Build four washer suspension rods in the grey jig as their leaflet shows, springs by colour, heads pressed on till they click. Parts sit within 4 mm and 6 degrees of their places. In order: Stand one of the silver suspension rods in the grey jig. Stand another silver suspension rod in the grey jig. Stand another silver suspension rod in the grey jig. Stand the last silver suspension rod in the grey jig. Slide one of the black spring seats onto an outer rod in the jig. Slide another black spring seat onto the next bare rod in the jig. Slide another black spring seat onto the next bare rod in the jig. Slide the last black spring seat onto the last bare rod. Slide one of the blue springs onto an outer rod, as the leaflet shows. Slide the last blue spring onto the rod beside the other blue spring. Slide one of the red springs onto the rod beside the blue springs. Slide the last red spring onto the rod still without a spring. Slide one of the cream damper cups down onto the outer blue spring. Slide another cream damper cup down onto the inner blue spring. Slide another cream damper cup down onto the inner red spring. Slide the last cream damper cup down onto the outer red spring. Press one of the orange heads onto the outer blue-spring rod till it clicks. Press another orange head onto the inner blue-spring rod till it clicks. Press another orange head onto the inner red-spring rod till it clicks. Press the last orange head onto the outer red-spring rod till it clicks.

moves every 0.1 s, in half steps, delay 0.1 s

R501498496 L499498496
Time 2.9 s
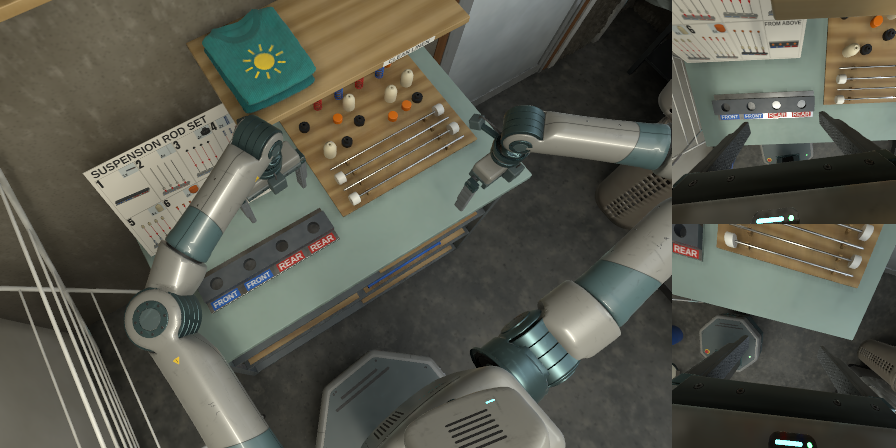C570 R584751363500600500579500561128e664674335 L465742352500600500579500562128e427693278

L503490482501502504500e496482493
L507478460500506508500e491450484
L514460429500512513500e482420468
L518446401497518518500e479404456
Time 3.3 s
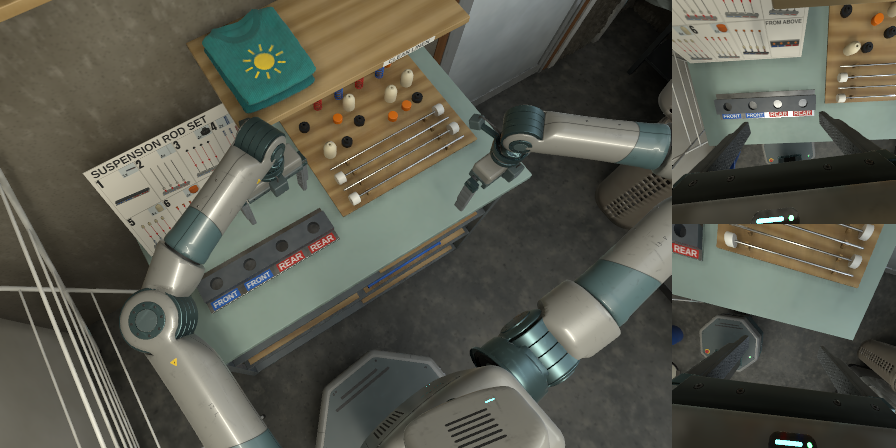C570 R584751363500600500579500561128e664674334 L465741350498600500580502560128e427690277

L523436380496520520500e483390449
L524432372496522522500e488390447
R499498498 L526430369494522521500e499378442
L525428367494522521500e504388444
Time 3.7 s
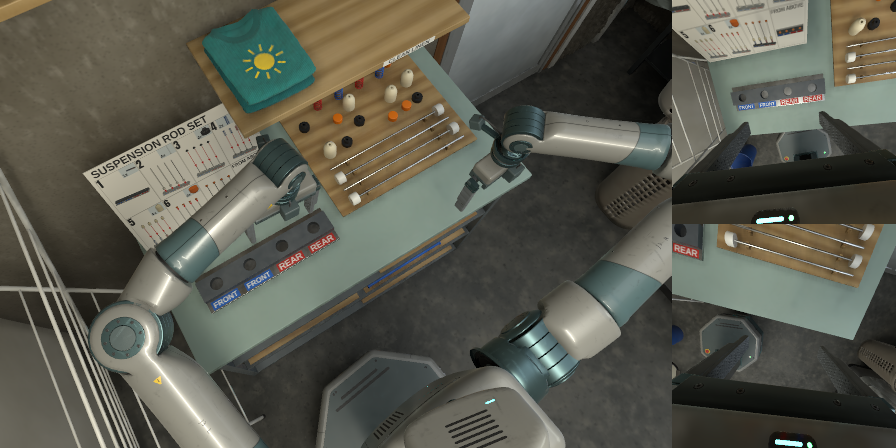C570 R584751363500600500579500561128e664674334 L469731333487599500585511552128e423674269

L525428367493522519500e509394445
L528426369493522519500e517388439
L528426369493522517500e522396439
L528424371492522515500e522406441
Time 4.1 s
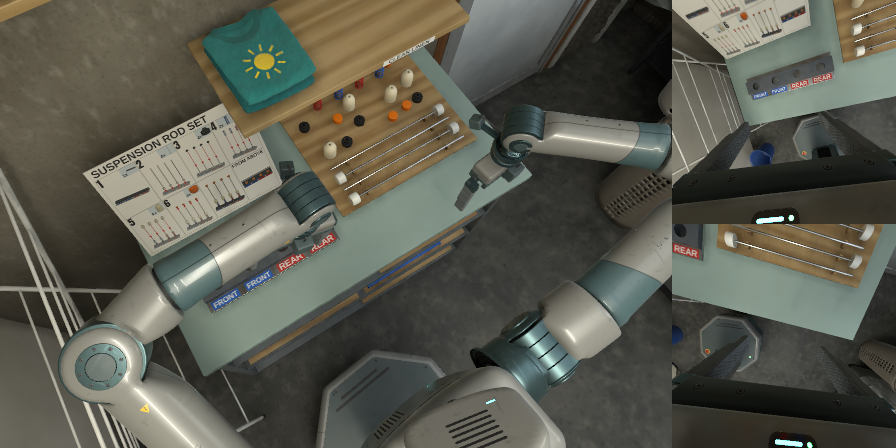C570 R584751363500600500579500561128e664674335 L473721314476597500589522541128e424657260

L530424370492520515500e522414441
L529422372491520513500e531404430
L531424372491520513500e536406426
L531422372489520512500e535414427
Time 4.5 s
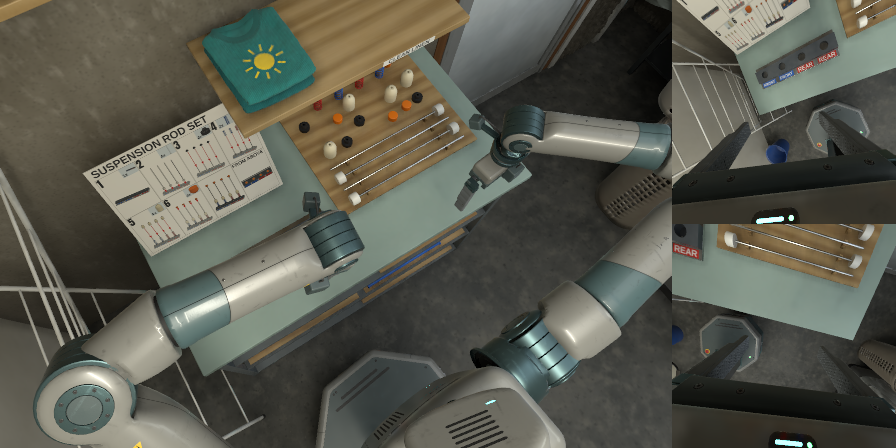C570 R584751363500600500579500561128e664674335 L478709295469595500591530530128e427642250

L532420371489520512500e530428433
L531420372488520510500e531432430
L531420374490520509500e541422413
L534420375490520507500e541426406
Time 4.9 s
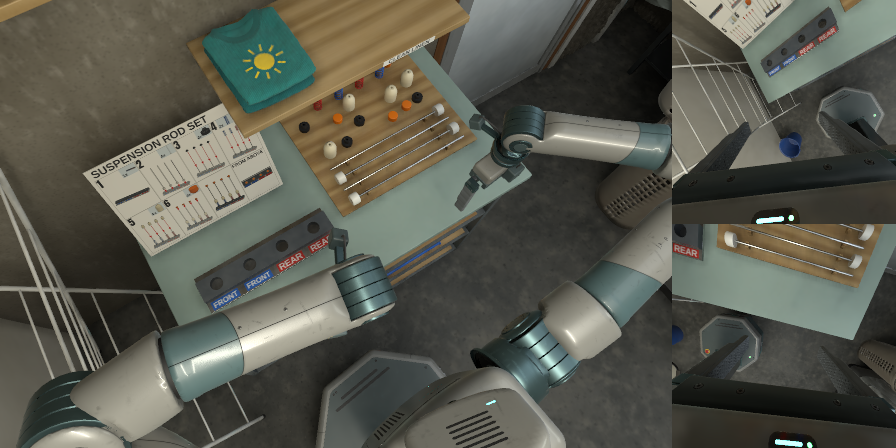C570 R584751363500600500579500561128e664674335 L483698276463593499591537518128e433629238

L532428384489518505500e536438416
L529438402490516503500e527458436
L519456430492510502500
L510474457494506502500
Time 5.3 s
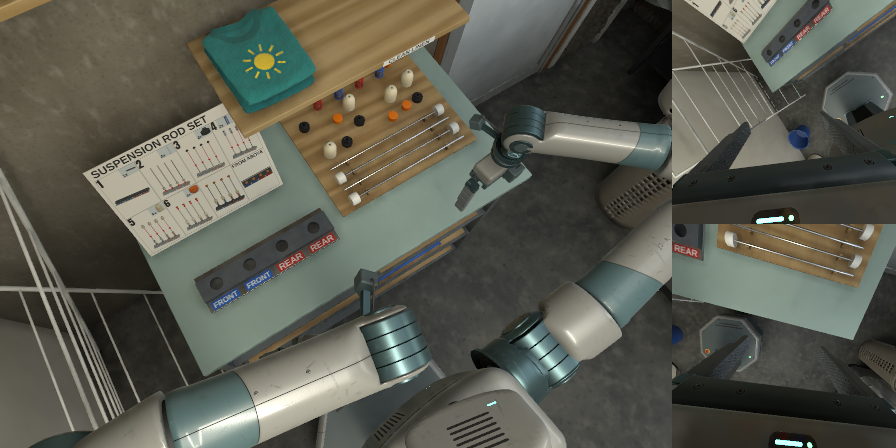C570 R584750363500600500579500561128e664674335 L488687260460592499591540508128e438619225

hold
L502494491
hold
hold
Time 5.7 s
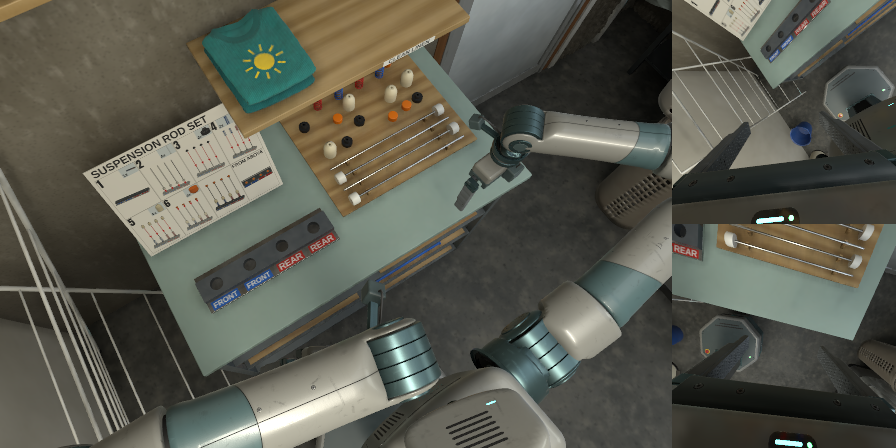C570 R584751363500600500579500561128e664674335 L488685257459591498591541506128e439617222

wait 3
L498498494
hold
L500498492
hold
hold
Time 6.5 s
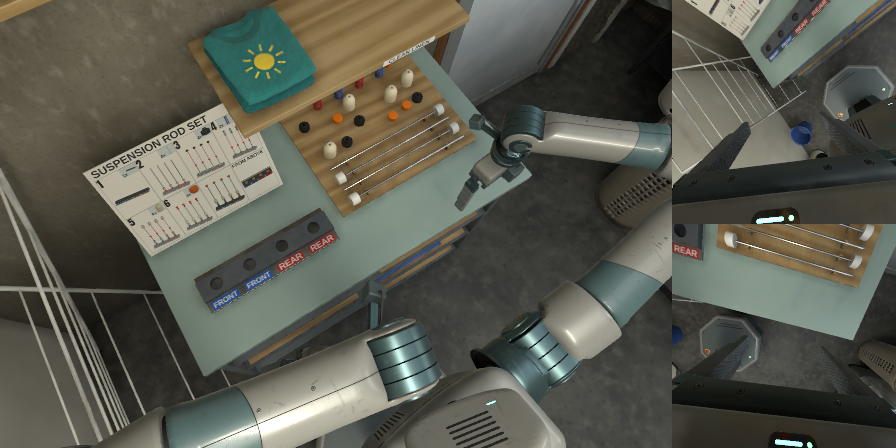C570 R584751363500600500579500561128e664674335 L488685256459591497591541506128e439617222

hold
hold
B500495500
B501483500
L502498499 B502470500
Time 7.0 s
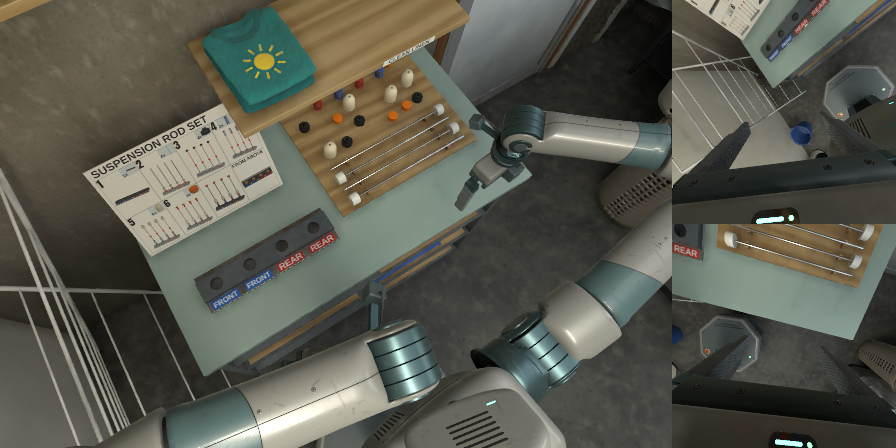C570 R584750363500600500579500561128e664674335 L488685256459591498591541506128e440617222

B502463500
B502467500
B501481500
hold
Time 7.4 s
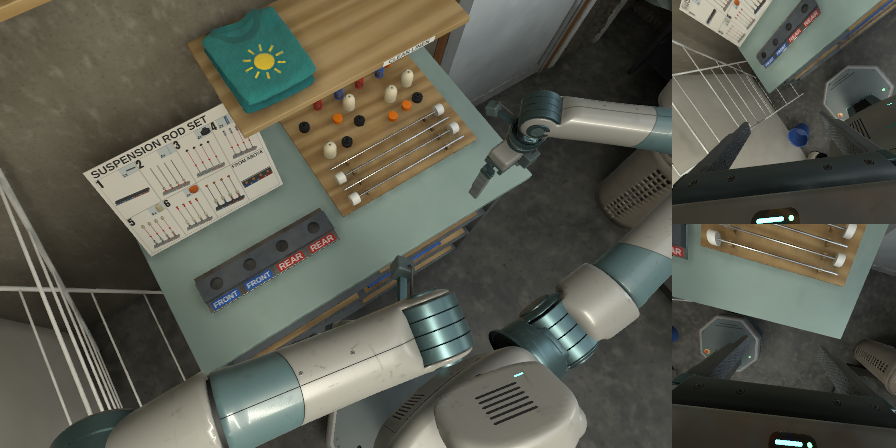C570 R595751373500600500579500561128e674674344 L500685266459591497591541506128e450617231

hold
hold
hold
hold
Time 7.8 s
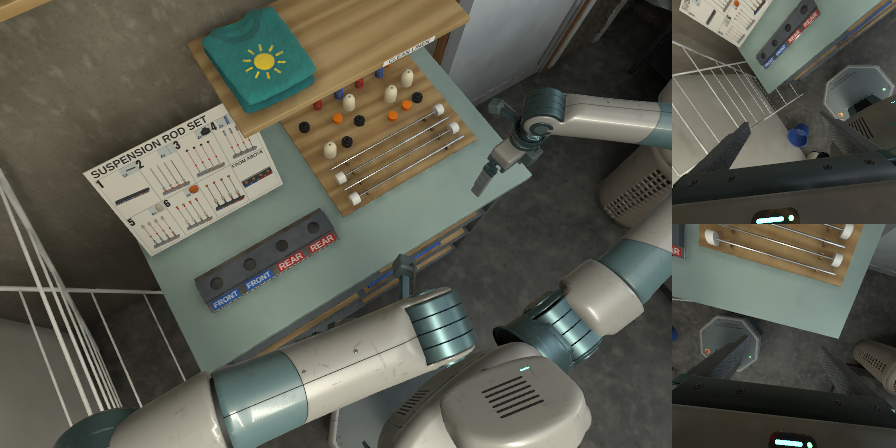C570 R594750372501600500579499562128e674673345 L498685264460592498591540506128e449617230

hold
hold
hold
hold
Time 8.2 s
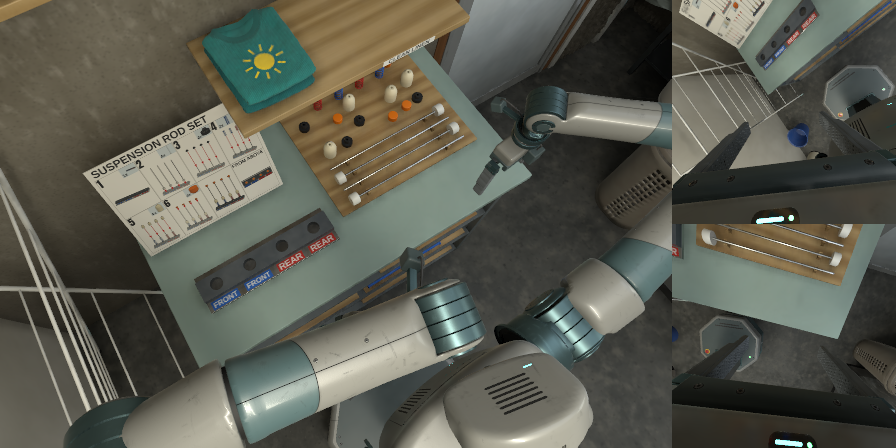C570 R596751374500600499579501561128e675674345 L501685267459591497591541505128e451617232

hold
hold
hold
hold
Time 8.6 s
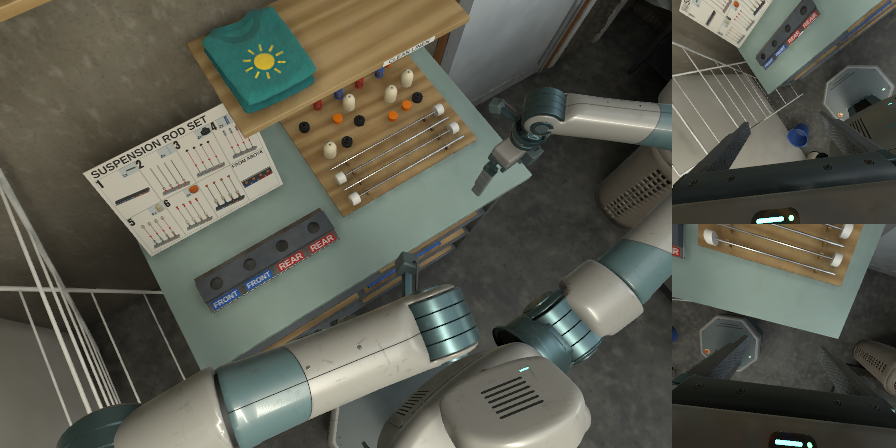C570 R595750373500600500579500562128e675674345 L499685266459591498591541506128e450617231

hold
hold
R501498496
R504502499500498500500
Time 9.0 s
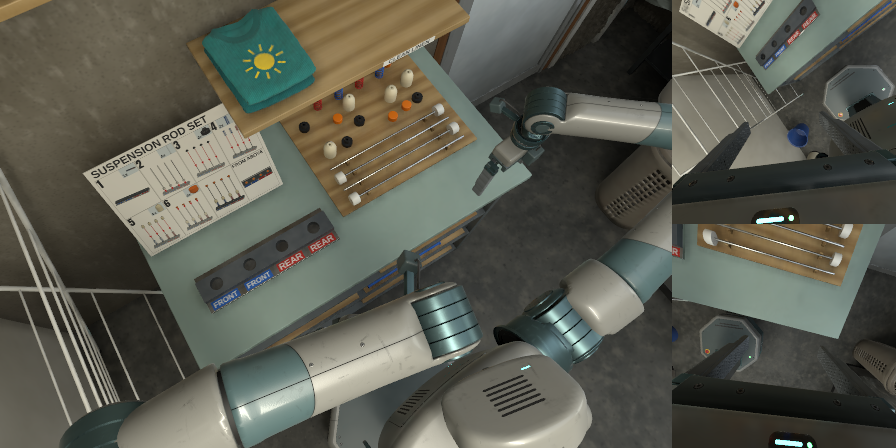C570 R595751373500600500579500561128e675674345 L500685266459591497591541506128e450617231

R506504500501494502500
R507508504501492502500
R509510503501488504500
R509514503501486504500
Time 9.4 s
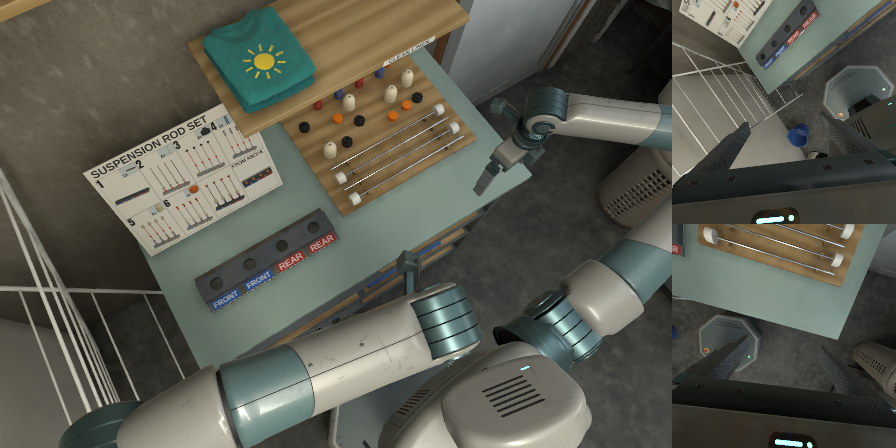C570 R596751373499600500578501563128e676676344 L500685266459591497591541506128e450617231

R510516505503484503500e518542497
R508520506503480503500e516548499
R506524507504478505500e515556500
R502528508502474506500e513562502
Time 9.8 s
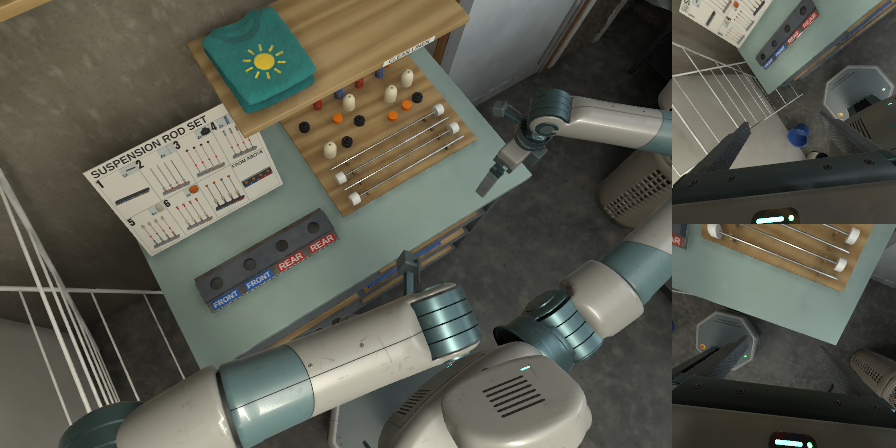C570 R597754374497600500572502569128e678682344 L500685266459591497591541506128e450617231

R496530507502470506500e509568508
R490530507504468505500e505570511
R483532507504464505500e499576517
R476532509506462505500e494574521
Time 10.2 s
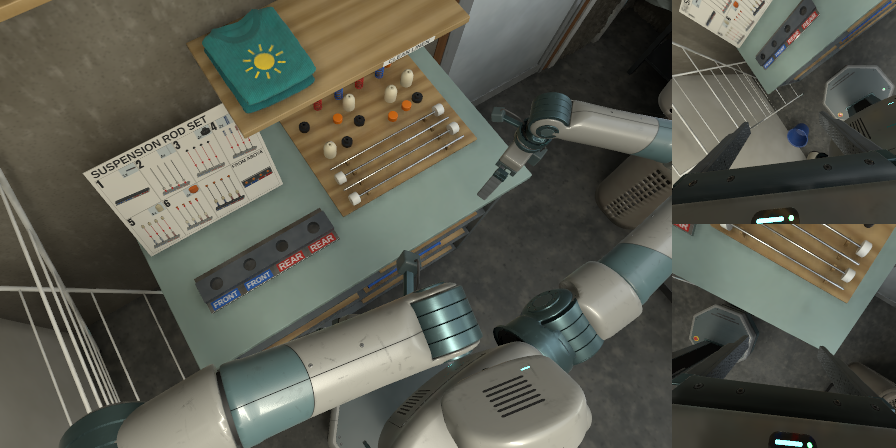C570 R597759376494600501561503579128e680691344 L500685266459591497591541506128e450617231

R469532509506458505500e486574529
R464530511507456502500
R457526511509456502500
R453524510509454502500e468562539
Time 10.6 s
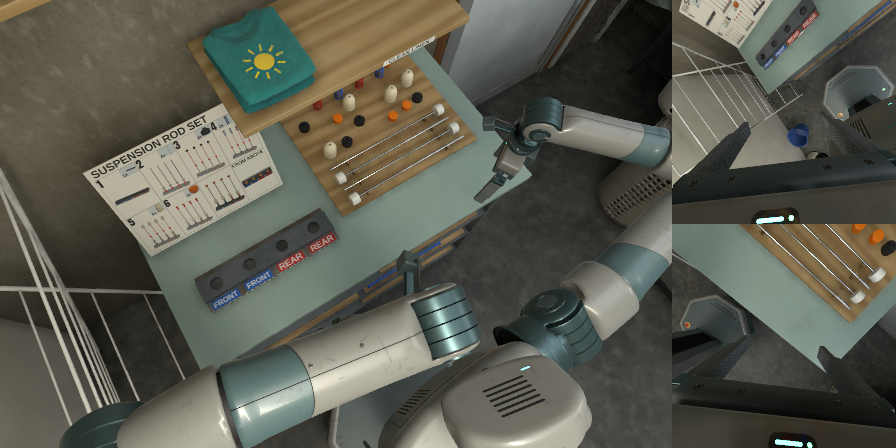C570 R593764378491600502543503590128e679702347 L500685266459591497591541506128e450617231

R449520511511454501500e462550541
R447514512510454499500e458540542
R445510512512454498500e452534543
R443506513512454498500e454530541
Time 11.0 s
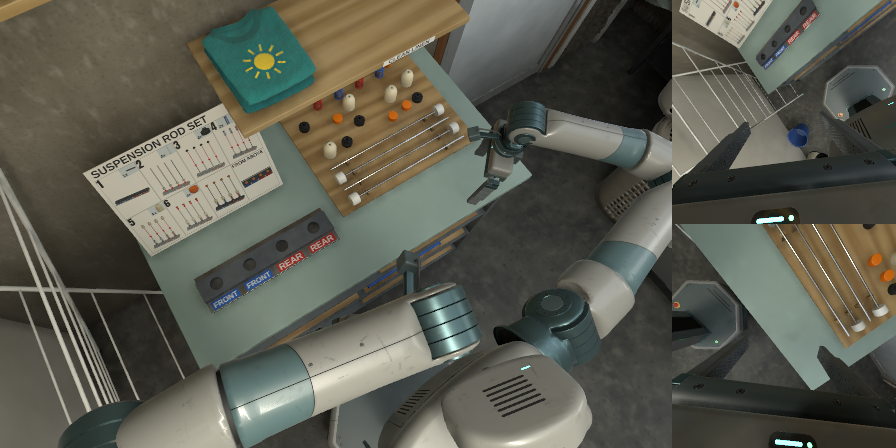C570 R586768380490599504520498598128e674711353 L500685266459591497591541506128e450617231

R445502512511456497500e454524541
R449500511511460497500e451516540
R453496510511464497500e456514534
R457494509511466495500e460506533
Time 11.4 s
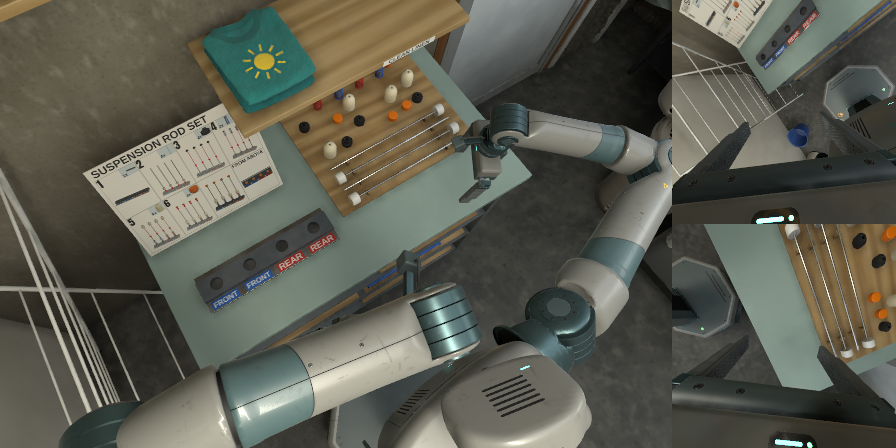C570 R578769382490599507497493600128e666715359 L500685266459591497591541506128e450617231

R462492507511470495500
R469494507509474495500
R475492506510480497500
R482494503506486498500e481502512
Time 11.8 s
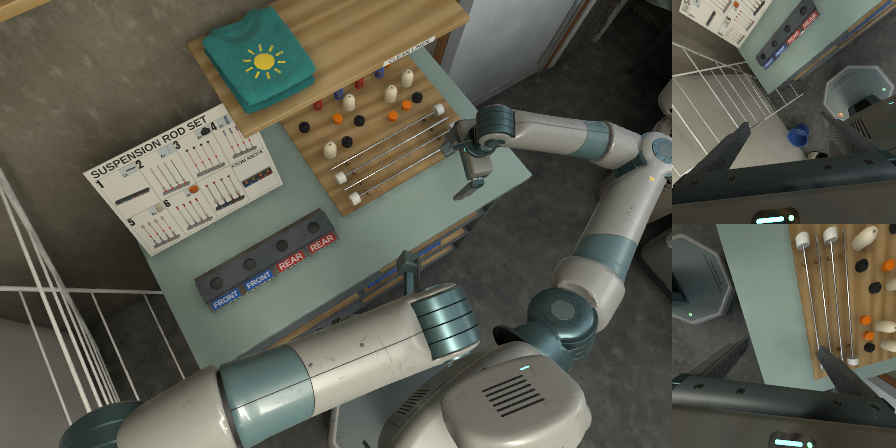C570 R572768384491599511480487597128e660716364 L500685266459591497591541506128e451617231

R488494502506490498500e488498508
Re493494506
hold
hold
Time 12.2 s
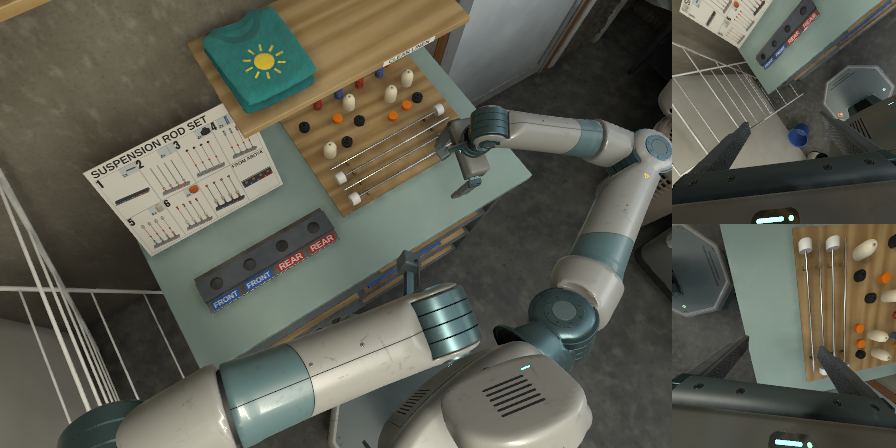C570 R569768385491599513473485595128e658716365 L500685266459591497591541506128e451617232

hold
hold
hold
hold
hold
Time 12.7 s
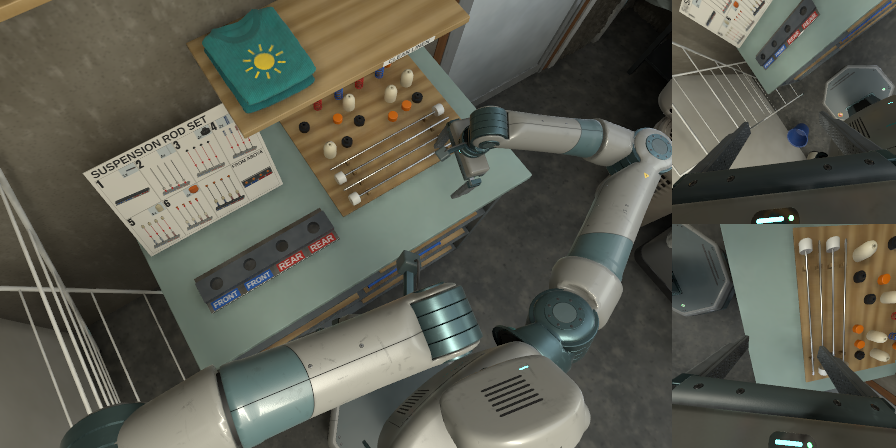C570 R569768385491599514473485595128e658715365 L500685266459591497591541506128e451618231

R499496496
R498496494
hold
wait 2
R494512514502496491460
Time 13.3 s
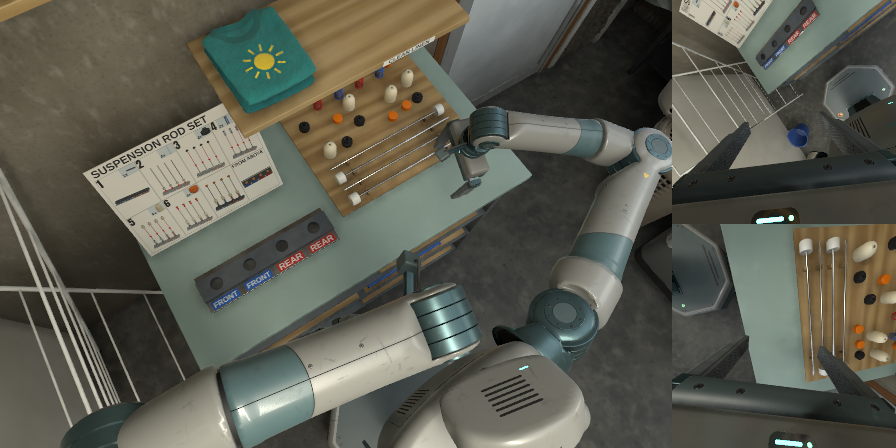C570 R569767384491599514473485595128e658715366 L500685266459591497591541506128e451618231

R488528535506492484460
R479548563508488472460
R473564585512484463460
R472572600513480459460
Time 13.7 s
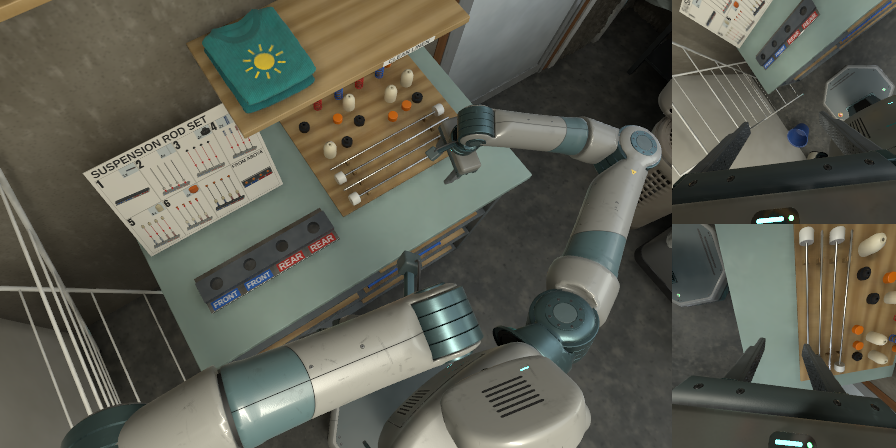C570 R567772390499599516467485593054e653718369 L500685266459591498591541506128e451618231

R473576611514478456478
R476574616513478459500
R481572616511478461500
R485560605510484470500
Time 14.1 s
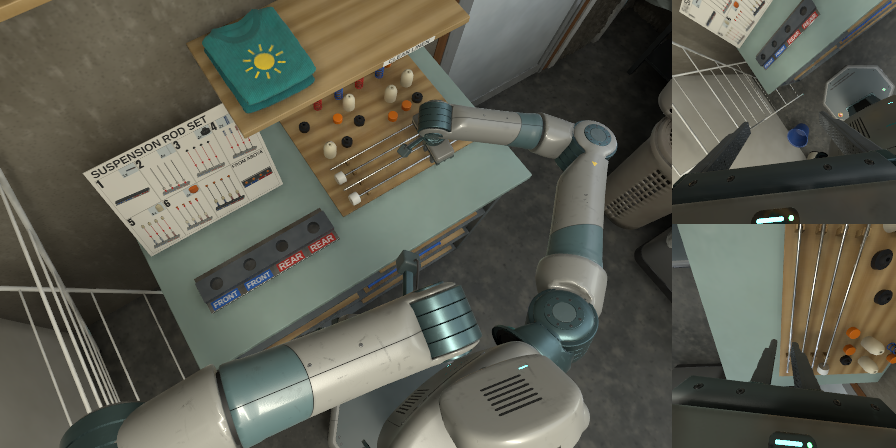C570 R563784407518596522454488588026e636725376 L499685266459591498591541506128e451618231

R490548586507488481500
R494530556505494490500
hold
hold
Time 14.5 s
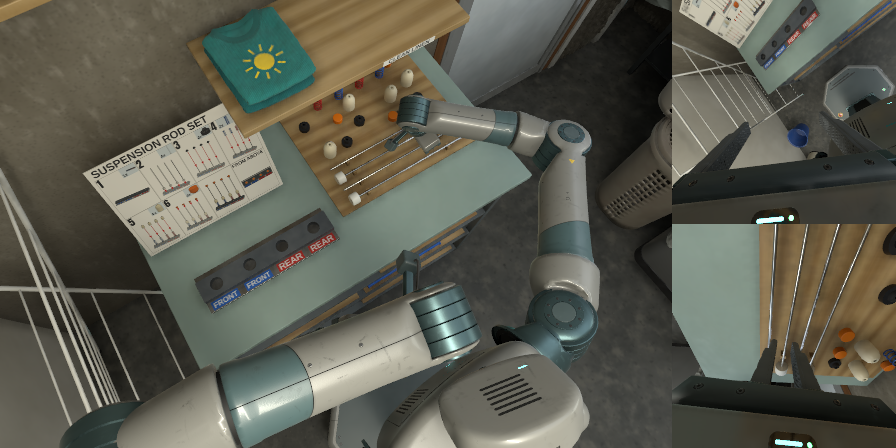C570 R561792420527593526448492585026e625728379 L499685266459591497591541506128e451618231

hold
hold
hold
R493514498
R489530497
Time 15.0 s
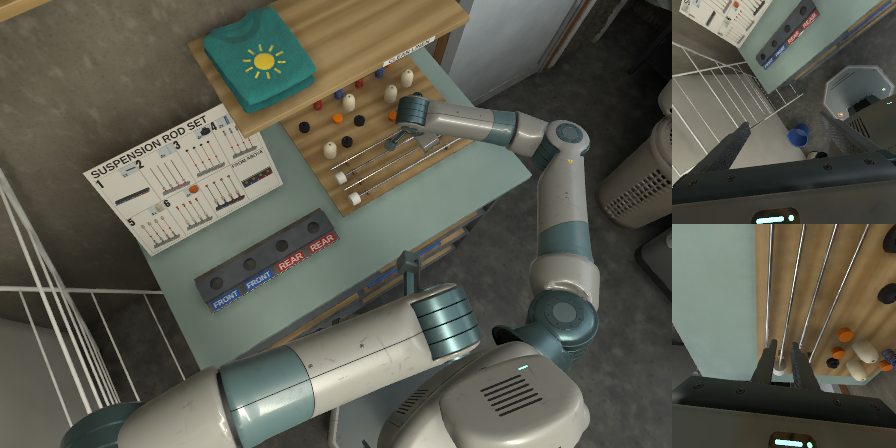C570 R561792421527592527448491585026e624729379 L500685266459591497591541506128e451618231

R487544498
R489550499
R491546498
R496538499
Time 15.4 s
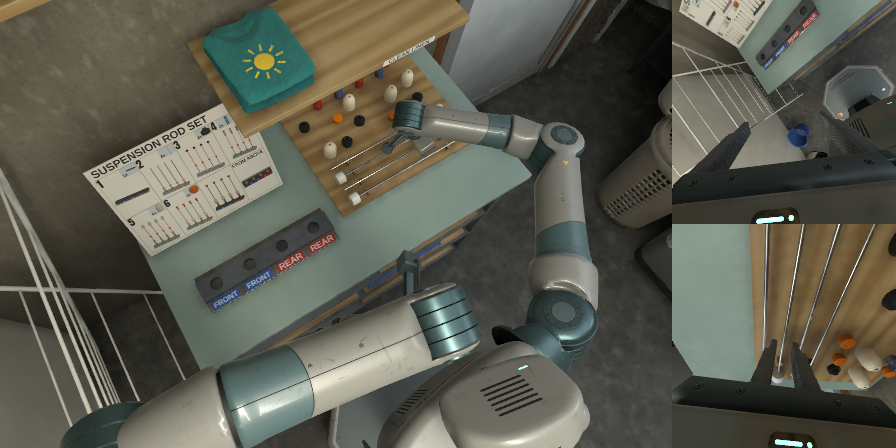C570 R559798421527592527448491585026e622732378 L499685266459591497591541506128e451618231

R498524499
R499512498
hold
hold
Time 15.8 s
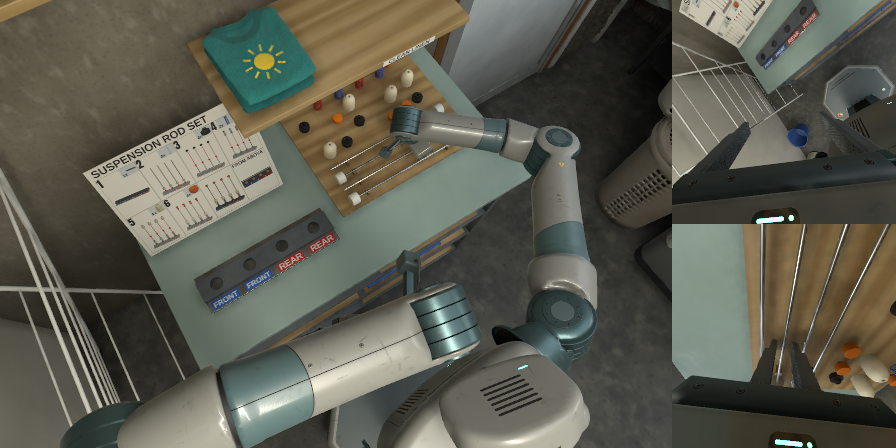C570 R559803421527592527448491585026e621734378 L500685266459591497591541506128e451618231

hold
R499498498502500499474
hold
hold
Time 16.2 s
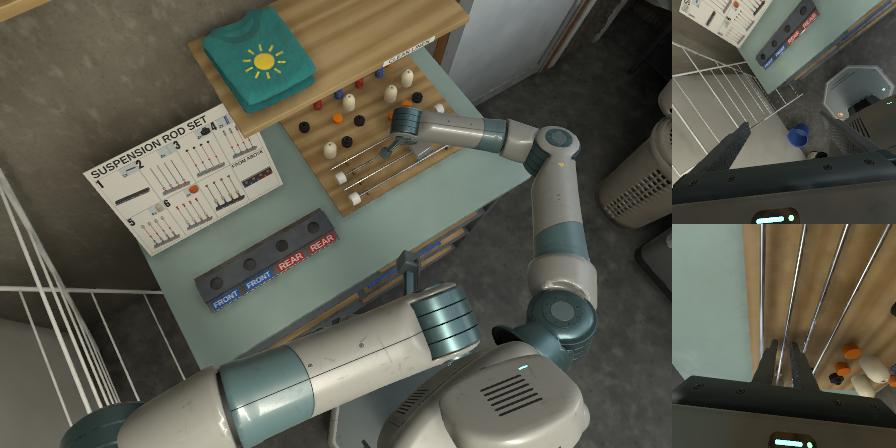C570 R559803421527592527448491585009e621734378 L500685266459591497591541506128e451618231

hold
R499492498
R497472497501500502500
R489446491500500506500
R462428472500500521500
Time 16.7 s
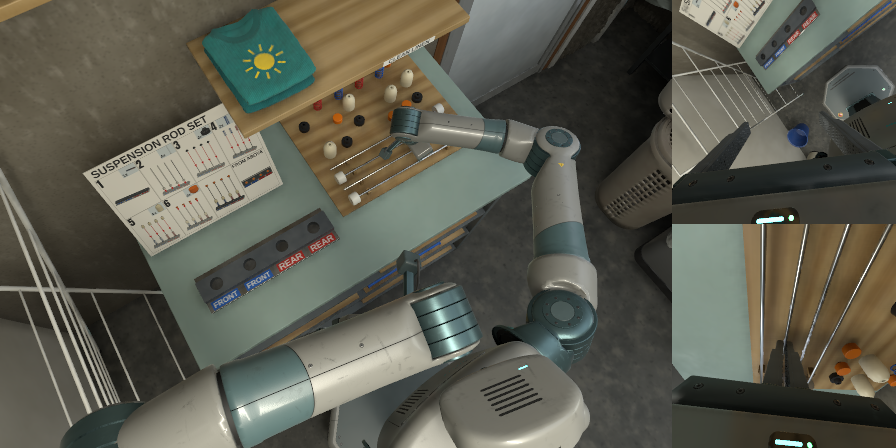C570 R559803421527592527448491585005e622734378 L500685266459591497591541506128e451618231

R433424451500502534500
R408424429499502544500e514486498
R394424417498504551500e514488498
R388426406497506553500
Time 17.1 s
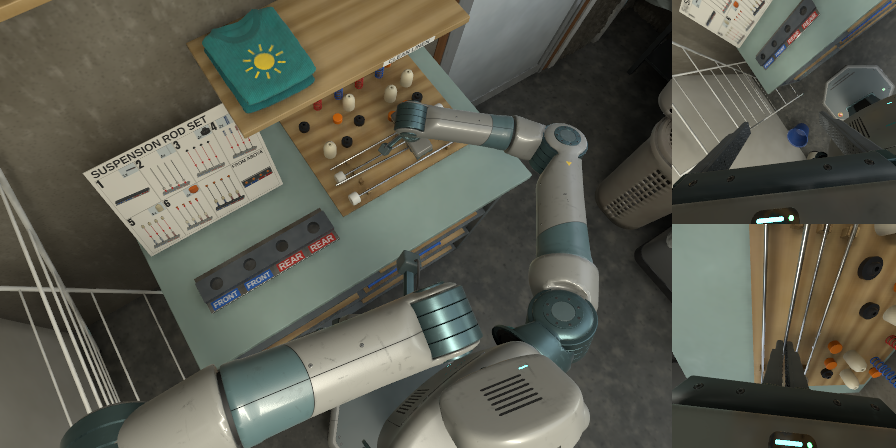C570 R551792416514595527450483585005e624731378 L500685266459591497591541506128e451618231

R384428399496508556500
R382430393495508554500
R380432392495510554500
R379436388495510552500
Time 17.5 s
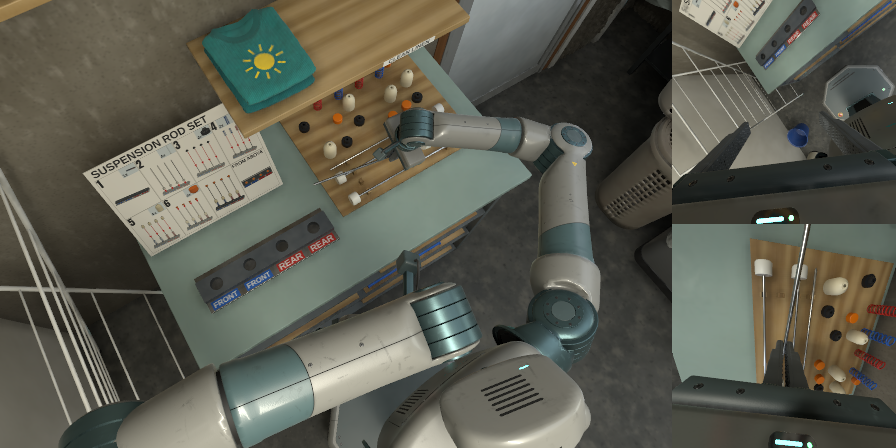C570 R534781401488596526459472587005e626730378 L500685266459591497591541506128e451617231

R379438388495512552500
R377442389494512550500
R376444391494514550500
R374448392493516548500
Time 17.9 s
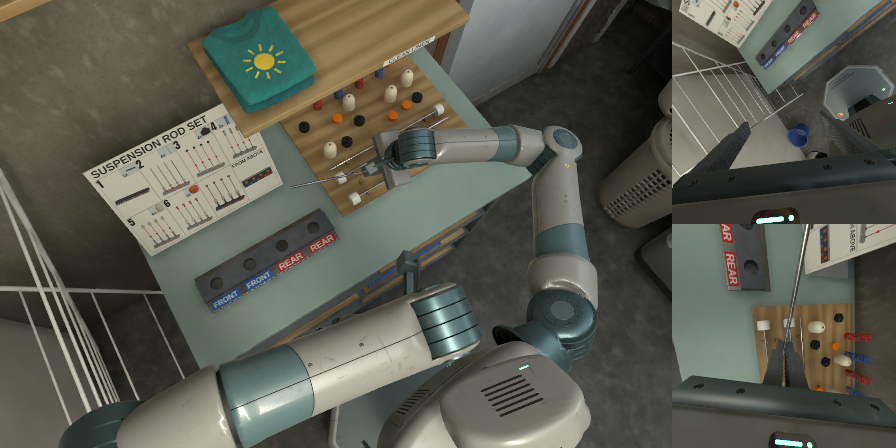C570 R516772385464590525474465590005e621734378 L500685266459591497591541506128e451617231

R372454394492516548500
R369456397492518548500e402554494
R366458400491518547500
R363462403489520547500
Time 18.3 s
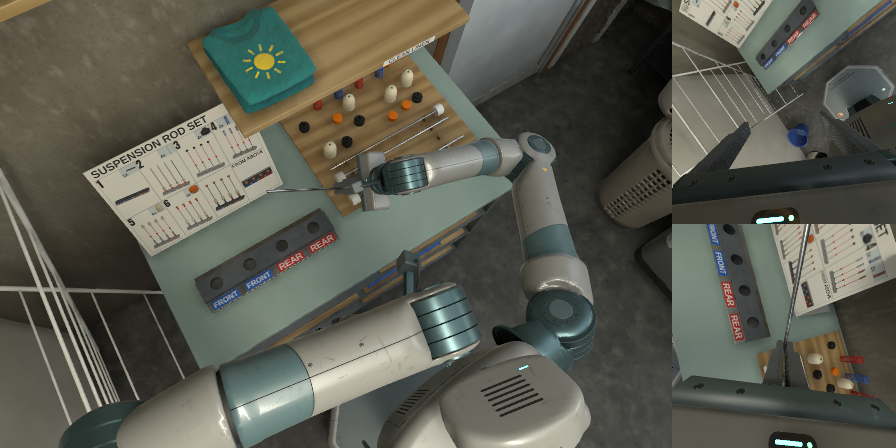C570 R497765369445580525491464593005e608741378 L499685266459591497591541506128e451617231

R362466408488520545500
R360470410487522546500
R360474410487522546500
R360478410485524546500
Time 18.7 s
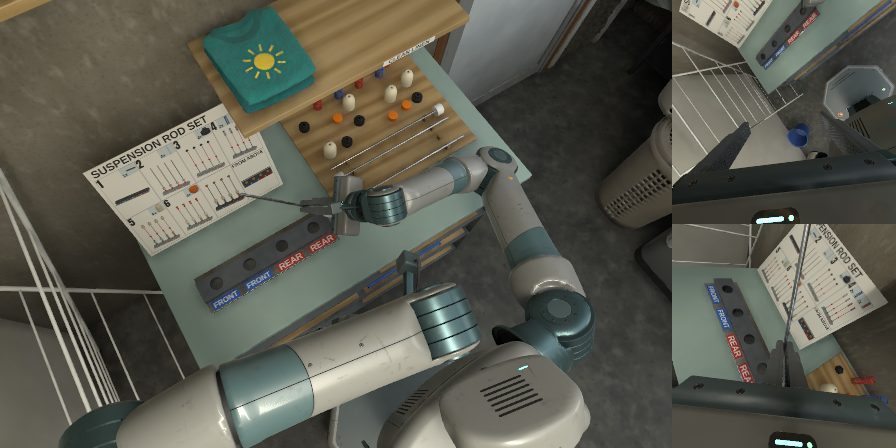C570 R476760355430566527509470595005e589752374 L499685266459591497591541506128e451617231

R361482412484524544500
R361488412482526545500
R363490413482526543500e376582391
R366498415483528541500e378572384
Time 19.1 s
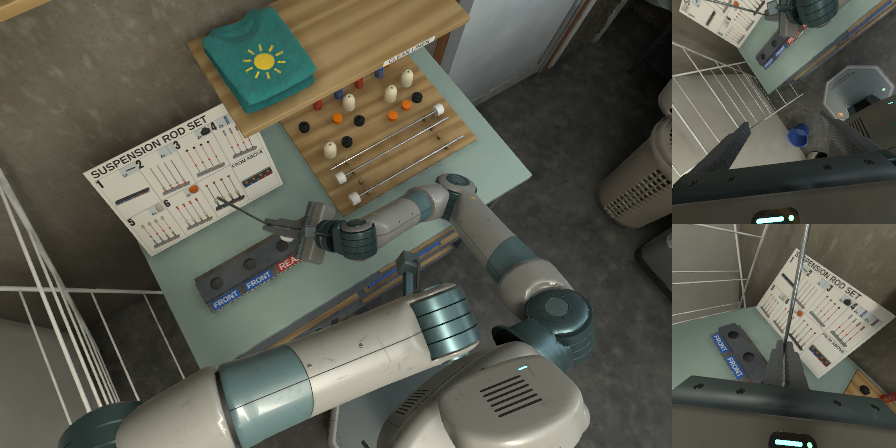C570 R454758342420551532527483595005e568765362 L499685266459591497591541506128e451617231

R368502416485528534500
R368506416490528524500
R373508419496528514500
R388510427498526507500e377498389
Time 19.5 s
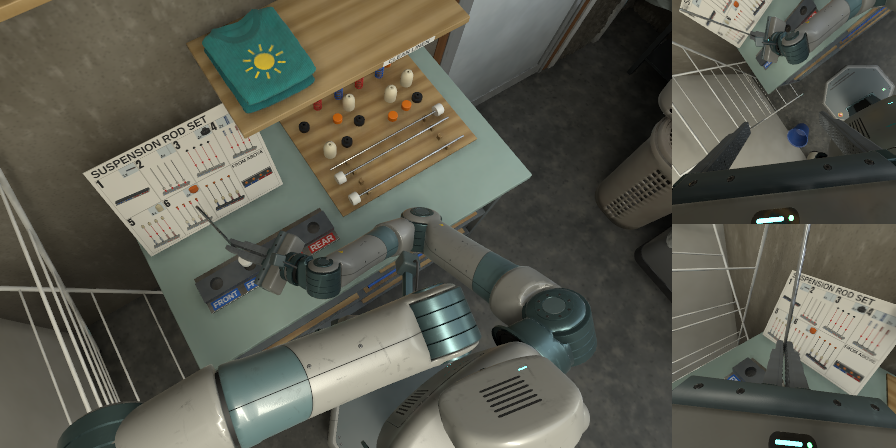C570 R434758329417539540542498591005e549775343 L499685266459591497591541506128e451617231

R411508441501522502500
R442506461
R471502479502508499500
hold
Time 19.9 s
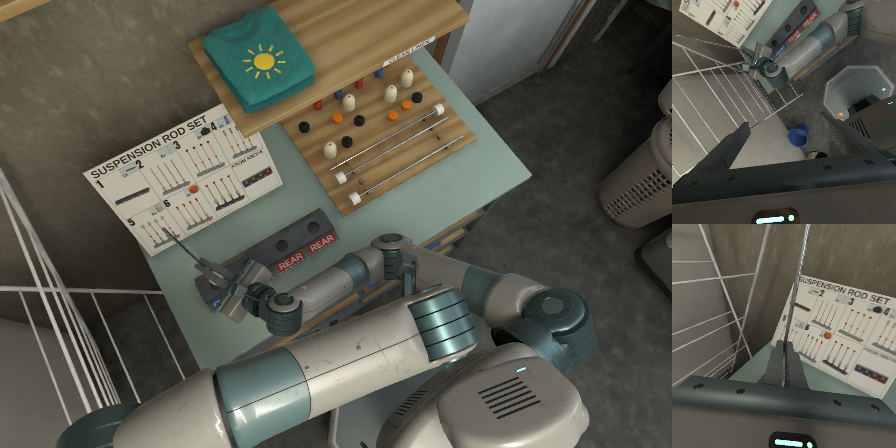C570 R418759319422537550553500585005e532774328 L499685265459591498591541506128e451617231

hold
R502498499500500500500
hold
hold
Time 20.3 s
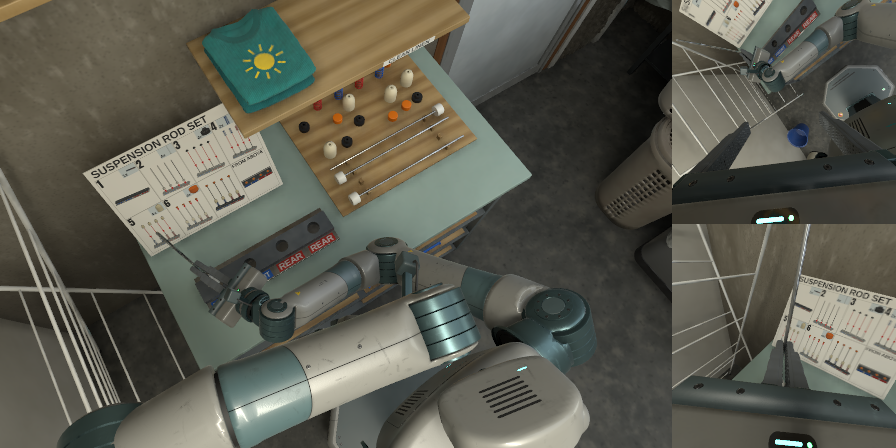C570 R416760318422537551555500584005e531774326 L499685266459591498591541506128e451617231

hold
R505498503
hold
hold
hold
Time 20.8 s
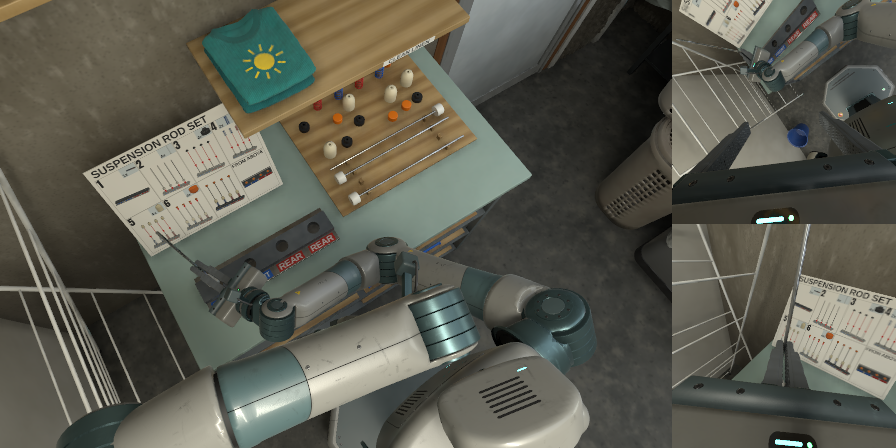C570 R416760319422537551555500584005e531774326 L499685266459591498591541506128e451617231

hold
R504512501
R504526501
R504536501
R504536499
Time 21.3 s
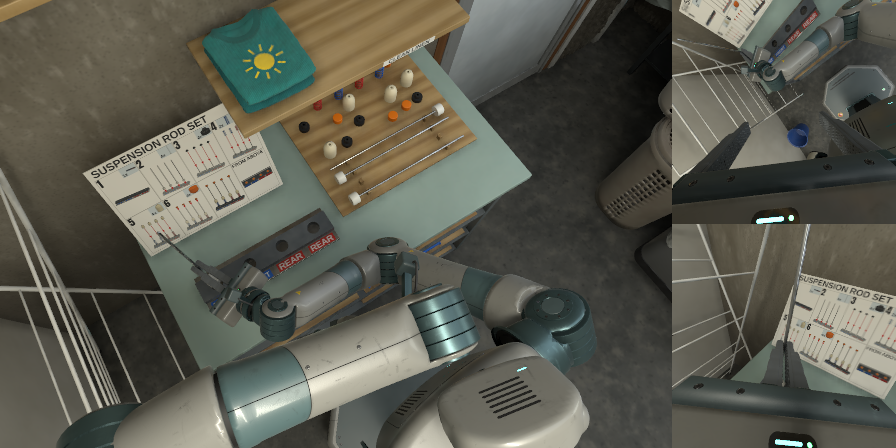C570 R417761319422537551555500584005e532775326 L499685266459591498591541506128e451617231

R504534499
R504534499
R502534499
R502532499
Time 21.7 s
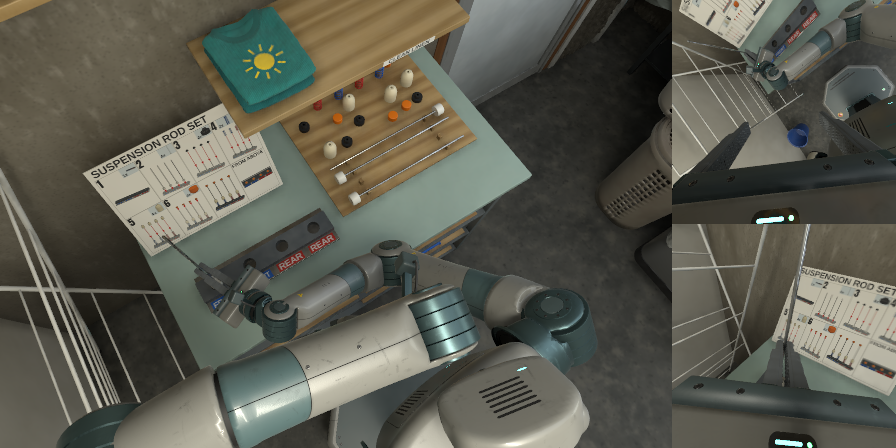C570 R417767319422537551555500584005e534778325 L499685266459591498591541506128e451617231

R504524499
Re505500503
hold
hold
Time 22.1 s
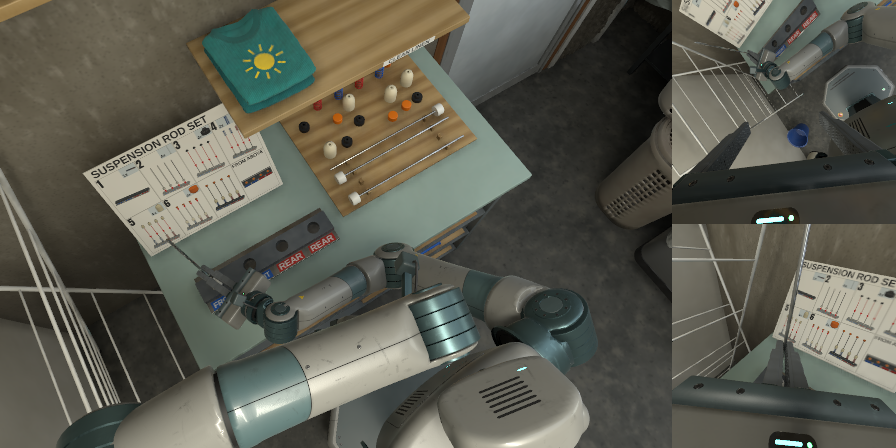C570 R417772319422537551555500584005e536780324 L499685266459591498591541506128e451617231

hold
hold
R502500501500500500523
hold
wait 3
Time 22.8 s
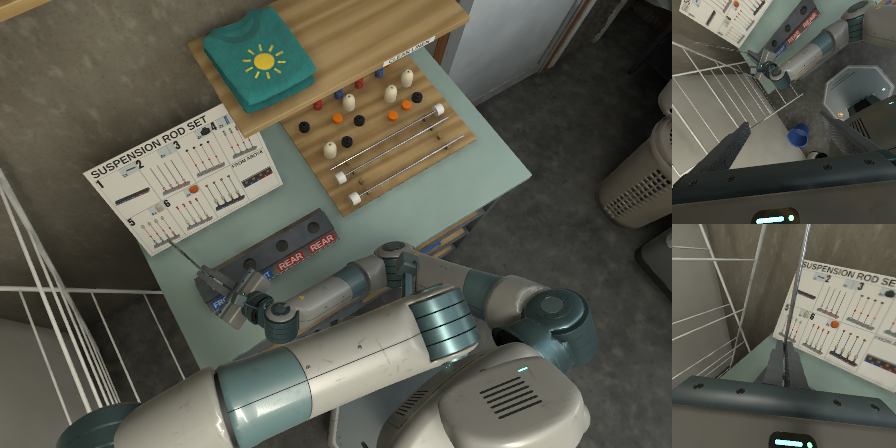C570 R417772319422537551554500584005e536779325 L499685265459591498591541506128e451617231

hold
hold
hold
hold
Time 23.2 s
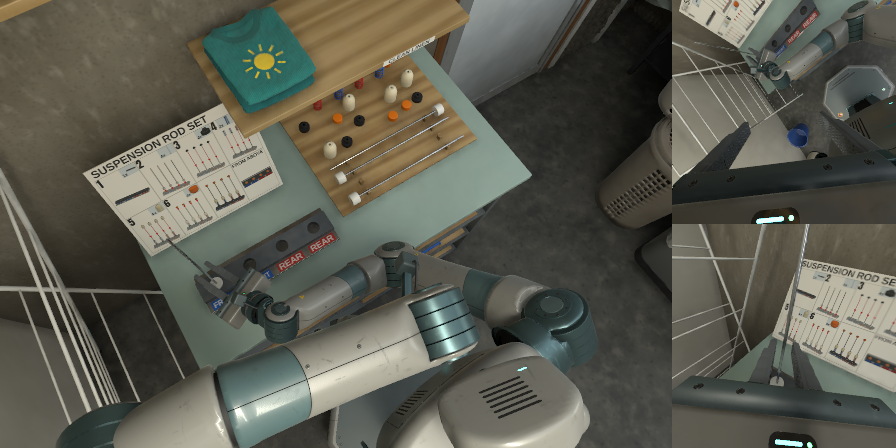C570 R417772319422537551555500584028e536780325 L499685266459591498591541506128e451617231

hold
hold
hold
hold
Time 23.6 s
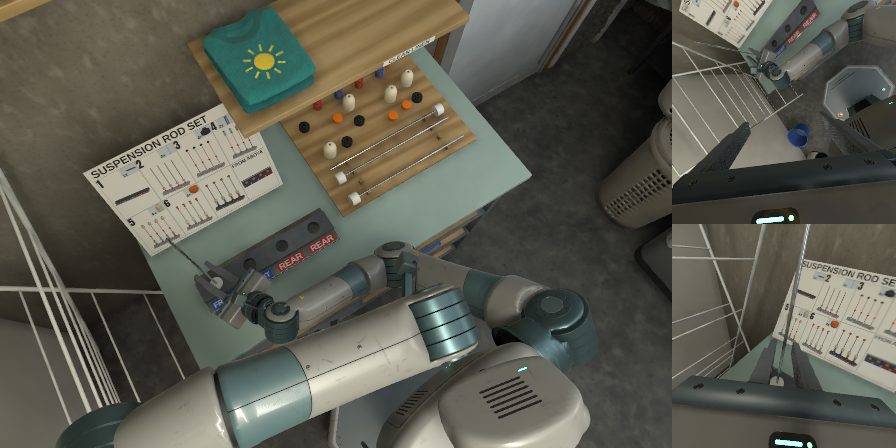C570 R417772319422537551555500584028e536779325 L499685266459591498591541506128e451617231

hold
R526486484
R547476469498500499500
R559470461487496491500
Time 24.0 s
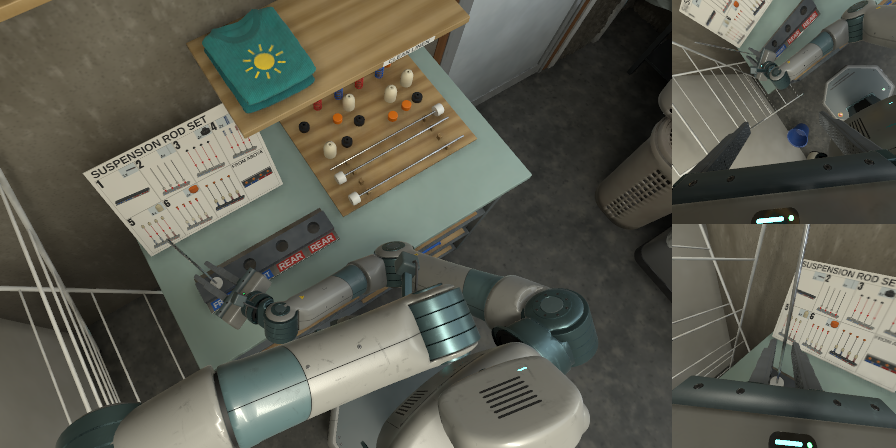C570 R417772319422537551555500584028e536780325 L499685266459591498591541506128e451617231

R558472464474490483500e497494505
R554476471462488478500e491486511
R551480476457486473497e489484514
R553488490454486472500
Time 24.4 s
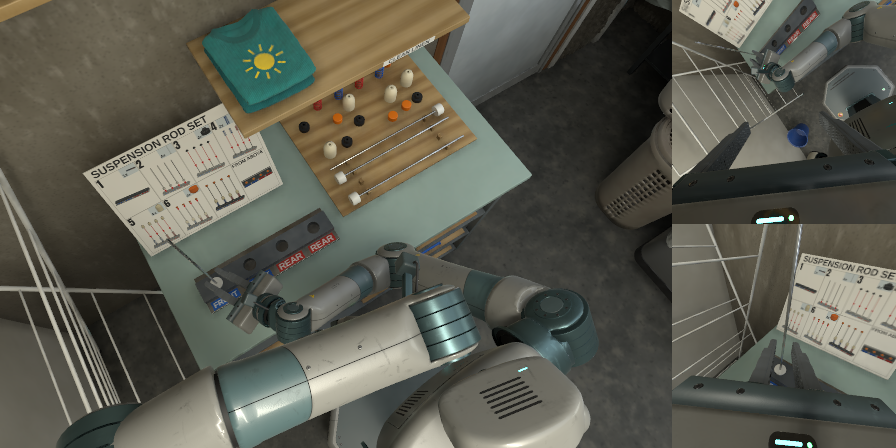C570 R426768314423547544552505585028e537780325 L499685265459591498591541506128e451617231

R556496504454486472500
R554506521454486472500
R553514532455488474500
R551518539453488474500
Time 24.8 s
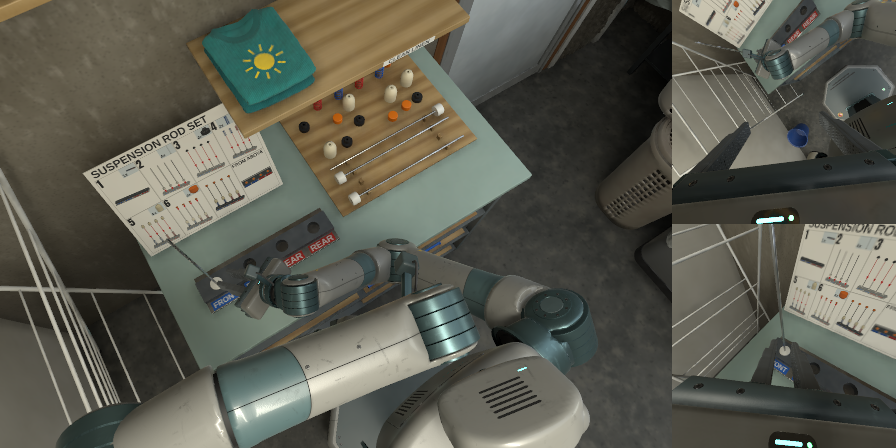C570 R433767313429566525547518586025e537778328 L499685266459591498591541506128e451617231

R551520543453490474500e520492532
R551522545451492475500e528482552
R552522547451494475500e538468572
R554522547451494475500e549460588
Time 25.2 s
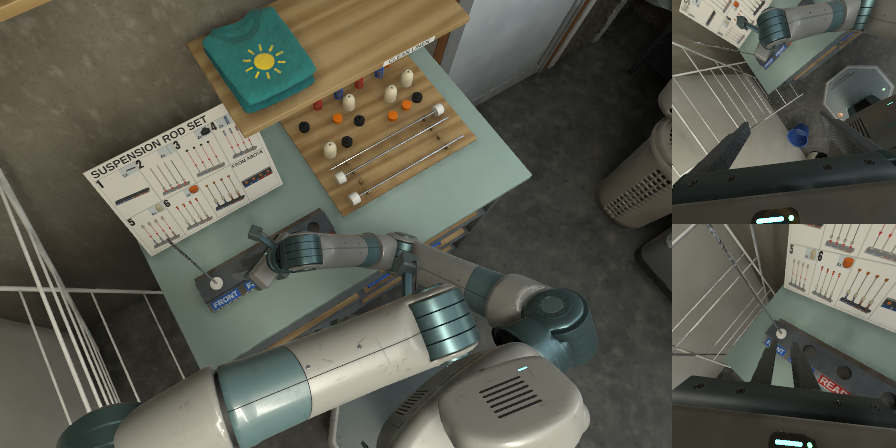C570 R441770320438579503546533582025e540778332 L499685266459591498591541506128e451617231

R556524548451496475500e557454594
R559524549451498475500e561452592
R561524551451500475500e561460578
R562524553451502475500e560462570
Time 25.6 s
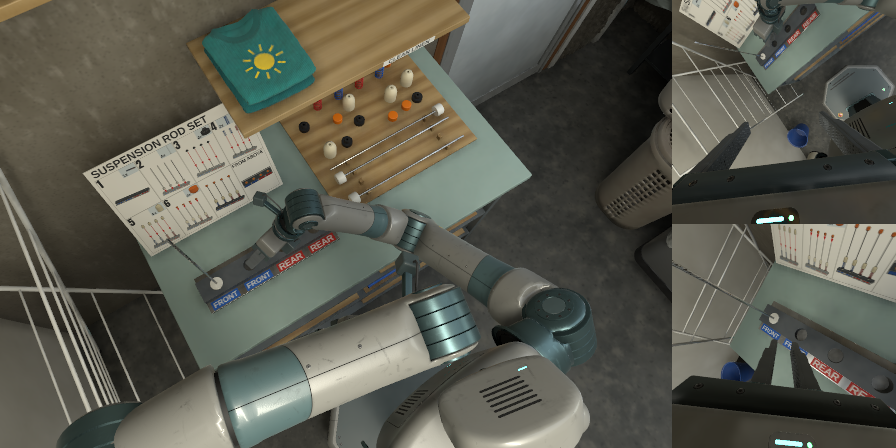C570 R449775327450584480549547573025e548771346 L499685266459591498591541506128e451617231

R564524552451504475500e556472554
R564524554451506475500e550482541
R567524555451508475500e551484537
R569524557451510477500e553484536
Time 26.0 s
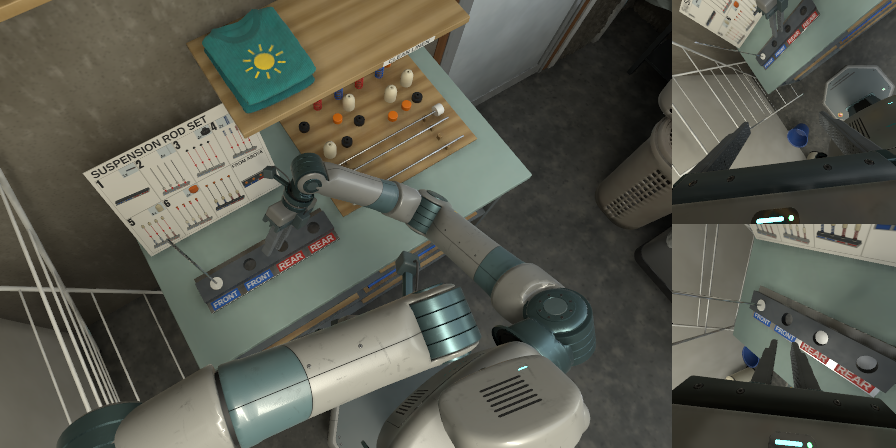C570 R458779336461583459558556559025e557767355 L499685266459591498591541506128e451617231

R572524558453514476500e553488532
R574524557453518476500e554492528
R576522559455520476500e559488528
R578522558457522475500e560490526
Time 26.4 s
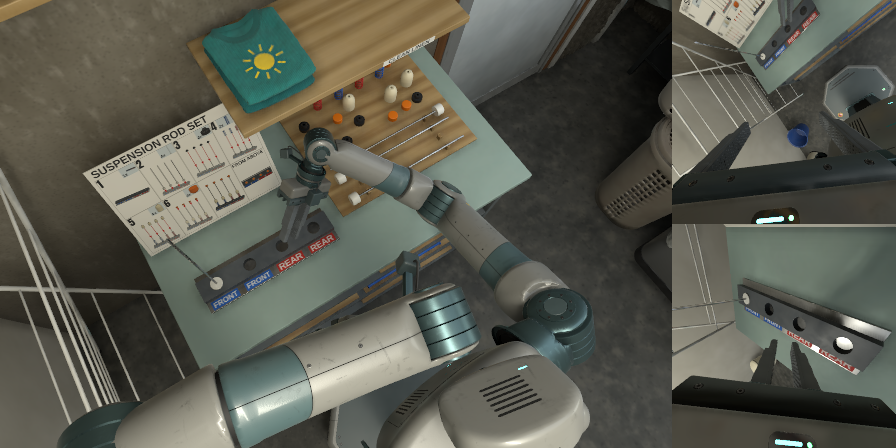C570 R468783345468574442568561540025e565765360 L499685266459591498591541506128e451617231

R578520560459526475500
R580520559461528474500
R581518561463532475500
R583516561465534475500
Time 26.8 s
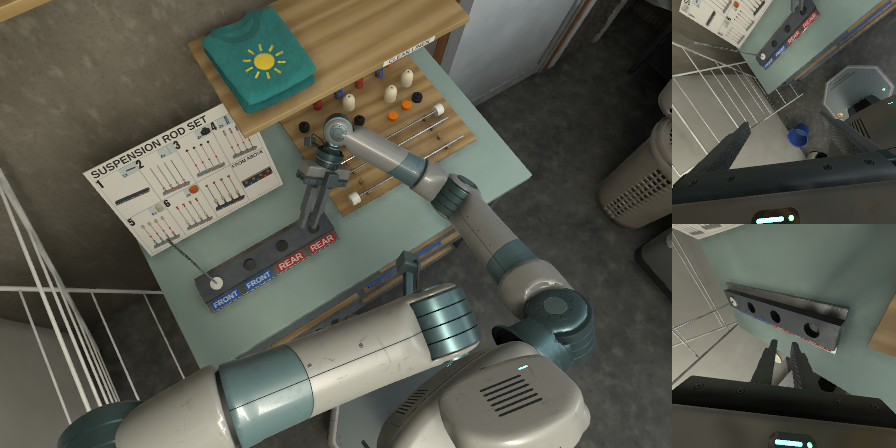C570 R480786354469564430580557517025e574764364 L499685266459591498591541506128e451617231

R582514559467536474500
R582512557472538475500
R582510557474540474500
R581510555477542473500
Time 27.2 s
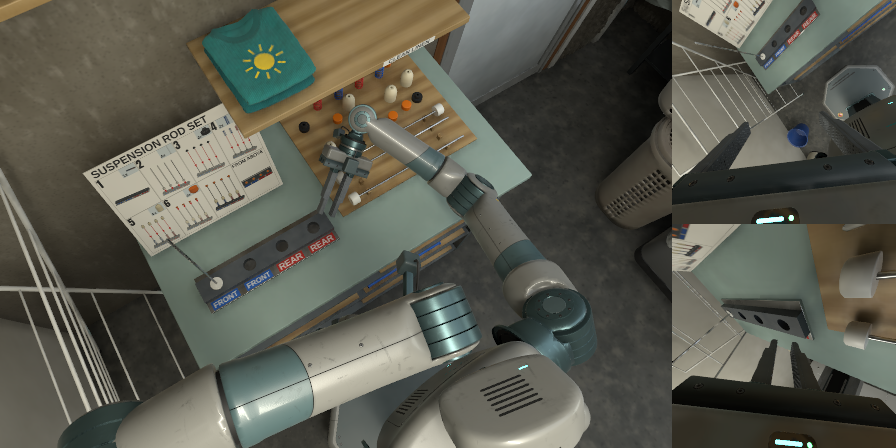C570 R492789364463556426588547492025e585766365 L499685266459591498591541506128e451617231

R579508556480544475500
R578506552482544474500
R576504552486546473500
R575500549488546474500
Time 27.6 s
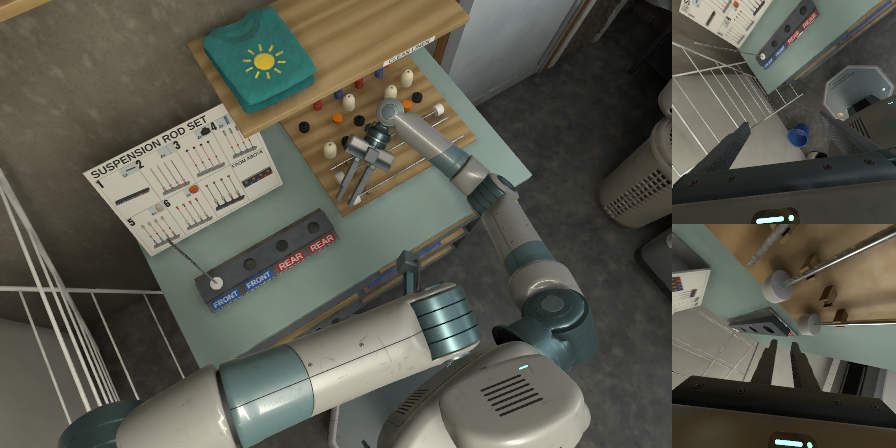C570 R504791373454553429589532466025e599767365 L500685266459591497591541506128e451617231

R573500547490548474500
R572498545492548473500
R570498546494548473500
R568498545496546474500
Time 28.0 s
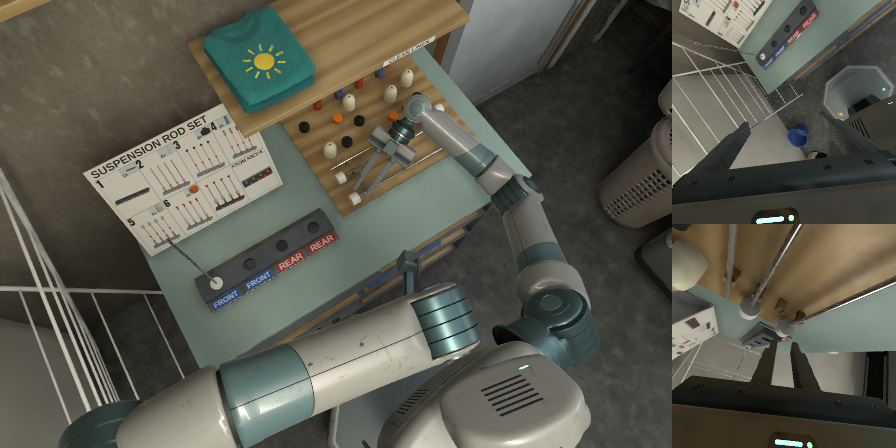C570 R516791381445556439581518444025e614766364 L500685266459591497591541506128e451617231

R565498543498546473500
R565500541500546473500
R565498541503546474500
R565498541502536479500
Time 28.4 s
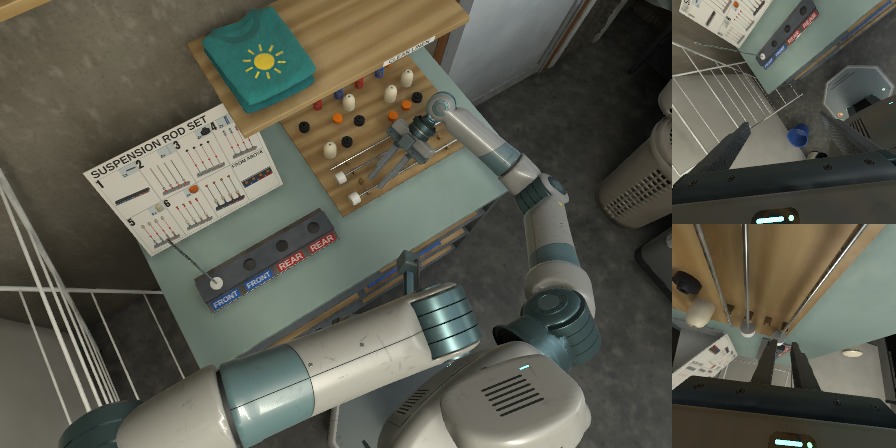C570 R526791388440564452566506425025e627763363 L500685266459591497591541506128e451617231

R560498540502524485500
R542498529
hold
R510498505
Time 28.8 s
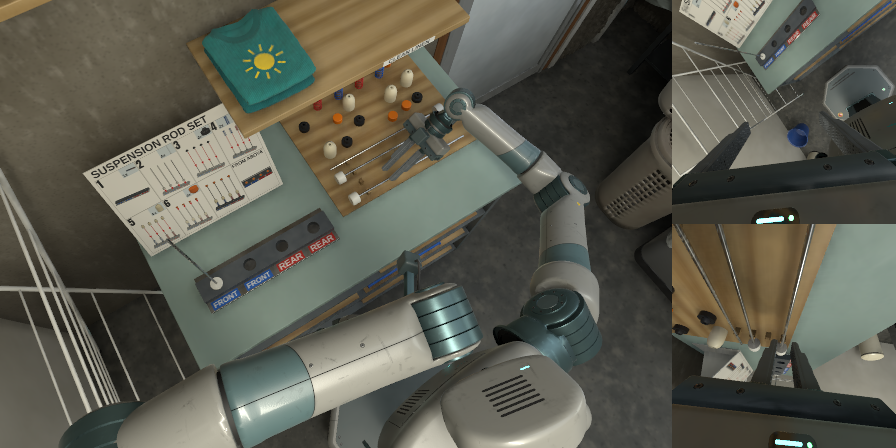C570 R535791394439570463553501415025e636759362 L500685266459591497591541506128e451617231

R504498499502500499500
hold
hold
R496514495
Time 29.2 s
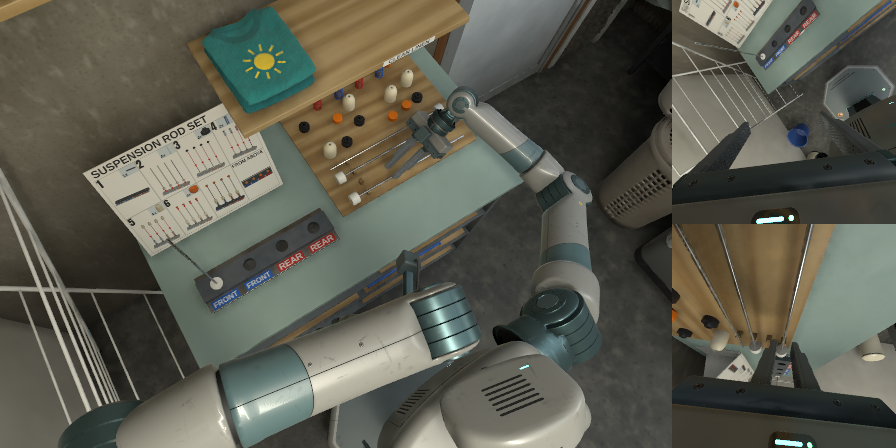C570 R536791395440571463553501415025e637758362 L499685266459591497591541506128e451617231

R492532494
R491546492
R492550494
R494546495
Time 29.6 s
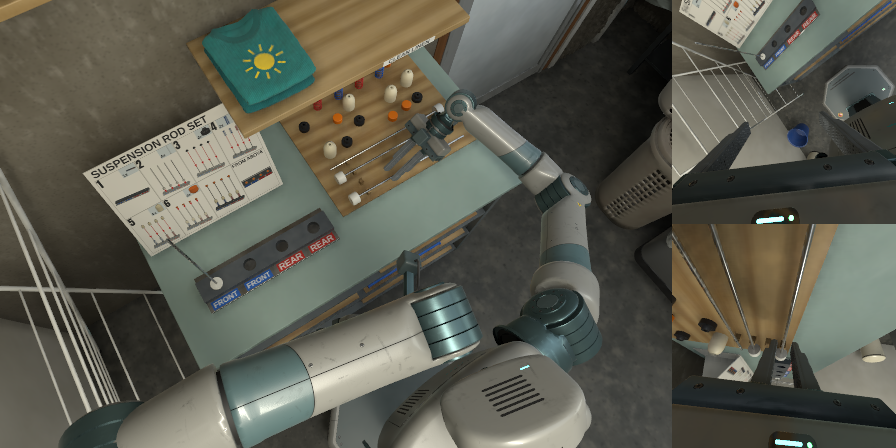C570 R535795395440571463553501415025e637760361 L500685266459591497591541506128e451617231

R497538497
R499526496
hold
hold
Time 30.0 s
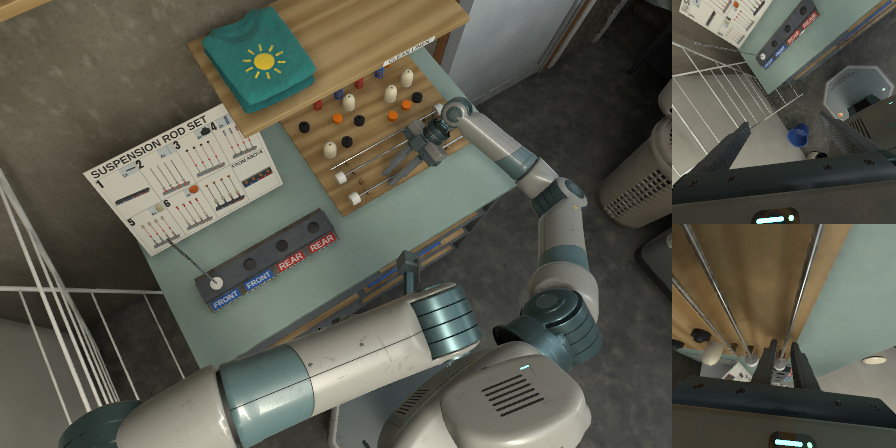C570 R535802395440571463553501415025e636763360 L500685266459591497591541506128e451617231

hold
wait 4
R497496497
hold
hold
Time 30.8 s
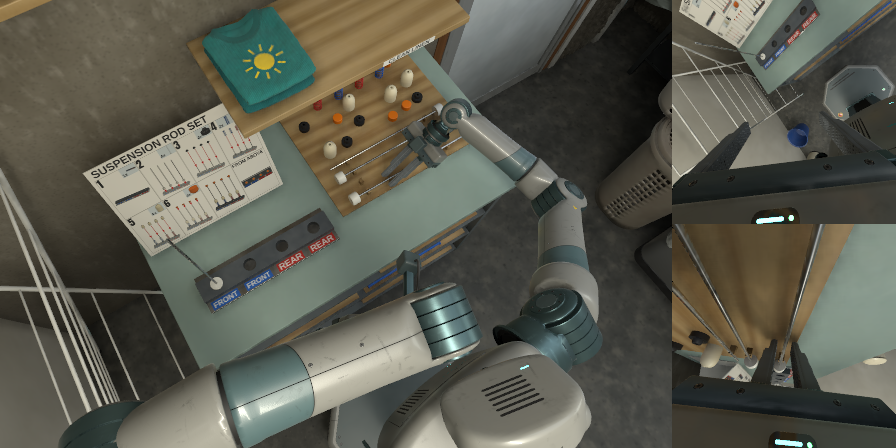C570 R535803394440571463553501415025e636763360 L500685266459591497591541506128e451617231

R499498496
hold
hold
R501498498500500500475
hold
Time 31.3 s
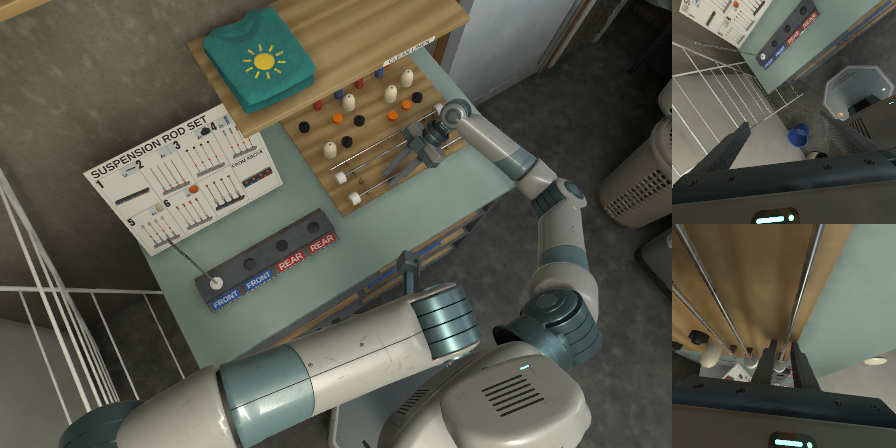C570 R534803394440571463553501415025e636763360 L500685266459591497591541506128e451617231

hold
hold
R499484496
R497460497502500499500
R484440494512500498500
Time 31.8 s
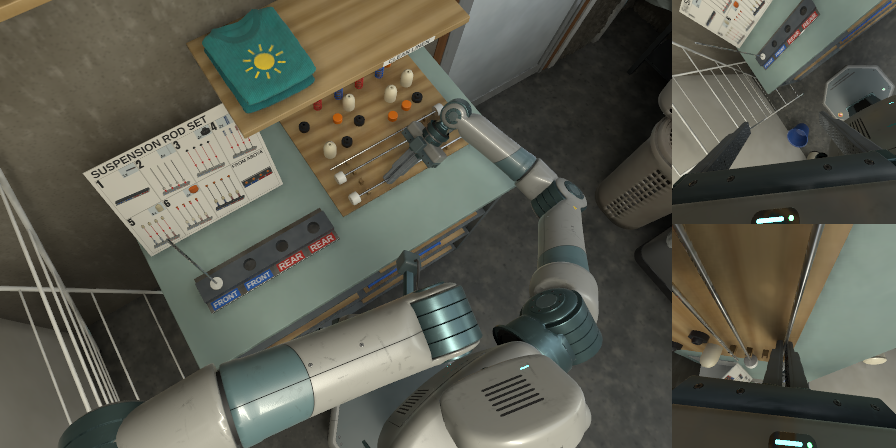C570 R535802394440571463553501415005e636763360 L500685266459591497591541506128e451617231

R466432489525498494500
R446434481539498490500
R432436476547496488500
R427438474551494489500
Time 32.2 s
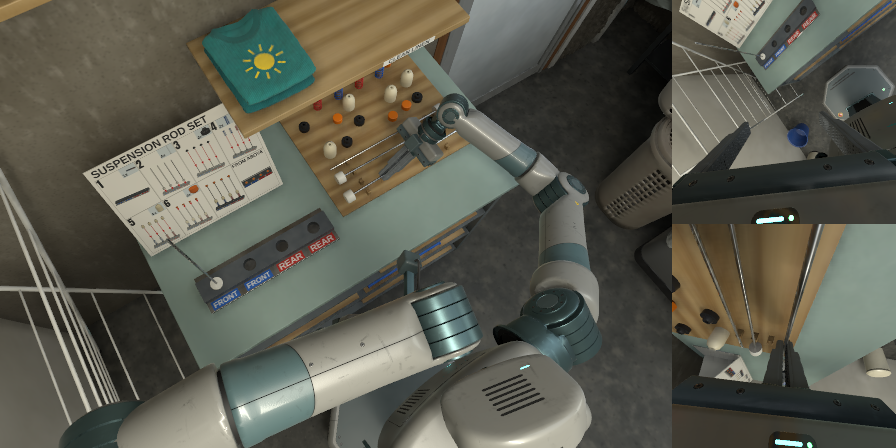C570 R529793393443577473554510416005e636760362 L500685266459591497591541506128e451617231

R424440470551492489500
R424440469551490489500
R423442465550488487500
R420442463550486487500
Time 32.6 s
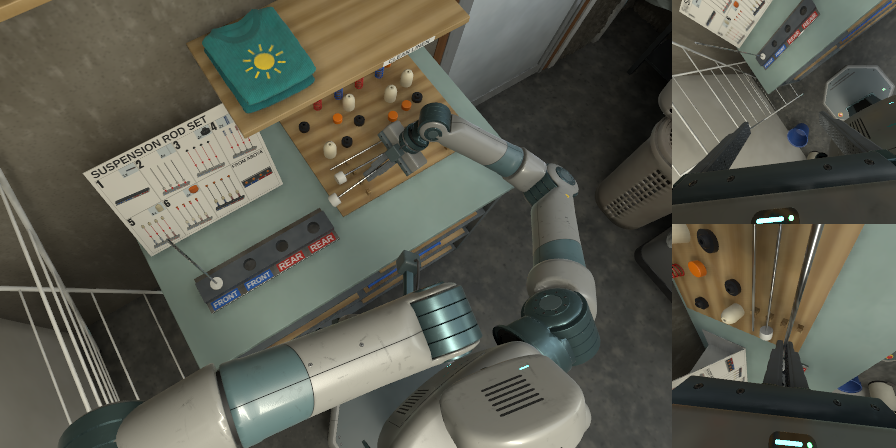C570 R518784389449586493558529424005e629757366 L500685266459591497591541506128e451617231

R420444461550484485500
R419446460550482485500
R420446455548480486500
R419448453547480484500
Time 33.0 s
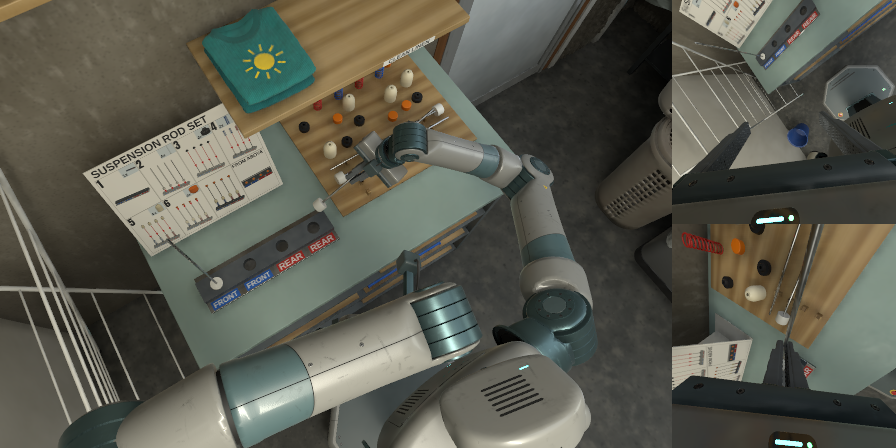C570 R506777383456589512567542439005e614755371 L499685266459591497591541506128e451617231

R419450453547478484500e373468521
R419454451547476482500e372462518
R421458451545474482500e380440519
R420460449542472481500e385420520
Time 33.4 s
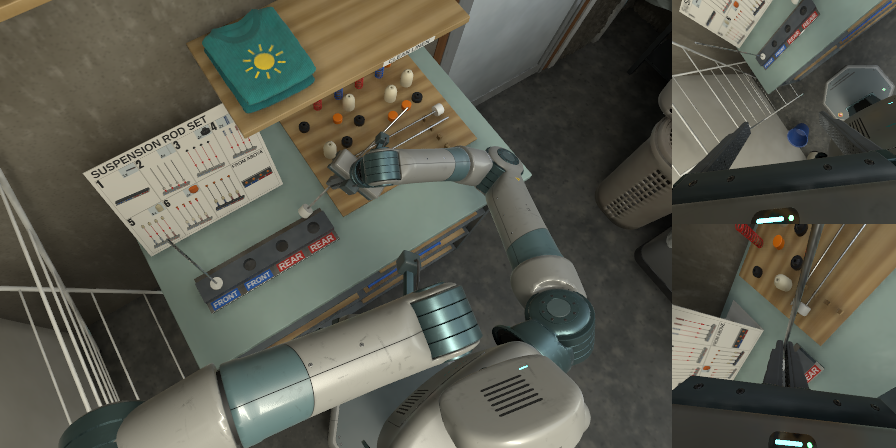C570 R494770376461587530577548459005e595750375 L499685266459591497591541506128e451617231

R421462446542472481500e389398521
R421464446540470480500e390388516
R424468448540468480500e389392504
R424472448537468478500e391390497
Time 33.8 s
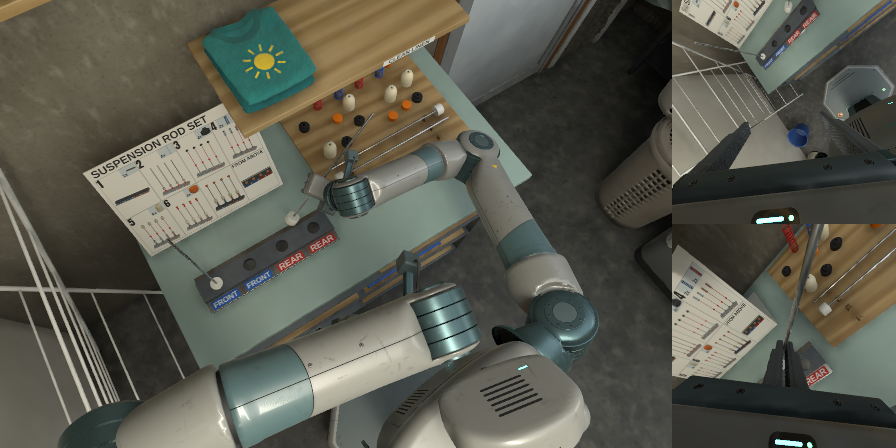C570 R481765368465583544587547482005e577737378 L499685266459591497591541506128e451617231

R424476448537466476500e389402485
R425478445534466475500e392394480
R427480445532464476500e395408471
R429484444532464474500e397428462
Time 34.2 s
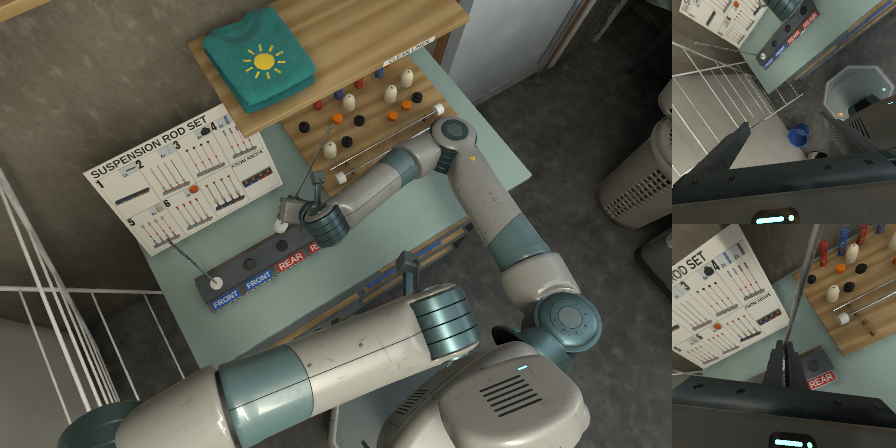C570 R470761360466577554593536506005e561721376 L499685266459591497591541506128e451617231

R431488443530464474500e401448455
R433492443529462472500e409458454
R437494442527462471500e415462452
R436498440525460472500e416464450
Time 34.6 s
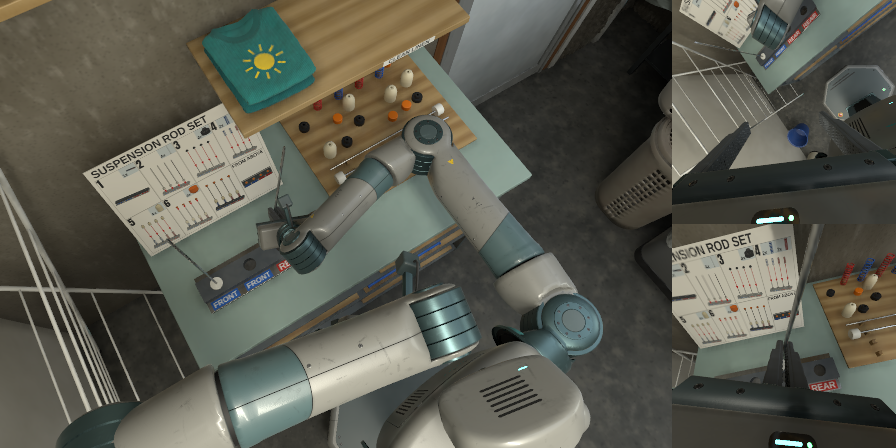C570 R459760352466573559594520529005e545711370 L499685266459591498591541506128e451617231

R435500438521460473500
R431504431516456478500
R427506424511452488500
R430508425507452494500
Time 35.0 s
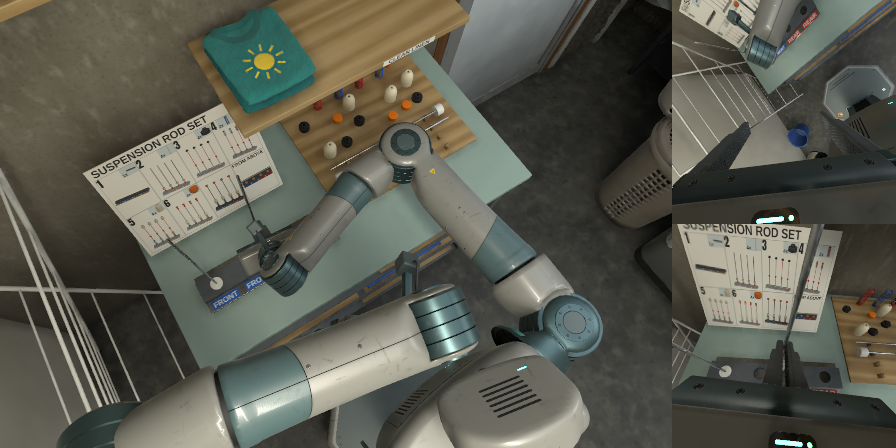C570 R449760342463571560587502550005e534706363 L499685266459591498591541506128e451617231

R438508433502456499500
R456506451500468500500e486500488
R476504470
hold
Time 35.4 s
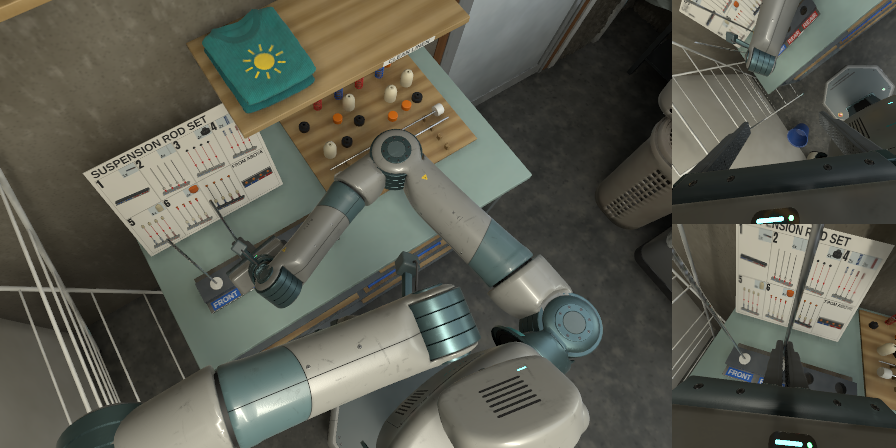C570 R439762333452571552574500567005e529706359 L499685266459591498591541506128e451617231

R498498494500496500500
hold
hold
hold
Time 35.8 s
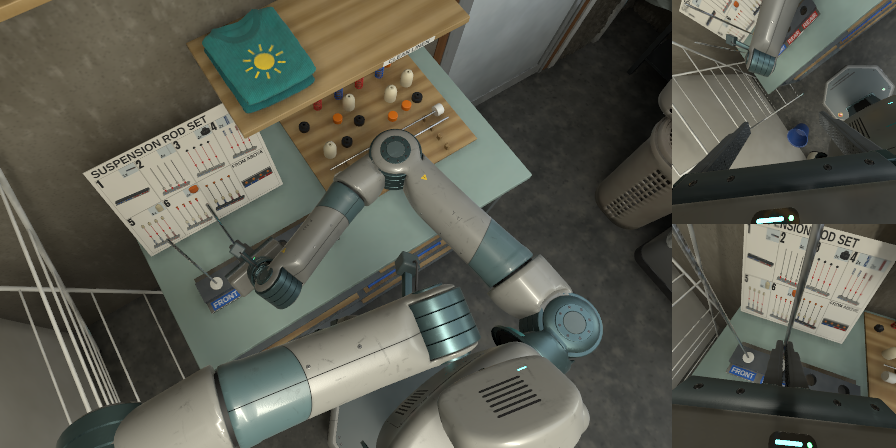C570 R438762332451571551572500569005e529705359 L499685266459591498591541506128e451617231

R504512499
R504526499
R504536499
R504538499
R504536499
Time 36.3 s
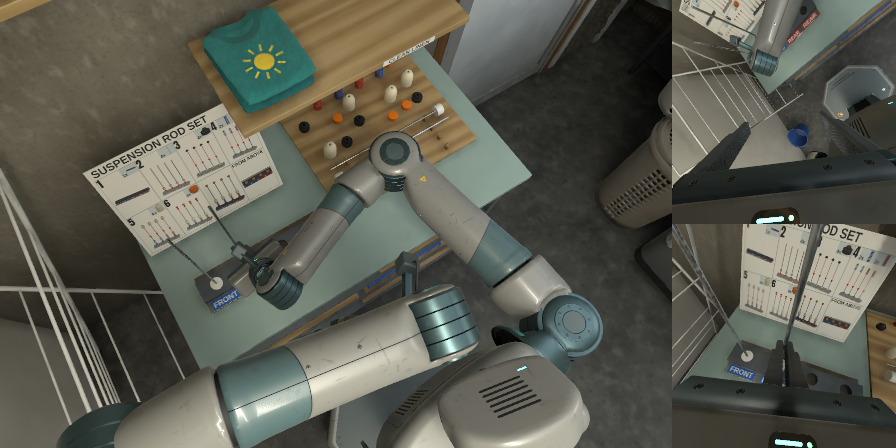C570 R439766332451571551572500569005e529708359 L499685266459591498591541506128e451617231

R504534499
R502534499
R502532499
R503524497500500500500
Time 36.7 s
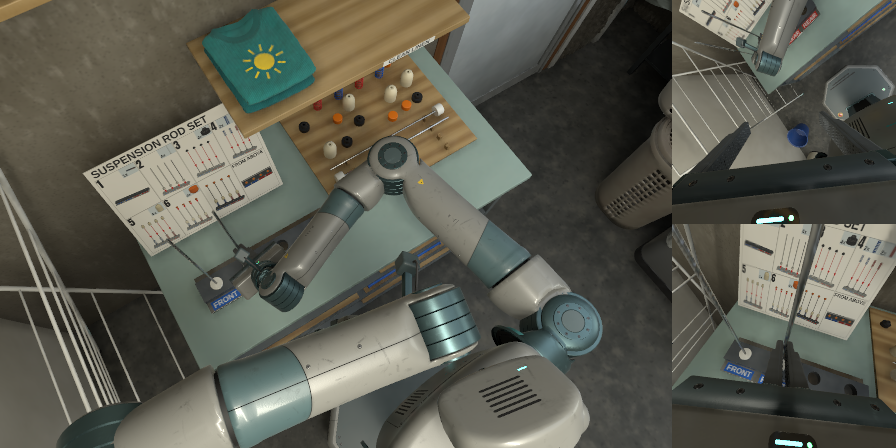C570 R439772332451570551572500569005e529712359 L499685266459591498591541506128e451617231

hold
hold
hold
hold
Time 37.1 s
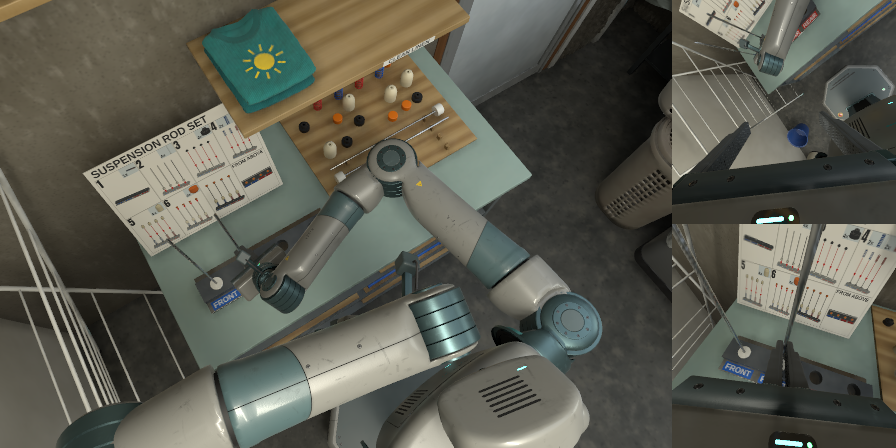C570 R439774332451570551572500569005e529714359 L499685266459591498591541506128e451617231

hold
hold
R504498499
hold
hold
R504500499499500498523
Re500496500
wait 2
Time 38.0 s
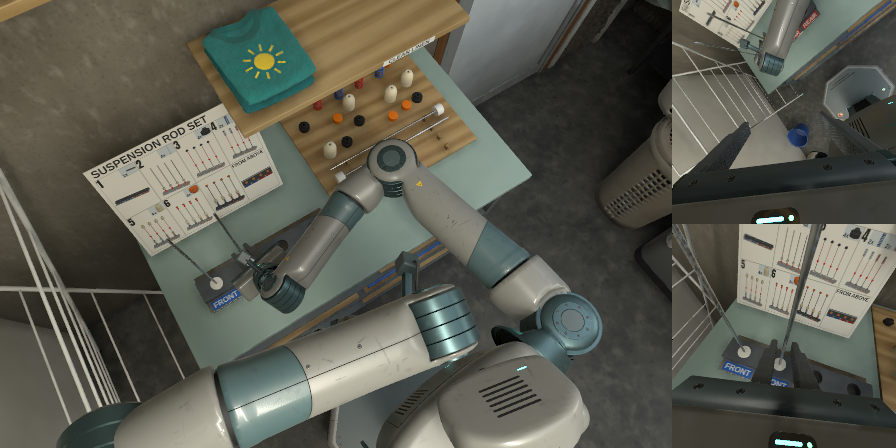C570 R439774332451570551572500569028e529714359 L499685266459591498591541506128e451617231

hold
hold
hold
R523486479
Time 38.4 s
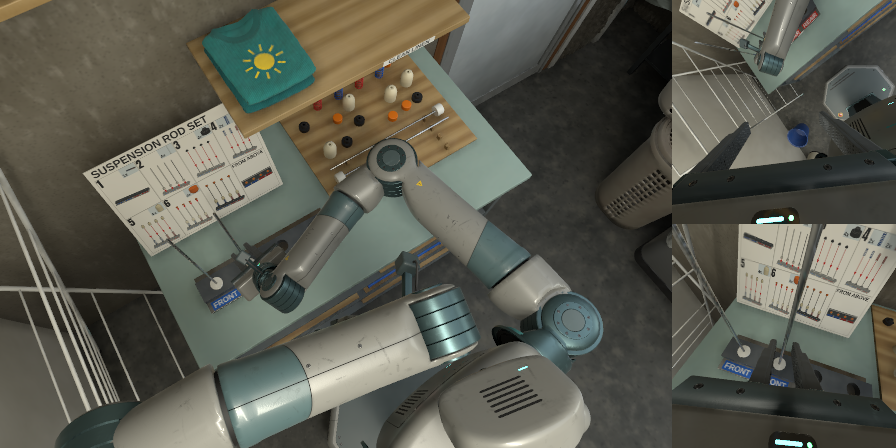C570 R439775332451571551572500569028e529714358 L499685266459591498591541506128e451616232

R544474460498500499500e501486502
R576464448488506493500e509480510
R598464456475512487500
R607478501466518483500
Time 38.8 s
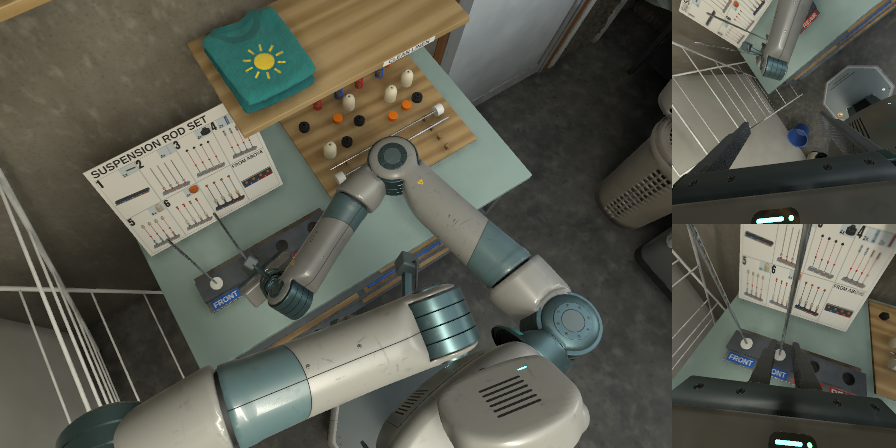C570 R446771327453573550573501568028e529712359 L499685266459591498591541506128e451617231

R608498553459522481497
R603514592456526484500e631518582
R599522608454528487500
R595524609454530493500
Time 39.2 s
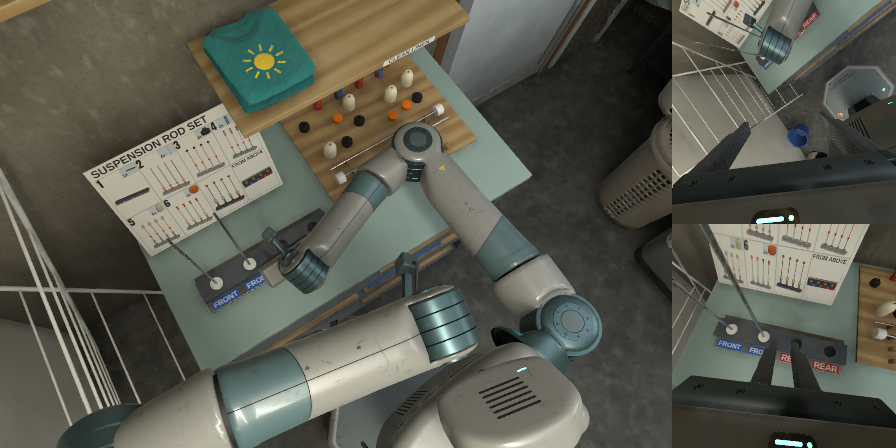C570 R461771334465586538580507559025e541713367 L499685266459591498591541506128e451617231

R592524604455532495500
R586522599456532499500
R583522596458534498500
R578520594459534502500e632526529
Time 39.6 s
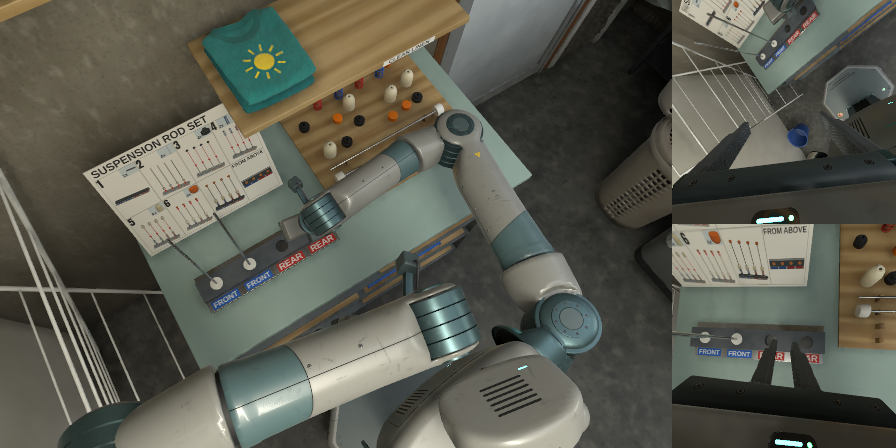C570 R475775350472594521589517542025e563717378 L499685266459591498591541506128e451617231

R576520588459536502500e623524522
R573518585460536506500e622520516
R572518579460536506500e616524509
R569516576461538508500
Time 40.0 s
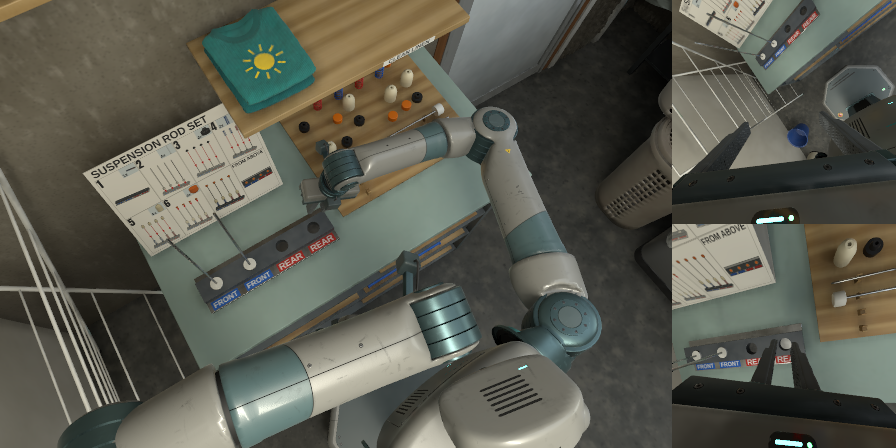C570 R486778364474596505595525520025e583721382 L499685266459591498591541506128e451617231

R567518572461538508500
R565516570463538509500
R562518567463538509500
R561516565464540511500
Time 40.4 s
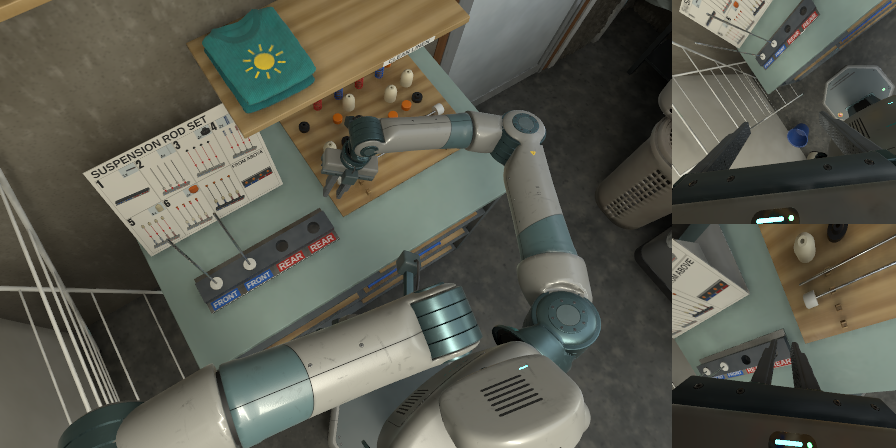C570 R496781375470595490595530496025e599725383 L499685266459591498591541506128e451617231

R558516562464540511500
R558516560466540510500
R555514559466540512500
R555514557466540512500
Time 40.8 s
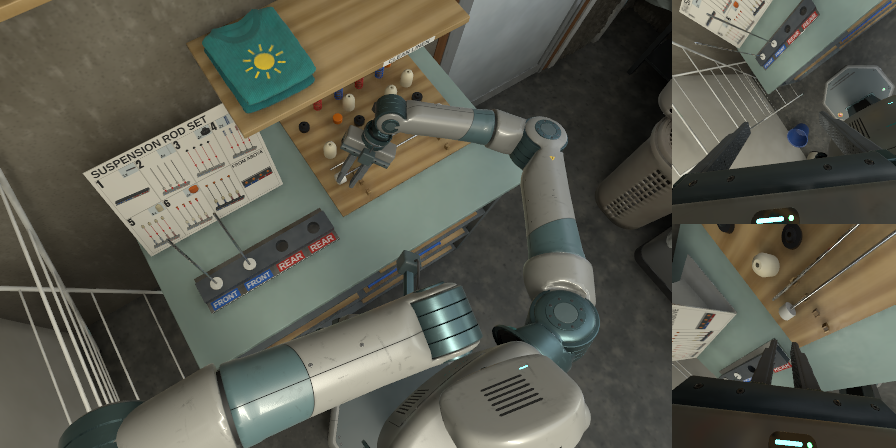C570 R505784385462590479590531470025e612729381 L500685266459591498591541506128e451617231

R554514555466542512500
R551514553466542512500
R551512552468542512500e557514481
R548512550469542514500e555510481
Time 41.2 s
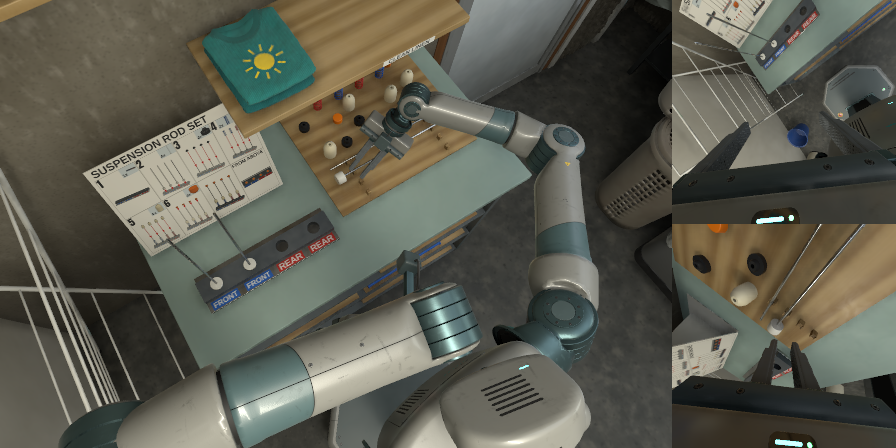C570 R513786394451583473579529446025e623732378 L500685266459591497591541506128e451617231

R548512548469542514500
R545512547469542514500
R547512546470542513500
R548512548478532509500
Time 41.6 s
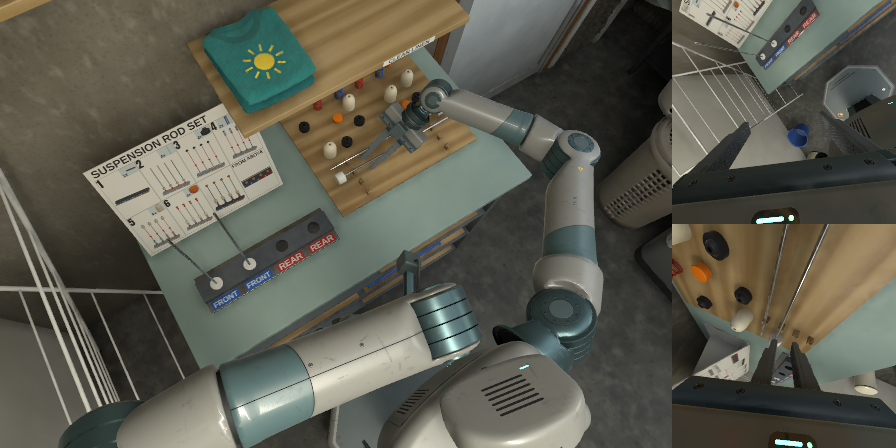C570 R520789402439574472563523425025e631733375 L500685266459591497591541506128e451617231

R546510549485522507500
R532504536
hold
hold
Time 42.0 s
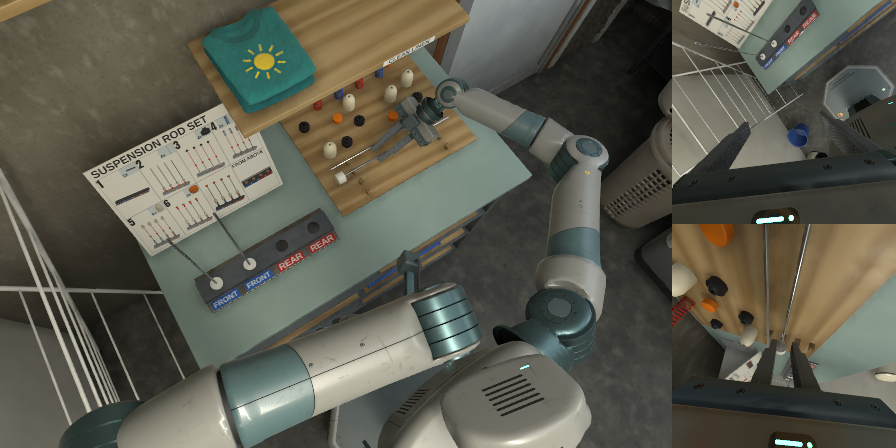C570 R526790409434570473553518417025e636735373 L500685266459591497591541506128e451617231

R502498499
R501498498
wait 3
R497496497
hold
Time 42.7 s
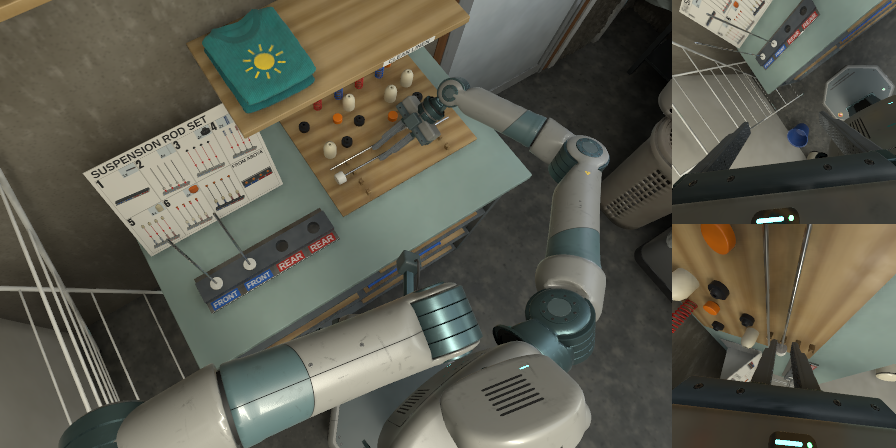C570 R527791410433570473552518417025e637735373 L500685266459591497591541506128e451617231

hold
hold
hold
R493514498
R489532497
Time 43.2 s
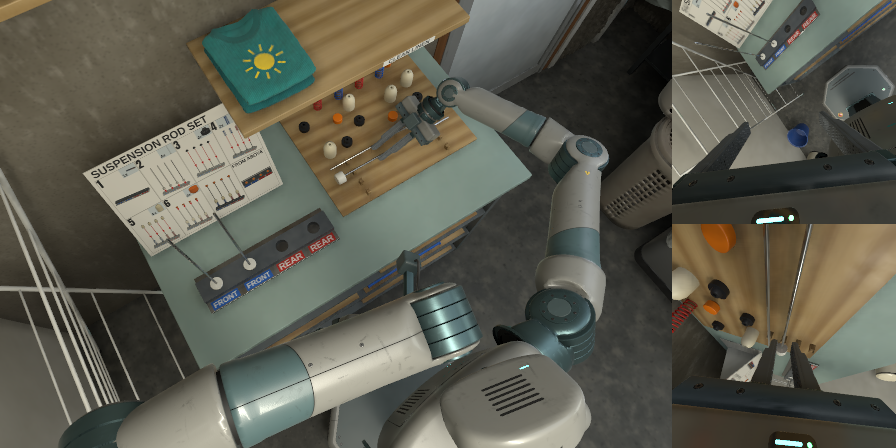C570 R527790410433570473552518417025e636735373 L500685266459591497591541506128e451617231

R485546500
R488550502
R490546503
R494540502
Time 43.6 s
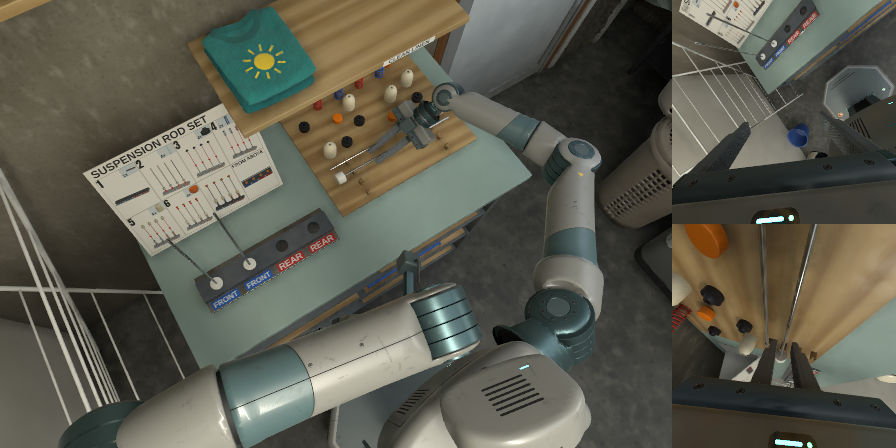C570 R525797410433569473552518417025e634738373 L499685266459591497591541506128e451617231

hold
R498512499
hold
hold
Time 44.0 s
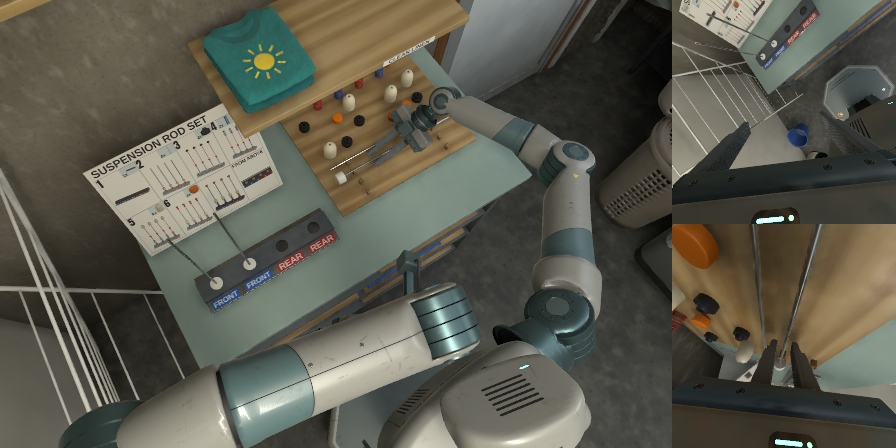C570 R524801410433570473552518417025e632741373 L500685266459591497591541506128e451617231

hold
hold
R501498498500500500475
hold
hold
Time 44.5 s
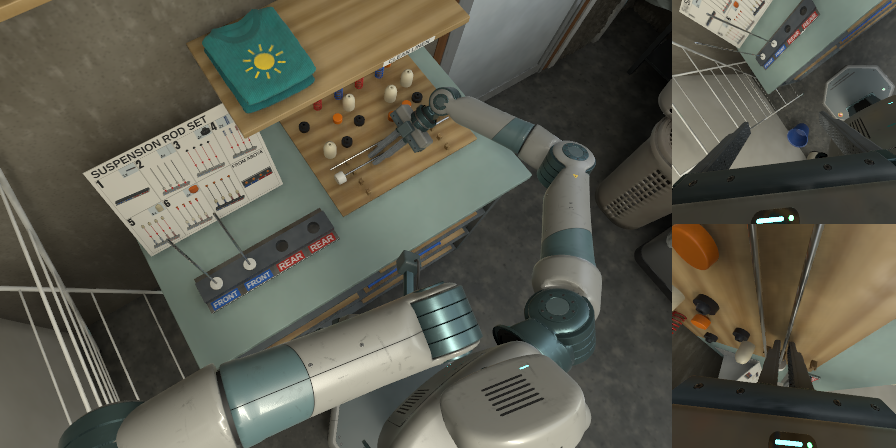C570 R524802410433570473552518417005e632741373 L500685266459591497591541506128e451617231

hold
R499484498
R497460497502500499500
R488440493510500497500
R473432487522498491500
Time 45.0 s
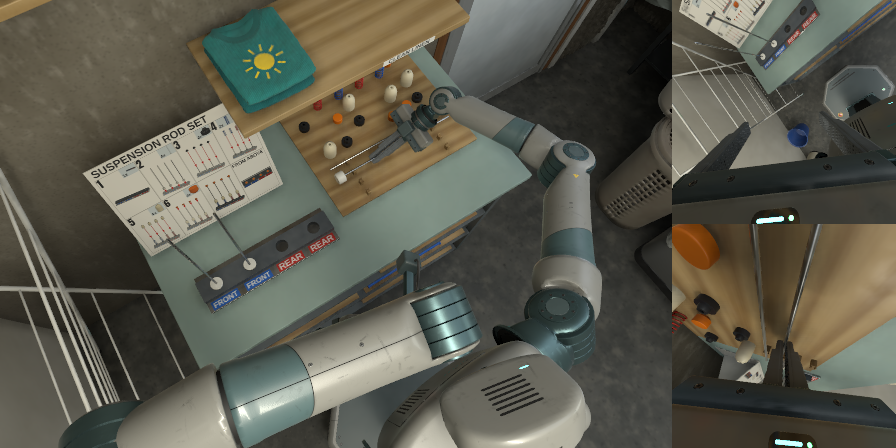C570 R524800411434570473552518417005e632740373 L500685266459591497591541506128e451617231

R458432477534498488500
R452436471543496483500e494450516
R449436461545494484500e489450518
R449436455547492484500
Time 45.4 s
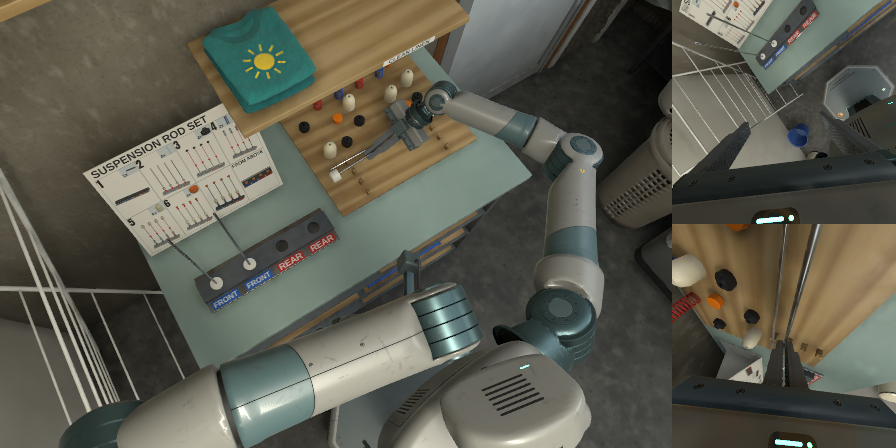C570 R519791408438577483554526420005e633734374 L500685266459591497591541506128e451617231

R451438448547490482500
R451440442547490482500
R452442437547488482500
R453444433544486480500
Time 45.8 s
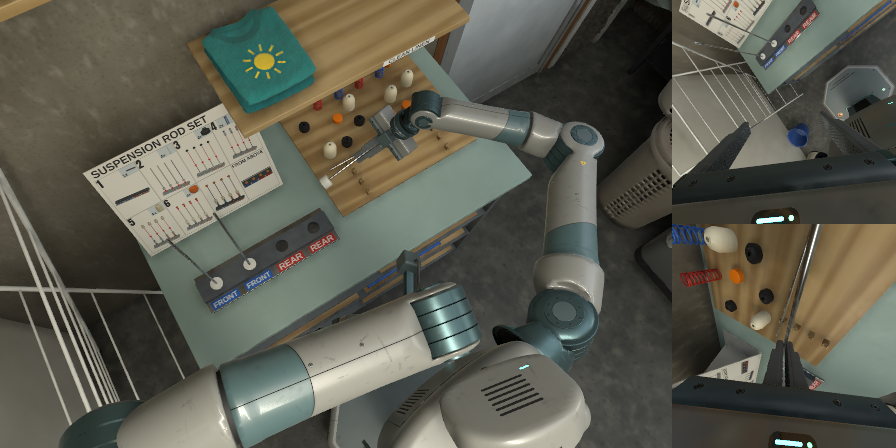C570 R512782401446584501561540431005e630727377 L500685266459591497591541506128e451617231

R452444431544484480500
R454448430544484480500
R454450430544482479500
R454452428544480479500
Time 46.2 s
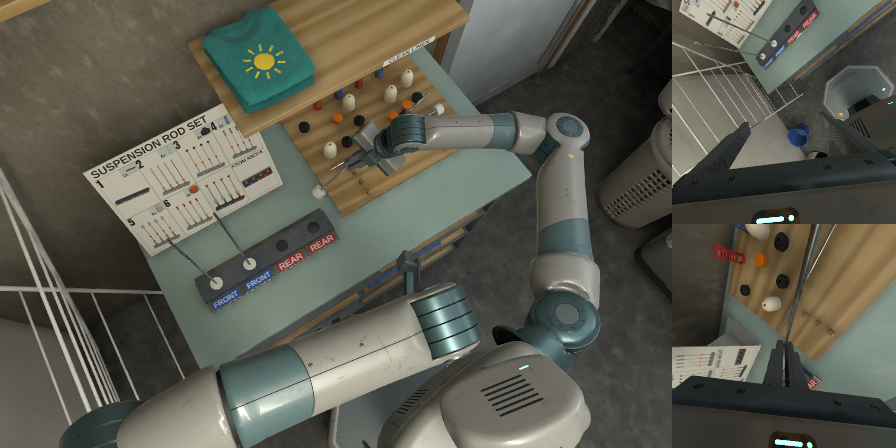C570 R505774391455587519570548447005e620723380 L499685266459591497591541506128e451617231

R450454429541480477500e380468517
R448458432541478477500e374462513
R448462436541478475500
R445466441539476476500
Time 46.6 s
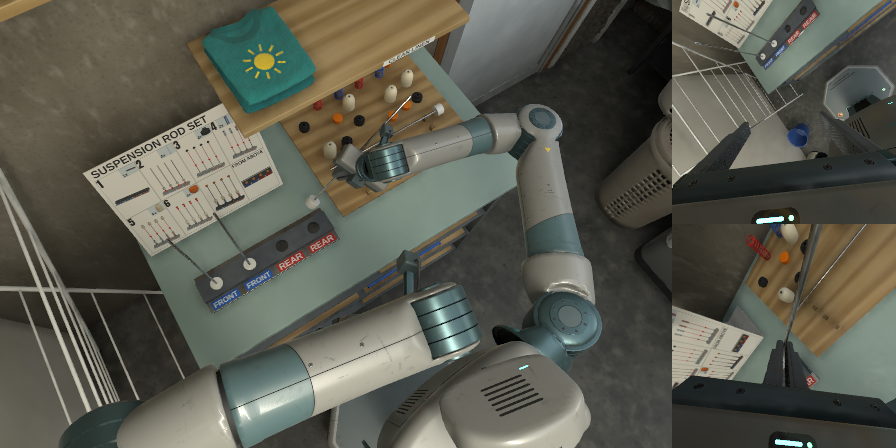C570 R498768381462586534580549466005e604719383 L500685266459591497591541506128e451617231

R444468444539474476500
R441470449536474475500
R440474451536472473500
R440478451536472473500
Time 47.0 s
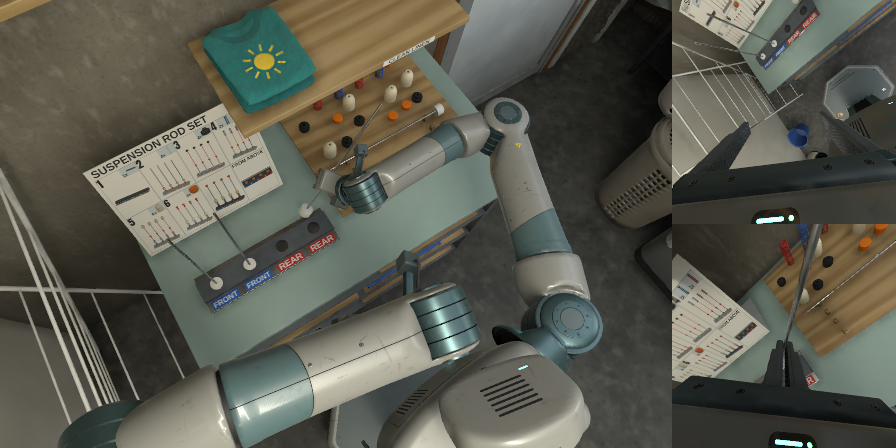C570 R489763373468582547589543487005e584714383 L499685266459591497591541506128e451617231

R441482451533472471500e376460470
R443484450533470471500e384450468 Le497502503
R445488450531470470500e389434462
R449492448528470469500e393432457
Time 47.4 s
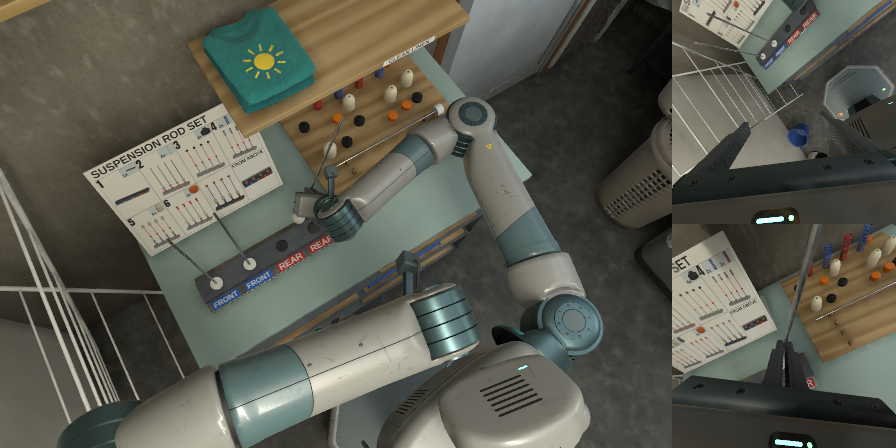C570 R480761365472577557595529507005e565708379 L499685266459591497591541506128e451617231

R451496448526470467500e398434453
R452498450526468467500e403430448
R447502443521464473500e414440449
R441506434515458481500e431460456
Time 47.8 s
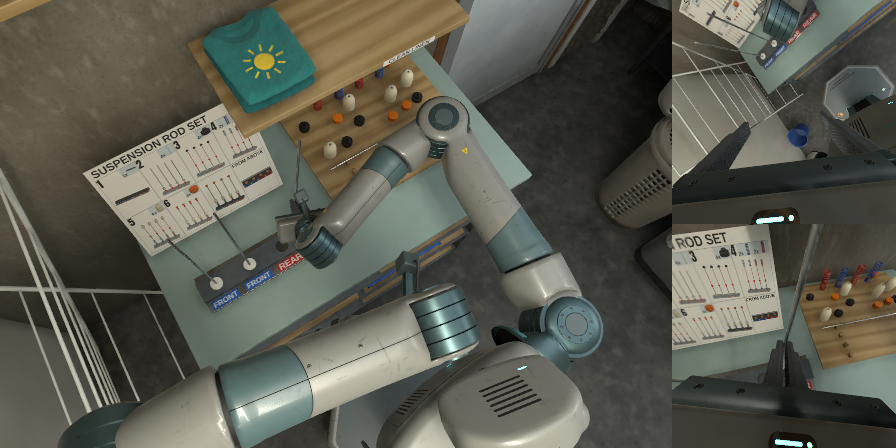C570 R472760358475573564596510526005e549698372 L499685266459591497591541506128e451617231

R441510430507458489500e451482469
R447510434503462497500
R462508451500470500500
R478504469
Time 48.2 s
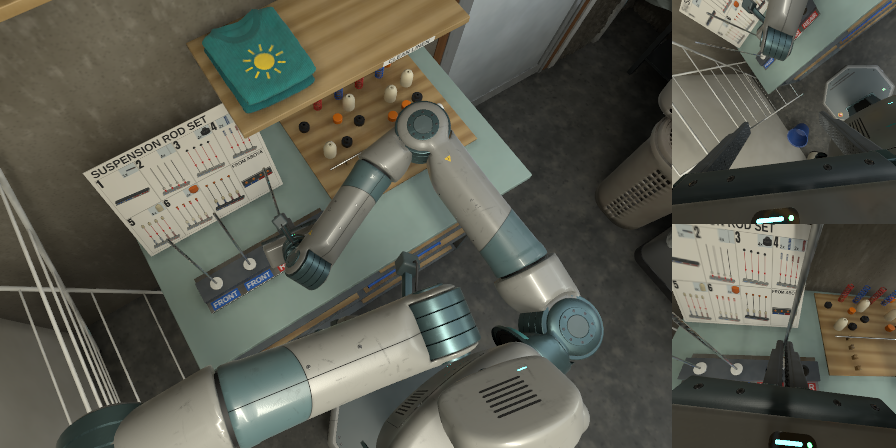C570 R463762348468571563589500546005e540692366 L499685266459591498591541506128e451617231

hold
hold
hold
hold
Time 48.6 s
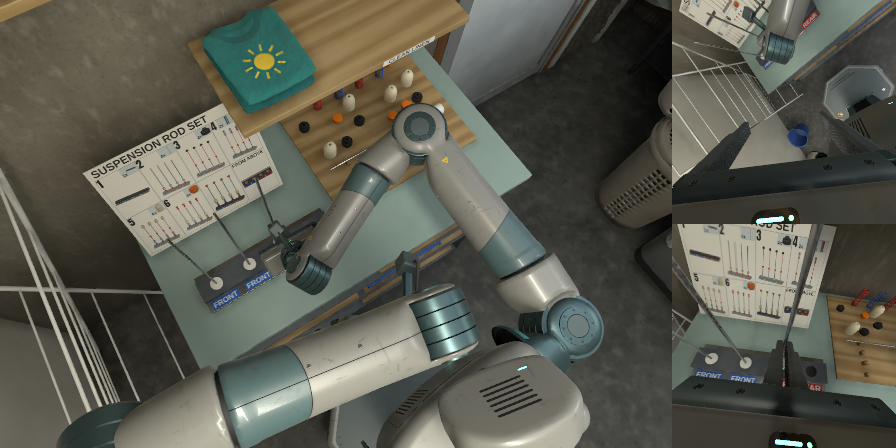C570 R460762344463571560585500553005e539693366 L499685266459591498591541506128e451617231

hold
hold
hold
R504498501
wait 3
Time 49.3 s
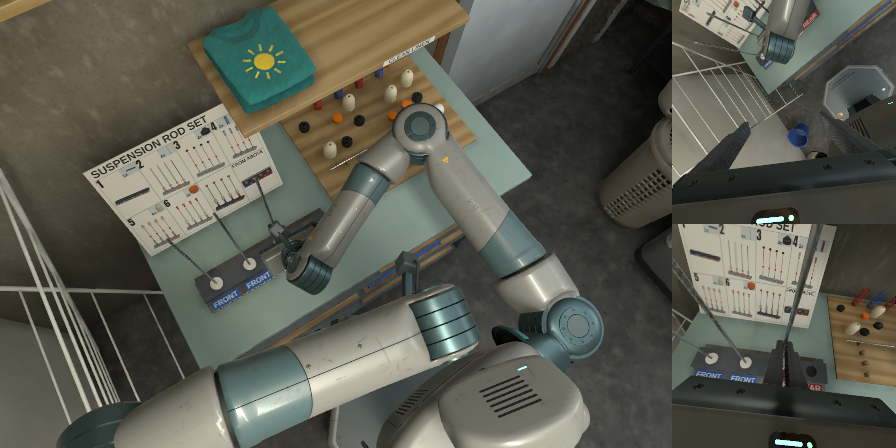C570 R461762344463571560585500553005e539693366 L499685266459591498591541506128e451617231

hold
R501512498502500499500
R503526497
R503536497
R503538497
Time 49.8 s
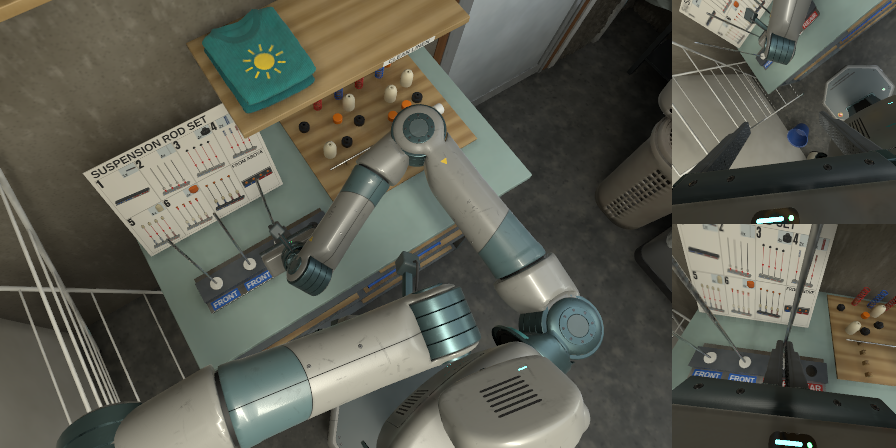C570 R461765344463571560585500553005e539694366 L499685266459591498591541506128e451617231

R501536498
R501534498e496522499
R501534498e496520499
R502532499
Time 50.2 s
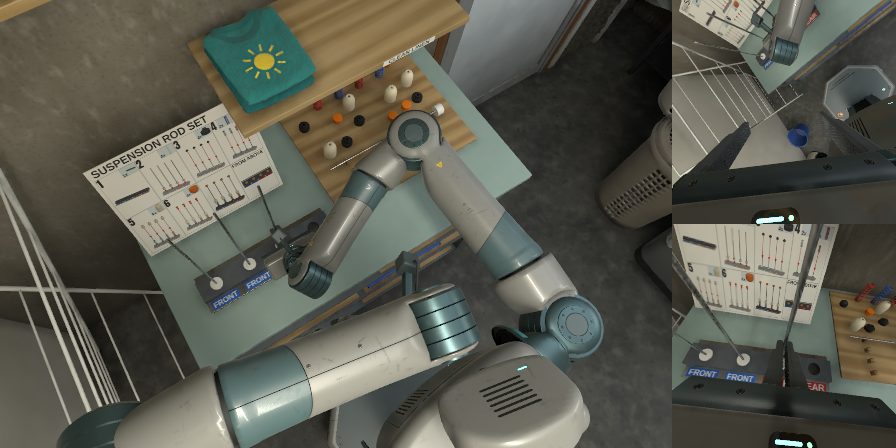C570 R461770344463570561585500553005e538698366 L499685266459591498591541506128e451617231

R504524499
hold
hold
hold
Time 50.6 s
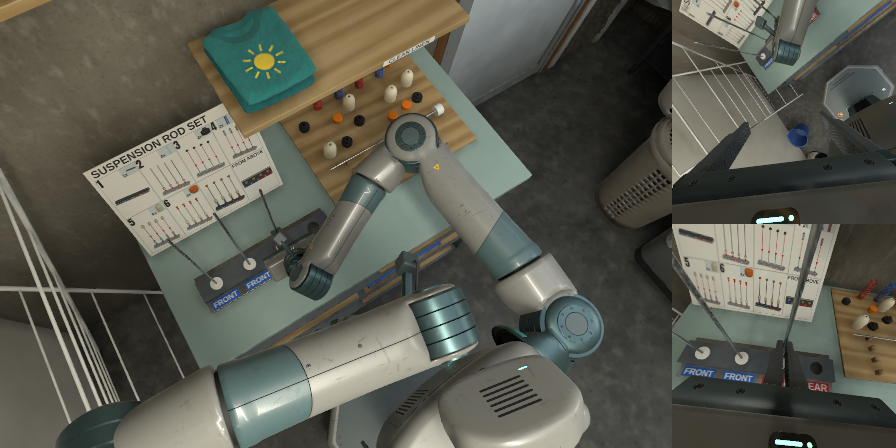C570 R461774344463570561585500553005e537701365 L499685266459591498591541506128e451617231

R503500497
hold
hold
hold
R501498498498500499523
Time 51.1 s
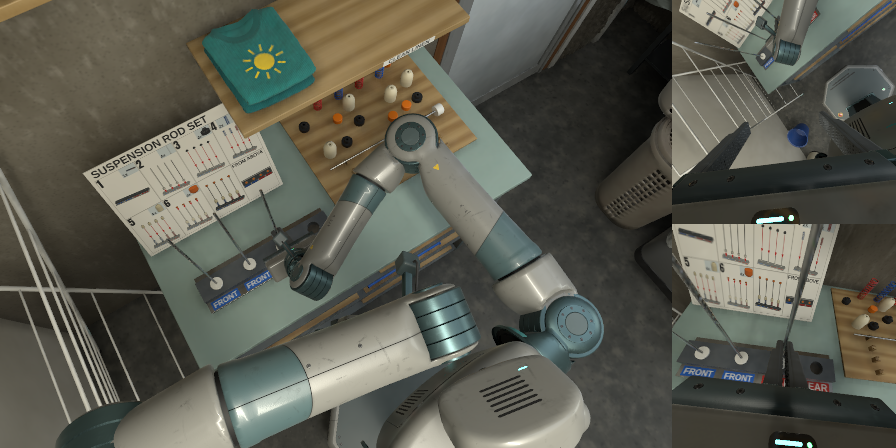C570 R461775344462570561585500553005e537701365 L499685266459591498591541506128e451617231

hold
hold
R502498499500500500500
hold
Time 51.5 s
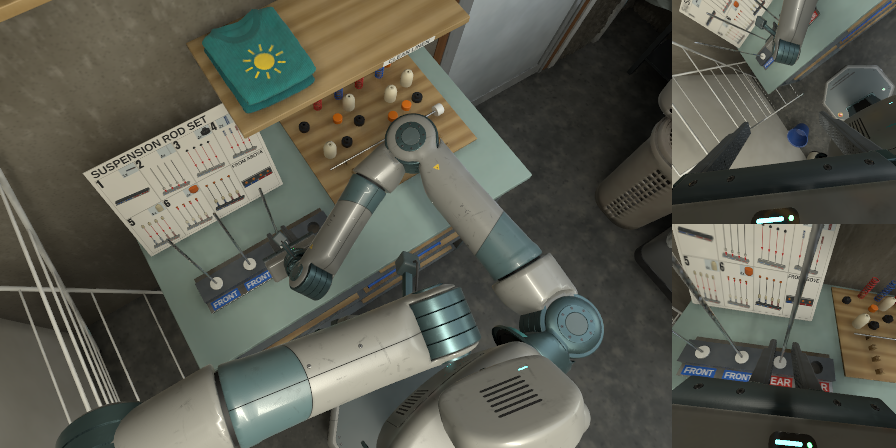C570 R461775344463571560585500553028e537701365 L499685266459591498591541506128e451617231

hold
hold
hold
hold
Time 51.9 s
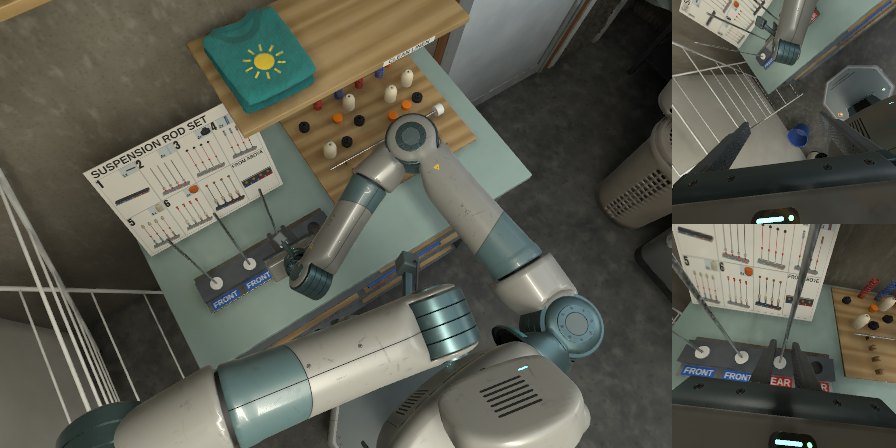C570 R461775344463571560585500553028e537701365 L499685266459591498591541506128e451617231

hold
hold
hold
hold
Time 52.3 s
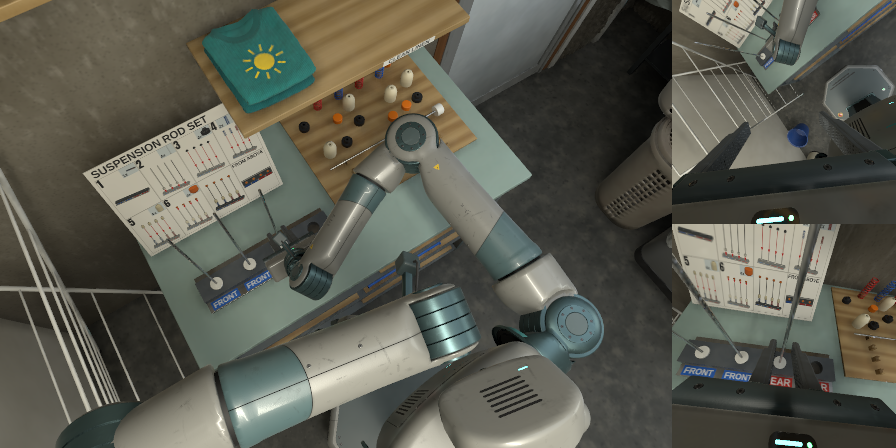C570 R461775344463571560585500553028e537701365 L499685266459591498591541506128e451617231

hold
hold
hold
hold
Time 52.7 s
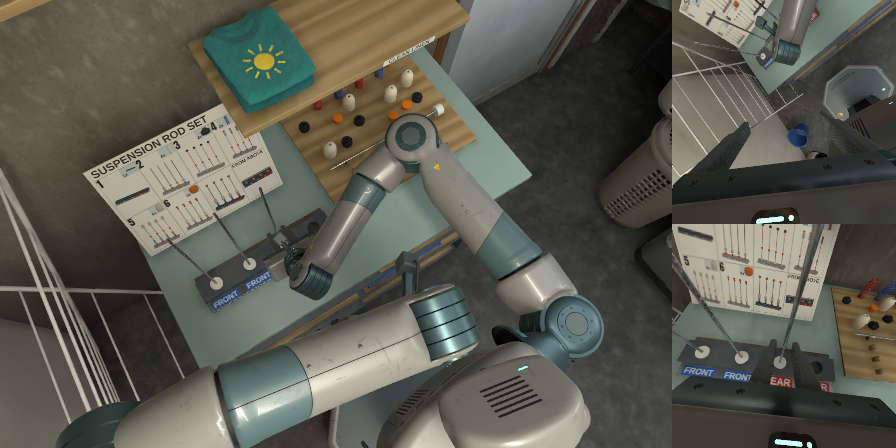C570 R461775344463571560585500553028e537701365 L499685266459591498591541506128e451617231

R515486475
R534474452497498497500
R559464439488494487500e509470503
R582466446478490475500e534458517
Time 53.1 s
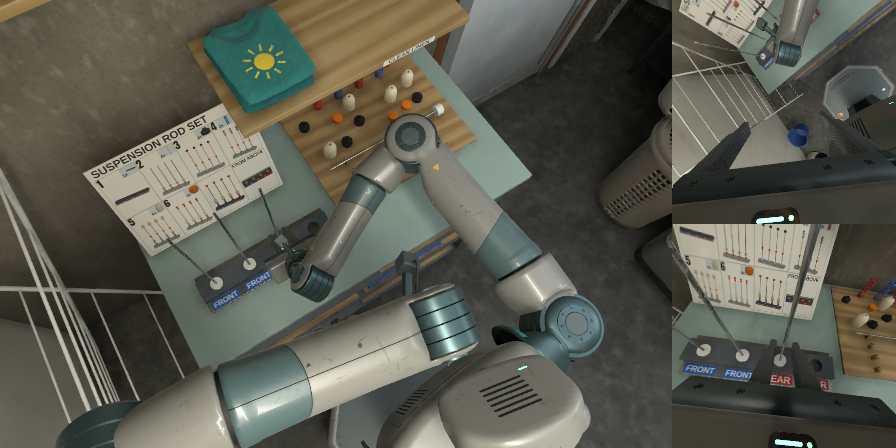C570 R462774342463571560585500553028e537701365 L499685266459591497591541506128e451617231

R600484487473486466500
R614504531470484461497
R620520566469480459500
R624528586470478457500
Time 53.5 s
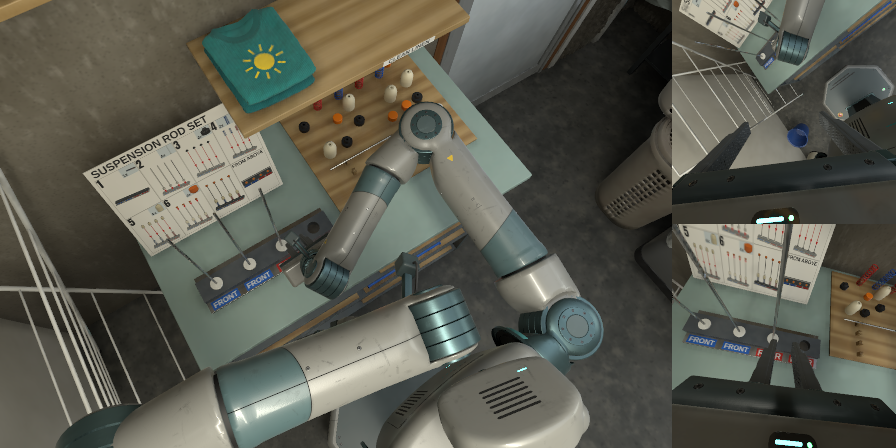C570 R475770338470582549581494559025e545695370 L499685265459591498591541506128e451617231

R624530592473474458500e656494556
R620532594475472457500
R616530595477470459500
R613530598480468460500
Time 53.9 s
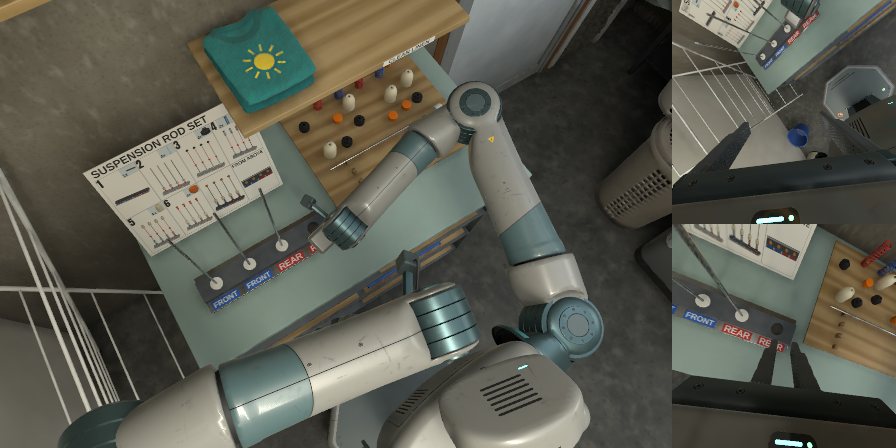C570 R494775352485593534570486570025e569695380 L499685266459591497591541506128e451617231

R608528601484464461500
R602526605487462462500e589502511
R597526609489460464500e575498507
R591522609490458466500
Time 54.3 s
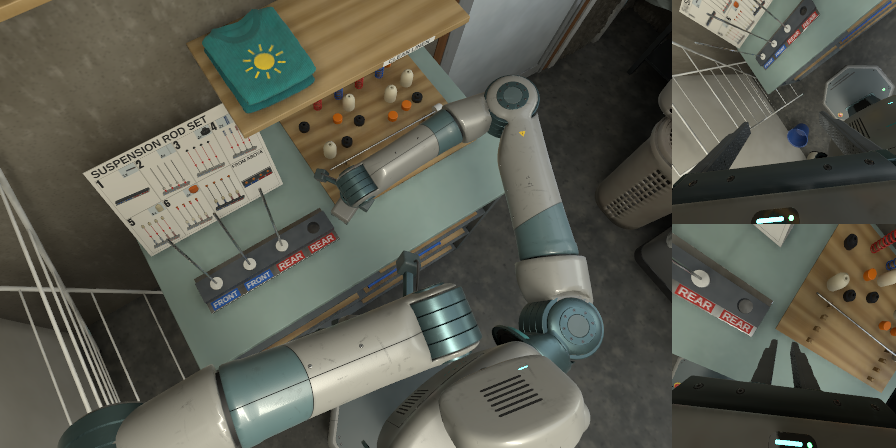C570 R510780367500597523553480583025e586695383 L499685266459591498591541506128e451617231

R585522610492456467500
R581520609494454466500
R574520609495454468500
R570518608497454470500
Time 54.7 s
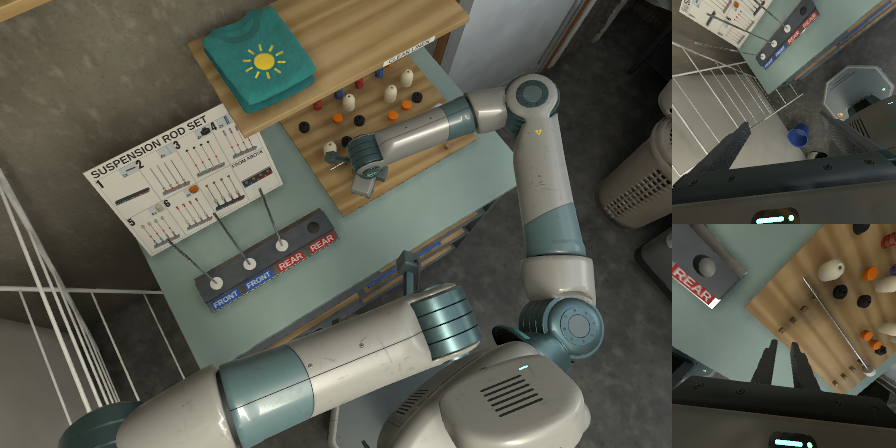C570 R523784385513597520529478593025e596696384 L500685266459591498591541506128e451617231

R566516608498452473500e515502500
R561512607501450475500
R557512606501450477500
R556510602501448477500
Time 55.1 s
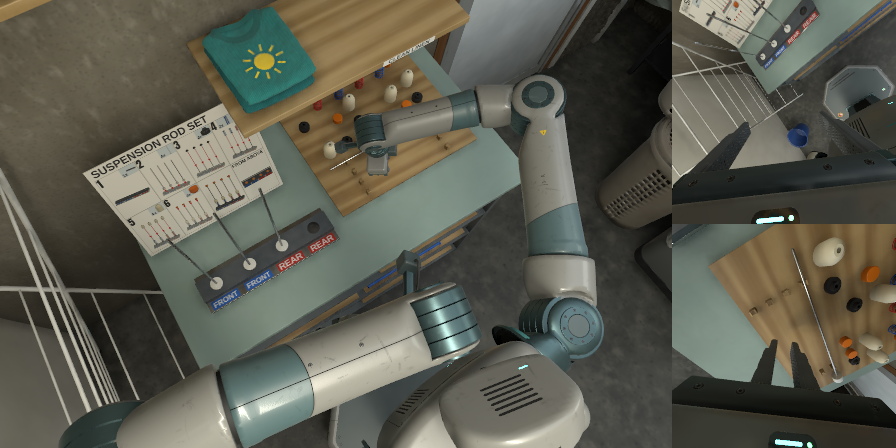C570 R533787402522595522502477597025e599696384 L499685266459591497591541506128e451617231

R553512601502448479500
R553512599502448479500
R551512595503448480500e523506499
R551510593503450482500e525504499
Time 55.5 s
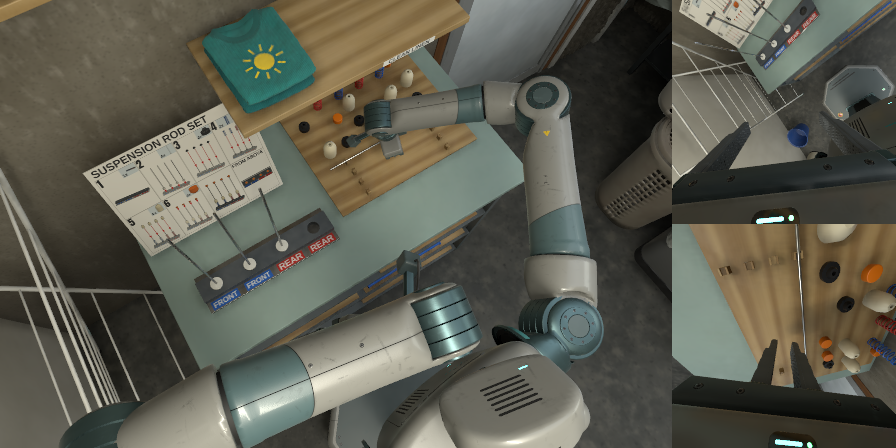C570 R541789418526592529473479594025e602697384 L500685266459591498591541506128e451617231

R547508586503460489500e525506499
R539506576502474493500e516506499
R528502552503486495500
hold
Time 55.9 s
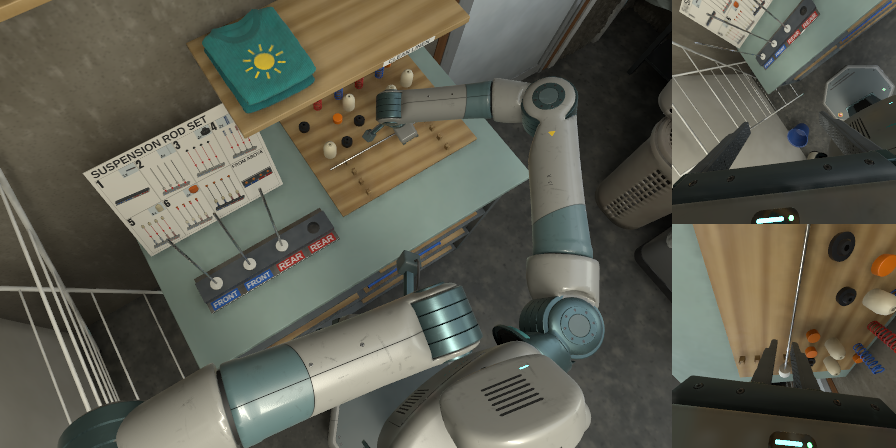C570 R549791432526590535451481585025e606698384 L500685266459591497591541506128e451617231

hold
R501496502
hold
hold
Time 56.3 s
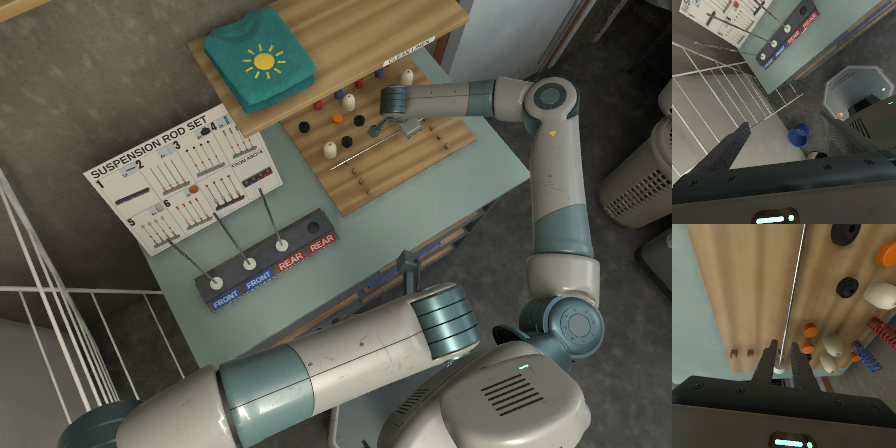C570 R550791435526589537448481583025e607698384 L499685266459591497591541506128e451617231

hold
hold
hold
R496496495
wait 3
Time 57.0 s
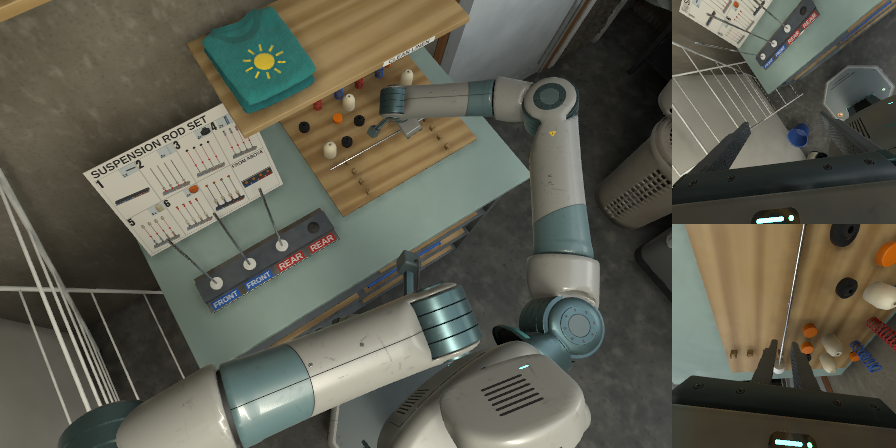C570 R550791435526589537448481583025e607698384 L500685266459591497591541506128e451617231

hold
R498514501
R497532503
R495546506
R493550506
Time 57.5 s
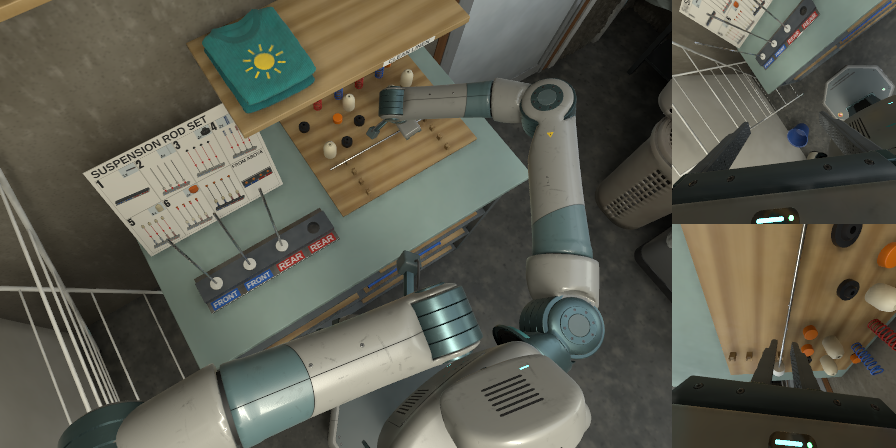C570 R550794436526589537448481583025e606699384 L500685266459591497591541506128e451617231

R493546506
R495536506501500502500
R496524501
hold
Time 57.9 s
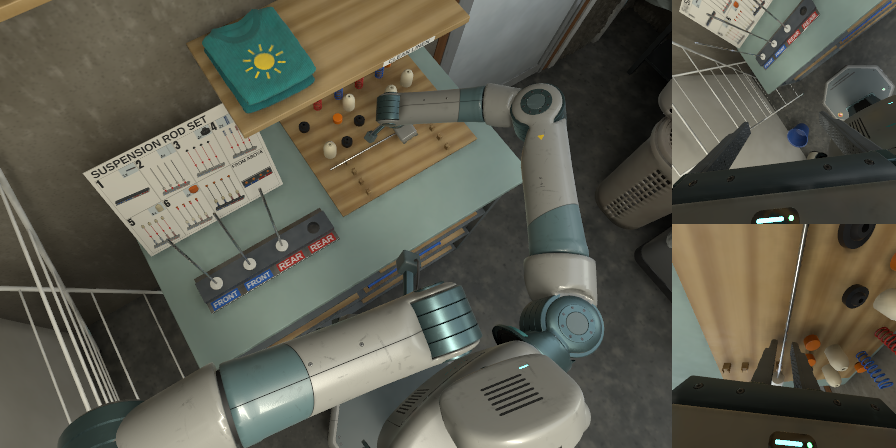C570 R549801437526590536448481583025e603704384 L499685266459591497591541506128e451617231

hold
hold
hold
R499498498500500500475
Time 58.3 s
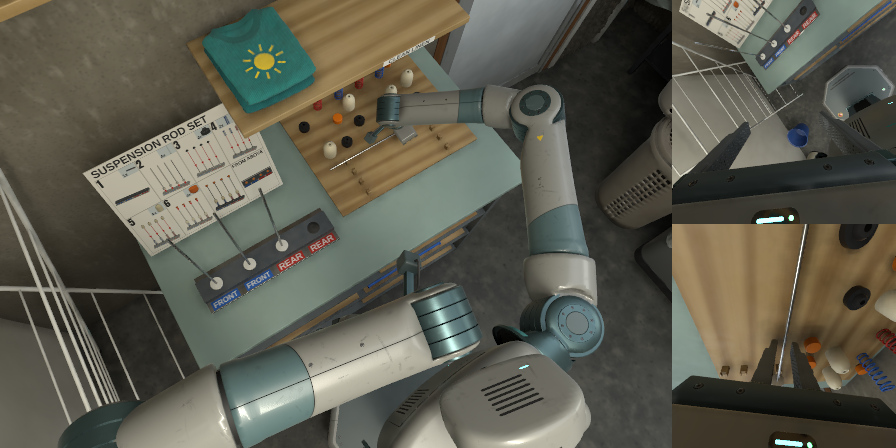C570 R549802437525590536448480583025e603705384 L500685266459591497591541506128e451617231

hold
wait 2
R499492498
R499472496
R495446491499500504500
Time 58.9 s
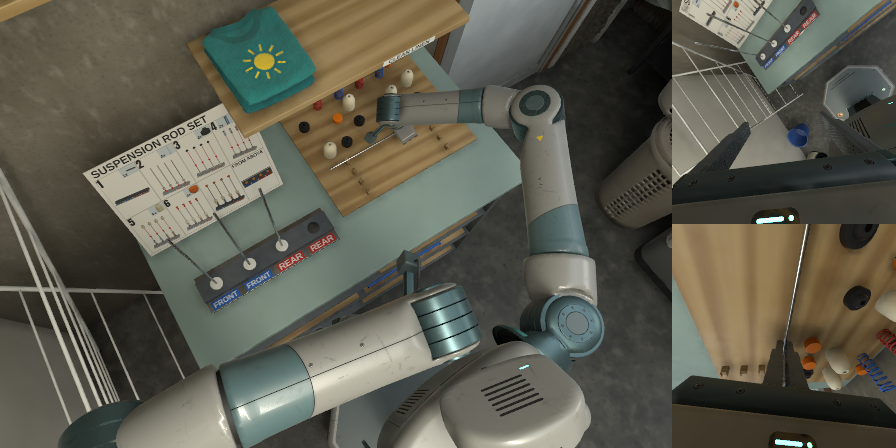C570 R549802437525590536448481583005e603705384 L500685266459591497591541506128e451617231

R485428471497500518500e538460495
R476420447493502531500e568460490 Le497504503
R470420419490502543500e593464485
R468420399487504548500
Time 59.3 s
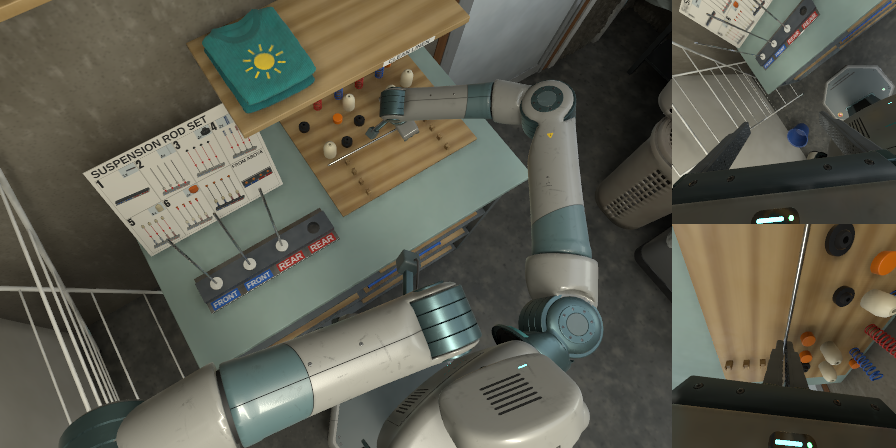C570 R547794434519592535450478584005e609700383 L499685266459591497591541506128e451617231

R467422383486504552500
R468424372486504552500
R468424364486504552500
R466426360484506553500
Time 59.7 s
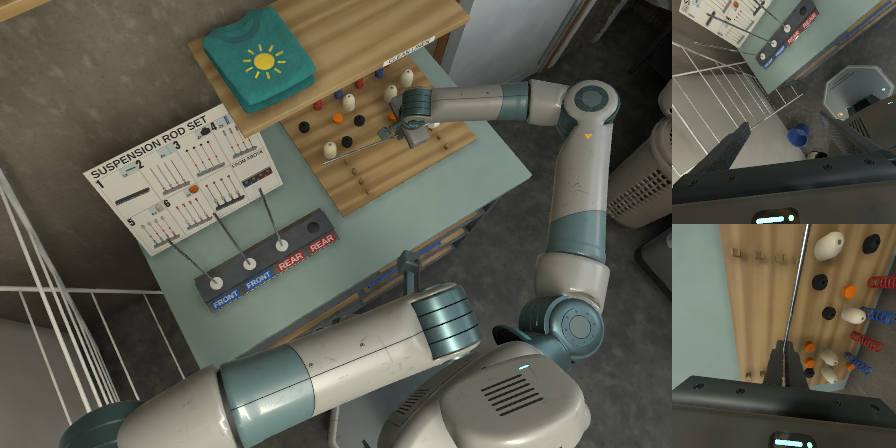C570 R542783419495596529458472586005e626696380 L500685266459591497591541506128e451617231

R464430358484508551500e590502465
R460434360484508551500
R455438365484508551500
R449442371482510551500
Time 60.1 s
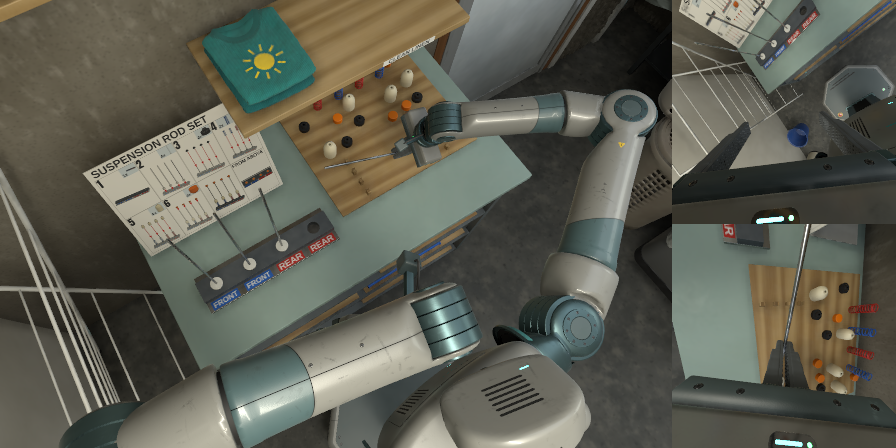C570 R537772398470593523470468590005e641697375 L500685266459591497591541506128e451617231

R440446384482510551500
R431450395482512551500
R422456413481512549500
R413460426479512550500e495518504
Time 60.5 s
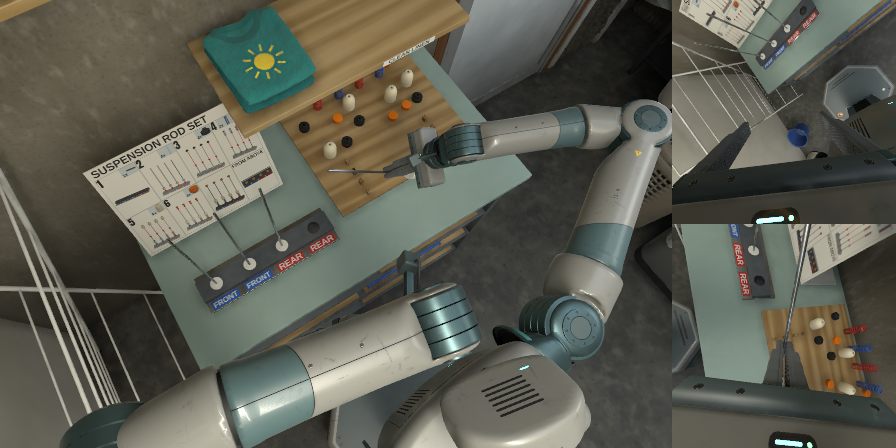C570 R529764380448584517483470594005e649700371 L500685266459591497591541506128e451617231

R408466438479512550500
R404472445479514550500
R403478450479514548500
R402482452477514549500
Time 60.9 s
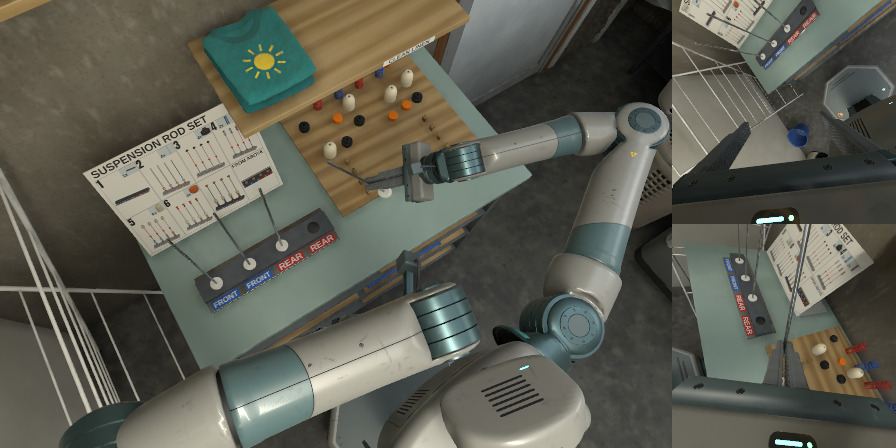C570 R516759370429569514497478597005e647703372 L499685266459591497591541506128e451617231

R403488454476514547500
R401494456476516547500
R394502459480518539500
R389506462484520532500e390606524
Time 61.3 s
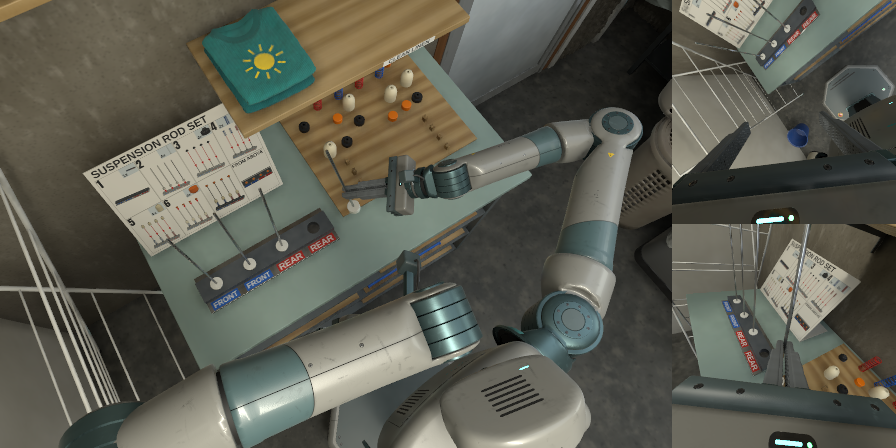C570 R501757364415552512509491599005e640713375 L500685266459591497591541506128e451617231

R390510468489520520500
R405510474495520512500
R434506482
hold
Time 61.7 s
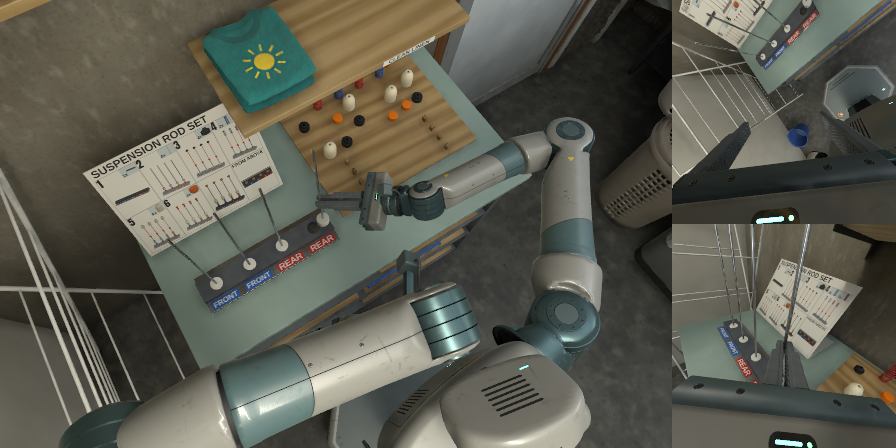C570 R485759359411542518519499598005e624727379 L499685266459591497591541506128e451617231

hold
R496498495
hold
hold
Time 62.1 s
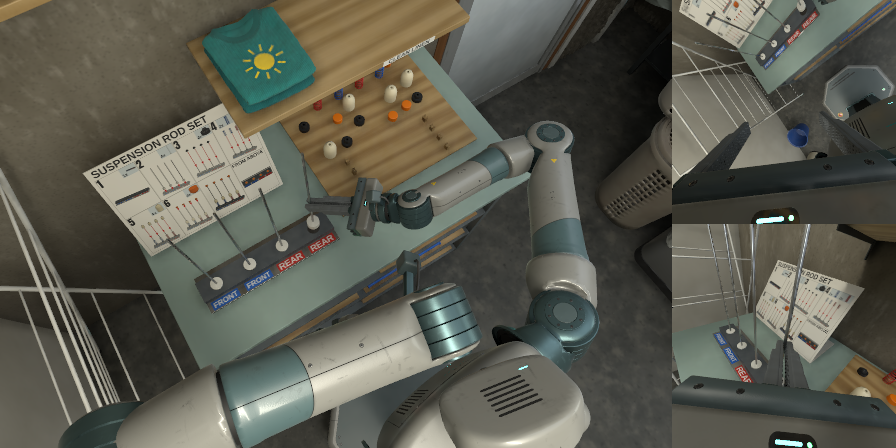C570 R481759358411541521522500597005e617731379 L500685266459591497591541506128e451617231

hold
hold
R499512496
R499526496
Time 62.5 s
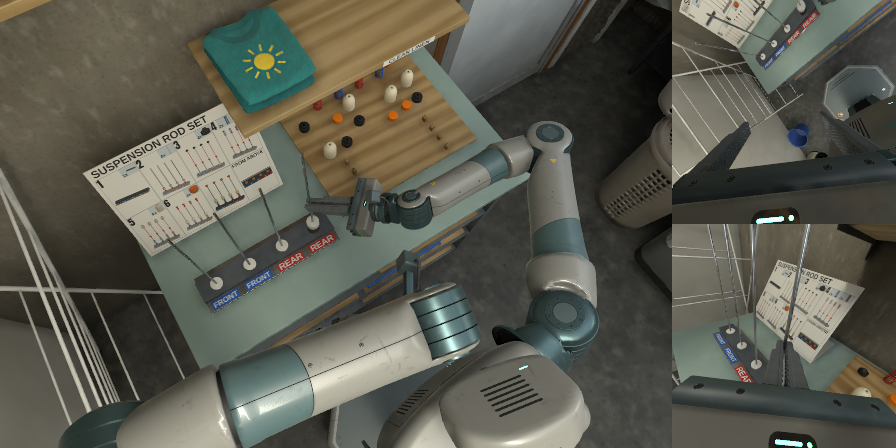C570 R481760358411541521522500597005e617731380 L499685266459591497591541506128e451617231

R499536496
R499538498
R499536498
R499534498
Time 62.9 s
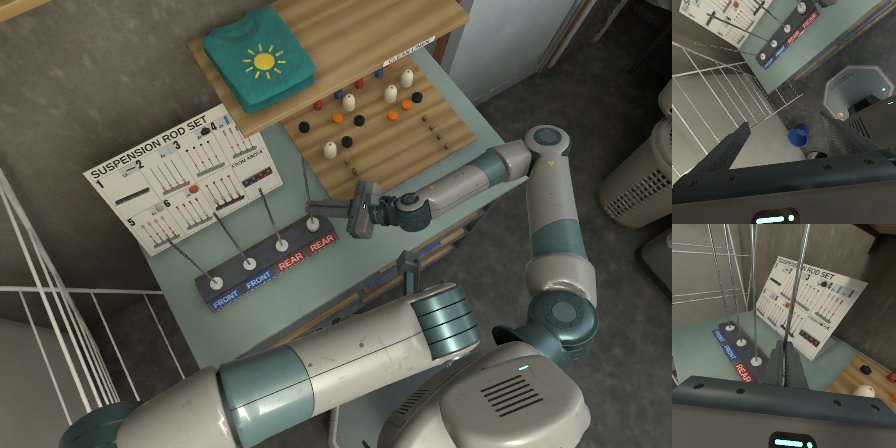C570 R481764357411541521522500597005e617734379 L500685266459591497591541506128e451617231

R501534496
R501532496
R501524496
hold
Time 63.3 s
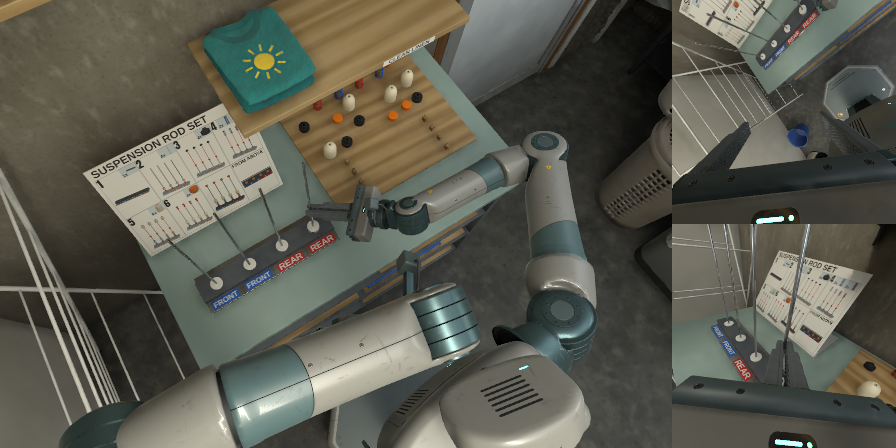C570 R481770357411541521522500597005e618738377 L500685266459591497591541506128e451617231

hold
hold
hold
R499498498500500500523
Re497492503
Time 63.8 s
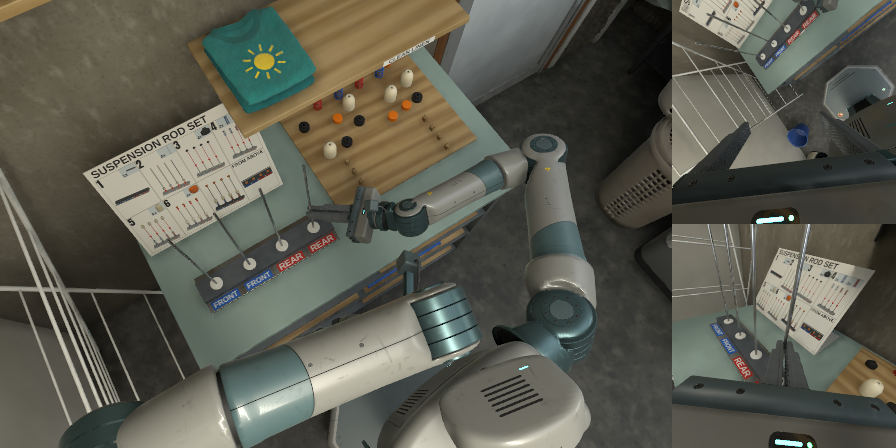C570 R481771357411540521522500597005e618740377 L500685266459591497591541506128e451617231

hold
hold
hold
hold
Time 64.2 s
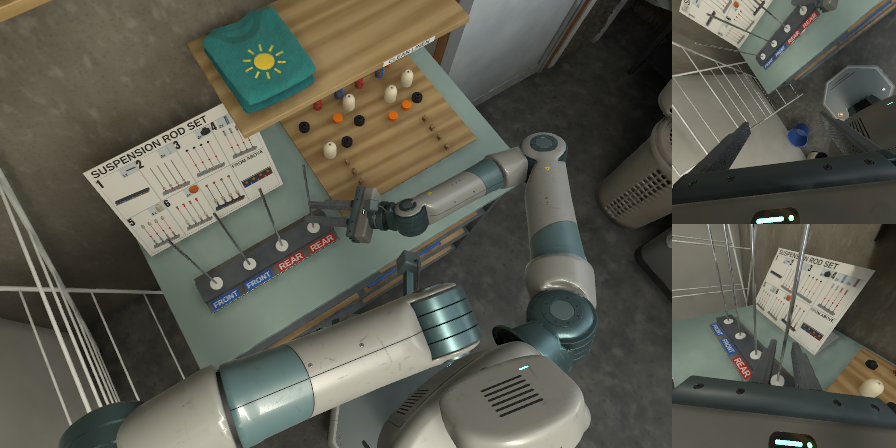C570 R481772358411540521522500597028e618739377 L499685266459591497591541506128e451617231

hold
hold
R522484491499502498520
R547472490497506497500
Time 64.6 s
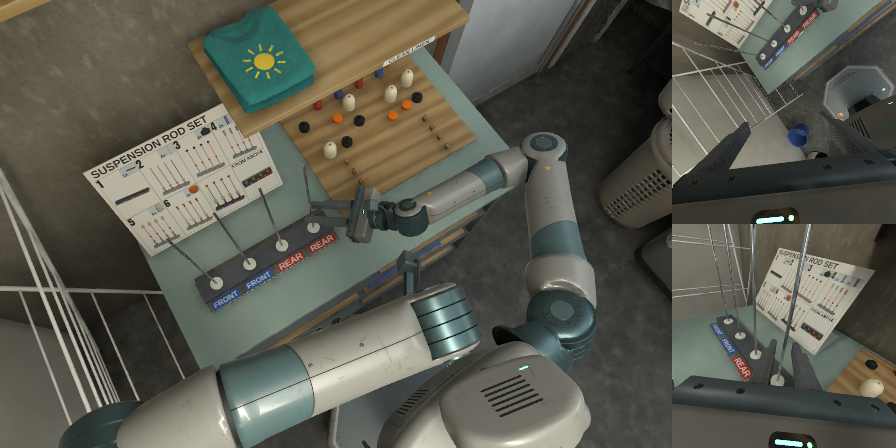C570 R481771358411541521523500597029e618739377 L500685266459591497591541506128e451617231

R573468505494518493500
R584474529493530490500
R578496564489540484500e533474498
R564520594489546483500e517480501
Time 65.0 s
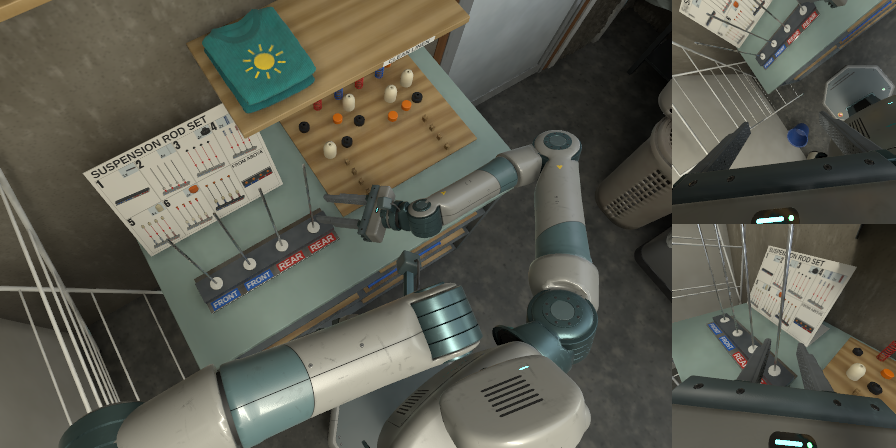C570 R491768359415544528532502595048e624736377 L500685266459591497591541506128e451617231

R551536616486548481500e507480504
R545546624486548481500
R544546627488548481500
R546546626488548481500
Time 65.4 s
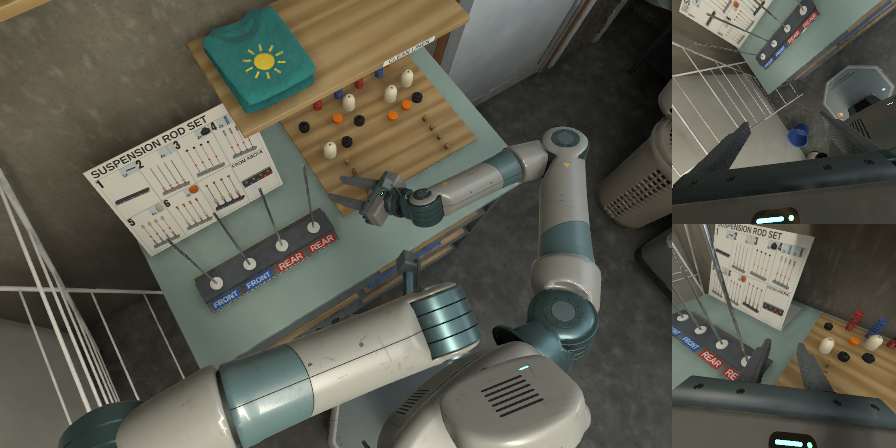C570 R499773377428555543554504584048e626733377 L499685266459591497591541506128e451617231

R546546626488548481500
R546546626486548481500e476490509
R544548627486548481500
R545546624489546483500
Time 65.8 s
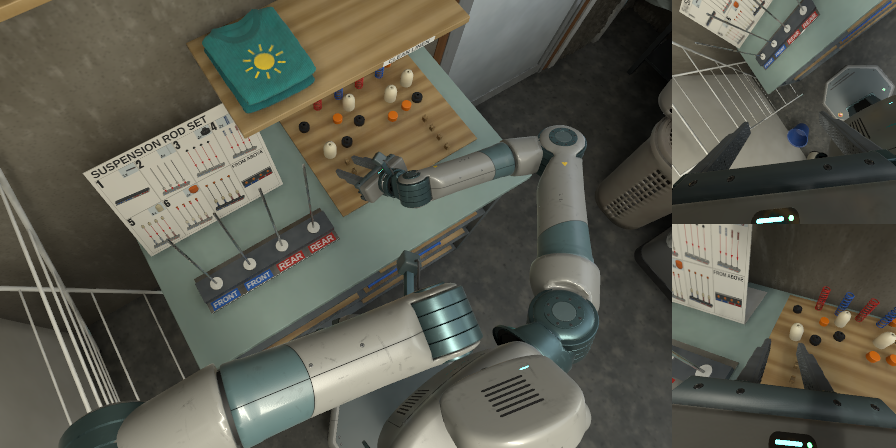C570 R505780397447564555573503568048e624732378 L500685266459591498591541506128e451617231

R541540609492536486500
R533530588495522491500
R523518556
R513508530
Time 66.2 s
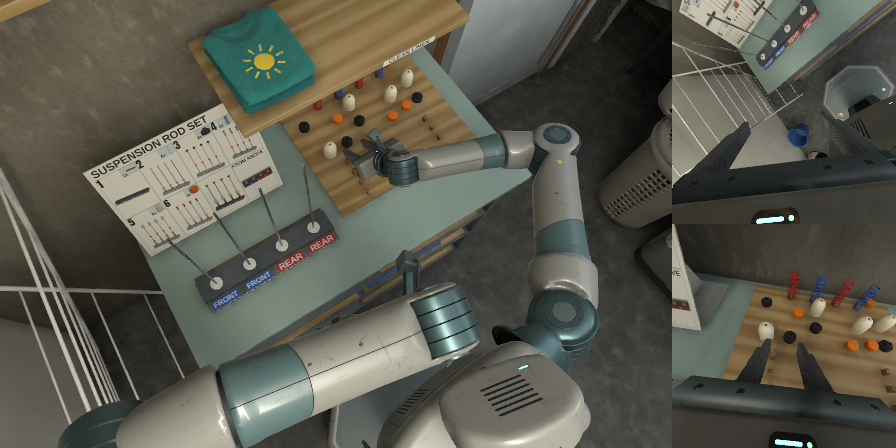C570 R511787413462570560584501554048e621732379 L499685266459591497591541506128e451617231

hold
hold
hold
hold
R492512509
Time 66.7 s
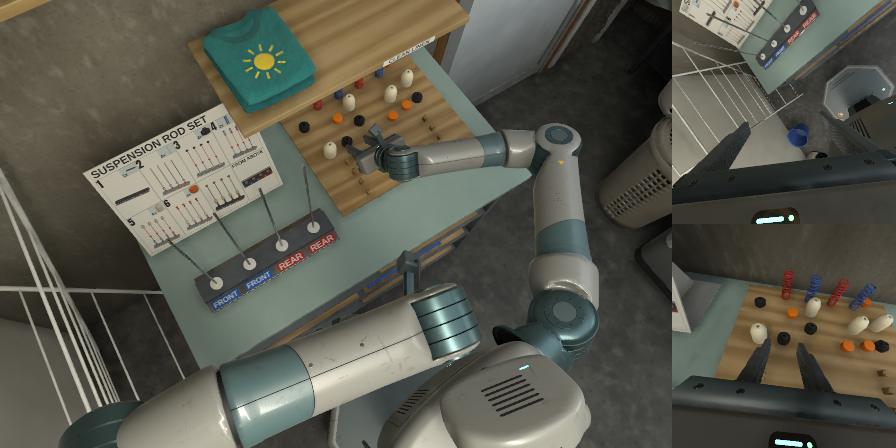C570 R512788416463571560585500553048e622732378 L500685266459591497591541506128e451617231

R486528523
R476546538e470516503
R471558550
R469558549
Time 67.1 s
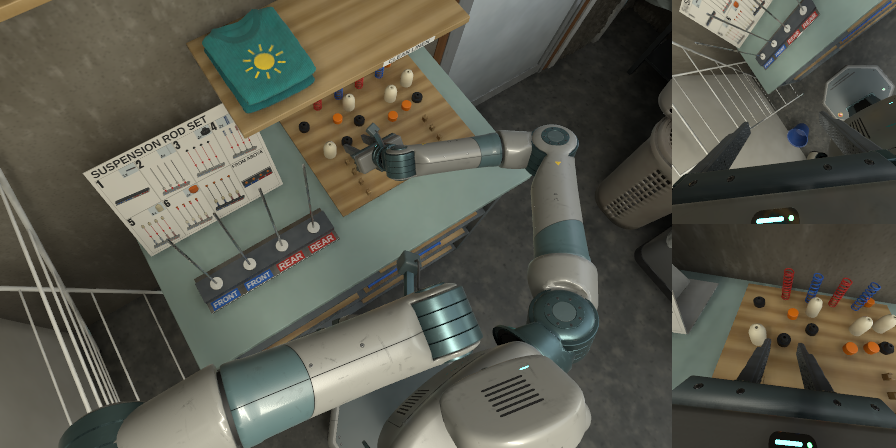C570 R511791419463571560585500553048e620733378 L500685266459591497591541506128e451617231

R471554544
R477542536
R483532526
R491518517
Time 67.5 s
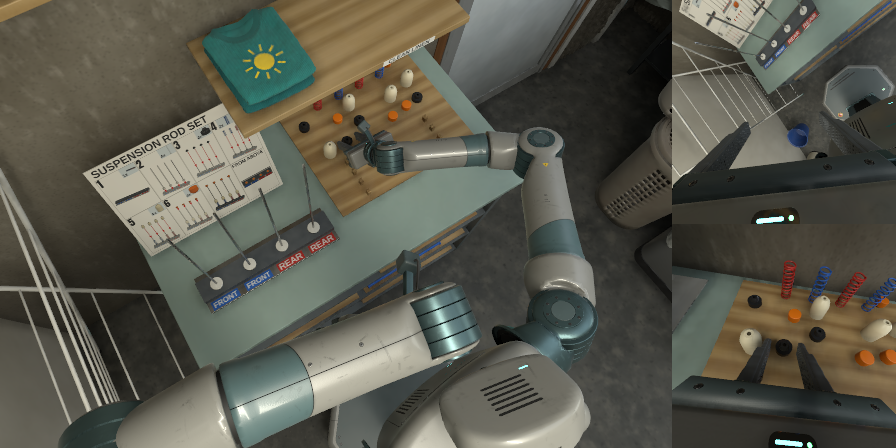C570 R506800426463571560585500553048e614737379 L499685266459591497591541506128e451617231

hold
hold
hold
R499498498
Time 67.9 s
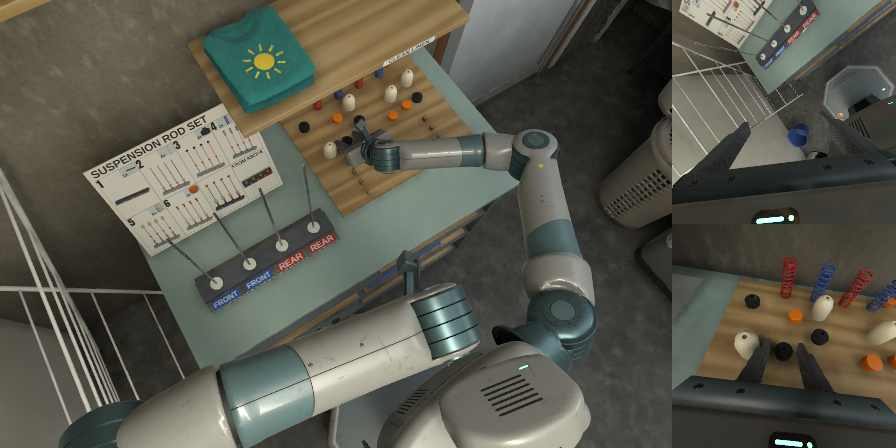C570 R505803429463571560585500553048e613738378 L500685266459591497591541506128e451617231

hold
R499498498500500500460
R499498498500500500460
R499498498500500500463
hold
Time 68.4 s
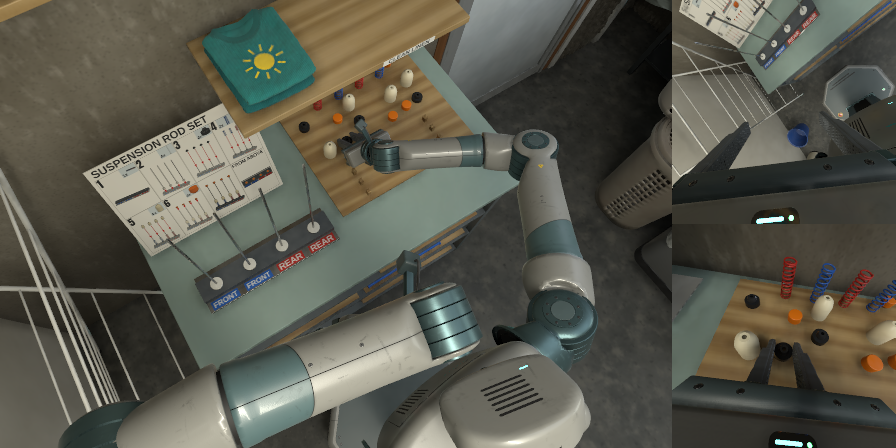C570 R505803429463571560585500553032e612738378 L500685266459591497591541506128e451617231

R499492496
R499468496
R500438494
R502408479e512454511
R504392457500496500500
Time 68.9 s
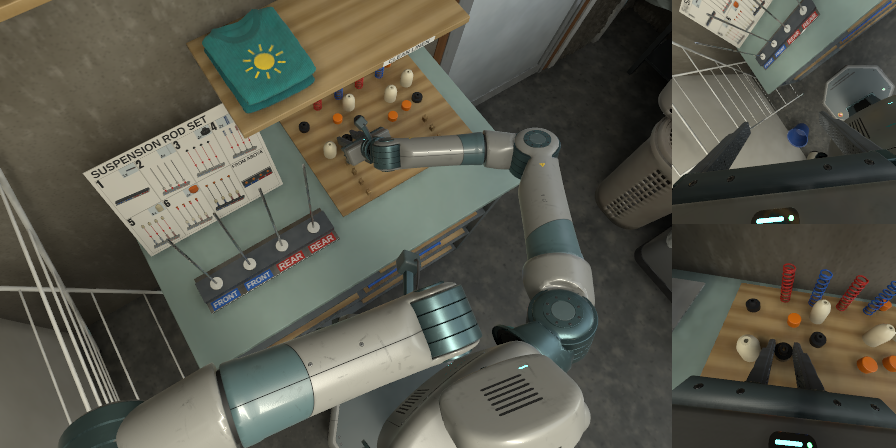C570 R505798429463571560585500553032e613737379 L499685266459591497591541506128e451617231

R507388427500494500500
R511390403499492498500
R512394386499492498500
R511396378499492498500
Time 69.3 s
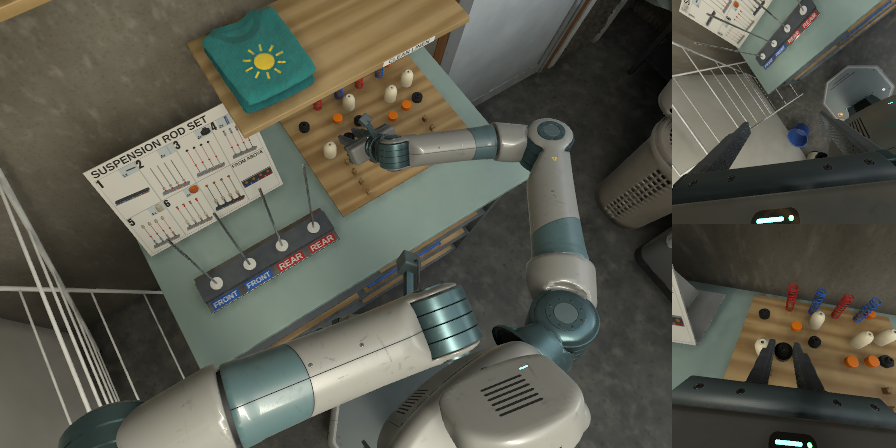C570 R506782418461570559583500555032e616729380 L500685266459591497591541506128e451617231

R509396378500492500500e504458507
R508394379500492500500e492454509
R504390382500492500500e480452510
R500384387499492498500e469444514
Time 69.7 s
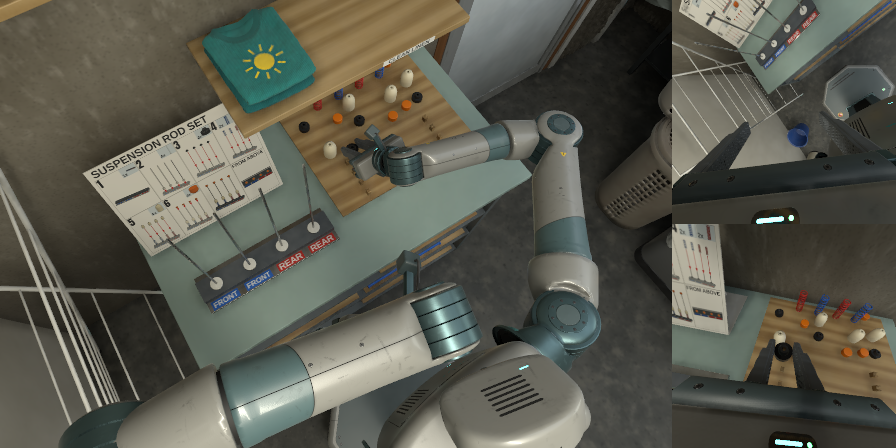C570 R507766400458570558581500559032e618723381 L500685266459591497591541506128e451617231

R493378393499492498500e457440515
R487372402499492498500e444430515
R480366412499492498500e435426513
R474362420500492500500e429418509
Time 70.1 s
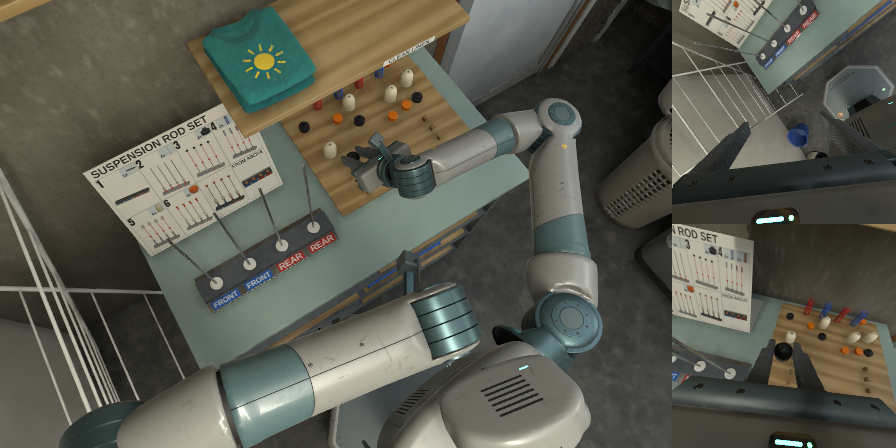C570 R507748385456570556579500562032e613714383 L500685266459591497591541506128e451617231

R467358433500492500500e431412506
R463354440500492500500
R458354450
R453350456500492500500
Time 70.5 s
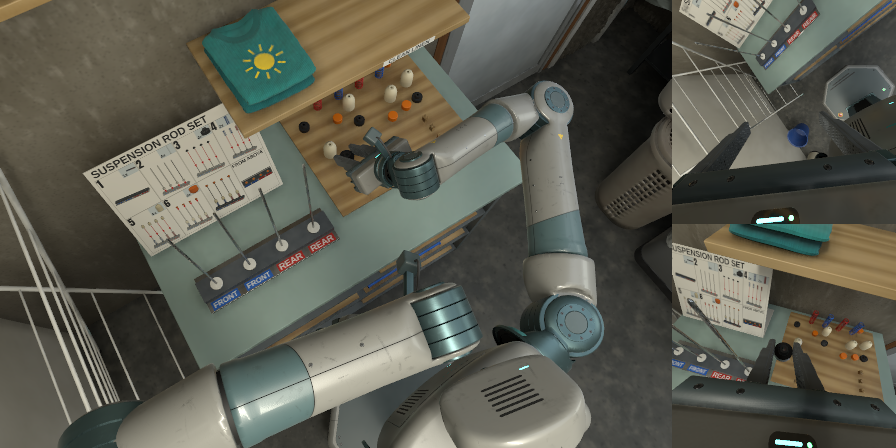C570 R502727375454570554576500565032e603701384 L499685266459591497591541506128e451617231

R448352457500492500500e435392484
R441358457500492500500e441380476
R424376448500492500500e424388470
R406400436501492502500e402410467
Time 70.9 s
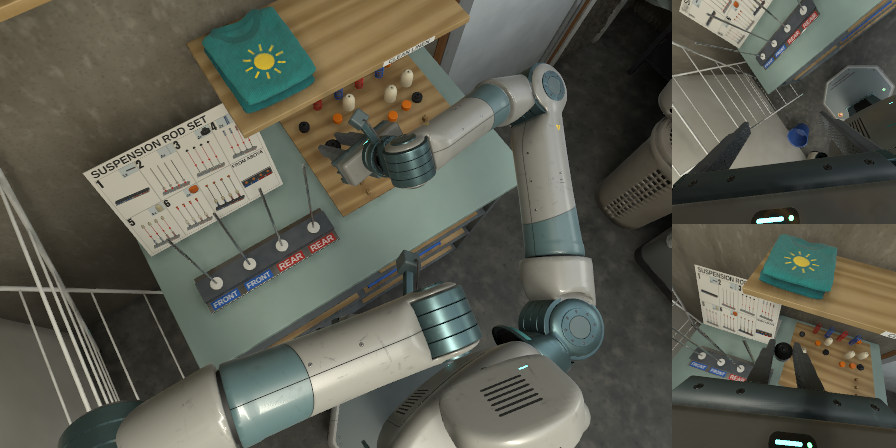C570 R494705369452571552573500568032e592685382 L499685266459591497591541506128e451617231

R388434425501492502500e378436463
R375464418502492501500e367456460
R368484414502492501500
R365494411501490502500
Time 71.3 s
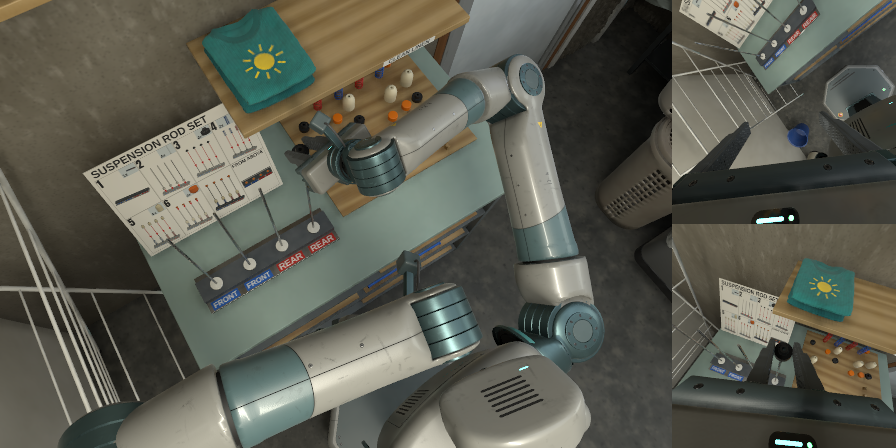C570 R477695358450571550571500571032e576673376 L499685266459591497591541506128e451617231

R367496410501490502500
R367498410501492502500
R367498410501492502500e376488433
R367500410501492502500e380488425
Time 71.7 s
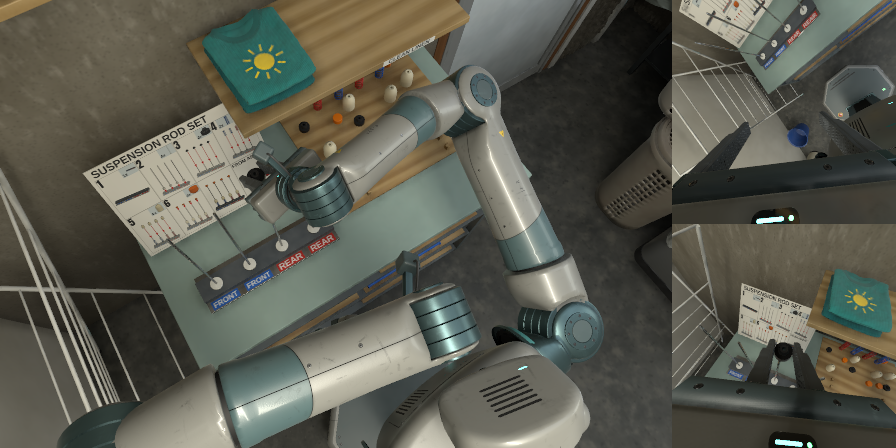C570 R457695345448571548568500574032e555670368 L499685266459591497591541506128e451617231

R367498412501492502500
R367500412501490502500
R368500414501490502500
R370502416501490502500
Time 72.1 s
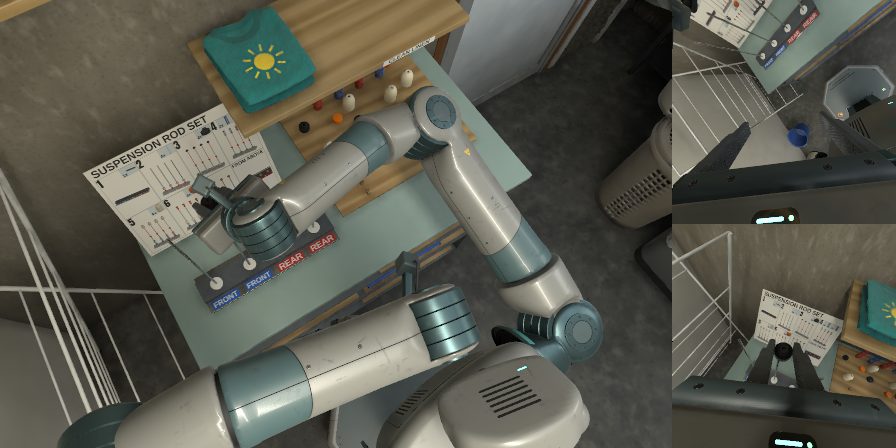C570 R436695331446571545565500576032e537668356 L499685266459591497591541506128e451617231

R388506425
R409508440e431504429
R442506461
hold
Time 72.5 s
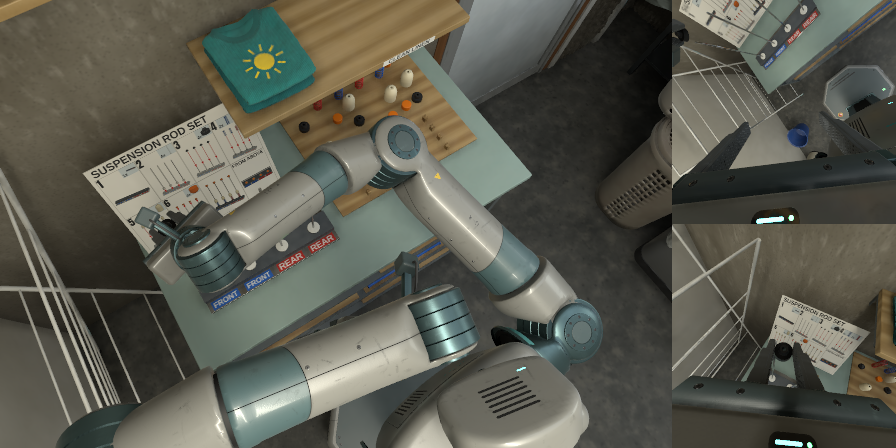C570 R419696320445571544562500578032e522668342 L499685265459591498591541506128e451617231

hold
hold
hold
hold
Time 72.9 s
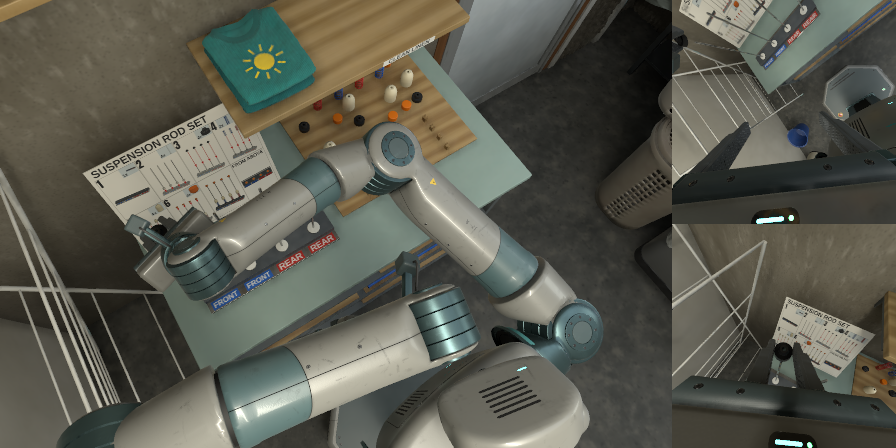C570 R417696319444571544562500579032e519668339 L499685266459591498591541506128e451617231

hold
hold
hold
R506498500
hold
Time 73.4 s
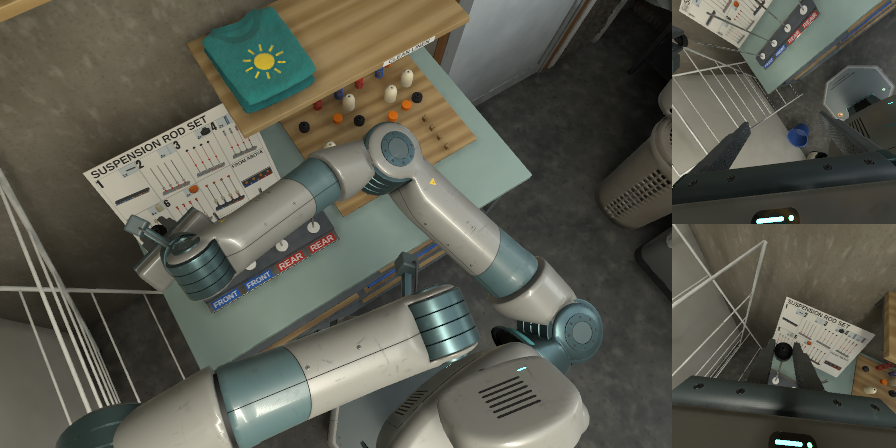C570 R416696319444571544562500579032e519668339 L499685265459591498591541506128e451617231

R506498500
hold
hold
R506516500
R506534500
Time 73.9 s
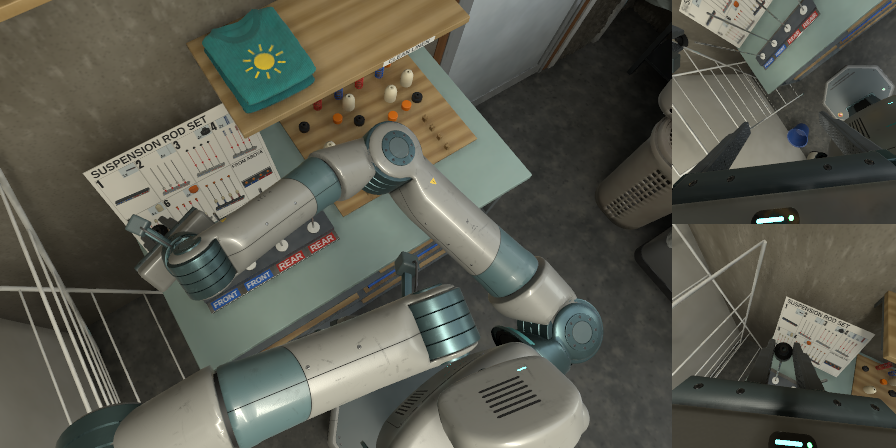C570 R417696319444571544562500579032e520668340 L499685266459591498591541506128e451617231

R507550502
R504554501
R504556501
R504560499
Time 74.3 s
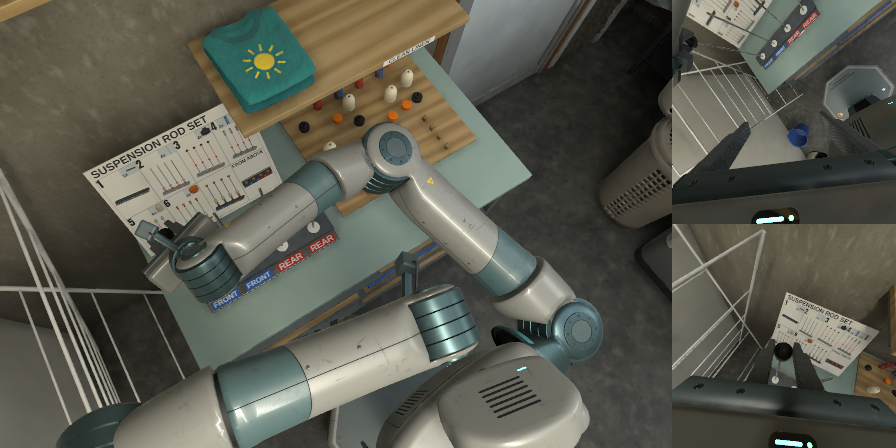C570 R417704319444571544562500579032e519672342 L499685266459591498591541506128e451617231

R504580499
R501602498e495558518
R502624499e493570519
R502636499e493578517
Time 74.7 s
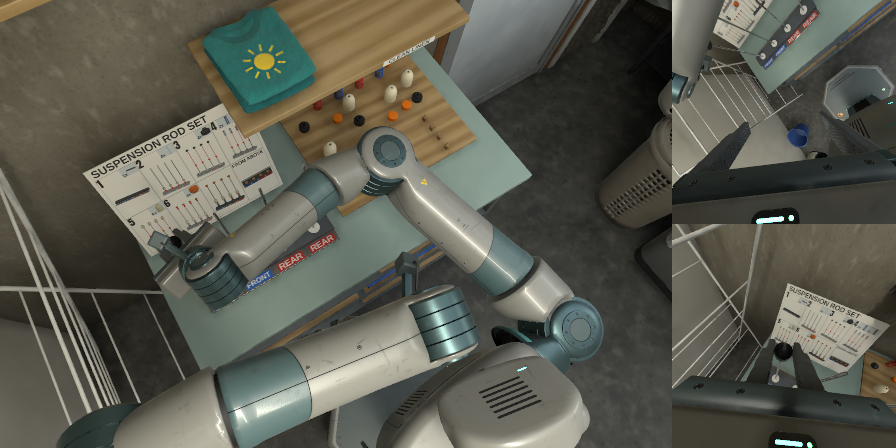C570 R417716319444570544562500579032e519679344 L499685265459591498591541506128e451617231

R504642499e492584515
R504646499e494592514
R503646497e492592509
R503646497e493594506
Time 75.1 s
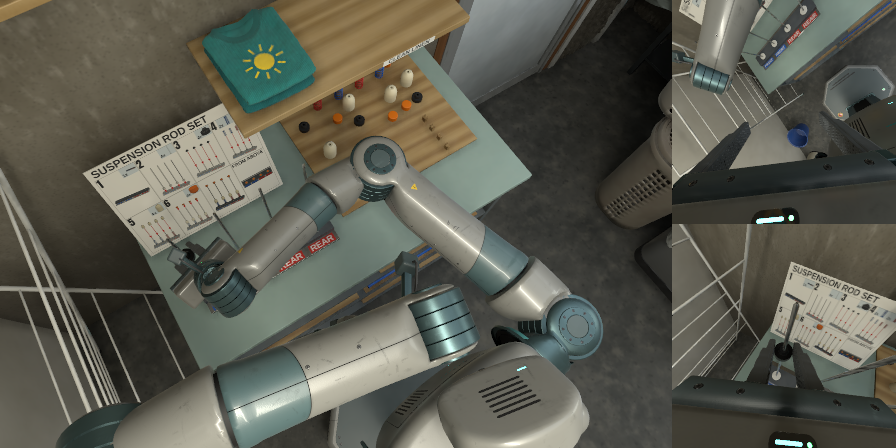C570 R417738319444571544562500579032e517690346 L499685266459591498591541506128e451617231

R503646497e495594504
R503646497e496590499
R503646497e499594498
R504646499e501590496
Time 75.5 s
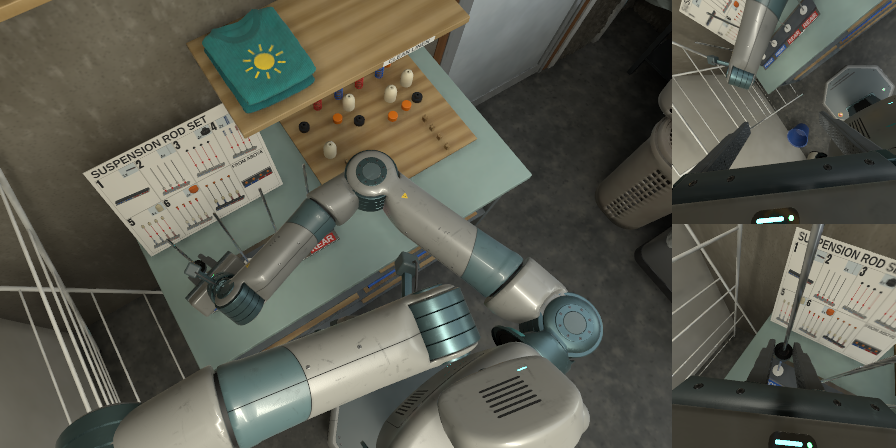C570 R417761319444571544562500579032e516704347 L499685266459591498591541506128e451617231

R504644499
R504642499
R504624499
R503602497e502566487
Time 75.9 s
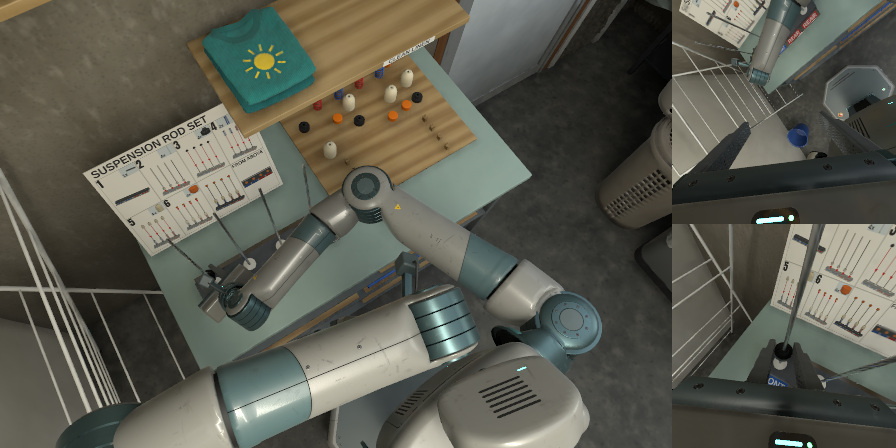C570 R417783319444571544562500579032e516718345 L499685266459591498591541506128e451617231

R504576499e501546489
R503554497
R504534499
hold
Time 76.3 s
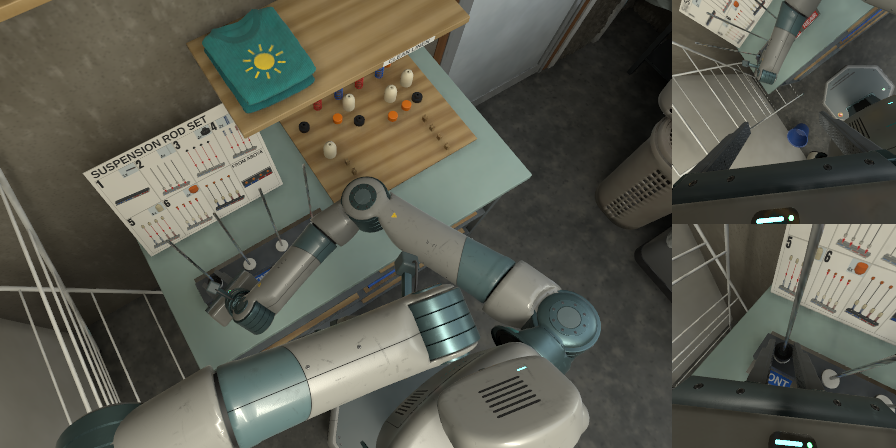C570 R417795319444571544562500579032e516727344 L499685266459591498591541506128e451617231

hold
hold
hold
R504498499500500500522
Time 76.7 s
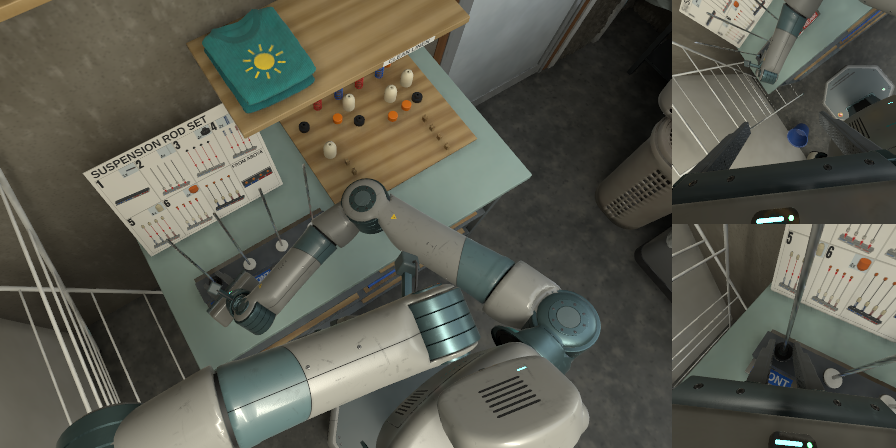C570 R417797319444570544562500579032e517729343 L499685266459591498591541506128e451617231

hold
hold
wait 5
R501496502
hold
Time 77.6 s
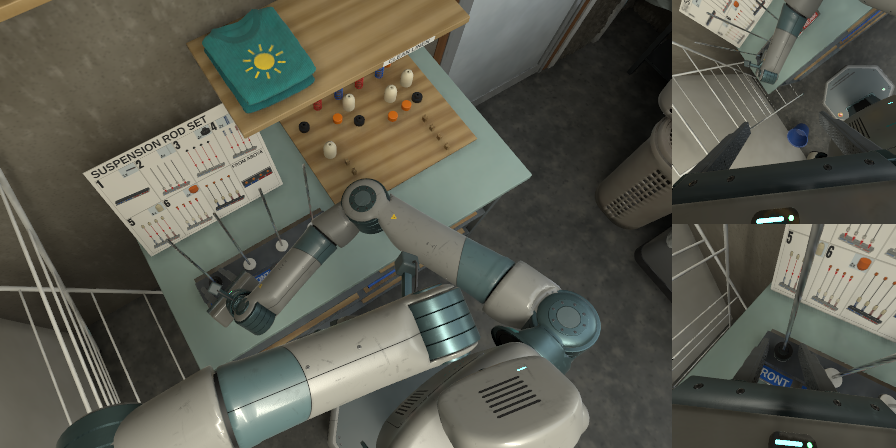C570 R417797319444571544562500579054e517729343 L499685266459591498591541506128e451617231

hold
hold
hold
R522484483498502499500
R548468471494504495500
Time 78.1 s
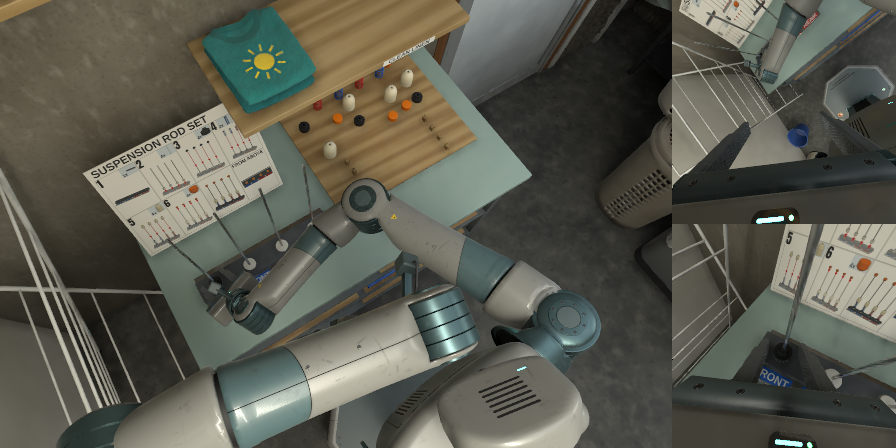C570 R417797319444571544562500579054e517729343 L499685266459591498591541506128e451617231

R584458473484512490500e522478531
R612456490476520484500e537476547
R632470521471526481500e559482566
R642480549469528480500e580488580
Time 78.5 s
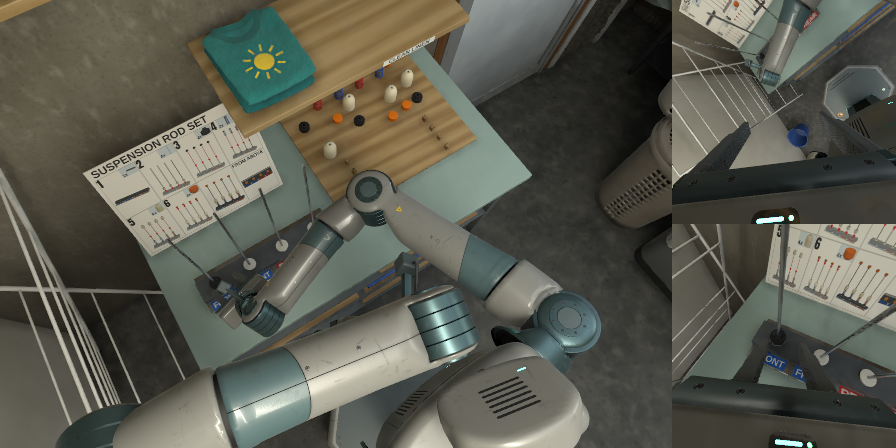C570 R429791316451577541567503575054e519726347 L499685265459591498591541506128e451617231

R646490571471528479500
R647494579473528481500
R647496581476526482500e614498583
R646496582481524485500e619498577
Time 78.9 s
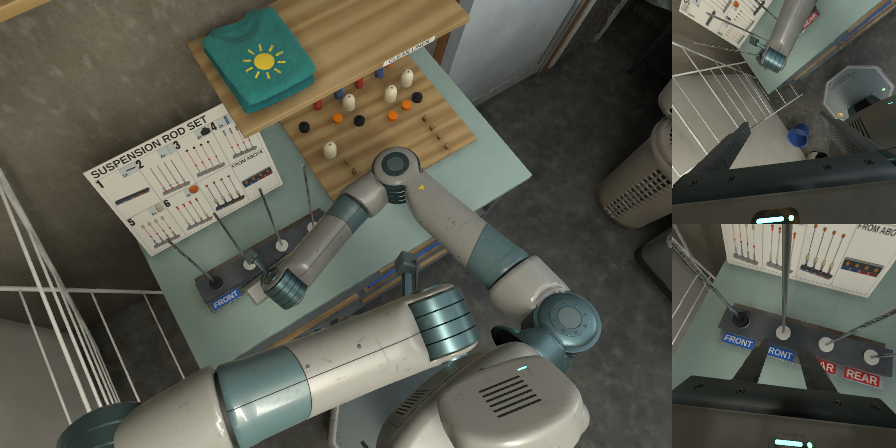C570 R450790326464586535577506564054e532725360 L499685266459591498591541506128e451617231

R645496580483522486500e627494575
R645496580486520488500e631496567
R646498582489520491500e638490563
R643496587491518492500
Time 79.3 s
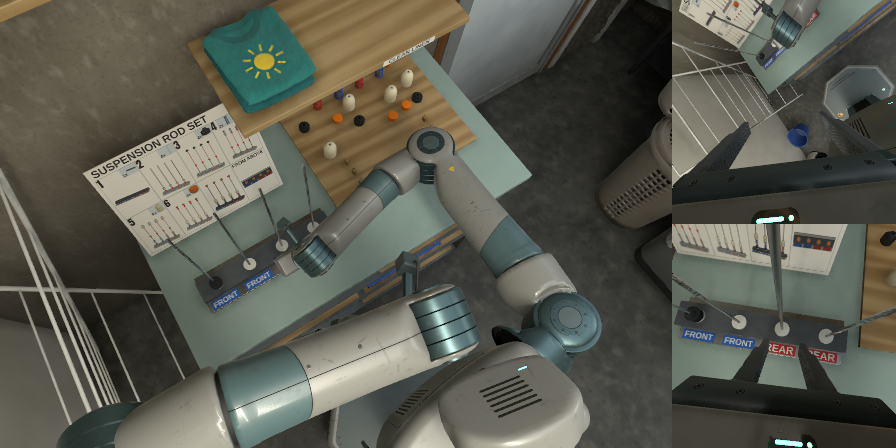C570 R471789338474592530584506554054e551724372 L499685266459591498591541506128e451617231

R636496593496516493500
R627496602498514494500
R615496614501512496500
R604496623504510499500e642484522
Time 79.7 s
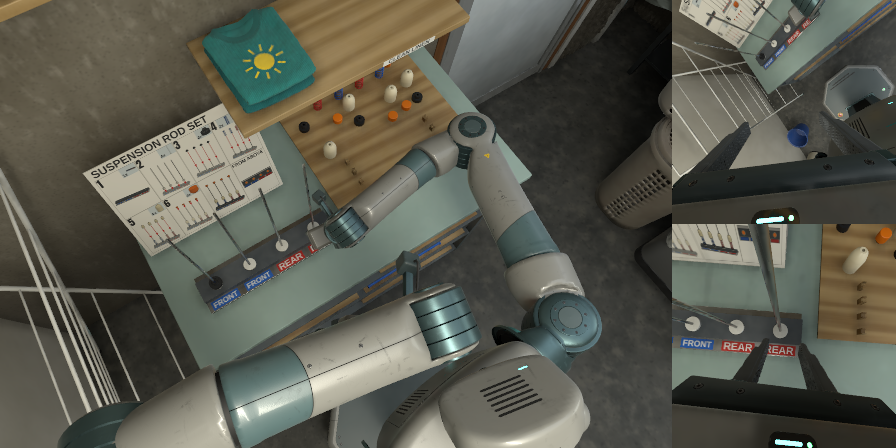C570 R491789353479593530588505547054e573723380 L499685266459591498591541506128e451617231

R588496634508508500500e630478515
R574496643511508501500e617480509
R561496649516506504500e603484503
R552496653518504505500e596492499
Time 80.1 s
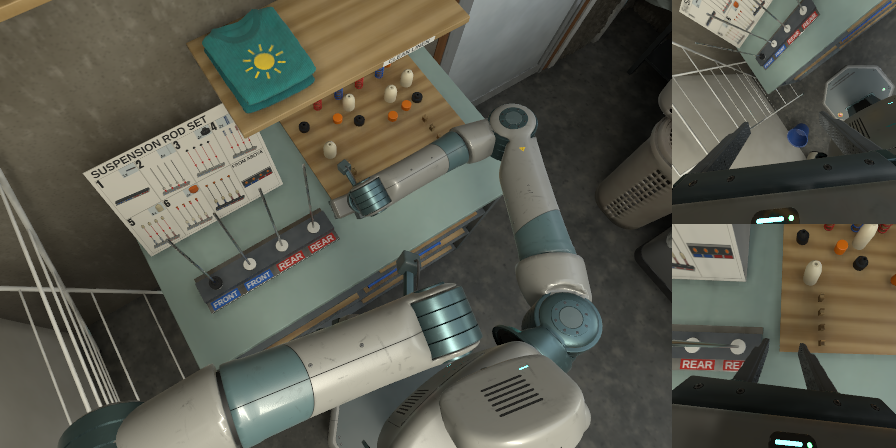C570 R505789374480592534590504543054e594720383 L500685266459591498591541506128e451617231

R549494657523502508500e586492495
R545494658526500509500
R545494658530498510500
R545494658533496511500
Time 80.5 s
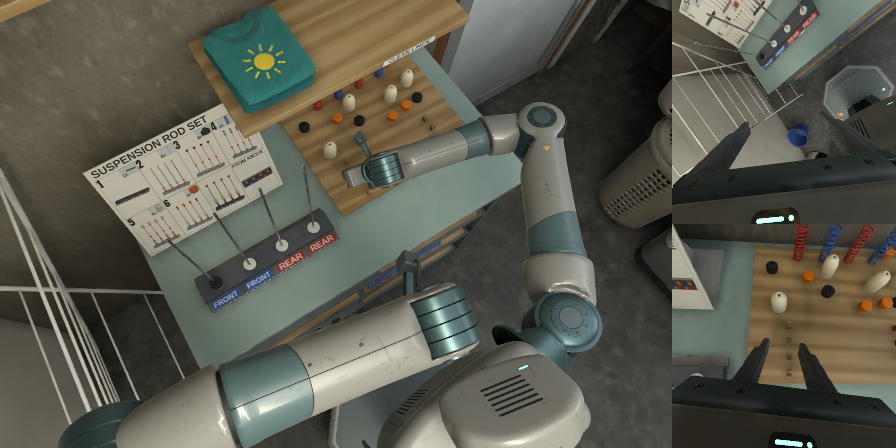C570 R511789398477587544591503542054e608718383 L499685266459591497591541506128e451617231

R545494658536494514500
R546494653538494514500e568514484
R541494636531494512500e552510486
R533494609523496508500e537500491
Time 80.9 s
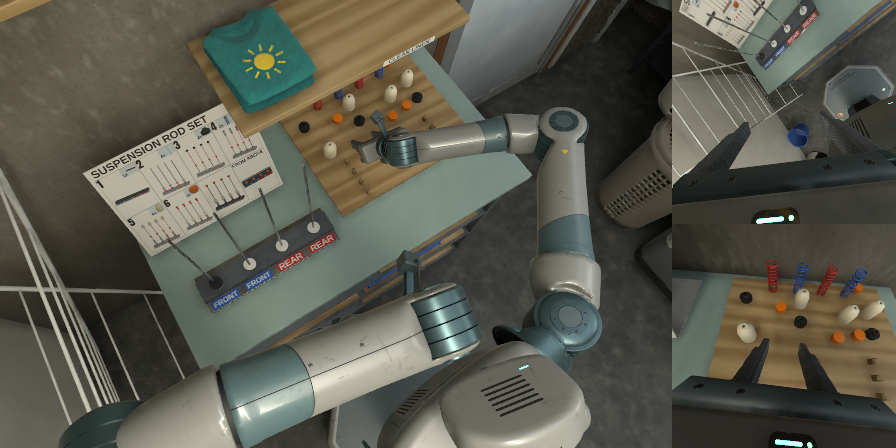C570 R518788423470576558589501545054e620720381 L500685266459591498591541506128e451617231

R519494571e517502495
R509494537e508502498
Re502502499
hold
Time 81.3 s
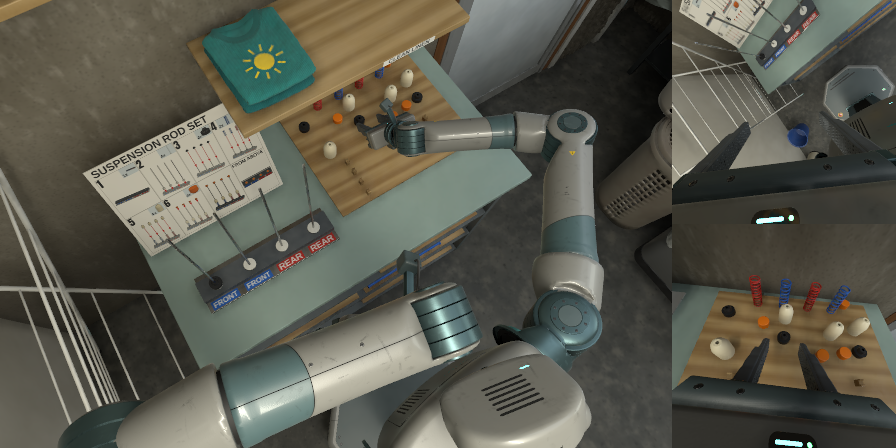C570 R521788434467571562589500546054e625720380 L499685266459591497591541506128e451617231

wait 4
R499498496
R496498495
hold
hold
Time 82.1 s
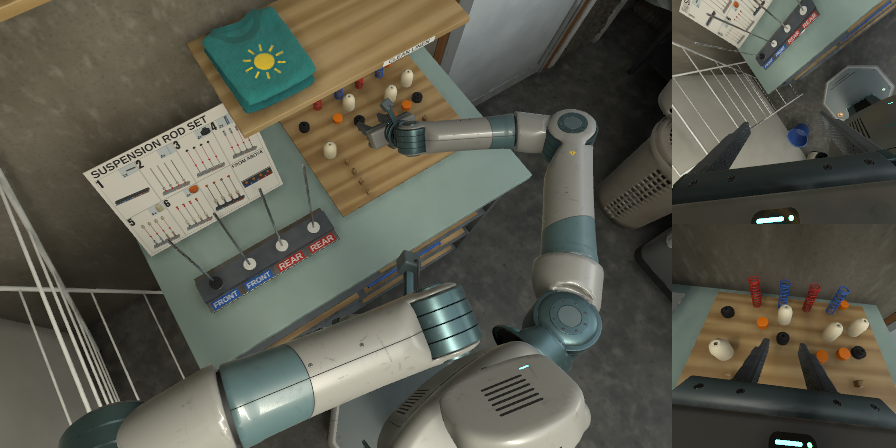C570 R521788434467571563589500546054e625720380 L500685266459591497591541506128e451617231

hold
R499496496
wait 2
R495512510
R486528523
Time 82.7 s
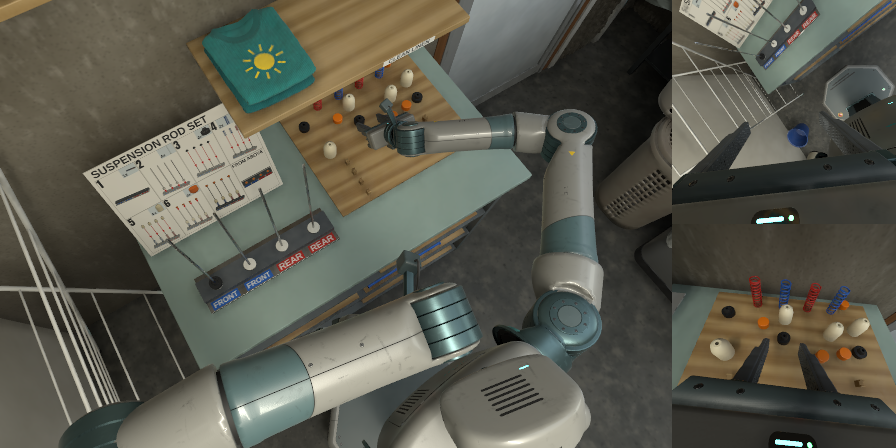C570 R521788434467571563589500546054e625720380 L500685266459591497591541506128e451617231

R479548540
R473558550
R474558552
R476552547
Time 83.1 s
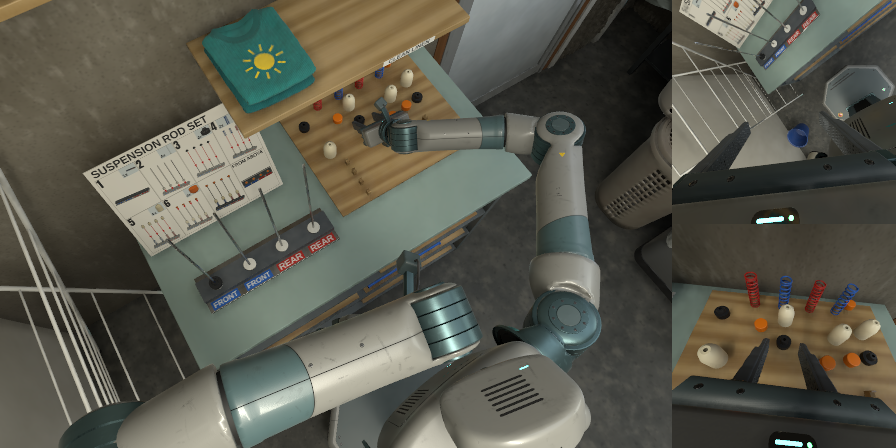C570 R518795440467571563589500546054e621723380 L499685266459591497591541506128e451617231

R482542537
R485530527e468512503
R490518516
hold
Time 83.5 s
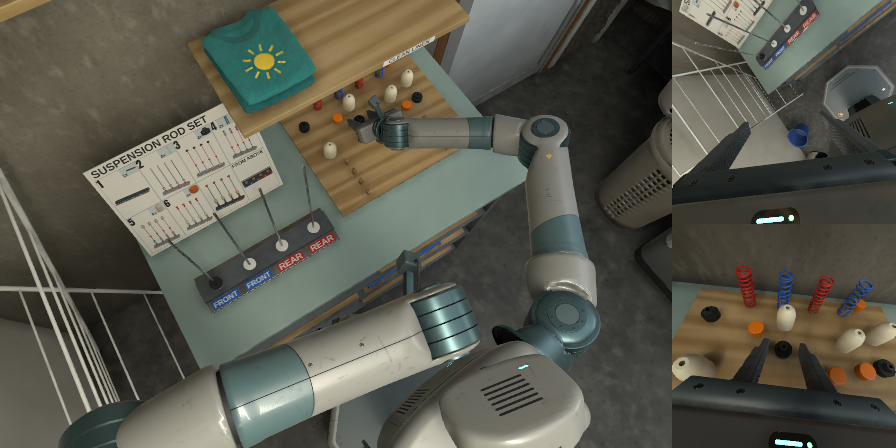C570 R515802446467571563589500546054e615727381 L500685266459591497591541506128e451617231

hold
hold
hold
R499496498500500500460
R499496498500500500460
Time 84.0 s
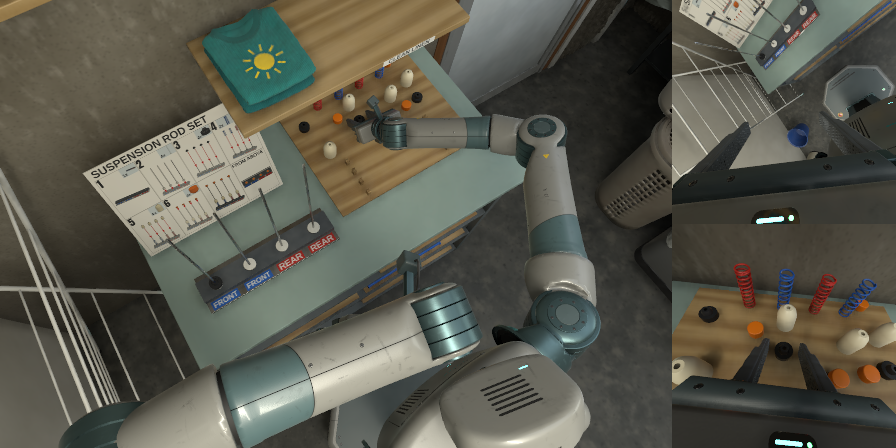C570 R514803447467571563589500546054e613727381 L500685266459591497591541506128e451617231

R499496498500500500460
R499496498500500500467
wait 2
R499482496
R501454496
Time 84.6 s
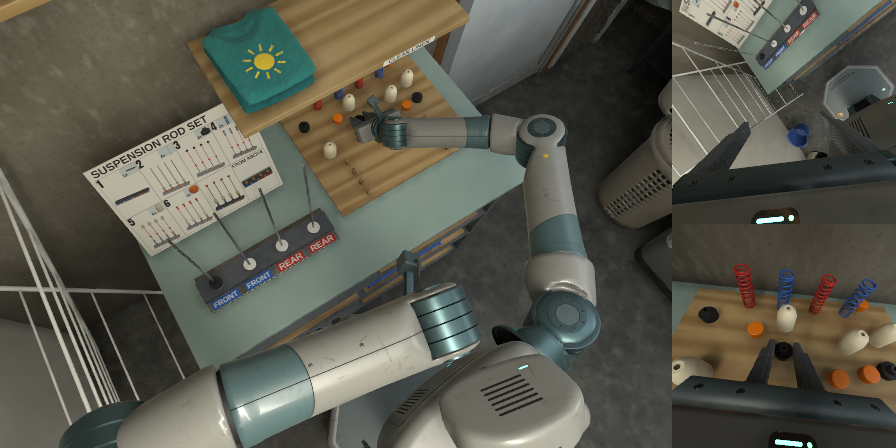C570 R514803447467571562589500546033e613727381 L500685266459591497591541506128e451617231

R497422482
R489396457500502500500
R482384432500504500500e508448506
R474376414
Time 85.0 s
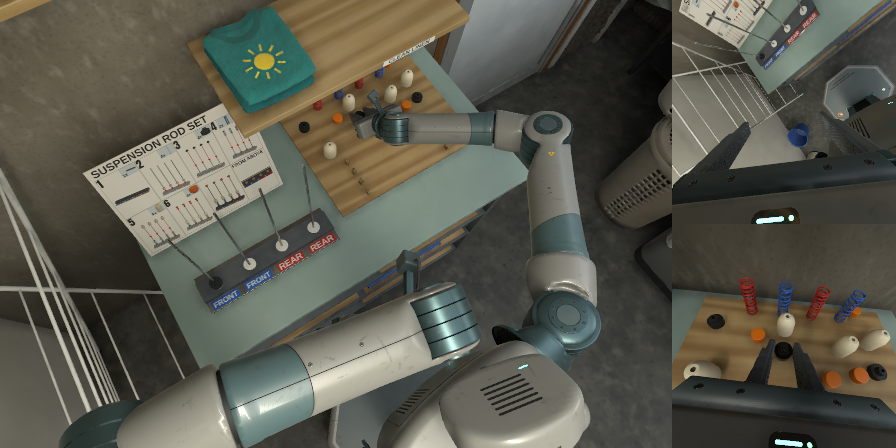C570 R514794445467571563589500546033e615723381 L500685266459591497591541506128e451617231

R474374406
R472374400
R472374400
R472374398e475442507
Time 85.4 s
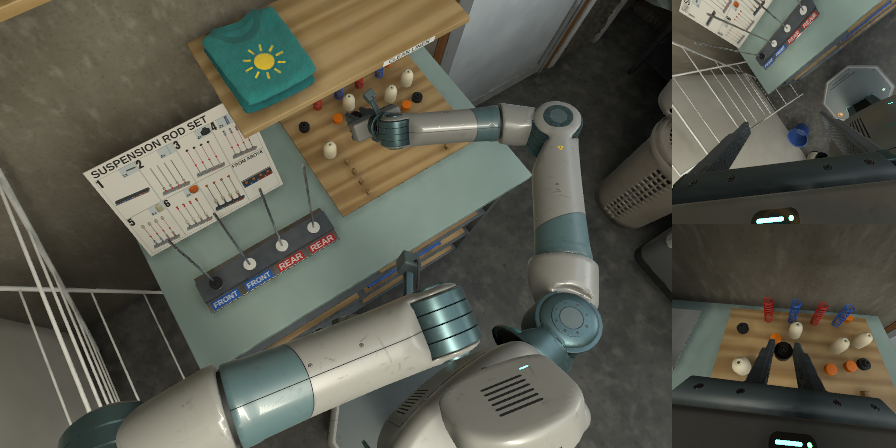C570 R510776432468571563589500545034e615716382 L499685266459591497591541506128e451617231

R472372398e465438508
R472374398e462434507 Le496502501
R472372398499498498500e456436505
R471372396500496500500e455436503
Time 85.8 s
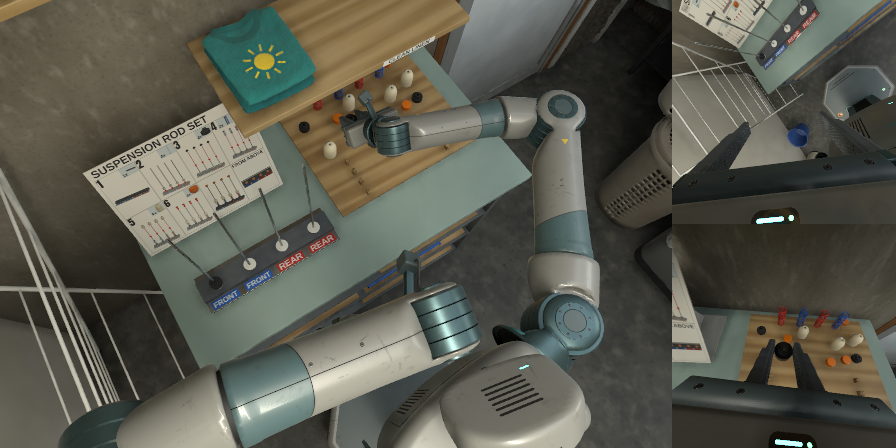C570 R506757417468571563589500545033e612707383 L500685266459591497591541506128e451617231

R471372396500494500500e452428500
R471374396500494500500
R471374396499492498500
R469374397499492498500
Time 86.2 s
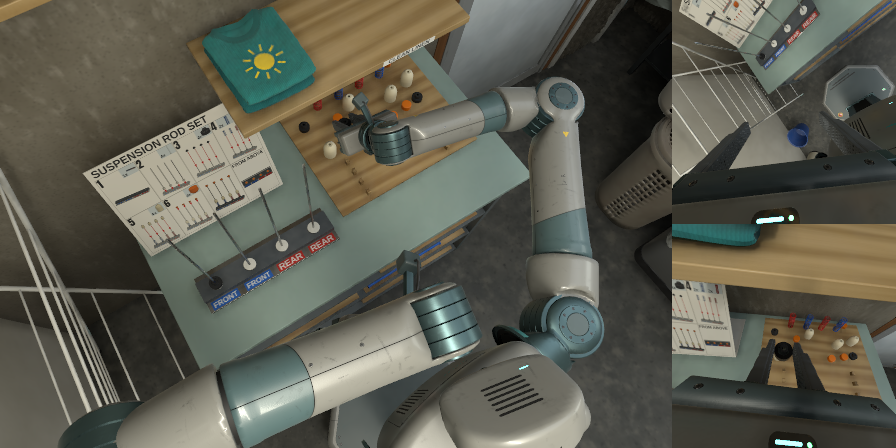C570 R502738402466570563588501547033e606696383 L500685266459591497591541506128e451617231

R469372397499490498500
R469372397500490500500e444418486
R469374397500488500500e444412479
R468376395500486500500
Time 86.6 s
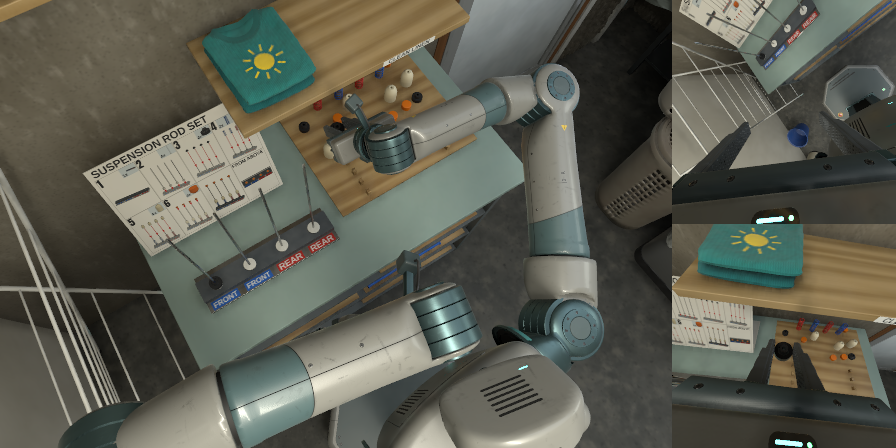C570 R497719387464571561586500551033e597685382 L499685266459591497591541506128e451617231

R458384394500486500500
R440398391500484500500
R415422392500482500500
R394448396500482500500e384450462
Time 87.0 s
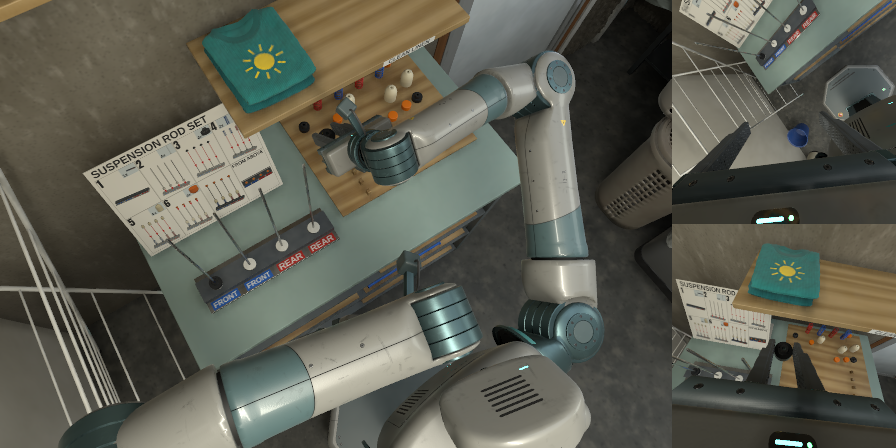C570 R492701371459571558582500557033e587671378 L500685266459591497591541506128e451617231

R377472401500480500500e377466459
R367486404500480500500e374476456
R363494405501478502500e378488455
R363498405501476502500
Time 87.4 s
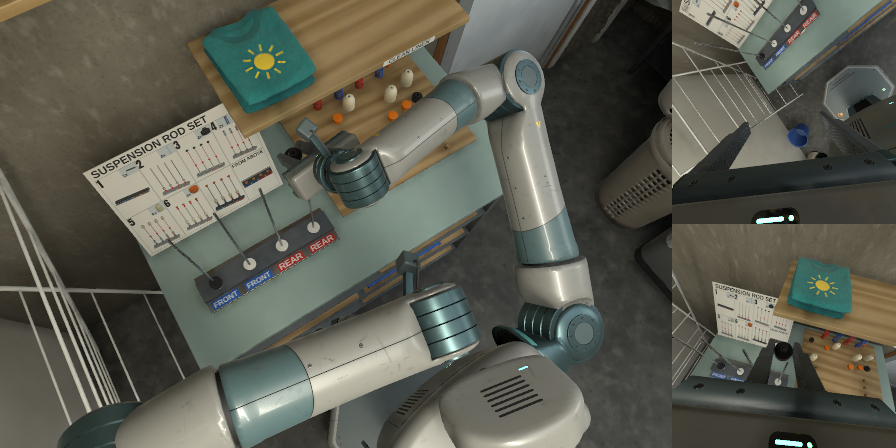C570 R474695356454571554576500565033e569664372 L499685266459591497591541506128e451617231

R363500405501474502500
R362502408501474502500
R372506415501478502500
R391508428501484502500e412508449
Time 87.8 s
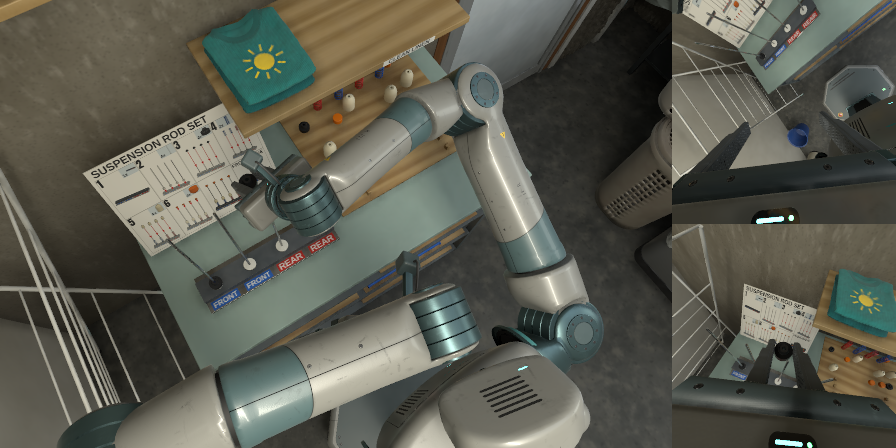C570 R453695342448571547568500574033e551663364 L499685266459591497591541506128e451617231

R422508448501490502500
R455506468501494502500
hold
hold
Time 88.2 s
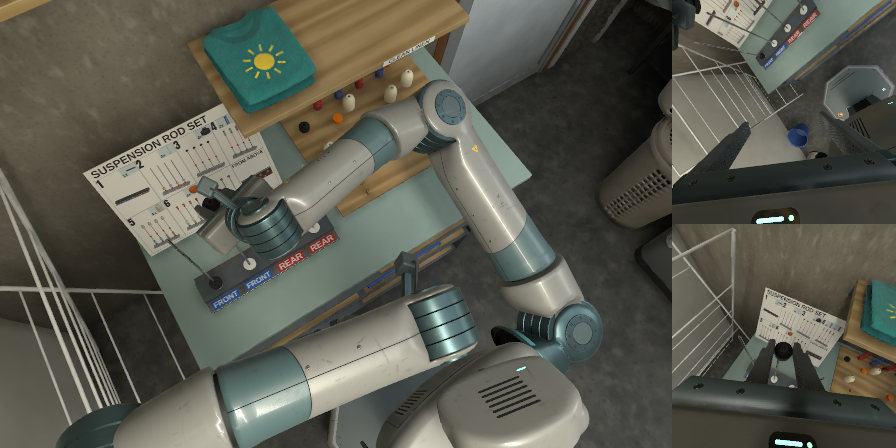C570 R439696332445571544562500578033e539664356 L499685266459591498591541506128e451617231

hold
R502498499
hold
hold
hold
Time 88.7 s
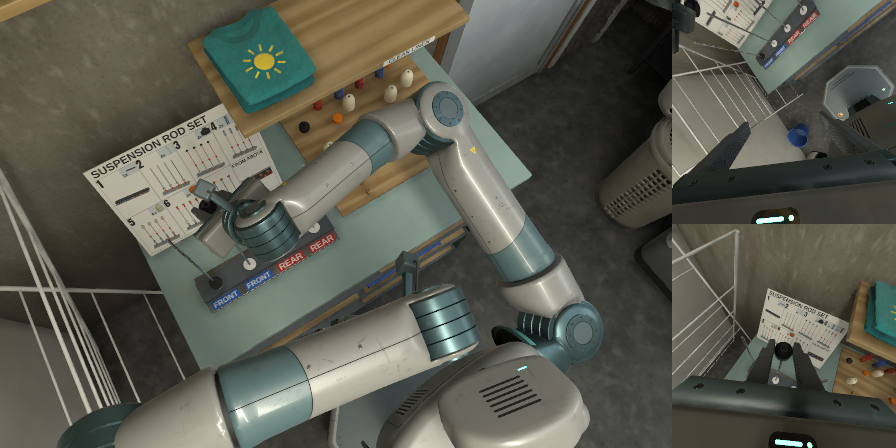C570 R438696332444571544562500579033e539664356 L499685266459591498591541506128e451617231

R504498501
hold
hold
R504498499
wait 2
R504516499
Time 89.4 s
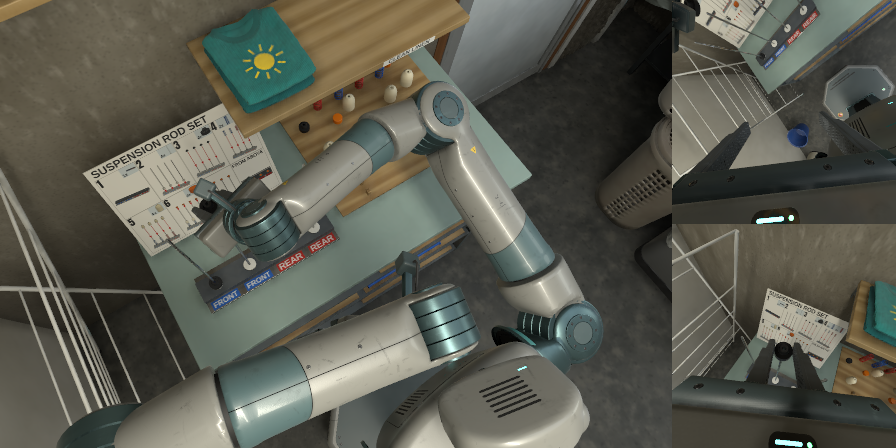C570 R438696332444571544562500579033e539664356 L499685266459591498591541506128e451617231

R504534499
R504550499
R504554499
R504556499
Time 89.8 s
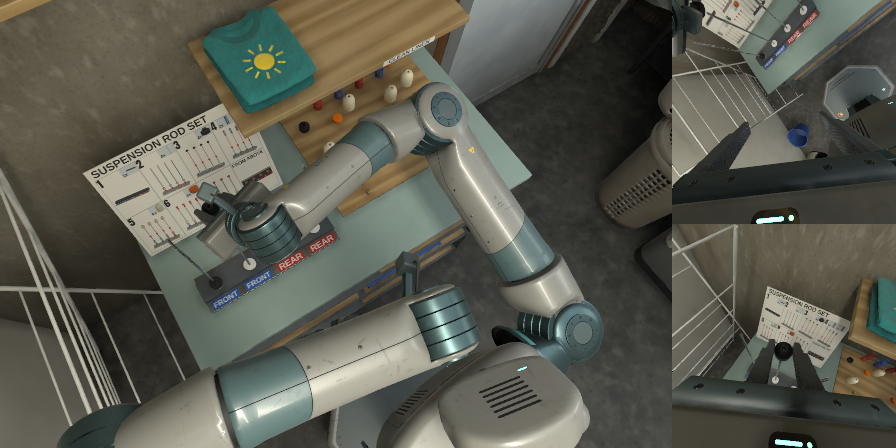C570 R438700332444571544562500579033e539667357 L499685266459591498591541506128e451617231

R504560499
R504580499e494544514
R502602499e493558517
R502626499e489574518
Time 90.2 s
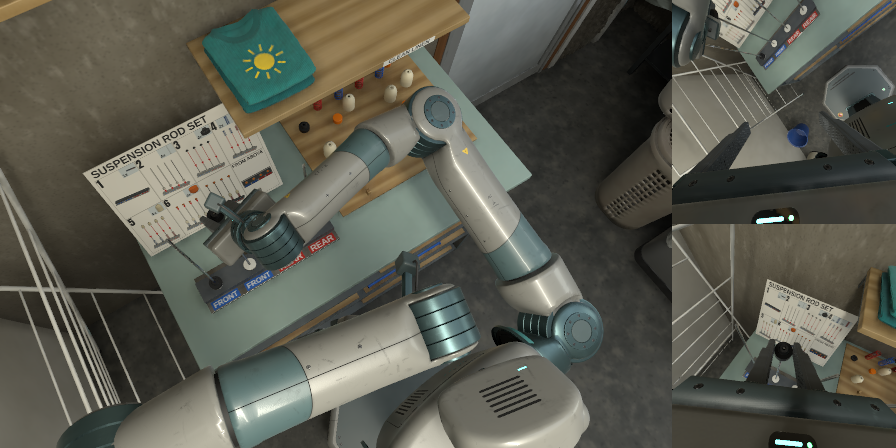C570 R438710332444571544562500579033e538672359 L499685266459591498591541506128e451617231

R501638498e489582518
R501644498
R503646497
R503646497
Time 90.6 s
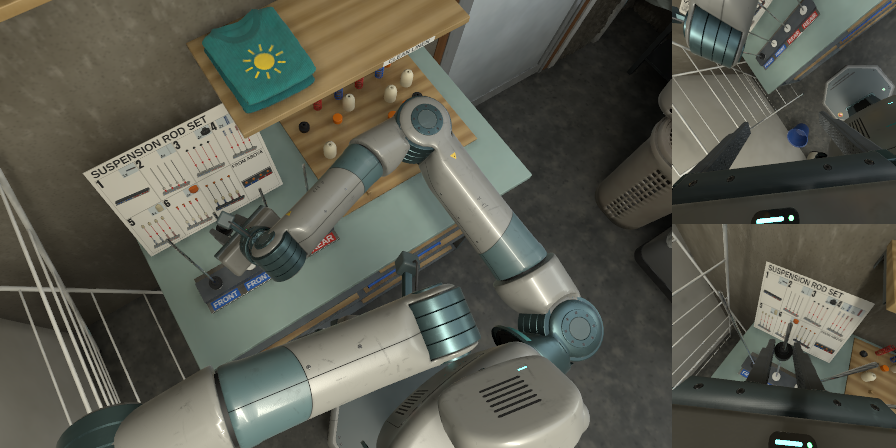C570 R438730332444571544562500579033e536683362 L499685266459591498591541506128e451617231

R503646497e490596507
R503646497e493594506
R503644497e492592502
R503646497e496598499
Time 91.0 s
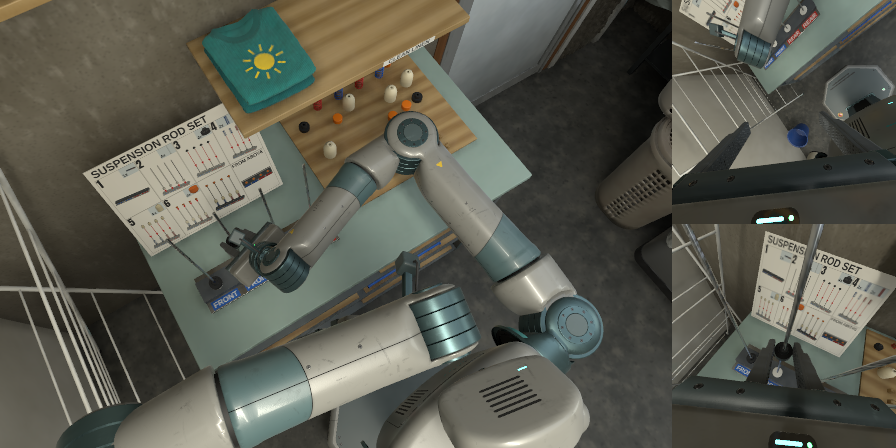C570 R438752332444571544562500578033e534698363 L499685266459591498591541506128e451617231

R501644498e497596497
R501646498e495598491
R501642498e499596490
R504626499e501586489
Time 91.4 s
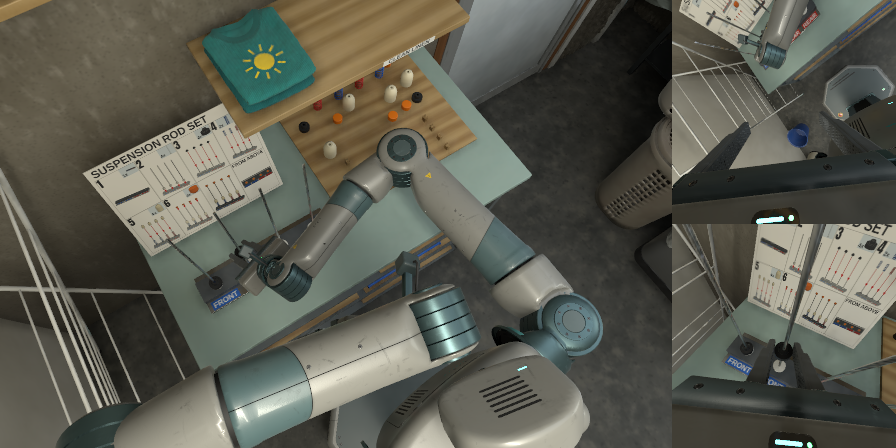C570 R438775332445571544562500579033e533712362 L499685266459591498591541506128e451617231

R503604497e503572491
R504576499e504552493
R503554497
R504532499
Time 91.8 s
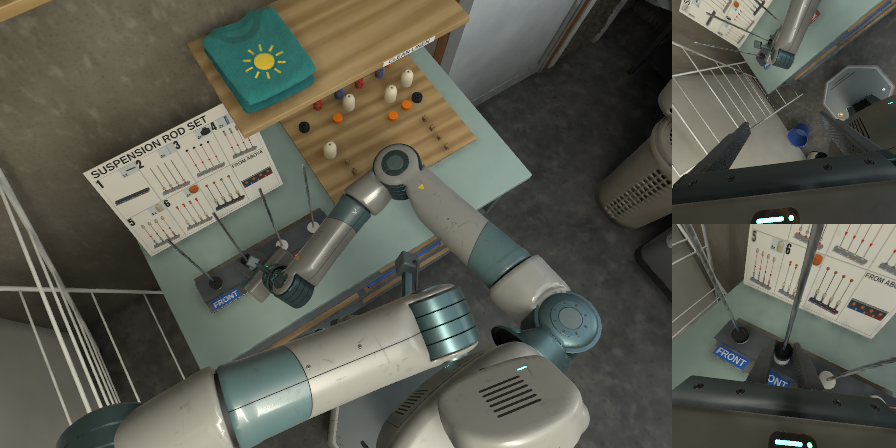C570 R438793332444571544562500579033e533724361 L499685266459591498591541506128e451617231

hold
hold
R502500499
hold
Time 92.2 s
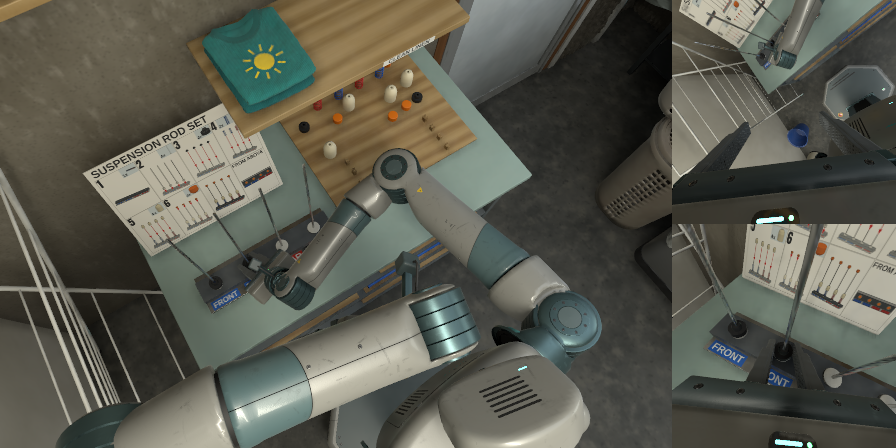C570 R438797332444571544562500579033e534727360 L499685266459591498591541506128e451617231

hold
R502498499500500500521
hold
hold
hold
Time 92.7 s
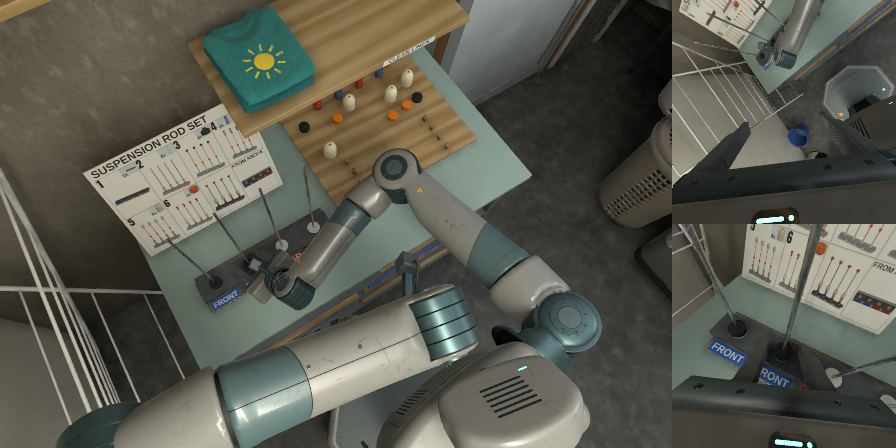C570 R438797332444571544562500579054e534727360 L499685266459591498591541506128e451617231

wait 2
R524488482
R547478463
R581464442493508496500e504488505
R604458437484518490500
R621462470479526485500
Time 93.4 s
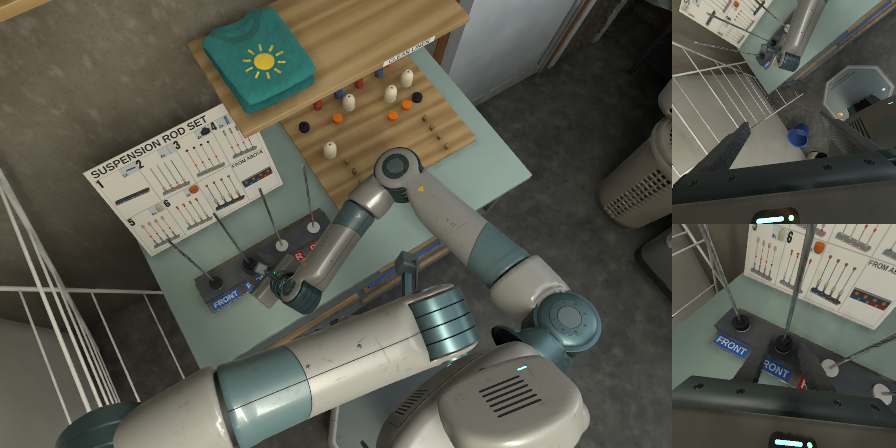C570 R444795328445571543562501578054e535727361 L499685266459591498591541506128e451617231

R632472515478530482500e561488544
R636484557478530484500e591486559
R637490580481528485500e612484567
R634494591483526486500e627484569
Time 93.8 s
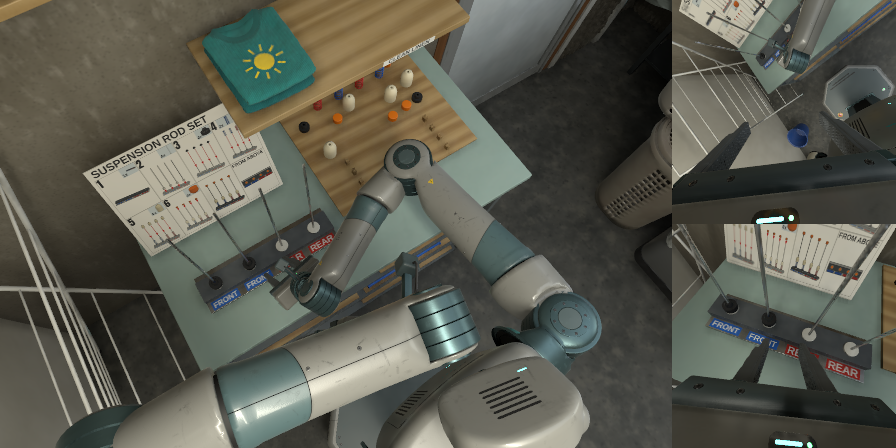C570 R462790327456580542572503569054e541725366 L499685265459591498591541506128e451617231

R631494596486524488500e636484564
R623494603488520489500e642480558
R612494610491518492500e647480550
R594494624494516493500e642476541
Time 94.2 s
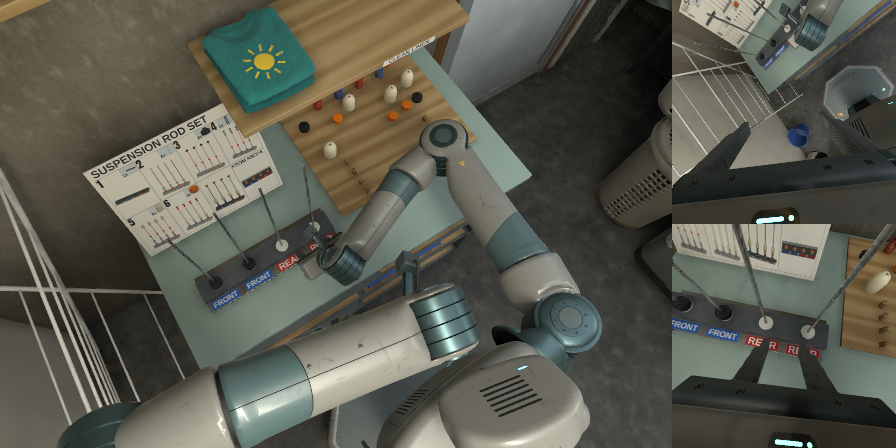C570 R482789342467586540581504559054e561722376 L499685266459591498591541506128e451617231

R574494635497514497500e633476531
R545494645501510498500e609474522
R522496650504508499500
R498496653507506502500
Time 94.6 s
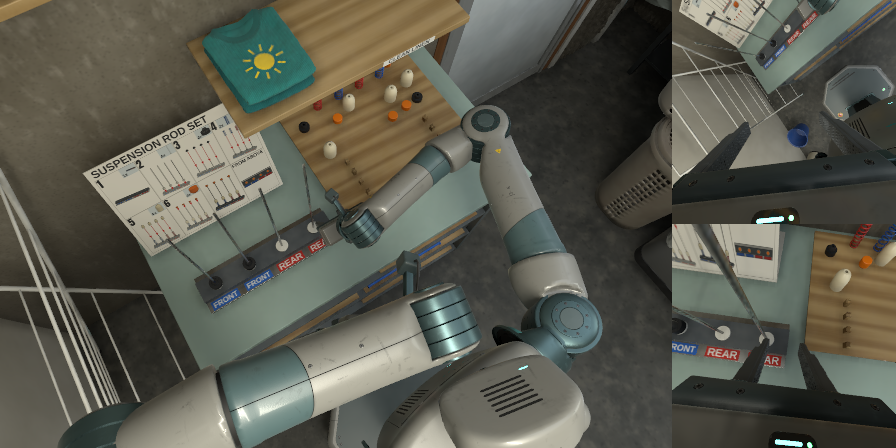C570 R494789362472587540585503553054e582719382 L499685266459591498591541506128e451617231

R482496656509504503500
R469494655514500506500e526494503
R465494656517498507500e517498501
R463494655522494510500e513502500
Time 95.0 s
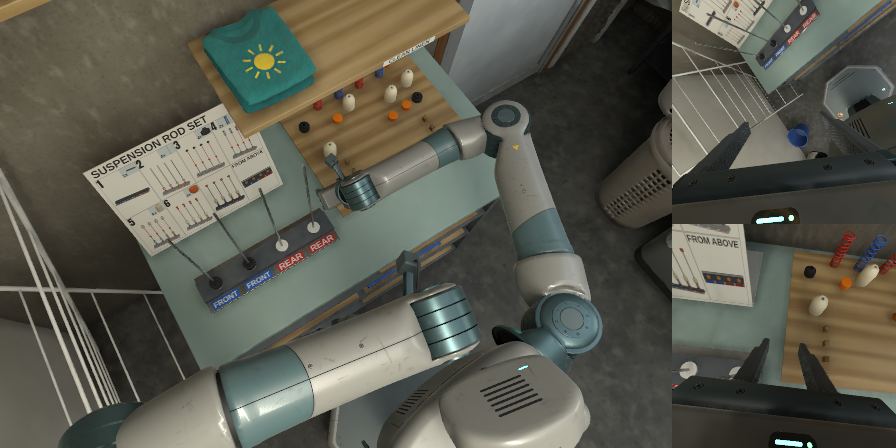C570 R492789385472586543586502551054e590717383 L499685266459591498591541506128e451617231

R461494656524492512500e508506500
R461494656527488515500e504514499
R462494651529488514500e499516498
R467494633524488512500e493516498
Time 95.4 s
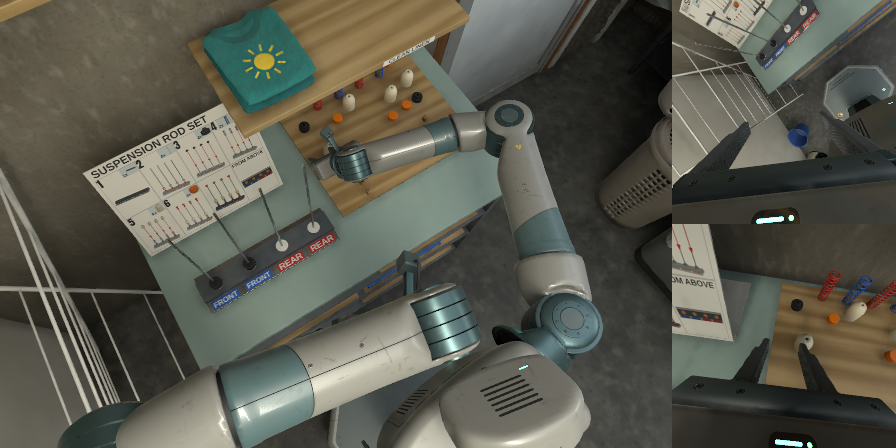C570 R486788409466579551584501554054e592717383 L499685266459591498591541506128e451617231

R474496608517492509500e491510498
R481496568e491506498
R489496534e489508499
Re496504499
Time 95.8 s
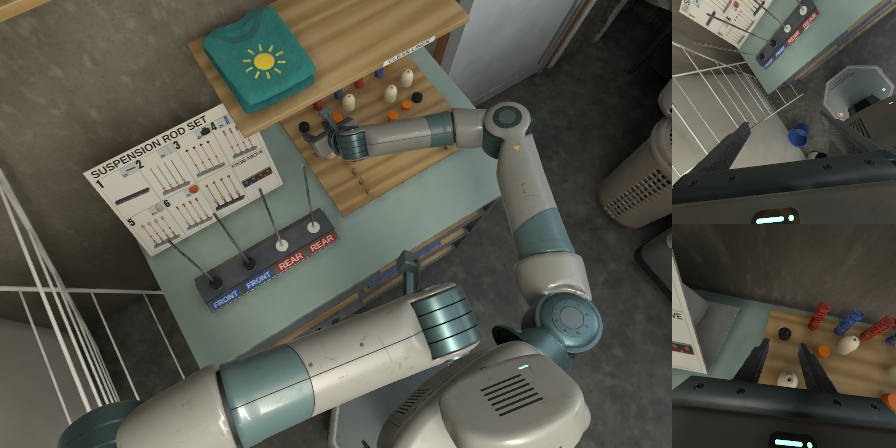C570 R482788428459572557581500558054e591718383 L499685266459591497591541506128e451617231

hold
hold
R499498498
R498500499
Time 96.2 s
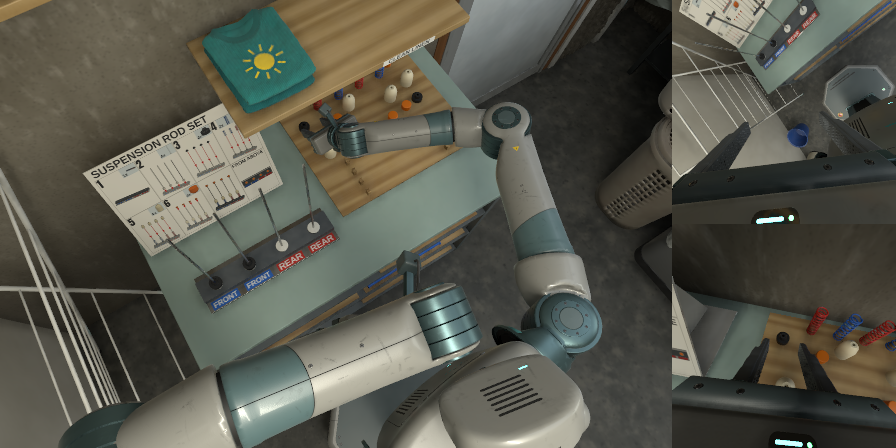C570 R481788430459571557581500558054e591719383 L500685266459591497591541506128e451617231

R490512509
R483528520
R473546535
R467558543
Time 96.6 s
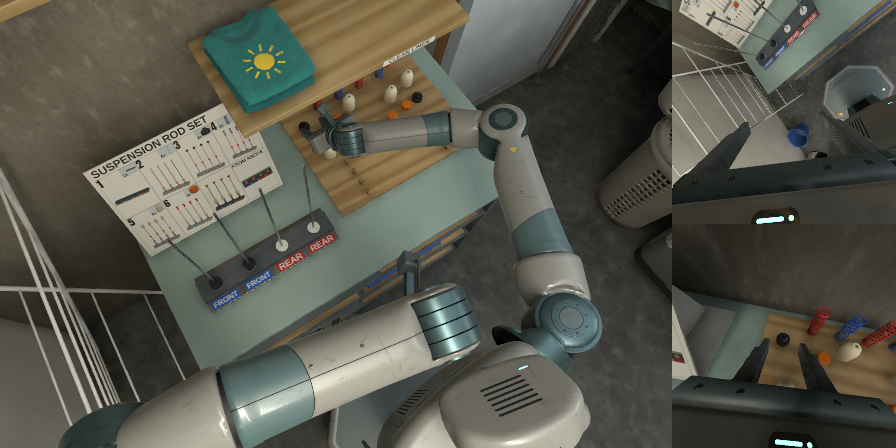C570 R479790431459571557581500558054e589720383 L500685266459591498591541506128e451617231

R466558546
R468554541
R475540535
R481532527
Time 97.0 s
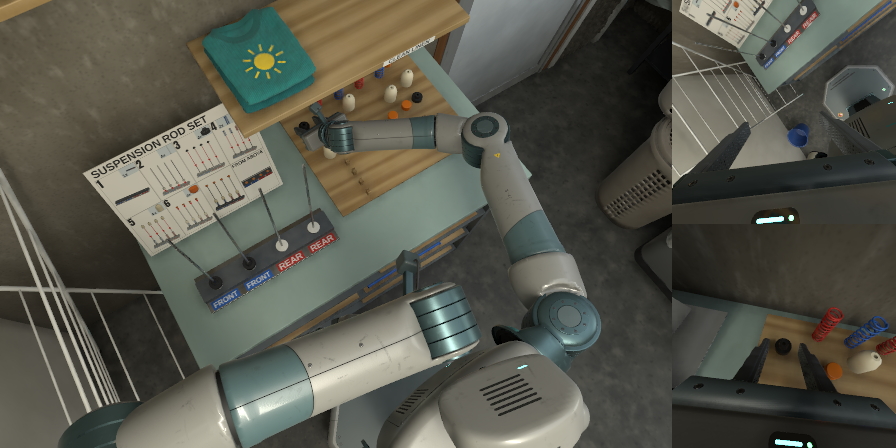C570 R474799439459571557581500558054e582725381 L499685266459591497591541506128e451617231

R488518516
hold
hold
hold
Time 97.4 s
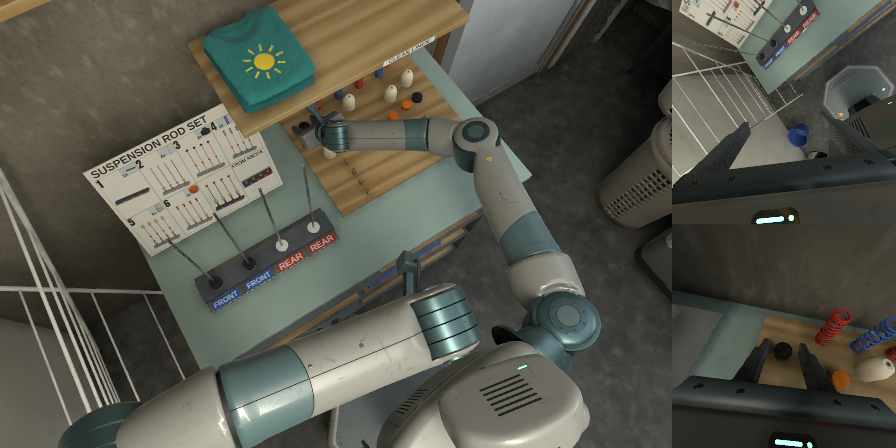C570 R472803442459571557581500558054e578728380 L499685266459591498591541506128e451617231

hold
hold
hold
R499498496
R497498497
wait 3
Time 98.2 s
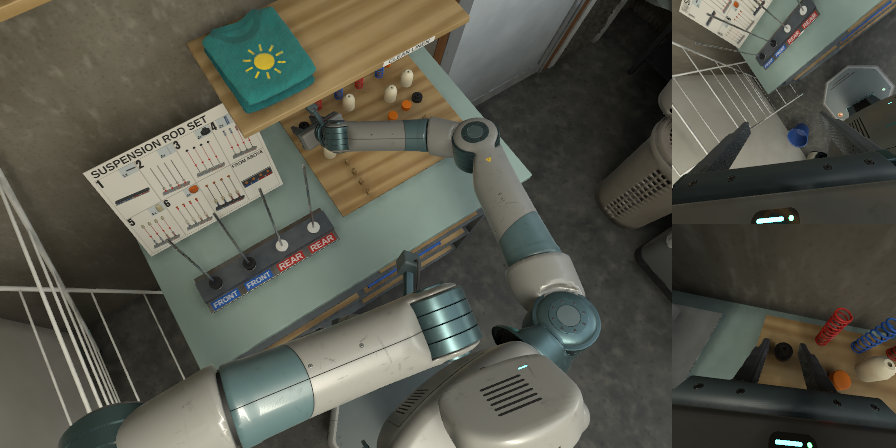C570 R472803441459571557581500558054e577728380 L499685266459591497591541506128e451617231

hold
R501496498500500500460
R501496498500500500460
R501496498500500500460
R501496498500500500490
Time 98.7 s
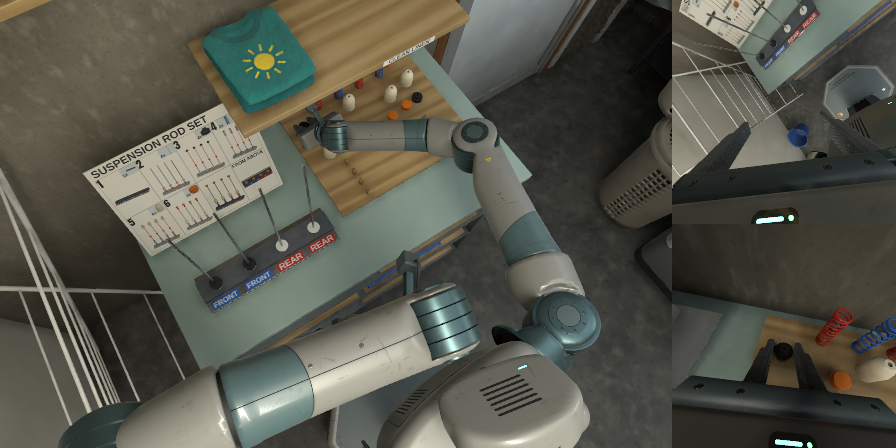C570 R472803441459571557581500558033e577728380 L499685266459591497591541506128e451617231

R501482496500500500490e494488502
R501454496500500500490e502470506
R508426477500498500500e518456511
R519408446500496500500e544446516
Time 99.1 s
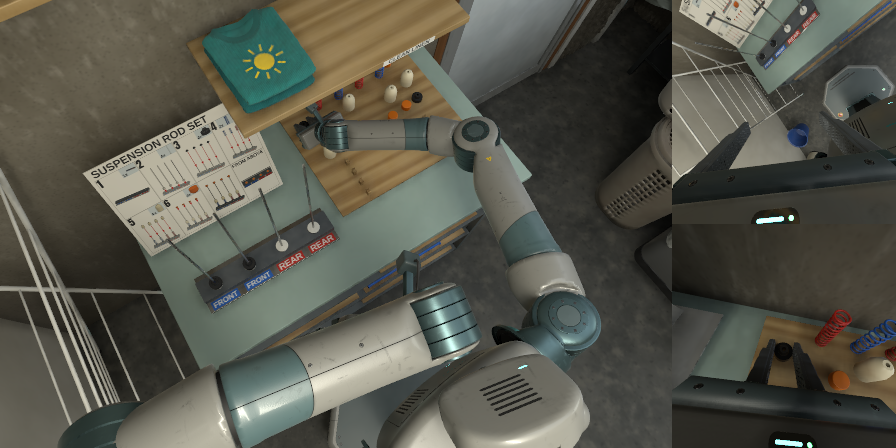C570 R472801441459571557581500558033e578727380 L499685266459591497591541506128e451617231

R531400416500494500500e563444517
R539400394500492500500e569448515
R544402382499492498500e572446512
R546404376499492498500e563450508
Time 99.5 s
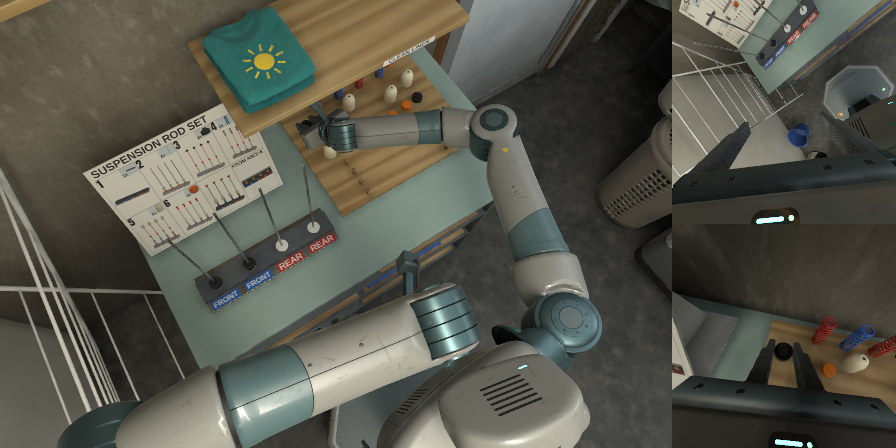C570 R475787432457570557580500560033e586719383 L499685266459591497591541506128e451617231

R546404376499492498500e558450506
R546404374499492498500e551450503
R544400376500492500500e547448503
R541396379500492500500e535444500
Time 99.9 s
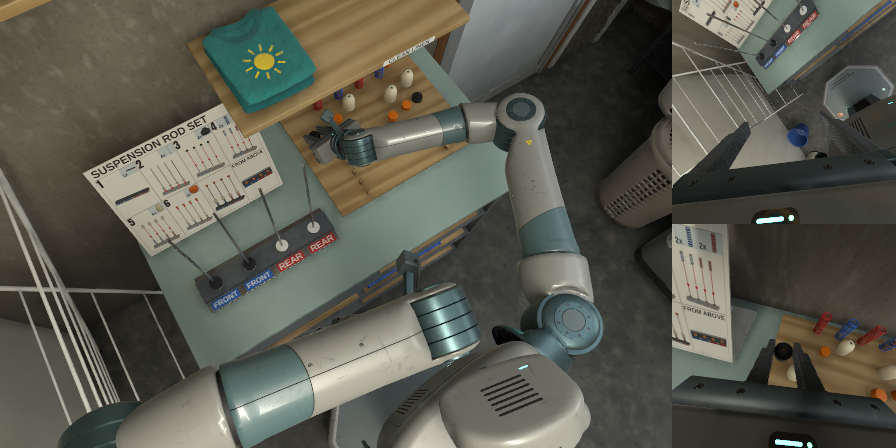C570 R482773413455570555577500564033e596711384 L499685266459591497591541506128e451617231

R538390384500492500500e531438499
R534382390499492498500
R529376395498492499500
R523368403498492499500
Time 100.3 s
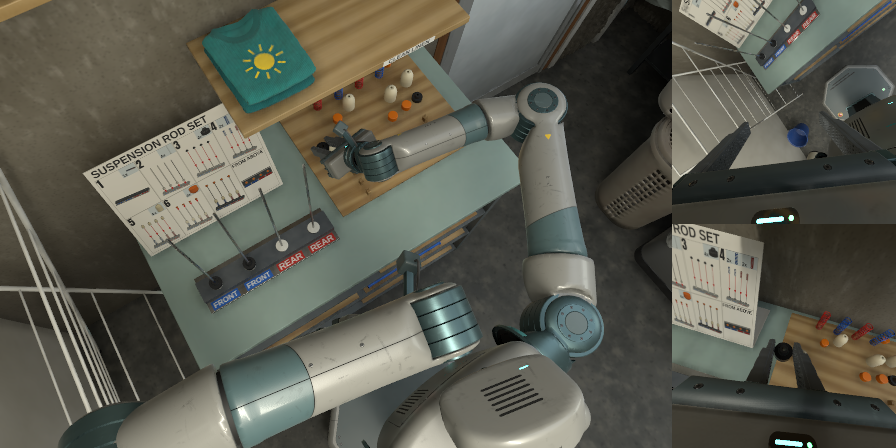C570 R489757396452570553574500567033e602702384 L500685266459591497591541506128e451617231

R517362411499492498500e497416490
R511356419499492498500e492412488
R505352427499492498500e491404484
R501350433500492500500e490406480
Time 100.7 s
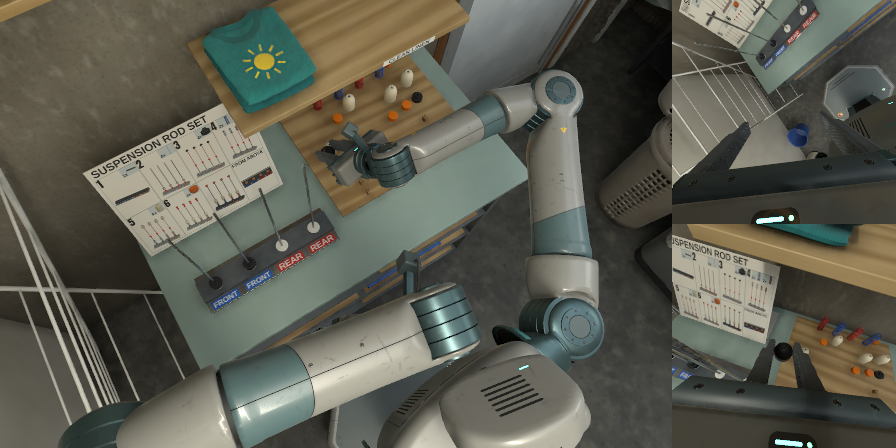C570 R492737383450570551572500570033e603690383 L500685266459591497591541506128e451617231

R496346439500490500500e489406476
R493346442e484408475
R477352438500492500500e465412473
R456368430500492500500e443414471
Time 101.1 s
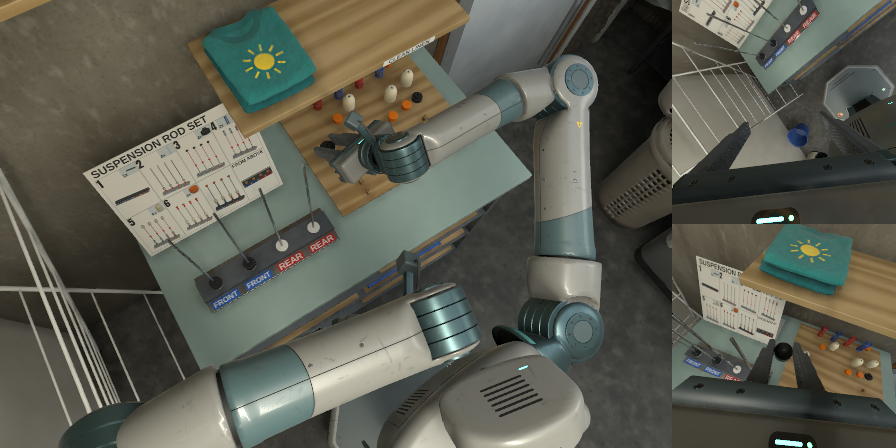C570 R492714373448571548568500573033e601675380 L499685266459591497591541506128e451617231

R428396419500492500500
R402432410500490500500
R382464406
R371488405500492500500e357468461
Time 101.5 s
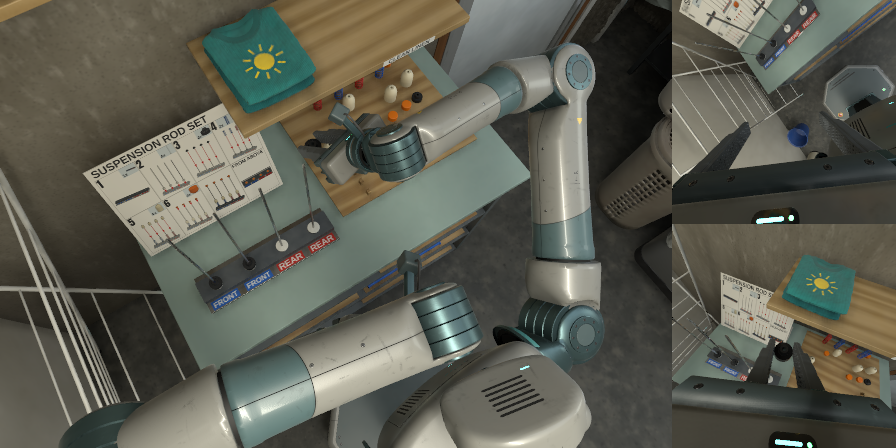C570 R484697362447571546565500576033e590663375 L500685266459591497591541506128e451617231

R376500414501492502500e365478459
R392506426
R423508446
R455506468
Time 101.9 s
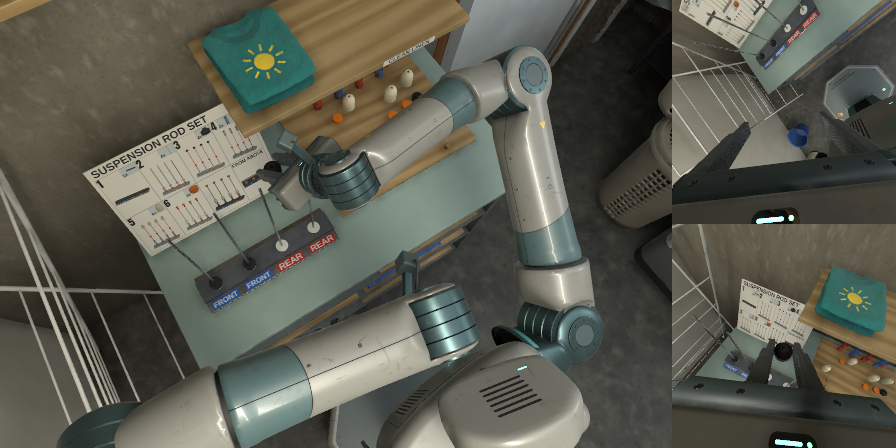C570 R465696349445571544562500578033e570658369 L499685266459591497591541506128e451617231

hold
hold
hold
hold
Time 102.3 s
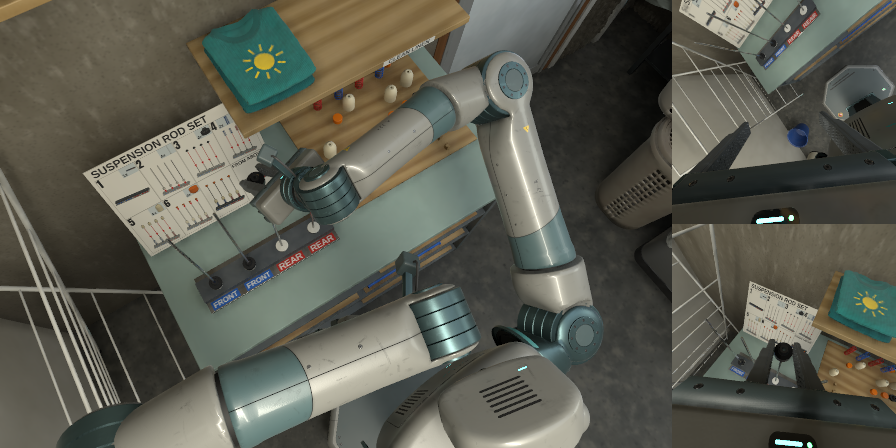C570 R459697345444571544562500579033e564658367 L499685266459591498591541506128e451617231

hold
R503516495
R503534495
R503550497
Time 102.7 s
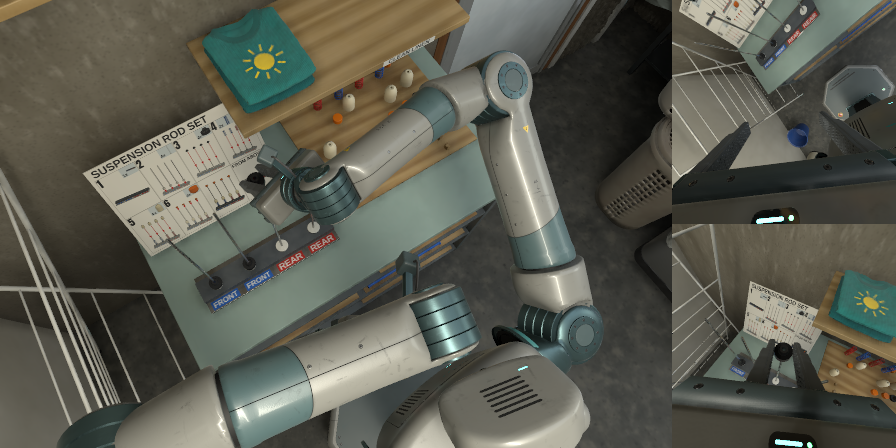C570 R459697345444571543562500579033e564659367 L499685266459591498591541506128e451617231

R504554499
R504556499
R503562497
R501580498e489542514
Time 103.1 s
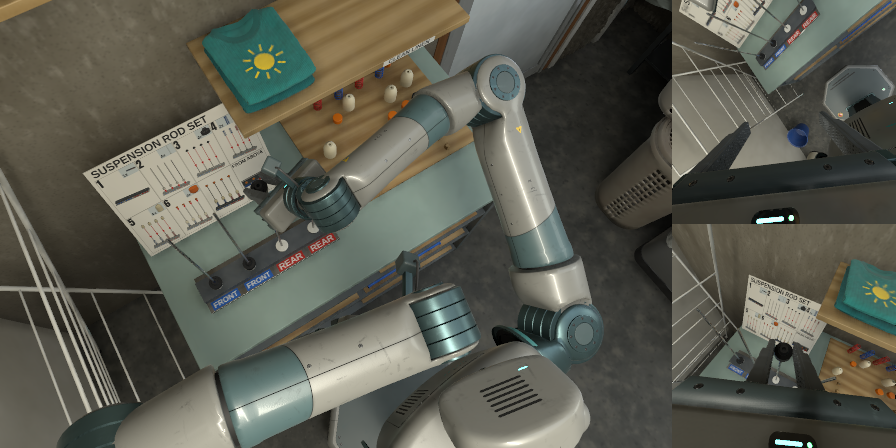C570 R459706345444570544562500579033e563663369 L499685266459591498591541506128e451617231

R501604498e486554517
R501624498
R501636498
R501642498
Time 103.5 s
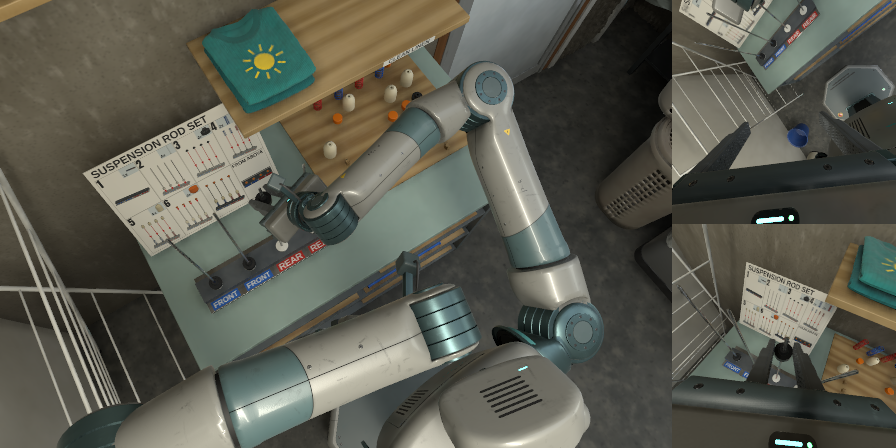C570 R459722345444570544562500579033e561670371 L499685266459591498591541506128e451617231

R501646498e478594517
R501646498e482594516
R501646498
R501646498
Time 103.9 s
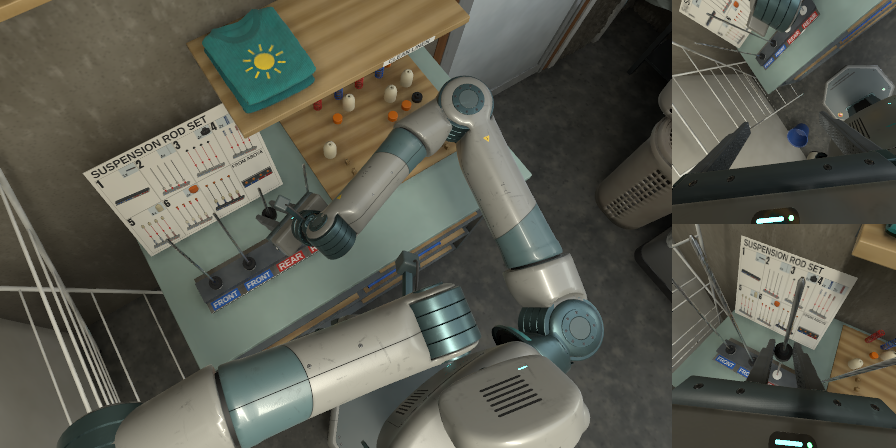C570 R459744345444570544562500579033e557684374 L499685266459591498591541506128e451617231

R503646495e483604505
R503646497e486606502
R503646497e489604497
R501646498e493604498
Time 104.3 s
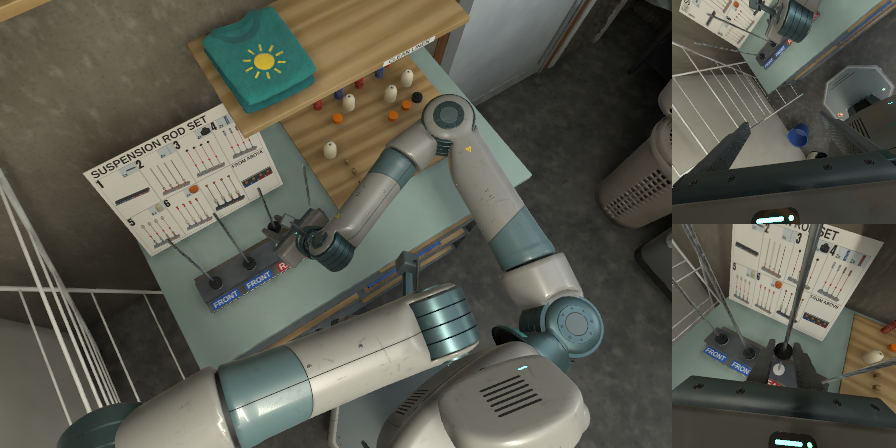C570 R459767345444571544562500579033e555699375 L499685266459591498591541506128e451617231

R501642498e491602492
R501624498
R503604497
R503576497
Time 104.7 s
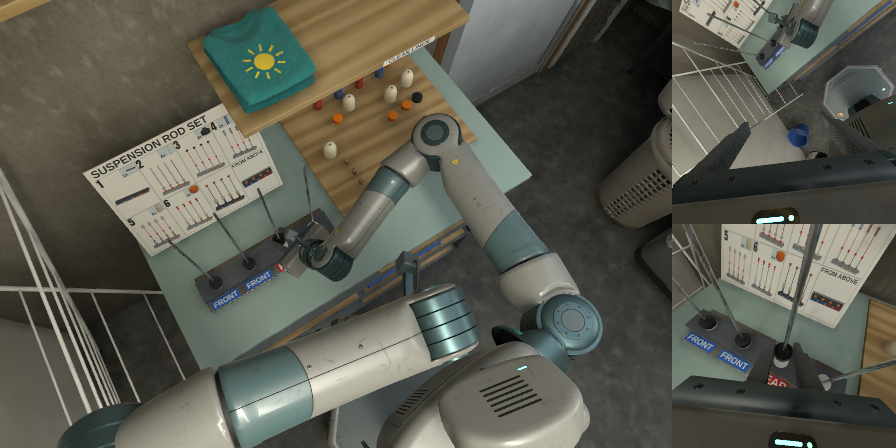C570 R459788345444571544562500579033e553715374 L499685266459591498591541506128e451617231

R501554498
R501532498
hold
hold
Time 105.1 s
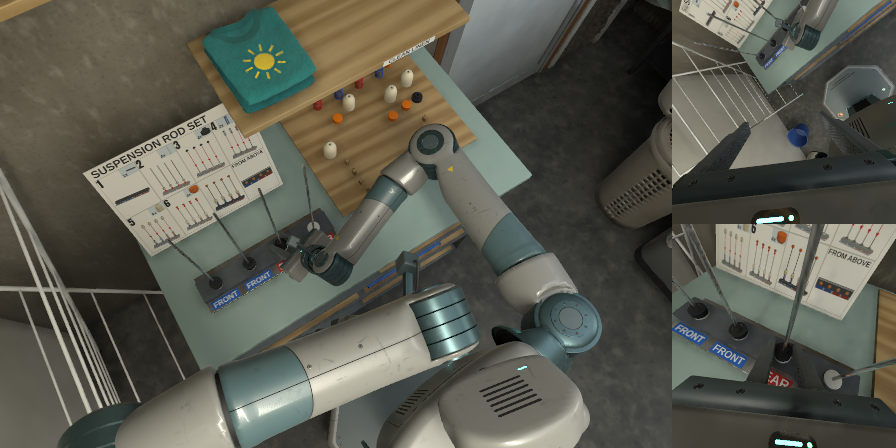C570 R459797345444571544562500579033e553723373 L499685266459591498591541506128e451617231

hold
hold
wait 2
R502498499500500500521
hold
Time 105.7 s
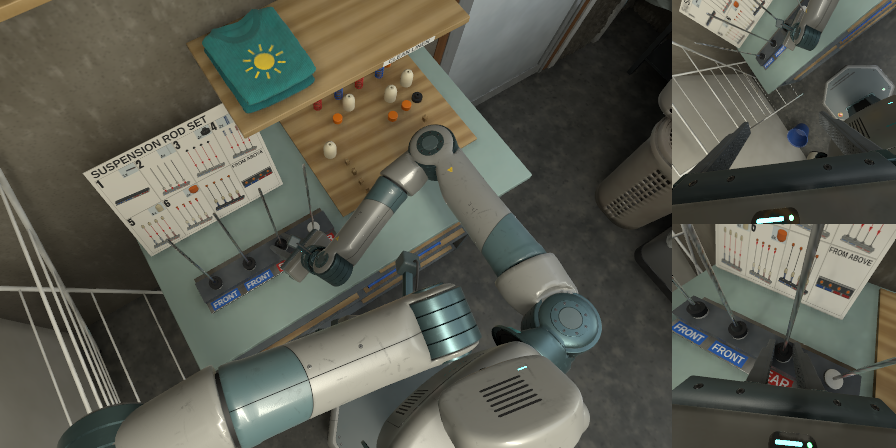C570 R459797345444571544562500579033e553724373 L499685266459591498591541506128e451617231

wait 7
R502498499
hold
hold
R522484483499502498500e498488501
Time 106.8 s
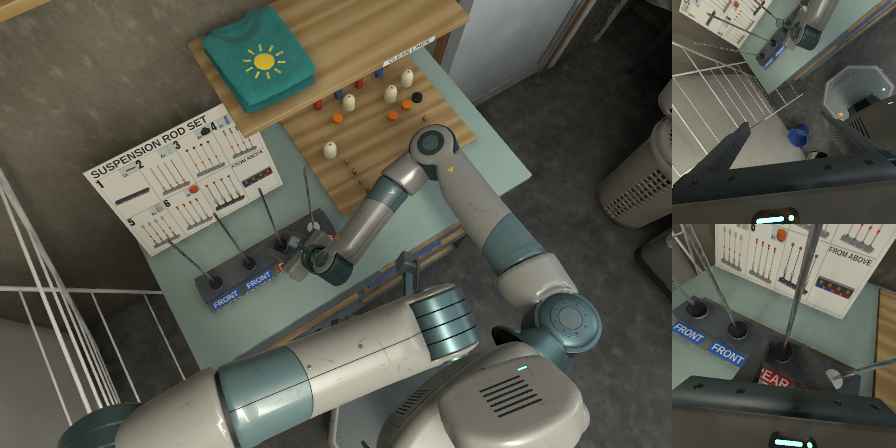C570 R459797345444571544562500579054e554724373 L499685266459591498591541506128e451617231

R545470470498508499500e498484501
R578456468493522498500e506482505
R605454481490534495500e517486509
R625460513486544494500e546490520
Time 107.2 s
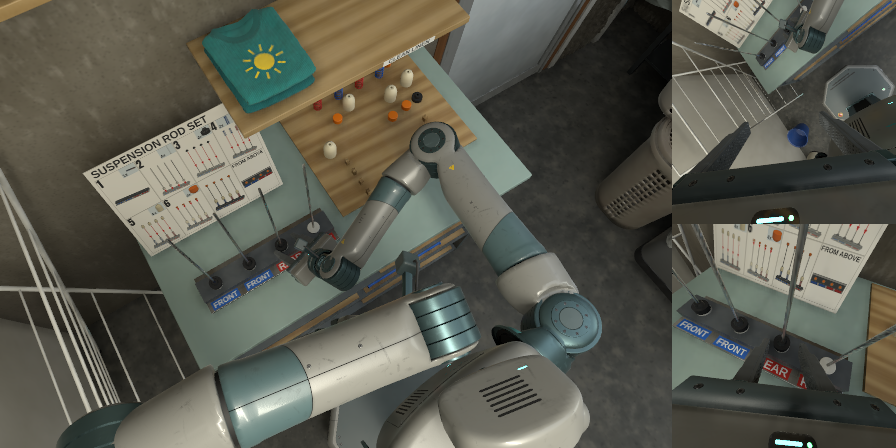C570 R466793342447572545566501575054e554722373 L499685266459591498591541506128e451617231

R638470542486550494500e569490527
R642478570486552494500e593492533
R640484585488552493500e606488535
R634488600488550493500e620488533
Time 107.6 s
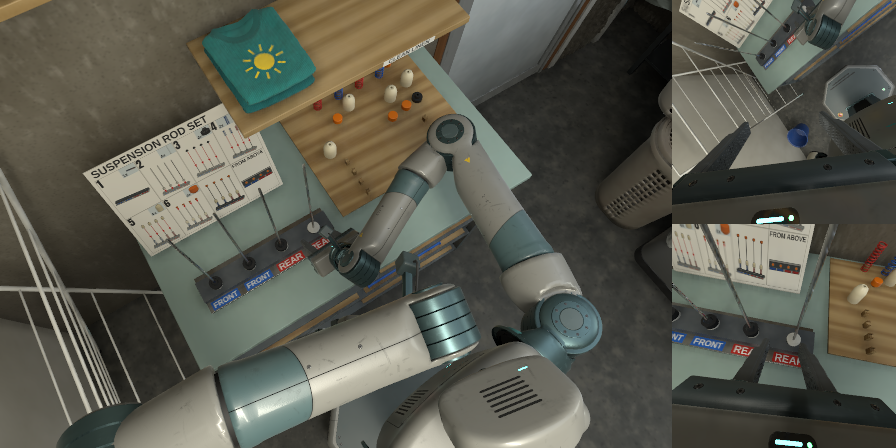C570 R486788348461577551583504556054e562720377 L499685266459591498591541506128e451617231

R626490608489548493500e626486529
R617492618490544495500e630480524
R608492624493542496500e629478518
R600496631494540495500e620478512
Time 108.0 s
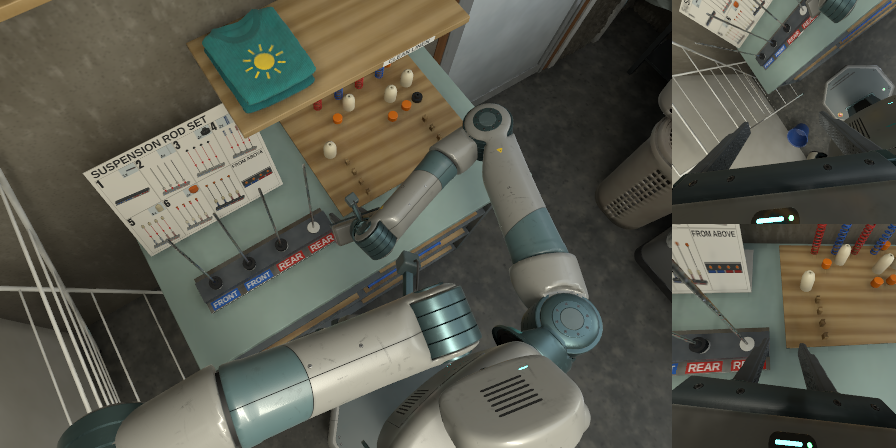C570 R505787365477581554594504534054e581718382 L499685266459591498591541506128e451617231

R592496633494538495500e608478505
R587498637497536497500
R585498637497534497500
R585498637499532498500
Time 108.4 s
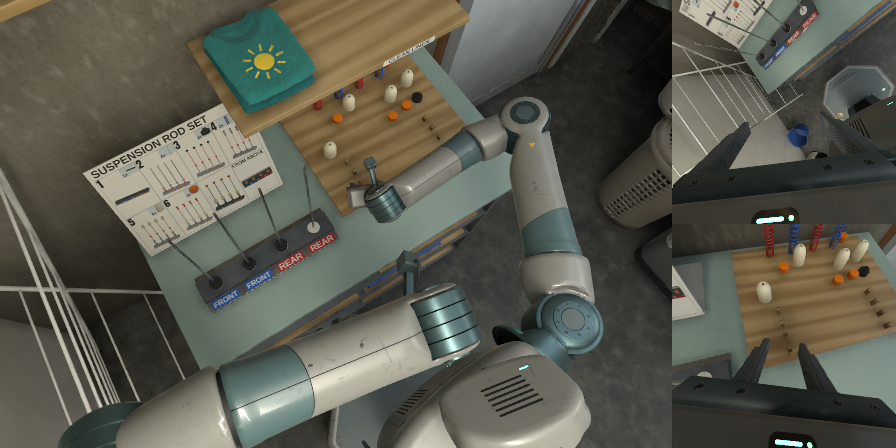C570 R518787386489583555599503515054e599715384 L499685266459591498591541506128e451617231

R585496637501530498500e579490493
R585496637503526497500e569486492
R583496638503524497500e562484492
R583496638505522496500
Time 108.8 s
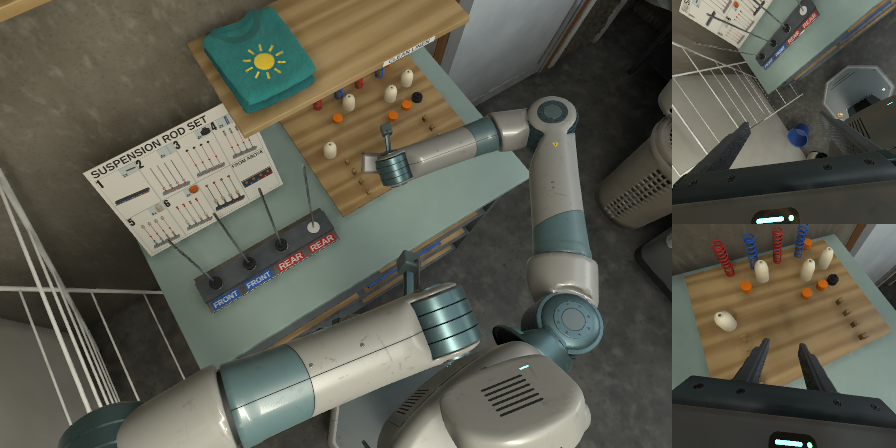C570 R531787408499583555600502499054e612713383 L500685266459591497591541506128e451617231

R583496638508522498500
R583496638510518497500
R583496638510516497500e533500492
R583496638511514497500e525498494
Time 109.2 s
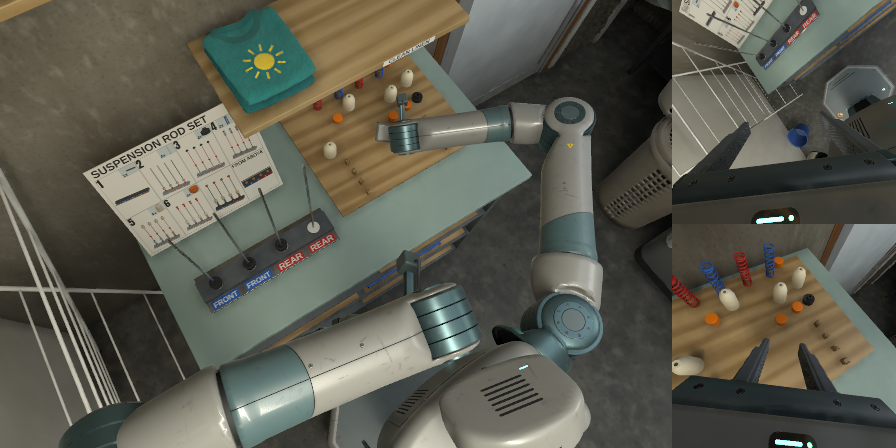C570 R543787429507582557599500488054e620712382 L500685266459591498591541506128e451617231

R582494634512512498500e521498494
R571494619510508499500e517500495 Le495504506
R558494595
R537496562
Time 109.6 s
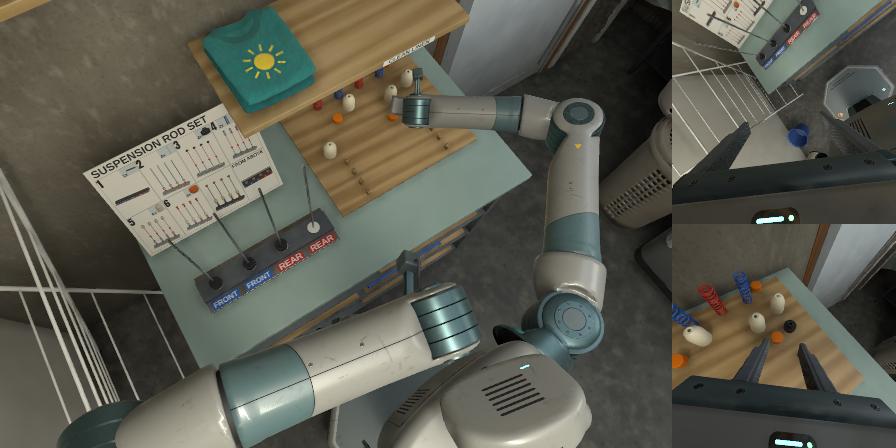C570 R555787450511579561598500482054e625712381 L500685266459591498591541506128e451616231

hold
hold
R502496501502500499500
hold
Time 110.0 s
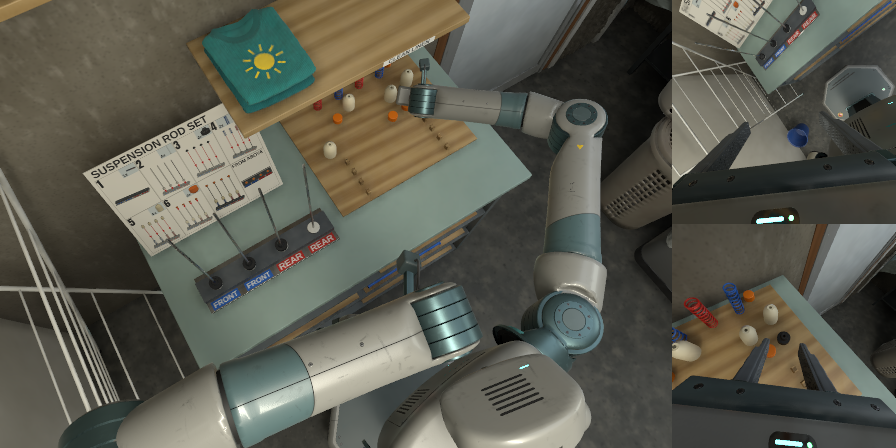C570 R558787456511578561598500482054e626712380 L500685266459591497591541506128e451617231

hold
R499498498
hold
R499506504
R502520514
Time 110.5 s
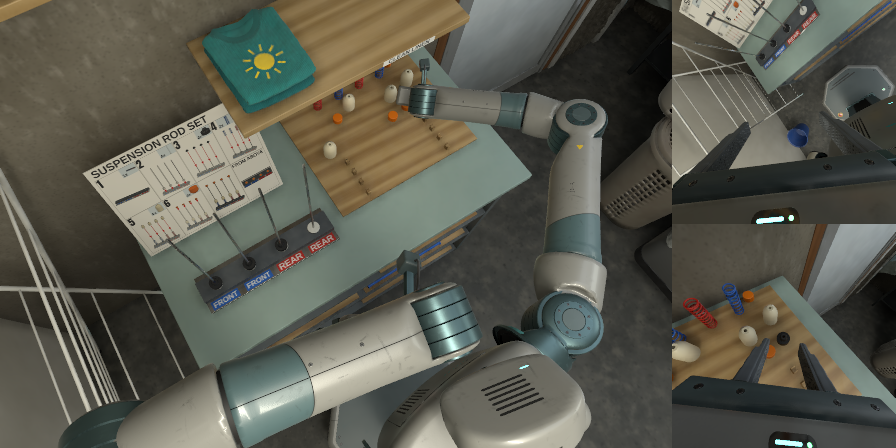C570 R559787456511578562598500482054e626712380 L500685266459591497591541506128e451617231

R507540529
R511556543
R510564549
R510562547
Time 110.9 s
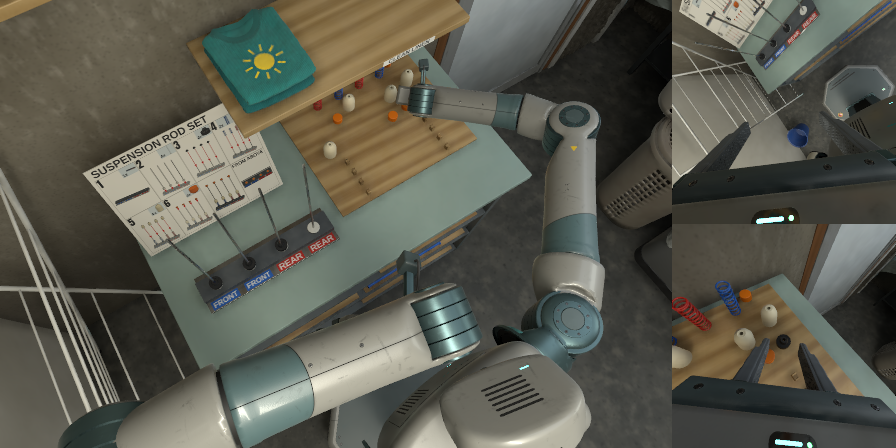C570 R560793461512578561598500482054e624714381 L500685266459591498591541506128e451617231

R508552539
R507540531e472520504
R506526519
R503514511
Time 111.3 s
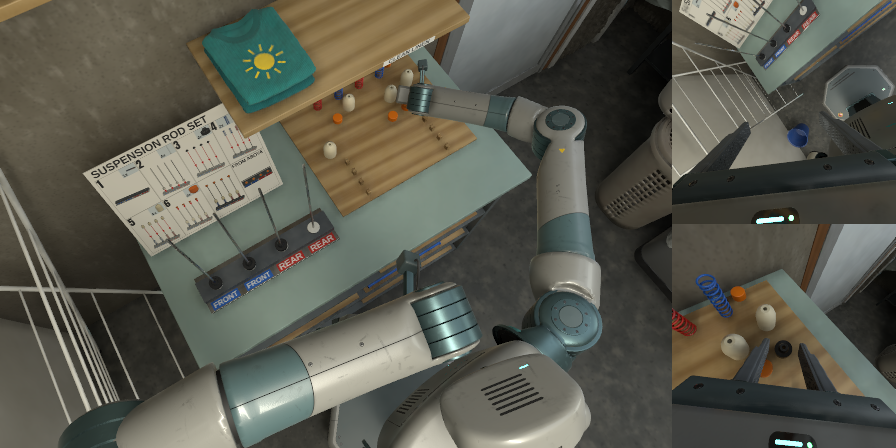C570 R561802467512578561598500482054e620719381 L500685266459591497591541506128e451617231

hold
R500500500
hold
hold
hold
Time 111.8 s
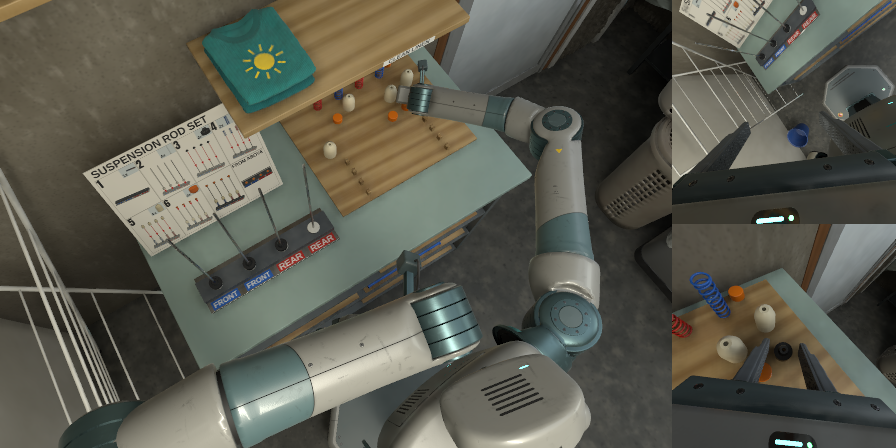C570 R561803469511578562598500482054e618720381 L500685266459591497591541506128e451617231

hold
R499496496
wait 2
R499496496500500500460
R499496496500500500460
R499496496500500500460
R499496496502500499490
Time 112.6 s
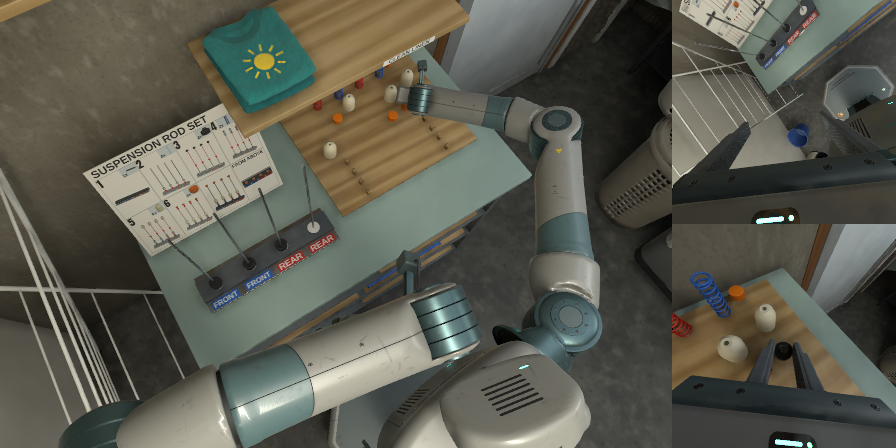C570 R561803468511578562598500482032e618720381 L500685266459591497591541506128e451617231

R499480496502500499490
R498454494500500500490
R494428475500498500500
R487416441500494500500
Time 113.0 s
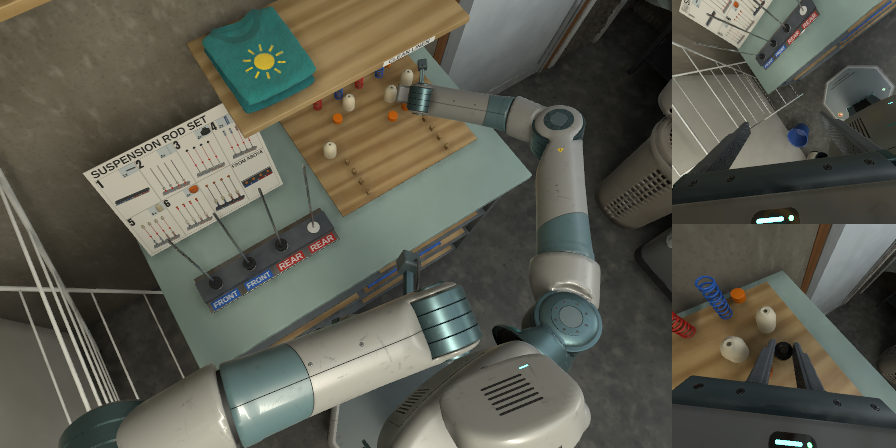C570 R561800468511578562598500482032e619719381 L499685266459591497591541506128e451617231

R476414405500490500500e544456493
R468418380500488500500
R464422367500486500500
R465426362500486500500
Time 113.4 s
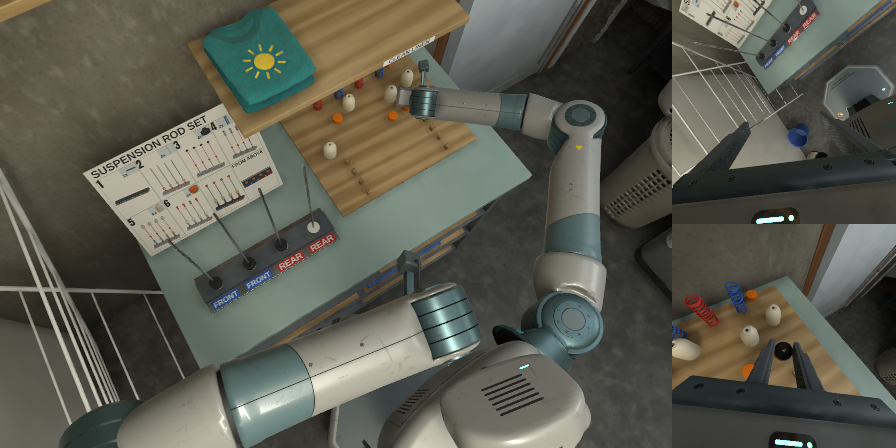C570 R557788455508577563599500487032e626713380 L500685266459591497591541506128e451617231

R464426360500484500500
R464426360498484499500
R464426358498482499500e515470495 Le499502504
R464426358498480499500e510470497
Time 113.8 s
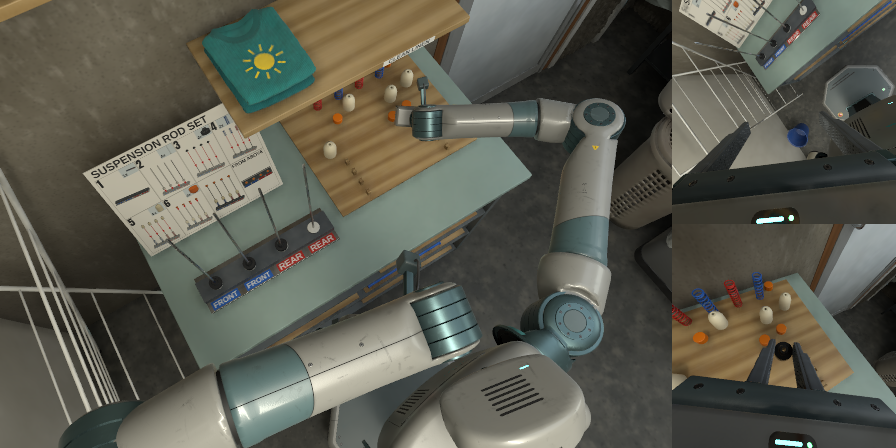C570 R552777434503577563600500495032e632709379 L500685266459591497591541506128e451617231

R460424360500478500500e496466499
R457422363500476500500 Le499502502
R452418366500476500500
R445412372499474498500
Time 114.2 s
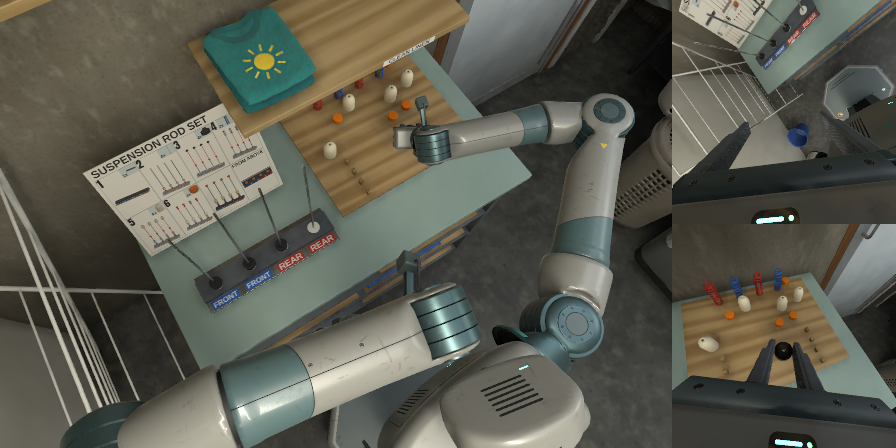C570 R546765413495577563600501507032e633704378 L500685266459591497591541506128e451618231

R437408379499474498500
R427402388499472498500
R420398399499470498500
R414392409499468498500
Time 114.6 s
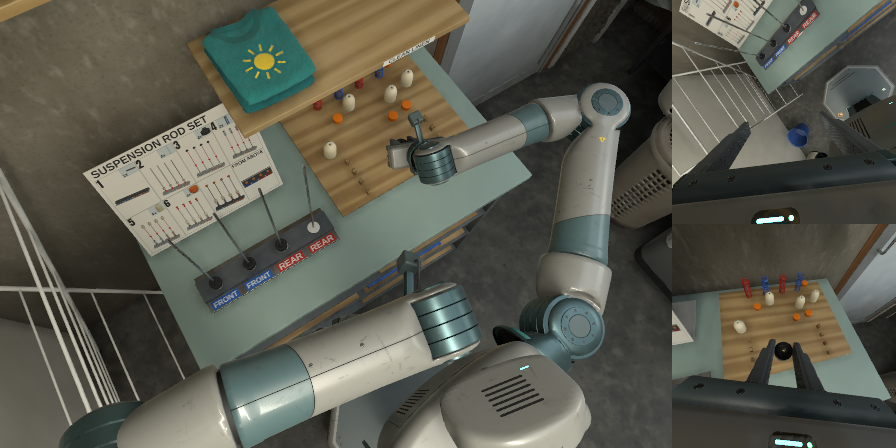C570 R537751396487577562598500521032e627697380 L500685266459591497591541506128e451617231

R407388419500468500500e425432508
R404384429498466501500e427426501
R398382437498464501500e428424496
R395382442500464500500
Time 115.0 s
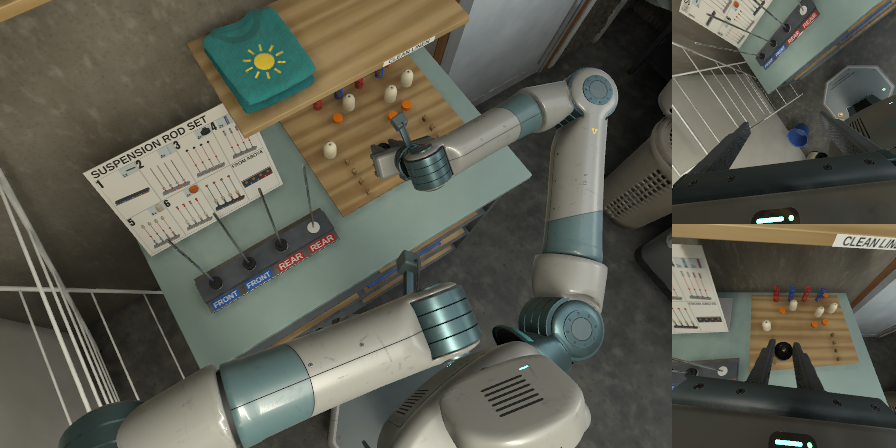C570 R523735384477578559593500537032e616687381 L499685266459591497591541506128e451617231

R394382446500462500500
R394382446500460500500
R395382448501458502500
R394382446501458502500
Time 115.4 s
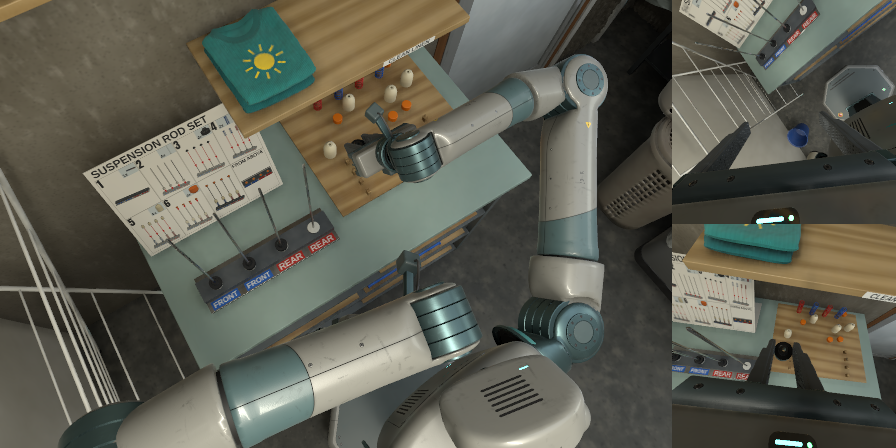C570 R507717376466578552584500555032e605676380 L499685266459591497591541506128e451617231

R393388442501458502500e434444482
R389396435501456502500
R393420430501460502500
R408450429501470502500
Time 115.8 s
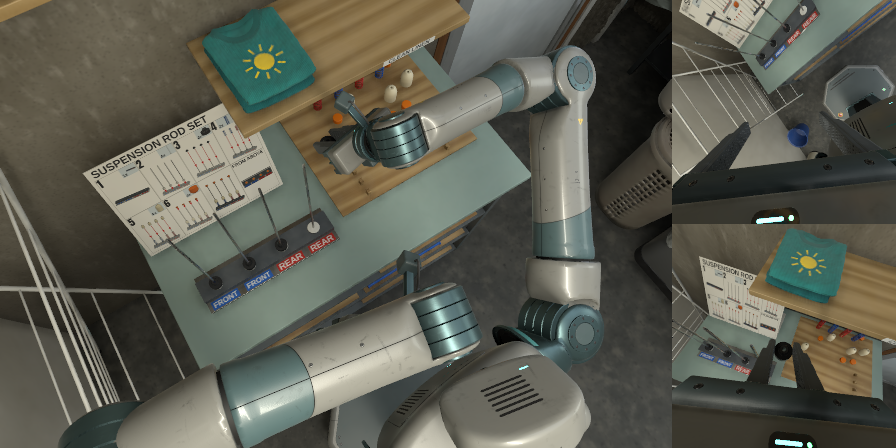C570 R491701367455578544569500572032e595668377 L500685266459591497591541506128e451617231

R432478441
R459492462
hold
hold
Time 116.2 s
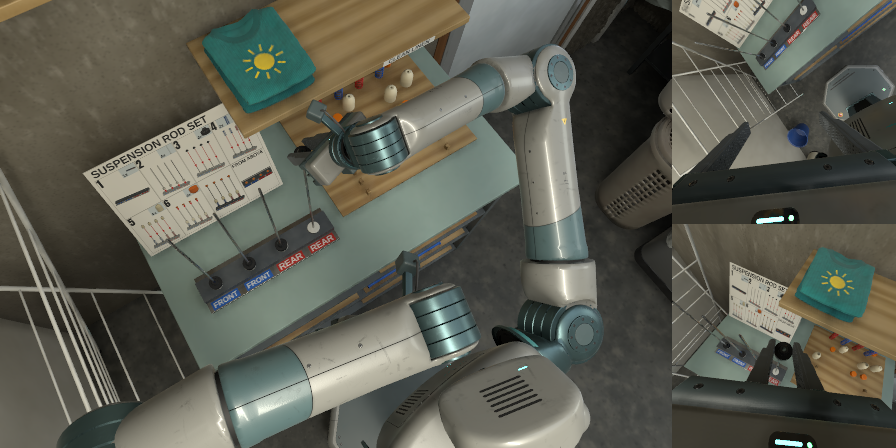C570 R480697359451578539562500579032e585664375 L499685266459591497591541506128e451617231

hold
hold
hold
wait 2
R501500498
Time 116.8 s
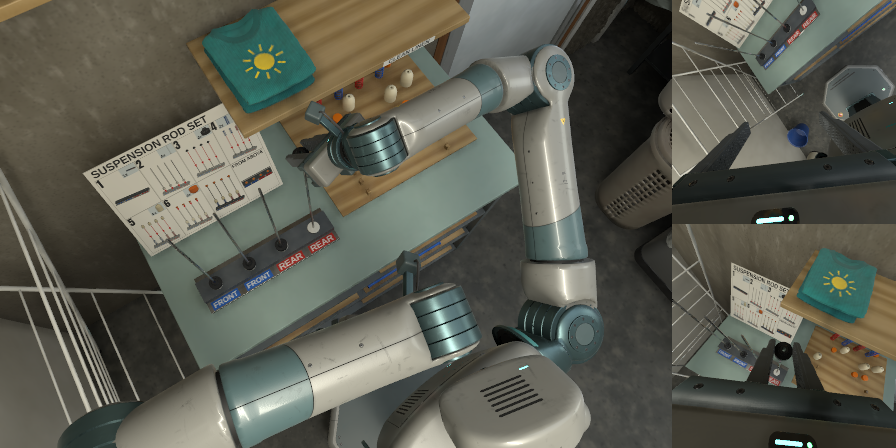C570 R480697359450578539562500579032e584664375 L499685266459591497591541506128e451617231

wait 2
R503518497
R505536496
R505550496
R503552497
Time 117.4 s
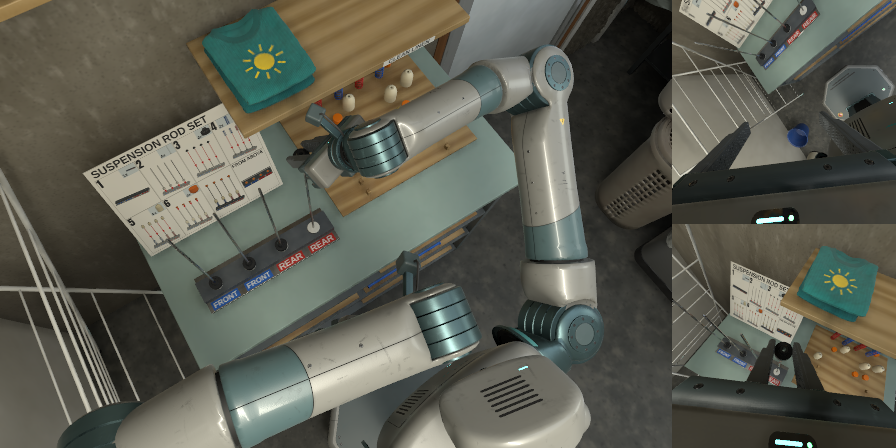C570 R480699358450578539562500579032e584665375 L499685266459591498591541506128e451617231

R503554497e501528510
R501560498e501530510
R501580498e498540513
R501604498e497556518
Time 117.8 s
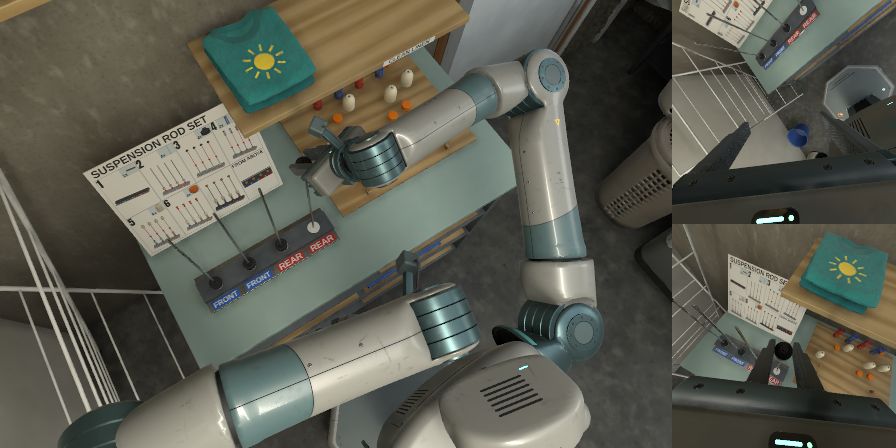C570 R481707359450578539562500579032e585669377 L499685266459591497591541506128e451617231

R501624496
R501638498
R501642496
R501644496
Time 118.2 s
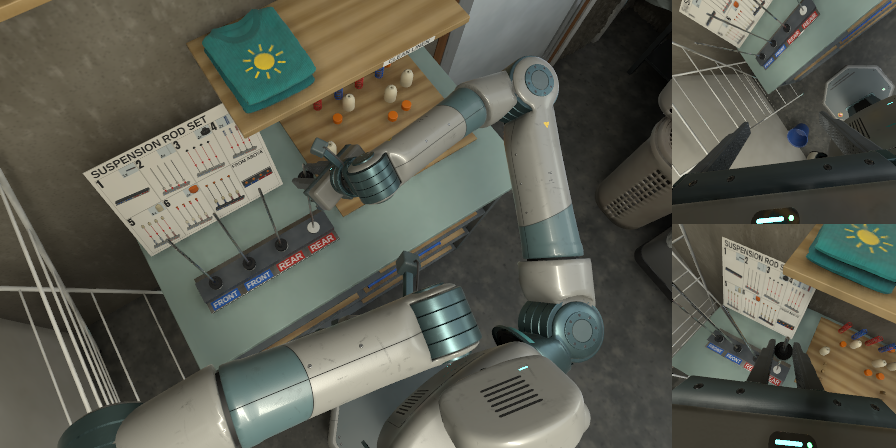C570 R481725359450578539562500579032e584679380 L499685266459591498591541506128e451617231

R501646496e490594516
R501646496e489596512
R501646496e490592507
R501646496
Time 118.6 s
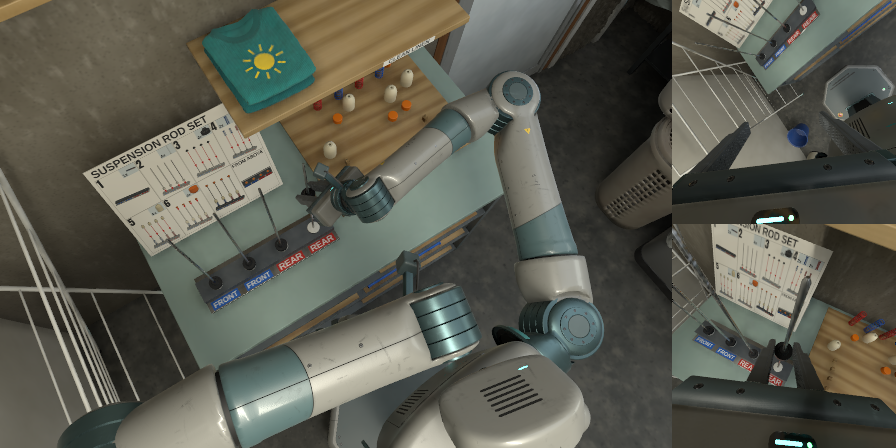C570 R480747359450578539562500578032e582693382 L499685266459591498591541506128e451617231

R501646498
R499646498
R501646498e496604495
R501642496e498598492
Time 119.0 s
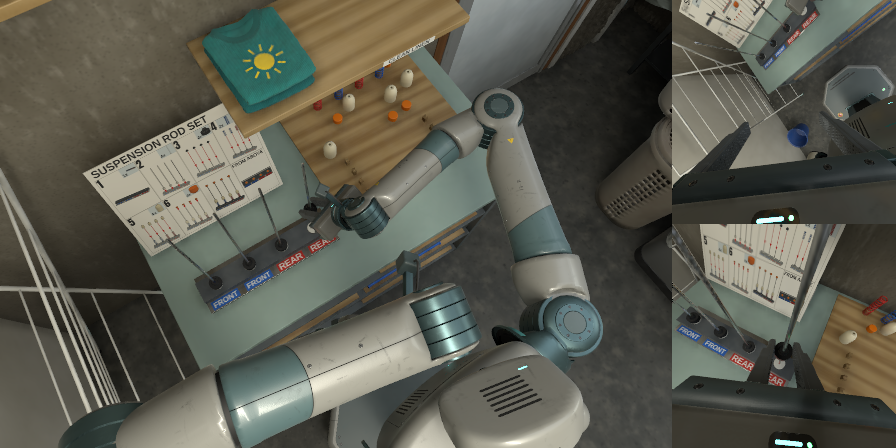C570 R480770359450578539562500579032e581708383 L499685266459591498591541506128e451617231

R501624496e497582490
R501604496e497568490
R501576496
R501554498
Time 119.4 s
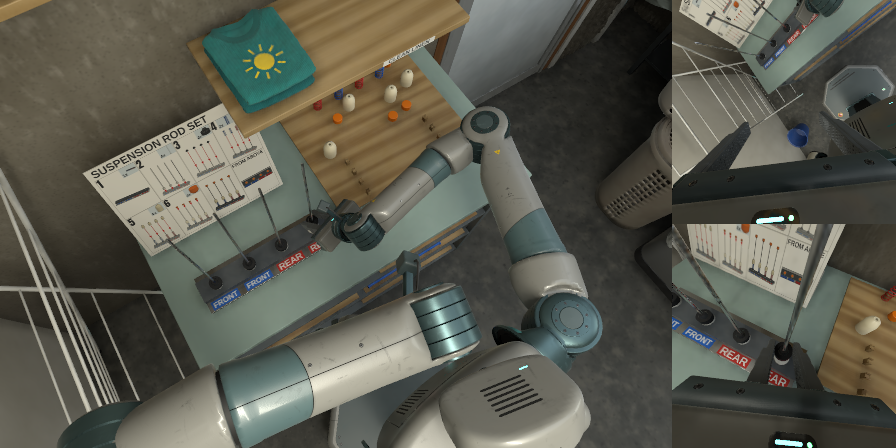C570 R480790359450578539562500579032e580721382 L499685266459591497591541506128e451617231

R501532498
hold
R501506498
hold
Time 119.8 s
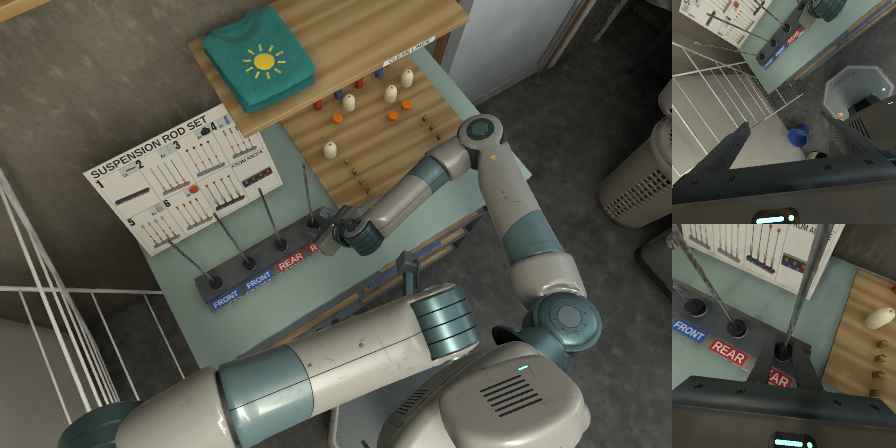C570 R480797358450578539562500579032e581726381 L499685266459591497591541506128e451617231

hold
R501500498499500498522
hold
hold
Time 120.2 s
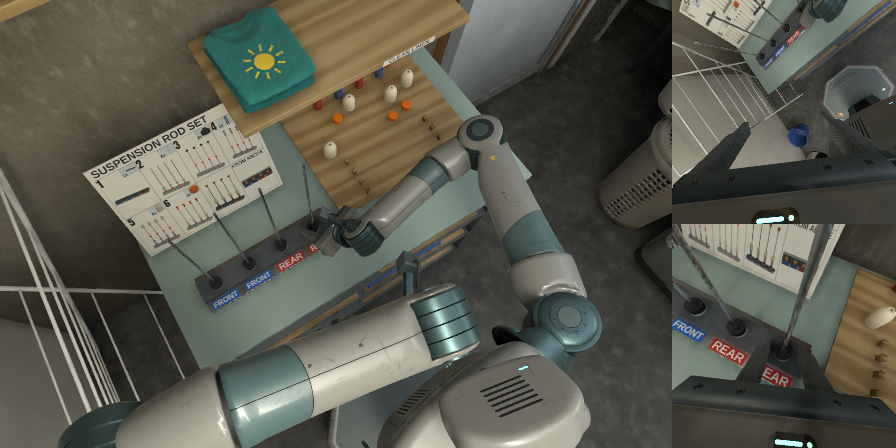C570 R480798358450578539562500579054e581727381 L499685266459591498591541506128e451617231

hold
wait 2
R521486481
R545472468498504501500
R574460469493514496500
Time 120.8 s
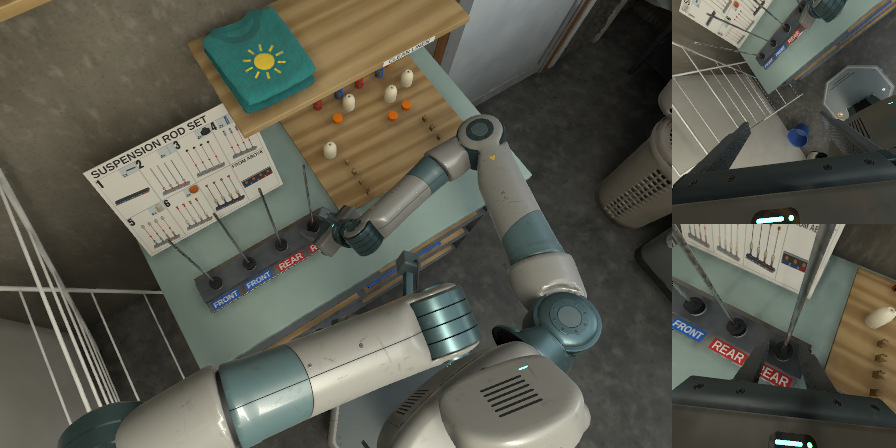C570 R481797358451578539562500579054e580726381 L499685266459591497591541506128e451617231

R591454491487526491500e541466511
R587464541484534488500
R575474590481536487493
R565486627484536488500
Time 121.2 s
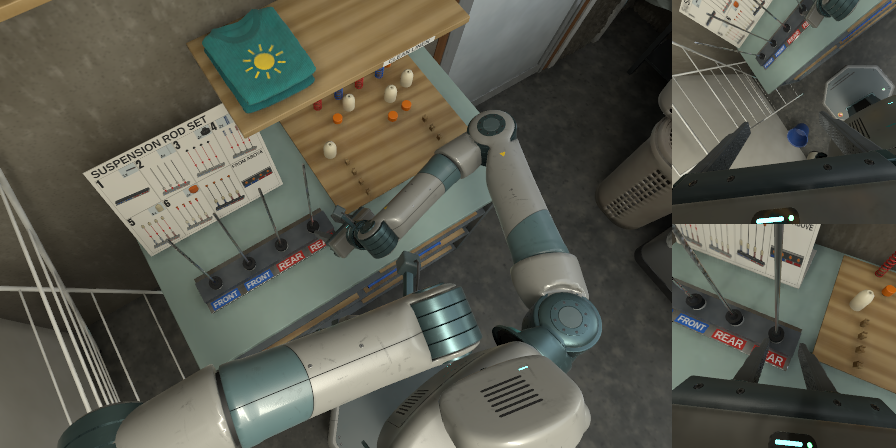C570 R492791356457581539569502572054e586723382 L499685266459591498591541506128e451617231

R558490644484534490500e579462506
R555490649489532493500
R555490650492530494500
R555490650494528495500
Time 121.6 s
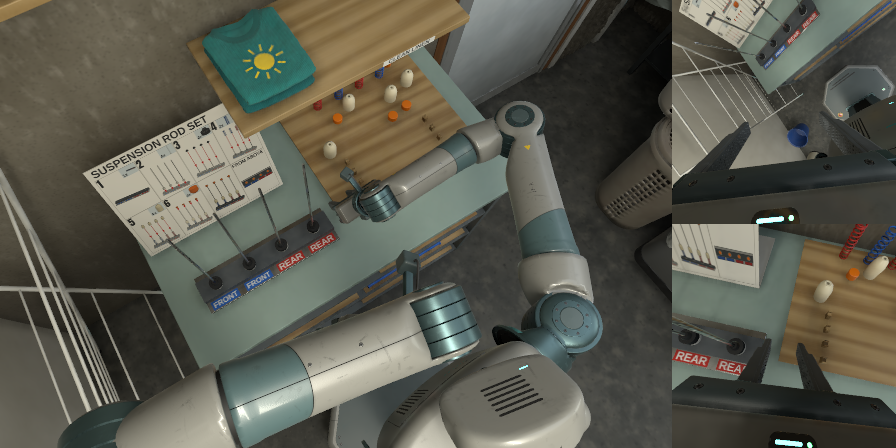C570 R501790377469587539581503558047e599717384 L499685266459591497591541506128e451617231

R554490651499526496500e549484498
R554488651501522498500e545484497
R554488651504520499500e539486497
R555488650507518502500e536492495
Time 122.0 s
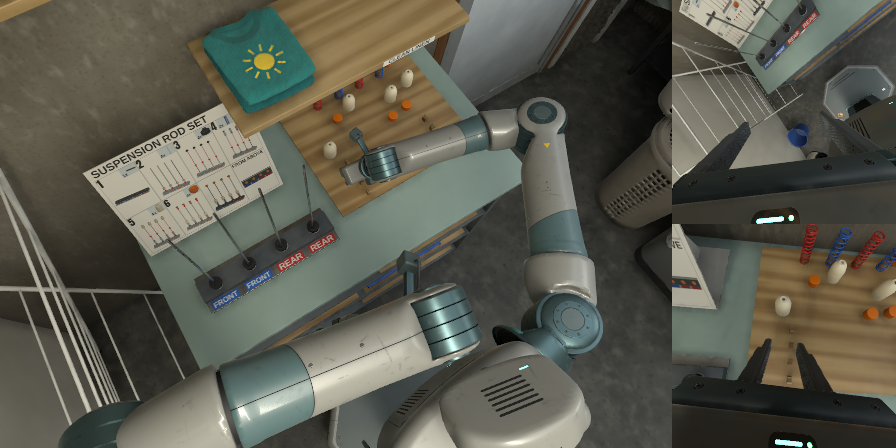C570 R509789400477588541589502546047e608714383 L500685266459591498591541506128e451617231

R555488650511516503500e536494495
R556488652516514504500e530502495
R556488652518512505500e528502496
R554488653521508506500e525504494
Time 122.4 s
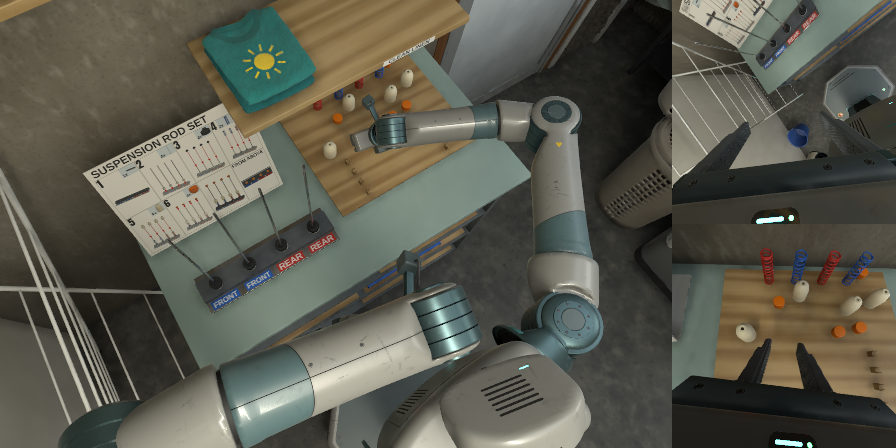C570 R517788423480586546592502538047e614713383 L500685266459591497591541506128e451617231

R554488653525506507500
R554486653528502508500
R554486653532500509500
R557486654534498511500
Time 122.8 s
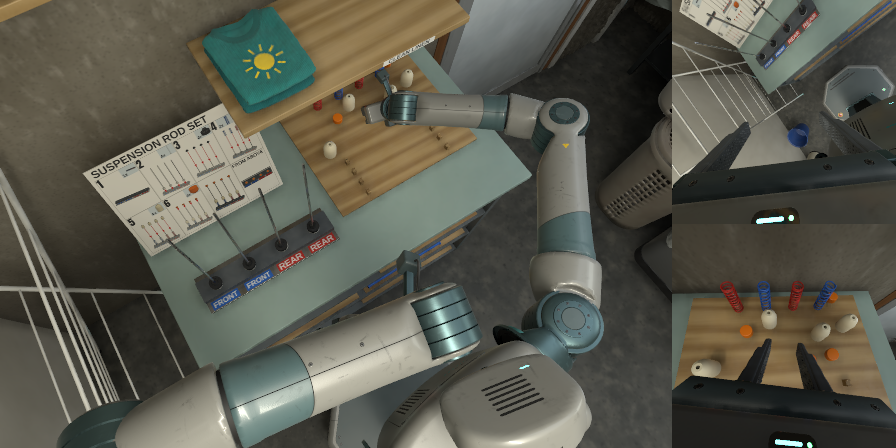C570 R525786447479580556594501535047e618714382 L499685266459591497591541506128e451616231

R555486649537496512500e515524495
R547488630530496510500
R538488606523496506500
R523490568514498504500
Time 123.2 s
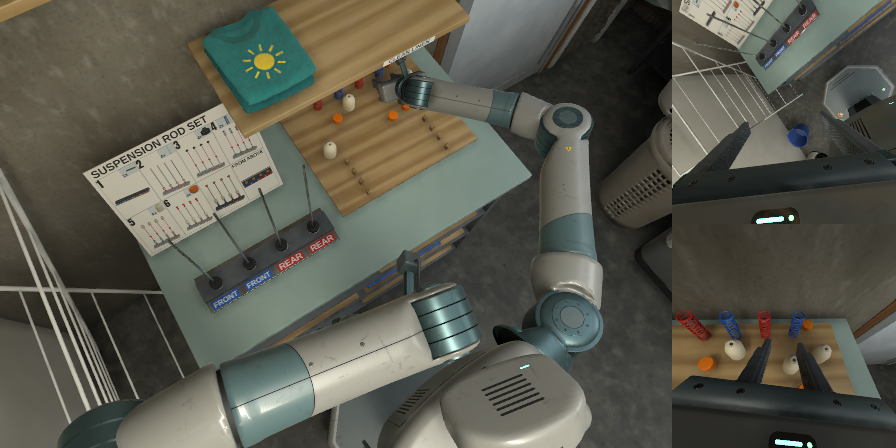C570 R533785471474569568593500536047e621717381 L500685266459591497591541506128e451617231

hold
hold
hold
R499496498
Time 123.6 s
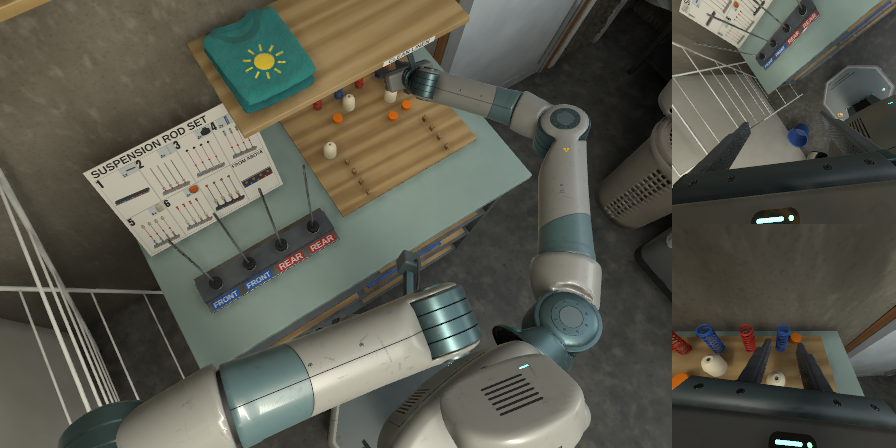C570 R536784480472564571593500537047e620718381 L500685266459591497591541506128e451617231

hold
R498498499
R491512511
R481528527
R475542541
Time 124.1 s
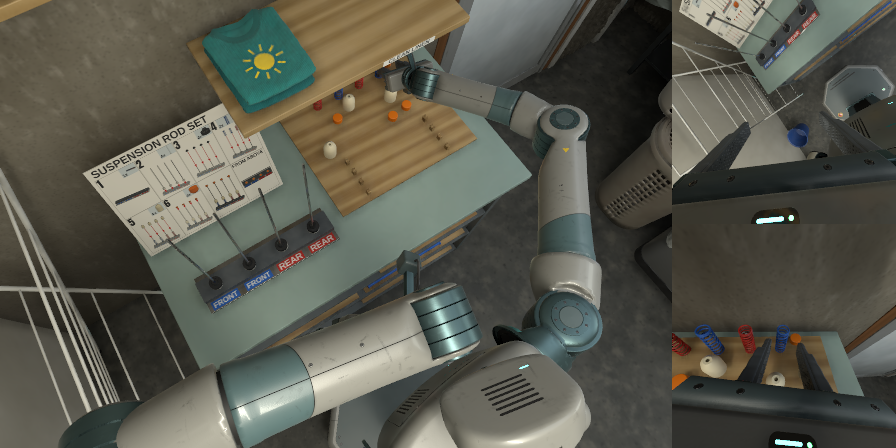C570 R536784480472564571593500537047e620718381 L500685266459591497591541506128e451617231

R475546549
R478542546
R484534536
R490518522
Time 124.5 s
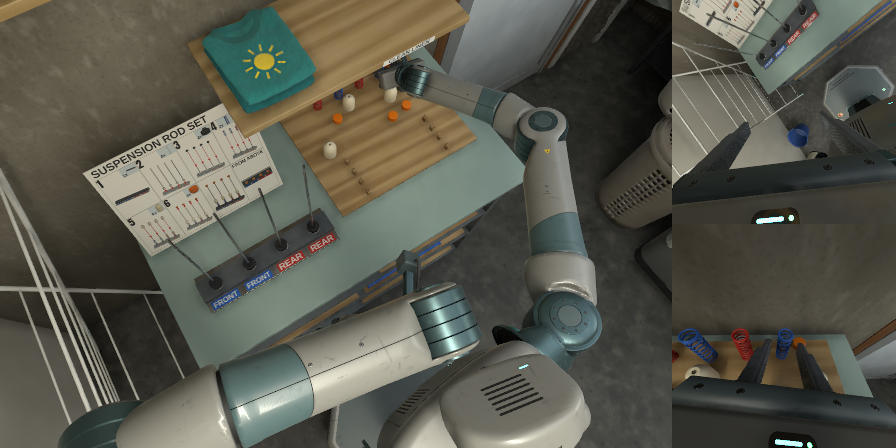C570 R532792487472564571593500537047e610723382 L499685266459591497591541506128e451617231

hold
hold
hold
R499498498
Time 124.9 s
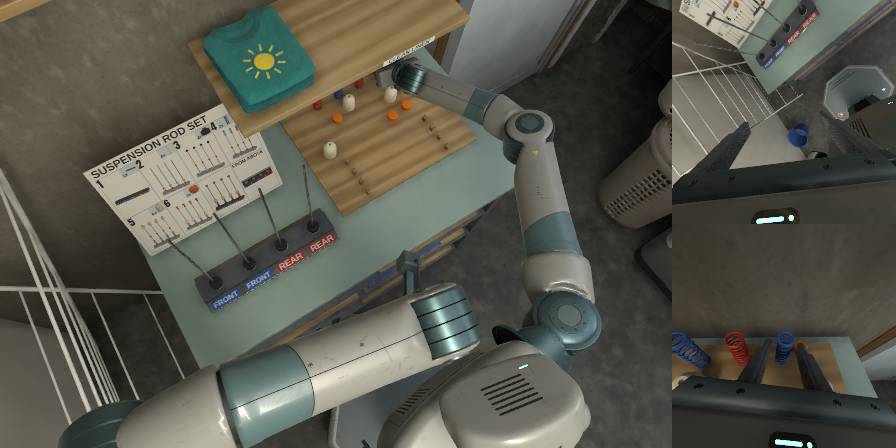C570 R531794490472564571593500537047e605724382 L500685266459591498591541506128e451617231

hold
hold
R499496496500500500460
R501496496500500500460
R501496496500500500461
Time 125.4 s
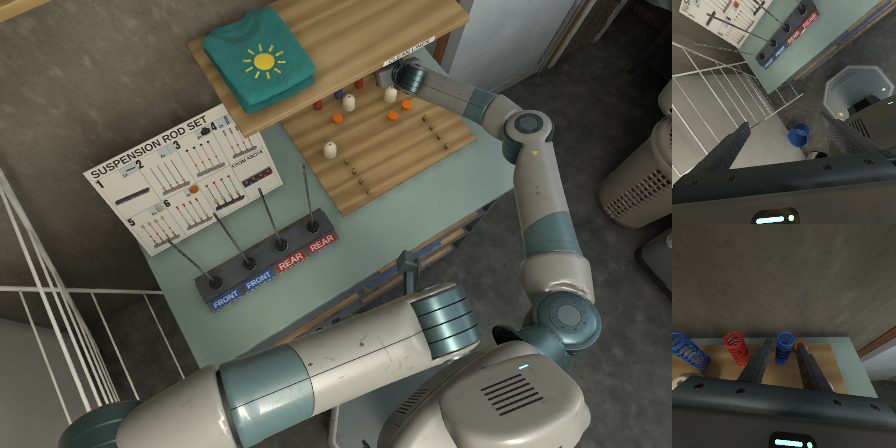C570 R531794491472564571593500537039e605725382 L500685266459591497591541506128e451617231

hold
R499492496
R499468496
R500438494e508462506
R499408482500496500500e530448503
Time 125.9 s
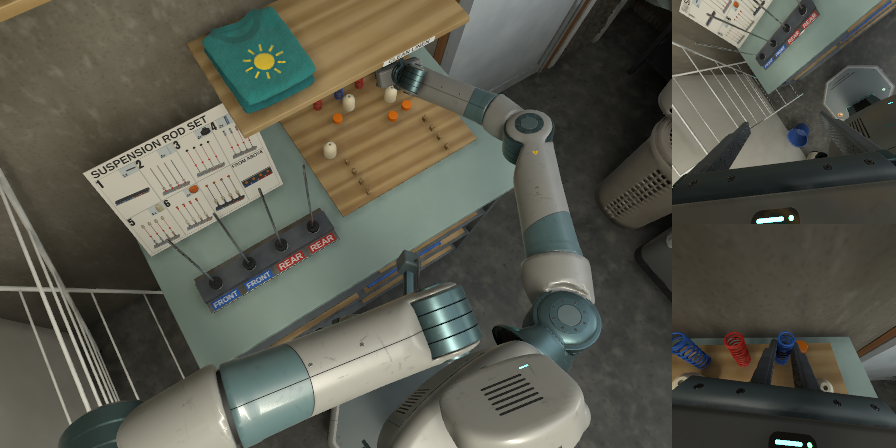C570 R531794490472564571593500537026e605724382 L500685266459591497591541506128e451617231

R499394461500490500500e552438501
R496400424500484500500
R496412390500482500500
R495424364500480500500
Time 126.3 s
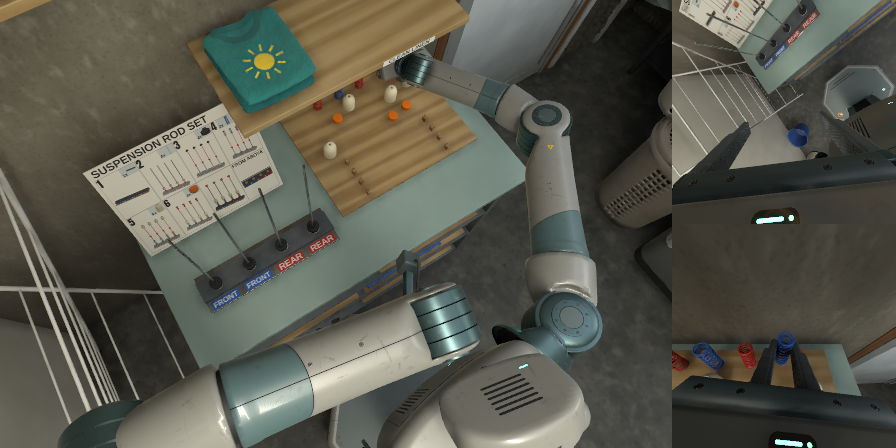C570 R531780486469564571592500540026e613716383 L499685266459591497591541506128e451617231

R493428352498478501500
R492430348498478501500
R492430346498478501500
R492432346499480498500e570470477
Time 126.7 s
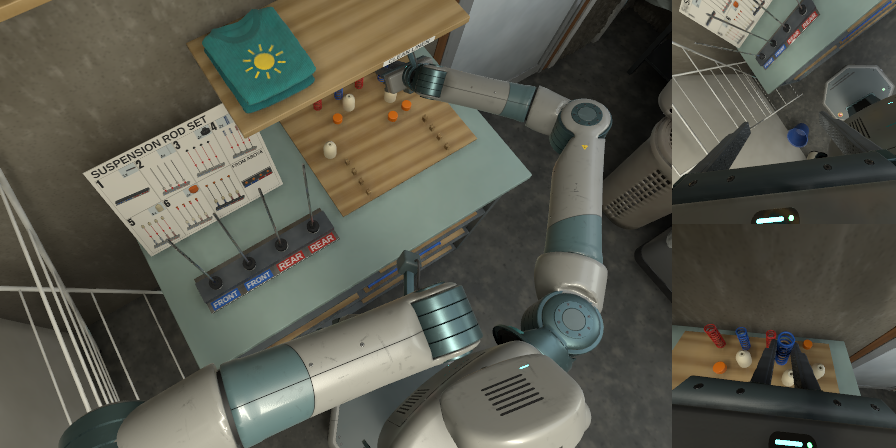C570 R530769466462564567587500549026e629711380 L500685266459591497591541506128e451617231

R492432346500480500500e563470475
R492432346499482498500
R492432348498482501500
R488430349498484501500
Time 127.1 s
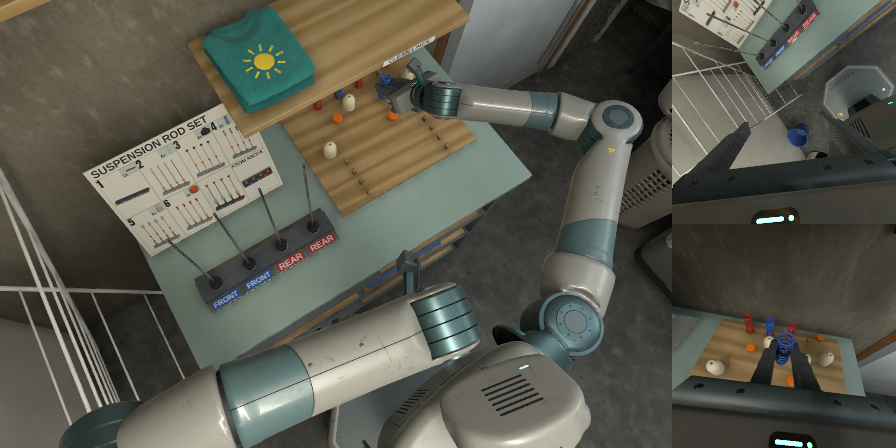C570 R529759443456564563582500558026e640706376 L500685266459591497591541506128e451617231

R487426352500484500500
R479420354500486500500
R473414360499486498500
R464406367499488498500e478456509
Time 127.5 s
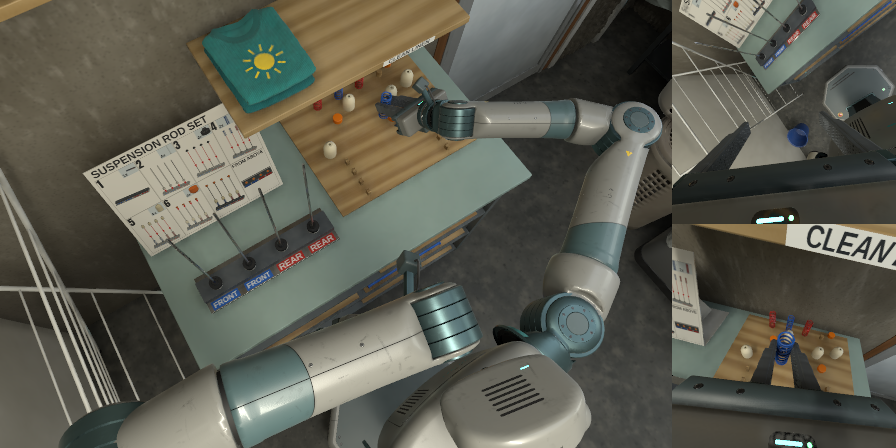C570 R528748421451564559577500564026e645703373 L500685266459591497591541506128e451617231

R456400373499488498500e463450515
R448392382500488500500e447440518
R442388390500490500500e431434521
R437384400500492500500e421426522
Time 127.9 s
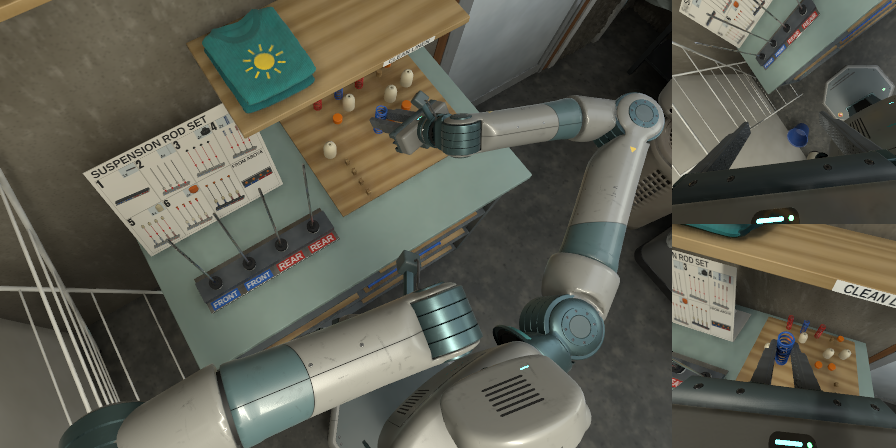C570 R522734402447564556573500569026e641696375 L499685266459591497591541506128e451617231

R431380408500492500500e410420519
R426378414e402414515
R425376418500494500500e398410508
R424376420e396408502
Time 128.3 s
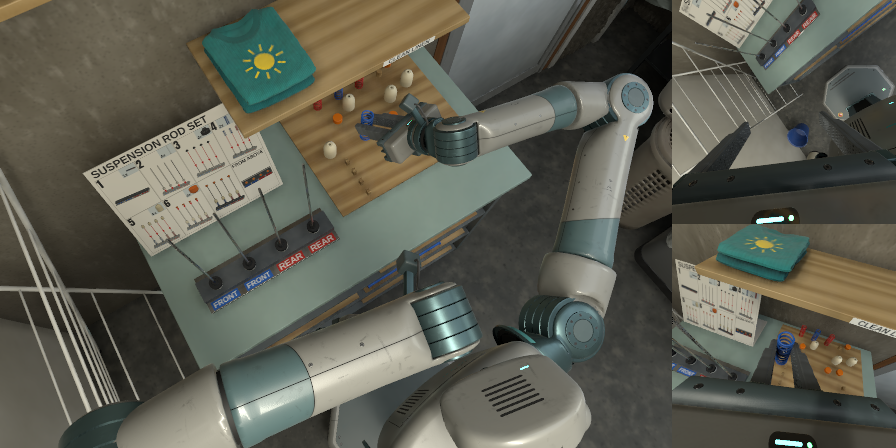C570 R512716387445564554570500572026e629685377 L500685266459591497591541506128e451617231

R424376420500496500500e396406494
R420380420e392406486
R415384419e387406479
R404402416e375412473
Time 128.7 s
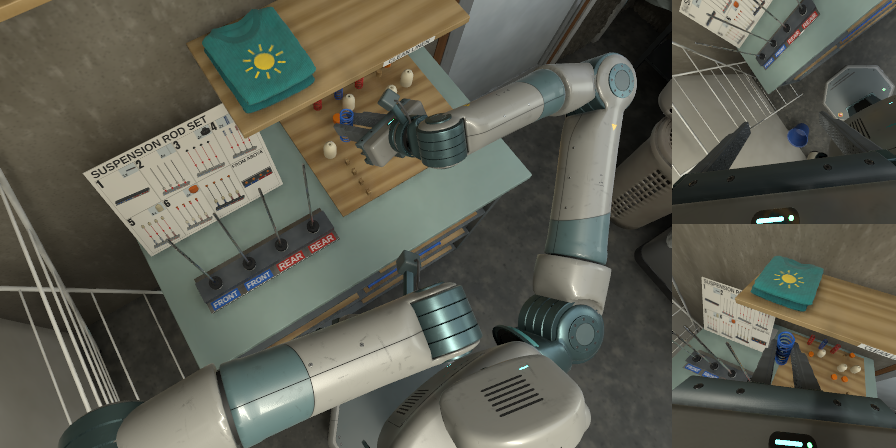C570 R501698376444564552568500573026e613670377 L500685266459591497591541506128e451617231

R392420411e363420468
R381450410e354434464
R372470409e346446458
R369486410501502502500e344456453
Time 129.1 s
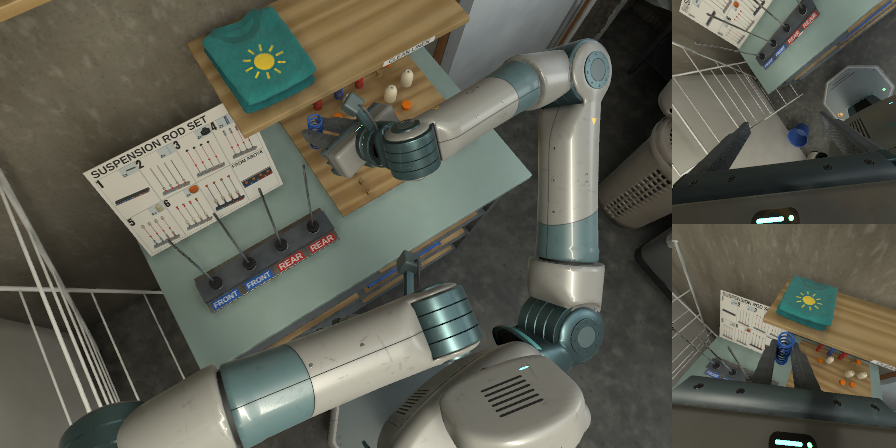C570 R486685363444565552568500573026e593657372 L500685266459591497591541506128e451617231

R367494410501504502500e342466445
R367498410e343470434
R367500410501506502500
R367498410501506502500
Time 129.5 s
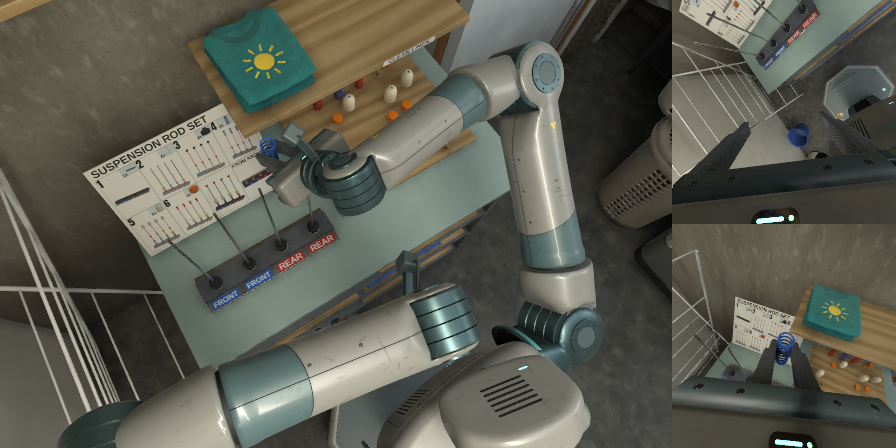C570 R465683350445565553570500572026e569650364 L499685266459591497591541506128e451617231

R367498410501506502500
R367498412501508502500e358492403
R367500412502508501500e362496395
R368500414502510501500e368502385
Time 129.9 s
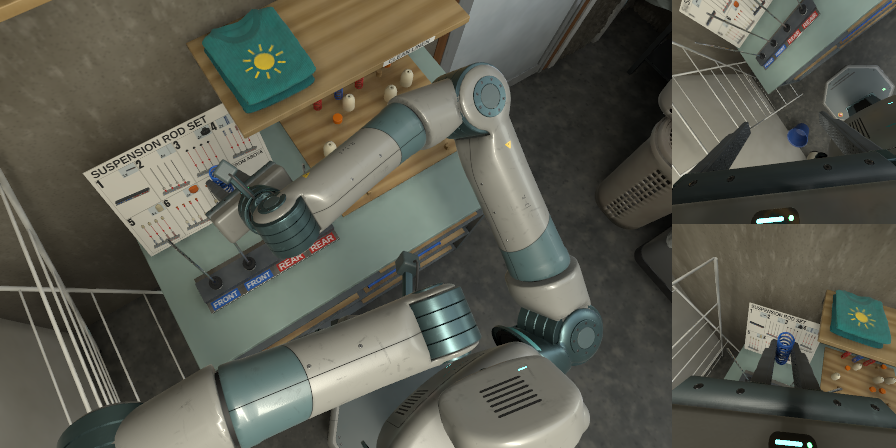C570 R445683336447565555572500569026e547648351 L499685266459591497591541506128e451617231

R372502415501510502500e373510381
R388506425e391516393
R409508440501504502500
R442506461
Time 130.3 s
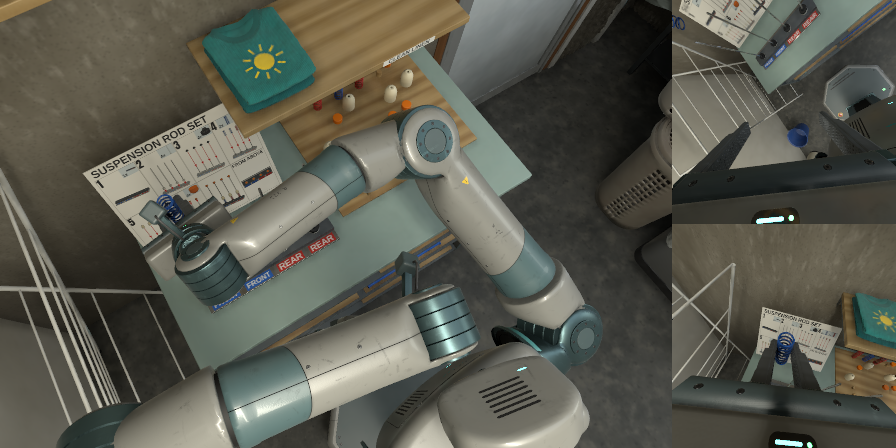C570 R425684323451565558576500565026e527648333 L499685265459591497591541506128e451617231

hold
hold
hold
hold
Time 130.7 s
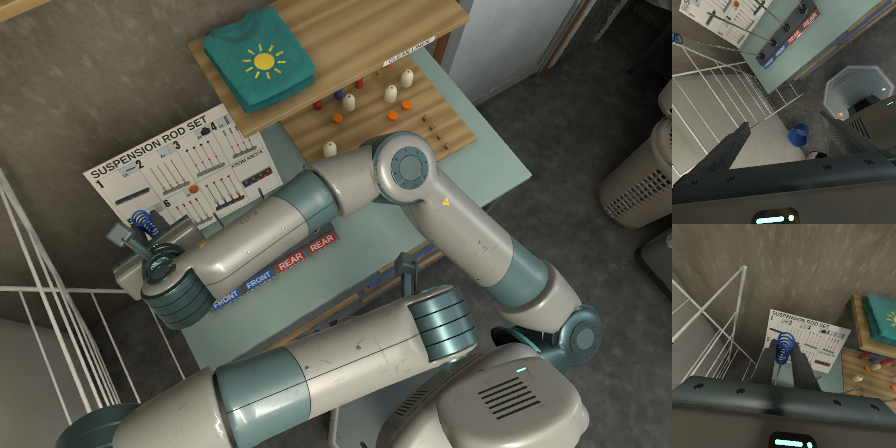C570 R417685319451564559577500564026e521650326 L499685265459591498591541506128e451617231

hold
R501498498
hold
R504508499
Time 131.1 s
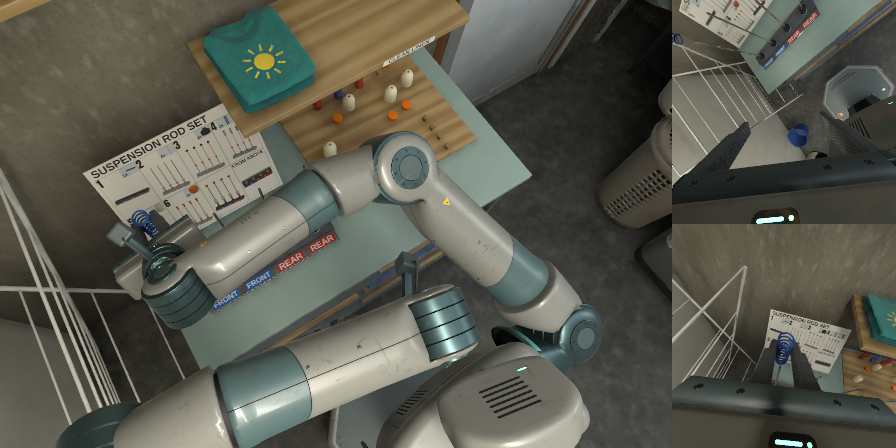C570 R417685318451564559576500564026e521650326 L499685265459591498591541506128e451617231

R504528501
R504552501
R504572501
R504592501e488542522
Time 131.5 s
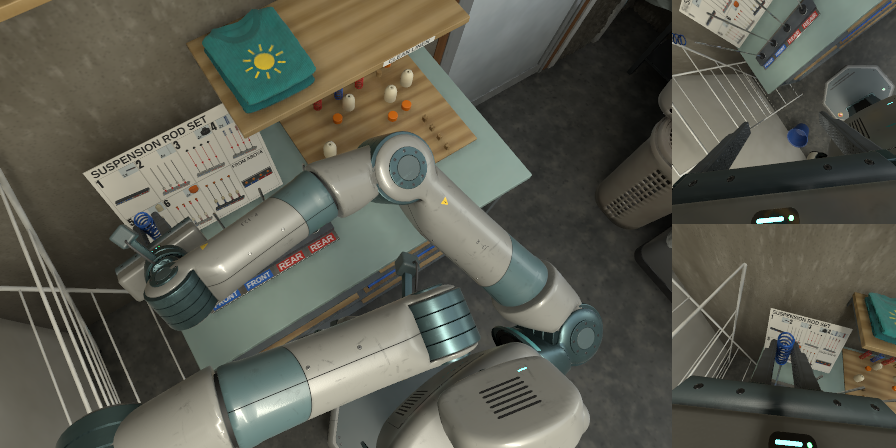C570 R417688319451564559576500564026e520651327 L499685265459591498591541506128e451617231

R504612499e484550524
R504628499e480560525
R504638499e476568524
R504644499e475574522
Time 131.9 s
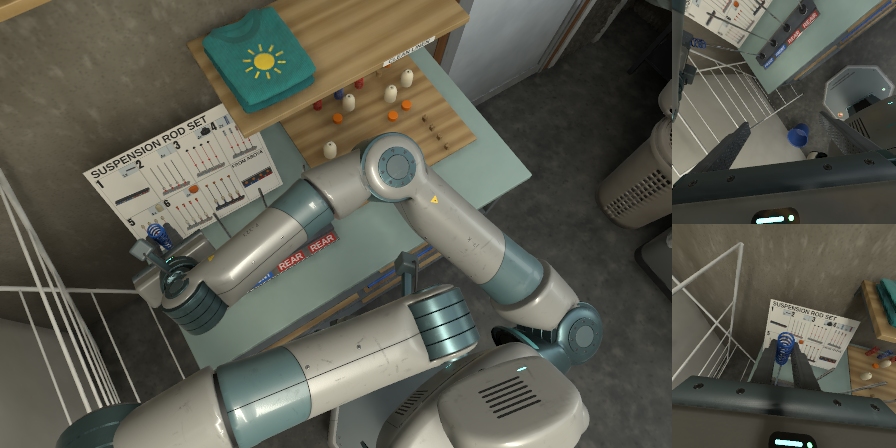C570 R417704319451564559576500564026e518658330 L499685266459591498591541506128e451617231

R504646499e474578518
R506646498e474582516
R506646498e472586512
R505646496e474588510
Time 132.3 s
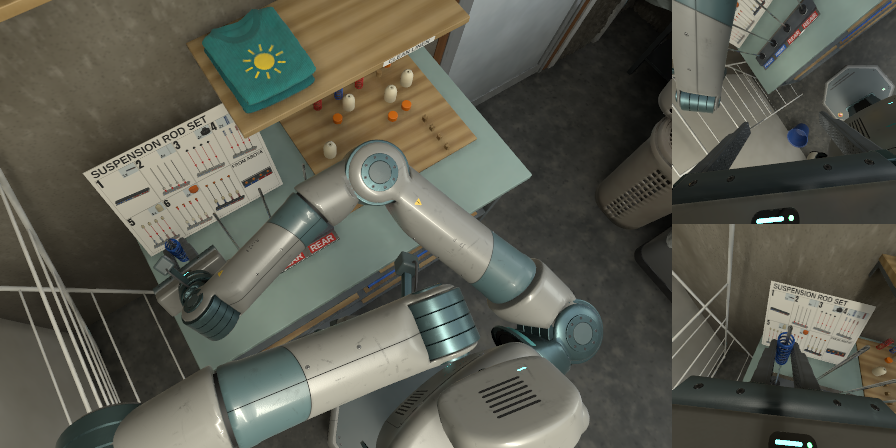C570 R417727319451564559577500564026e514669333 L499685266459591498591541506128e451617231

R503646497e475588506
R503646497e475588501
R504644499e477590499
R504644499e478594496
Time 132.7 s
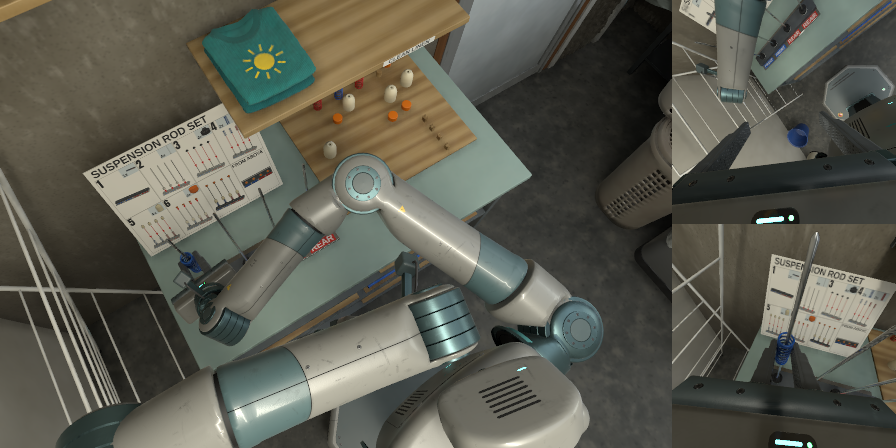C570 R417749319451564559577500564026e510682334 L499685266459591498591541506128e451617231

R504644499e482596497
R504634499e483592493
R504614499e487578491
R503590497e492568494
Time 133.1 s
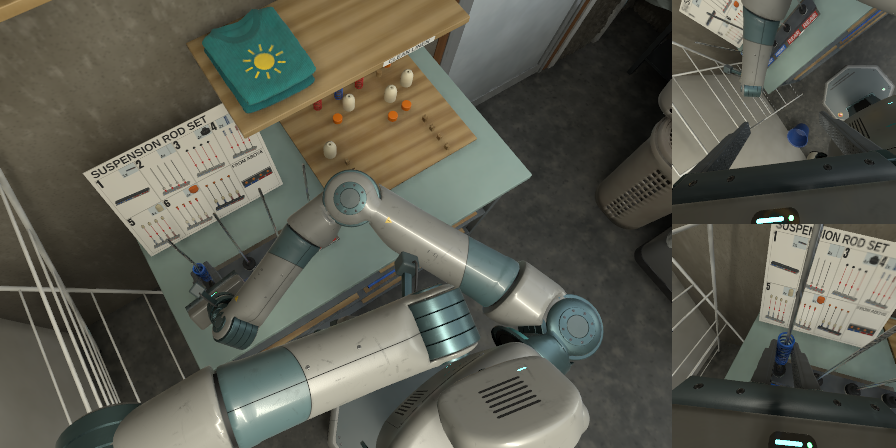C570 R417772319451564559577500564026e507696333 L499685266459591498591541506128e451617231

R504566499e496558499
R504542499e501548502
R504524501
hold
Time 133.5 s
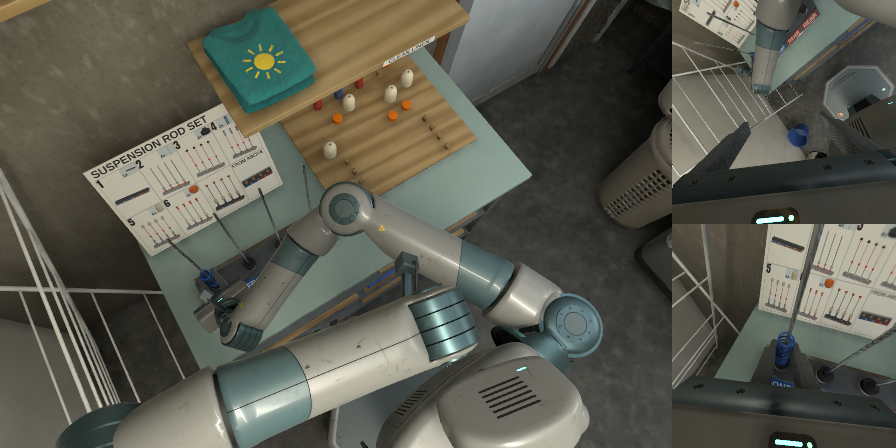C570 R417784319451564559577500564026e506706332 L499685265459591498591541506128e451617231

hold
hold
R502500499500500500521
hold
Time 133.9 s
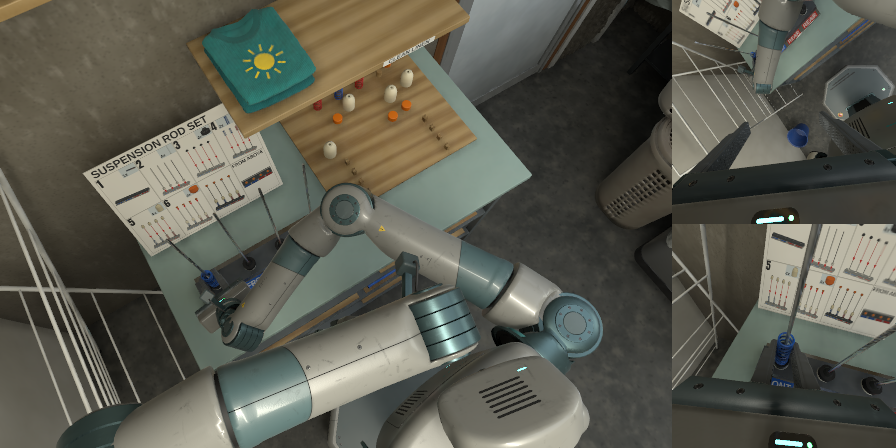C570 R417785319451564559576500564026e506707333 L499685265459591498591541506128e451617231

hold
hold
R504496499
hold
hold
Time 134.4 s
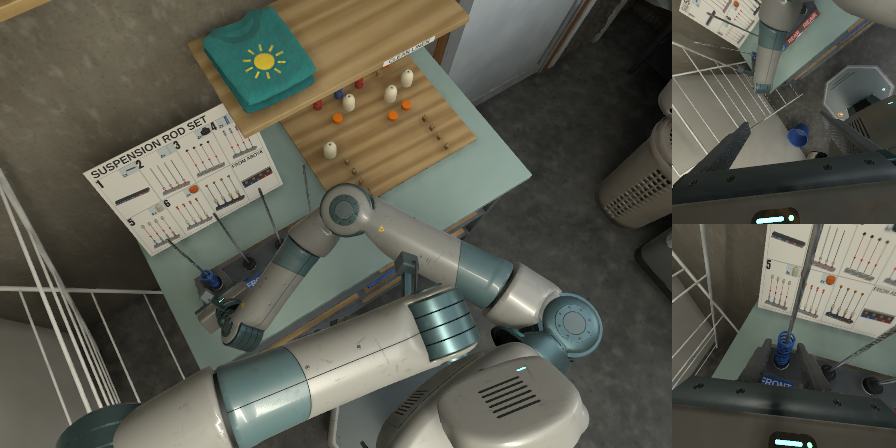C570 R417786319451564559576500564047e506708333 L499685266459591498591541506128e451617231

hold
hold
hold
R504496501
R505496503
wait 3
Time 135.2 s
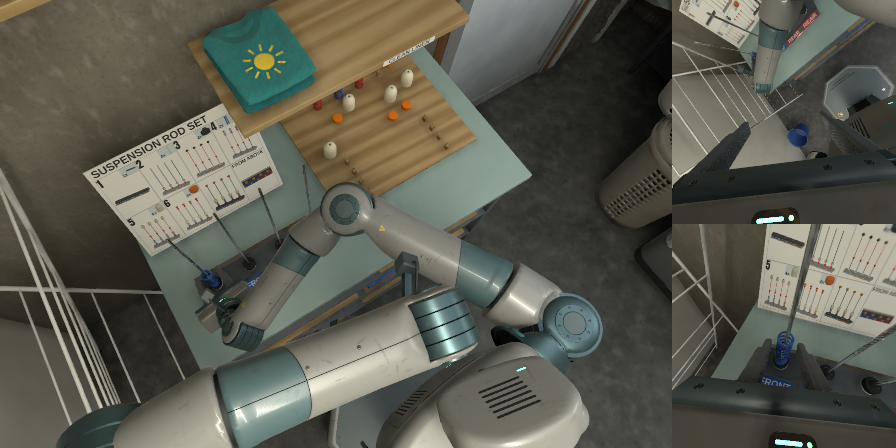C570 R417785319451564559576500564047e506707333 L499685266459591498591541506128e451617231

hold
R520486477
R542472458496504499500
R576462446486510496500e508474512 Le497502503
R601460455477518492500
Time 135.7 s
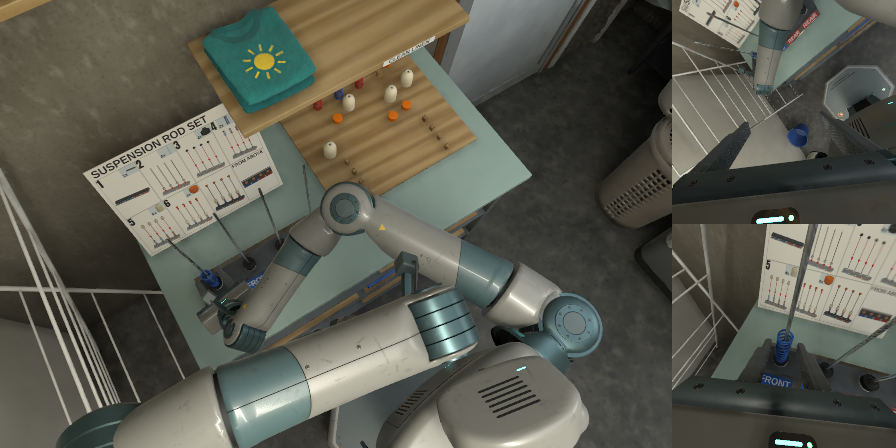C570 R419784317451565558577500564047e506707333 L499685266459591498591541506128e451617231

R623470492472524490500
R634484535469526488500e569486590
R639498567471526488500e588492607
R642504583471526488500e603496613
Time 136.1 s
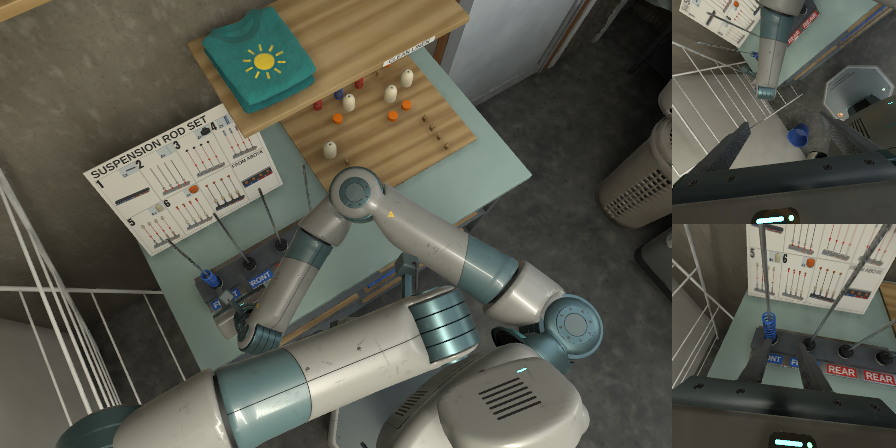C570 R435779313459574554583504556047e512703341 L499685265459591498591541506128e451617231

R643506587476524488500e610502609
R643506587476524490500e619502606
R643508587480522489500e623500599
R643508589483522491500
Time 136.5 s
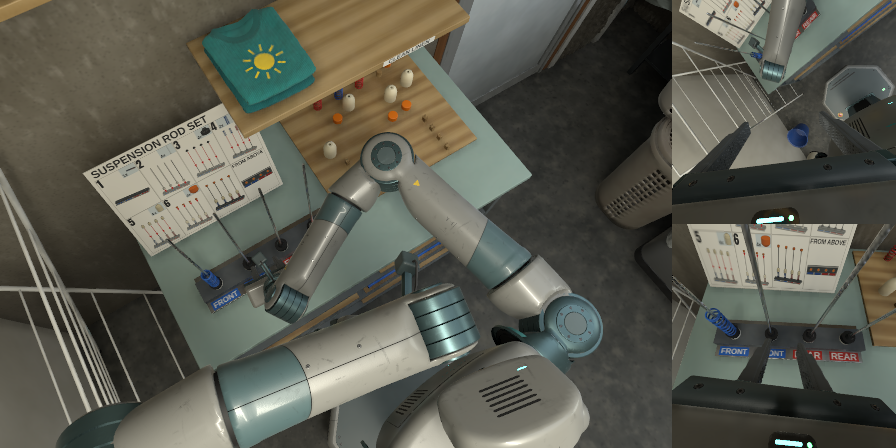C570 R456780326470583548589506545047e527702358 L499685266459591498591541506128e451617231

R641508589485520492500
R640508590488518493500e642500578
R633506596489516493500e646500569
R625504603492516494500e650494562
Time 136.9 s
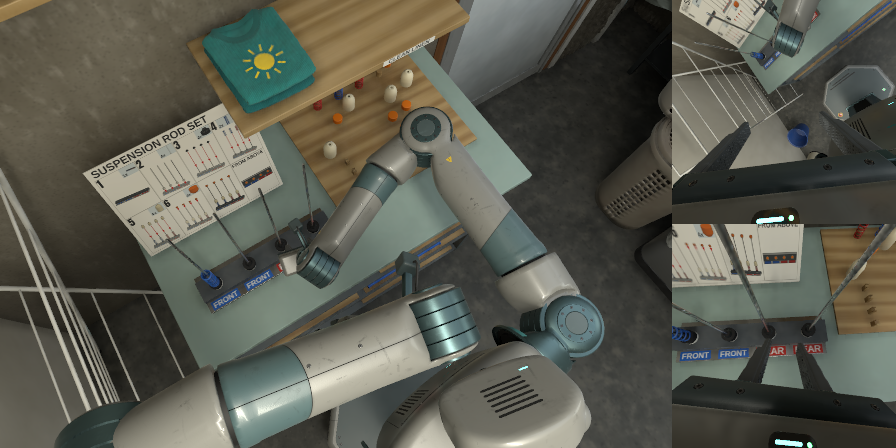C570 R477782340478588543594506535047e547703372 L499685266459591498591541506128e451616231

R610504615494514495500e647492550
R594504626497514497500
R575504640501512496500
R557504648503510497500
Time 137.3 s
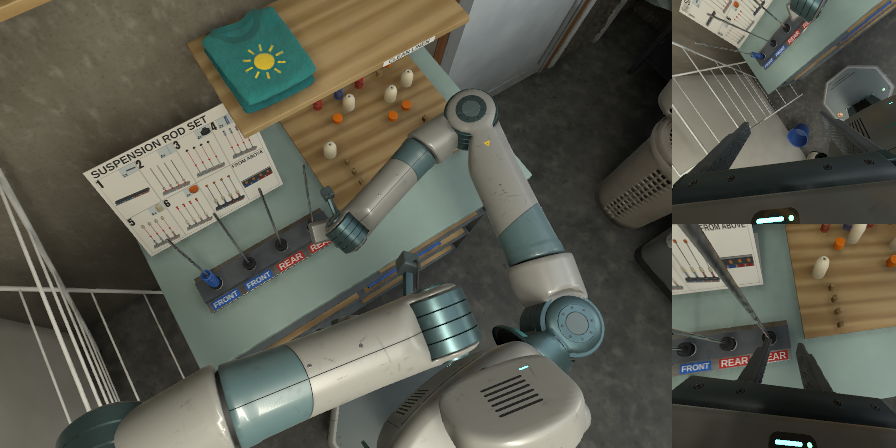C570 R494782357483590541596505527047e570702380 L499685266459591498591541506128e451616231

R536502654506508498500
R523500660510508499500e569498508
R515500661513506500500e549498504
R509498662515506502500e539500503
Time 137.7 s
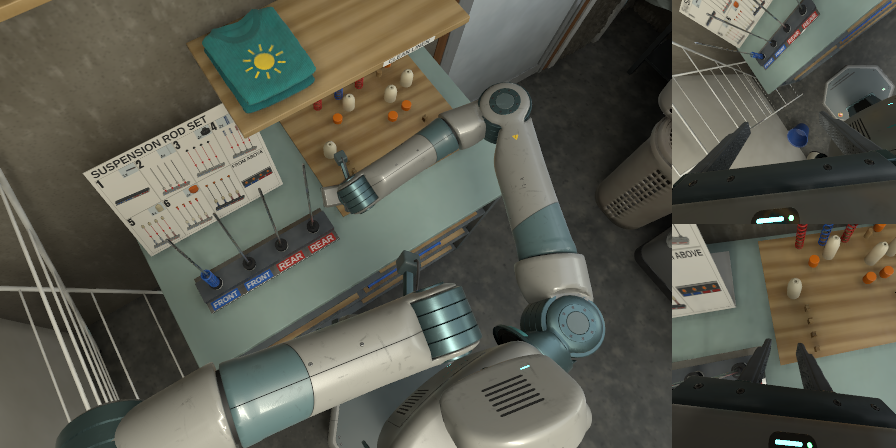C570 R501783381487589543597504523047e585702383 L499685266459591497591541506128e451616232

R507496663518504503500e528506502
R506496665521502502500e521508502
R508498665524500503500e515516502
R506498665528498502500e511518501
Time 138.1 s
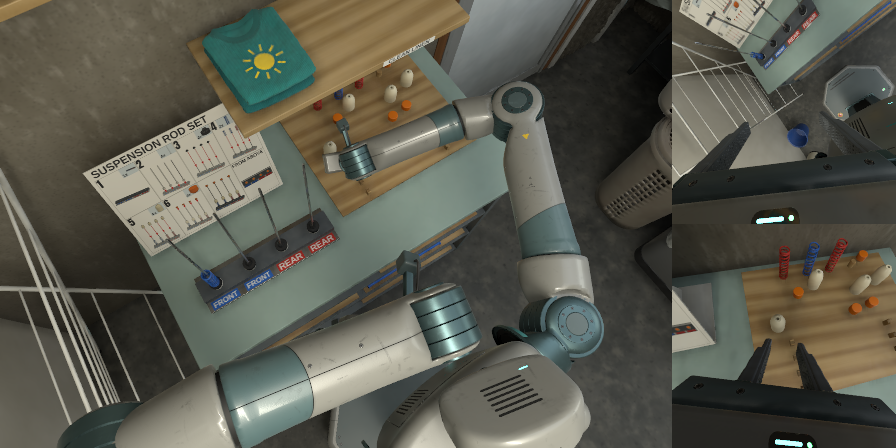C570 R502784406487585550598503520047e591702384 L499685266459591498591541506128e451617231

R506498665530498503500e504520501
R505498663533496505500e501526502
R505496663535496506500e496528501
R504496661537494506500e493534498
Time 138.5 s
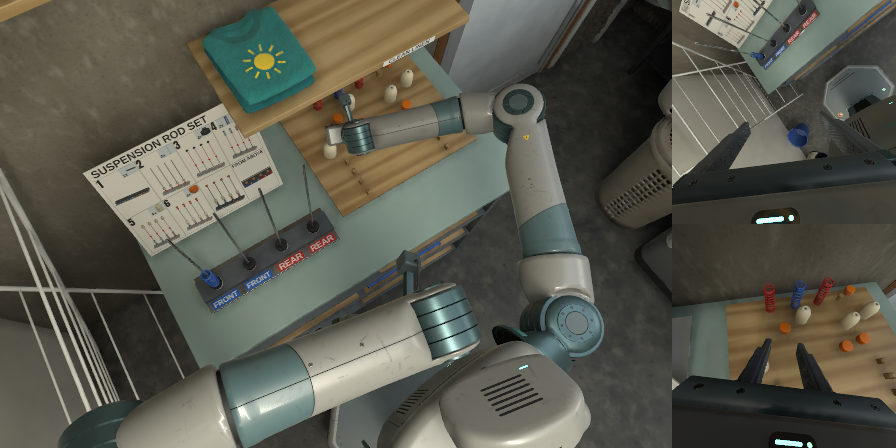C570 R502784431486578562598501521047e593704384 L499685266459591497591541506128e451617231

R503496641531494505500e489532499
R503496614522494504500e481524499
R501496573e485518498 Le495504506
hold
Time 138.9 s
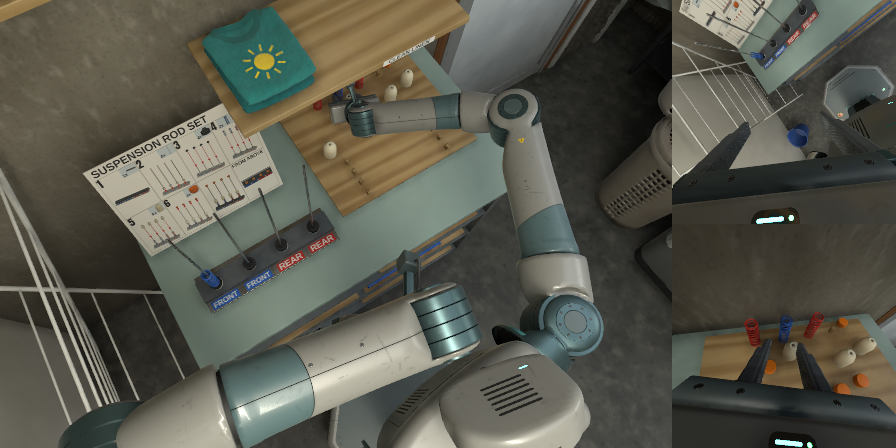C570 R503784454482567572597500524047e592708384 L500685266459591498591541506128e451617231

hold
R496496501502500501500
hold
hold
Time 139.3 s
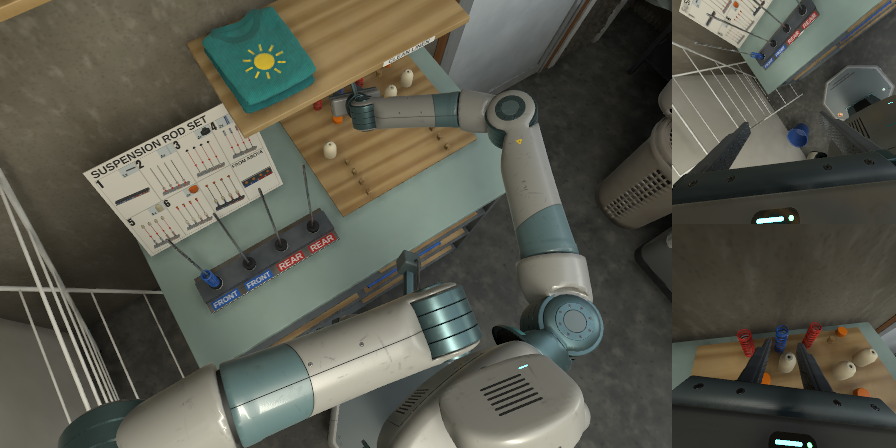C570 R503784460481565574597500525047e591709384 L500685266459591497591541506128e451617231

R491514513
R485530527
R480544544
R479548550
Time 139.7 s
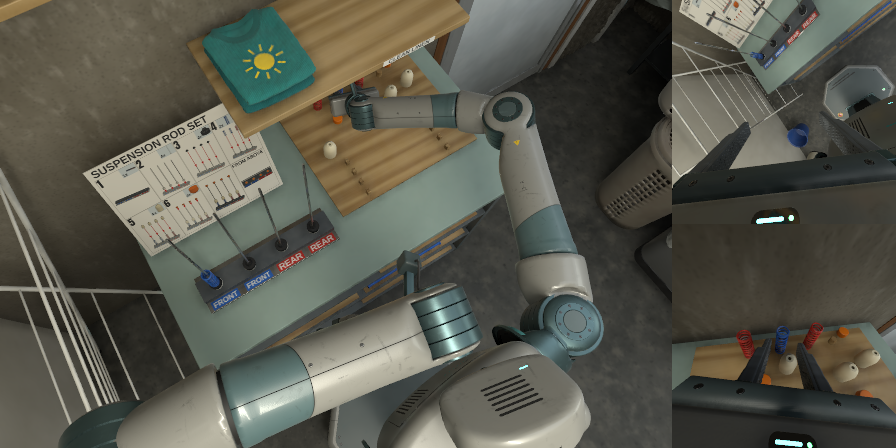C570 R502786461481564574597500525047e590711384 L500685266459591498591541506128e451617231

R485542548
R489532539
R494520523
hold
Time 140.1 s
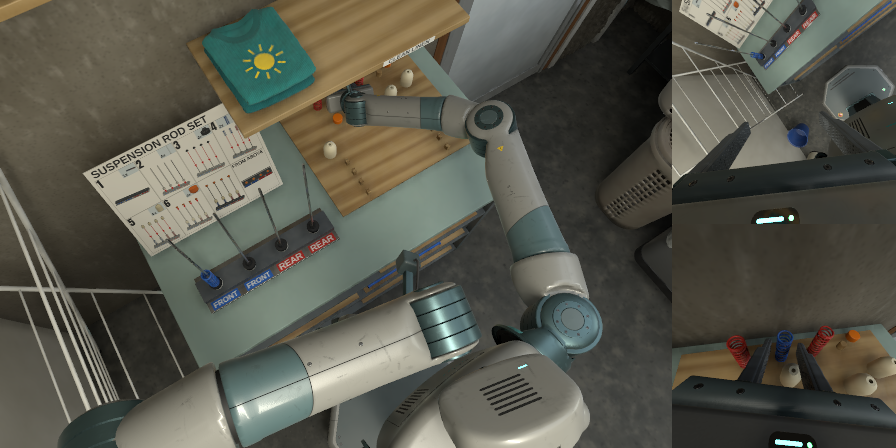C570 R499793469481565574597500525047e582717383 L499685266459591497591541506128e451617231

hold
R499498498
hold
hold
hold
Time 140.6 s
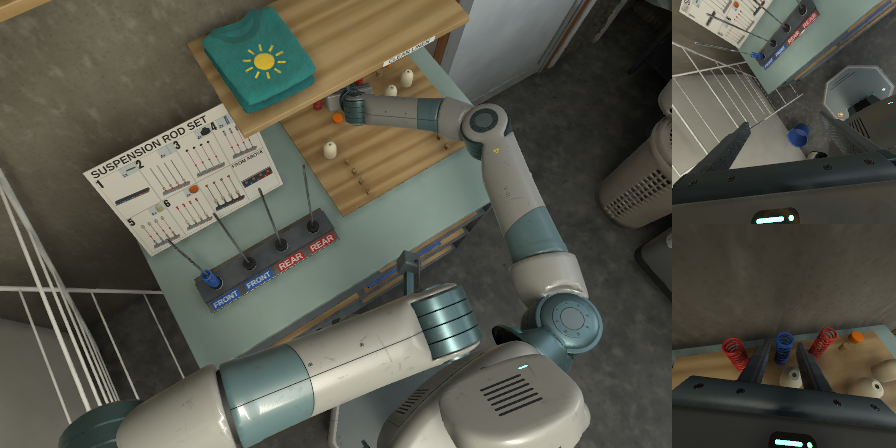C570 R499794471481564574597500525047e581718382 L499685266459591497591541506128e451617231

hold
R496496495
hold
hold
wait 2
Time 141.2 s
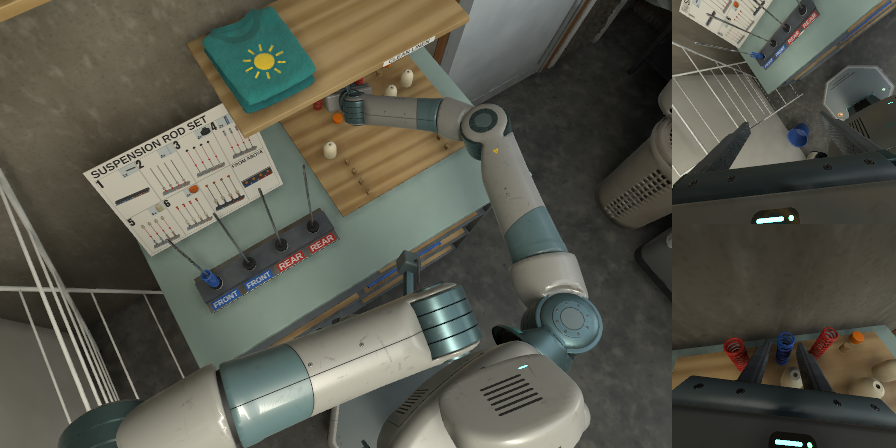C570 R499794470481564574597500525047e581718382 L500685266459591497591541506128e451617231

R501496498500500500460
R501496498500500500460
R501496498500500500462
hold
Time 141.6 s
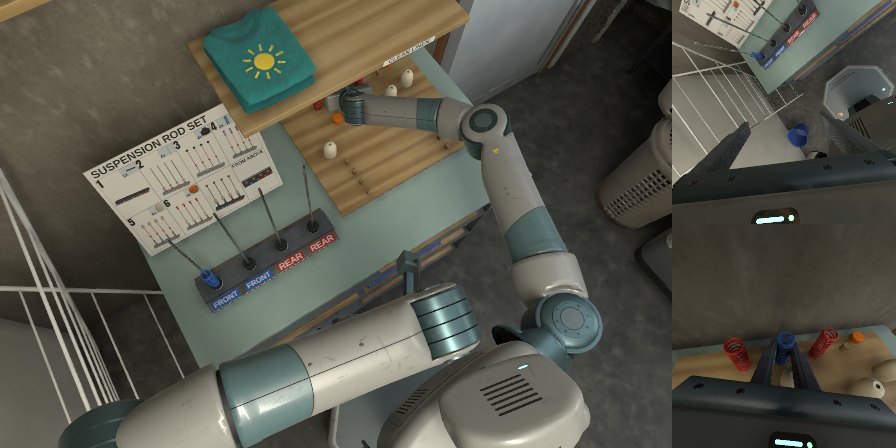C570 R499794470481564574597500525026e581718382 L500685266459591497591541506128e451617231

R499494496
R499472496e494484502
R501444496e503462503
R502414487500498500500
R504396472500496500500
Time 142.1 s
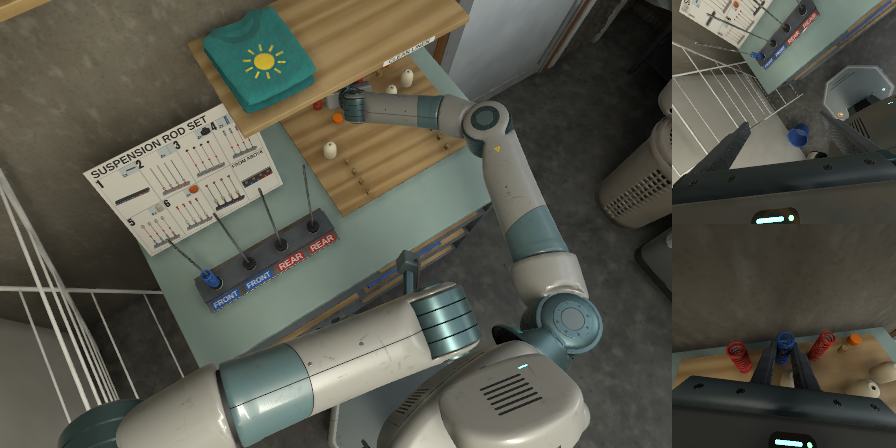C570 R498790470481564574597501525026e581716382 L499685266459591497591541506128e451617231

R511400438499492498500
R514408406500490500500e571438506
R518420380500488500500e578440504
R521426366500486500500
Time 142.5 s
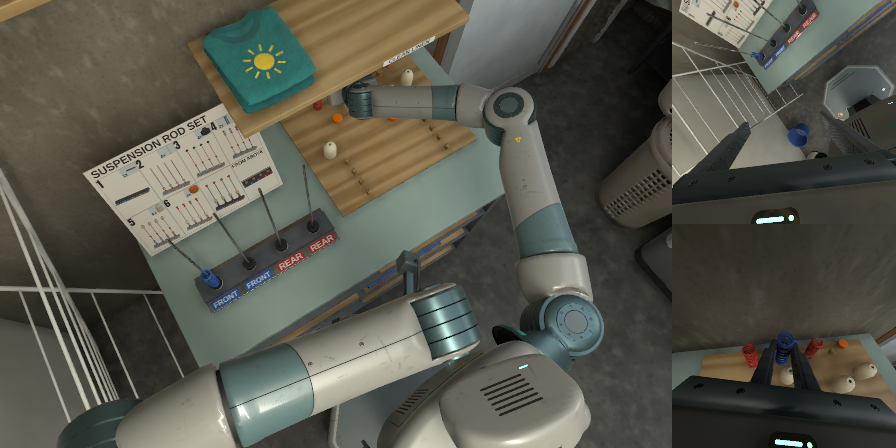C570 R500776461478564574596500528026e589706384 L500685266459591497591541506128e451617232

R523428362499486498500
R523428360499486498500
R522430358499486498500e558458493
R522430358500486500500e556460492
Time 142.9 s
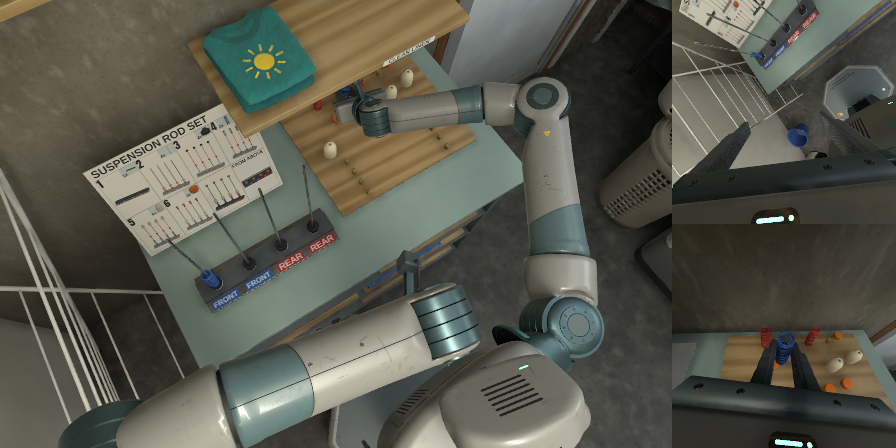C570 R503765441473564572593500536026e602698384 L500685266459591497591541506128e451617231

R520428358500486500500e545458491
R521428360498486501500e541460490
R517424361498486499500e528456489
R512418365499486498500e520454490
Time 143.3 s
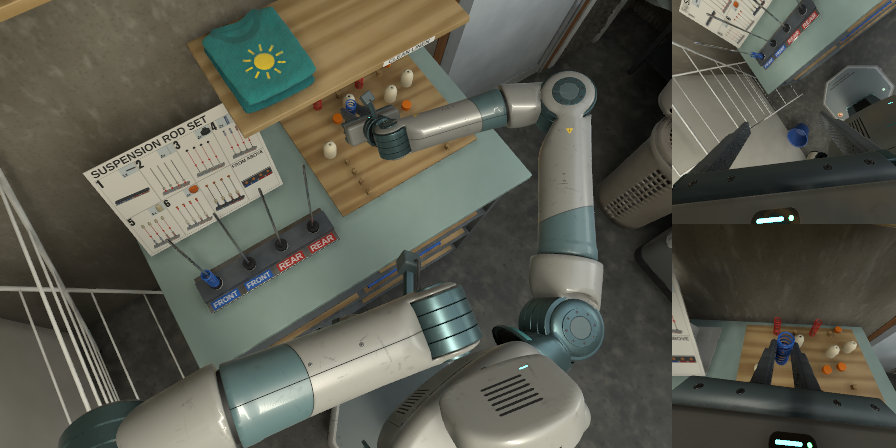C570 R507754420467564570591500543026e610692383 L500685266459591497591541506128e451617231

R505410369499486498500e507448489
R500402375500486500500e500440487
R492394383500486500500
R486386389500486500500
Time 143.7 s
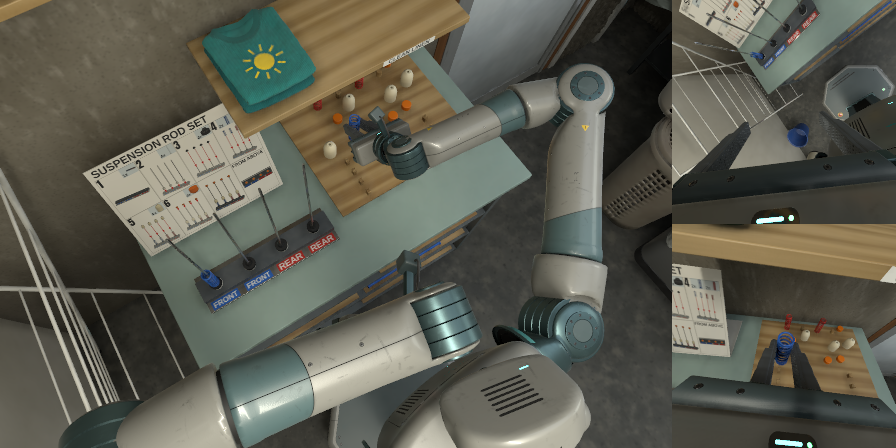C570 R508741401462564567587500549026e613684381 L500685266459591497591541506128e451617231

R478380398499486498500
R470374407499486498500e472414477
R465368417499486498500e469412474
R458364423500486500500e468412470
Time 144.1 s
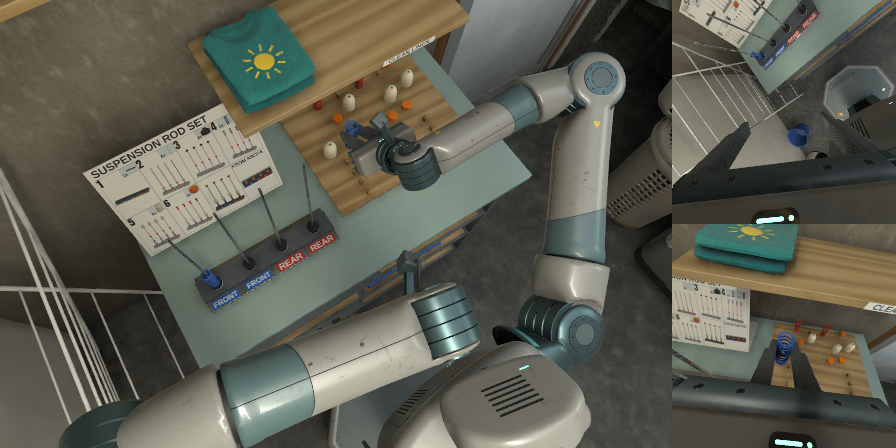C570 R505723386458564564583500555026e611673378 L500685266459591497591541506128e451617232

R456362430500486500500e469416467
R453362433500486500500e467420466
R449364434500486500500e464422463
R442368432500486500500e456426463
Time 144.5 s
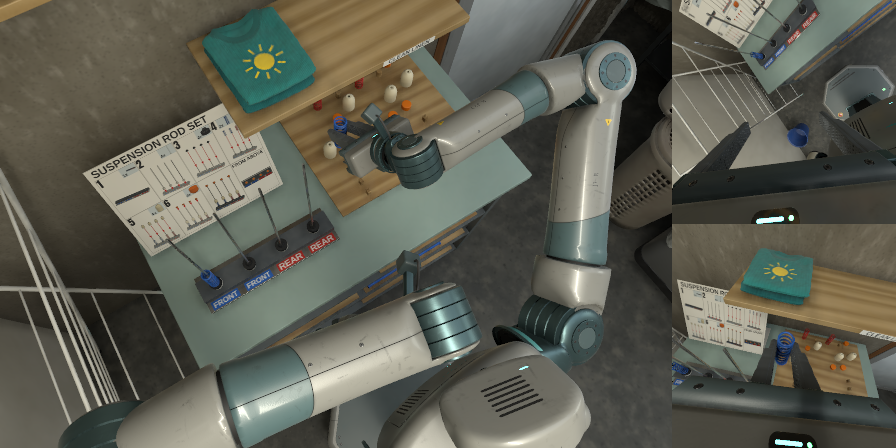C570 R499702376453564561579500561026e606660373 L499685266459591497591541506128e451617232

R426386426500486500500e437430463
R409408419500486500500e416438464
R391438414501486502500e395450464
R377464411501484502500e381462467
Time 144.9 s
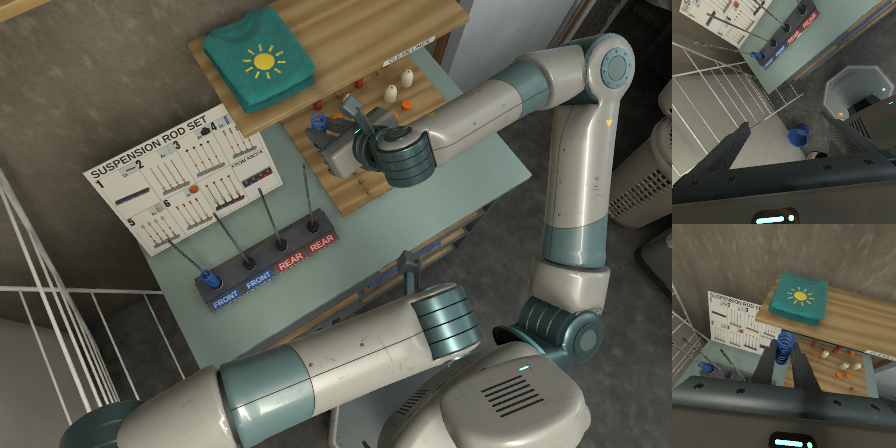C570 R488686365449565557574500567026e598648367 L500685266459591497591541506128e451617231

R371484411501484502500e375474466
R369494412501484502500e372482463
R369498410501486502500e371488459
R369500410501486502500e374492454
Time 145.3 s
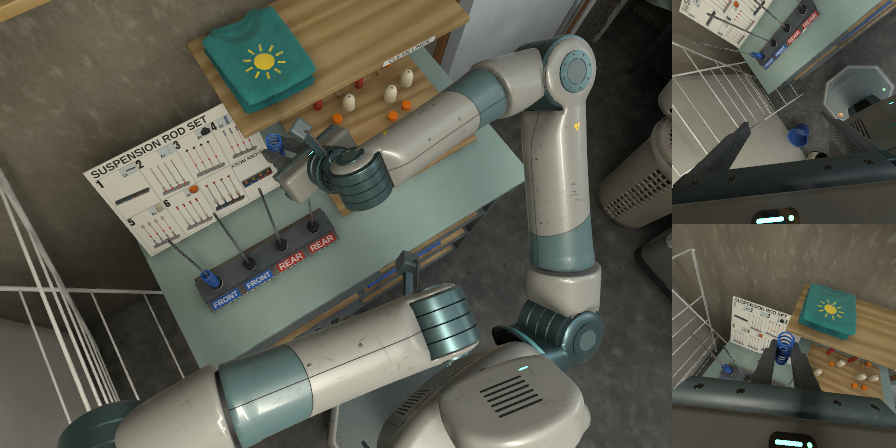C570 R468683352445565553569500572026e579643361 L499685266459591497591541506128e451617232

R369500410501486502500e374498450
R372502413501484502500e380504448
R387506423e394508452
R408508438e412510457
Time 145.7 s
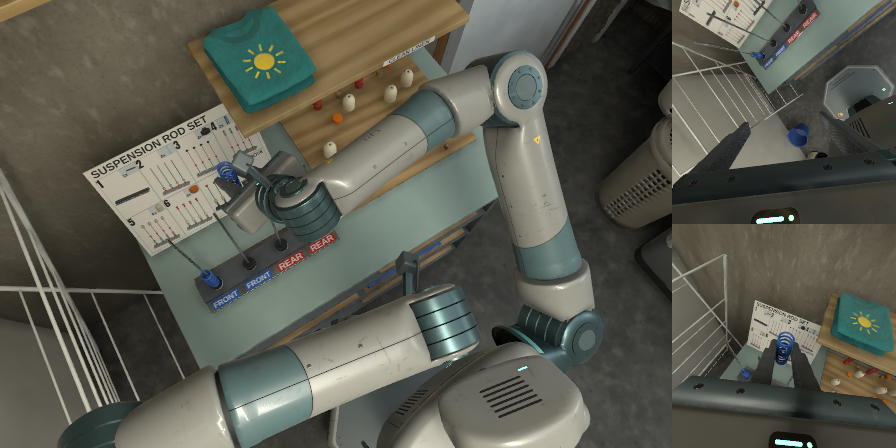C570 R448683338441565549564500577026e560641354 L499685266459591497591541506128e451617231

R439506458501496502500e439508470
hold
hold
hold
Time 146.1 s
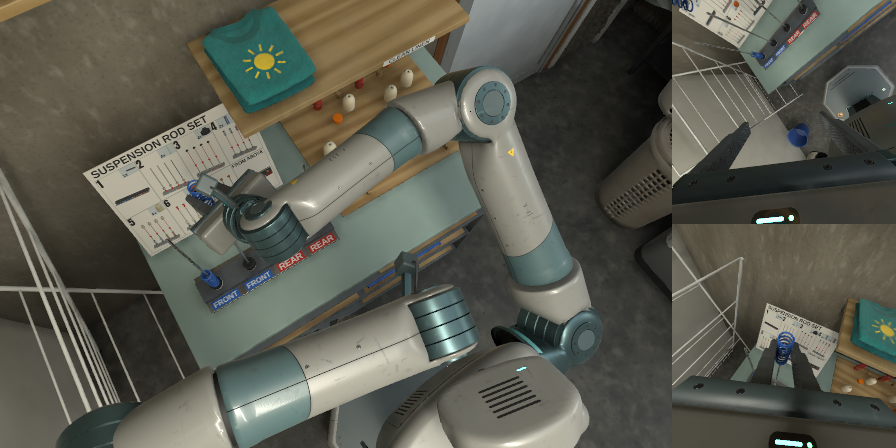C570 R438685332440564547562500578026e549642348 L499685266459591498591541506128e451617231

hold
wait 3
R504500499
hold
R504500501
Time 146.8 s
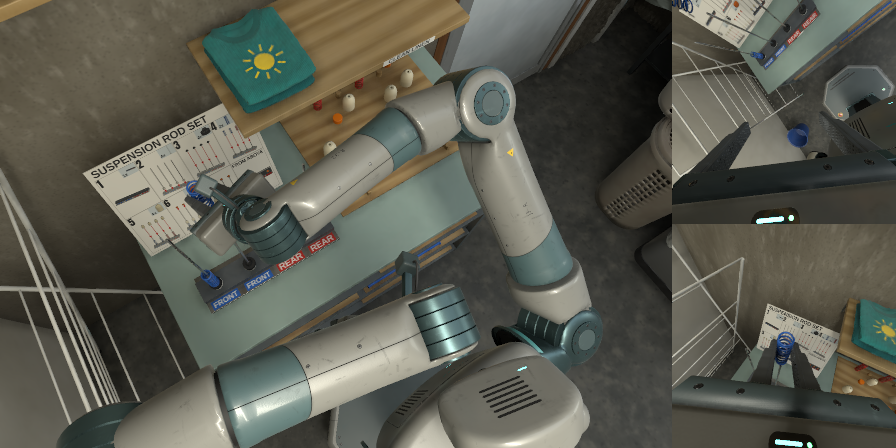C570 R438685331440564547562500579026e549642347 L499685266459591498591541506128e451617231

hold
hold
hold
R504518499
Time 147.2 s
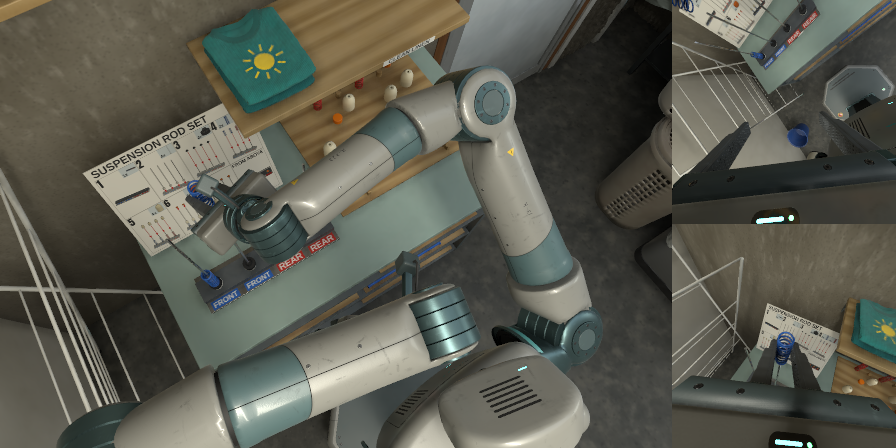C570 R438685332440564547562500579026e549642348 L499685266459591498591541506128e451617231

R504540499
R504566499
R504582499
R504604499e480544523
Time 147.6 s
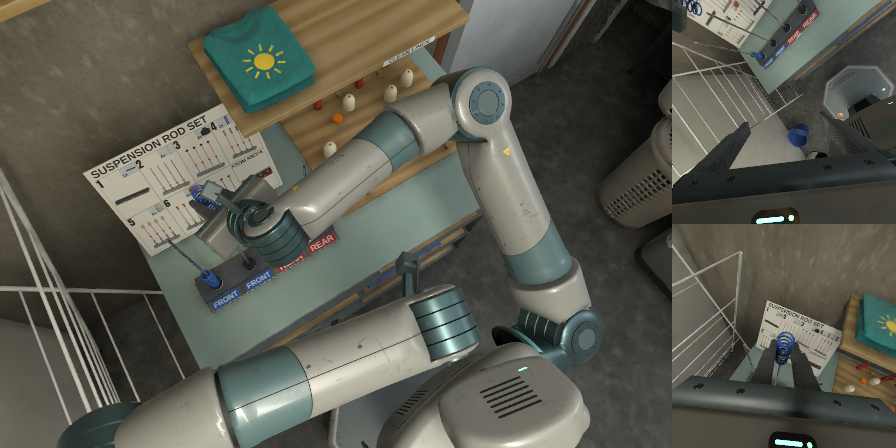C570 R438691332440564547562500579026e548644349 L499685266459591498591541506128e451617231

R503622497e475552522
R503634497e470562524
R503642497e466572525
R503644497e463578524
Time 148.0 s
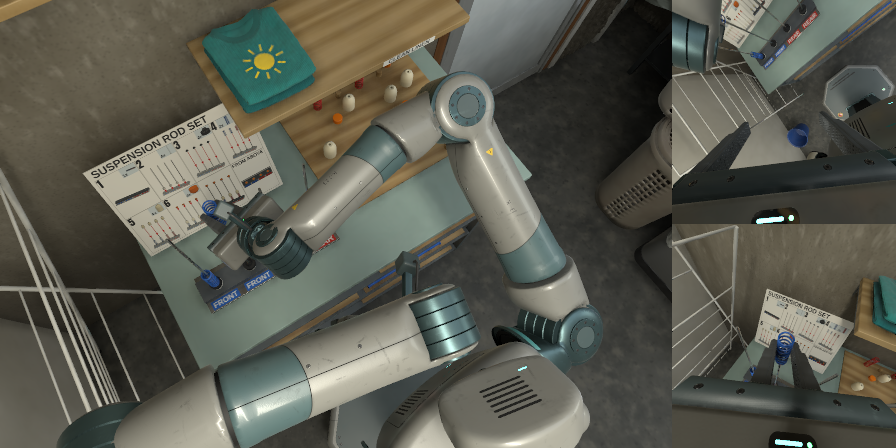C570 R438709332440564548562500579026e545651352 L499685266459591498591541506128e451617231

R503646497e460582520
R503646497e463588522
R503646497e461592518
R503646497e463596517
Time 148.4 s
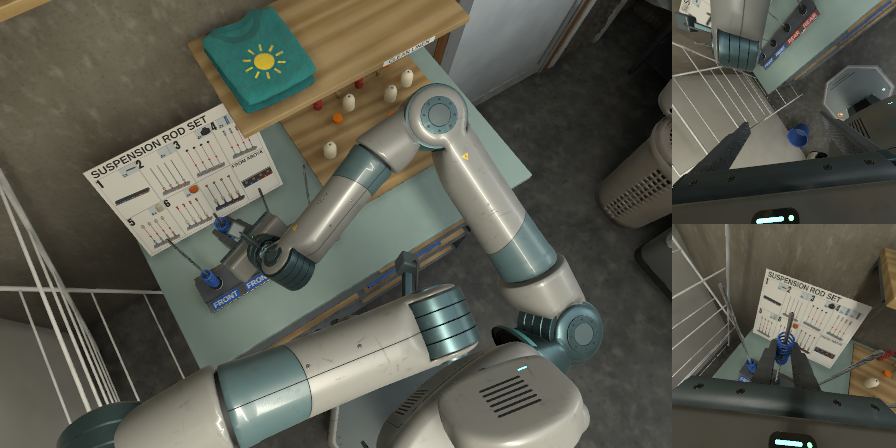C570 R438732332440564547562500579026e539663355 L499685266459591498591541506128e451617231

R503646497e464598513
R503646497e466602510
R503648497e467608508
R503646497e470606505
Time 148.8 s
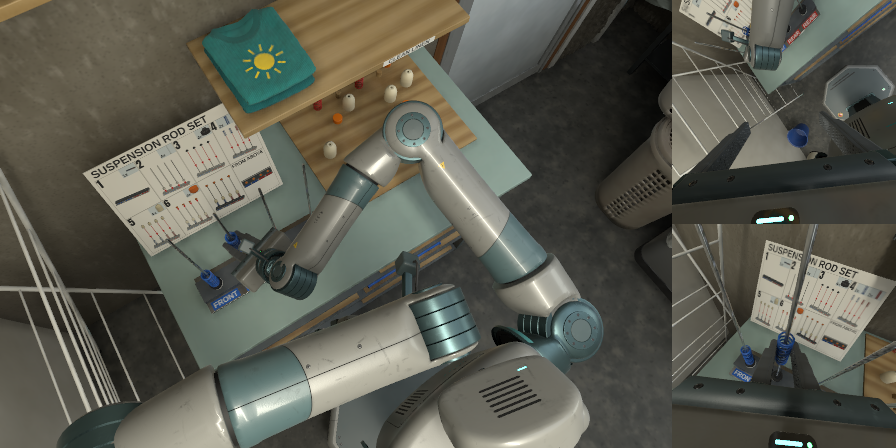C570 R438755332440564547562500579026e533678357 L499685266459591498591541506128e451617231

R503642497e473606502
R503626497e479596500
R503604497500498500500e485580498
R504578499
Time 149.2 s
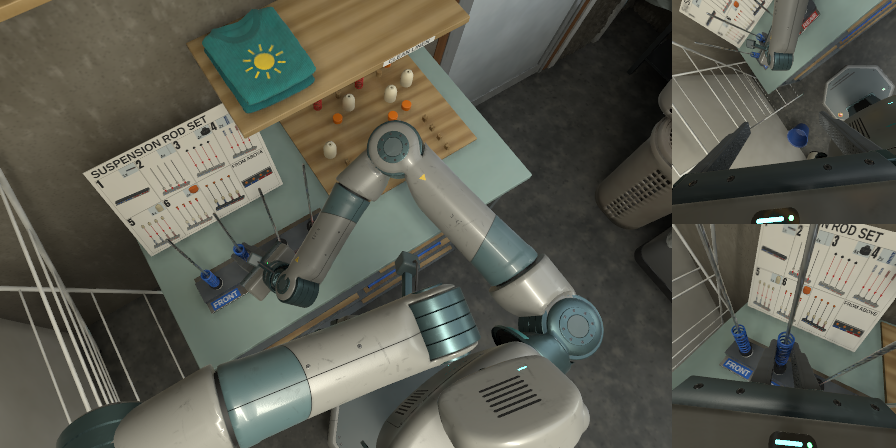C570 R438776332440564547562500579026e528694358 L499685266459591498591541506128e451617231

R504556499
R502532499
hold
R502504499
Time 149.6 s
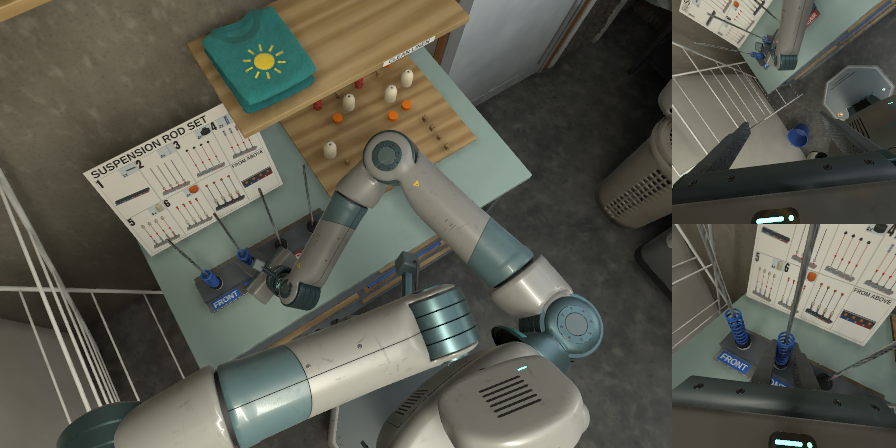C570 R438785332439564547561500579026e527702357 L499685266459591498591541506128e451617231

hold
hold
R502498499500500500521
hold
hold
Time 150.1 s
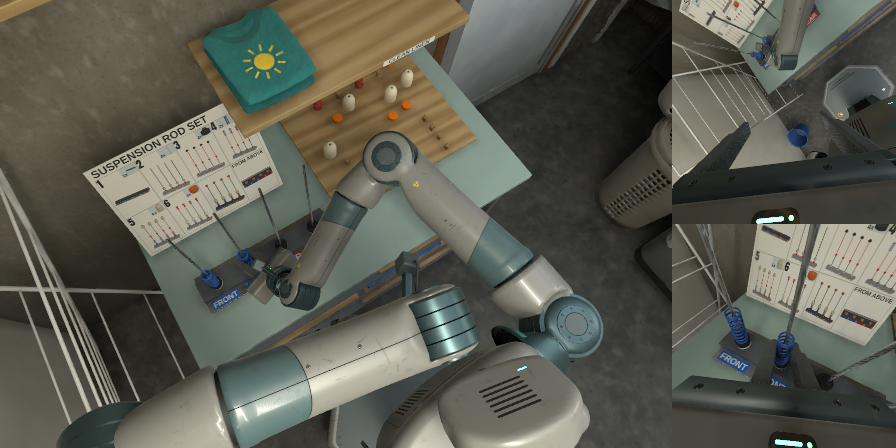C570 R438785332439564547561500579027e527702357 L499685266459591498591541506128e451617231

hold
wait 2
R525488480
R549478462498502501500e502484501
R573468445491510497500
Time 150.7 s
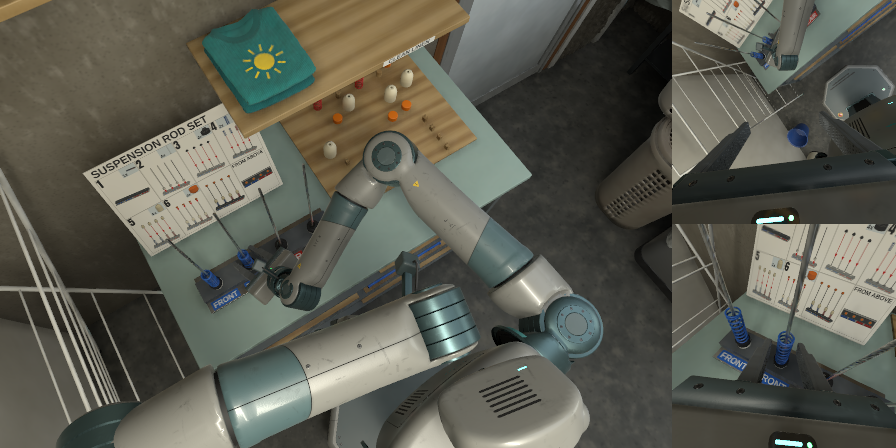C570 R440785331440564547561500579047e527702358 L499685266459591498591541506128e451617231

R587464443479520492500
R601468461469528488500
R612478491464534486500e554484542
R623490526462536484500e585492562
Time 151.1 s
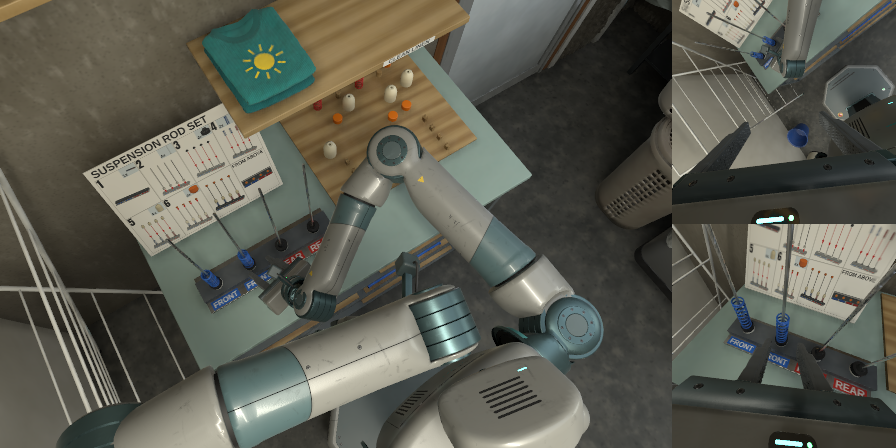C570 R453780323446571545569506572047e529700359 L499685265459591498591541506128e451617231

R631500553462538484500e610492574
R638506569462536484500e635498581
R641508579464536486500e649500579
R640508585467534487500e659500571
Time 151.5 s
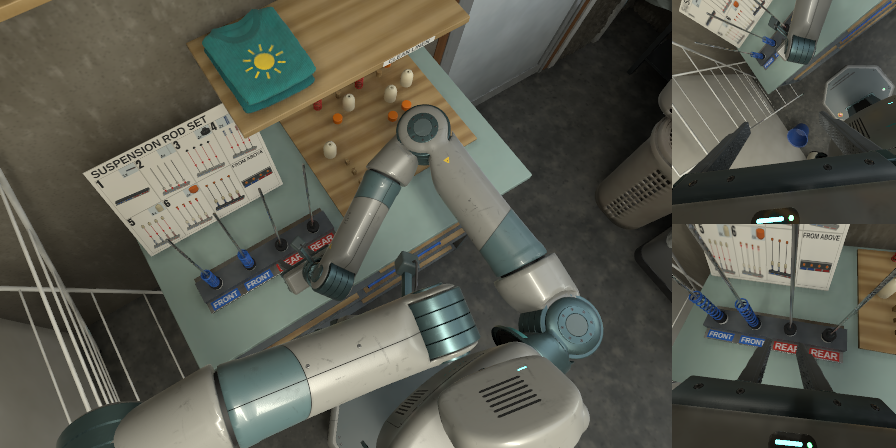C570 R472780331461583539582512556047e543698369 L499685266459591498591541506128e451617231

R636508591471532488500e665500563
R626506600476530488500e666500553
R616506609478526490500e667498542
R601506620483524491500e657498530
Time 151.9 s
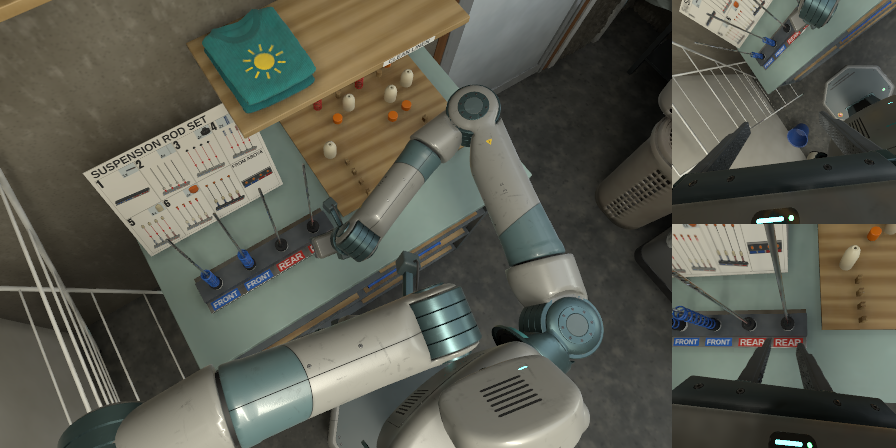C570 R492781346472591531591514540047e567698379 L499685266459591498591541506128e451617231

R587506631488522493500e641498518
R569506640492520494500e620500510
R553502649494518495500e599498504
R541502653499514496500
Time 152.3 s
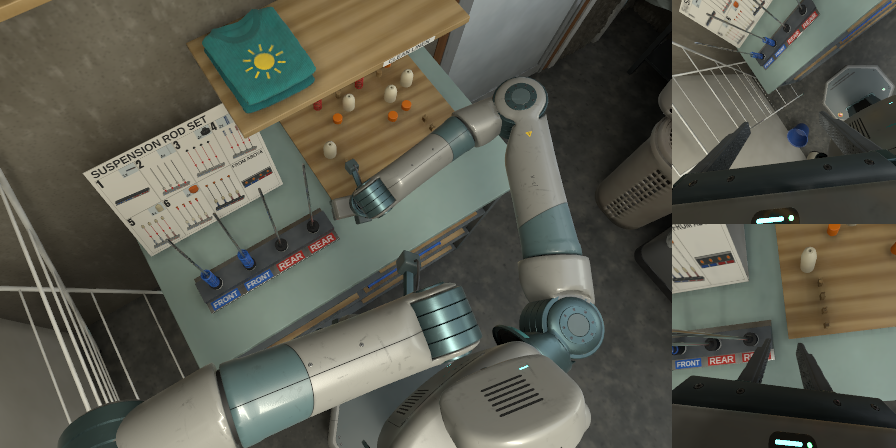C570 R505783366479594527595513528047e590698384 L500685266459591497591541506128e451617232

R534502657503512497500
R531500658508508498500
R527500661512506498500
R527500661516504499500e531506499
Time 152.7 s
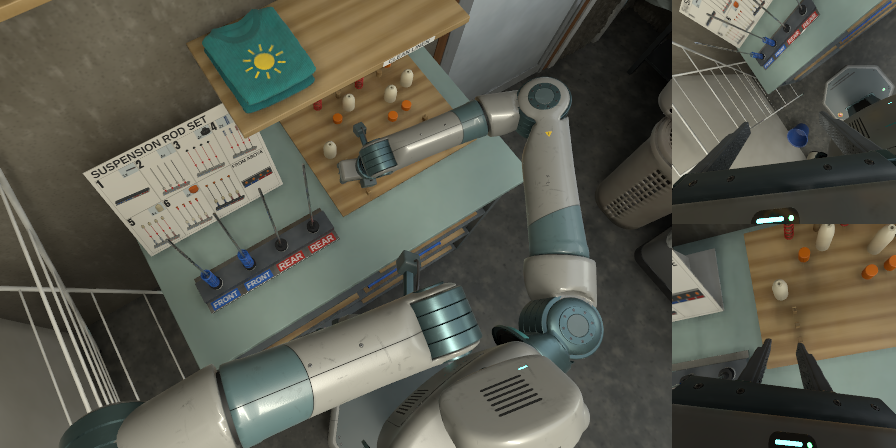C570 R510783390482594529597512523047e602698384 L500685266459591498591541506128e451617231

R525500662519500501500e525506499
R525498662523498501500e516506499
R525498662528496502500e516512499
R526498663534492502500e516518499
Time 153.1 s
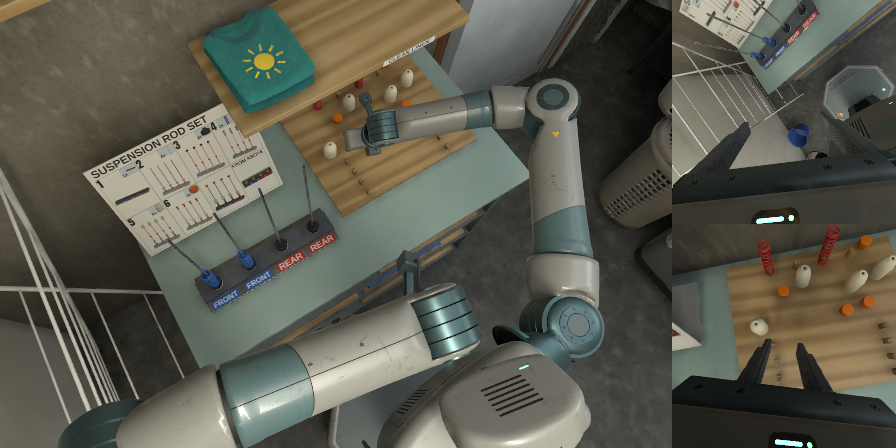C570 R513784415482591537597510523047e607699384 L500685266459591497591541506128e451617231

R524498664539488503500e516524499
R525496666543486506500e515524500
R524496664548482507500
R524496658550480506500
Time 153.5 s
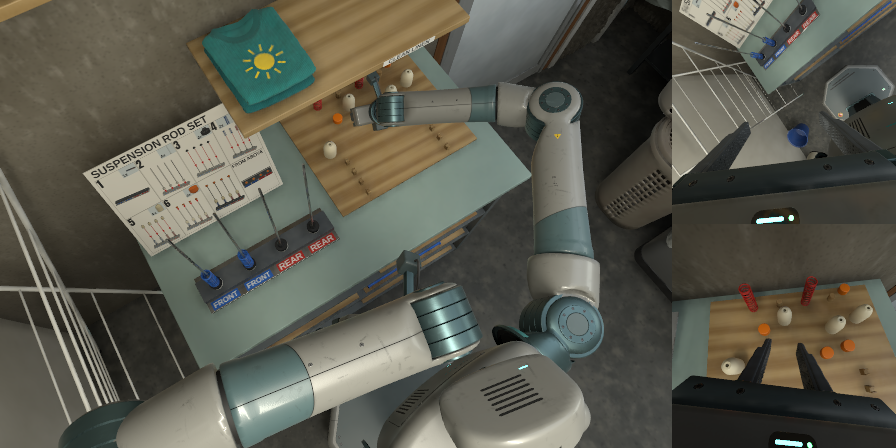C570 R517784441478582552595507530047e610702383 L500685266459591498591541506128e451617231

R523496646550478506500
R519496626539484505500
R514496602528488504500
R507496567
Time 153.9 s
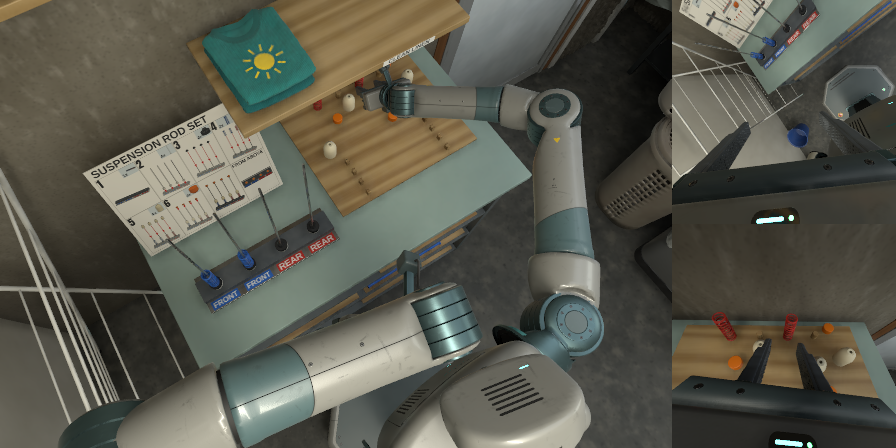C570 R520784463470568567592502540047e612707383 L500685266459591498591541506128e451617231

hold
hold
hold
hold
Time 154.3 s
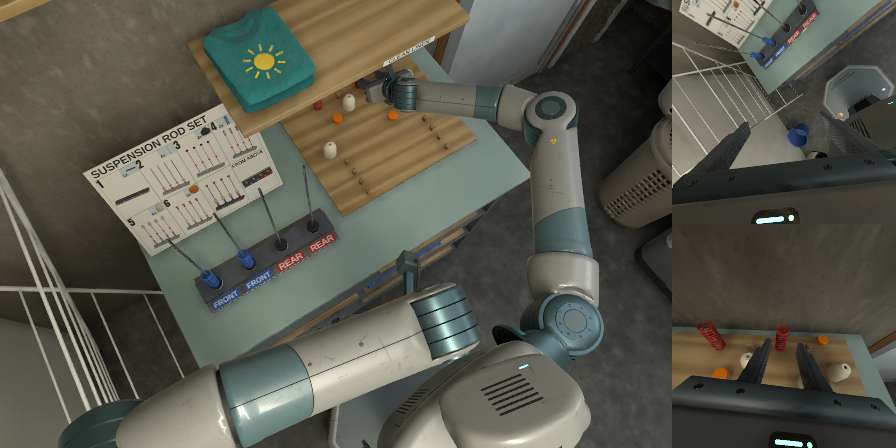C570 R521784470468564569591500542047e612709383 L499685266459591497591541506128e451617231

hold
hold
hold
R496496495
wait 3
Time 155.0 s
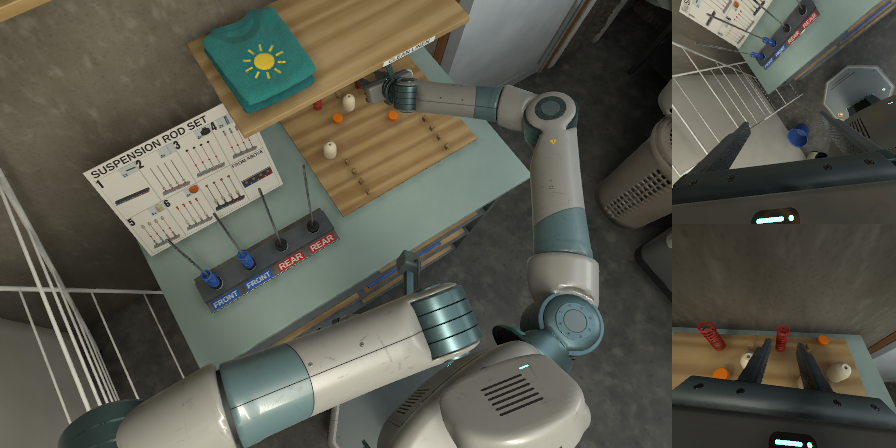C570 R521784470468564569591500542047e612710383 L500685266459591497591541506128e451617231

hold
R489512512
R479528527e451518504
R471544542e430524504
R468548547
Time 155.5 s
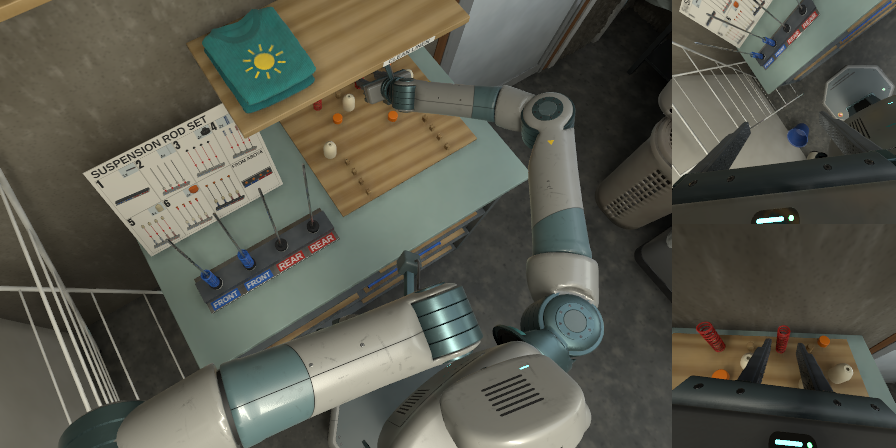C570 R519785471467564569591500542047e609711384 L500685266459591497591541506128e451617231

R473544543
R479532535
R490518522
R495508510
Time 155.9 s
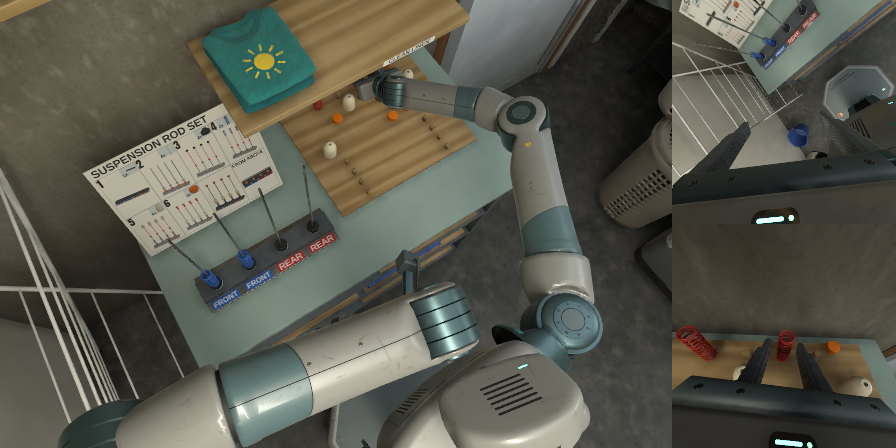C570 R515793479468564569591500542047e599715384 L499685266459591497591541506128e451617231

hold
hold
hold
hold
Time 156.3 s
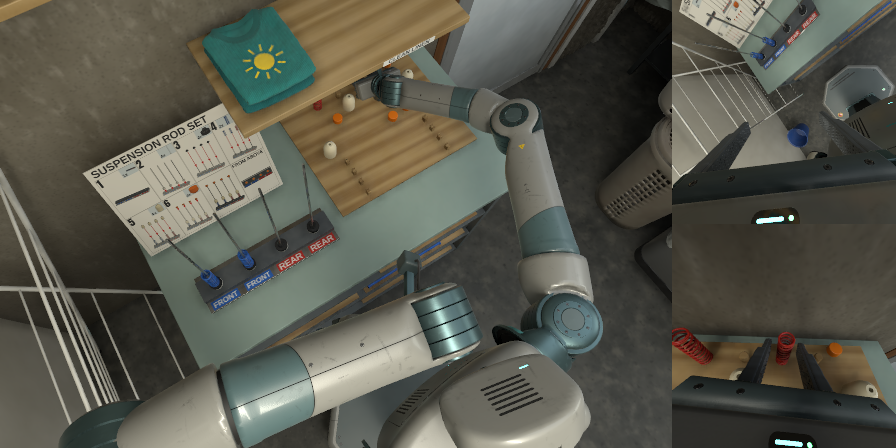C570 R514794480468564569591500542047e597716384 L500685266459591497591541506128e451617231

R501496496500500500460
R501496496500500500460
R501496498500500500465
hold
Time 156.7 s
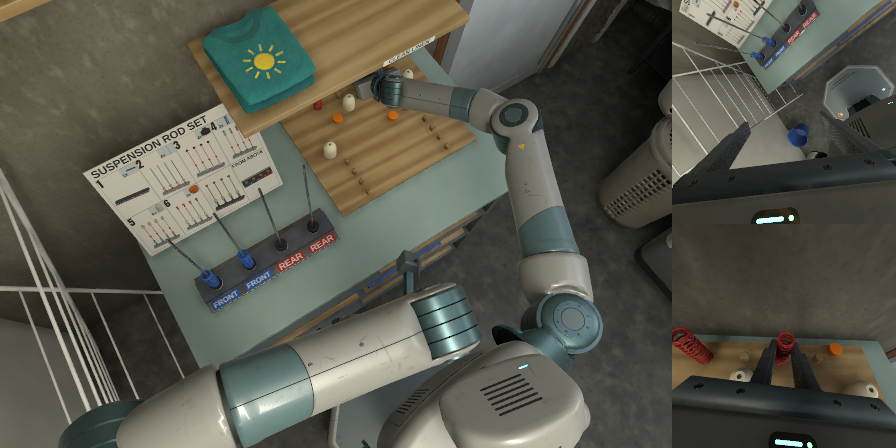C570 R514794480468564569591500542026e597716384 L500685266459591497591541506128e451617231

R499482498
R499454496
R500422487
R501400475500502500500e530442502
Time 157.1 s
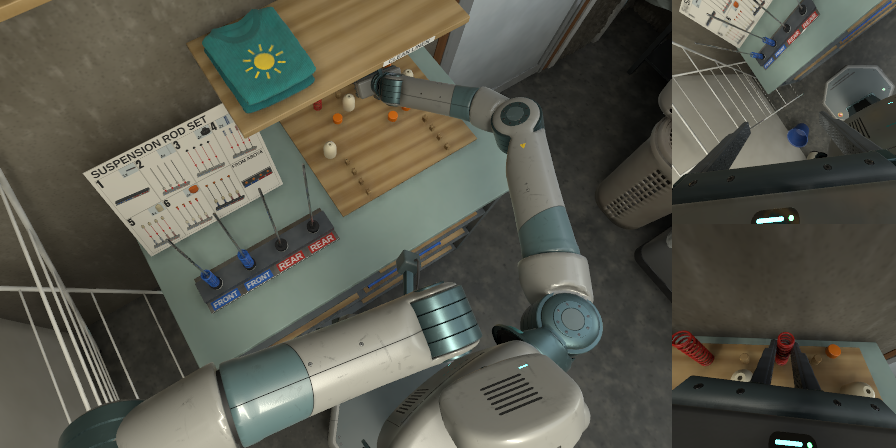C570 R514791480467564569591500542026e597715384 L499685266459591497591541506128e451617231

R504396444e547438503
R507404410e560442499
R508416379500502500500e569448494 Le497504503
R507424362500502500500e571458491
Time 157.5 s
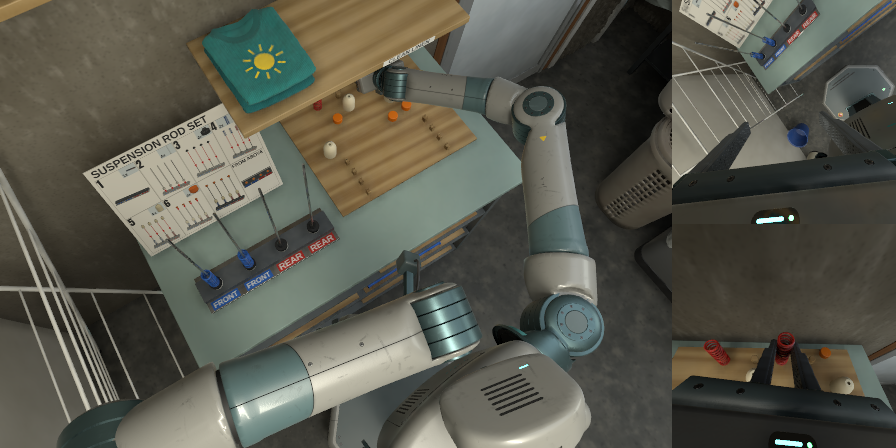C570 R515777472468564570591500541026e604706384 L499685266459591497591541506128e451617231

R506428354e564460489
R508428352e557464489
R508428352e545460489
R508428352500498500500
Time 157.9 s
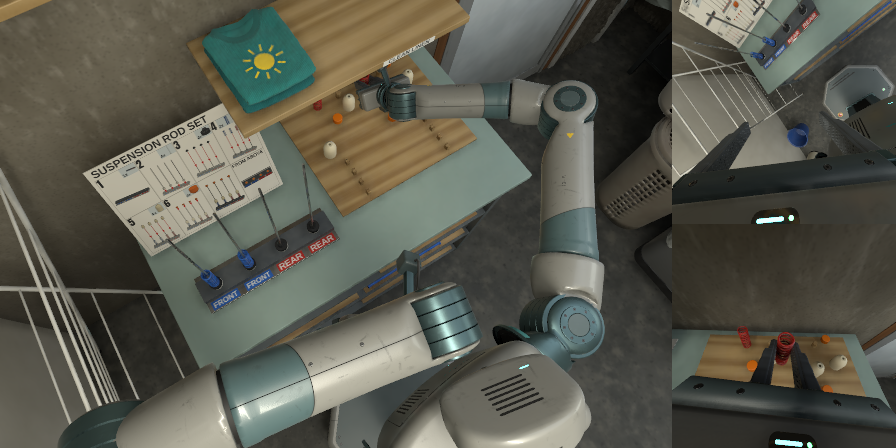C570 R516766451469564570591500541026e615699383 L500685266459591497591541506128e451617231

R508428352
R508430352499496498500
R504426353499494498500e516462491
R501422356499494498500e504456493
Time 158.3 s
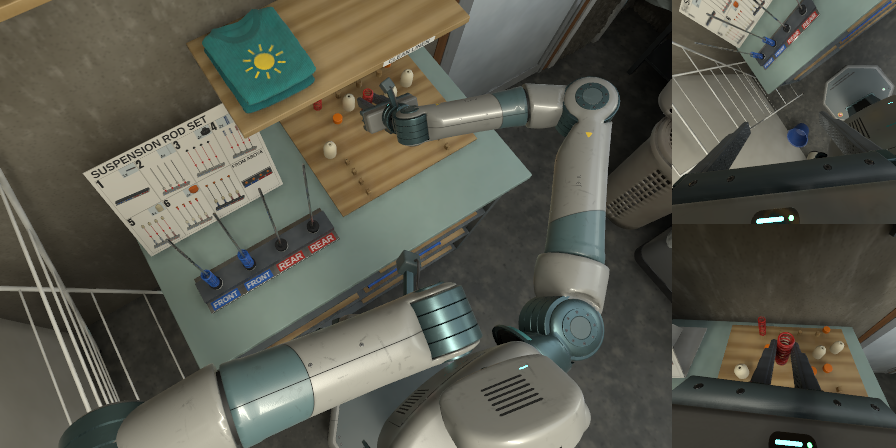C570 R518755429468564570591500542026e622694381 L500685266459591497591541506128e451617231

R496414359500494500500e494452493
R488408364500492500500e486446494
R480402370500490500500e473438493
R472394379499490498500
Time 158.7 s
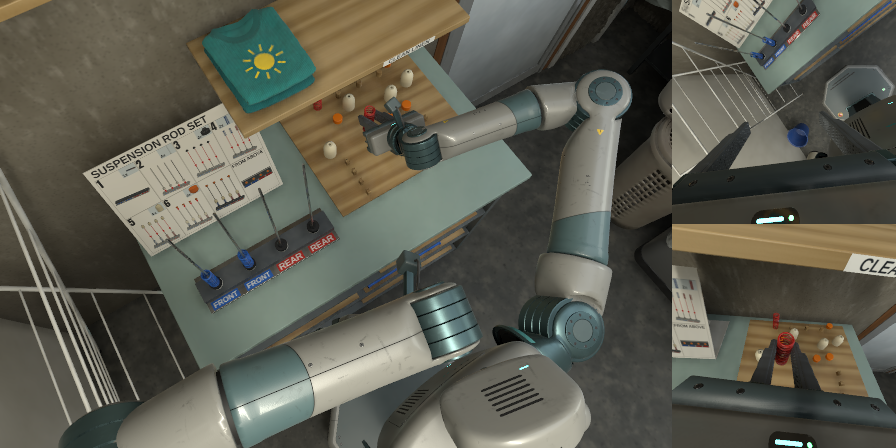C570 R517742408465564569589500545026e623687380 L500685266459591497591541506128e451617231

R462386388499488498500
R456380396499488498500
R449374405500486500500e449414482
R443370413500486500500e447408476
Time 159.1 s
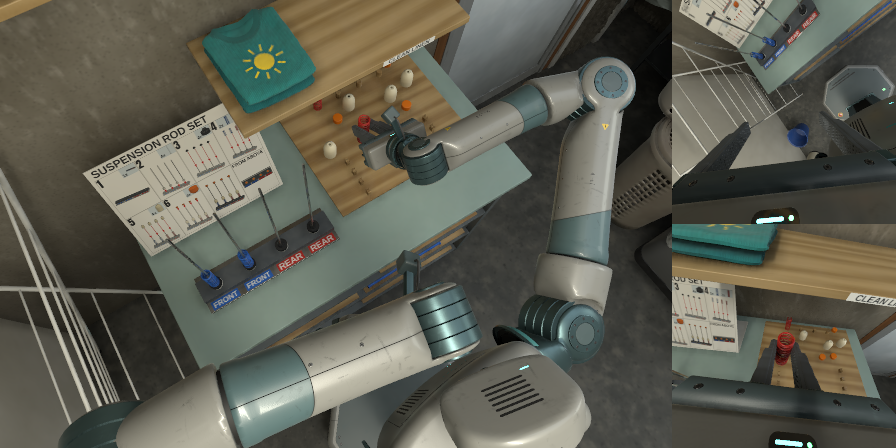C570 R512726391461564566586500551026e617677378 L499685266459591497591541506128e451617231

R438366418500484500500
R435366423500484500500
R433366424500482500500
R431368424500480500500e450424467
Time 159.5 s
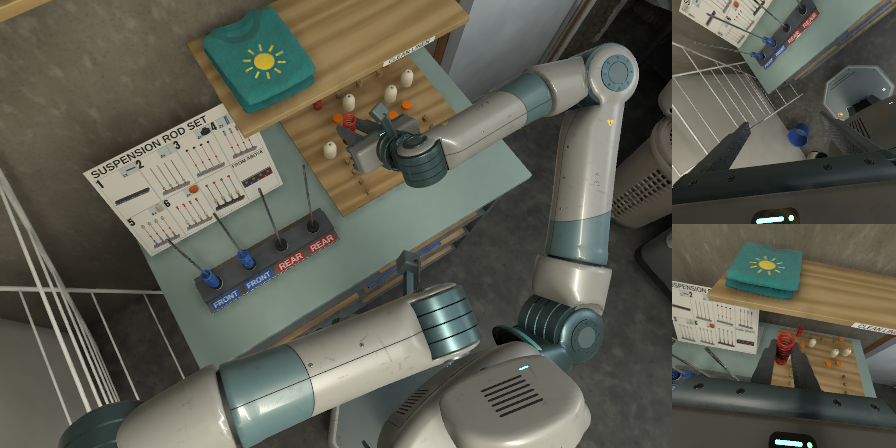C570 R503706379456564563582500557026e609663374 L500685266459591497591541506128e451617231

R425376422500478500500e444428465
R412392416500478500500e431432464
R396418410501478502500e411444466
R380446406501476502500e395458469
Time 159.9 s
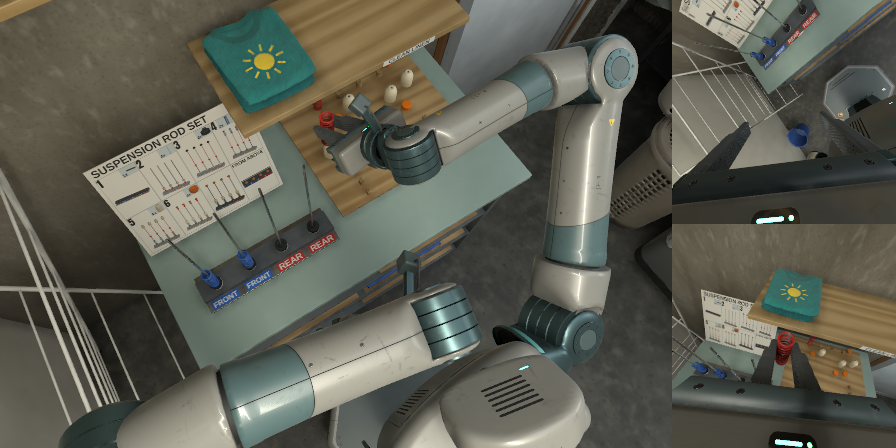C570 R491688368450565558575500566026e601651369 L500685266459591497591541506128e451617231

R369472404501474502500e385472472
R365490405500474500500e379484473
R373500411501476502500e386492476
R392506424501482502500e397498477
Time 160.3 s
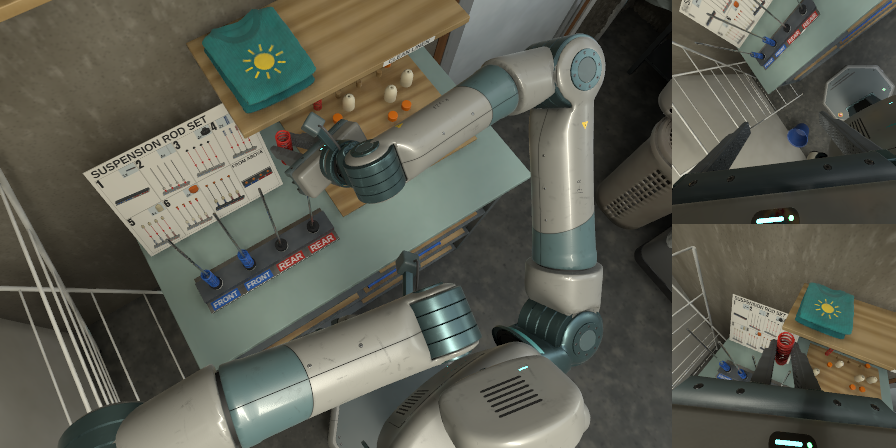C570 R472683353443565551566500575026e584645364 L499685266459591497591541506128e451617231

R421508444e423500481
R455506468
hold
R496500493
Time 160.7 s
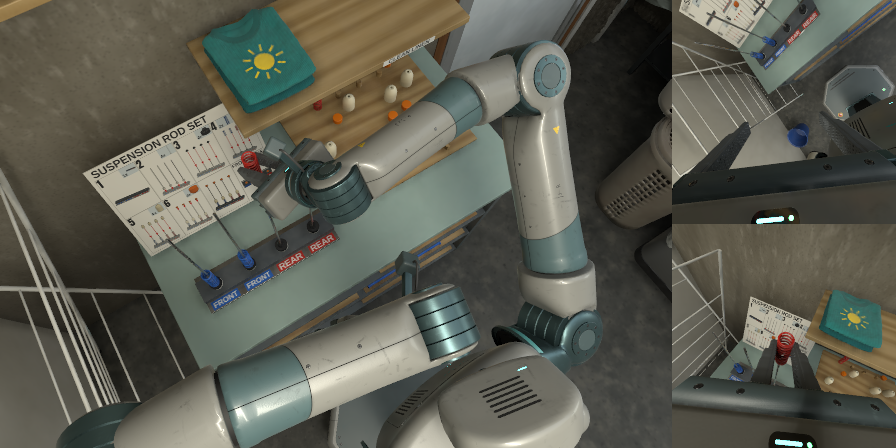C570 R459685345440564548562500579026e571644360 L499685266459591498591541506128e451617231

hold
hold
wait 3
R504498499
hold
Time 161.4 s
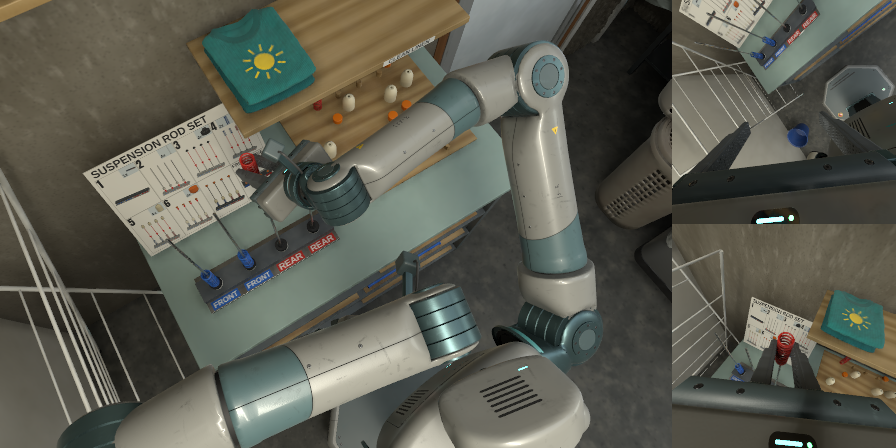C570 R459685345440564547562500579026e570644360 L499685266459591498591541506128e451617231

hold
R504518499
R504540499
R504566499
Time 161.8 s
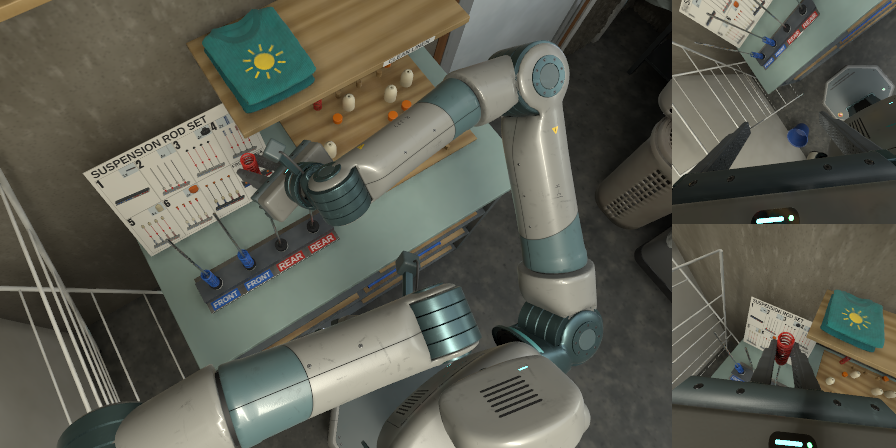C570 R459686345440564547562500579026e570644360 L499685266459591498591541506128e451617231

R504584499
R503604497e480548525
R503622497e474556526
R501634498e469566528
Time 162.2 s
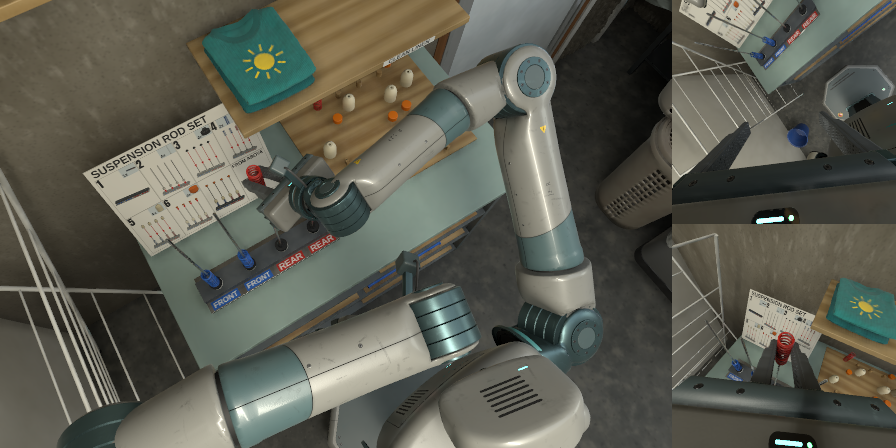C570 R460699345440564547562500579026e568650363 L499685266459591498591541506128e451617231

R501642498e465576529
R501644496e463582530
R503646495e460588527
R503646495e462592526
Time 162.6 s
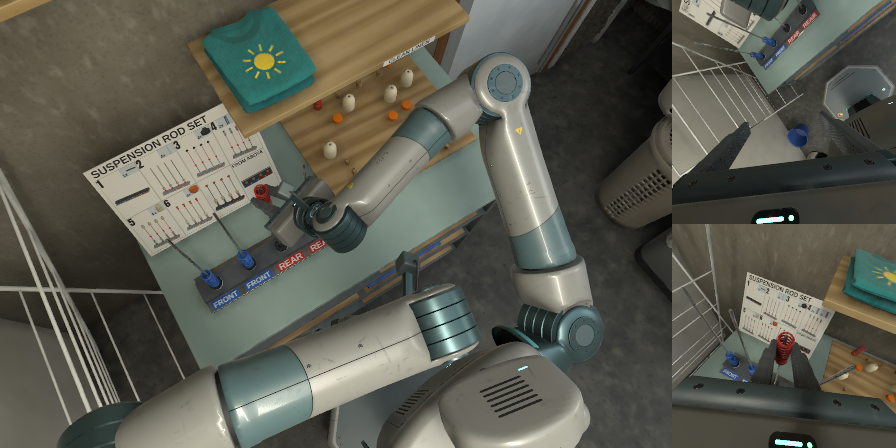C570 R459721345440564547562500579026e564660367 L499685266459591498591541506128e451617231

R503646497e461598522
R503646497e465600521
R501646498e463608517
R501646496e464610513
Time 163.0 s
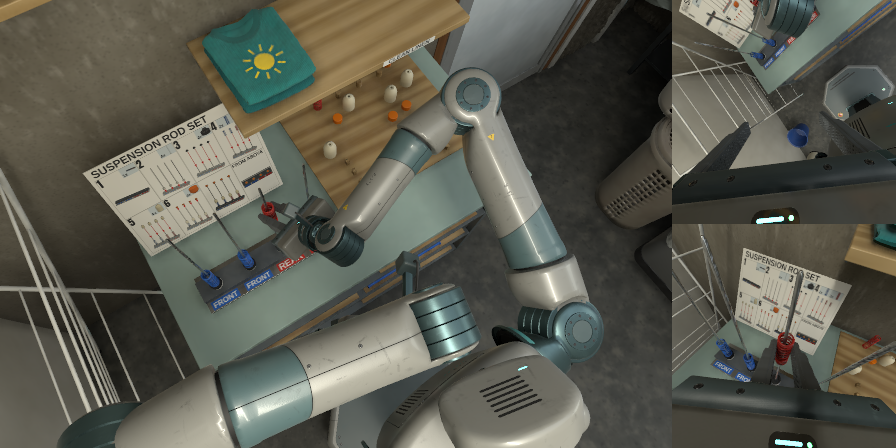C570 R460743345440564547562500579026e558674371 L499685266459591498591541506128e451617231

R501648496e470612513
R503646495e473612508
R503642497e476612503
R503626497e482596501
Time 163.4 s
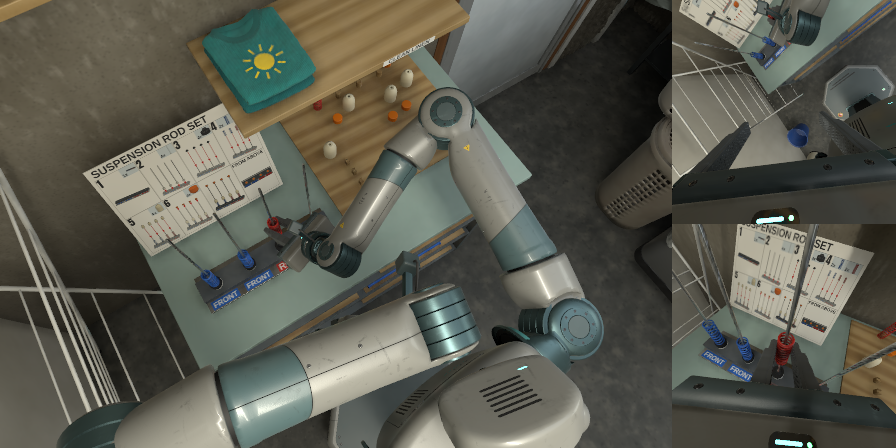C570 R459766345440564547562500579026e552690373 L499685266459591498591541506128e451617231

R503604497
R501578498
R501556498
R501532498
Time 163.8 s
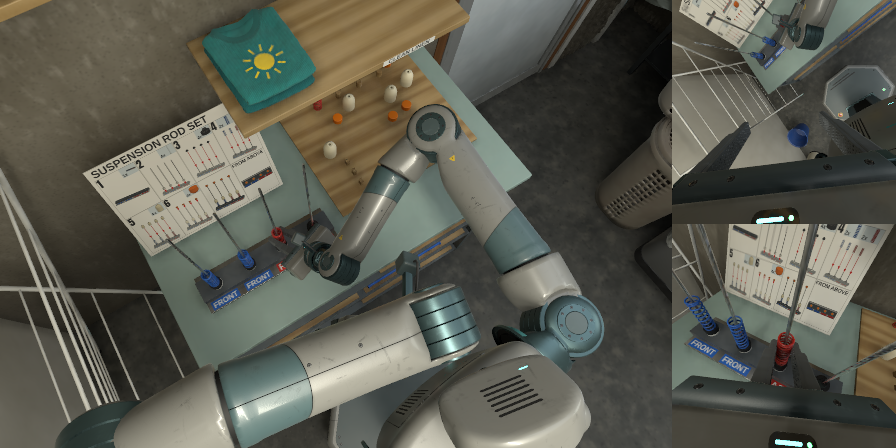C570 R459782345440564547562500579026e550704373 L499685266459591498591541506128e451616232

R501516498
hold
hold
hold
R502498499500500500521
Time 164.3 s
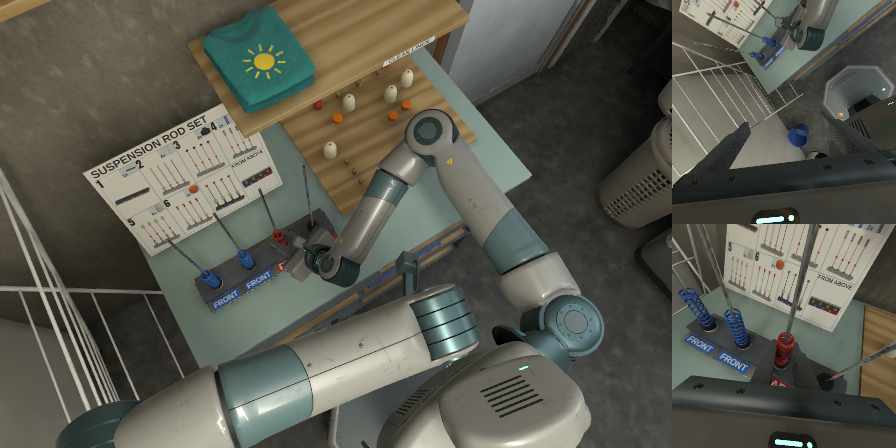C570 R459785345439564547562500579026e549708373 L499685266459591498591541506128e451616232

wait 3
R501498498
hold
hold
R523488480
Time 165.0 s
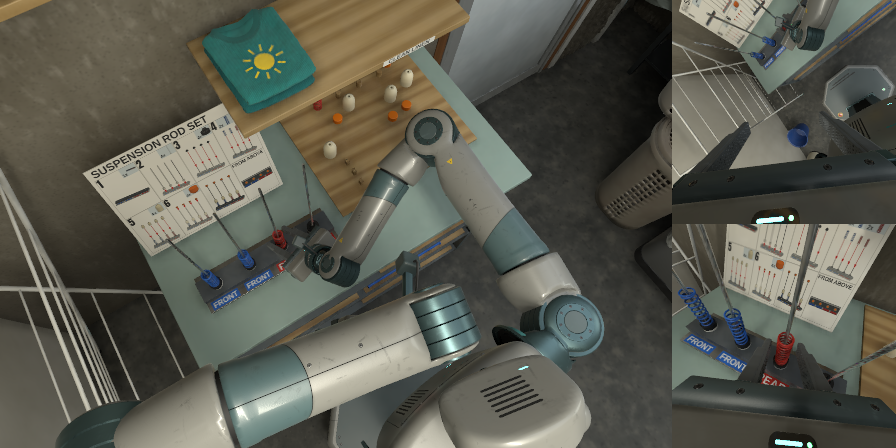C570 R459785345440564547562500579047e549708373 L499685266459591498591541506128e451616232

R547478463498502499500e502490501
R575468444489508493500e502478501 Le499508502
R592464439480516487500e507468504 Le497508503
R611470465473524481500
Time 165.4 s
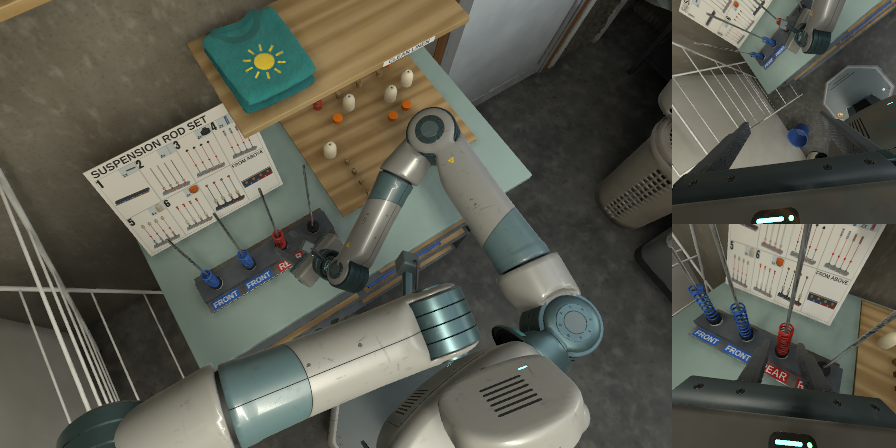C570 R466783340441566547563501578047e550707373 L499685266459591497591541506128e451617231

R625482500468528476500
R630498545468530476500e616472545
R628506579468530476500e643474547
R613510604471528479500e654476542
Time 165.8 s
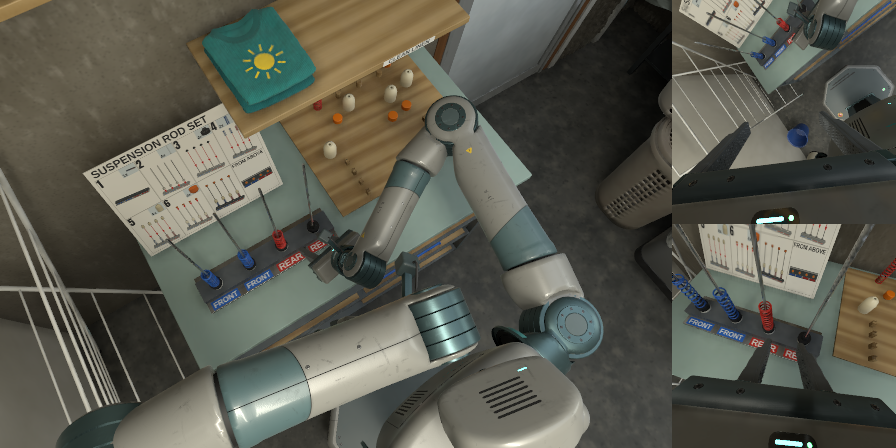C570 R484780340456579542574505568047e558702376 L499685266459591498591541506128e451617231

R595510622476526482500e654480533
R568508636481522487500e638484523
R544508646486520489500e613488514
R520506651491518492500e579490508
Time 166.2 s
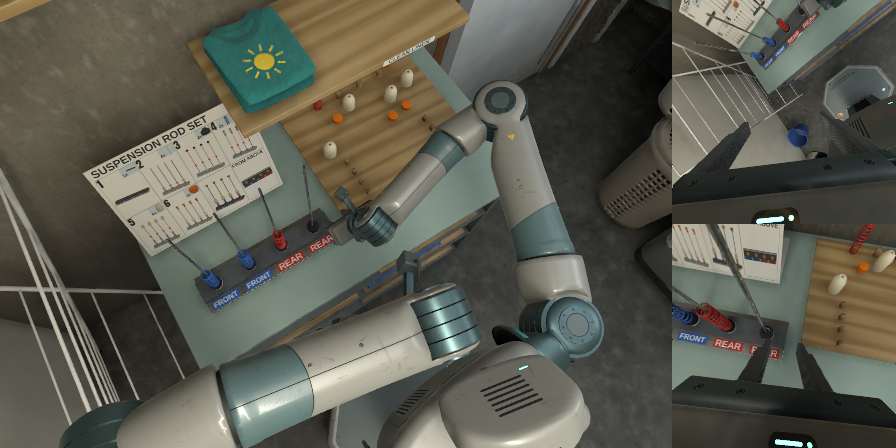C570 R498782359469588537582506557047e581699383 L500685266459591498591541506128e451617231

R503504656496516493500e554494505
R493502657499514496500e534498502
R486502656504510499500e517506501
R482502658509508503500e511510501
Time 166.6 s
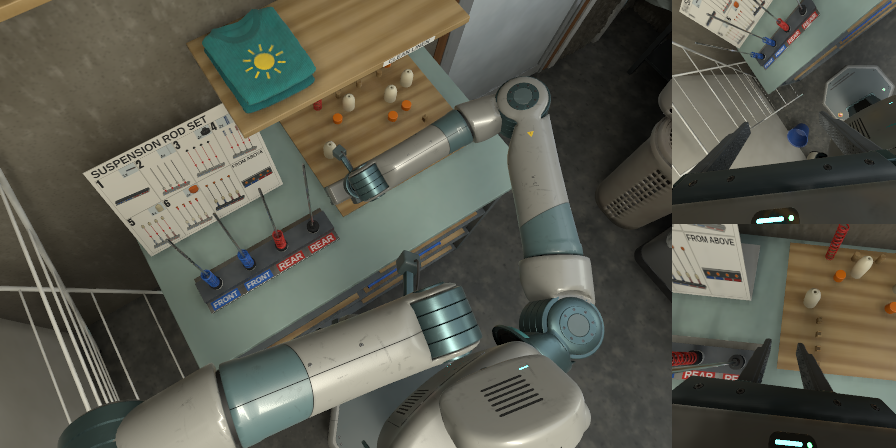C570 R498783383475590536587504549047e592698384 L499685266459591498591541506128e451617232

R481500660516506506500e504510501
R481500660521504508500
R482498662526500511500
R480498663531498514500
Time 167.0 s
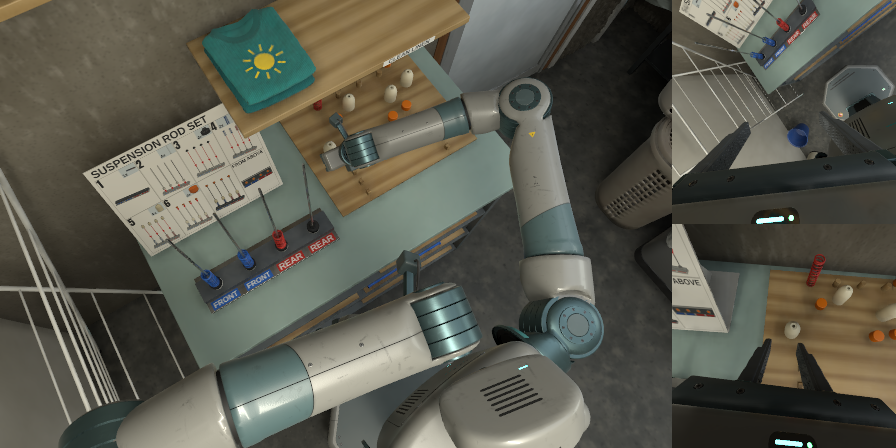C570 R495784407474587543588503547047e594699384 L499685266459591498591541506128e451617231

R480498663536494516500e501536502
R479498661543492518500e501542502
R480496656546490520500e500548500 Le497502503
R484498634536490516500e492542500
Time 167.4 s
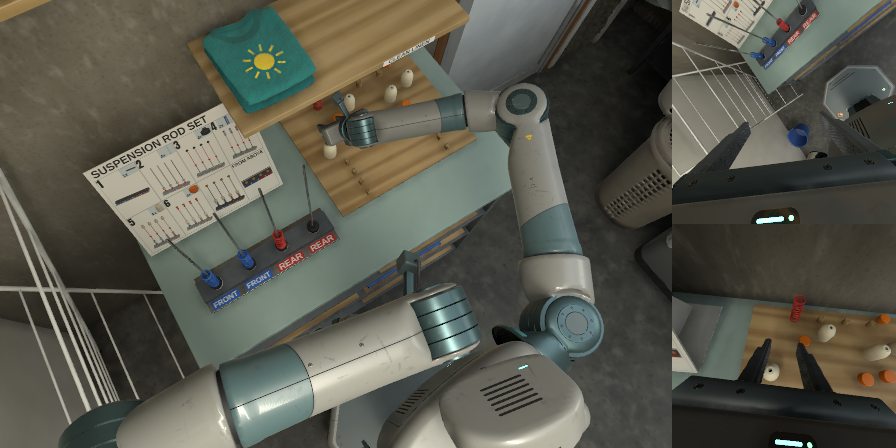C570 R492784433466575557587502549047e594703384 L500685266459591498591541506128e451617231

R486498608526494511500e489536499
R489496568514496506500 Le497502503
hold
hold
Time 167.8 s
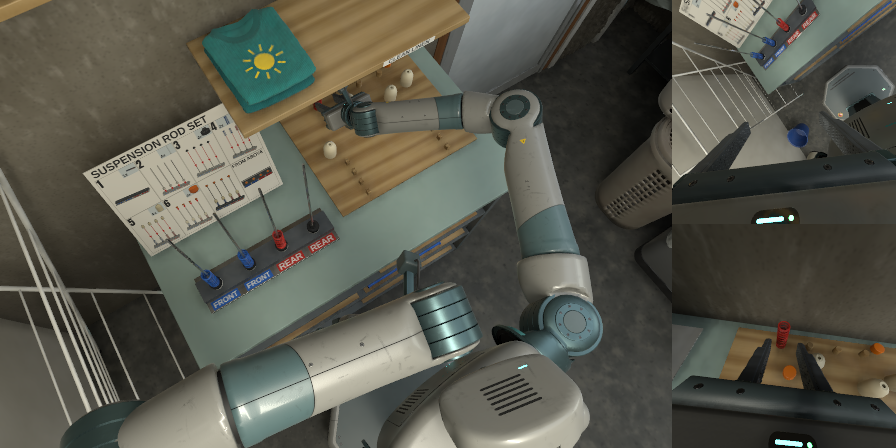C570 R490784450460565564585500552047e594709384 L500685266459591497591541506128e451617231

hold
R499498498
hold
R498500501
R488512510
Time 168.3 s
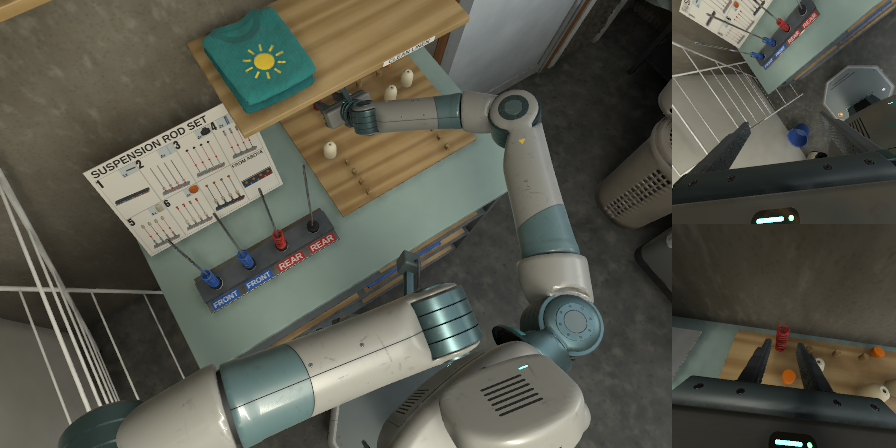C570 R490784450460564565585500553047e593709384 L500685266459591497591541506128e451617231

R476528524
R467542537
R463548544
R468544541
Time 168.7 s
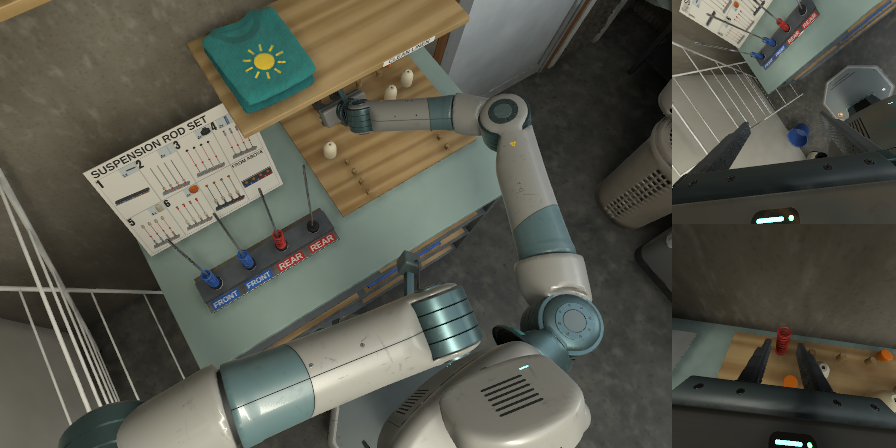C570 R486788454460565565585500553047e589711384 L500685266459591497591541506128e451617231

R475534535
R485520521
hold
hold
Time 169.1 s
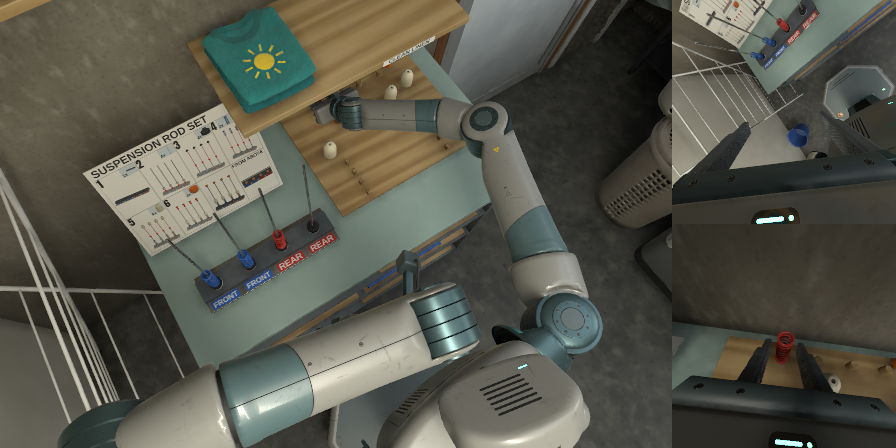C570 R482794460460565565585500553047e581716382 L499685266459591497591541506128e451617231

hold
hold
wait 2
R501496498500500500460
R501496498500500500460
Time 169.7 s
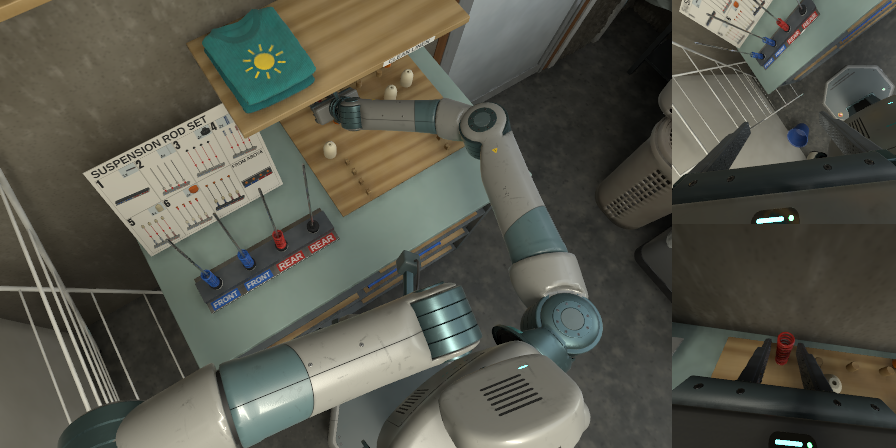C570 R482794460460564565585500553044e580717382 L499685266459591497591541506128e451617231

R501496498500500500471
hold
R499482498
R499456496
R502426491502502499500e509454503
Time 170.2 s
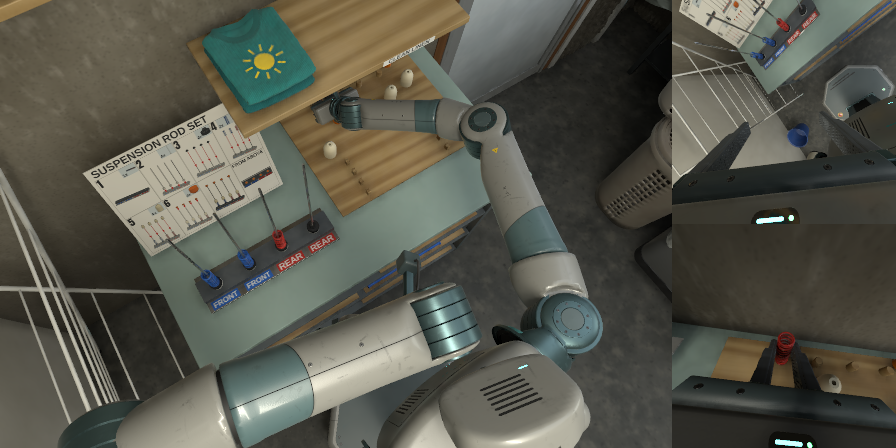C570 R482794460460565565585500553026e580717382 L499685266459591497591541506128e451617231

R506402479500506500500
R513396454500512500500
R523404422500518500500
R528414391500520500500e537446504
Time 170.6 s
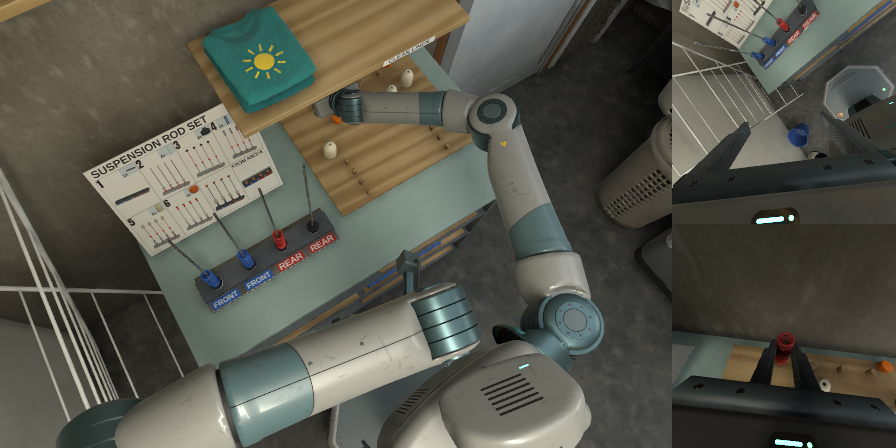C570 R483782458461564566586500551026e583709383 L499685266459591497591541506128e451616232

R534422375500520500500e534450502
R533424367500518500500e527450500
R537426366499516498500e525452499
R535426364499514498500e516452497
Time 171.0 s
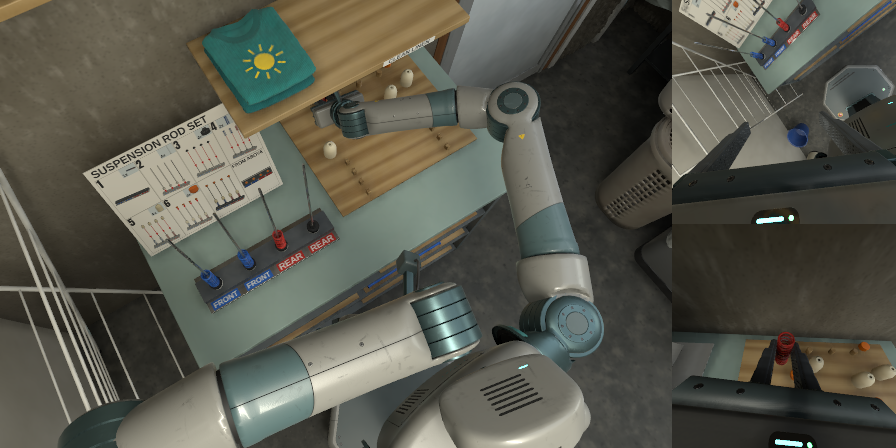C570 R487770441468564570591501542026e590701384 L500685266459591497591541506128e451617231

R537428364499510498500e513454496
R535428364e511452495
R535426364e511454495
R531420366e507450494
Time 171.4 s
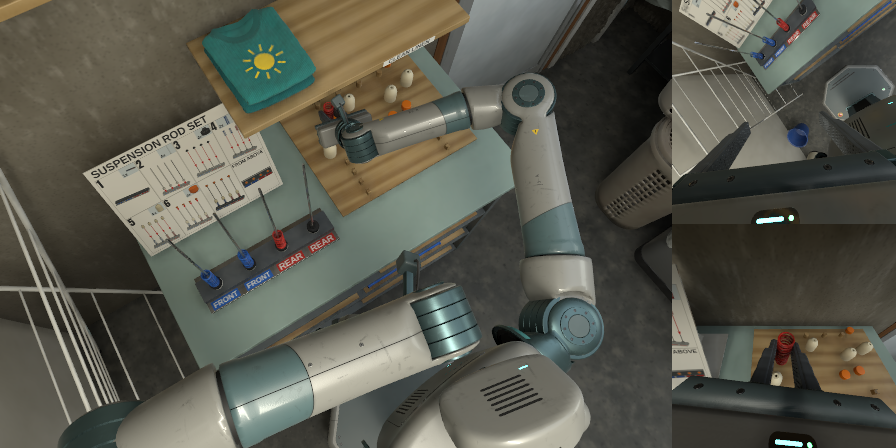C570 R493759421472564571593500537026e593694383 L499685266459591497591541506128e451617231

R528414369500498500500e502446491
R521404375500494500500e498440488
R514398381499490498500e498434486
R506388388499486498500e494426481
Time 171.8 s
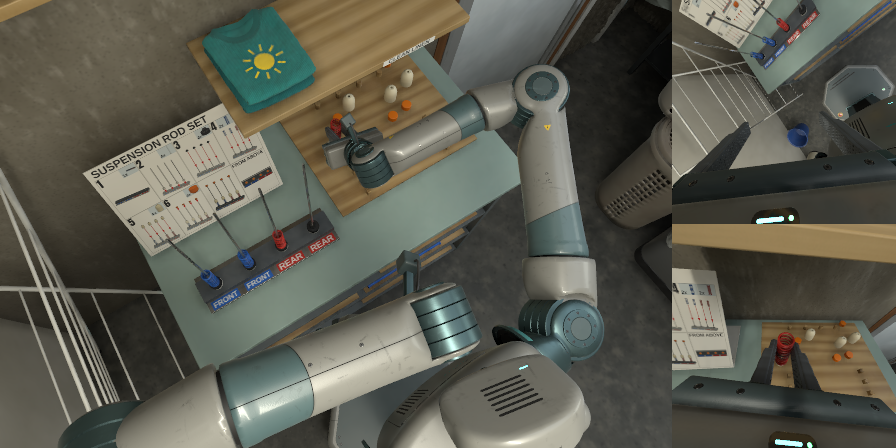C570 R498747402471564571593501537026e595686382 L499685266459591497591541506128e451617231

R498380396499484498500e496422478
R490372405500480500500e501418475
R483366415500476500500
R477362423500472500500
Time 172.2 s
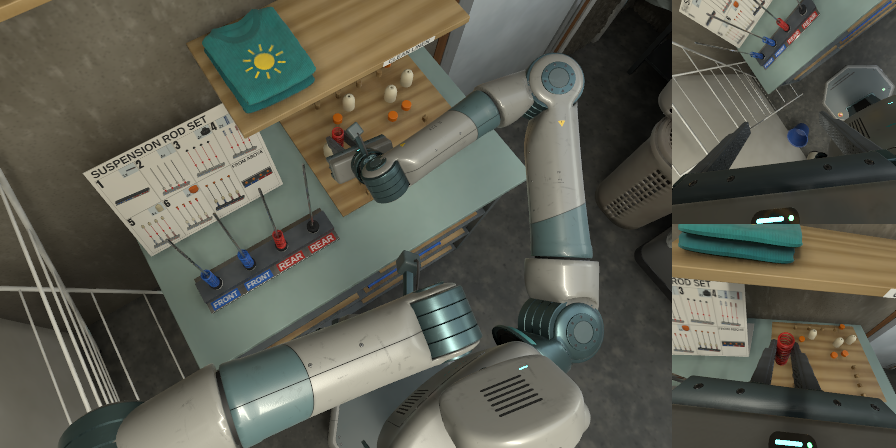C570 R498729386466564569590500544026e595674379 L499685266459591497591541506128e451617231

R471358431500470500500
R467356439500466500500e521432471
R464352442500462500500e525438472
R458358437500458500500e521444473
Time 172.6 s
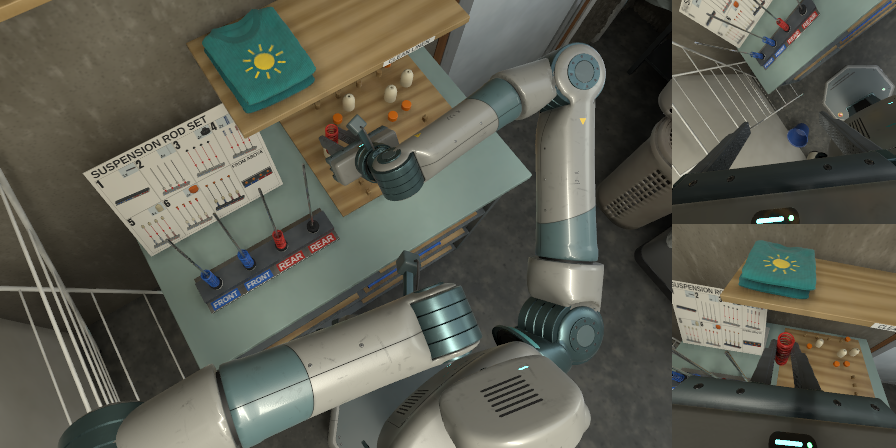C570 R494709375456564563582500557026e597663375 L499685266459591497591541506128e451617231

R450368429500456500500e508454477
R442396425501460502500e485464479
R438434427501470502500e464472484
R447468441e457480488
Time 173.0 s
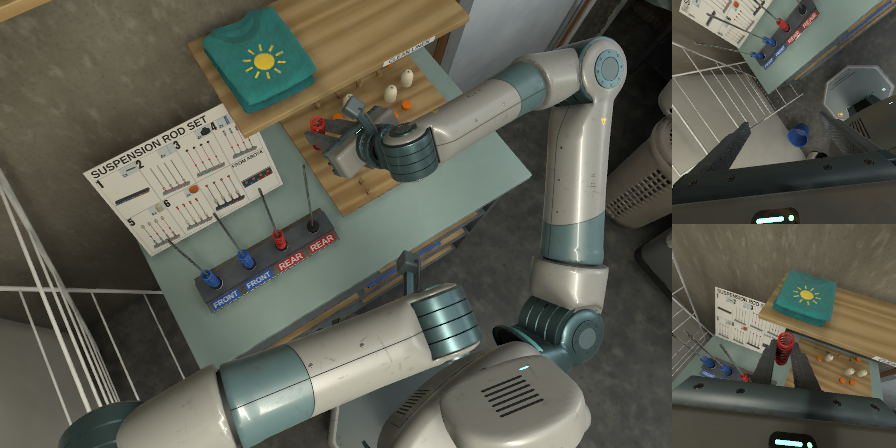C570 R488689366444565552568500574026e599654371 L500685266459591497591541506128e451617231

R465488460
hold
R495498491
hold
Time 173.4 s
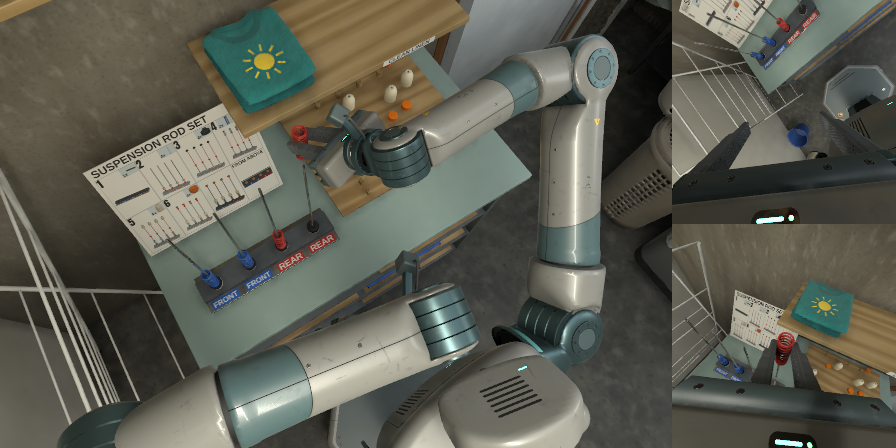C570 R481685359440564547562500578026e594651369 L499685266459591497591541506128e451617231

hold
hold
R499518496
R499540496
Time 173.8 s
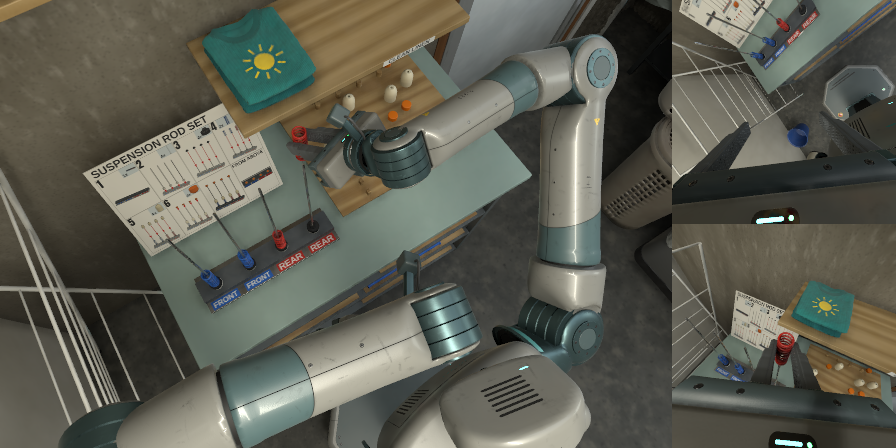C570 R481685358440564547562500579026e594651369 L499685266459591497591541506128e451617231

R499566498
R499584498
R500604500e489550526
R501620498e483560528
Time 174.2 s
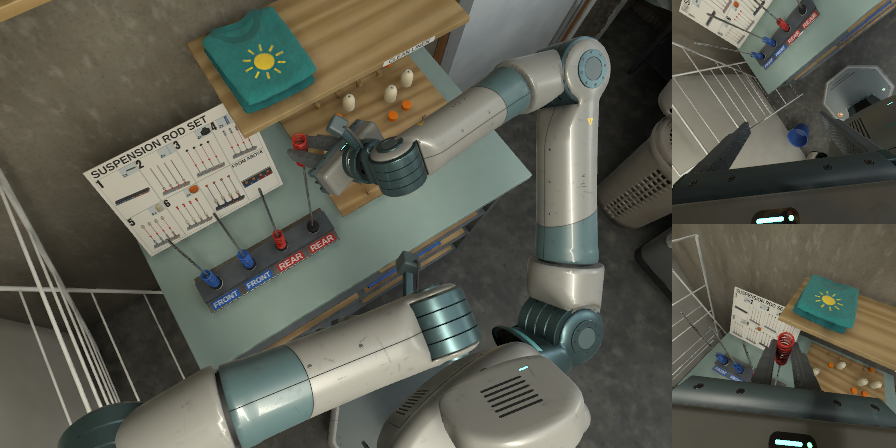C570 R481693358440564547562500578026e593655371 L499685266459591498591541506128e451617231

R501634496e480568531
R503642495e476578532
R501646496e474582531
R503646495
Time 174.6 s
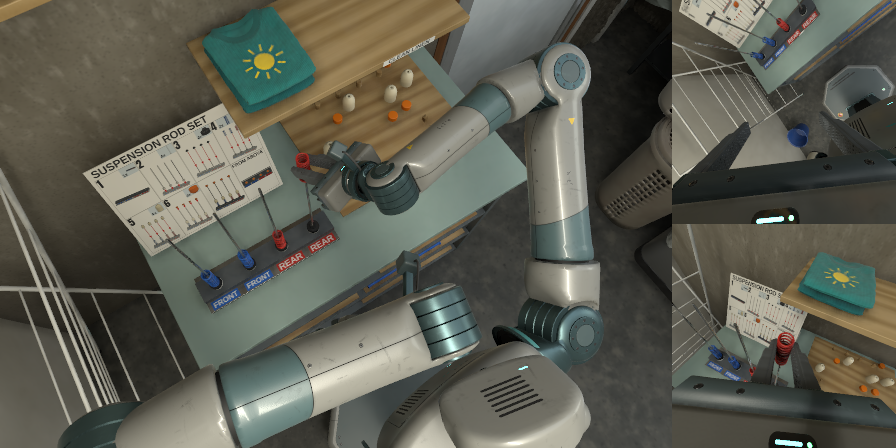C570 R480712359440564548562500578026e590665376 L499685266459591498591541506128e451617231

R501646496
R503646495
R503646495e473604523
R503646495500498500500e475602516
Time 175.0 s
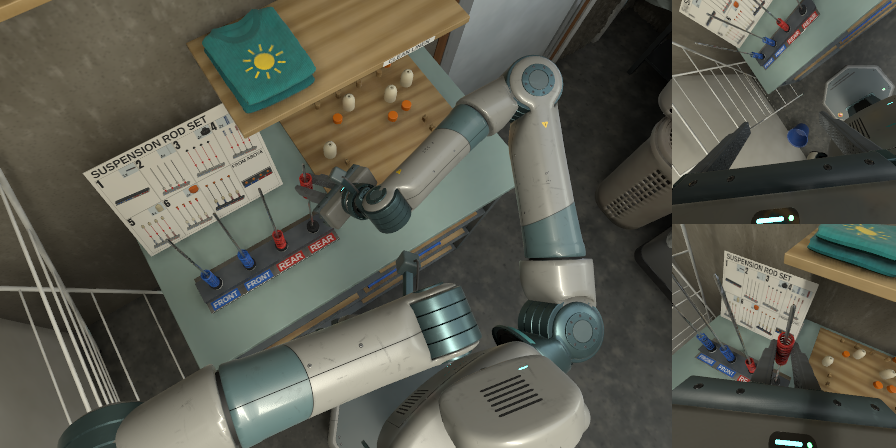C570 R480735359440564547562500578026e585679380 L499685266459591498591541506128e451617231

R501646496
R501646496
R501644498e483616505
R503642497e484608503 Le497502503
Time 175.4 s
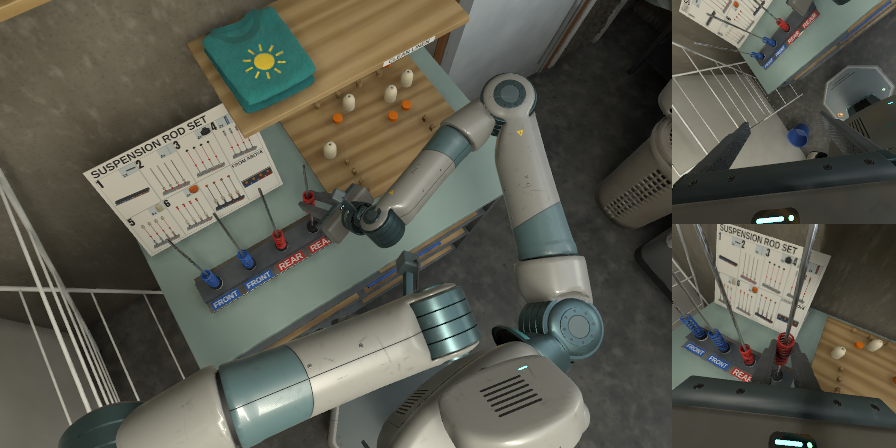C570 R480758359439564547562500579026e582695382 L499685266459591498591541506128e451617231

R503626497
R503604495
R503576495
R501554498
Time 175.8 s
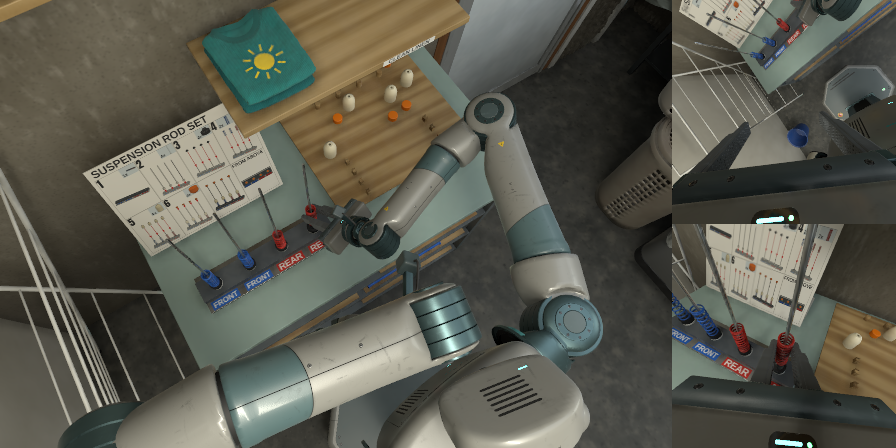C570 R481778359439564547561500579026e580710383 L499685266459591498591541506128e451617231

R501532498
hold
hold
hold
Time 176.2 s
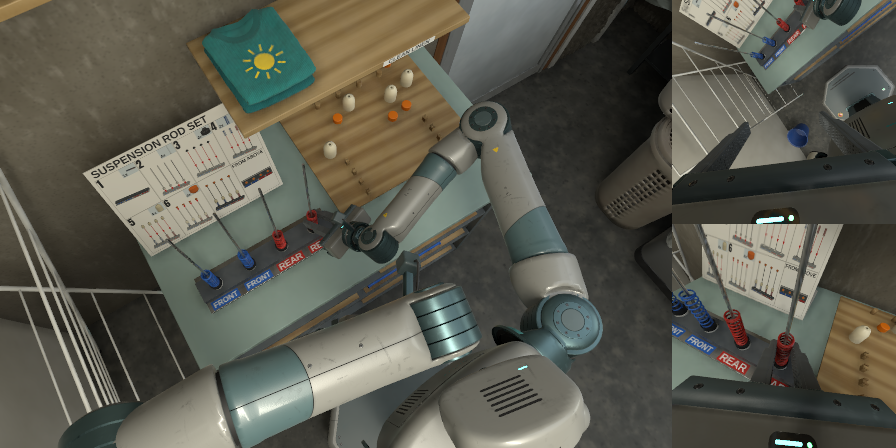C570 R481785358439564547561500579026e580716382 L499685266459591498591541506128e451617231

hold
R501500498500500500521
hold
hold
R499498498
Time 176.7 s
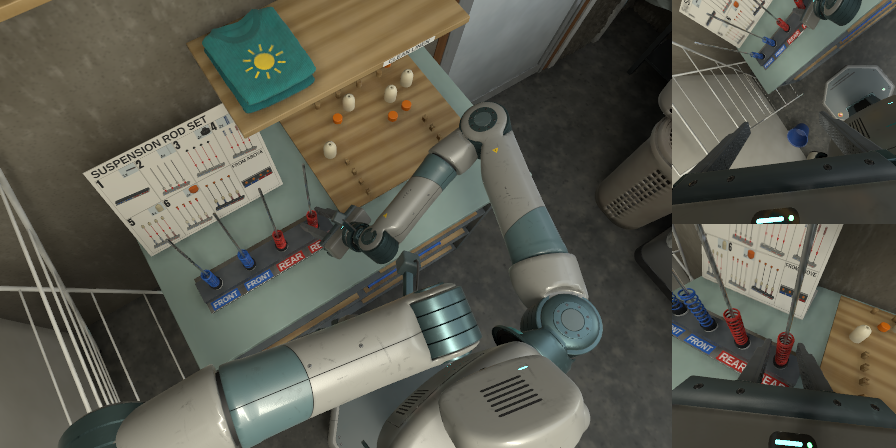C570 R481785358439564547561500579047e580717382 L499685266459591497591541506128e451617231

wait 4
R499496498
hold
hold
R520486482502500499511e501488502
R543474468502502501500e507488502
R569462467509508508500
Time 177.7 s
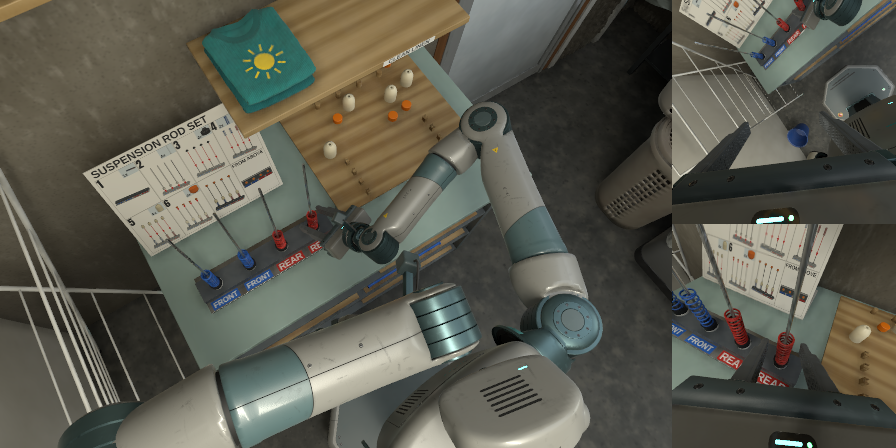C570 R482785358439564547561500579058e580716382 L499685266459591497591541506128e451617231

R583460486513514515500
R574474536515518516500e560520505
R554492588513522515500e577514506
R536506629507522508500e587494505
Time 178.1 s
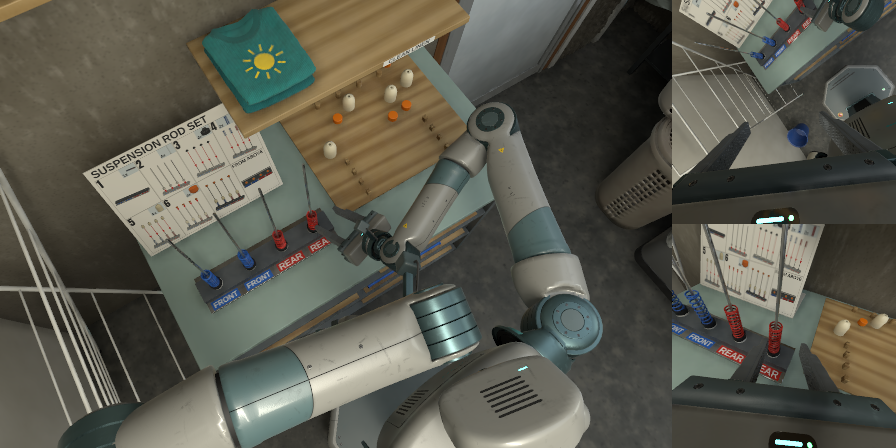C570 R493779357439557554566500575058e585717383 L499685266459591498591541506128e451617231

R527516646501522502500e582486503
R522516652494522495500e576470504
R522516652486522489500e561458503
R522516650478522484500e544448501
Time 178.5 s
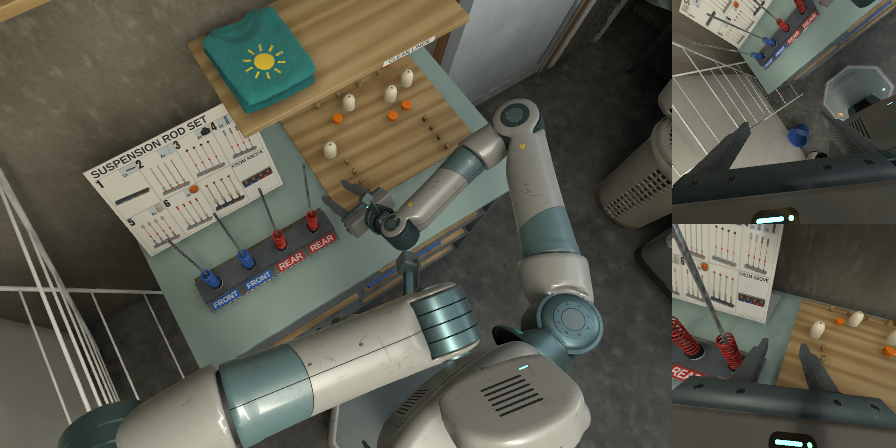C570 R497782379445557561575500567058e597716384 L499685266459591497591541506128e451617231

R521516646475520478500e530446502
R517512626478516482500e519458501
R514508602484510488500e515468502
R509504564
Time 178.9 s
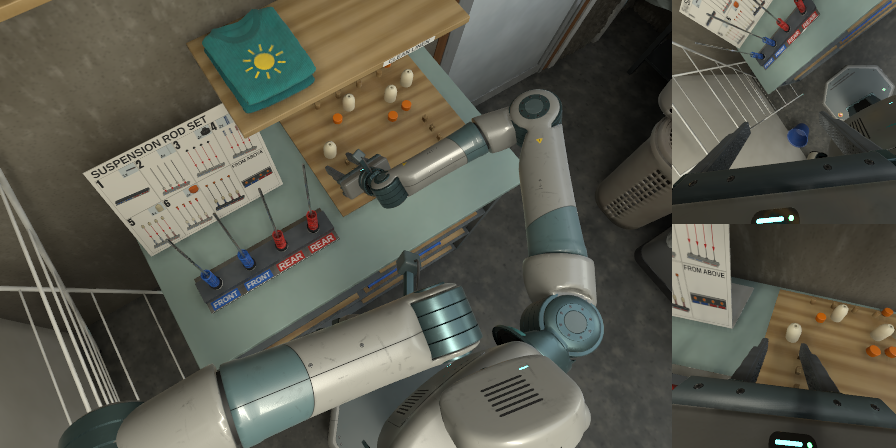C570 R499785401457568559581500559058e603708384 L499685266459591497591541506128e451617231

R506500534
hold
hold
hold
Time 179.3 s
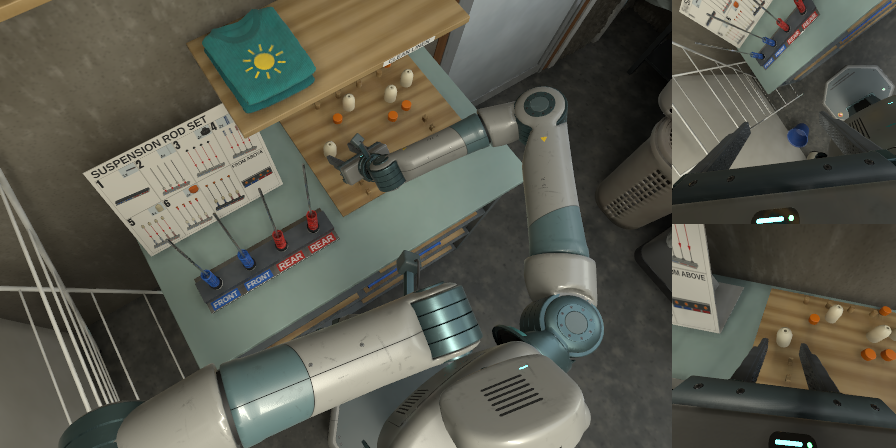C570 R500786408459571558582500558058e605706384 L500685266459591497591541506128e451617231

hold
R493512511
R484528522
R474546537
R466558546
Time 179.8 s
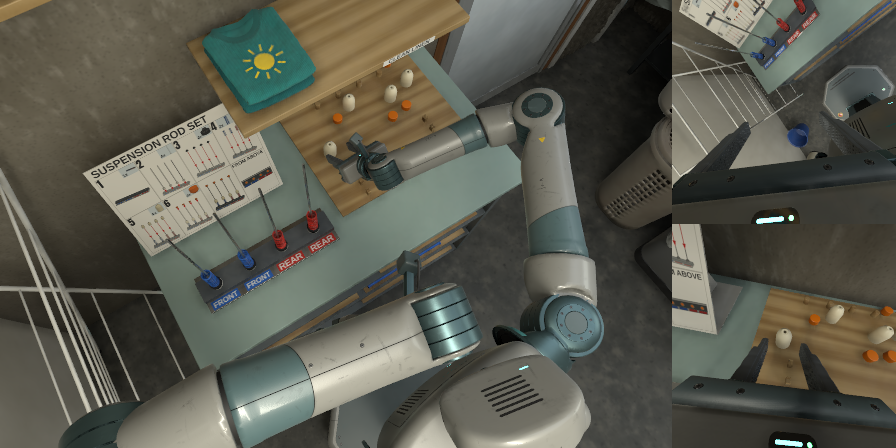C570 R499788410459571558582500558058e604707384 L500685266459591497591541506128e451617231

R464558548
R469554543e460530499
R475542535
R482532524
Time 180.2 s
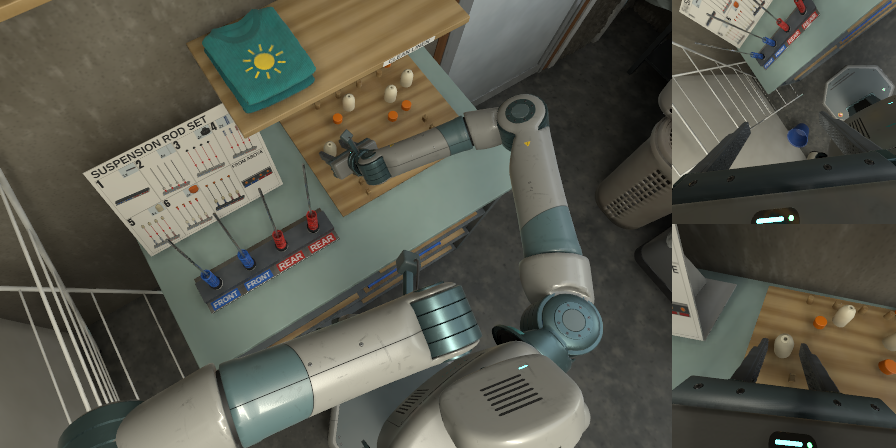C570 R494797417459571558582500558058e599713384 L499685266459591497591541506128e451617231

R488518516
hold
hold
hold
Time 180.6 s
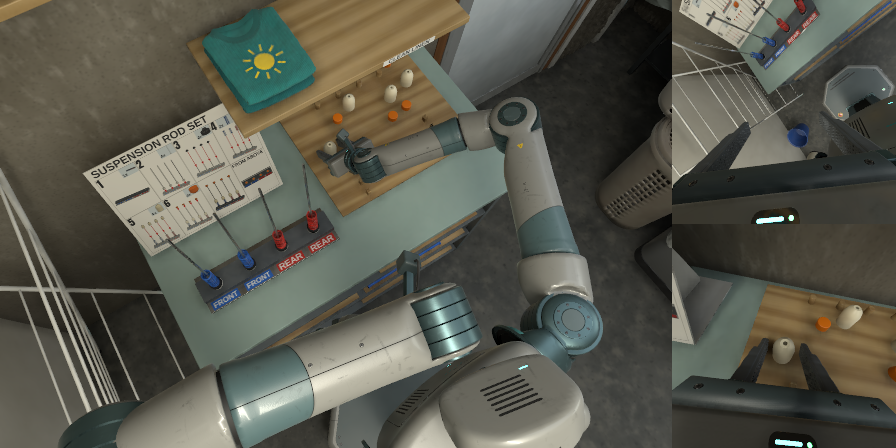C570 R492801420459571558582500558058e595715384 L499685266459591497591541506128e451617231

hold
R499498496500500500460
R499498496500500500460
R499498498500500500460
R499498498500500500490
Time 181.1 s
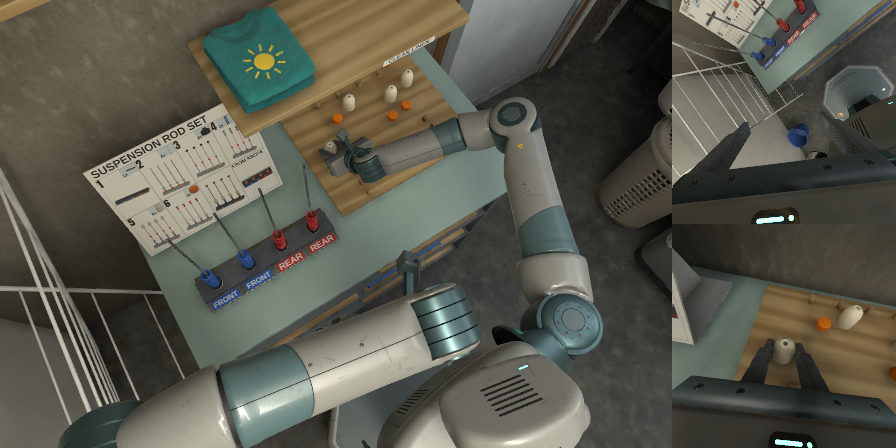C570 R492801420459571558582500558037e595715384 L500685266459591497591541506128e451617231

R501492498500500500490
R501468496500502500490
R502438491
R505408469500506500500e507446502 Le497502503
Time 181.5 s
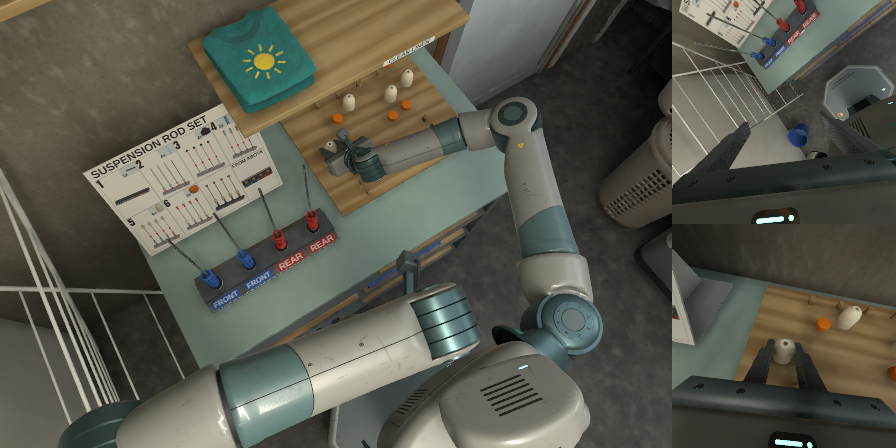C570 R492799420459571558582500557037e596715384 L499685266459591497591541506128e451617231

R511388445500508500500e507434502 Le497502503
R514380421500510500500e506432500
R516376407499510498500e499432498
R517376403499510498500e493430496
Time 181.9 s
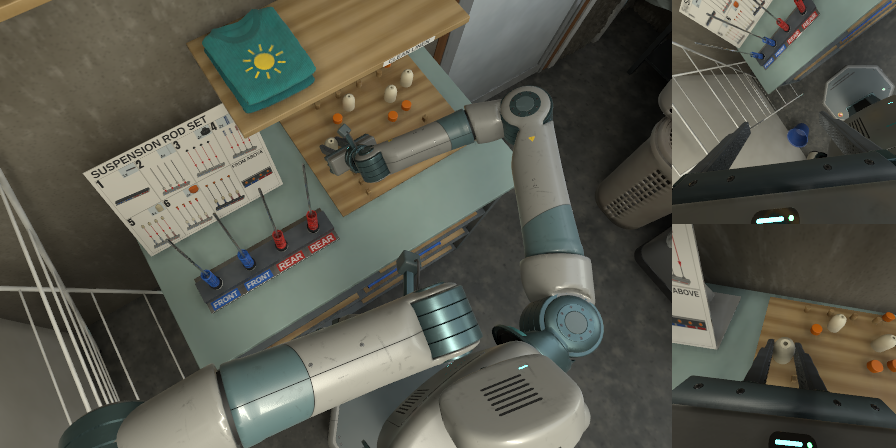C570 R493783412461570559584501554037e598706384 L500685266459591497591541506128e451617231

R518372401499510498500e490424495
R516370401499510498500e483422493
R513368404500508500500e483422491
R510366407502508499500e473418487
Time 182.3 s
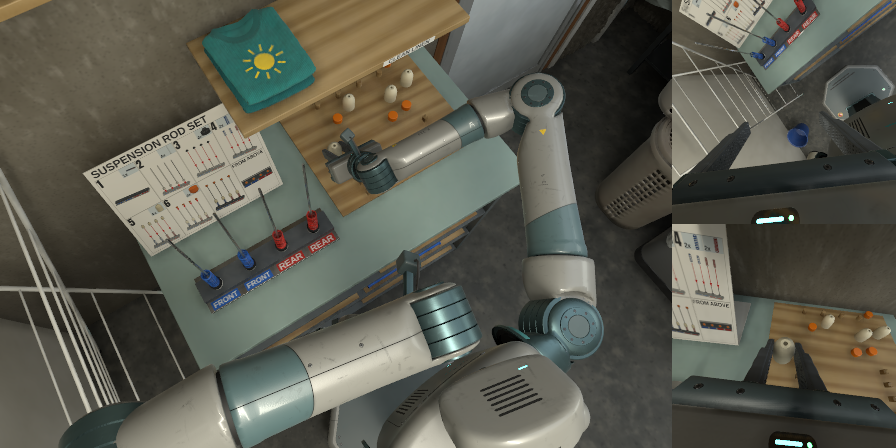C570 R496764398464571561587501550037e597695384 L499685266459591497591541506128e451617231

R505362413e472414483
R501358420499506498500e471410479
R499356425499504498500e474406474
R494352431e474404470
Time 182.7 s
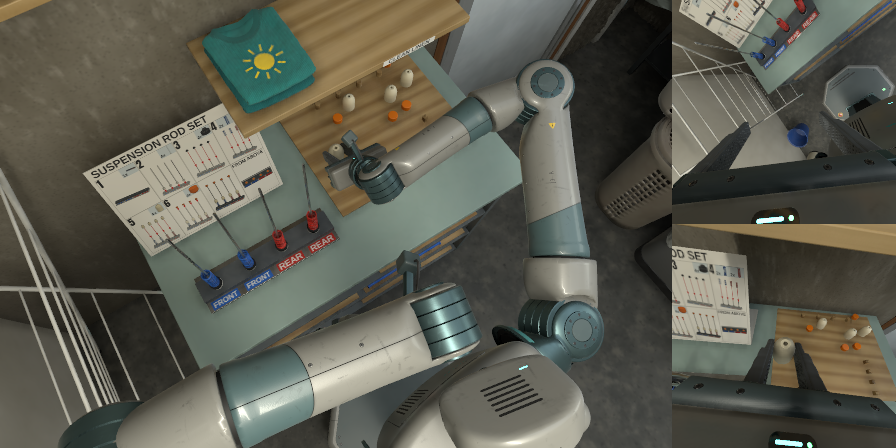C570 R497743385466571562588500547036e594682381 L499685266459591497591541506128e451617231

R491350436e478402467
R487346441e478404463
R483346449e480408460
R479346450e479412458
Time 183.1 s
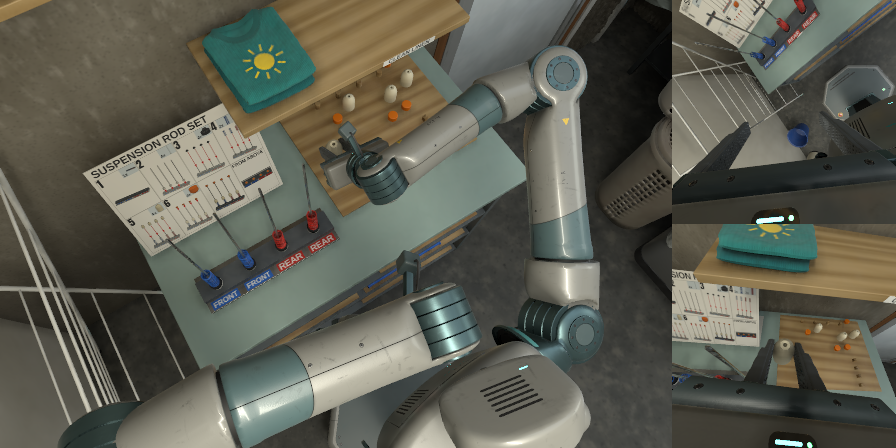C570 R496721376467571563589500546036e591667377 L499685266459591497591541506128e451617231

R472350450e474416456
R453364441500496500500e452420452
R429386431e426430449
R401422421502494499500e397444447
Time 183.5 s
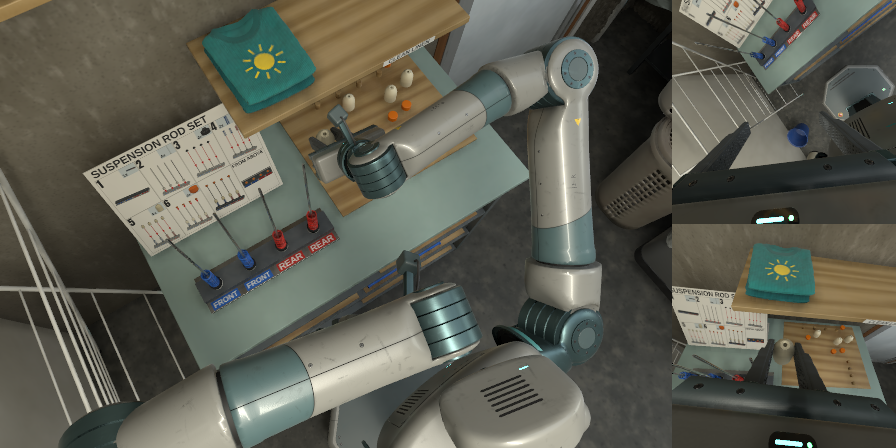C570 R491699368467571562588500547036e587654370 L500685266459591497591541506128e451617231

R382454414502494501500e377460445
R371478411502492501500e368474443
R367492410501492502500e366486442
R364496409501490502500e369494439
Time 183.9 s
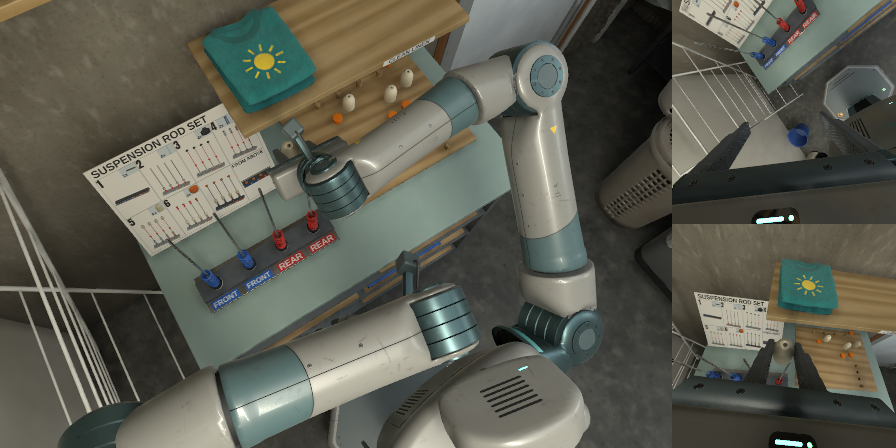C570 R473691356465571562587499550036e571646361 L499685266459591497591541506128e451617231

R365498411501488502500e372500436
R364498409501488502500e377504432
R364500409501486502500e380508427
R364500409501486502500e385514424
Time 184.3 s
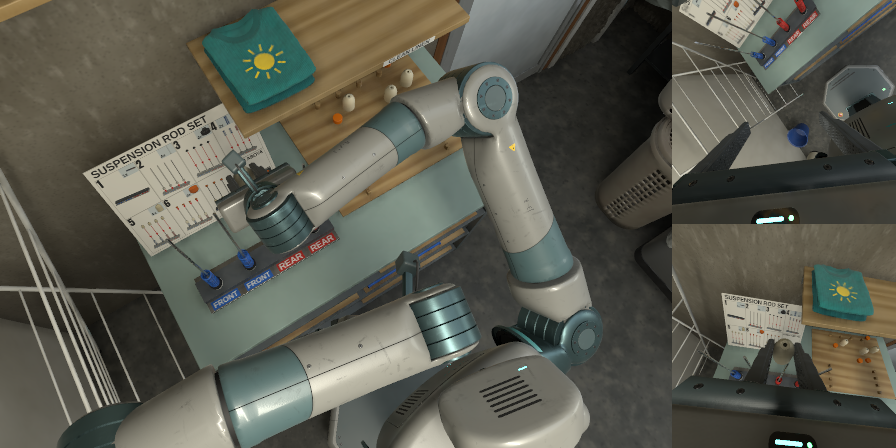C570 R453691342462571559584499554036e551644351 L499685266459591497591541506128e451617231

R365500411501484502500e389518421
R365500411501484502500e394522417
R368500414501484502500e400526415
R383504424501486502500e412528422
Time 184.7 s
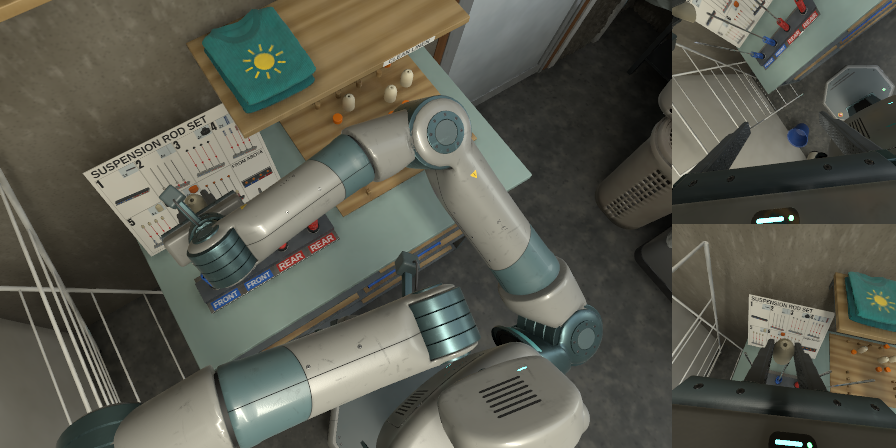C570 R432692329458571556580499560036e533646338 L499685266459591498591541506128e451617231

R406508438e428528434
R440506461e453520456
hold
hold
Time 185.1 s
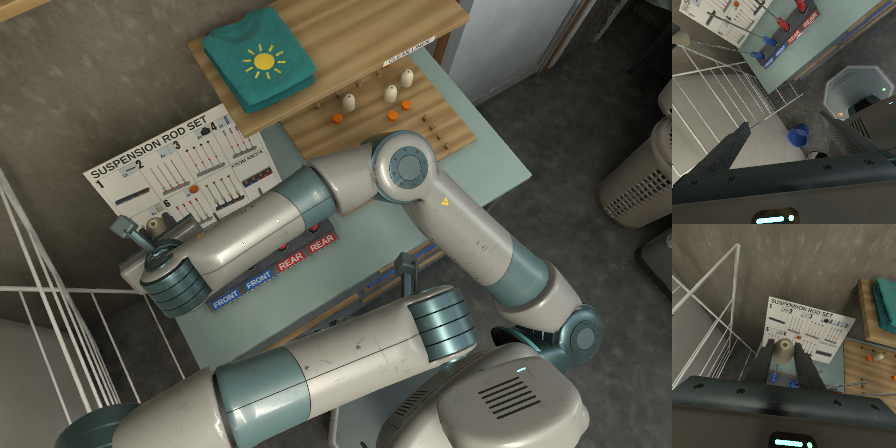C570 R417693319456571554577499564036e521650327 L499685265459591498591541506128e451617231

hold
R502498499
hold
R501502498
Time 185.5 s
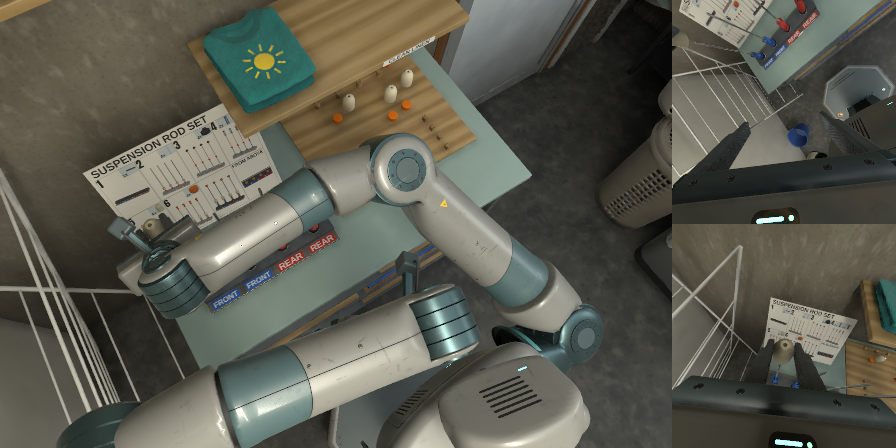C570 R417693319455571554577500564036e520650326 L499685266459591498591541506128e451617231

R506518498
R508540498
R508560500
R506572500
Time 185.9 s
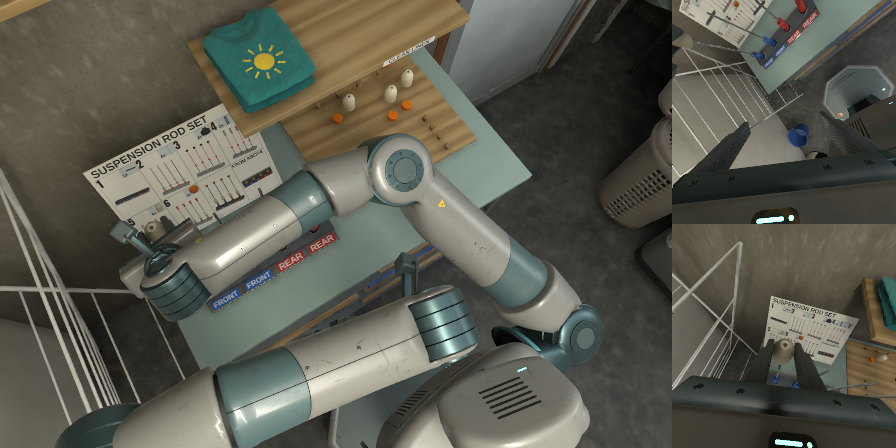C570 R417697319455571554577500564036e520651326 L499685265459591498591541506128e451617231

R504576499
R504580499e491536517
R503590497e488540516
R504602499e484548517
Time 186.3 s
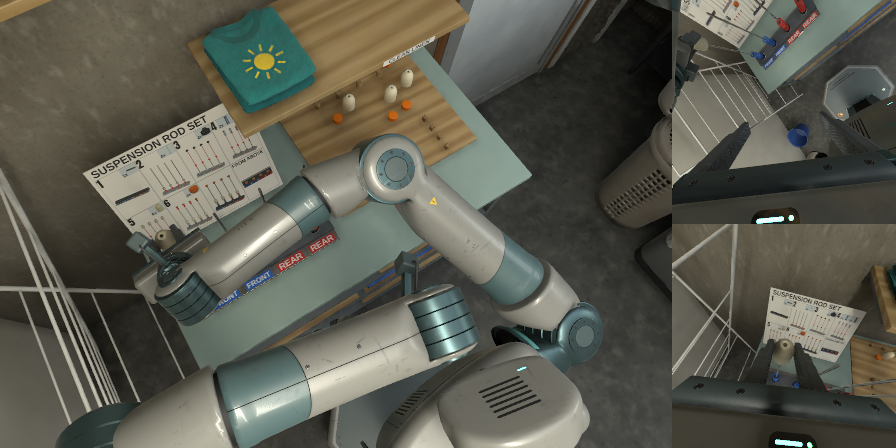C570 R417709319455571554577500564036e518657329 L499685266459591498591541506128e451617231

R504620499e480560518
R504634499e477570520
R504644499e474578516
R504650499e473582514
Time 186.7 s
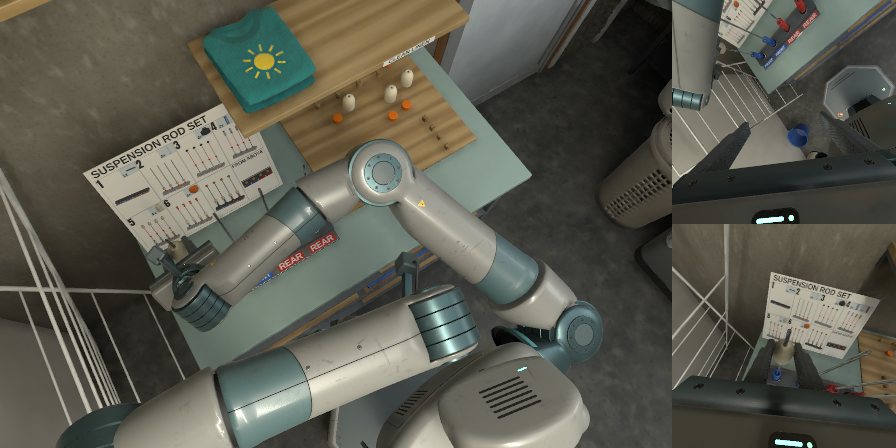C570 R417727319455571554577500564036e515664331 L499685266459591498591541506128e451617231

R504650499e474586512
R504650499e473590508
R504646499e477590507
R503640497e478588502
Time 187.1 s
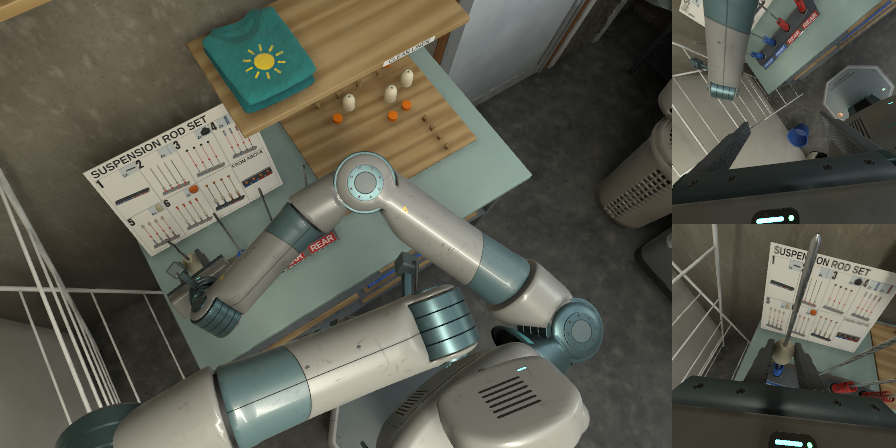C570 R417750319455571554577500564036e511677333 L499685265459591498591541506128e451617231

R503618497e481578499
R503592497e487562500
R504570499e489550497
R504554499e494540500
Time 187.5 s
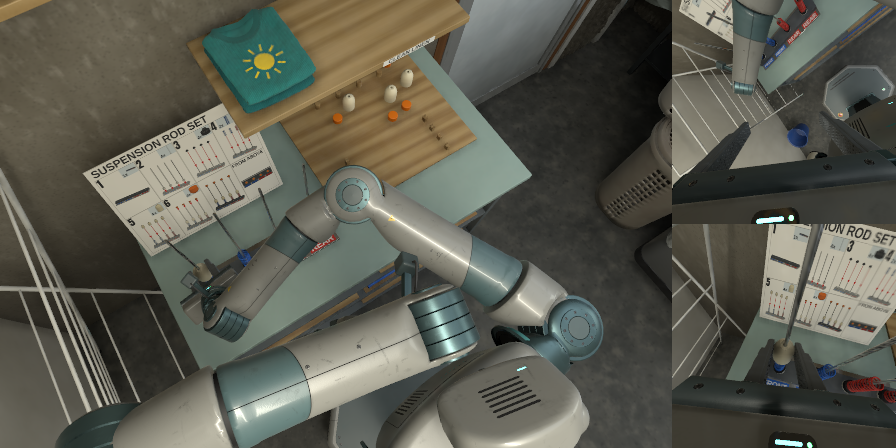C570 R417769319455571554577500564036e508689333 L499685266459591498591541506128e451617231

R504536499e496528499
R502520499
hold
hold
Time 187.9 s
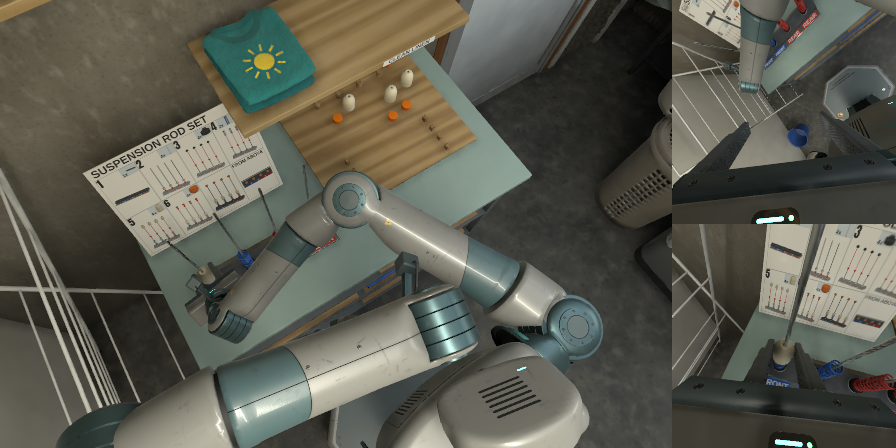C570 R417775319455571554577500564036e507693333 L499685266459591498591541506128e451617231

hold
R504498499500498500522
hold
hold
hold
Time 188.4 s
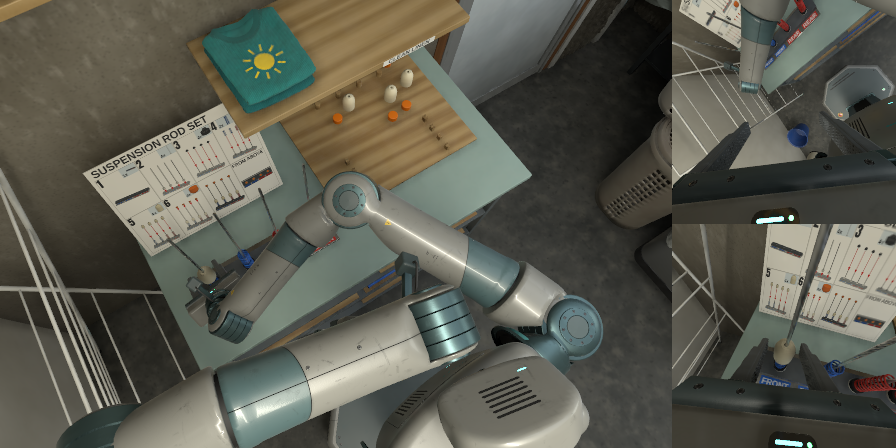C570 R417775319455571554577500564058e507694333 L499685265459591498591541506128e451617231

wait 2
R502498499
R505496496
R520488477
R543478454498502501500
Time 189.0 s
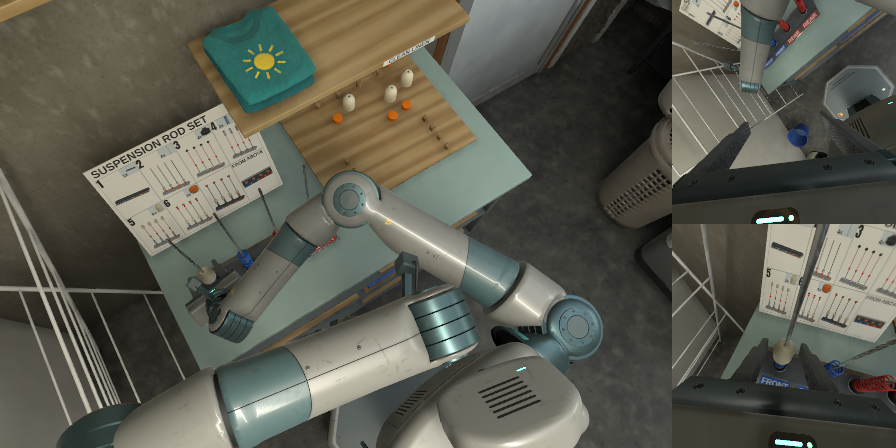C570 R417775319455571554576500565058e507694333 L499685266459591498591541506128e451617231

R571466429489502493500e507468504
R594460424479504485500e518462518
R615470459468506478500e543466554
R629488512465508475500e571480590
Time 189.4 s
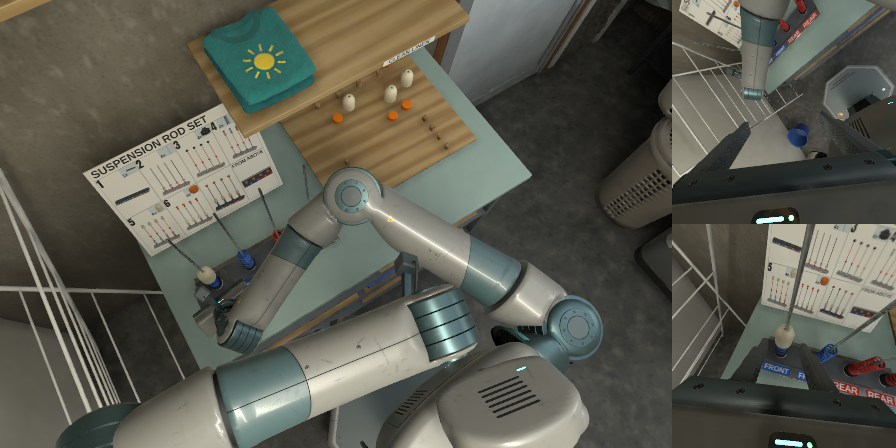C570 R425771310457574551577500564058e508690333 L499685265459591498591541506128e451617231

R634506558465508475500e598494619
R635514583468508476500e613502625
R636516591471508479500e622508622
R636518593473508481500e628510614
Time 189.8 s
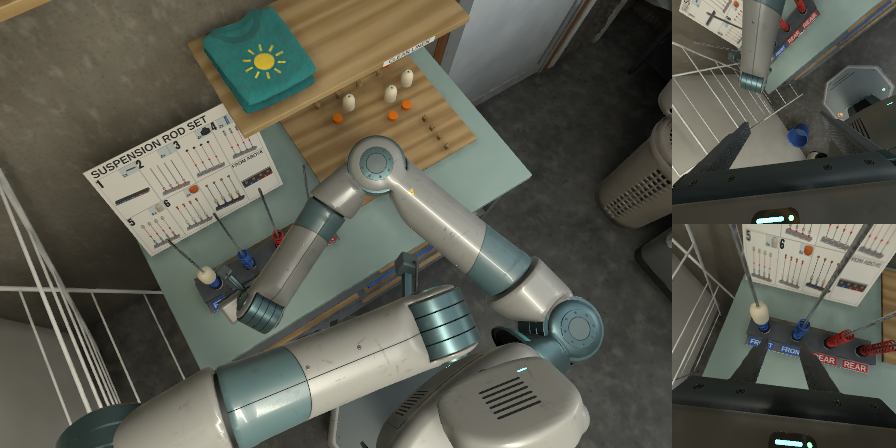C570 R444770315468586539579502561058e520687348 L499685266459591498591541506128e451617231

R636518591476508482500e632512605
R636518591478508484500e635516595
R636518593481508485500e641514587
R636518593483508486500e642514577
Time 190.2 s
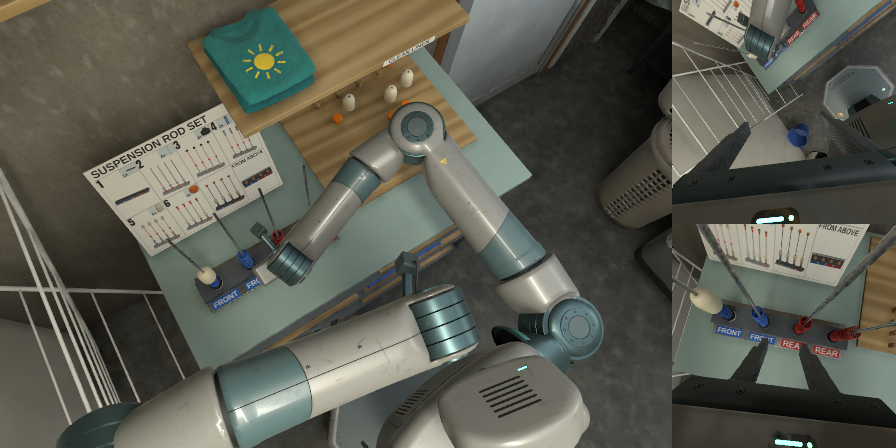C570 R464773329478593528582502558058e539688365 L499685266459591498591541506128e451617231

R633516596486508488500e645512567
R629516597488508489500e644512557
R623516603491508492500e643512547
R616516609496508493500e646512540
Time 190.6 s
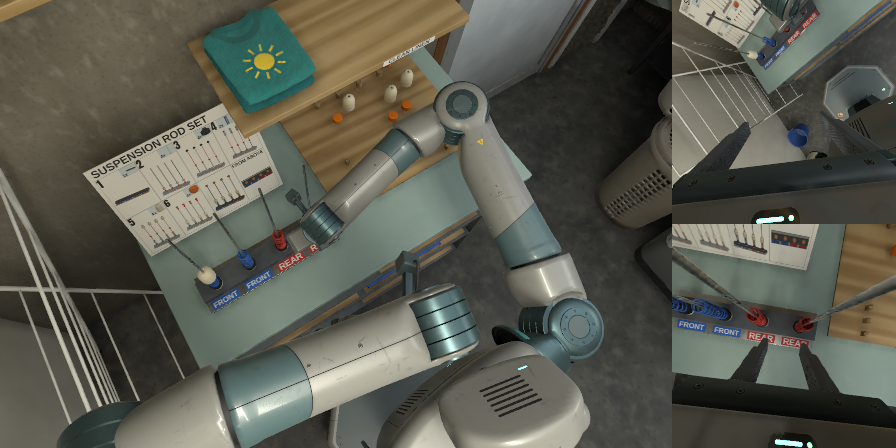C570 R484776344485597521584501555058e561690377 L499685266459591498591541506128e451617231

R608514618499508496500e638512530
R600514625501508498500e632514521
R590512632504508499500e621512514
R583512638506508500500e613514508
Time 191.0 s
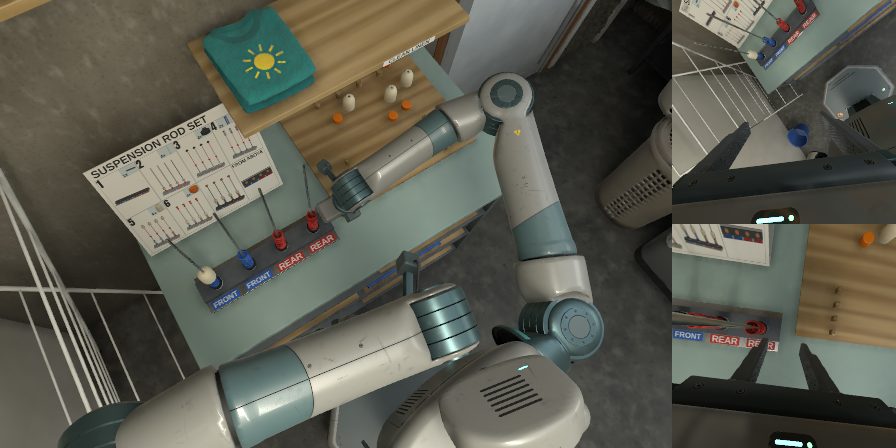C570 R500779362488597520586500551058e583692382 L499685266459591498591541506128e451617231

R576510642509508502500e606514504
R573510645511508503500e596518500
R569510646516508506500e587518497
R569510648519508507500e582518494
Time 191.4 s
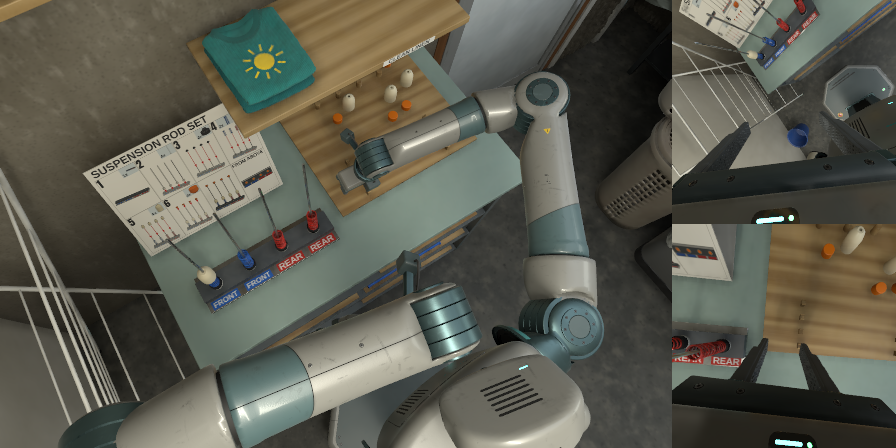C570 R512781383488597523588500548058e601694383 L499685266459591498591541506128e451617231

R569508648523508508500
R569506648526508509500
R569508648529508512500
R571508648531508514500e571526487
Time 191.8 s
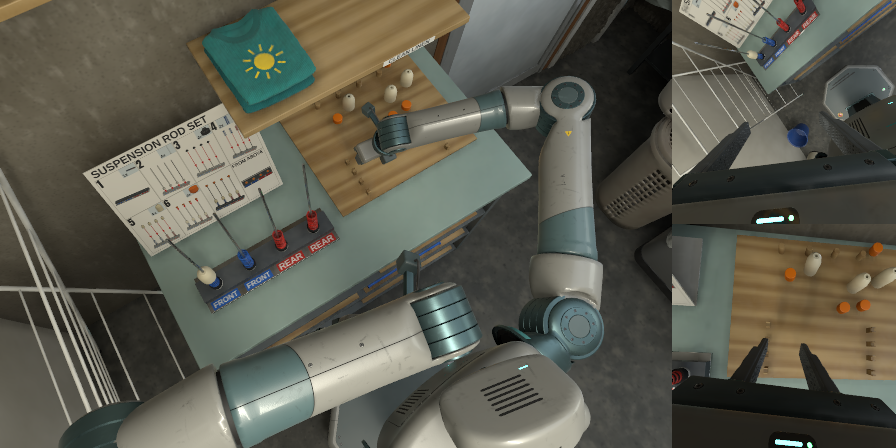C570 R522782407485593533590499544058e614697383 L500685266459591497591541506128e451617231

R571508648534508515500
R572506650538508516500
R570506650541508519500
R568506645544506520500e558540485
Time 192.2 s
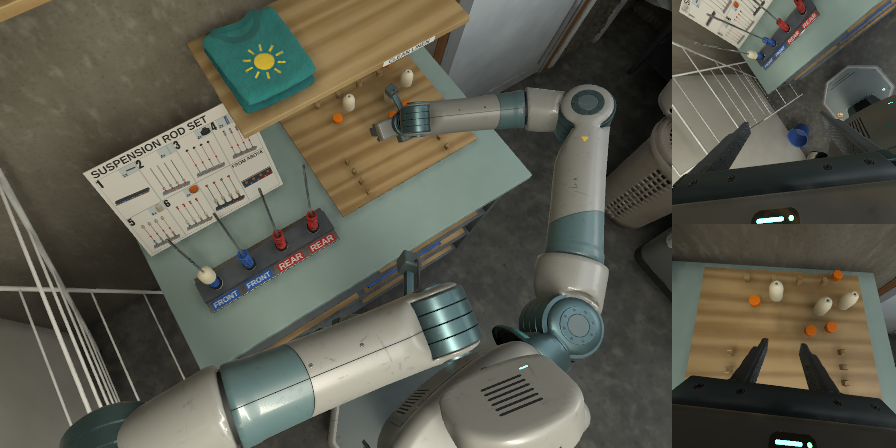C570 R533784430480585548592499540058e625701381 L500685266459591497591541506128e451617231

R561504626536504516500
R549504602524502512500
R530500566
hold
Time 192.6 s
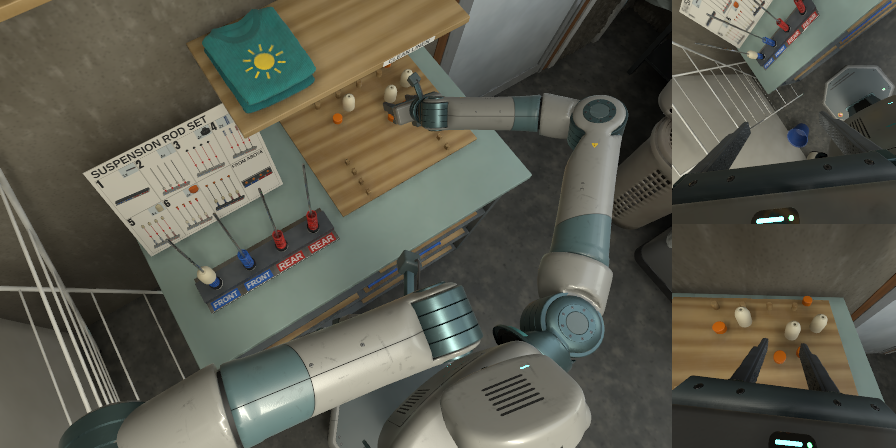C570 R542786451475573564593500537058e633706378 L500685266459591497591541506128e451617231

R504496513
hold
hold
hold
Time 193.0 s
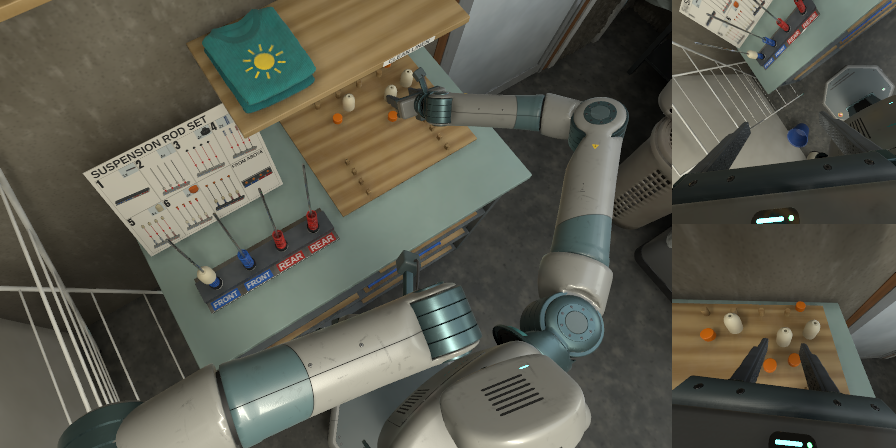C570 R544786456474571565593500537058e634707378 L499685266459591497591541506128e451617231

R495512510
R488526524
R483546541
R478556552
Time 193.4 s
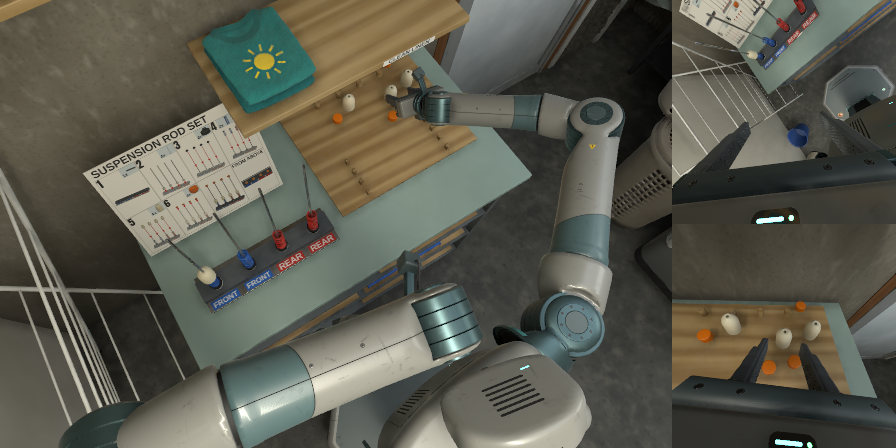C570 R543788458474571565593500537058e633708378 L500685266459591498591541506128e451617231

R479558554
R481552549
R484542538e449524511
R488530529e457518509
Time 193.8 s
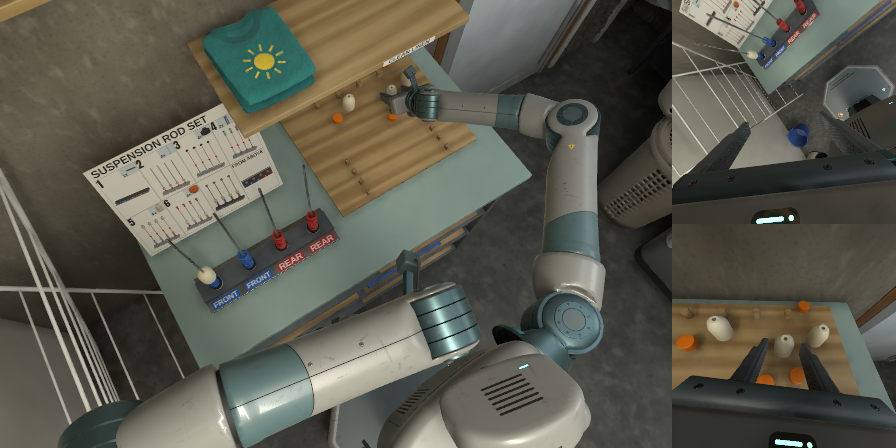C570 R540797466474571565593500537058e624713381 L499685266459591497591541506128e451617231

R493518517e467512508
Re482508503
hold
hold
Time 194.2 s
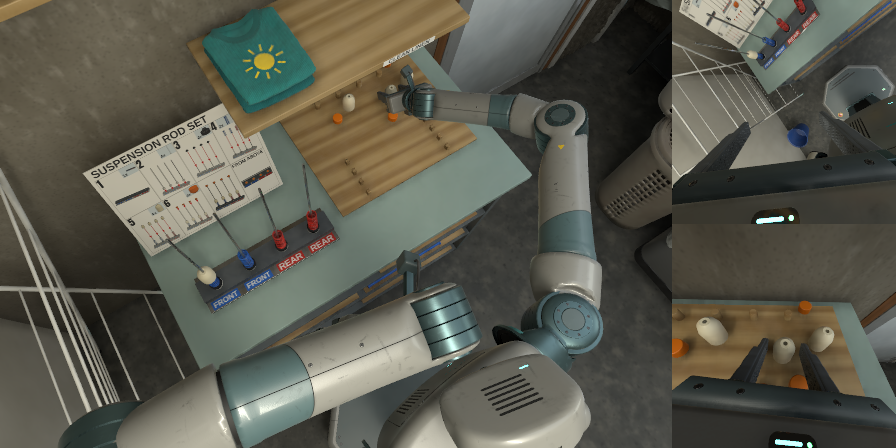C570 R539801469474571565593500537058e619714382 L499685266459591497591541506128e451617231

hold
R499498498502500499460
R499498498502500499460
R499498496500500500460
hold
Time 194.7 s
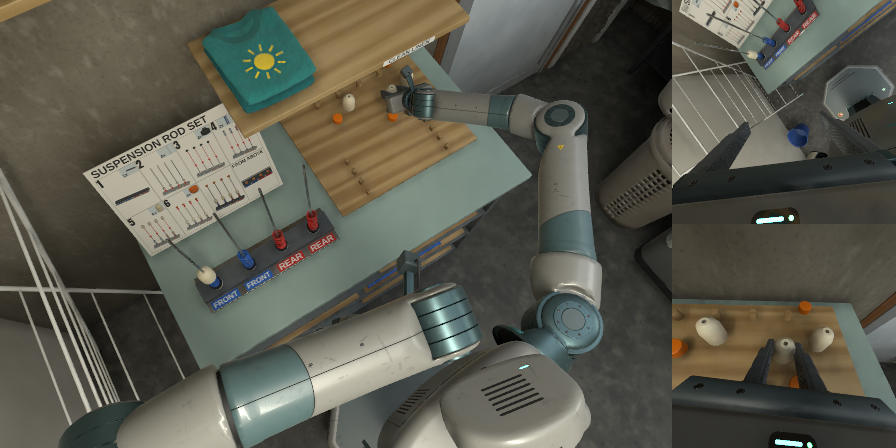C570 R539801470474571566593500537037e619715382 L500685266459591497591541506128e451617231

R499492496500502500500
R499468496
R497440490500504500500
R491414463500506500500e516456499
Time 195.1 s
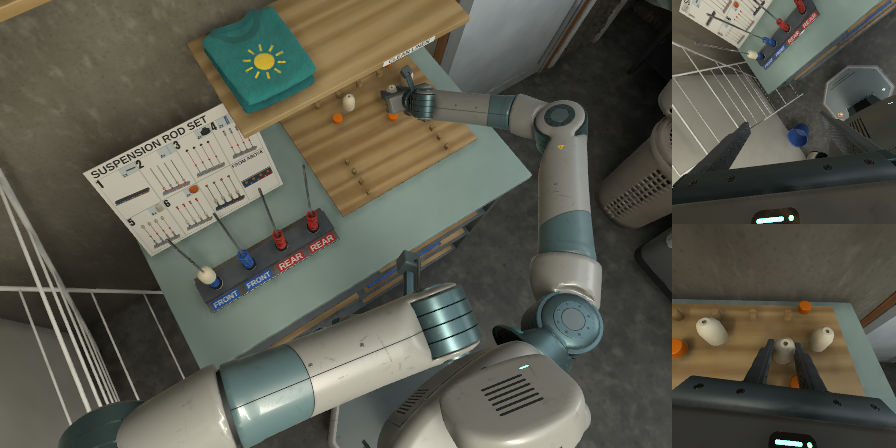C570 R539800469474571566593500536037e619715382 L500685266459591497591541506128e451617231

R483402430500510500500
R475400401500512500500
R472400385500514500500
R468404378500512500500
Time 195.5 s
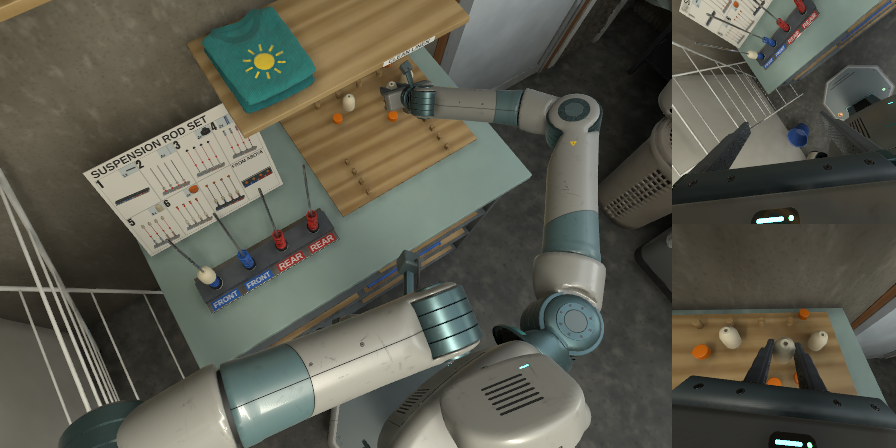C570 R537787462477571567595500532037e623708381 L500685266459591497591541506128e451617231

R469404374500512500500e498456499
R468404372 Le497504505
R468404372500508500500
R466402372499506498500
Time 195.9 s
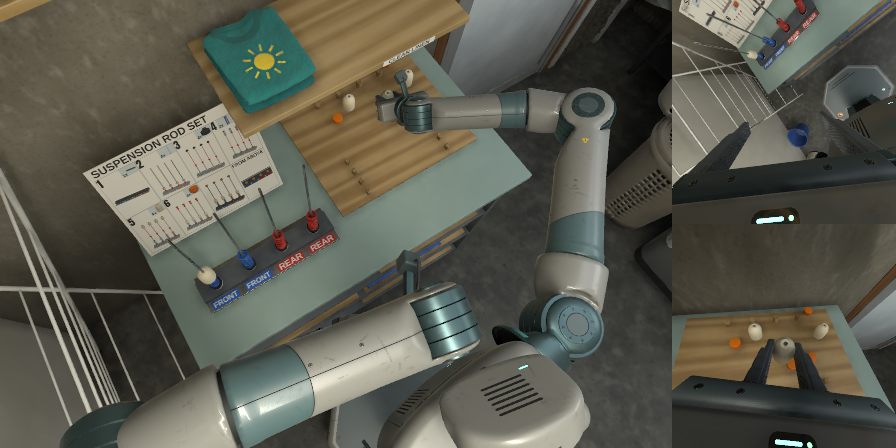C570 R532773443481570568596501527037e625702381 L500685266459591497591541506128e451618231

R464402373
R461400376
R458398379
R456396382
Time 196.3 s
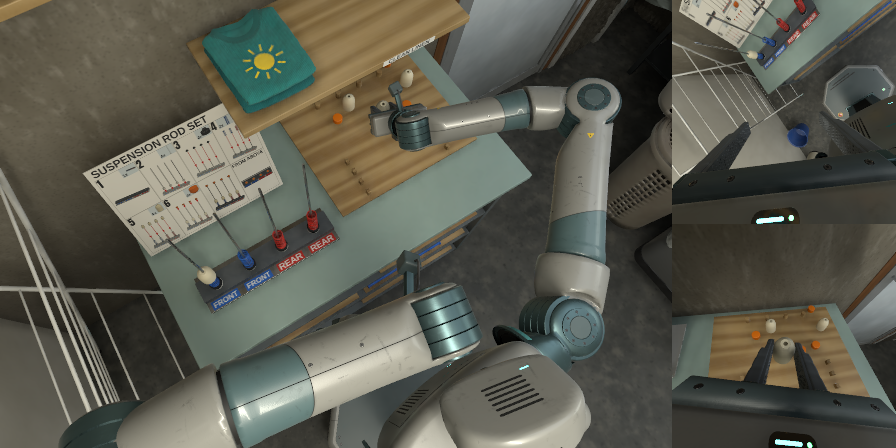C570 R527758425482571569597500524037e622694381 L500685266459591497591541506128e451617231

R451392385500498500500e442436501
R448390390500496500500e434430497
R445386393500494500500e431424493
R440384397500492500500e428422490
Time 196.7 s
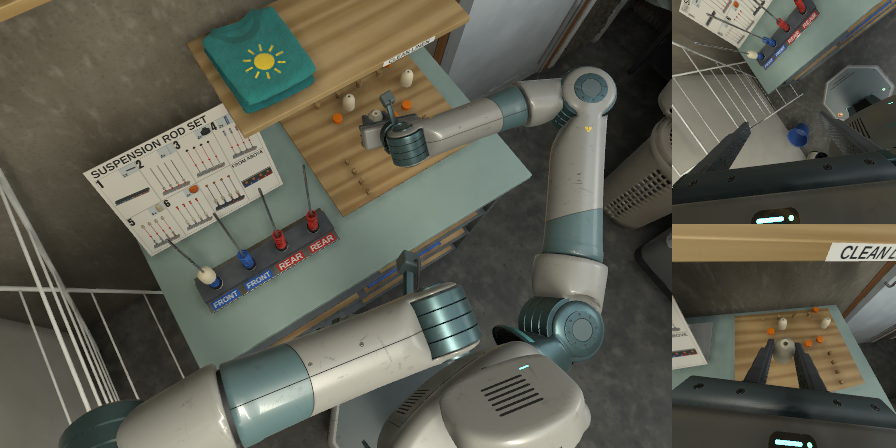C570 R520743407482571569597500525037e614685381 L500685266459591497591541506128e451617231

R437382400499490498500e425420485
R436382404499488498500e427420480
R435380407499486498500e430420475
R433380409500484500500e433420470
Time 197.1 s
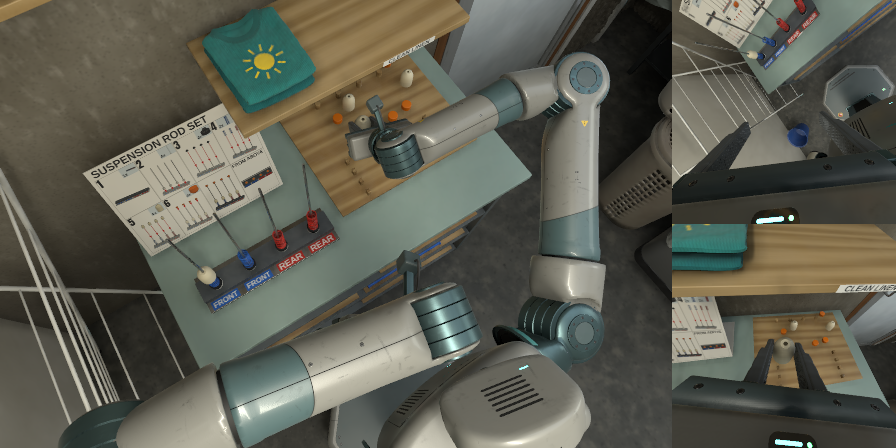C570 R511725392479571568596500530037e604673379 L500685266459591497591541506128e451617232

R431380410500484500500e436422469
R429380410500482500500e437424465
R425384410500480500500e434428461
R414396407500478500500e428434461
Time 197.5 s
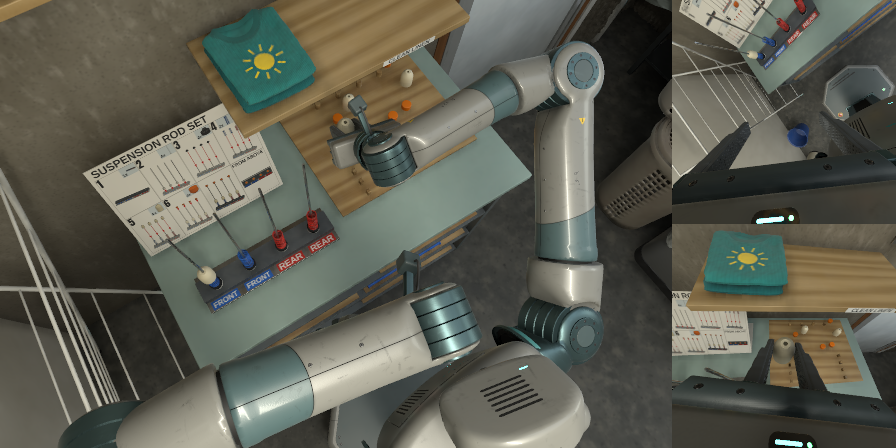C570 R501707379474571565593500537037e594661374 L499685266459591497591541506128e451617231

R400416405501476502500e417444460
R385442403501474502500
R373464404501470502500
R367484404500468500500
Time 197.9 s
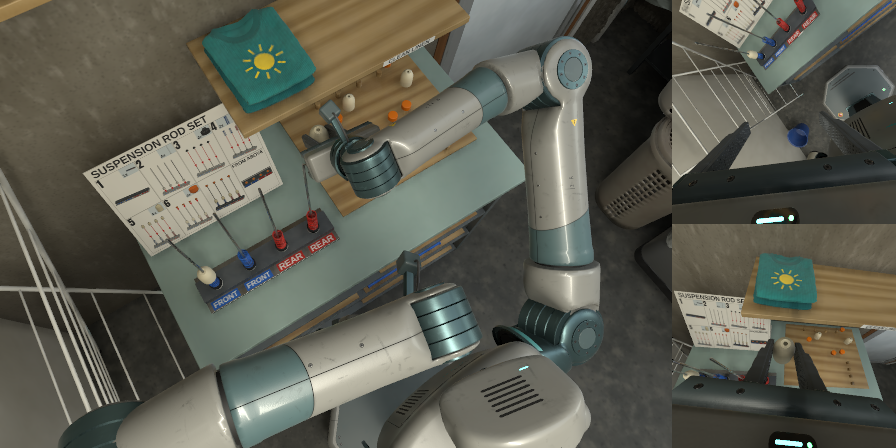C570 R487693365466571562588500548037e582651367 L499685266459591497591541506128e451617232

R363494405500466500500e392496466
R362498408501466502500e392500461
R361498406501464502500
R361500406501462502500
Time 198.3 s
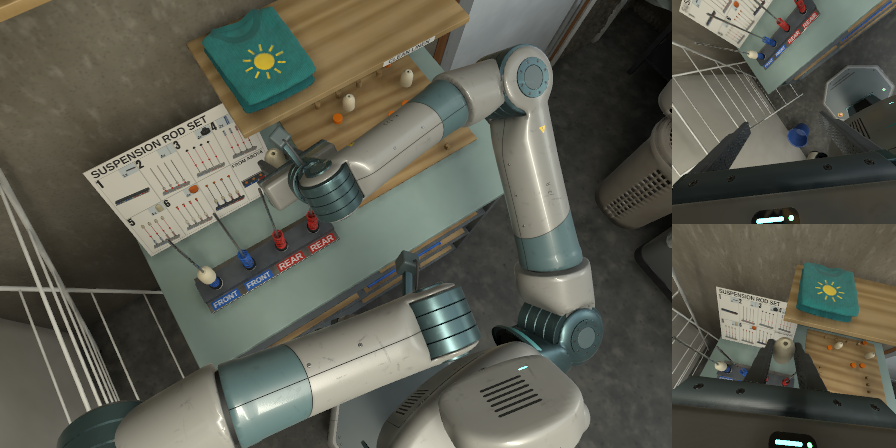C570 R466692351457571555578499562037e565649362 L499685266459591497591541506128e451617232

R364502409501462502500
R380506421501470502500
R404508437501478502500e427516465
R439508458
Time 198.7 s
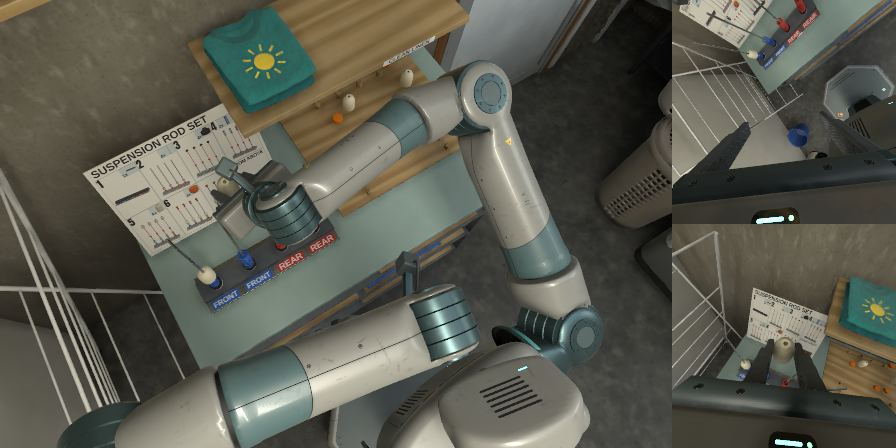C570 R446692337447571546566499575037e550651355 L499685266459591498591541506128e451617231

hold
R490500488
R499498498
hold
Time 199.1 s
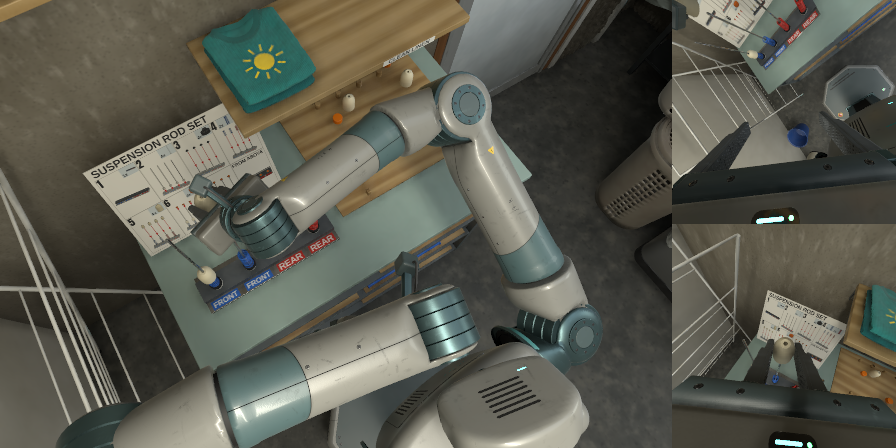C570 R438693332445571544562500579037e544652352 L499685265459591498591541506128e451617231

hold
hold
hold
R504498499
R506498498
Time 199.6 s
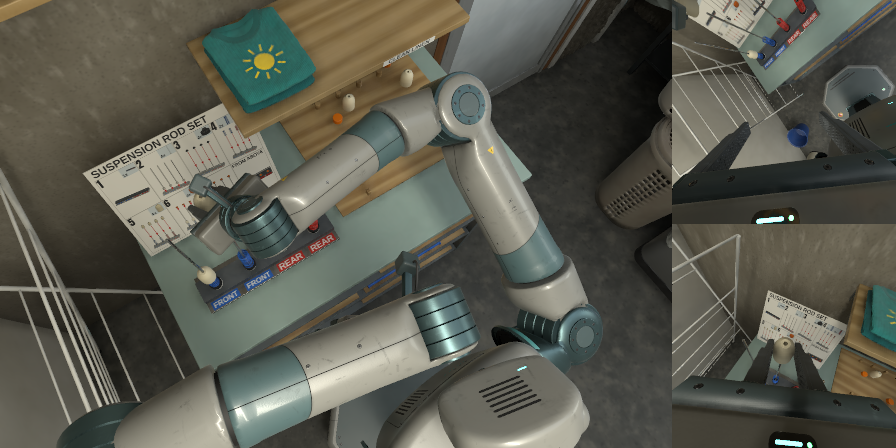C570 R438693332444571543561500579037e544652352 L499685266459591498591541506128e451617231

hold
hold
hold
R504520499
R504542499
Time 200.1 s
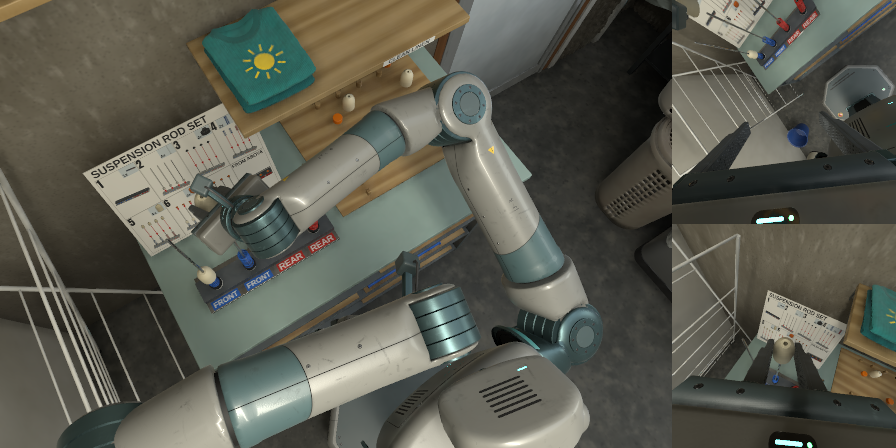C570 R438693332444571543561500579037e544652352 L499685266459591498591541506128e451617231

R504564501
R502574499
R502578499e489540518
R503580497e488540516
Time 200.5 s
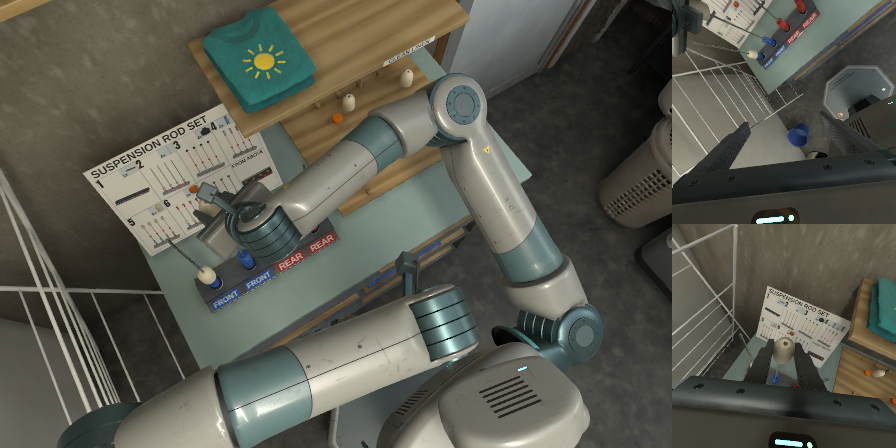C570 R438701332444571544562500579037e543656354 L499685266459591498591541506128e451617231

R503590497e486544517
R503600497e485554519
R504620499e479566519
R502636499e477578521
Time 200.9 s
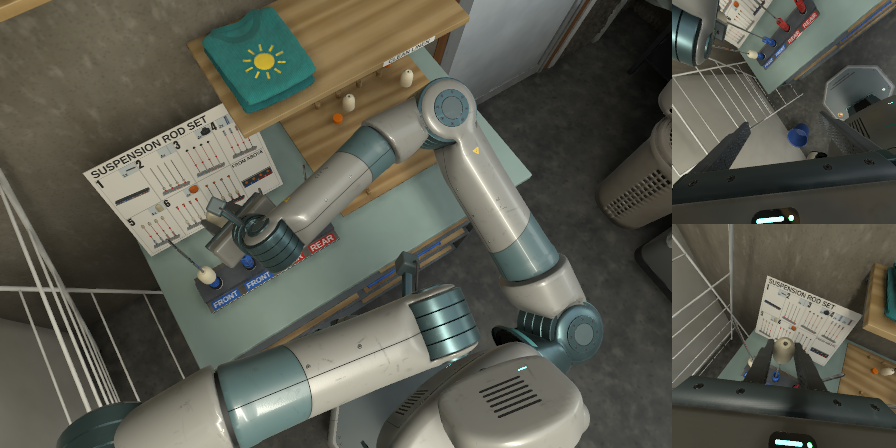C570 R438715332444571544562500579037e541662356 L499685266459591498591541506128e451617231

R501648498e472588519
R501652498e472594517
R503652497e473598514
R503652497e474600512
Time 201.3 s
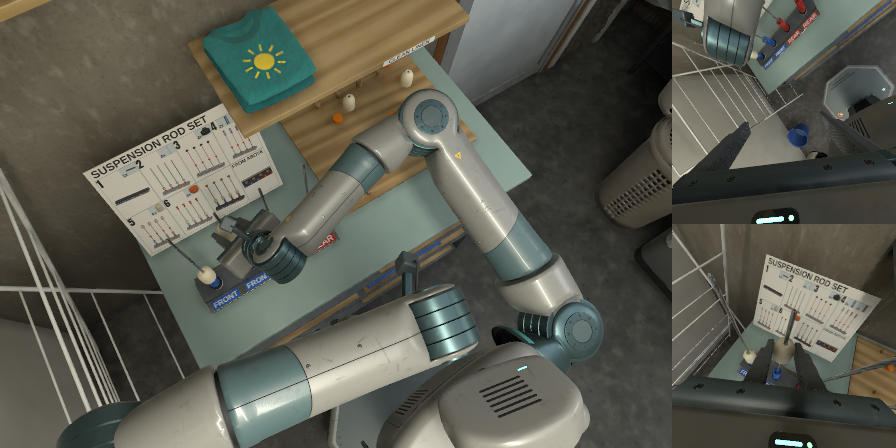C570 R438736332445571544562500579037e537674359 L499685266459591498591541506128e451617231

R503650497e478602511
R503644497e479600506
R503622497e482586501
R503598497e488572502
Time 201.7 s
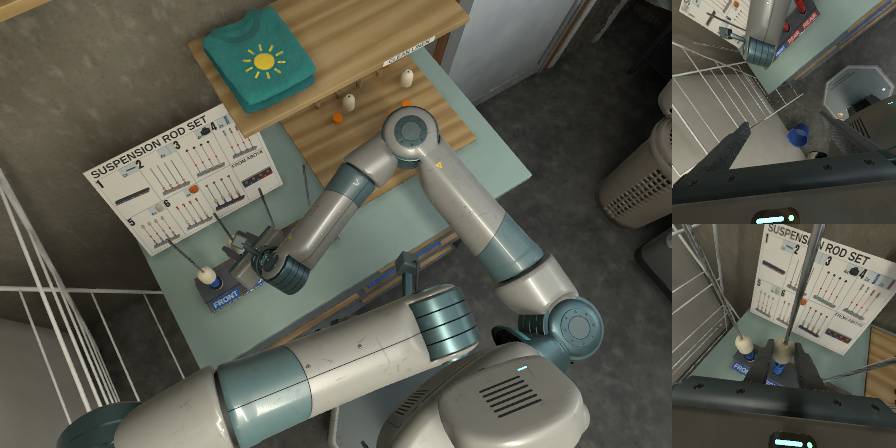C570 R438759332445571544562500579037e533689361 L499685266459591498591541506128e451617231

R503574497e492556500
R503558497e494546500
R502538499e498528501
hold
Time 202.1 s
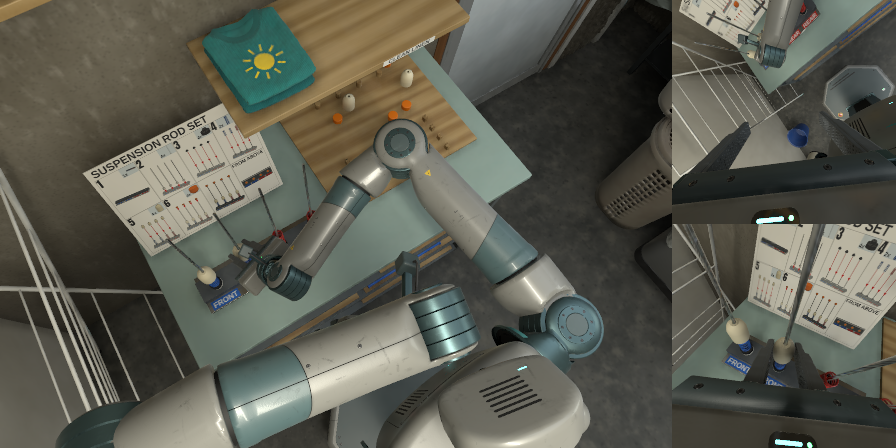C570 R438773332445571544562500579037e531699361 L499685266459591498591541506128e451617231

hold
hold
hold
hold
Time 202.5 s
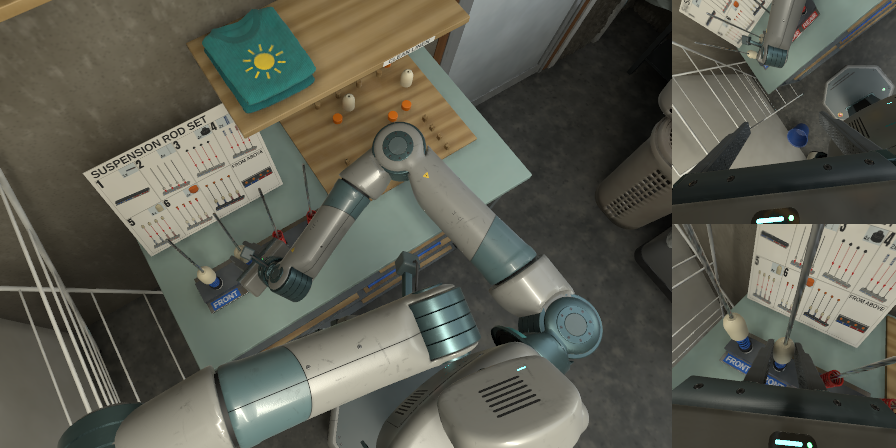C570 R438776332444571543561500579037e531701361 L499685266459591498591541506128e451617231

R502500499500500500521
hold
hold
hold
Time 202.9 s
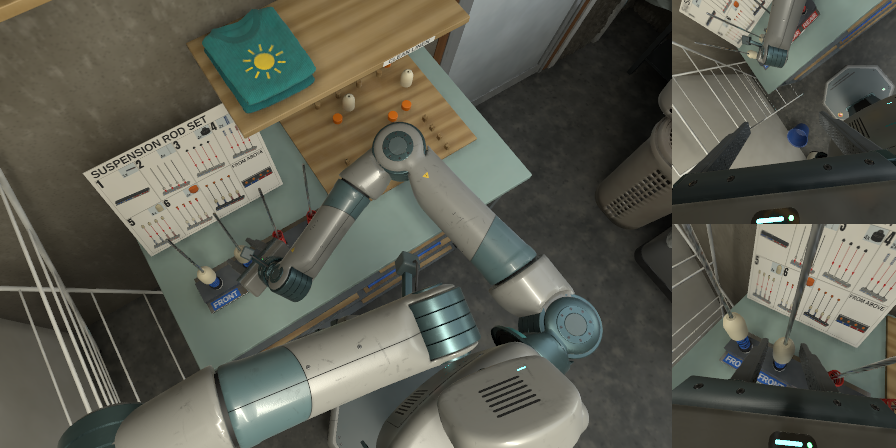C570 R438776332444571543561500579058e531701361 L499685266459591498591541506128e451617231

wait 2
R523484480
R548472465498502499500
R580462455487510491500e518472511
R604462463475518485500e537468525
R622476497466524479500e568472545
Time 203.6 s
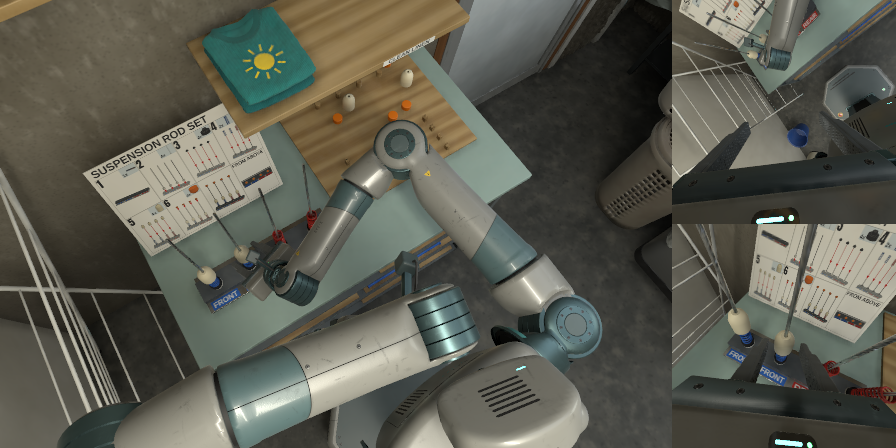C570 R443774328445572543562501578058e532699361 L499685266459591498591541506128e451617231

R634494535462528478500e601488564
R640510564462528478500e626498573
R643516580465528479500
R642518585466526479500
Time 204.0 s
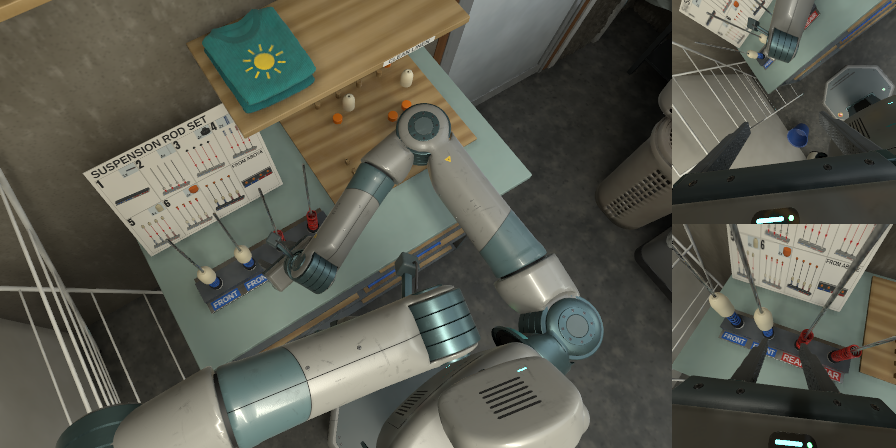C570 R462771331459584535572507569058e544696369 L499685265459591498591541506128e451617231

R641518587471526481500
R636518591474524483500e652506548
R631518596478524484500
R623516603481522485500
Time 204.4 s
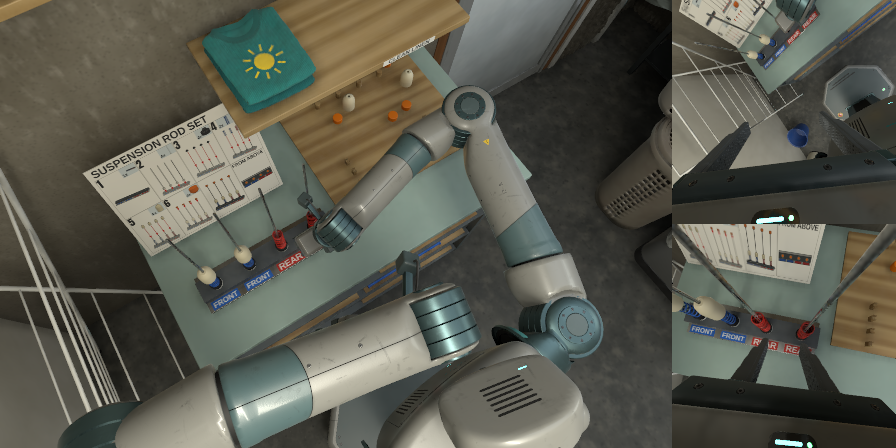C570 R483774345472592526582509557058e567697379 L499685266459591498591541506128e451617231

R616516609484520488500
R608516618488520489500
R600514625491518490500e623508507
R590514632496518493500e609504501
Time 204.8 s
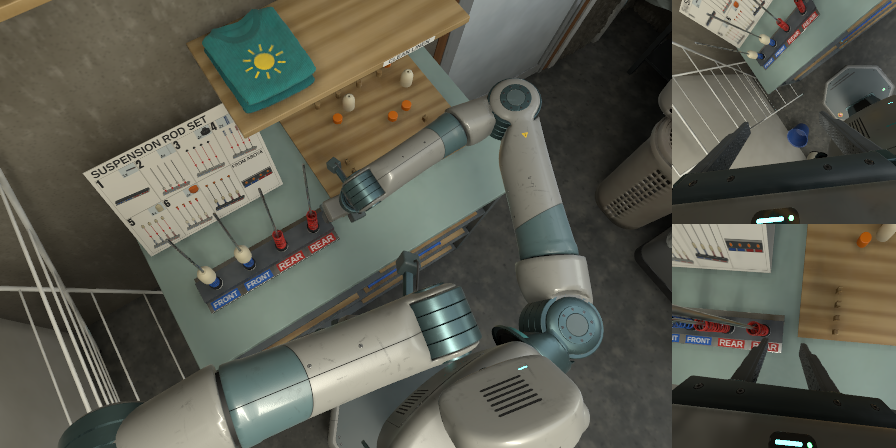C570 R501777361481596519588508547058e590699384 L499685266459591498591541506128e451617231

R582512636498516494500
R577512640501514496500
R576510642505514496500
R576510644508512498500e569508492
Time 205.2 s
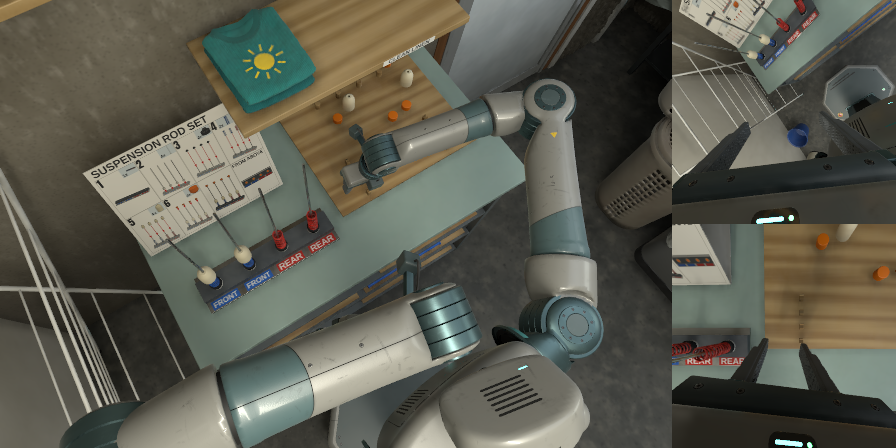C570 R513779382485597518592506539058e606700384 L500685266459591497591541506128e451618231

R576510644512512498500e564508491
R576508644517510501500e562508490
R575508645520510503500e555512490
R575508647524508503500e553512488
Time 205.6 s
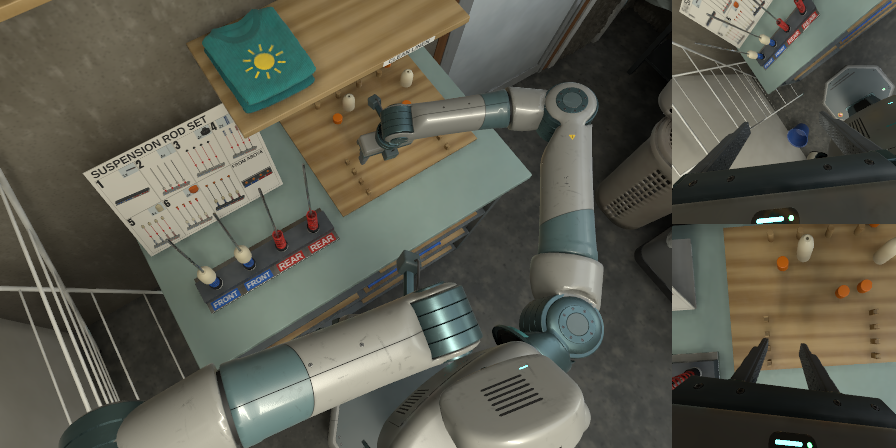C570 R525781405487596523594504533058e617701382 L500685266459591497591541506128e451617231

R575508647526506505500
R577508646531504505500
R578506648536504508500
R578506648540502509500e552522486
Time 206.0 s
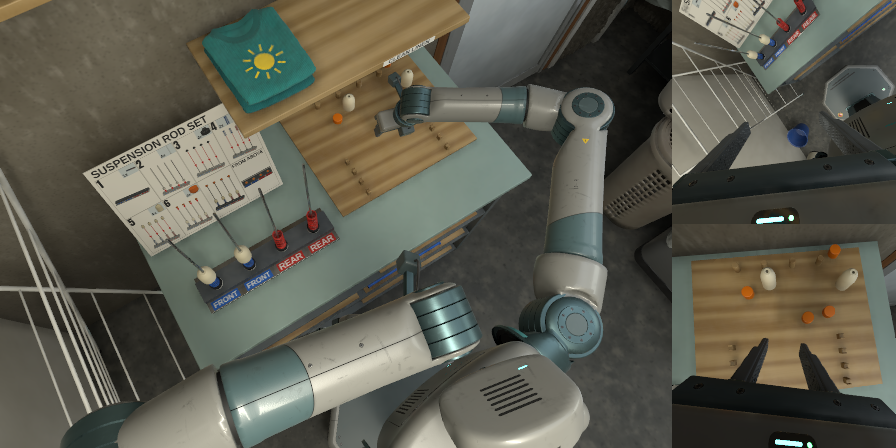C570 R536783427486593535595503530058e625703381 L500685266459591497591541506128e451618231

R578504648543502510500
R577504646547498511500
R574506643549498510500
R564504625540498509500
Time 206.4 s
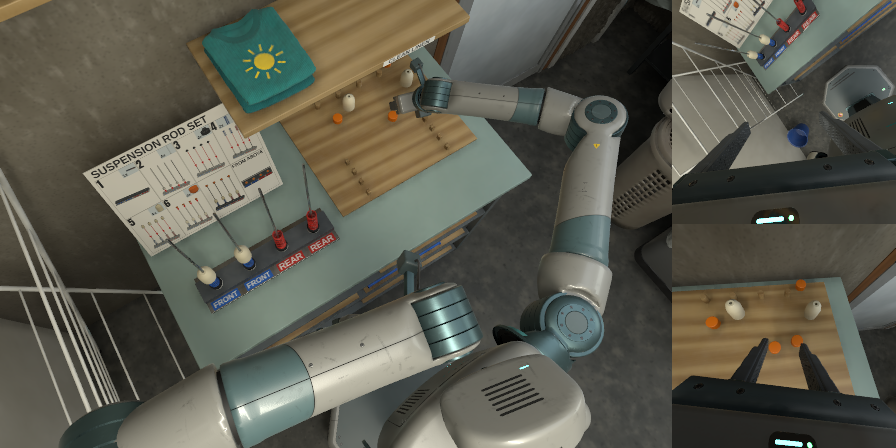C570 R547785451482583553595501530058e633707378 L500685266459591498591541506128e451617231

R551502600527498507500
R532498564516498504500e500512500
R516498533e496504501
Re496498501
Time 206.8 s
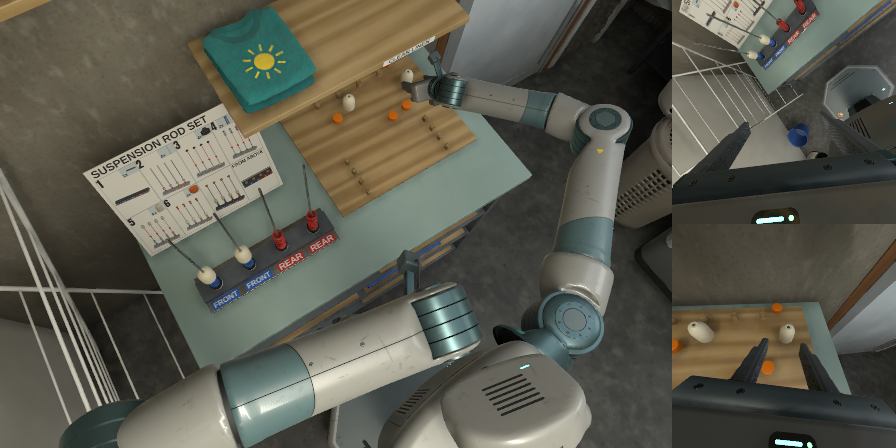C570 R556786468478572566595500531058e637711377 L500685266459591497591541506128e451617231

hold
hold
hold
R495510510
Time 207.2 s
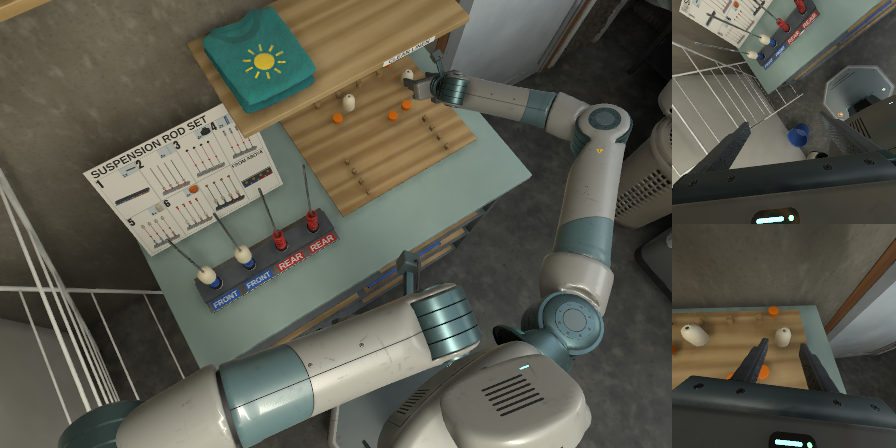C570 R557786470478571567595500531058e637711377 L500685266459591497591541506128e451617231

R489526526
R483546543
R481558554
R481558554
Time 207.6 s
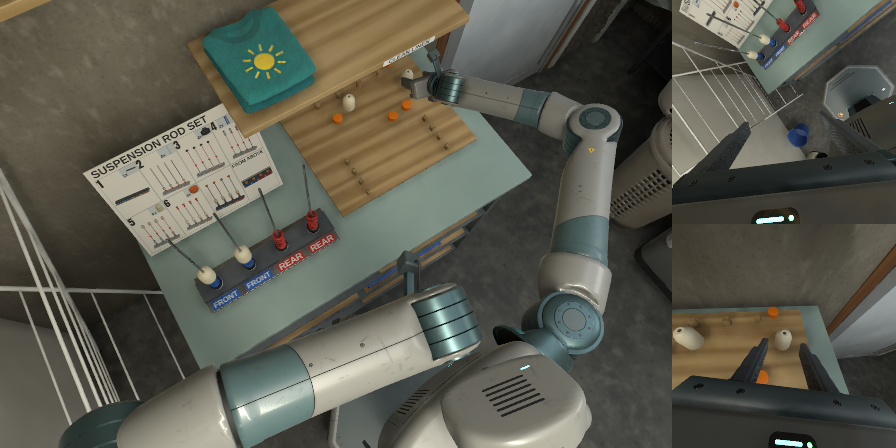C570 R556790474478571567595500531058e633712378 L500685266459591498591541506128e451617231

R483552549
R487540539
R490530530
R493516519
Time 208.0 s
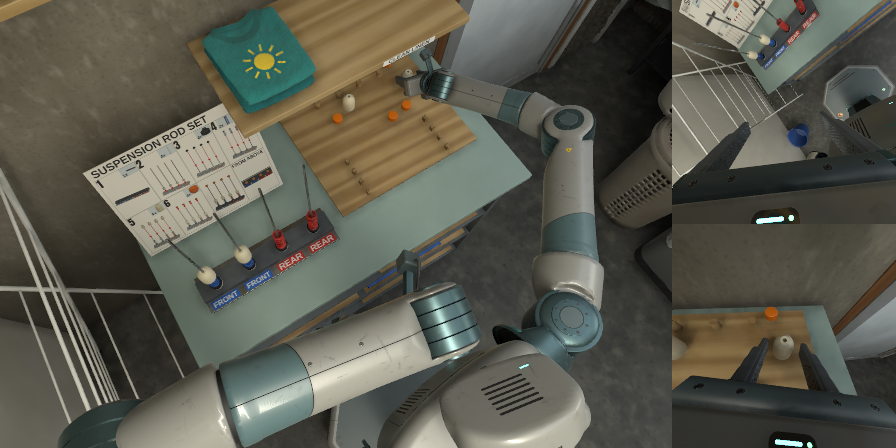C570 R553799482478571567595500531058e624717380 L499685266459591497591541506128e451617231

hold
hold
R499498498
hold
hold
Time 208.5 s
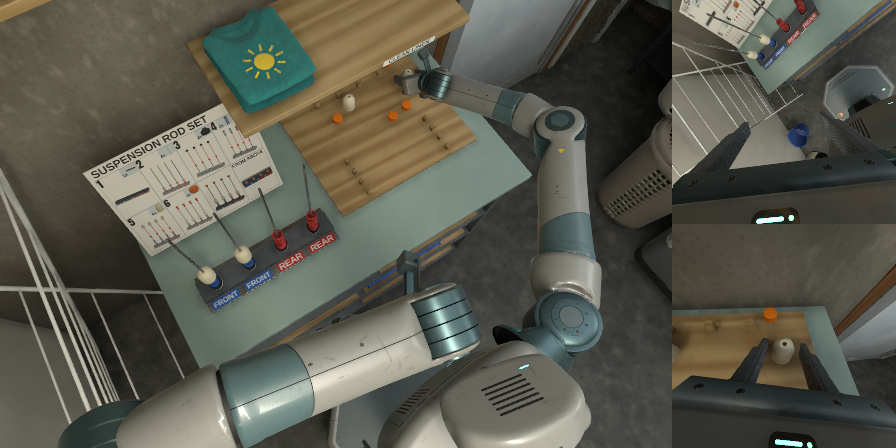C570 R552801484478571567595500531058e620719381 L500685266459591497591541506128e451617231

hold
hold
R496496495
hold
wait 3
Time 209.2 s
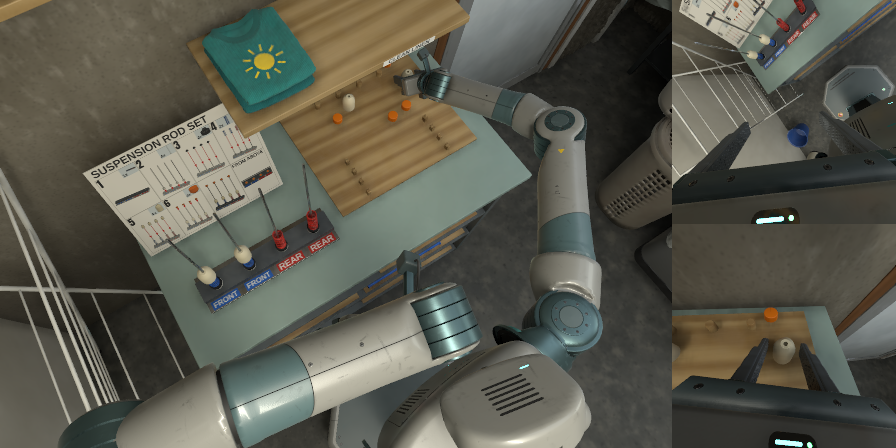C570 R552801484478571567595500531058e620719381 L500685266459591497591541506128e451617231

R499498496500500500460
R499498498500500500460
R499496498500500500460
R499496498
hold
R499496496501500502463
hold
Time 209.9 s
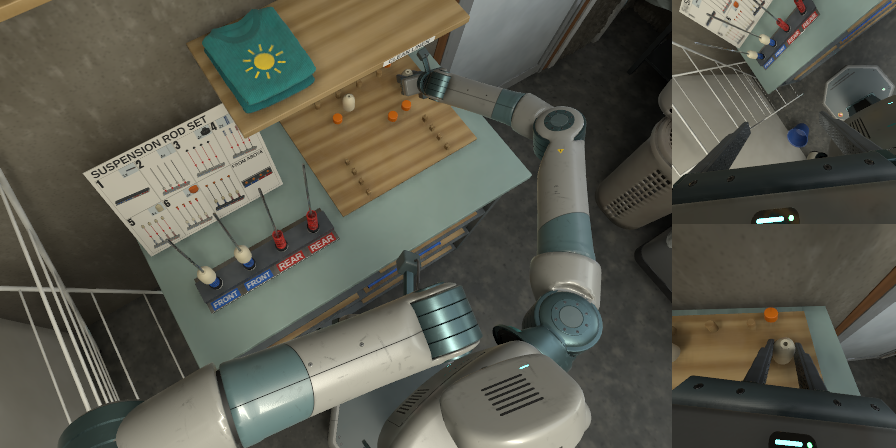C570 R552801484478571567595500531037e620719381 L500685266459591497591541506128e451617231

hold
R501480496e499490502
R500452494502502499500e505474503
R493426475502504499500
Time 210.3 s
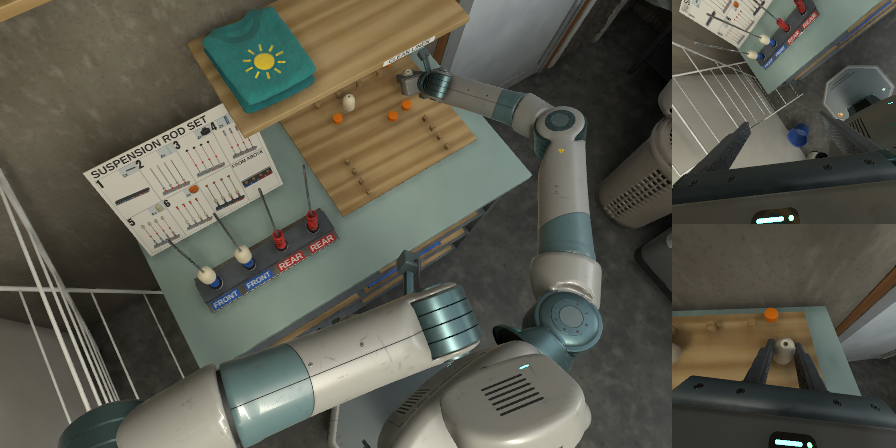C570 R552800484477571567595501531037e621719381 L500685266459591497591541506128e451617231

R483410443499508498500
R473406410500512500500
R465406389500512500500
R461408378500512500500e531460493
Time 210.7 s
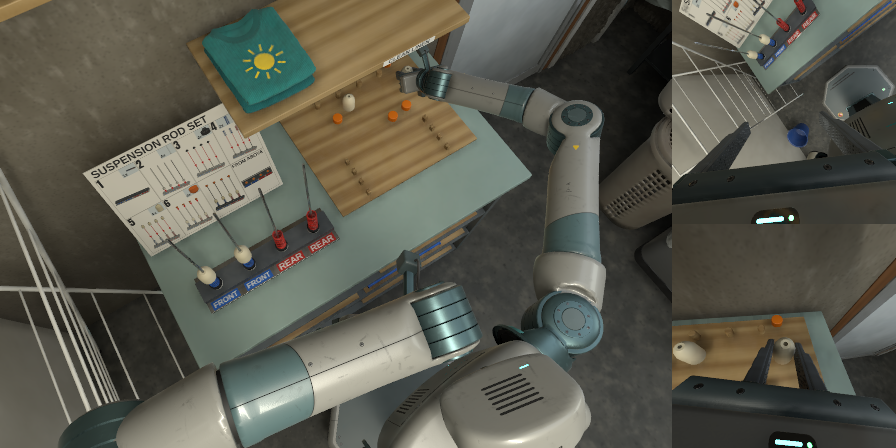C570 R549788476481571568596500527037e625713380 L500685266459591497591541506128e451617231

R457410371500510500500e520458496
R459410368500510500500
R458410366
R459410368
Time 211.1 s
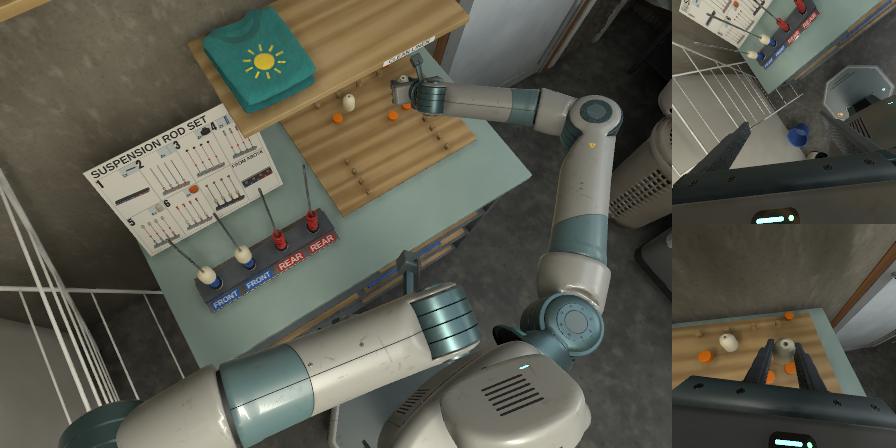C570 R543774457484570569598500522037e630707379 L499685266459591497591541506128e451617231

R457410369498504499500
R455410370e483464505
R453410370499500498500e469458507
R450408373499498498500e465454508
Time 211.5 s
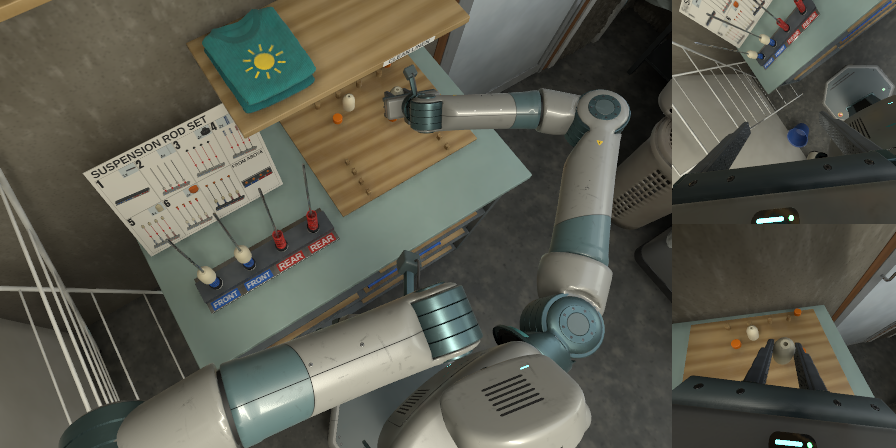C570 R537761437485570569598501520037e631702379 L500685266459591497591541506128e451617231

R448406374500496500500e459452508
R444402377500494500500e450448509
R441400380499492498500e442446509
R437398385499488498500e437438506
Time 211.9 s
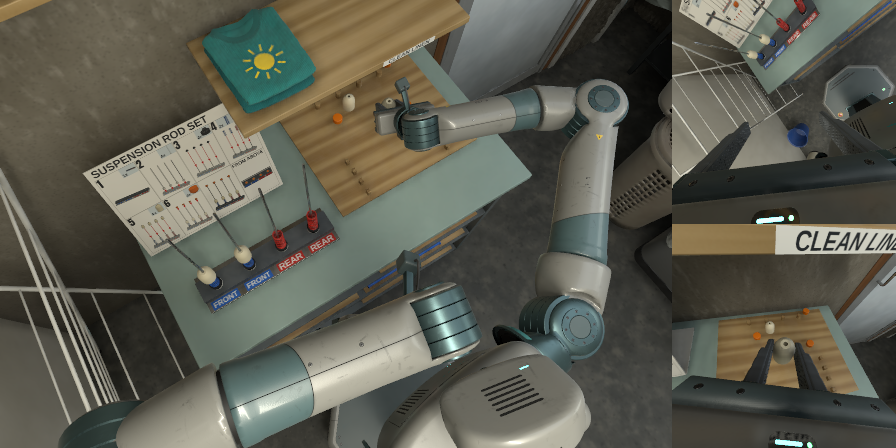C570 R529747419483570569597501522037e625695380 L500685266459591497591541506128e451617231

R433394388499486498500
R430392392499486498500
R427390395500484500500
R425390397500482500500e422426492
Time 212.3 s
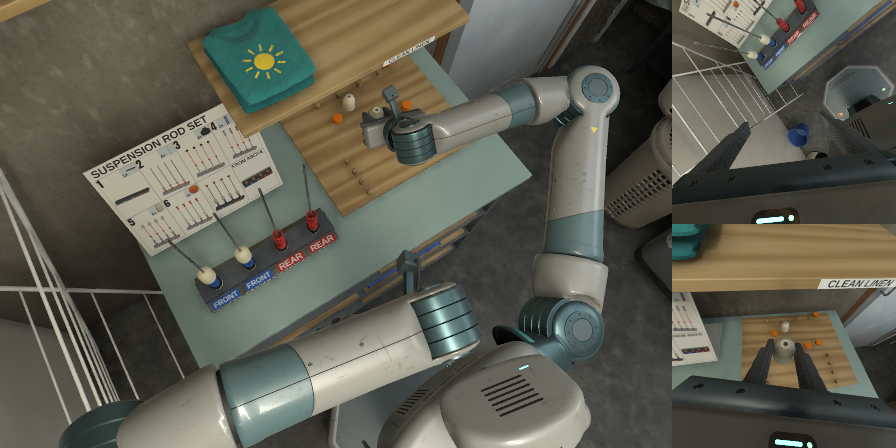C570 R519731402479570568596500529037e616685381 L500685266459591497591541506128e451617231

R425390401498480501500e427424486
R423388402500476500500e430422481
R423388402500474500500e431424479
R421388403500472500500e434426476
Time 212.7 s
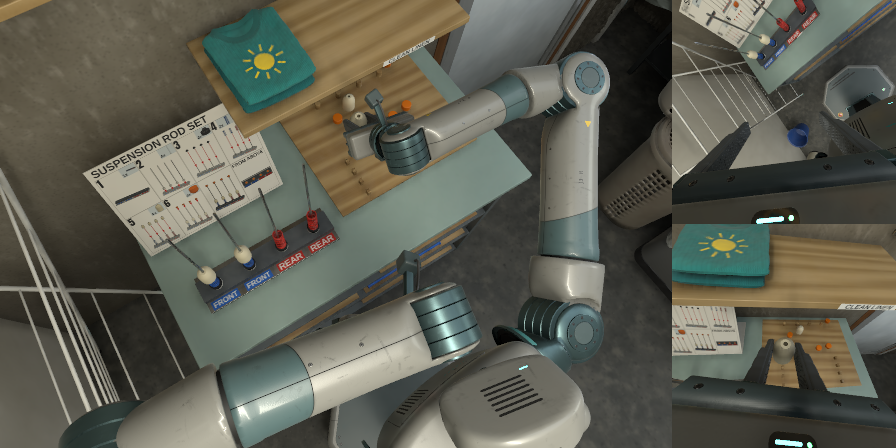C570 R508715388472570565592500539037e605674379 L499685266459591497591541506128e451617231

R420388401500470500500
R413398399500468500500
R403412398500468500500
R388434398500464500500
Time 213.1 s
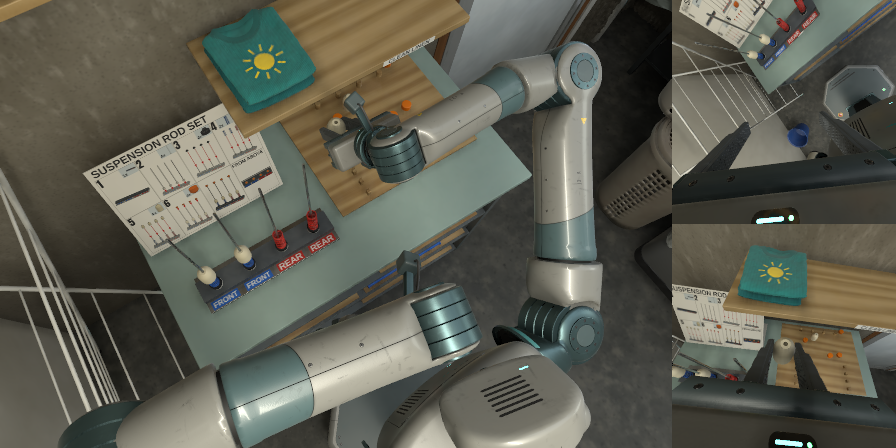C570 R496698373463571560585500553037e595663375 L499685266459591497591541506128e451617232

R375458397500462500500e402470473
R368478400500460500500e401484475
R364492401501458502500e399494476
R372500409501462502500
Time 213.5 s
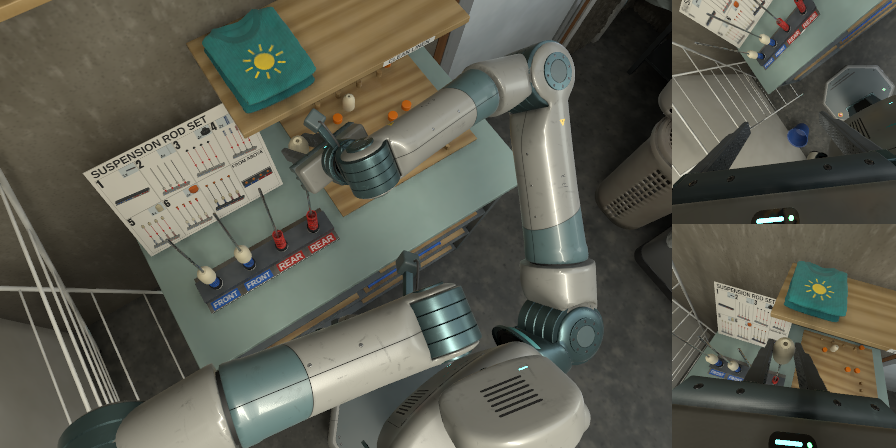C570 R477692358452571552573499568037e580657370 L499685266459591497591541506128e451617231

R389506423501472502500
R421508444
R452506466501492502500
hold
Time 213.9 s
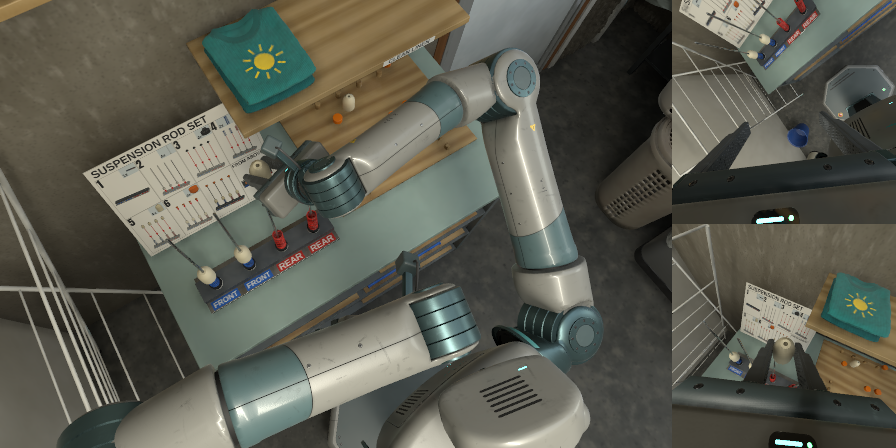C570 R461693346445571544563499578037e566657367 L499685266459591498591541506128e451617231

hold
hold
hold
hold
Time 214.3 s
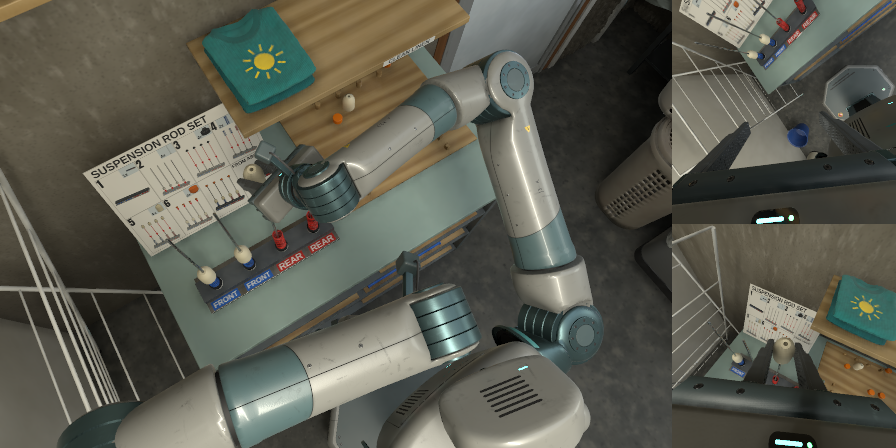C570 R459693345444570544562500579037e563657366 L499685266459591498591541506128e451617231

hold
hold
R504500499
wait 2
R502498499
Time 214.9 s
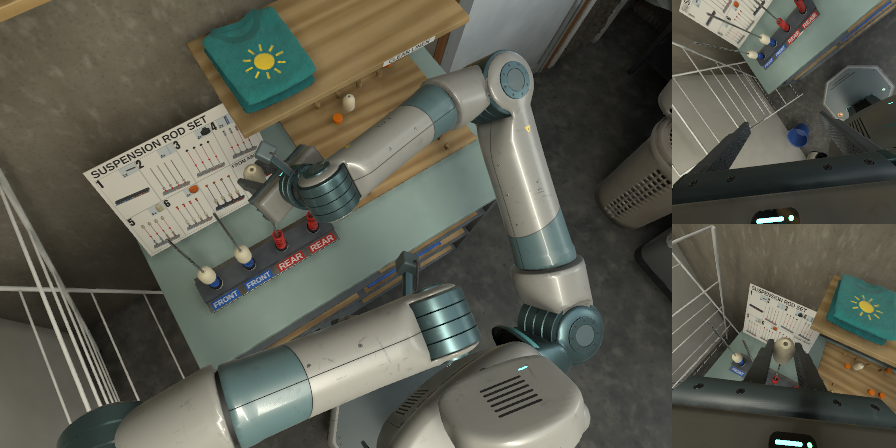C570 R459693345444570544562500579037e563657366 L499685266459591498591541506128e451617231

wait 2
R501520498
R501542498
R501564498
R502574499
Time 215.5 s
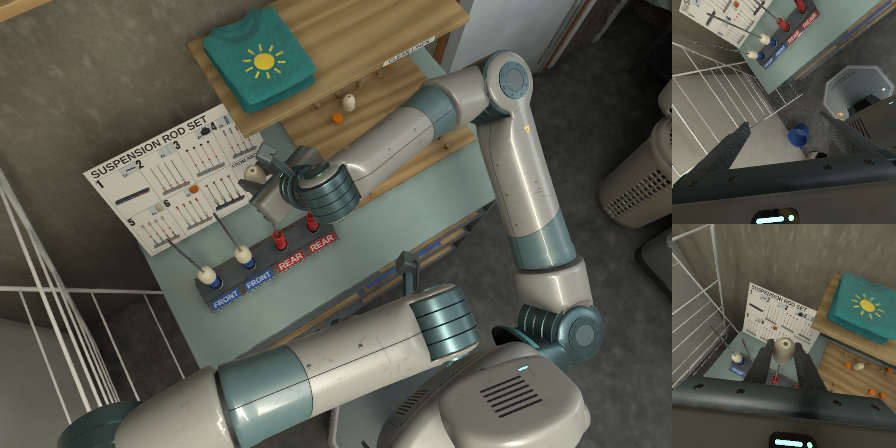C570 R459696345444571544562500579037e563658367 L499685266459591498591541506128e451617231

R501578498e493542517
R501582498e493544517
R501588498e493548519
R503600497e489558520
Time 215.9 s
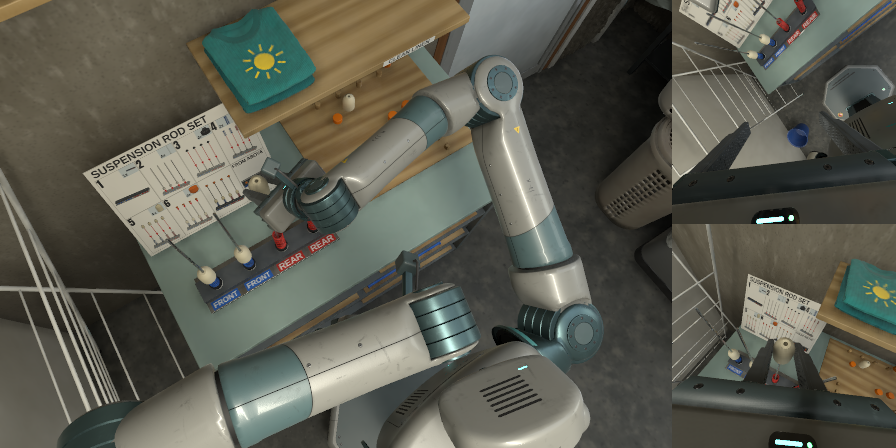C570 R459707346444570544562500579037e562664369 L499685266459591497591541506128e451617231

R501618498e485568521
R501636498e482584522
R501648498e479594521
R503652497e481600520
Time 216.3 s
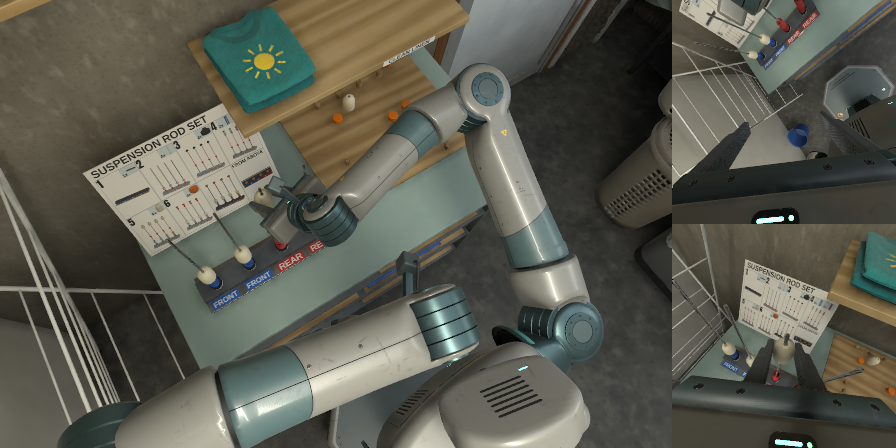C570 R459724346444570544562500579037e560674372 L499685266459591498591541506128e451617231

R503652497e482604518
R503652495e484608515
R503652495e484608511
R503646495e485604505
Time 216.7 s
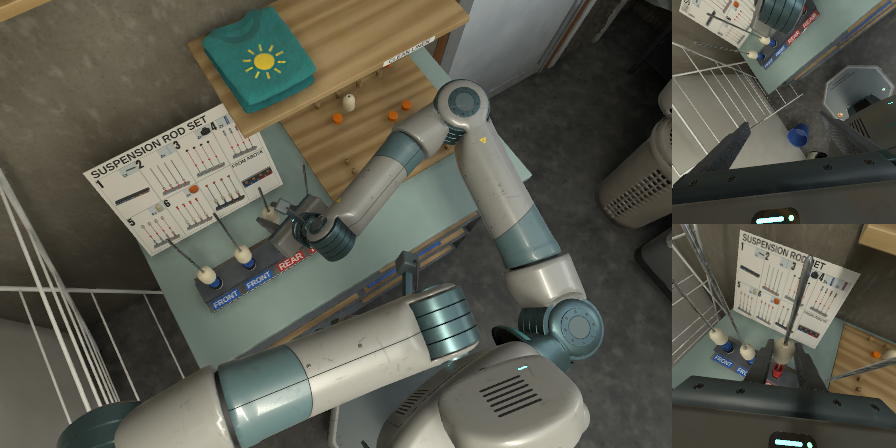C570 R459748346444570544562500579037e556689374 L499685266459591498591541506128e451617231

R503624497e490588503
R501598498e495572504
R501572498e496554499
R501558498e501544502
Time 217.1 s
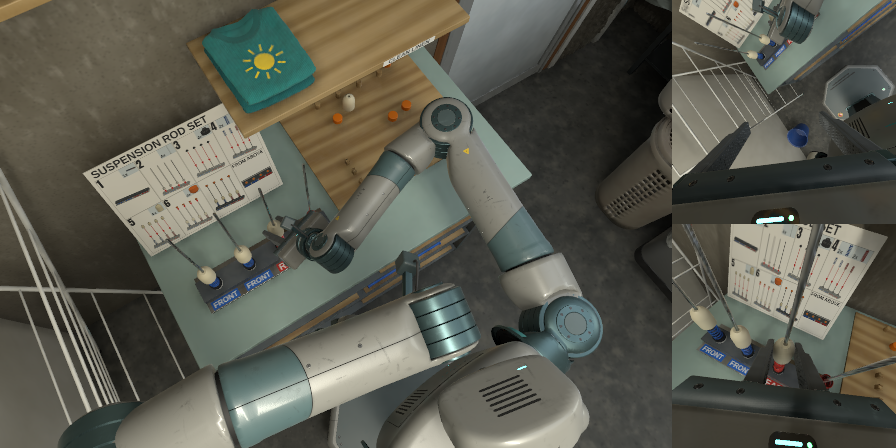C570 R459768346444570544562500579037e554703375 L499685266459591498591541506128e451617231

R501540498e498530499
hold
hold
hold
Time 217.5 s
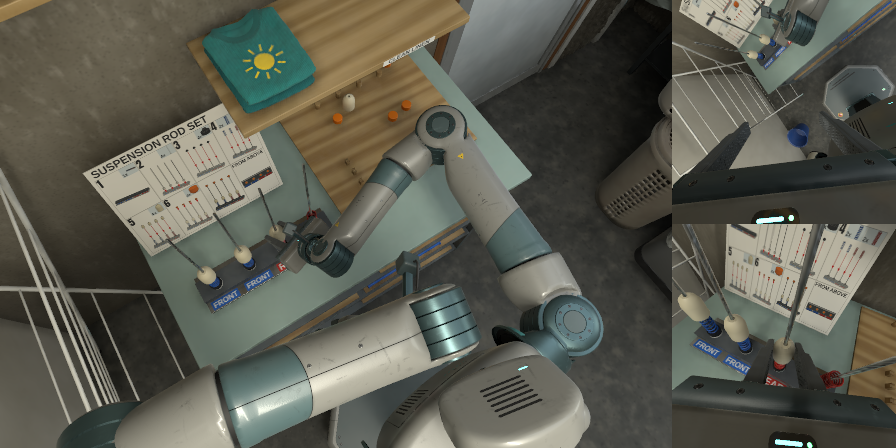C570 R459776346444570544562500579037e554709375 L499685266459591498591541506128e451617231

hold
hold
R502500499500500500521
hold
hold
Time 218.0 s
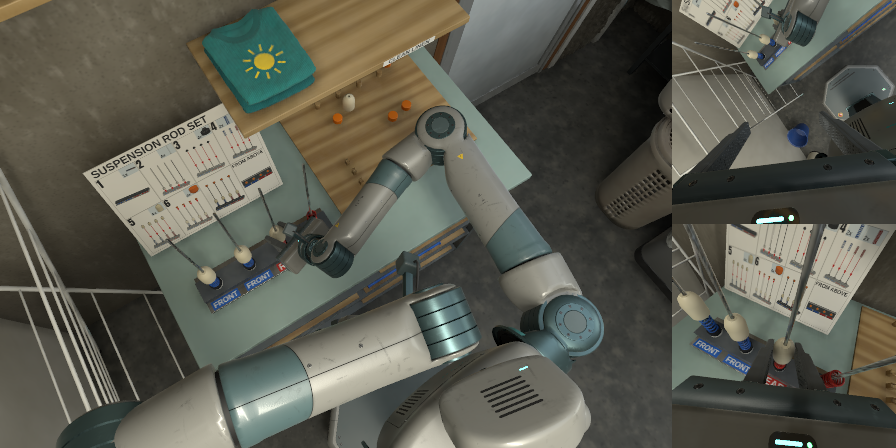C570 R459776345444570544562500579039e554709375 L499685266459591498591541506128e451617232

hold
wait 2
R523486480
R547476461498500499500
R573466443489508493500e506480505
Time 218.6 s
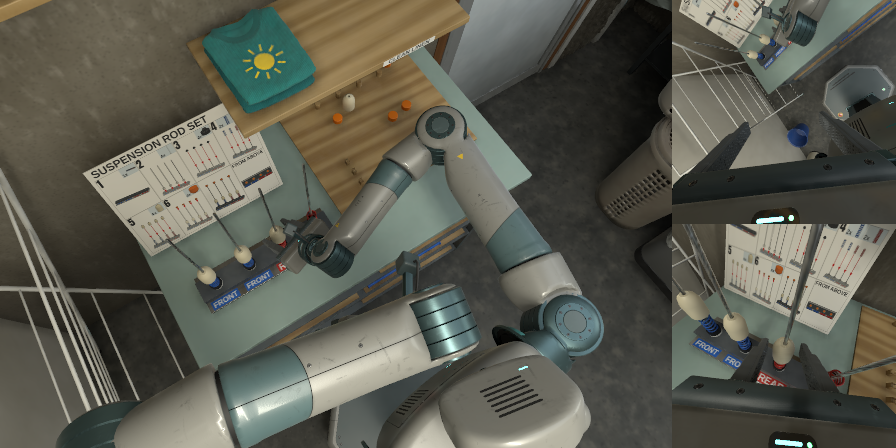C570 R459776345444571544562500579058e554709375 L499685266459591498591541506128e451617232

R590464440480518487500e507472502 Le496506501
R610476463471526481500e533472513
R624494496468530478494
R631512540466532477500
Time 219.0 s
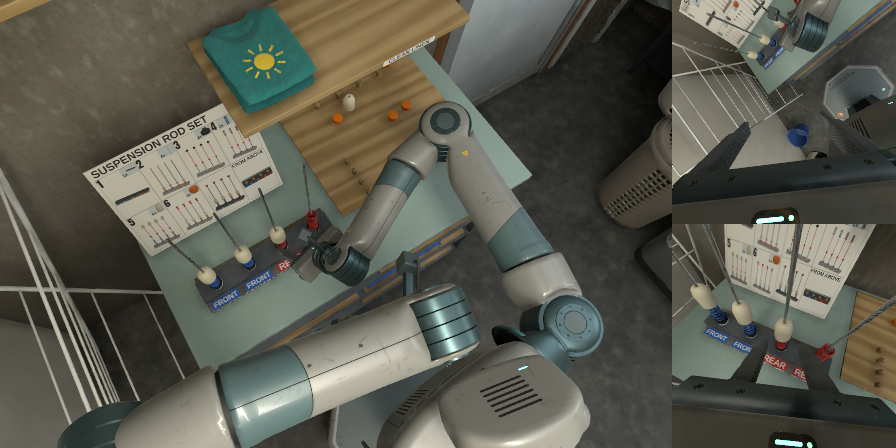C570 R472772337450576541567503574058e555706375 L499685266459591498591541506128e451617231

R632524571468532478500
R623528597471530479500e651504536 Le497504503
R609528612476528482500e652502526
R591526623481526485500e640502521
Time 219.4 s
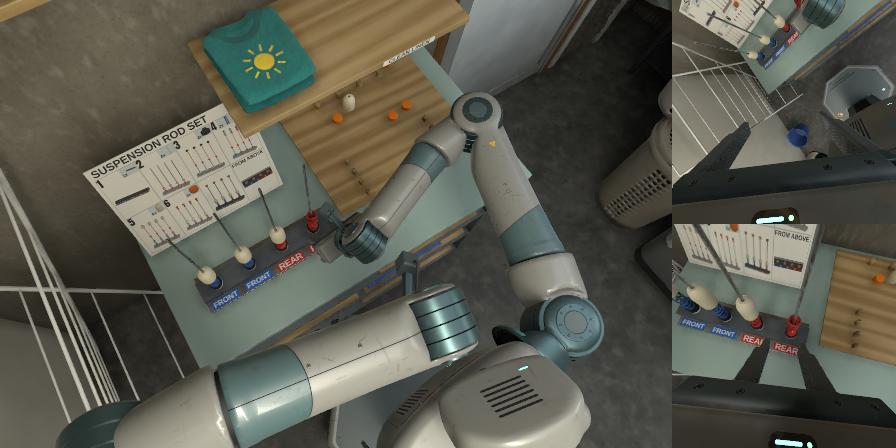C570 R491774346466587534578506562052e573706381 L499685266459591498591541506128e451617232

R574524635486522488500e623504513
R555520642491520490500e602504507
R541518651496518493500e580504503
R531516653499516496500e565504499
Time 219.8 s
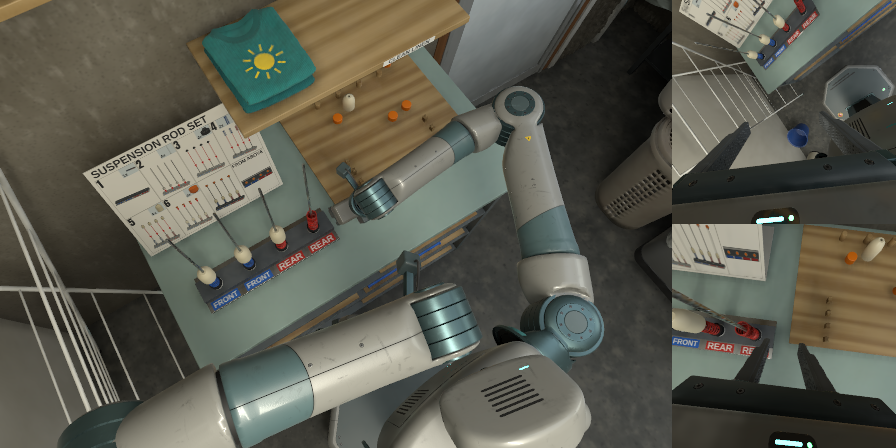C570 R503778366477593530586505551052e593706384 L500685266459591498591541506128e451617231

R524514658504514499500e552504499
R523512660511512501500e545508497
R521512661516508504500e535508498
R519510661521506508500
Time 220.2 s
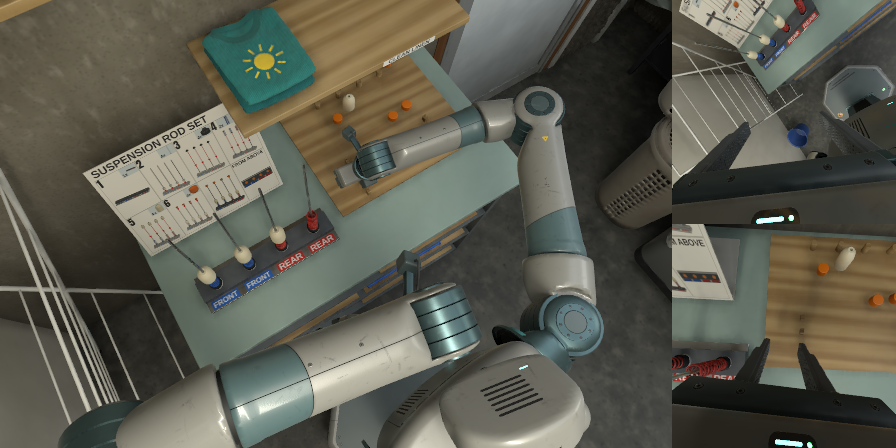C570 R507781390481593531590504544052e603706384 L499685266459591497591541506128e451617231

R519510661526502509500
R520510663533500511500
R520510663538498514500
R519510661544494516500e534536494
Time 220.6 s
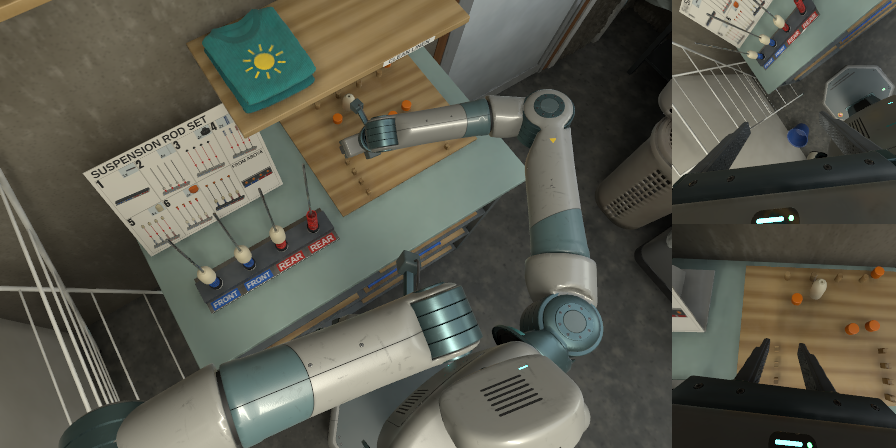C570 R510783415478588542590503543052e608709384 L500685266459591498591541506128e451617231

R519510655545492518500e536534494
R515508635538492514500
R514504609526494511500
R506500569516496506500
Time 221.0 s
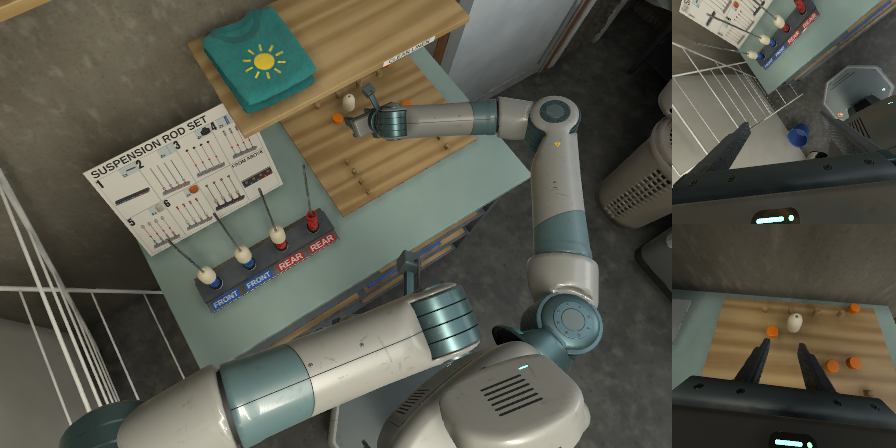C570 R512785439469576558589501546052e614713383 L500685266459591497591541506128e451617231

hold
hold
hold
R499498498
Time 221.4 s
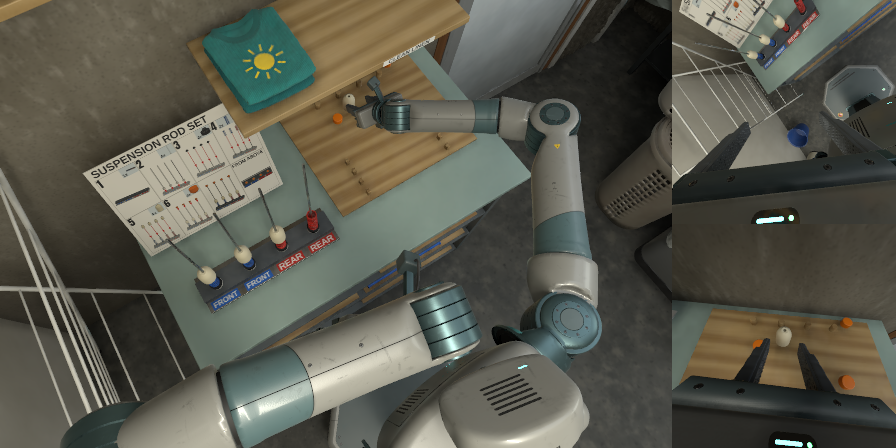C570 R513786448467571562588500547052e614715383 L499685266459591497591541506128e451618231

hold
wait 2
R499496496
R496496495
hold
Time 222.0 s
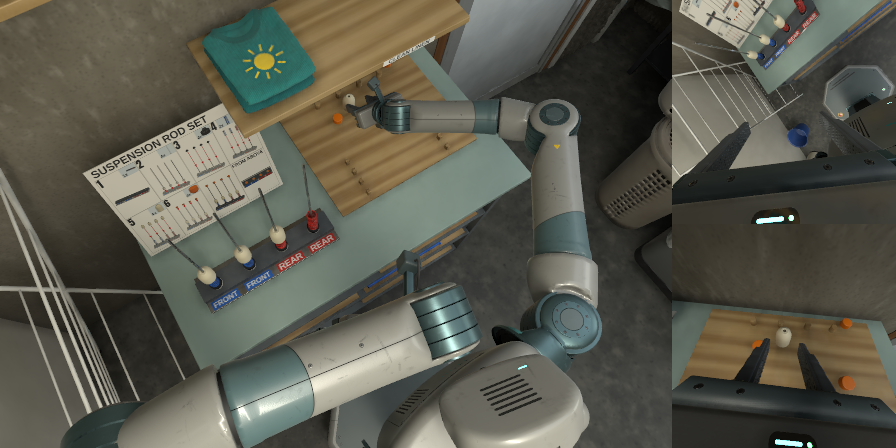C570 R513786448467571562588500547052e614715383 L500685266459591497591541506128e451618231

hold
hold
hold
R493512511
R486528523
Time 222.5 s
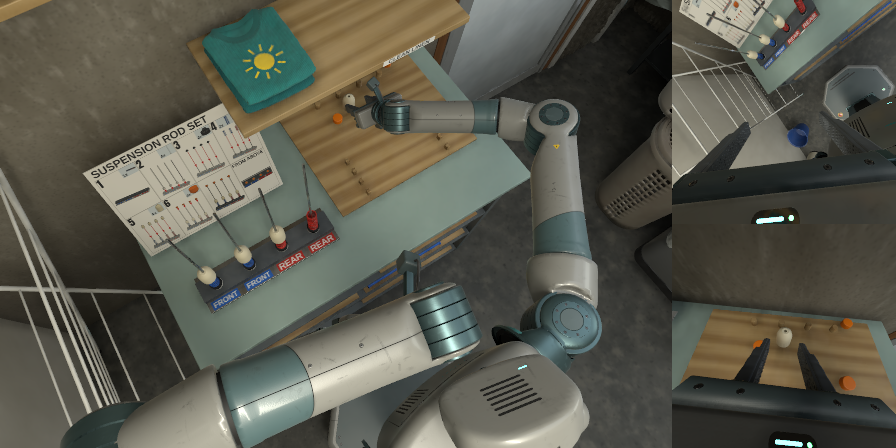C570 R513786448467571562588500547052e614715383 L500685266459591497591541506128e451618231

R479546540
R473558550
R472556552
R474552545e441530499
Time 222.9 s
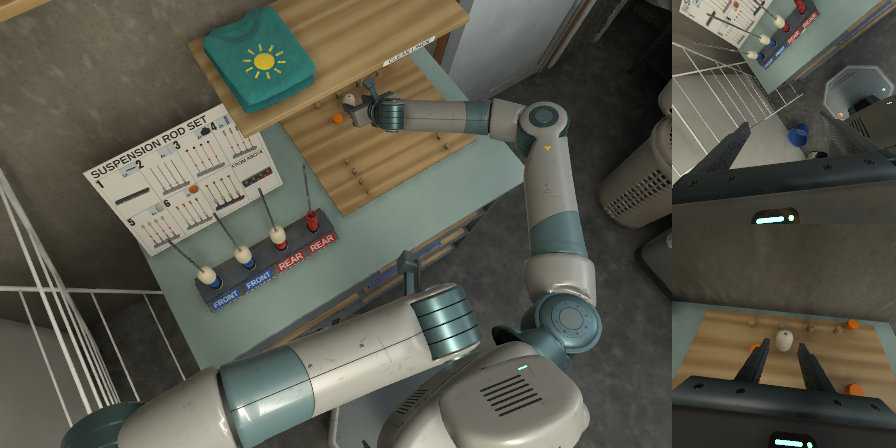C570 R510792453467571562588500547052e609718383 L500685266459591497591541506128e451618231

R480540537e449522498
R485532527
R490520516
hold
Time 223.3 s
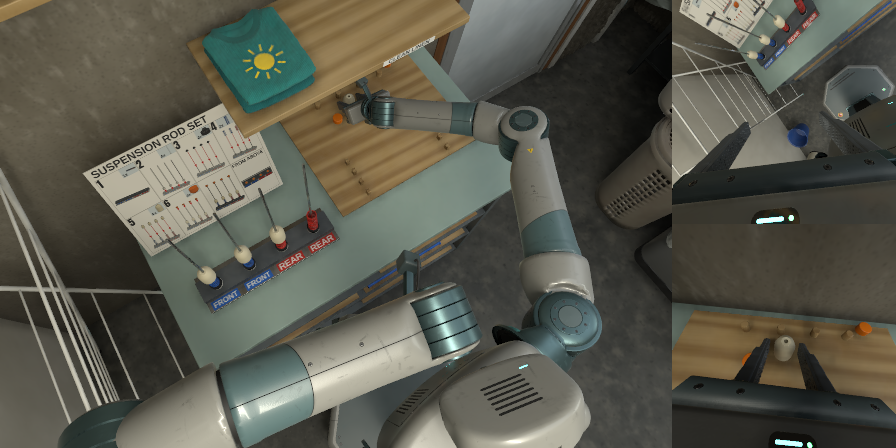C570 R507799460467571562588500547052e601722383 L499685266459591497591541506128e451617231

hold
hold
hold
R499496498500500500460
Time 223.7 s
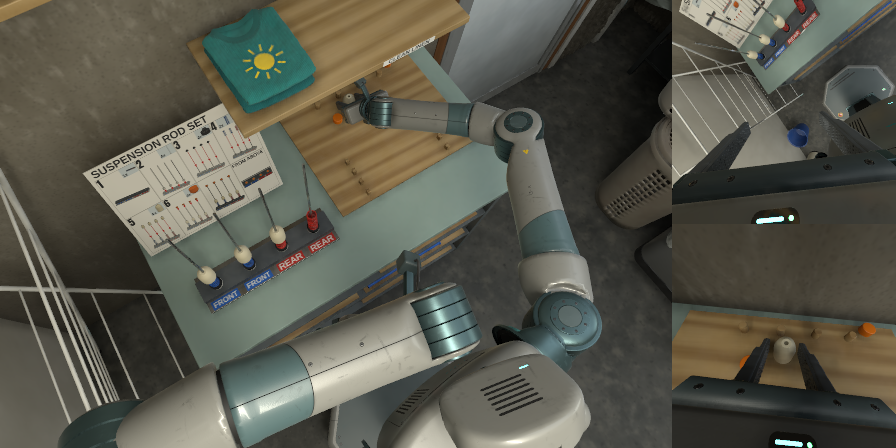C570 R506801461467571562588500547052e600723383 L500685266459591497591541506128e451617231

R499496498500500500460
R499496498500500500463
hold
R499492498
R501468496
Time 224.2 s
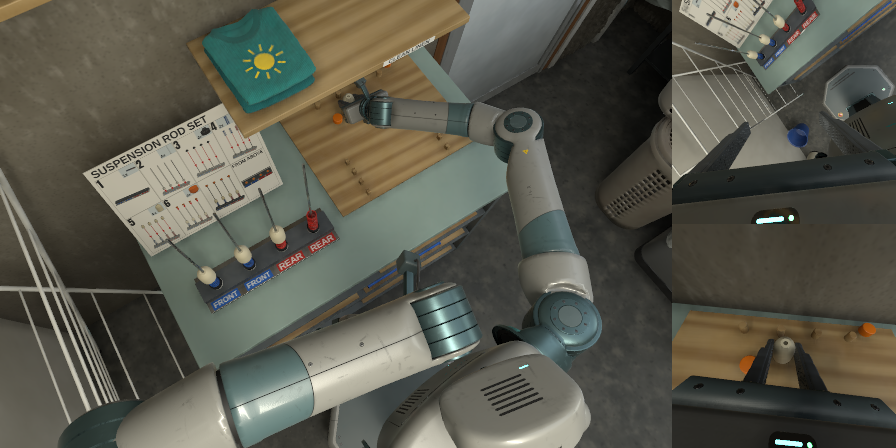C570 R506801461467571562588500547037e600723383 L500685266459591497591541506128e451617231

R501440489500502500500
R503416460500504500500
R502406424500504500500e537454504
R503404393500504500500e542452502
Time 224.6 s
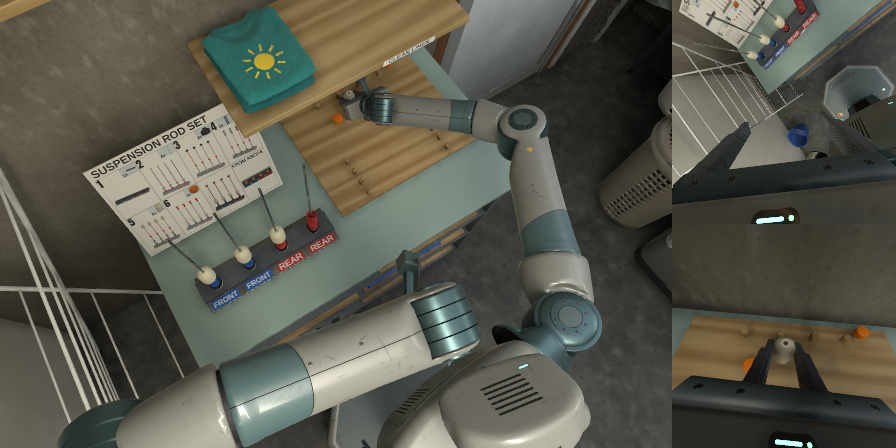C570 R506795460467571562589500547037e602720383 L499685266459591497591541506128e451617231

R505406375e542454500
R506408367500502500500e539456499 Le497506503
R505410365e531458499
R505412365e525462499
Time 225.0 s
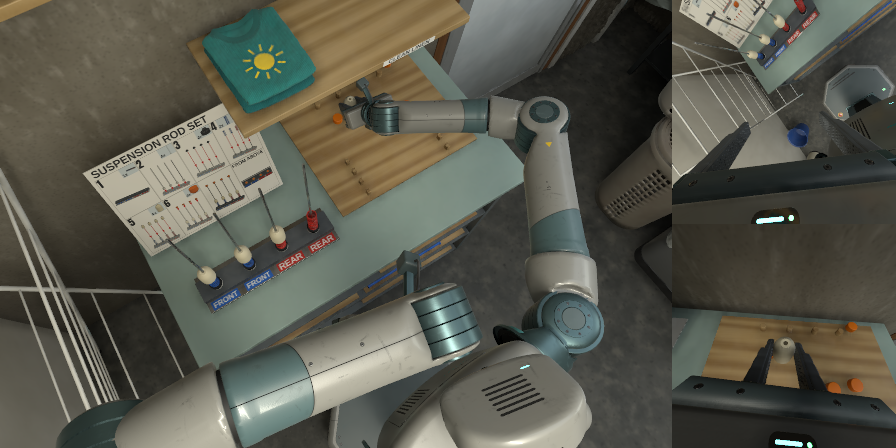C570 R507780443468570563589500545037e609713383 L500685266459591497591541506128e451616232

R505410363499498498500e518458499 Le497506503
R503406363499496498500e510458499
R501406364499494498500e504454499 Le495502506
R496400370499492498500e494452500
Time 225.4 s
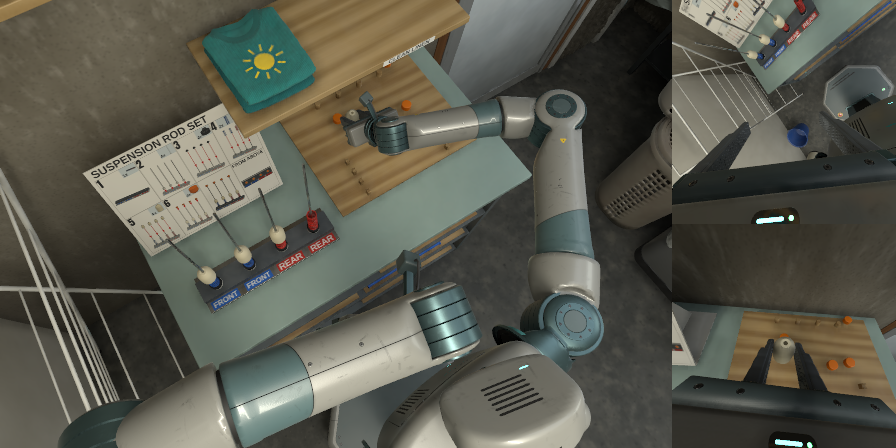C570 R508767423467570563589500546037e613707383 L500685266459591497591541506128e451617231

R492396375500490500500e489444499
R485390379500488500500
R480386383499486498500
R473378389499486498500
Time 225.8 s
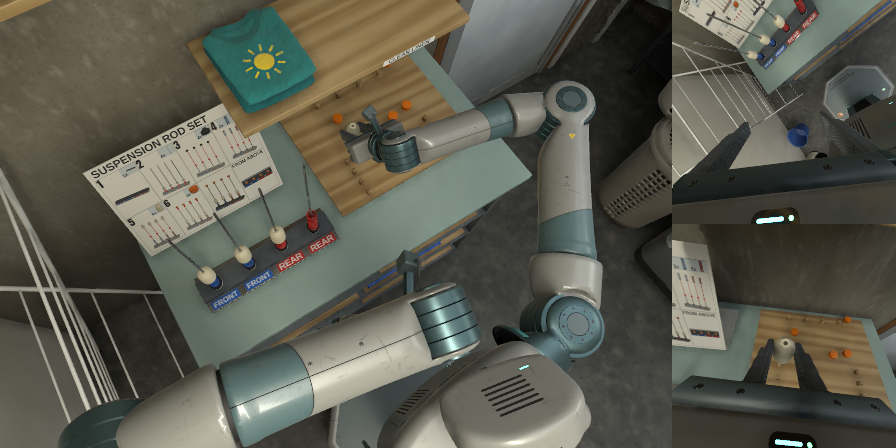C570 R507752404464570562587500550037e613699383 L500685266459591497591541506128e451617232

R467374397499484498500
R461370405500482500500e460418491
R457366413500480500500
R453362418500478500500
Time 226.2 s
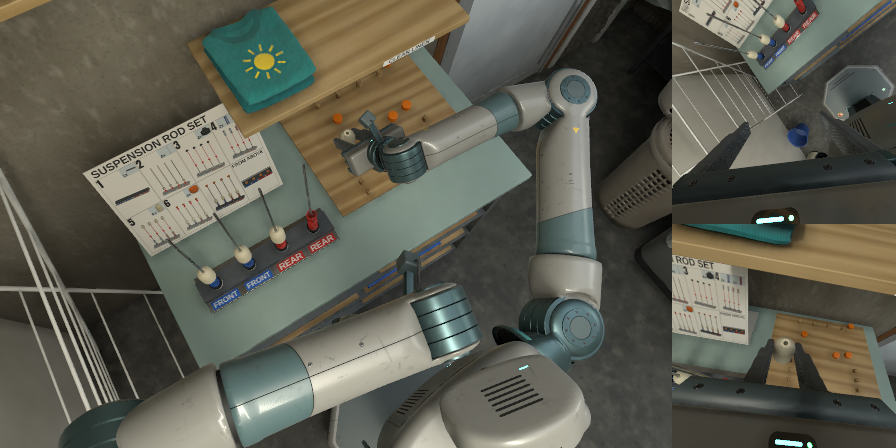C570 R503734389460570559583500556037e607688382 L499685266459591497591541506128e451617232

R452360423500476500500
R448360424500474500500
R446362424500472500500e462422476
R439372420500470500500e455424474
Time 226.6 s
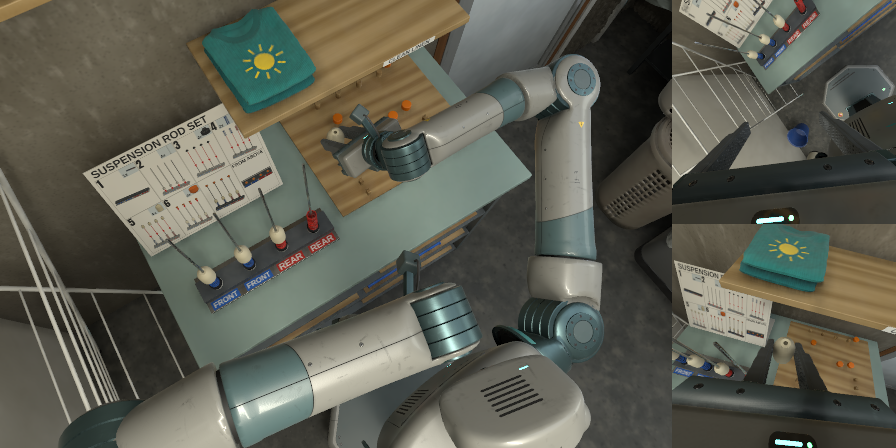C570 R496713377453570554575500566037e602675380 L499685266459591497591541506128e451617232

R432388414500470500500
R431422416500476500500
R436456425500484500500
R453482447
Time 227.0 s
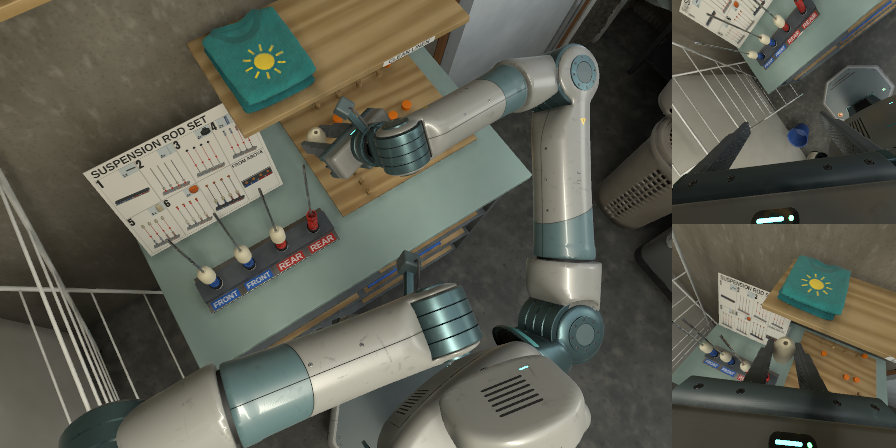C570 R486695365446571546565500576037e594664376 L500685266459591497591541506128e451617232

hold
hold
hold
R501498496
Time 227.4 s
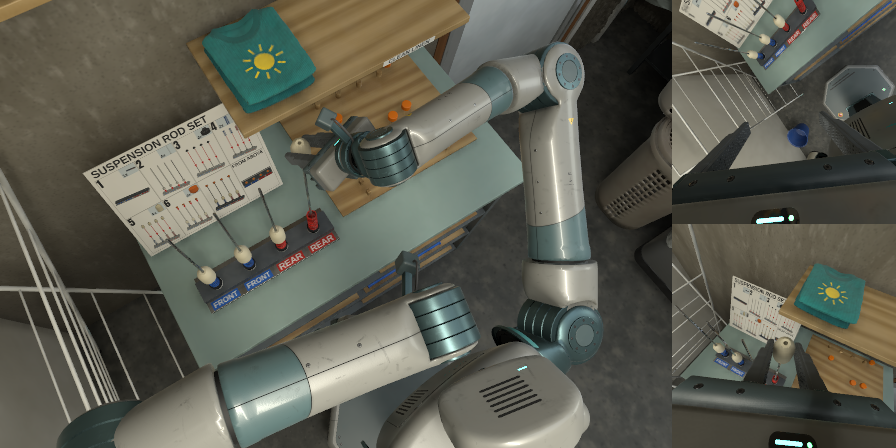C570 R480693359445571544562500578037e587662374 L499685266459591497591541506128e451617232

hold
R499502496
R501520496
R501542496
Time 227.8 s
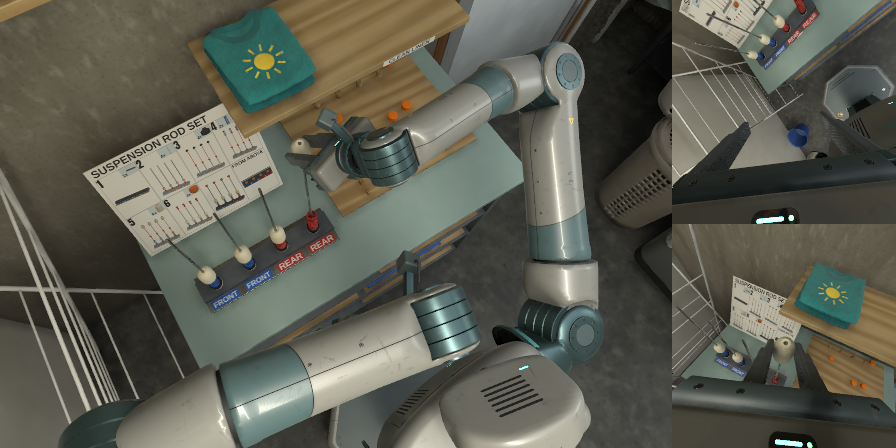C570 R480693358444571544562500579037e587662374 L499685266459591498591541506128e451617232

R503562497
R501572498
R501578498e499542517
R501580498e498540515
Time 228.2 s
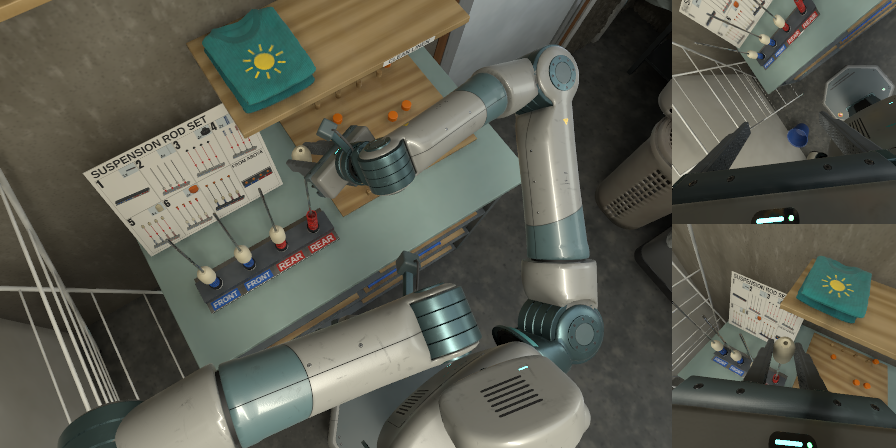C570 R480701358445571544562500579037e587666376 L499685266459591498591541506128e451617232

R501590498
R501600496
R501618496
R501634496
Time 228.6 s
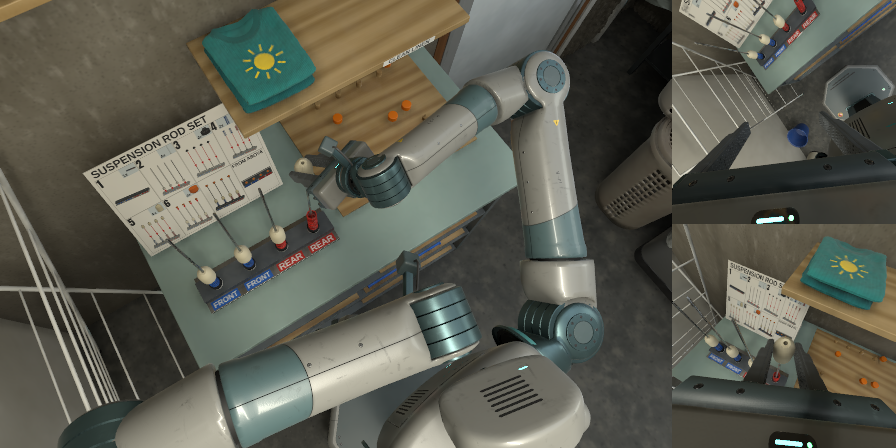C570 R480715359445571544562500578037e586673378 L499685266459591498591541506128e451617232

R501646498e488596522
R501652498e489598520
R501654496e488600516
R501654496e489608514
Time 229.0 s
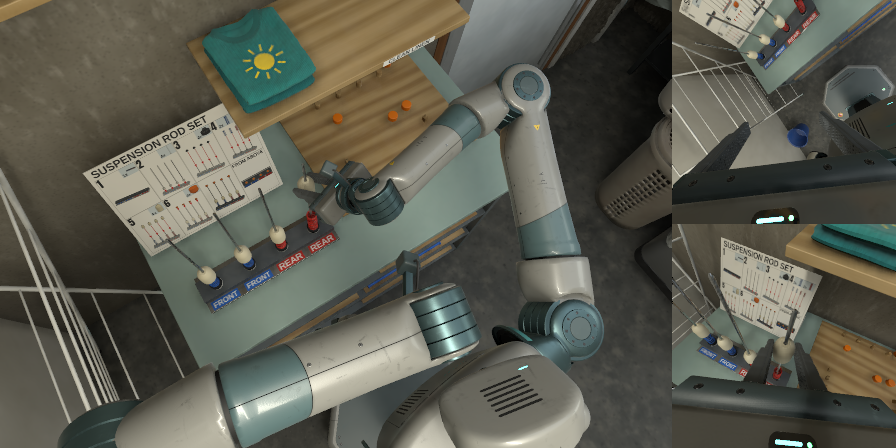C570 R480736359445571544562500578037e584686381 L499685266459591498591541506128e451617232

R501650496e493608511
R503644495e493604504 Le499502502
R503622495e497588503
R503598495e496570499
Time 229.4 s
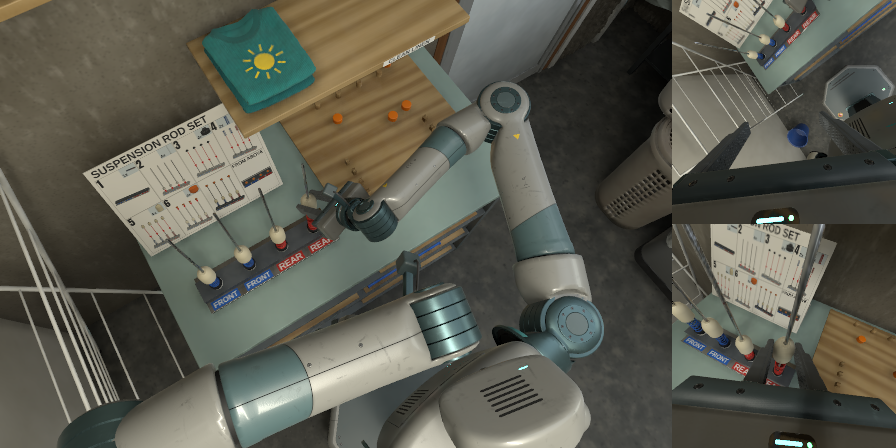C570 R480759359444571544562500579037e582702383 L499685266459591498591541506128e451617232

R501574496
R501558498
R501540498
hold
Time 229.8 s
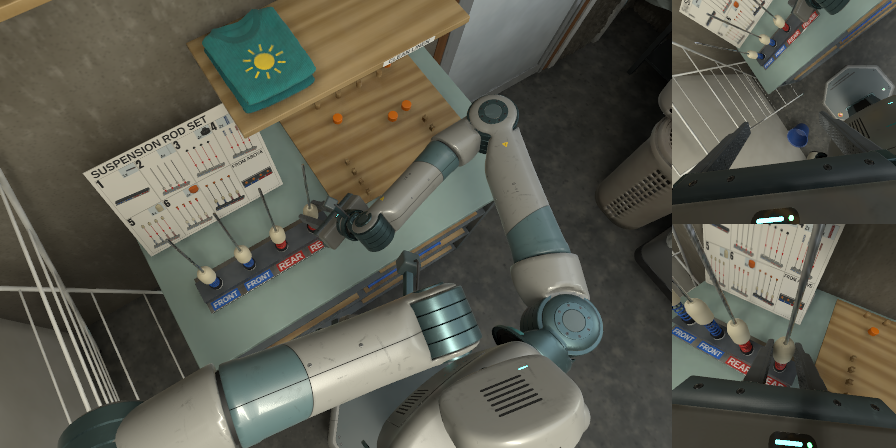C570 R480773358444571544562500579037e581712383 L499685266459591498591541506128e451617231

hold
hold
hold
R499500498500500500521
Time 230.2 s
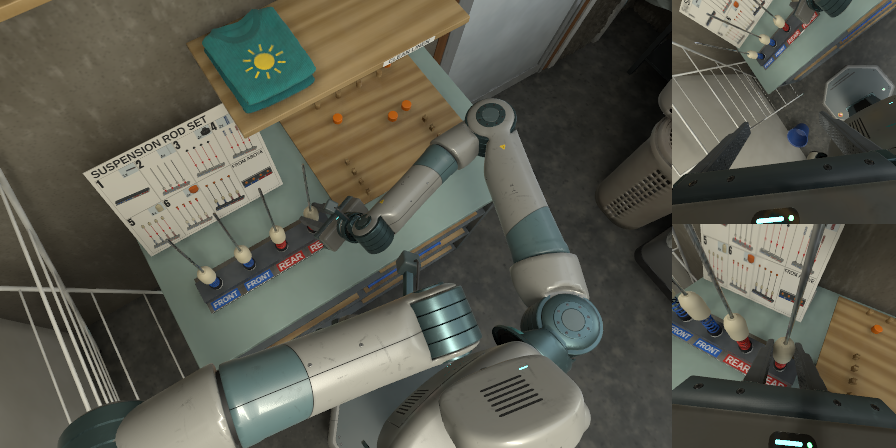C570 R480776358444571544562500579037e581714383 L499685266459591497591541506128e451617231

hold
hold
hold
hold
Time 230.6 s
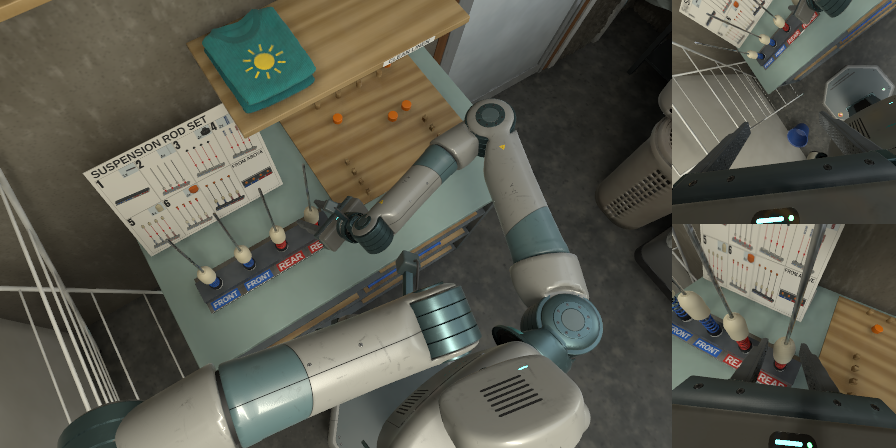C570 R480776358444571544562500579058e581714383 L499685266459591497591541506128e451617232

hold
hold
hold
R502498499
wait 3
R521484481
R546472465498502499500
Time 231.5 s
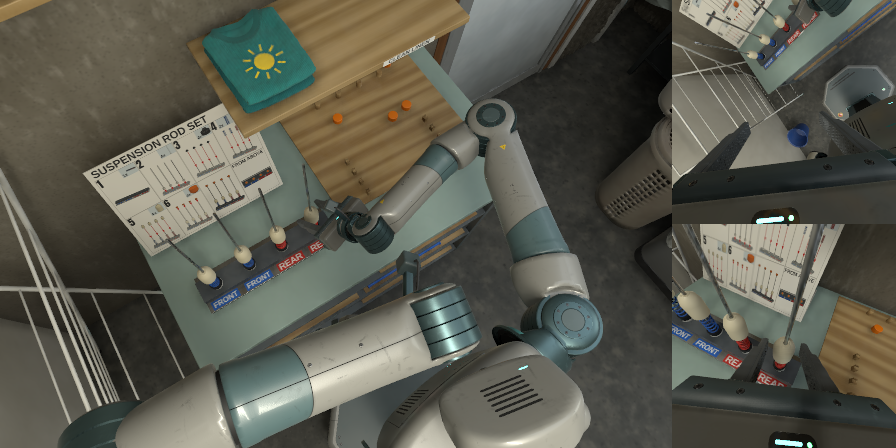C570 R480776359444571544562500579058e581714383 L499685266459591497591541506128e451617231

R571462458488512493500e518472503
R586464468479522485500e523458506
R589482513471532481500e548458507
R585502562468536478486
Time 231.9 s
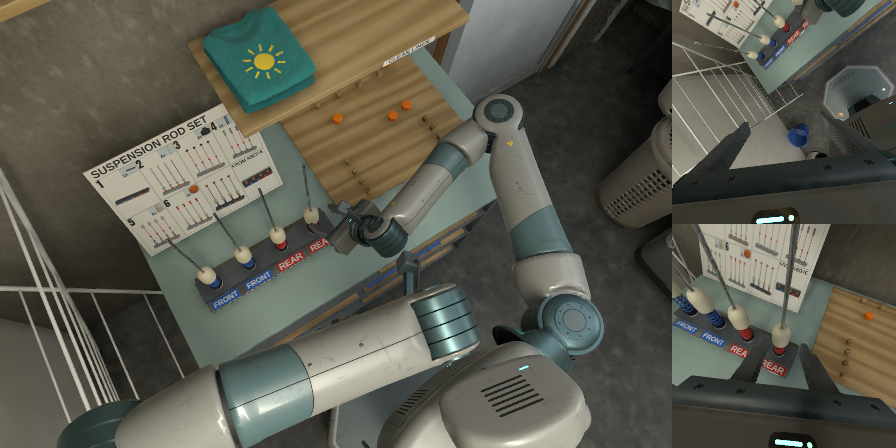C570 R491771354450575543567502575058e584711383 L500685266459591497591541506128e451617232

R583518603468536478500
R581524624471534479500
R581528632474532483500
R580528635479528485500e593492495
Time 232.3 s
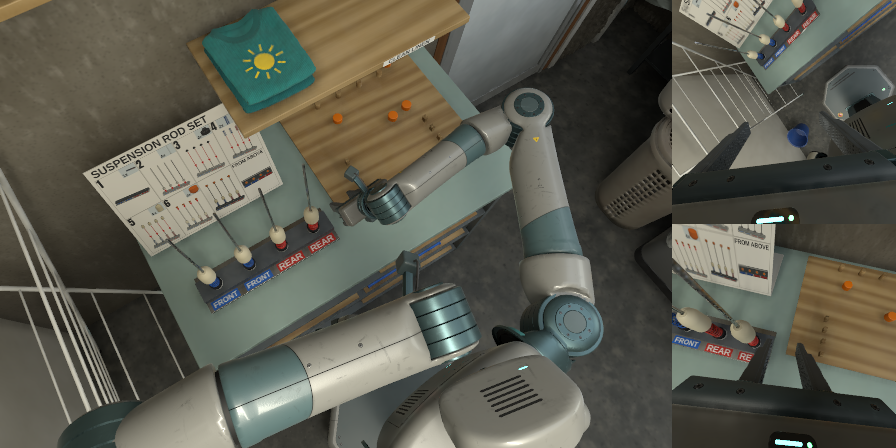C570 R503774369467587537580505560044e597707384 L499685266459591497591541506128e451617231

R578528635484526488500
R578526635489522491500
R578526635493518492500
R579528637496514495500
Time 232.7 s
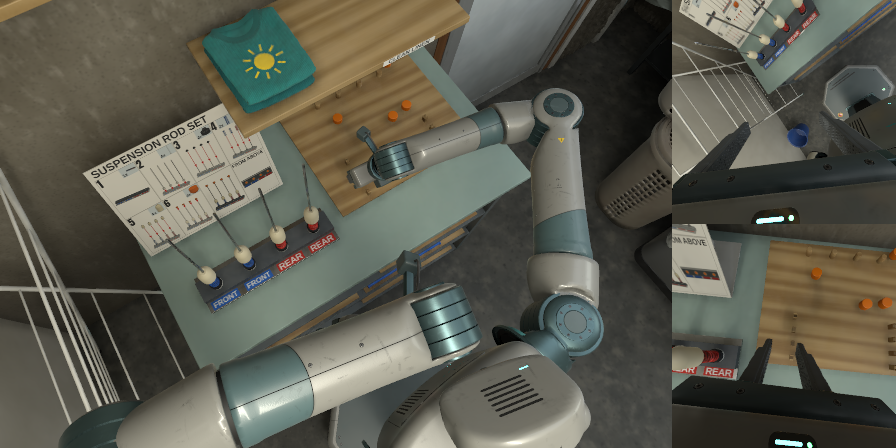C570 R514779390477592533587504549044e611707383 L500685266459591498591541506128e451617231

R579528637503510497500e565510487
R581528637508506500500e564512485
R581526637513502502500e564514483
R581526637518498505500e563518481
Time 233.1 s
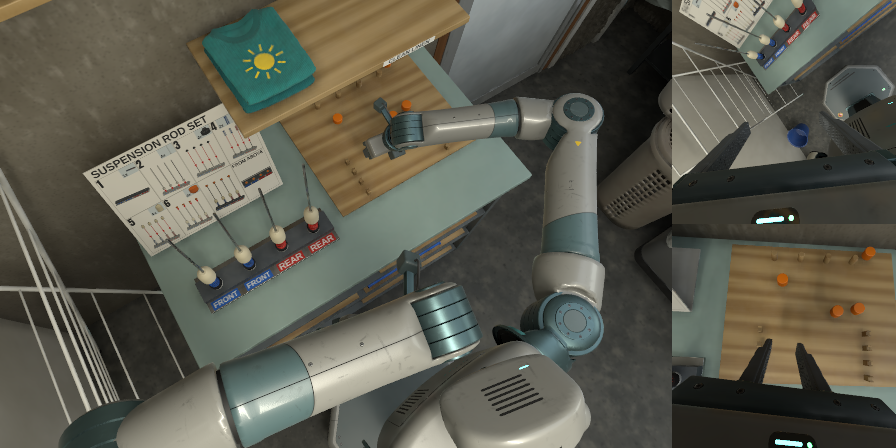C570 R526783411480592534590503544044e622708381 L500685266459591498591541506128e451617231

R581524637523494508500e568520477
R578524635528490508500e563516479
R571520619523490508500 Le498508501
R556514596e532510488
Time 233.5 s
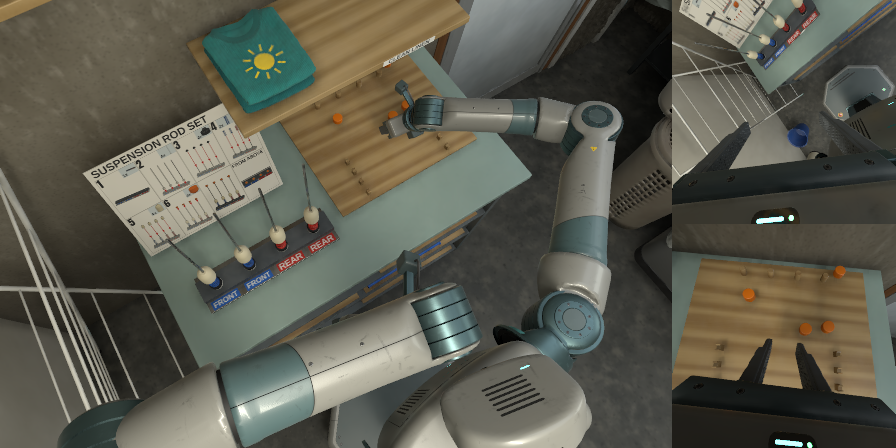C570 R538788432476587543588501547044e632711378 L500685266459591497591541506128e451617232

R535506562509496503500e519510492 Le499498502
hold
hold
hold
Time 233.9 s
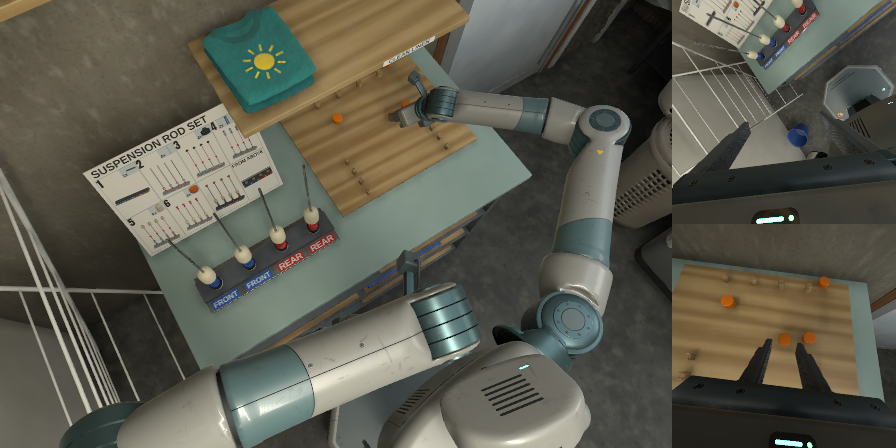C570 R543790443473584547587500549044e637712377 L500685266459591497591541506128e451617231

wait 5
R499498496
hold
hold
R493516506
R487538519
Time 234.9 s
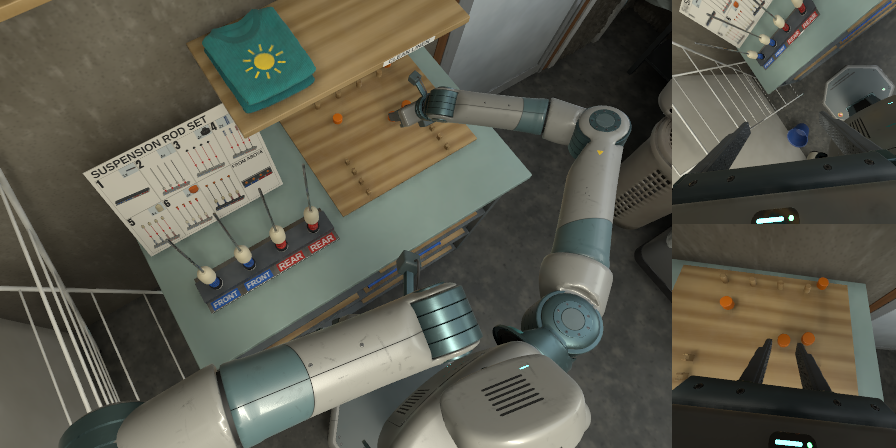C570 R544790443473584547587500549044e637712377 L500685266459591497591541506128e451617231

R482556530
R477564536
R481558533
R484546524
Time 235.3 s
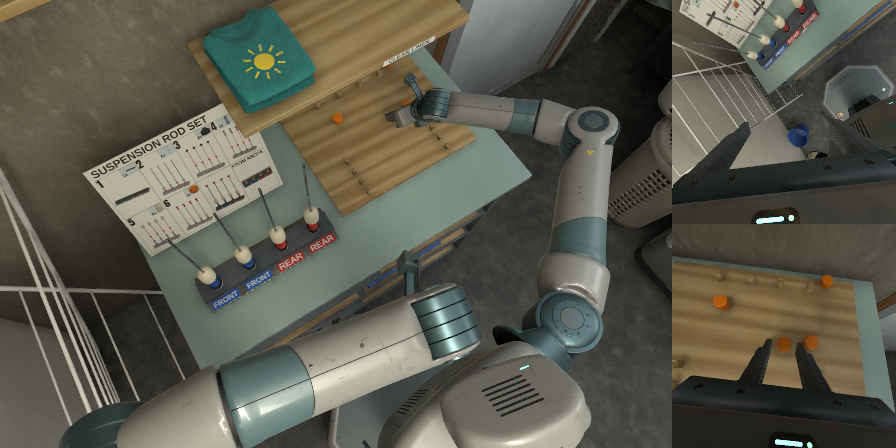C570 R541797447473584547587500549044e632716378 L500685266459591498591541506128e451617231

R492528515
hold
R498502501
hold
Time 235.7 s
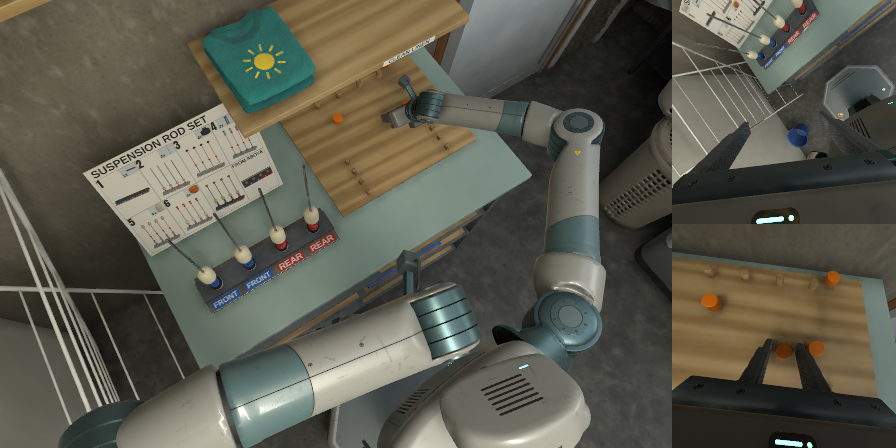C570 R539803450473584547587500549044e628719379 L500685266459591497591541506128e451617231

hold
R499498498502500499460
R499496498502500499460
R499496498500500500460
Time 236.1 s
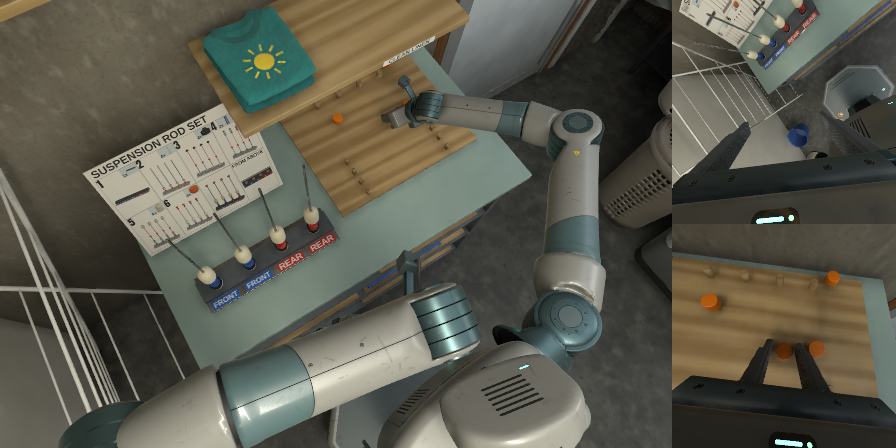C570 R539803450473584547587500549030e628719379 L500685266459591497591541506128e451617231

R499496498500500500490
R499480496500500500490
R498454494500500500490e504478501
R494424479500502500500e514464498
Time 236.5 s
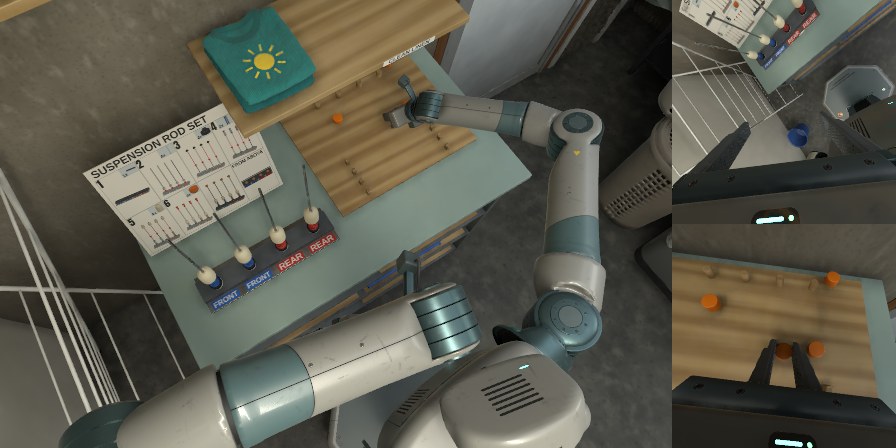C570 R539802450473584547587500549029e628719379 L500685266459591497591541506128e451617231

R485404448e515456500
R476396420500504500500
R467394397500504500500
R466394387
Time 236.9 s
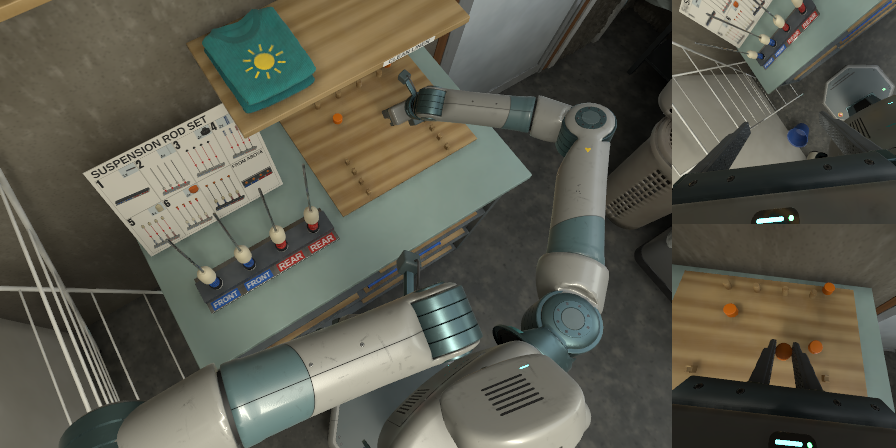C570 R537789443473584548588500548029e631713379 L500685266459591497591541506128e451617231

R463394382500504500500
R462394380
R459394379e479454506
R458392381
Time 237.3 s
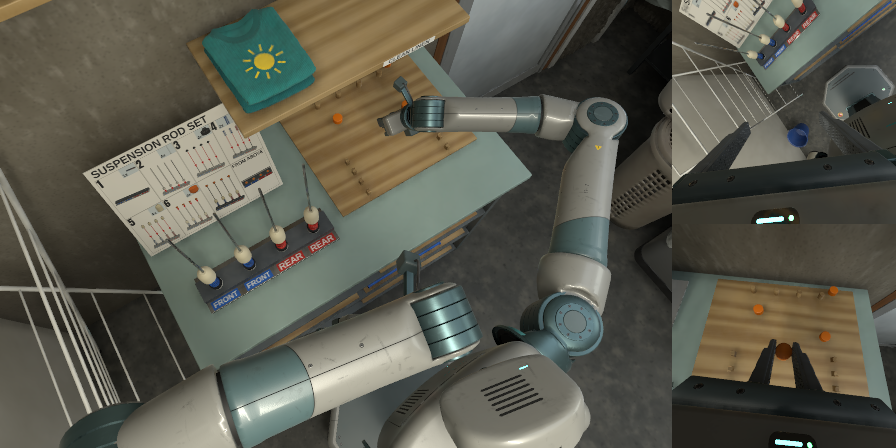C570 R532773426474583549589500546029e632708379 L500685266459591497591541506128e451617231

R457390383
R454388387
R450386390499498498500
R446384395
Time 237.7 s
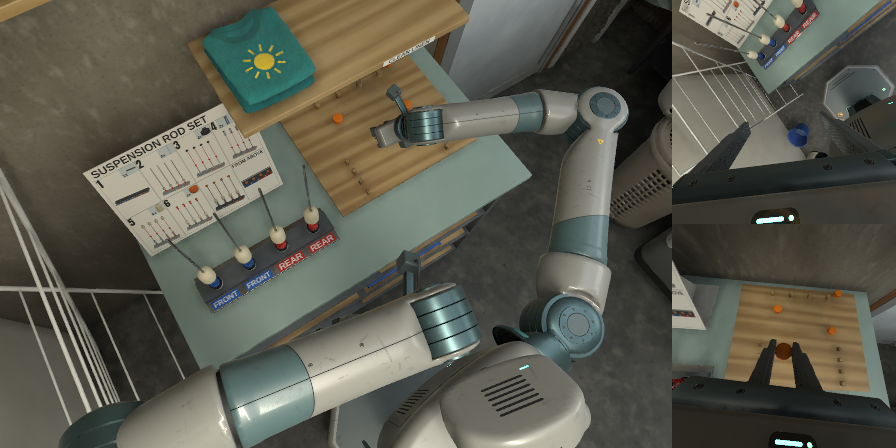C570 R525757409474583549589500546029e628700380 L500685266459591497591541506128e451617231

R443382400499496498500e426430510
R440378405
R435376409500494500500
R432374414500494500500
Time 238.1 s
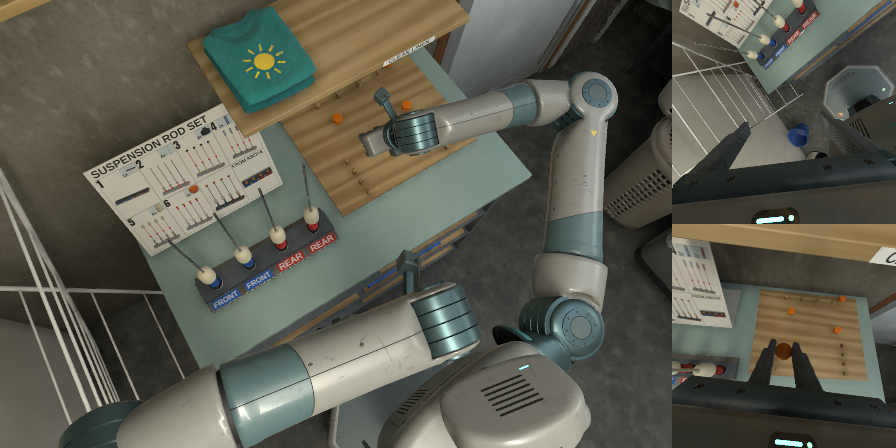C570 R517739394474584548588500548029e618691381 L499685266459591497591541506128e451617231

R430374419500492500500
R429372423500492500500e412416487
R428372426500492500500e413414480
R426372426500492500500e411412474
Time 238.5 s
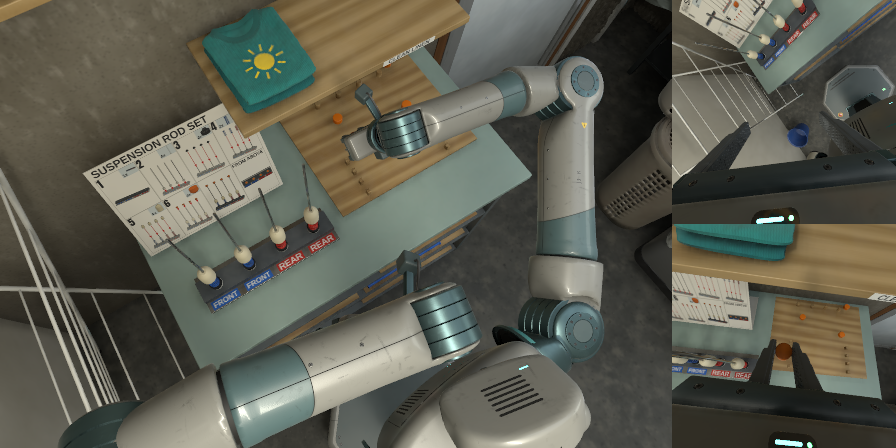C570 R506720382472584547586500551029e605679380 L499685266459591497591541506128e451617231

R423376425500490500500e409416469
R414386421500490500500
R402404417500488500500
R388428412500488500500
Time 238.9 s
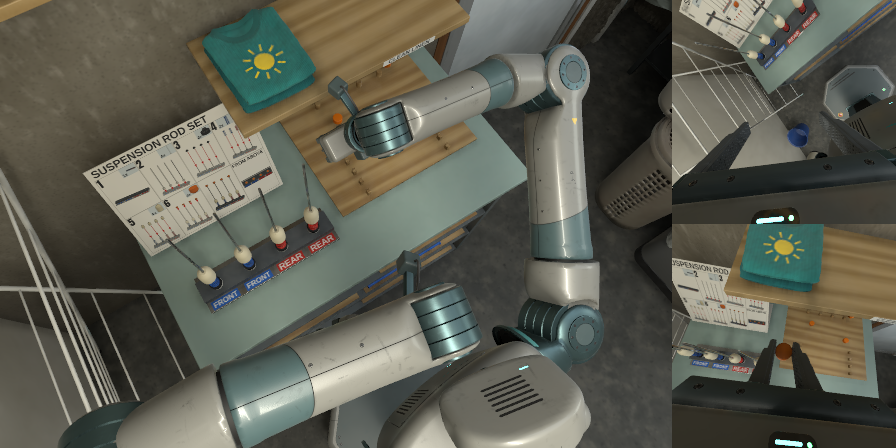C570 R495702371470584546584500555029e591665376 L500685266459591497591541506128e451617231

R377454411500488500500
R369476410501486502500e371470453
R364488409501486502500
R364496409501484502500
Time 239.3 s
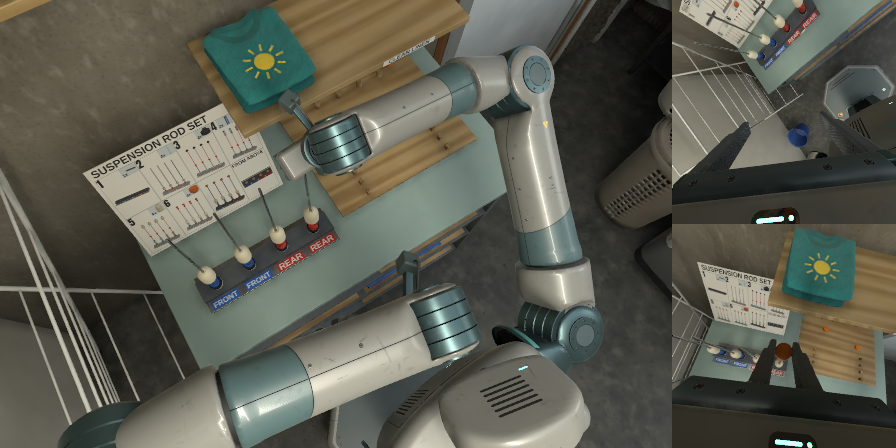C570 R476695358468584543580500560029e572658369 L499685266459591497591541506128e451617231

R364498409501484502500
R364500409501482502500
R362500410501482502500e381500431
R362500410501480502500e384502426
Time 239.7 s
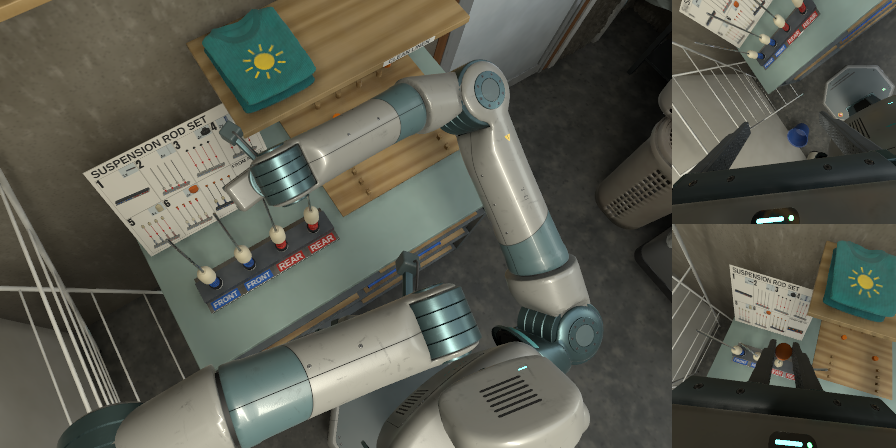C570 R455695344464584540575499567029e553656360 L499685266459591497591541506128e451617231

R362498410501480502500e389504421
R365498411501480502500e391510416
R365500411501480502500e394514411
R375504418501482504500e403518414
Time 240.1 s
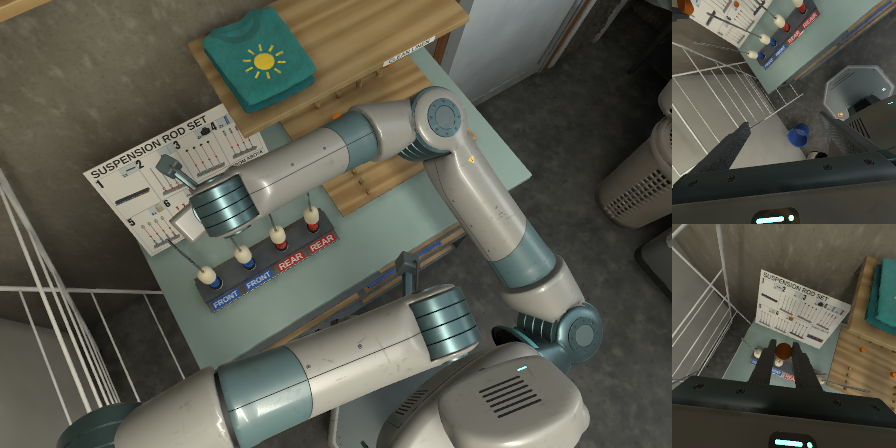C570 R434695330461584536567499574029e535656348 L499685266459591498591541506128e451617231

R393508430501486504500e416518421
R422510448
R455506470
hold
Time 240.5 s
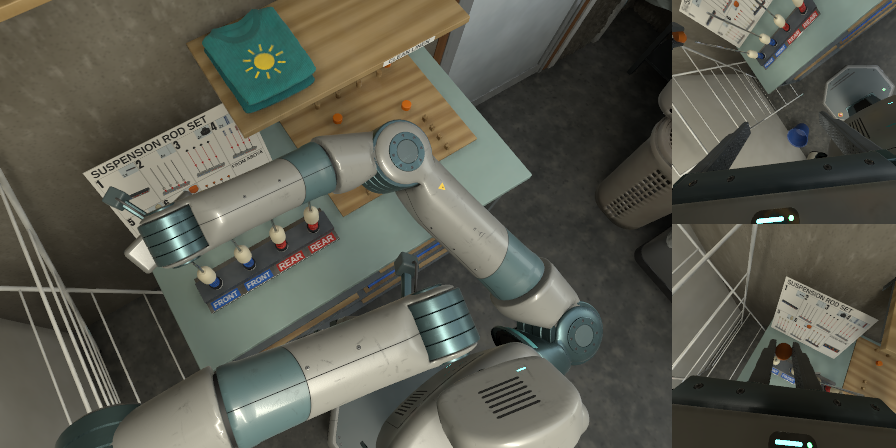C570 R418696319458584534562500578029e521658335 L499685265459591498591541506128e451617231

hold
hold
hold
hold
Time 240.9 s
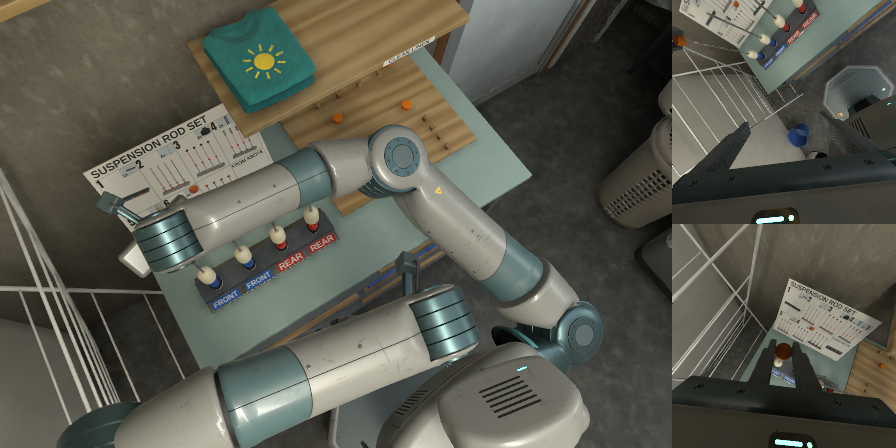C570 R416697319457584534562500579029e520658333 L499685266459591498591541506128e451617231

hold
hold
R507498502
hold
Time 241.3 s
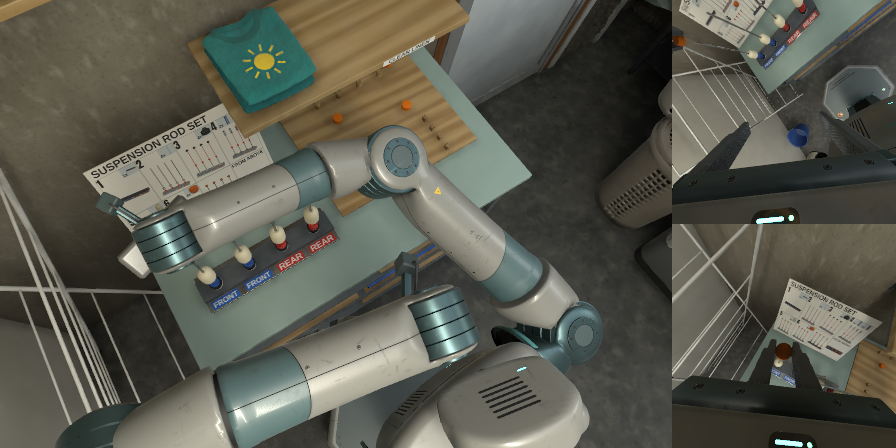C570 R416697319457584534562500579029e519658333 L499685265459591498591541506128e451617231

hold
hold
hold
R506514500
R506530500
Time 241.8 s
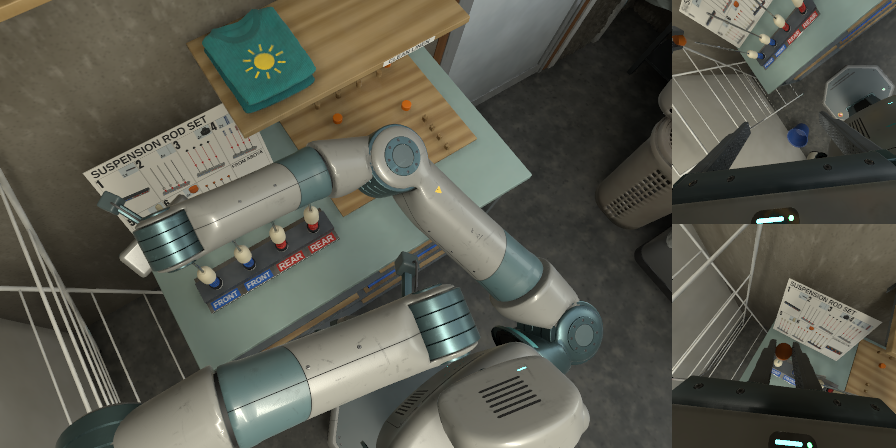C570 R416697319457584534562500579029e520658333 L499685266459591498591541506128e451617231

R506542500
R504544501
R504542501
R504538501
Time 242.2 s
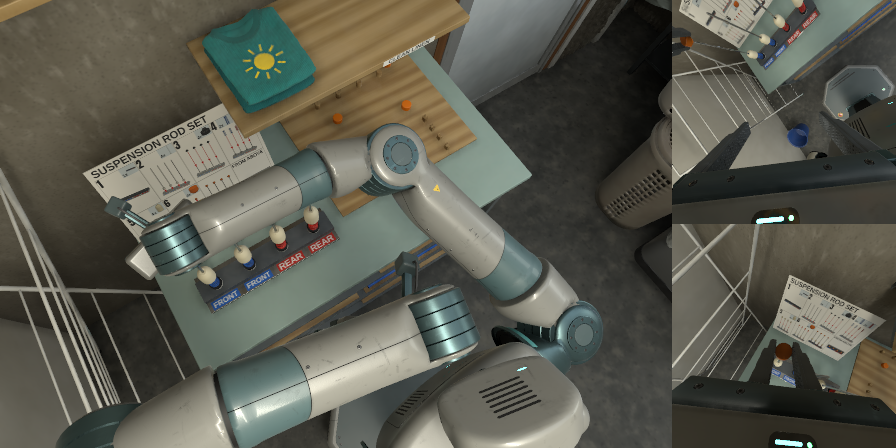C570 R417702319457584534562500579029e520661335 L499685266459591498591541506128e451617231

R504534499
R504532499
R502530499
R500526500
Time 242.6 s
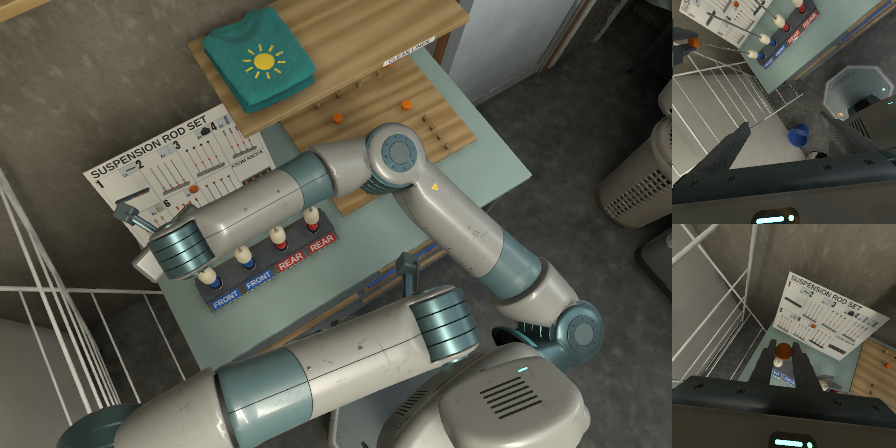C570 R417706319456583534562500579029e520663337 L499685265459591498591541506128e451617231

R500508500
R502498499
R502488499
R502480499
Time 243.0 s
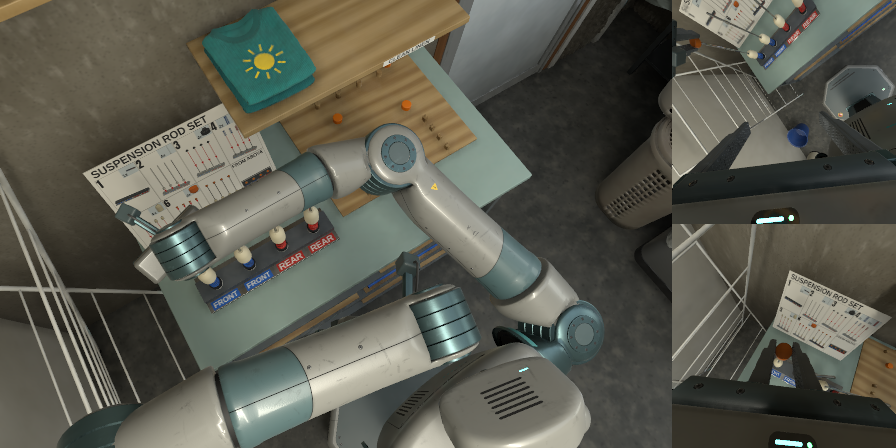C570 R417707319456583534562500579029e519664337 L499685266459591498591541506128e451617231

hold
hold
R505488496
hold
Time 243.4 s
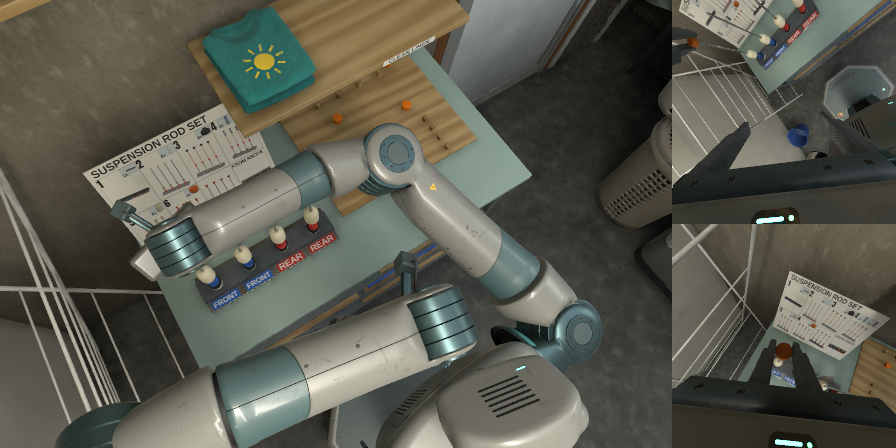C570 R417706319457584534562500579029e519663336 L499685266459591498591541506128e451617231

hold
hold
R504504499e501502502
R504512499e501502502
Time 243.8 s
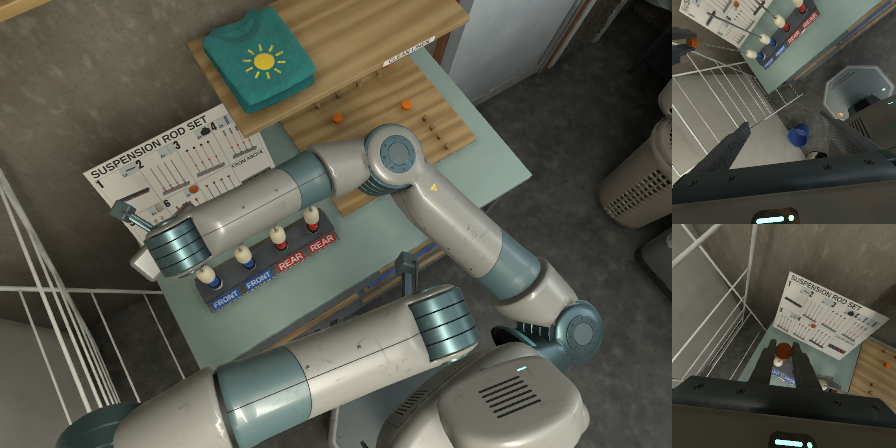C570 R417705319457584534562500579029e519663336 L499685266459591498591541506128e451617231

hold
R504506501500500500521
hold
hold
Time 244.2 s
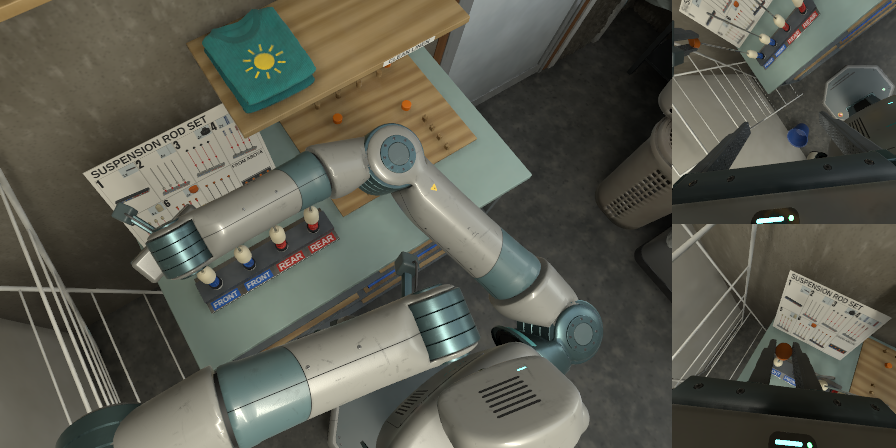C570 R417707319457584534562500579029e519663336 L499685266459591498591541506128e451617231

R504498499
hold
hold
hold
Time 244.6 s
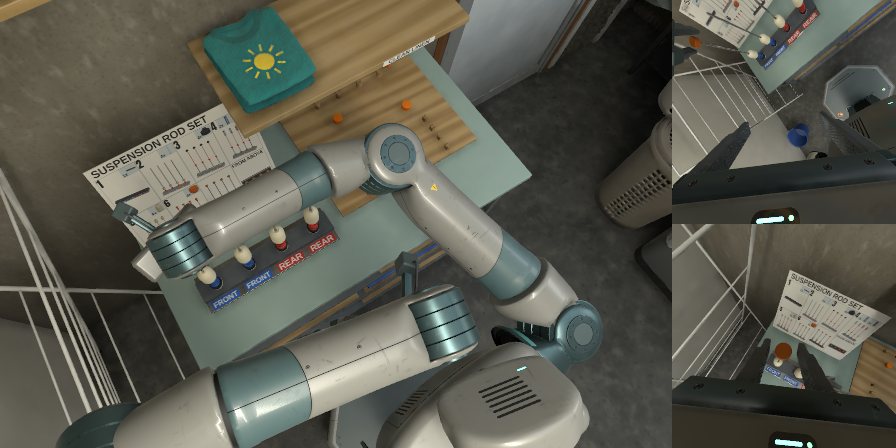C570 R417707319457584534562500579050e520663336 L499685265459591498591541506128e451617231

hold
R524484482
R548466465
R579446443494502493500
R602440436486506488500
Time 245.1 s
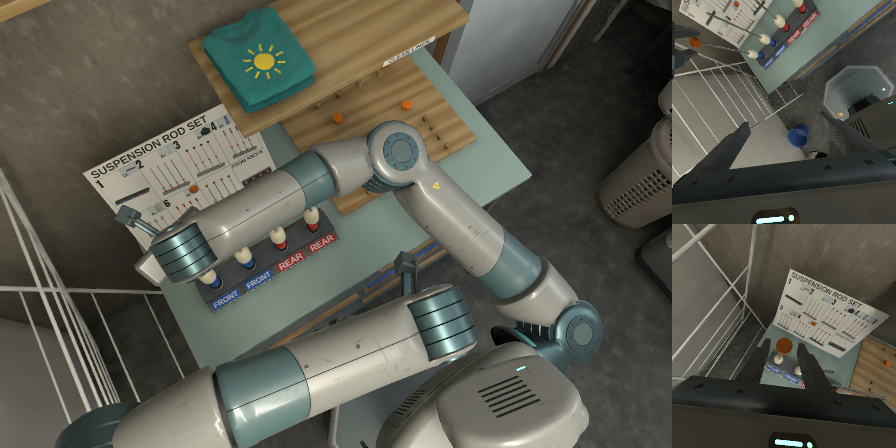C570 R420705316457584534562500579050e520662337 L499685266459591498591541506128e451617231

R618470463480508483500
R626512502479510479500e553500559
R625552542479512479500e565526585
R624574567479512479500e572542595
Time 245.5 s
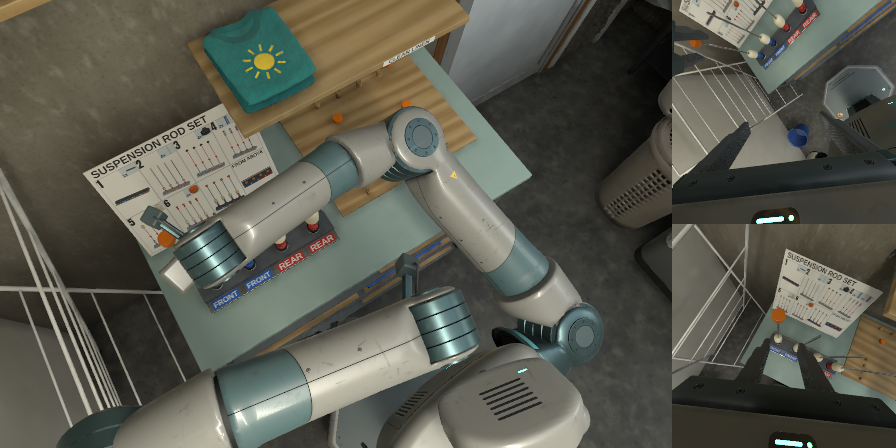C570 R437701311465590528565502576050e526657340 L499685265459591498591541506128e451617231

R621584577480512481500
R622586578482512480500
R619586577484512482500
R619586575485512484500
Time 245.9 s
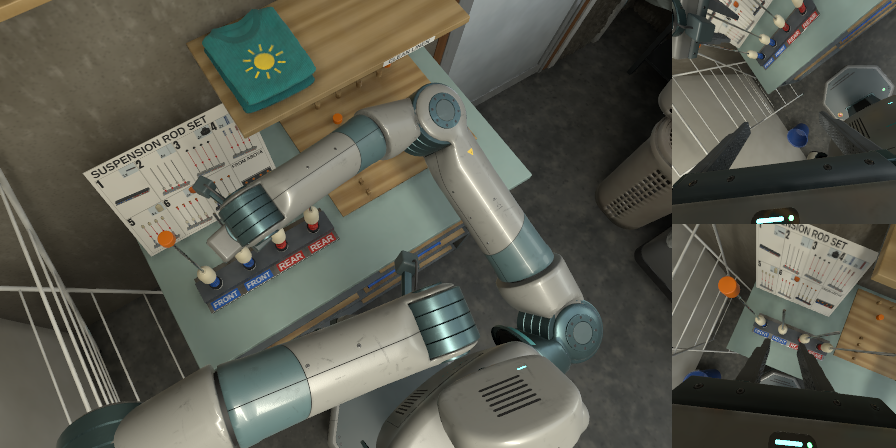C570 R455713323475595520570503572050e538664355 L499685266459591498591541506128e451617231

R617588576487512485500
R617588578488512487500
R617588578490512488500e606560568
R617586578493512490500
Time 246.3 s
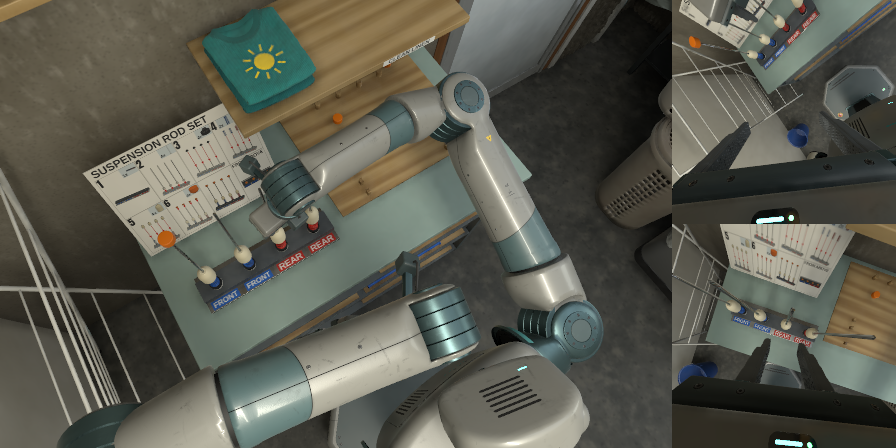C570 R472727335483597515574502567050e552674368 L499685266459591498591541506128e451617231

R617582578493512492500
R616576580496512493500
R616570586496512493500
R615562593498512494500
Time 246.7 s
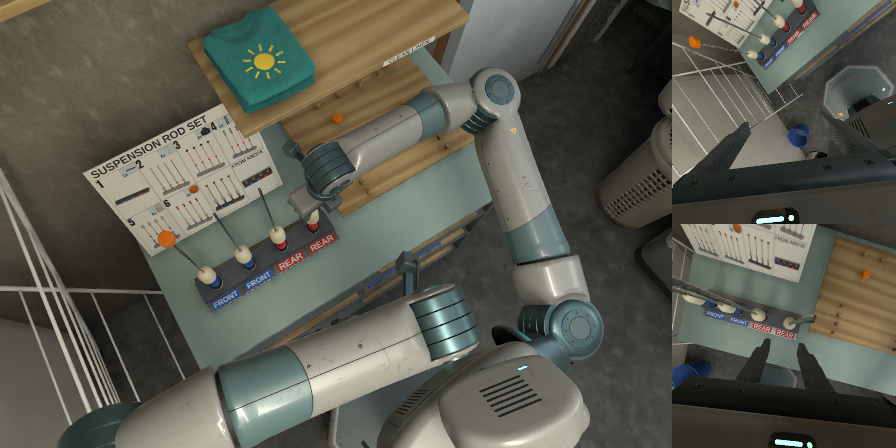C570 R489740348488598513578502562050e569683378 L499685266459591498591541506128e451617231

R613554600501512496500
R613546606501512496500e633538519
R610536611503512497500e633528510
R608528616504512499500
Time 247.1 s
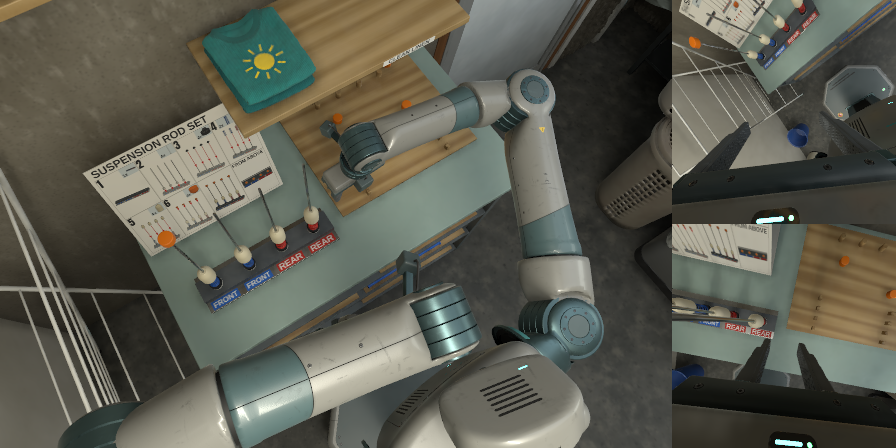C570 R506748364491599513582500557050e589691383 L499685266459591498591541506128e451617231

R604522619506512500500
R603520622509512502500
R600524625511512503500
R596528626513512502500
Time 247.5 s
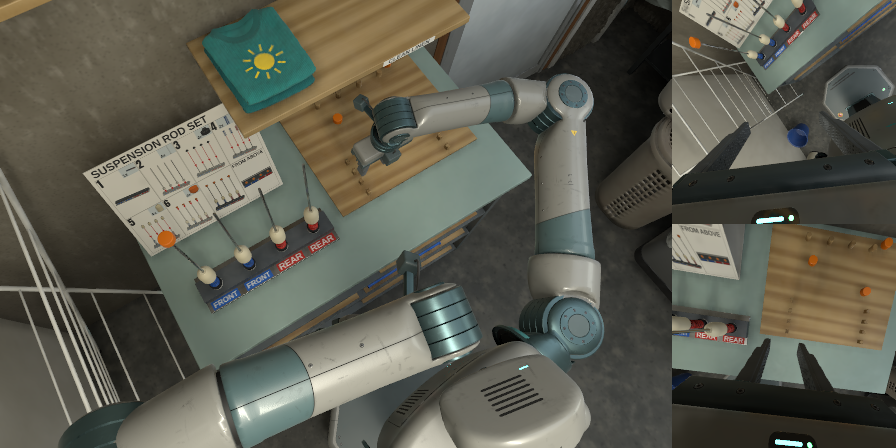C570 R522752382491598516585499552050e609695383 L500685266459591498591541506128e451617231

R590538627514512504500e597530482
R583544630516512506500e588528480
R576552630517512507500
R570560629519512507500
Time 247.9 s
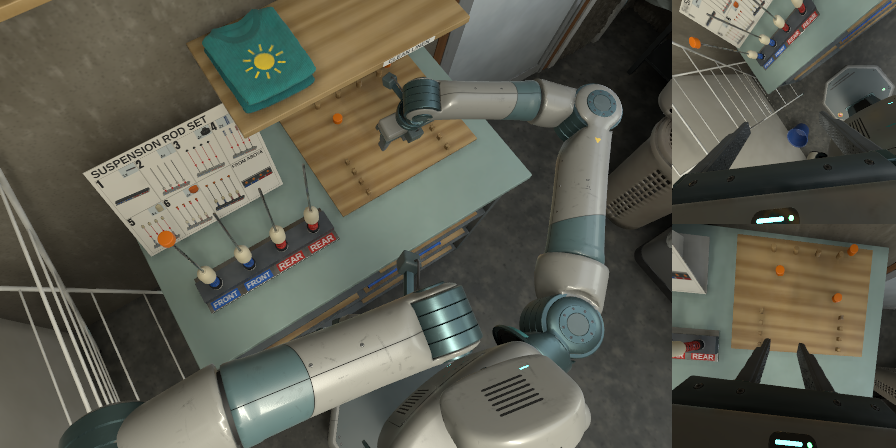C570 R535758403490597523589499547050e625699381 L500685266459591497591541506128e451617231

R562570630521512508500
R555578630524512510500
R549584629526512511500
R547586628527510513500e531542486
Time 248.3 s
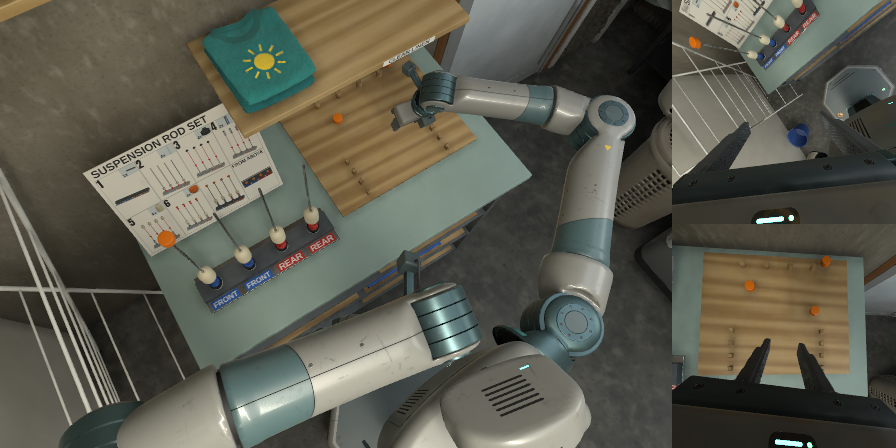C570 R544769423487594533591498541050e634705378 L500685266459591498591541506128e451617231

R542588627529510514500e526542488
R541586623529510514500e518540490
R536578608524508512500
R528562586517506507500
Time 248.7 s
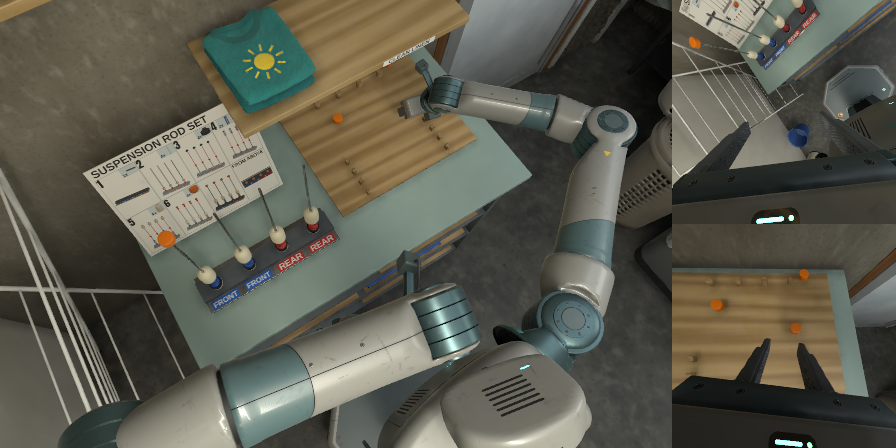C570 R551783443483587546594499535050e639711376 L500685266459591497591541506128e451617231

R517538556
hold
hold
hold
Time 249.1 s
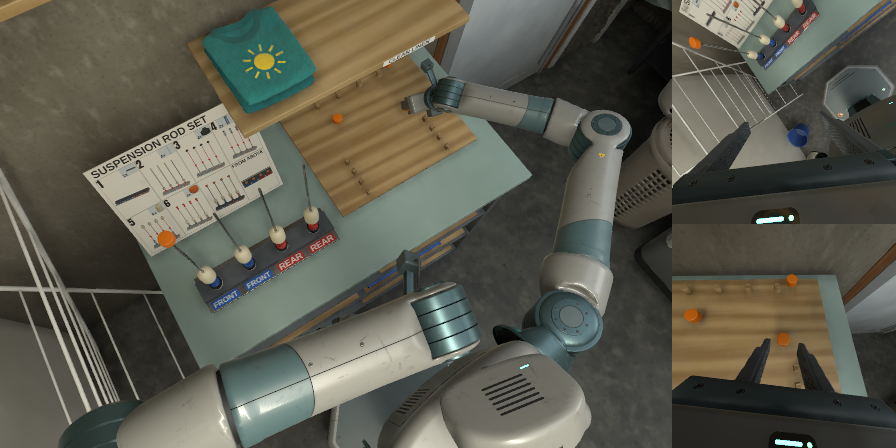C570 R554790452482584551594500533050e638715376 L500685266459591497591541506128e451617231

R499498498
hold
hold
hold
R497496497
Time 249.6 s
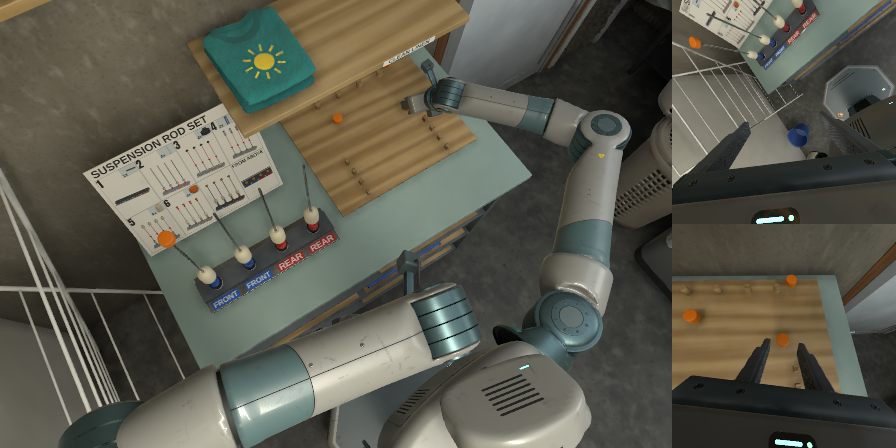C570 R554790452482584551594500533050e638715376 L500685266459591497591541506128e451617231

R494496495
hold
hold
hold
hold
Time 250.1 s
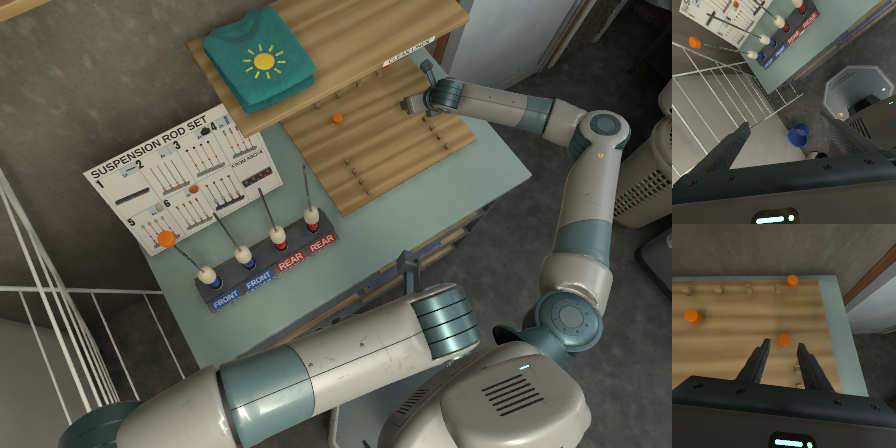C570 R553790452482584551594500533050e638715376 L500685266459591497591541506128e451617231

R497516509
R492538521
R487556533
R484564538
R486558536
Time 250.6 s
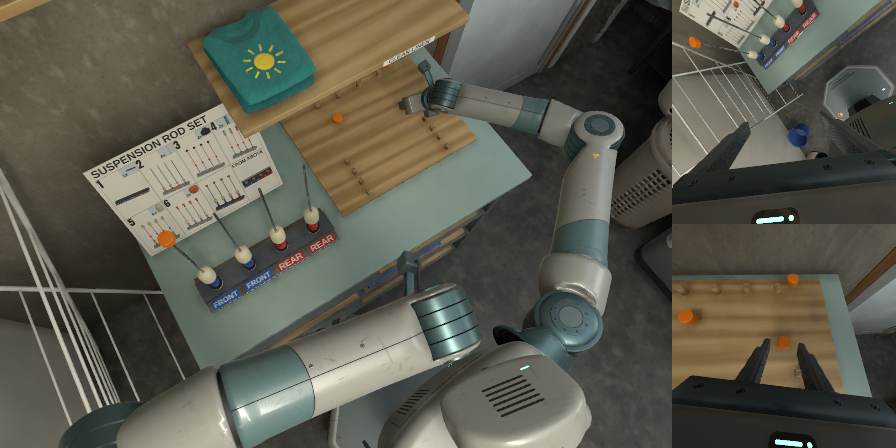C570 R553794455482584551594500533050e635717377 L500685266459591498591541506128e451617231

R490546528
R494528516
hold
hold
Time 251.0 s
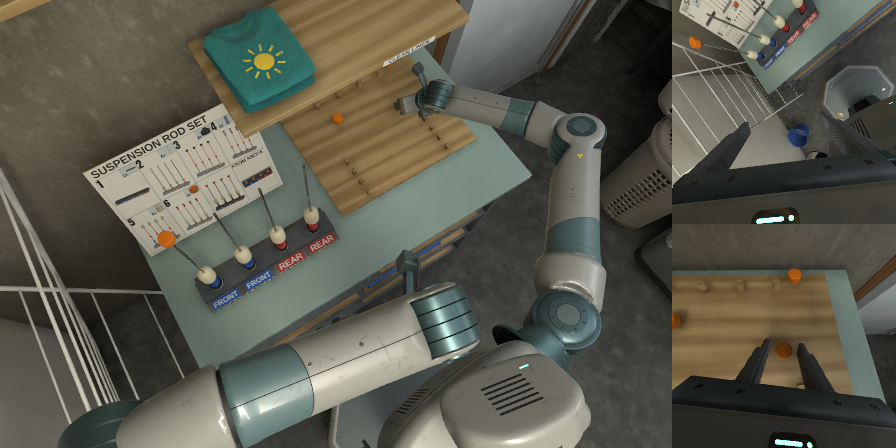C570 R551803460482584551594500533050e630722378 L499685266459591497591541506128e451617231

hold
hold
R499498498500500500460
R499496498500500500460
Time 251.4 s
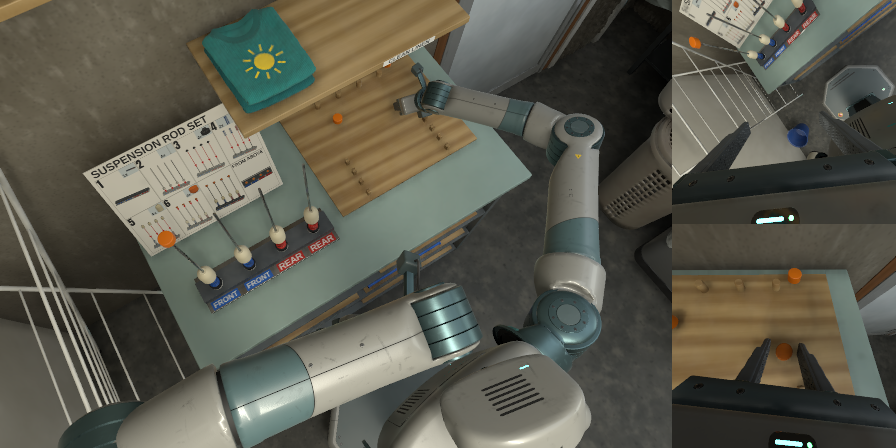C570 R550803460482584551594500533050e629722378 L500685266459591497591541506128e451617231

R501496498500500500460
R501496498500500500490
R501492496500500500490
R499468496500500500490e501484502
R497440489500498500500e509470502
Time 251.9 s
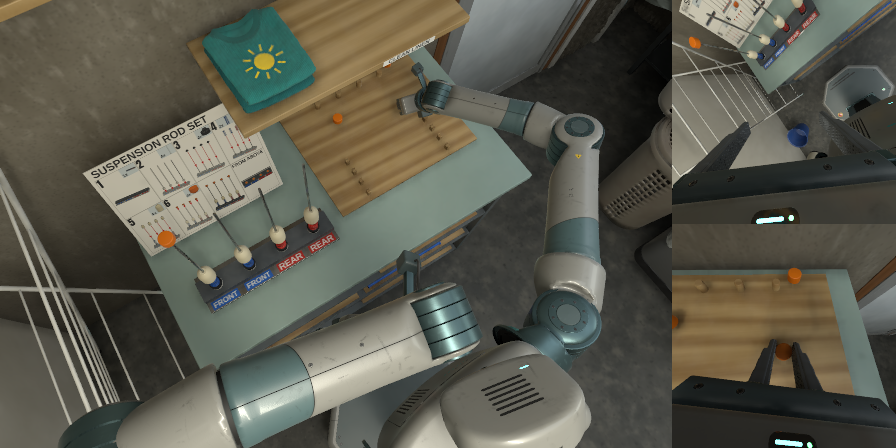C570 R550803460482584551594500533029e629722378 L500685266459591497591541506128e451617231

R488416460500496500500
R478404425500492500500
R470404394500490500500
R468406378500488500500
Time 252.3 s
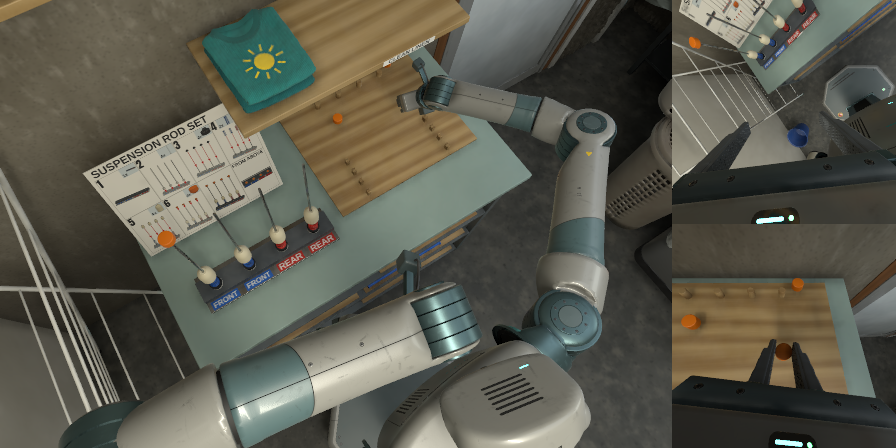C570 R549792454481584551593500536029e633717378 L500685266459591497591541506128e451617231

R465408369500488500500
R462410367500486500500
R462410365500486500500e519464494
R462412365498486501500
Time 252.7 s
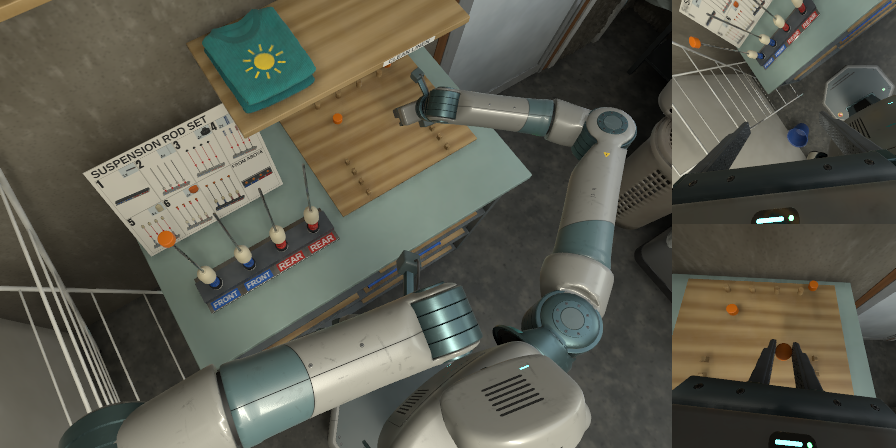C570 R544778435477584550591500541029e639712376 L500685266459591497591541506128e451617231

R460408366498488501500
R459408368498488499500
R453404372499488498500
R449400378499488498500
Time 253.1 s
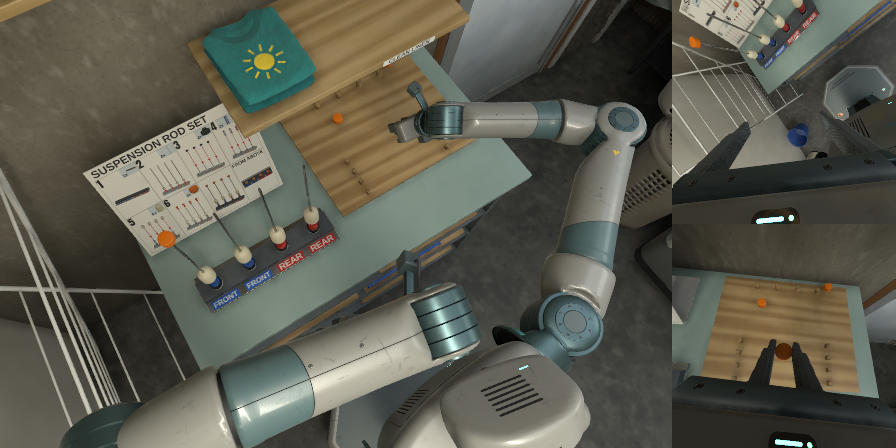C570 R538764415474584548588500547029e640707375 L500685266459591497591541506128e451618231

R442396384499488498500
R438392391500488500500
R432386399500486500500e425436520
R426382407498486501500
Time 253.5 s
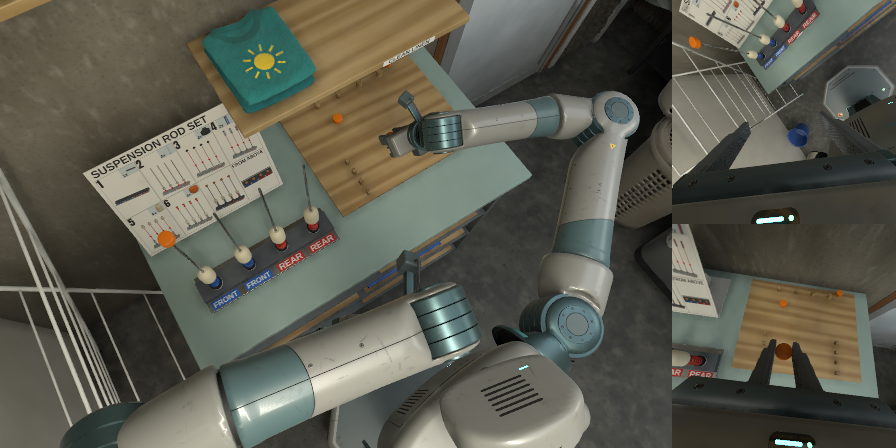C570 R530749398471583547585500553029e634701378 L499685266459591497591541506128e451618231

R420380415498486501500
R416380421498488501500
R414378428500488500500
R411376433500488500500
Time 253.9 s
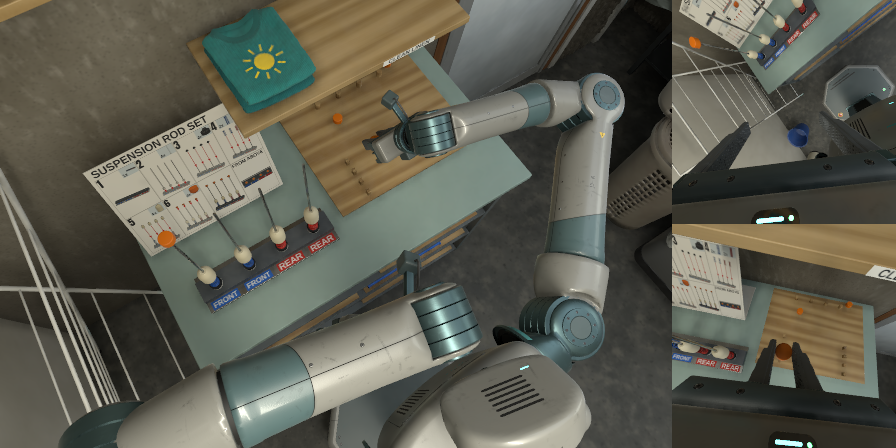C570 R518731386468584544581501559029e621691381 L500685266459591497591541506128e451617231

R412376435502488499500
R410376437500488500500e396416487
R410378437500488500500
R405382434500486500500
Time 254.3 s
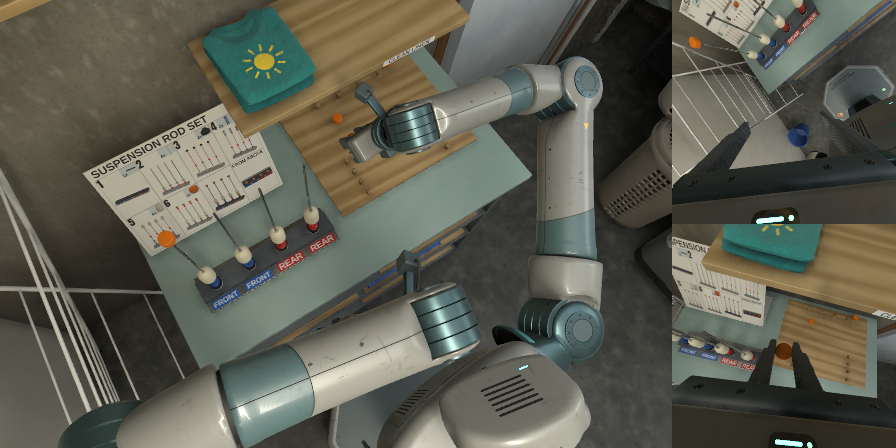C570 R504713376465584542577500563029e605679380 L499685266459591497591541506128e451617231

R395398429500486500500
R385416422502486499500
R375444416502488501500
R369468412502488501500e369460460
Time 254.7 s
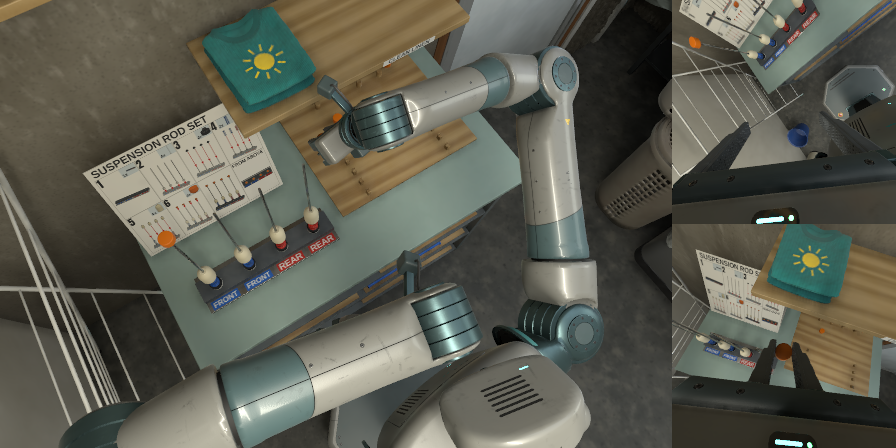C570 R488697366463584539573500569029e588667376 L500685266459591497591541506128e451617231

R366484409501488502500
R366492409501488502500
R366498409501486502500
R364500409501486502500
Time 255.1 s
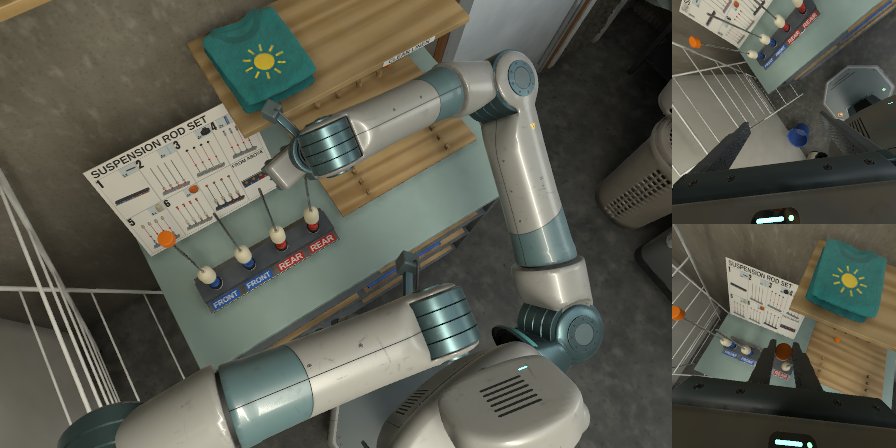C570 R468695352461584537568500573029e567661369 L499685266459591497591541506128e451617231

R364502409501486502500e374494435
R367502412501488502500e379494430
R383506422501490502500e395498433
R406508436
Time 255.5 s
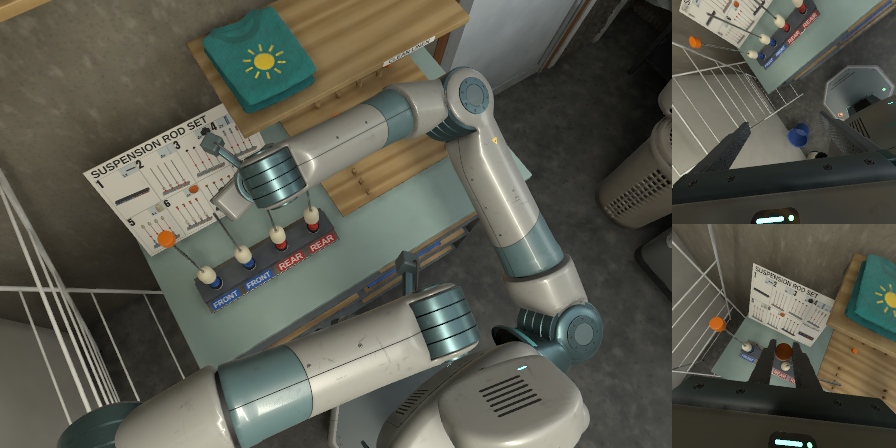C570 R447695339459584534563499577029e548660360 L499685266459591497591541506128e451617231

R439506458
hold
hold
hold
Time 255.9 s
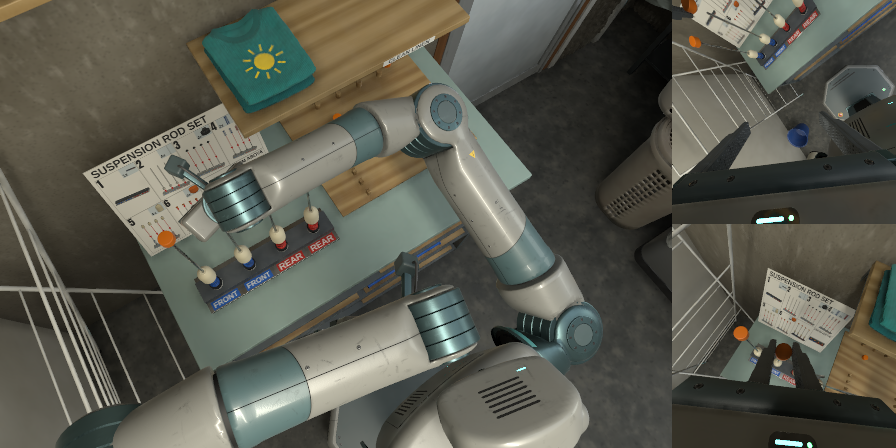C570 R437696332457584534562500579029e537660352 L499685265459591498591541506128e451617231

hold
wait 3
R504498499
R506500500
hold
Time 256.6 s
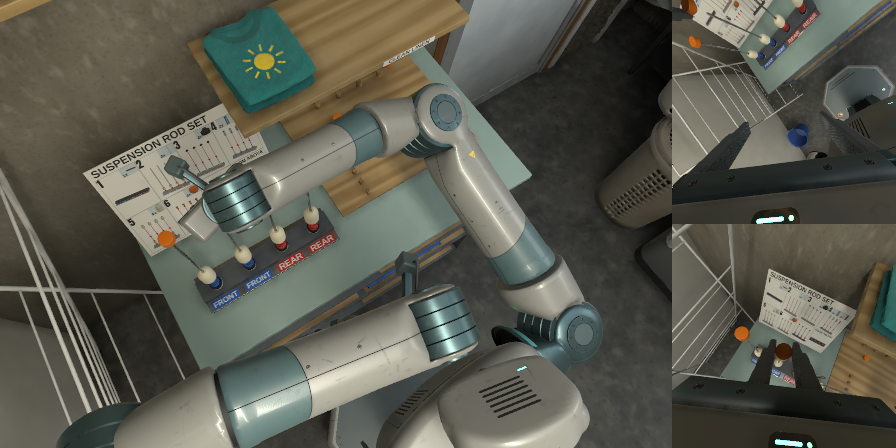C570 R437696332457584534562500579029e537660352 L499685266459591498591541506128e451617231

hold
hold
hold
R504514499
R504530499
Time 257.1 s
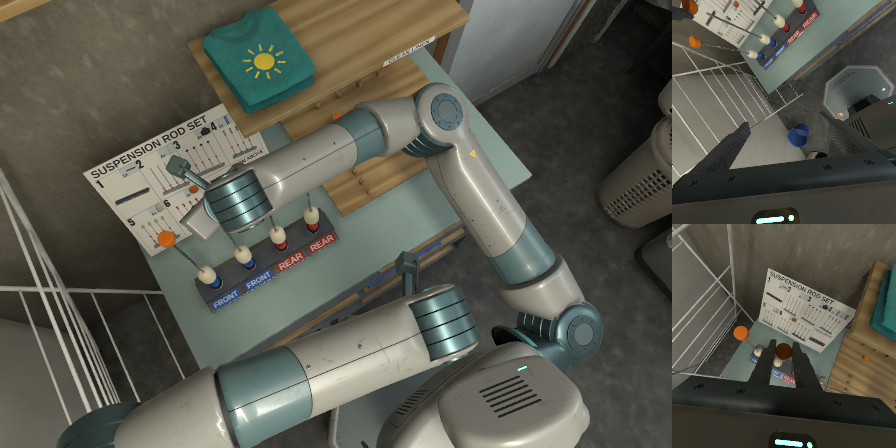C570 R438697332457584534562500579029e537660352 L499685266459591498591541506128e451617231

R504544499
R504544499
R502542499
R503538497
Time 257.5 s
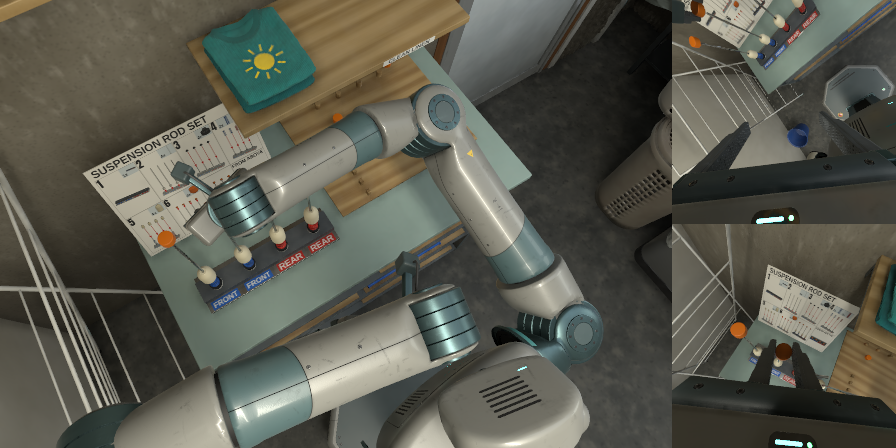C570 R438702332457584534562500579029e537663354 L499685266459591498591541506128e451617231

R503534497
R504532499
R502530499
R501526502
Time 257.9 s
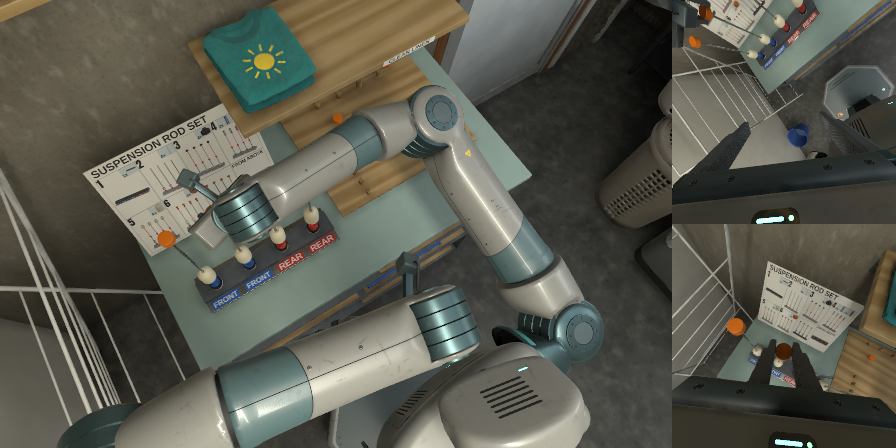C570 R438706332456583534562500579029e537665355 L499685265459591498591541506128e451617231

R499508502
R500498500
R500488500
R502480499
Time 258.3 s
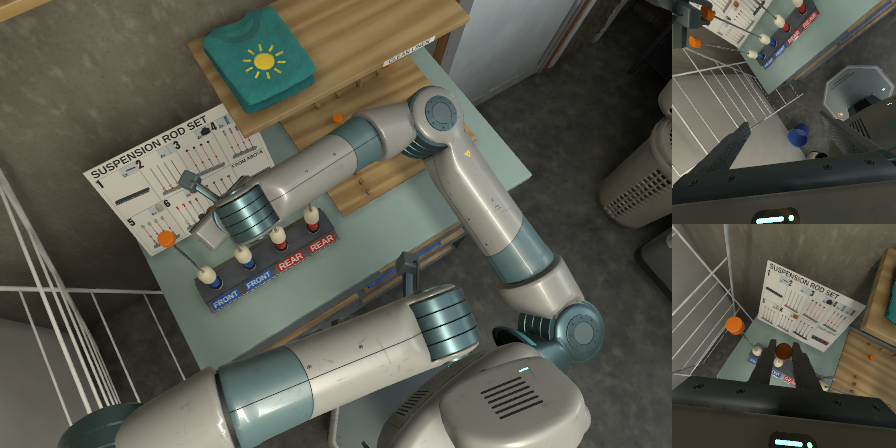C570 R438707332456583534562500579029e537666355 L499685266459591498591541506128e451617231

hold
hold
hold
hold
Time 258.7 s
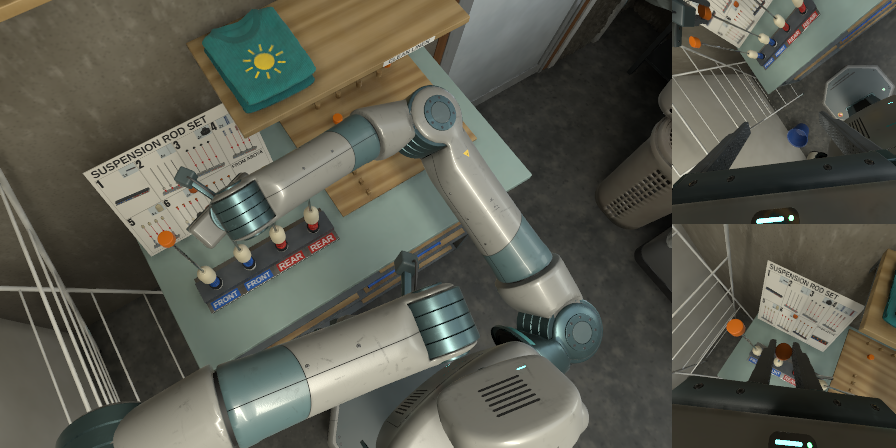C570 R438705332457584533562500579029e537665355 L499685266459591498591541506128e451617231

R502496499
hold
hold
hold
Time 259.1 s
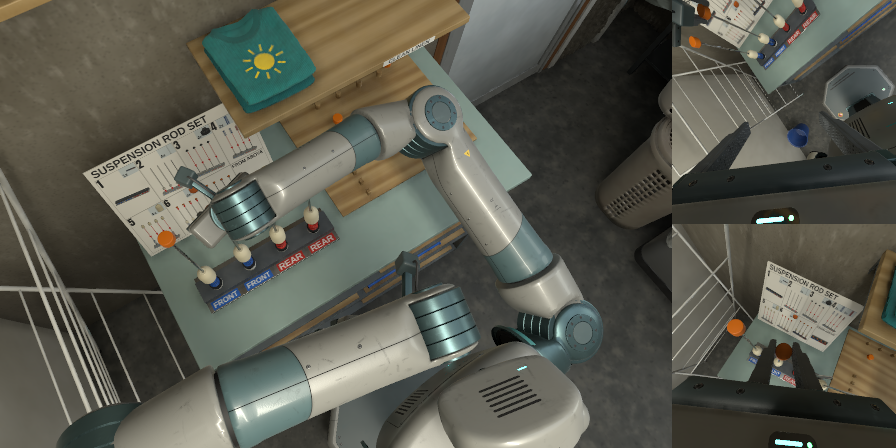C570 R438705332457584534562500579029e537665355 L499685266459591498591541506128e451617231

R503504497e502500501
R503510497
R504512499
R502508499500500500521
hold
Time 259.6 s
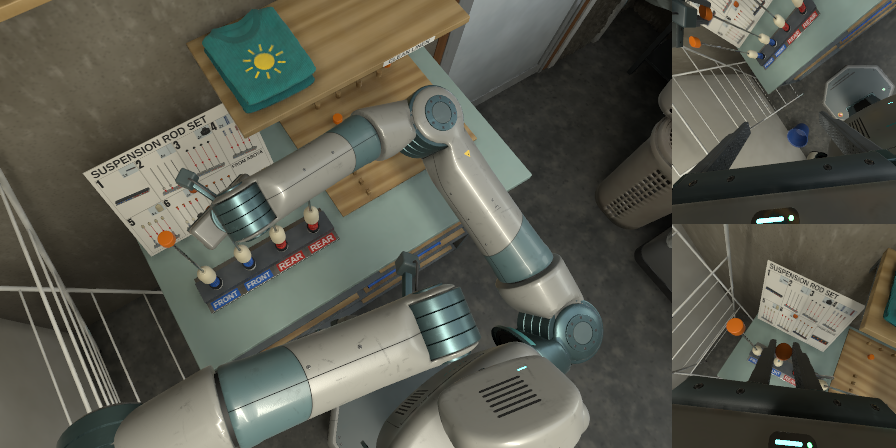C570 R438706332457584534562500579029e537665355 L499685266459591498591541506128e451617231

hold
R503498497
hold
hold
R524484482
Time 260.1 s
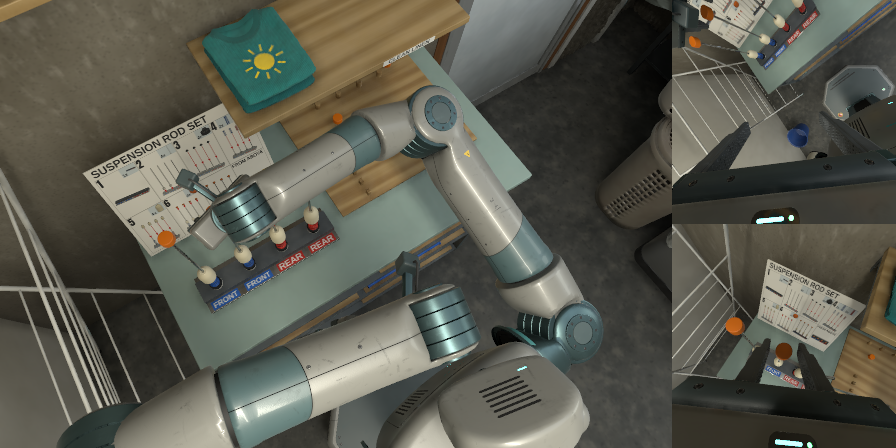C570 R438707332457584534562500579050e537665355 L499685266459591498591541506128e451617231

R546468465
R575448442500496500500
R595442434500492500500
R606474456500488500500
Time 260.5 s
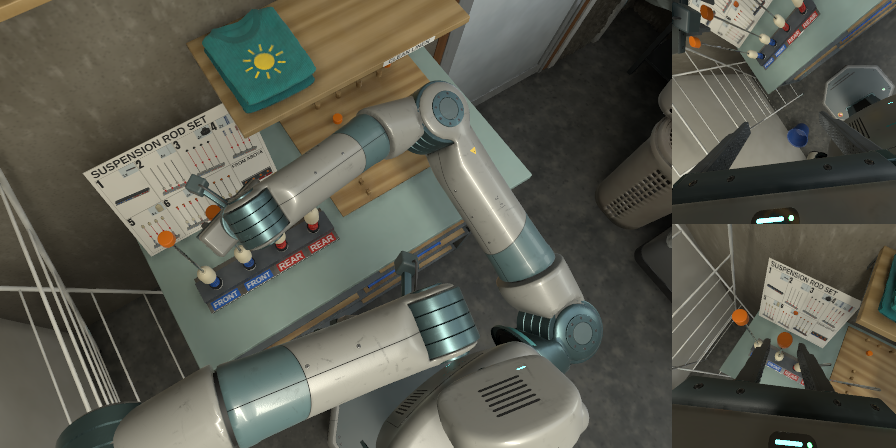C570 R444702327457584533561500579050e539663355 L499685266459591498591541506128e451617231

R609522488500488500500e574510553
R606568525499490498500e586542572
R600596547499490498500e591564579
R597610559499492498500e594576578
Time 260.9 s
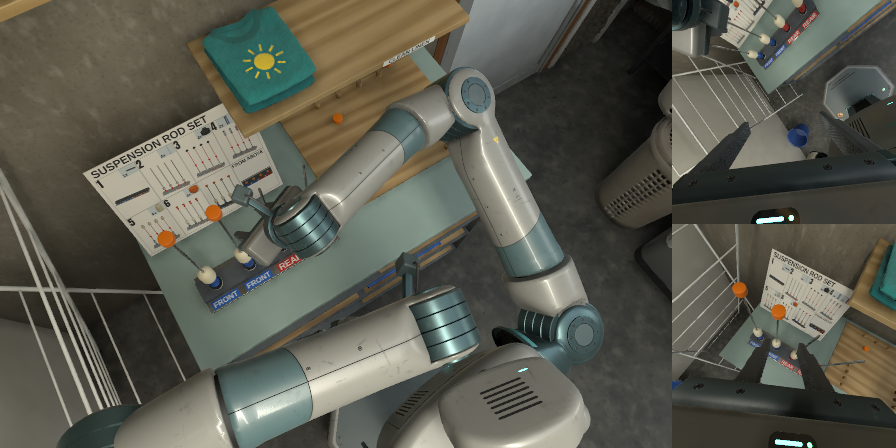C570 R460705325454583531556500583050e549662361 L499685265459591498591541506128e451617231

R593614560499494498500
R593614560499496498500
R593614560
R593614560
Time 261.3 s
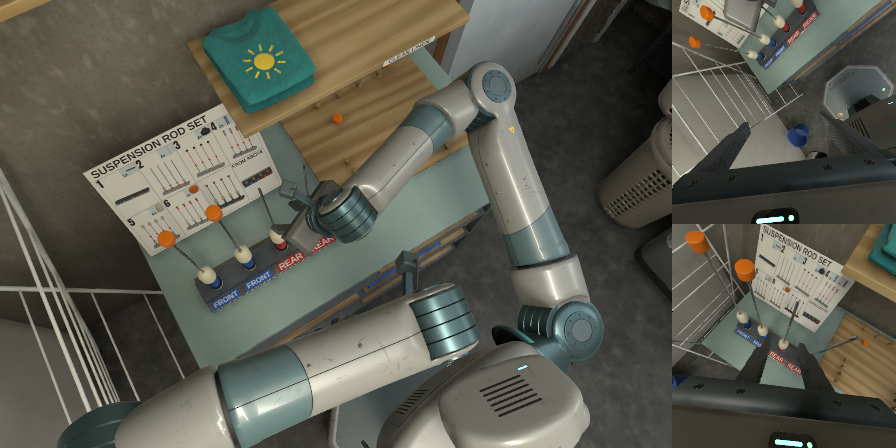C570 R474722335453583529553500585050e563673373 L499685266459591498591541506128e451617231

R592614562
R591612567500502500500
R591606573500504500500
R590596584500506500500e634578523
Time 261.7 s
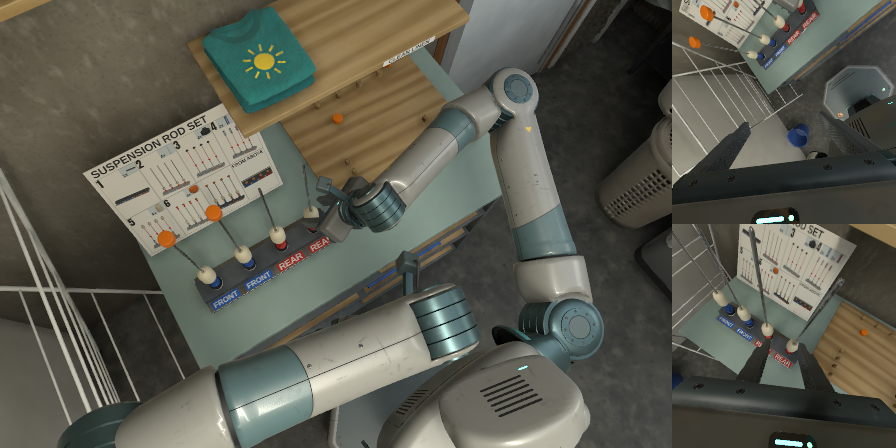C570 R487740346453584529553500585050e579687381 L499685266459591498591541506128e451617231

R587584597499508498500e642566514
R580562614499510498500e637552503
R572542629499512498500e632538496
R559524641500512500500e618528490
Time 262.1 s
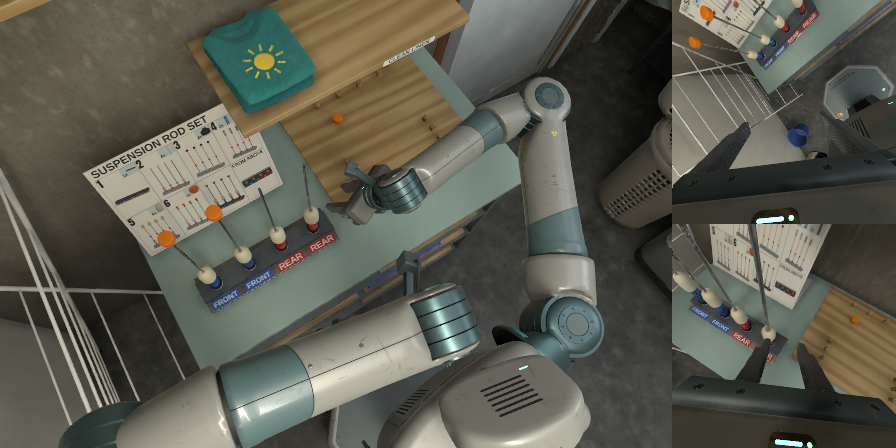C570 R500752361455584531557500582050e600698384 L500685266459591498591541506128e451617231

R546518647500514500500e595520488
R535524650502516499500e568522490
R522534650502518499500e544524493
R511548649502520499500e516528497
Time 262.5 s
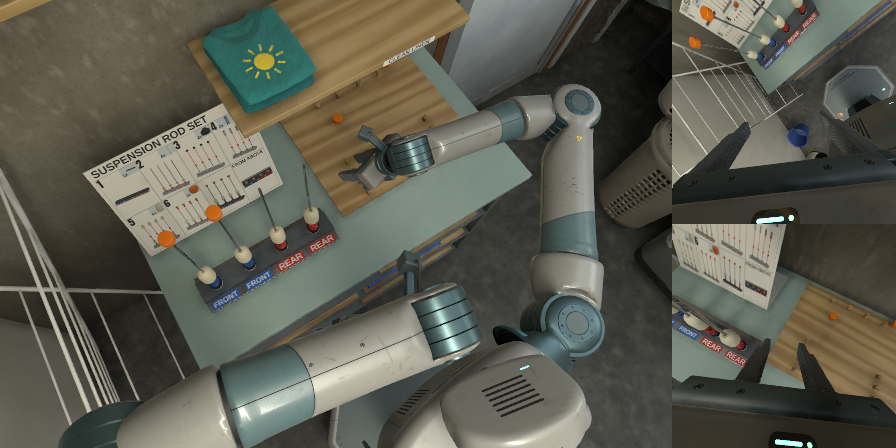C570 R507756384457584533562501578050e616702383 L500685266459591498591541506128e451617231

R504562645502522499500e500532500
R496570639502524501500e482536503
R488578635502526501500
R485584632502528501500
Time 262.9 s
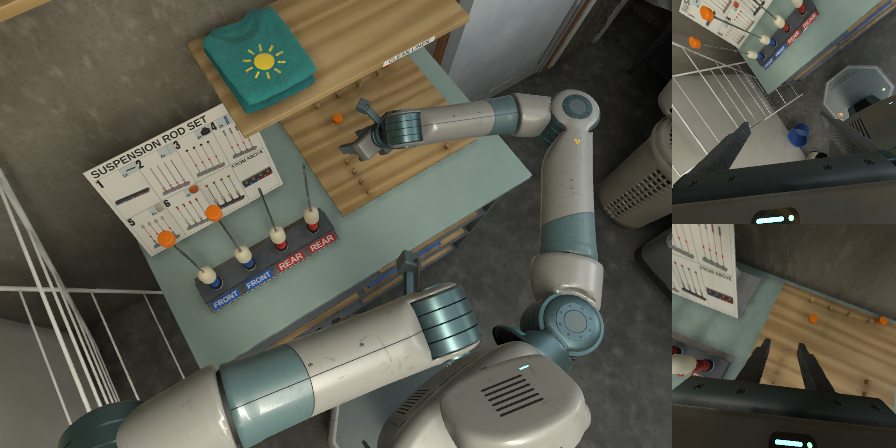C570 R507766406462584538571501571050e618706382 L500685266459591497591541506128e451617231

R483586630502530499500
R480588627502532499500
R478586623502532499500e422546505
R480576608502524501500e428540503
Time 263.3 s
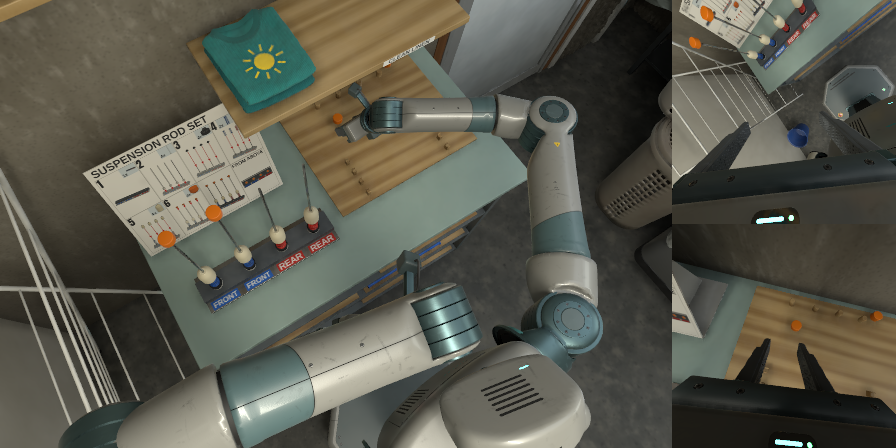C570 R505779427468584543581500559050e611713383 L500685266459591498591541506128e451617231

R485562588502516501500e440532501
R489540555
hold
hold
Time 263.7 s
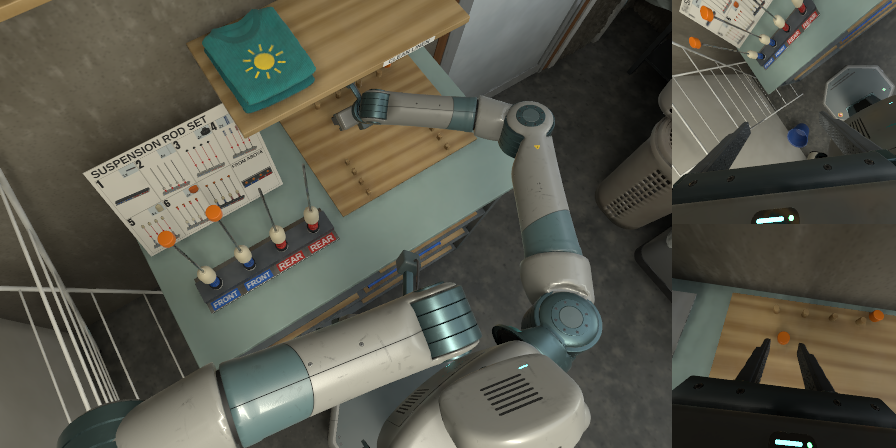C570 R503789440472584546586500552050e602718383 L499685266459591497591541506128e451617231

hold
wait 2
R499498498
hold
R497496497
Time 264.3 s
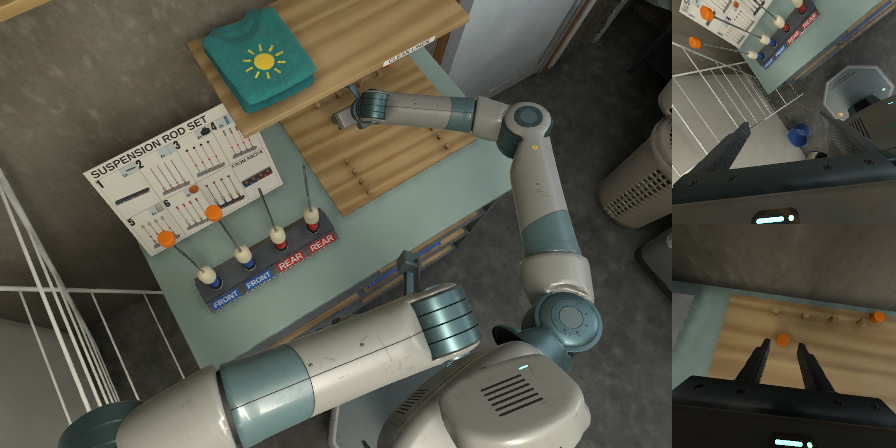C570 R502790441472584547586500551050e601719383 L500685266459591497591541506128e451617231

hold
hold
hold
hold
R492518509
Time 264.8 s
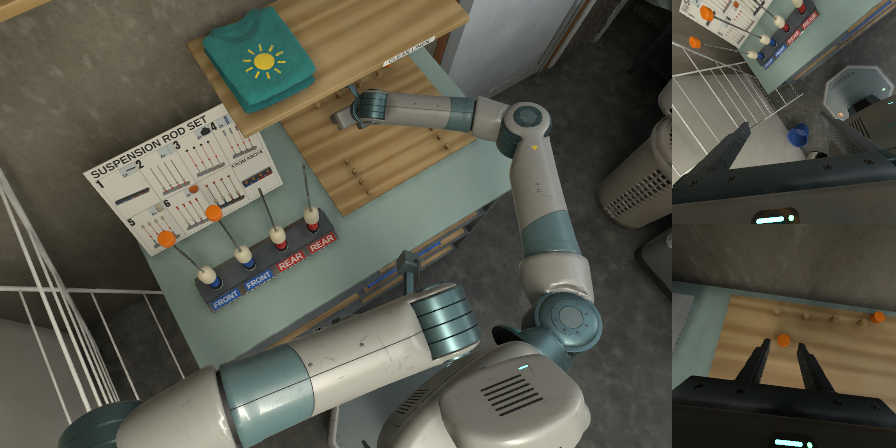C570 R502790441472584547586500551050e601719383 L500685266459591497591541506128e451617231

R485538519
R479558529
R477564534
R481558533
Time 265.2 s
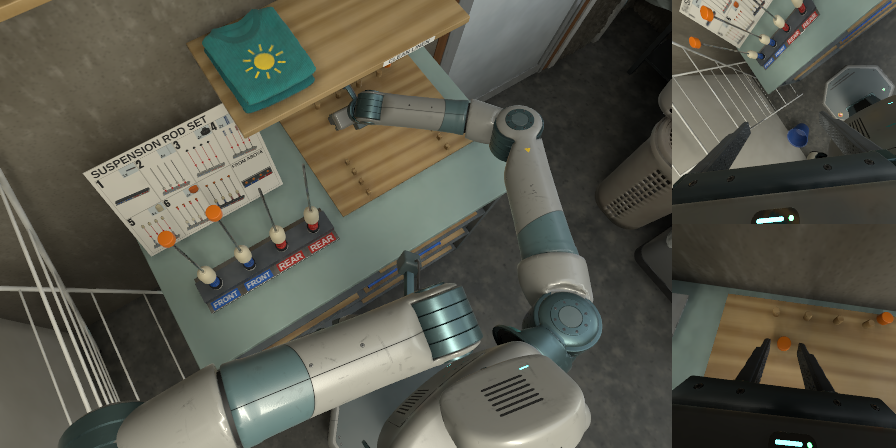C570 R500795444472584546586500551050e598721383 L500685266459591498591541506128e451617231

R484546524
R490528516
hold
hold
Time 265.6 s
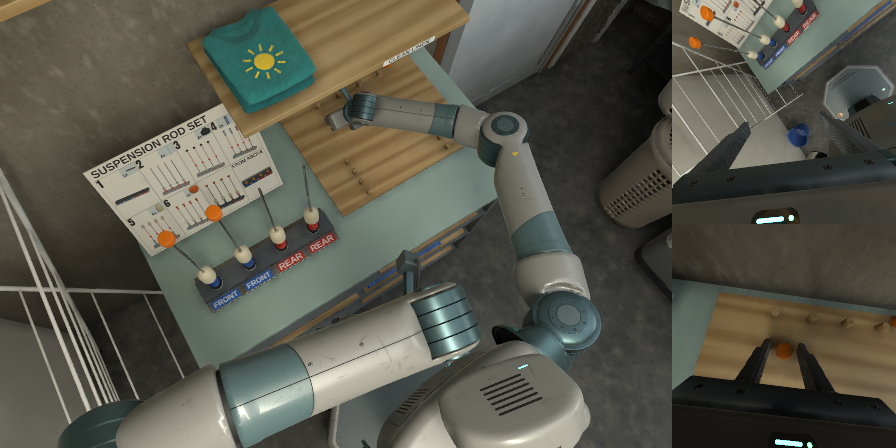C570 R497803448472584546586500551050e592726382 L499685266459591497591541506128e451617231

R499498498
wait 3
R499496498500500500460
R499496498500500500460
R499496498500500500460
hold
hold
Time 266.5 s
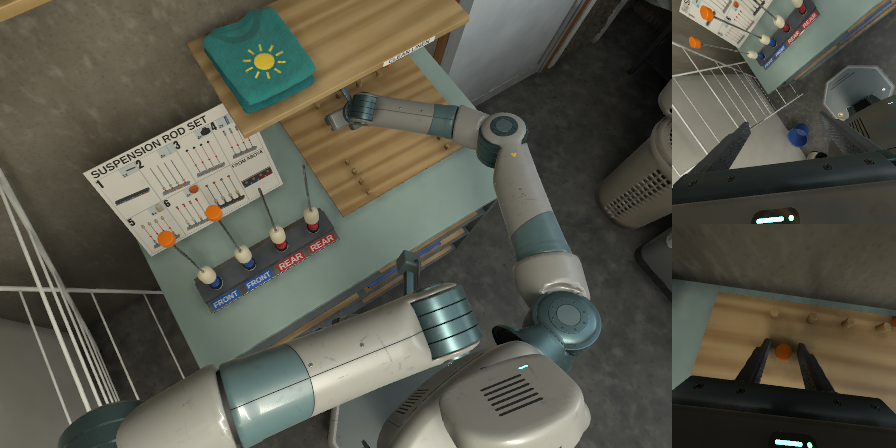C570 R497803448472584546586500551050e591727382 L500685266459591497591541506128e451617231

hold
R501496496502500499460
R501498496502500499490
R501492496500500500490
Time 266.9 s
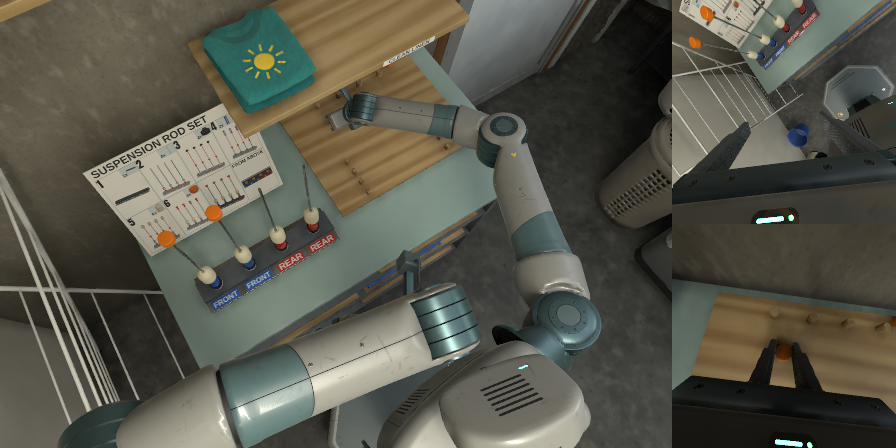C570 R497803448472584547586500551028e591727382 L500685266459591497591541506128e451617231

R501470496500500500490e499480504
R501440489
R507418460500496500500
R514410427500494500500
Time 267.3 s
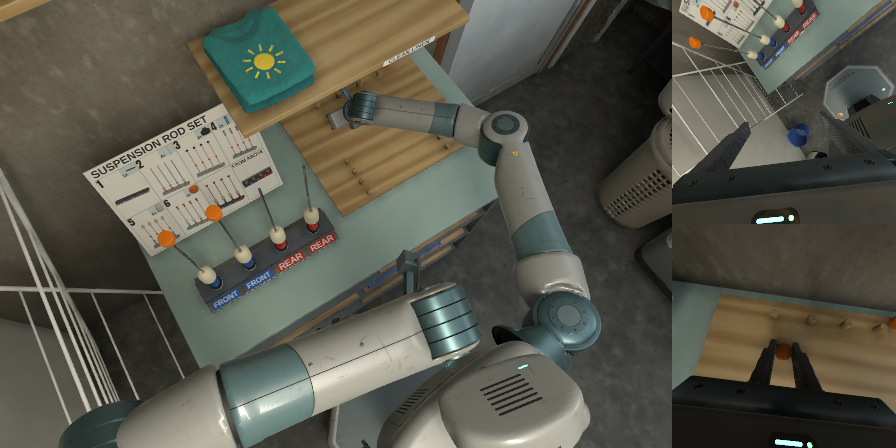C570 R497800448472584547586500551028e592724383 L500685266459591497591541506128e451617231

R520410394500492500500
R523412376500492500500
R525416367499490498500e563460500
R526416365498490499500e552458499
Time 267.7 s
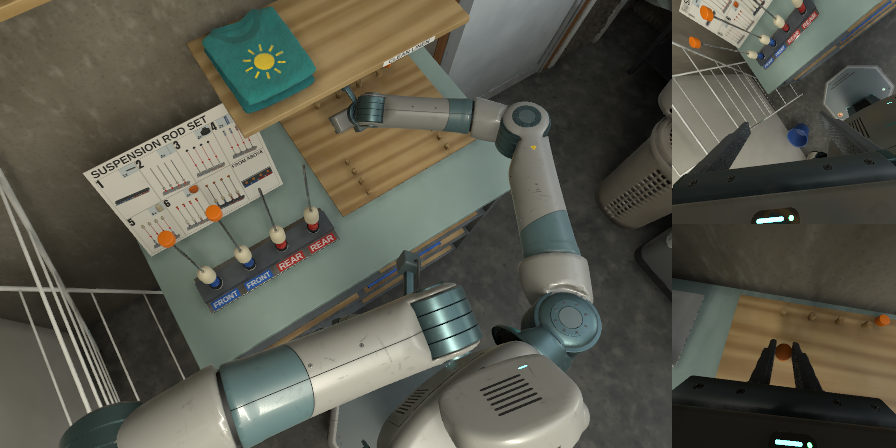C570 R500787435470583546584500554028e602718384 L500685266459591497591541506128e451617231

R526418363498490499500e548456498
R526418363498490499500e541456498
R524416363499490498500
R521412366499490498500
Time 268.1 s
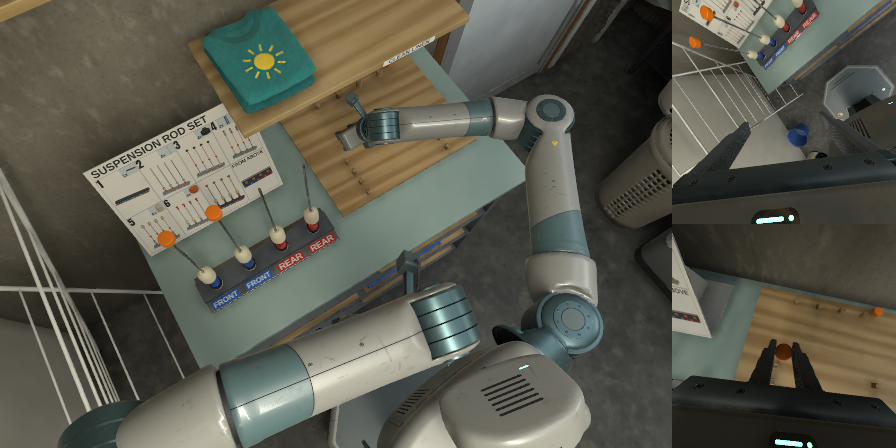C570 R504774416468583545581500558028e610711383 L499685266459591497591541506128e451617231

R515404370499490498500
R509396376498490499500
R501386385498490499500
R494378395498490499500e473430500
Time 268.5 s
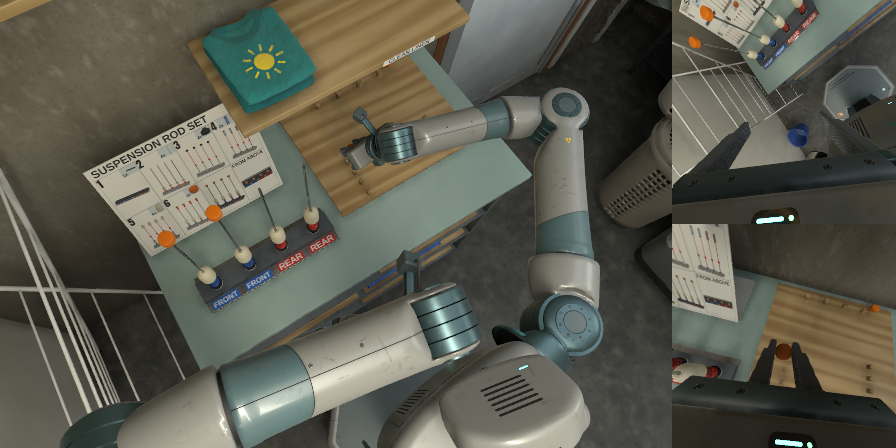C570 R507761396466583543578500562028e613705383 L500685266459591497591541506128e451617231

R485370407499490498500e462420499
R477364417500490500500
R468360428500490500500
R463356440500490500500
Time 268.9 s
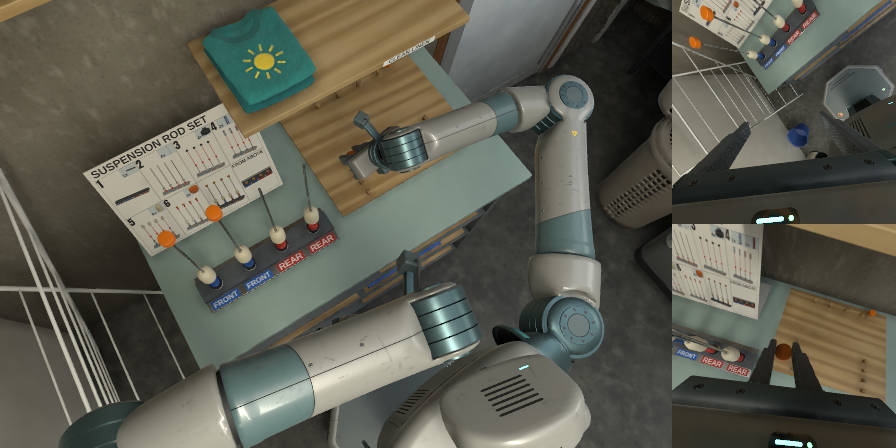C570 R505742382463584541575500566028e609694383 L500685266459591497591541506128e451617231

R458352450499490498500
R453352456500490500500e442410482
R450352459500490500500
R443356456500490500500
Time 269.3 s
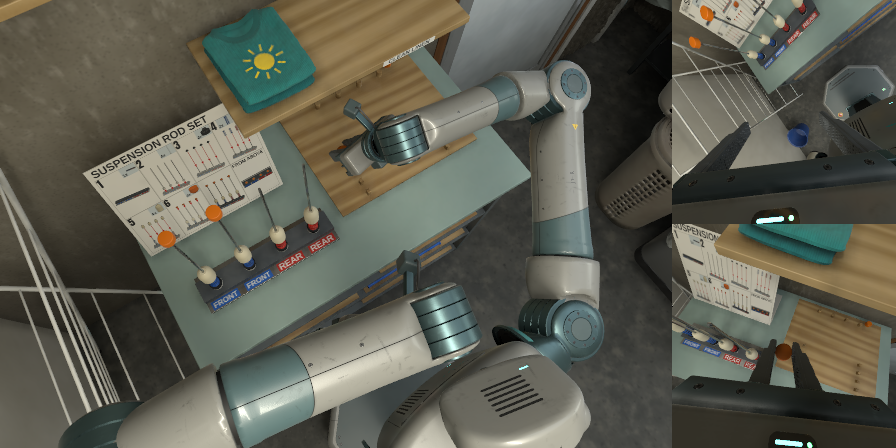C570 R499720374462584539571500570028e601681381 L499685266459591497591541506128e451617231

R428372446500490500500
R410394435500490500500
R392428424502490501500
R379460415502490501500e374458463
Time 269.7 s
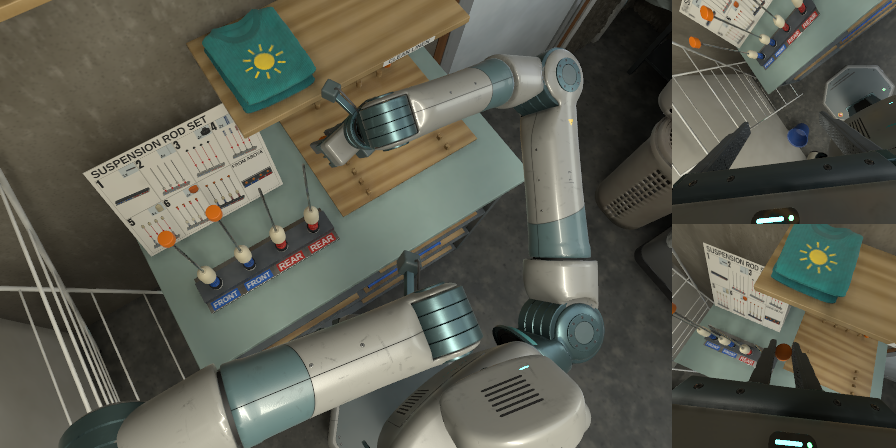C570 R490700367460584536567500574028e589668377 L500685266459591497591541506128e451617231

R373484411502490501500e371470459
R373496411501490502500e374478456
R387504421501492502500
R408508436
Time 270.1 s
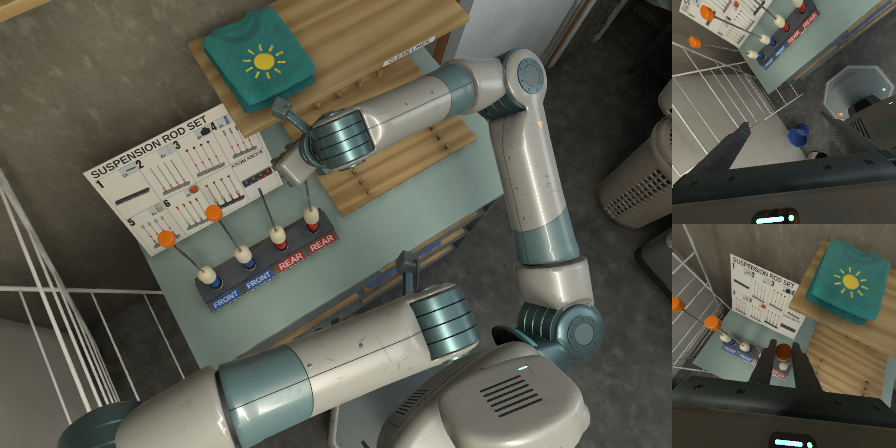C570 R471695354458584535564499577028e569662371 L499685266459591497591541506128e451617231

R442506459
R470504478
hold
hold
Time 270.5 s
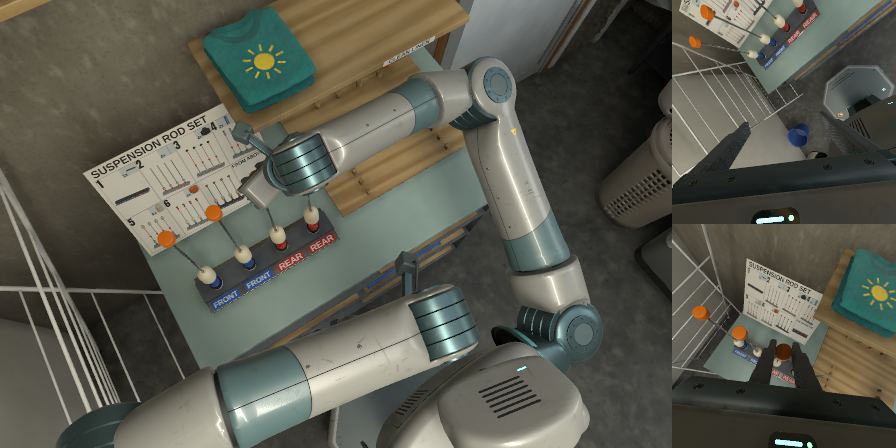C570 R459697346457584534562500578028e558661366 L499685266459591498591541506128e451617231

R501498498
hold
R501500498
R501514498
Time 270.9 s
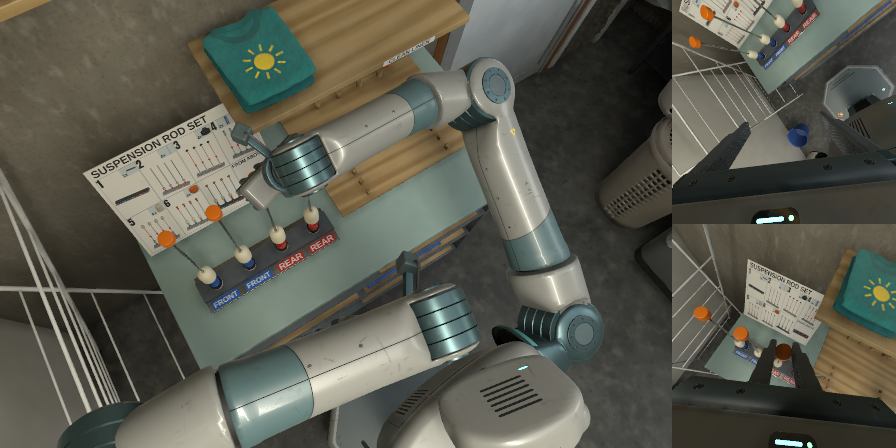C570 R459697346457584534562500579028e557661366 L499685266459591498591541506128e451617231

R501530498
R499542498
R499544498
R499542498
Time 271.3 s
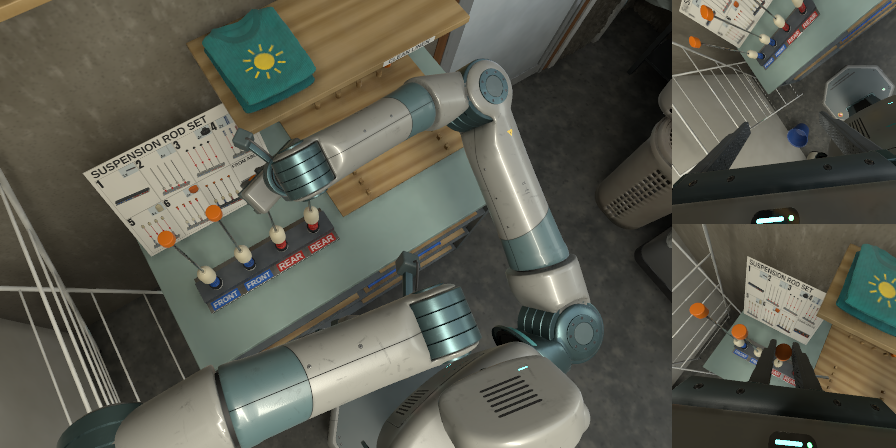C570 R458701346457584534562500579028e557663366 L499685266459591498591541506128e451617231

R501538498
R503534497
R503534497
R502530499
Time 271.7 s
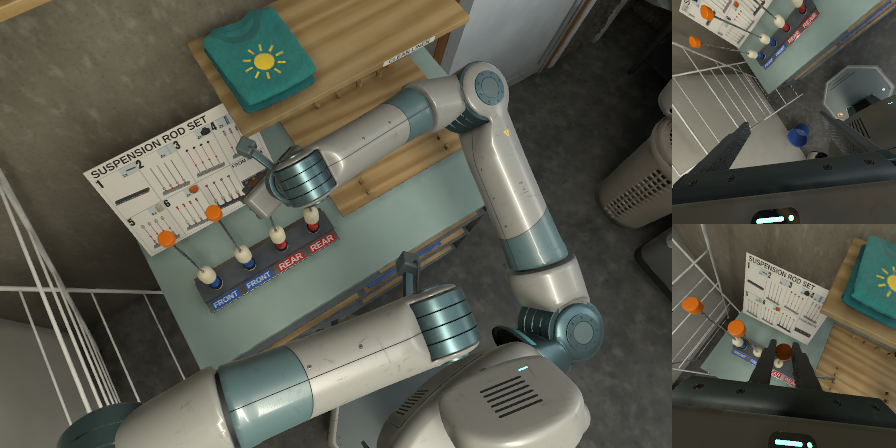C570 R458706345456583534562500579028e557666368 L499685265459591498591541506128e451617231

hold
R501510502
R500500500
R500490500
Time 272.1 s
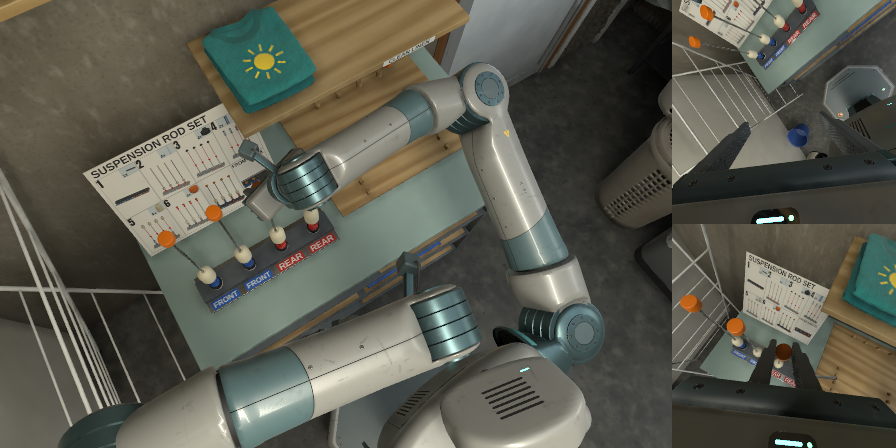C570 R459707345456583534562500579028e557668368 L499685266459591498591541506128e451617231

R500484500
R501482498
R503482497
hold
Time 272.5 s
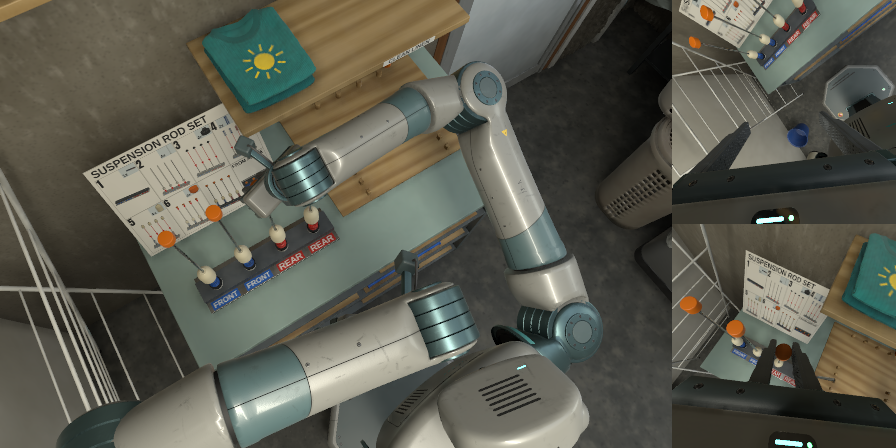C570 R458706346457584534562500579028e557667368 L499685266459591497591541506128e451617231

hold
hold
hold
R501506498
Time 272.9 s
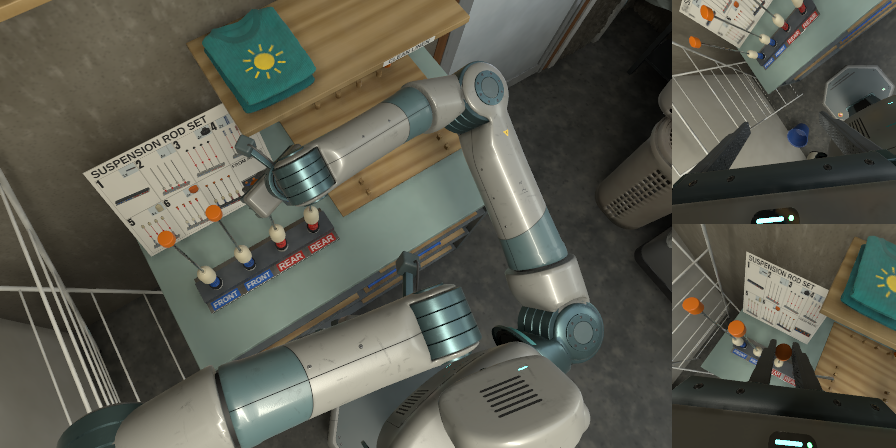C570 R458705346457584534562500579028e557666368 L499685266459591498591541506128e451617231

R501512498e501504502
R501512498
R501506498500500500522
hold
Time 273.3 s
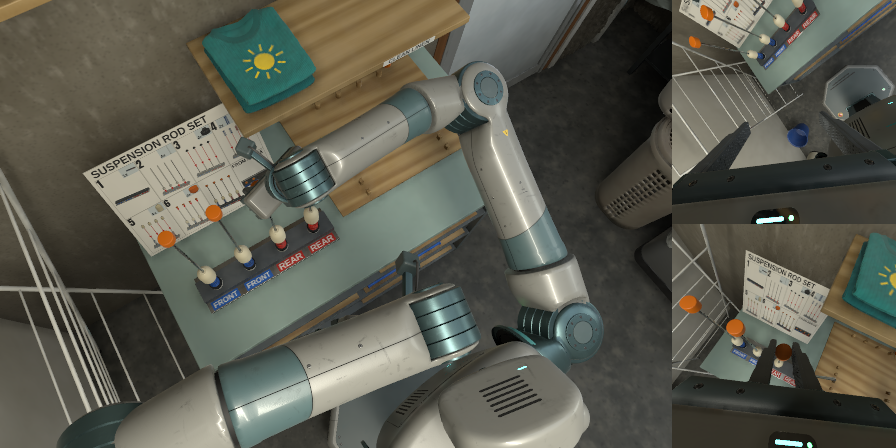C570 R458707346457584534562500579033e557667368 L499685266459591498591541506128e451617231

R503500497
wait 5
R504498499
hold
hold
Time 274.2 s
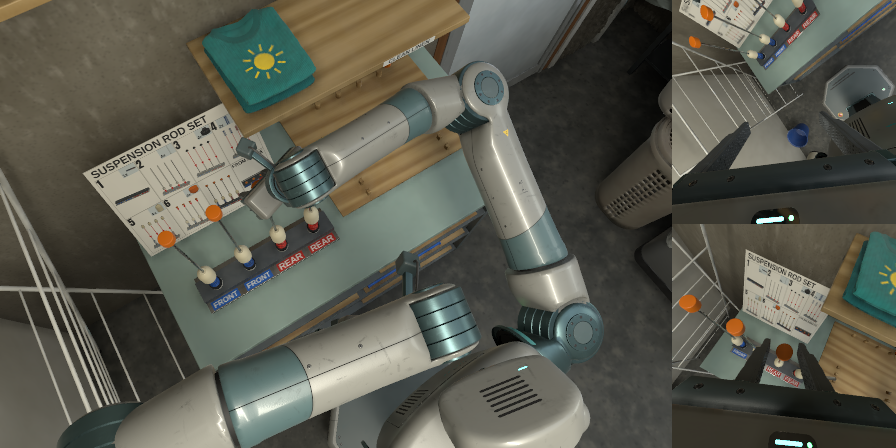C570 R458707346457584534562500579050e557667368 L499685266459591498591541506128e451617231

hold
hold
R520482484500498500500
R542462467
R572440454502492501500
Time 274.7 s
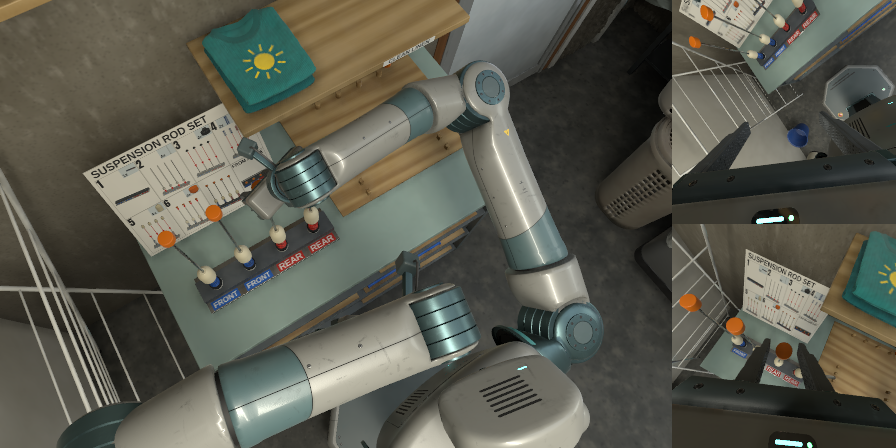C570 R460706345457584534562500579050e557666368 L499685266459591497591541506128e451617231

R594432457503488503500
R607446495506484505500
R615472541506484507500
R614498581506486507500e649542551
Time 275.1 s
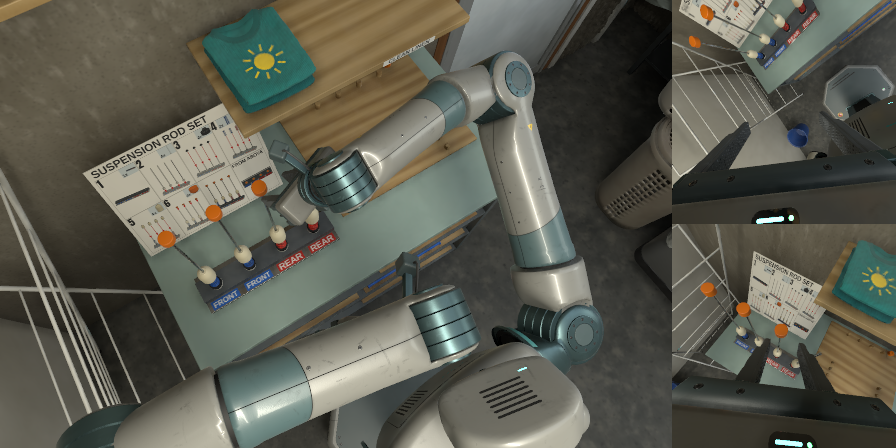C570 R473697340453582533557500582050e566662369 L499685265459591498591541506128e451617231

R614518602506488505500e659560551
R609534607506492505500e659570542
R605546606506494505500e654578533
R598560604506498505500
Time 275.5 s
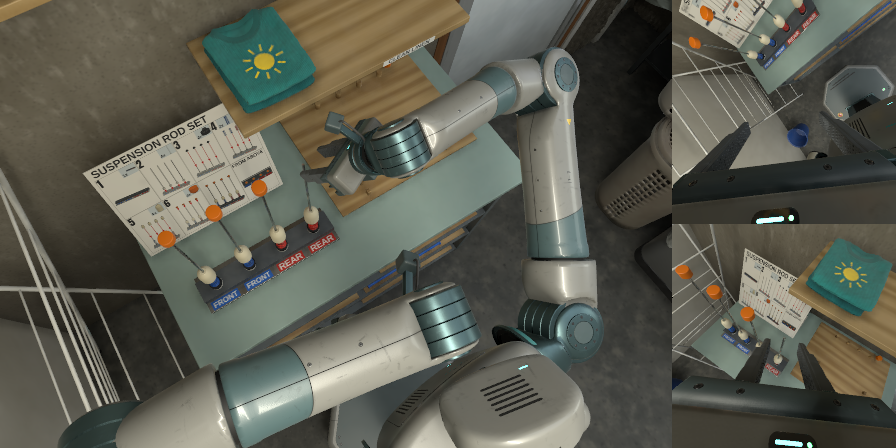C570 R490700356448579532551499586050e589669377 L499685266459591497591541506128e451617231

R591570602507500504500
R584584600507502504500
R579592597508504506500
R576600594508508506500
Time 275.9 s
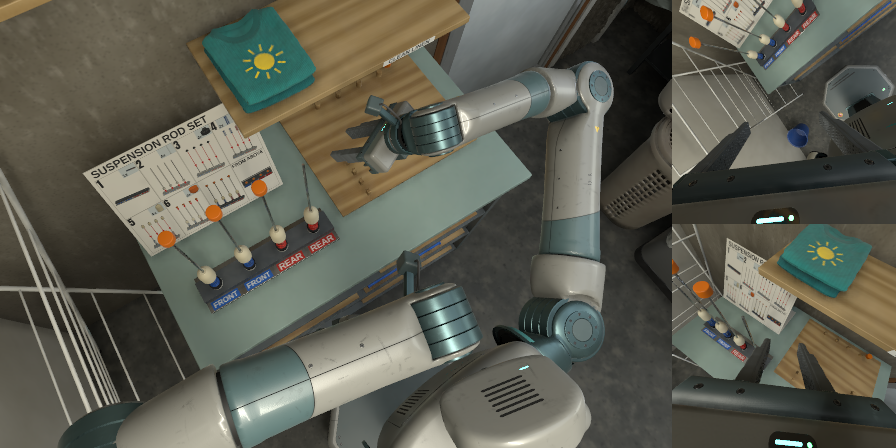C570 R503711372446577534551498586050e611682381 L500685266459591498591541506128e451617231

R574602593508510506500
R574604593507514504500e602572478
R572604593507516504500e594566474
R572604595507520504500e588562472
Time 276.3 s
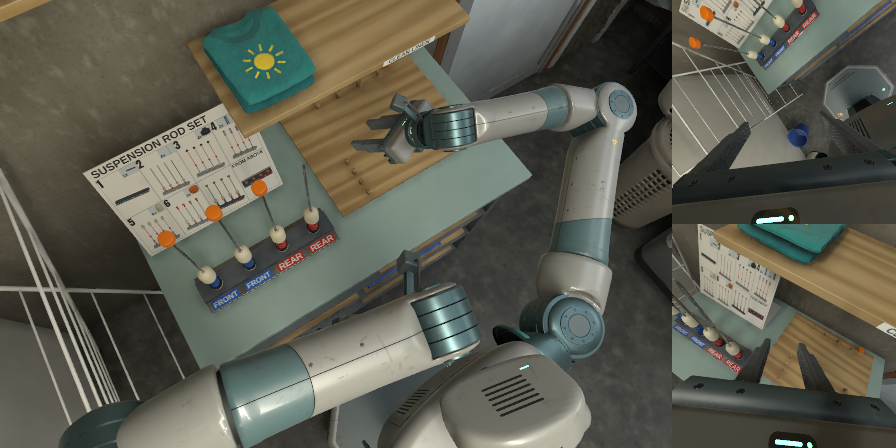C570 R514727387446574540556496583050e629695379 L500685266459591497591541506128e451617231

R571604598508522506500e579558470
R566602601508526506500e565550474
R561602607510528505500
R555598613510530505500
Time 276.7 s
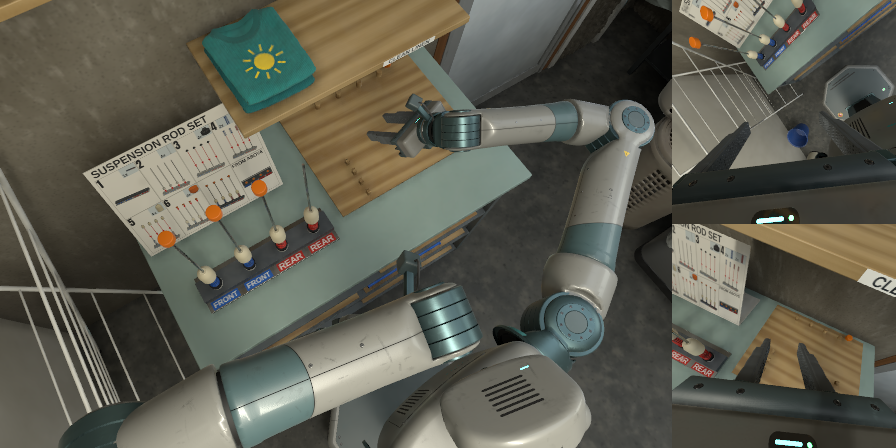C570 R524743403449571549565495576050e642704375 L500685266459591498591541506128e451617231

R548596617510532505500
R539592624508536506500
R533588630508540506500
R526582634508542506500
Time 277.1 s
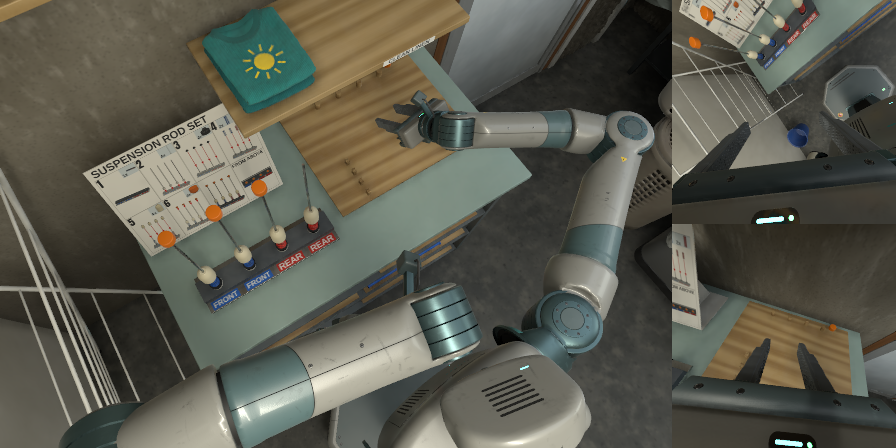C570 R531758421456567560577494563050e646711373 L500685266459591498591541506128e451617231

R518578637508546506500
R513574640508548506500e423546527
R508572639508552506500e409548529
R508568638508554506500e396548529
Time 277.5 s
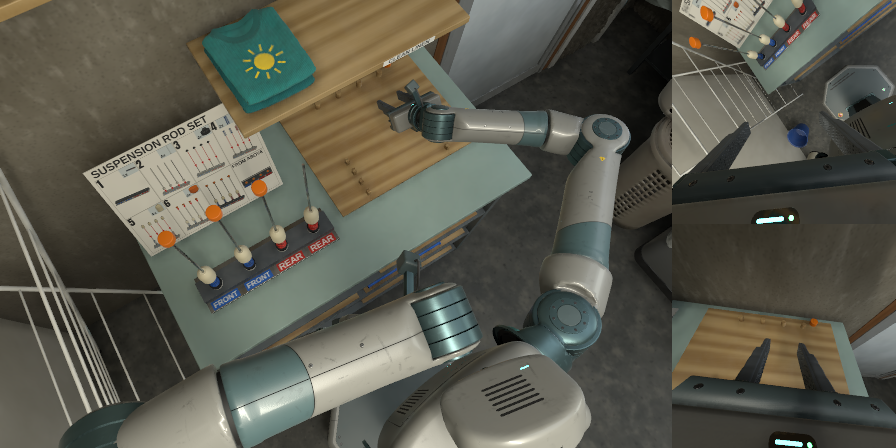C570 R534770443469564571590495543050e639718375 L500685266459591498591541506128e451617231

R507568634510554505500e387550527
R505564630508554506500
R506562625508556506500
R504558620508556506500
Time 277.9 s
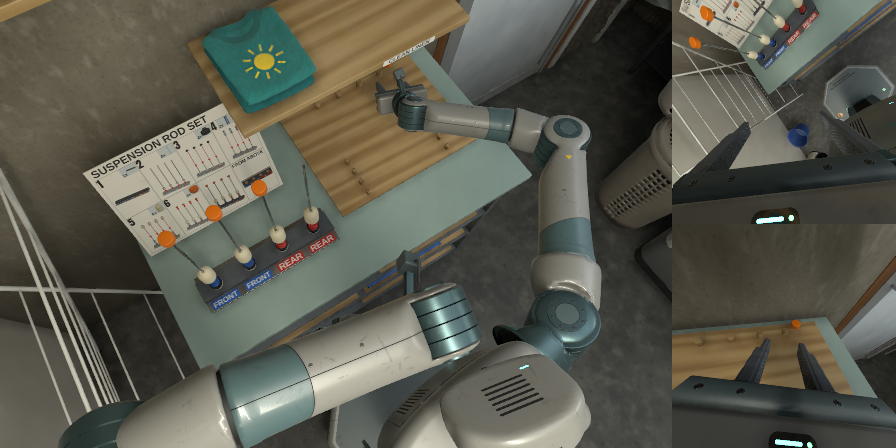C570 R535782464488560579599497517050e623725379 L500685266459591498591541506128e451617231

R505554613508554506500
R504548597506542505500
R503538580505528503500
R501524552
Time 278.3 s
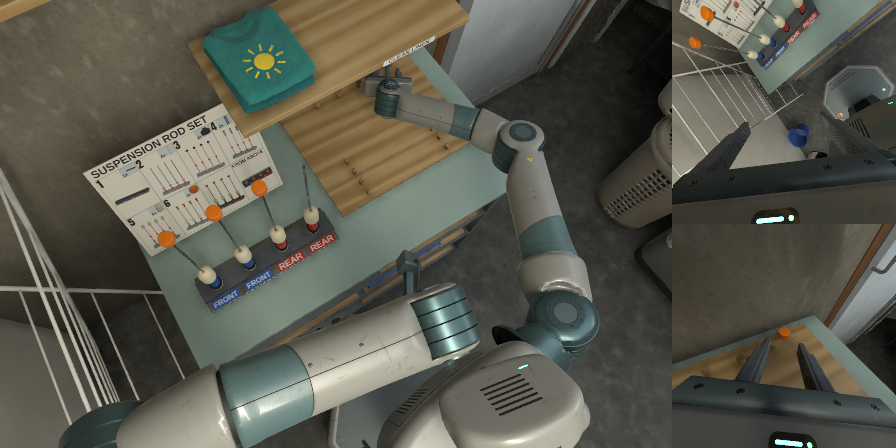C570 R536791482508558581600499491050e603732381 L499685266459591498591541506128e451617231

hold
hold
hold
hold
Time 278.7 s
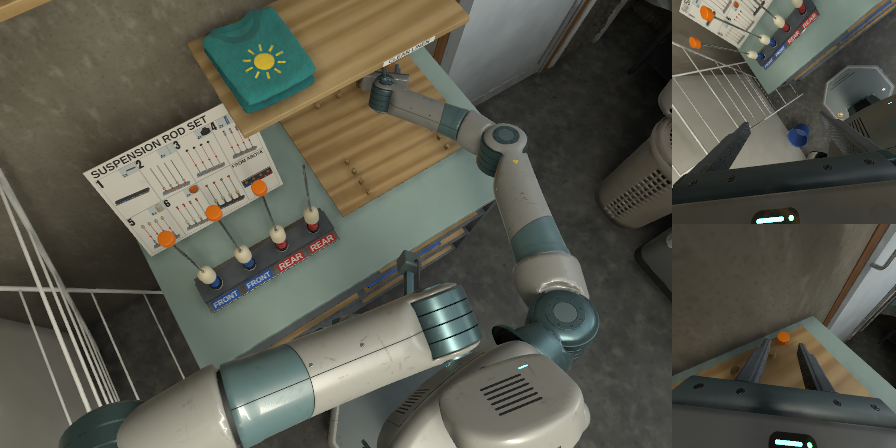C570 R537793487511557581599500487050e594735380 L500685266459591497591541506128e451617231

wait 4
R497494497
hold
hold
hold
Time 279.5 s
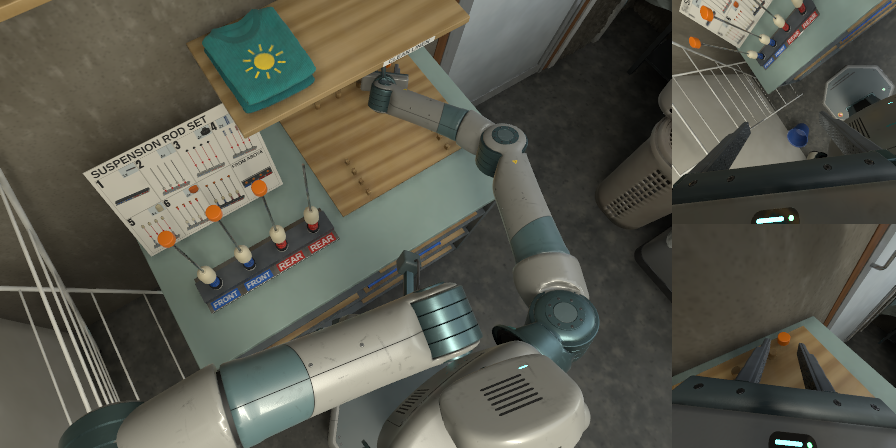C570 R536793487511557581599500487050e593735380 L500685266459591497591541506128e451617231

hold
R503510516
R506524536
R508538554
R508542560
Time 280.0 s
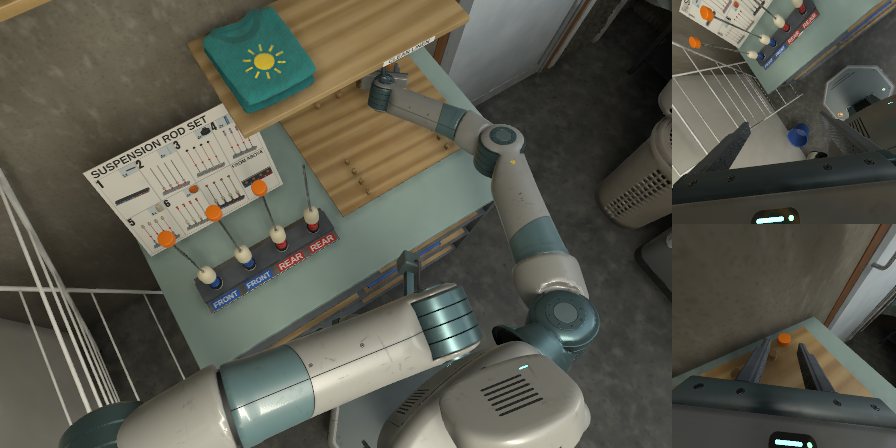C570 R536794489511557581599500486050e591735380 L500685266459591497591541506128e451617231

R508538554
R508530541
R506516525
R505506511
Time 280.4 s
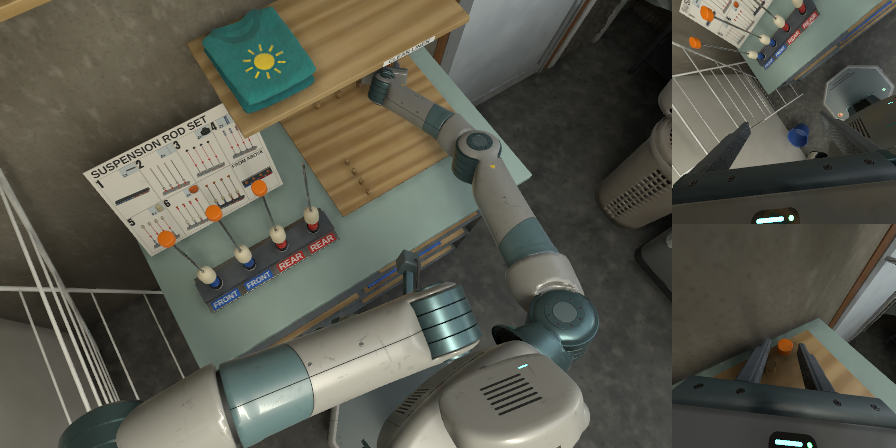C570 R537801498511558581599500486050e578738377 L499685266459591497591541506128e451617231

hold
hold
hold
hold
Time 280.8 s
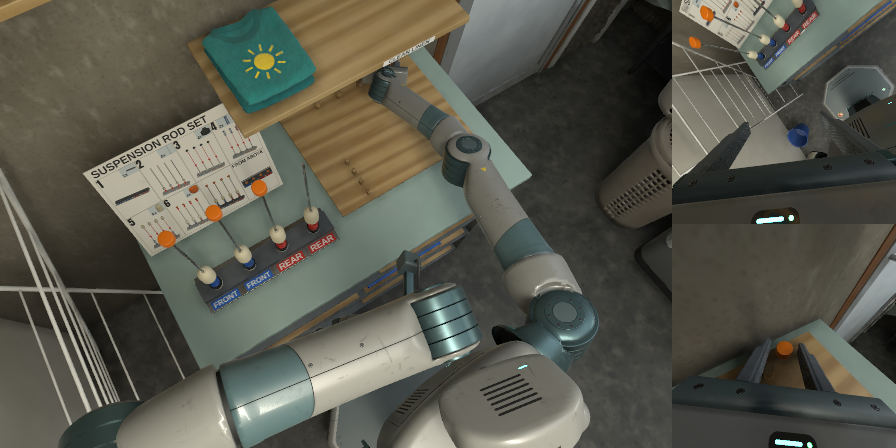C570 R538802501511557581599500487050e574739376 L500685266459591497591541506128e451617231

hold
hold
hold
R502494491
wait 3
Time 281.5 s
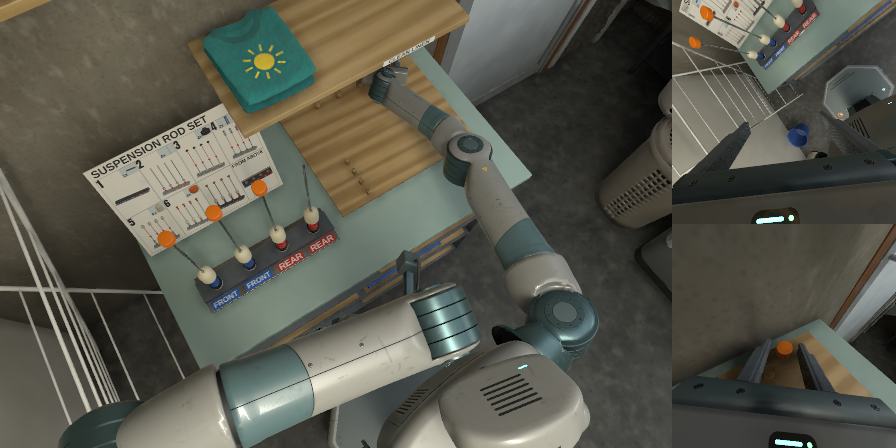C570 R538802500511557581599500487050e575739376 L500685266459591497591541506128e451617231

R501496496
hold
hold
R501496496500500500460
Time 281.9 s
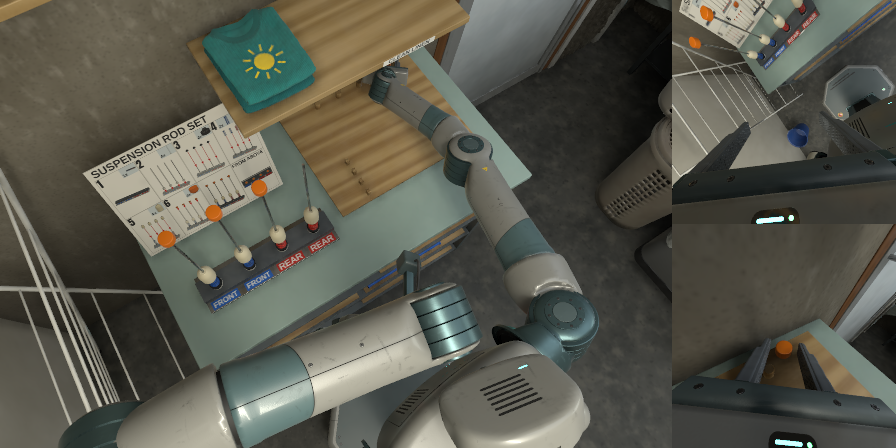C570 R538802500511557581599500487050e575739377 L500685266459591497591541506128e451617231

R501496496501500502460
R500496494501500502461
hold
R500480494500500500500
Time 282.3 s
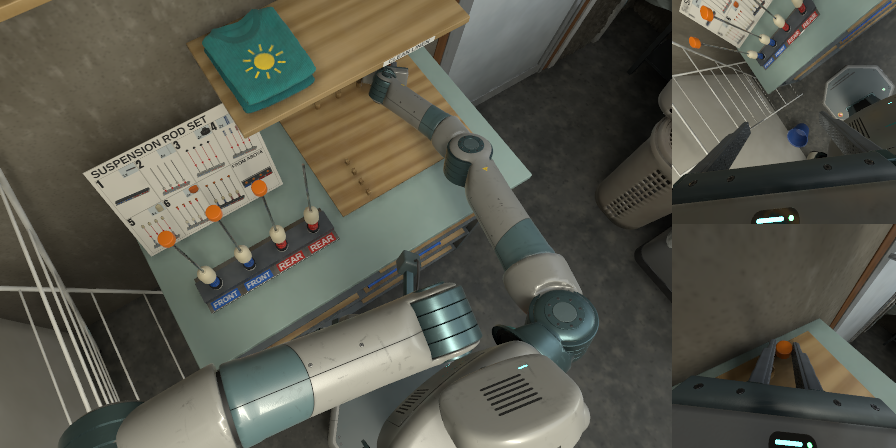C570 R538802500511557581599500487029e575739377 L500685266459591497591541506128e451617231

R500454494
R497432482500498500500e550462521
R492426459500496500500e580462522
R489428434500494500500e594464522
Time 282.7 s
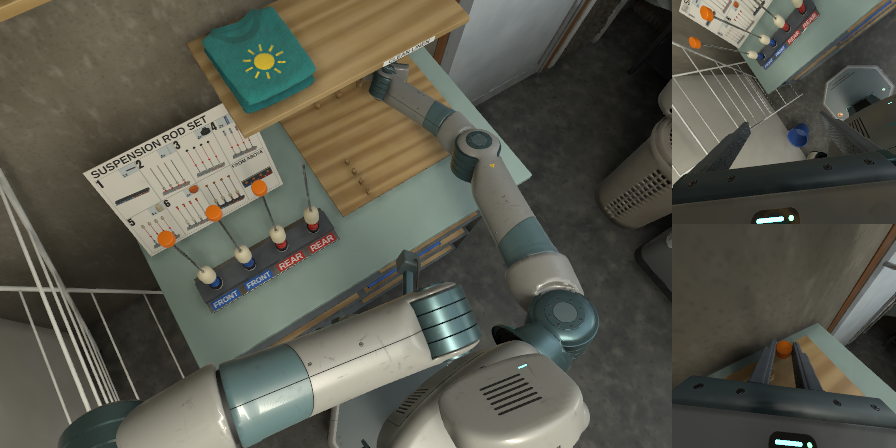C570 R537796499511557581599500487029e579737378 L499685266459591497591541506128e451617231

R484430411500492500500e597468519
R477426390500490500500
R473424376498490501500
R471420369498488501500
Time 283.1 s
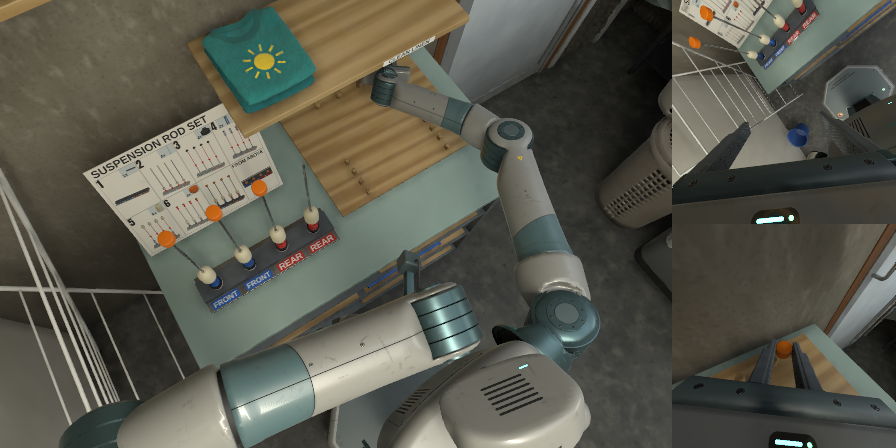C570 R535786486507557582600500491029e595731381 L500685266459591497591541506128e451617231

R471420367500486500500
R470420365499486498500
R470422365499484498500e548468500
R470420365499484498500e540466501
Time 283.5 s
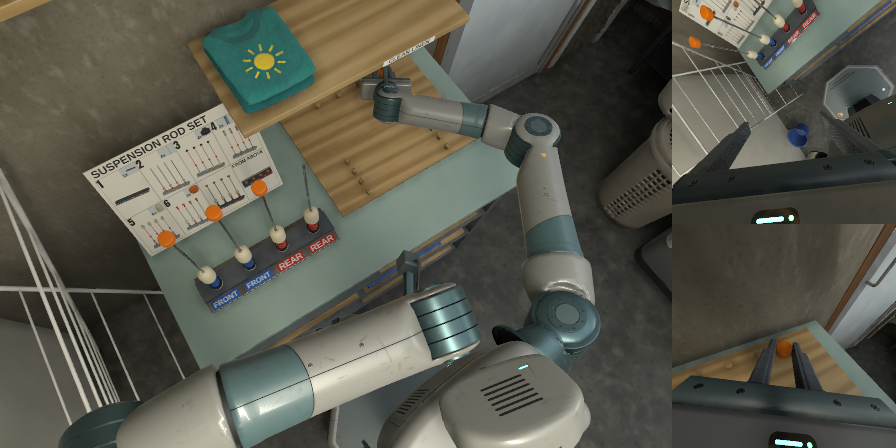C570 R531774466501557582600500498029e608727382 L500685266459591497591541506128e451617231

R470420365500482500500e534466500
R468420364500480500500e527470500
R466418366500480500500e517470501
R463416369500478500500e505468503
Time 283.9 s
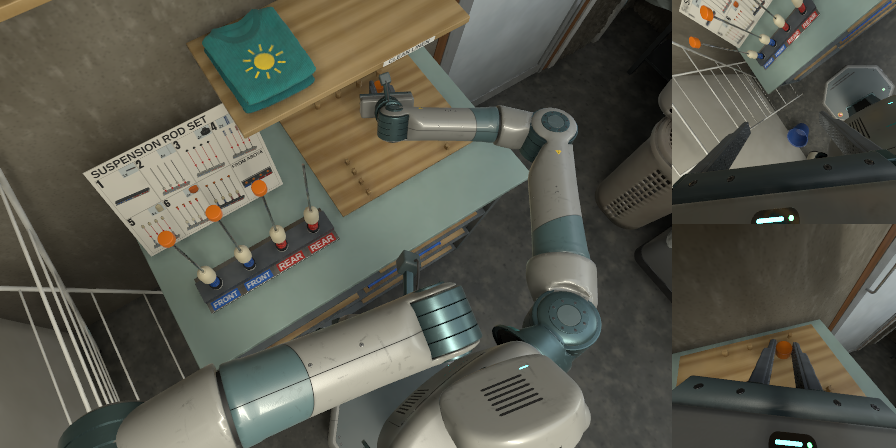C570 R526763446493557582600500508029e615722382 L500685266459591497591541506128e451617231

R462414372499478498500
R458412373498476499500
R454410374498474499500
R451406377500474500500
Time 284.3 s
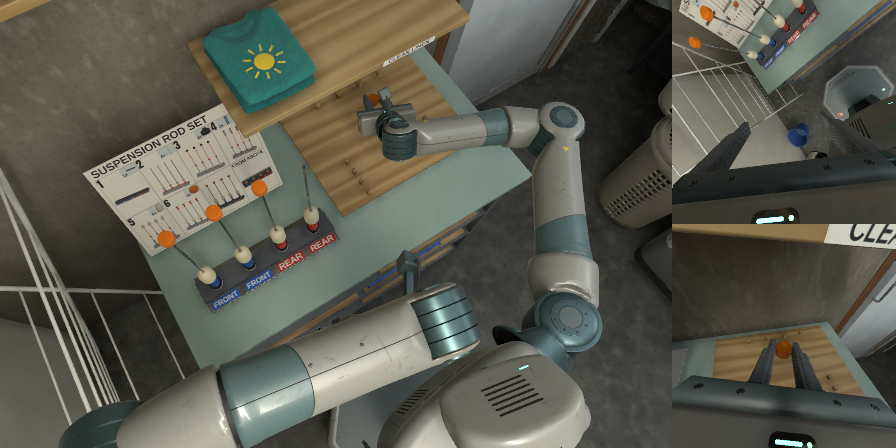C570 R521750427484557580598500520029e616717382 L500685266459591497591541506128e451617231

R447404378500472500500e471456509
R446400383500470500500e462448507
R442398384500470500500e455444509
R439398387500468500500e452444506
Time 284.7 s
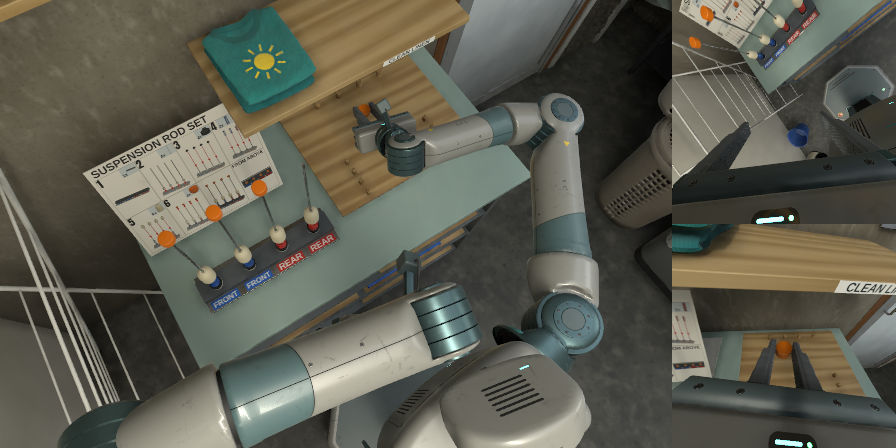C570 R513736409472557577594500534029e612711383 L500685266459591497591541506128e451617231

R438396389500468500500e447444505
R436394390500466500500e444438502
R436394390500464500500
R436394390500462500500
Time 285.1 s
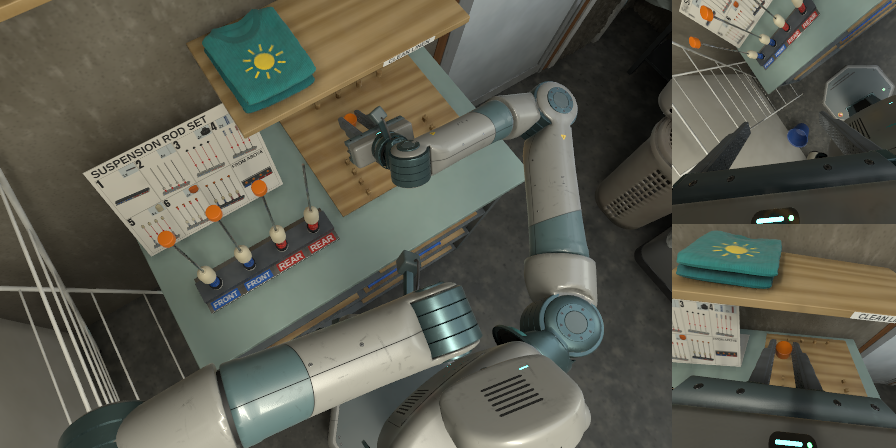C570 R504720393459557571587500549029e605702384 L499685266459591497591541506128e451617231

R438394389500462500500
R438394389500460500500
R433402387500460500500e443436490
R424414385500458500500e438442487
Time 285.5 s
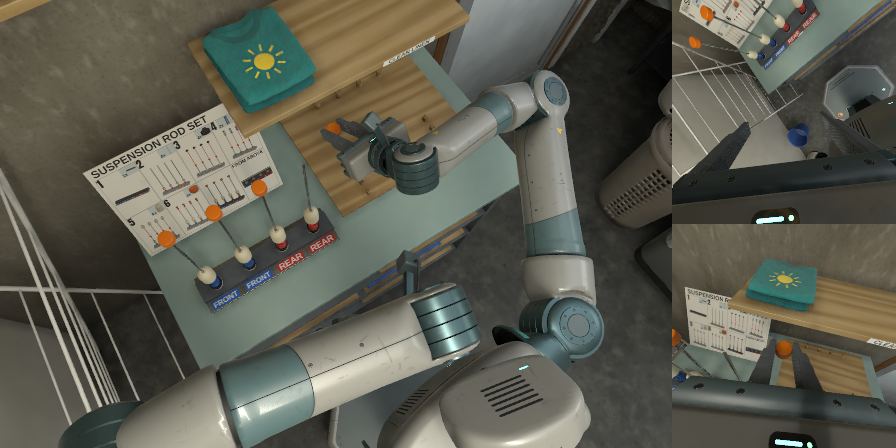C570 R495705376446557562575500566029e596692383 L499685266459591497591541506128e451617231

R424438393500466500500
R429464409500476500500
R448486436500486500500
hold
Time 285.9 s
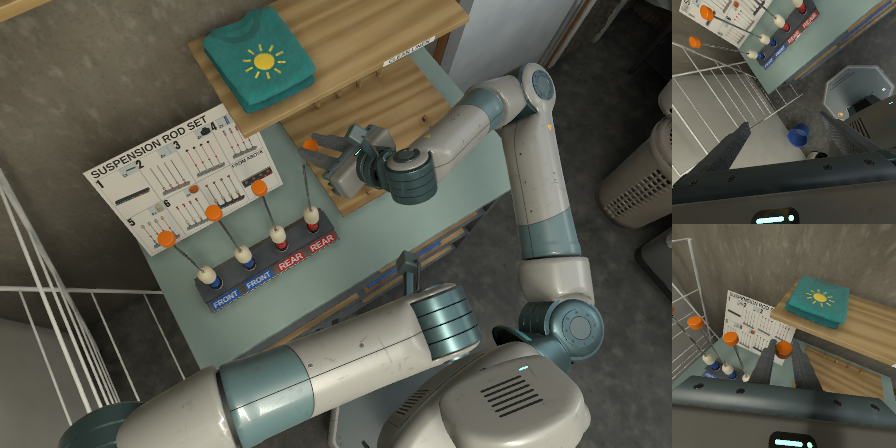C570 R484696361437557552563500578029e586684381 L499685266459591497591541506128e451617231

R487498483
R498498492
hold
hold
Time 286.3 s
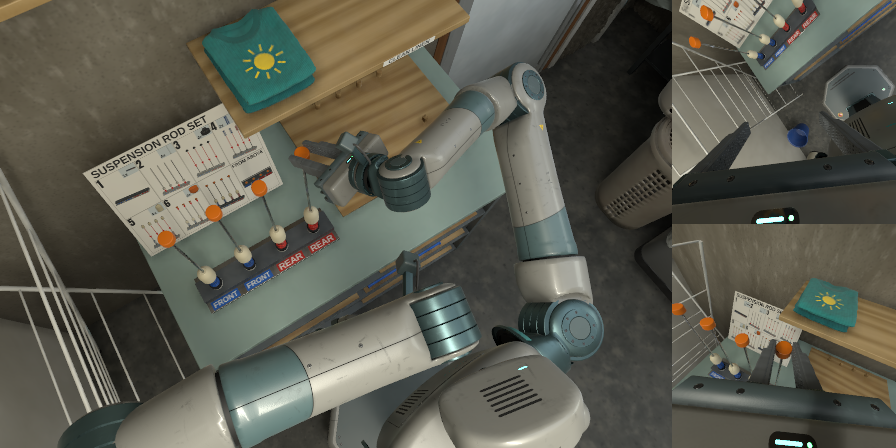C570 R481695358435557550562500579029e581683380 L499685266459591497591541506128e451617231

hold
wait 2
R500502500
hold
hold
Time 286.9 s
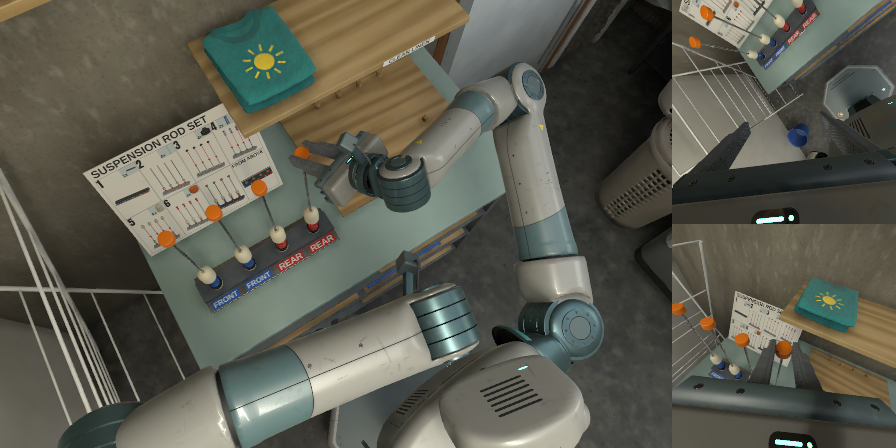C570 R481696358435557550562500579029e581683380 L499685266459591497591541506128e451617231

hold
hold
R501514498
R499530498
R499542498
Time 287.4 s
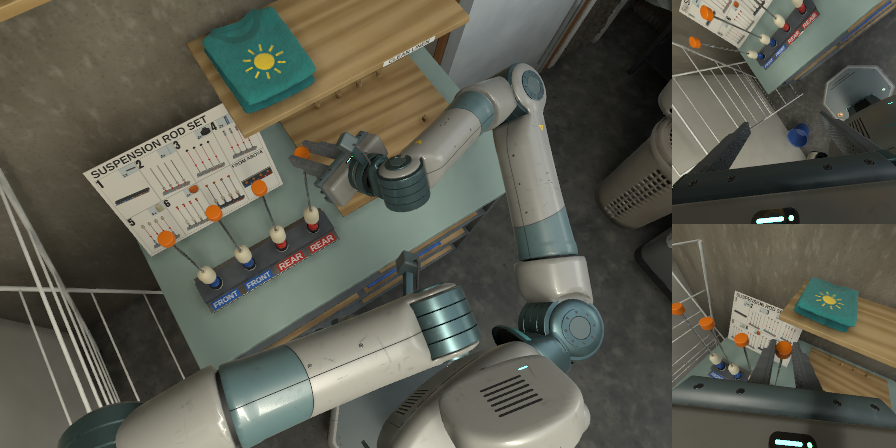C570 R481696358435557550562500579029e581683380 L499685266459591497591541506128e451617231

R499542498
R499540498
R501536496
R501534496
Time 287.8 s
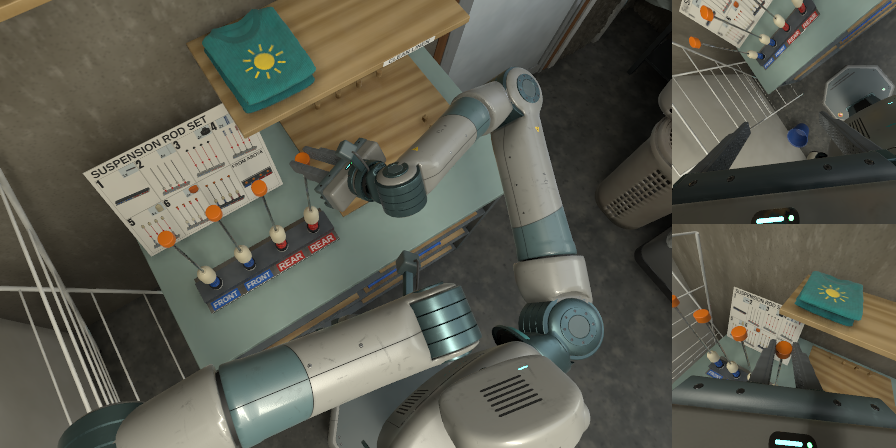C570 R481703358435557550562500579029e581688381 L499685266459591497591541506128e451617231

R501534496
R501530498
R500526500
R500510500
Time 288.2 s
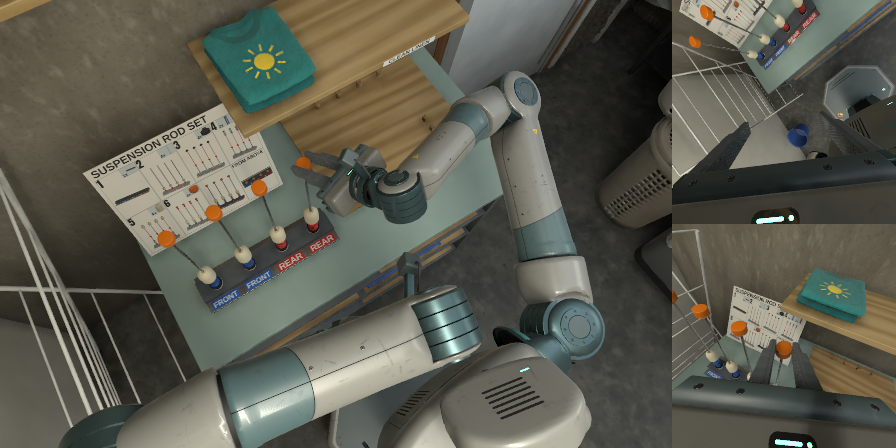C570 R481706358434556551562500579029e582691382 L500685265459591498591541506128e451617231

R500500500
R500490500
R500482500
R499480498
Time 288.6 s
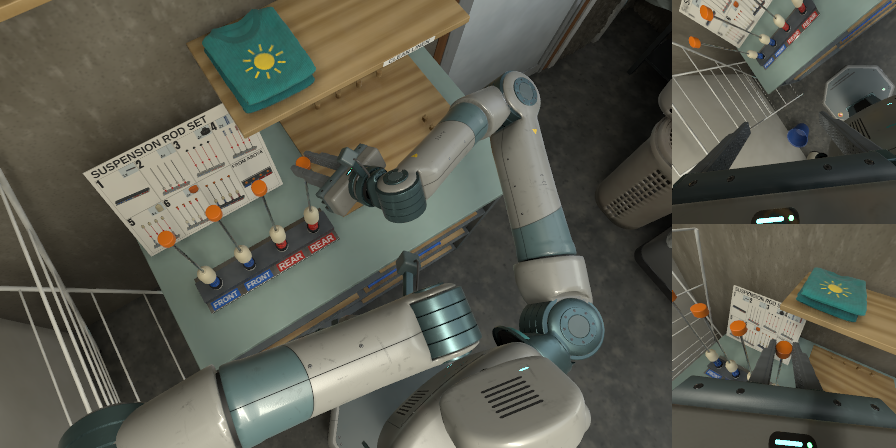C570 R481706358435557551561500579029e582690382 L499685266459591497591541506128e451617231

hold
hold
hold
R501496498
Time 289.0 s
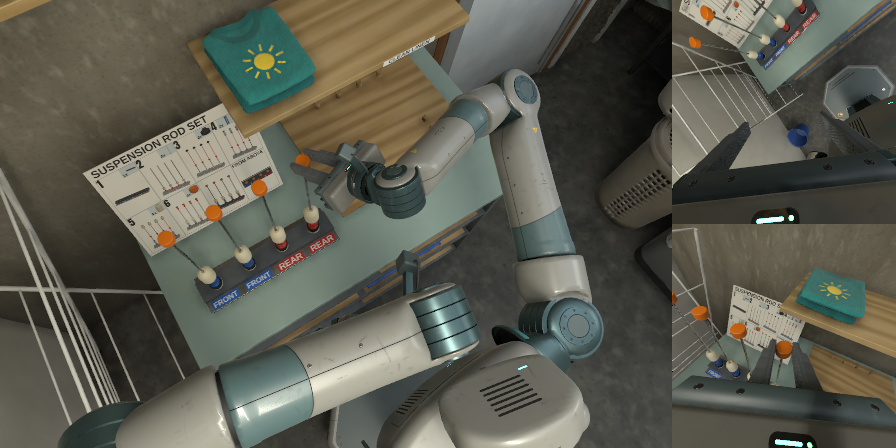C570 R481704358436558550562500579029e581689381 L499685266459591498591541506128e451617231

hold
R501498498
R501504496e504498501
R501510496e505504503
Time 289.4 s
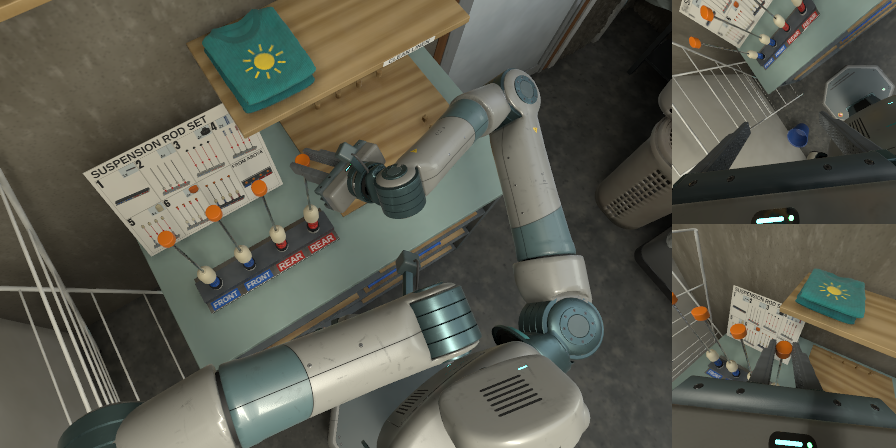C570 R481704358435557550562500579029e581689381 L499685266459591497591541506128e451617231

R501512496
R501508498500500500521
hold
hold
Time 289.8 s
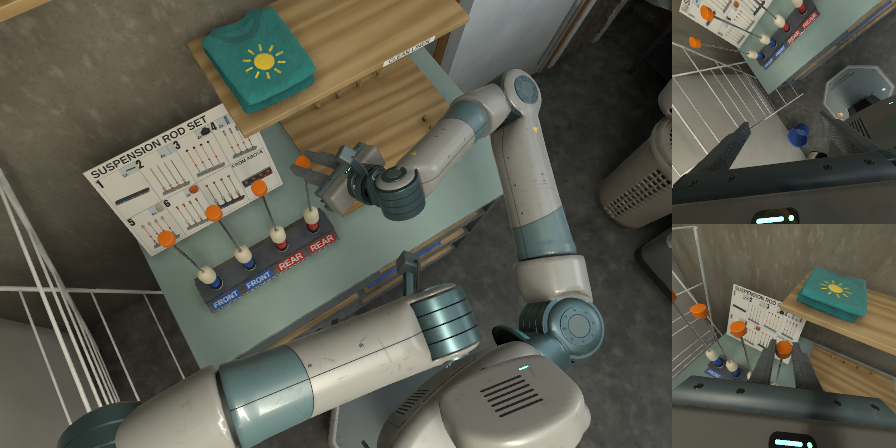C570 R481706358435557550561500579037e582689382 L499685266459591497591541506128e451617231

hold
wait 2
R515478487
R530458474
R548428458
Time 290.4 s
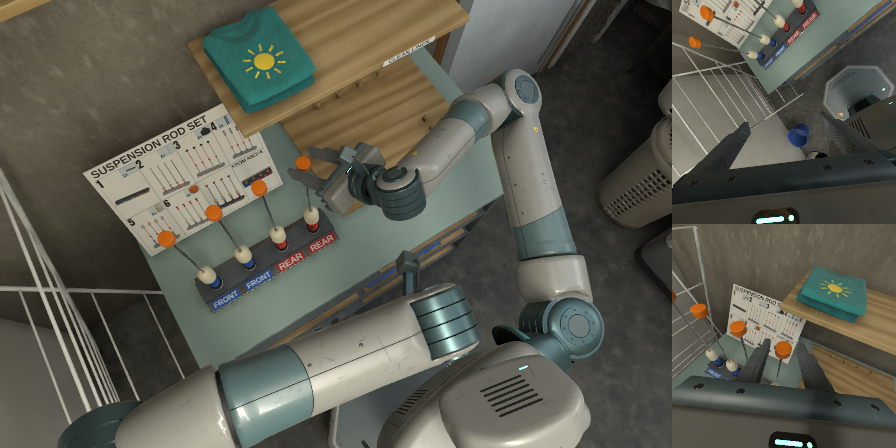C570 R481705358435557550562500579050e582689382 L499685266459591497591541506128e451617231

R560414449500500500540e523422485
R560412449500500500540e530412481
R552426457500500500540e534418480
R533452471500500500517e526440484
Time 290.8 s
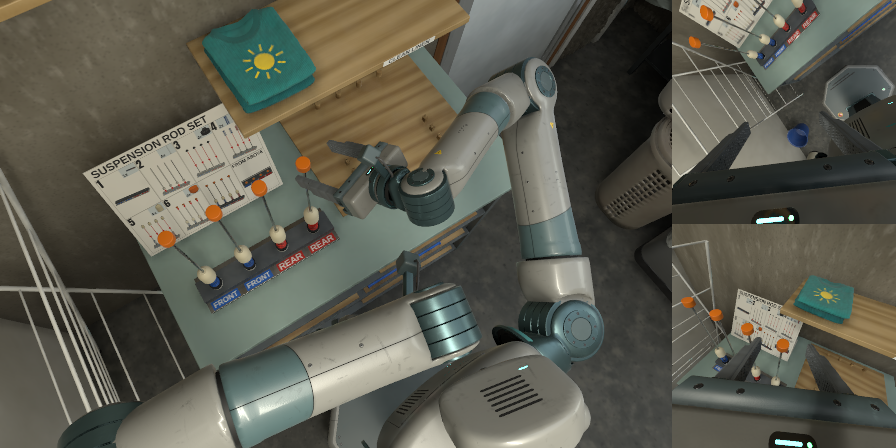C570 R490693351435557550561500579092e585679380 L499685266459591497591541506128e451617231

R518474484
hold
hold
hold
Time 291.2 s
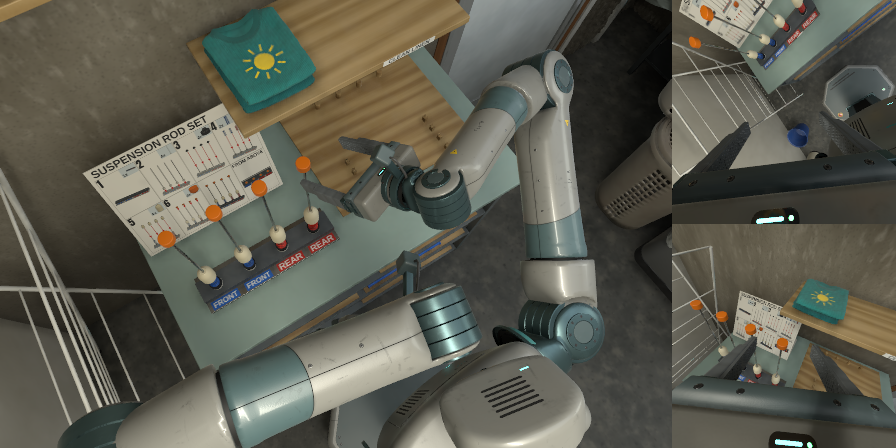C570 R493688349435557550561500579100e588671378 L499685266459591497591541506128e451617231

hold
hold
hold
hold
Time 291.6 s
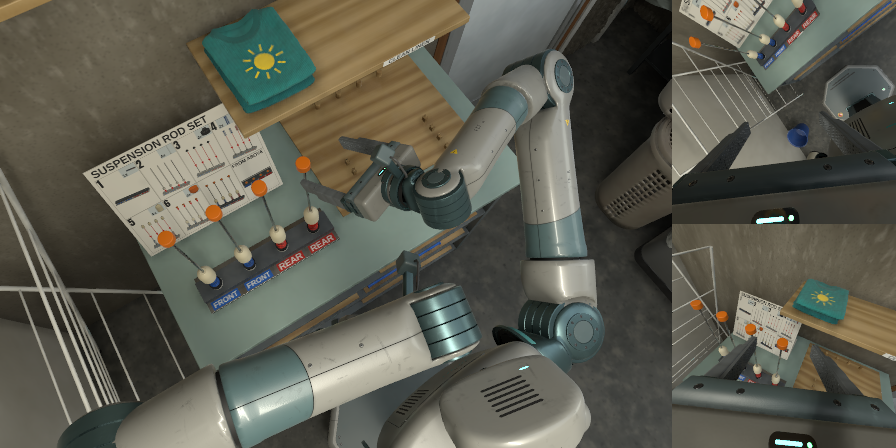C570 R493688349435557550561500579100e588671378 L499685266459591497591541506128e451617231

hold
hold
hold
hold
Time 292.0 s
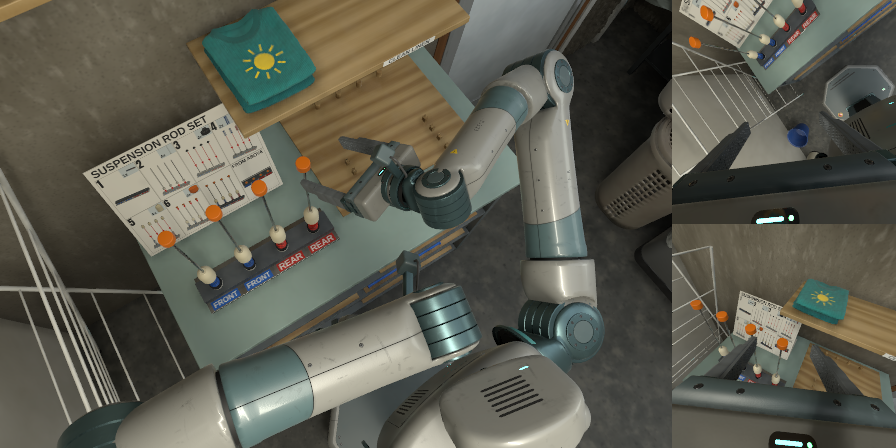C570 R493688349435557550561500579100e588671378 L499685266459591497591541506128e451617231

hold
hold
hold
hold
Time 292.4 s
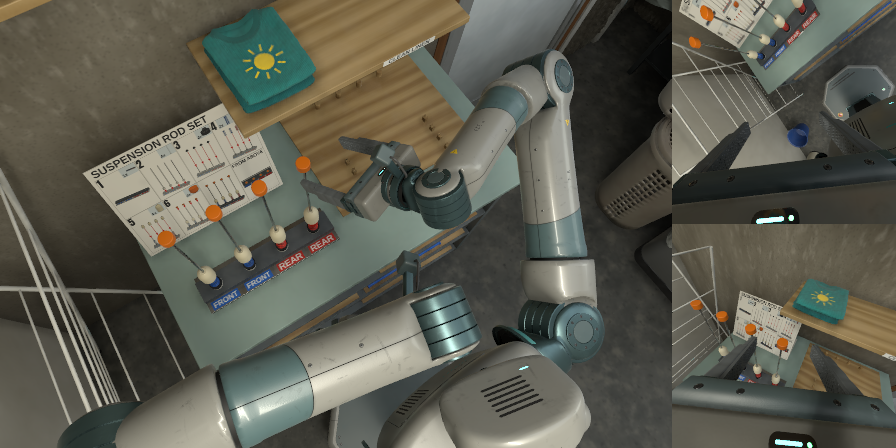C570 R493688349435557550561500579100e588671378 L499685266459591497591541506128e451617231

done
